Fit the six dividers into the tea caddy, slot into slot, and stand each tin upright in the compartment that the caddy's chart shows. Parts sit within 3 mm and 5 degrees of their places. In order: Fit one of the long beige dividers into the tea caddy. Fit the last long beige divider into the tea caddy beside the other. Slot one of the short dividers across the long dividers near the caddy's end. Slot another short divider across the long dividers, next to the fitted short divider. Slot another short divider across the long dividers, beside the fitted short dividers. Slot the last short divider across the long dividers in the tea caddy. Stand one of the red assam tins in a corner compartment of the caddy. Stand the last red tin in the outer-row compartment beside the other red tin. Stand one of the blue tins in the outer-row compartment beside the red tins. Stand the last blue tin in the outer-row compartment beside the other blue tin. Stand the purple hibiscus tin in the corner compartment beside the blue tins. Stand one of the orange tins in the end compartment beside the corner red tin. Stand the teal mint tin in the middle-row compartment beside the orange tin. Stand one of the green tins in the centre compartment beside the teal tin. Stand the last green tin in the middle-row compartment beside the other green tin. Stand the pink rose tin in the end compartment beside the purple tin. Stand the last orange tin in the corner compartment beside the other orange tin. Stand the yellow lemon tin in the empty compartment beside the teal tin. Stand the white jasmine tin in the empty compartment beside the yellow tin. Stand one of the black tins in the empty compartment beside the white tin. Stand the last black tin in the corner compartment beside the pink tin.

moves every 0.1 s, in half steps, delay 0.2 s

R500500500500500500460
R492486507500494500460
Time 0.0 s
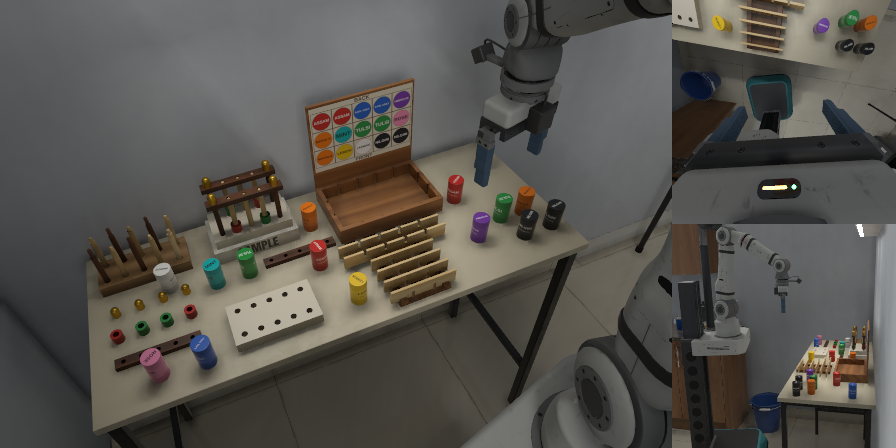C545 R560635401500600501582499557110e571535318

R477468520500486500460
R459472538500478500500
R445496552500472500460
R440528558500468500460
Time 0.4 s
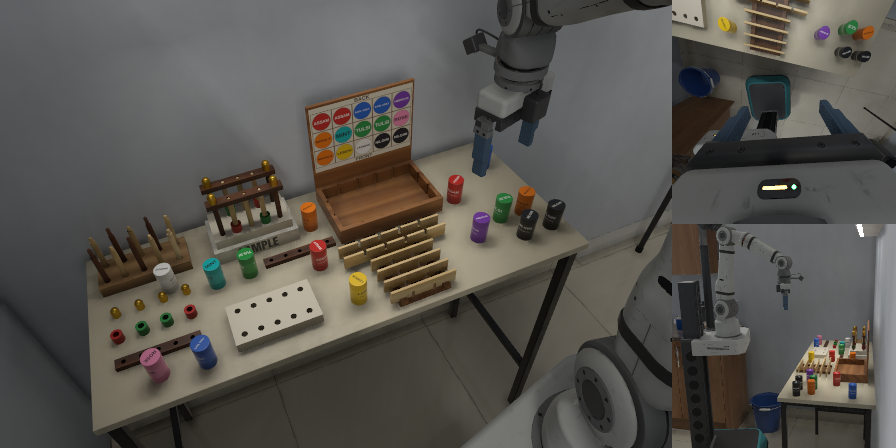C545 R556631404500600501578499563096e570535318

R444554555500466500460
R452566548501464502460
R458572546501464502460
R461574543501464502463
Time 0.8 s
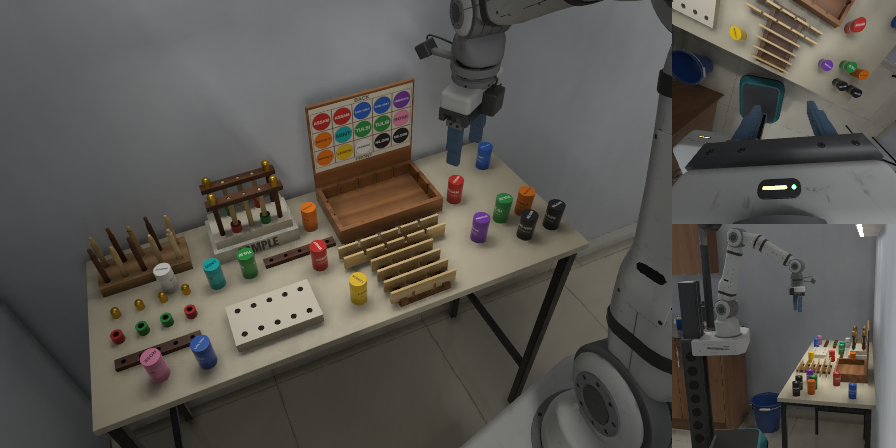C545 R543640417500600501557499582056e564539336

R464574540500462500500
R468572539500462500500
R469574537501464502500
R471576536501464502500
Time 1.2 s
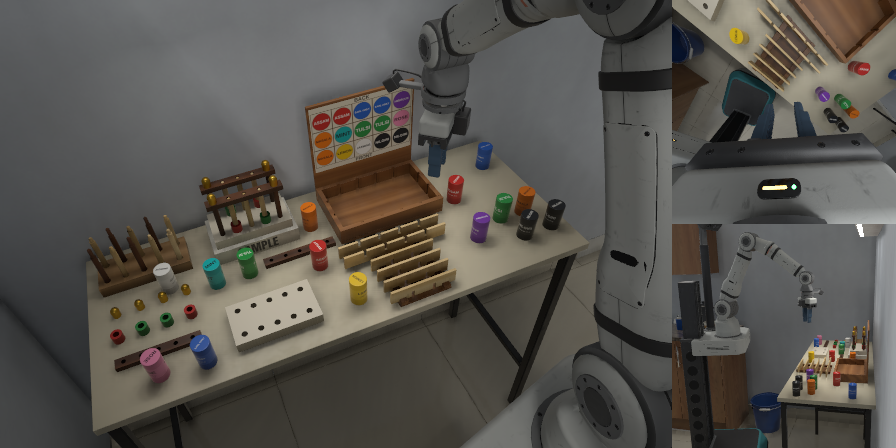C545 R536654425500600500536500593024e560544348

R473578533502464499500
R474582531502464499500
R477586528501464502500
R480590525501464502500
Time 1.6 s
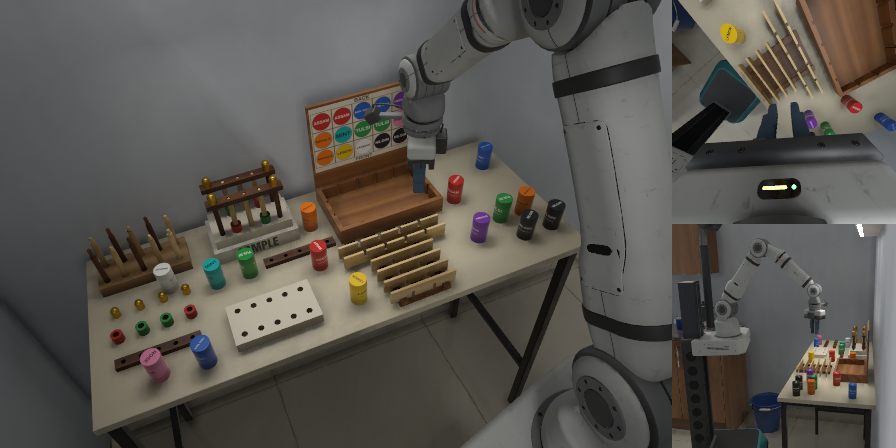C545 R528674433500600500506500600019e552555365

R482594522500464500500
R484594517502464499500
R490592514502468499500
R496576507501476502500
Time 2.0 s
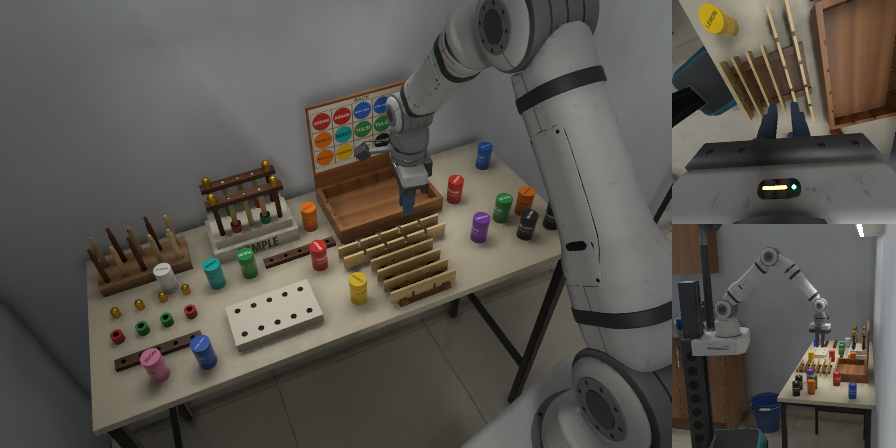C545 R524694438500600500478500598019e547568377

R499556502501484502500
R500534500500490500500
R498518501500494500500
R500510500500496500500
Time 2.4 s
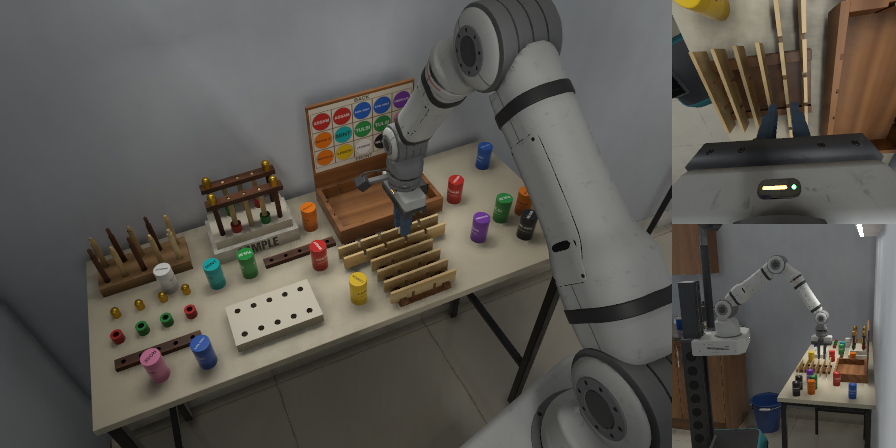C545 R524707439500600500465500594019e544576383

hold
hold
R500498500
hold
R500500500
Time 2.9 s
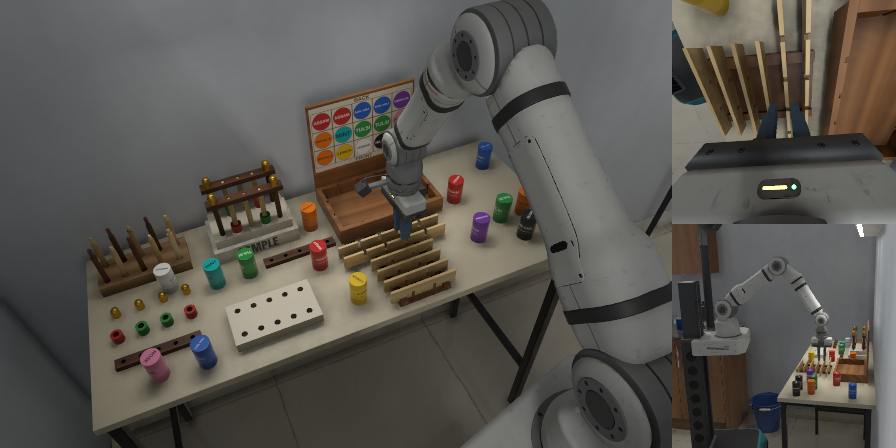C545 R524708439500600500463500593019e544577384

R498504501501502502500
R496512501501504502500
R498526501
R500536500
R500530500
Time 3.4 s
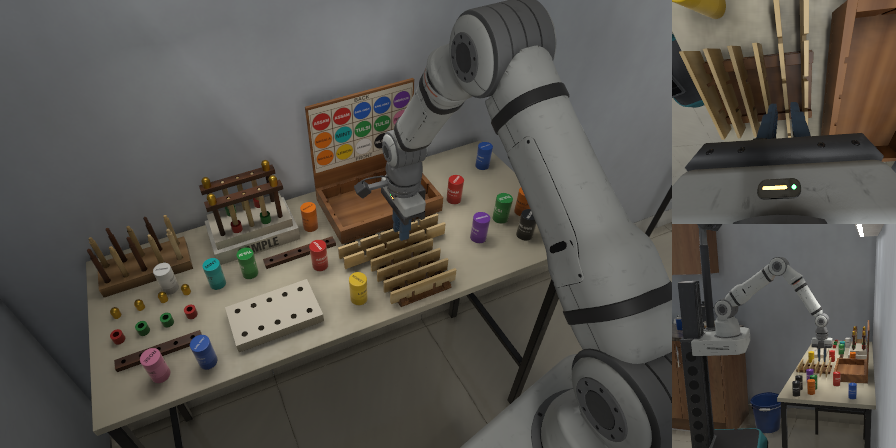C545 R523711439499600500465499594019e544579385

R500518500
hold
hold
R500500500502500499481
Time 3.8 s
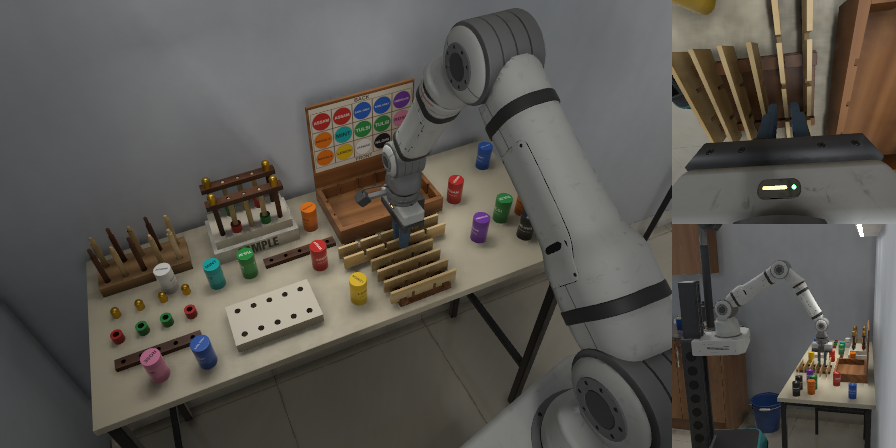C545 R523716439499600500465499594019e543582387

hold
hold
hold
hold
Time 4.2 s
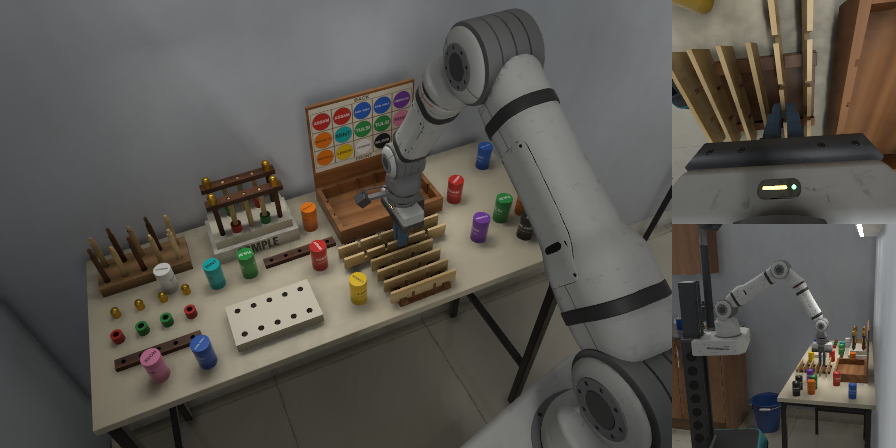C545 R523716439499600501465499594006e543582387

hold
hold
hold
hold
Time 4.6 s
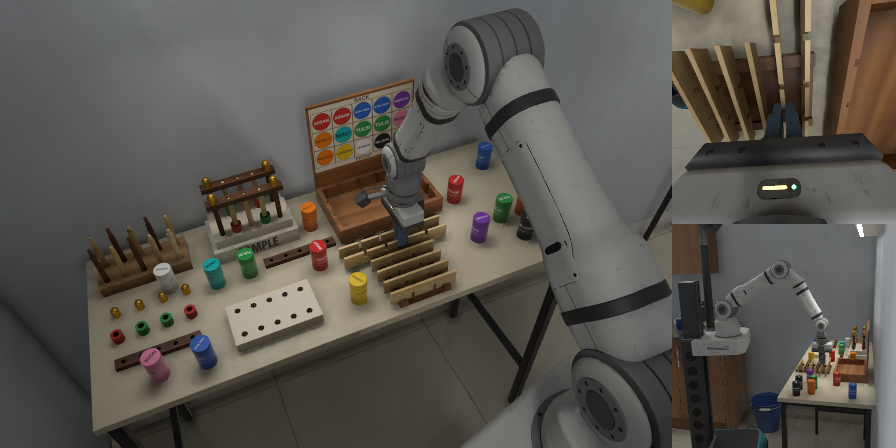C545 R523716439499600501465499594005e543582387

hold
hold
hold
hold
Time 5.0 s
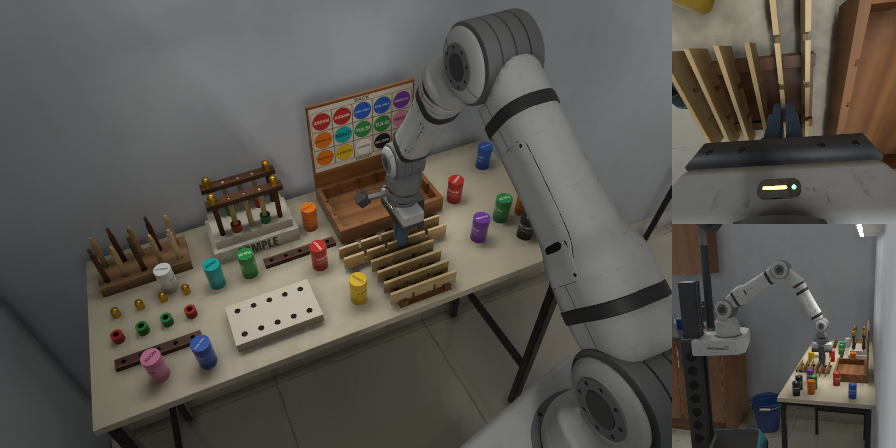C545 R523716439499600501465499594005e543582387

R501472498
R500446500
R499434511
R496440528
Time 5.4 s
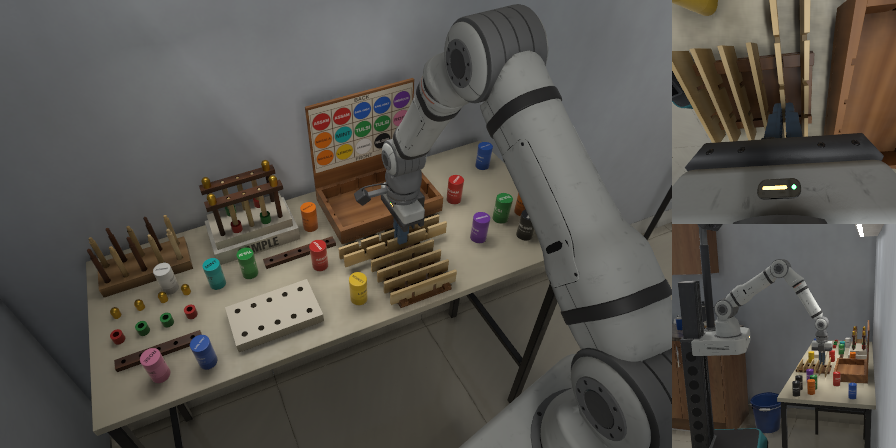C545 R523710439499600501465499594005e544578385

R491446559
R487452581
R487470594
R488490598
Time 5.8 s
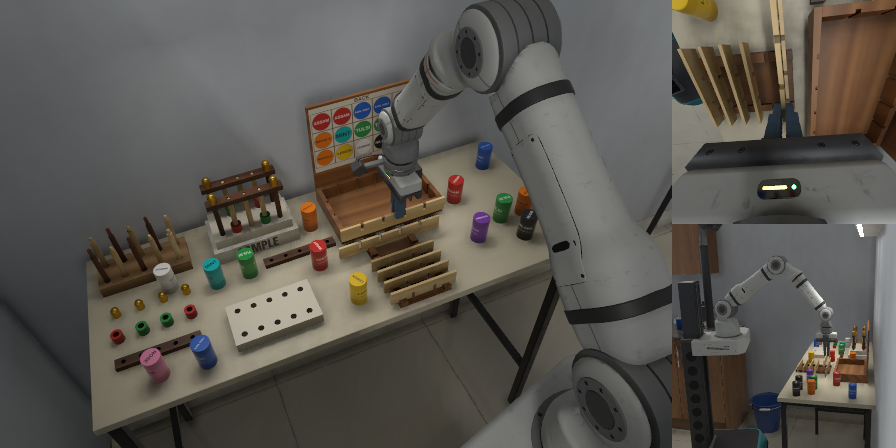C545 R521698450499600501465499594005e545577385

R489512587
R490526570
R495530545
R497524524
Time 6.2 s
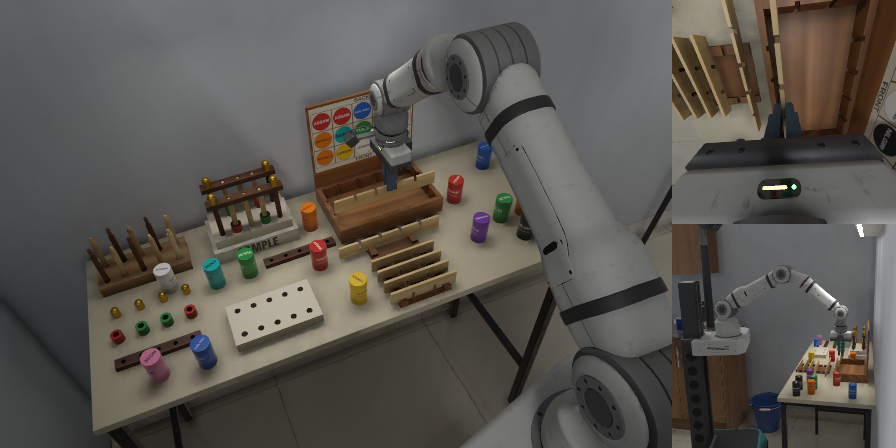C545 R519700469499600500465499594005e544591393

R499514509
R499508502
hold
R500502500
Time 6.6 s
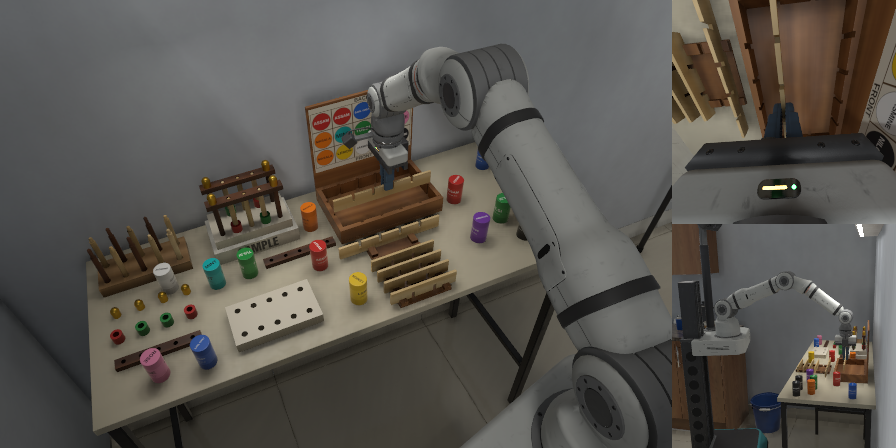C545 R518703472499600501465499594005e543597396

hold
hold
R501502502
R501504504
hold
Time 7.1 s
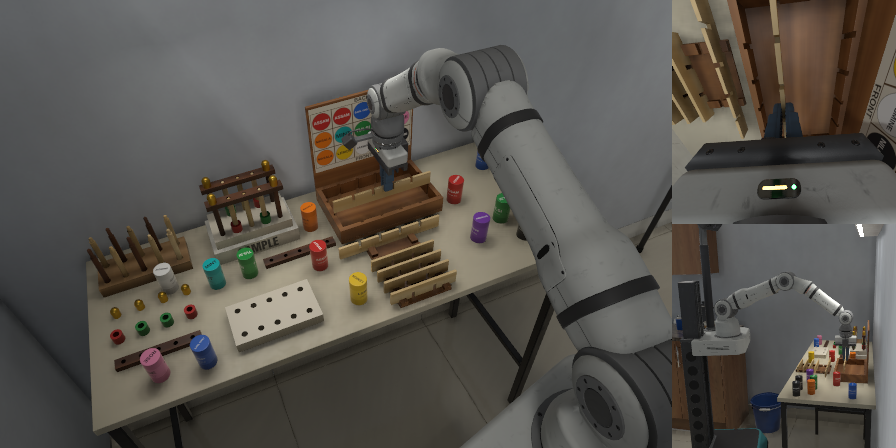C545 R518704472499600501465499594005e543597396

R499500502
hold
R500500500
hold
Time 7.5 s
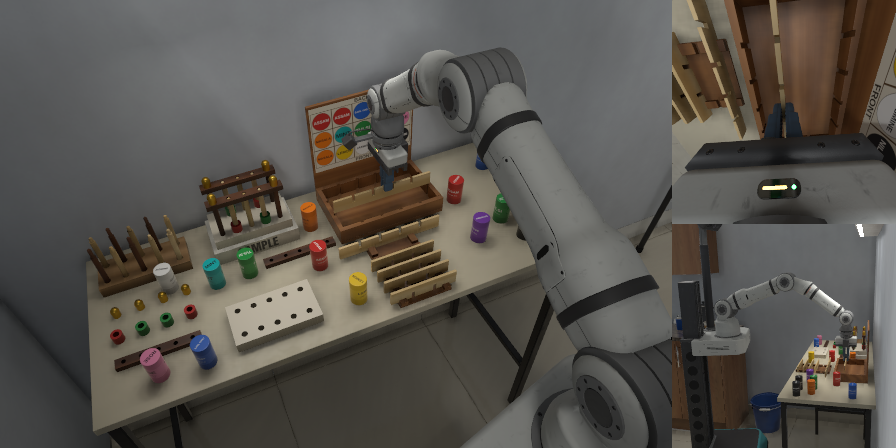C545 R518705473499600501465499594005e543598396

hold
R500500500
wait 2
R500502500
R502504499
R502506499
R500506500
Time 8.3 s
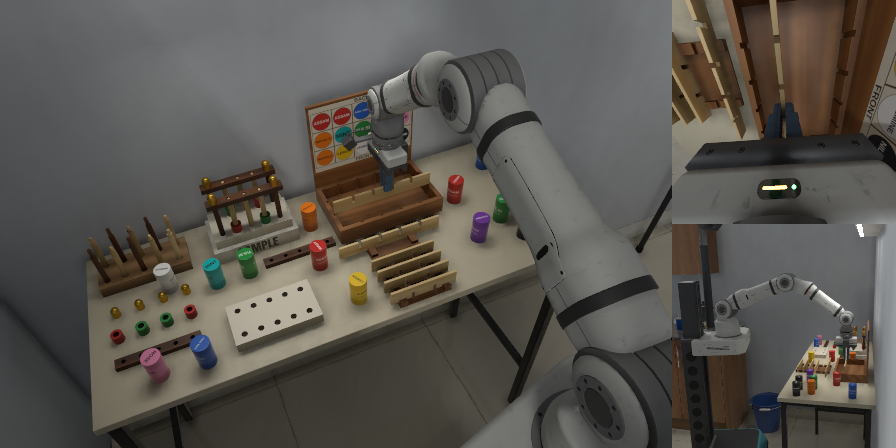C545 R518705473499600501465499594005e543598396

R500506500
R499504498
R499506498
R500506500501498498500
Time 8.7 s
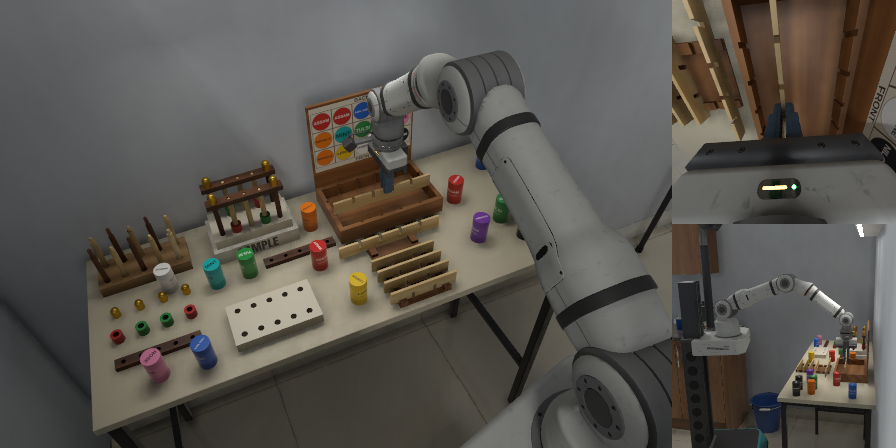C545 R518706473499600501465499594005e543599397

hold
hold
hold
R498498501501500498500
R497496503502500493500
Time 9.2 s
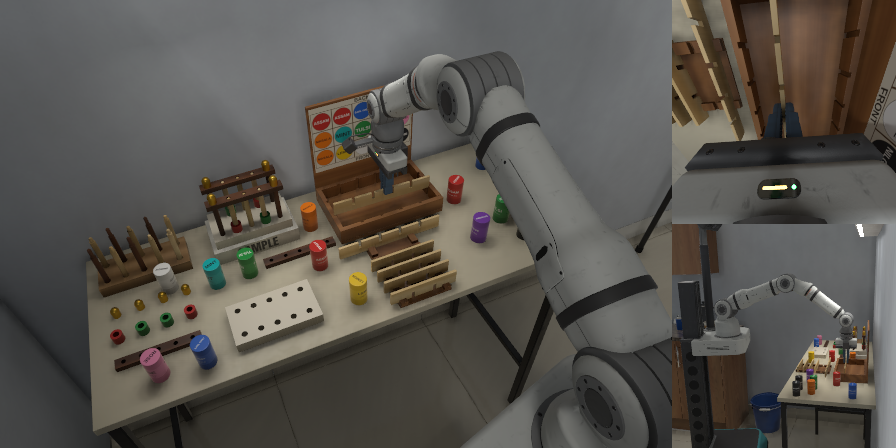C545 R518707473499600501464498593005e543599397

hold
R498500501501498498500
R501500498
R503500495
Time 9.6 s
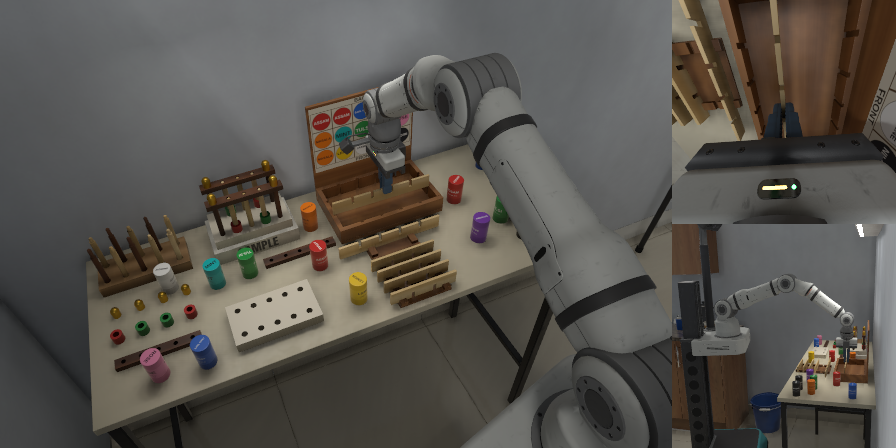C545 R518707473502600502465499594005e542600397

R505500496
R506500500
R505500503
R499500504
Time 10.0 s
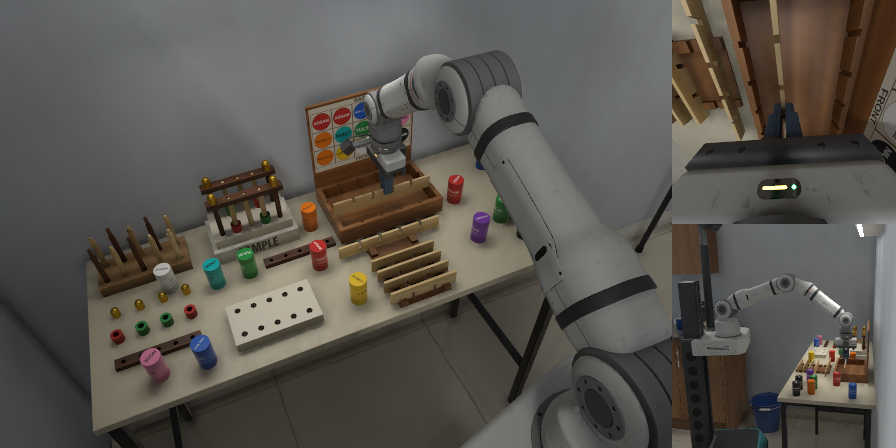C545 R518707473502600502464498593005e543599396

hold
R498502501
hold
R499502498
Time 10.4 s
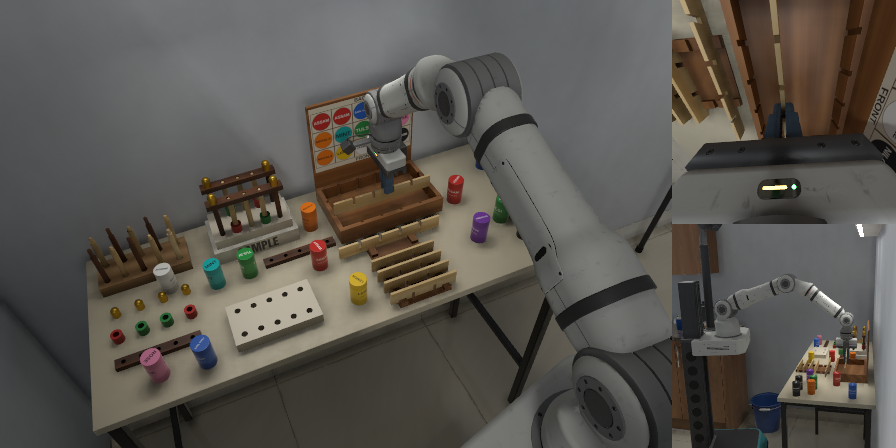C545 R518707473502600502464499593005e542600397

R500502500
hold
R500500500
hold
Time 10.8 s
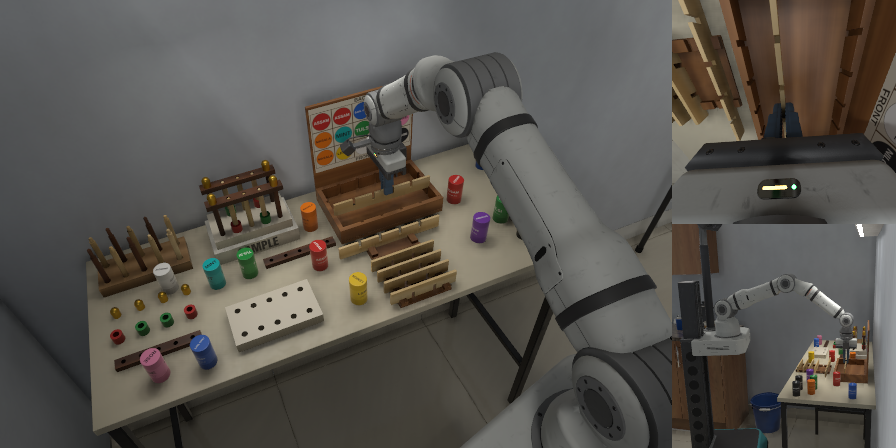C545 R518708473502600502464499593005e542600397

hold
R501494498502500499500
R503492497503500497500
R503494497
R504498499499500498500
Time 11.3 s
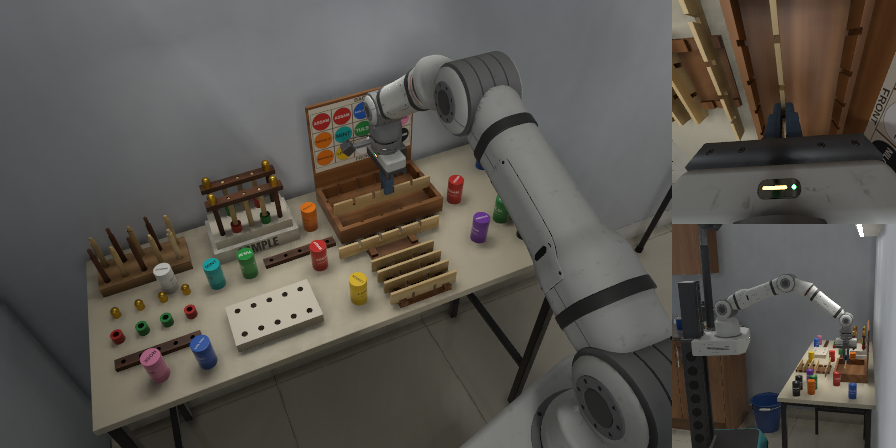C545 R518707473503600504464498593005e542598396

R503500503
R500500506
R497500505
R494500502
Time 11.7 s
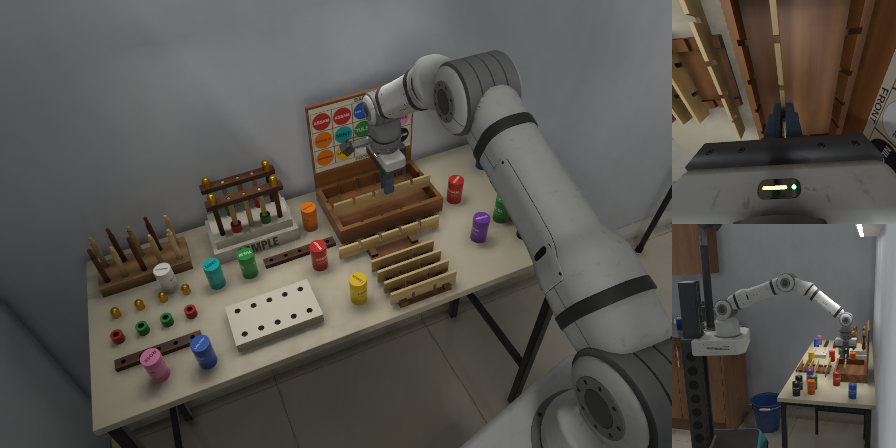C545 R518707473504600503464499593005e542599396

R495500497
R498502494
R501502496
R500502500
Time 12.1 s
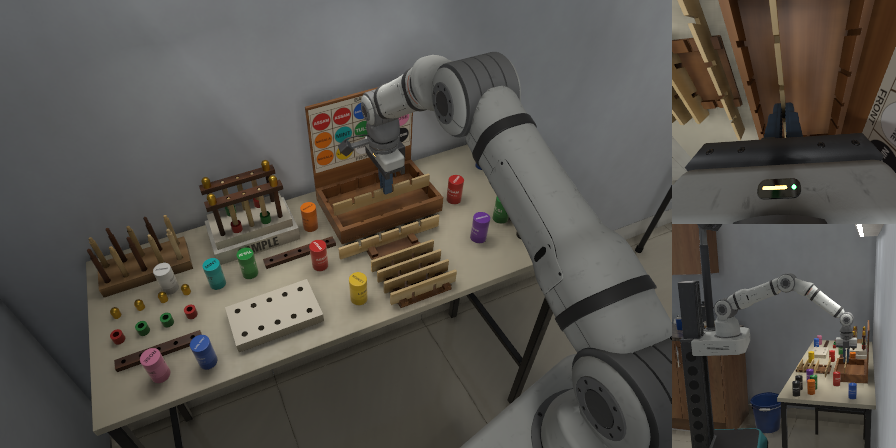C545 R518707473504600504464498593005e542599396

R501502502
hold
hold
hold
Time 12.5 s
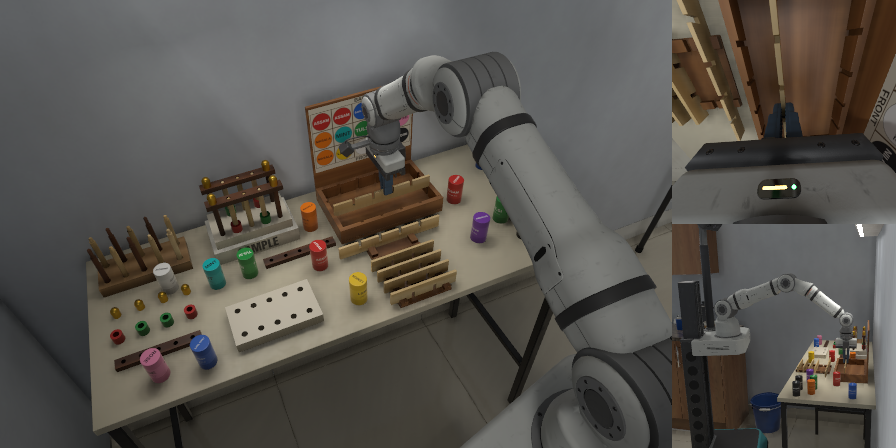C545 R518707473504600503464498593005e542599396

R498496501
R497494503501500498500
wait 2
R499500498
R501500496
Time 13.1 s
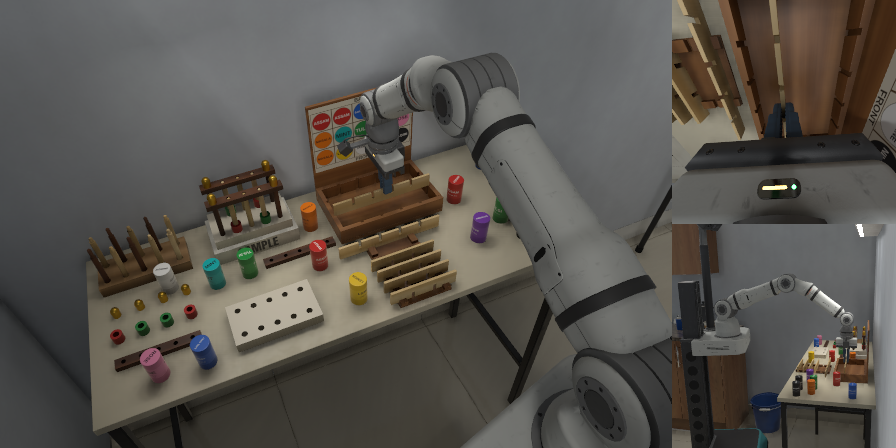C545 R518707473505600503464499593005e541600396

R505500496
R506500500
R506500505
R502502506
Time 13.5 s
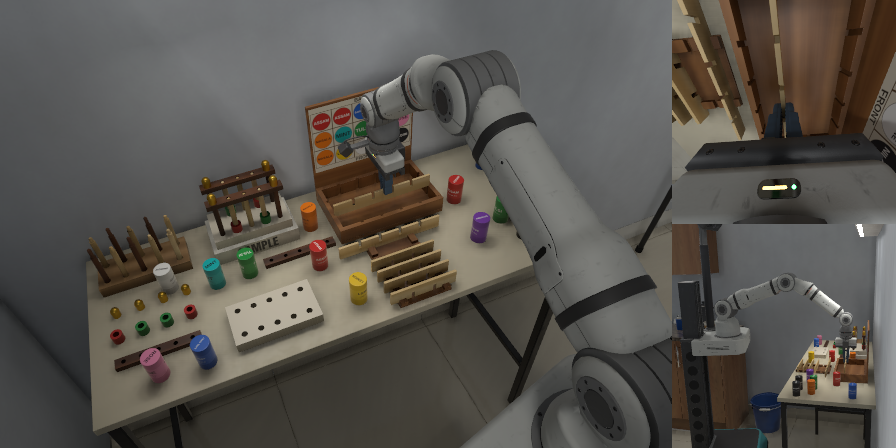C545 R518707473505600504464498593005e542598396

hold
R500502500
R500504500
hold
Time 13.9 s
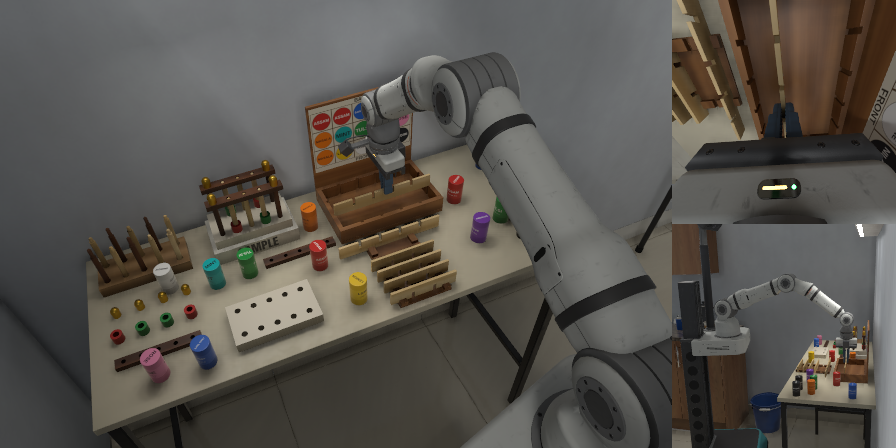C545 R518707473505600503464499593005e542599396

hold
hold
R500512500
R499524498501500502500
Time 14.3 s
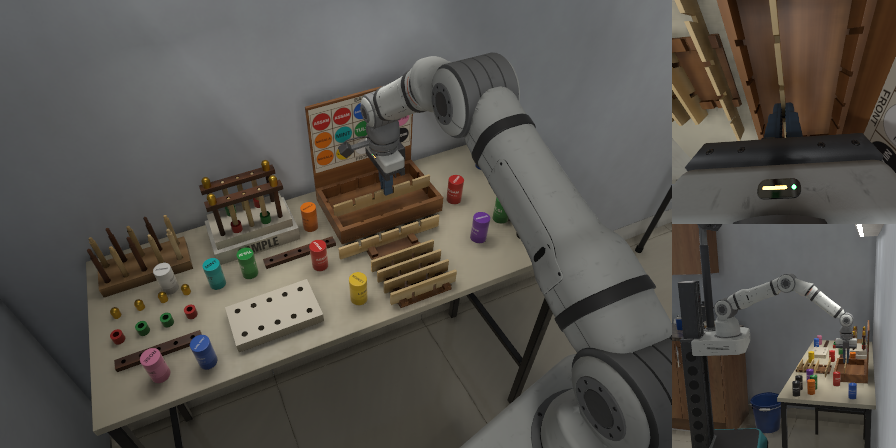C545 R518708473505600504464498593005e541600396

R499530498
R500526500
R500520500
R500514500
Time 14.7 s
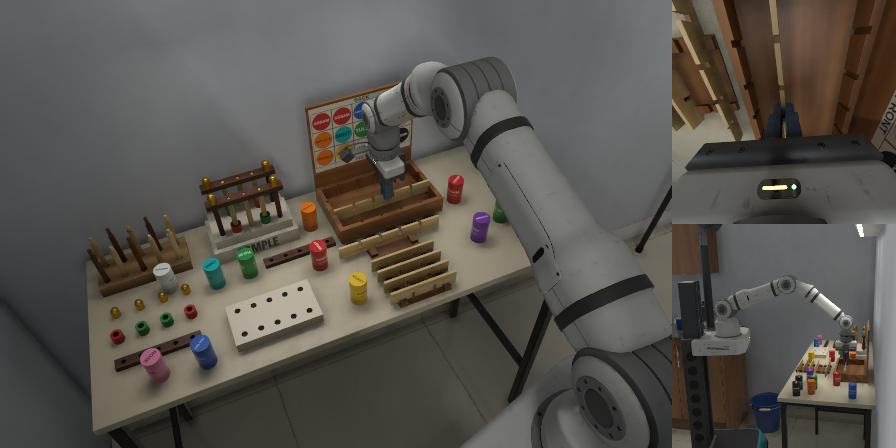C545 R518713473504600504464498593005e541603397

R500506500
R500502500500500500513
hold
hold
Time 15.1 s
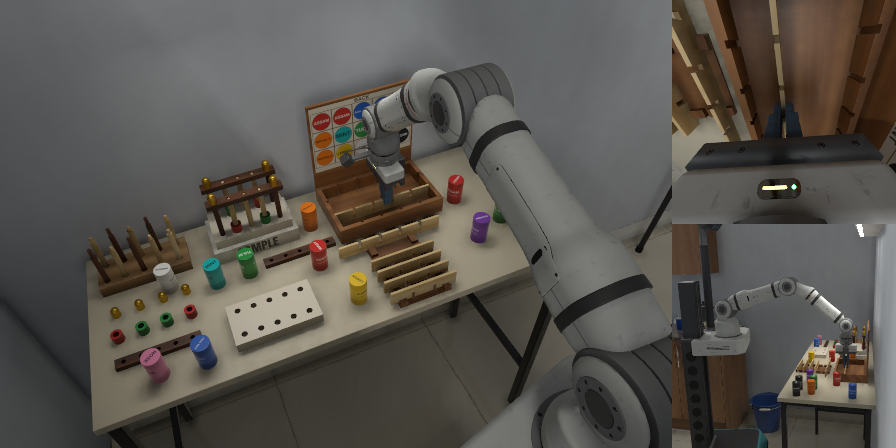C545 R518715473504600504464498593005e541604398

R500502500
hold
hold
hold
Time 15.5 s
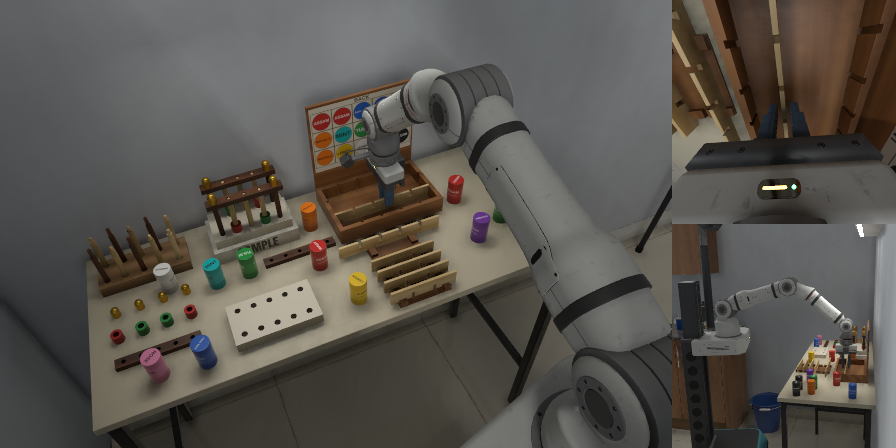C545 R518715473504600504464498593018e541604398

hold
R501476496
R501452489
R499444463499500502500
R499452434497500505500
R497472413497500505500
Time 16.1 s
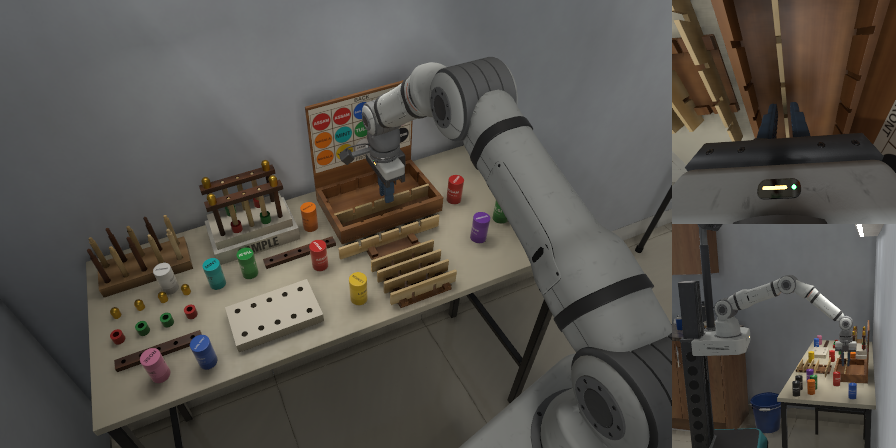C545 R518709471504600504464498593018e542596395

R498496404497500503500
R498518417497500503500
R498528438497500503500
R499530463
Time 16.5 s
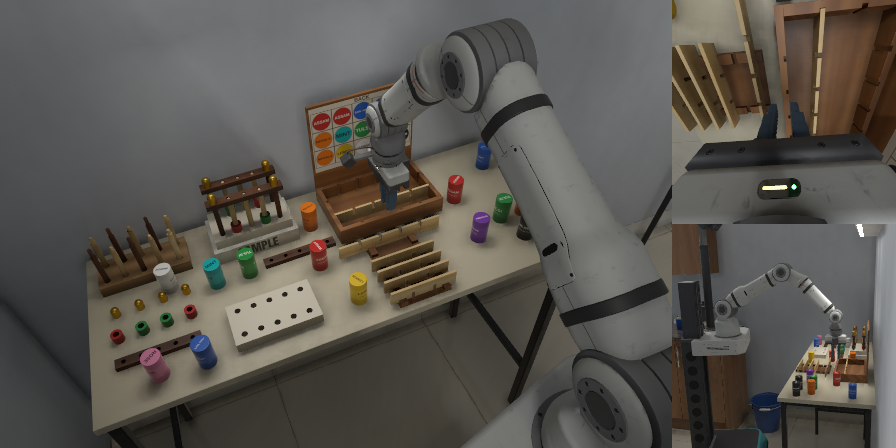C545 R518705453501600502464498593018e542582387

R501524483
R500514494
R499508498
hold
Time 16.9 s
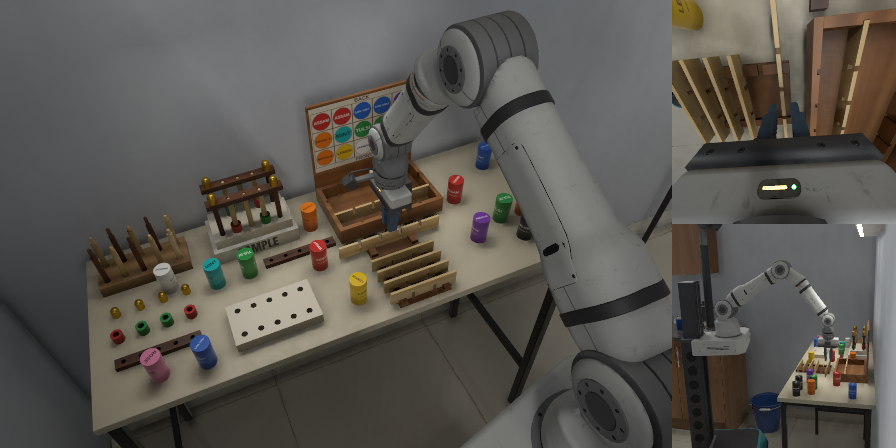C545 R518710446500600501464499593018e541582387

hold
hold
R502510499
R501522498499500502500
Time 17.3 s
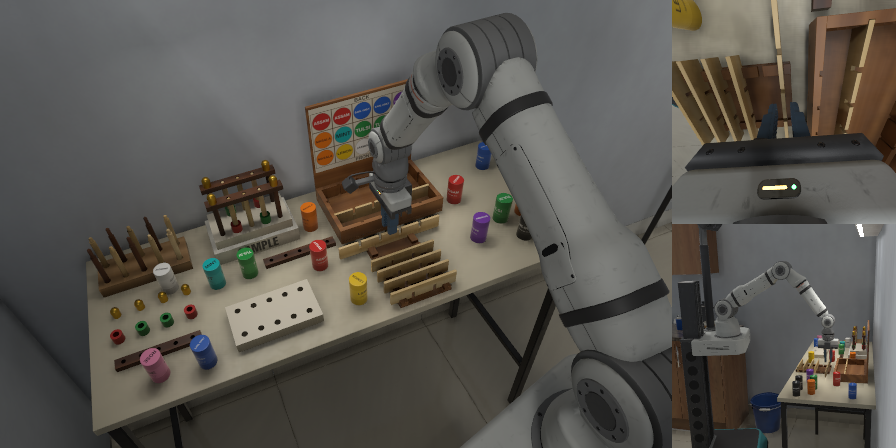C545 R518711445500600501464499593018e541583387

R499534498
R500538500
R500530500
R500518500
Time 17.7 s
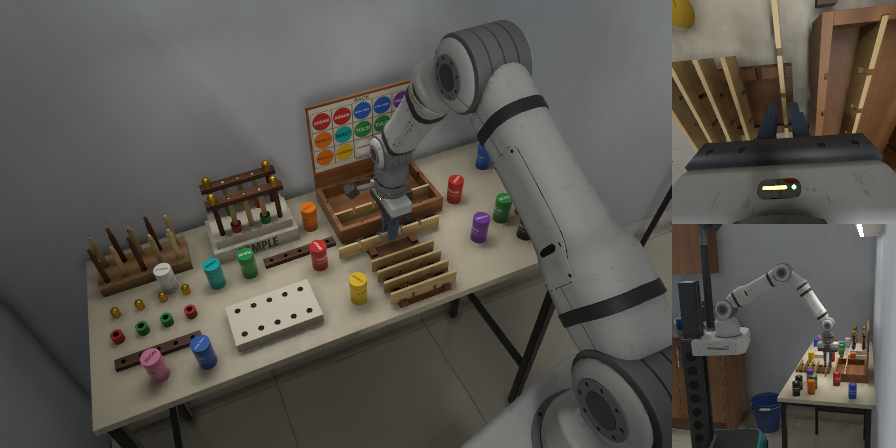C545 R518718445499600500464499593018e540587390

R500508500
hold
hold
R500498500500500500482
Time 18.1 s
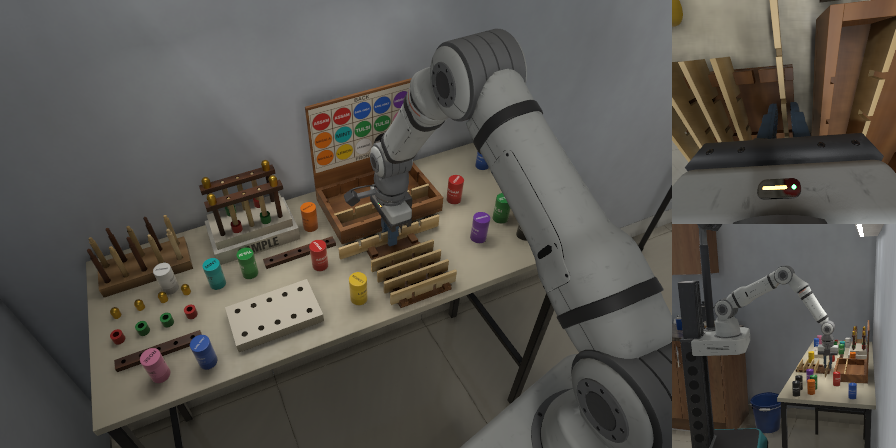C545 R518720445499600500464499593018e540589391

hold
hold
hold
hold
hold
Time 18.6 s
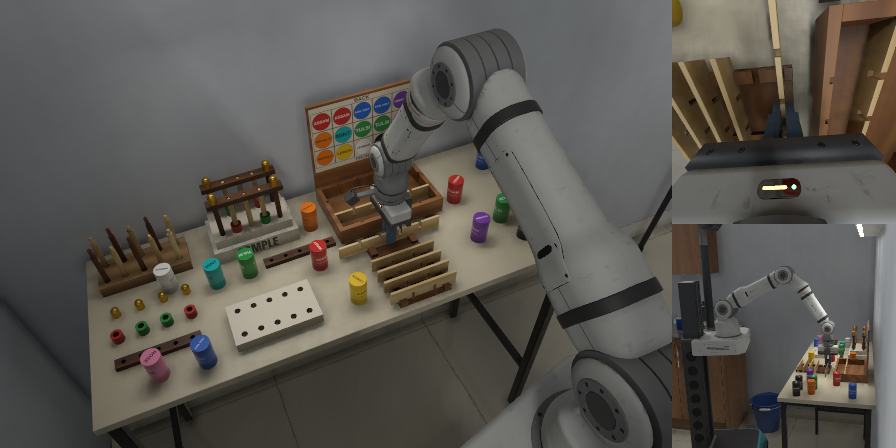C545 R517720445499600500464499593006e540589391

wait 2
R502470499
R501442502
R496428516
R492432536
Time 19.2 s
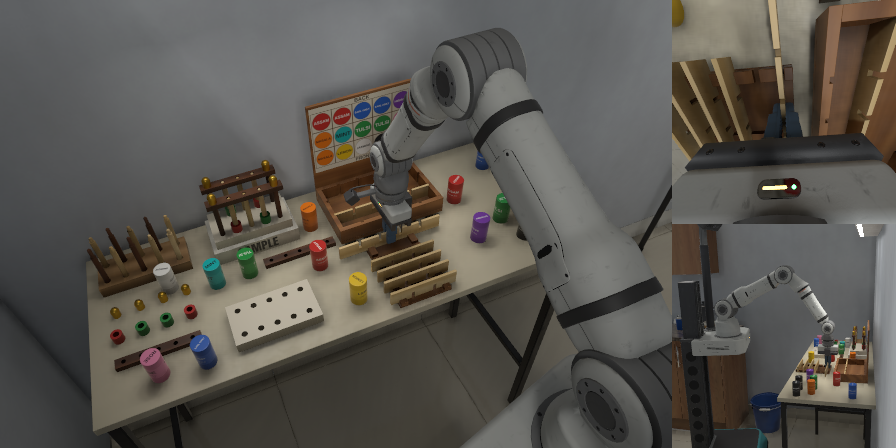C545 R518716446499600501464499593005e541585388

R486440565
R483452587
R482474599
R483496603502500499500
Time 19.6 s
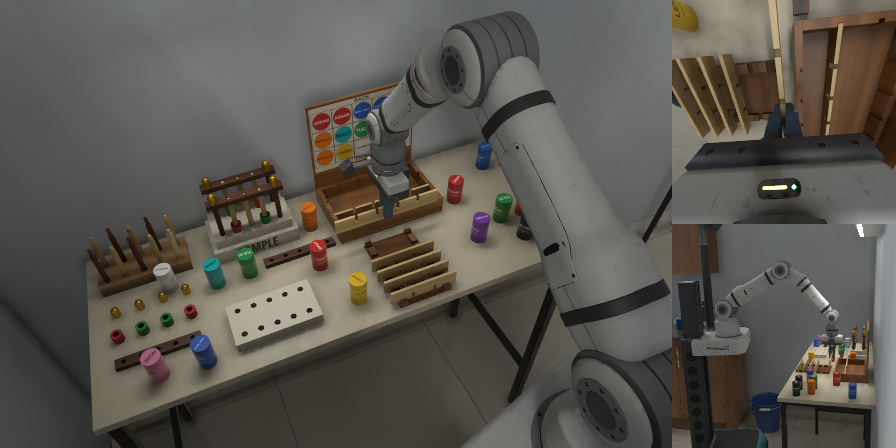C545 R515702456499600500464499593005e542586389

R487518596
R492530582
R494534556
R496528535
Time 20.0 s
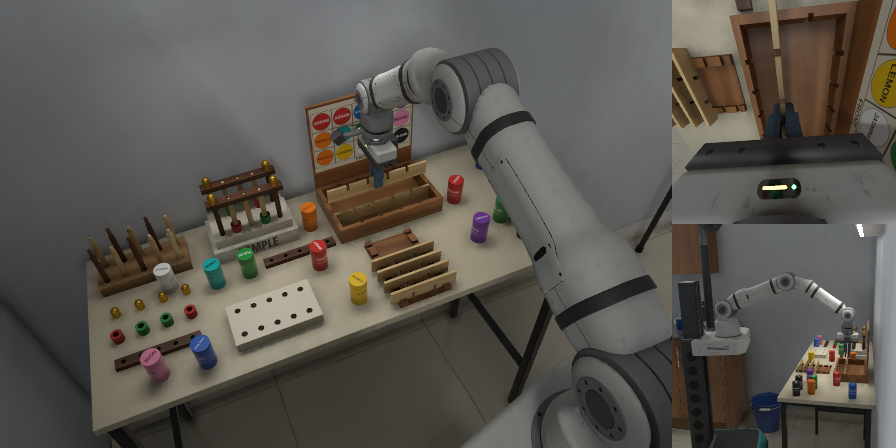C545 R512703476499600500464500593005e540606398

R498516515
R500510506
hold
R500504500
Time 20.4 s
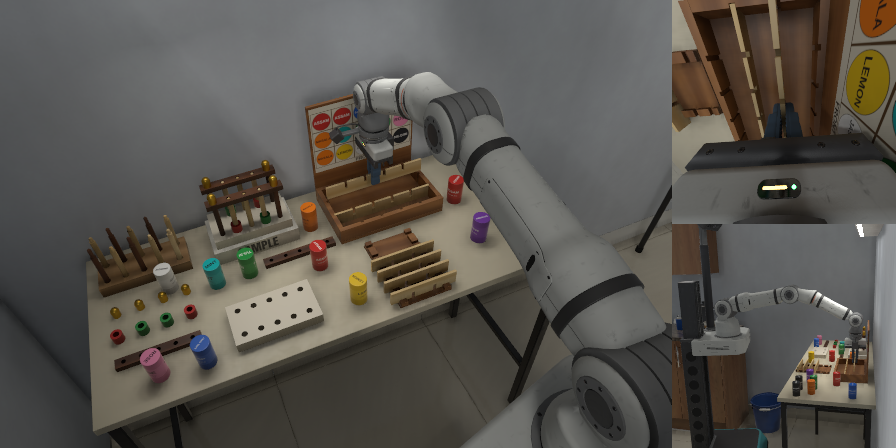C545 R511708483499600501464499593005e540615401

hold
hold
hold
R498504501
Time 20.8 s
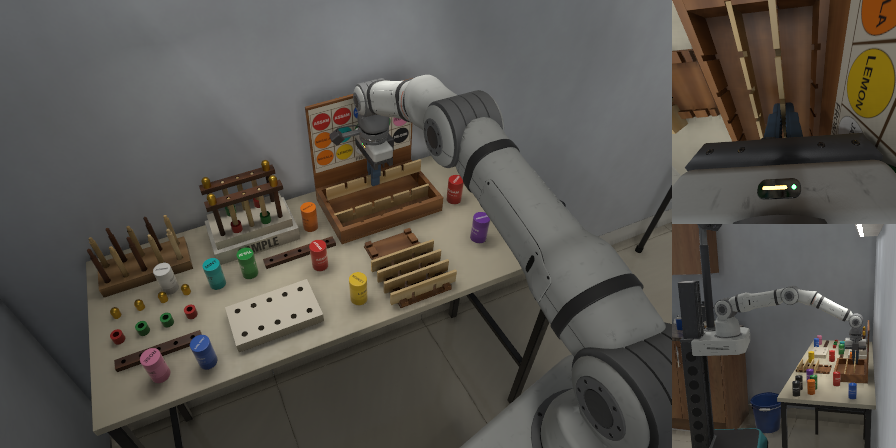C545 R511709483499600501464499593005e540616401

R498508501
R498510501
R498506501
R499504498
R500504500
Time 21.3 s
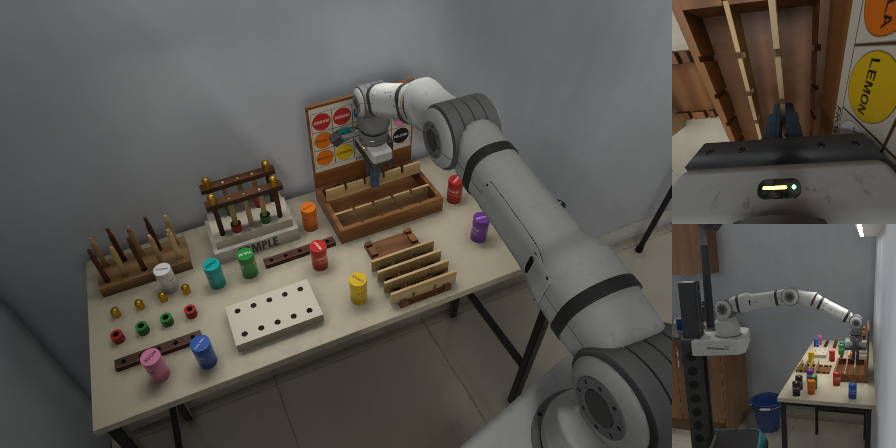C545 R511710483499600501464499593005e540618401

R500506500
hold
R502502499
hold
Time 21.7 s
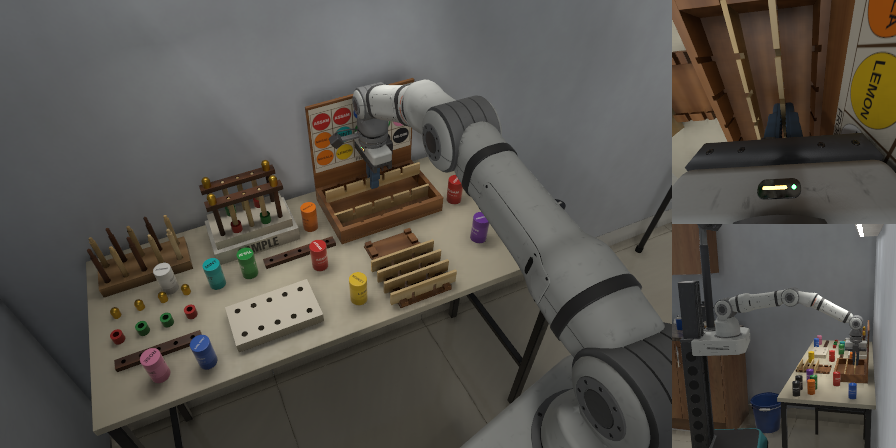C545 R511712483499600501464499593005e540619401

hold
hold
R500510500
R502522499
R502528499
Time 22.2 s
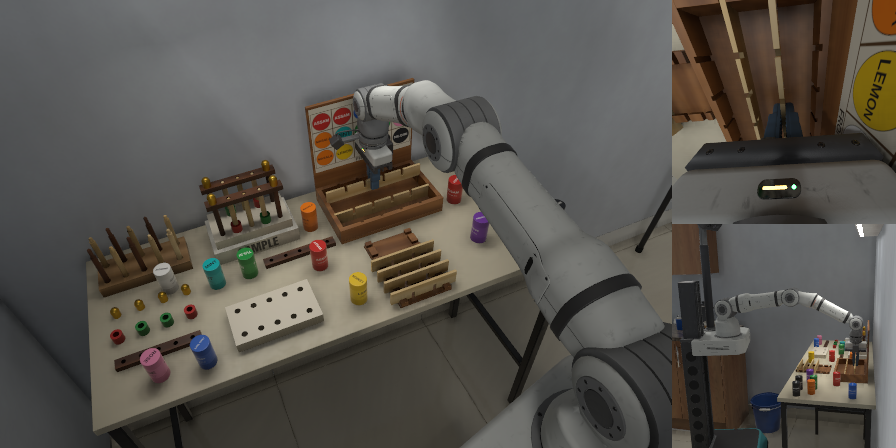C545 R511712484499600501464499593005e540619401

R502526499
R502522499
R500514500
R500506500
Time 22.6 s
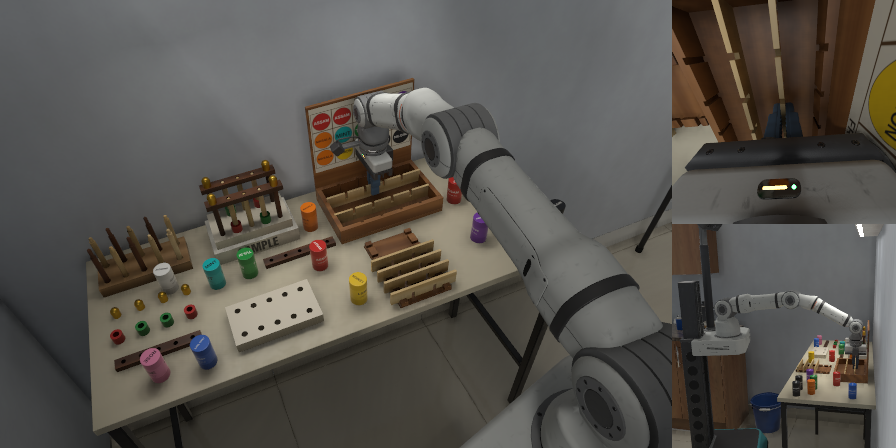C545 R511718483499600501464499593005e540623402

R500502500500500500513
hold
hold
hold
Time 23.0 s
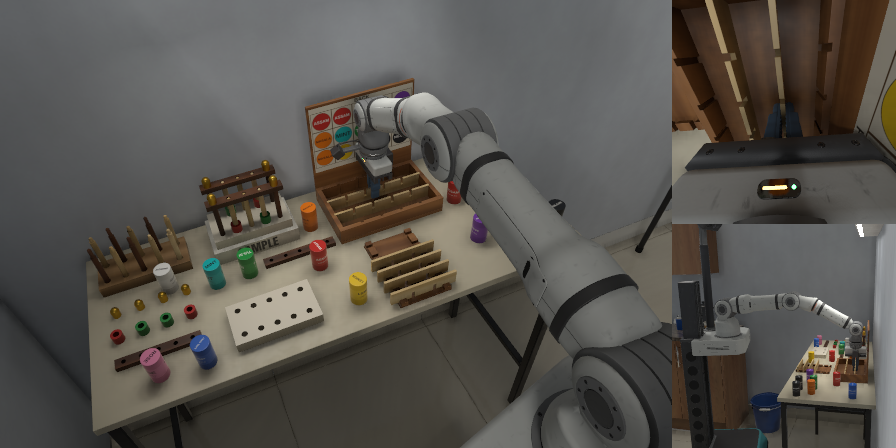C545 R511719483499600501464499593007e540624402

hold
hold
R501470498
R503440489
R508424464
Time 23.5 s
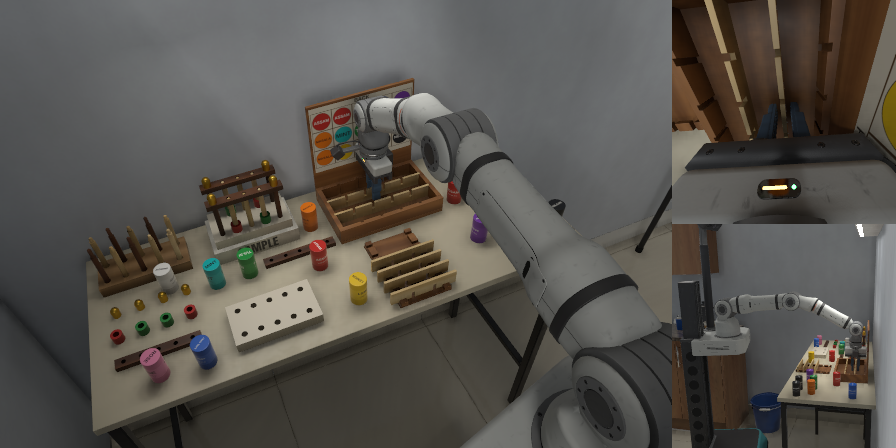C545 R511719483499600501464499593018e540622402

R513430433
R519446411
R521462397
R524480392
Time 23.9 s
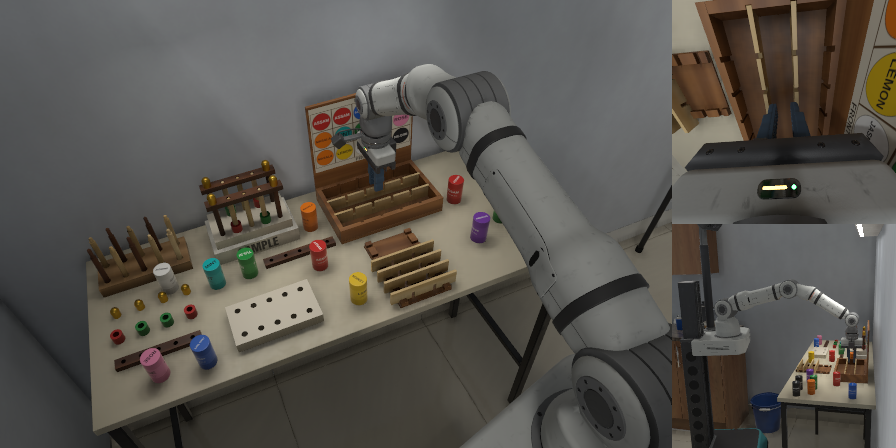C545 R513704474499600501465498593018e541596395

R525494390
R526512392
R525526396
R521536410
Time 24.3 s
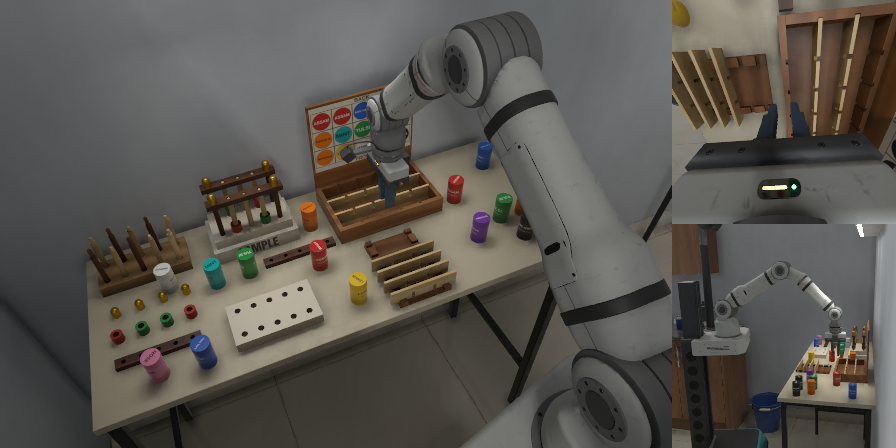C545 R518701451499600502465498593018e543578384

R515536426
R511532453
R507524475
R503516489
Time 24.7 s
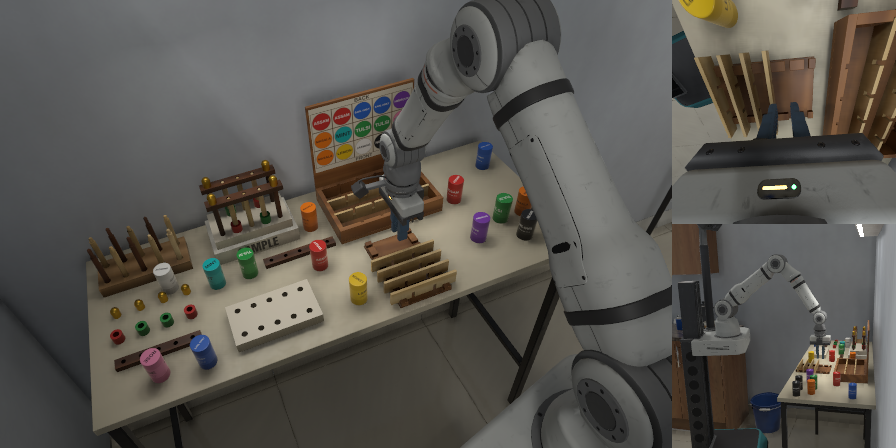C545 R522708433499600501465499593018e543574381

R501508496
hold
hold
hold
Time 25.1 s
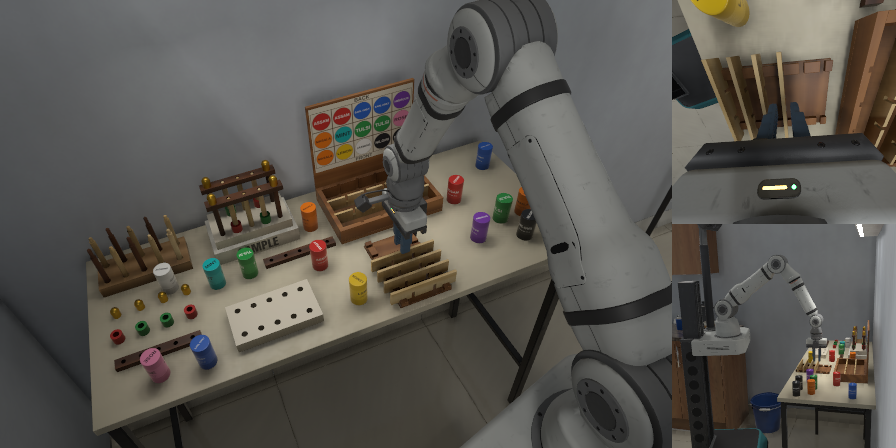C545 R523711430499600501465499593018e543575382

R502512499
R501524498
R501536498
R500538500
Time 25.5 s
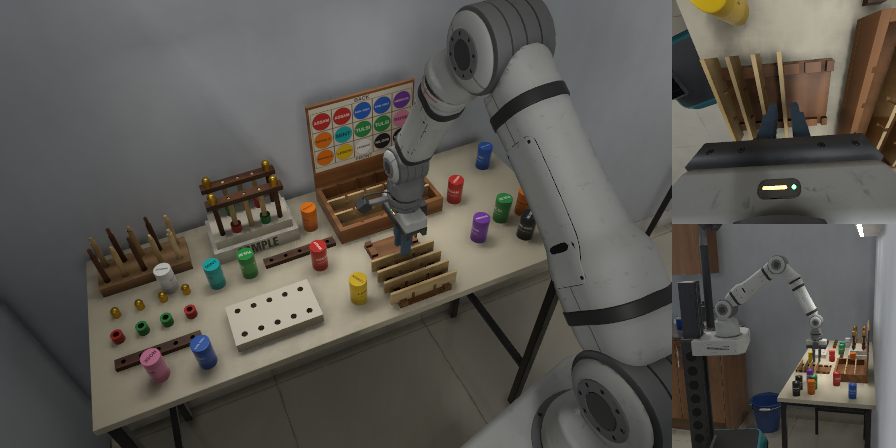C545 R523714430499600501464499593018e542576383

R500530500
R500518500
hold
R500502500
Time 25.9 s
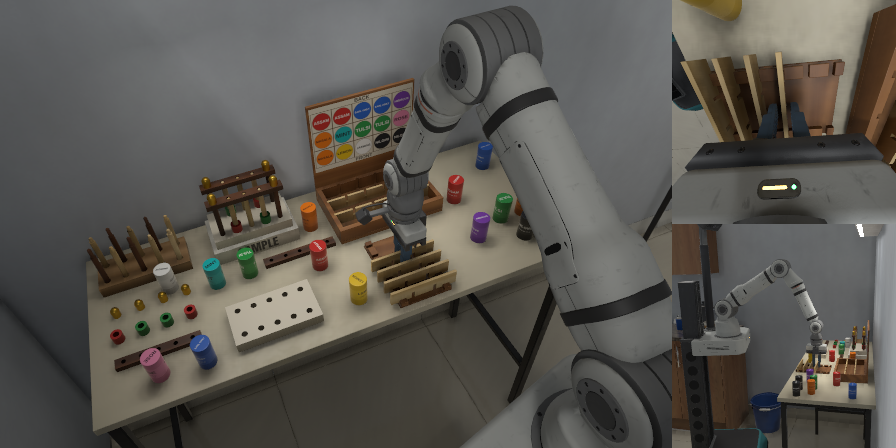C545 R523720430499600501464499593018e541581386

R500500500500500500482
hold
R500498500
hold
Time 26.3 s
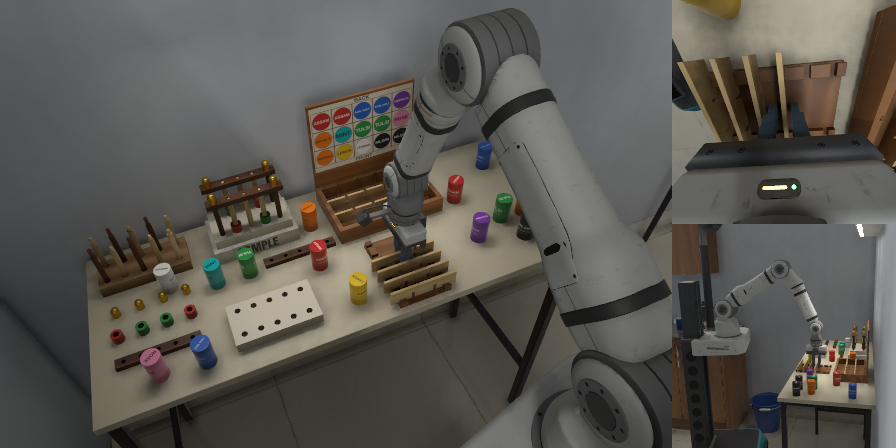C545 R523720430499600501464499593011e541581386

hold
hold
hold
hold
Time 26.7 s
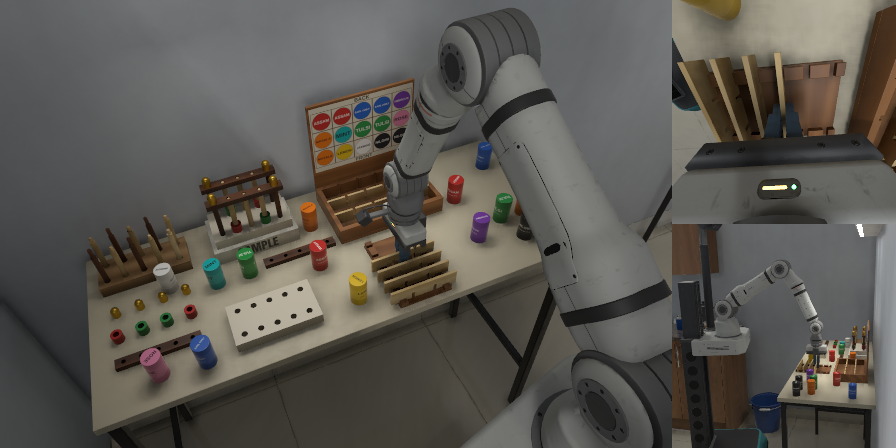C545 R523720430499600501464499593005e541581386

R500470500
R500440500500504500500
R497430505500516500500
R493438511500528500500
R486448521500534500500
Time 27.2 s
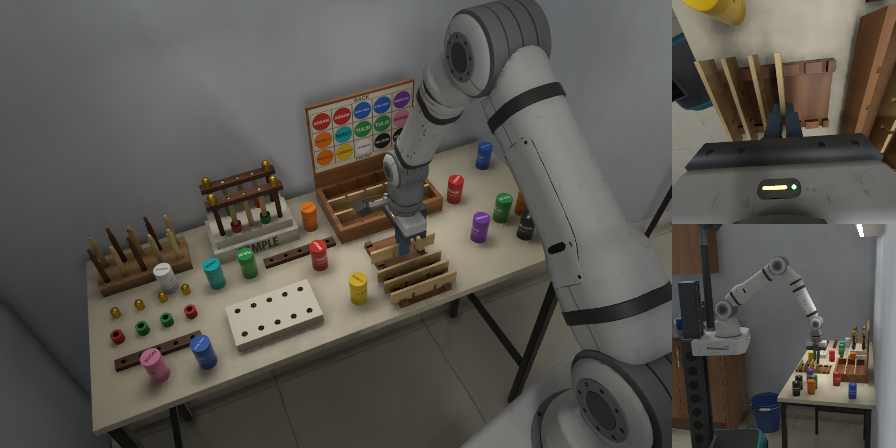C545 R523710431499600501469499595005e543574382

R480456529500536500500
R477464534498536501500
R476472537500536500500
R476478537500538500500
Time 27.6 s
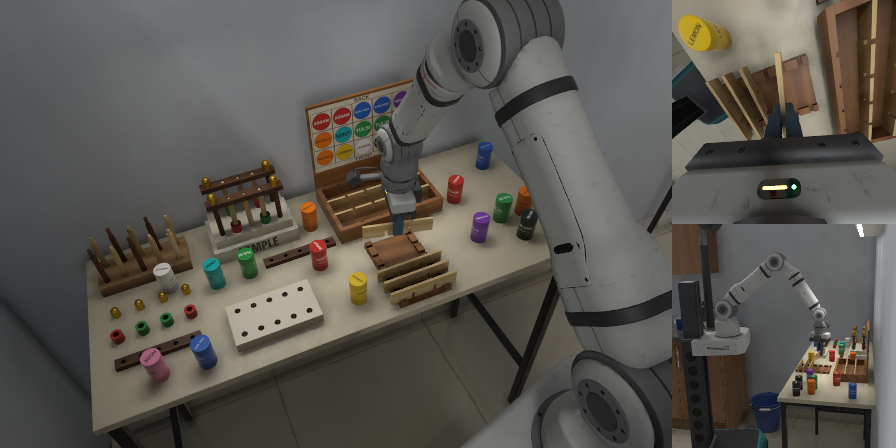C545 R519700436499600501495499600005e543571379

R476480537500538500500
R476482537500536500500
R476486537500536500500
R476490537500536500500
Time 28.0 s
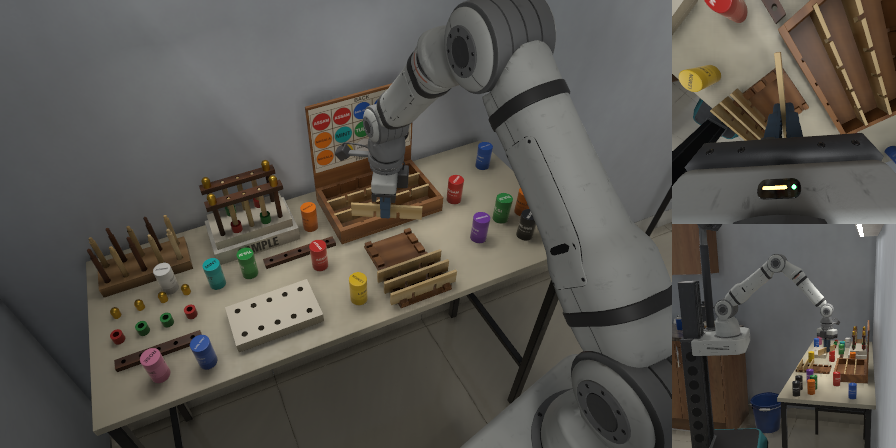C545 R514696444499600501523499597005e541574381

R476494537500536500500
R476496539502538499500
R476500539502538501500
R476504539501536502500
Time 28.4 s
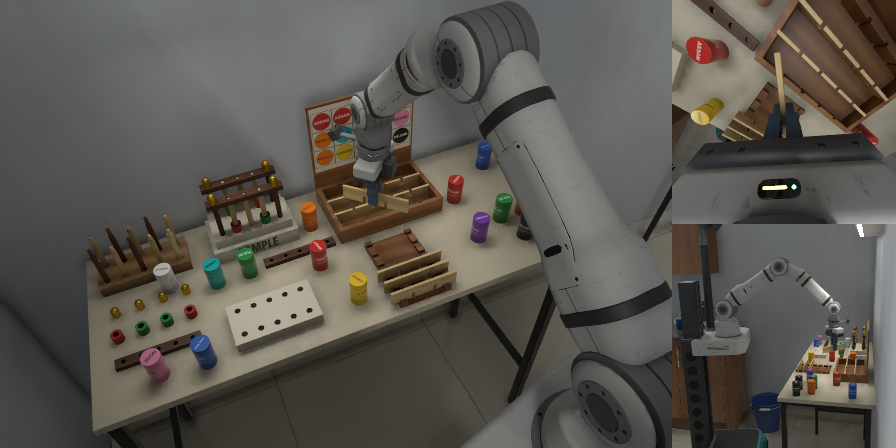C545 R508695452500600501549499587005e539579384

R476510537500536500500
R474516537500536500500
R474520537500536500500
R478526536500538500500
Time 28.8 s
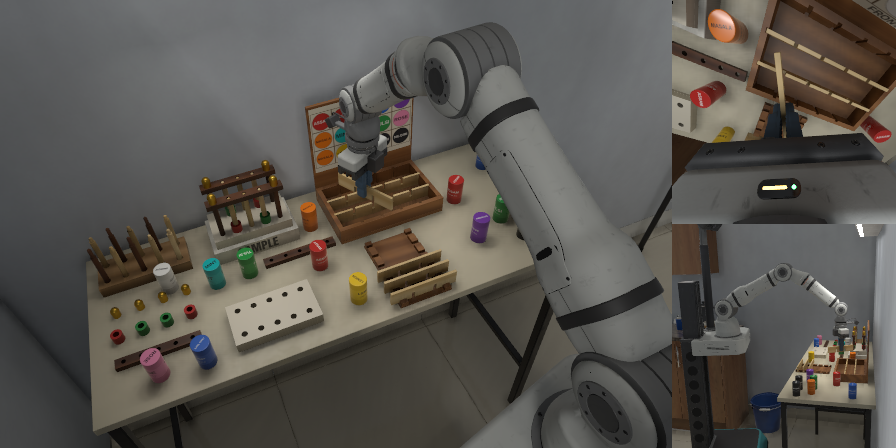C545 R503697461499600501571500570005e536588388

R479530534501538502500
R478532532502534501500
R481532527502530499500
R487528519500522500500
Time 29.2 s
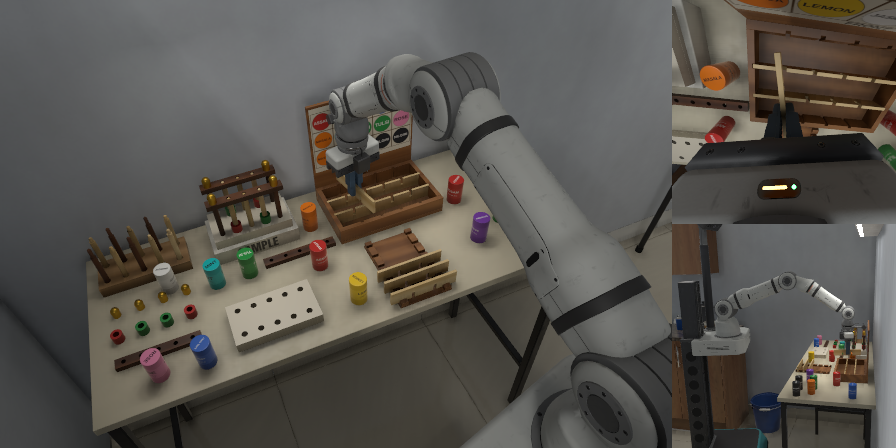C545 R498702467499600501586500551005e534597392

R493522512500516500500
R498512507500510500500
R499506502
R500502500501502502500
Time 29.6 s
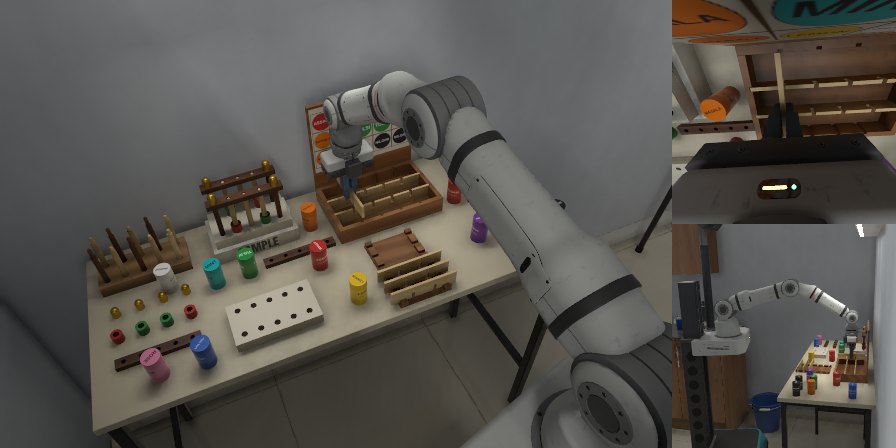C545 R496708471500600501593500536005e531608395

hold
hold
R500500500
hold
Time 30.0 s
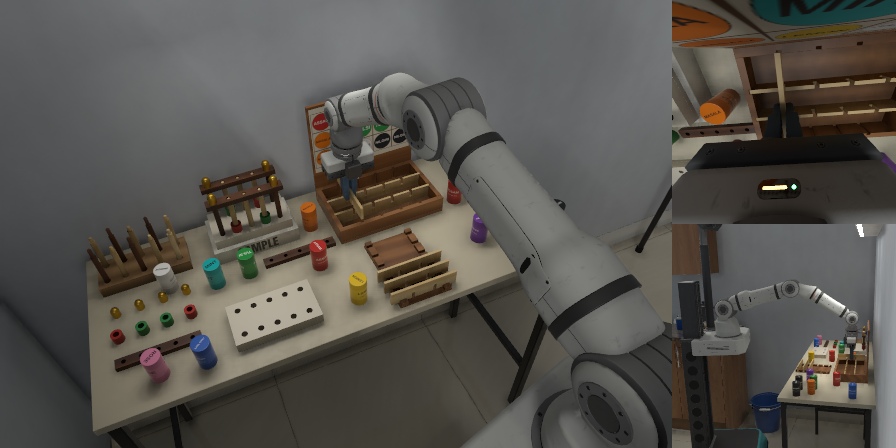C545 R496708471499600501594501535005e532607395

hold
R500506500
R501512502
R501512502
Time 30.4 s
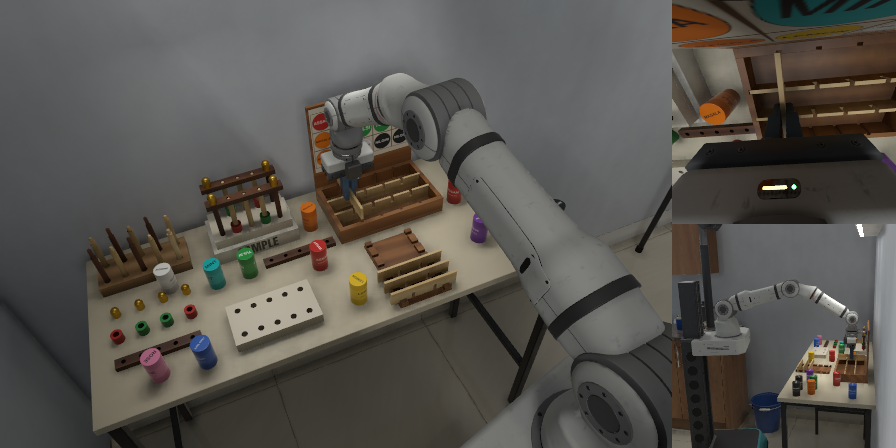C545 R496709471499600501594501535005e532608395

R500506500
R500504500
R500506500
R500506500
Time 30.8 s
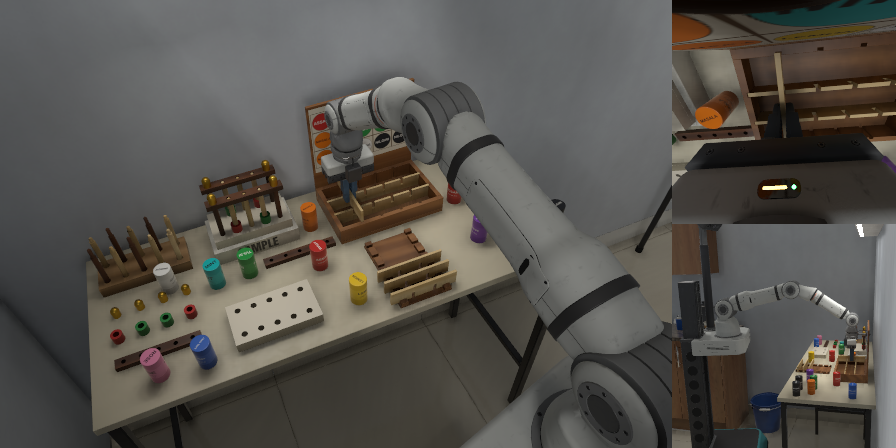C545 R496711472499600501594501535005e531610396

R500504500
hold
hold
hold
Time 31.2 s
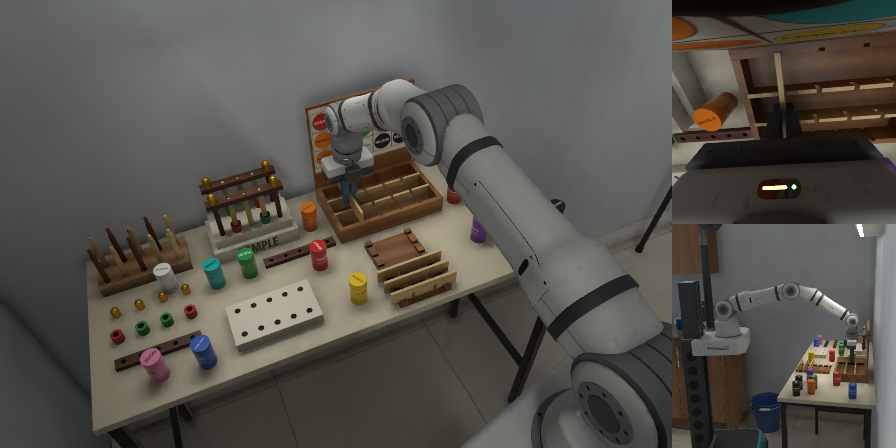C545 R496712472499600501593501535005e531610396

R500508500
R500518500
R500518500
R502512499
R502508499
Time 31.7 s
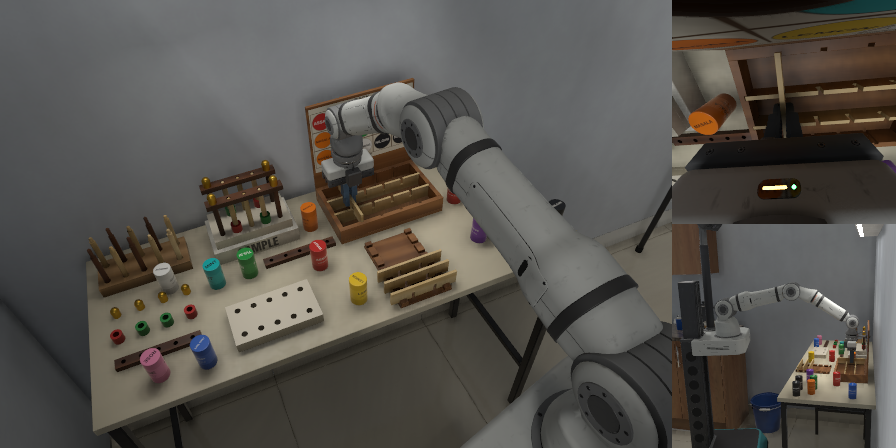C545 R496715472499600501593501535005e531612396

R500510500
hold
hold
R502506501
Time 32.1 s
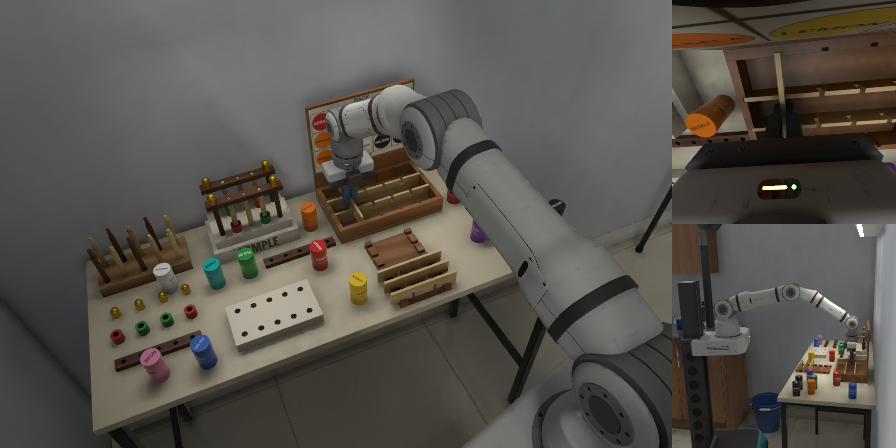C545 R496715472499600502593501535005e531613396

R503502503
hold
hold
R499502502
R496504501
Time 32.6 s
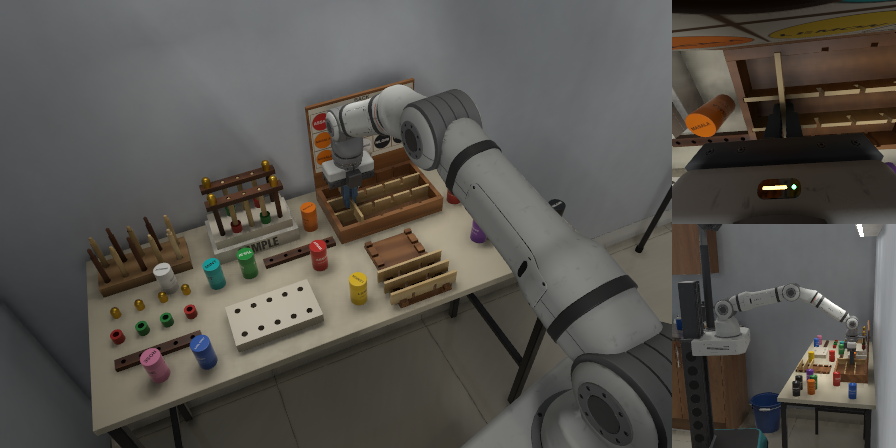C545 R496715472499600501593501536005e531613396

R497504497
R498504494
R503504495500500500500
R505504496
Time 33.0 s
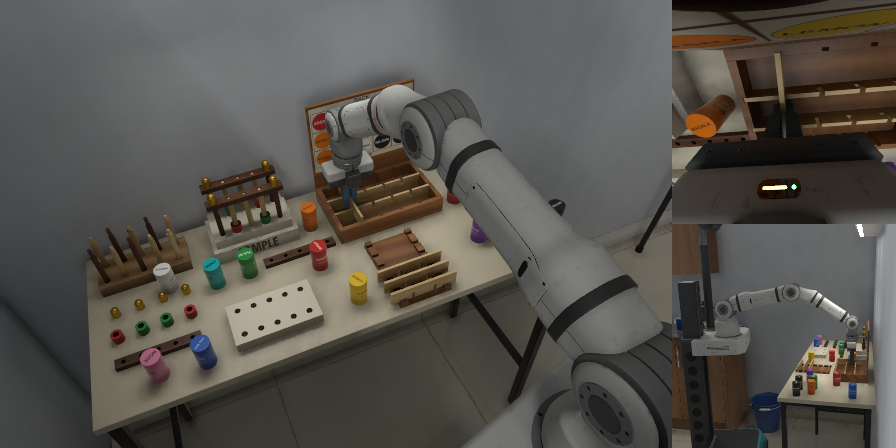C545 R496715472499600502594500535005e531612396

R502504499
R500504500
hold
R498502501
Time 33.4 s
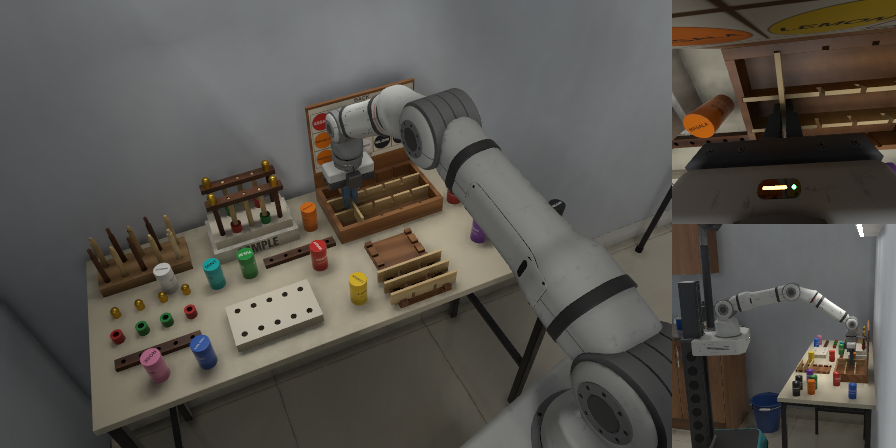C545 R496716471499600502594500535005e531613396

hold
hold
hold
R500506500
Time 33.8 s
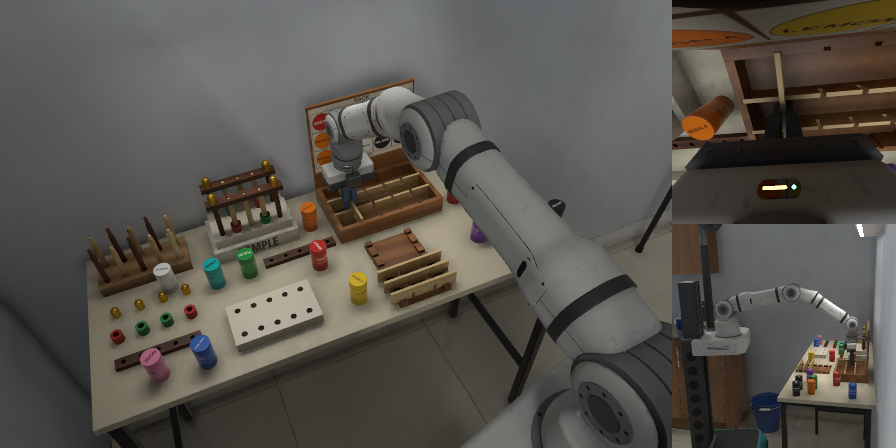C545 R496716471499600502594500535005e531613396

R500514500
R500516500
R500512500
hold
R500502500500500500513
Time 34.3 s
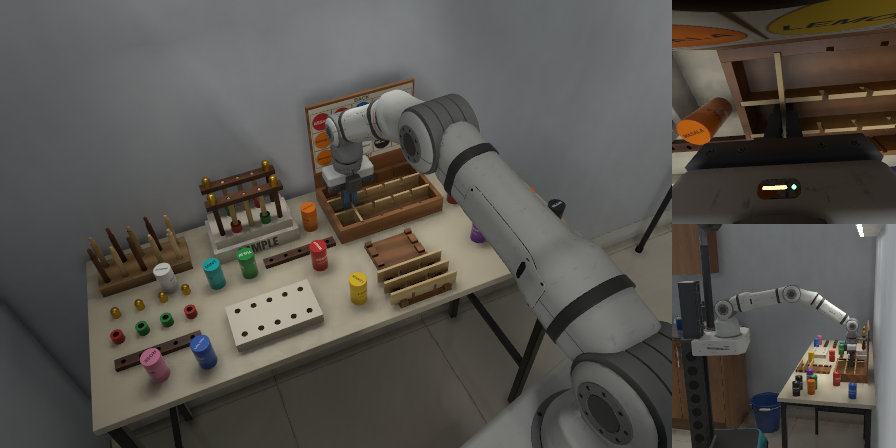C545 R496719471499600502594500535005e531615397

hold
hold
hold
hold
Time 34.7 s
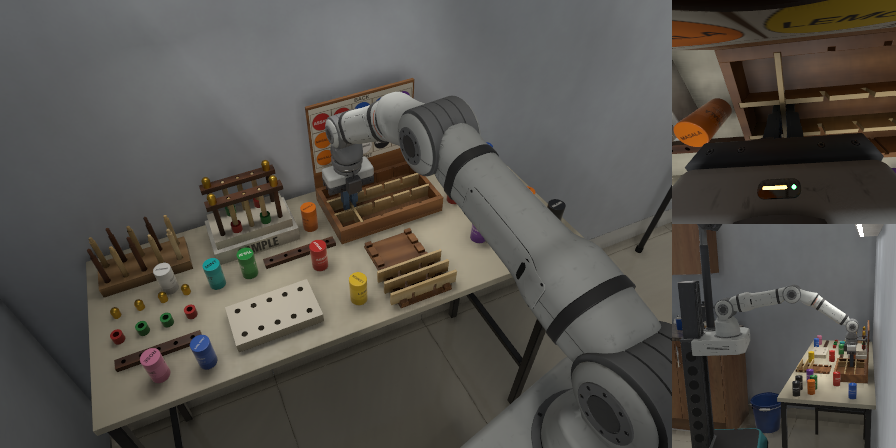C545 R496720471499600501594500535016e531616397

hold
R500472500500506500500
R501444498500512500500
R505426494500522500500
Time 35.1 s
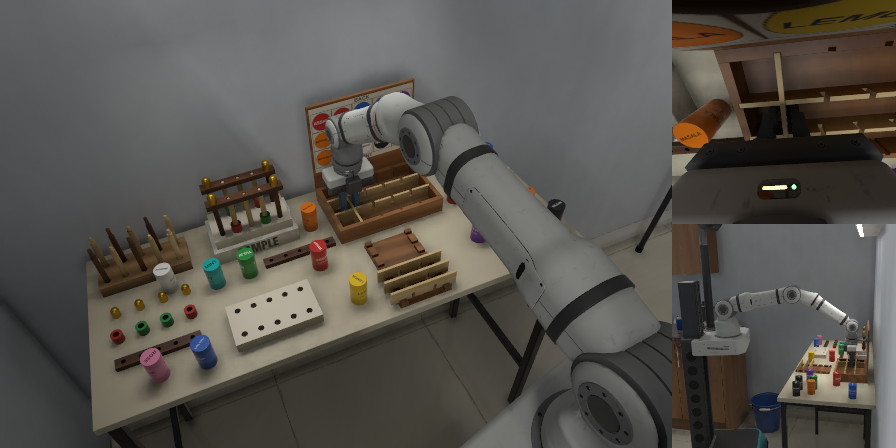C545 R496718472499600501594500534018e531614397

R507426489500530500500
R510428484500536500500
R514434477500538500500
R520444469500536500500
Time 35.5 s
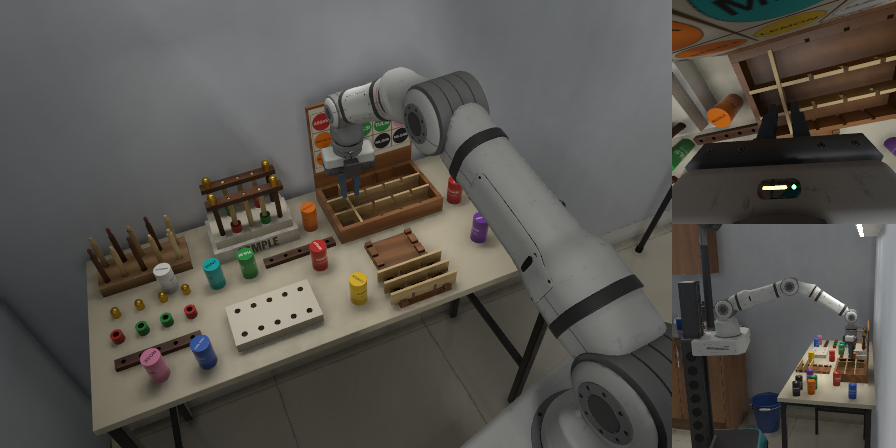C545 R497702470499600502599501514018e532601393

R526454463500536500500
R528464456498536501500
R529472451498536501500
R530482449500536500500
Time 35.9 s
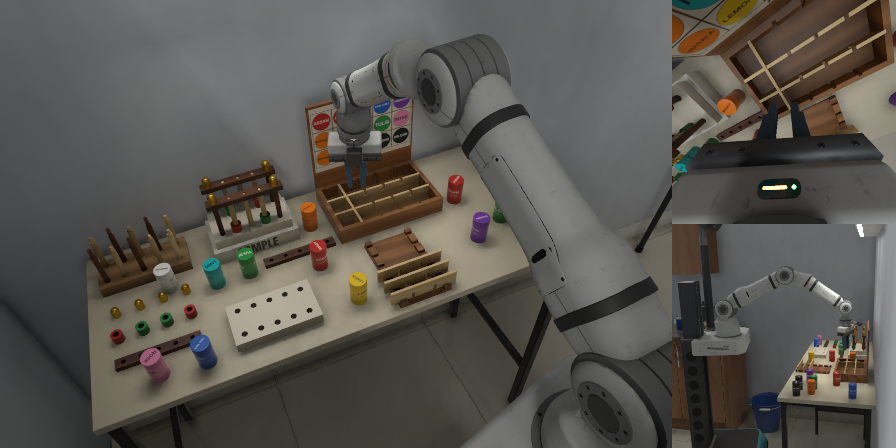C545 R501693463499600502599501489018e535590389

R532486448500536500500
R532492446498536501500
R530498447498536499500
R529506450499536498500
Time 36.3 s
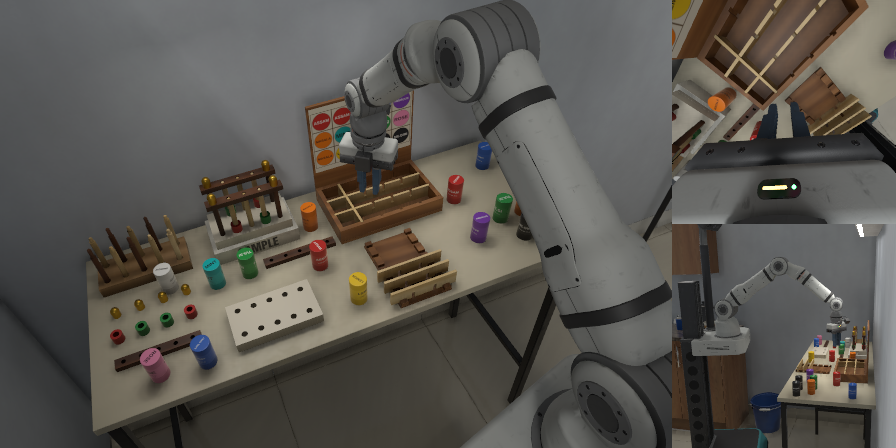C545 R508689452499600502593502463018e539577382

R529512450500536500500
R530520449500538500500
R532524448500538500500
R531528451500536500500
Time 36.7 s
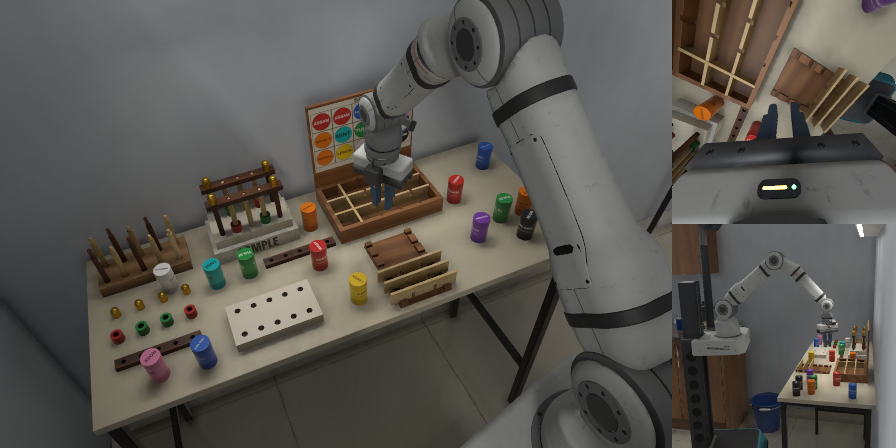C545 R515691440500600502577501436018e542569376

R532532453498536501500
R530540453498536501500
R526546456500534500500
R522550462500532500500
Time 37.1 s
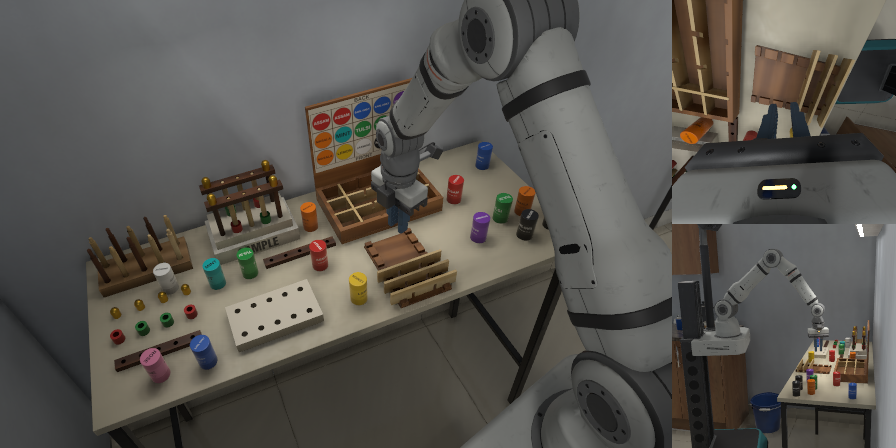C545 R521697431500600501559501420018e544567375

R517548472500528500500
R510540484499520498500
R505528494499512498500
R501516498500506500500
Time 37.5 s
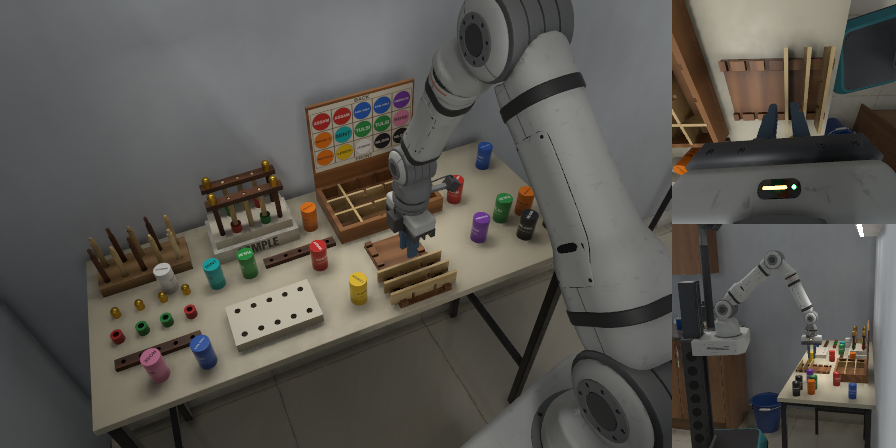C545 R526709423500600501539501408018e544570378

R502508499500504500500
hold
hold
hold
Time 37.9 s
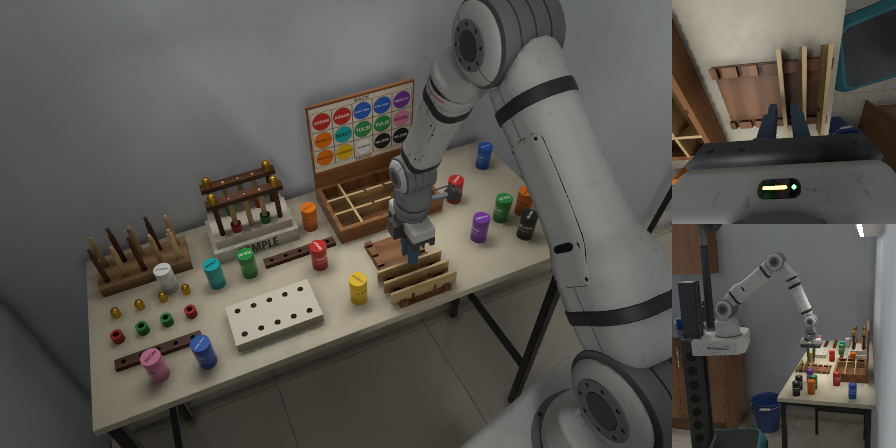C545 R526711423501600501535501406018e543571379

R502510501501502502500
R504522501
R504534501
R502538499
R500532500
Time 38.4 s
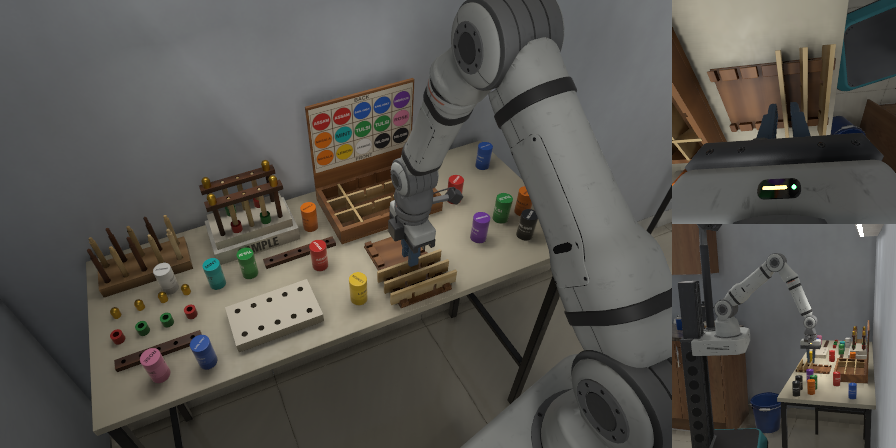C545 R527714423500600501534501406018e543574382

R500520500
R500508500
hold
hold
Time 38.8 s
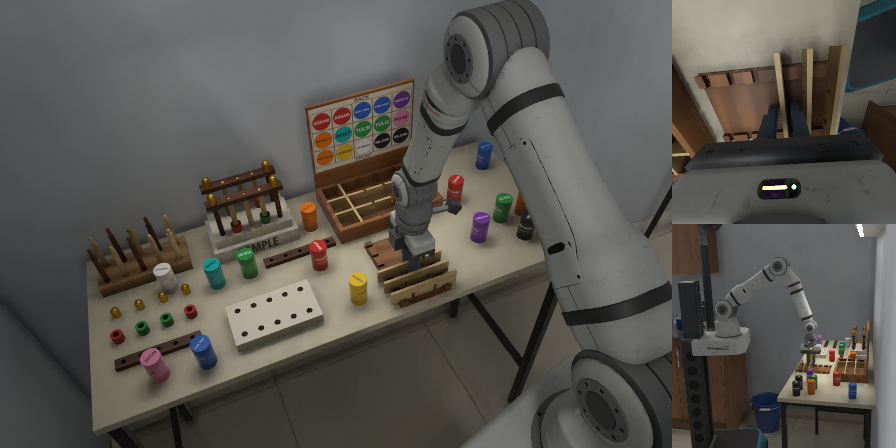C545 R527720423500600501534501406018e542578384

R500498500500500500482
hold
hold
hold
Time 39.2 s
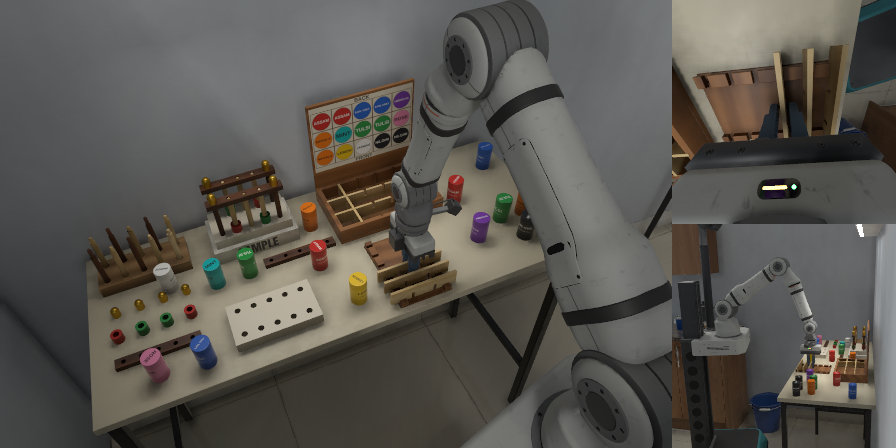C545 R527720423500600501534501406006e542578384

hold
hold
R502470499
R500440500500498500500
R496430507500486500500
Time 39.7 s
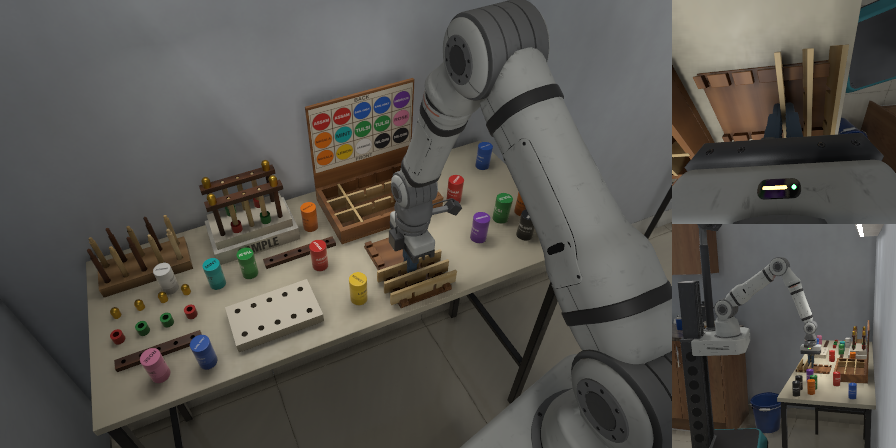C545 R527720423500600501534501406005e543576383

R491436517499472498500
R485448532499466498500
R481460541500464500500
R480470546500462500500
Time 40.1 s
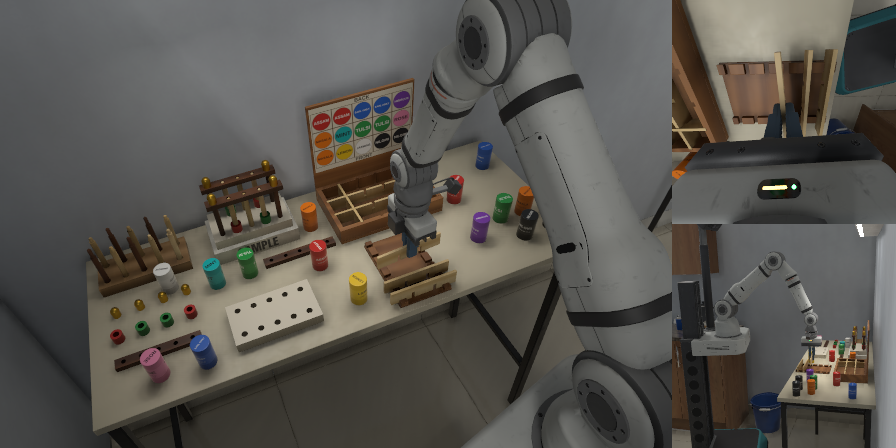C545 R525706426500600501547501412005e544569377

R481478548500462500500
R480482546500462500500
R480484546500462500500
R480486546501462502500
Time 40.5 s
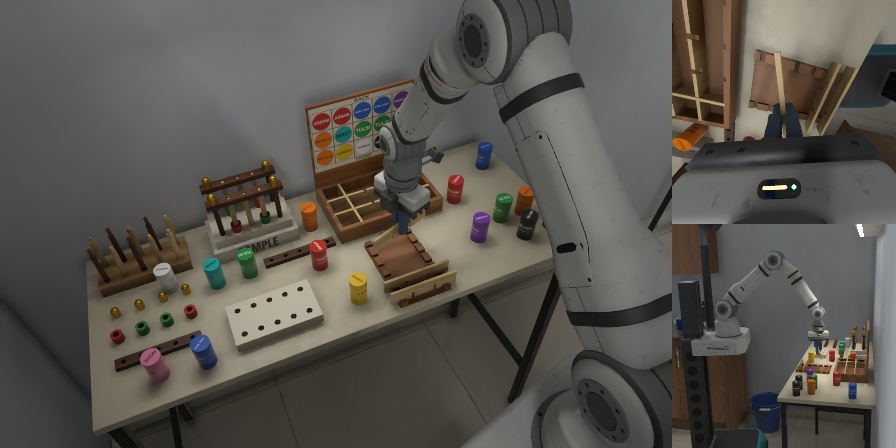C545 R521700436500600501570501428005e544570379

R480488546501464502500
R482490545500464500500
R483490547500462500500
R483492547500462500500
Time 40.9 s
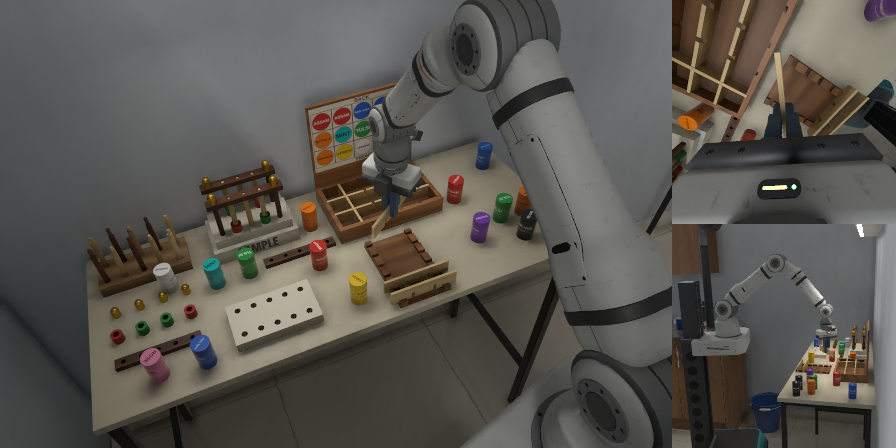C545 R517697445499600501587501450005e542575382

R485496546500464500500
R485500546502464499500
R485502548502462499500
R485508548500462500500
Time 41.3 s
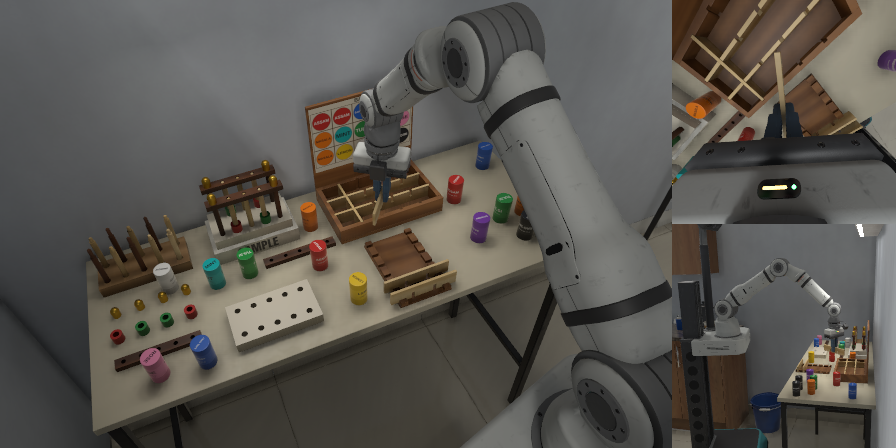C545 R513695456500600501597501477005e541582386

R485514548500464500500
R487522548501464502500
R489528545501464502500
R491534540500466500500
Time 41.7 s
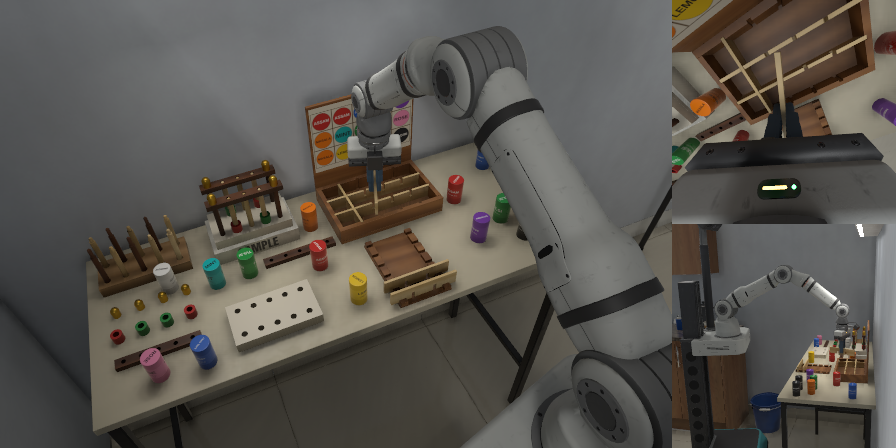C545 R510698466500600501600500505005e539592392

R492536534502468499500
R494532523502476499500
R498524513500484500500
R499514504500492500500
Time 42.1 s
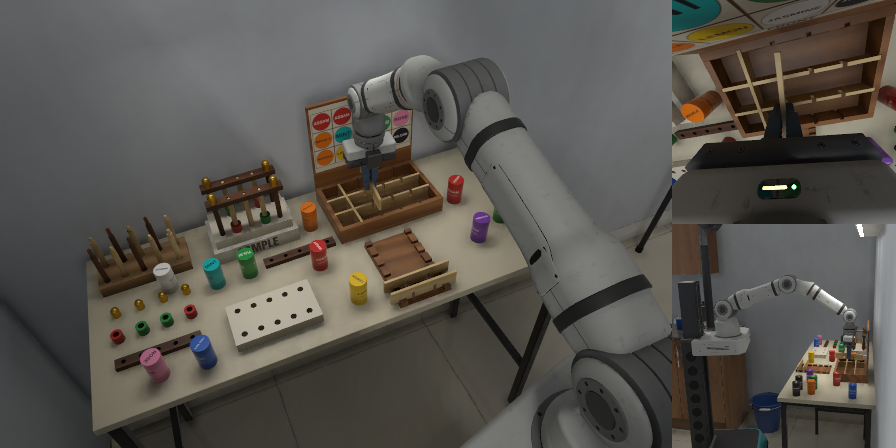C545 R508705474499600501596500529005e538604397

R498508501500496500500
hold
R500502500
hold
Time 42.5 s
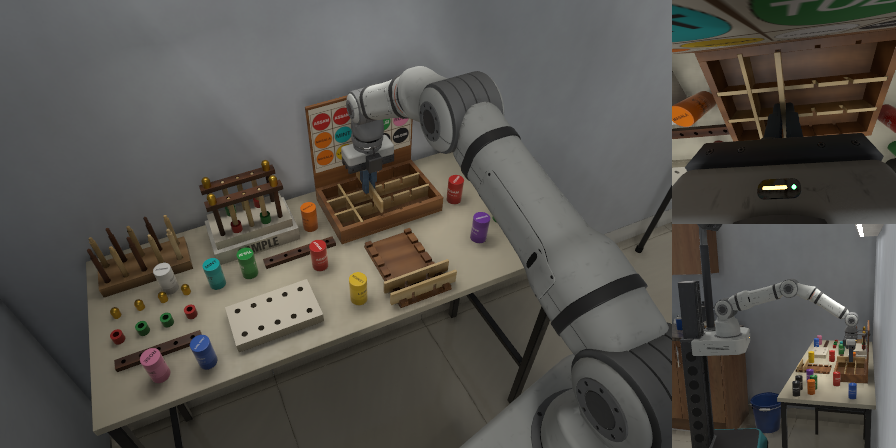C545 R507708475499600501594500535005e538607398

hold
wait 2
R500504500500498500500
R501508502
R501510502
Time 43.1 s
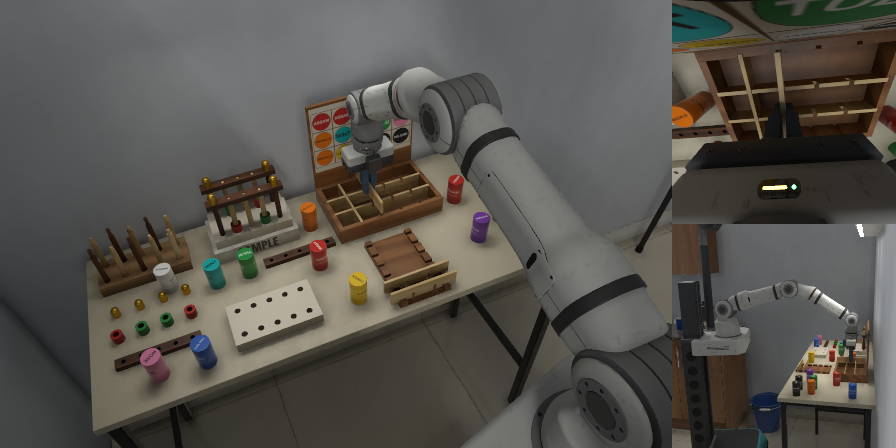C545 R507709476499600501594500535005e538608398

R500508500
R500506500
R500504500
R500504500
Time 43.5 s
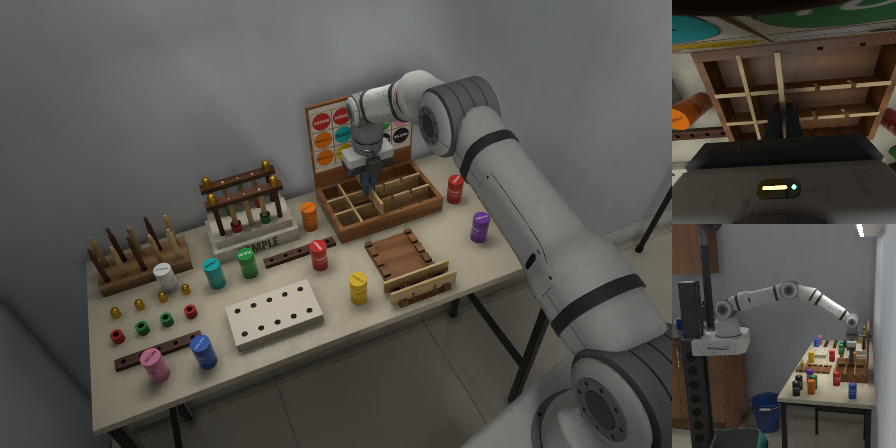C545 R507711476500600501593500536005e538609398

R500504500
hold
hold
hold
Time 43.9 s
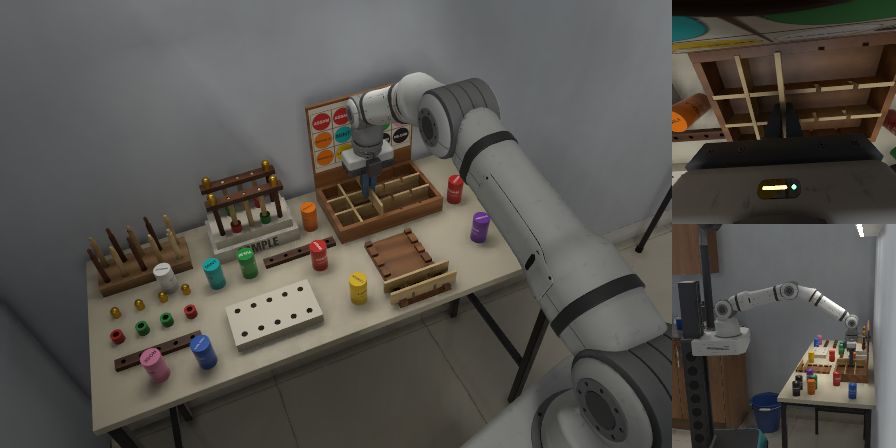C545 R507712476500600501593500536005e537610398

hold
R500510500
R500518500
R500518500
R500512500
R502508499
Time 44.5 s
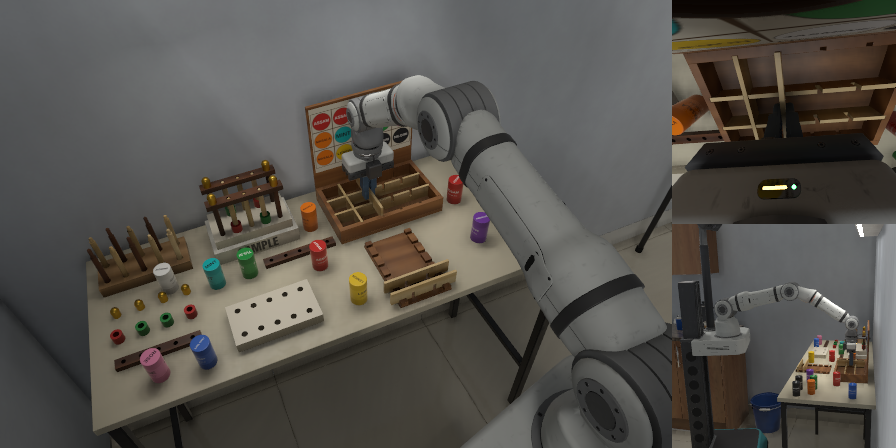C545 R507714476500600501593500536005e537612399

R502508499
hold
R500508500500500500500
hold
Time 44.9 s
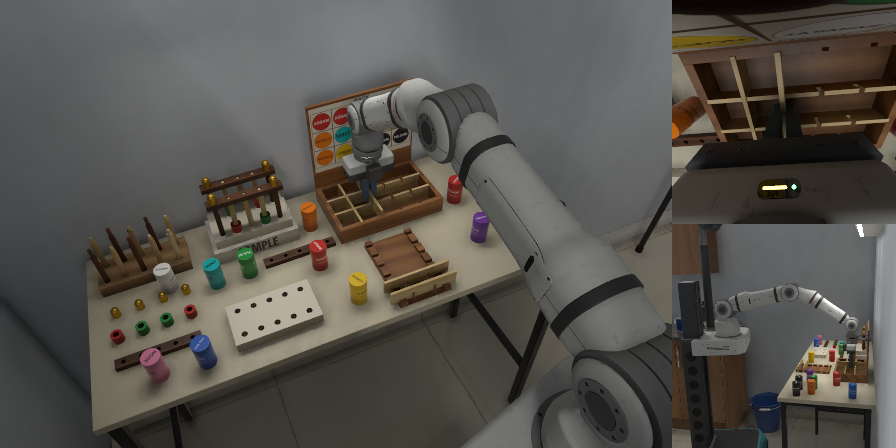C545 R507715476499600501593500536005e537612399

hold
R499504496
R498502494
hold
R499500496
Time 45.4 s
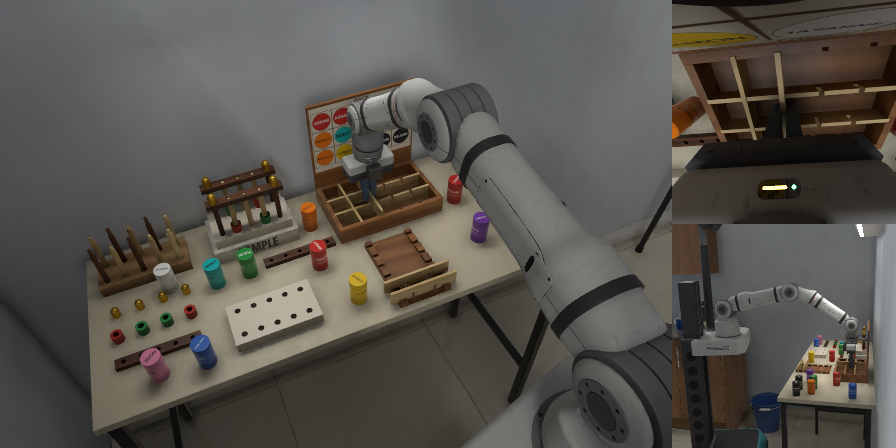C545 R507715476499600502593500536005e537611399

R501500498
R504502499
R504502501
R501500504
R497500503
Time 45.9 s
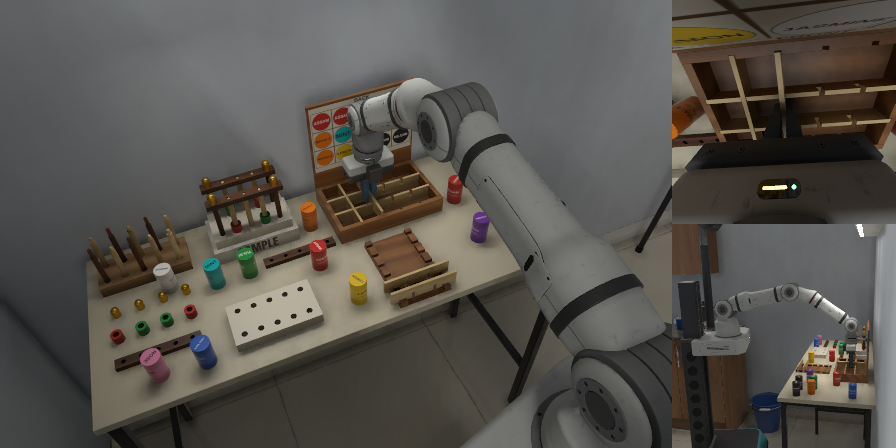C545 R508716476499600501593500536005e537612399

R496500501
R498502499
R499502498
R502502499
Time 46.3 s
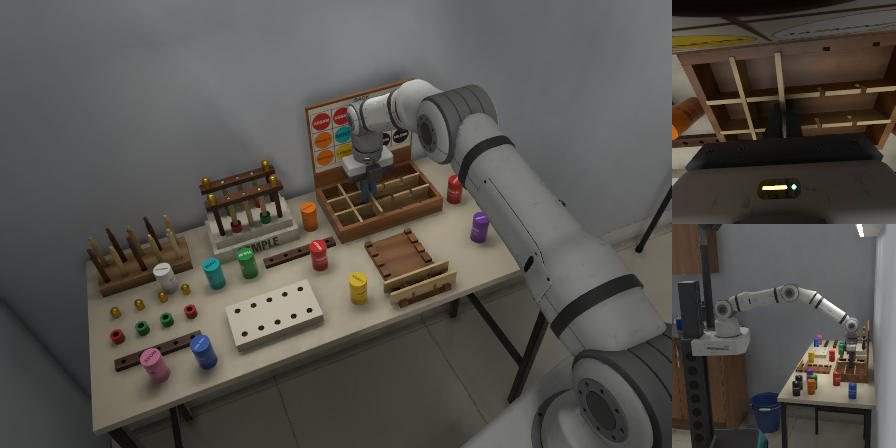C545 R507716476499600501593500536005e537612399

hold
hold
R499500498
hold
hold
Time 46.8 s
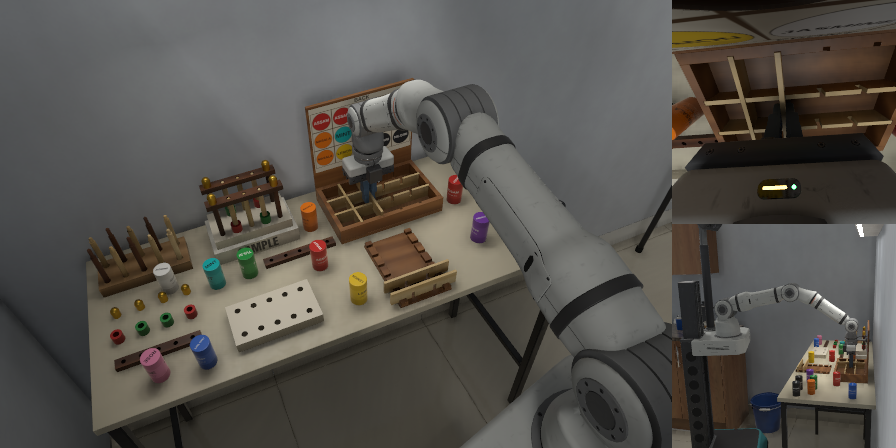C545 R507716476499600501593500536005e537612399

R500506500
R500514500
R499516498
R499510498
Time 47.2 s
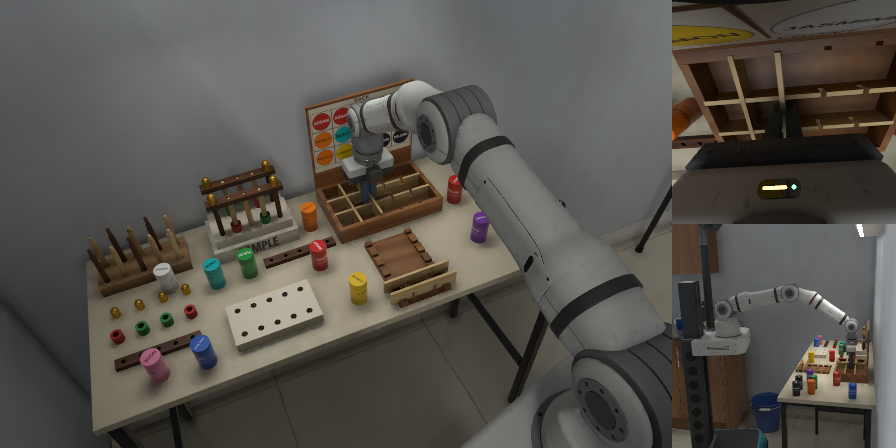C545 R507718476499600501593500536005e537614399

R499506498
R500504500498500501513
hold
hold
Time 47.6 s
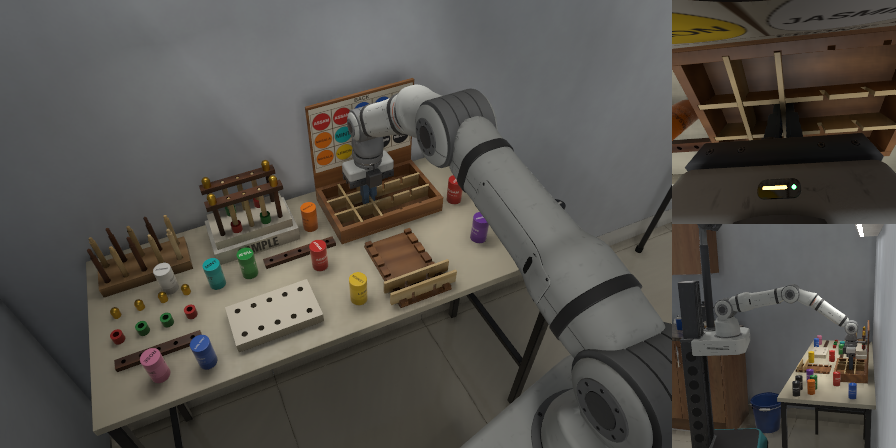C545 R507719476499600501593500536006e537615399

hold
hold
hold
R499472498502496499500
R501444498502488499500
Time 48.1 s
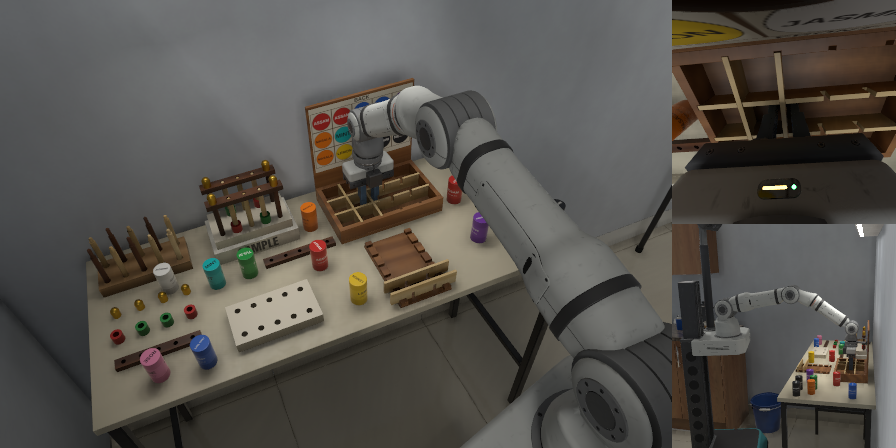C545 R507719476499600500593501536018e537615399

R503426491500478500500
R507428483500470500500
R509434474500464500500
R514442462500462500500
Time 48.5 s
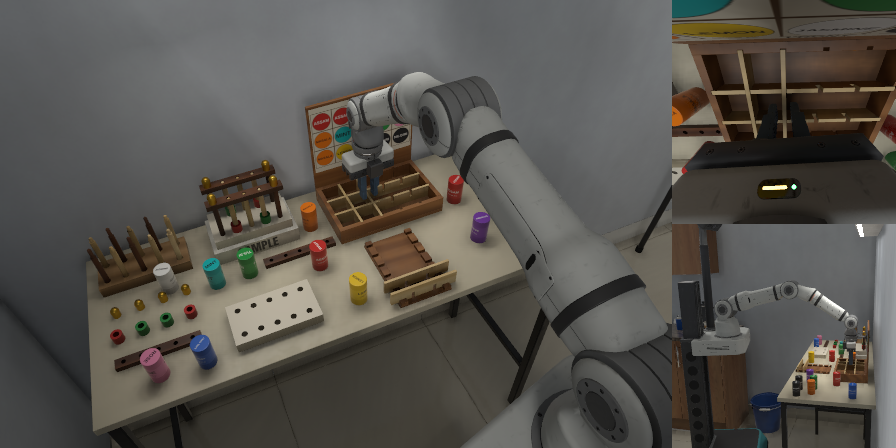C545 R508708474499600501589500546018e538603396

R516456451500462500500
R519470446499464498500
R519482444499464498500
R520490442498464501500
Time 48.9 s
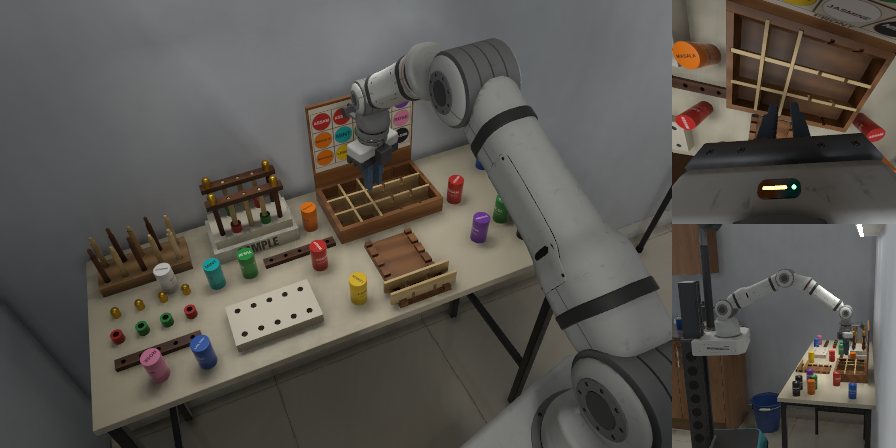C545 R511697466499600502572500569018e540588390

R522494441498464501500
R522498441500464500500
R520502442500464500500
R518502442499464498500
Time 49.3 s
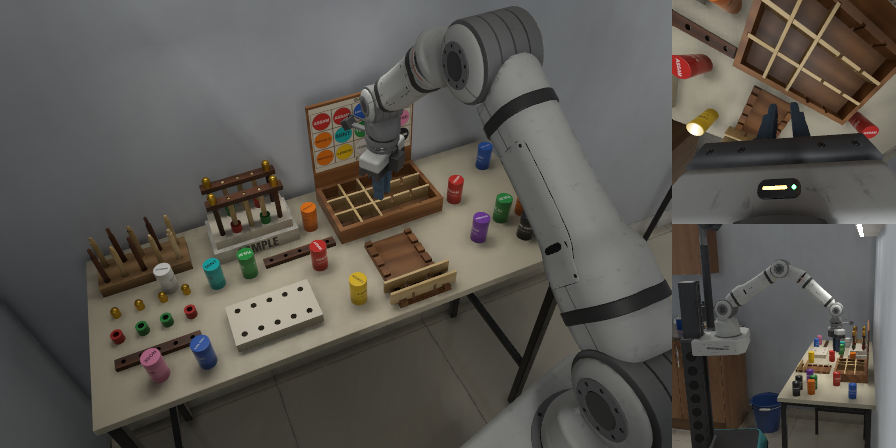C545 R515695453499600501551499586018e543577384

R520502444499464498500
R520504444500464500500
R520506442498464501500
R520510442498462501500
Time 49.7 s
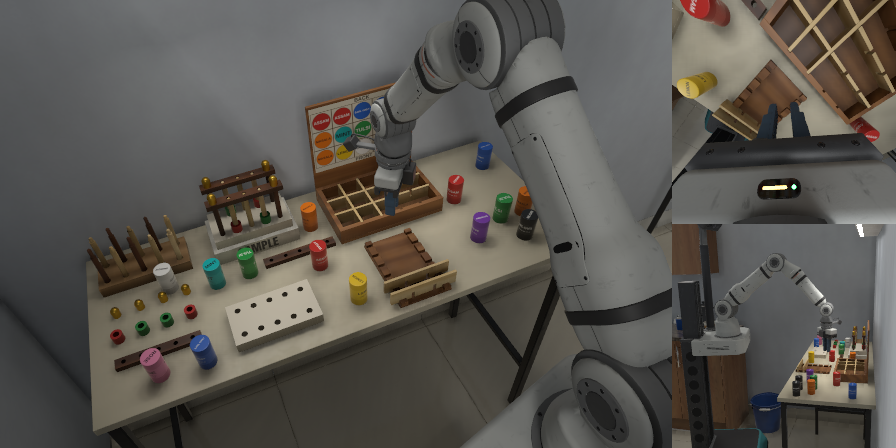C545 R520695441499600501526499597018e544570378

R520516442500462500500
R522522441500464500500
R522528441500464500500
R520534444499464498500
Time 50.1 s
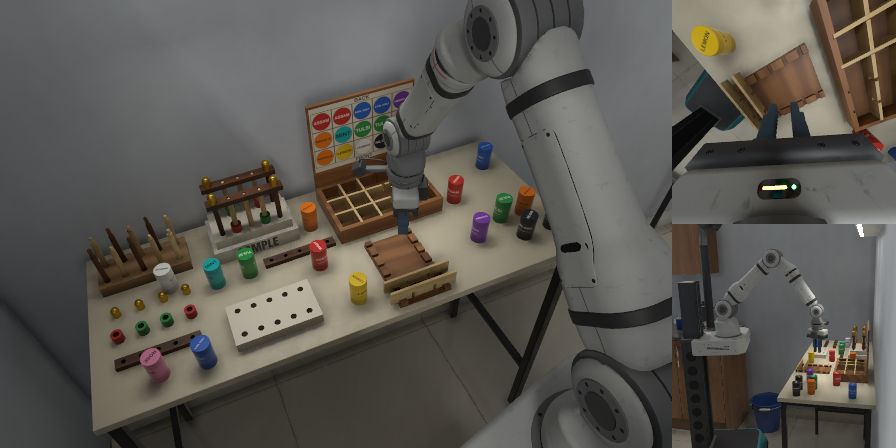C545 R524698428499600501498499600018e546565375

R515540454499468498500
R512542463500474500500
R508536479500482500500
R503524491500488500500
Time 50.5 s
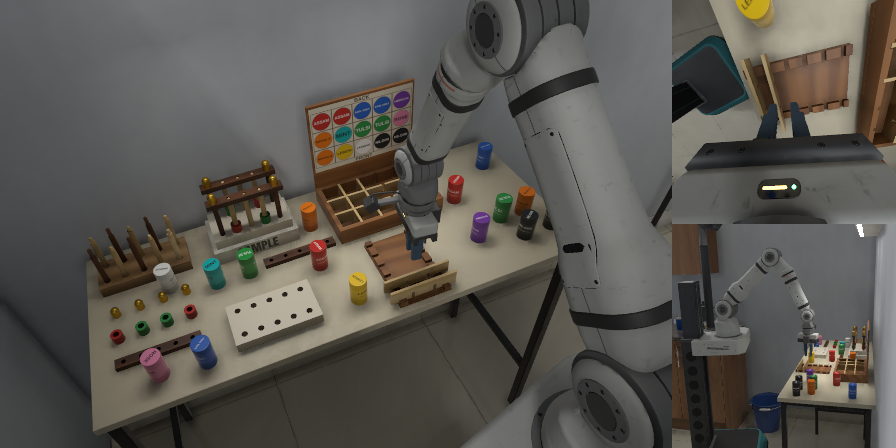C545 R528706417500600501473499596018e545566375

R501514496
R499508498498498501500
hold
R501500502500498500500
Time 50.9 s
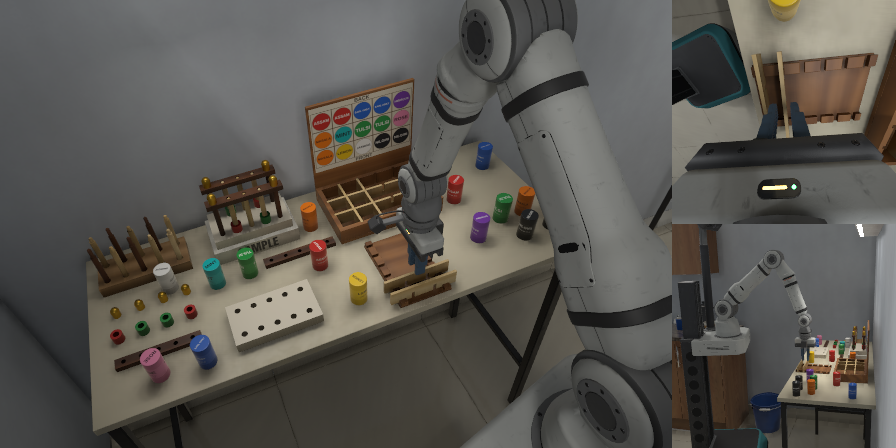C545 R529711415499600501465499594018e544568377

hold
hold
R501508502
R501518504
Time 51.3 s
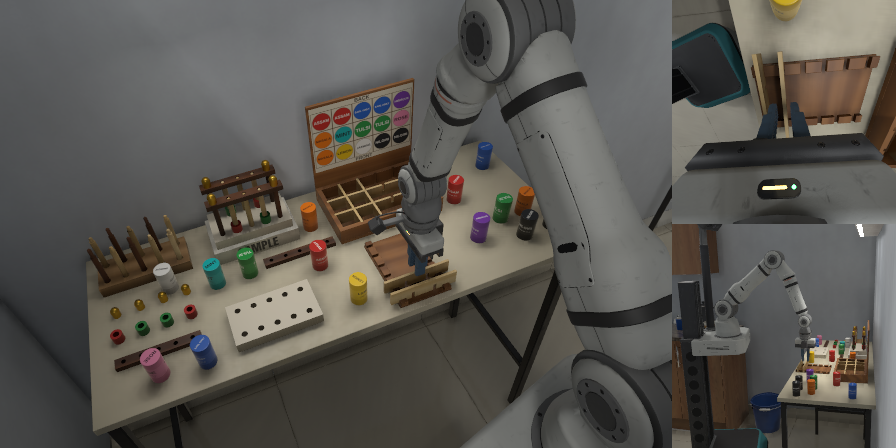C545 R529711415499600500464499593018e544569377

R501532502
R500538500
R500530500
R502518499
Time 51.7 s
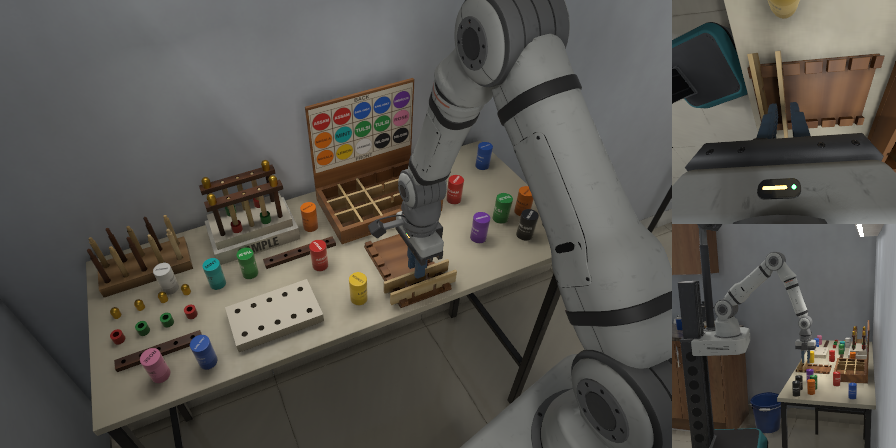C545 R529716416499600500464500593018e543573381

R502508499
hold
hold
R499500498500500500482
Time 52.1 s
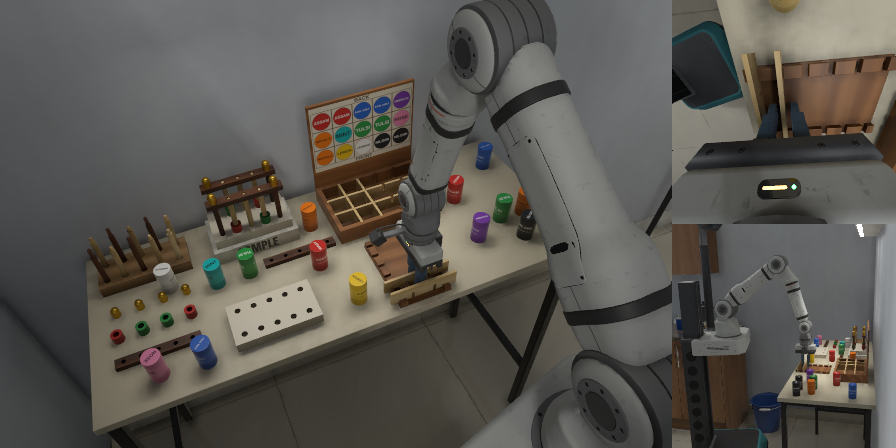C545 R529720416499600500464499593018e543575382

hold
hold
hold
hold
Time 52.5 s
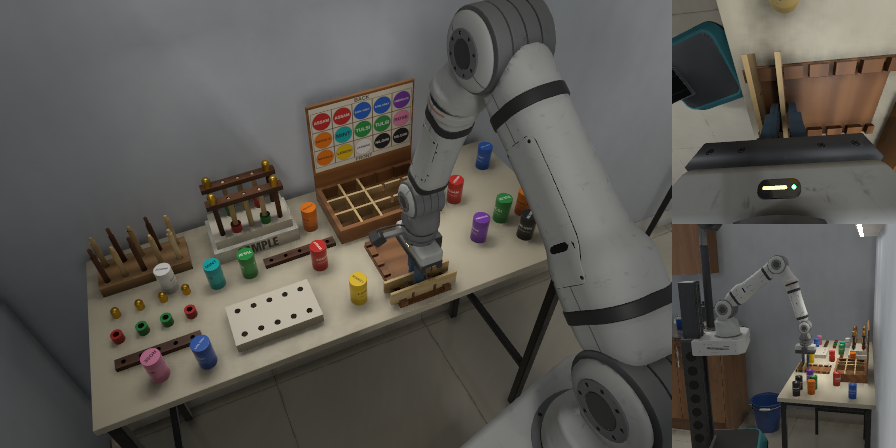C545 R529720416499600500464499593006e543575382

hold
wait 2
R500468500
R499438502500502500500
R498426513500514500500
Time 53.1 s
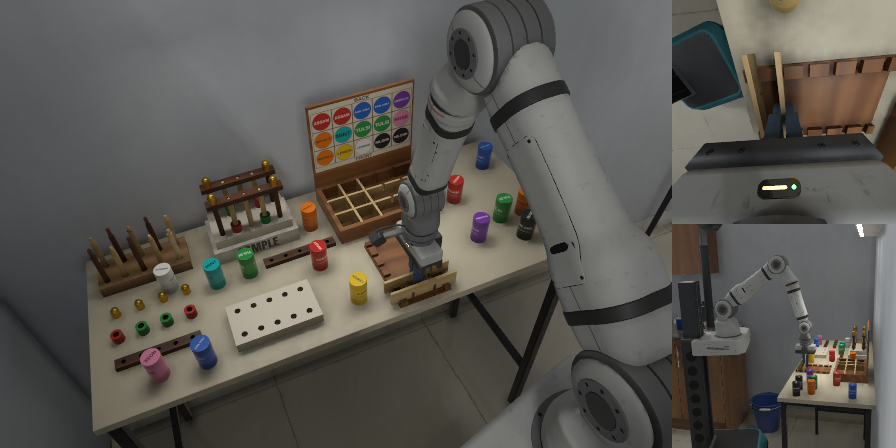C545 R529718416499600500464499593005e543573381

R494432527500526500500
R490444543500534500500
R489456552500538500500
R488466556500538500500
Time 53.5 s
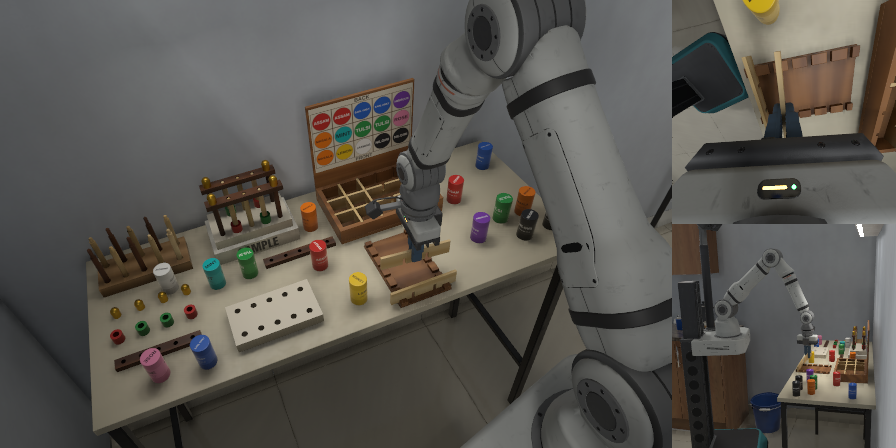C545 R528703421499600501481499598005e546565375

R488474558500536500500
R488478556500536500500
R488480556500538500500
R490482555500538500500
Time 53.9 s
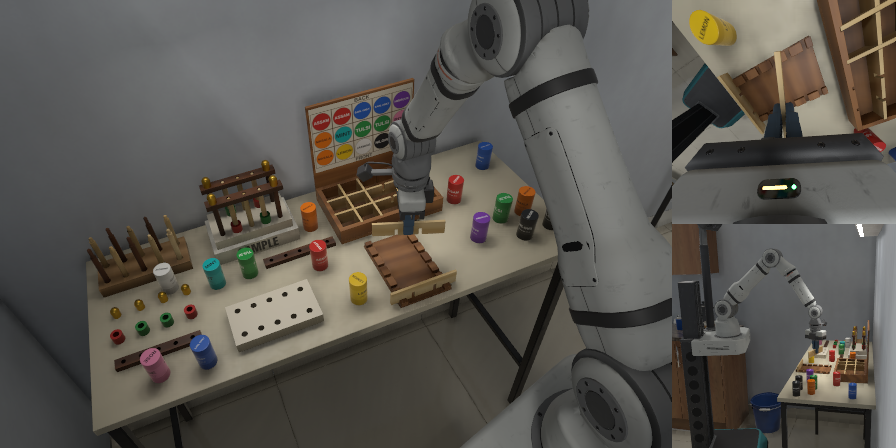C545 R525697433499600501509500600005e546567377

R490486555502538499500
R490488555502538501500
R490490555501536502500
R490494557500536500500
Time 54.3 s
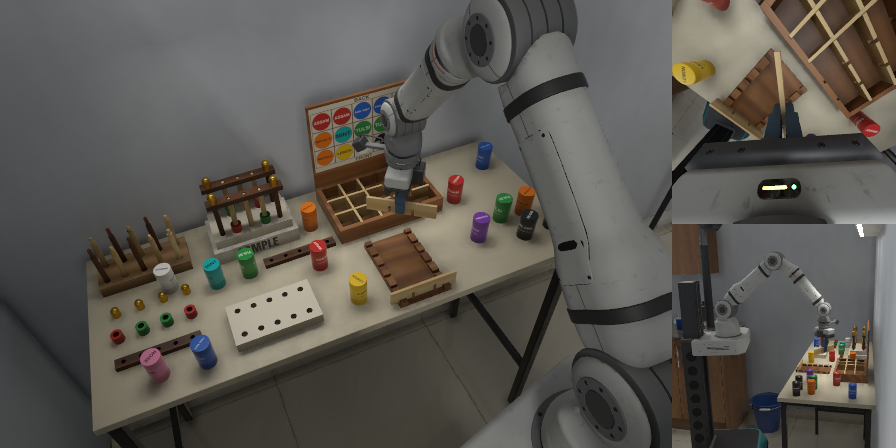C545 R522694445499600501537499593005e546571380

R490498557500538500500
R492502557500538500500
R492506557500536500500
R493512559502536499500
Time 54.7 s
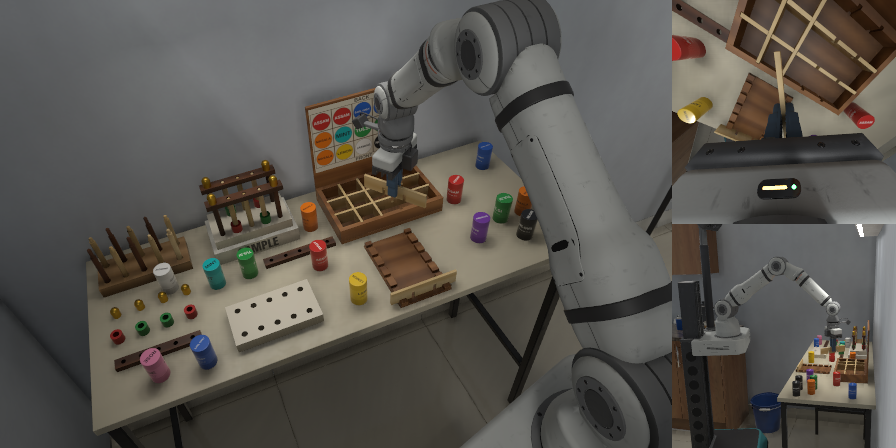C545 R520693458499600501561500579005e545579386

R495518558502538499500
R498526555501538502500
R500534554501536502500
R501540550500534500500
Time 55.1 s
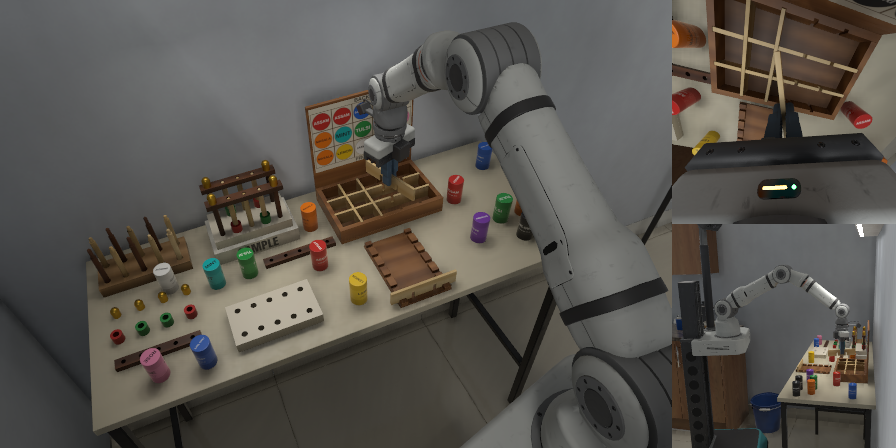C545 R519697470499600501581500559005e544591393

R500542542502530499500
R500536527502522499500
R501526516502516499500
R502516506
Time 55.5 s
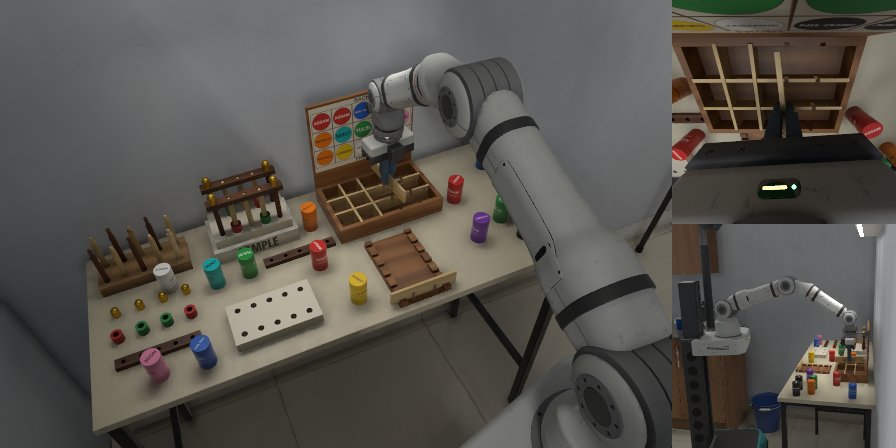C545 R519706479500600501592500540005e544605399

R501508502501504502500
R500504500
hold
hold
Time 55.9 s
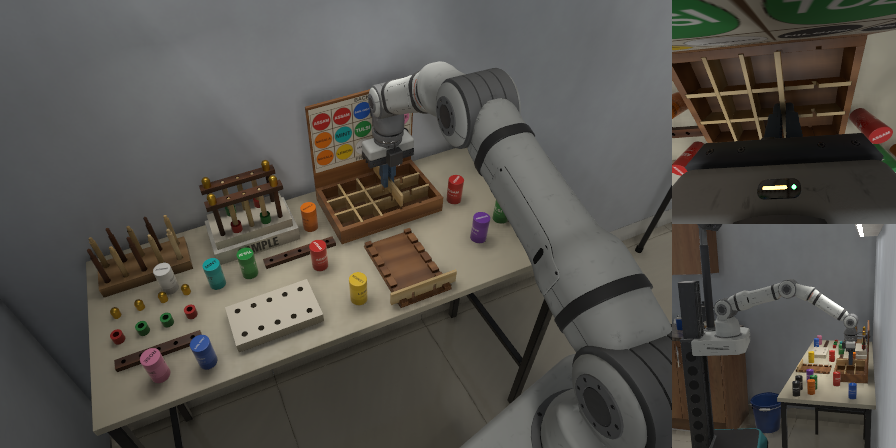C545 R519708480499600502593500536005e544607400

hold
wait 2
R500504500499502498500
R500508500
R500508500
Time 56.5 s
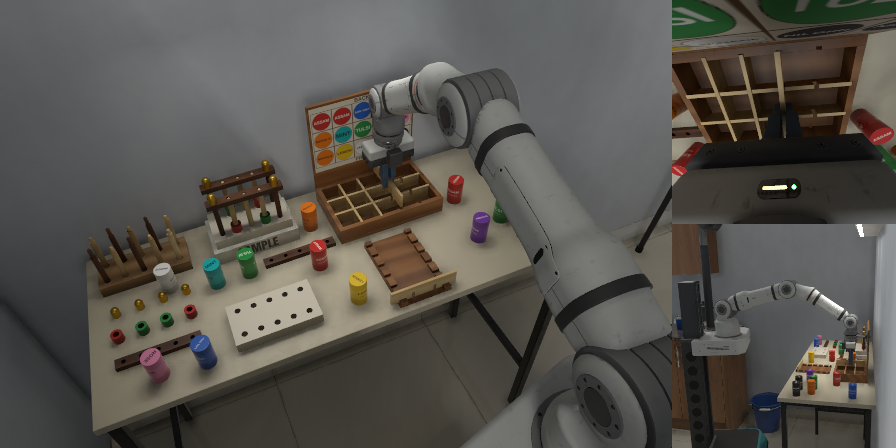C545 R519709480499600502594500535005e544608400

R502506499
R502506499
R500506500
R500506500
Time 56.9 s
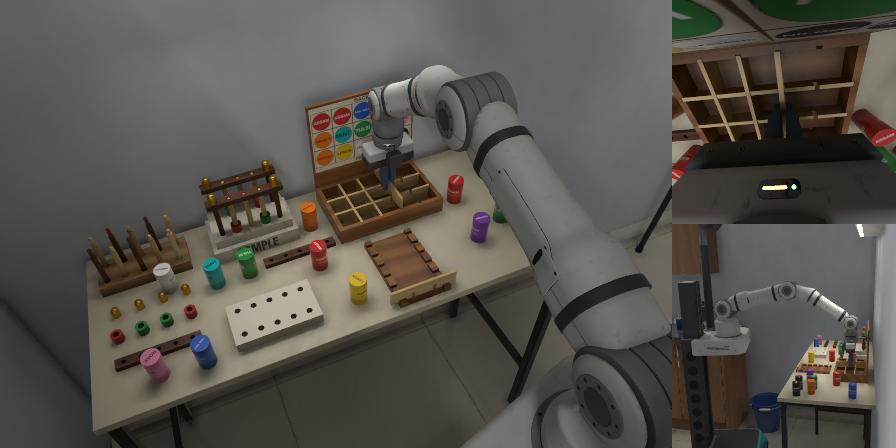C545 R519710480500600502594500535005e544609400

R500506500
hold
R499506498
hold
hold
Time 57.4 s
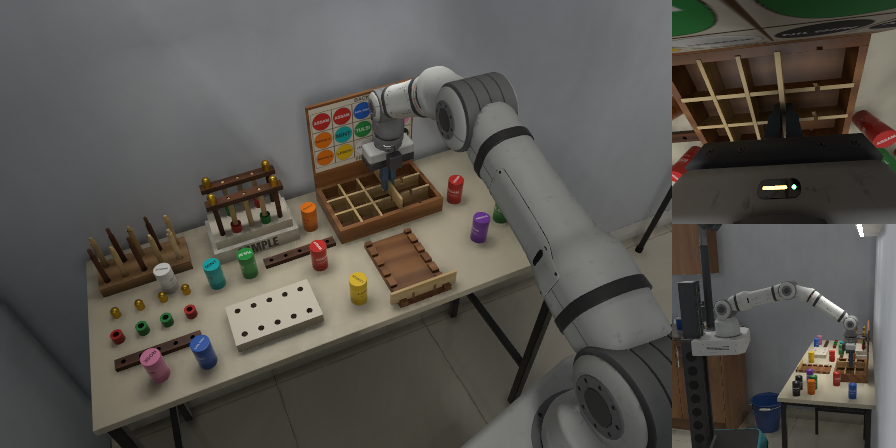C545 R519711480499600503594500535005e544609400

R502502501
R503500503
hold
hold
R499502498
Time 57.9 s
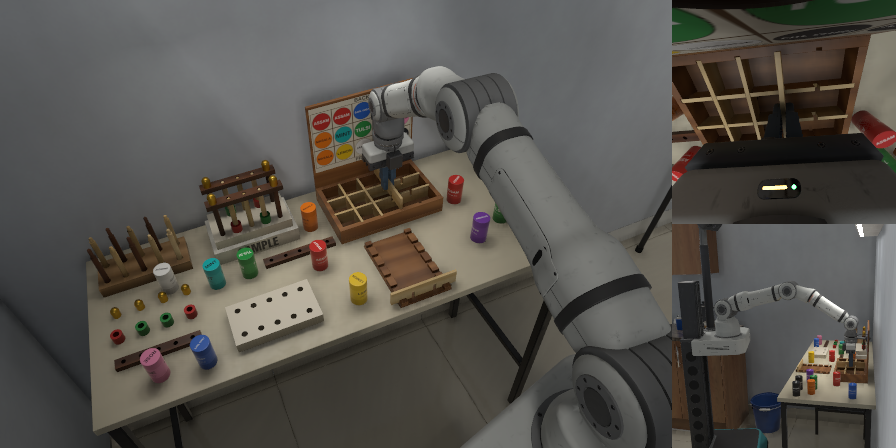C545 R519710481499600502594500535005e544609400

R497502497
R496502495
R500502494
R503502495
R505502496
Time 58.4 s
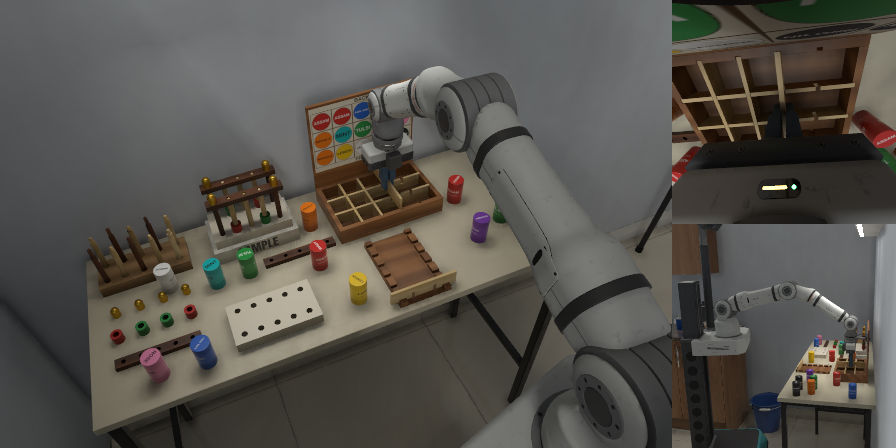C545 R519711480500600502594499535005e544608400

R502502499498500501500
R500502500
R500504500
hold
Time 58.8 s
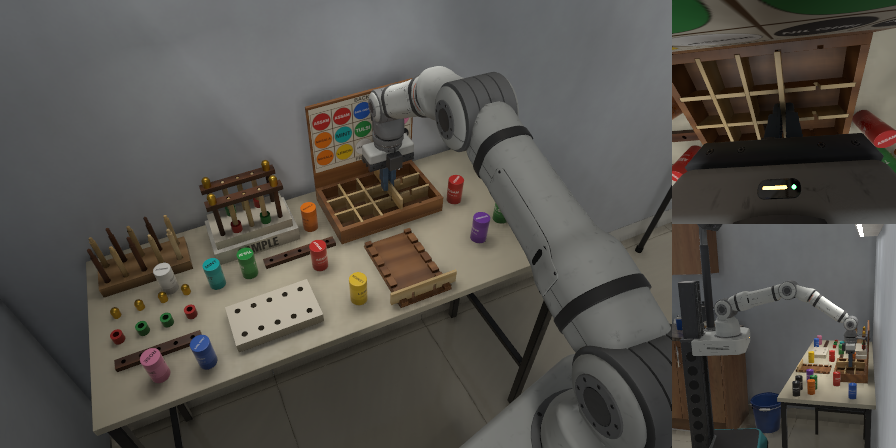C545 R519711480499600501594500535005e544609400

hold
hold
hold
R500508500
R500516500
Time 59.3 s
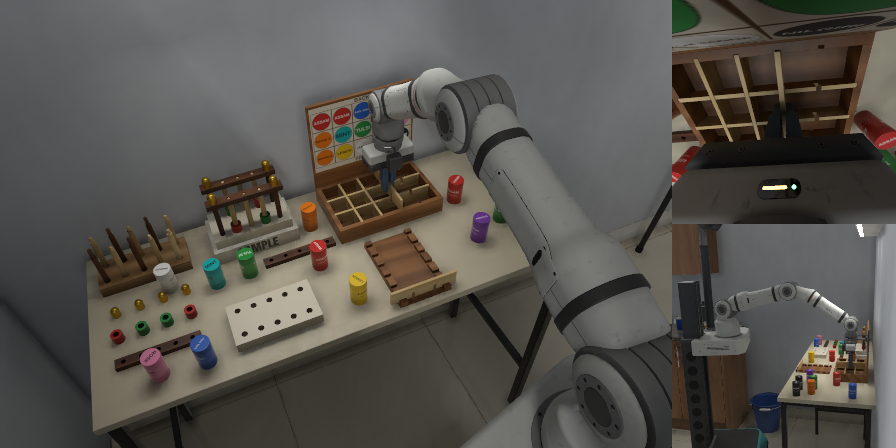C545 R519712480500600501594500535005e544610400

R500518500
R500512500
R500508500
R500506500
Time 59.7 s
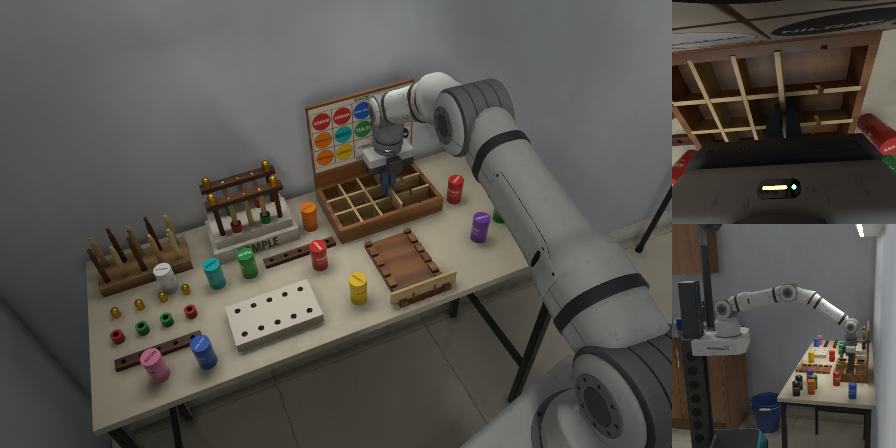C545 R519715480500600501594500535005e544612401

R502504499
hold
hold
hold
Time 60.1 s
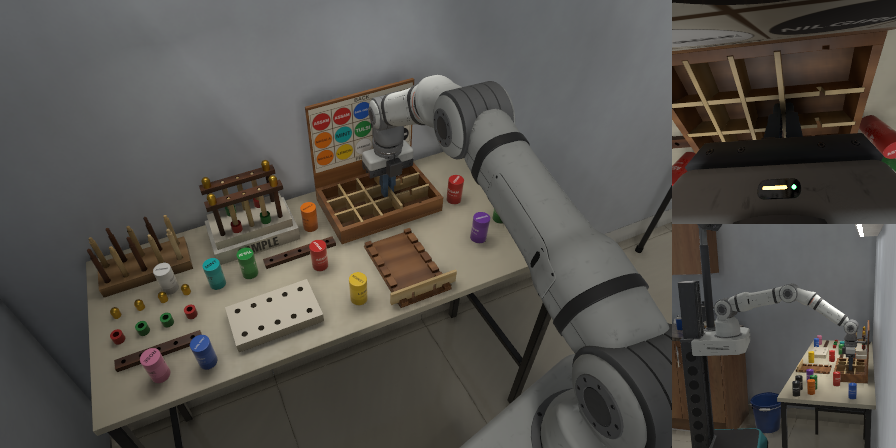C545 R519716480500600501594500535005e544613401

hold
R500508500
R500514500
R500514500
R500510500
hold
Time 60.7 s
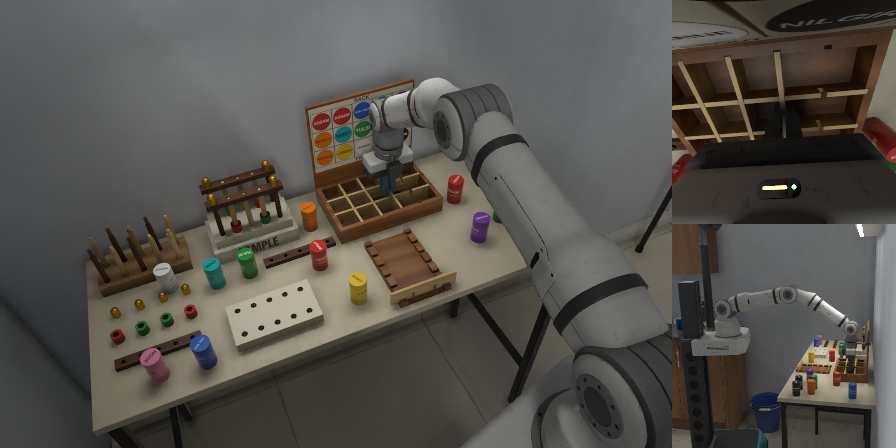C545 R519718480500600501594500535005e544614401

R500502500500500500513
hold
hold
hold
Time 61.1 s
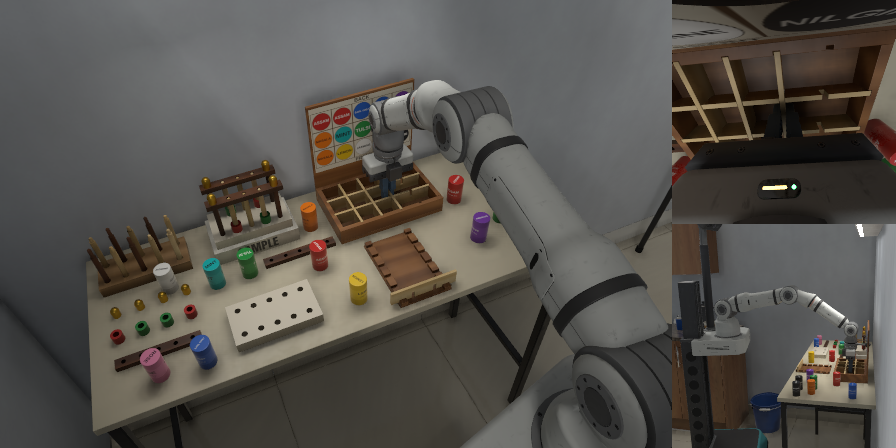C545 R519719480500600501594500535014e544615402

hold
hold
R499472498500504500500
R501442496500510500500
R503420489502522501500
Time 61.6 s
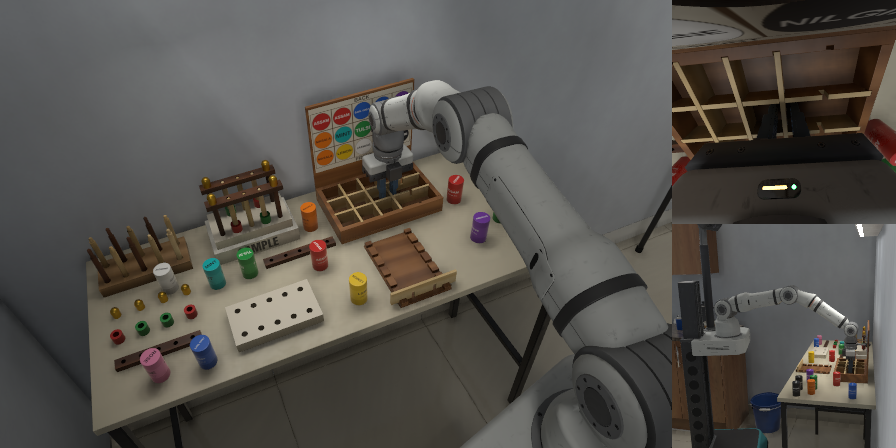C545 R519717480500600501594500534018e544614401

R504418478504532501500
R505426463504536501500
R506438450504536501500
R509454441502536501500
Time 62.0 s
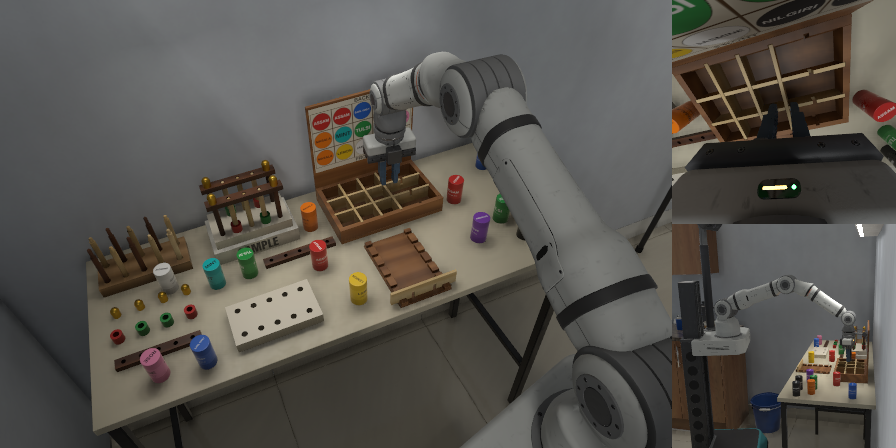C545 R520701476499600504599500514018e545596396

R511468434502538499500
R511480432504538499500
R508486431504536499500
R508488431504536499500
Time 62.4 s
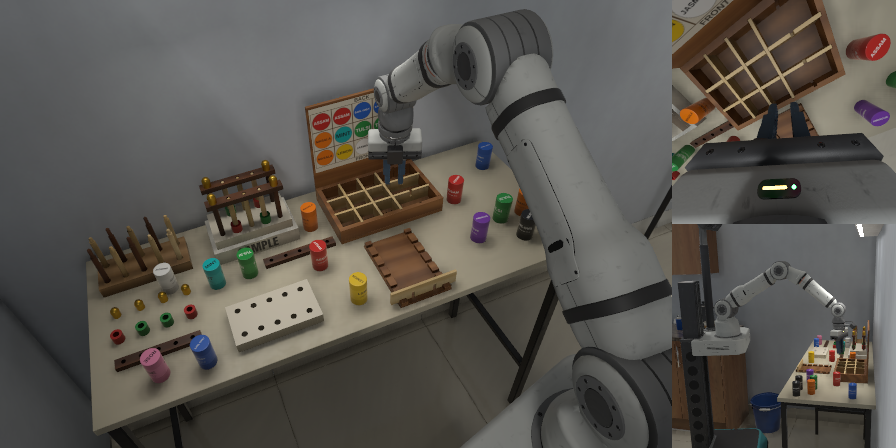C545 R522693462500600507599501486018e546579386

R511490432504536499500
R509492433502536499500
R508492431502536499500
R508496431503536497500
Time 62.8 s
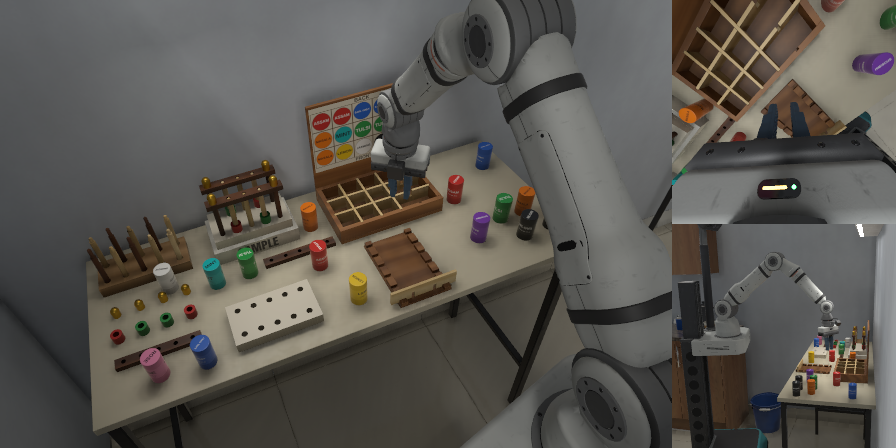C545 R524691447503600509592501460018e546568378

R510500430503536497500
R513508431503538497500
R513514431501538498500
R513522431501536498500
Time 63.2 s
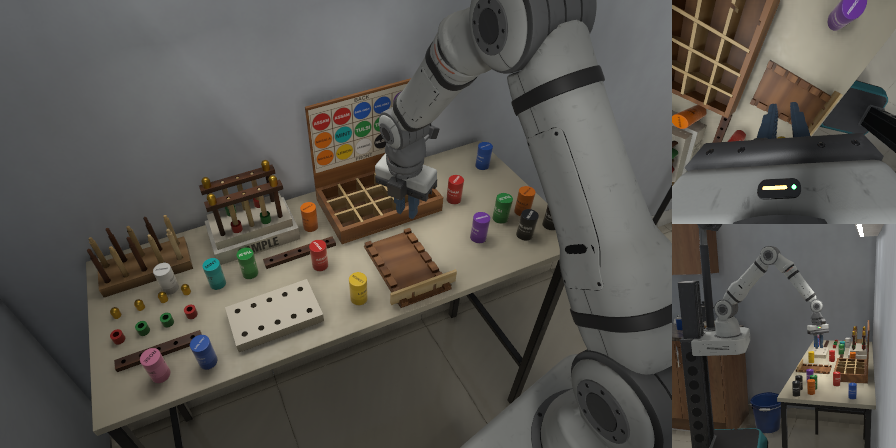C545 R526691432507599511577502436018e546561370

R514530431503536497500
R515540433503538497500
R516548437501536496500
R514554450501532496500
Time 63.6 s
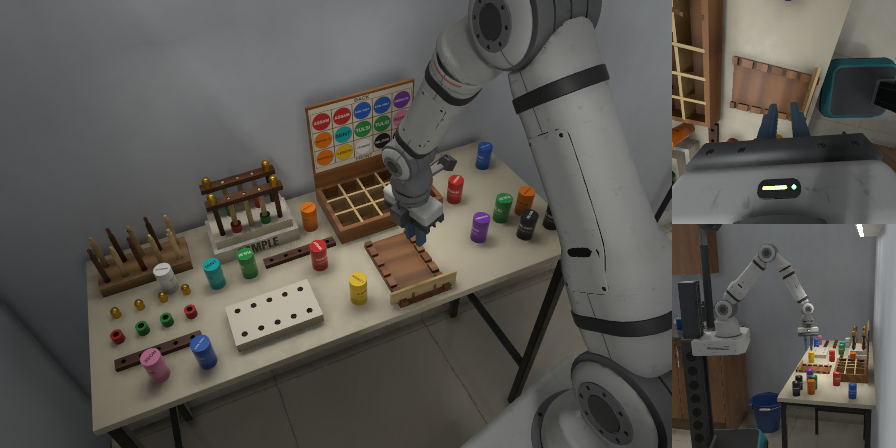C545 R529697417511599510557502418018e544560367

R509554462501528498500
R507544475501522498500
R505530488500514500500
R501518498500506500500
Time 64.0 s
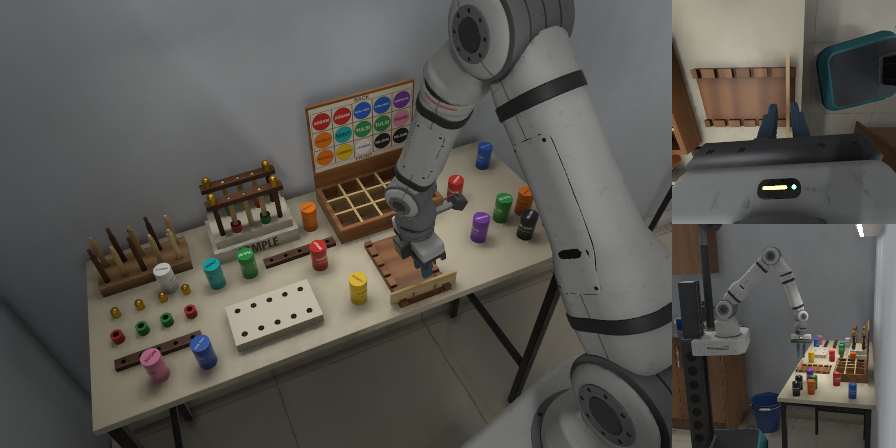C545 R532708408516598508539501408018e539565371

R500510500500504500500
hold
hold
hold
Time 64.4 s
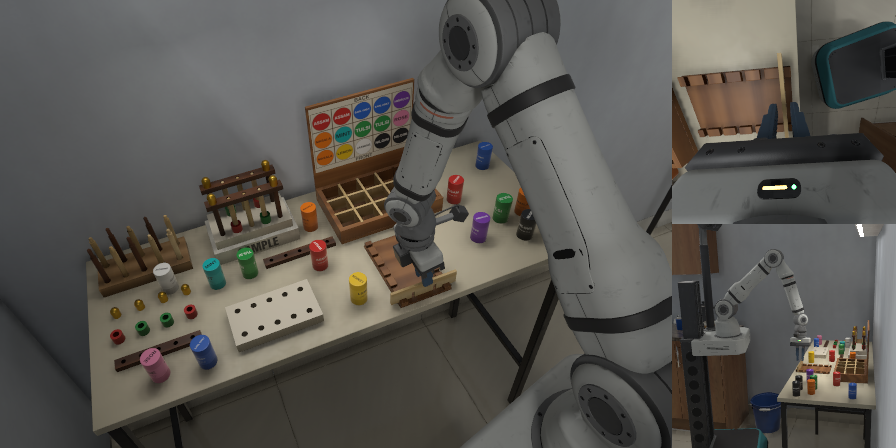C545 R532711408516598507535501406018e539567373

R502510501
R504524501500502500500
R504534501
R502538501
R500530500
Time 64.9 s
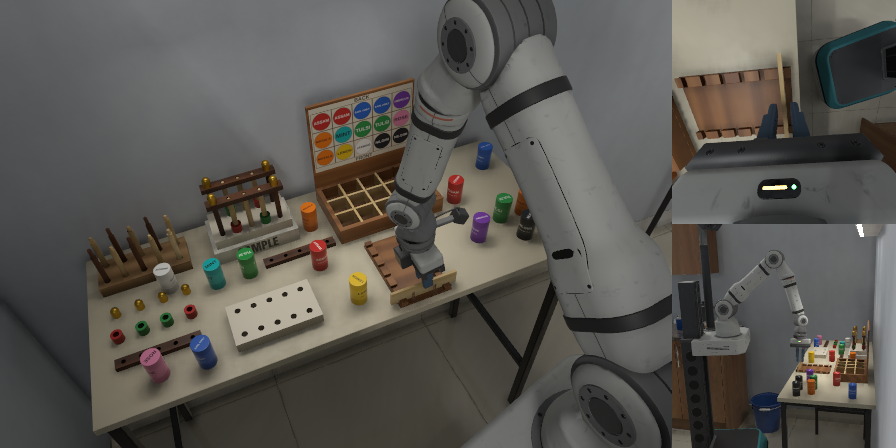C545 R532714408516599507534501406018e538570376

R500520500
hold
hold
hold
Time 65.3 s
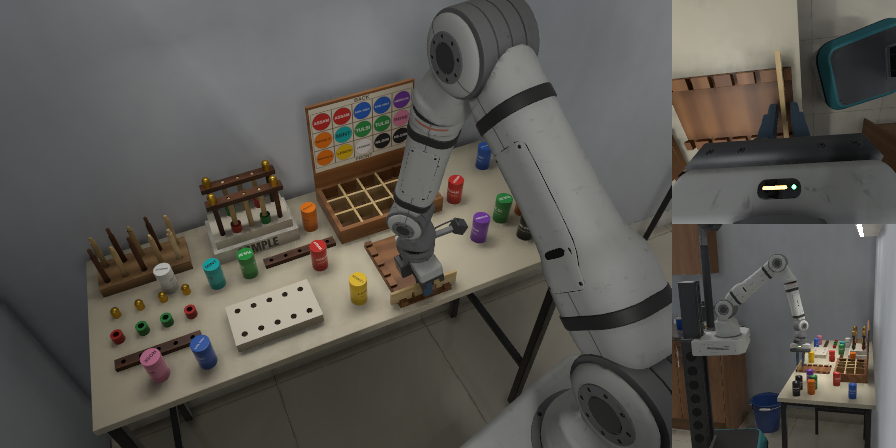C545 R532720408516599507534501406018e536574378

R500500500500500500482
hold
hold
hold
hold
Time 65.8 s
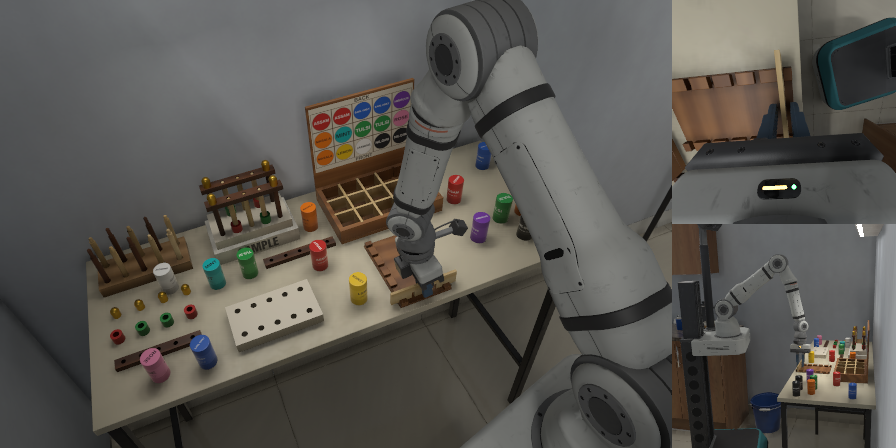C545 R532720408516599507534501406012e536574378

hold
hold
hold
R500468500
R501438502500498500500
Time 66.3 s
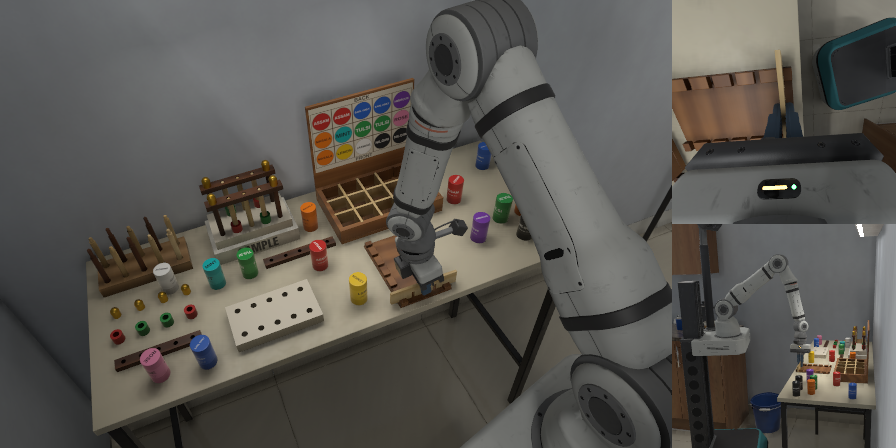C545 R532720408516599507534501406005e536574378

R500424515500486500500
R500428535500472500500
R500440554500466500500
R501452565500464500500
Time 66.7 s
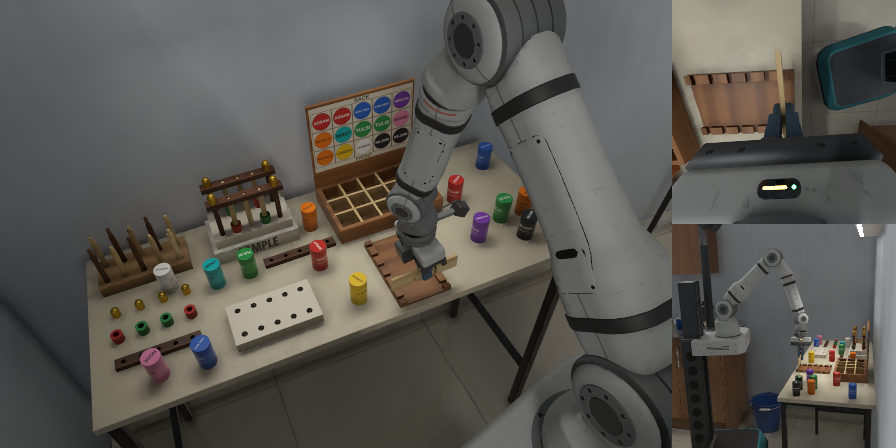C545 R532706412515598509544501410005e541564371

R500464569499462498500
R501470571500462500500
R500474569500462500500
R501476566502462499500
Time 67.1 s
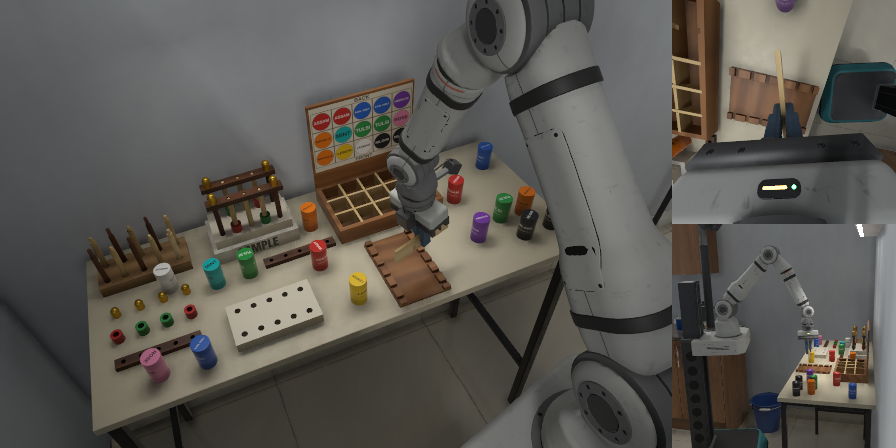C545 R532697427512598513567501426005e545562371

R499480565502460499500
R499482565500462500500
R501484566500462500500
R499486567500462500500
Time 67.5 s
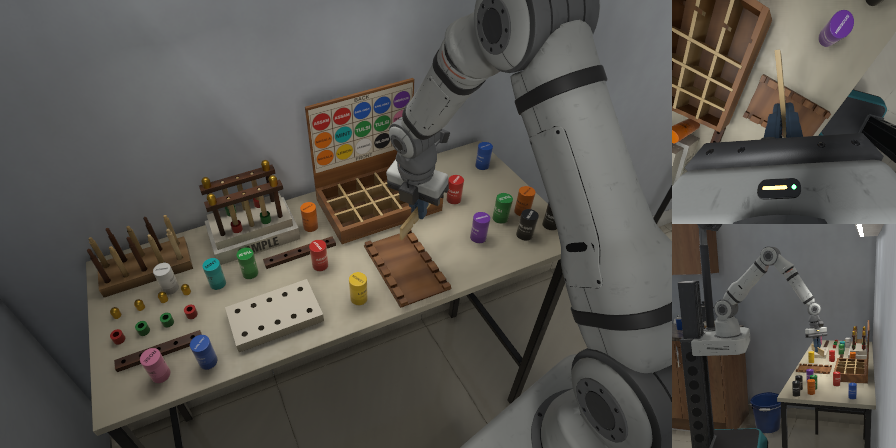C545 R532693441509598516585501448005e548564374

R499490565500462500500
R499496565502462499500
R499502567502462499500
R498506568500462500500
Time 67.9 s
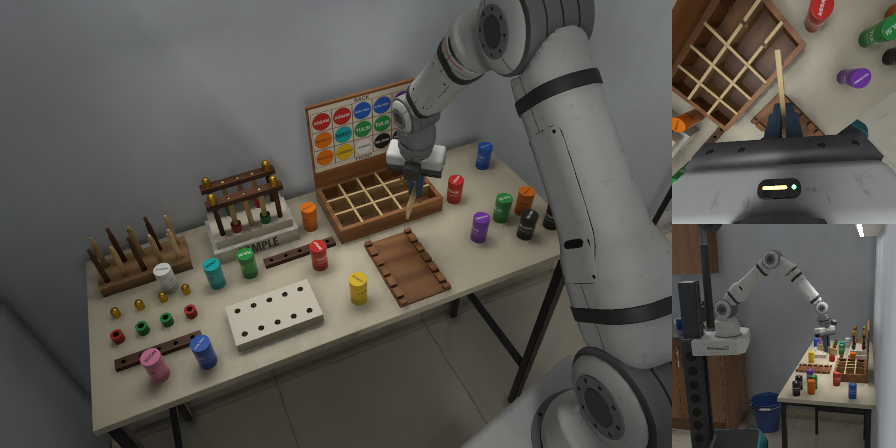C545 R532691455504598518596501474005e550569380

R498514568500462500500
R499522565502462499500
R498532563502462499500
R498540561500462500500
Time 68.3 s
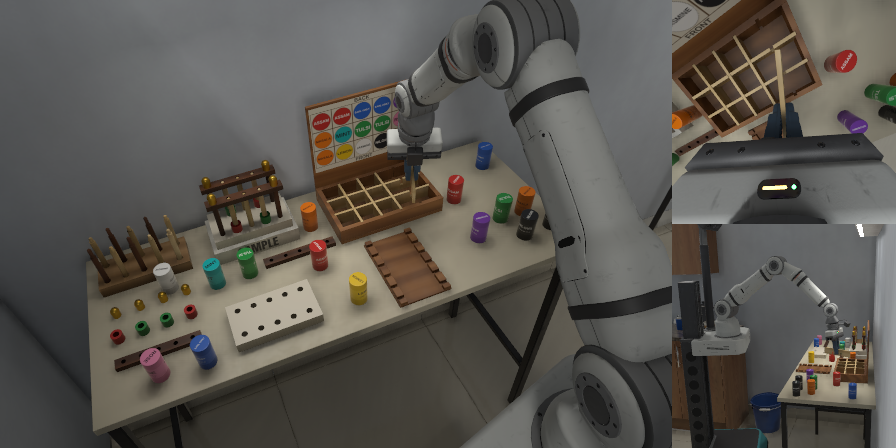C545 R532694470500598519600500502005e551579388

R498546557500466500500
R498546549502470501500
R498538534502476501500
R499528519500484500500
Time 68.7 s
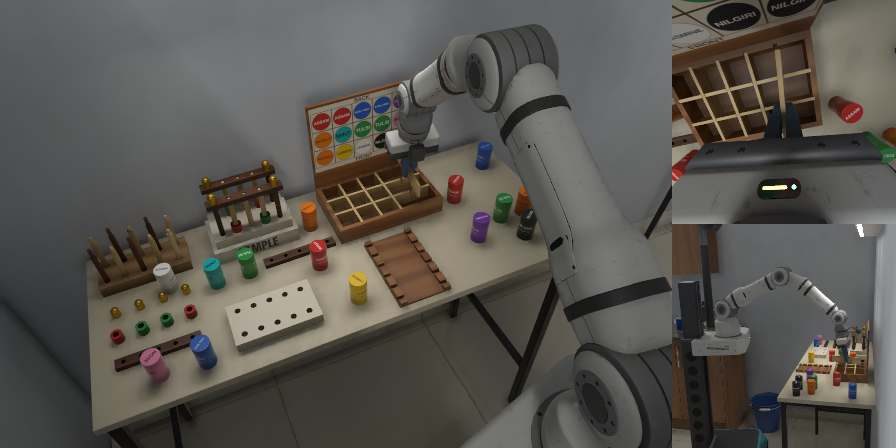C545 R531703482495598518596500527005e552593396

R500516508500492500500
R501510504
R501504502500498500500
hold
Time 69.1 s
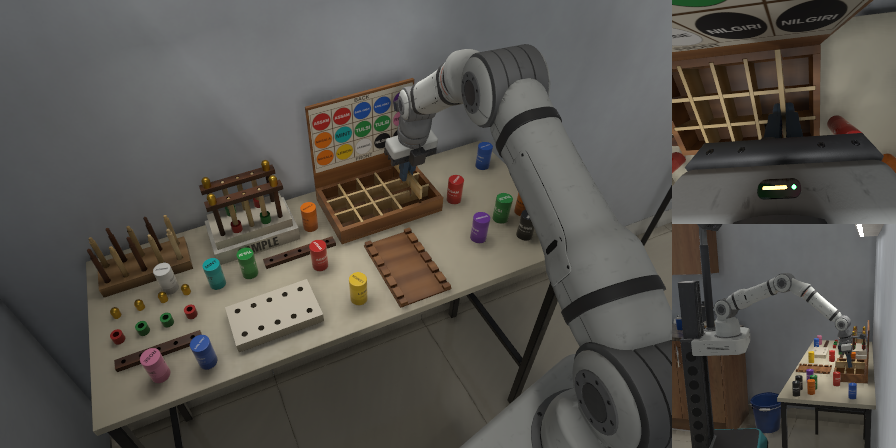C545 R531708485493598518594500535005e552599399

hold
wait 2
R500506500
R499512498
R499512498
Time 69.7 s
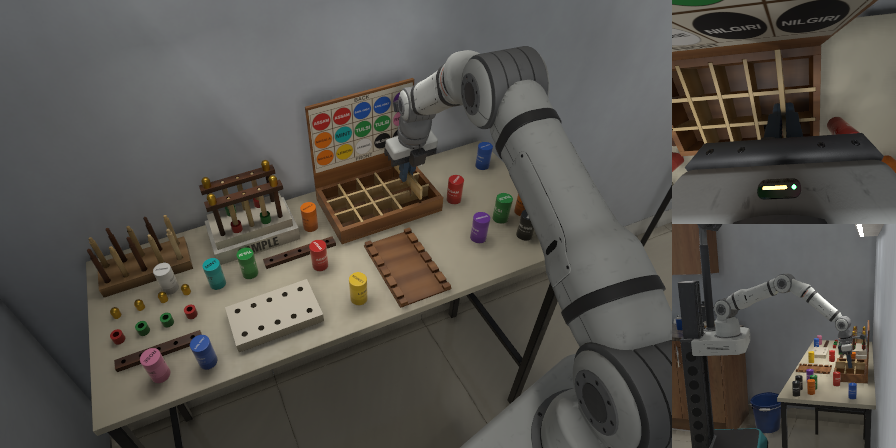C545 R531708485493598518594500535005e552599399

R500508500
R500506500
R500506500
R500504500
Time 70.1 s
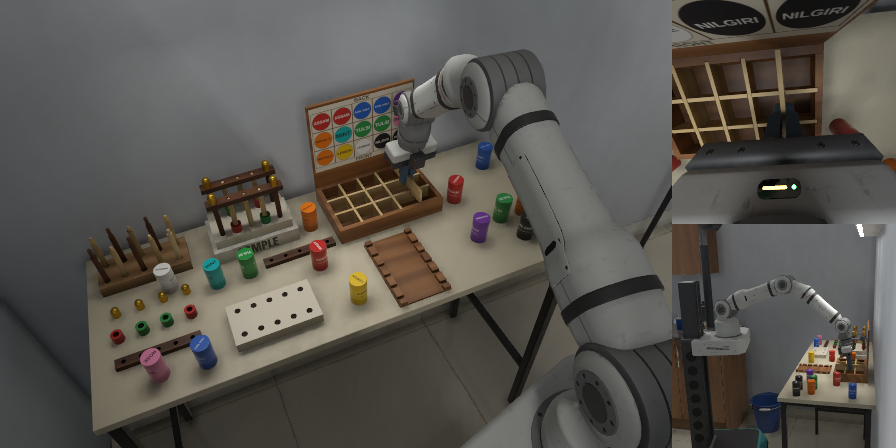C545 R531711485493598517594500535005e552601400

R500504500
hold
hold
hold
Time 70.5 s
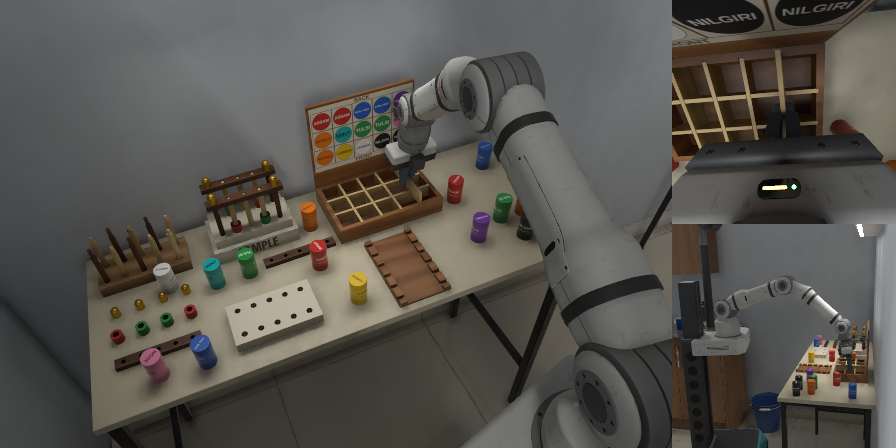C545 R531712485493598518594500535005e552601400

R502508499
R502518499
R500518500
R500512500
R499508498
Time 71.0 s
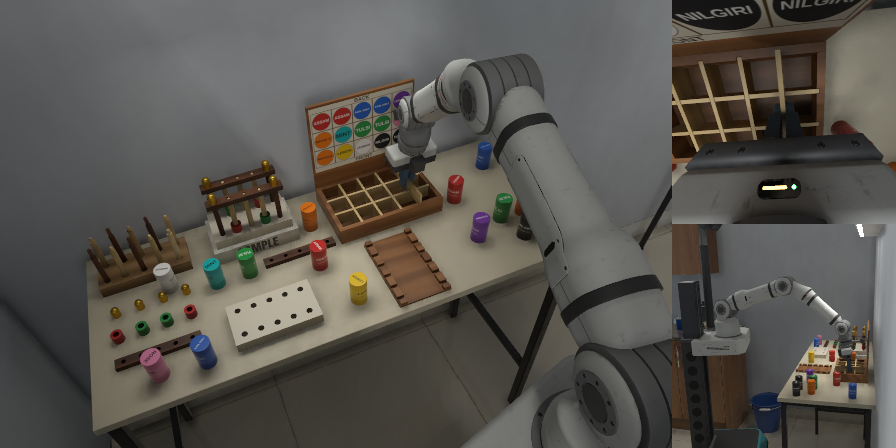C545 R531714485493598517594500535005e552603400

R500506500
R500504500
hold
hold
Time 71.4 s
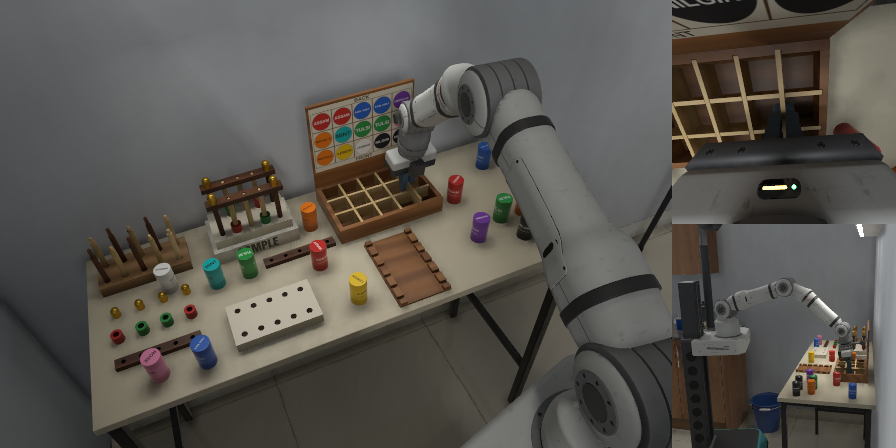C545 R531716485493598517594500535005e551604401

hold
R500506500
R500514500
R500514500
R500510500
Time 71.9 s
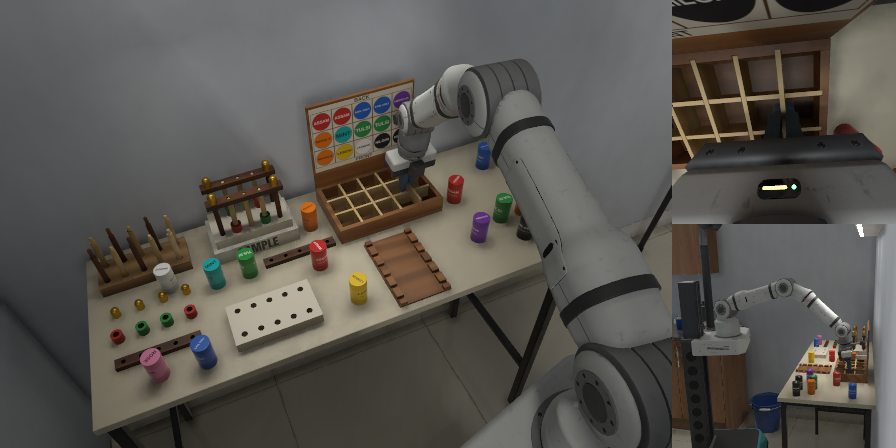C545 R531717485493598517594500535005e551605401

hold
R502502499500500500513
hold
hold
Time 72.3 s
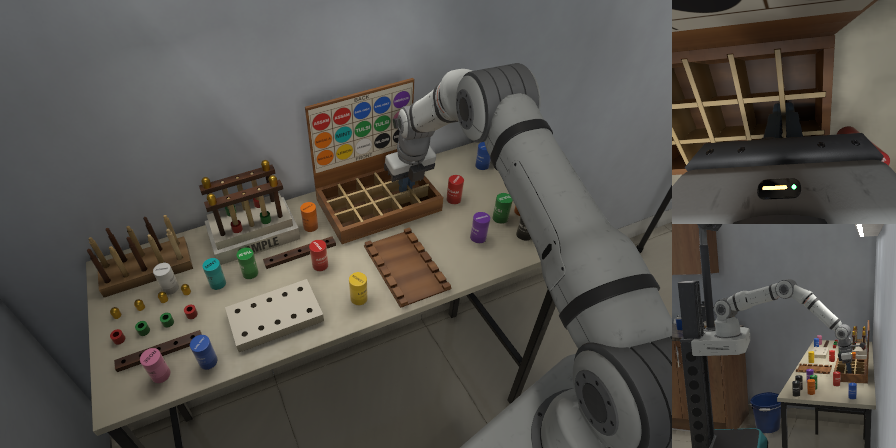C545 R531719485493598518594500535005e551606401

hold
hold
hold
hold
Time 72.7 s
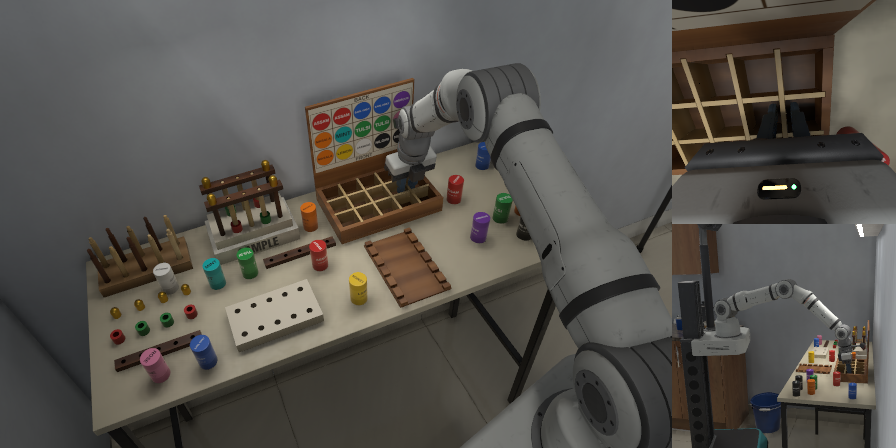C545 R531719485493598517594500535018e551606401

hold
R499474498502500499530
R501446498
R514426490502500501500
R530426482503500503500
R555436481505500503500
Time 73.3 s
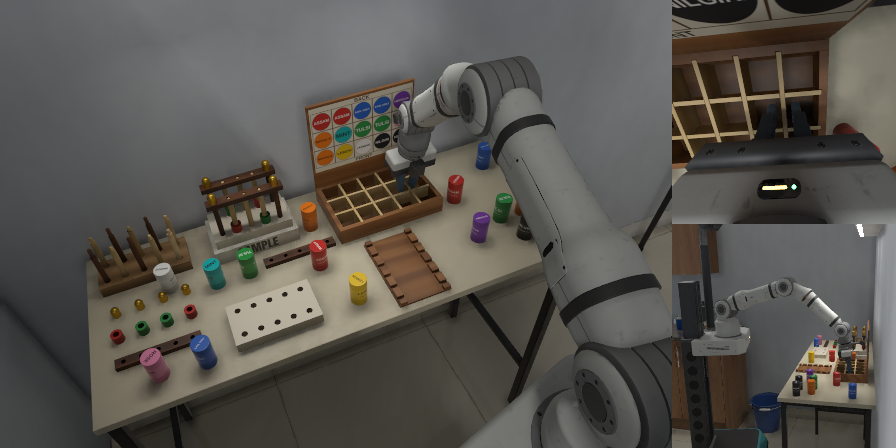C545 R531712485494598519593499535030e552598399

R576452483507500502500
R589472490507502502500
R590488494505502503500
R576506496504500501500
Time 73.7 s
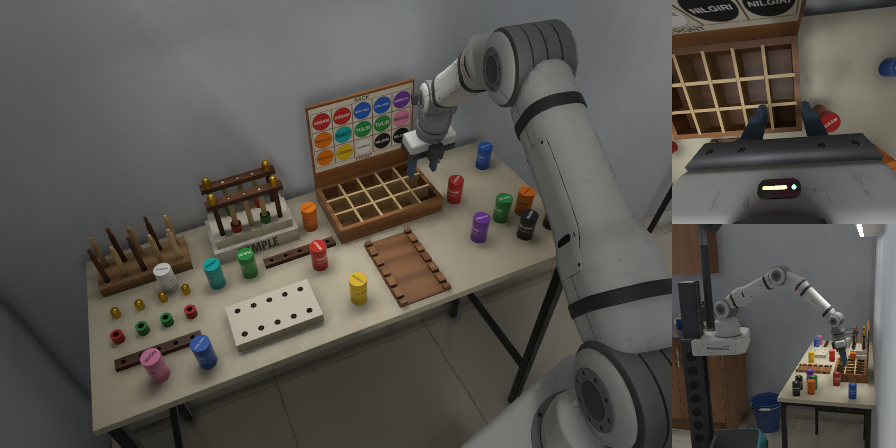C545 R544699481492597523594500535048e561585394

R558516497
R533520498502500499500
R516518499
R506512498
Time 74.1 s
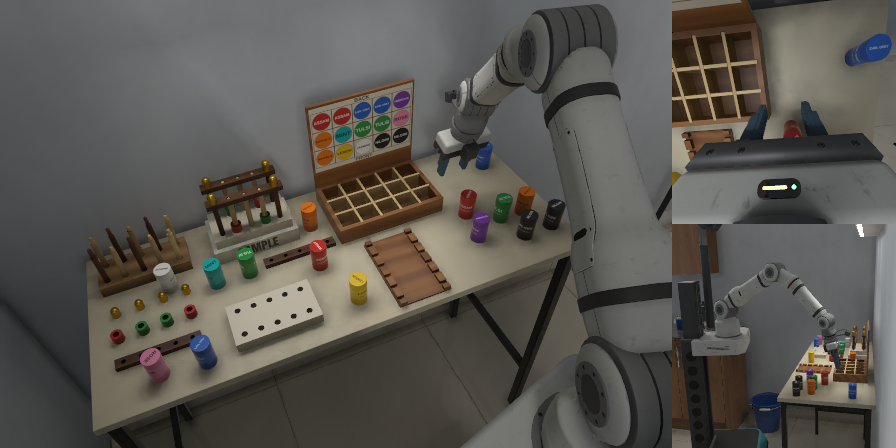C545 R559701481491596526594499535048e568585394

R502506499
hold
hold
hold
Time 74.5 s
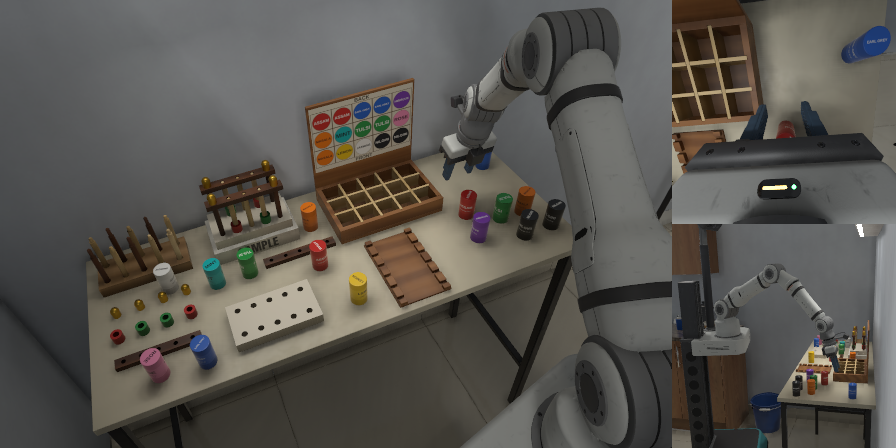C545 R561703480491596526594499535048e569586395

R507500475496500499500
R516502449491500499500
R519500440491500497500
R519500444493500496500
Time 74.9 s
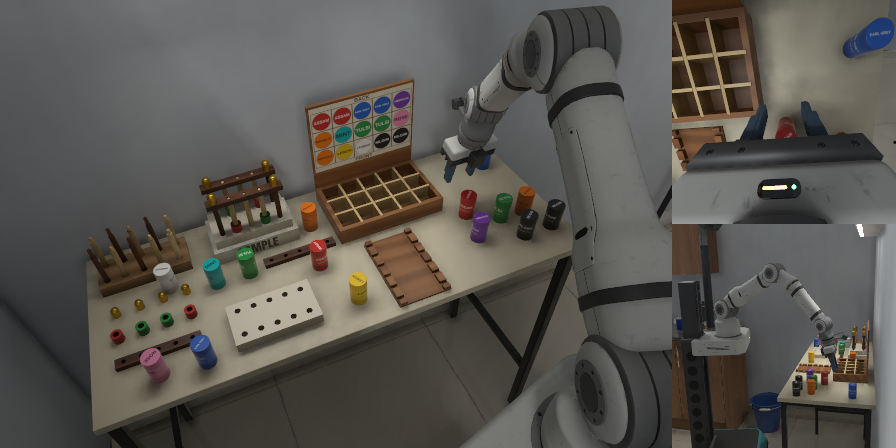C545 R562704475492597523594500535048e569583393

R514500458493500498500
R510500472
R506500486498500499500
R502500493498500499500
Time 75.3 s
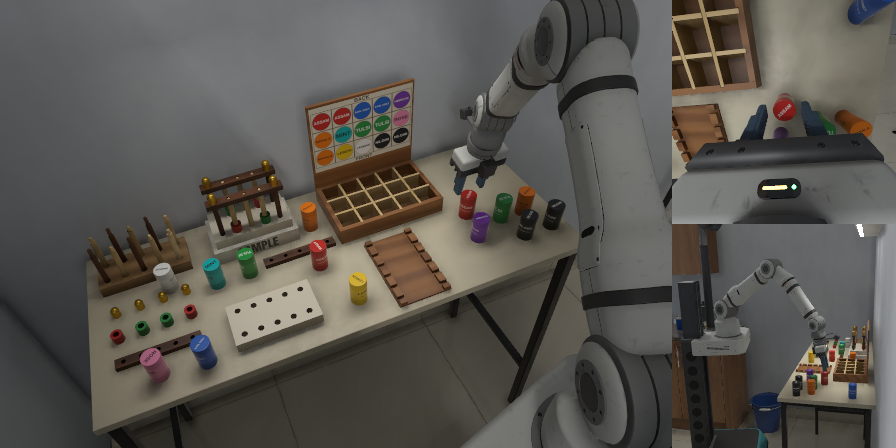C545 R566704466493598519594500535048e571579390

hold
R499500498
hold
hold
R500510500
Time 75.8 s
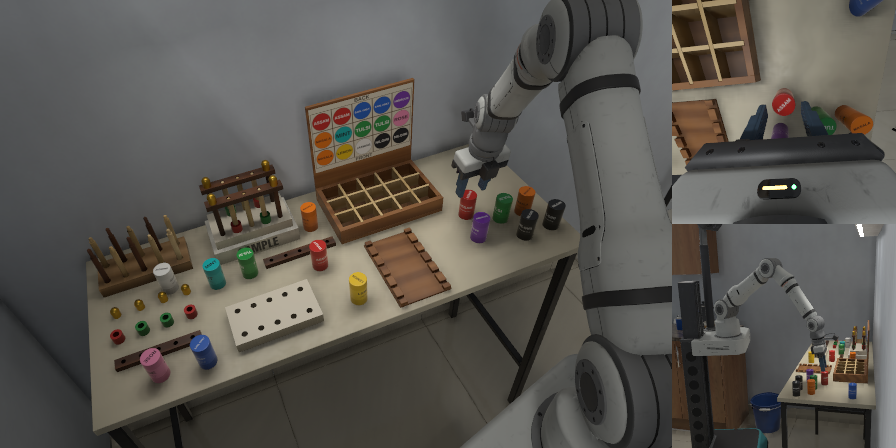C545 R566704465494598518594499535048e571578390

R498520501
R499532502
R500536500
R500530500
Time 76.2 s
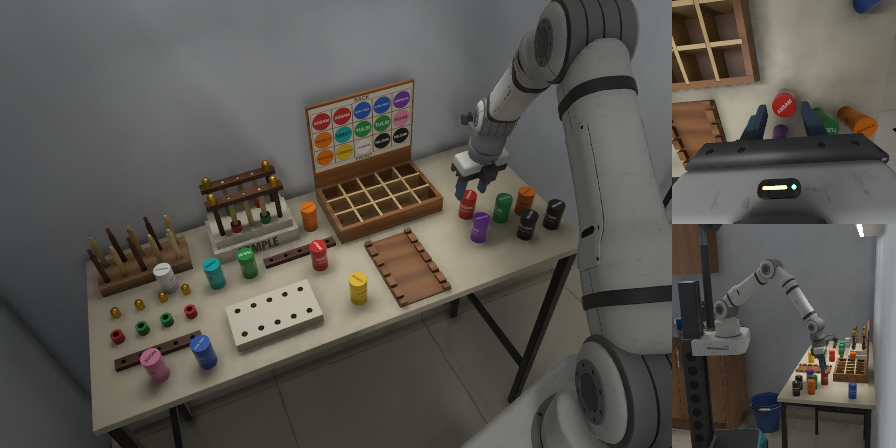C545 R566708465494598518594500535048e571581392

R500518500
R500508500
hold
hold
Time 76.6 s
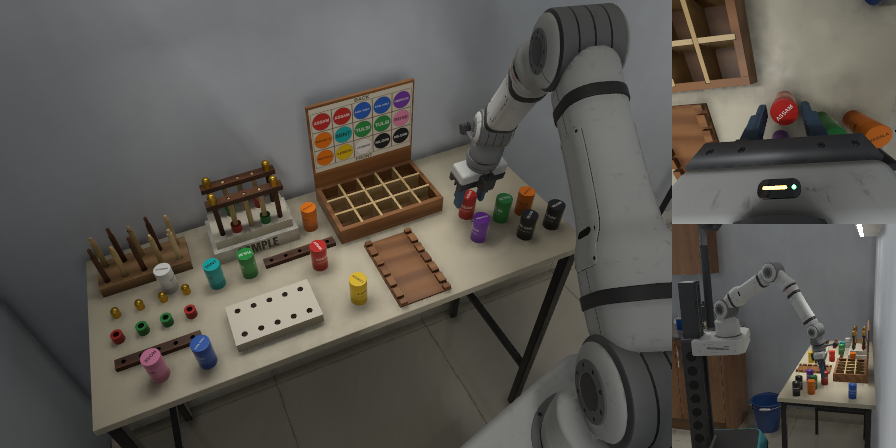C545 R566712465494598518594500535048e570584394

R500498500500500500493
hold
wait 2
R500500500500500500493
hold
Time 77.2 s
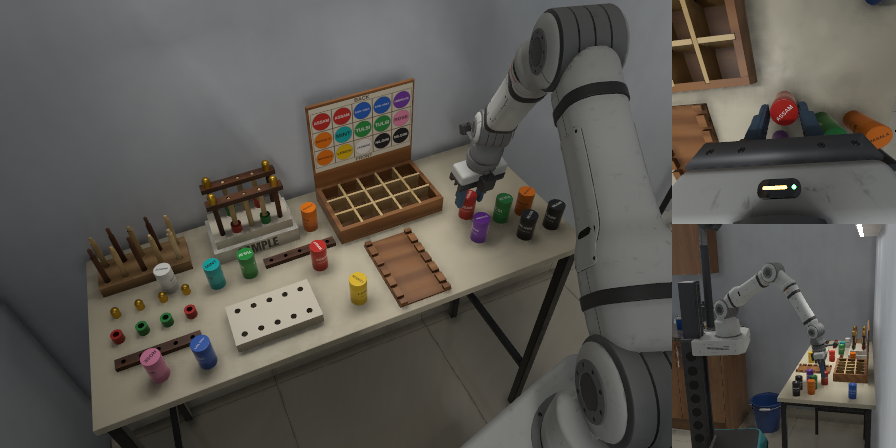C545 R566712465494598518594500535041e570584394

R500500500500500500493
hold
R502500499500500500493
R502500499500500500504
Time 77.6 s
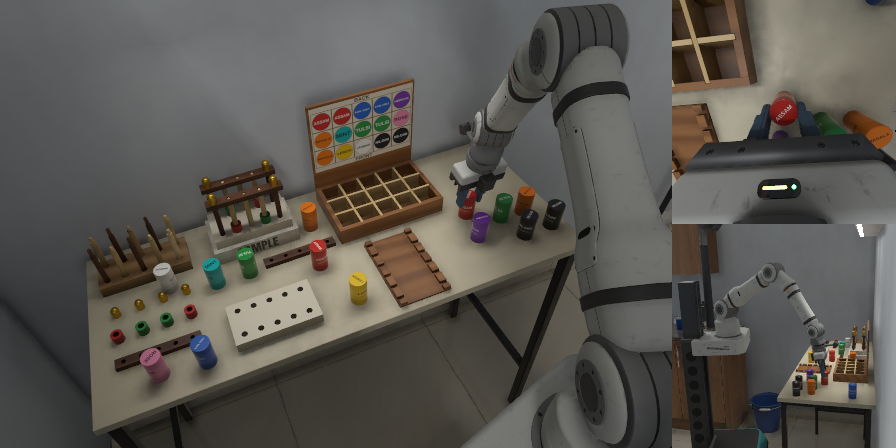C545 R566712465494598518594500535036e570584394

hold
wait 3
R498472501
R494444500
R472428504
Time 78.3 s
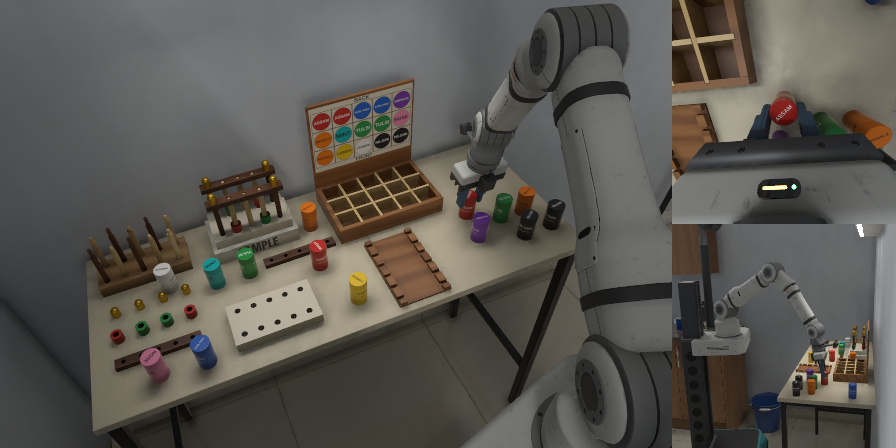C545 R566712465494598517594500535036e571583393

R449430509
R425444514
R410460515
R402472515
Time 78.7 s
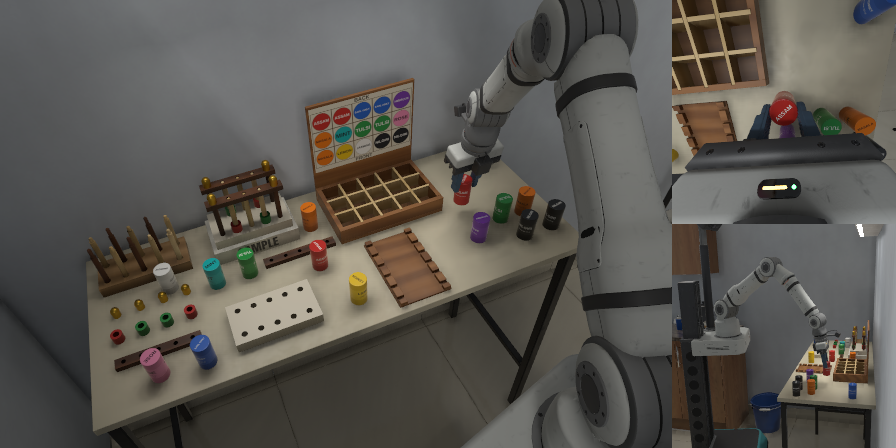C545 R558697467494598518594500535036e565576388

R398480516
R398486514
R398488514
R398492514
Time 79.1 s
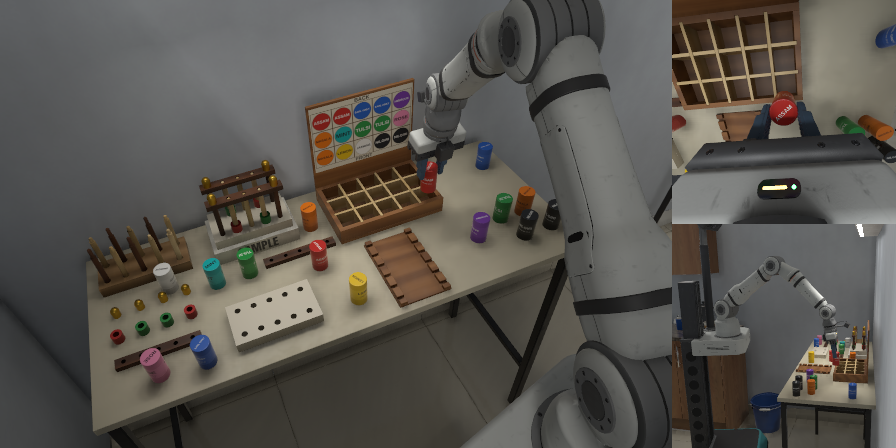C545 R536692470494598517594500535036e554577387

R398498514
R399504518
R400508520
R403514523
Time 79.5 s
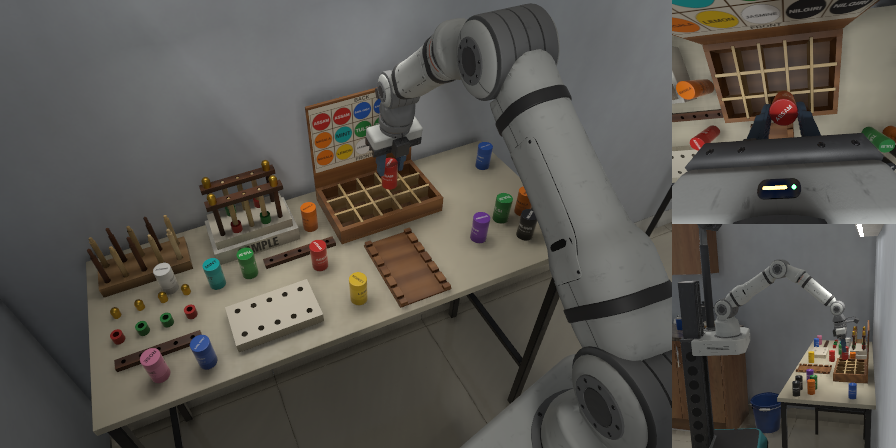C545 R514691473494598517594500535036e542584389

R407518524
R421522522
R437524519
R460520514
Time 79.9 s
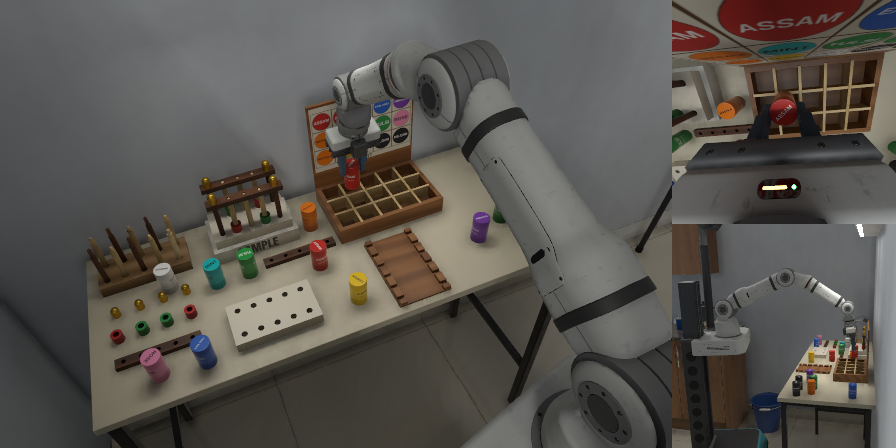C545 R493694477494598517594500535036e532598392

R477514507
R492508502
R498506501
hold
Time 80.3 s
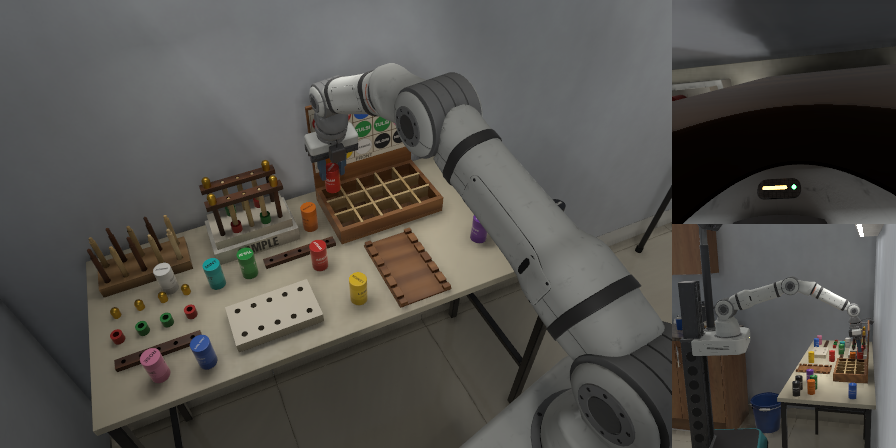C545 R485698480493598517594500535036e529605393

hold
hold
hold
hold
R500510500
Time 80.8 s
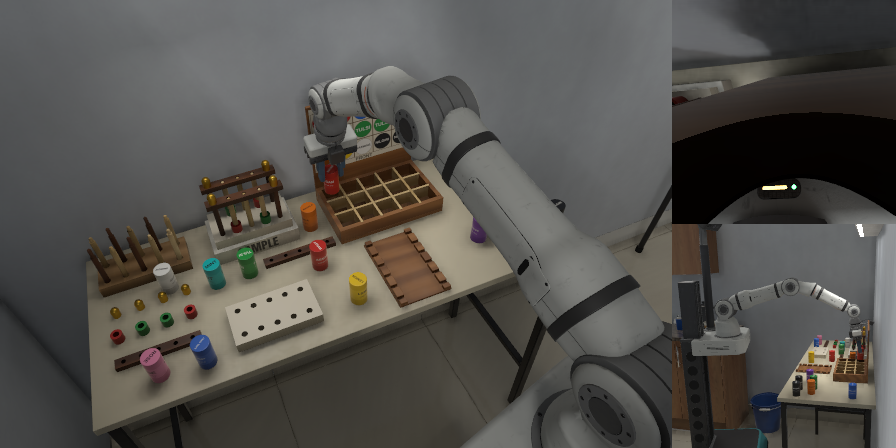C545 R485699480493598518594500535036e529606393

R502522501
R502536501
R500540500
R500534500
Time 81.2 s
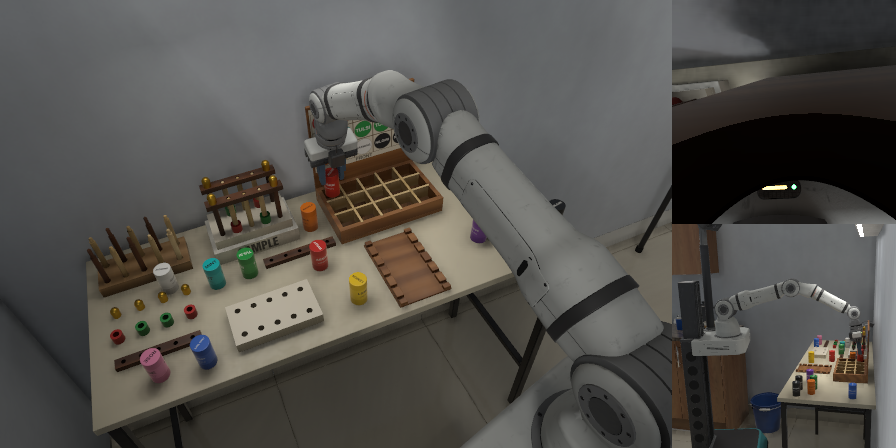C545 R486704480493598517594500535036e528608394

R500524500
R500514500
R500510500502500499510
R500504500502500499508
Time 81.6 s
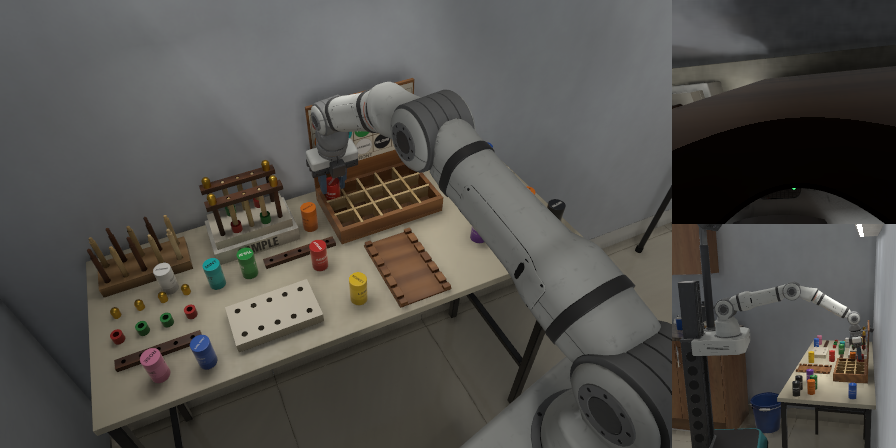C545 R486710480493598517594500535036e528612395

hold
hold
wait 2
R501468498501494502504
R503438491502486501500
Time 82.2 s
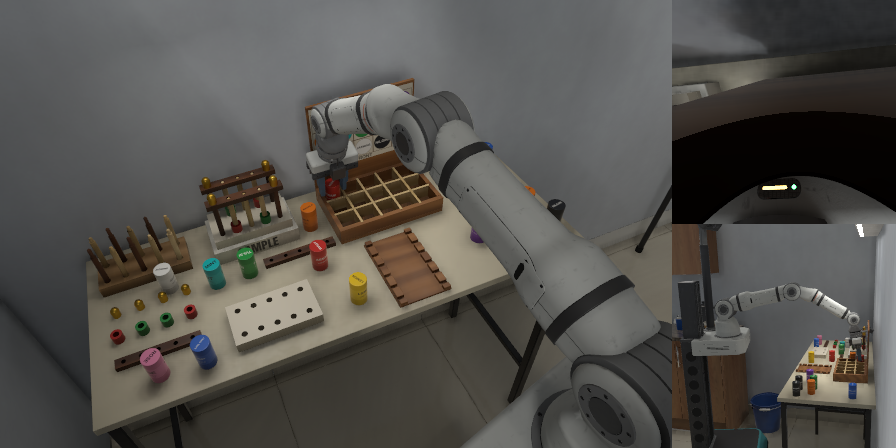C545 R486710480494598518594500535044e528612395

R508422470505476503500
R510428449505468503500
R505444434505464503500
R496462426505462503500
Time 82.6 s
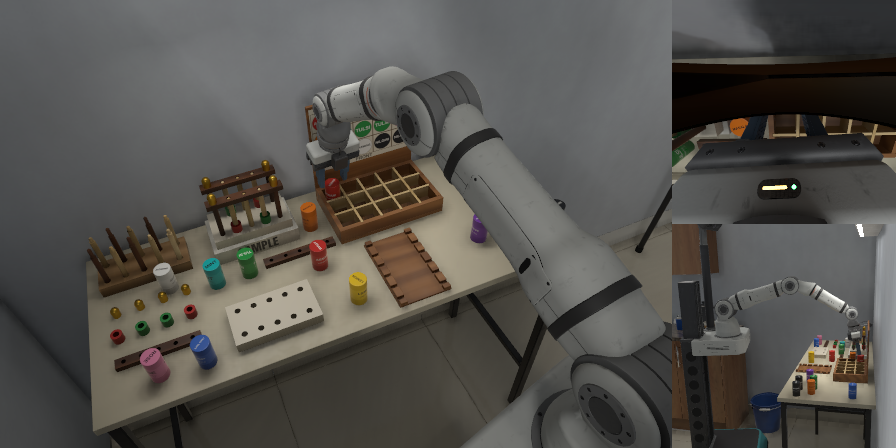C545 R487698476490597520588500547048e531595389

R485480423504462505500
R478490421504462505500
R474502420504462505500
R472510421504462505500
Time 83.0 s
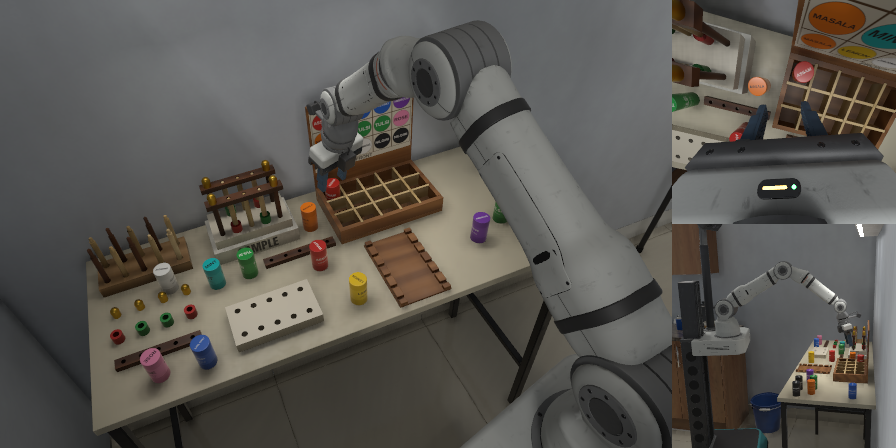C545 R485691460481596520572500570048e532579381

R474520420504462505500
R476528422504462505500
R482538428502466506500
R486542441502472506500
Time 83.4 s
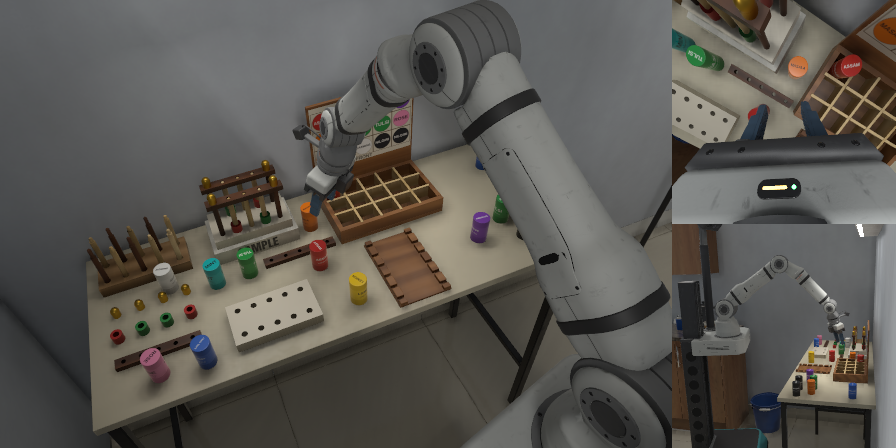C545 R480694443473595517549499587048e531573375

R491538463501480504500
R496530480501486502500
R498520492501492502500
R499510498
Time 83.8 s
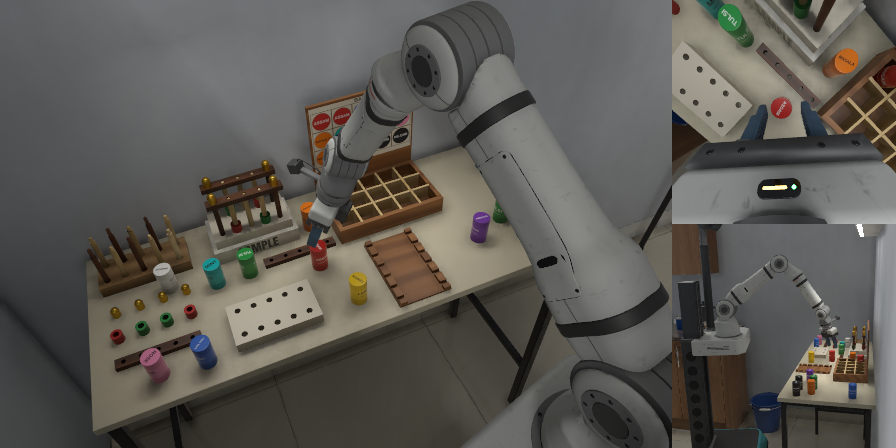C545 R477702432468594512533499594048e529575375

R500502500500498500500
hold
hold
R502510501
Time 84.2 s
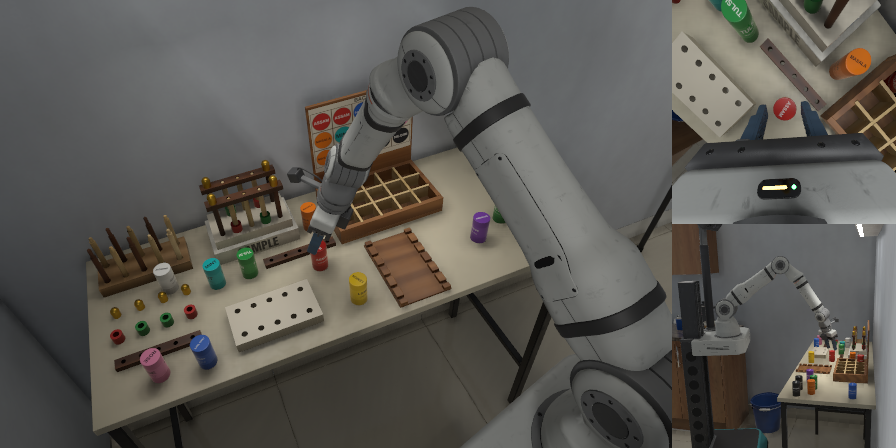C545 R477704431467594512530499595048e528576376

R502522501498500501500
R502532499
R500536500
R500530500
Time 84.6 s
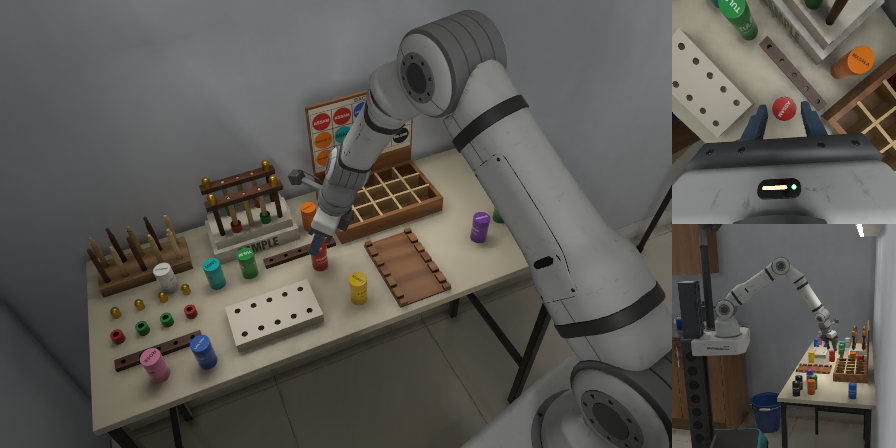C545 R478707432467594511530500595048e528579378

R500520500
hold
hold
hold
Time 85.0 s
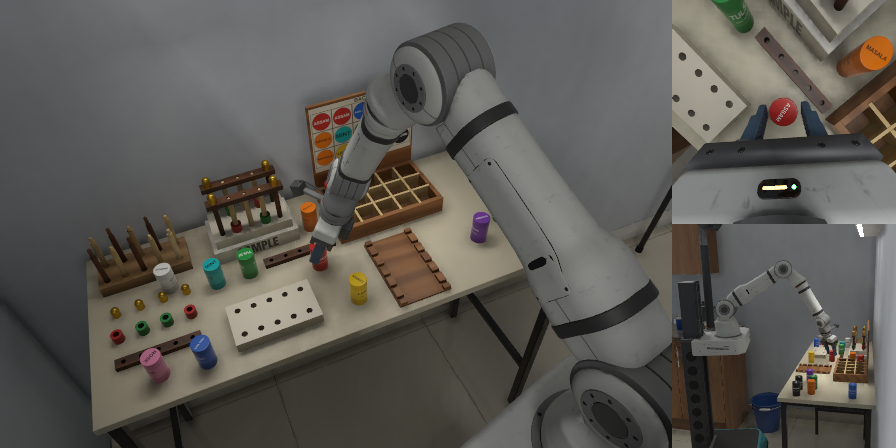C545 R478713432467594511530500595048e526582379

R502500499500500500493
hold
hold
hold
R500500500500500500493
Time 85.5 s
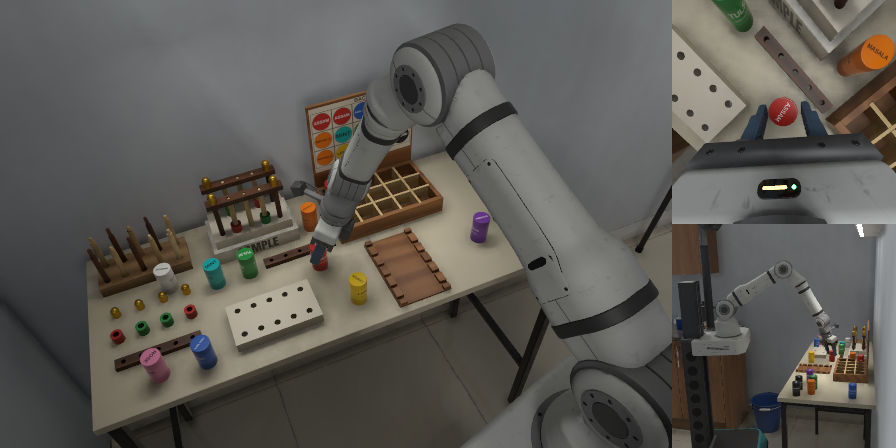C545 R478713432467594511530500595042e526582379

hold
R499500498500500500493
hold
R500498500500500500493
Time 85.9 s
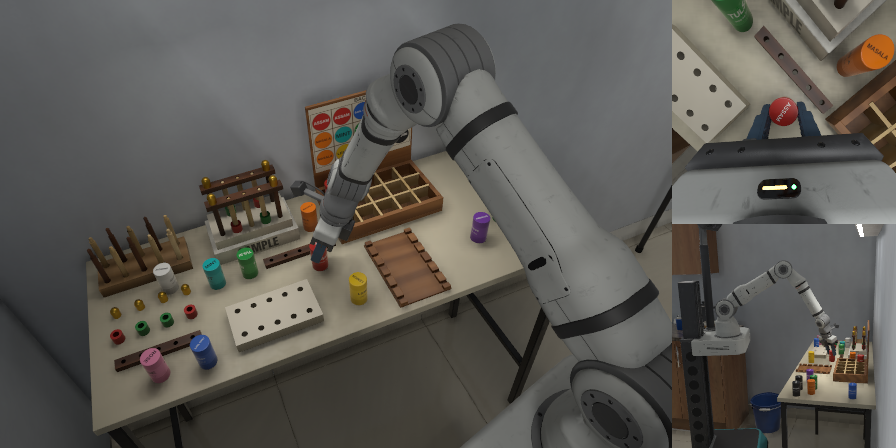C545 R478713432467594511530500595036e526582379

R500498500500500500504
hold
R500500500
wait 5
R500476500
R504452505
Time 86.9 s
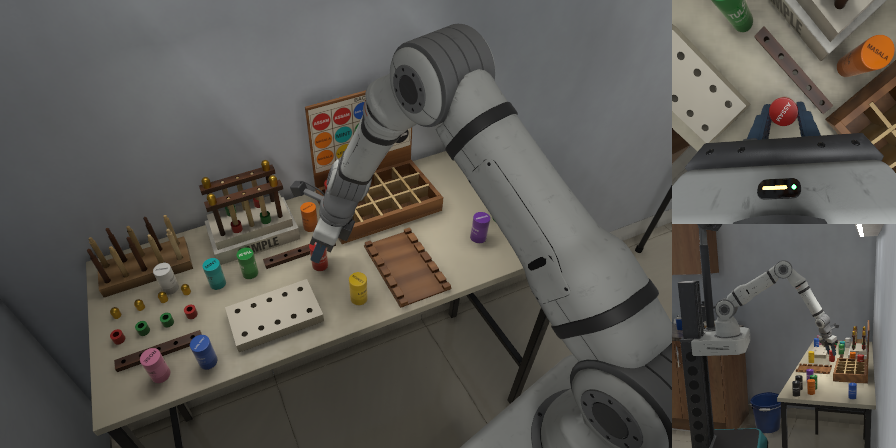C545 R478713432467594511530500595035e526582379

R514438525
R525438547
R535446567500506500500
R543452579500510500500
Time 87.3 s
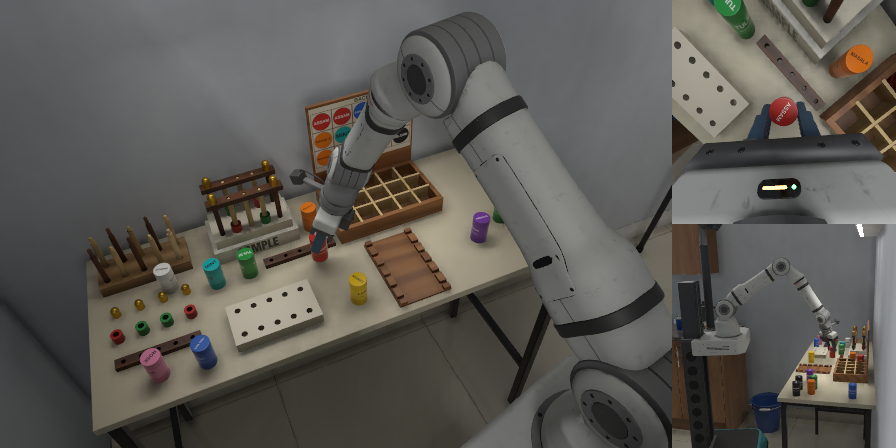C545 R479703435467594511530499595035e531576378

R549462585500514500500
R552472589500516500500
R551482591502516499500
R549488594502516499500
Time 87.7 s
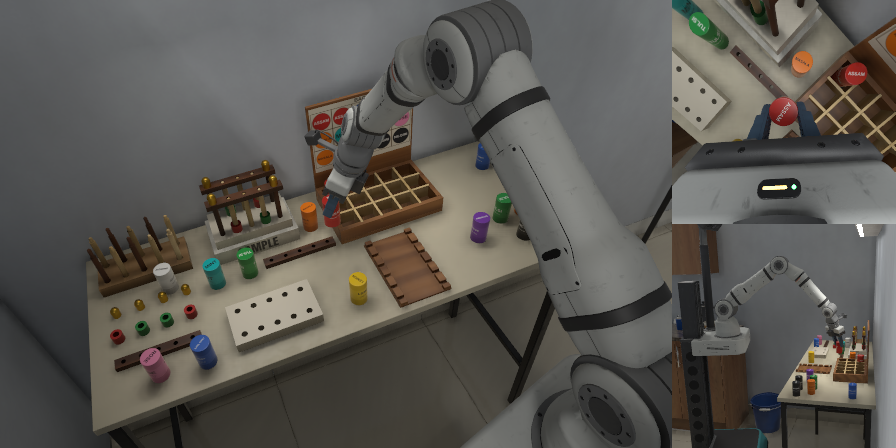C545 R489694452468594513538500593035e538577382

R542498596502518499500
R529510596500516500500
R510522581500512500500
R496528562502510501500
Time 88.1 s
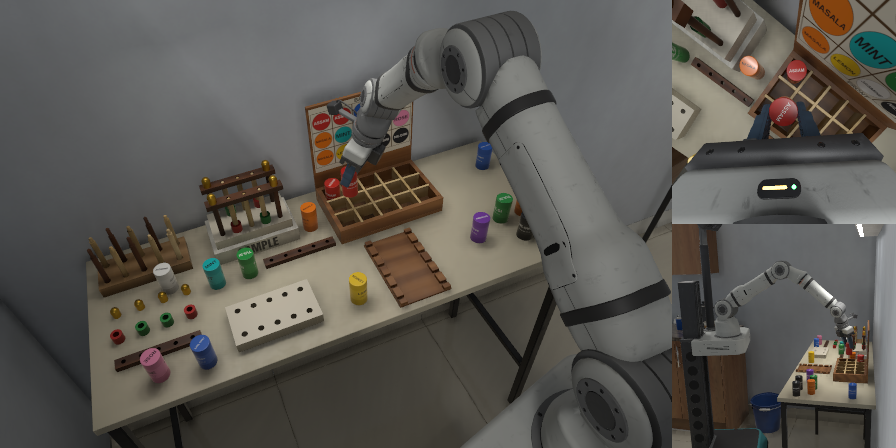C545 R498692473470594517549500587035e543588391

R493526538
R493520517
R495512506500500500500
R498506501
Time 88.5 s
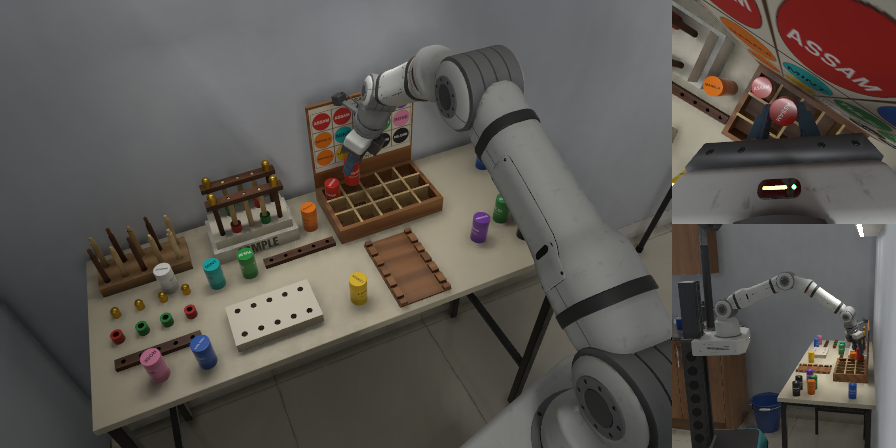C545 R498698485470593519553499585035e542599396

R500502500
hold
hold
hold
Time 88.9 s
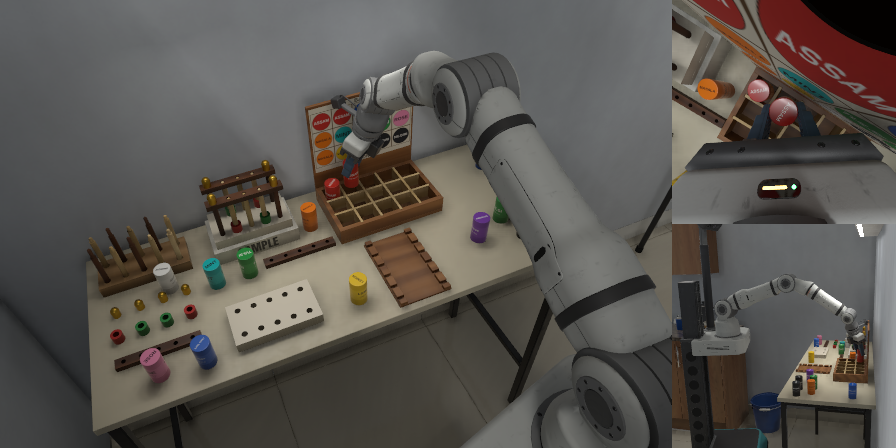C545 R497699485470594519553500585035e542600396

R500512500
R500526500499500498500
R500540500
R500542500
R501536498
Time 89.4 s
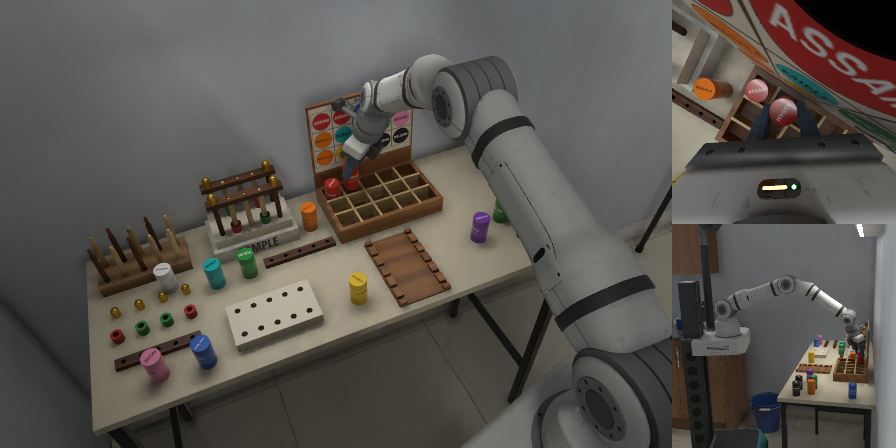C545 R497703485471594519553499585035e541603397

R500524500
R500514500
R500508500500500500510
R500502500500500500509
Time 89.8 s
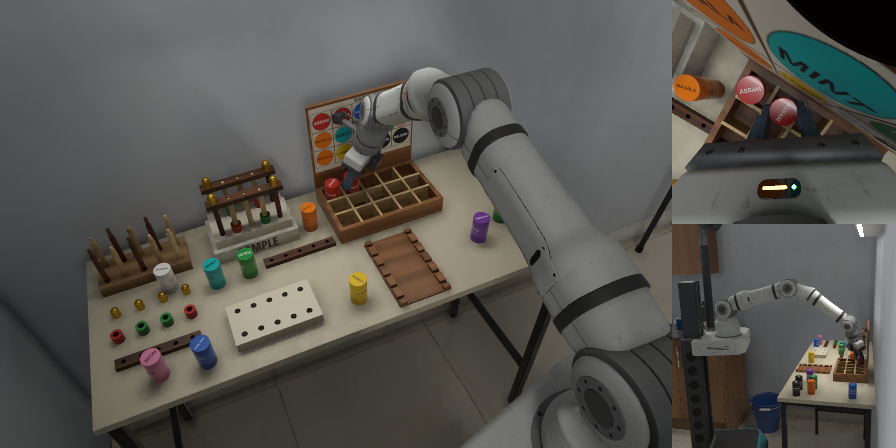C545 R497710485471594519553499585035e541607399

hold
hold
hold
hold
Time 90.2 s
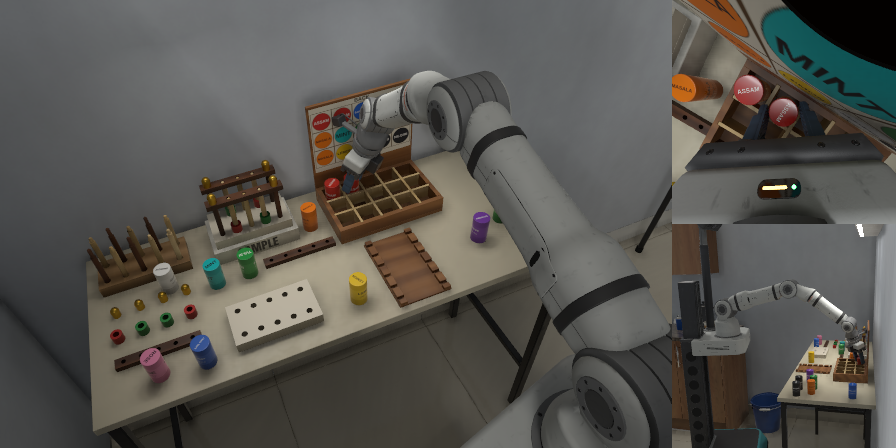C545 R497711485471594519553499585044e541607399

hold
R508472498500500500504
R520444496
R548432494500504500500
R579442491500506500500
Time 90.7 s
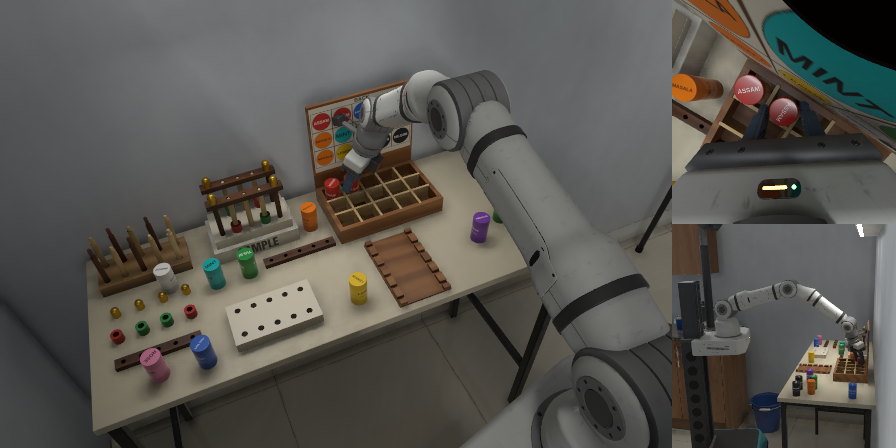C545 R498707485471594519553499585047e542603398

R600456493500506500500
R609470494500508500500
R611478500500508500500
R611482508500510500500
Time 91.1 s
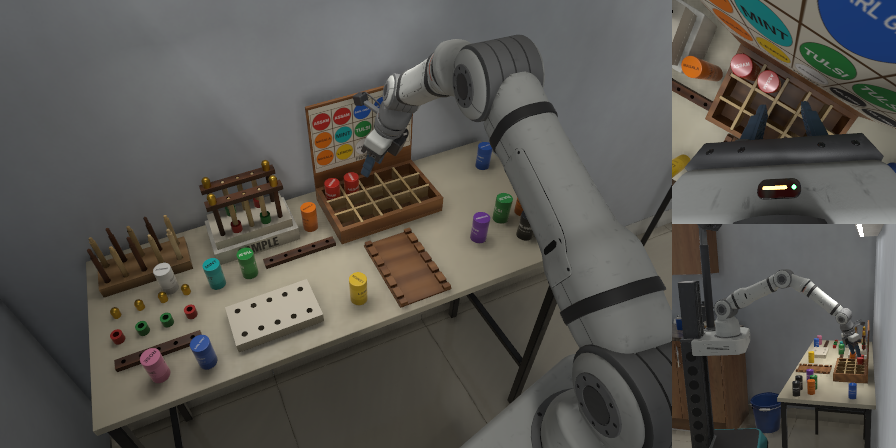C545 R516696484472594521557499582048e553590395

R611486521500510500500
R608490532500510500500
R603494544500510500500
R598500554499510498500
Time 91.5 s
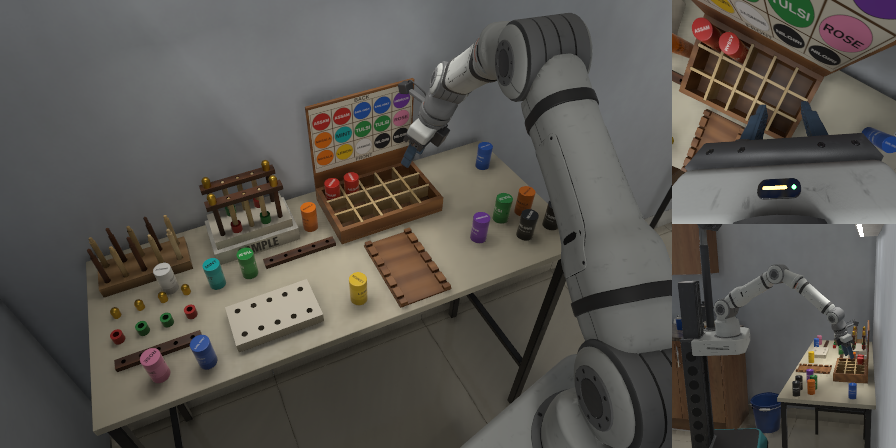C545 R540692487473594523563499578048e565588396

R596506561499510498500
R593512564500510500500
R593520559500508500500
R593526553502508499500
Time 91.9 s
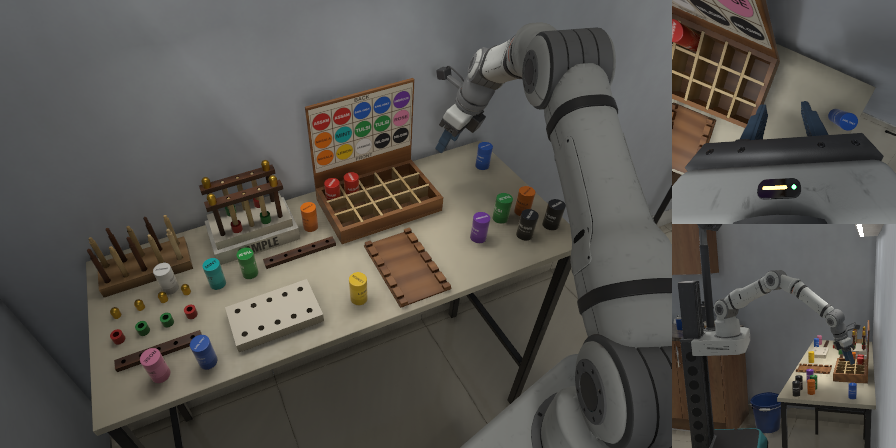C545 R561692499475594524568499573048e575600401

R586532541502508499500
R571534528502506499500
R549530516500504500500
R528524508500504500500
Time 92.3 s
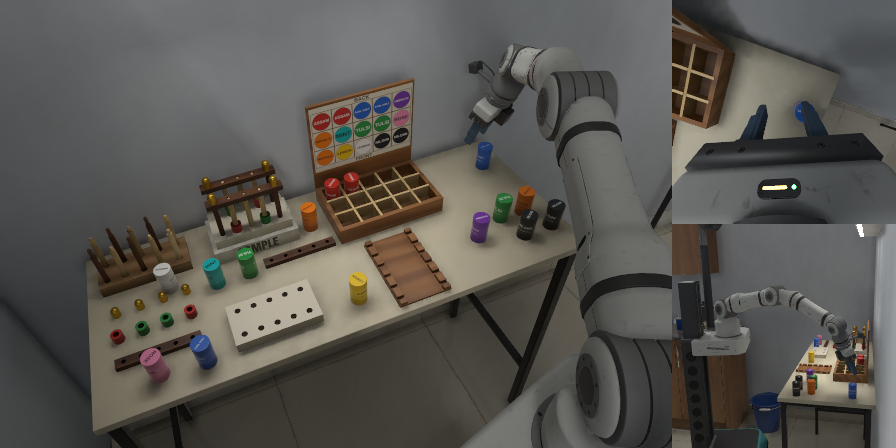C545 R580699509476594526572499569048e584619406

R512516505
R503508503
hold
hold
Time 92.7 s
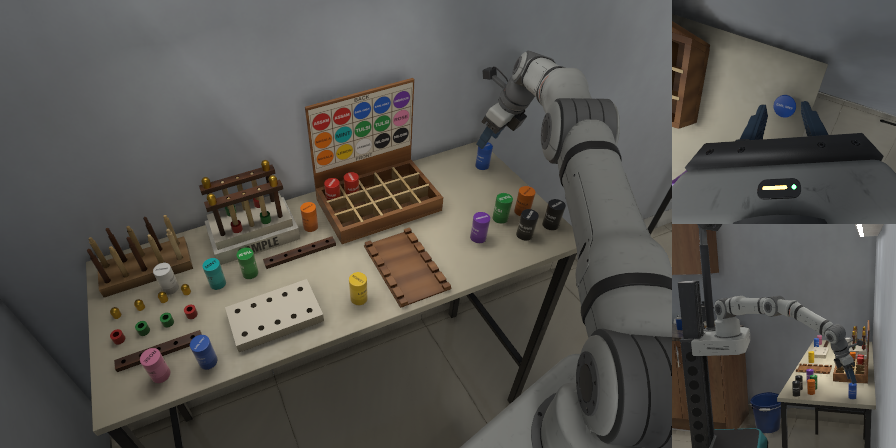C545 R585703511477594526574499568048e586626406

hold
hold
R498510501
R498522501502500501500
R498534501
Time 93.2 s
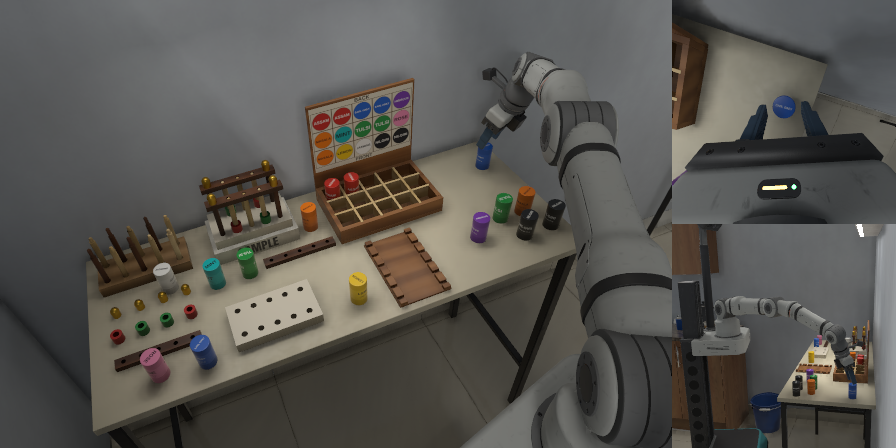C545 R585704511477594526574499568048e586626406

R500536500
R500530500
R500518500
hold
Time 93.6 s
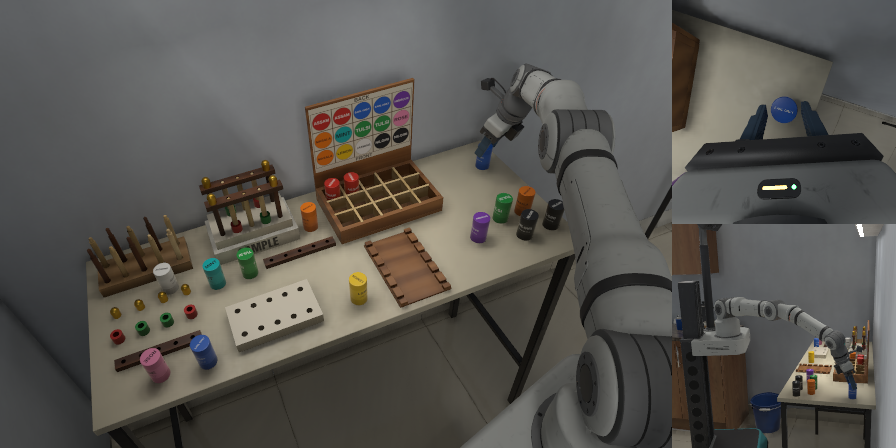C545 R585711511476593527574499568048e586631407

hold
hold
R500500500500500500493
hold
hold
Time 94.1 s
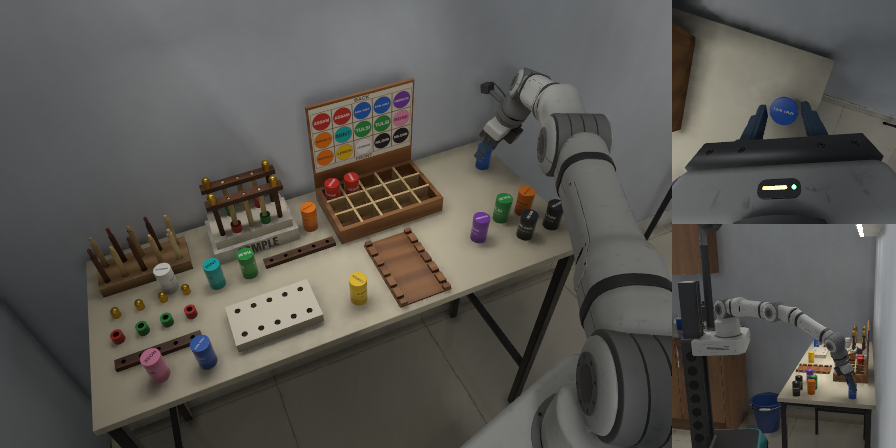C545 R585712511476593527574499568048e586631407

hold
R500498500500500500493
hold
R500500500500500500493
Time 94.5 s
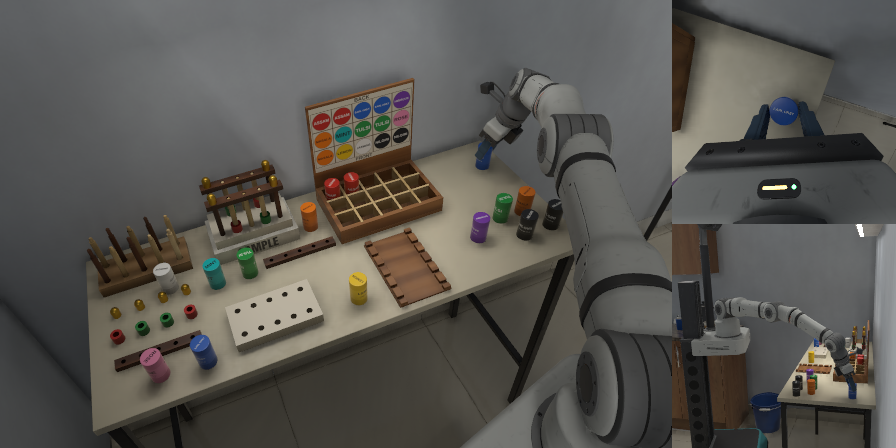C545 R585712511476593527574499568037e586632407

hold
R500500500500500500493
R500500500500500500504
hold
hold
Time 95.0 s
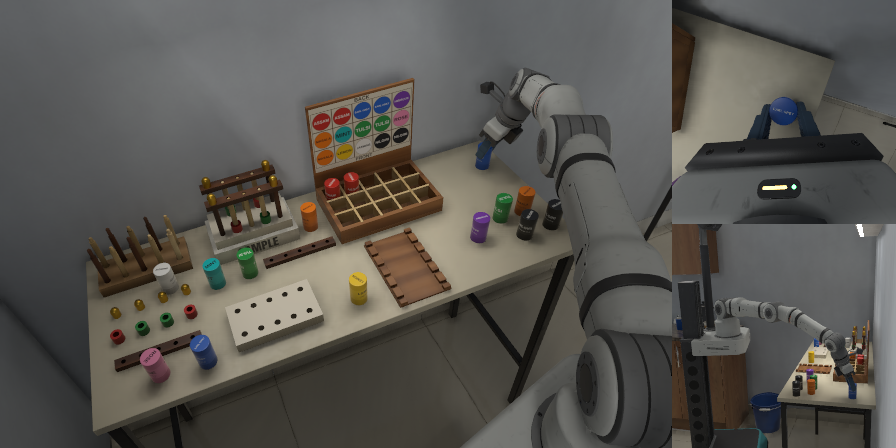C545 R585712511476593527574499568036e586632407

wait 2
R499472498
R493444496
R468430483500496500500
R440438468500494500500
R421448455500492500500
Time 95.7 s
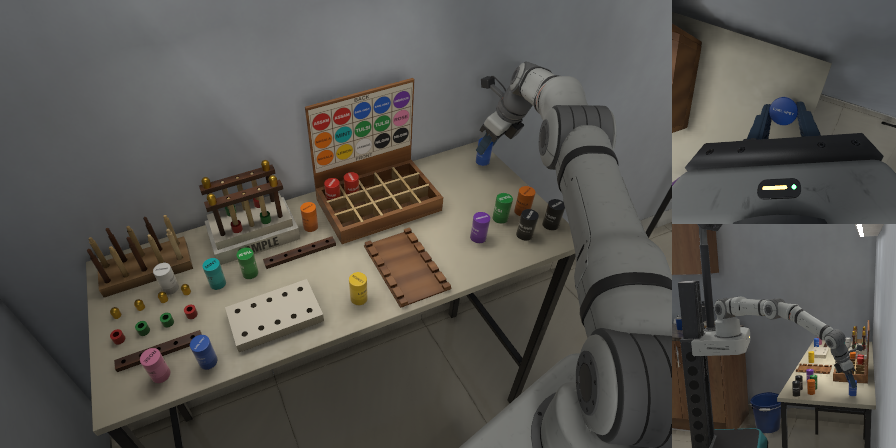C545 R584705511476593527573499568036e585620406

R414460445498490501500
R410474444498490501500
R401484451498490501500
R394492461498488501500
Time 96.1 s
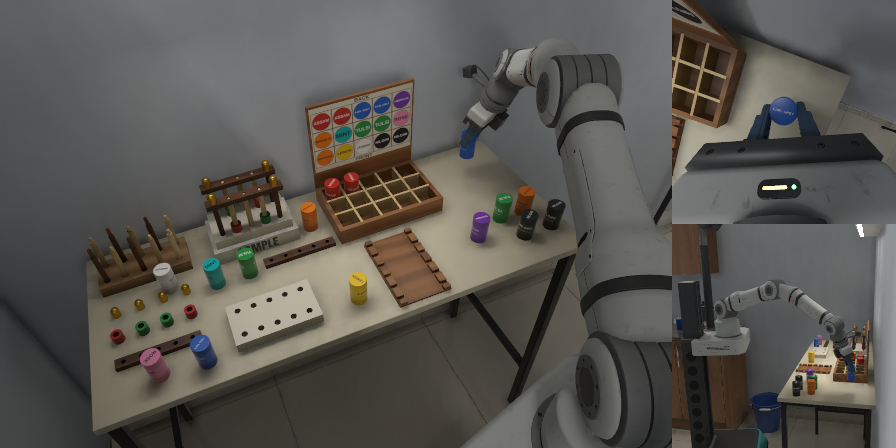C545 R567695500475593526569499572036e576598401

R393498470500488500500
R392504481500488500500
R389506486500488500500
R388508490500488500500
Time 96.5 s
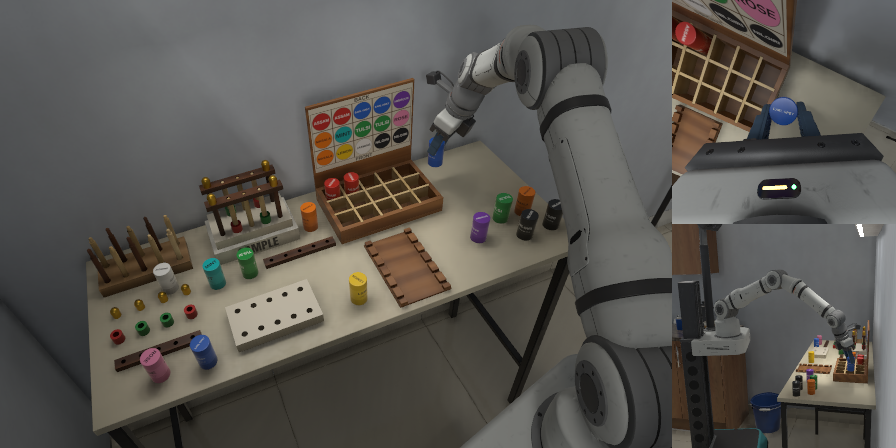C545 R544694492473593523563499578036e564593398

R391510491500490500500
R404512494500492500500
R419514495501494502500
R443512497501496502500
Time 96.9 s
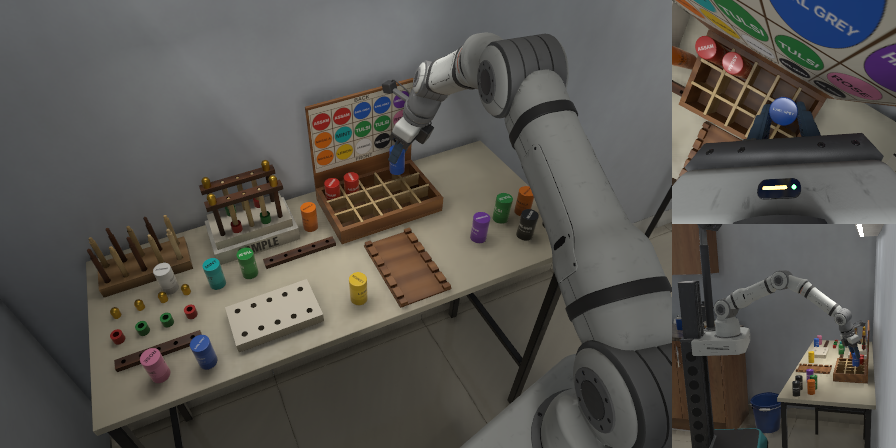C545 R520696490472594521556499583036e553596398

R466510498500496500500
R485506500
R496506499
hold
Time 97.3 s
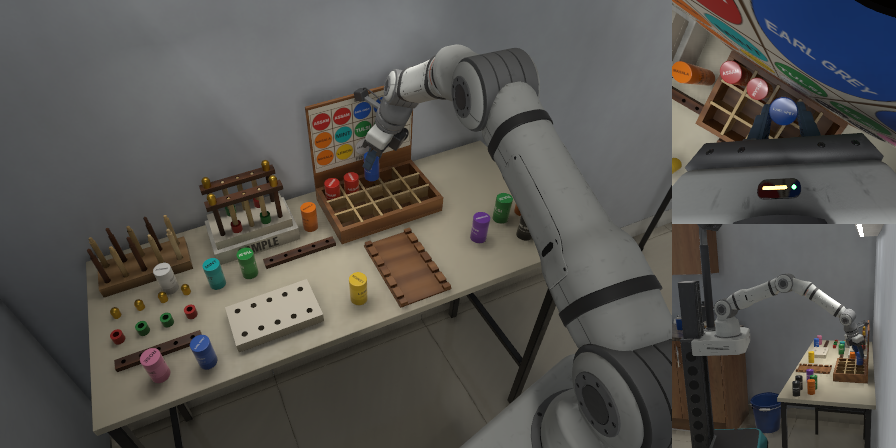C545 R509698490471594520554499584036e548600398

hold
R500500500
hold
hold
R499508498
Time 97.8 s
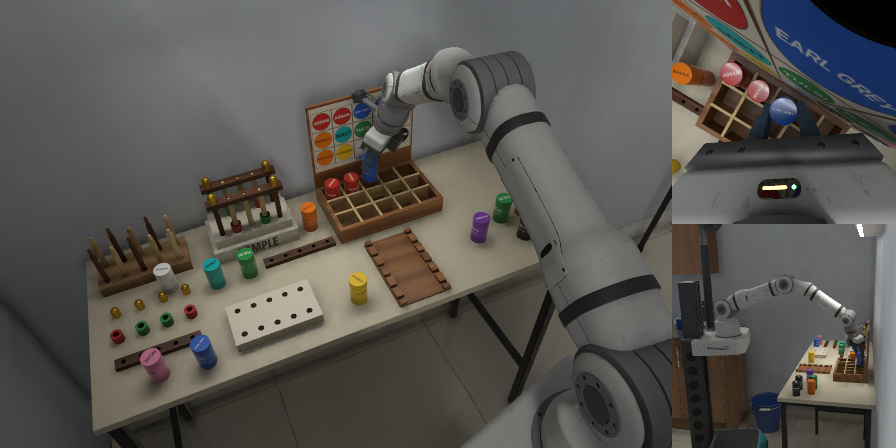C545 R509699490471594520554499584036e548601399

R499520498
R499534498
R500540500
R500536500
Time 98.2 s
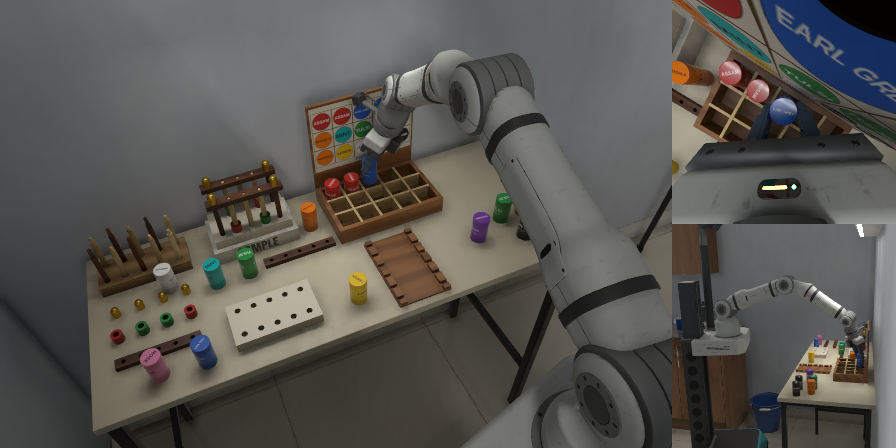C545 R509702489471594520554499584036e548603399

R500524500
R500514500
R502510499500500500510
R500504500500500500509
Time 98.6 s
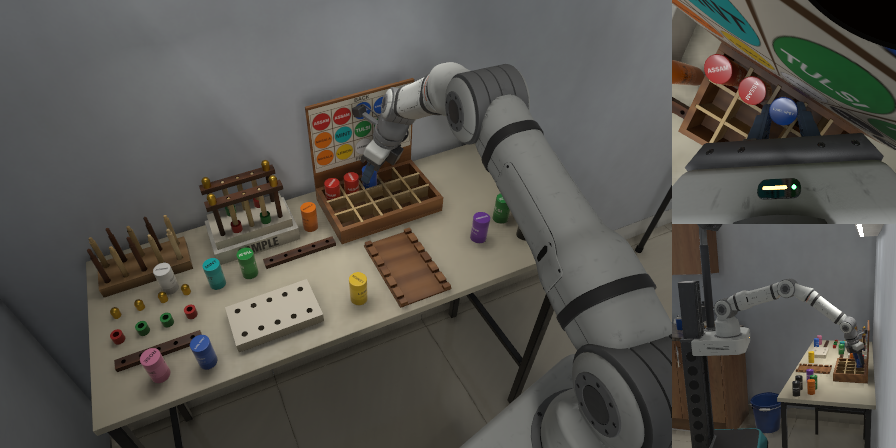C545 R509709489471594520553499584036e547607401

hold
hold
hold
hold
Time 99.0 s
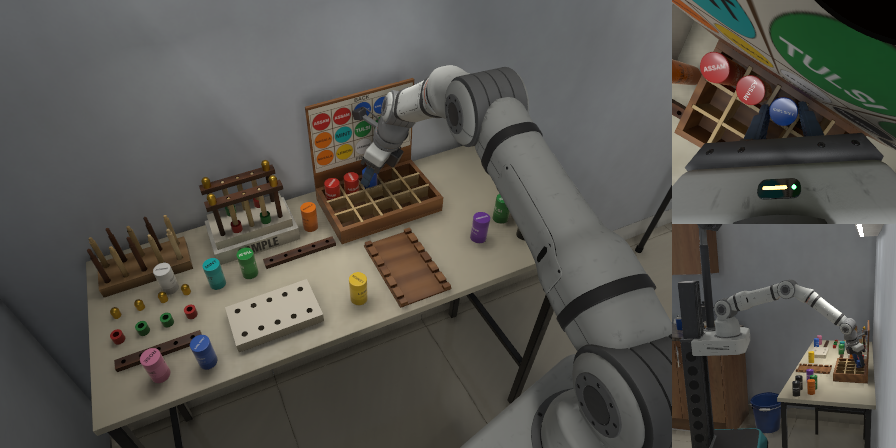C545 R509710489471594520553499584044e547607401

hold
R499470496500504500503
R495442491500508500500
R479432471501512502500
R463444447500516500500
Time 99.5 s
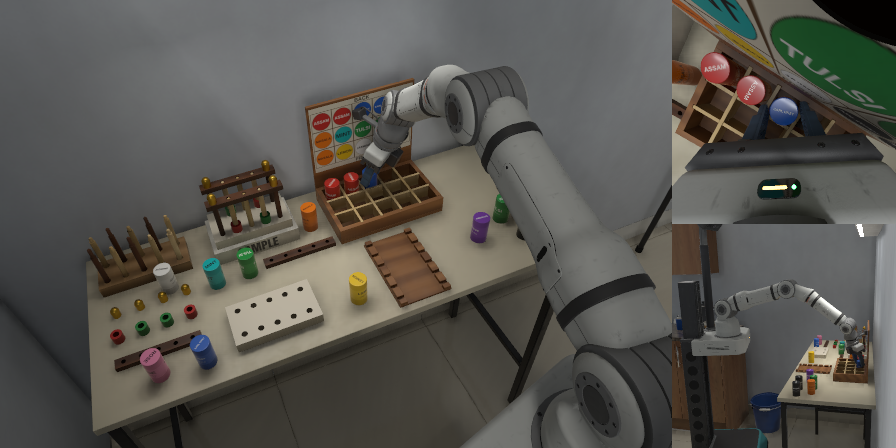C545 R509706489471593520555499583045e547602399

R449460428500522500500
R440476420500524500500
R438490419498524501500
R434496420498526501500
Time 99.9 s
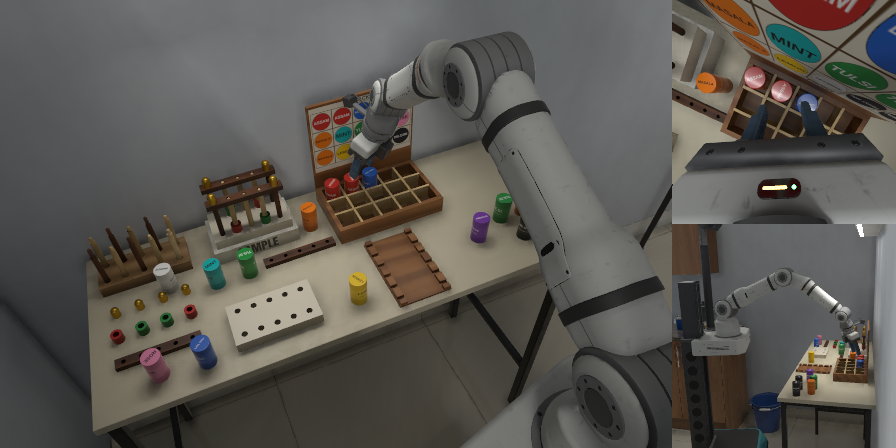C545 R500695477473593525566499575048e541586389

R432496420499526498500
R432494420499526498500
R431494423498526501500
R429492423498526501500
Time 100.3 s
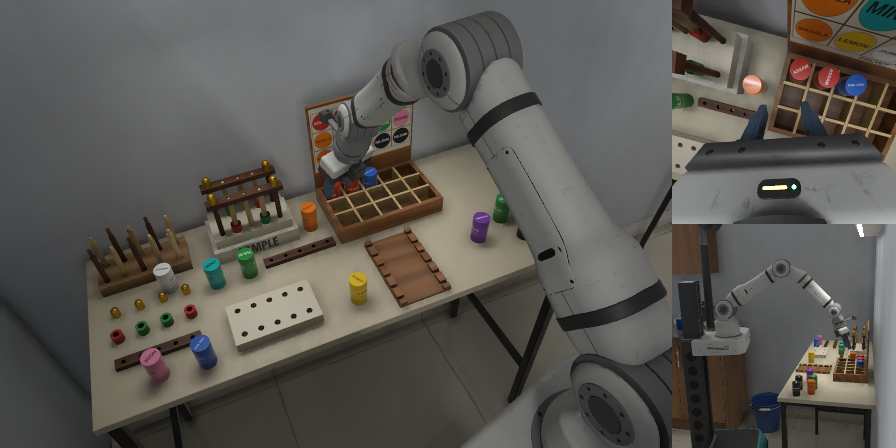C545 R486694459479593529579499561048e531578379

R429492423500526500500
R428494422500526500500
R432500420498524501500
R434502420499520502500
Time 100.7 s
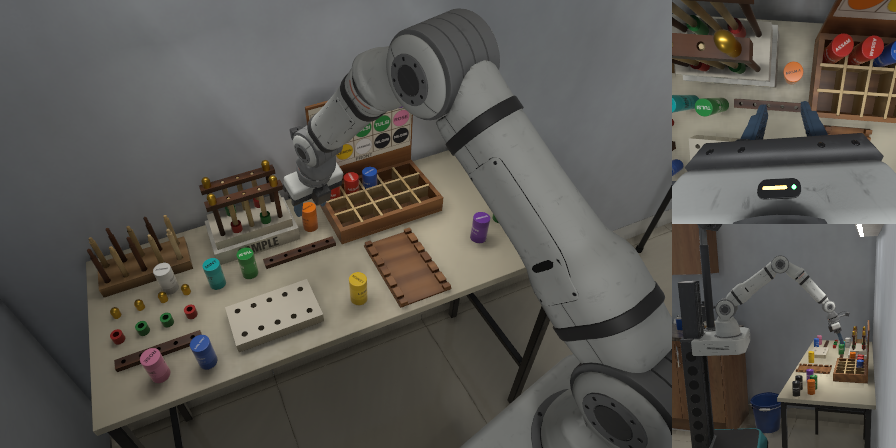C545 R470693442484593532589500545048e521574369

R437504417
R438506414500504500500
R438508412
R438512412
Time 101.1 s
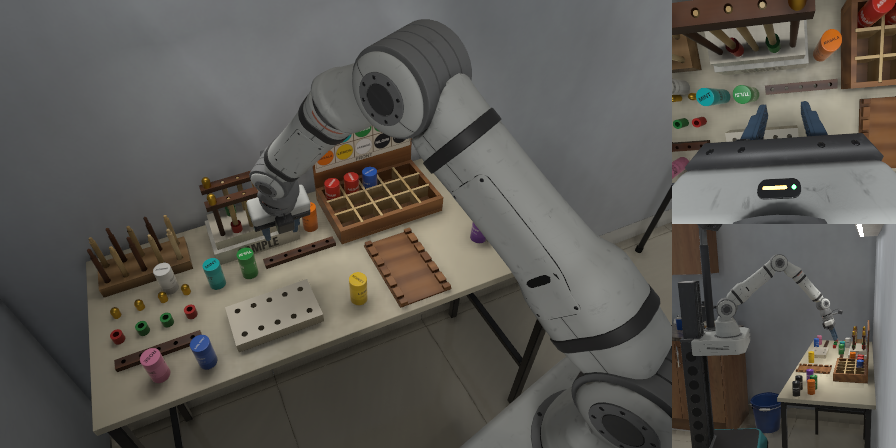C545 R456693424487593533594501535048e512573359

R440512412
R442514413
R442514413
R442516411
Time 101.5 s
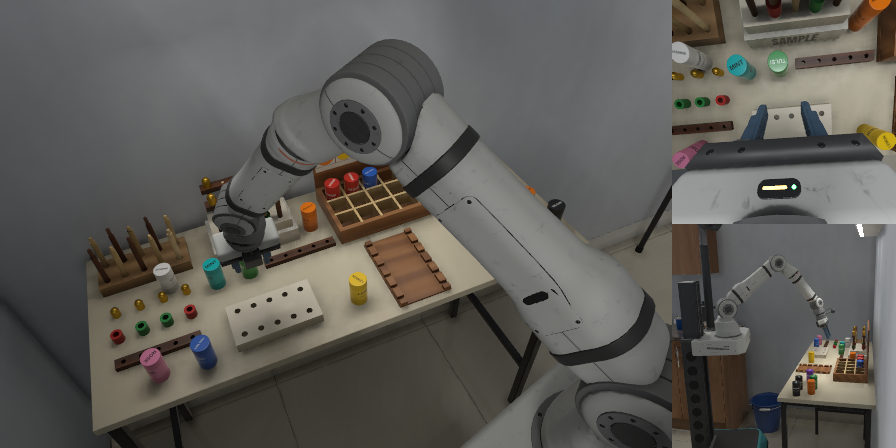C545 R443696405487593533594501535048e504574349

R442518411
R445520414
R452518425
R462518436
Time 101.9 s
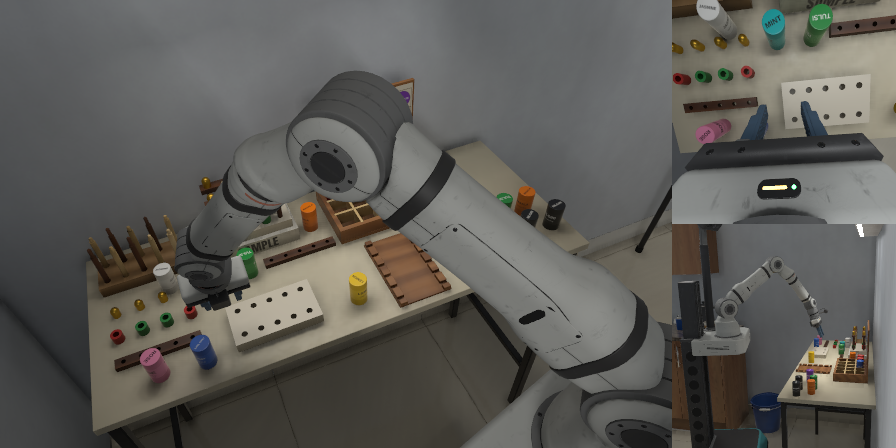C545 R432699388487594533594501535048e498577342

R475514458
R484510476
R492508488
R496506495
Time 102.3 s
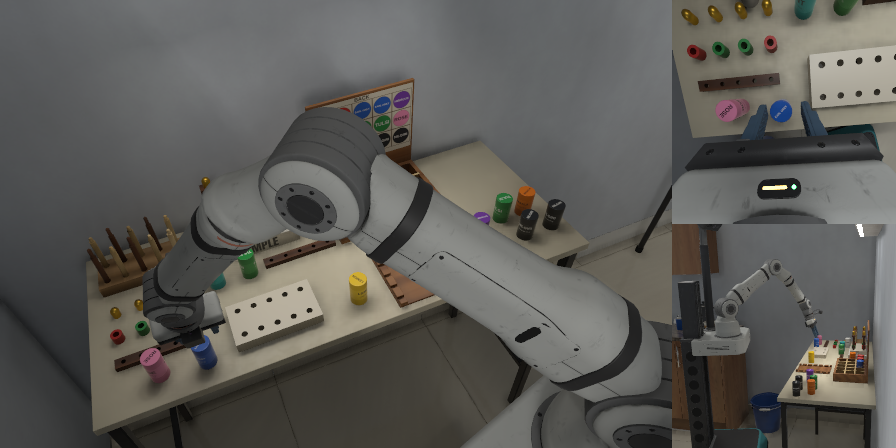C545 R423703374487594533594501535048e492581334

hold
hold
hold
hold
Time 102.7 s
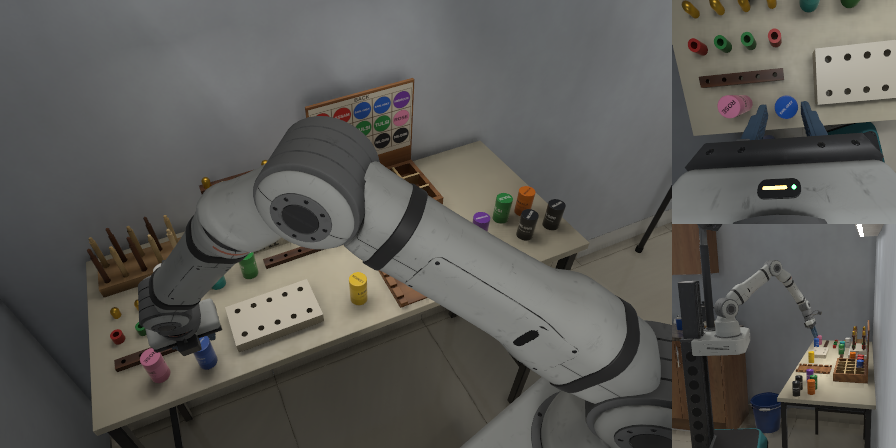C545 R422704373487594532594501535048e491582334

R502504501
R504510505498500501500
R503520503
R502528501
R502530499
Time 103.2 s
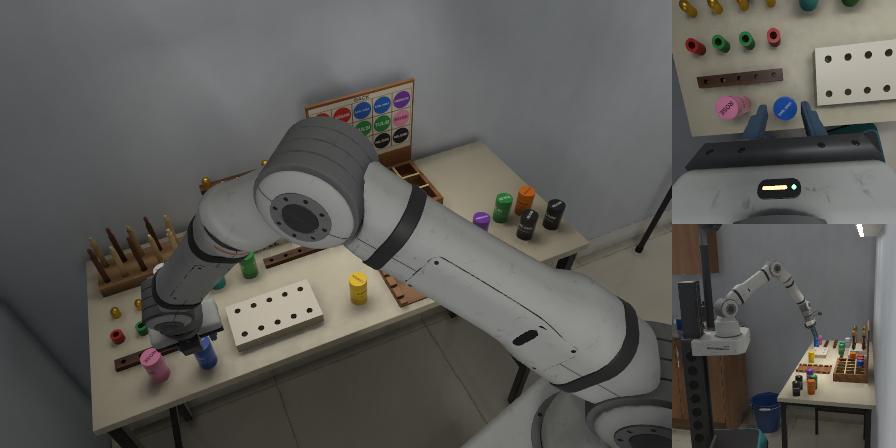C545 R423706374487594532594502535048e491583335

R500524500
R500516500
R500510500
R499504498
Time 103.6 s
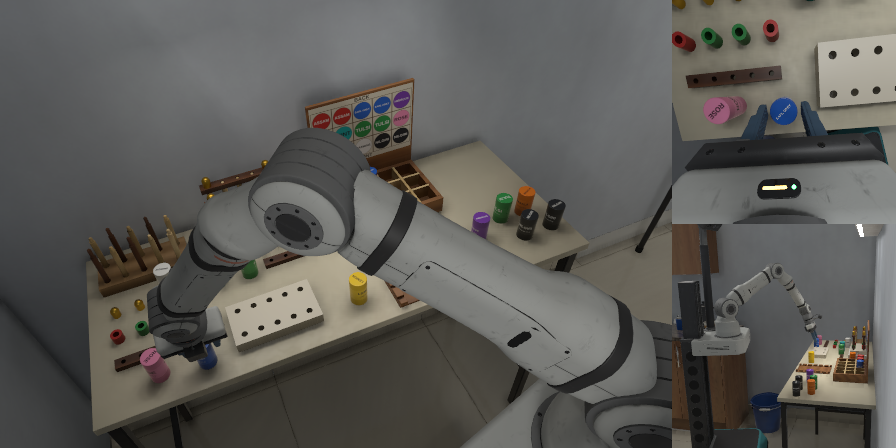C545 R423712374487594532594501535048e489586336

hold
hold
R500500500500500500493
hold
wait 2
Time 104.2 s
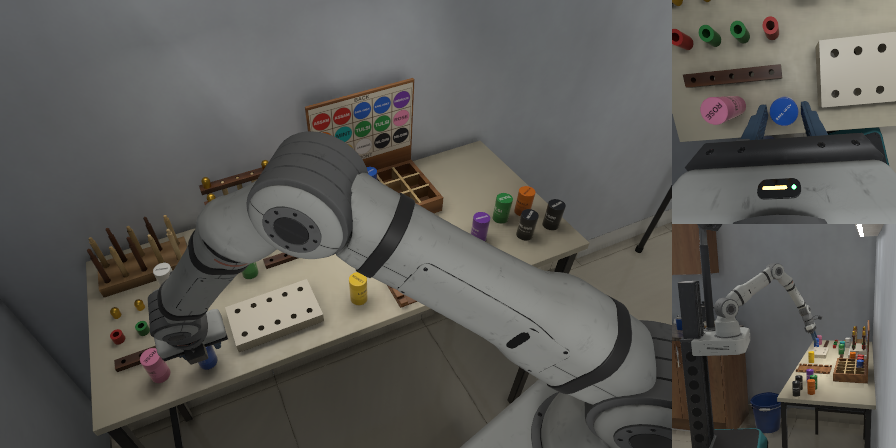C545 R423713373487594532594501535048e489587336

R500498500500500500493
hold
R500500500500500500493
hold
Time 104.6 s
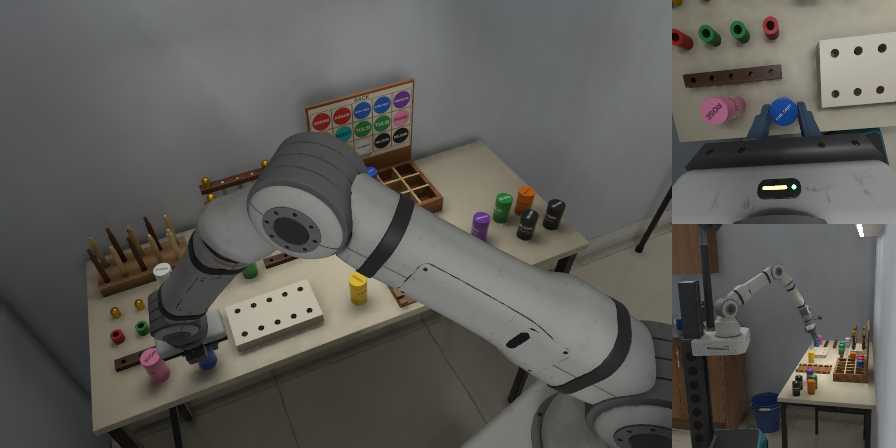C545 R423712373487594532594501535036e489587336

hold
hold
R502478501
R506458506
R518456526
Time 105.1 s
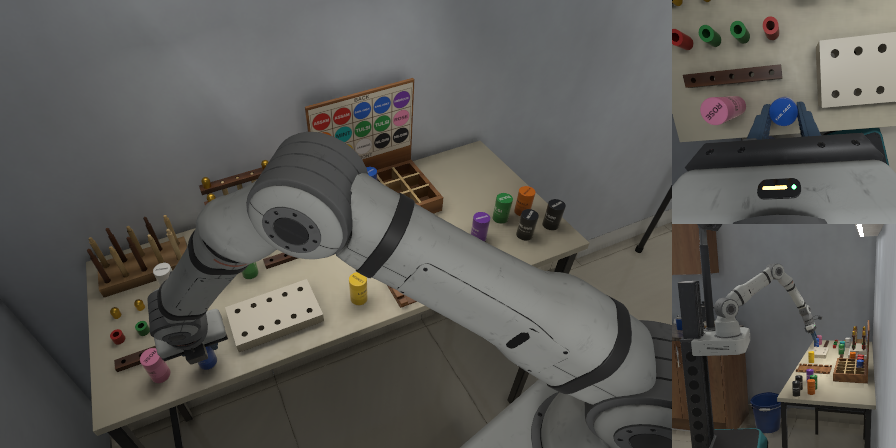C545 R423712373487594532594501535036e489586335

R532468549
R547476571
R557474585
R564474587
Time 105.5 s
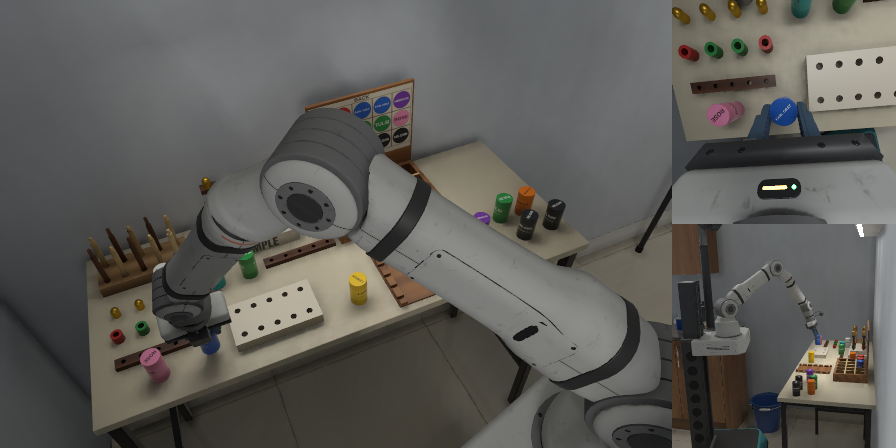C545 R428704381487594532594502535036e495579340

R564472587
R567476588
R569476588
R570478585
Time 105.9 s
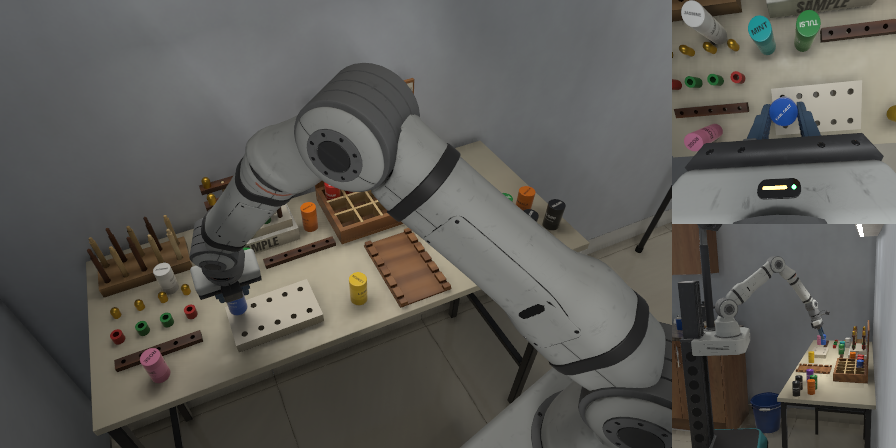C545 R441698400487594532594502535036e505574350

R569478583
R573478582
R575478582502500499500
R576478579502498499500
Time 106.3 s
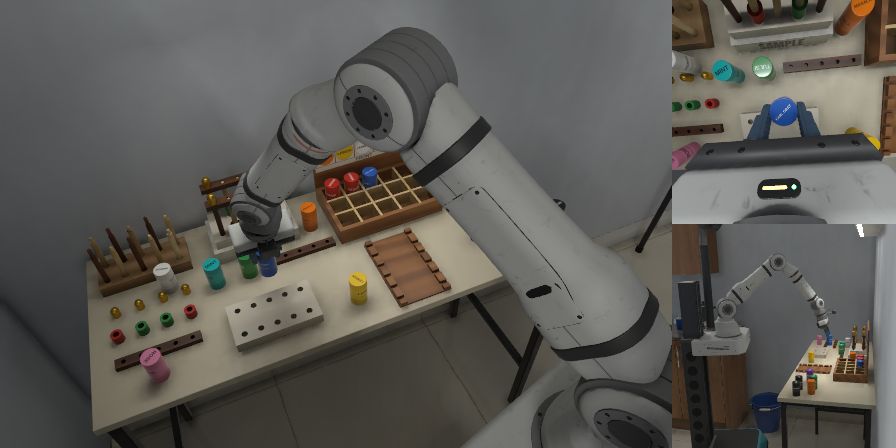C545 R456694419487594532594501535036e514571359

R580480576502494499500
R582482571500486500500
R584482569500482500500
R586482568502478499500
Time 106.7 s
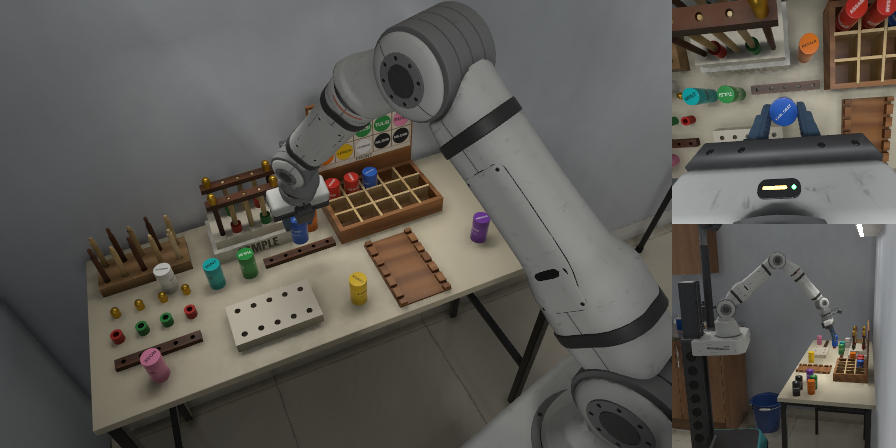C545 R473690436486594532592501538036e525569367

R587484566502476499500
R588488563500476500500
R588490563500474500500
R587492566501474498500
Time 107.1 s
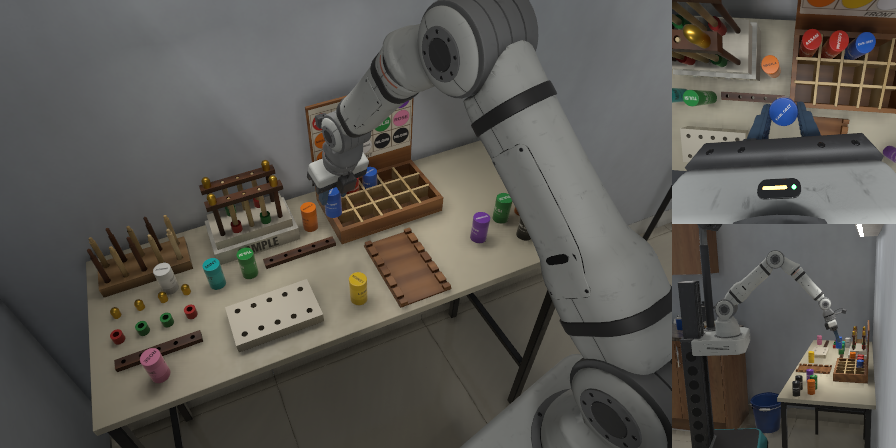C545 R492686451481593530585501552036e538568374

R582494571501474498500
R574498580500474500500
R564504587500474500500
R552514595502476499500
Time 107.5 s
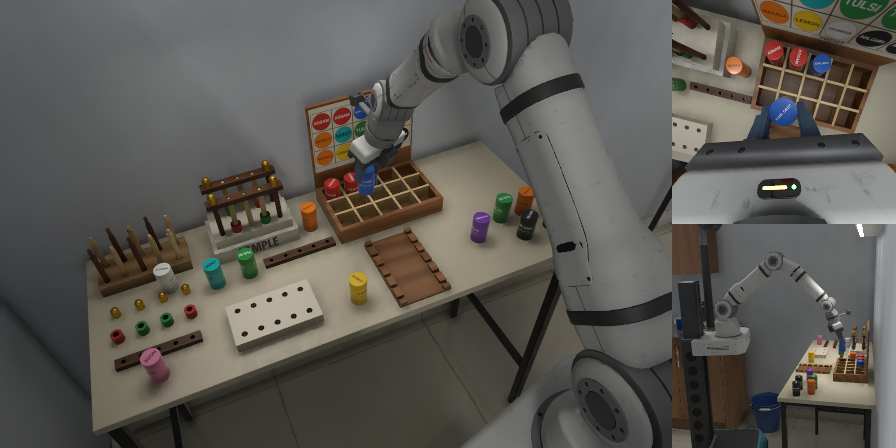C545 R510685466476594526574500567036e548573383

R537524595502478499500
R524540585500480500500
R514552567500484500500
R506548540502488499500
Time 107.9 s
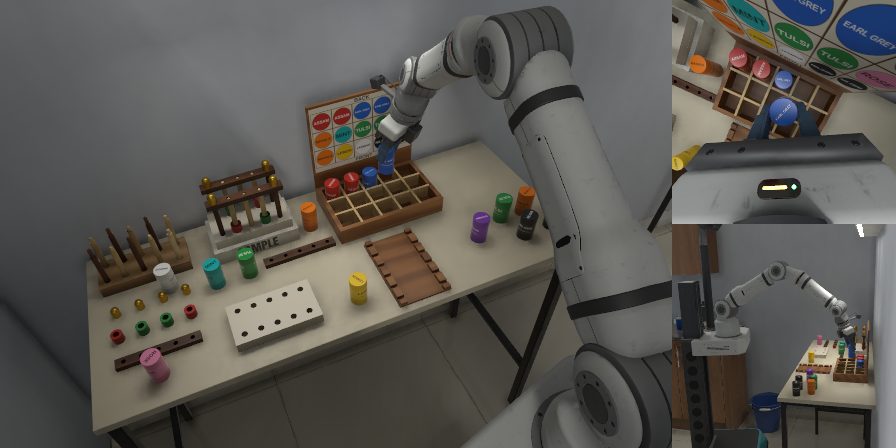C545 R520689486472594521561500579036e554591396

R501534516502492499500
R499520504
R500512500
R500504500
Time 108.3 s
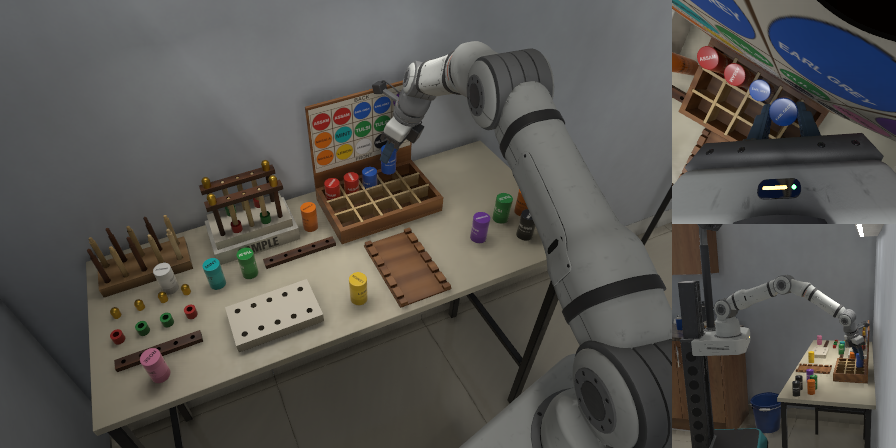C545 R521698494471594519554499584036e554602401

hold
hold
R500512500501498502500
R500528500
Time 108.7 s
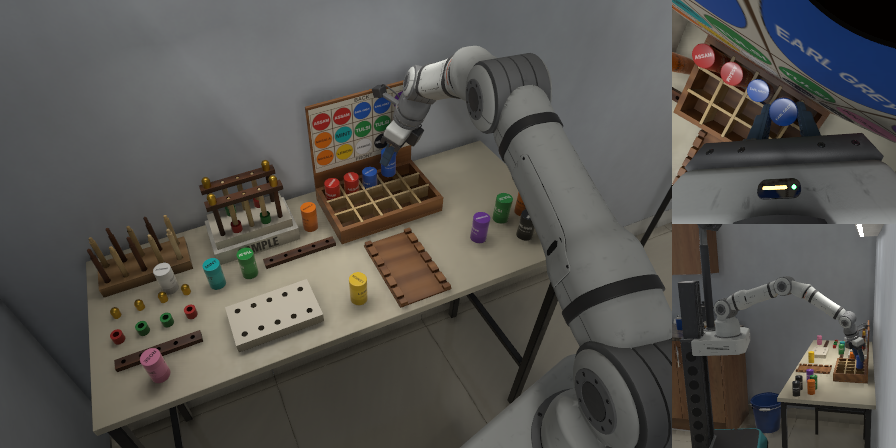C545 R521699494471594519554499584036e554602401

R500540500501500502500
R500540500
R500534500
R500526500
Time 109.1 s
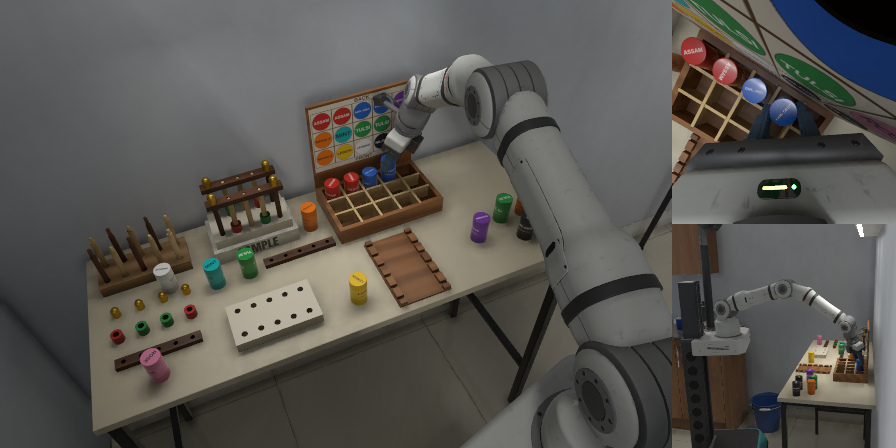C545 R521707494470593519553500585036e554607402

R500516500
R502508499500500500510
R502506499500500500508
hold
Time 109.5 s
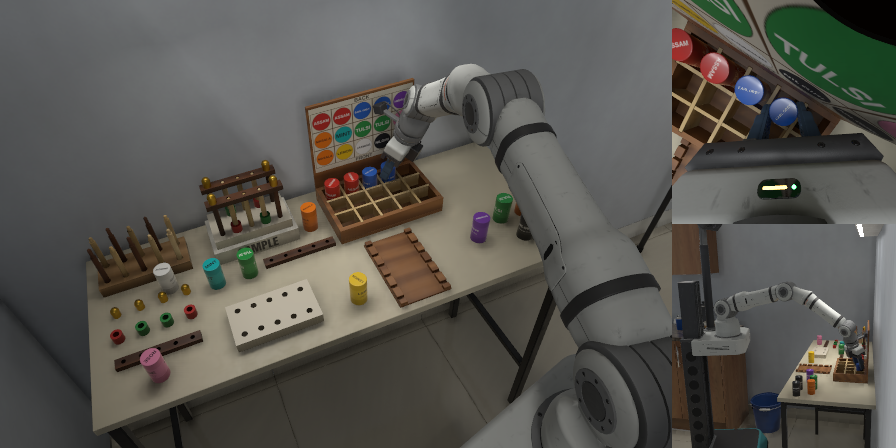C545 R521710494470593520554500584036e554610403

hold
hold
hold
hold
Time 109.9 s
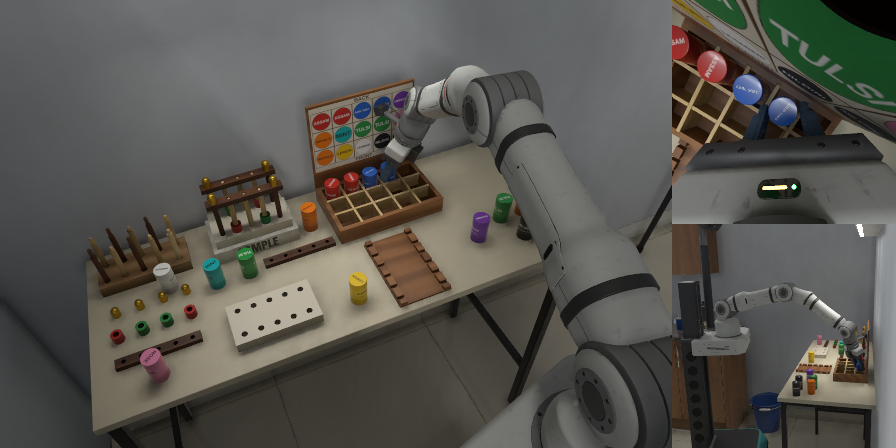C545 R521711494470593520554500584044e554610403

hold
hold
R503472497500500500504
R512448490
R537442470499498498500
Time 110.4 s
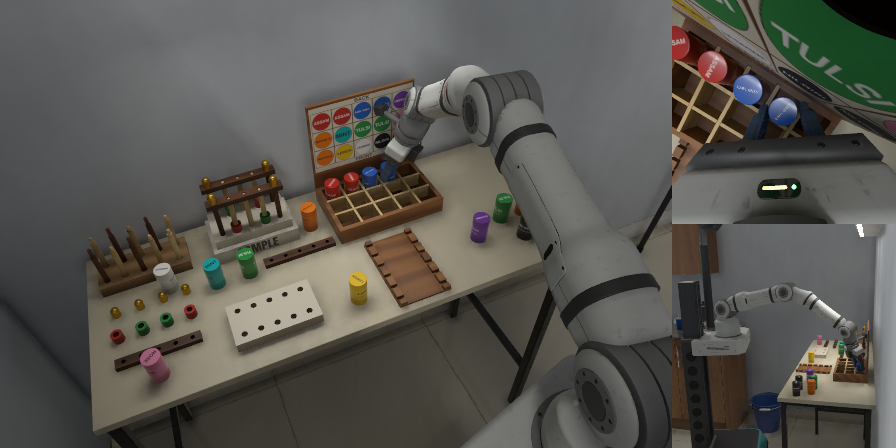C545 R521709494470593520554500584046e554608403

R560454450499496496500
R576466439497494497500
R582478433497494497500
R583484429497494497500
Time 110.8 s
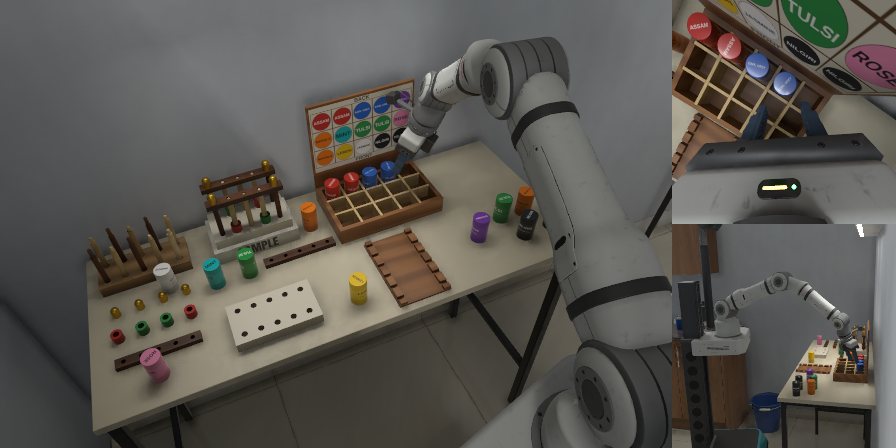C545 R533699485471594518551499586048e560592397

R580488426496492495500
R574498421496492495500
R571508418496492495500
R569516416496494495500
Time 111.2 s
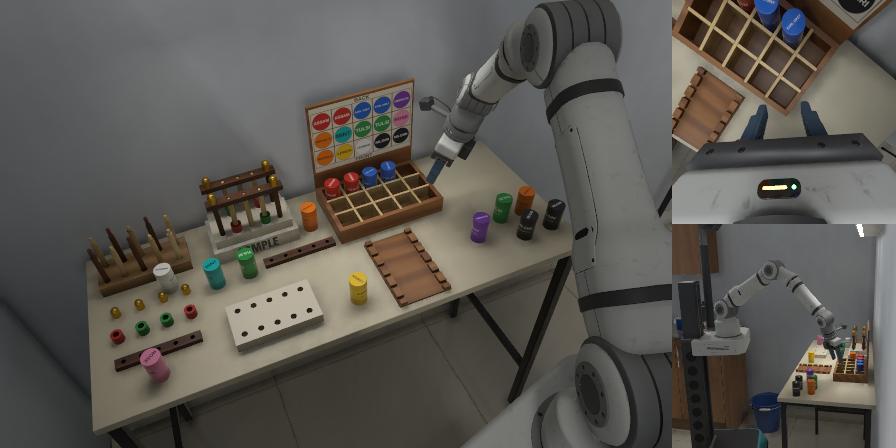C545 R550697469473595515547499588048e569579390

R567520419496494495500
R559522428
R549522441499496496500
R533520458
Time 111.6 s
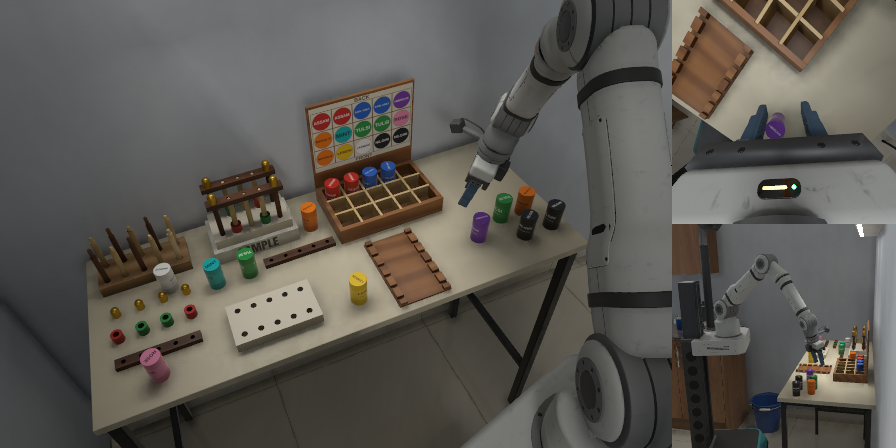C545 R564700452475596513543499590048e576572385

R518514478
R508510491
R503506495
hold
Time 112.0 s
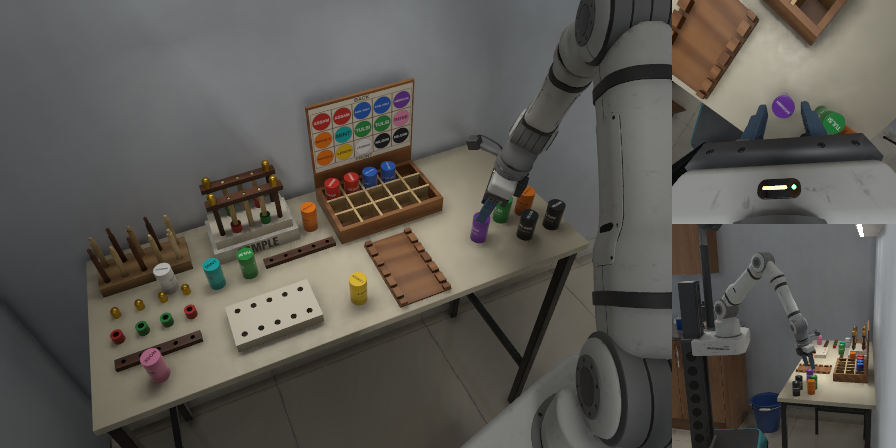C545 R569704446477596512542499591048e579571385

R500500500
hold
hold
R498508501
R498518501498500501500
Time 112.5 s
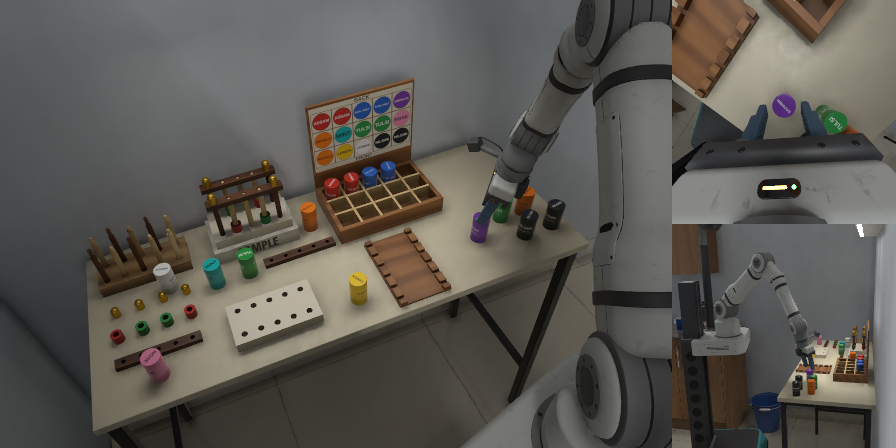C545 R569704446477596512542499591048e579572385

R498530501
R500536500
R500528500
R500518500
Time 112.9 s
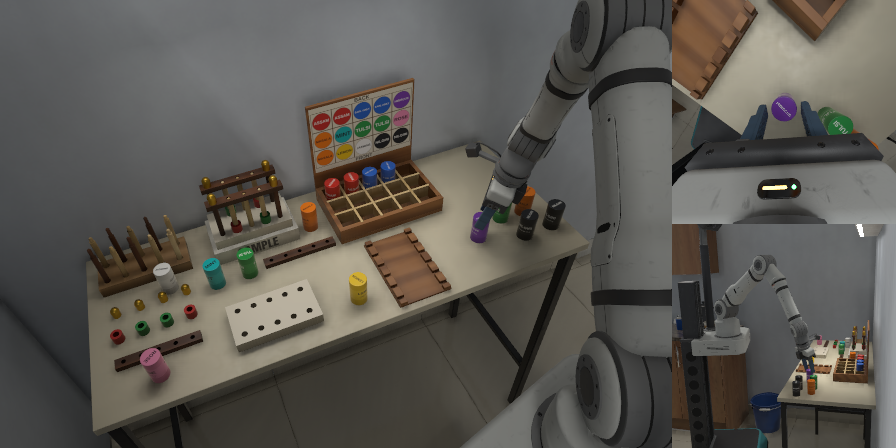C545 R569710446476597511542500591048e579576388

R500508500
hold
hold
R500500500500500500493
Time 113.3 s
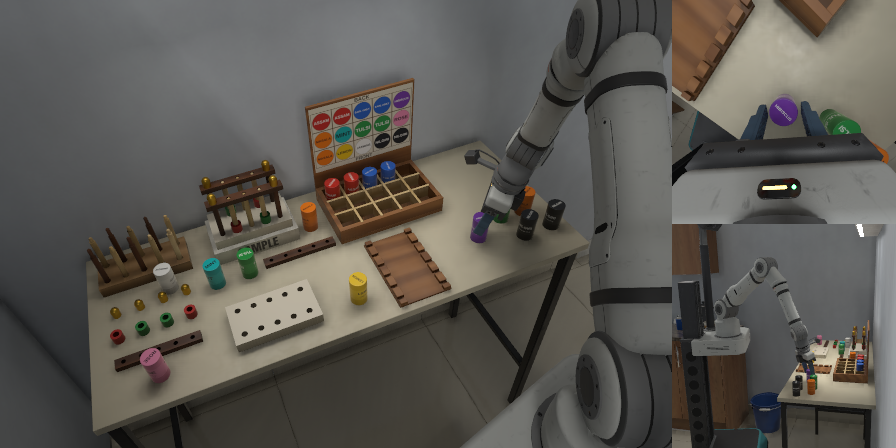C545 R569713446476597511542500591048e579577389

hold
hold
R500498500500500500493
hold
R500500500500500500493
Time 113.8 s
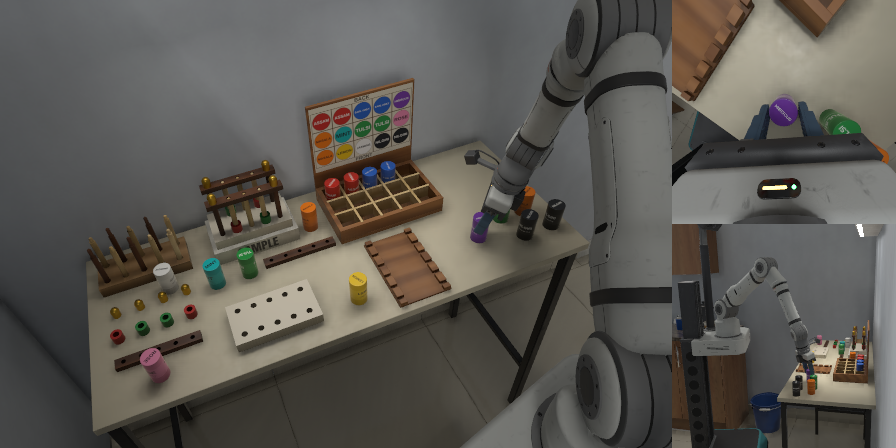C545 R569713446476597511542500591037e579577389

hold
R500500500500500500493
R500498500500500500504
hold
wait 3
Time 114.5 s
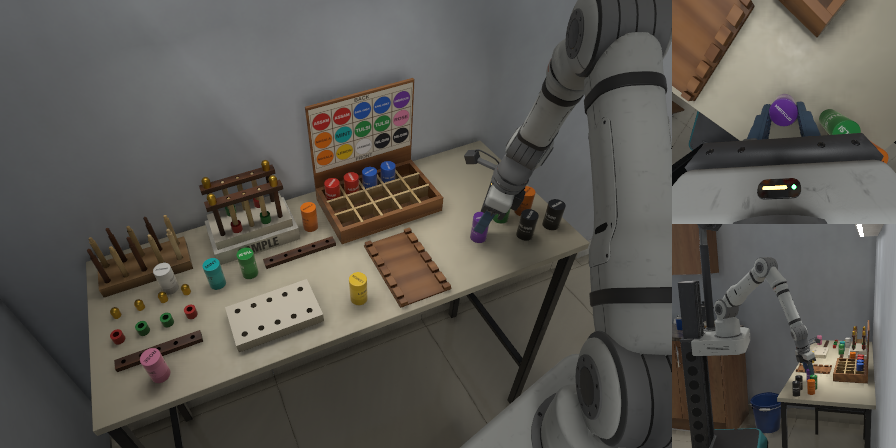C545 R569713446476597511542500591035e579577389

hold
R500474500
R496448507
R480438529500502500500
R464446553500504500500
R451458573500504500500
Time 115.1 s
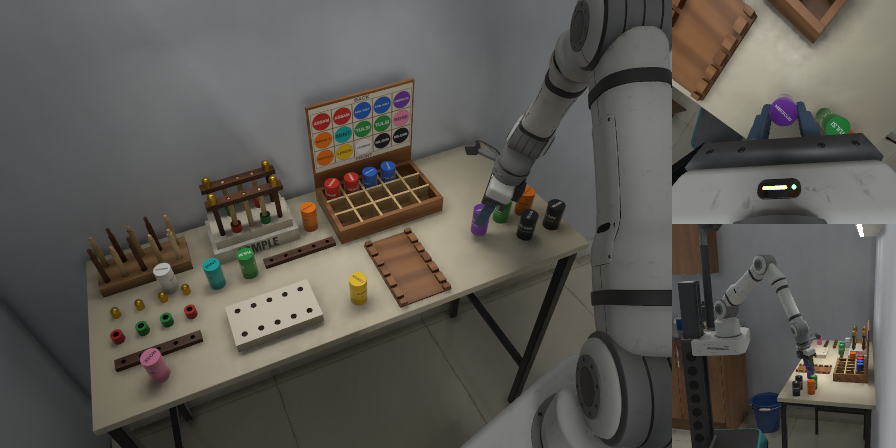C545 R567704449476597511543500590035e577573386

R446466583500506500500
R443470586502508499500
R443474588502508501500
R444476590502506501500
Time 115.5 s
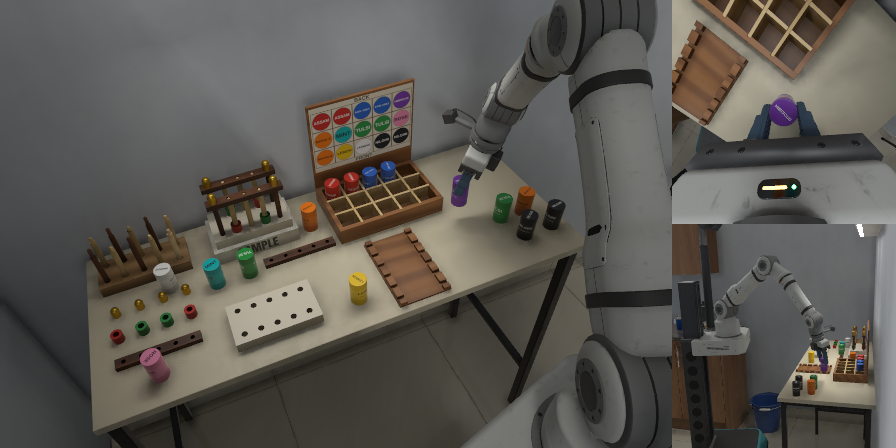C545 R556696466477597512547500588035e571577389

R446480590500506500500
R443492588500506500500
R442508585502506501500
R447522573502506501500
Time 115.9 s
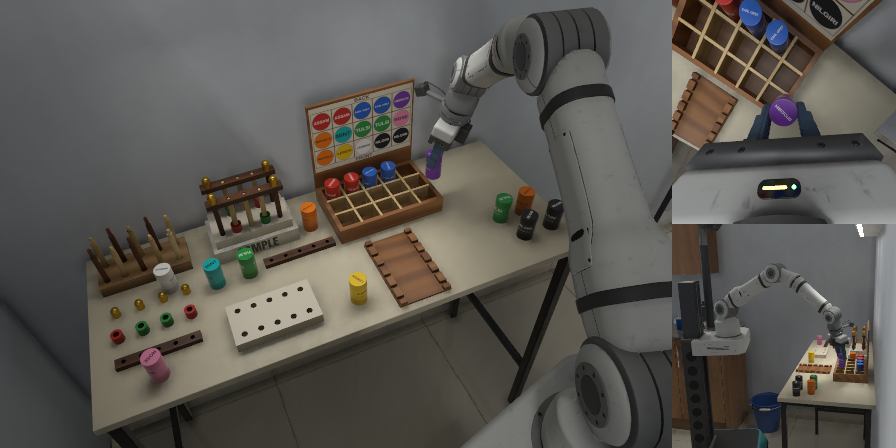C545 R543692485478597513551500586035e564589396

R454526556
R471524534
R485520519
R494512508500502500500
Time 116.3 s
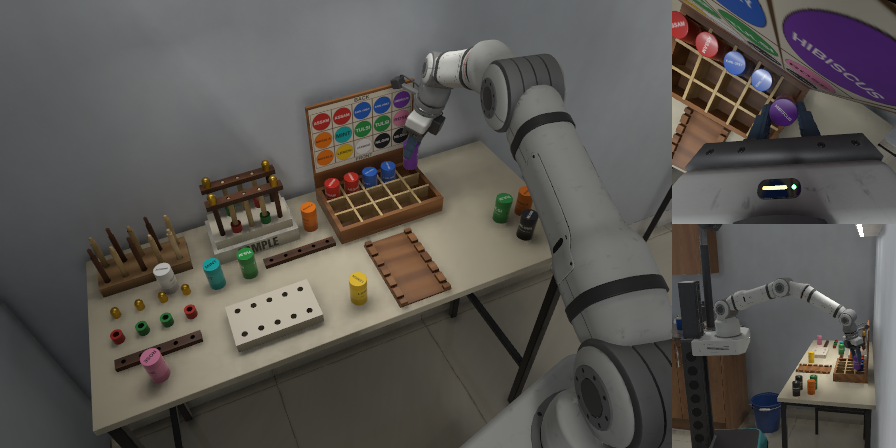C545 R534697497478596514553500585035e559606403

R497506503
hold
hold
hold
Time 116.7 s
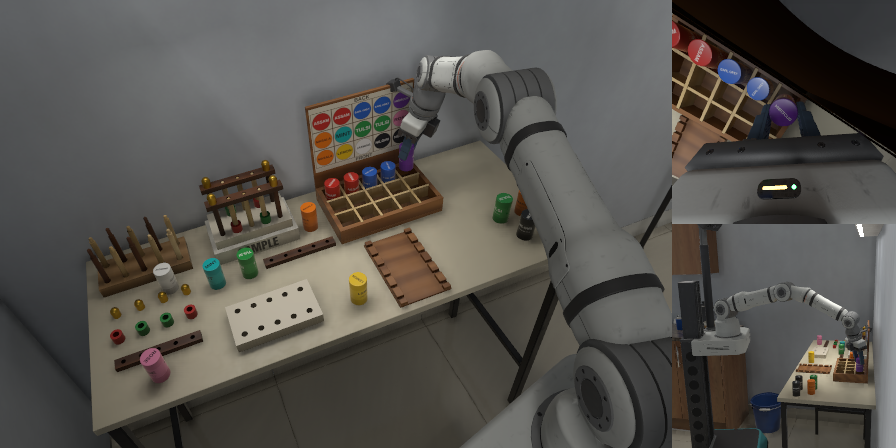C545 R533699498478596515554500584035e558610404

R500500500
R500502500
R500510500501500502500
R500520500
R502534499
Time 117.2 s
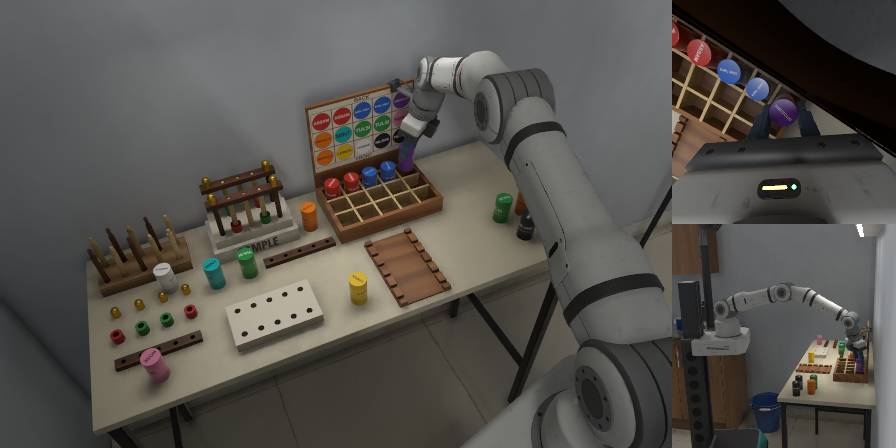C545 R533700498477596515554500584035e558610404

R500540500502500499500
R500536500
R499524498
R499514498
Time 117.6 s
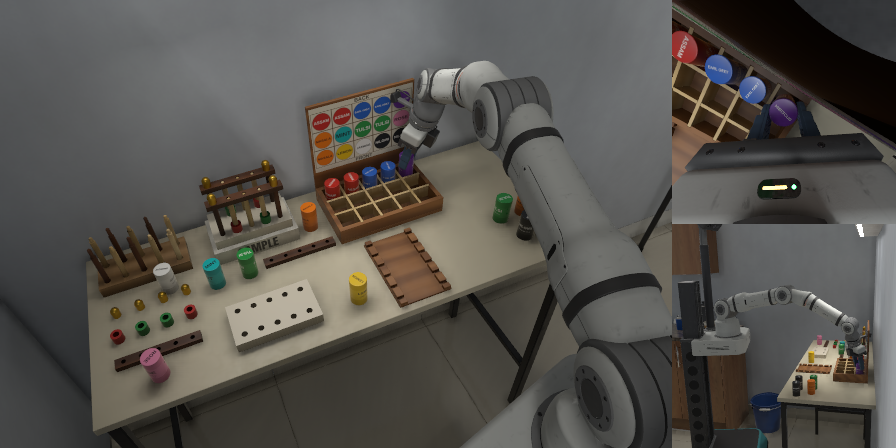C545 R533708498477596515554499584035e558614405

R500510500500500500510
R500504500500500500509
hold
hold
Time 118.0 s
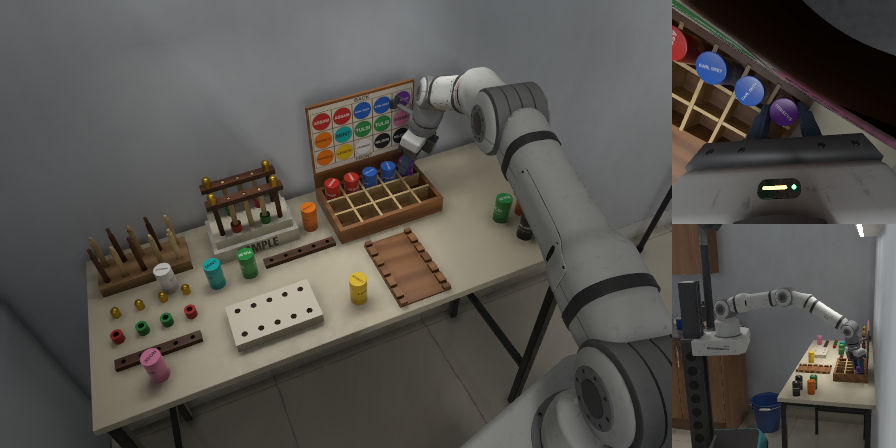C545 R532711498477596515554499584045e558616405

hold
hold
R501472498500500500504
R501444489
R497436463500496500500
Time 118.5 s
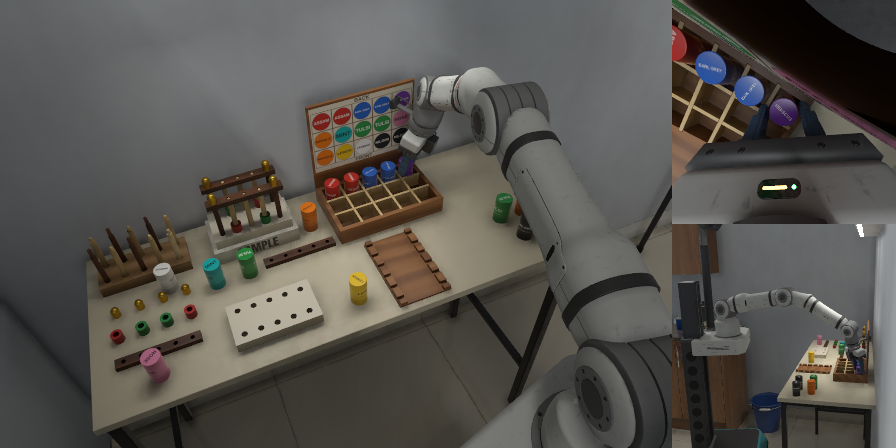C545 R533710498477596515554499584044e558616405

R486448440498492499500
R461460433497488497500
R435470438497486497500
R416480450497484497500
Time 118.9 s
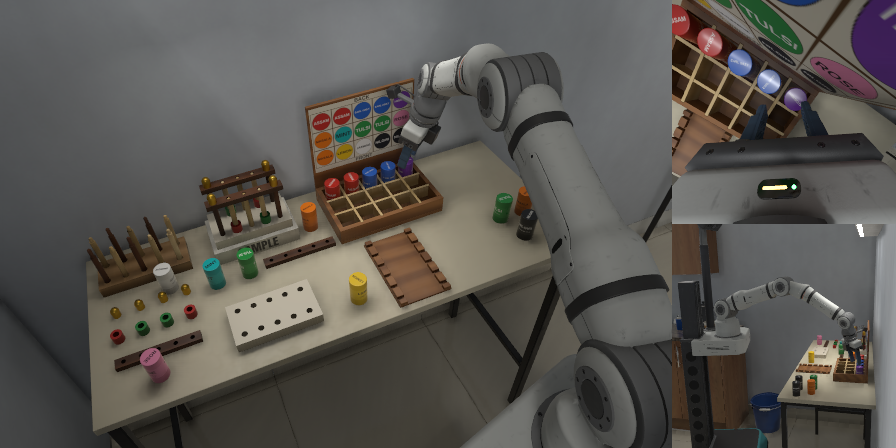C545 R530698489477596514550499586048e556596399

R405484462499484496500
R398494468499484496500
R396502467497482497500
R399510464497482497500
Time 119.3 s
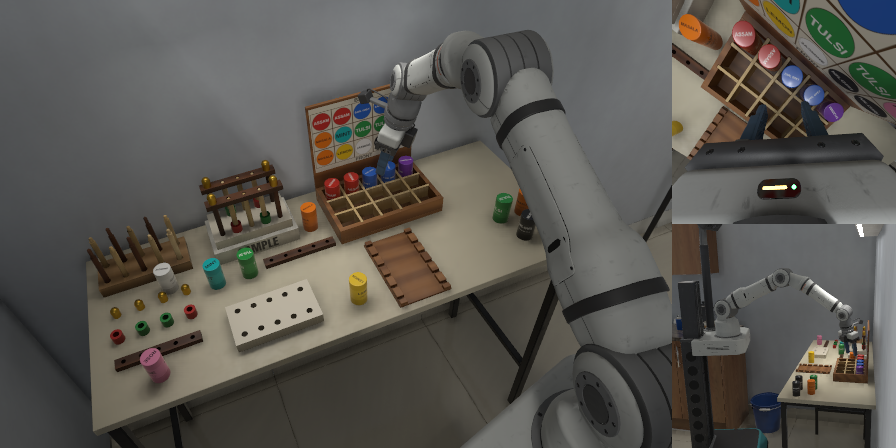C545 R512694479479597511540499592048e546592394

R403514463499482496500
R404520458499484498500
R406526460499484498500
R420526464499486498500
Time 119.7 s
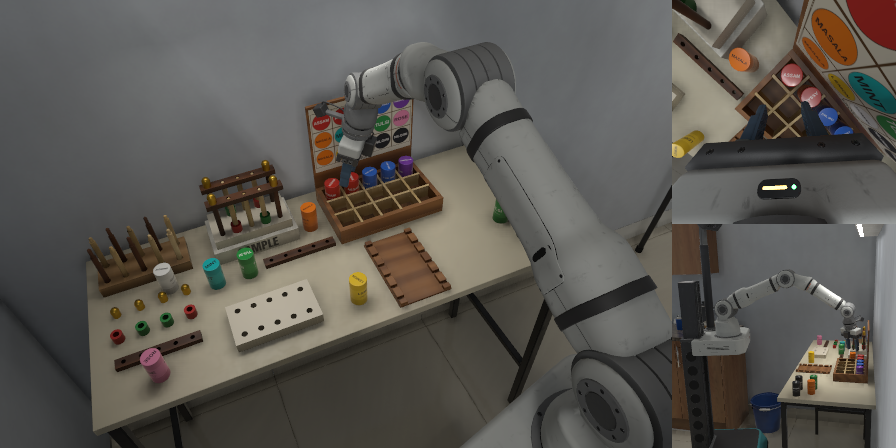C545 R490696471480598506527499596048e534596391

R436526469499490498500
R456520480499494498500
R475516487500496500500
R488510493
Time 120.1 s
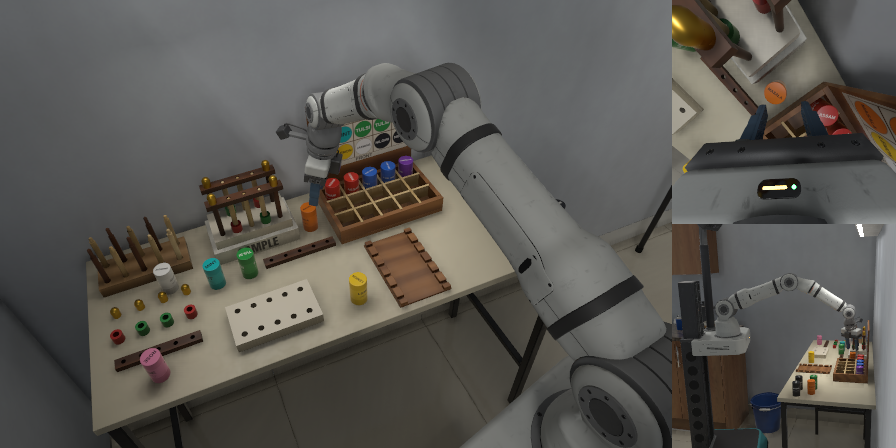C545 R474702464482598504519499598048e525601389

R497504497
R500502500500500500500
hold
hold
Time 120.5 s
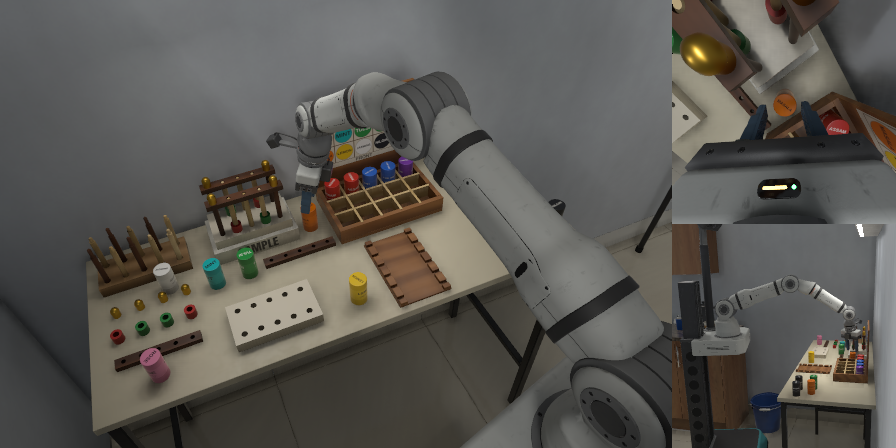C545 R472704462481598504517499599048e524602389

hold
R500508500
R501520502
R501532502
R502536499
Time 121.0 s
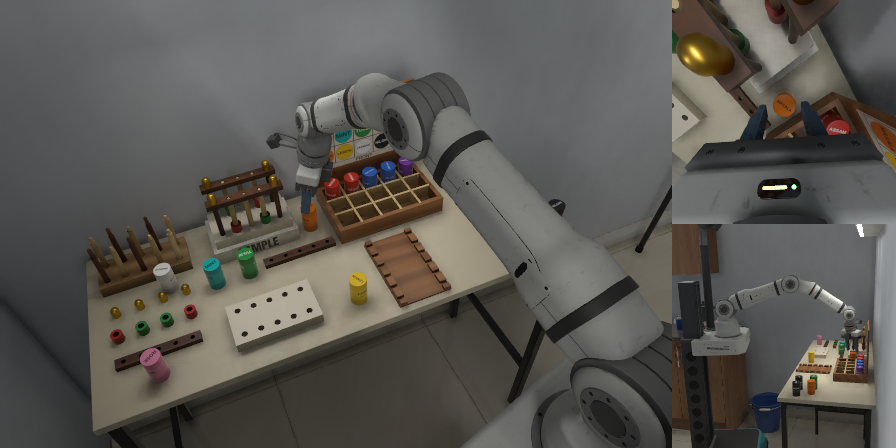C545 R471705462482598504517499599048e524604390

R500530500
R500520500
R500508500
hold
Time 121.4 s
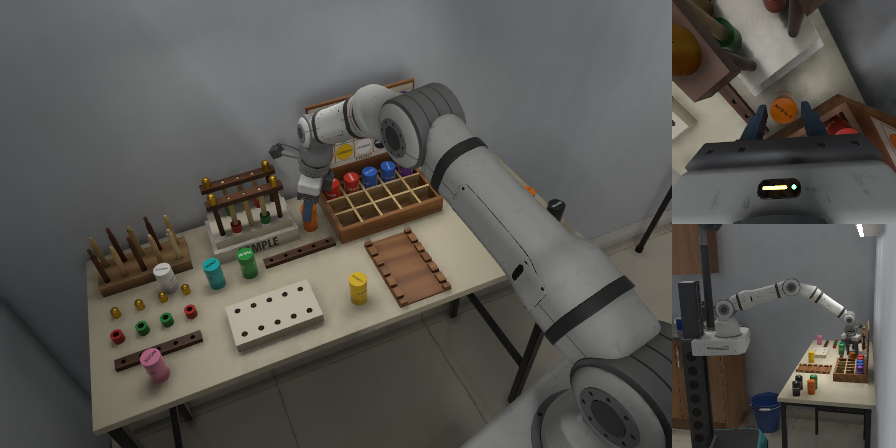C545 R472712463482598504517499599048e523608391

hold
R500498500500500500493
hold
hold
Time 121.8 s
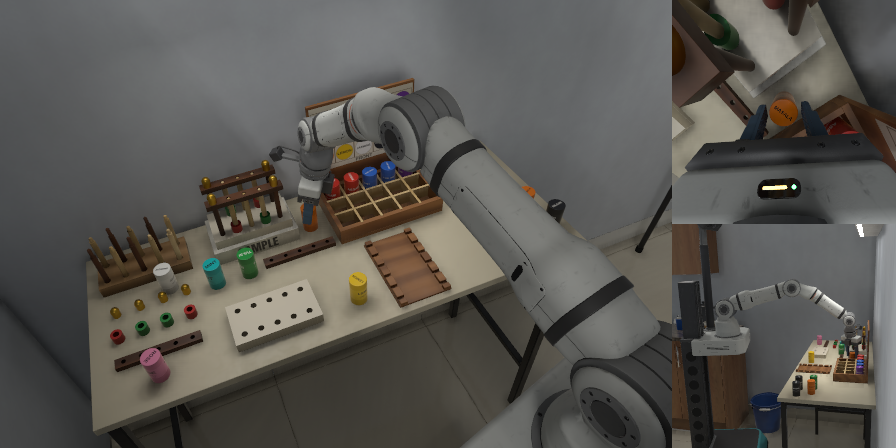C545 R472713463482598504517499599048e523608391

R500500500500500500493
hold
R502500499500500500493
hold
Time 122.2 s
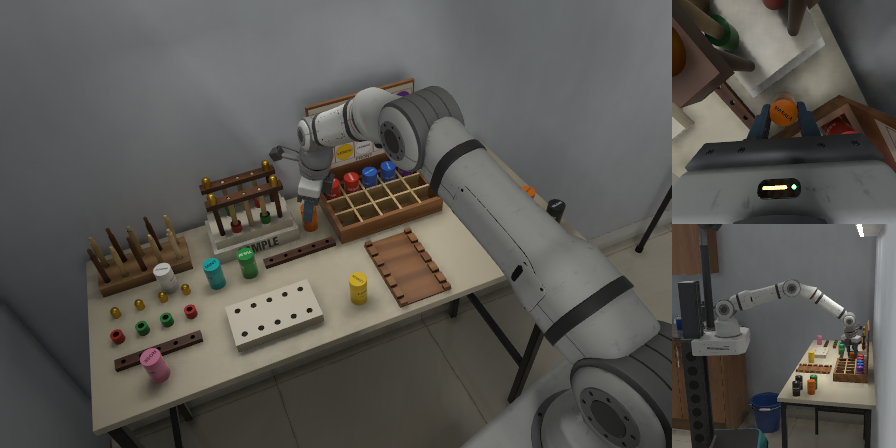C545 R472713463482598504517499599036e523608391

hold
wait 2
R500476500
R504450499
R520428502500510500500
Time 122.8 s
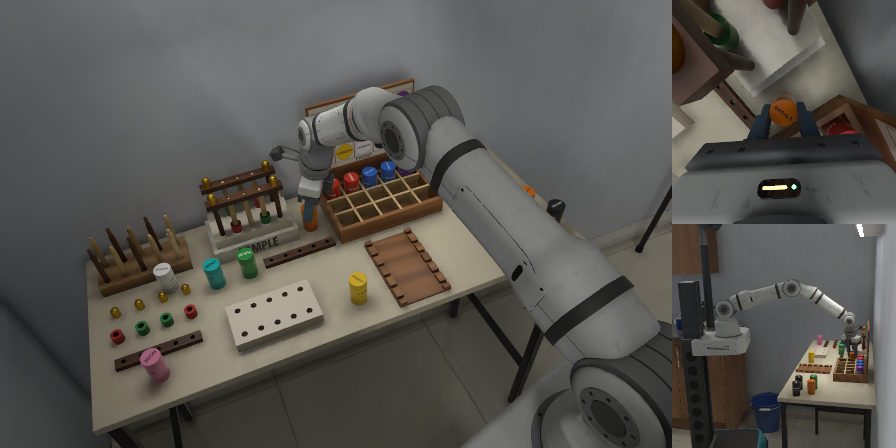C545 R472712463482598504517499599036e524607391

R540426507498520501500
R558440514498526501500
R570464516500526500500
R565492520500522500500
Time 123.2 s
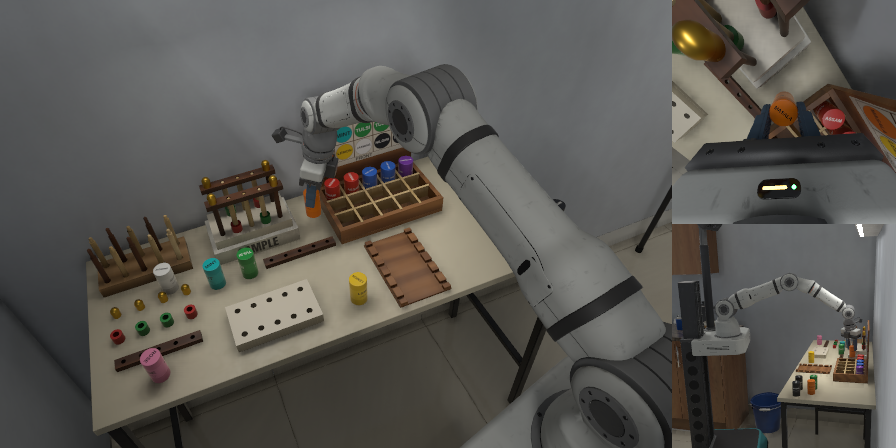C545 R477698464481598505527500596036e529595389

R550510520500516500500
R527518515499510498500
R512516507
R502510501502502499500
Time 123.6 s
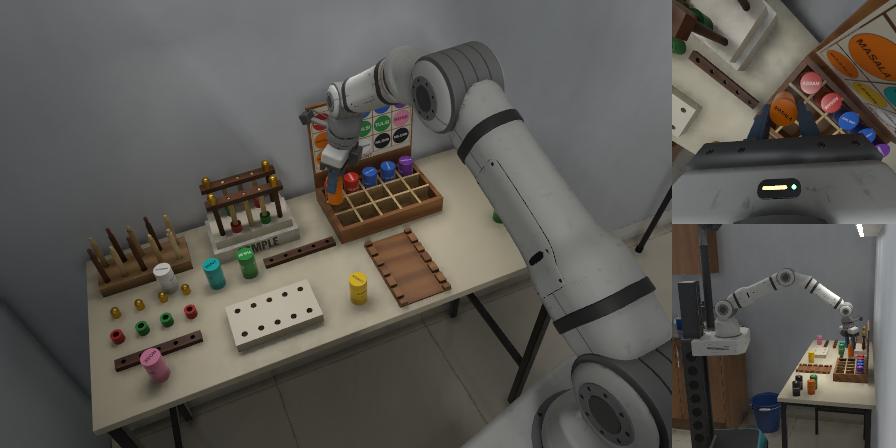C545 R490697468482598508541500591036e534593390

R502506499
R500502500
R500500500
hold
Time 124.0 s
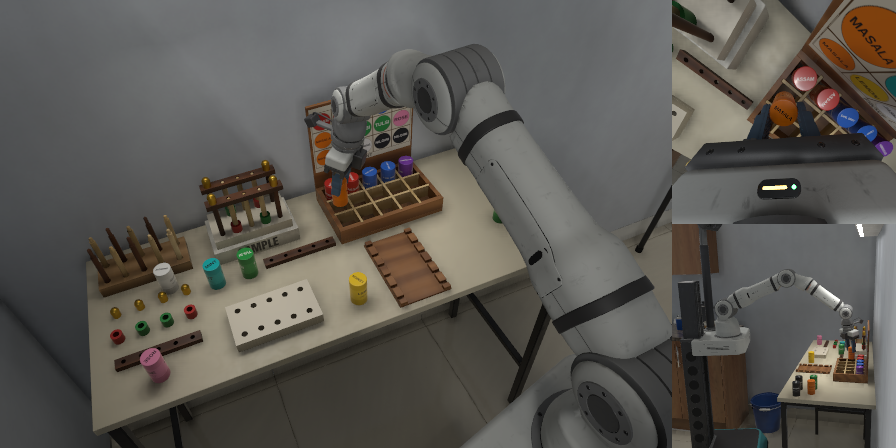C545 R491699469483598509542499591036e534594391

hold
R500510500
R500522500501500502500
R500534500
R500540500
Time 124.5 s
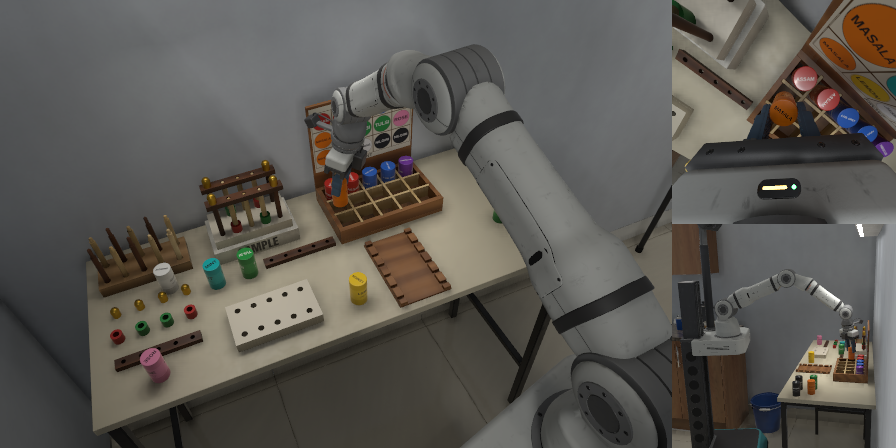C545 R491700469483598509542499591036e534594391

R500536500
R500526500
R500514500
R501508498500500500510
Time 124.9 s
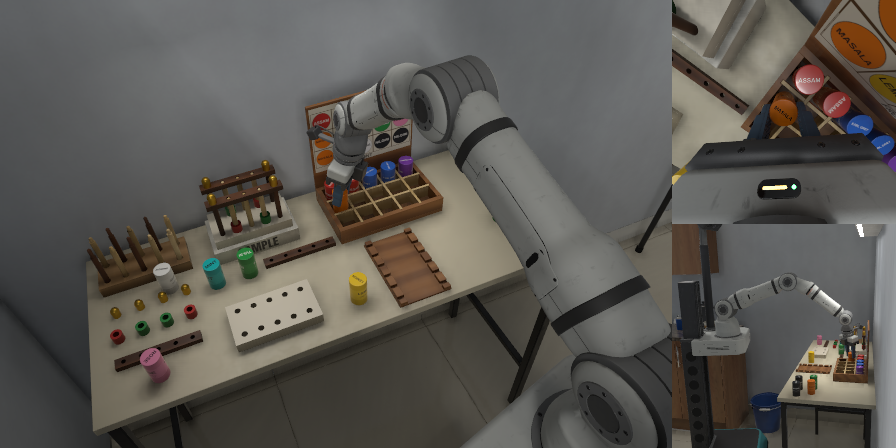C545 R491708469482598509542499591036e533599393

R499504498500500500508
hold
hold
R500500500
hold
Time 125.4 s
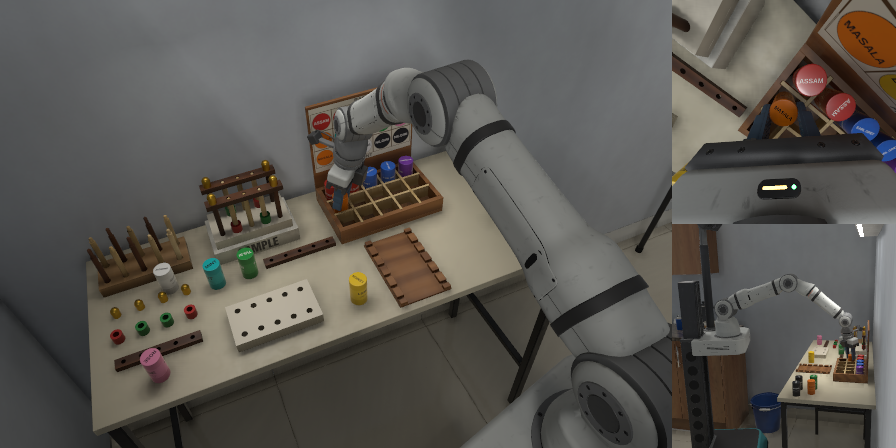C545 R491710469482598509542499591036e533600393

hold
hold
hold
hold
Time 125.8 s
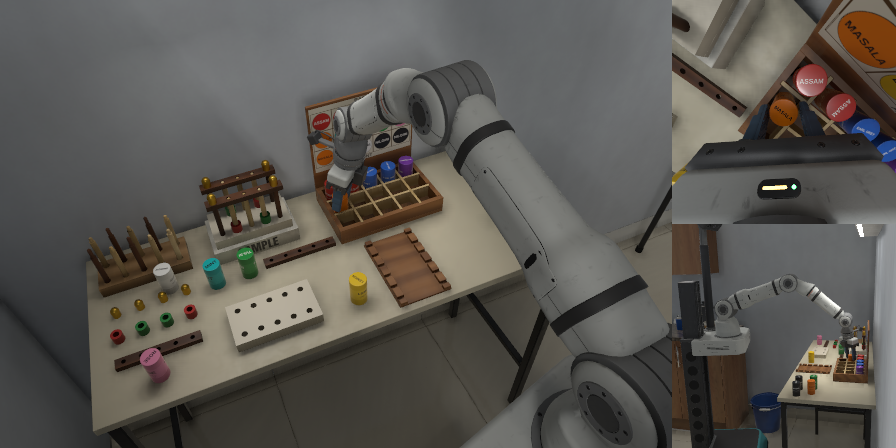C545 R491710469482598509542499591044e533600393

R499470498500500500504
R495438497
R484412488
R468404478
R453408468
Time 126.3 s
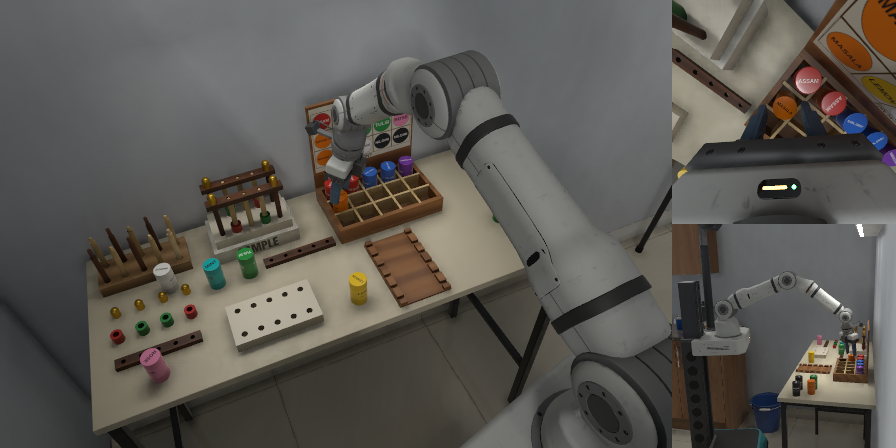C545 R489699468482598509542499591048e533593390

R442418461
R432428456
R425436452
R420444449
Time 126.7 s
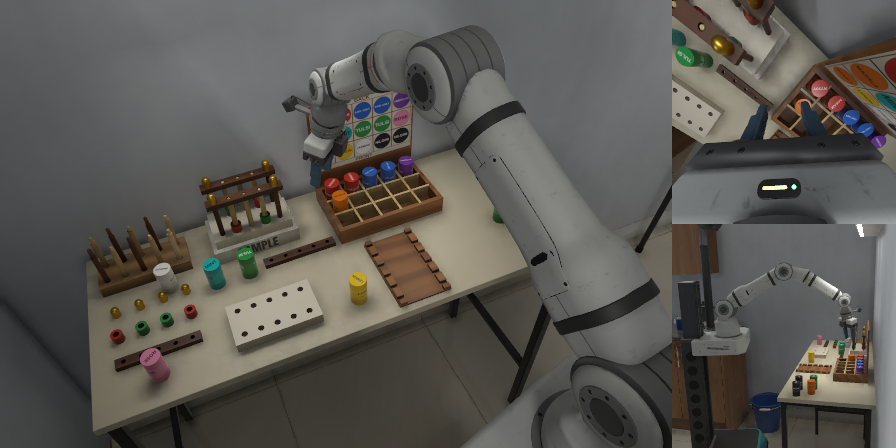C545 R477681460482598509542499591048e529583382

R419452445
R418464443
R417474442498500499500
R415482440497500497500
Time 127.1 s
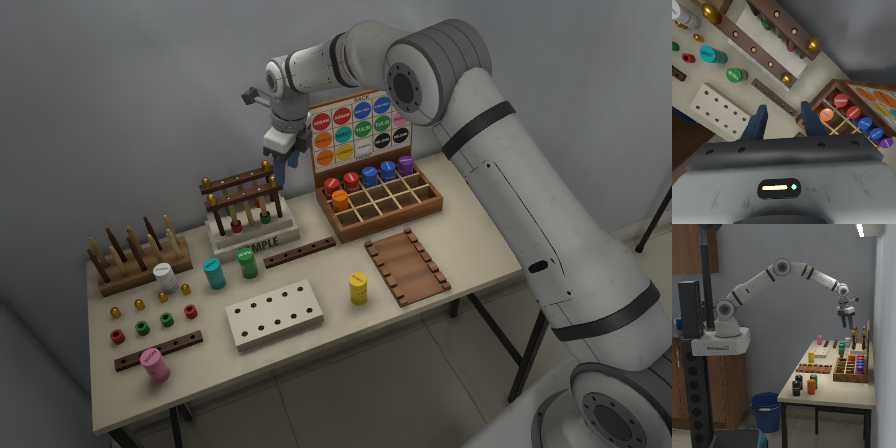C545 R459670448482598509542499591048e522578374

R412488439496500495500
R410494439496500493500
R412502443496498493500
R415524448496500493500
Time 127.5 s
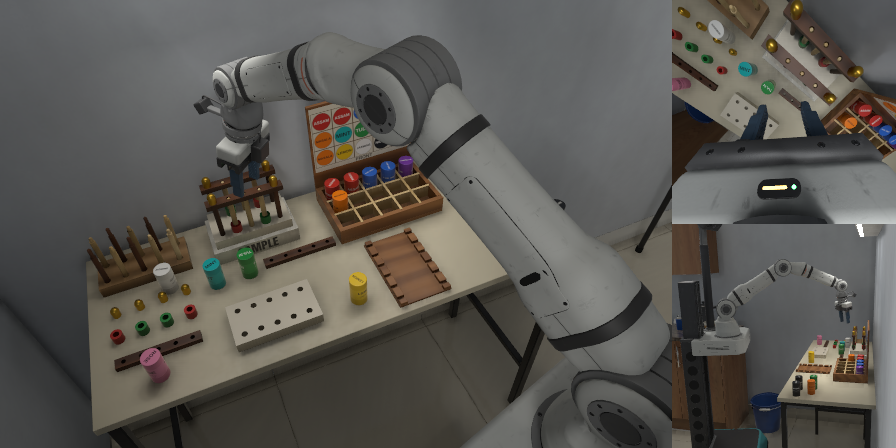C545 R441668435486599506542500591048e512582368

R425550452496500493500
R442578461495500491500
R460594472496500493500
R476600484496500493500
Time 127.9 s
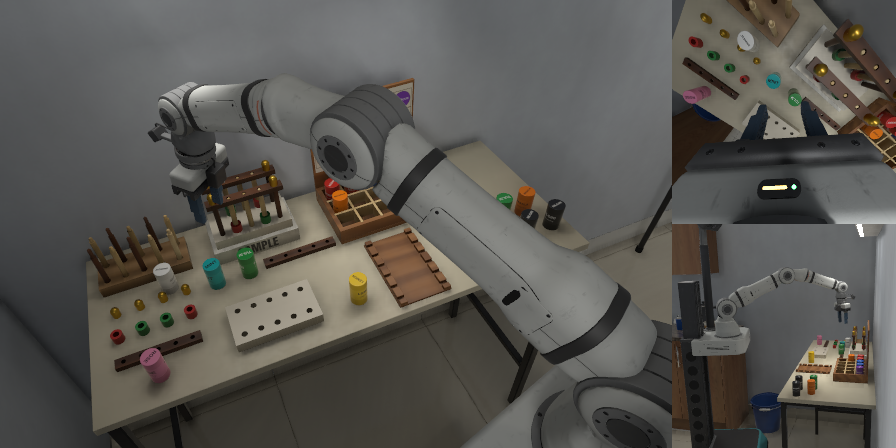C545 R425677424492600503542500591048e500597366

R486596490498500494500
R494580494499500496500
R497558497499500496500
R500536500
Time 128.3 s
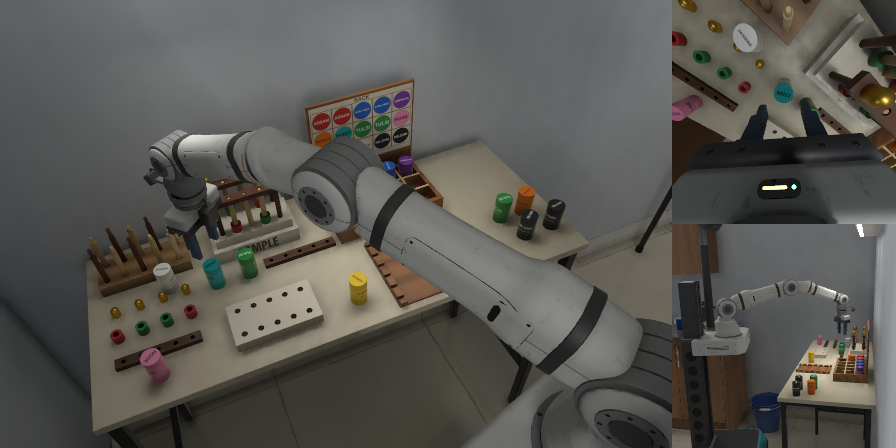C545 R421698421497600501542500591048e494613367

R500524500
hold
R500502500
hold
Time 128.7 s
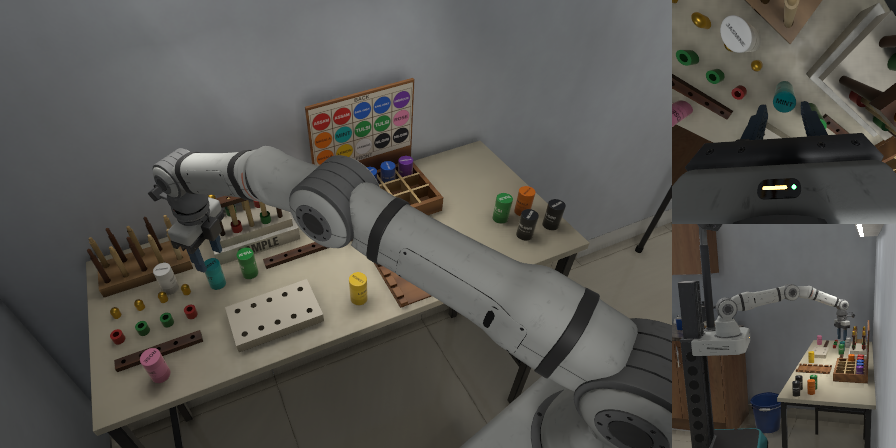C545 R421704421498600501542500591048e493618367

hold
R502508499
R502520499
R502532499498498501500
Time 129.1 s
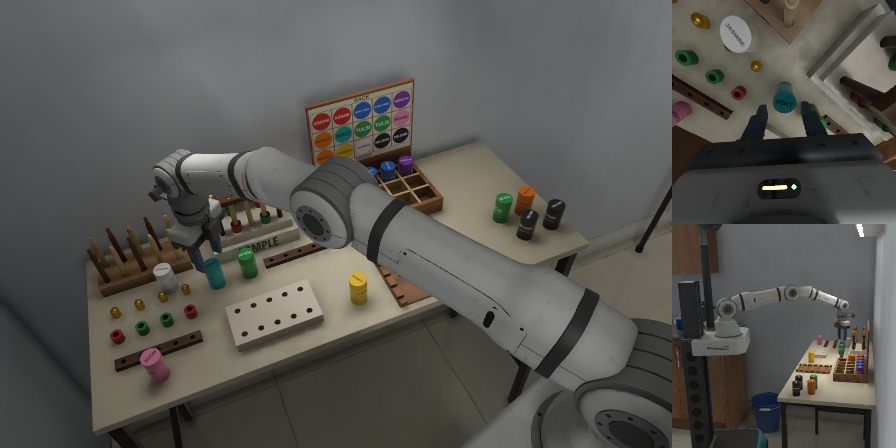C545 R421704421498600501542500591048e493618367

R500536500
R500528500500500500500
R500518500
R500508500
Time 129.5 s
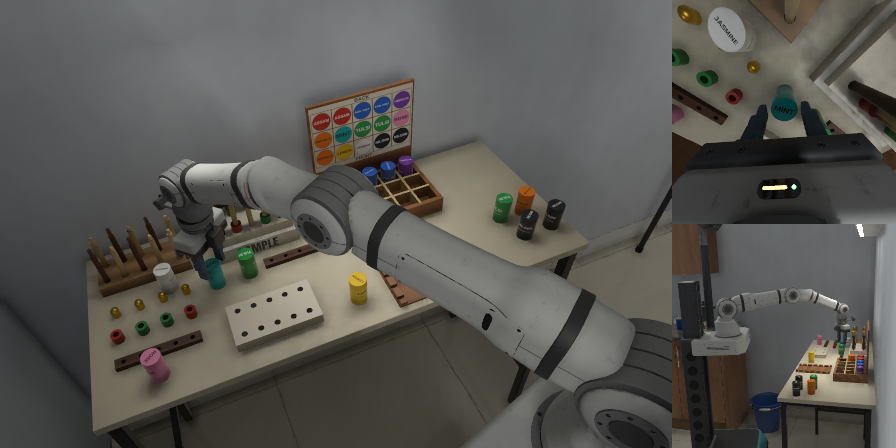C545 R421711421498600500541501591048e493623368

hold
hold
R500498500500500500493
hold
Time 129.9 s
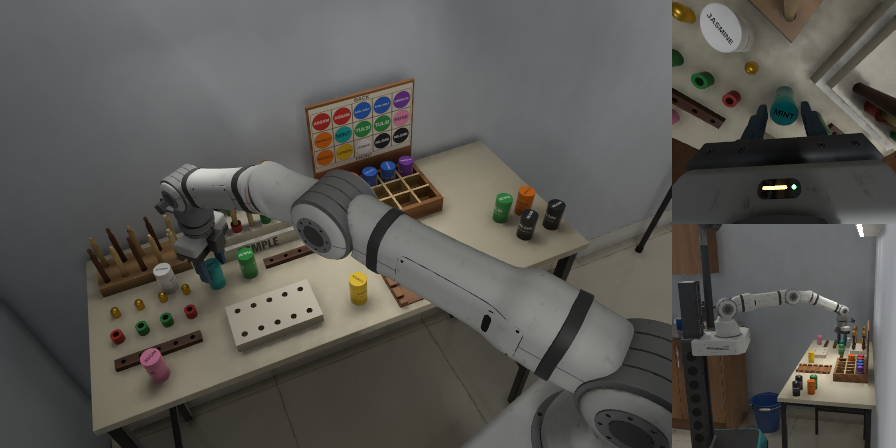C545 R421712421498600500542501591048e493624368

R502500499500500500493
R502500499500500500493
R500498500500500500493
hold
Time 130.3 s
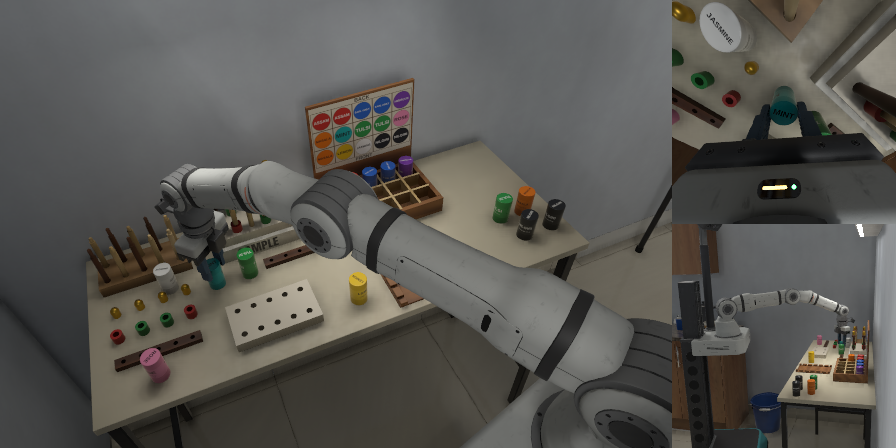C545 R421712421498600500542501591036e493624368

hold
R500500500500500500493
R500500500500500500504
hold
hold
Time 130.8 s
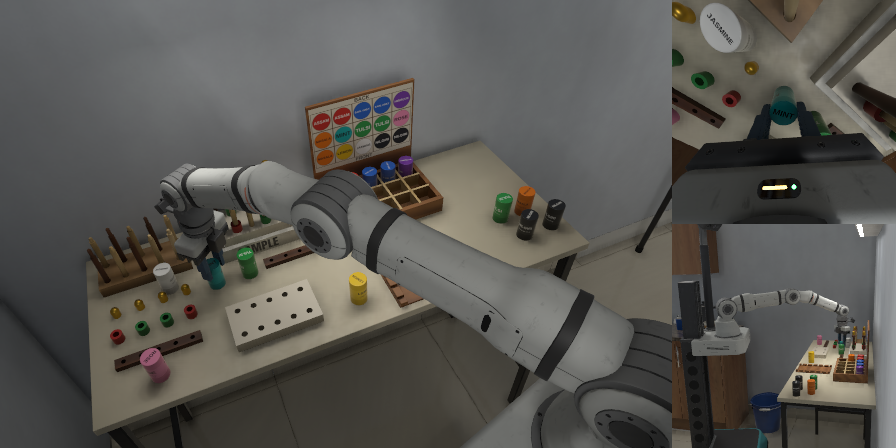C545 R421712422498600500542501591036e493625368

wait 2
R502466499
R506434500
R521408502
R542406506
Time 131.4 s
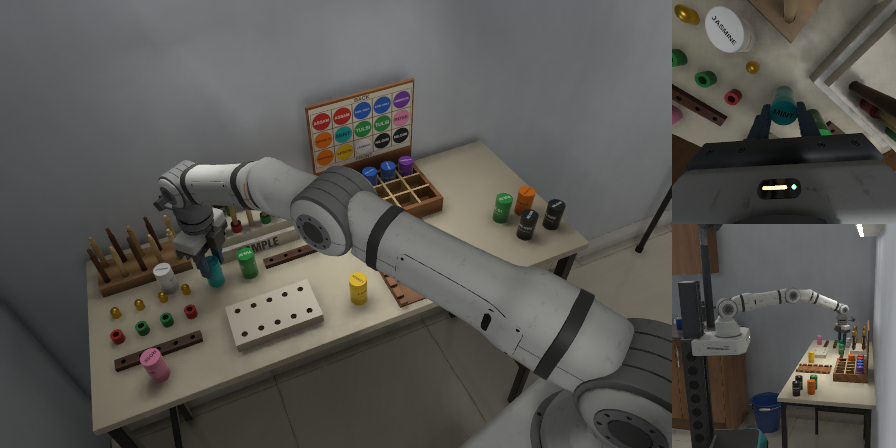C545 R421706422498600500542501591036e493619368

R565414514
R583430519
R595446523
R602460527
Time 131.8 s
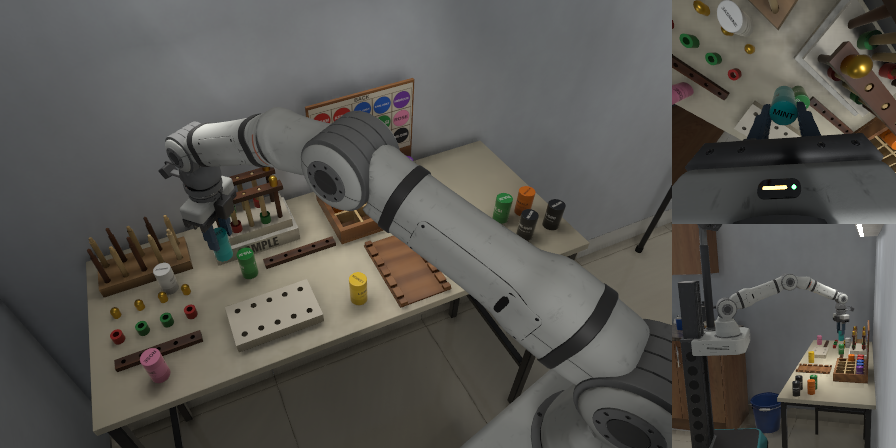C545 R434688424498600500542501591036e502596368

R604472531
R603480536
R603488544
R601494551
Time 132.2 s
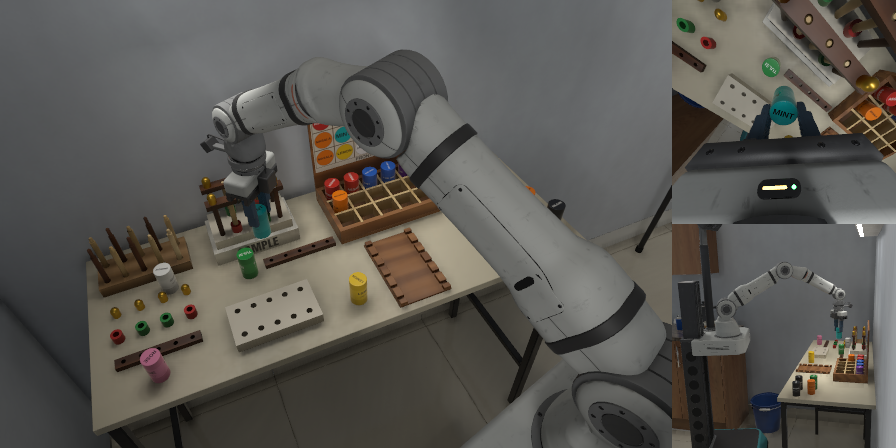C545 R456681431498600500542501591036e514582370

R595500559
R589504565
R585508572
R582508577
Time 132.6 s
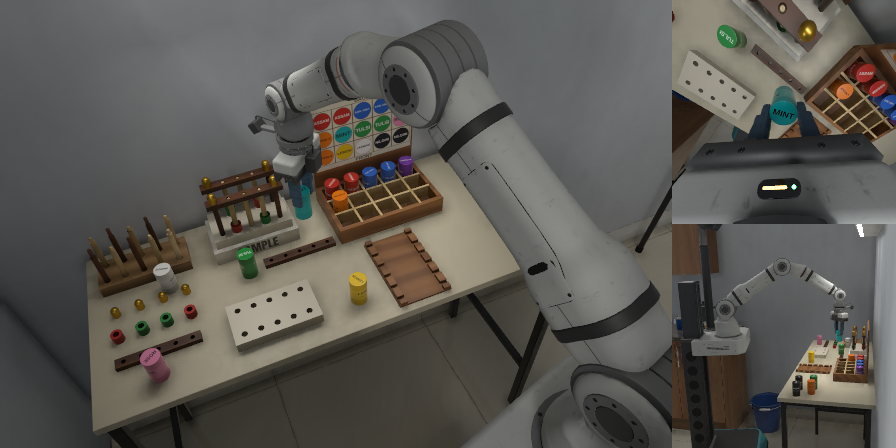C545 R477681444498600500541501591036e525579376

R577504581
R571502583
R564508579
R554518567502500499500
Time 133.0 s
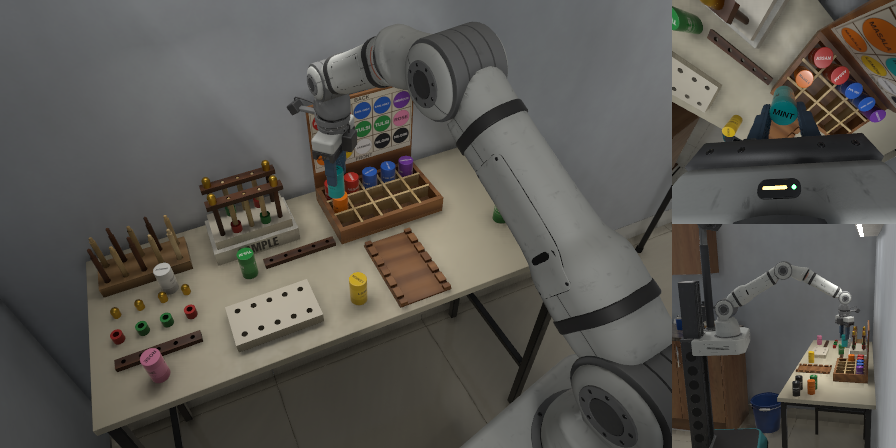C545 R494682462498600500541501591036e533586385

R537544547
R520568525
R510568512
R504550505
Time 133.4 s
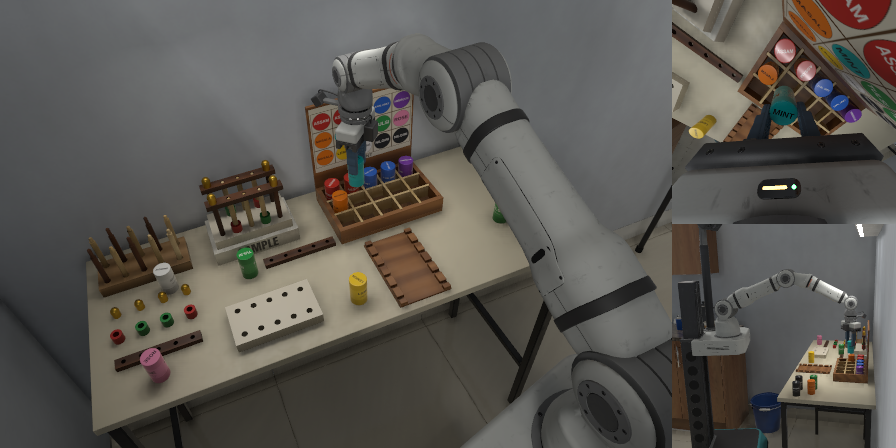C545 R502691472499600500541500591036e536597393

R502528499
R499514498
hold
hold
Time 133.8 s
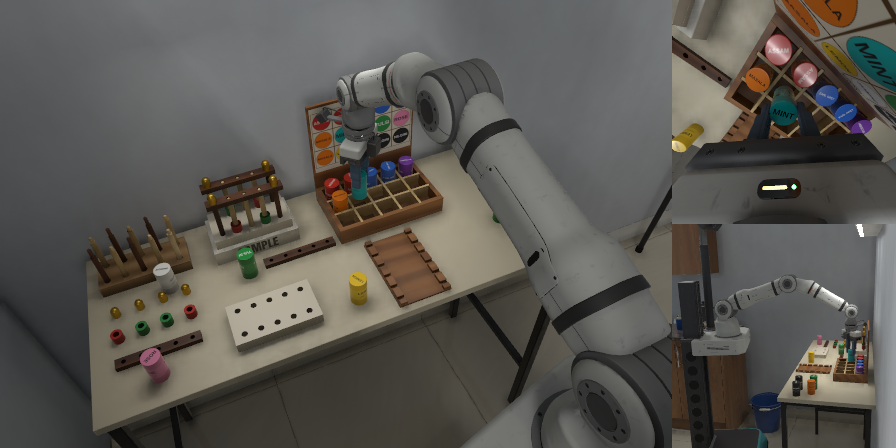C545 R503699473499600501541500591036e536601395

hold
R500500500
R500502500
R499510498
R499518498499500498500
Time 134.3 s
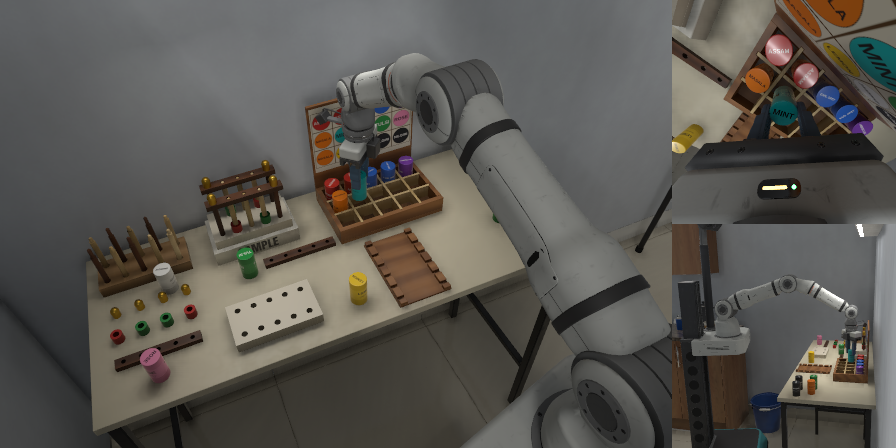C545 R502699473499600501541500591036e536601395

R499532498
R500540500
R500536500
R500524500
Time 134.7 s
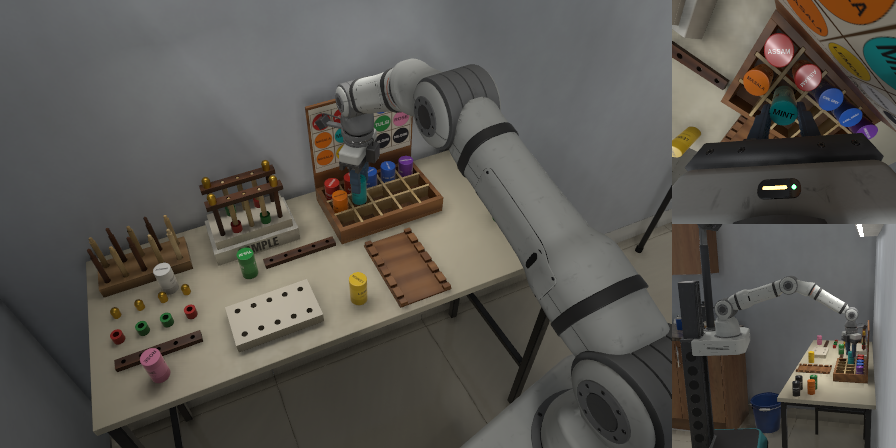C545 R502705473500600500541500591036e535605396

R502516499
R502508499500500500510
R500502500500500500508
hold
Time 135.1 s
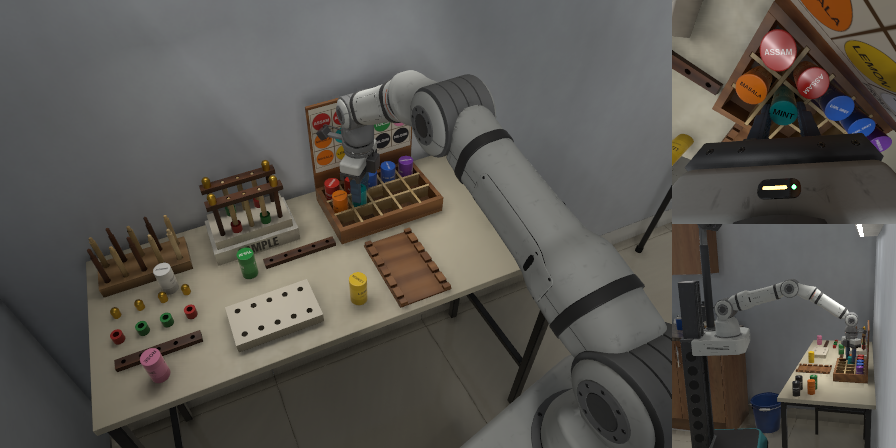C545 R503710473500600500541500591036e535608397

hold
hold
hold
hold
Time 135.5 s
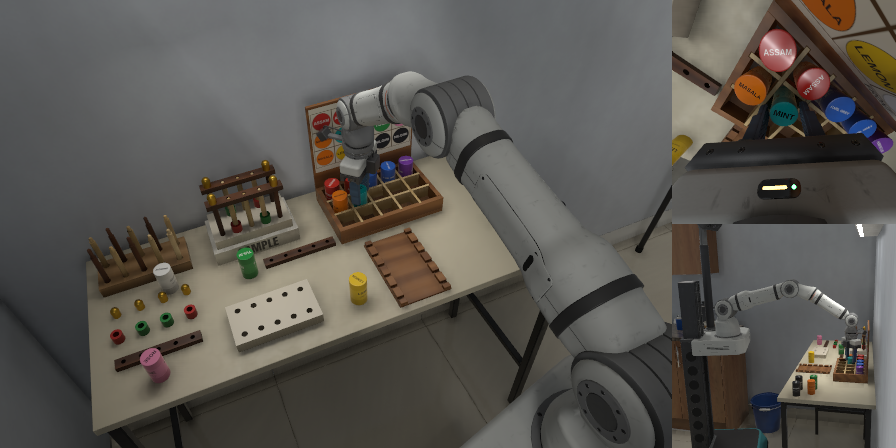C545 R502710473500600500541500591044e535608397

hold
R502470499500500500504
R508442498
R530422495
R556426491
R580444488
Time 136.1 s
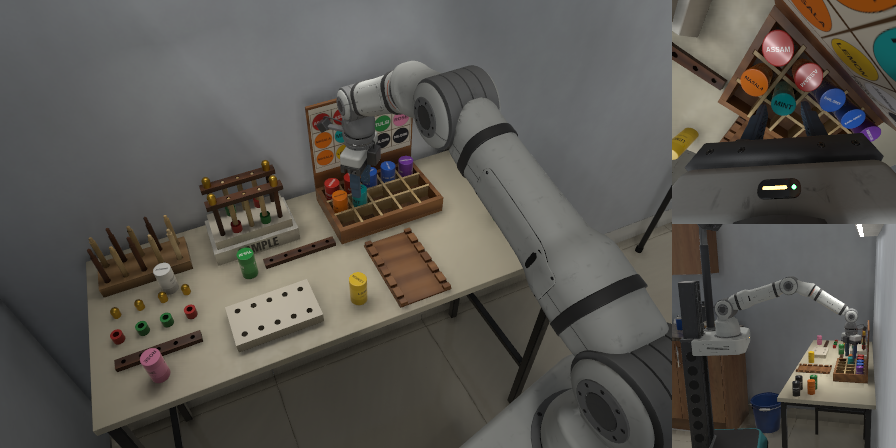C545 R505700472500600501541500591048e537600395

R596470485
R602490484
R604502483
R605510483
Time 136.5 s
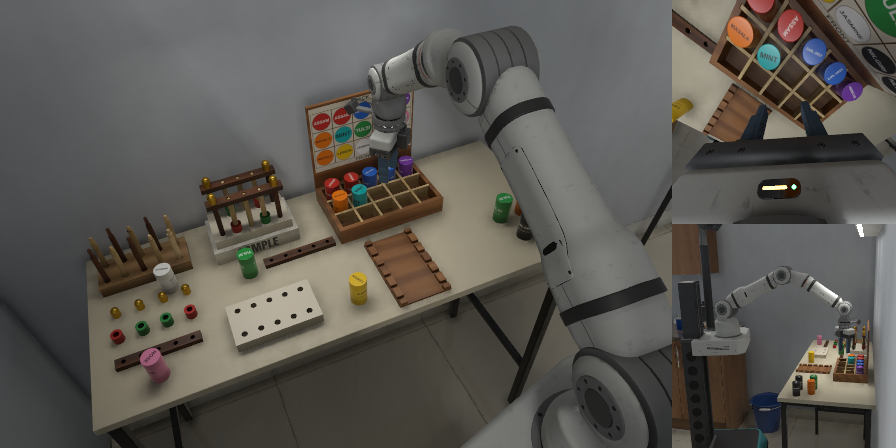C545 R524692470499600501541500591048e548587392

R605512483500502500500
R605510483
R605508483500500500500
R605504483
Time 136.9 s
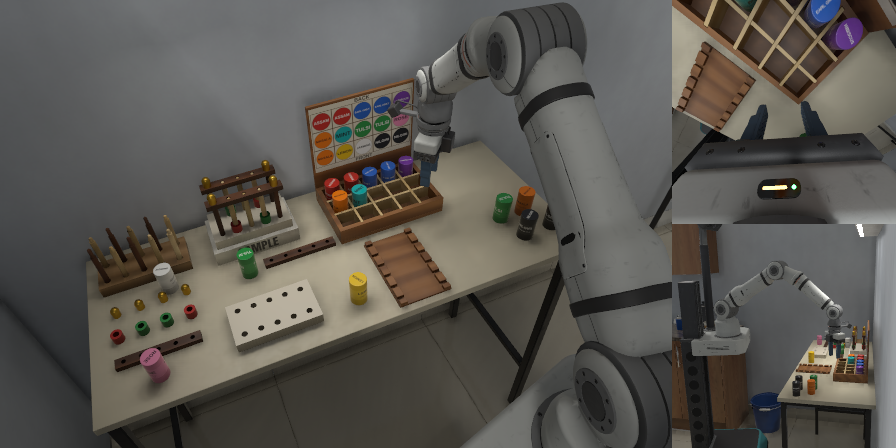C545 R547694466499600501542500591048e559581391

R605504483
R604508483
R600514484
R588524486
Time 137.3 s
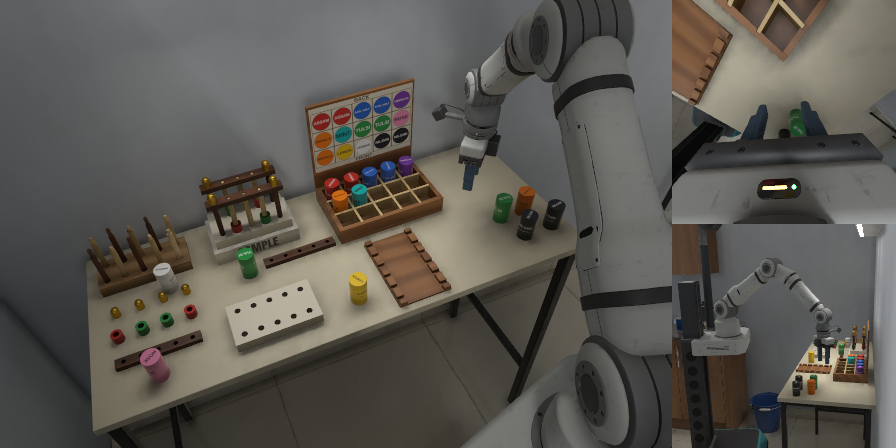C545 R570696463499600501542500591048e571578390

R567530488
R540528494
R520524496
R508516498
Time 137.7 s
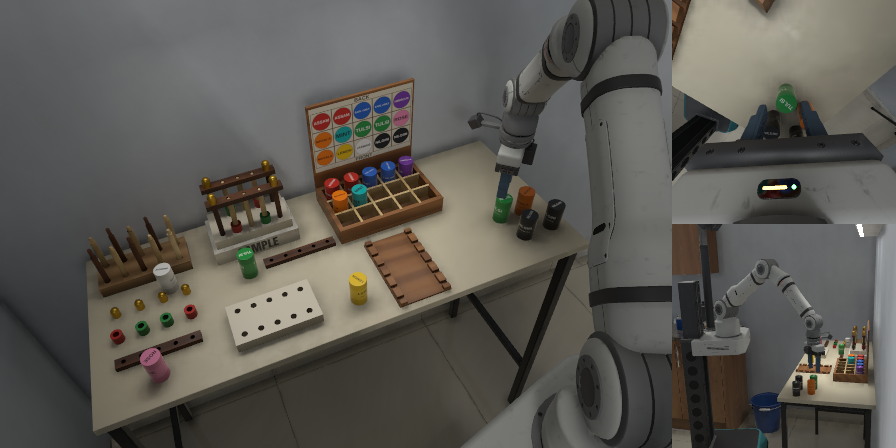C545 R585701460499600501542500591048e579580391

R502510499
hold
hold
hold
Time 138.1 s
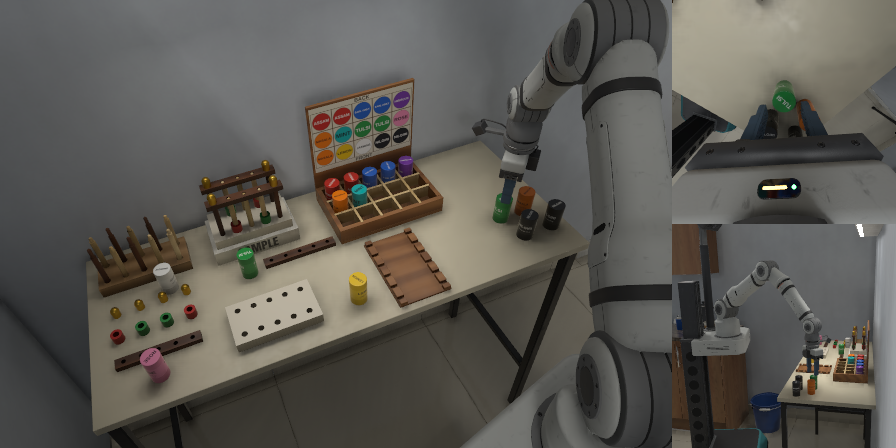C545 R586704460499600501542500591048e580581392

R500510500
R498522501
R499534502
R501536502502502499500
R500530500
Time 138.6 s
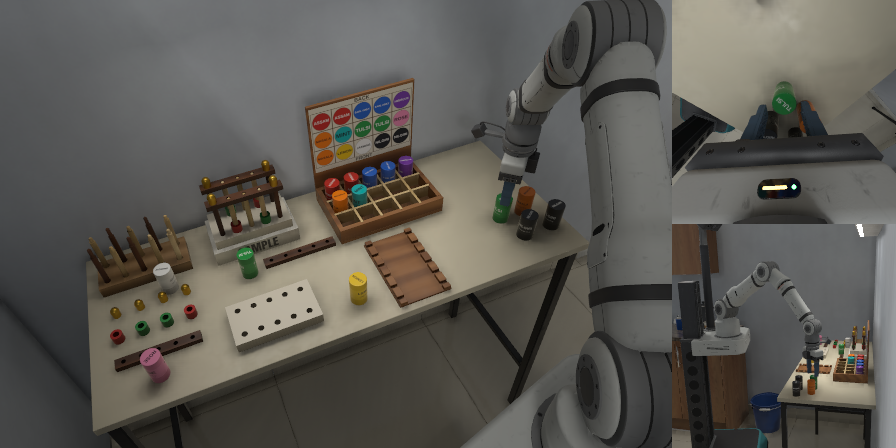C545 R586707460500600501542500591048e580584394

R499518498500500500500
R500508500
hold
hold
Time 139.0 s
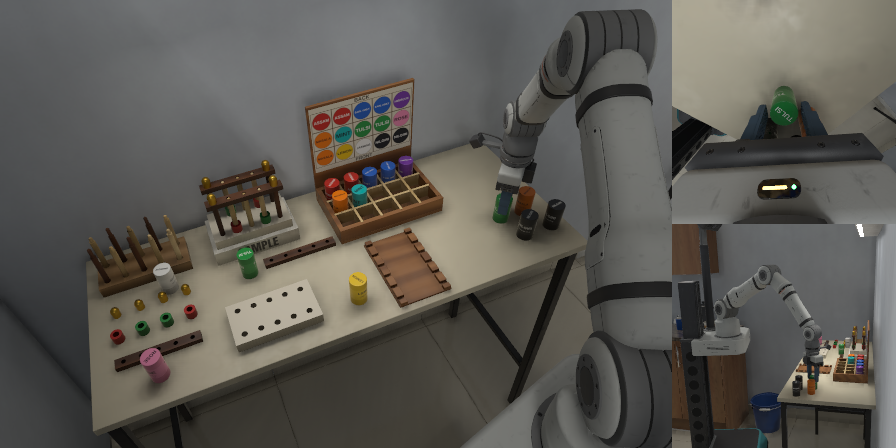C545 R586713460500600501542499591048e580587395

R500498500500500500493
hold
hold
R500500500500500500493
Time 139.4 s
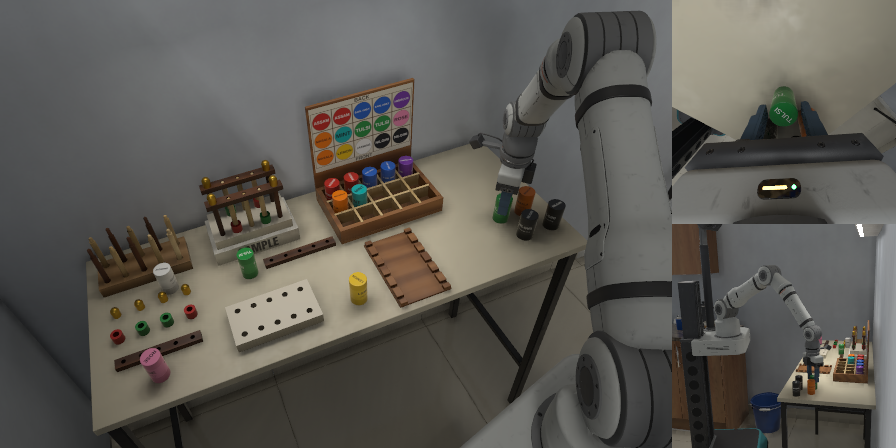C545 R586713461500600501542499591043e580587395

hold
R500500500500500500493
hold
hold
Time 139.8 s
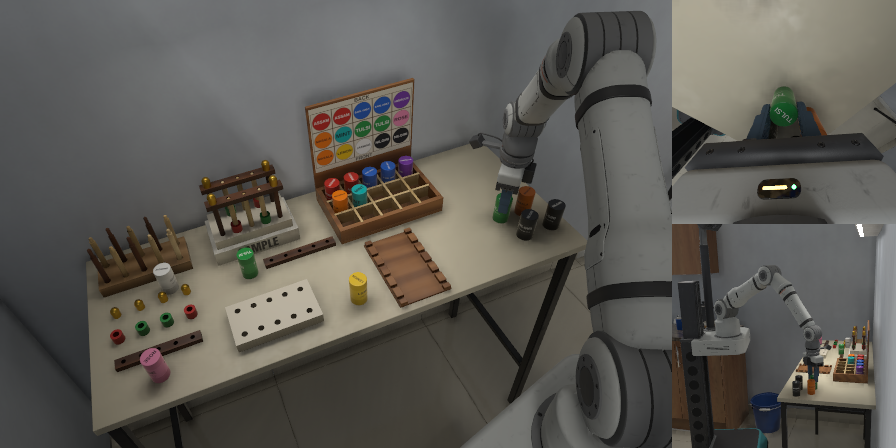C545 R586713461500600501542499591036e580587395

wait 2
R499474498
R494450500
R469440507
R440446516
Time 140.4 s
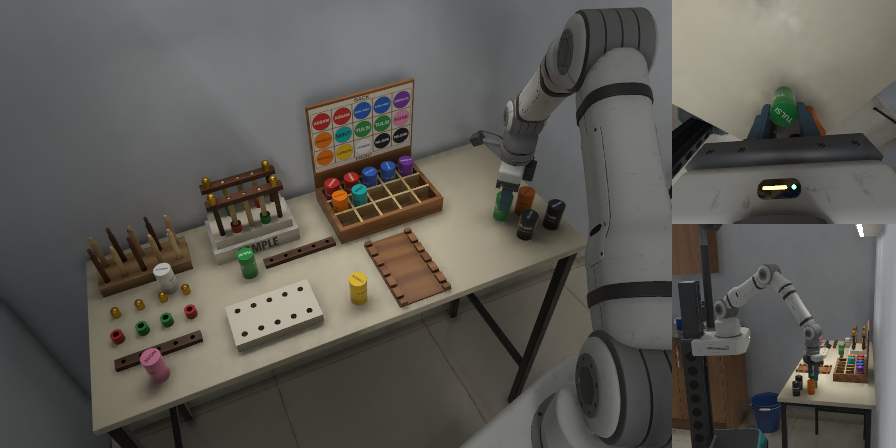C545 R585707461500600501542499591036e580584393

R417456523
R407464524
R404472523
R403476523
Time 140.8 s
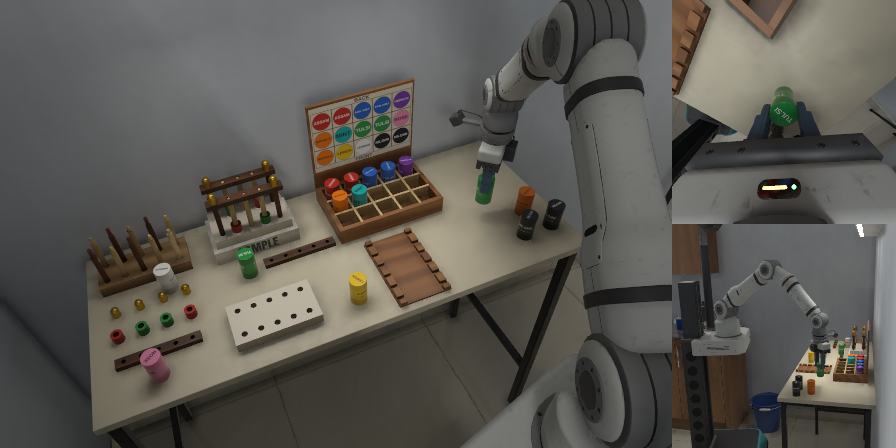C545 R569698465500600501542499591036e571580392

R400486522
R398494521
R398500523
R399504525
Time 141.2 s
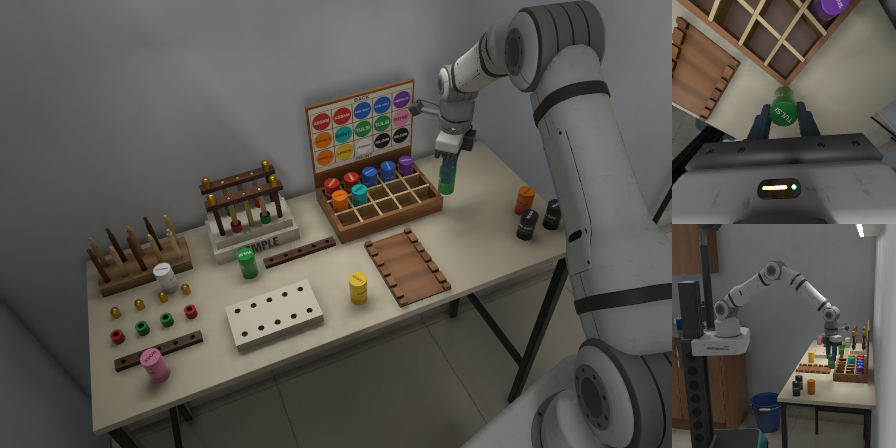C545 R547694469500600501542499591036e559583392

R399508526
R403510525
R415510522
R432510517
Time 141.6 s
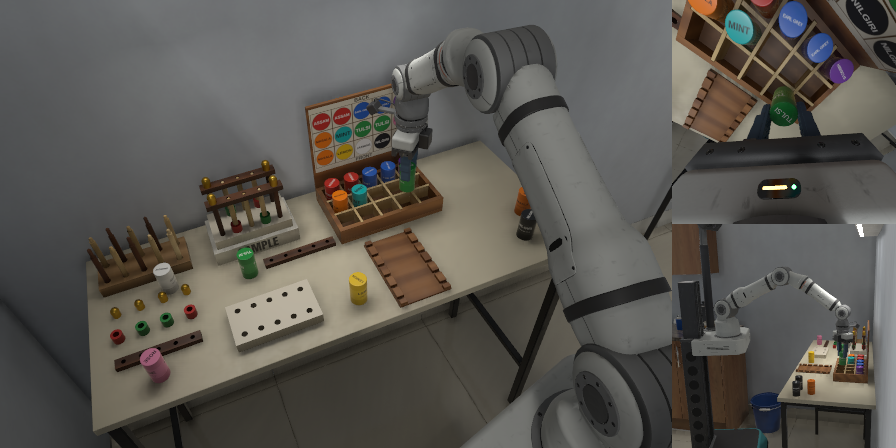C545 R526696475500600501542499591036e548593395

R455510511
R475508506
R489506503
R494504502
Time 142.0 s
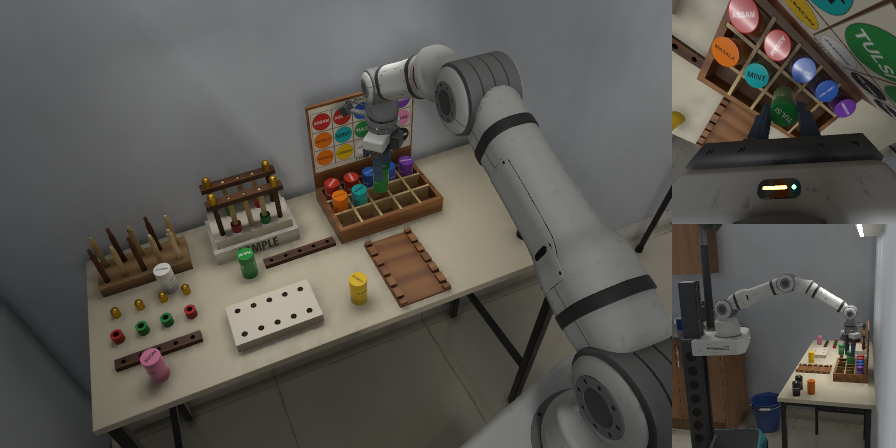C545 R515698477500600501542499591036e542600397

hold
R500500500
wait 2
R501512498501498502500
R501524498503498503500
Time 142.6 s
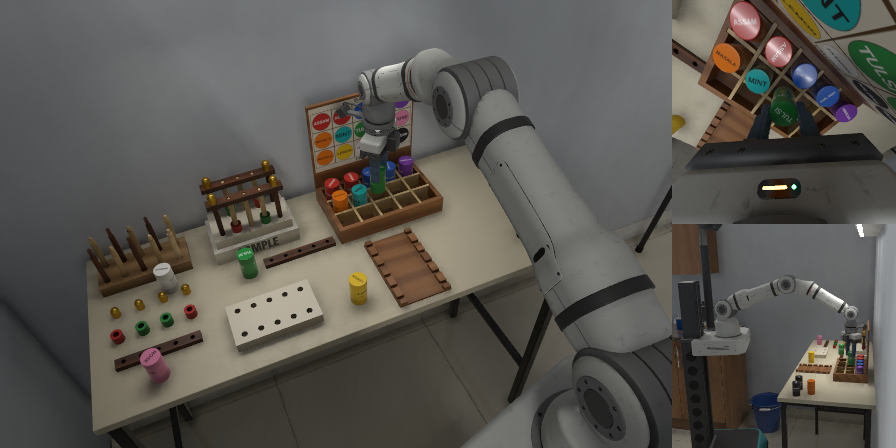C545 R514699478499600501542499591036e542601397

R501536498
R502540499
R502536499
R500526500
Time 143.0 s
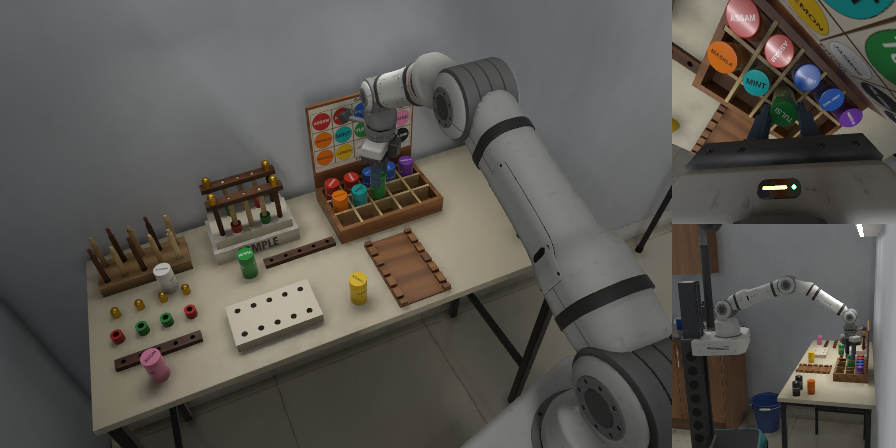C545 R514705477498600502542499591036e542604398

R500514500
R500508500500500500510
R500504500500500500508
hold
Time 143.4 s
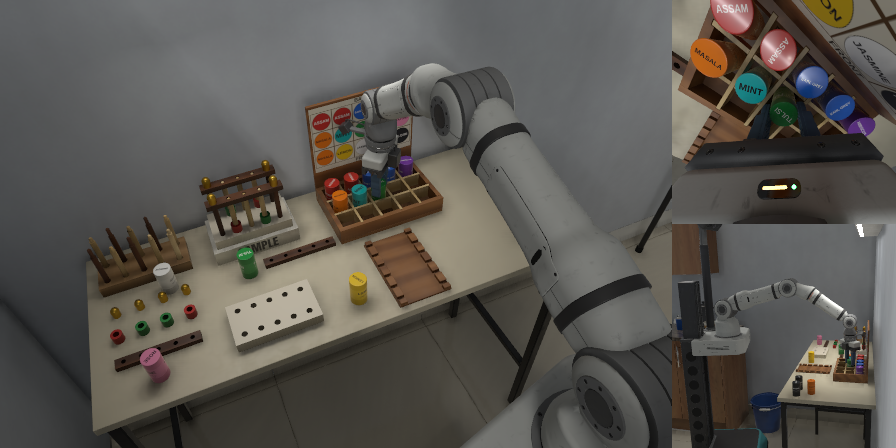C545 R514710477498600502542499591036e542606399

hold
hold
hold
R499470498500500500504
R494440495
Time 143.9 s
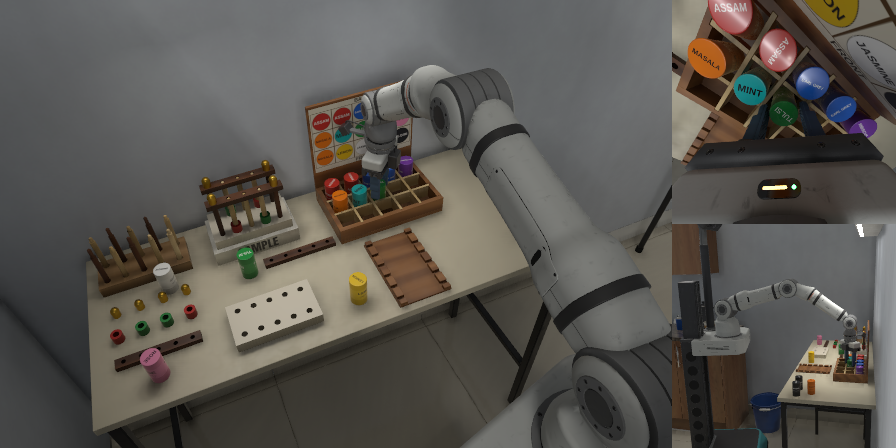C545 R514710477498600502542499591044e542606399

R479422486
R460426470
R437446457
R422472444
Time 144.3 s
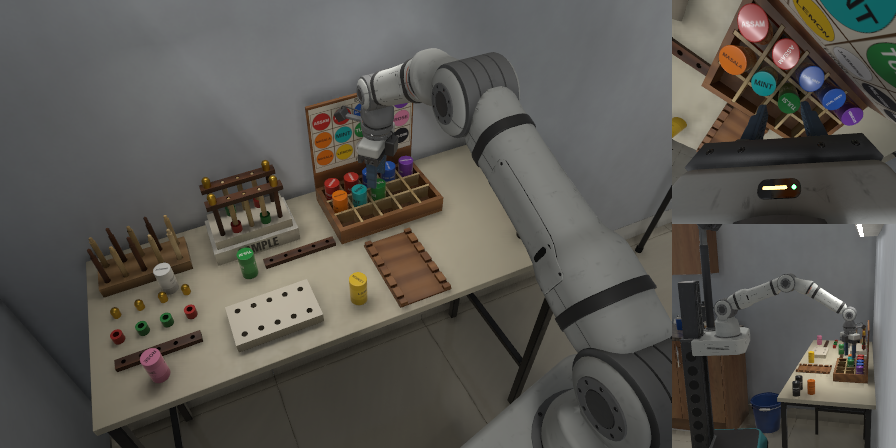C545 R510696474498600502542499591048e540596394

R416496438
R416508438
R421514432498500499500
R424514429
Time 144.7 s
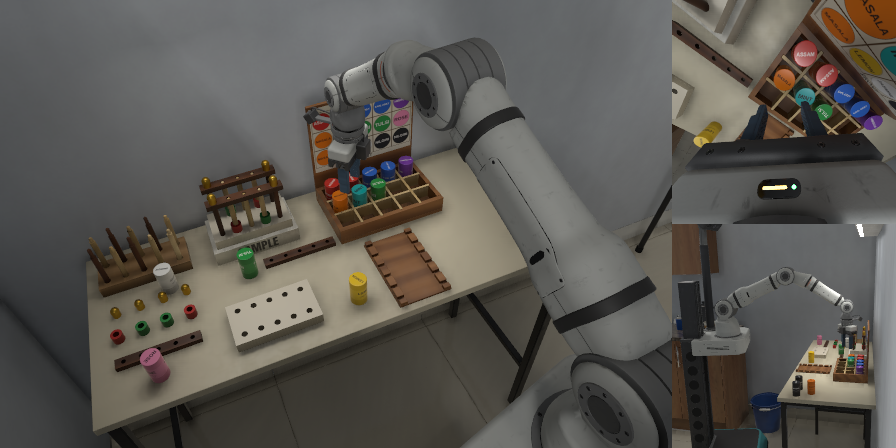C545 R492694461498600502542499591048e531590387

R430510421
R435504417
R435498417
R431496423
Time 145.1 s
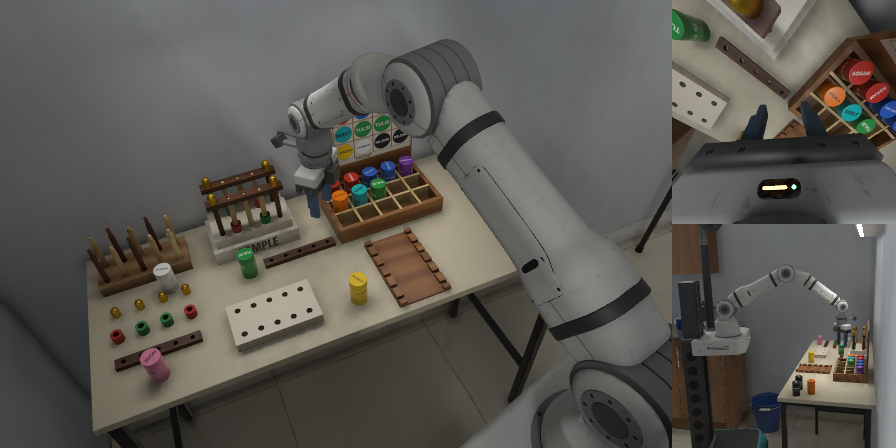C545 R477696444499600502542499591048e522586379

R420502437
R409508456
R402516473
R401522484
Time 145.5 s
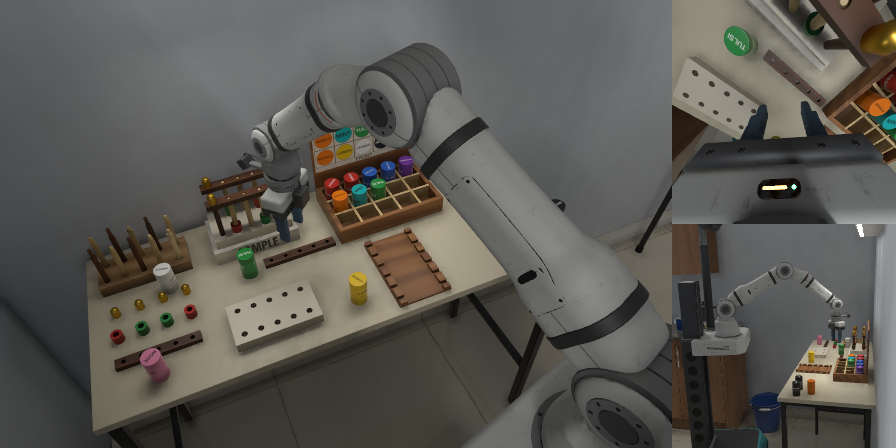C545 R460696431499600502542499591048e513586372

R414524491
R432524496
R456520499
R473514500
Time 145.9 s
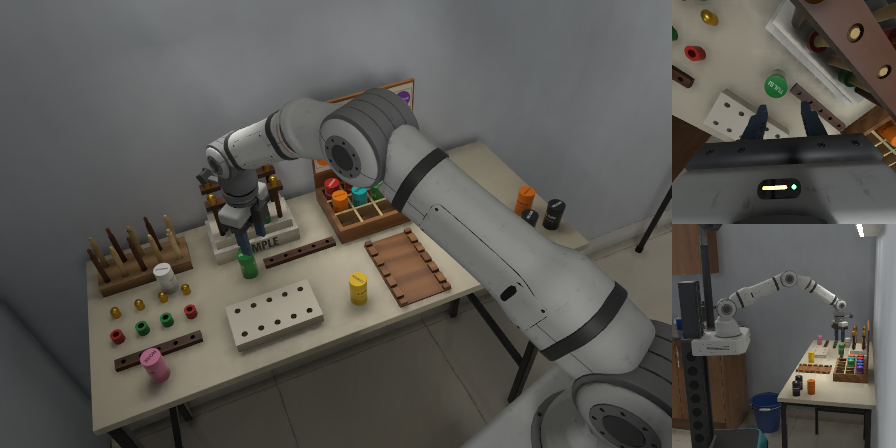C545 R441701428499600501542500591048e503600371

R487508500
R496506499
hold
hold
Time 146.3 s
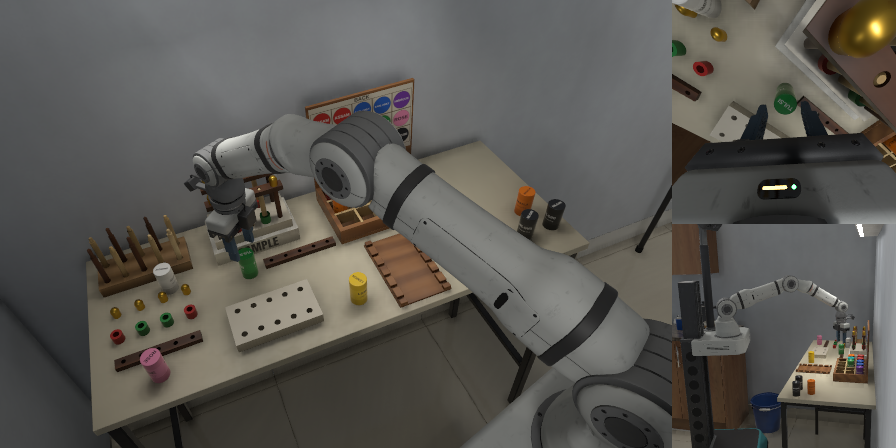C545 R437704428499600501542500591048e501604371

hold
R501510502
R501522504
R502534501
R502538499
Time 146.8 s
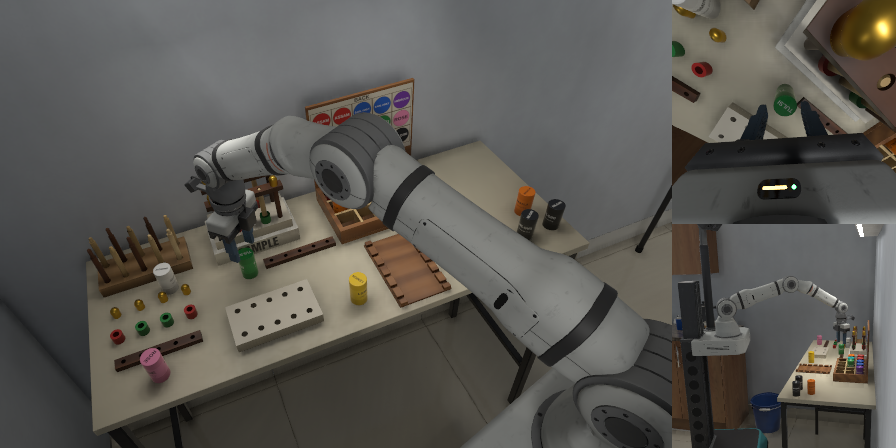C545 R437706428498600501542500591048e501606372

R500530500
R500518500
hold
hold
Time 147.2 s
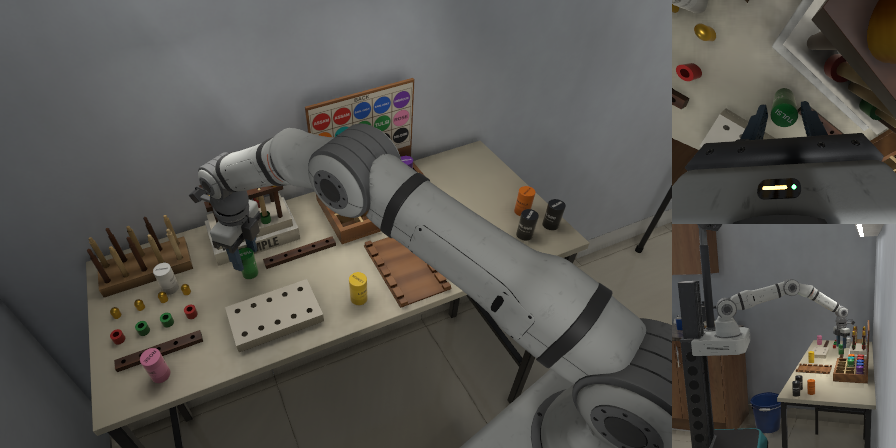C545 R438713428498600501542500591048e500610373

R500500500500500500493
hold
hold
R500498500500500500493
hold
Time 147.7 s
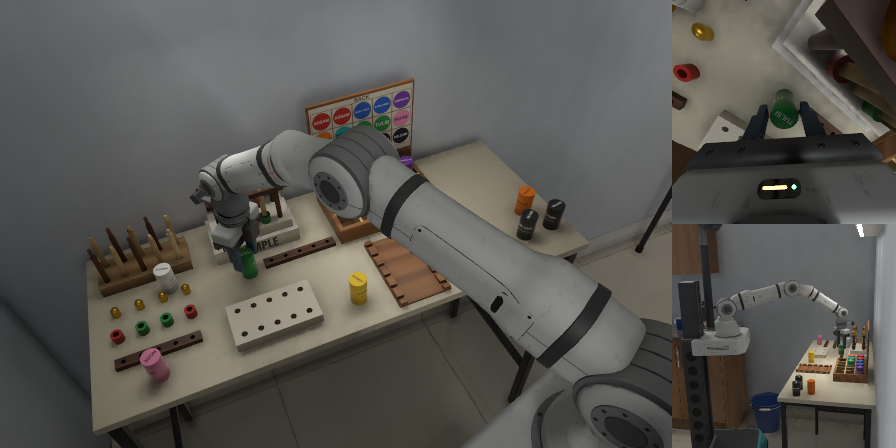C545 R438713428498600501542500591041e500610373

R499498498500500500493
hold
R500498500
hold
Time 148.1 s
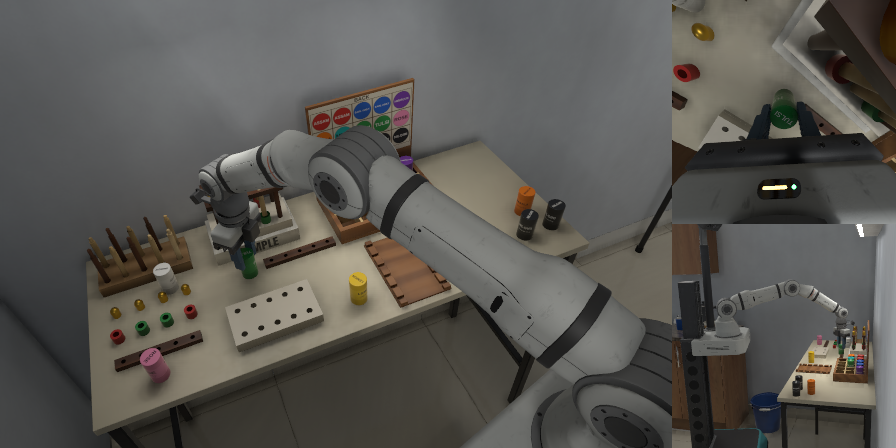C545 R438713428498600501542500591036e500610373

hold
hold
R502478499
R506458500
R526454504
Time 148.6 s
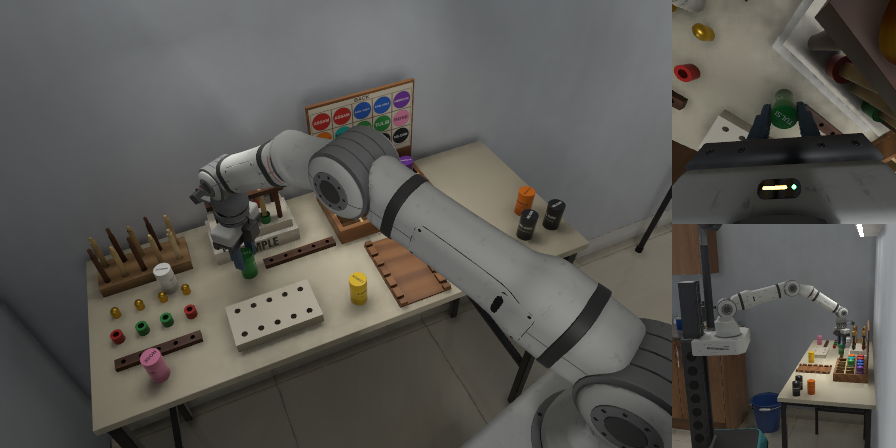C545 R438712428499600501542500591036e500609373

R552464507
R575466513
R593462516
R598462520
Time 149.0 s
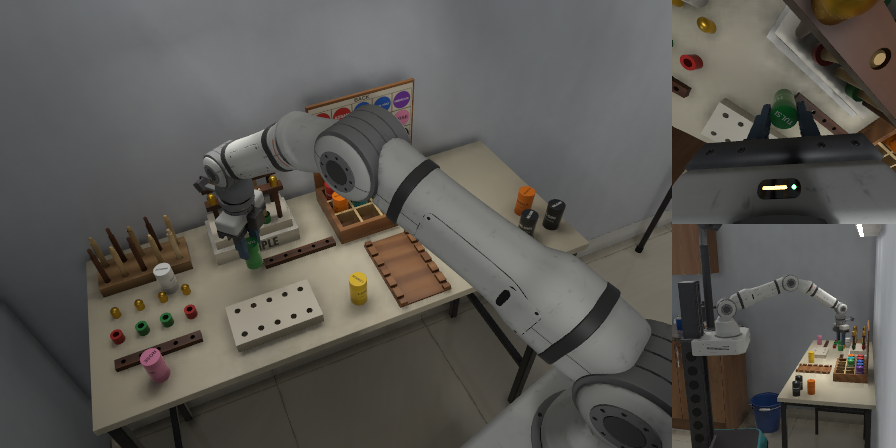C545 R445704430498600501542500591036e506597373

R599466524
R598470527
R597472529
R596472535
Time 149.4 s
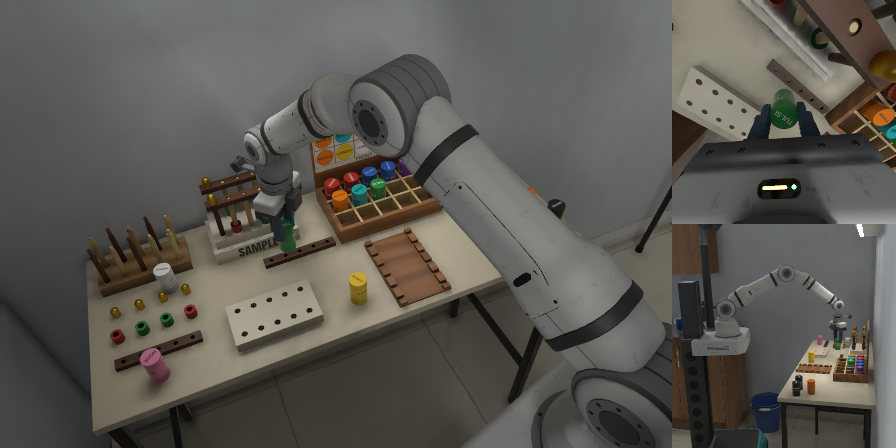C545 R466696435498600501542500591036e518584375

R594476542
R590478550
R586480557499500498500
R581482565
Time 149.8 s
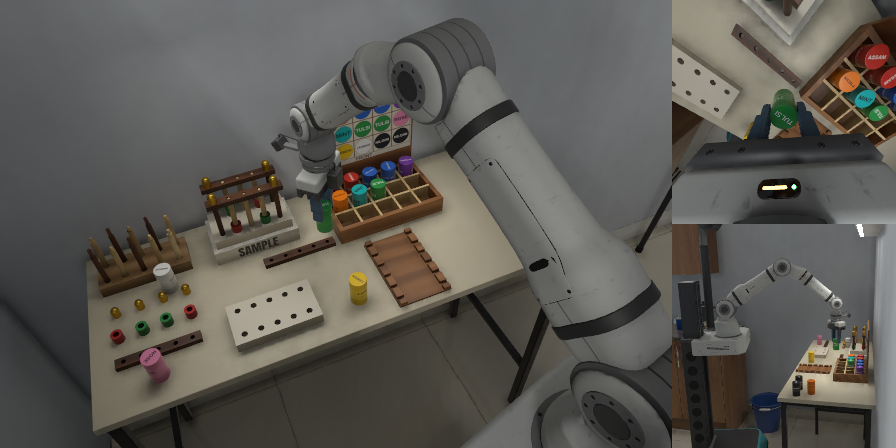C545 R487691443498600501542500591036e530578378

R578486570
R573484576
R569484577
R568482578
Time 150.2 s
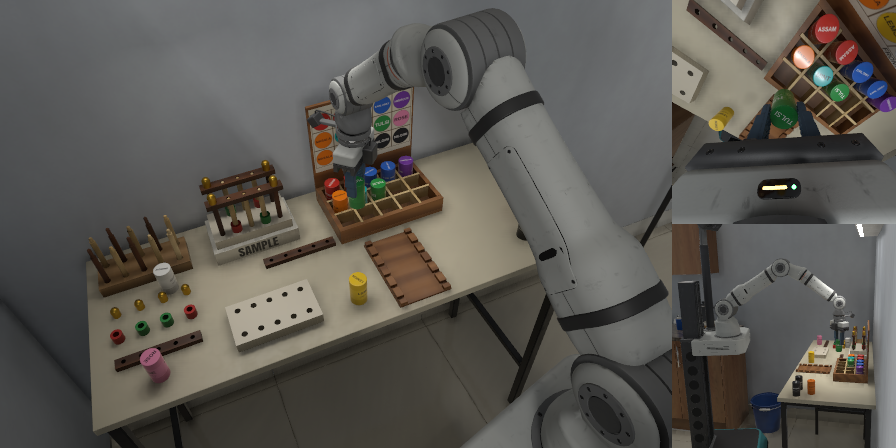C545 R504687458499600501542500591036e539581385

R565482576
R559494570
R549516558
R534546538
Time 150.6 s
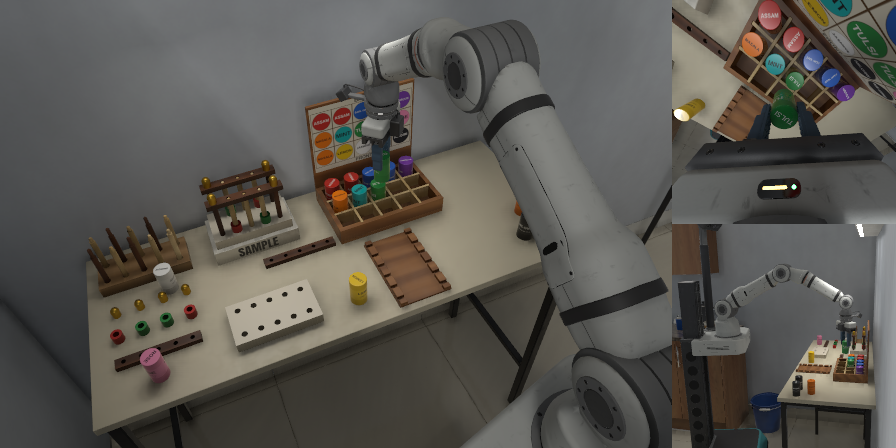C545 R518683475499600501542500591036e546590393

R521566521
R509560510
R503542503
R500522500
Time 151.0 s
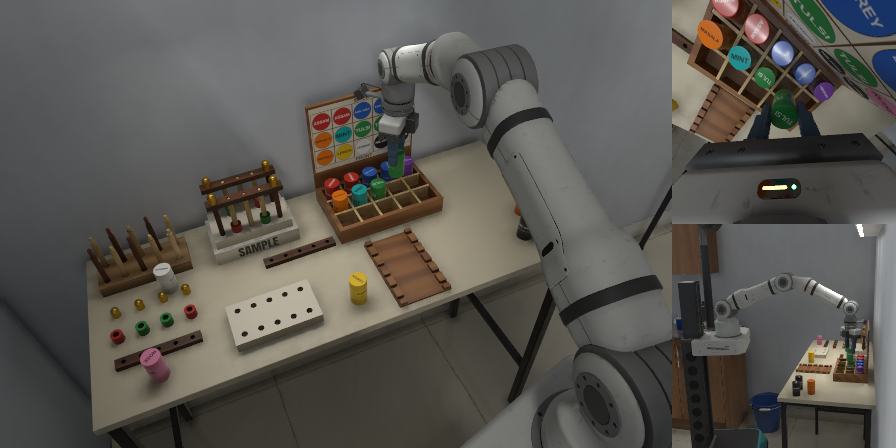C545 R525694482499600501542500591036e548601399

R500512500
hold
hold
hold
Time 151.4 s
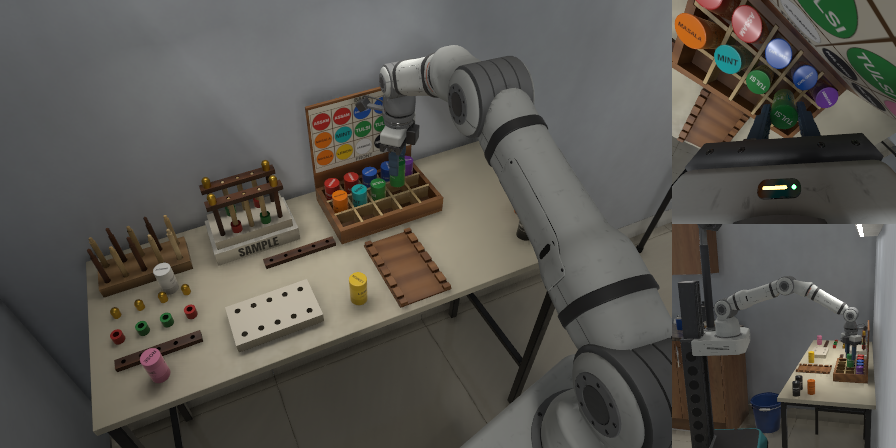C545 R525699482499600501542499591036e548603399

hold
hold
R499512498
R499526498
R500538500
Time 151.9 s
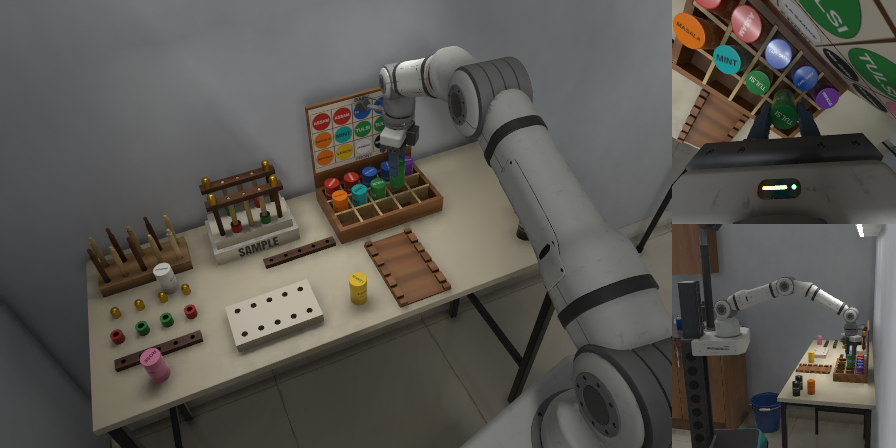C545 R525700482499600501542499591036e548603399

R500540500502500499500
R500534500
R500526500
R500516500
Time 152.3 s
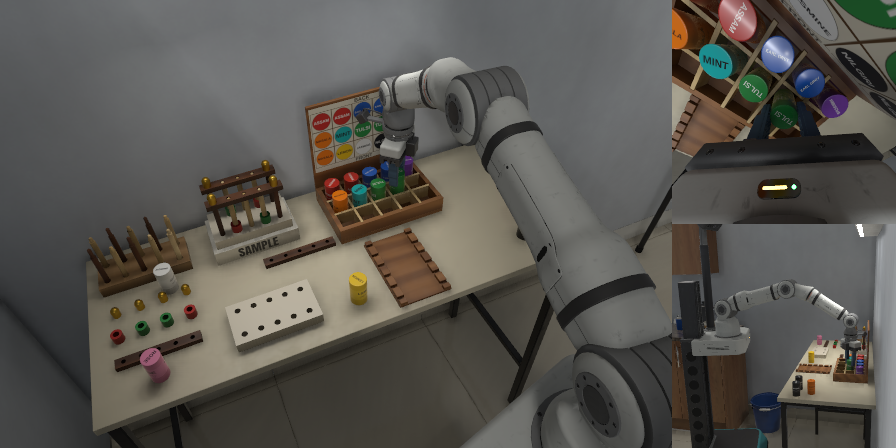C545 R525708482500600501542499591036e547608401

R499510498500500500510
R499502498500500500508
hold
hold
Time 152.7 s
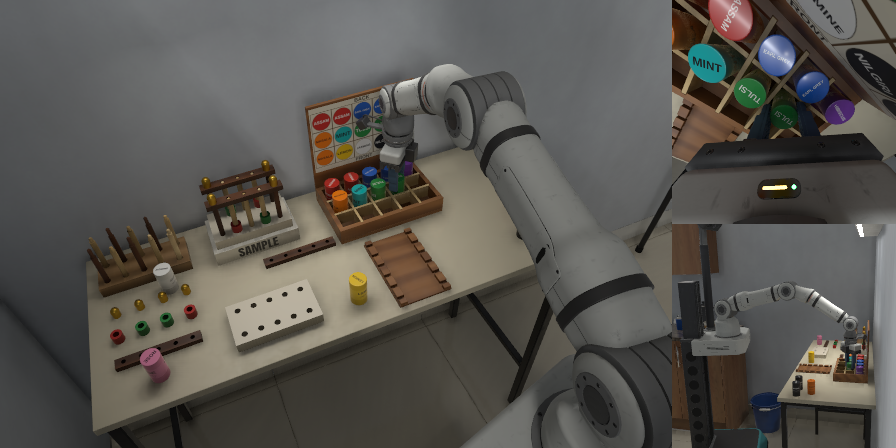C545 R525710482500600502542499591044e547609401

hold
hold
R500470500500500500504
R494440495
R480420481
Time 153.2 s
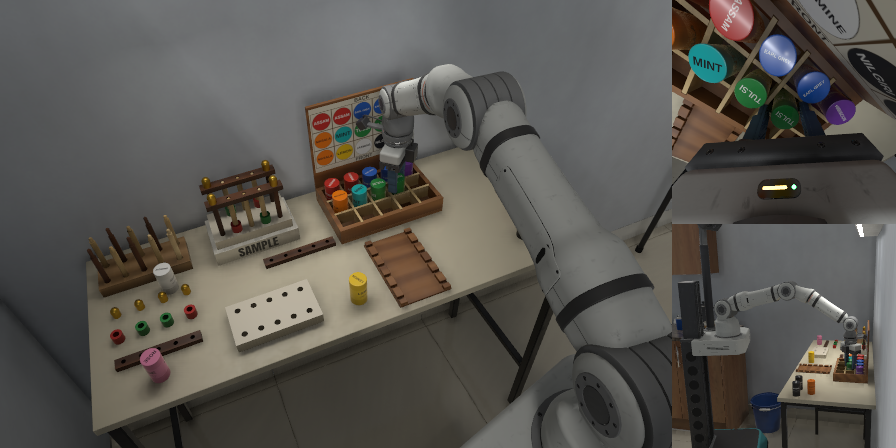C545 R525709482500600501542499591044e547608401

R460420464
R440438447
R430464436
R422486430
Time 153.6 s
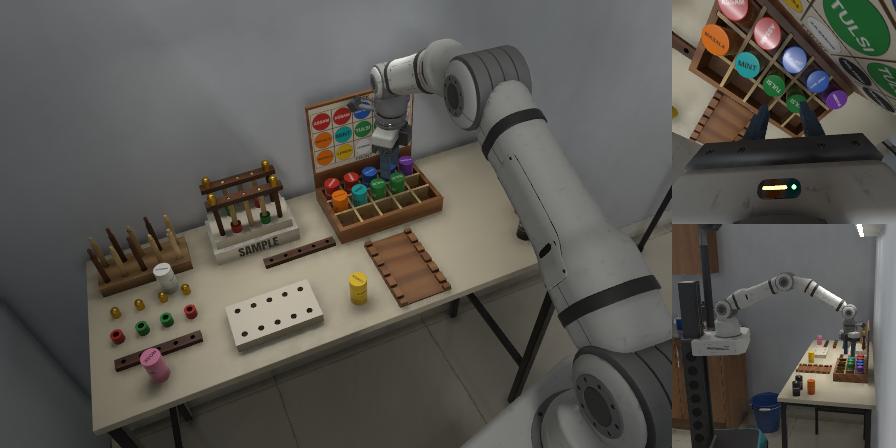C545 R517693475500600502542499591044e544594394

R420498428
R420506428
R422512428
R423518427
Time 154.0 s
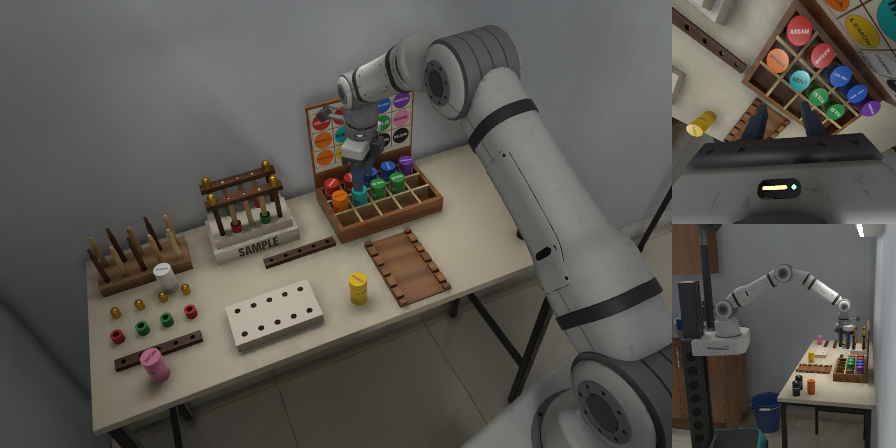C545 R500692460500600502542498591048e535585386

R423518427
R423516427
R423514427
R425508425498500501500
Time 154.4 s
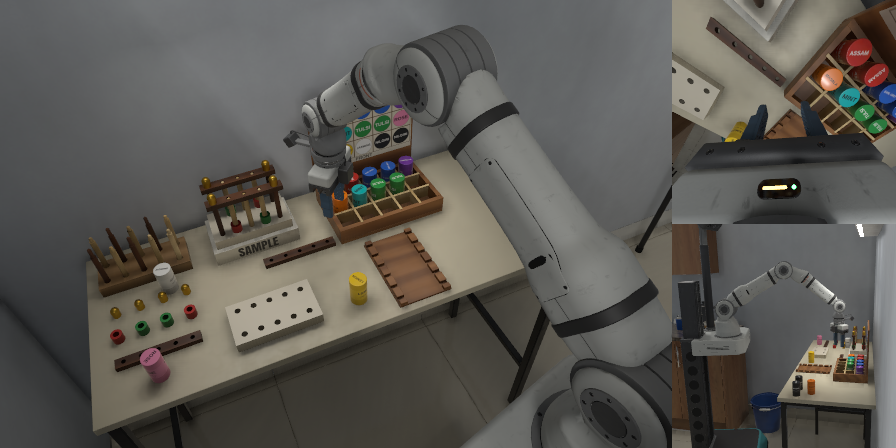C545 R483695444500600502542499591048e525583379

R425502425
R424498423
R422498423
R421498426
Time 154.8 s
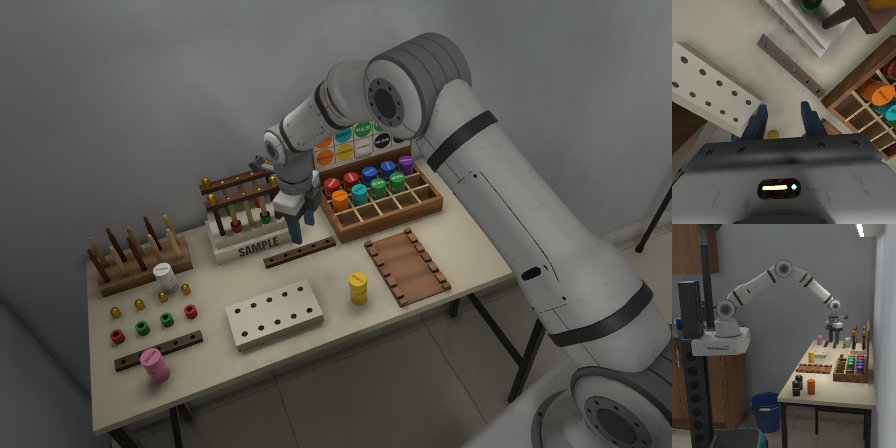C545 R467696427499600501542499591048e516581371

R422500428
R422502428
R422504428
R420506428499500502500
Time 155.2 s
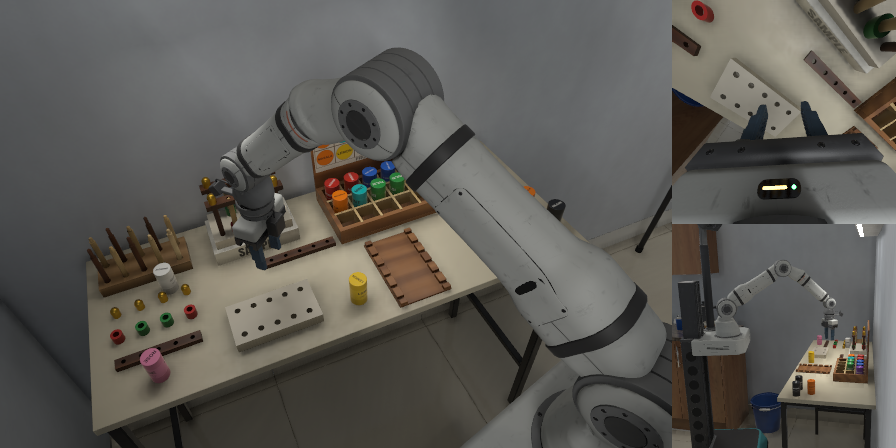C545 R450697411500600501542499591048e507582362

R422506428
R422506428
R420506428
R420508428
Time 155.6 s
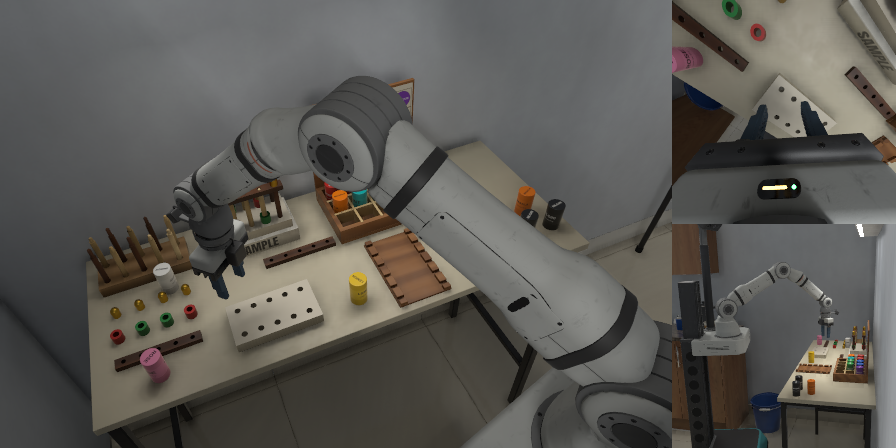C545 R433698395499600500542500591048e498586354

R420510428
R420512428
R423512432
R431512439
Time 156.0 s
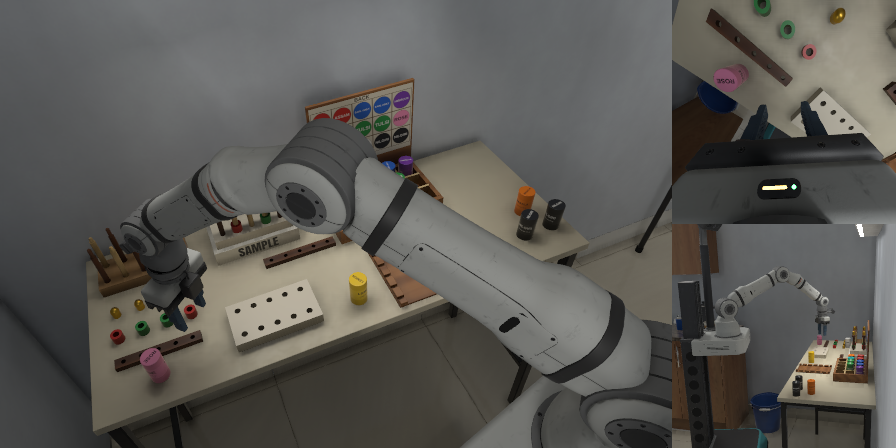C545 R415700379499600500542500591048e489594346

R443510450
R460510466
R477508478
R488506489
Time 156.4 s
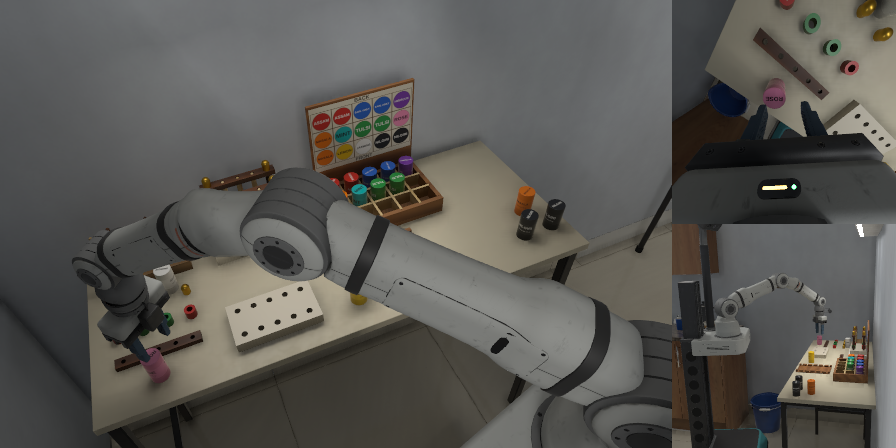C545 R403703368499600500542500591048e483603340

R494504495
hold
hold
hold
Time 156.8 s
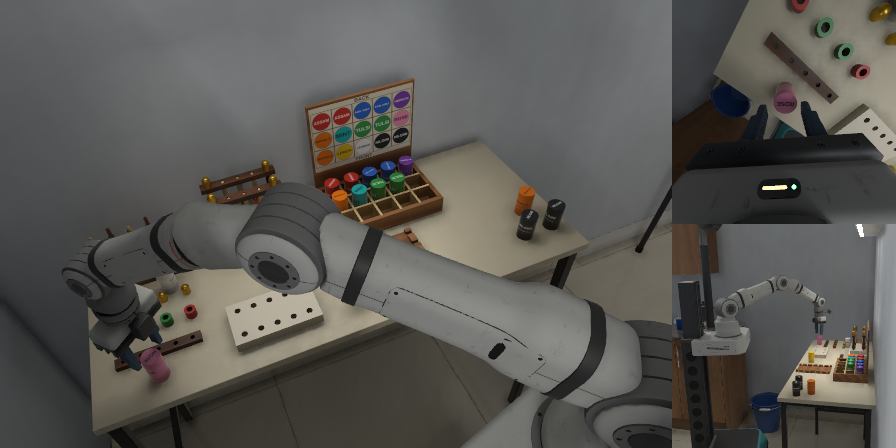C545 R401704367498600500542501591048e482605339

R502510501
R504522501
R504534499
R502536499
R500530500
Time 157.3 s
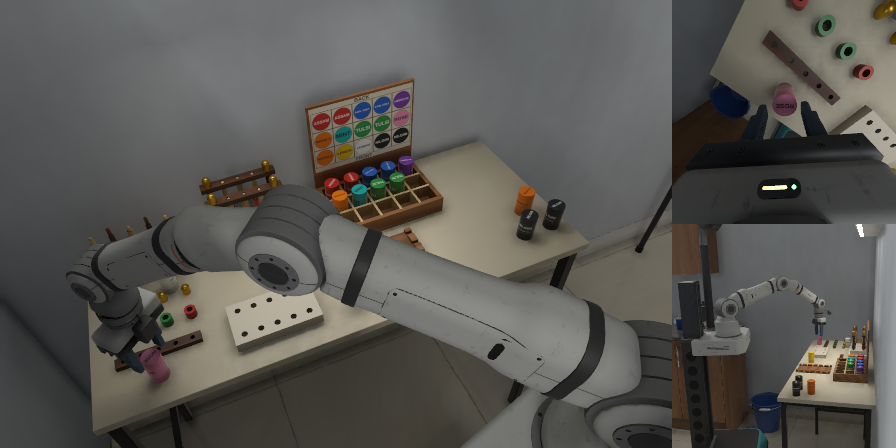C545 R402708367498600500542501591048e481607340

R498518501
R500508500
hold
hold
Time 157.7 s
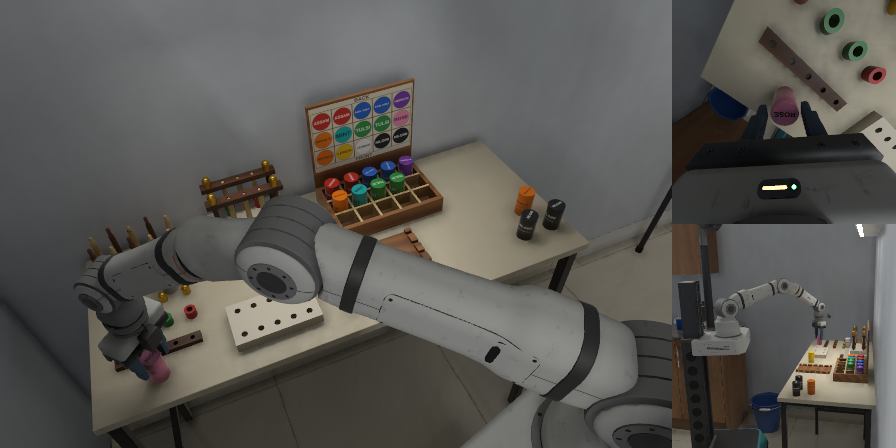C545 R402713367498600500542501591048e480610340

R500498500500500500493
hold
hold
R500500500500500500493
hold
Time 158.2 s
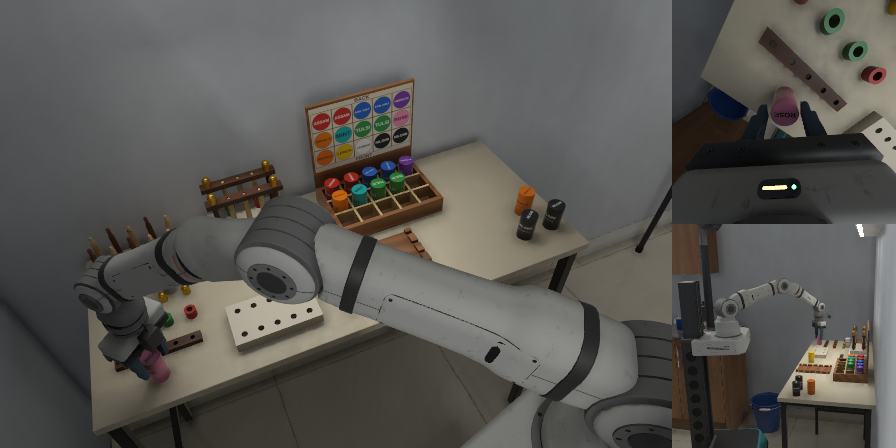C545 R402712367498600500542501591041e480610340

R500500500500500500493
hold
hold
hold
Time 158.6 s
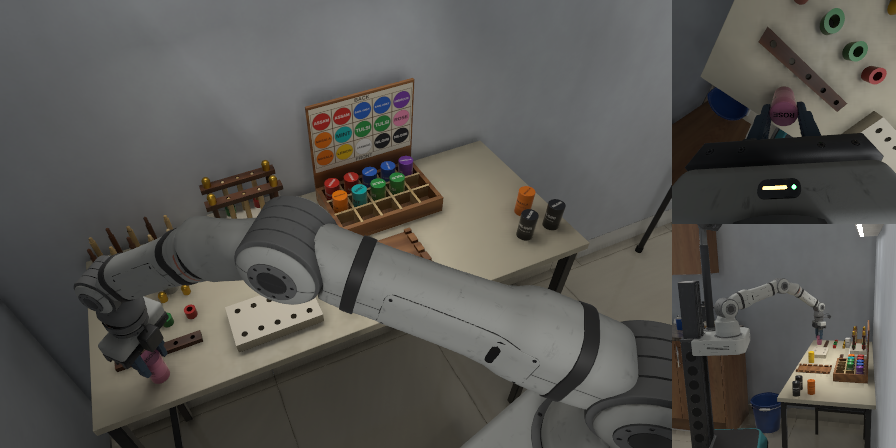C545 R402712367498600500542501591036e480610340

hold
R502480499
R505460503
R522458518
R542472535
R561476555
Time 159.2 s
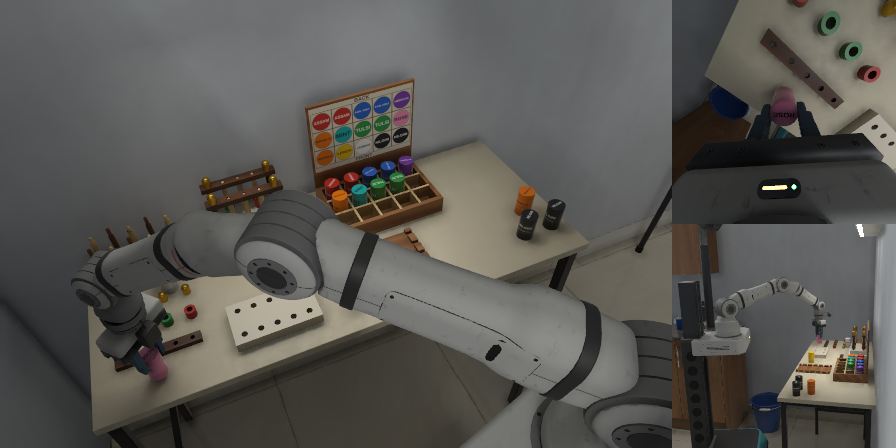C545 R403707367498600500542501591036e482604340

R574476563
R582476569
R582478569
R582480569
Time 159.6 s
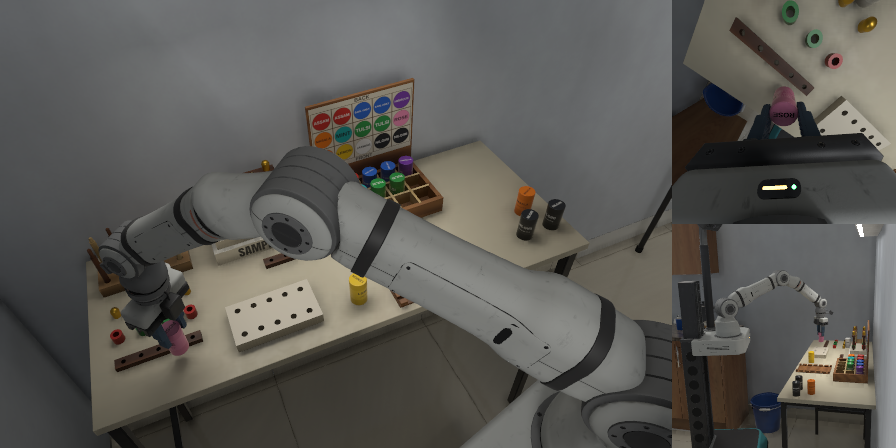C545 R416702380498600500542501591036e490593347

R584480569
R584480569
R582482569
R582484569
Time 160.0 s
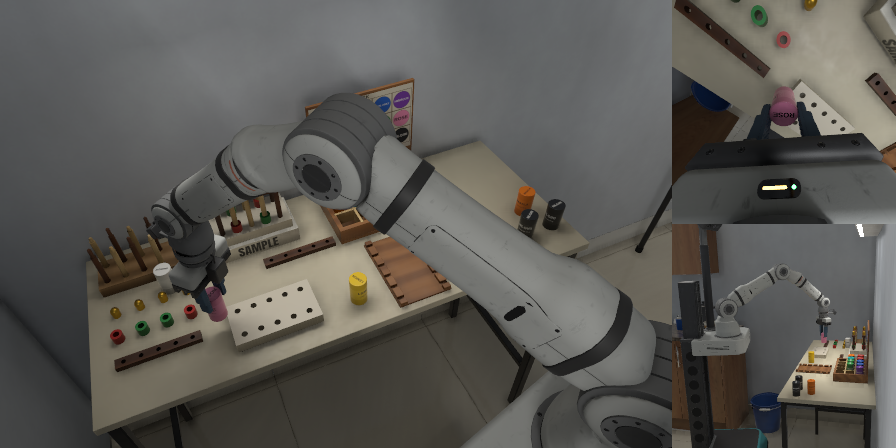C545 R434698395498600500542501591036e500584355

R584484569
R584482569
R585484566
R583484567
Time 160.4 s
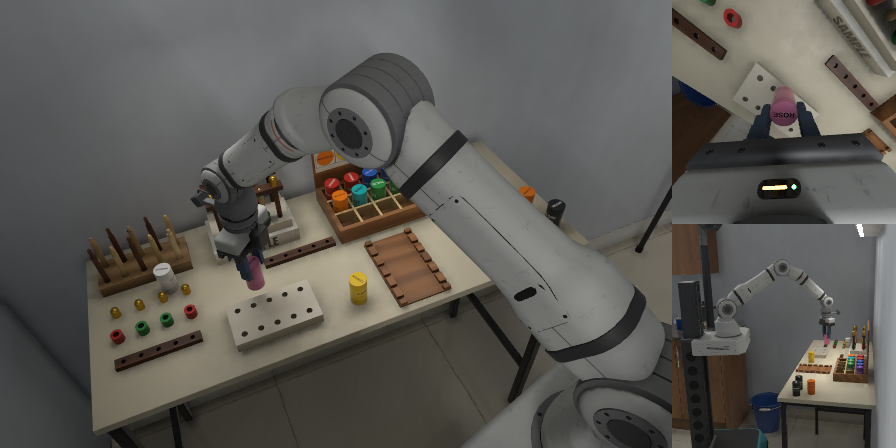C545 R452694410498600500542501591036e510579363

R585486566
R585486566
R587486566
R587486566
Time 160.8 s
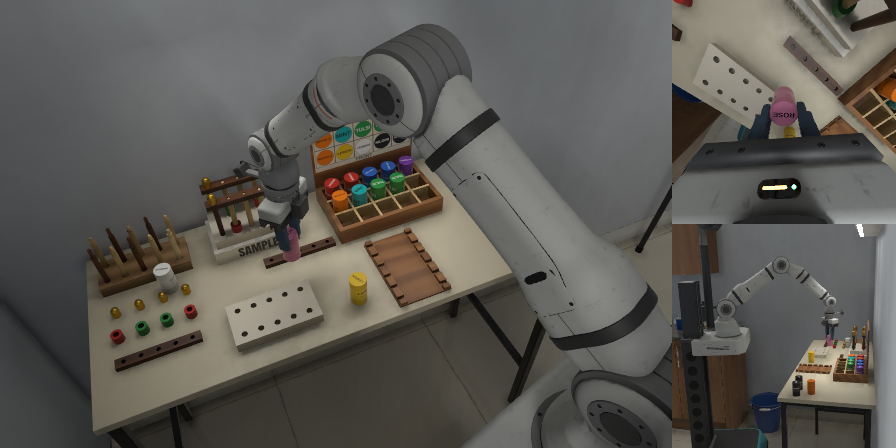C545 R470691425498600500542501591036e521576370

R587488566501500498500
R585490566
R586490564
R587488566
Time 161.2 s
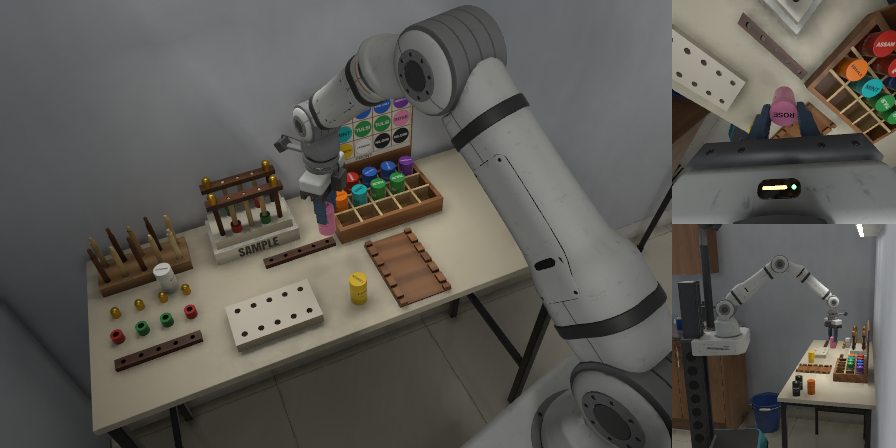C545 R489689439499600501542500591036e530575376

R587488566
R585490566
R585490566
R585488566
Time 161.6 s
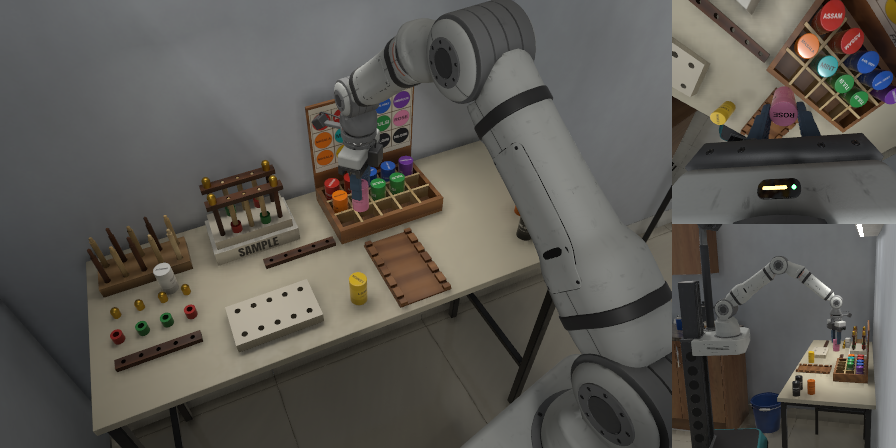C545 R507686454499600501542500591036e540577383

R584488569
R580486572
R575490573
R561500571
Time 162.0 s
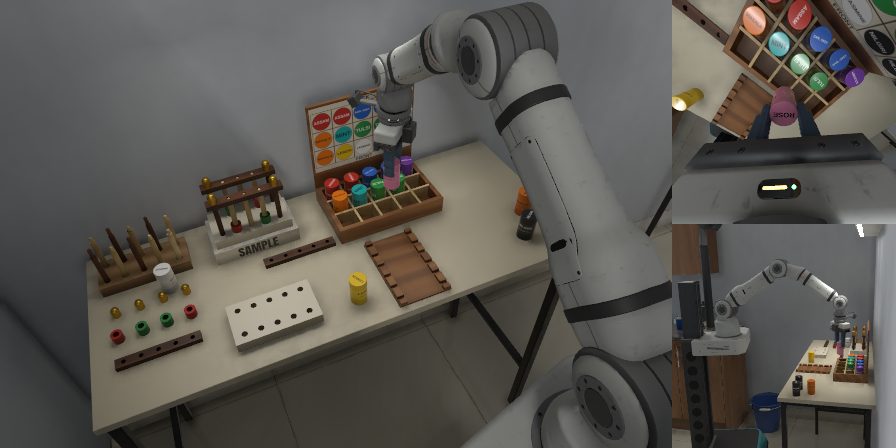C545 R525684469500600501542500591036e550583390

R545518566
R525546549
R511566528
R502560512
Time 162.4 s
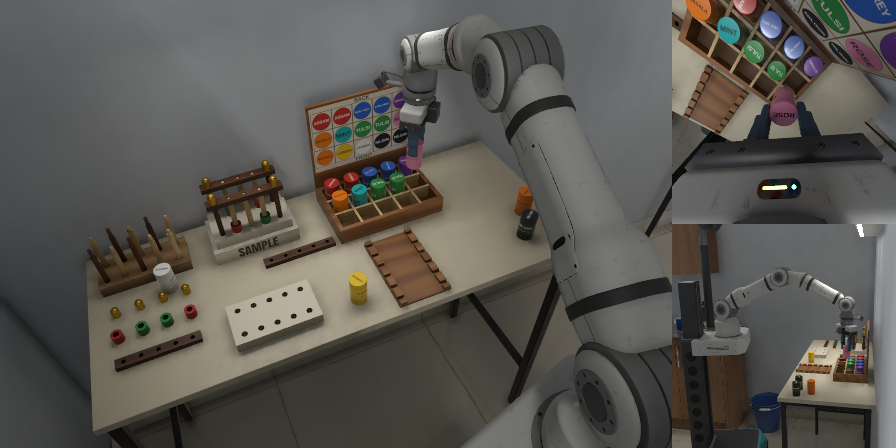C545 R537686484500600501542500591036e554597398

R499542504
R500524500
R499514498
R500506500
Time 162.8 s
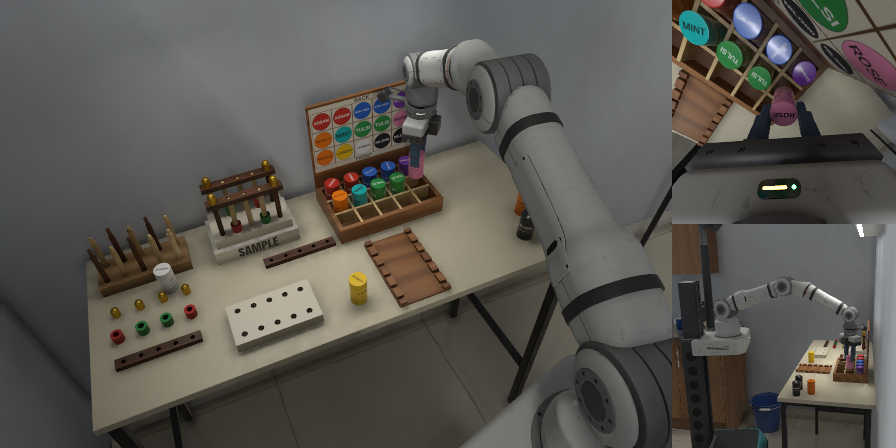C545 R538698486500600501542499591036e554604401

hold
R500498500
hold
hold
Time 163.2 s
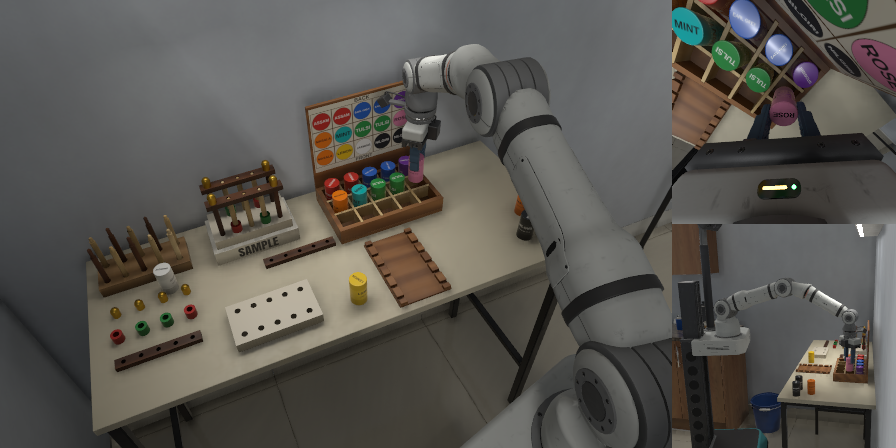C545 R538699486500600501542499591036e554604401

hold
R500510500
R500522500
R500536500
R500542500
R499536498
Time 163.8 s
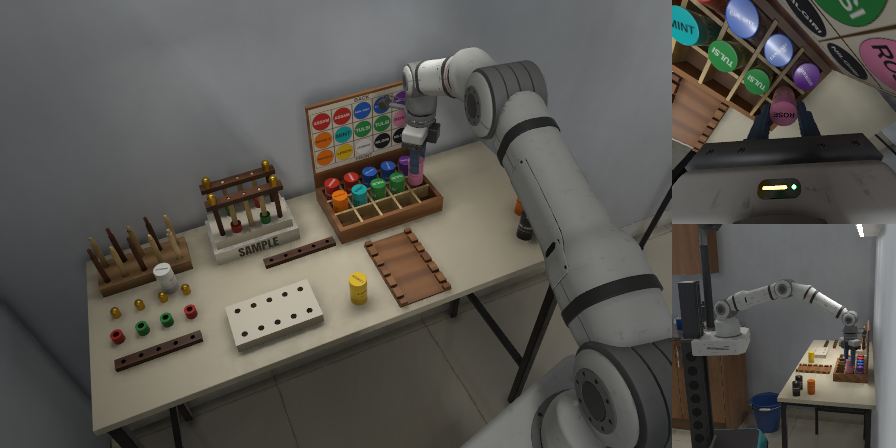C545 R538703486500600501542499591036e554607402

R500524500
R499516498
R500510500501500502510
R500504500501500502508
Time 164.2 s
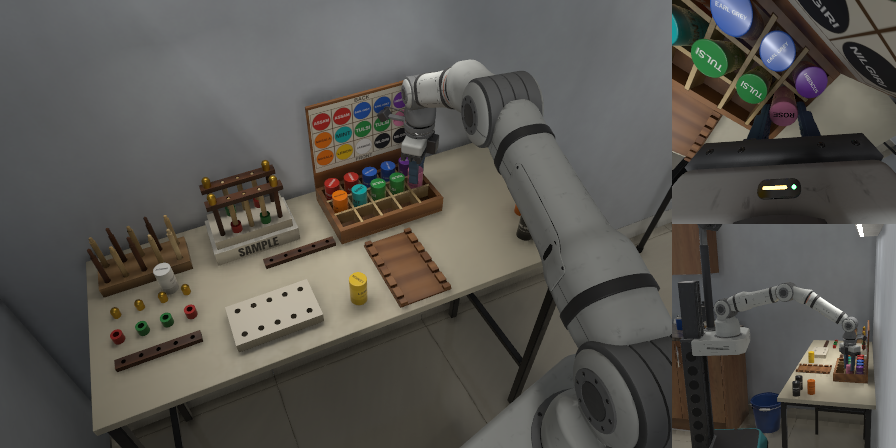C545 R537709486500600501542499591036e554611403

R502500499
hold
hold
hold
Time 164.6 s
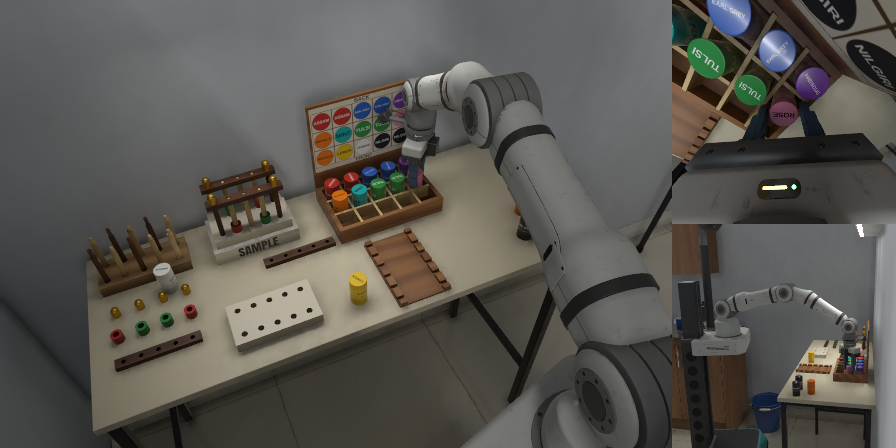C545 R538710486499600501542499591044e554611403

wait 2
R502468499500500500504
R508436498500502500500
R530418489500504500500
R556422479499504498500
R581444471500504500500
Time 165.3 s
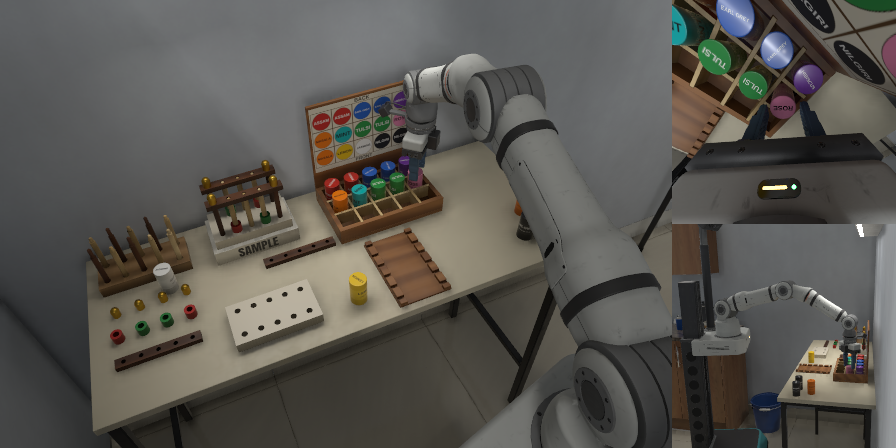C545 R539701486499600501543499590048e556602401

R596470465500506500500
R604492464498508501500
R604504464498506501500
R604512464500506500500
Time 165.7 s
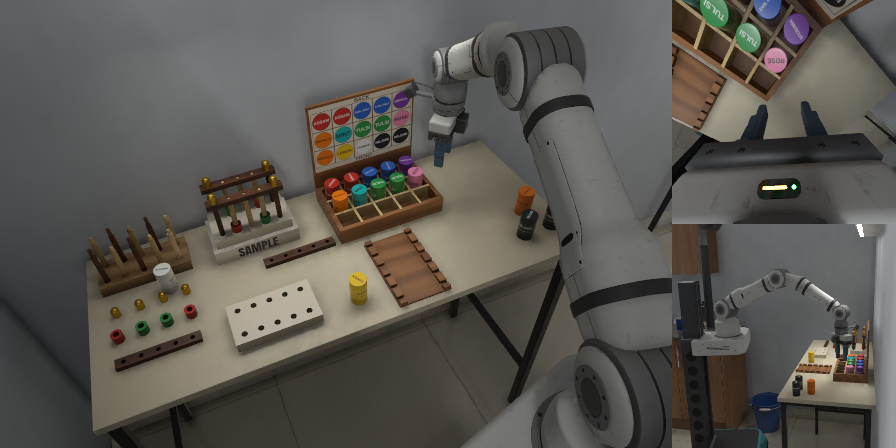C545 R557691480499600502546499589048e566588396

R606514464499506498500
R606514464499506498500
R602516465500506500500
R587526469500506500500
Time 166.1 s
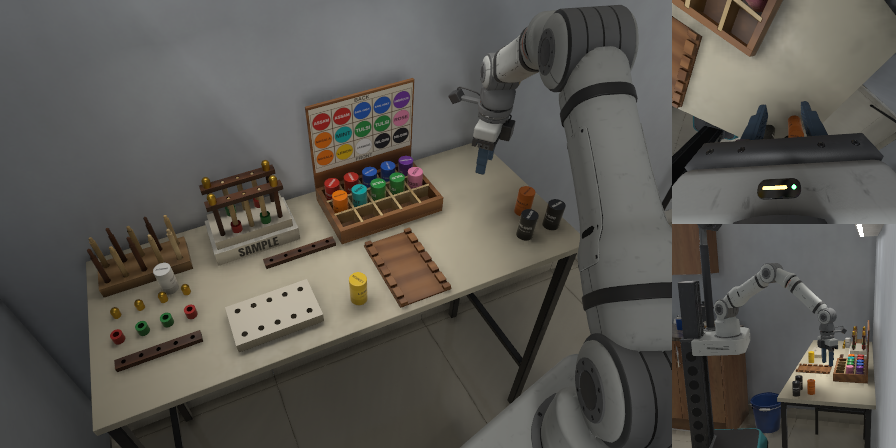C545 R580694472499600501550499586048e578583393

R570536475
R543536483499502498500
R520528492
R508518498
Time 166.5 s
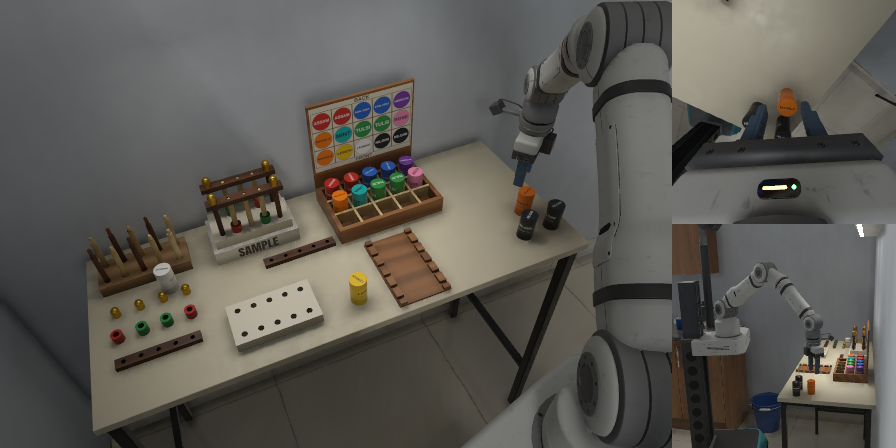C545 R597700466499600501553499585048e586584393

R502510499
R500504500
hold
hold
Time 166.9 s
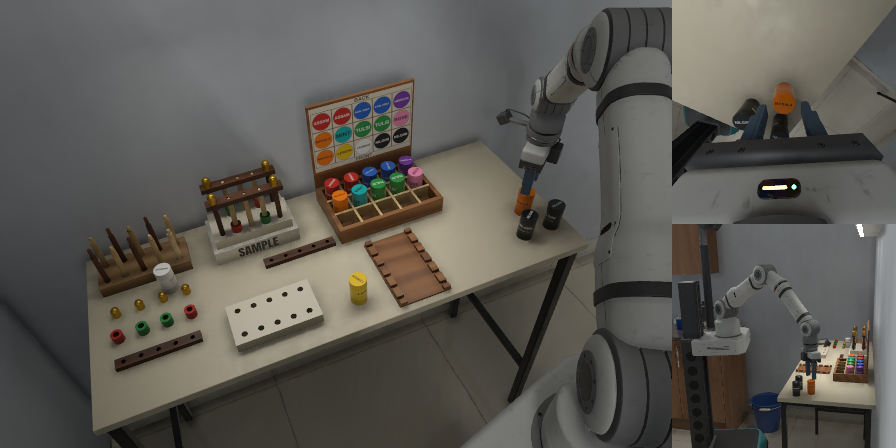C545 R599703465500600501554499584048e587586393

R500512500
R500524500
R500534500
R501536502
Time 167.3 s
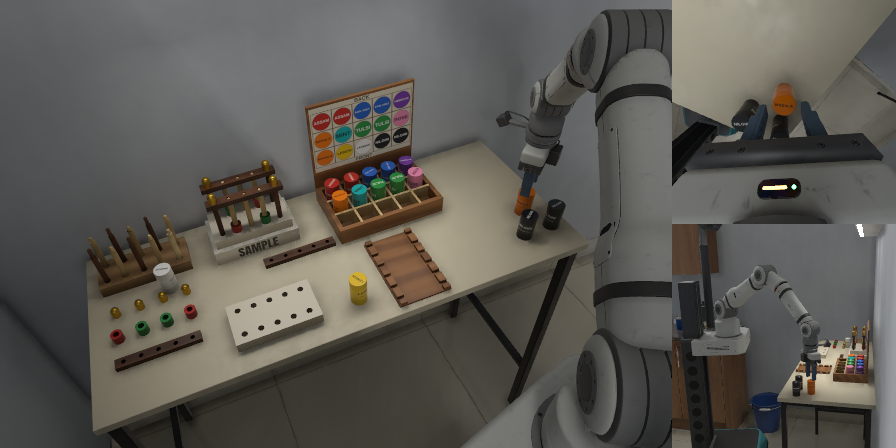C545 R599706465500600501554499584048e587587394

R500530500
R500518500
R500508500
hold
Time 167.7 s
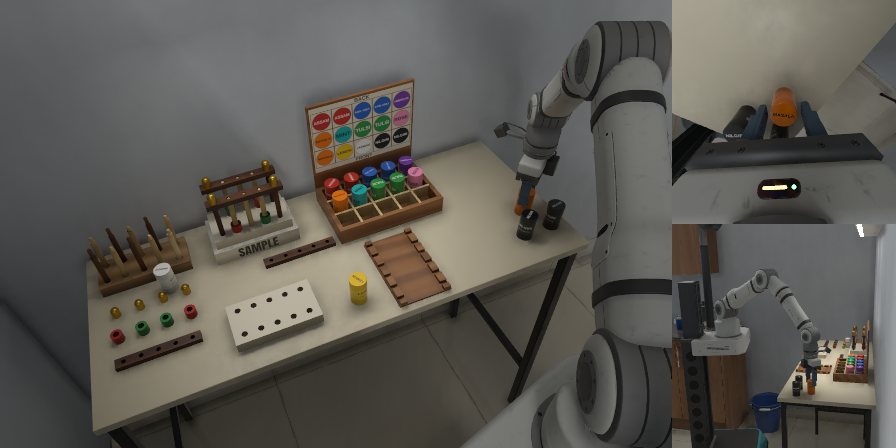C545 R599712466500600501554499584048e588591396

hold
R500500500501500502493
hold
hold
R500498500500500500493
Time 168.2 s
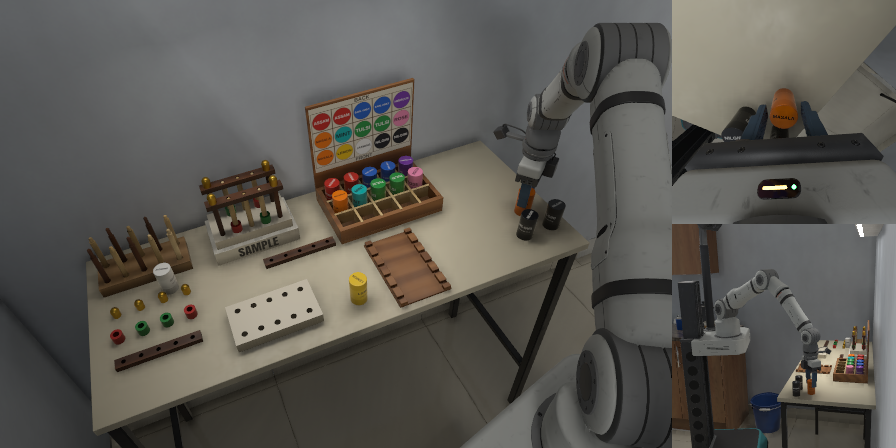C545 R599713466499600501554499584048e588592397

R500498500500500500493
R500500500500500500493
hold
hold
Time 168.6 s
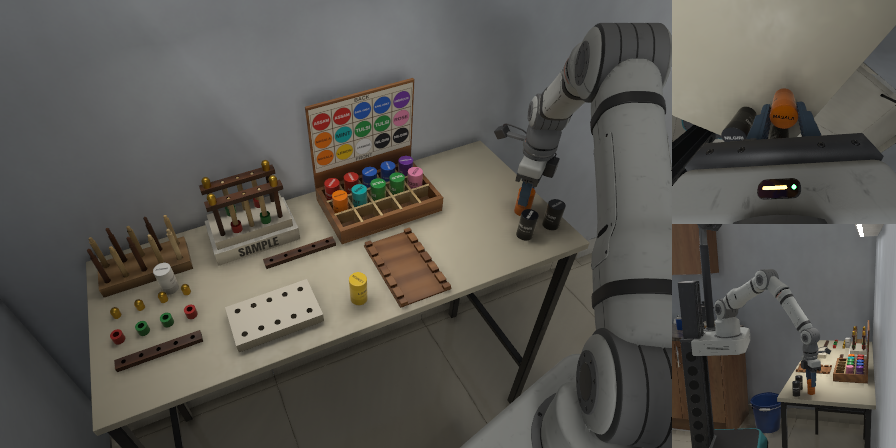C545 R599713466499600501554499584036e588592397

R500500500500498500493
R500500500500500500504
hold
hold
hold
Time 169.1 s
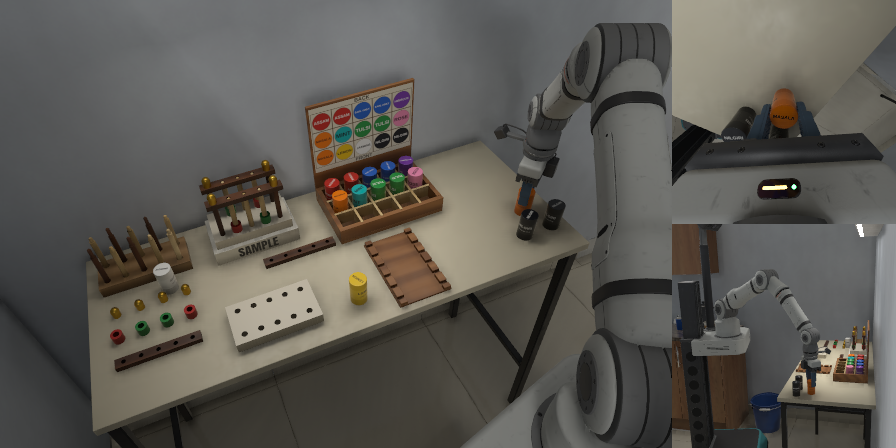C545 R599713466499600501554499584036e588592397

hold
R498472499
R491446499
R461438497
R430448496
R407458497
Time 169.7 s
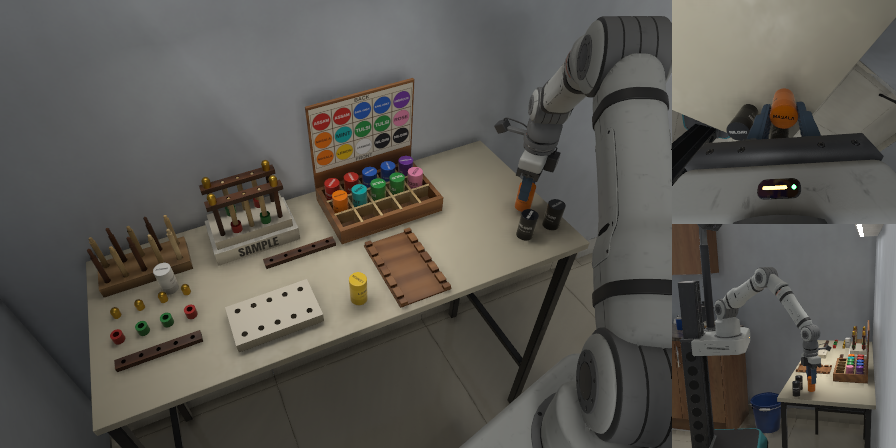C545 R597706465499600502554499584036e585586394

R396466494
R393468491
R395468490
R392474489
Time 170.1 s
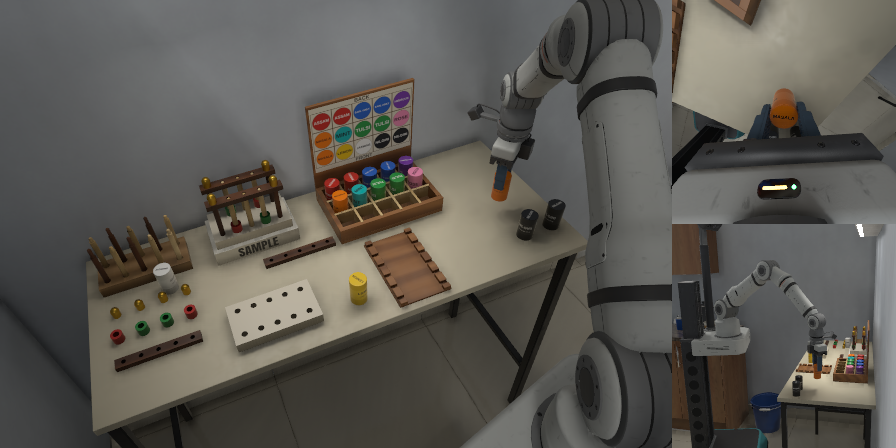C545 R577697464499600502554499584036e573579391

R390484490
R390494490
R391500491
R389504492
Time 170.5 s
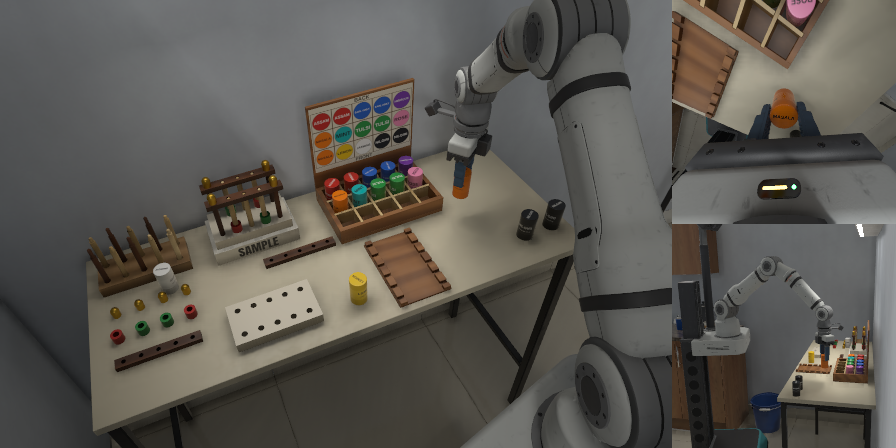C545 R556693462499600501554499584036e564576388

R389506492
R389508492
R389510492
R389510494
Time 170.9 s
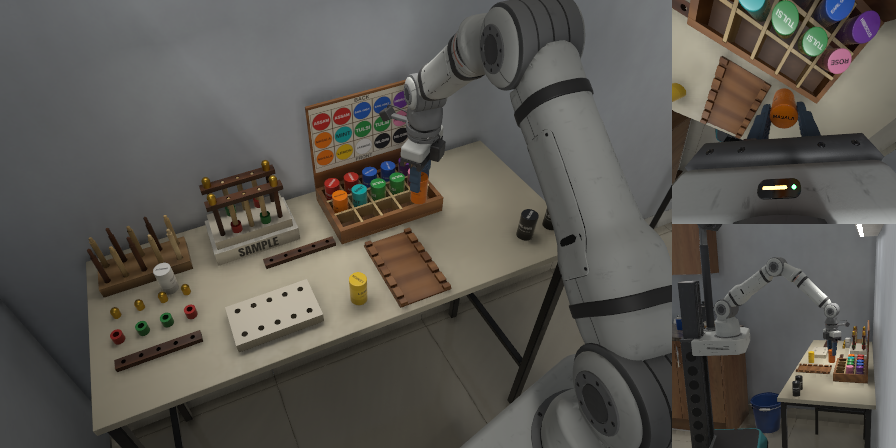C545 R529693460499600501554499584036e548579387

R393512493
R404512494
R419512493
R443510497
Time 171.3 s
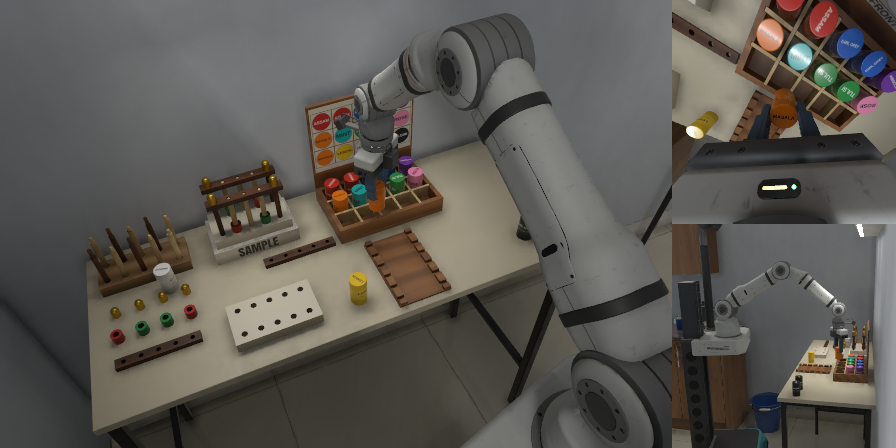C545 R506696458499600501554500584036e536585387

R464510498
R483508499
R494504500
hold
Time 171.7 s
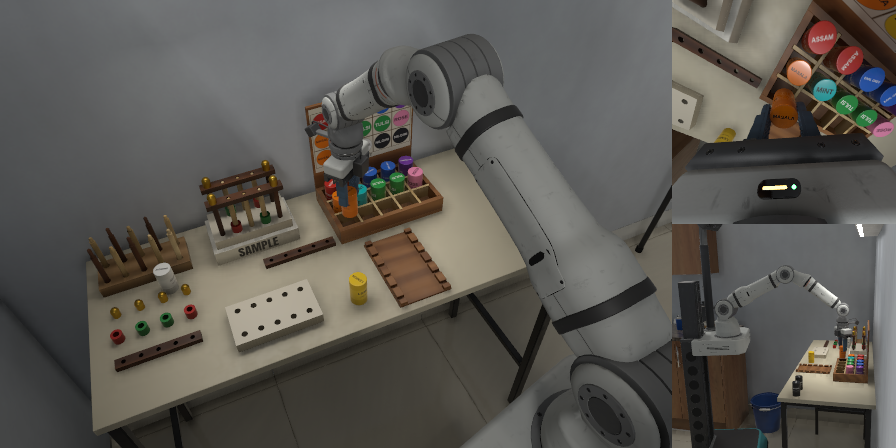C545 R494699457499600501554500584036e531590387

R500500500
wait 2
R503512497
R503526497
R502538499
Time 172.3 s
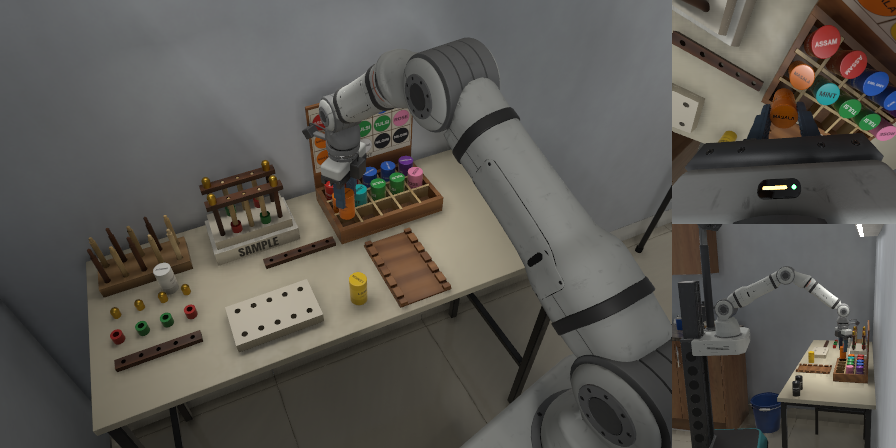C545 R494699457499600501554500584036e531590387

R502542499
R502536499
R500524500
R500514500
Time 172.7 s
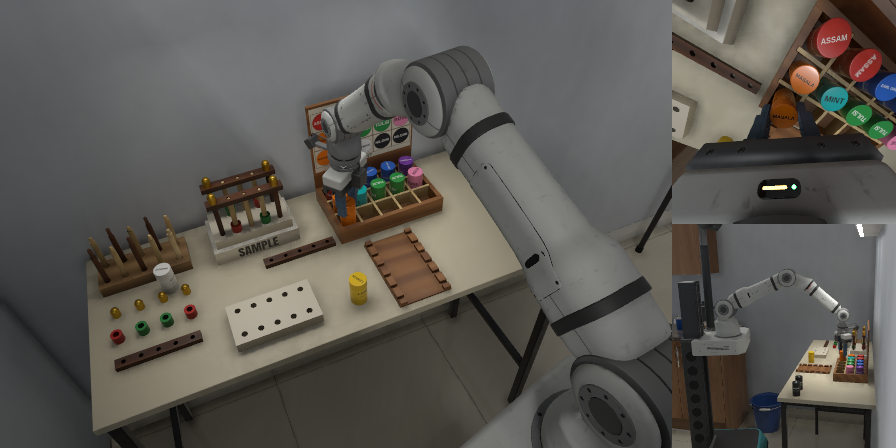C545 R495707457499600501554500584036e530595389

R500508500500500500510
R500504500500500500508
hold
hold
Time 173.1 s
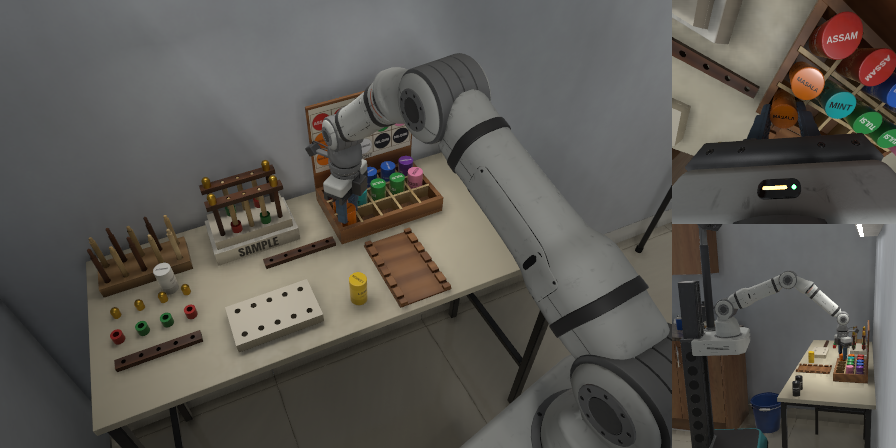C545 R494710457499600501554500584036e530596390

hold
hold
R501470496500498500504
R503440489499498498500
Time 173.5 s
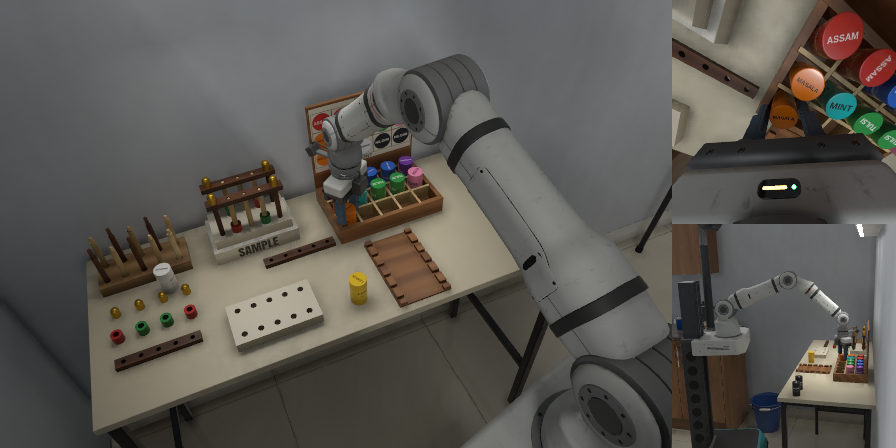C545 R494711457499600501554500584044e530596390

R505426467499498496500
R507432441496496493500
R510450415495492491500
R511468398495492491500
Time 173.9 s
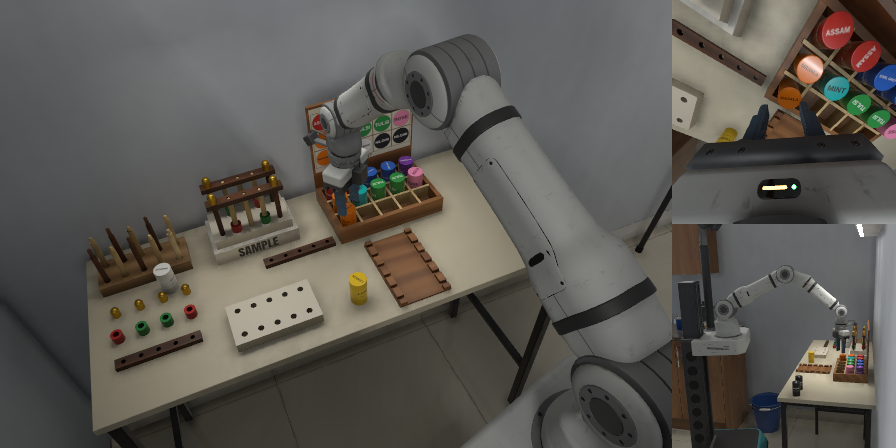C545 R495697450501600500552499586044e531584384

R509486391493492492500
R507498391493492490500
R505512394493492490500
R507524398495492491500
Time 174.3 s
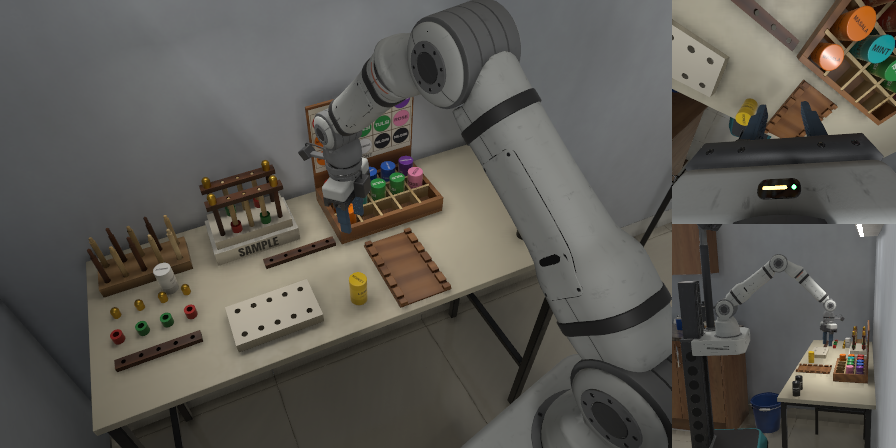C545 R497693428508600497546499589048e530571373

R507534414496494493500
R505538434496496495500
R502534460497498497500
R502524479
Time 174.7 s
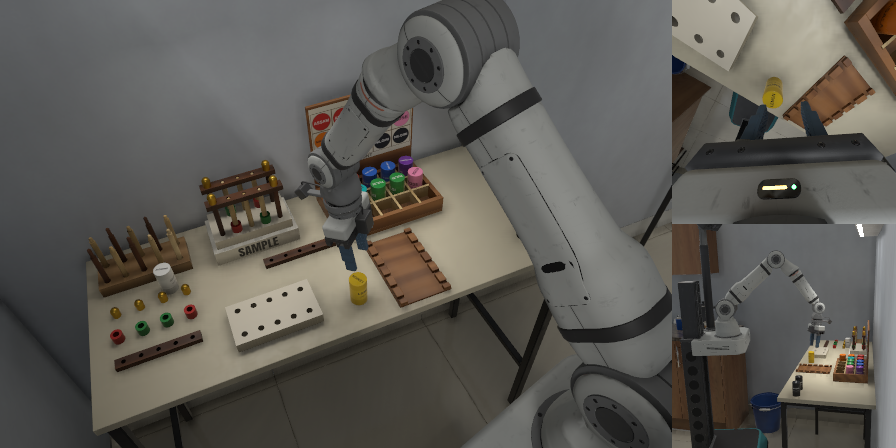C545 R499700409514599494542499591048e526569367

R501514491
R501508496
hold
hold
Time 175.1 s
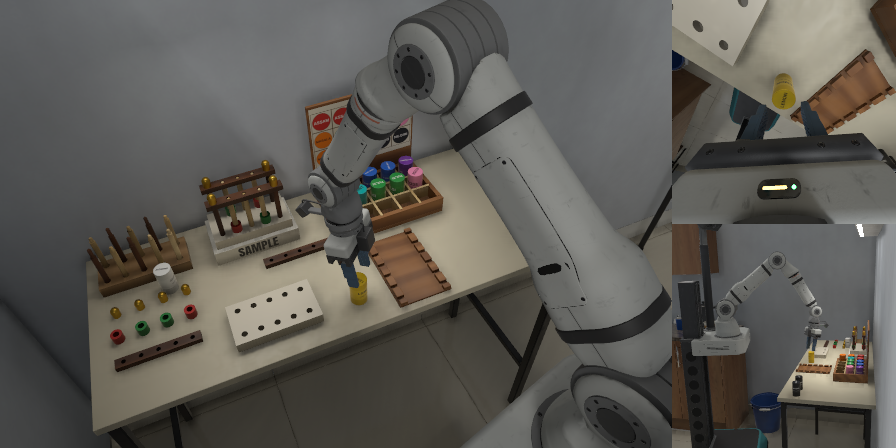C545 R499704406514599494542500591048e525570367

hold
R500510500
R502520499
R502532499
R500536500
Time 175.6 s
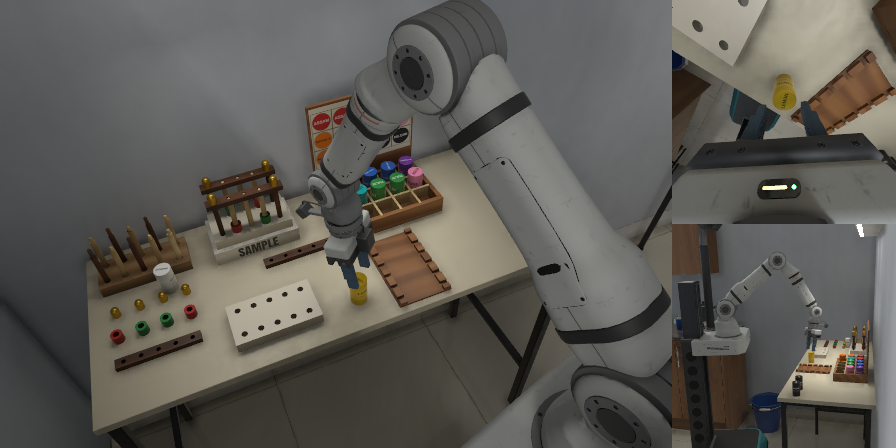C545 R499705406514599493542500591048e524571368

R500530500
R500518500
hold
hold
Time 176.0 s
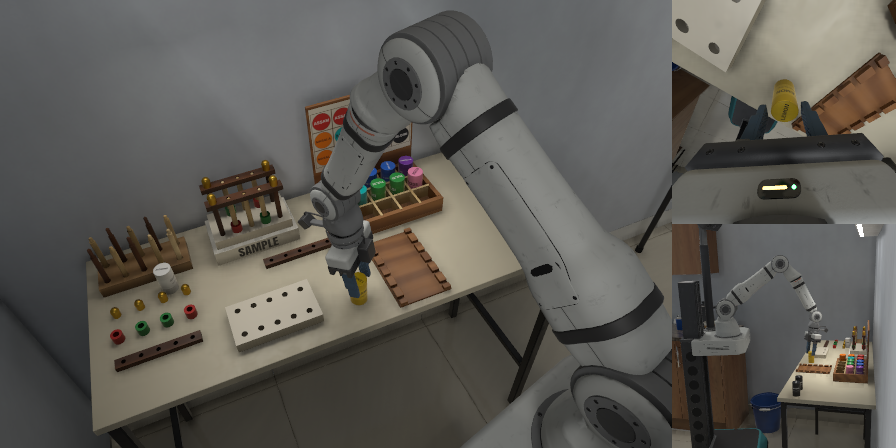C545 R499712406514599493542500591048e522575371

R500500500500500500493
hold
hold
hold
R500498500500500500493
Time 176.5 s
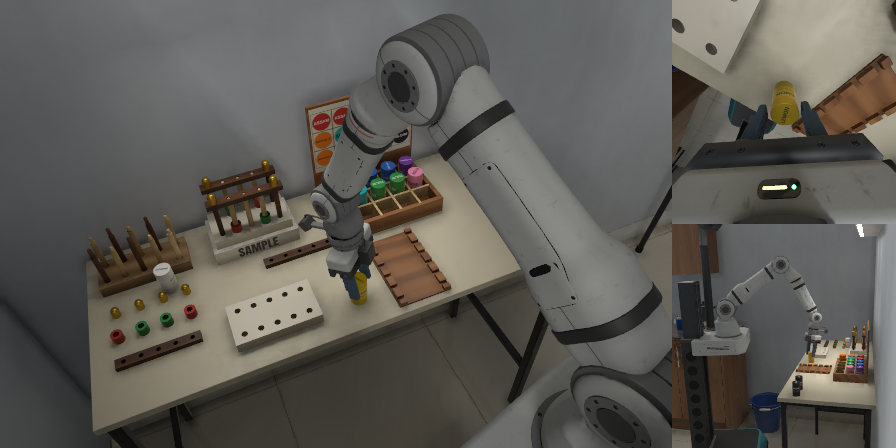C545 R499713406514599493542500591042e522576371

hold
R500500500500500500493
hold
R500500500500500500493
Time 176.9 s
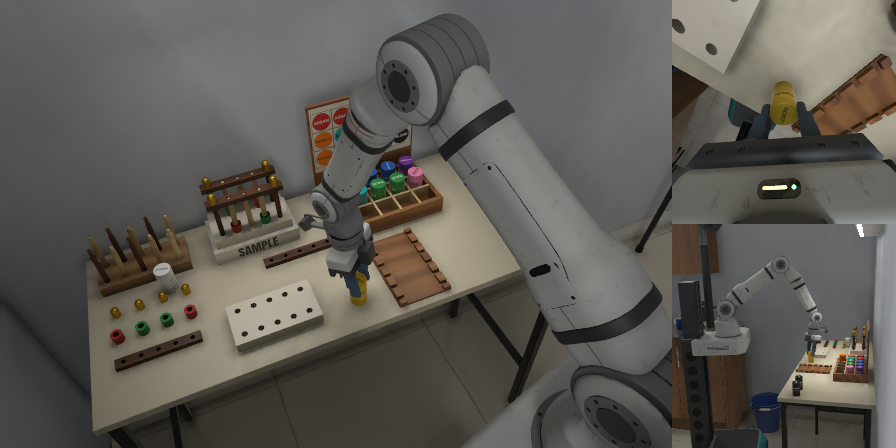C545 R499712406514599493542500591036e522576371

R500498500500500500504
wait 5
R500478500
R501458504
R505454524
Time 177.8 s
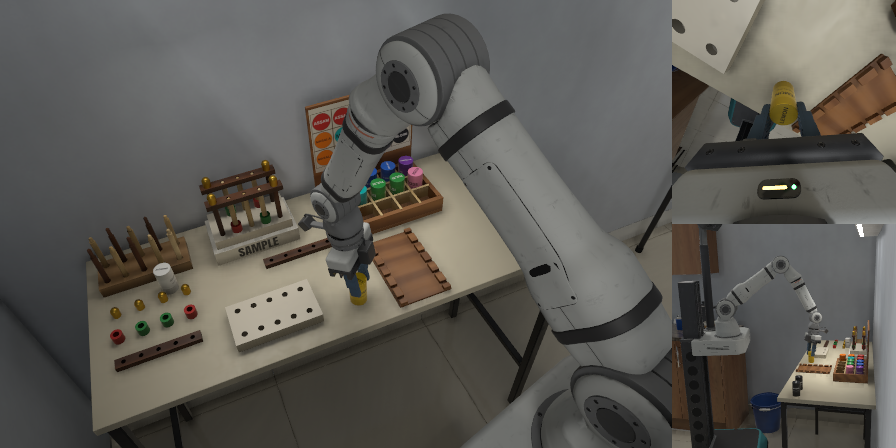C545 R499712406514599493542500591036e522574370

R511462549
R514464575
R519462588
R522464594
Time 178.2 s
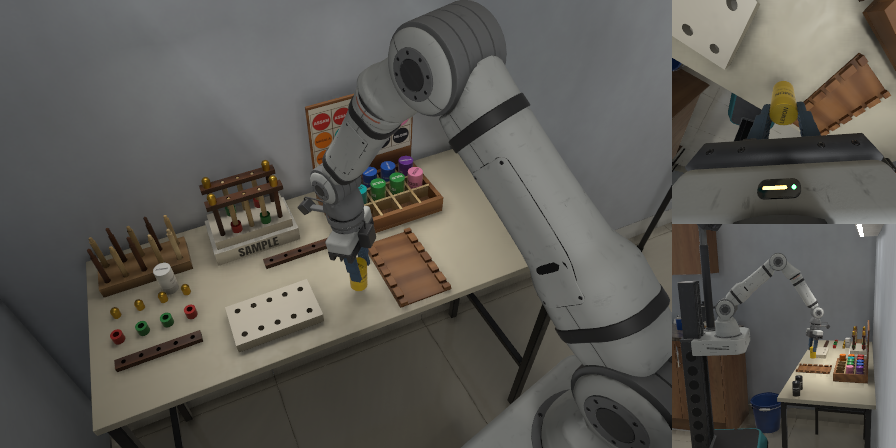C545 R501703413514599493542500591036e527572371

R525468595
R527472596
R530478598
R525488597
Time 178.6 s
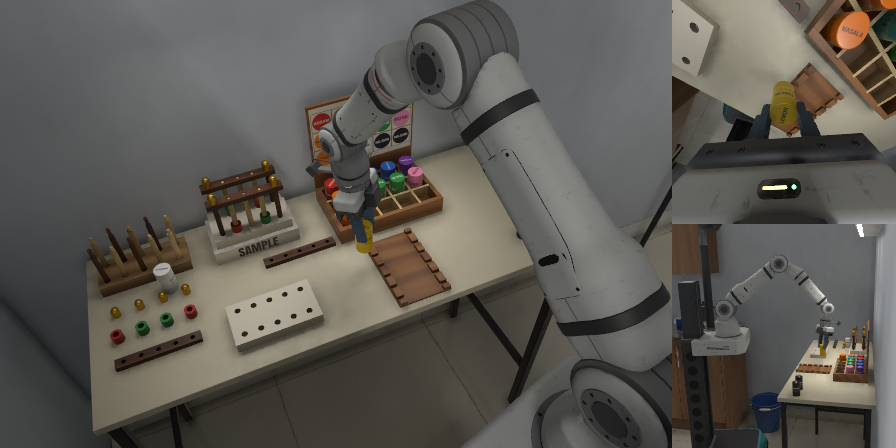C545 R505695434514599493542500591036e532576378

R518498593
R501510579
R487520560
R486522536
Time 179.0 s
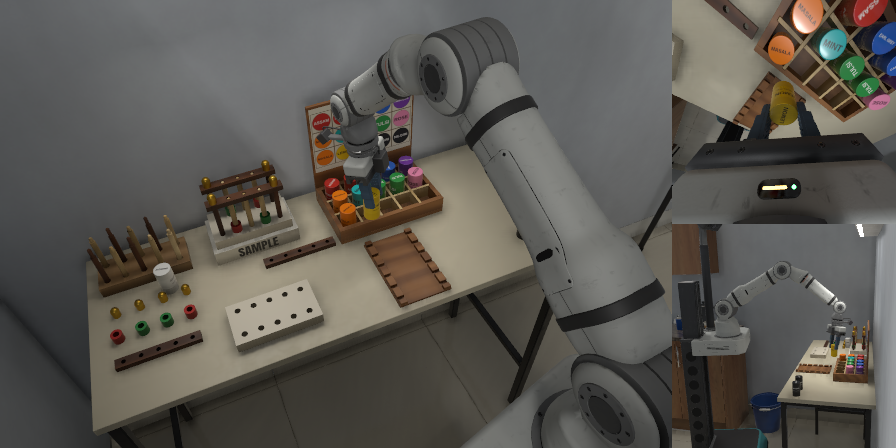C545 R510694454515599493542500591036e535588388

R492520515
R497512503502500499500
R498508501
hold
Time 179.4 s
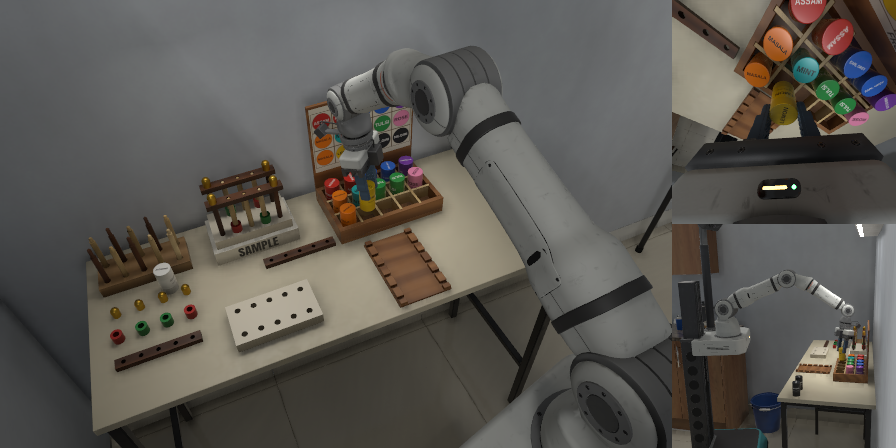C545 R507698461515599493542500591036e533595391

hold
hold
hold
hold
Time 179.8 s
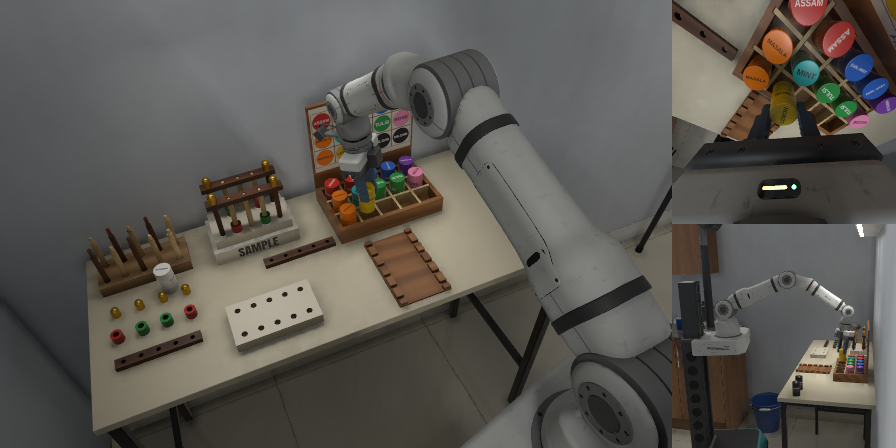C545 R507699461515599494542499591036e533595391

R502510499
R504524499
R504538499498500501500
R502542499
R500536500
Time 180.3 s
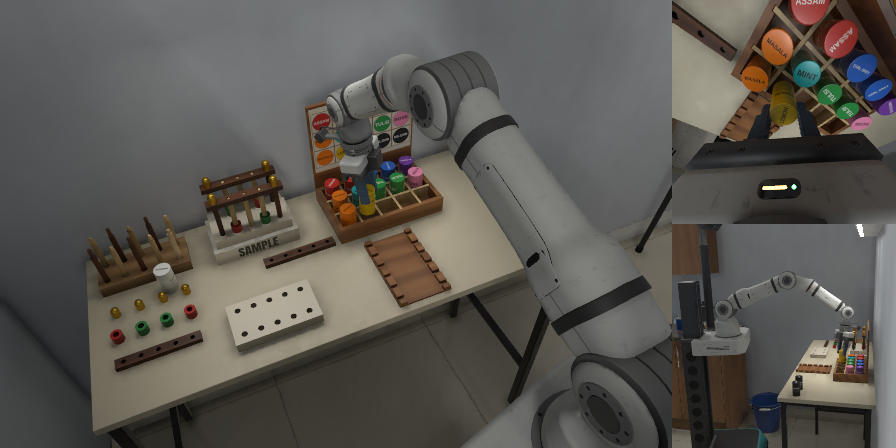C545 R508702461515599494542499591036e533598392

R500524500
R500514500
R500508500500500500510
R500504500500500500508
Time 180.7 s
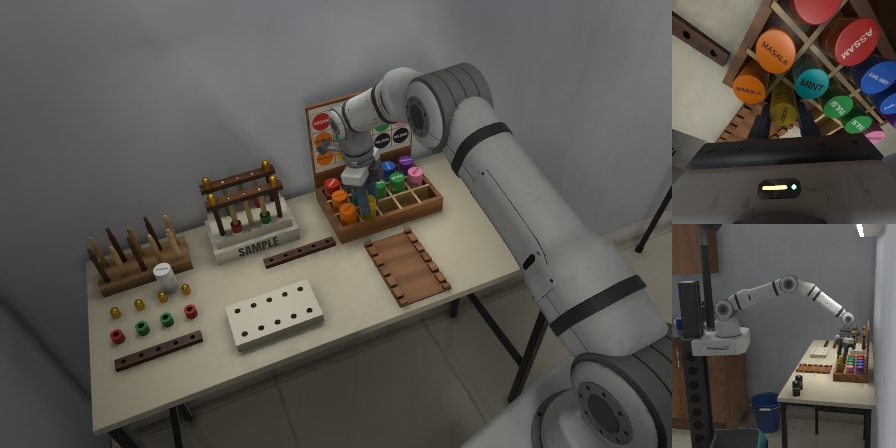C545 R508709461515599493542500591036e532602393

hold
hold
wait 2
R498470499500500500504
R495438497
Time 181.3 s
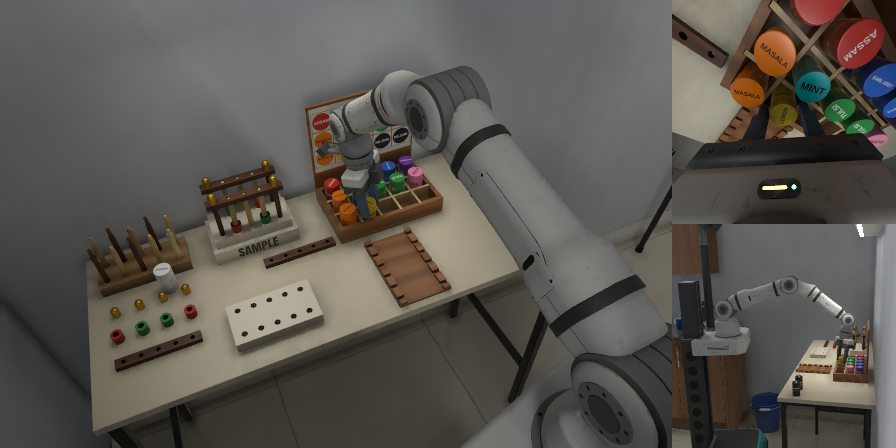C545 R508710461515599493542500591044e532603394

R481412491
R462410484
R436428476
R414454465
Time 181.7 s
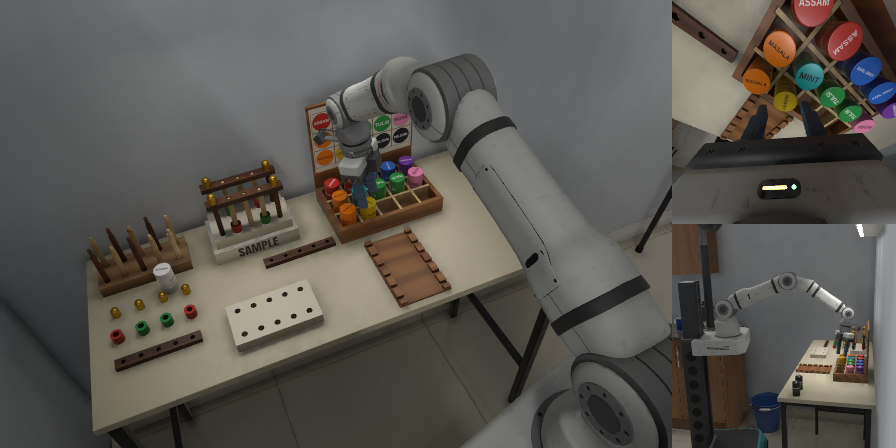C545 R505696460515599493542500591048e532593389

R404478460
R403494454
R403506450
R406510445
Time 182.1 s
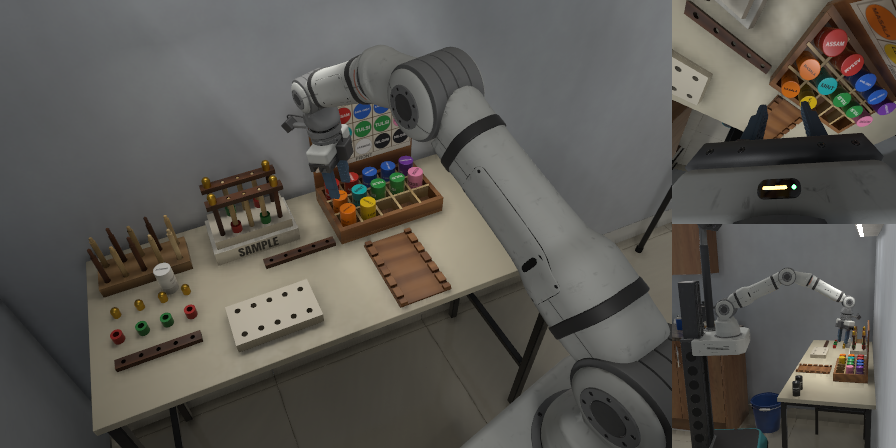C545 R486688452515599493542500591048e522593384

R410510438501500502500
R413506434504500505500
R411504435505500511500
R408504438507500517500
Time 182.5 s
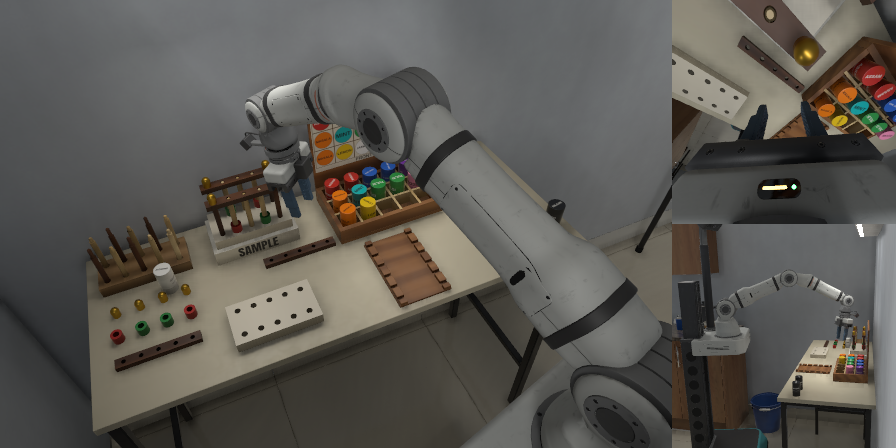C545 R466690440514599494542500591048e512594377

R404508446508500520500
R397510456511500522500
R393514466511500522500
R390518475509500524500
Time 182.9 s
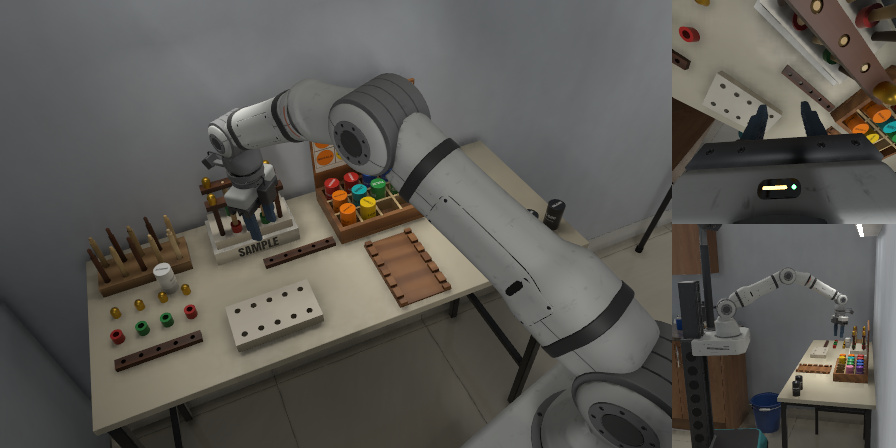C545 R446691427502600499542500591048e505593369

R388520484509500524500
R388520490511500524500
R389524492511500522500
R392526495509500522500
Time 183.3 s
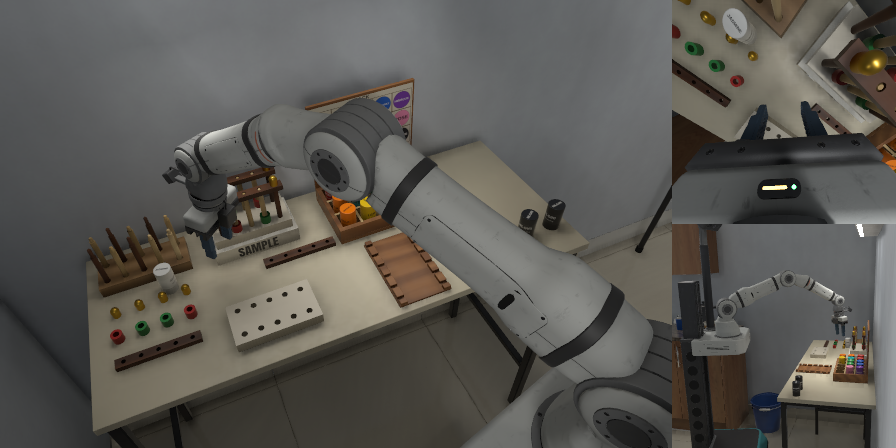C545 R422695422485599507542500591048e497601365

R405526497508500519500
R420524499507500515500
R444518500505500511500
R467514502504500507500
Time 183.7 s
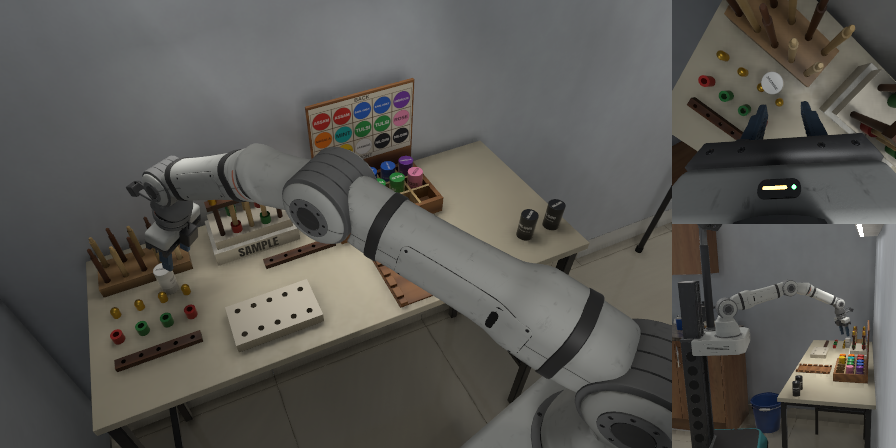C545 R400700420472595513542500591048e490619363

R486508502
R494506502
hold
R500500500501500502500
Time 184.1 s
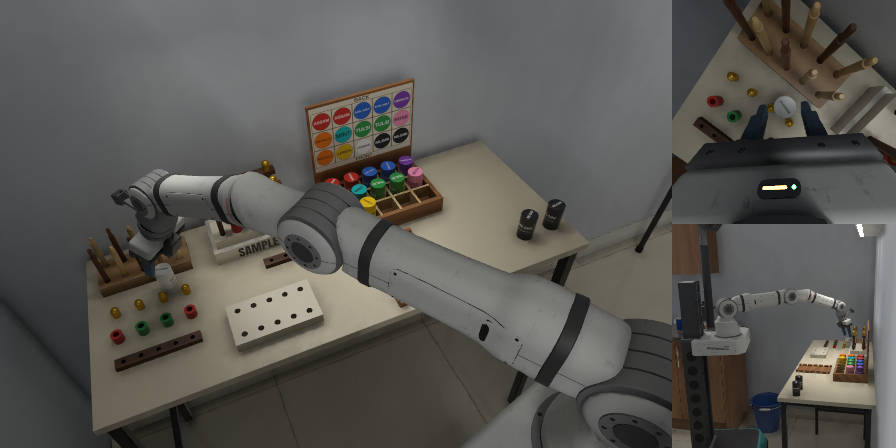C545 R394703420468594515542500591048e488626362

hold
hold
R502510501
R502522501
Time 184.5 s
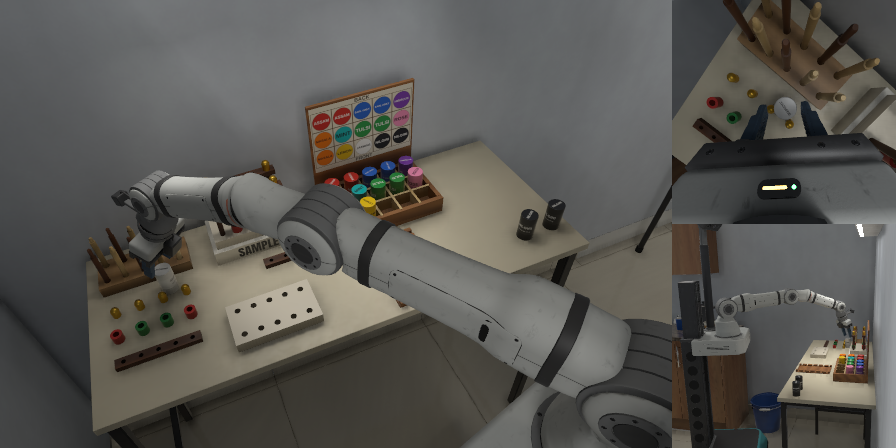C545 R394703420467593515542500591048e488625362

R502534499
R500536500
R501530498
R500518500
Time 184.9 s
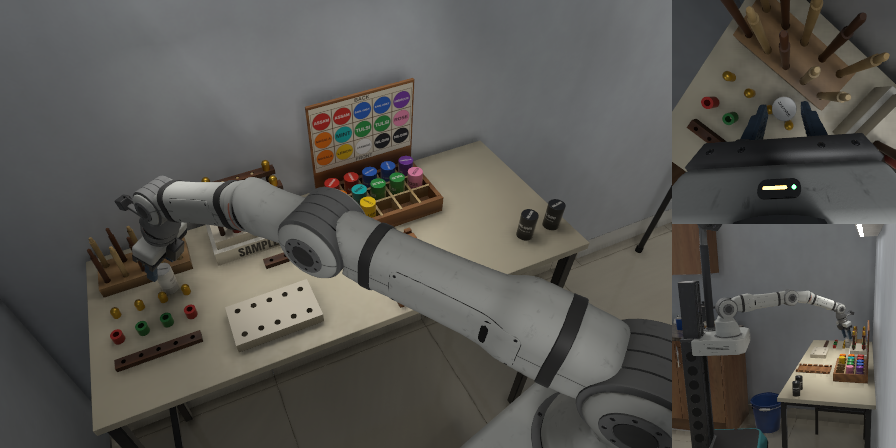C545 R394709420467593515542500591048e488629363

hold
hold
hold
R502500499499500498493
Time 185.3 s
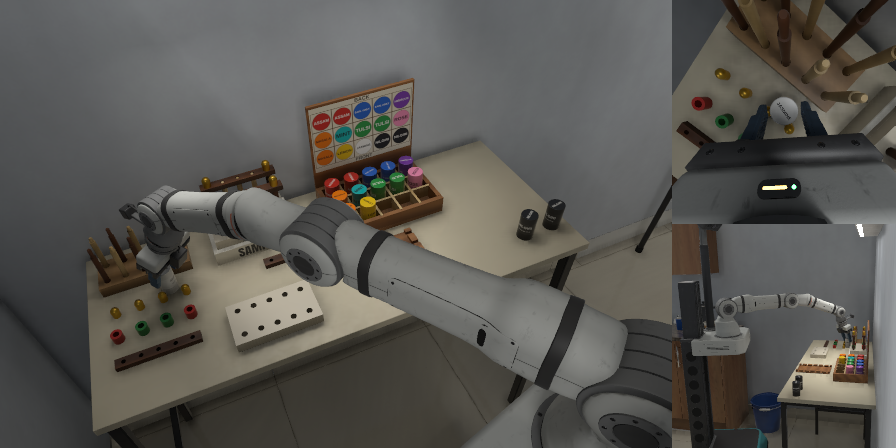C545 R394712420467593515542500591048e488631363

hold
hold
R499498498501500502493
hold
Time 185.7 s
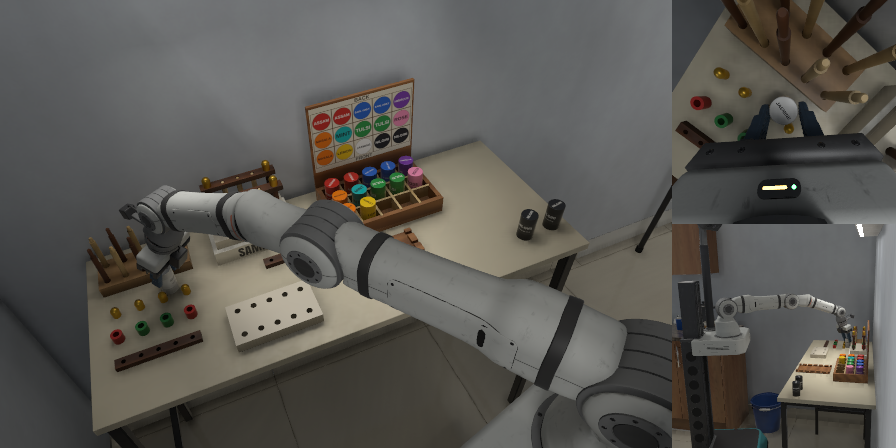C545 R394712420468594515542500591041e488633363

R500498500500498500493
hold
R500498500500500500493
R500498500500502500504
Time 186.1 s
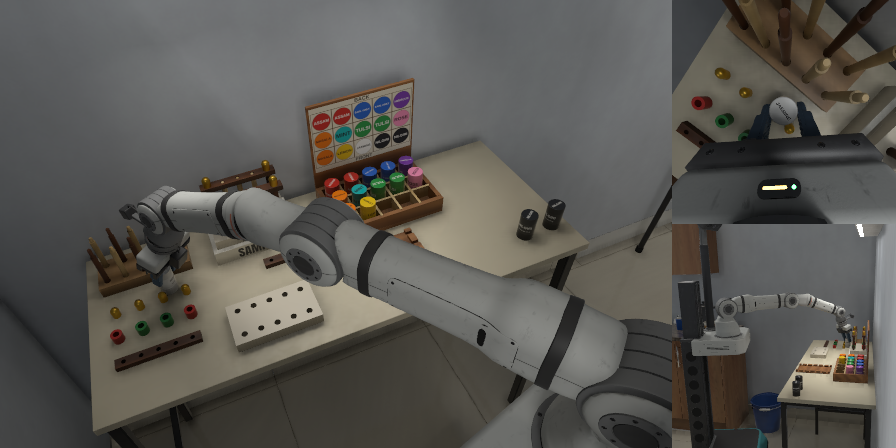C545 R394712420468593515541500591036e488632363

hold
hold
hold
hold
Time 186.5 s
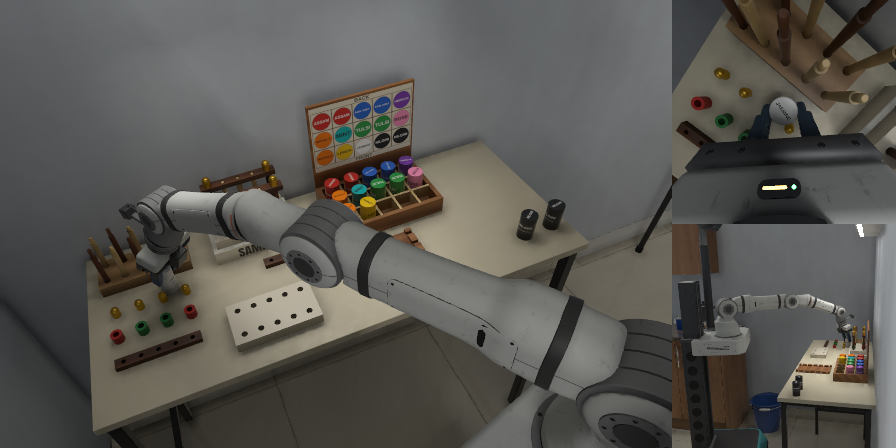C545 R394712420468594515542500591036e488632363

hold
R502472499
R511444501
R538432507
R566440511
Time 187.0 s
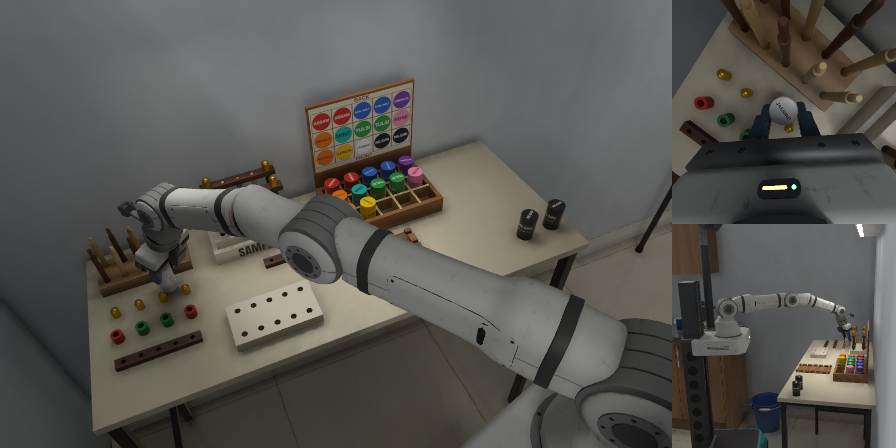C545 R395707420468593515542500591036e489625363

R586446516
R596452519
R600460520
R601464522
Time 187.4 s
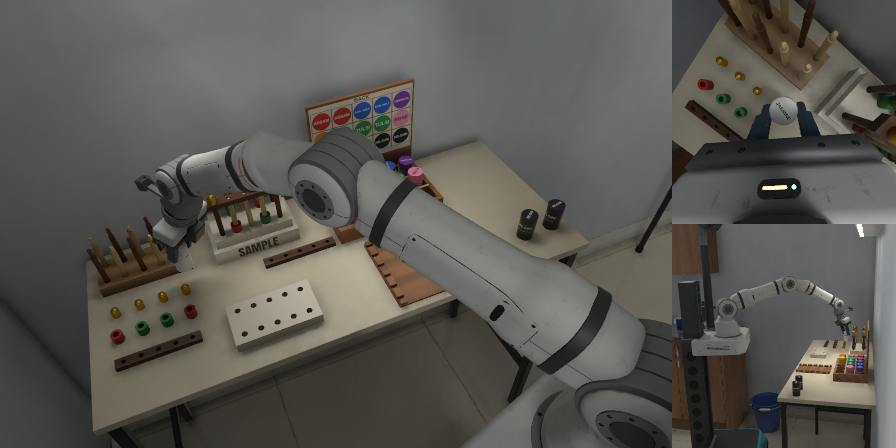C545 R411695424467593515542500591036e497599364

R603468521
R603470523
R602474525
R600478528
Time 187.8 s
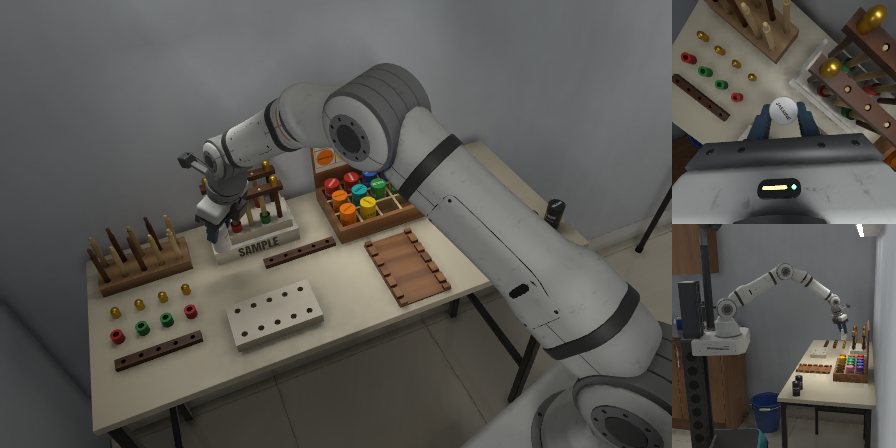C545 R433688429468593515542500591036e510583366

R602484532
R601486536
R597490546
R595492551
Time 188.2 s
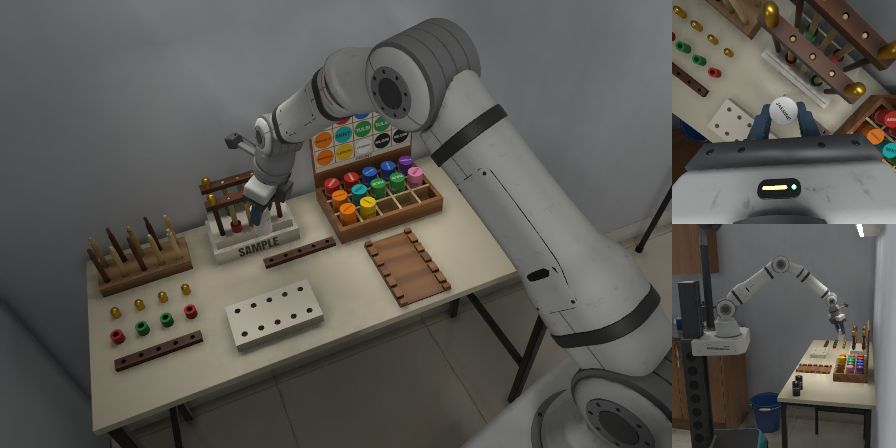C545 R455684436468593515542500591036e522574369

R593484553
R593476551
R592466547
R591462544
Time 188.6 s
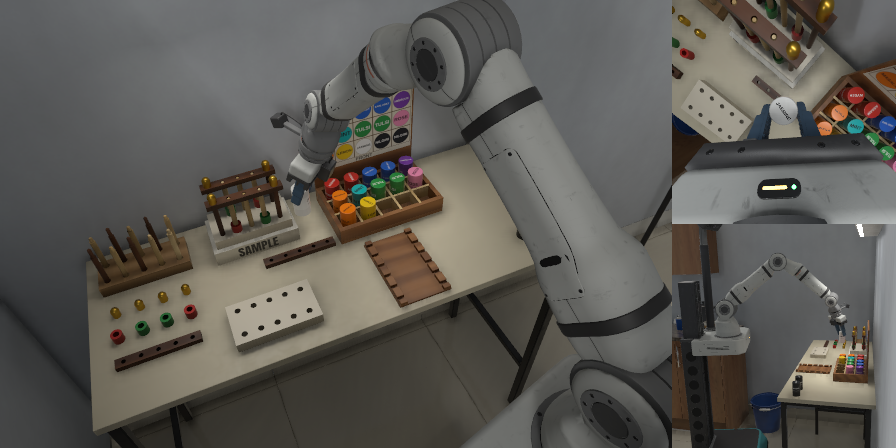C545 R476681448468594515542500591036e533571374

R592462541
R594468540
R596484542
R596504540
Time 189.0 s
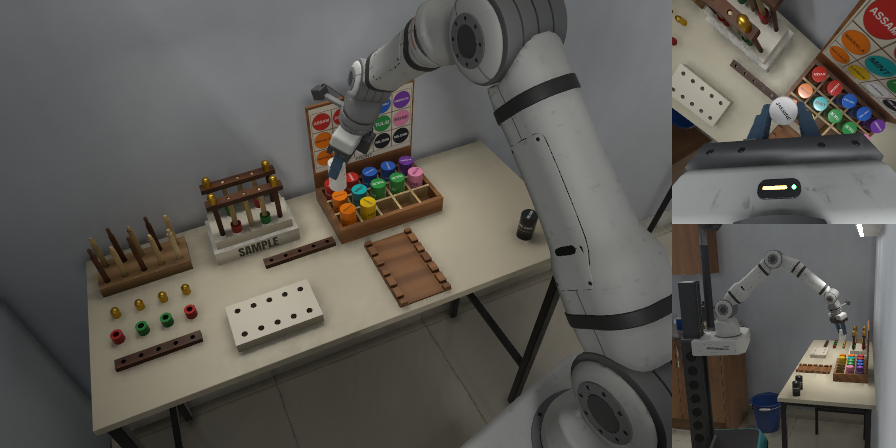C545 R496673457468594515542500591036e544567376

R586536535
R569566527
R548586519
R528590510
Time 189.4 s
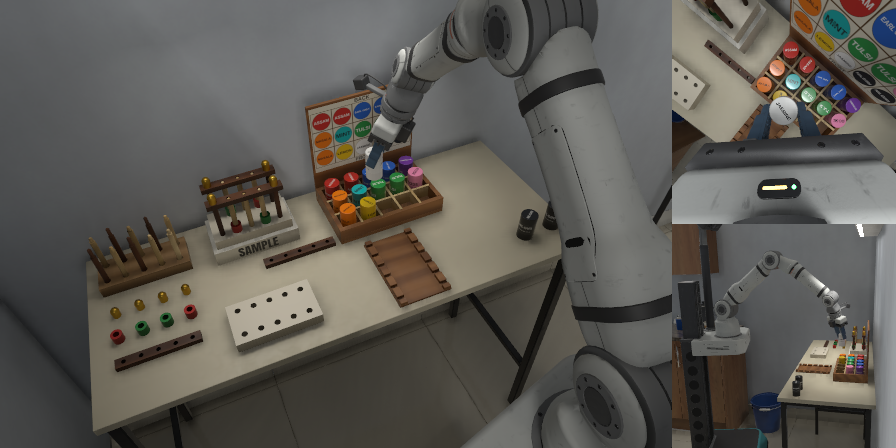C545 R514680465468594515542500591036e552571382

R514576504
R505556503
R502534499
R500520500
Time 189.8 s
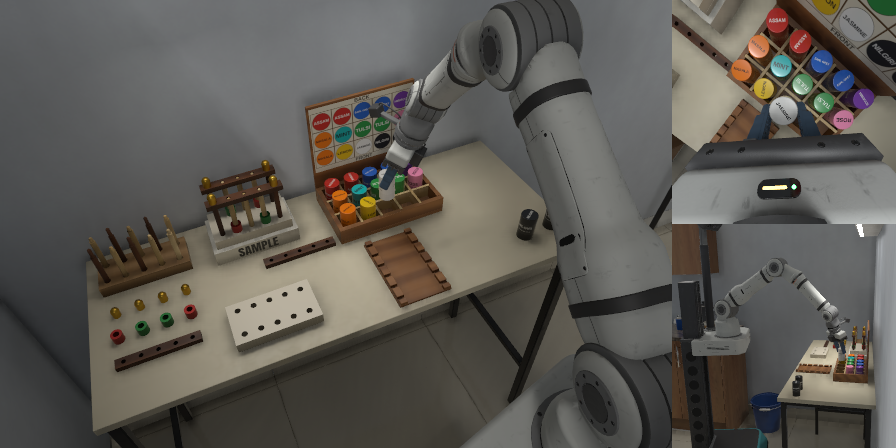C545 R518696466469594515542499591036e553580389

R499510498
hold
hold
hold
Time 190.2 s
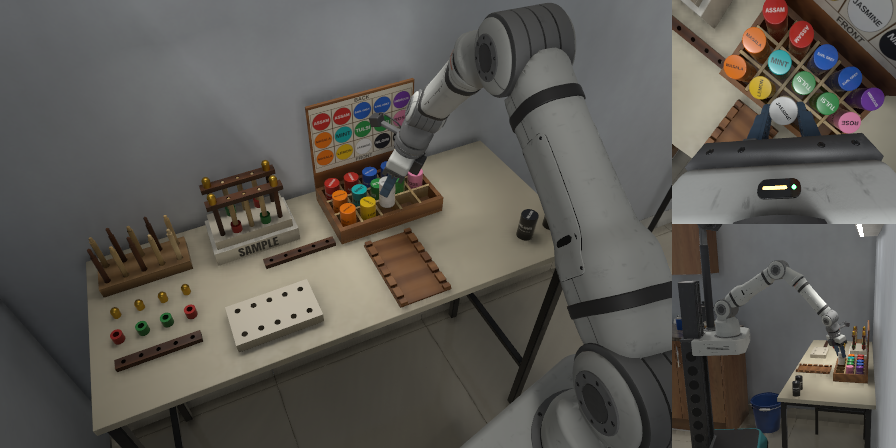C545 R518699466469594515542499591036e553582390

hold
R500508500
R502520499
R502532499
R500540500
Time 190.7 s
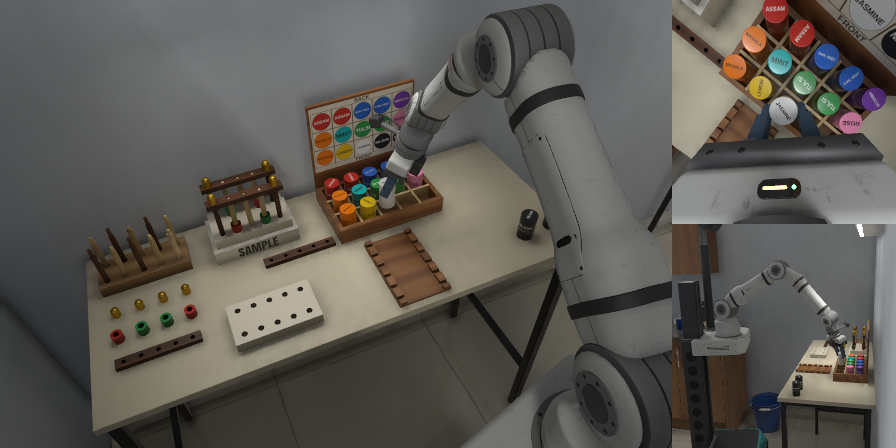C545 R518701466469594515542499591036e552583391

R499536498
R499526498
R500514500
R500508500502500499510
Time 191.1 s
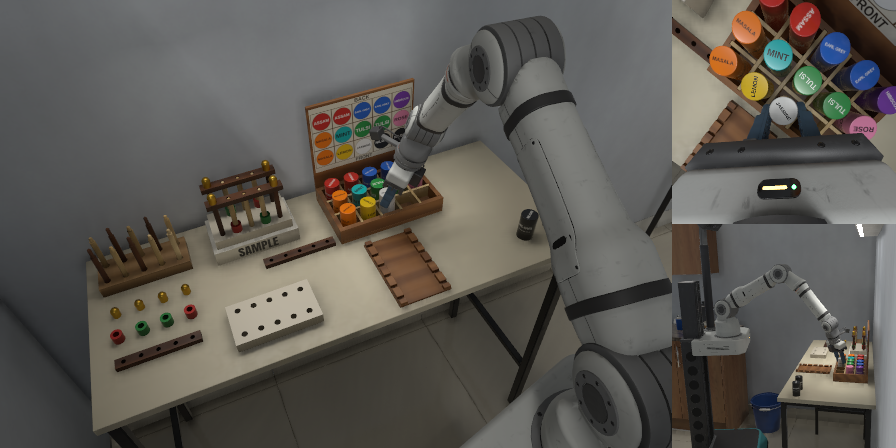C545 R518709466469594515542499591036e552587393

R502504499500500500508
hold
R500500500
hold
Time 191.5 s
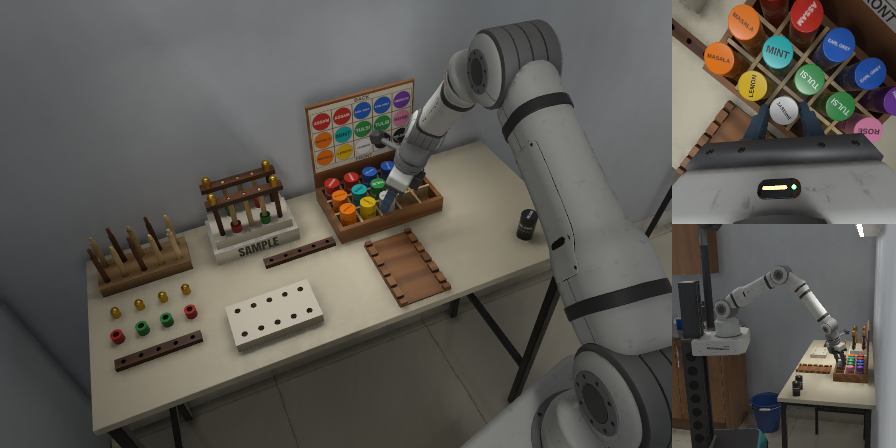C545 R518710466469594515542499591044e552588394

hold
hold
R504468499499500498504
R511438497499500496500
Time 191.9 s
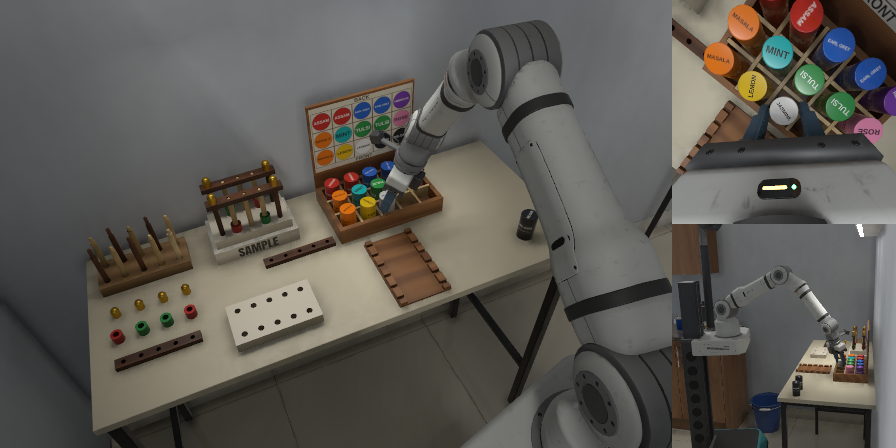C545 R518710466469594515542499591044e552588394

R536424489498500492500
R563430481495500491500
R587450478495500489500
R603474473494500487500
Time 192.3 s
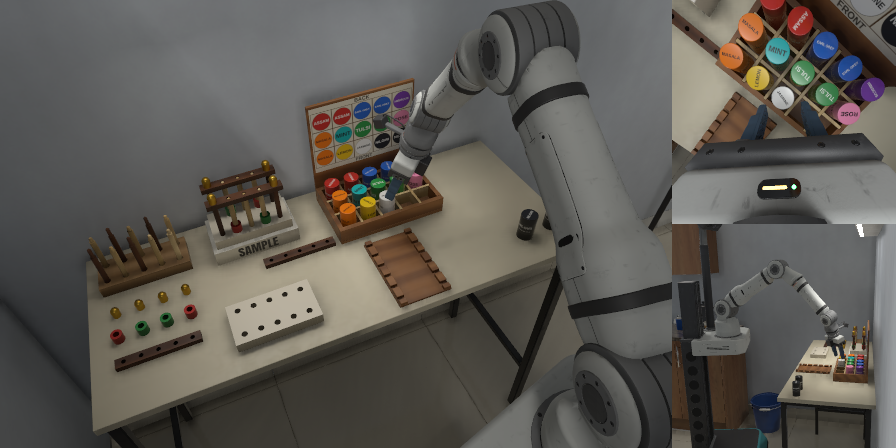C545 R526696464473595514542499591048e556578388

R608494471494500487500
R610504469494500487500
R610510469492500486500
R608512471492500486500
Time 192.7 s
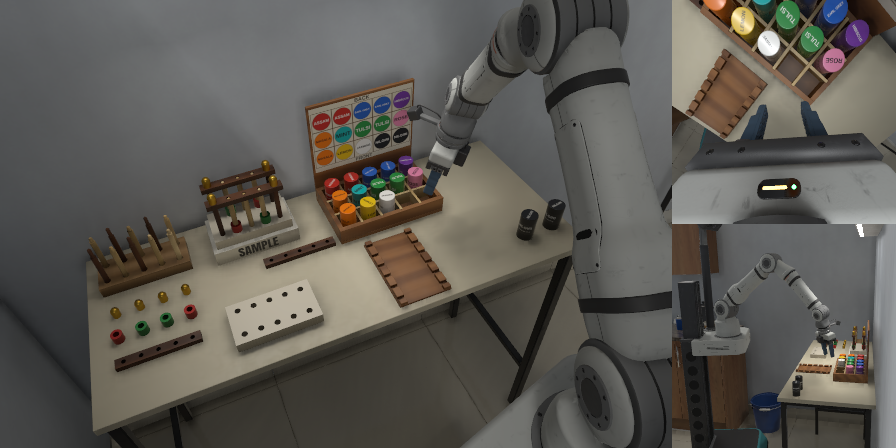C545 R548693458482598510542499591048e565572385

R609510473493500485500
R610506471494500487500
R610508471494500487500
R607512474494500487500
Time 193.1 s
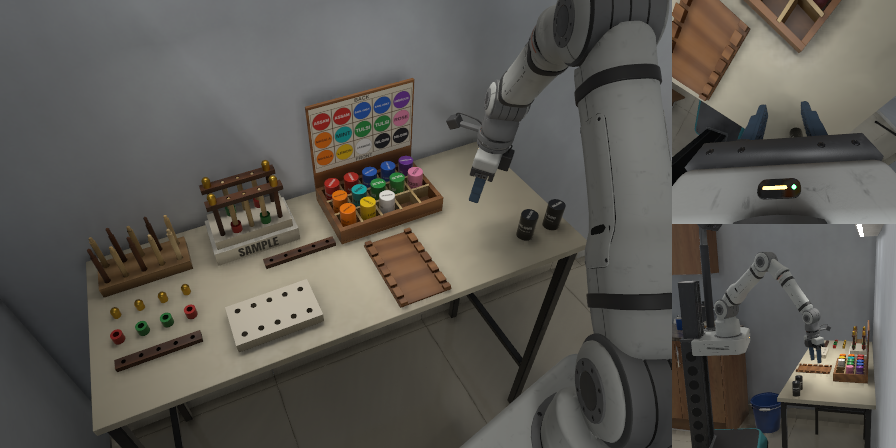C545 R572695452492600505542499591048e575570384

R591522476495500489500
R573530480498500492500
R547530488
R524522495499500498500
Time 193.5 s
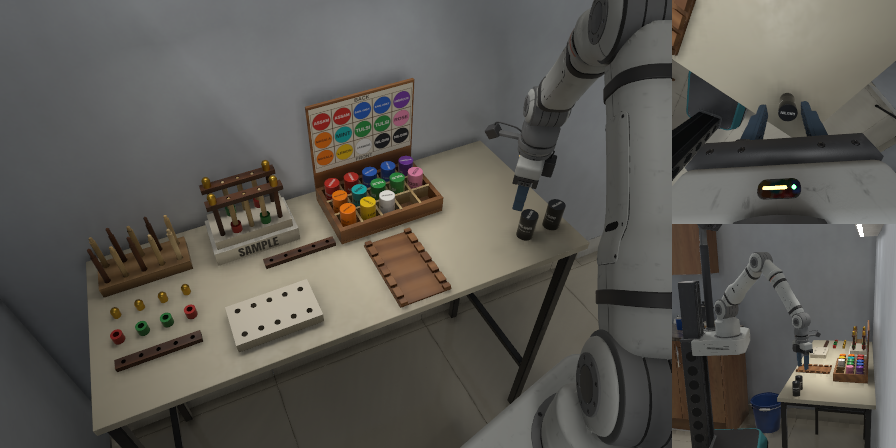C545 R592700447499600502542499591048e584572384

R510514497
R502508499
R500504500
hold
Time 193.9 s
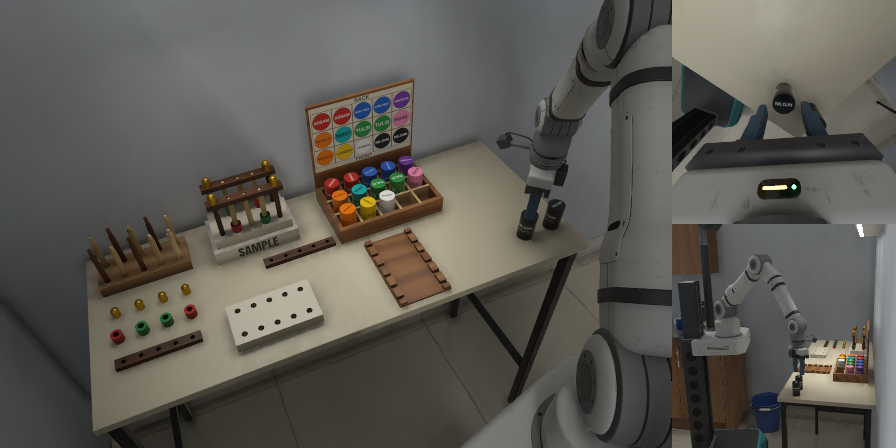C545 R595703446499600501542499591048e586574385

hold
hold
R500510500
R498522501
R498532501
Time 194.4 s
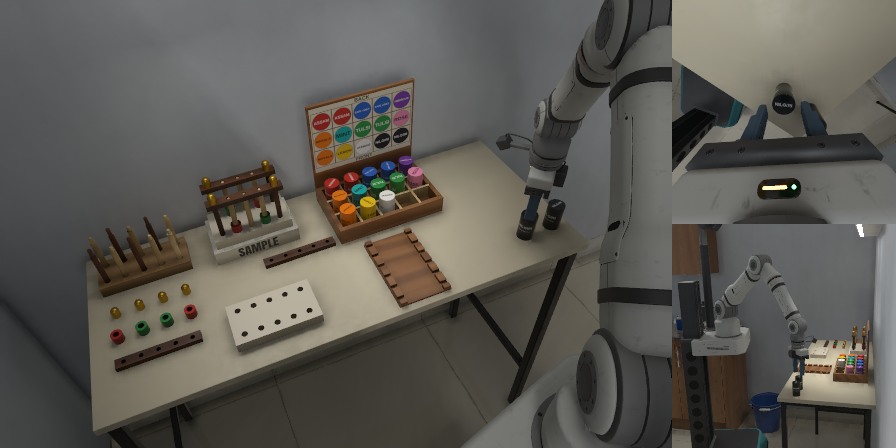C545 R595704446500600501542499591048e586574386

R500536500
R500528500
R500518500
R500508500
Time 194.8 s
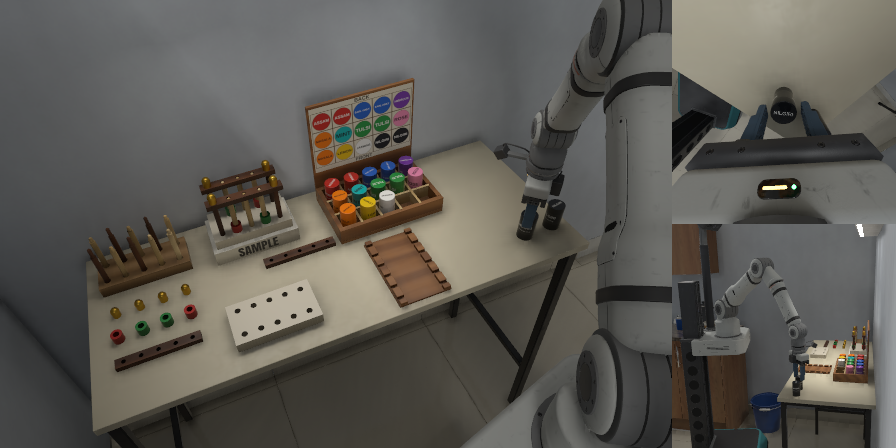C545 R595711446500600501542499591048e586579389

hold
hold
R499500498502500499493
hold
hold
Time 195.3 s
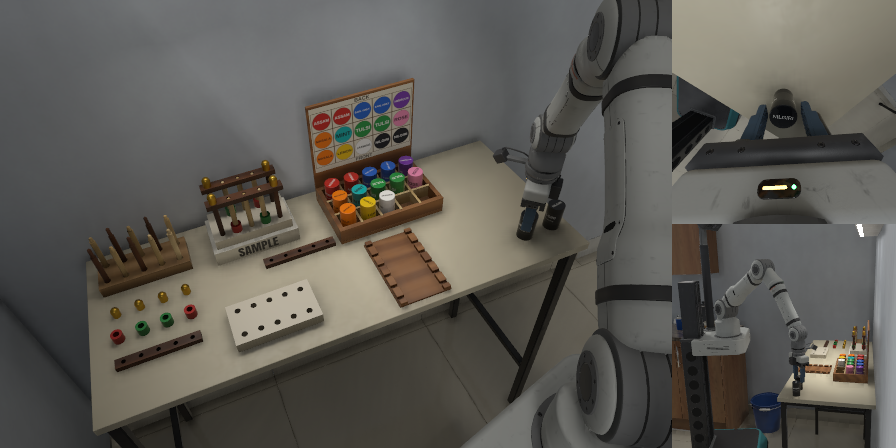C545 R595712446500600501542499591048e586579390

R501498502500500500493
hold
R500500500500500500493
hold
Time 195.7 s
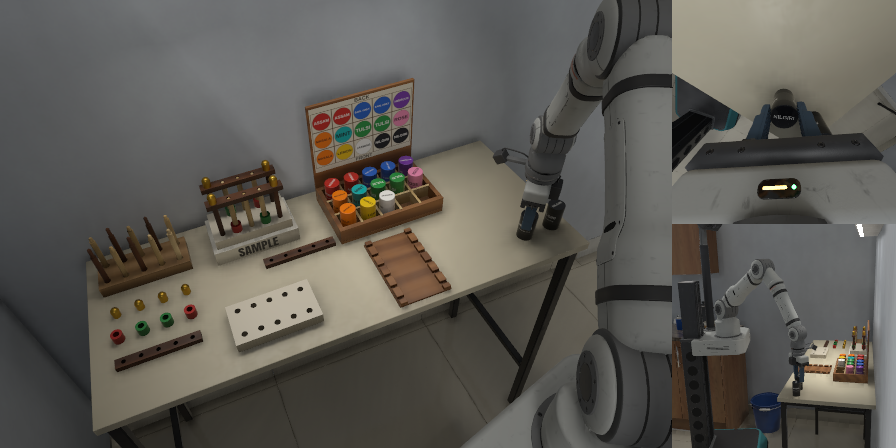C545 R595712446500600502542498591036e586579390

hold
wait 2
R498470501
R492444502
R464434513
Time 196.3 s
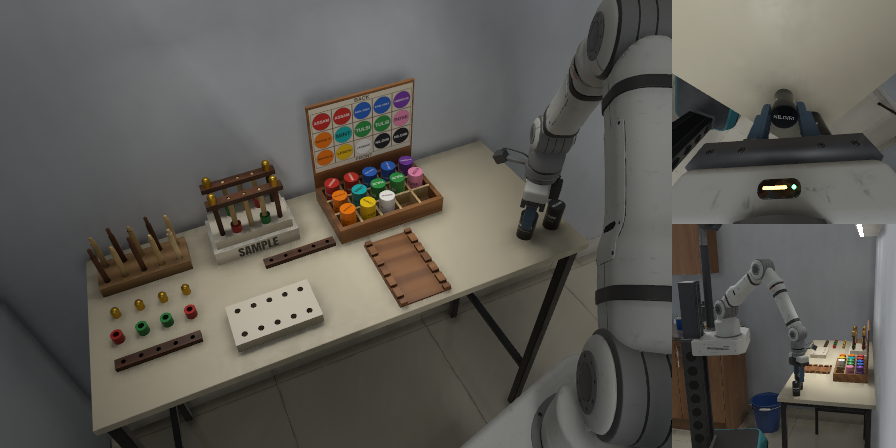C545 R595712446500600502542498591036e586578389

R434442524
R412454533498500501500
R402466536
R399476539
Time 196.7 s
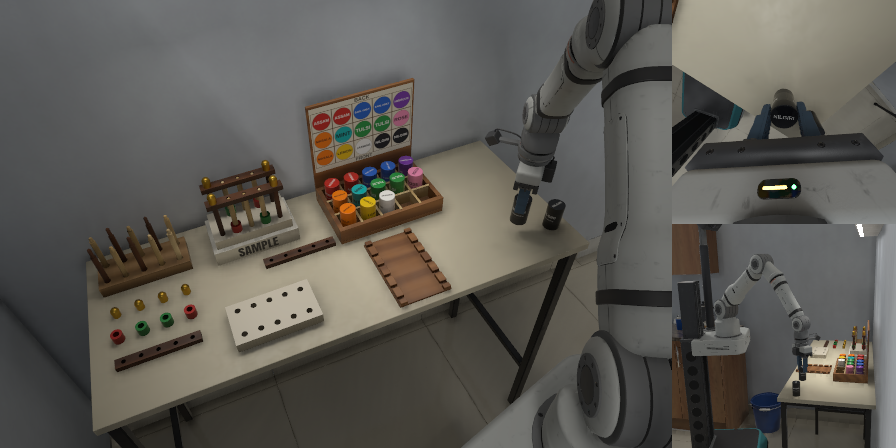C545 R585699450500600502542498591036e578572385

R396484542
R396494542
R395500540
R395506538
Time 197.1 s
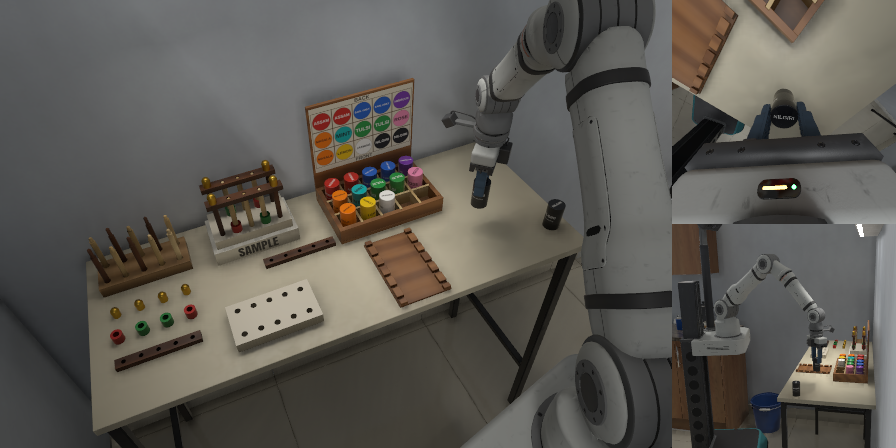C545 R563694459500600501542499591036e566575388

R397508538
R408510534
R421510530
R444510521
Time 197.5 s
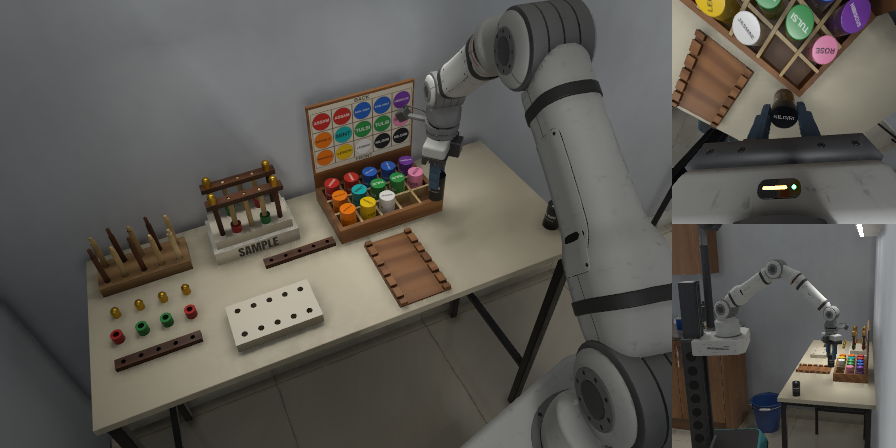C545 R540696467500600501542499591036e554584392

R466510512
R485508505
R496506501
hold
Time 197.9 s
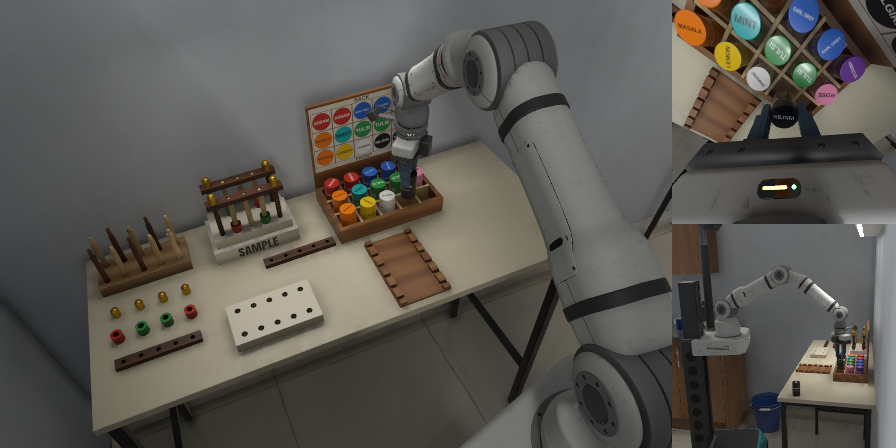C545 R529698471499600501542499591036e550589394

R500500500
hold
hold
R500512500
R502526501499500498500
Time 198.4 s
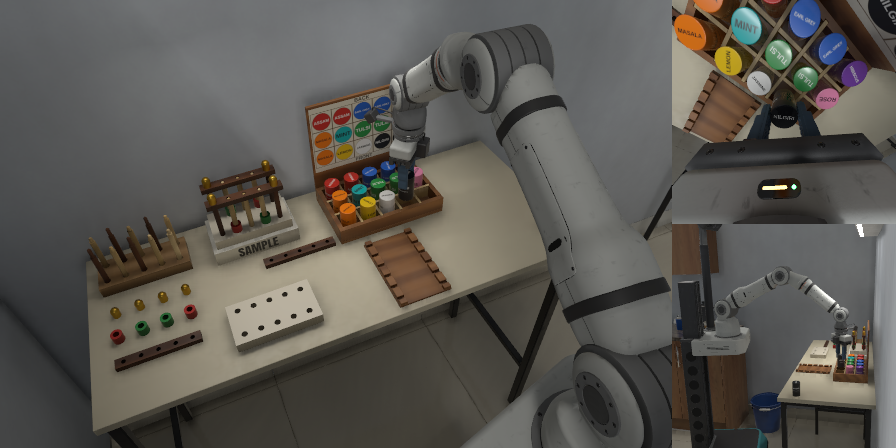C545 R529699471499600502542499591036e550589394

R502536501
R500540500
R499536498
R500526500
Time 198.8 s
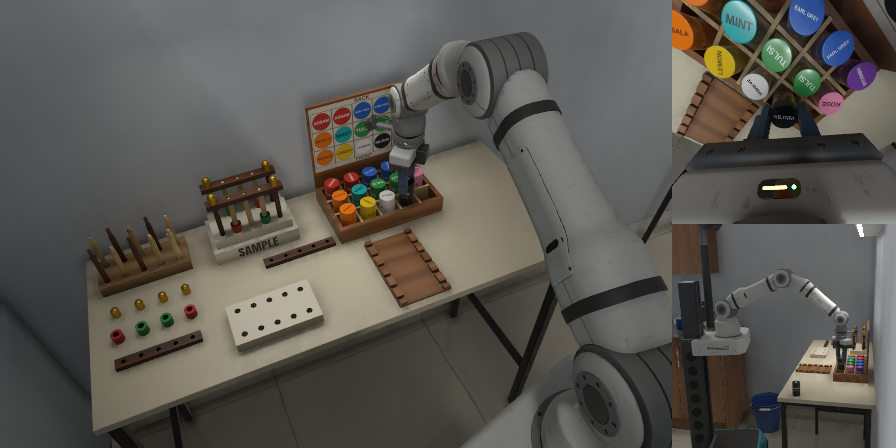C545 R529706471500600501542499591036e549594396

R500516500
R500508500500500500510
R499502498500500500508
R500502500
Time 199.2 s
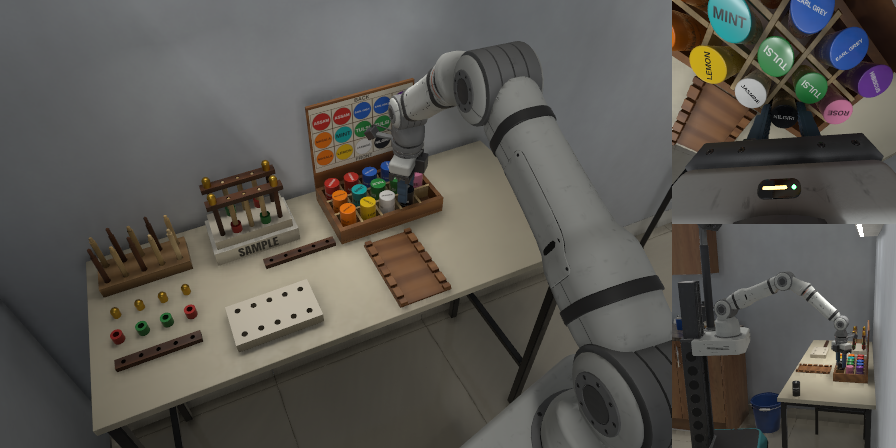C545 R529710471500600501542499591036e549597397

hold
hold
hold
R503470497500500500504
R510440497
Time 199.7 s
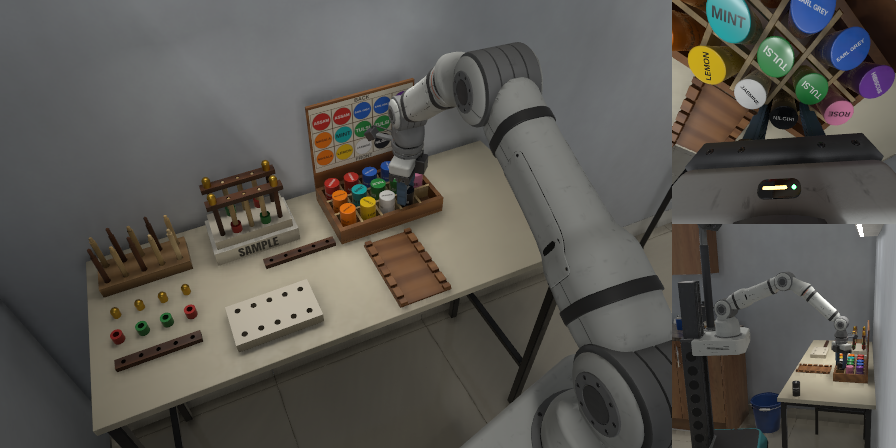C545 R529710471500600501542499591044e549597397

R529422493
R555426488
R579444484
R594464480
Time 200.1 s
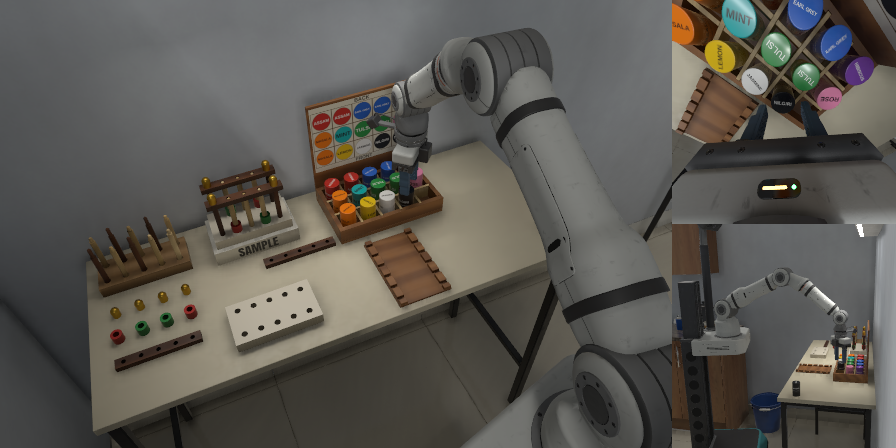C545 R534698470500600502542499591048e553586393

R602484477
R602494477
R602504479
R604508479
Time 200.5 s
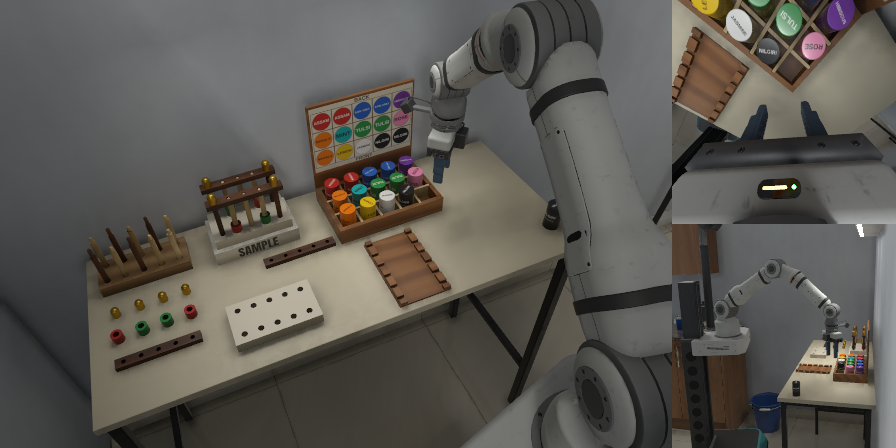C545 R554691466500600501542499591048e564578389

R604510477
R602508477500500500500
R602512477
R601520475
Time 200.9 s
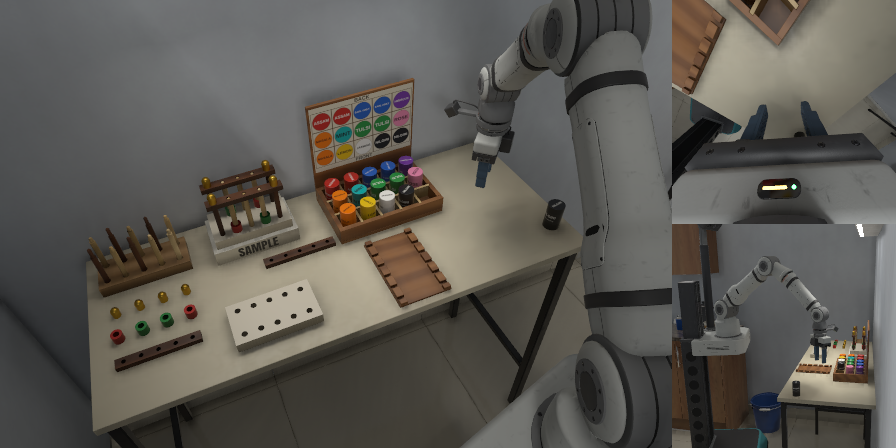C545 R576693461500600501542499591048e576575388

R599524476
R596526477
R584526481
R568524483
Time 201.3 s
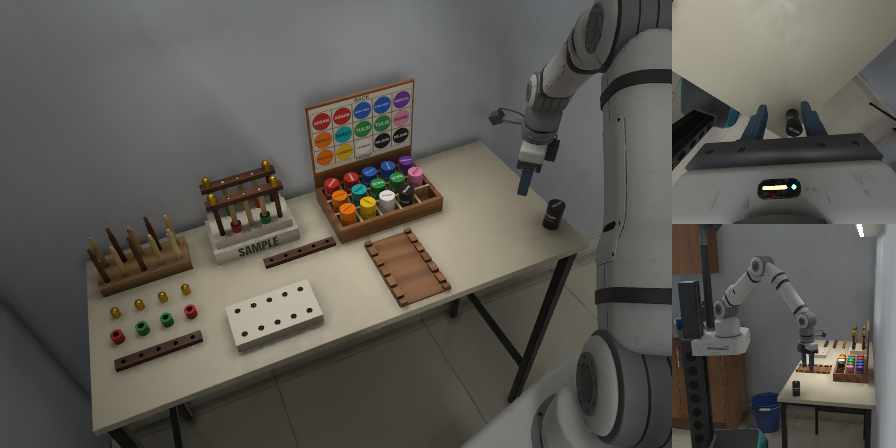C545 R598697456500600501542499591048e588577387

R545520489
R525516494
R512510498
R504506499
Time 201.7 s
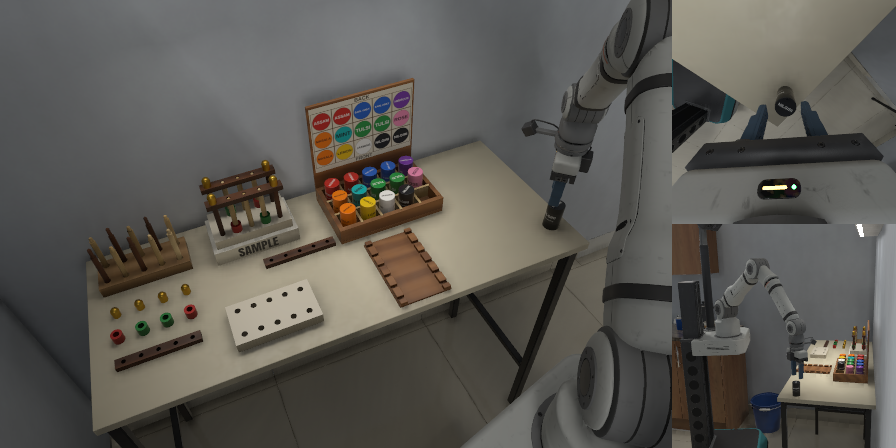C545 R611702453500600501542499591048e594579388

hold
hold
R500500500
hold
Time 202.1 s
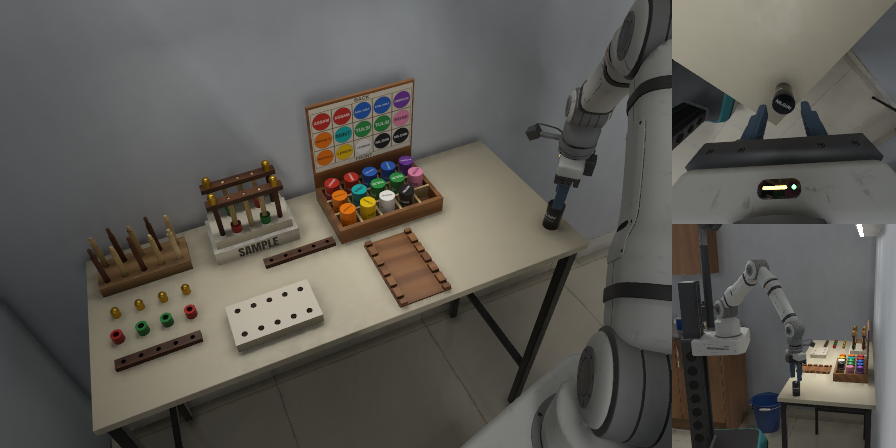C545 R612704453500600501542499591048e594580388

hold
R500510500
R498520501501500502500
R498532501
R500536500
R500528500
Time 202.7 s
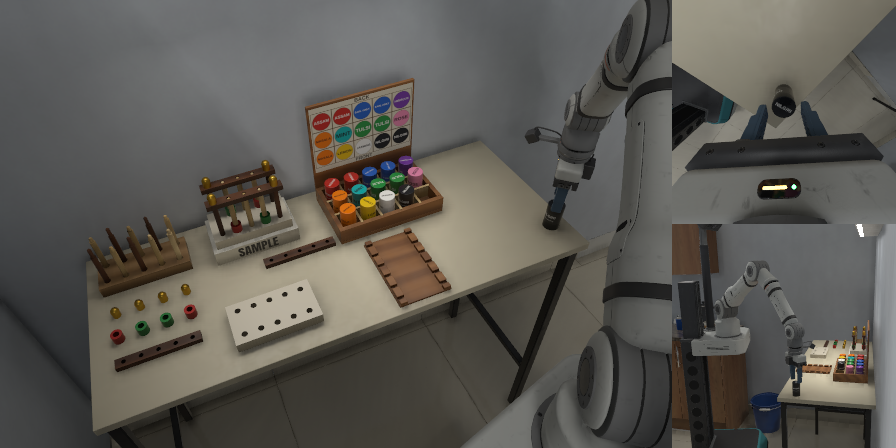C545 R612708453499600501542499591048e595582389

R500518500
hold
hold
R500500500500500500493
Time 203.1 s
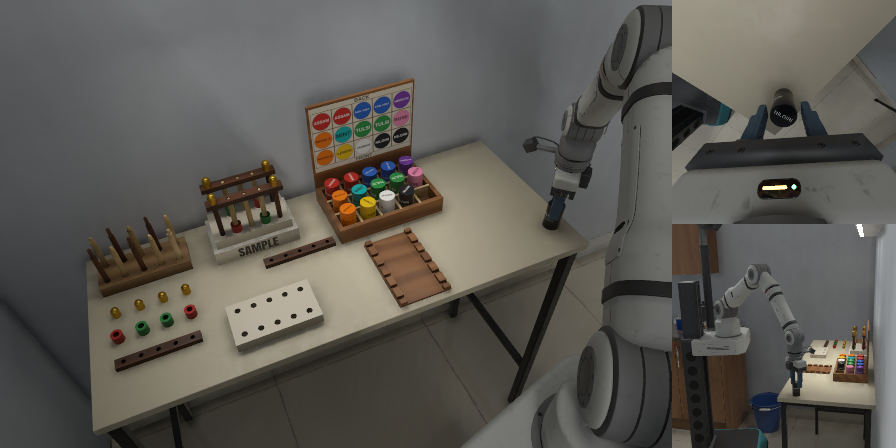C545 R612712453499600501542499591048e596585391

hold
hold
R501500498500500500493
hold
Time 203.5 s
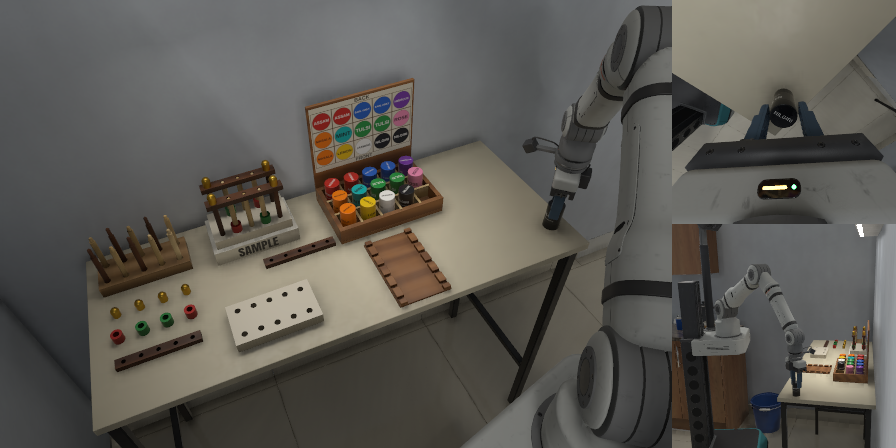C545 R612712453499600501542499591041e596585391

R500500500500500500493
hold
R500500500500500500493
R500500500500500500504
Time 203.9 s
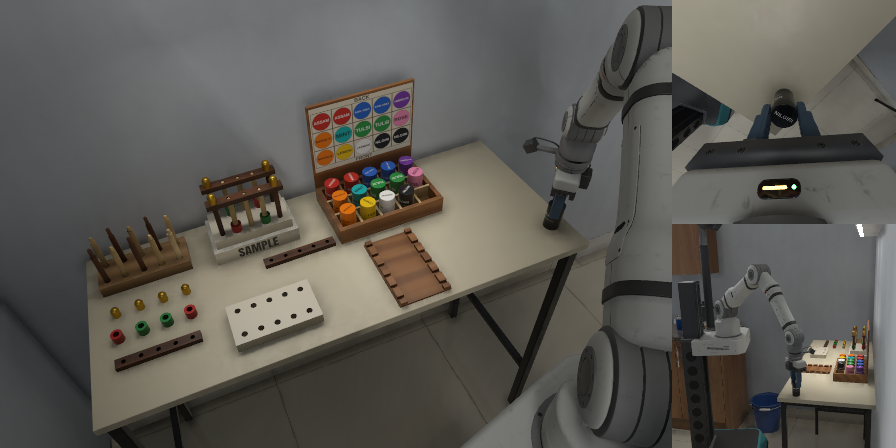C545 R612712453499600501542499591036e596585391

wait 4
R500478500
R494458502
R473456508
R448466516
R424470525
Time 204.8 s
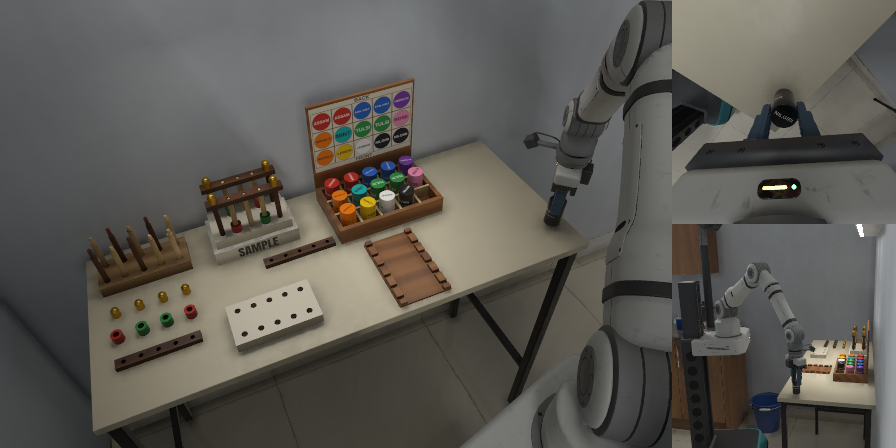C545 R611707454499600502542499591036e594581389

R410468527
R402468530
R401470532
R402472534
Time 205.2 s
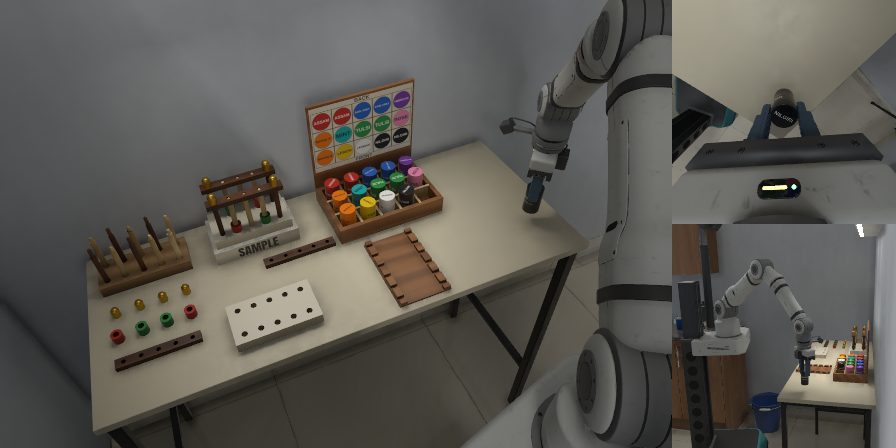C545 R594700459500600501542499591036e583578390

R404474534
R401486532
R399498533
R399506533500500500500
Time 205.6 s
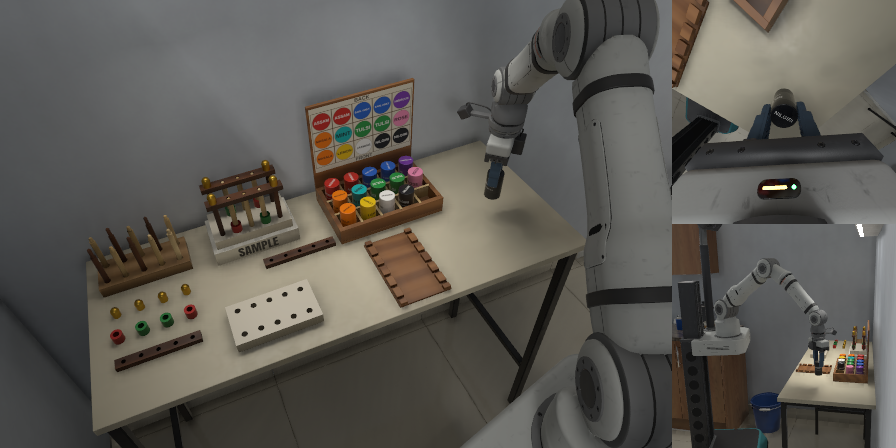C545 R573694466499600501542499591036e571580391

R401508530
R411510525
R429512520
R452512515
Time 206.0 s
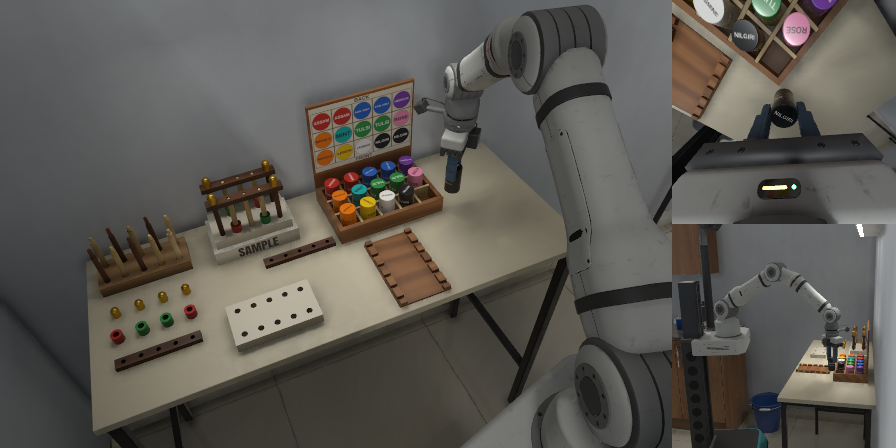C545 R551696472500600501542499591036e560587394

R473510508
R487508504
R494504502
hold
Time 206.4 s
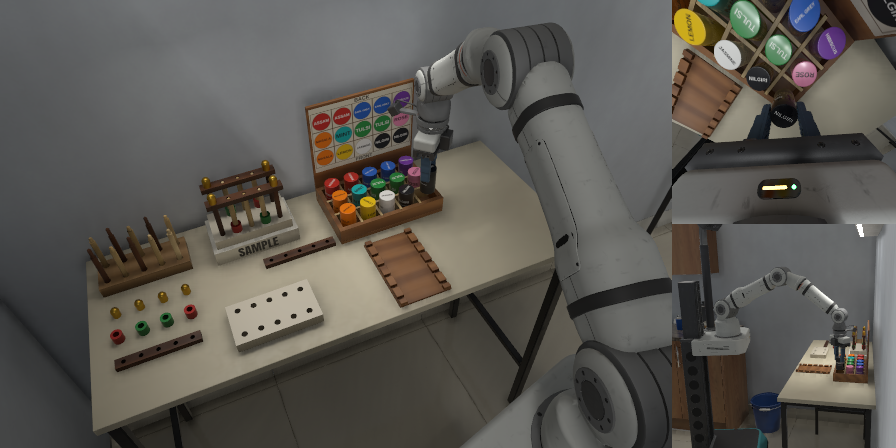C545 R542698475499600501542499591036e556591396

hold
R502500499
hold
R500506500
R500516500
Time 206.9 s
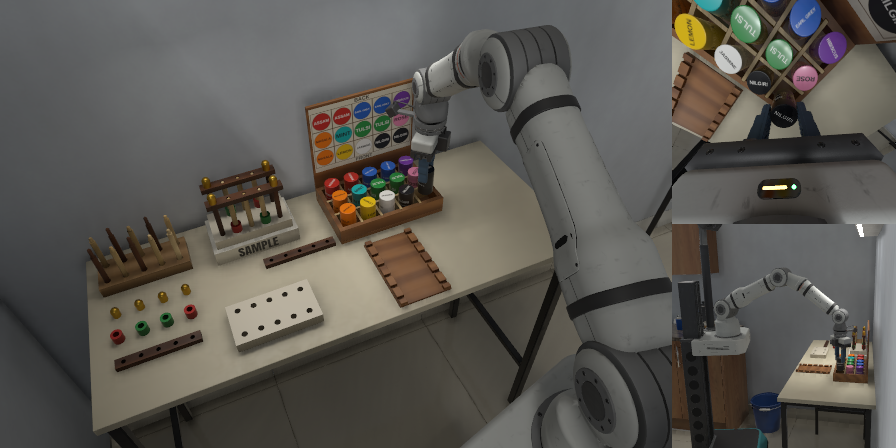C545 R541699475499600501542499591036e556591396

R500528500
R500538500
R500538500
R500532500
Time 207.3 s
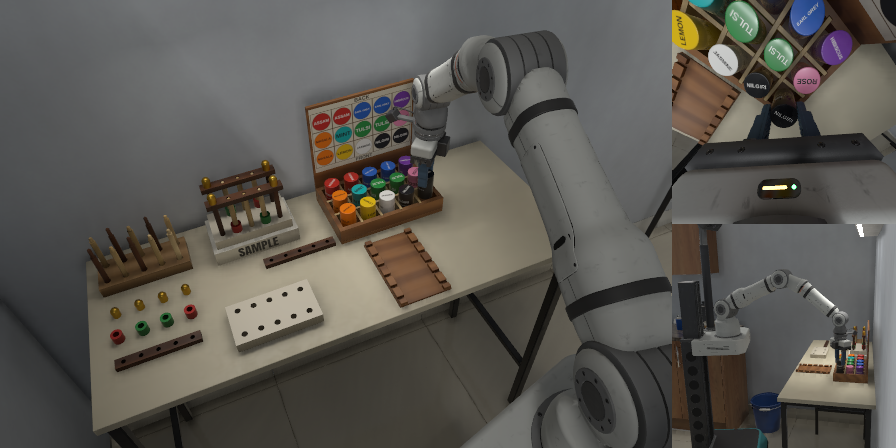C545 R541704475499600501542499591036e556594398

R500520500
R502512499
R500504500500500500510
R500500500500500500508
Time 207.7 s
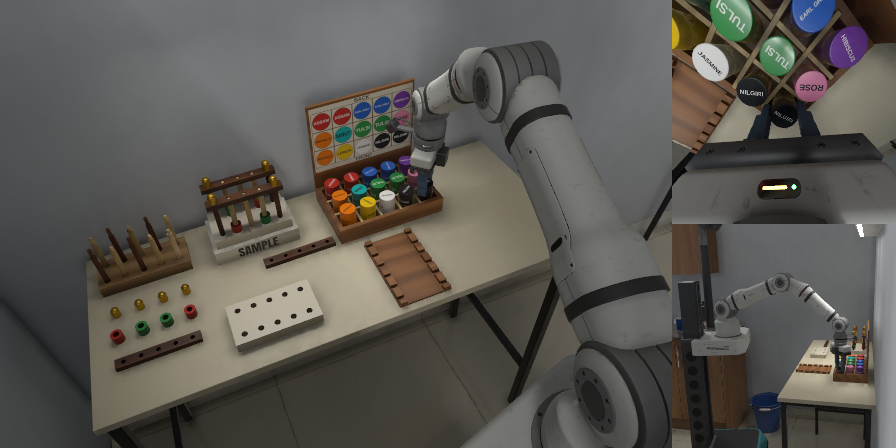C545 R541710475499600501542499591036e555598399

hold
hold
hold
hold
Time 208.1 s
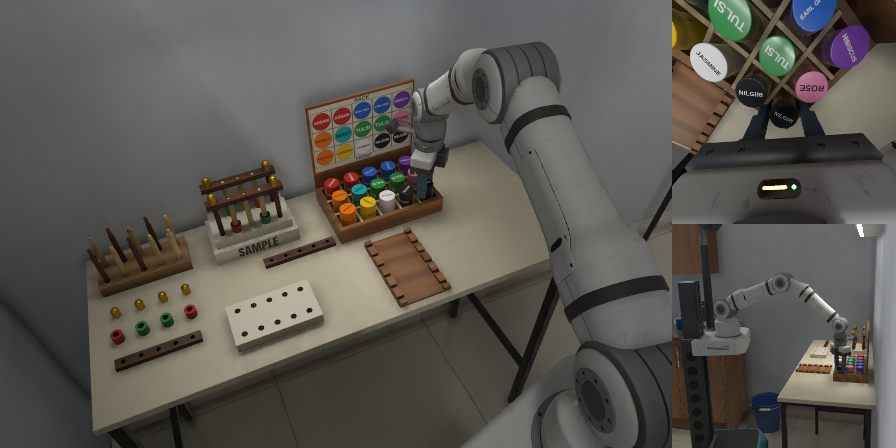C545 R541710475499600501542499591044e555598399

R500500500
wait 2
R500476500500500500540
R500450500500500500540
R501426498500500500540
R501414498498500501540
R501408496498500501540
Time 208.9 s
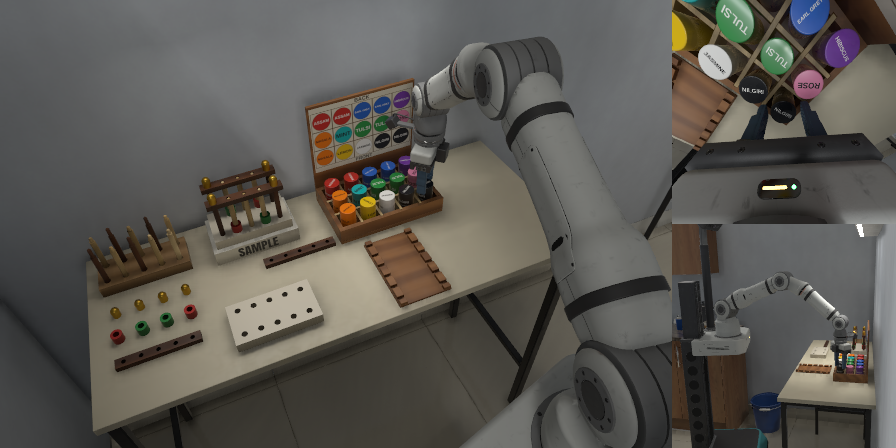C545 R541703475499600501542499591056e556592397

R502410493500500500540
R503418491500500500532
R505430490
R504450493
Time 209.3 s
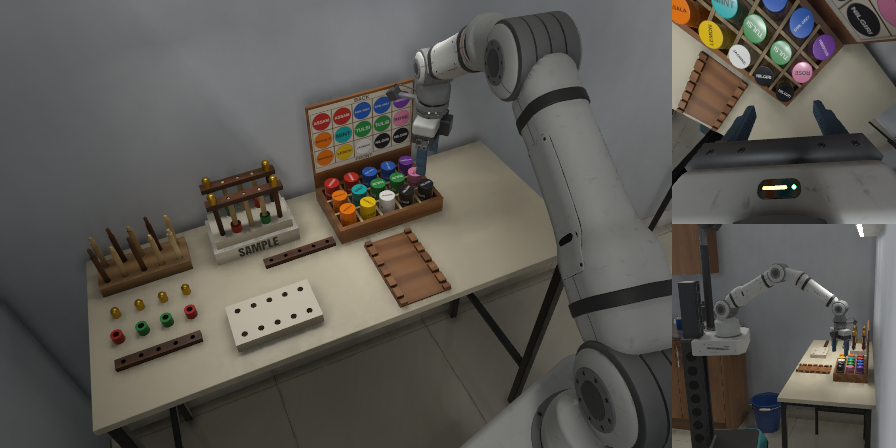C545 R541684474499600501542499591092e557582391

R502466493
R499482498
hold
R500502500
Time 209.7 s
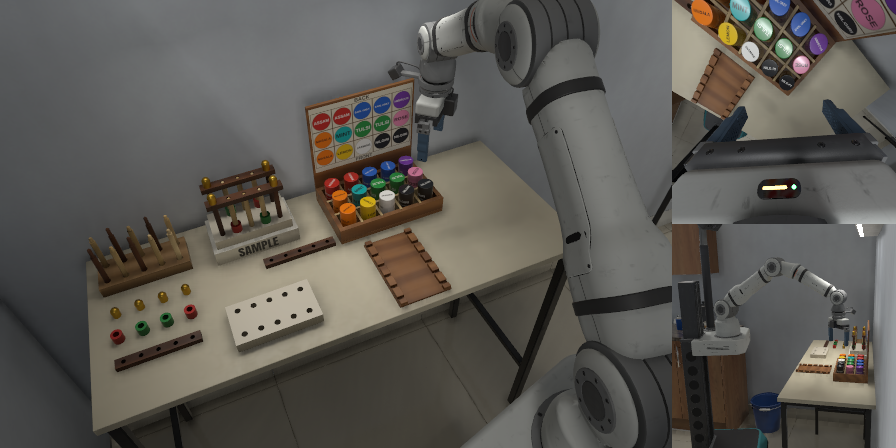C545 R542674473499600501542500591110e558577388

hold
hold
hold
hold
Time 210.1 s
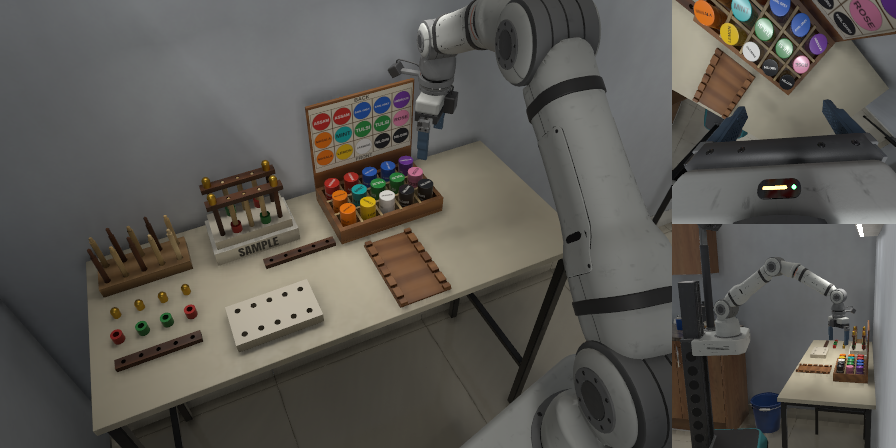C545 R542674473499600501542500591110e558577388

hold
hold
hold
hold
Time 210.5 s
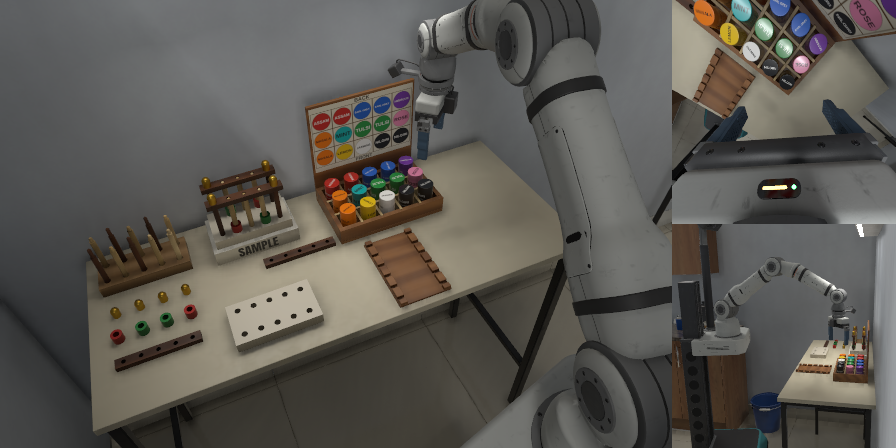C545 R542674473499600501542500591110e558577388

hold
hold
hold
hold
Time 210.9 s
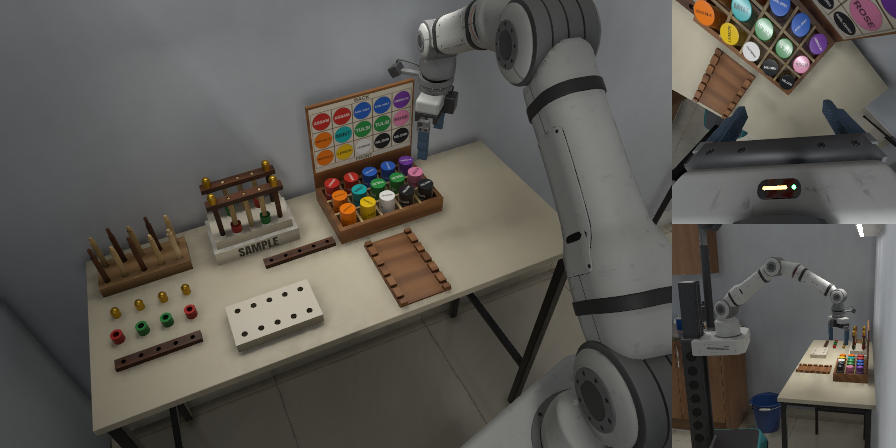C545 R542674473499600501542500591110e558577388

done
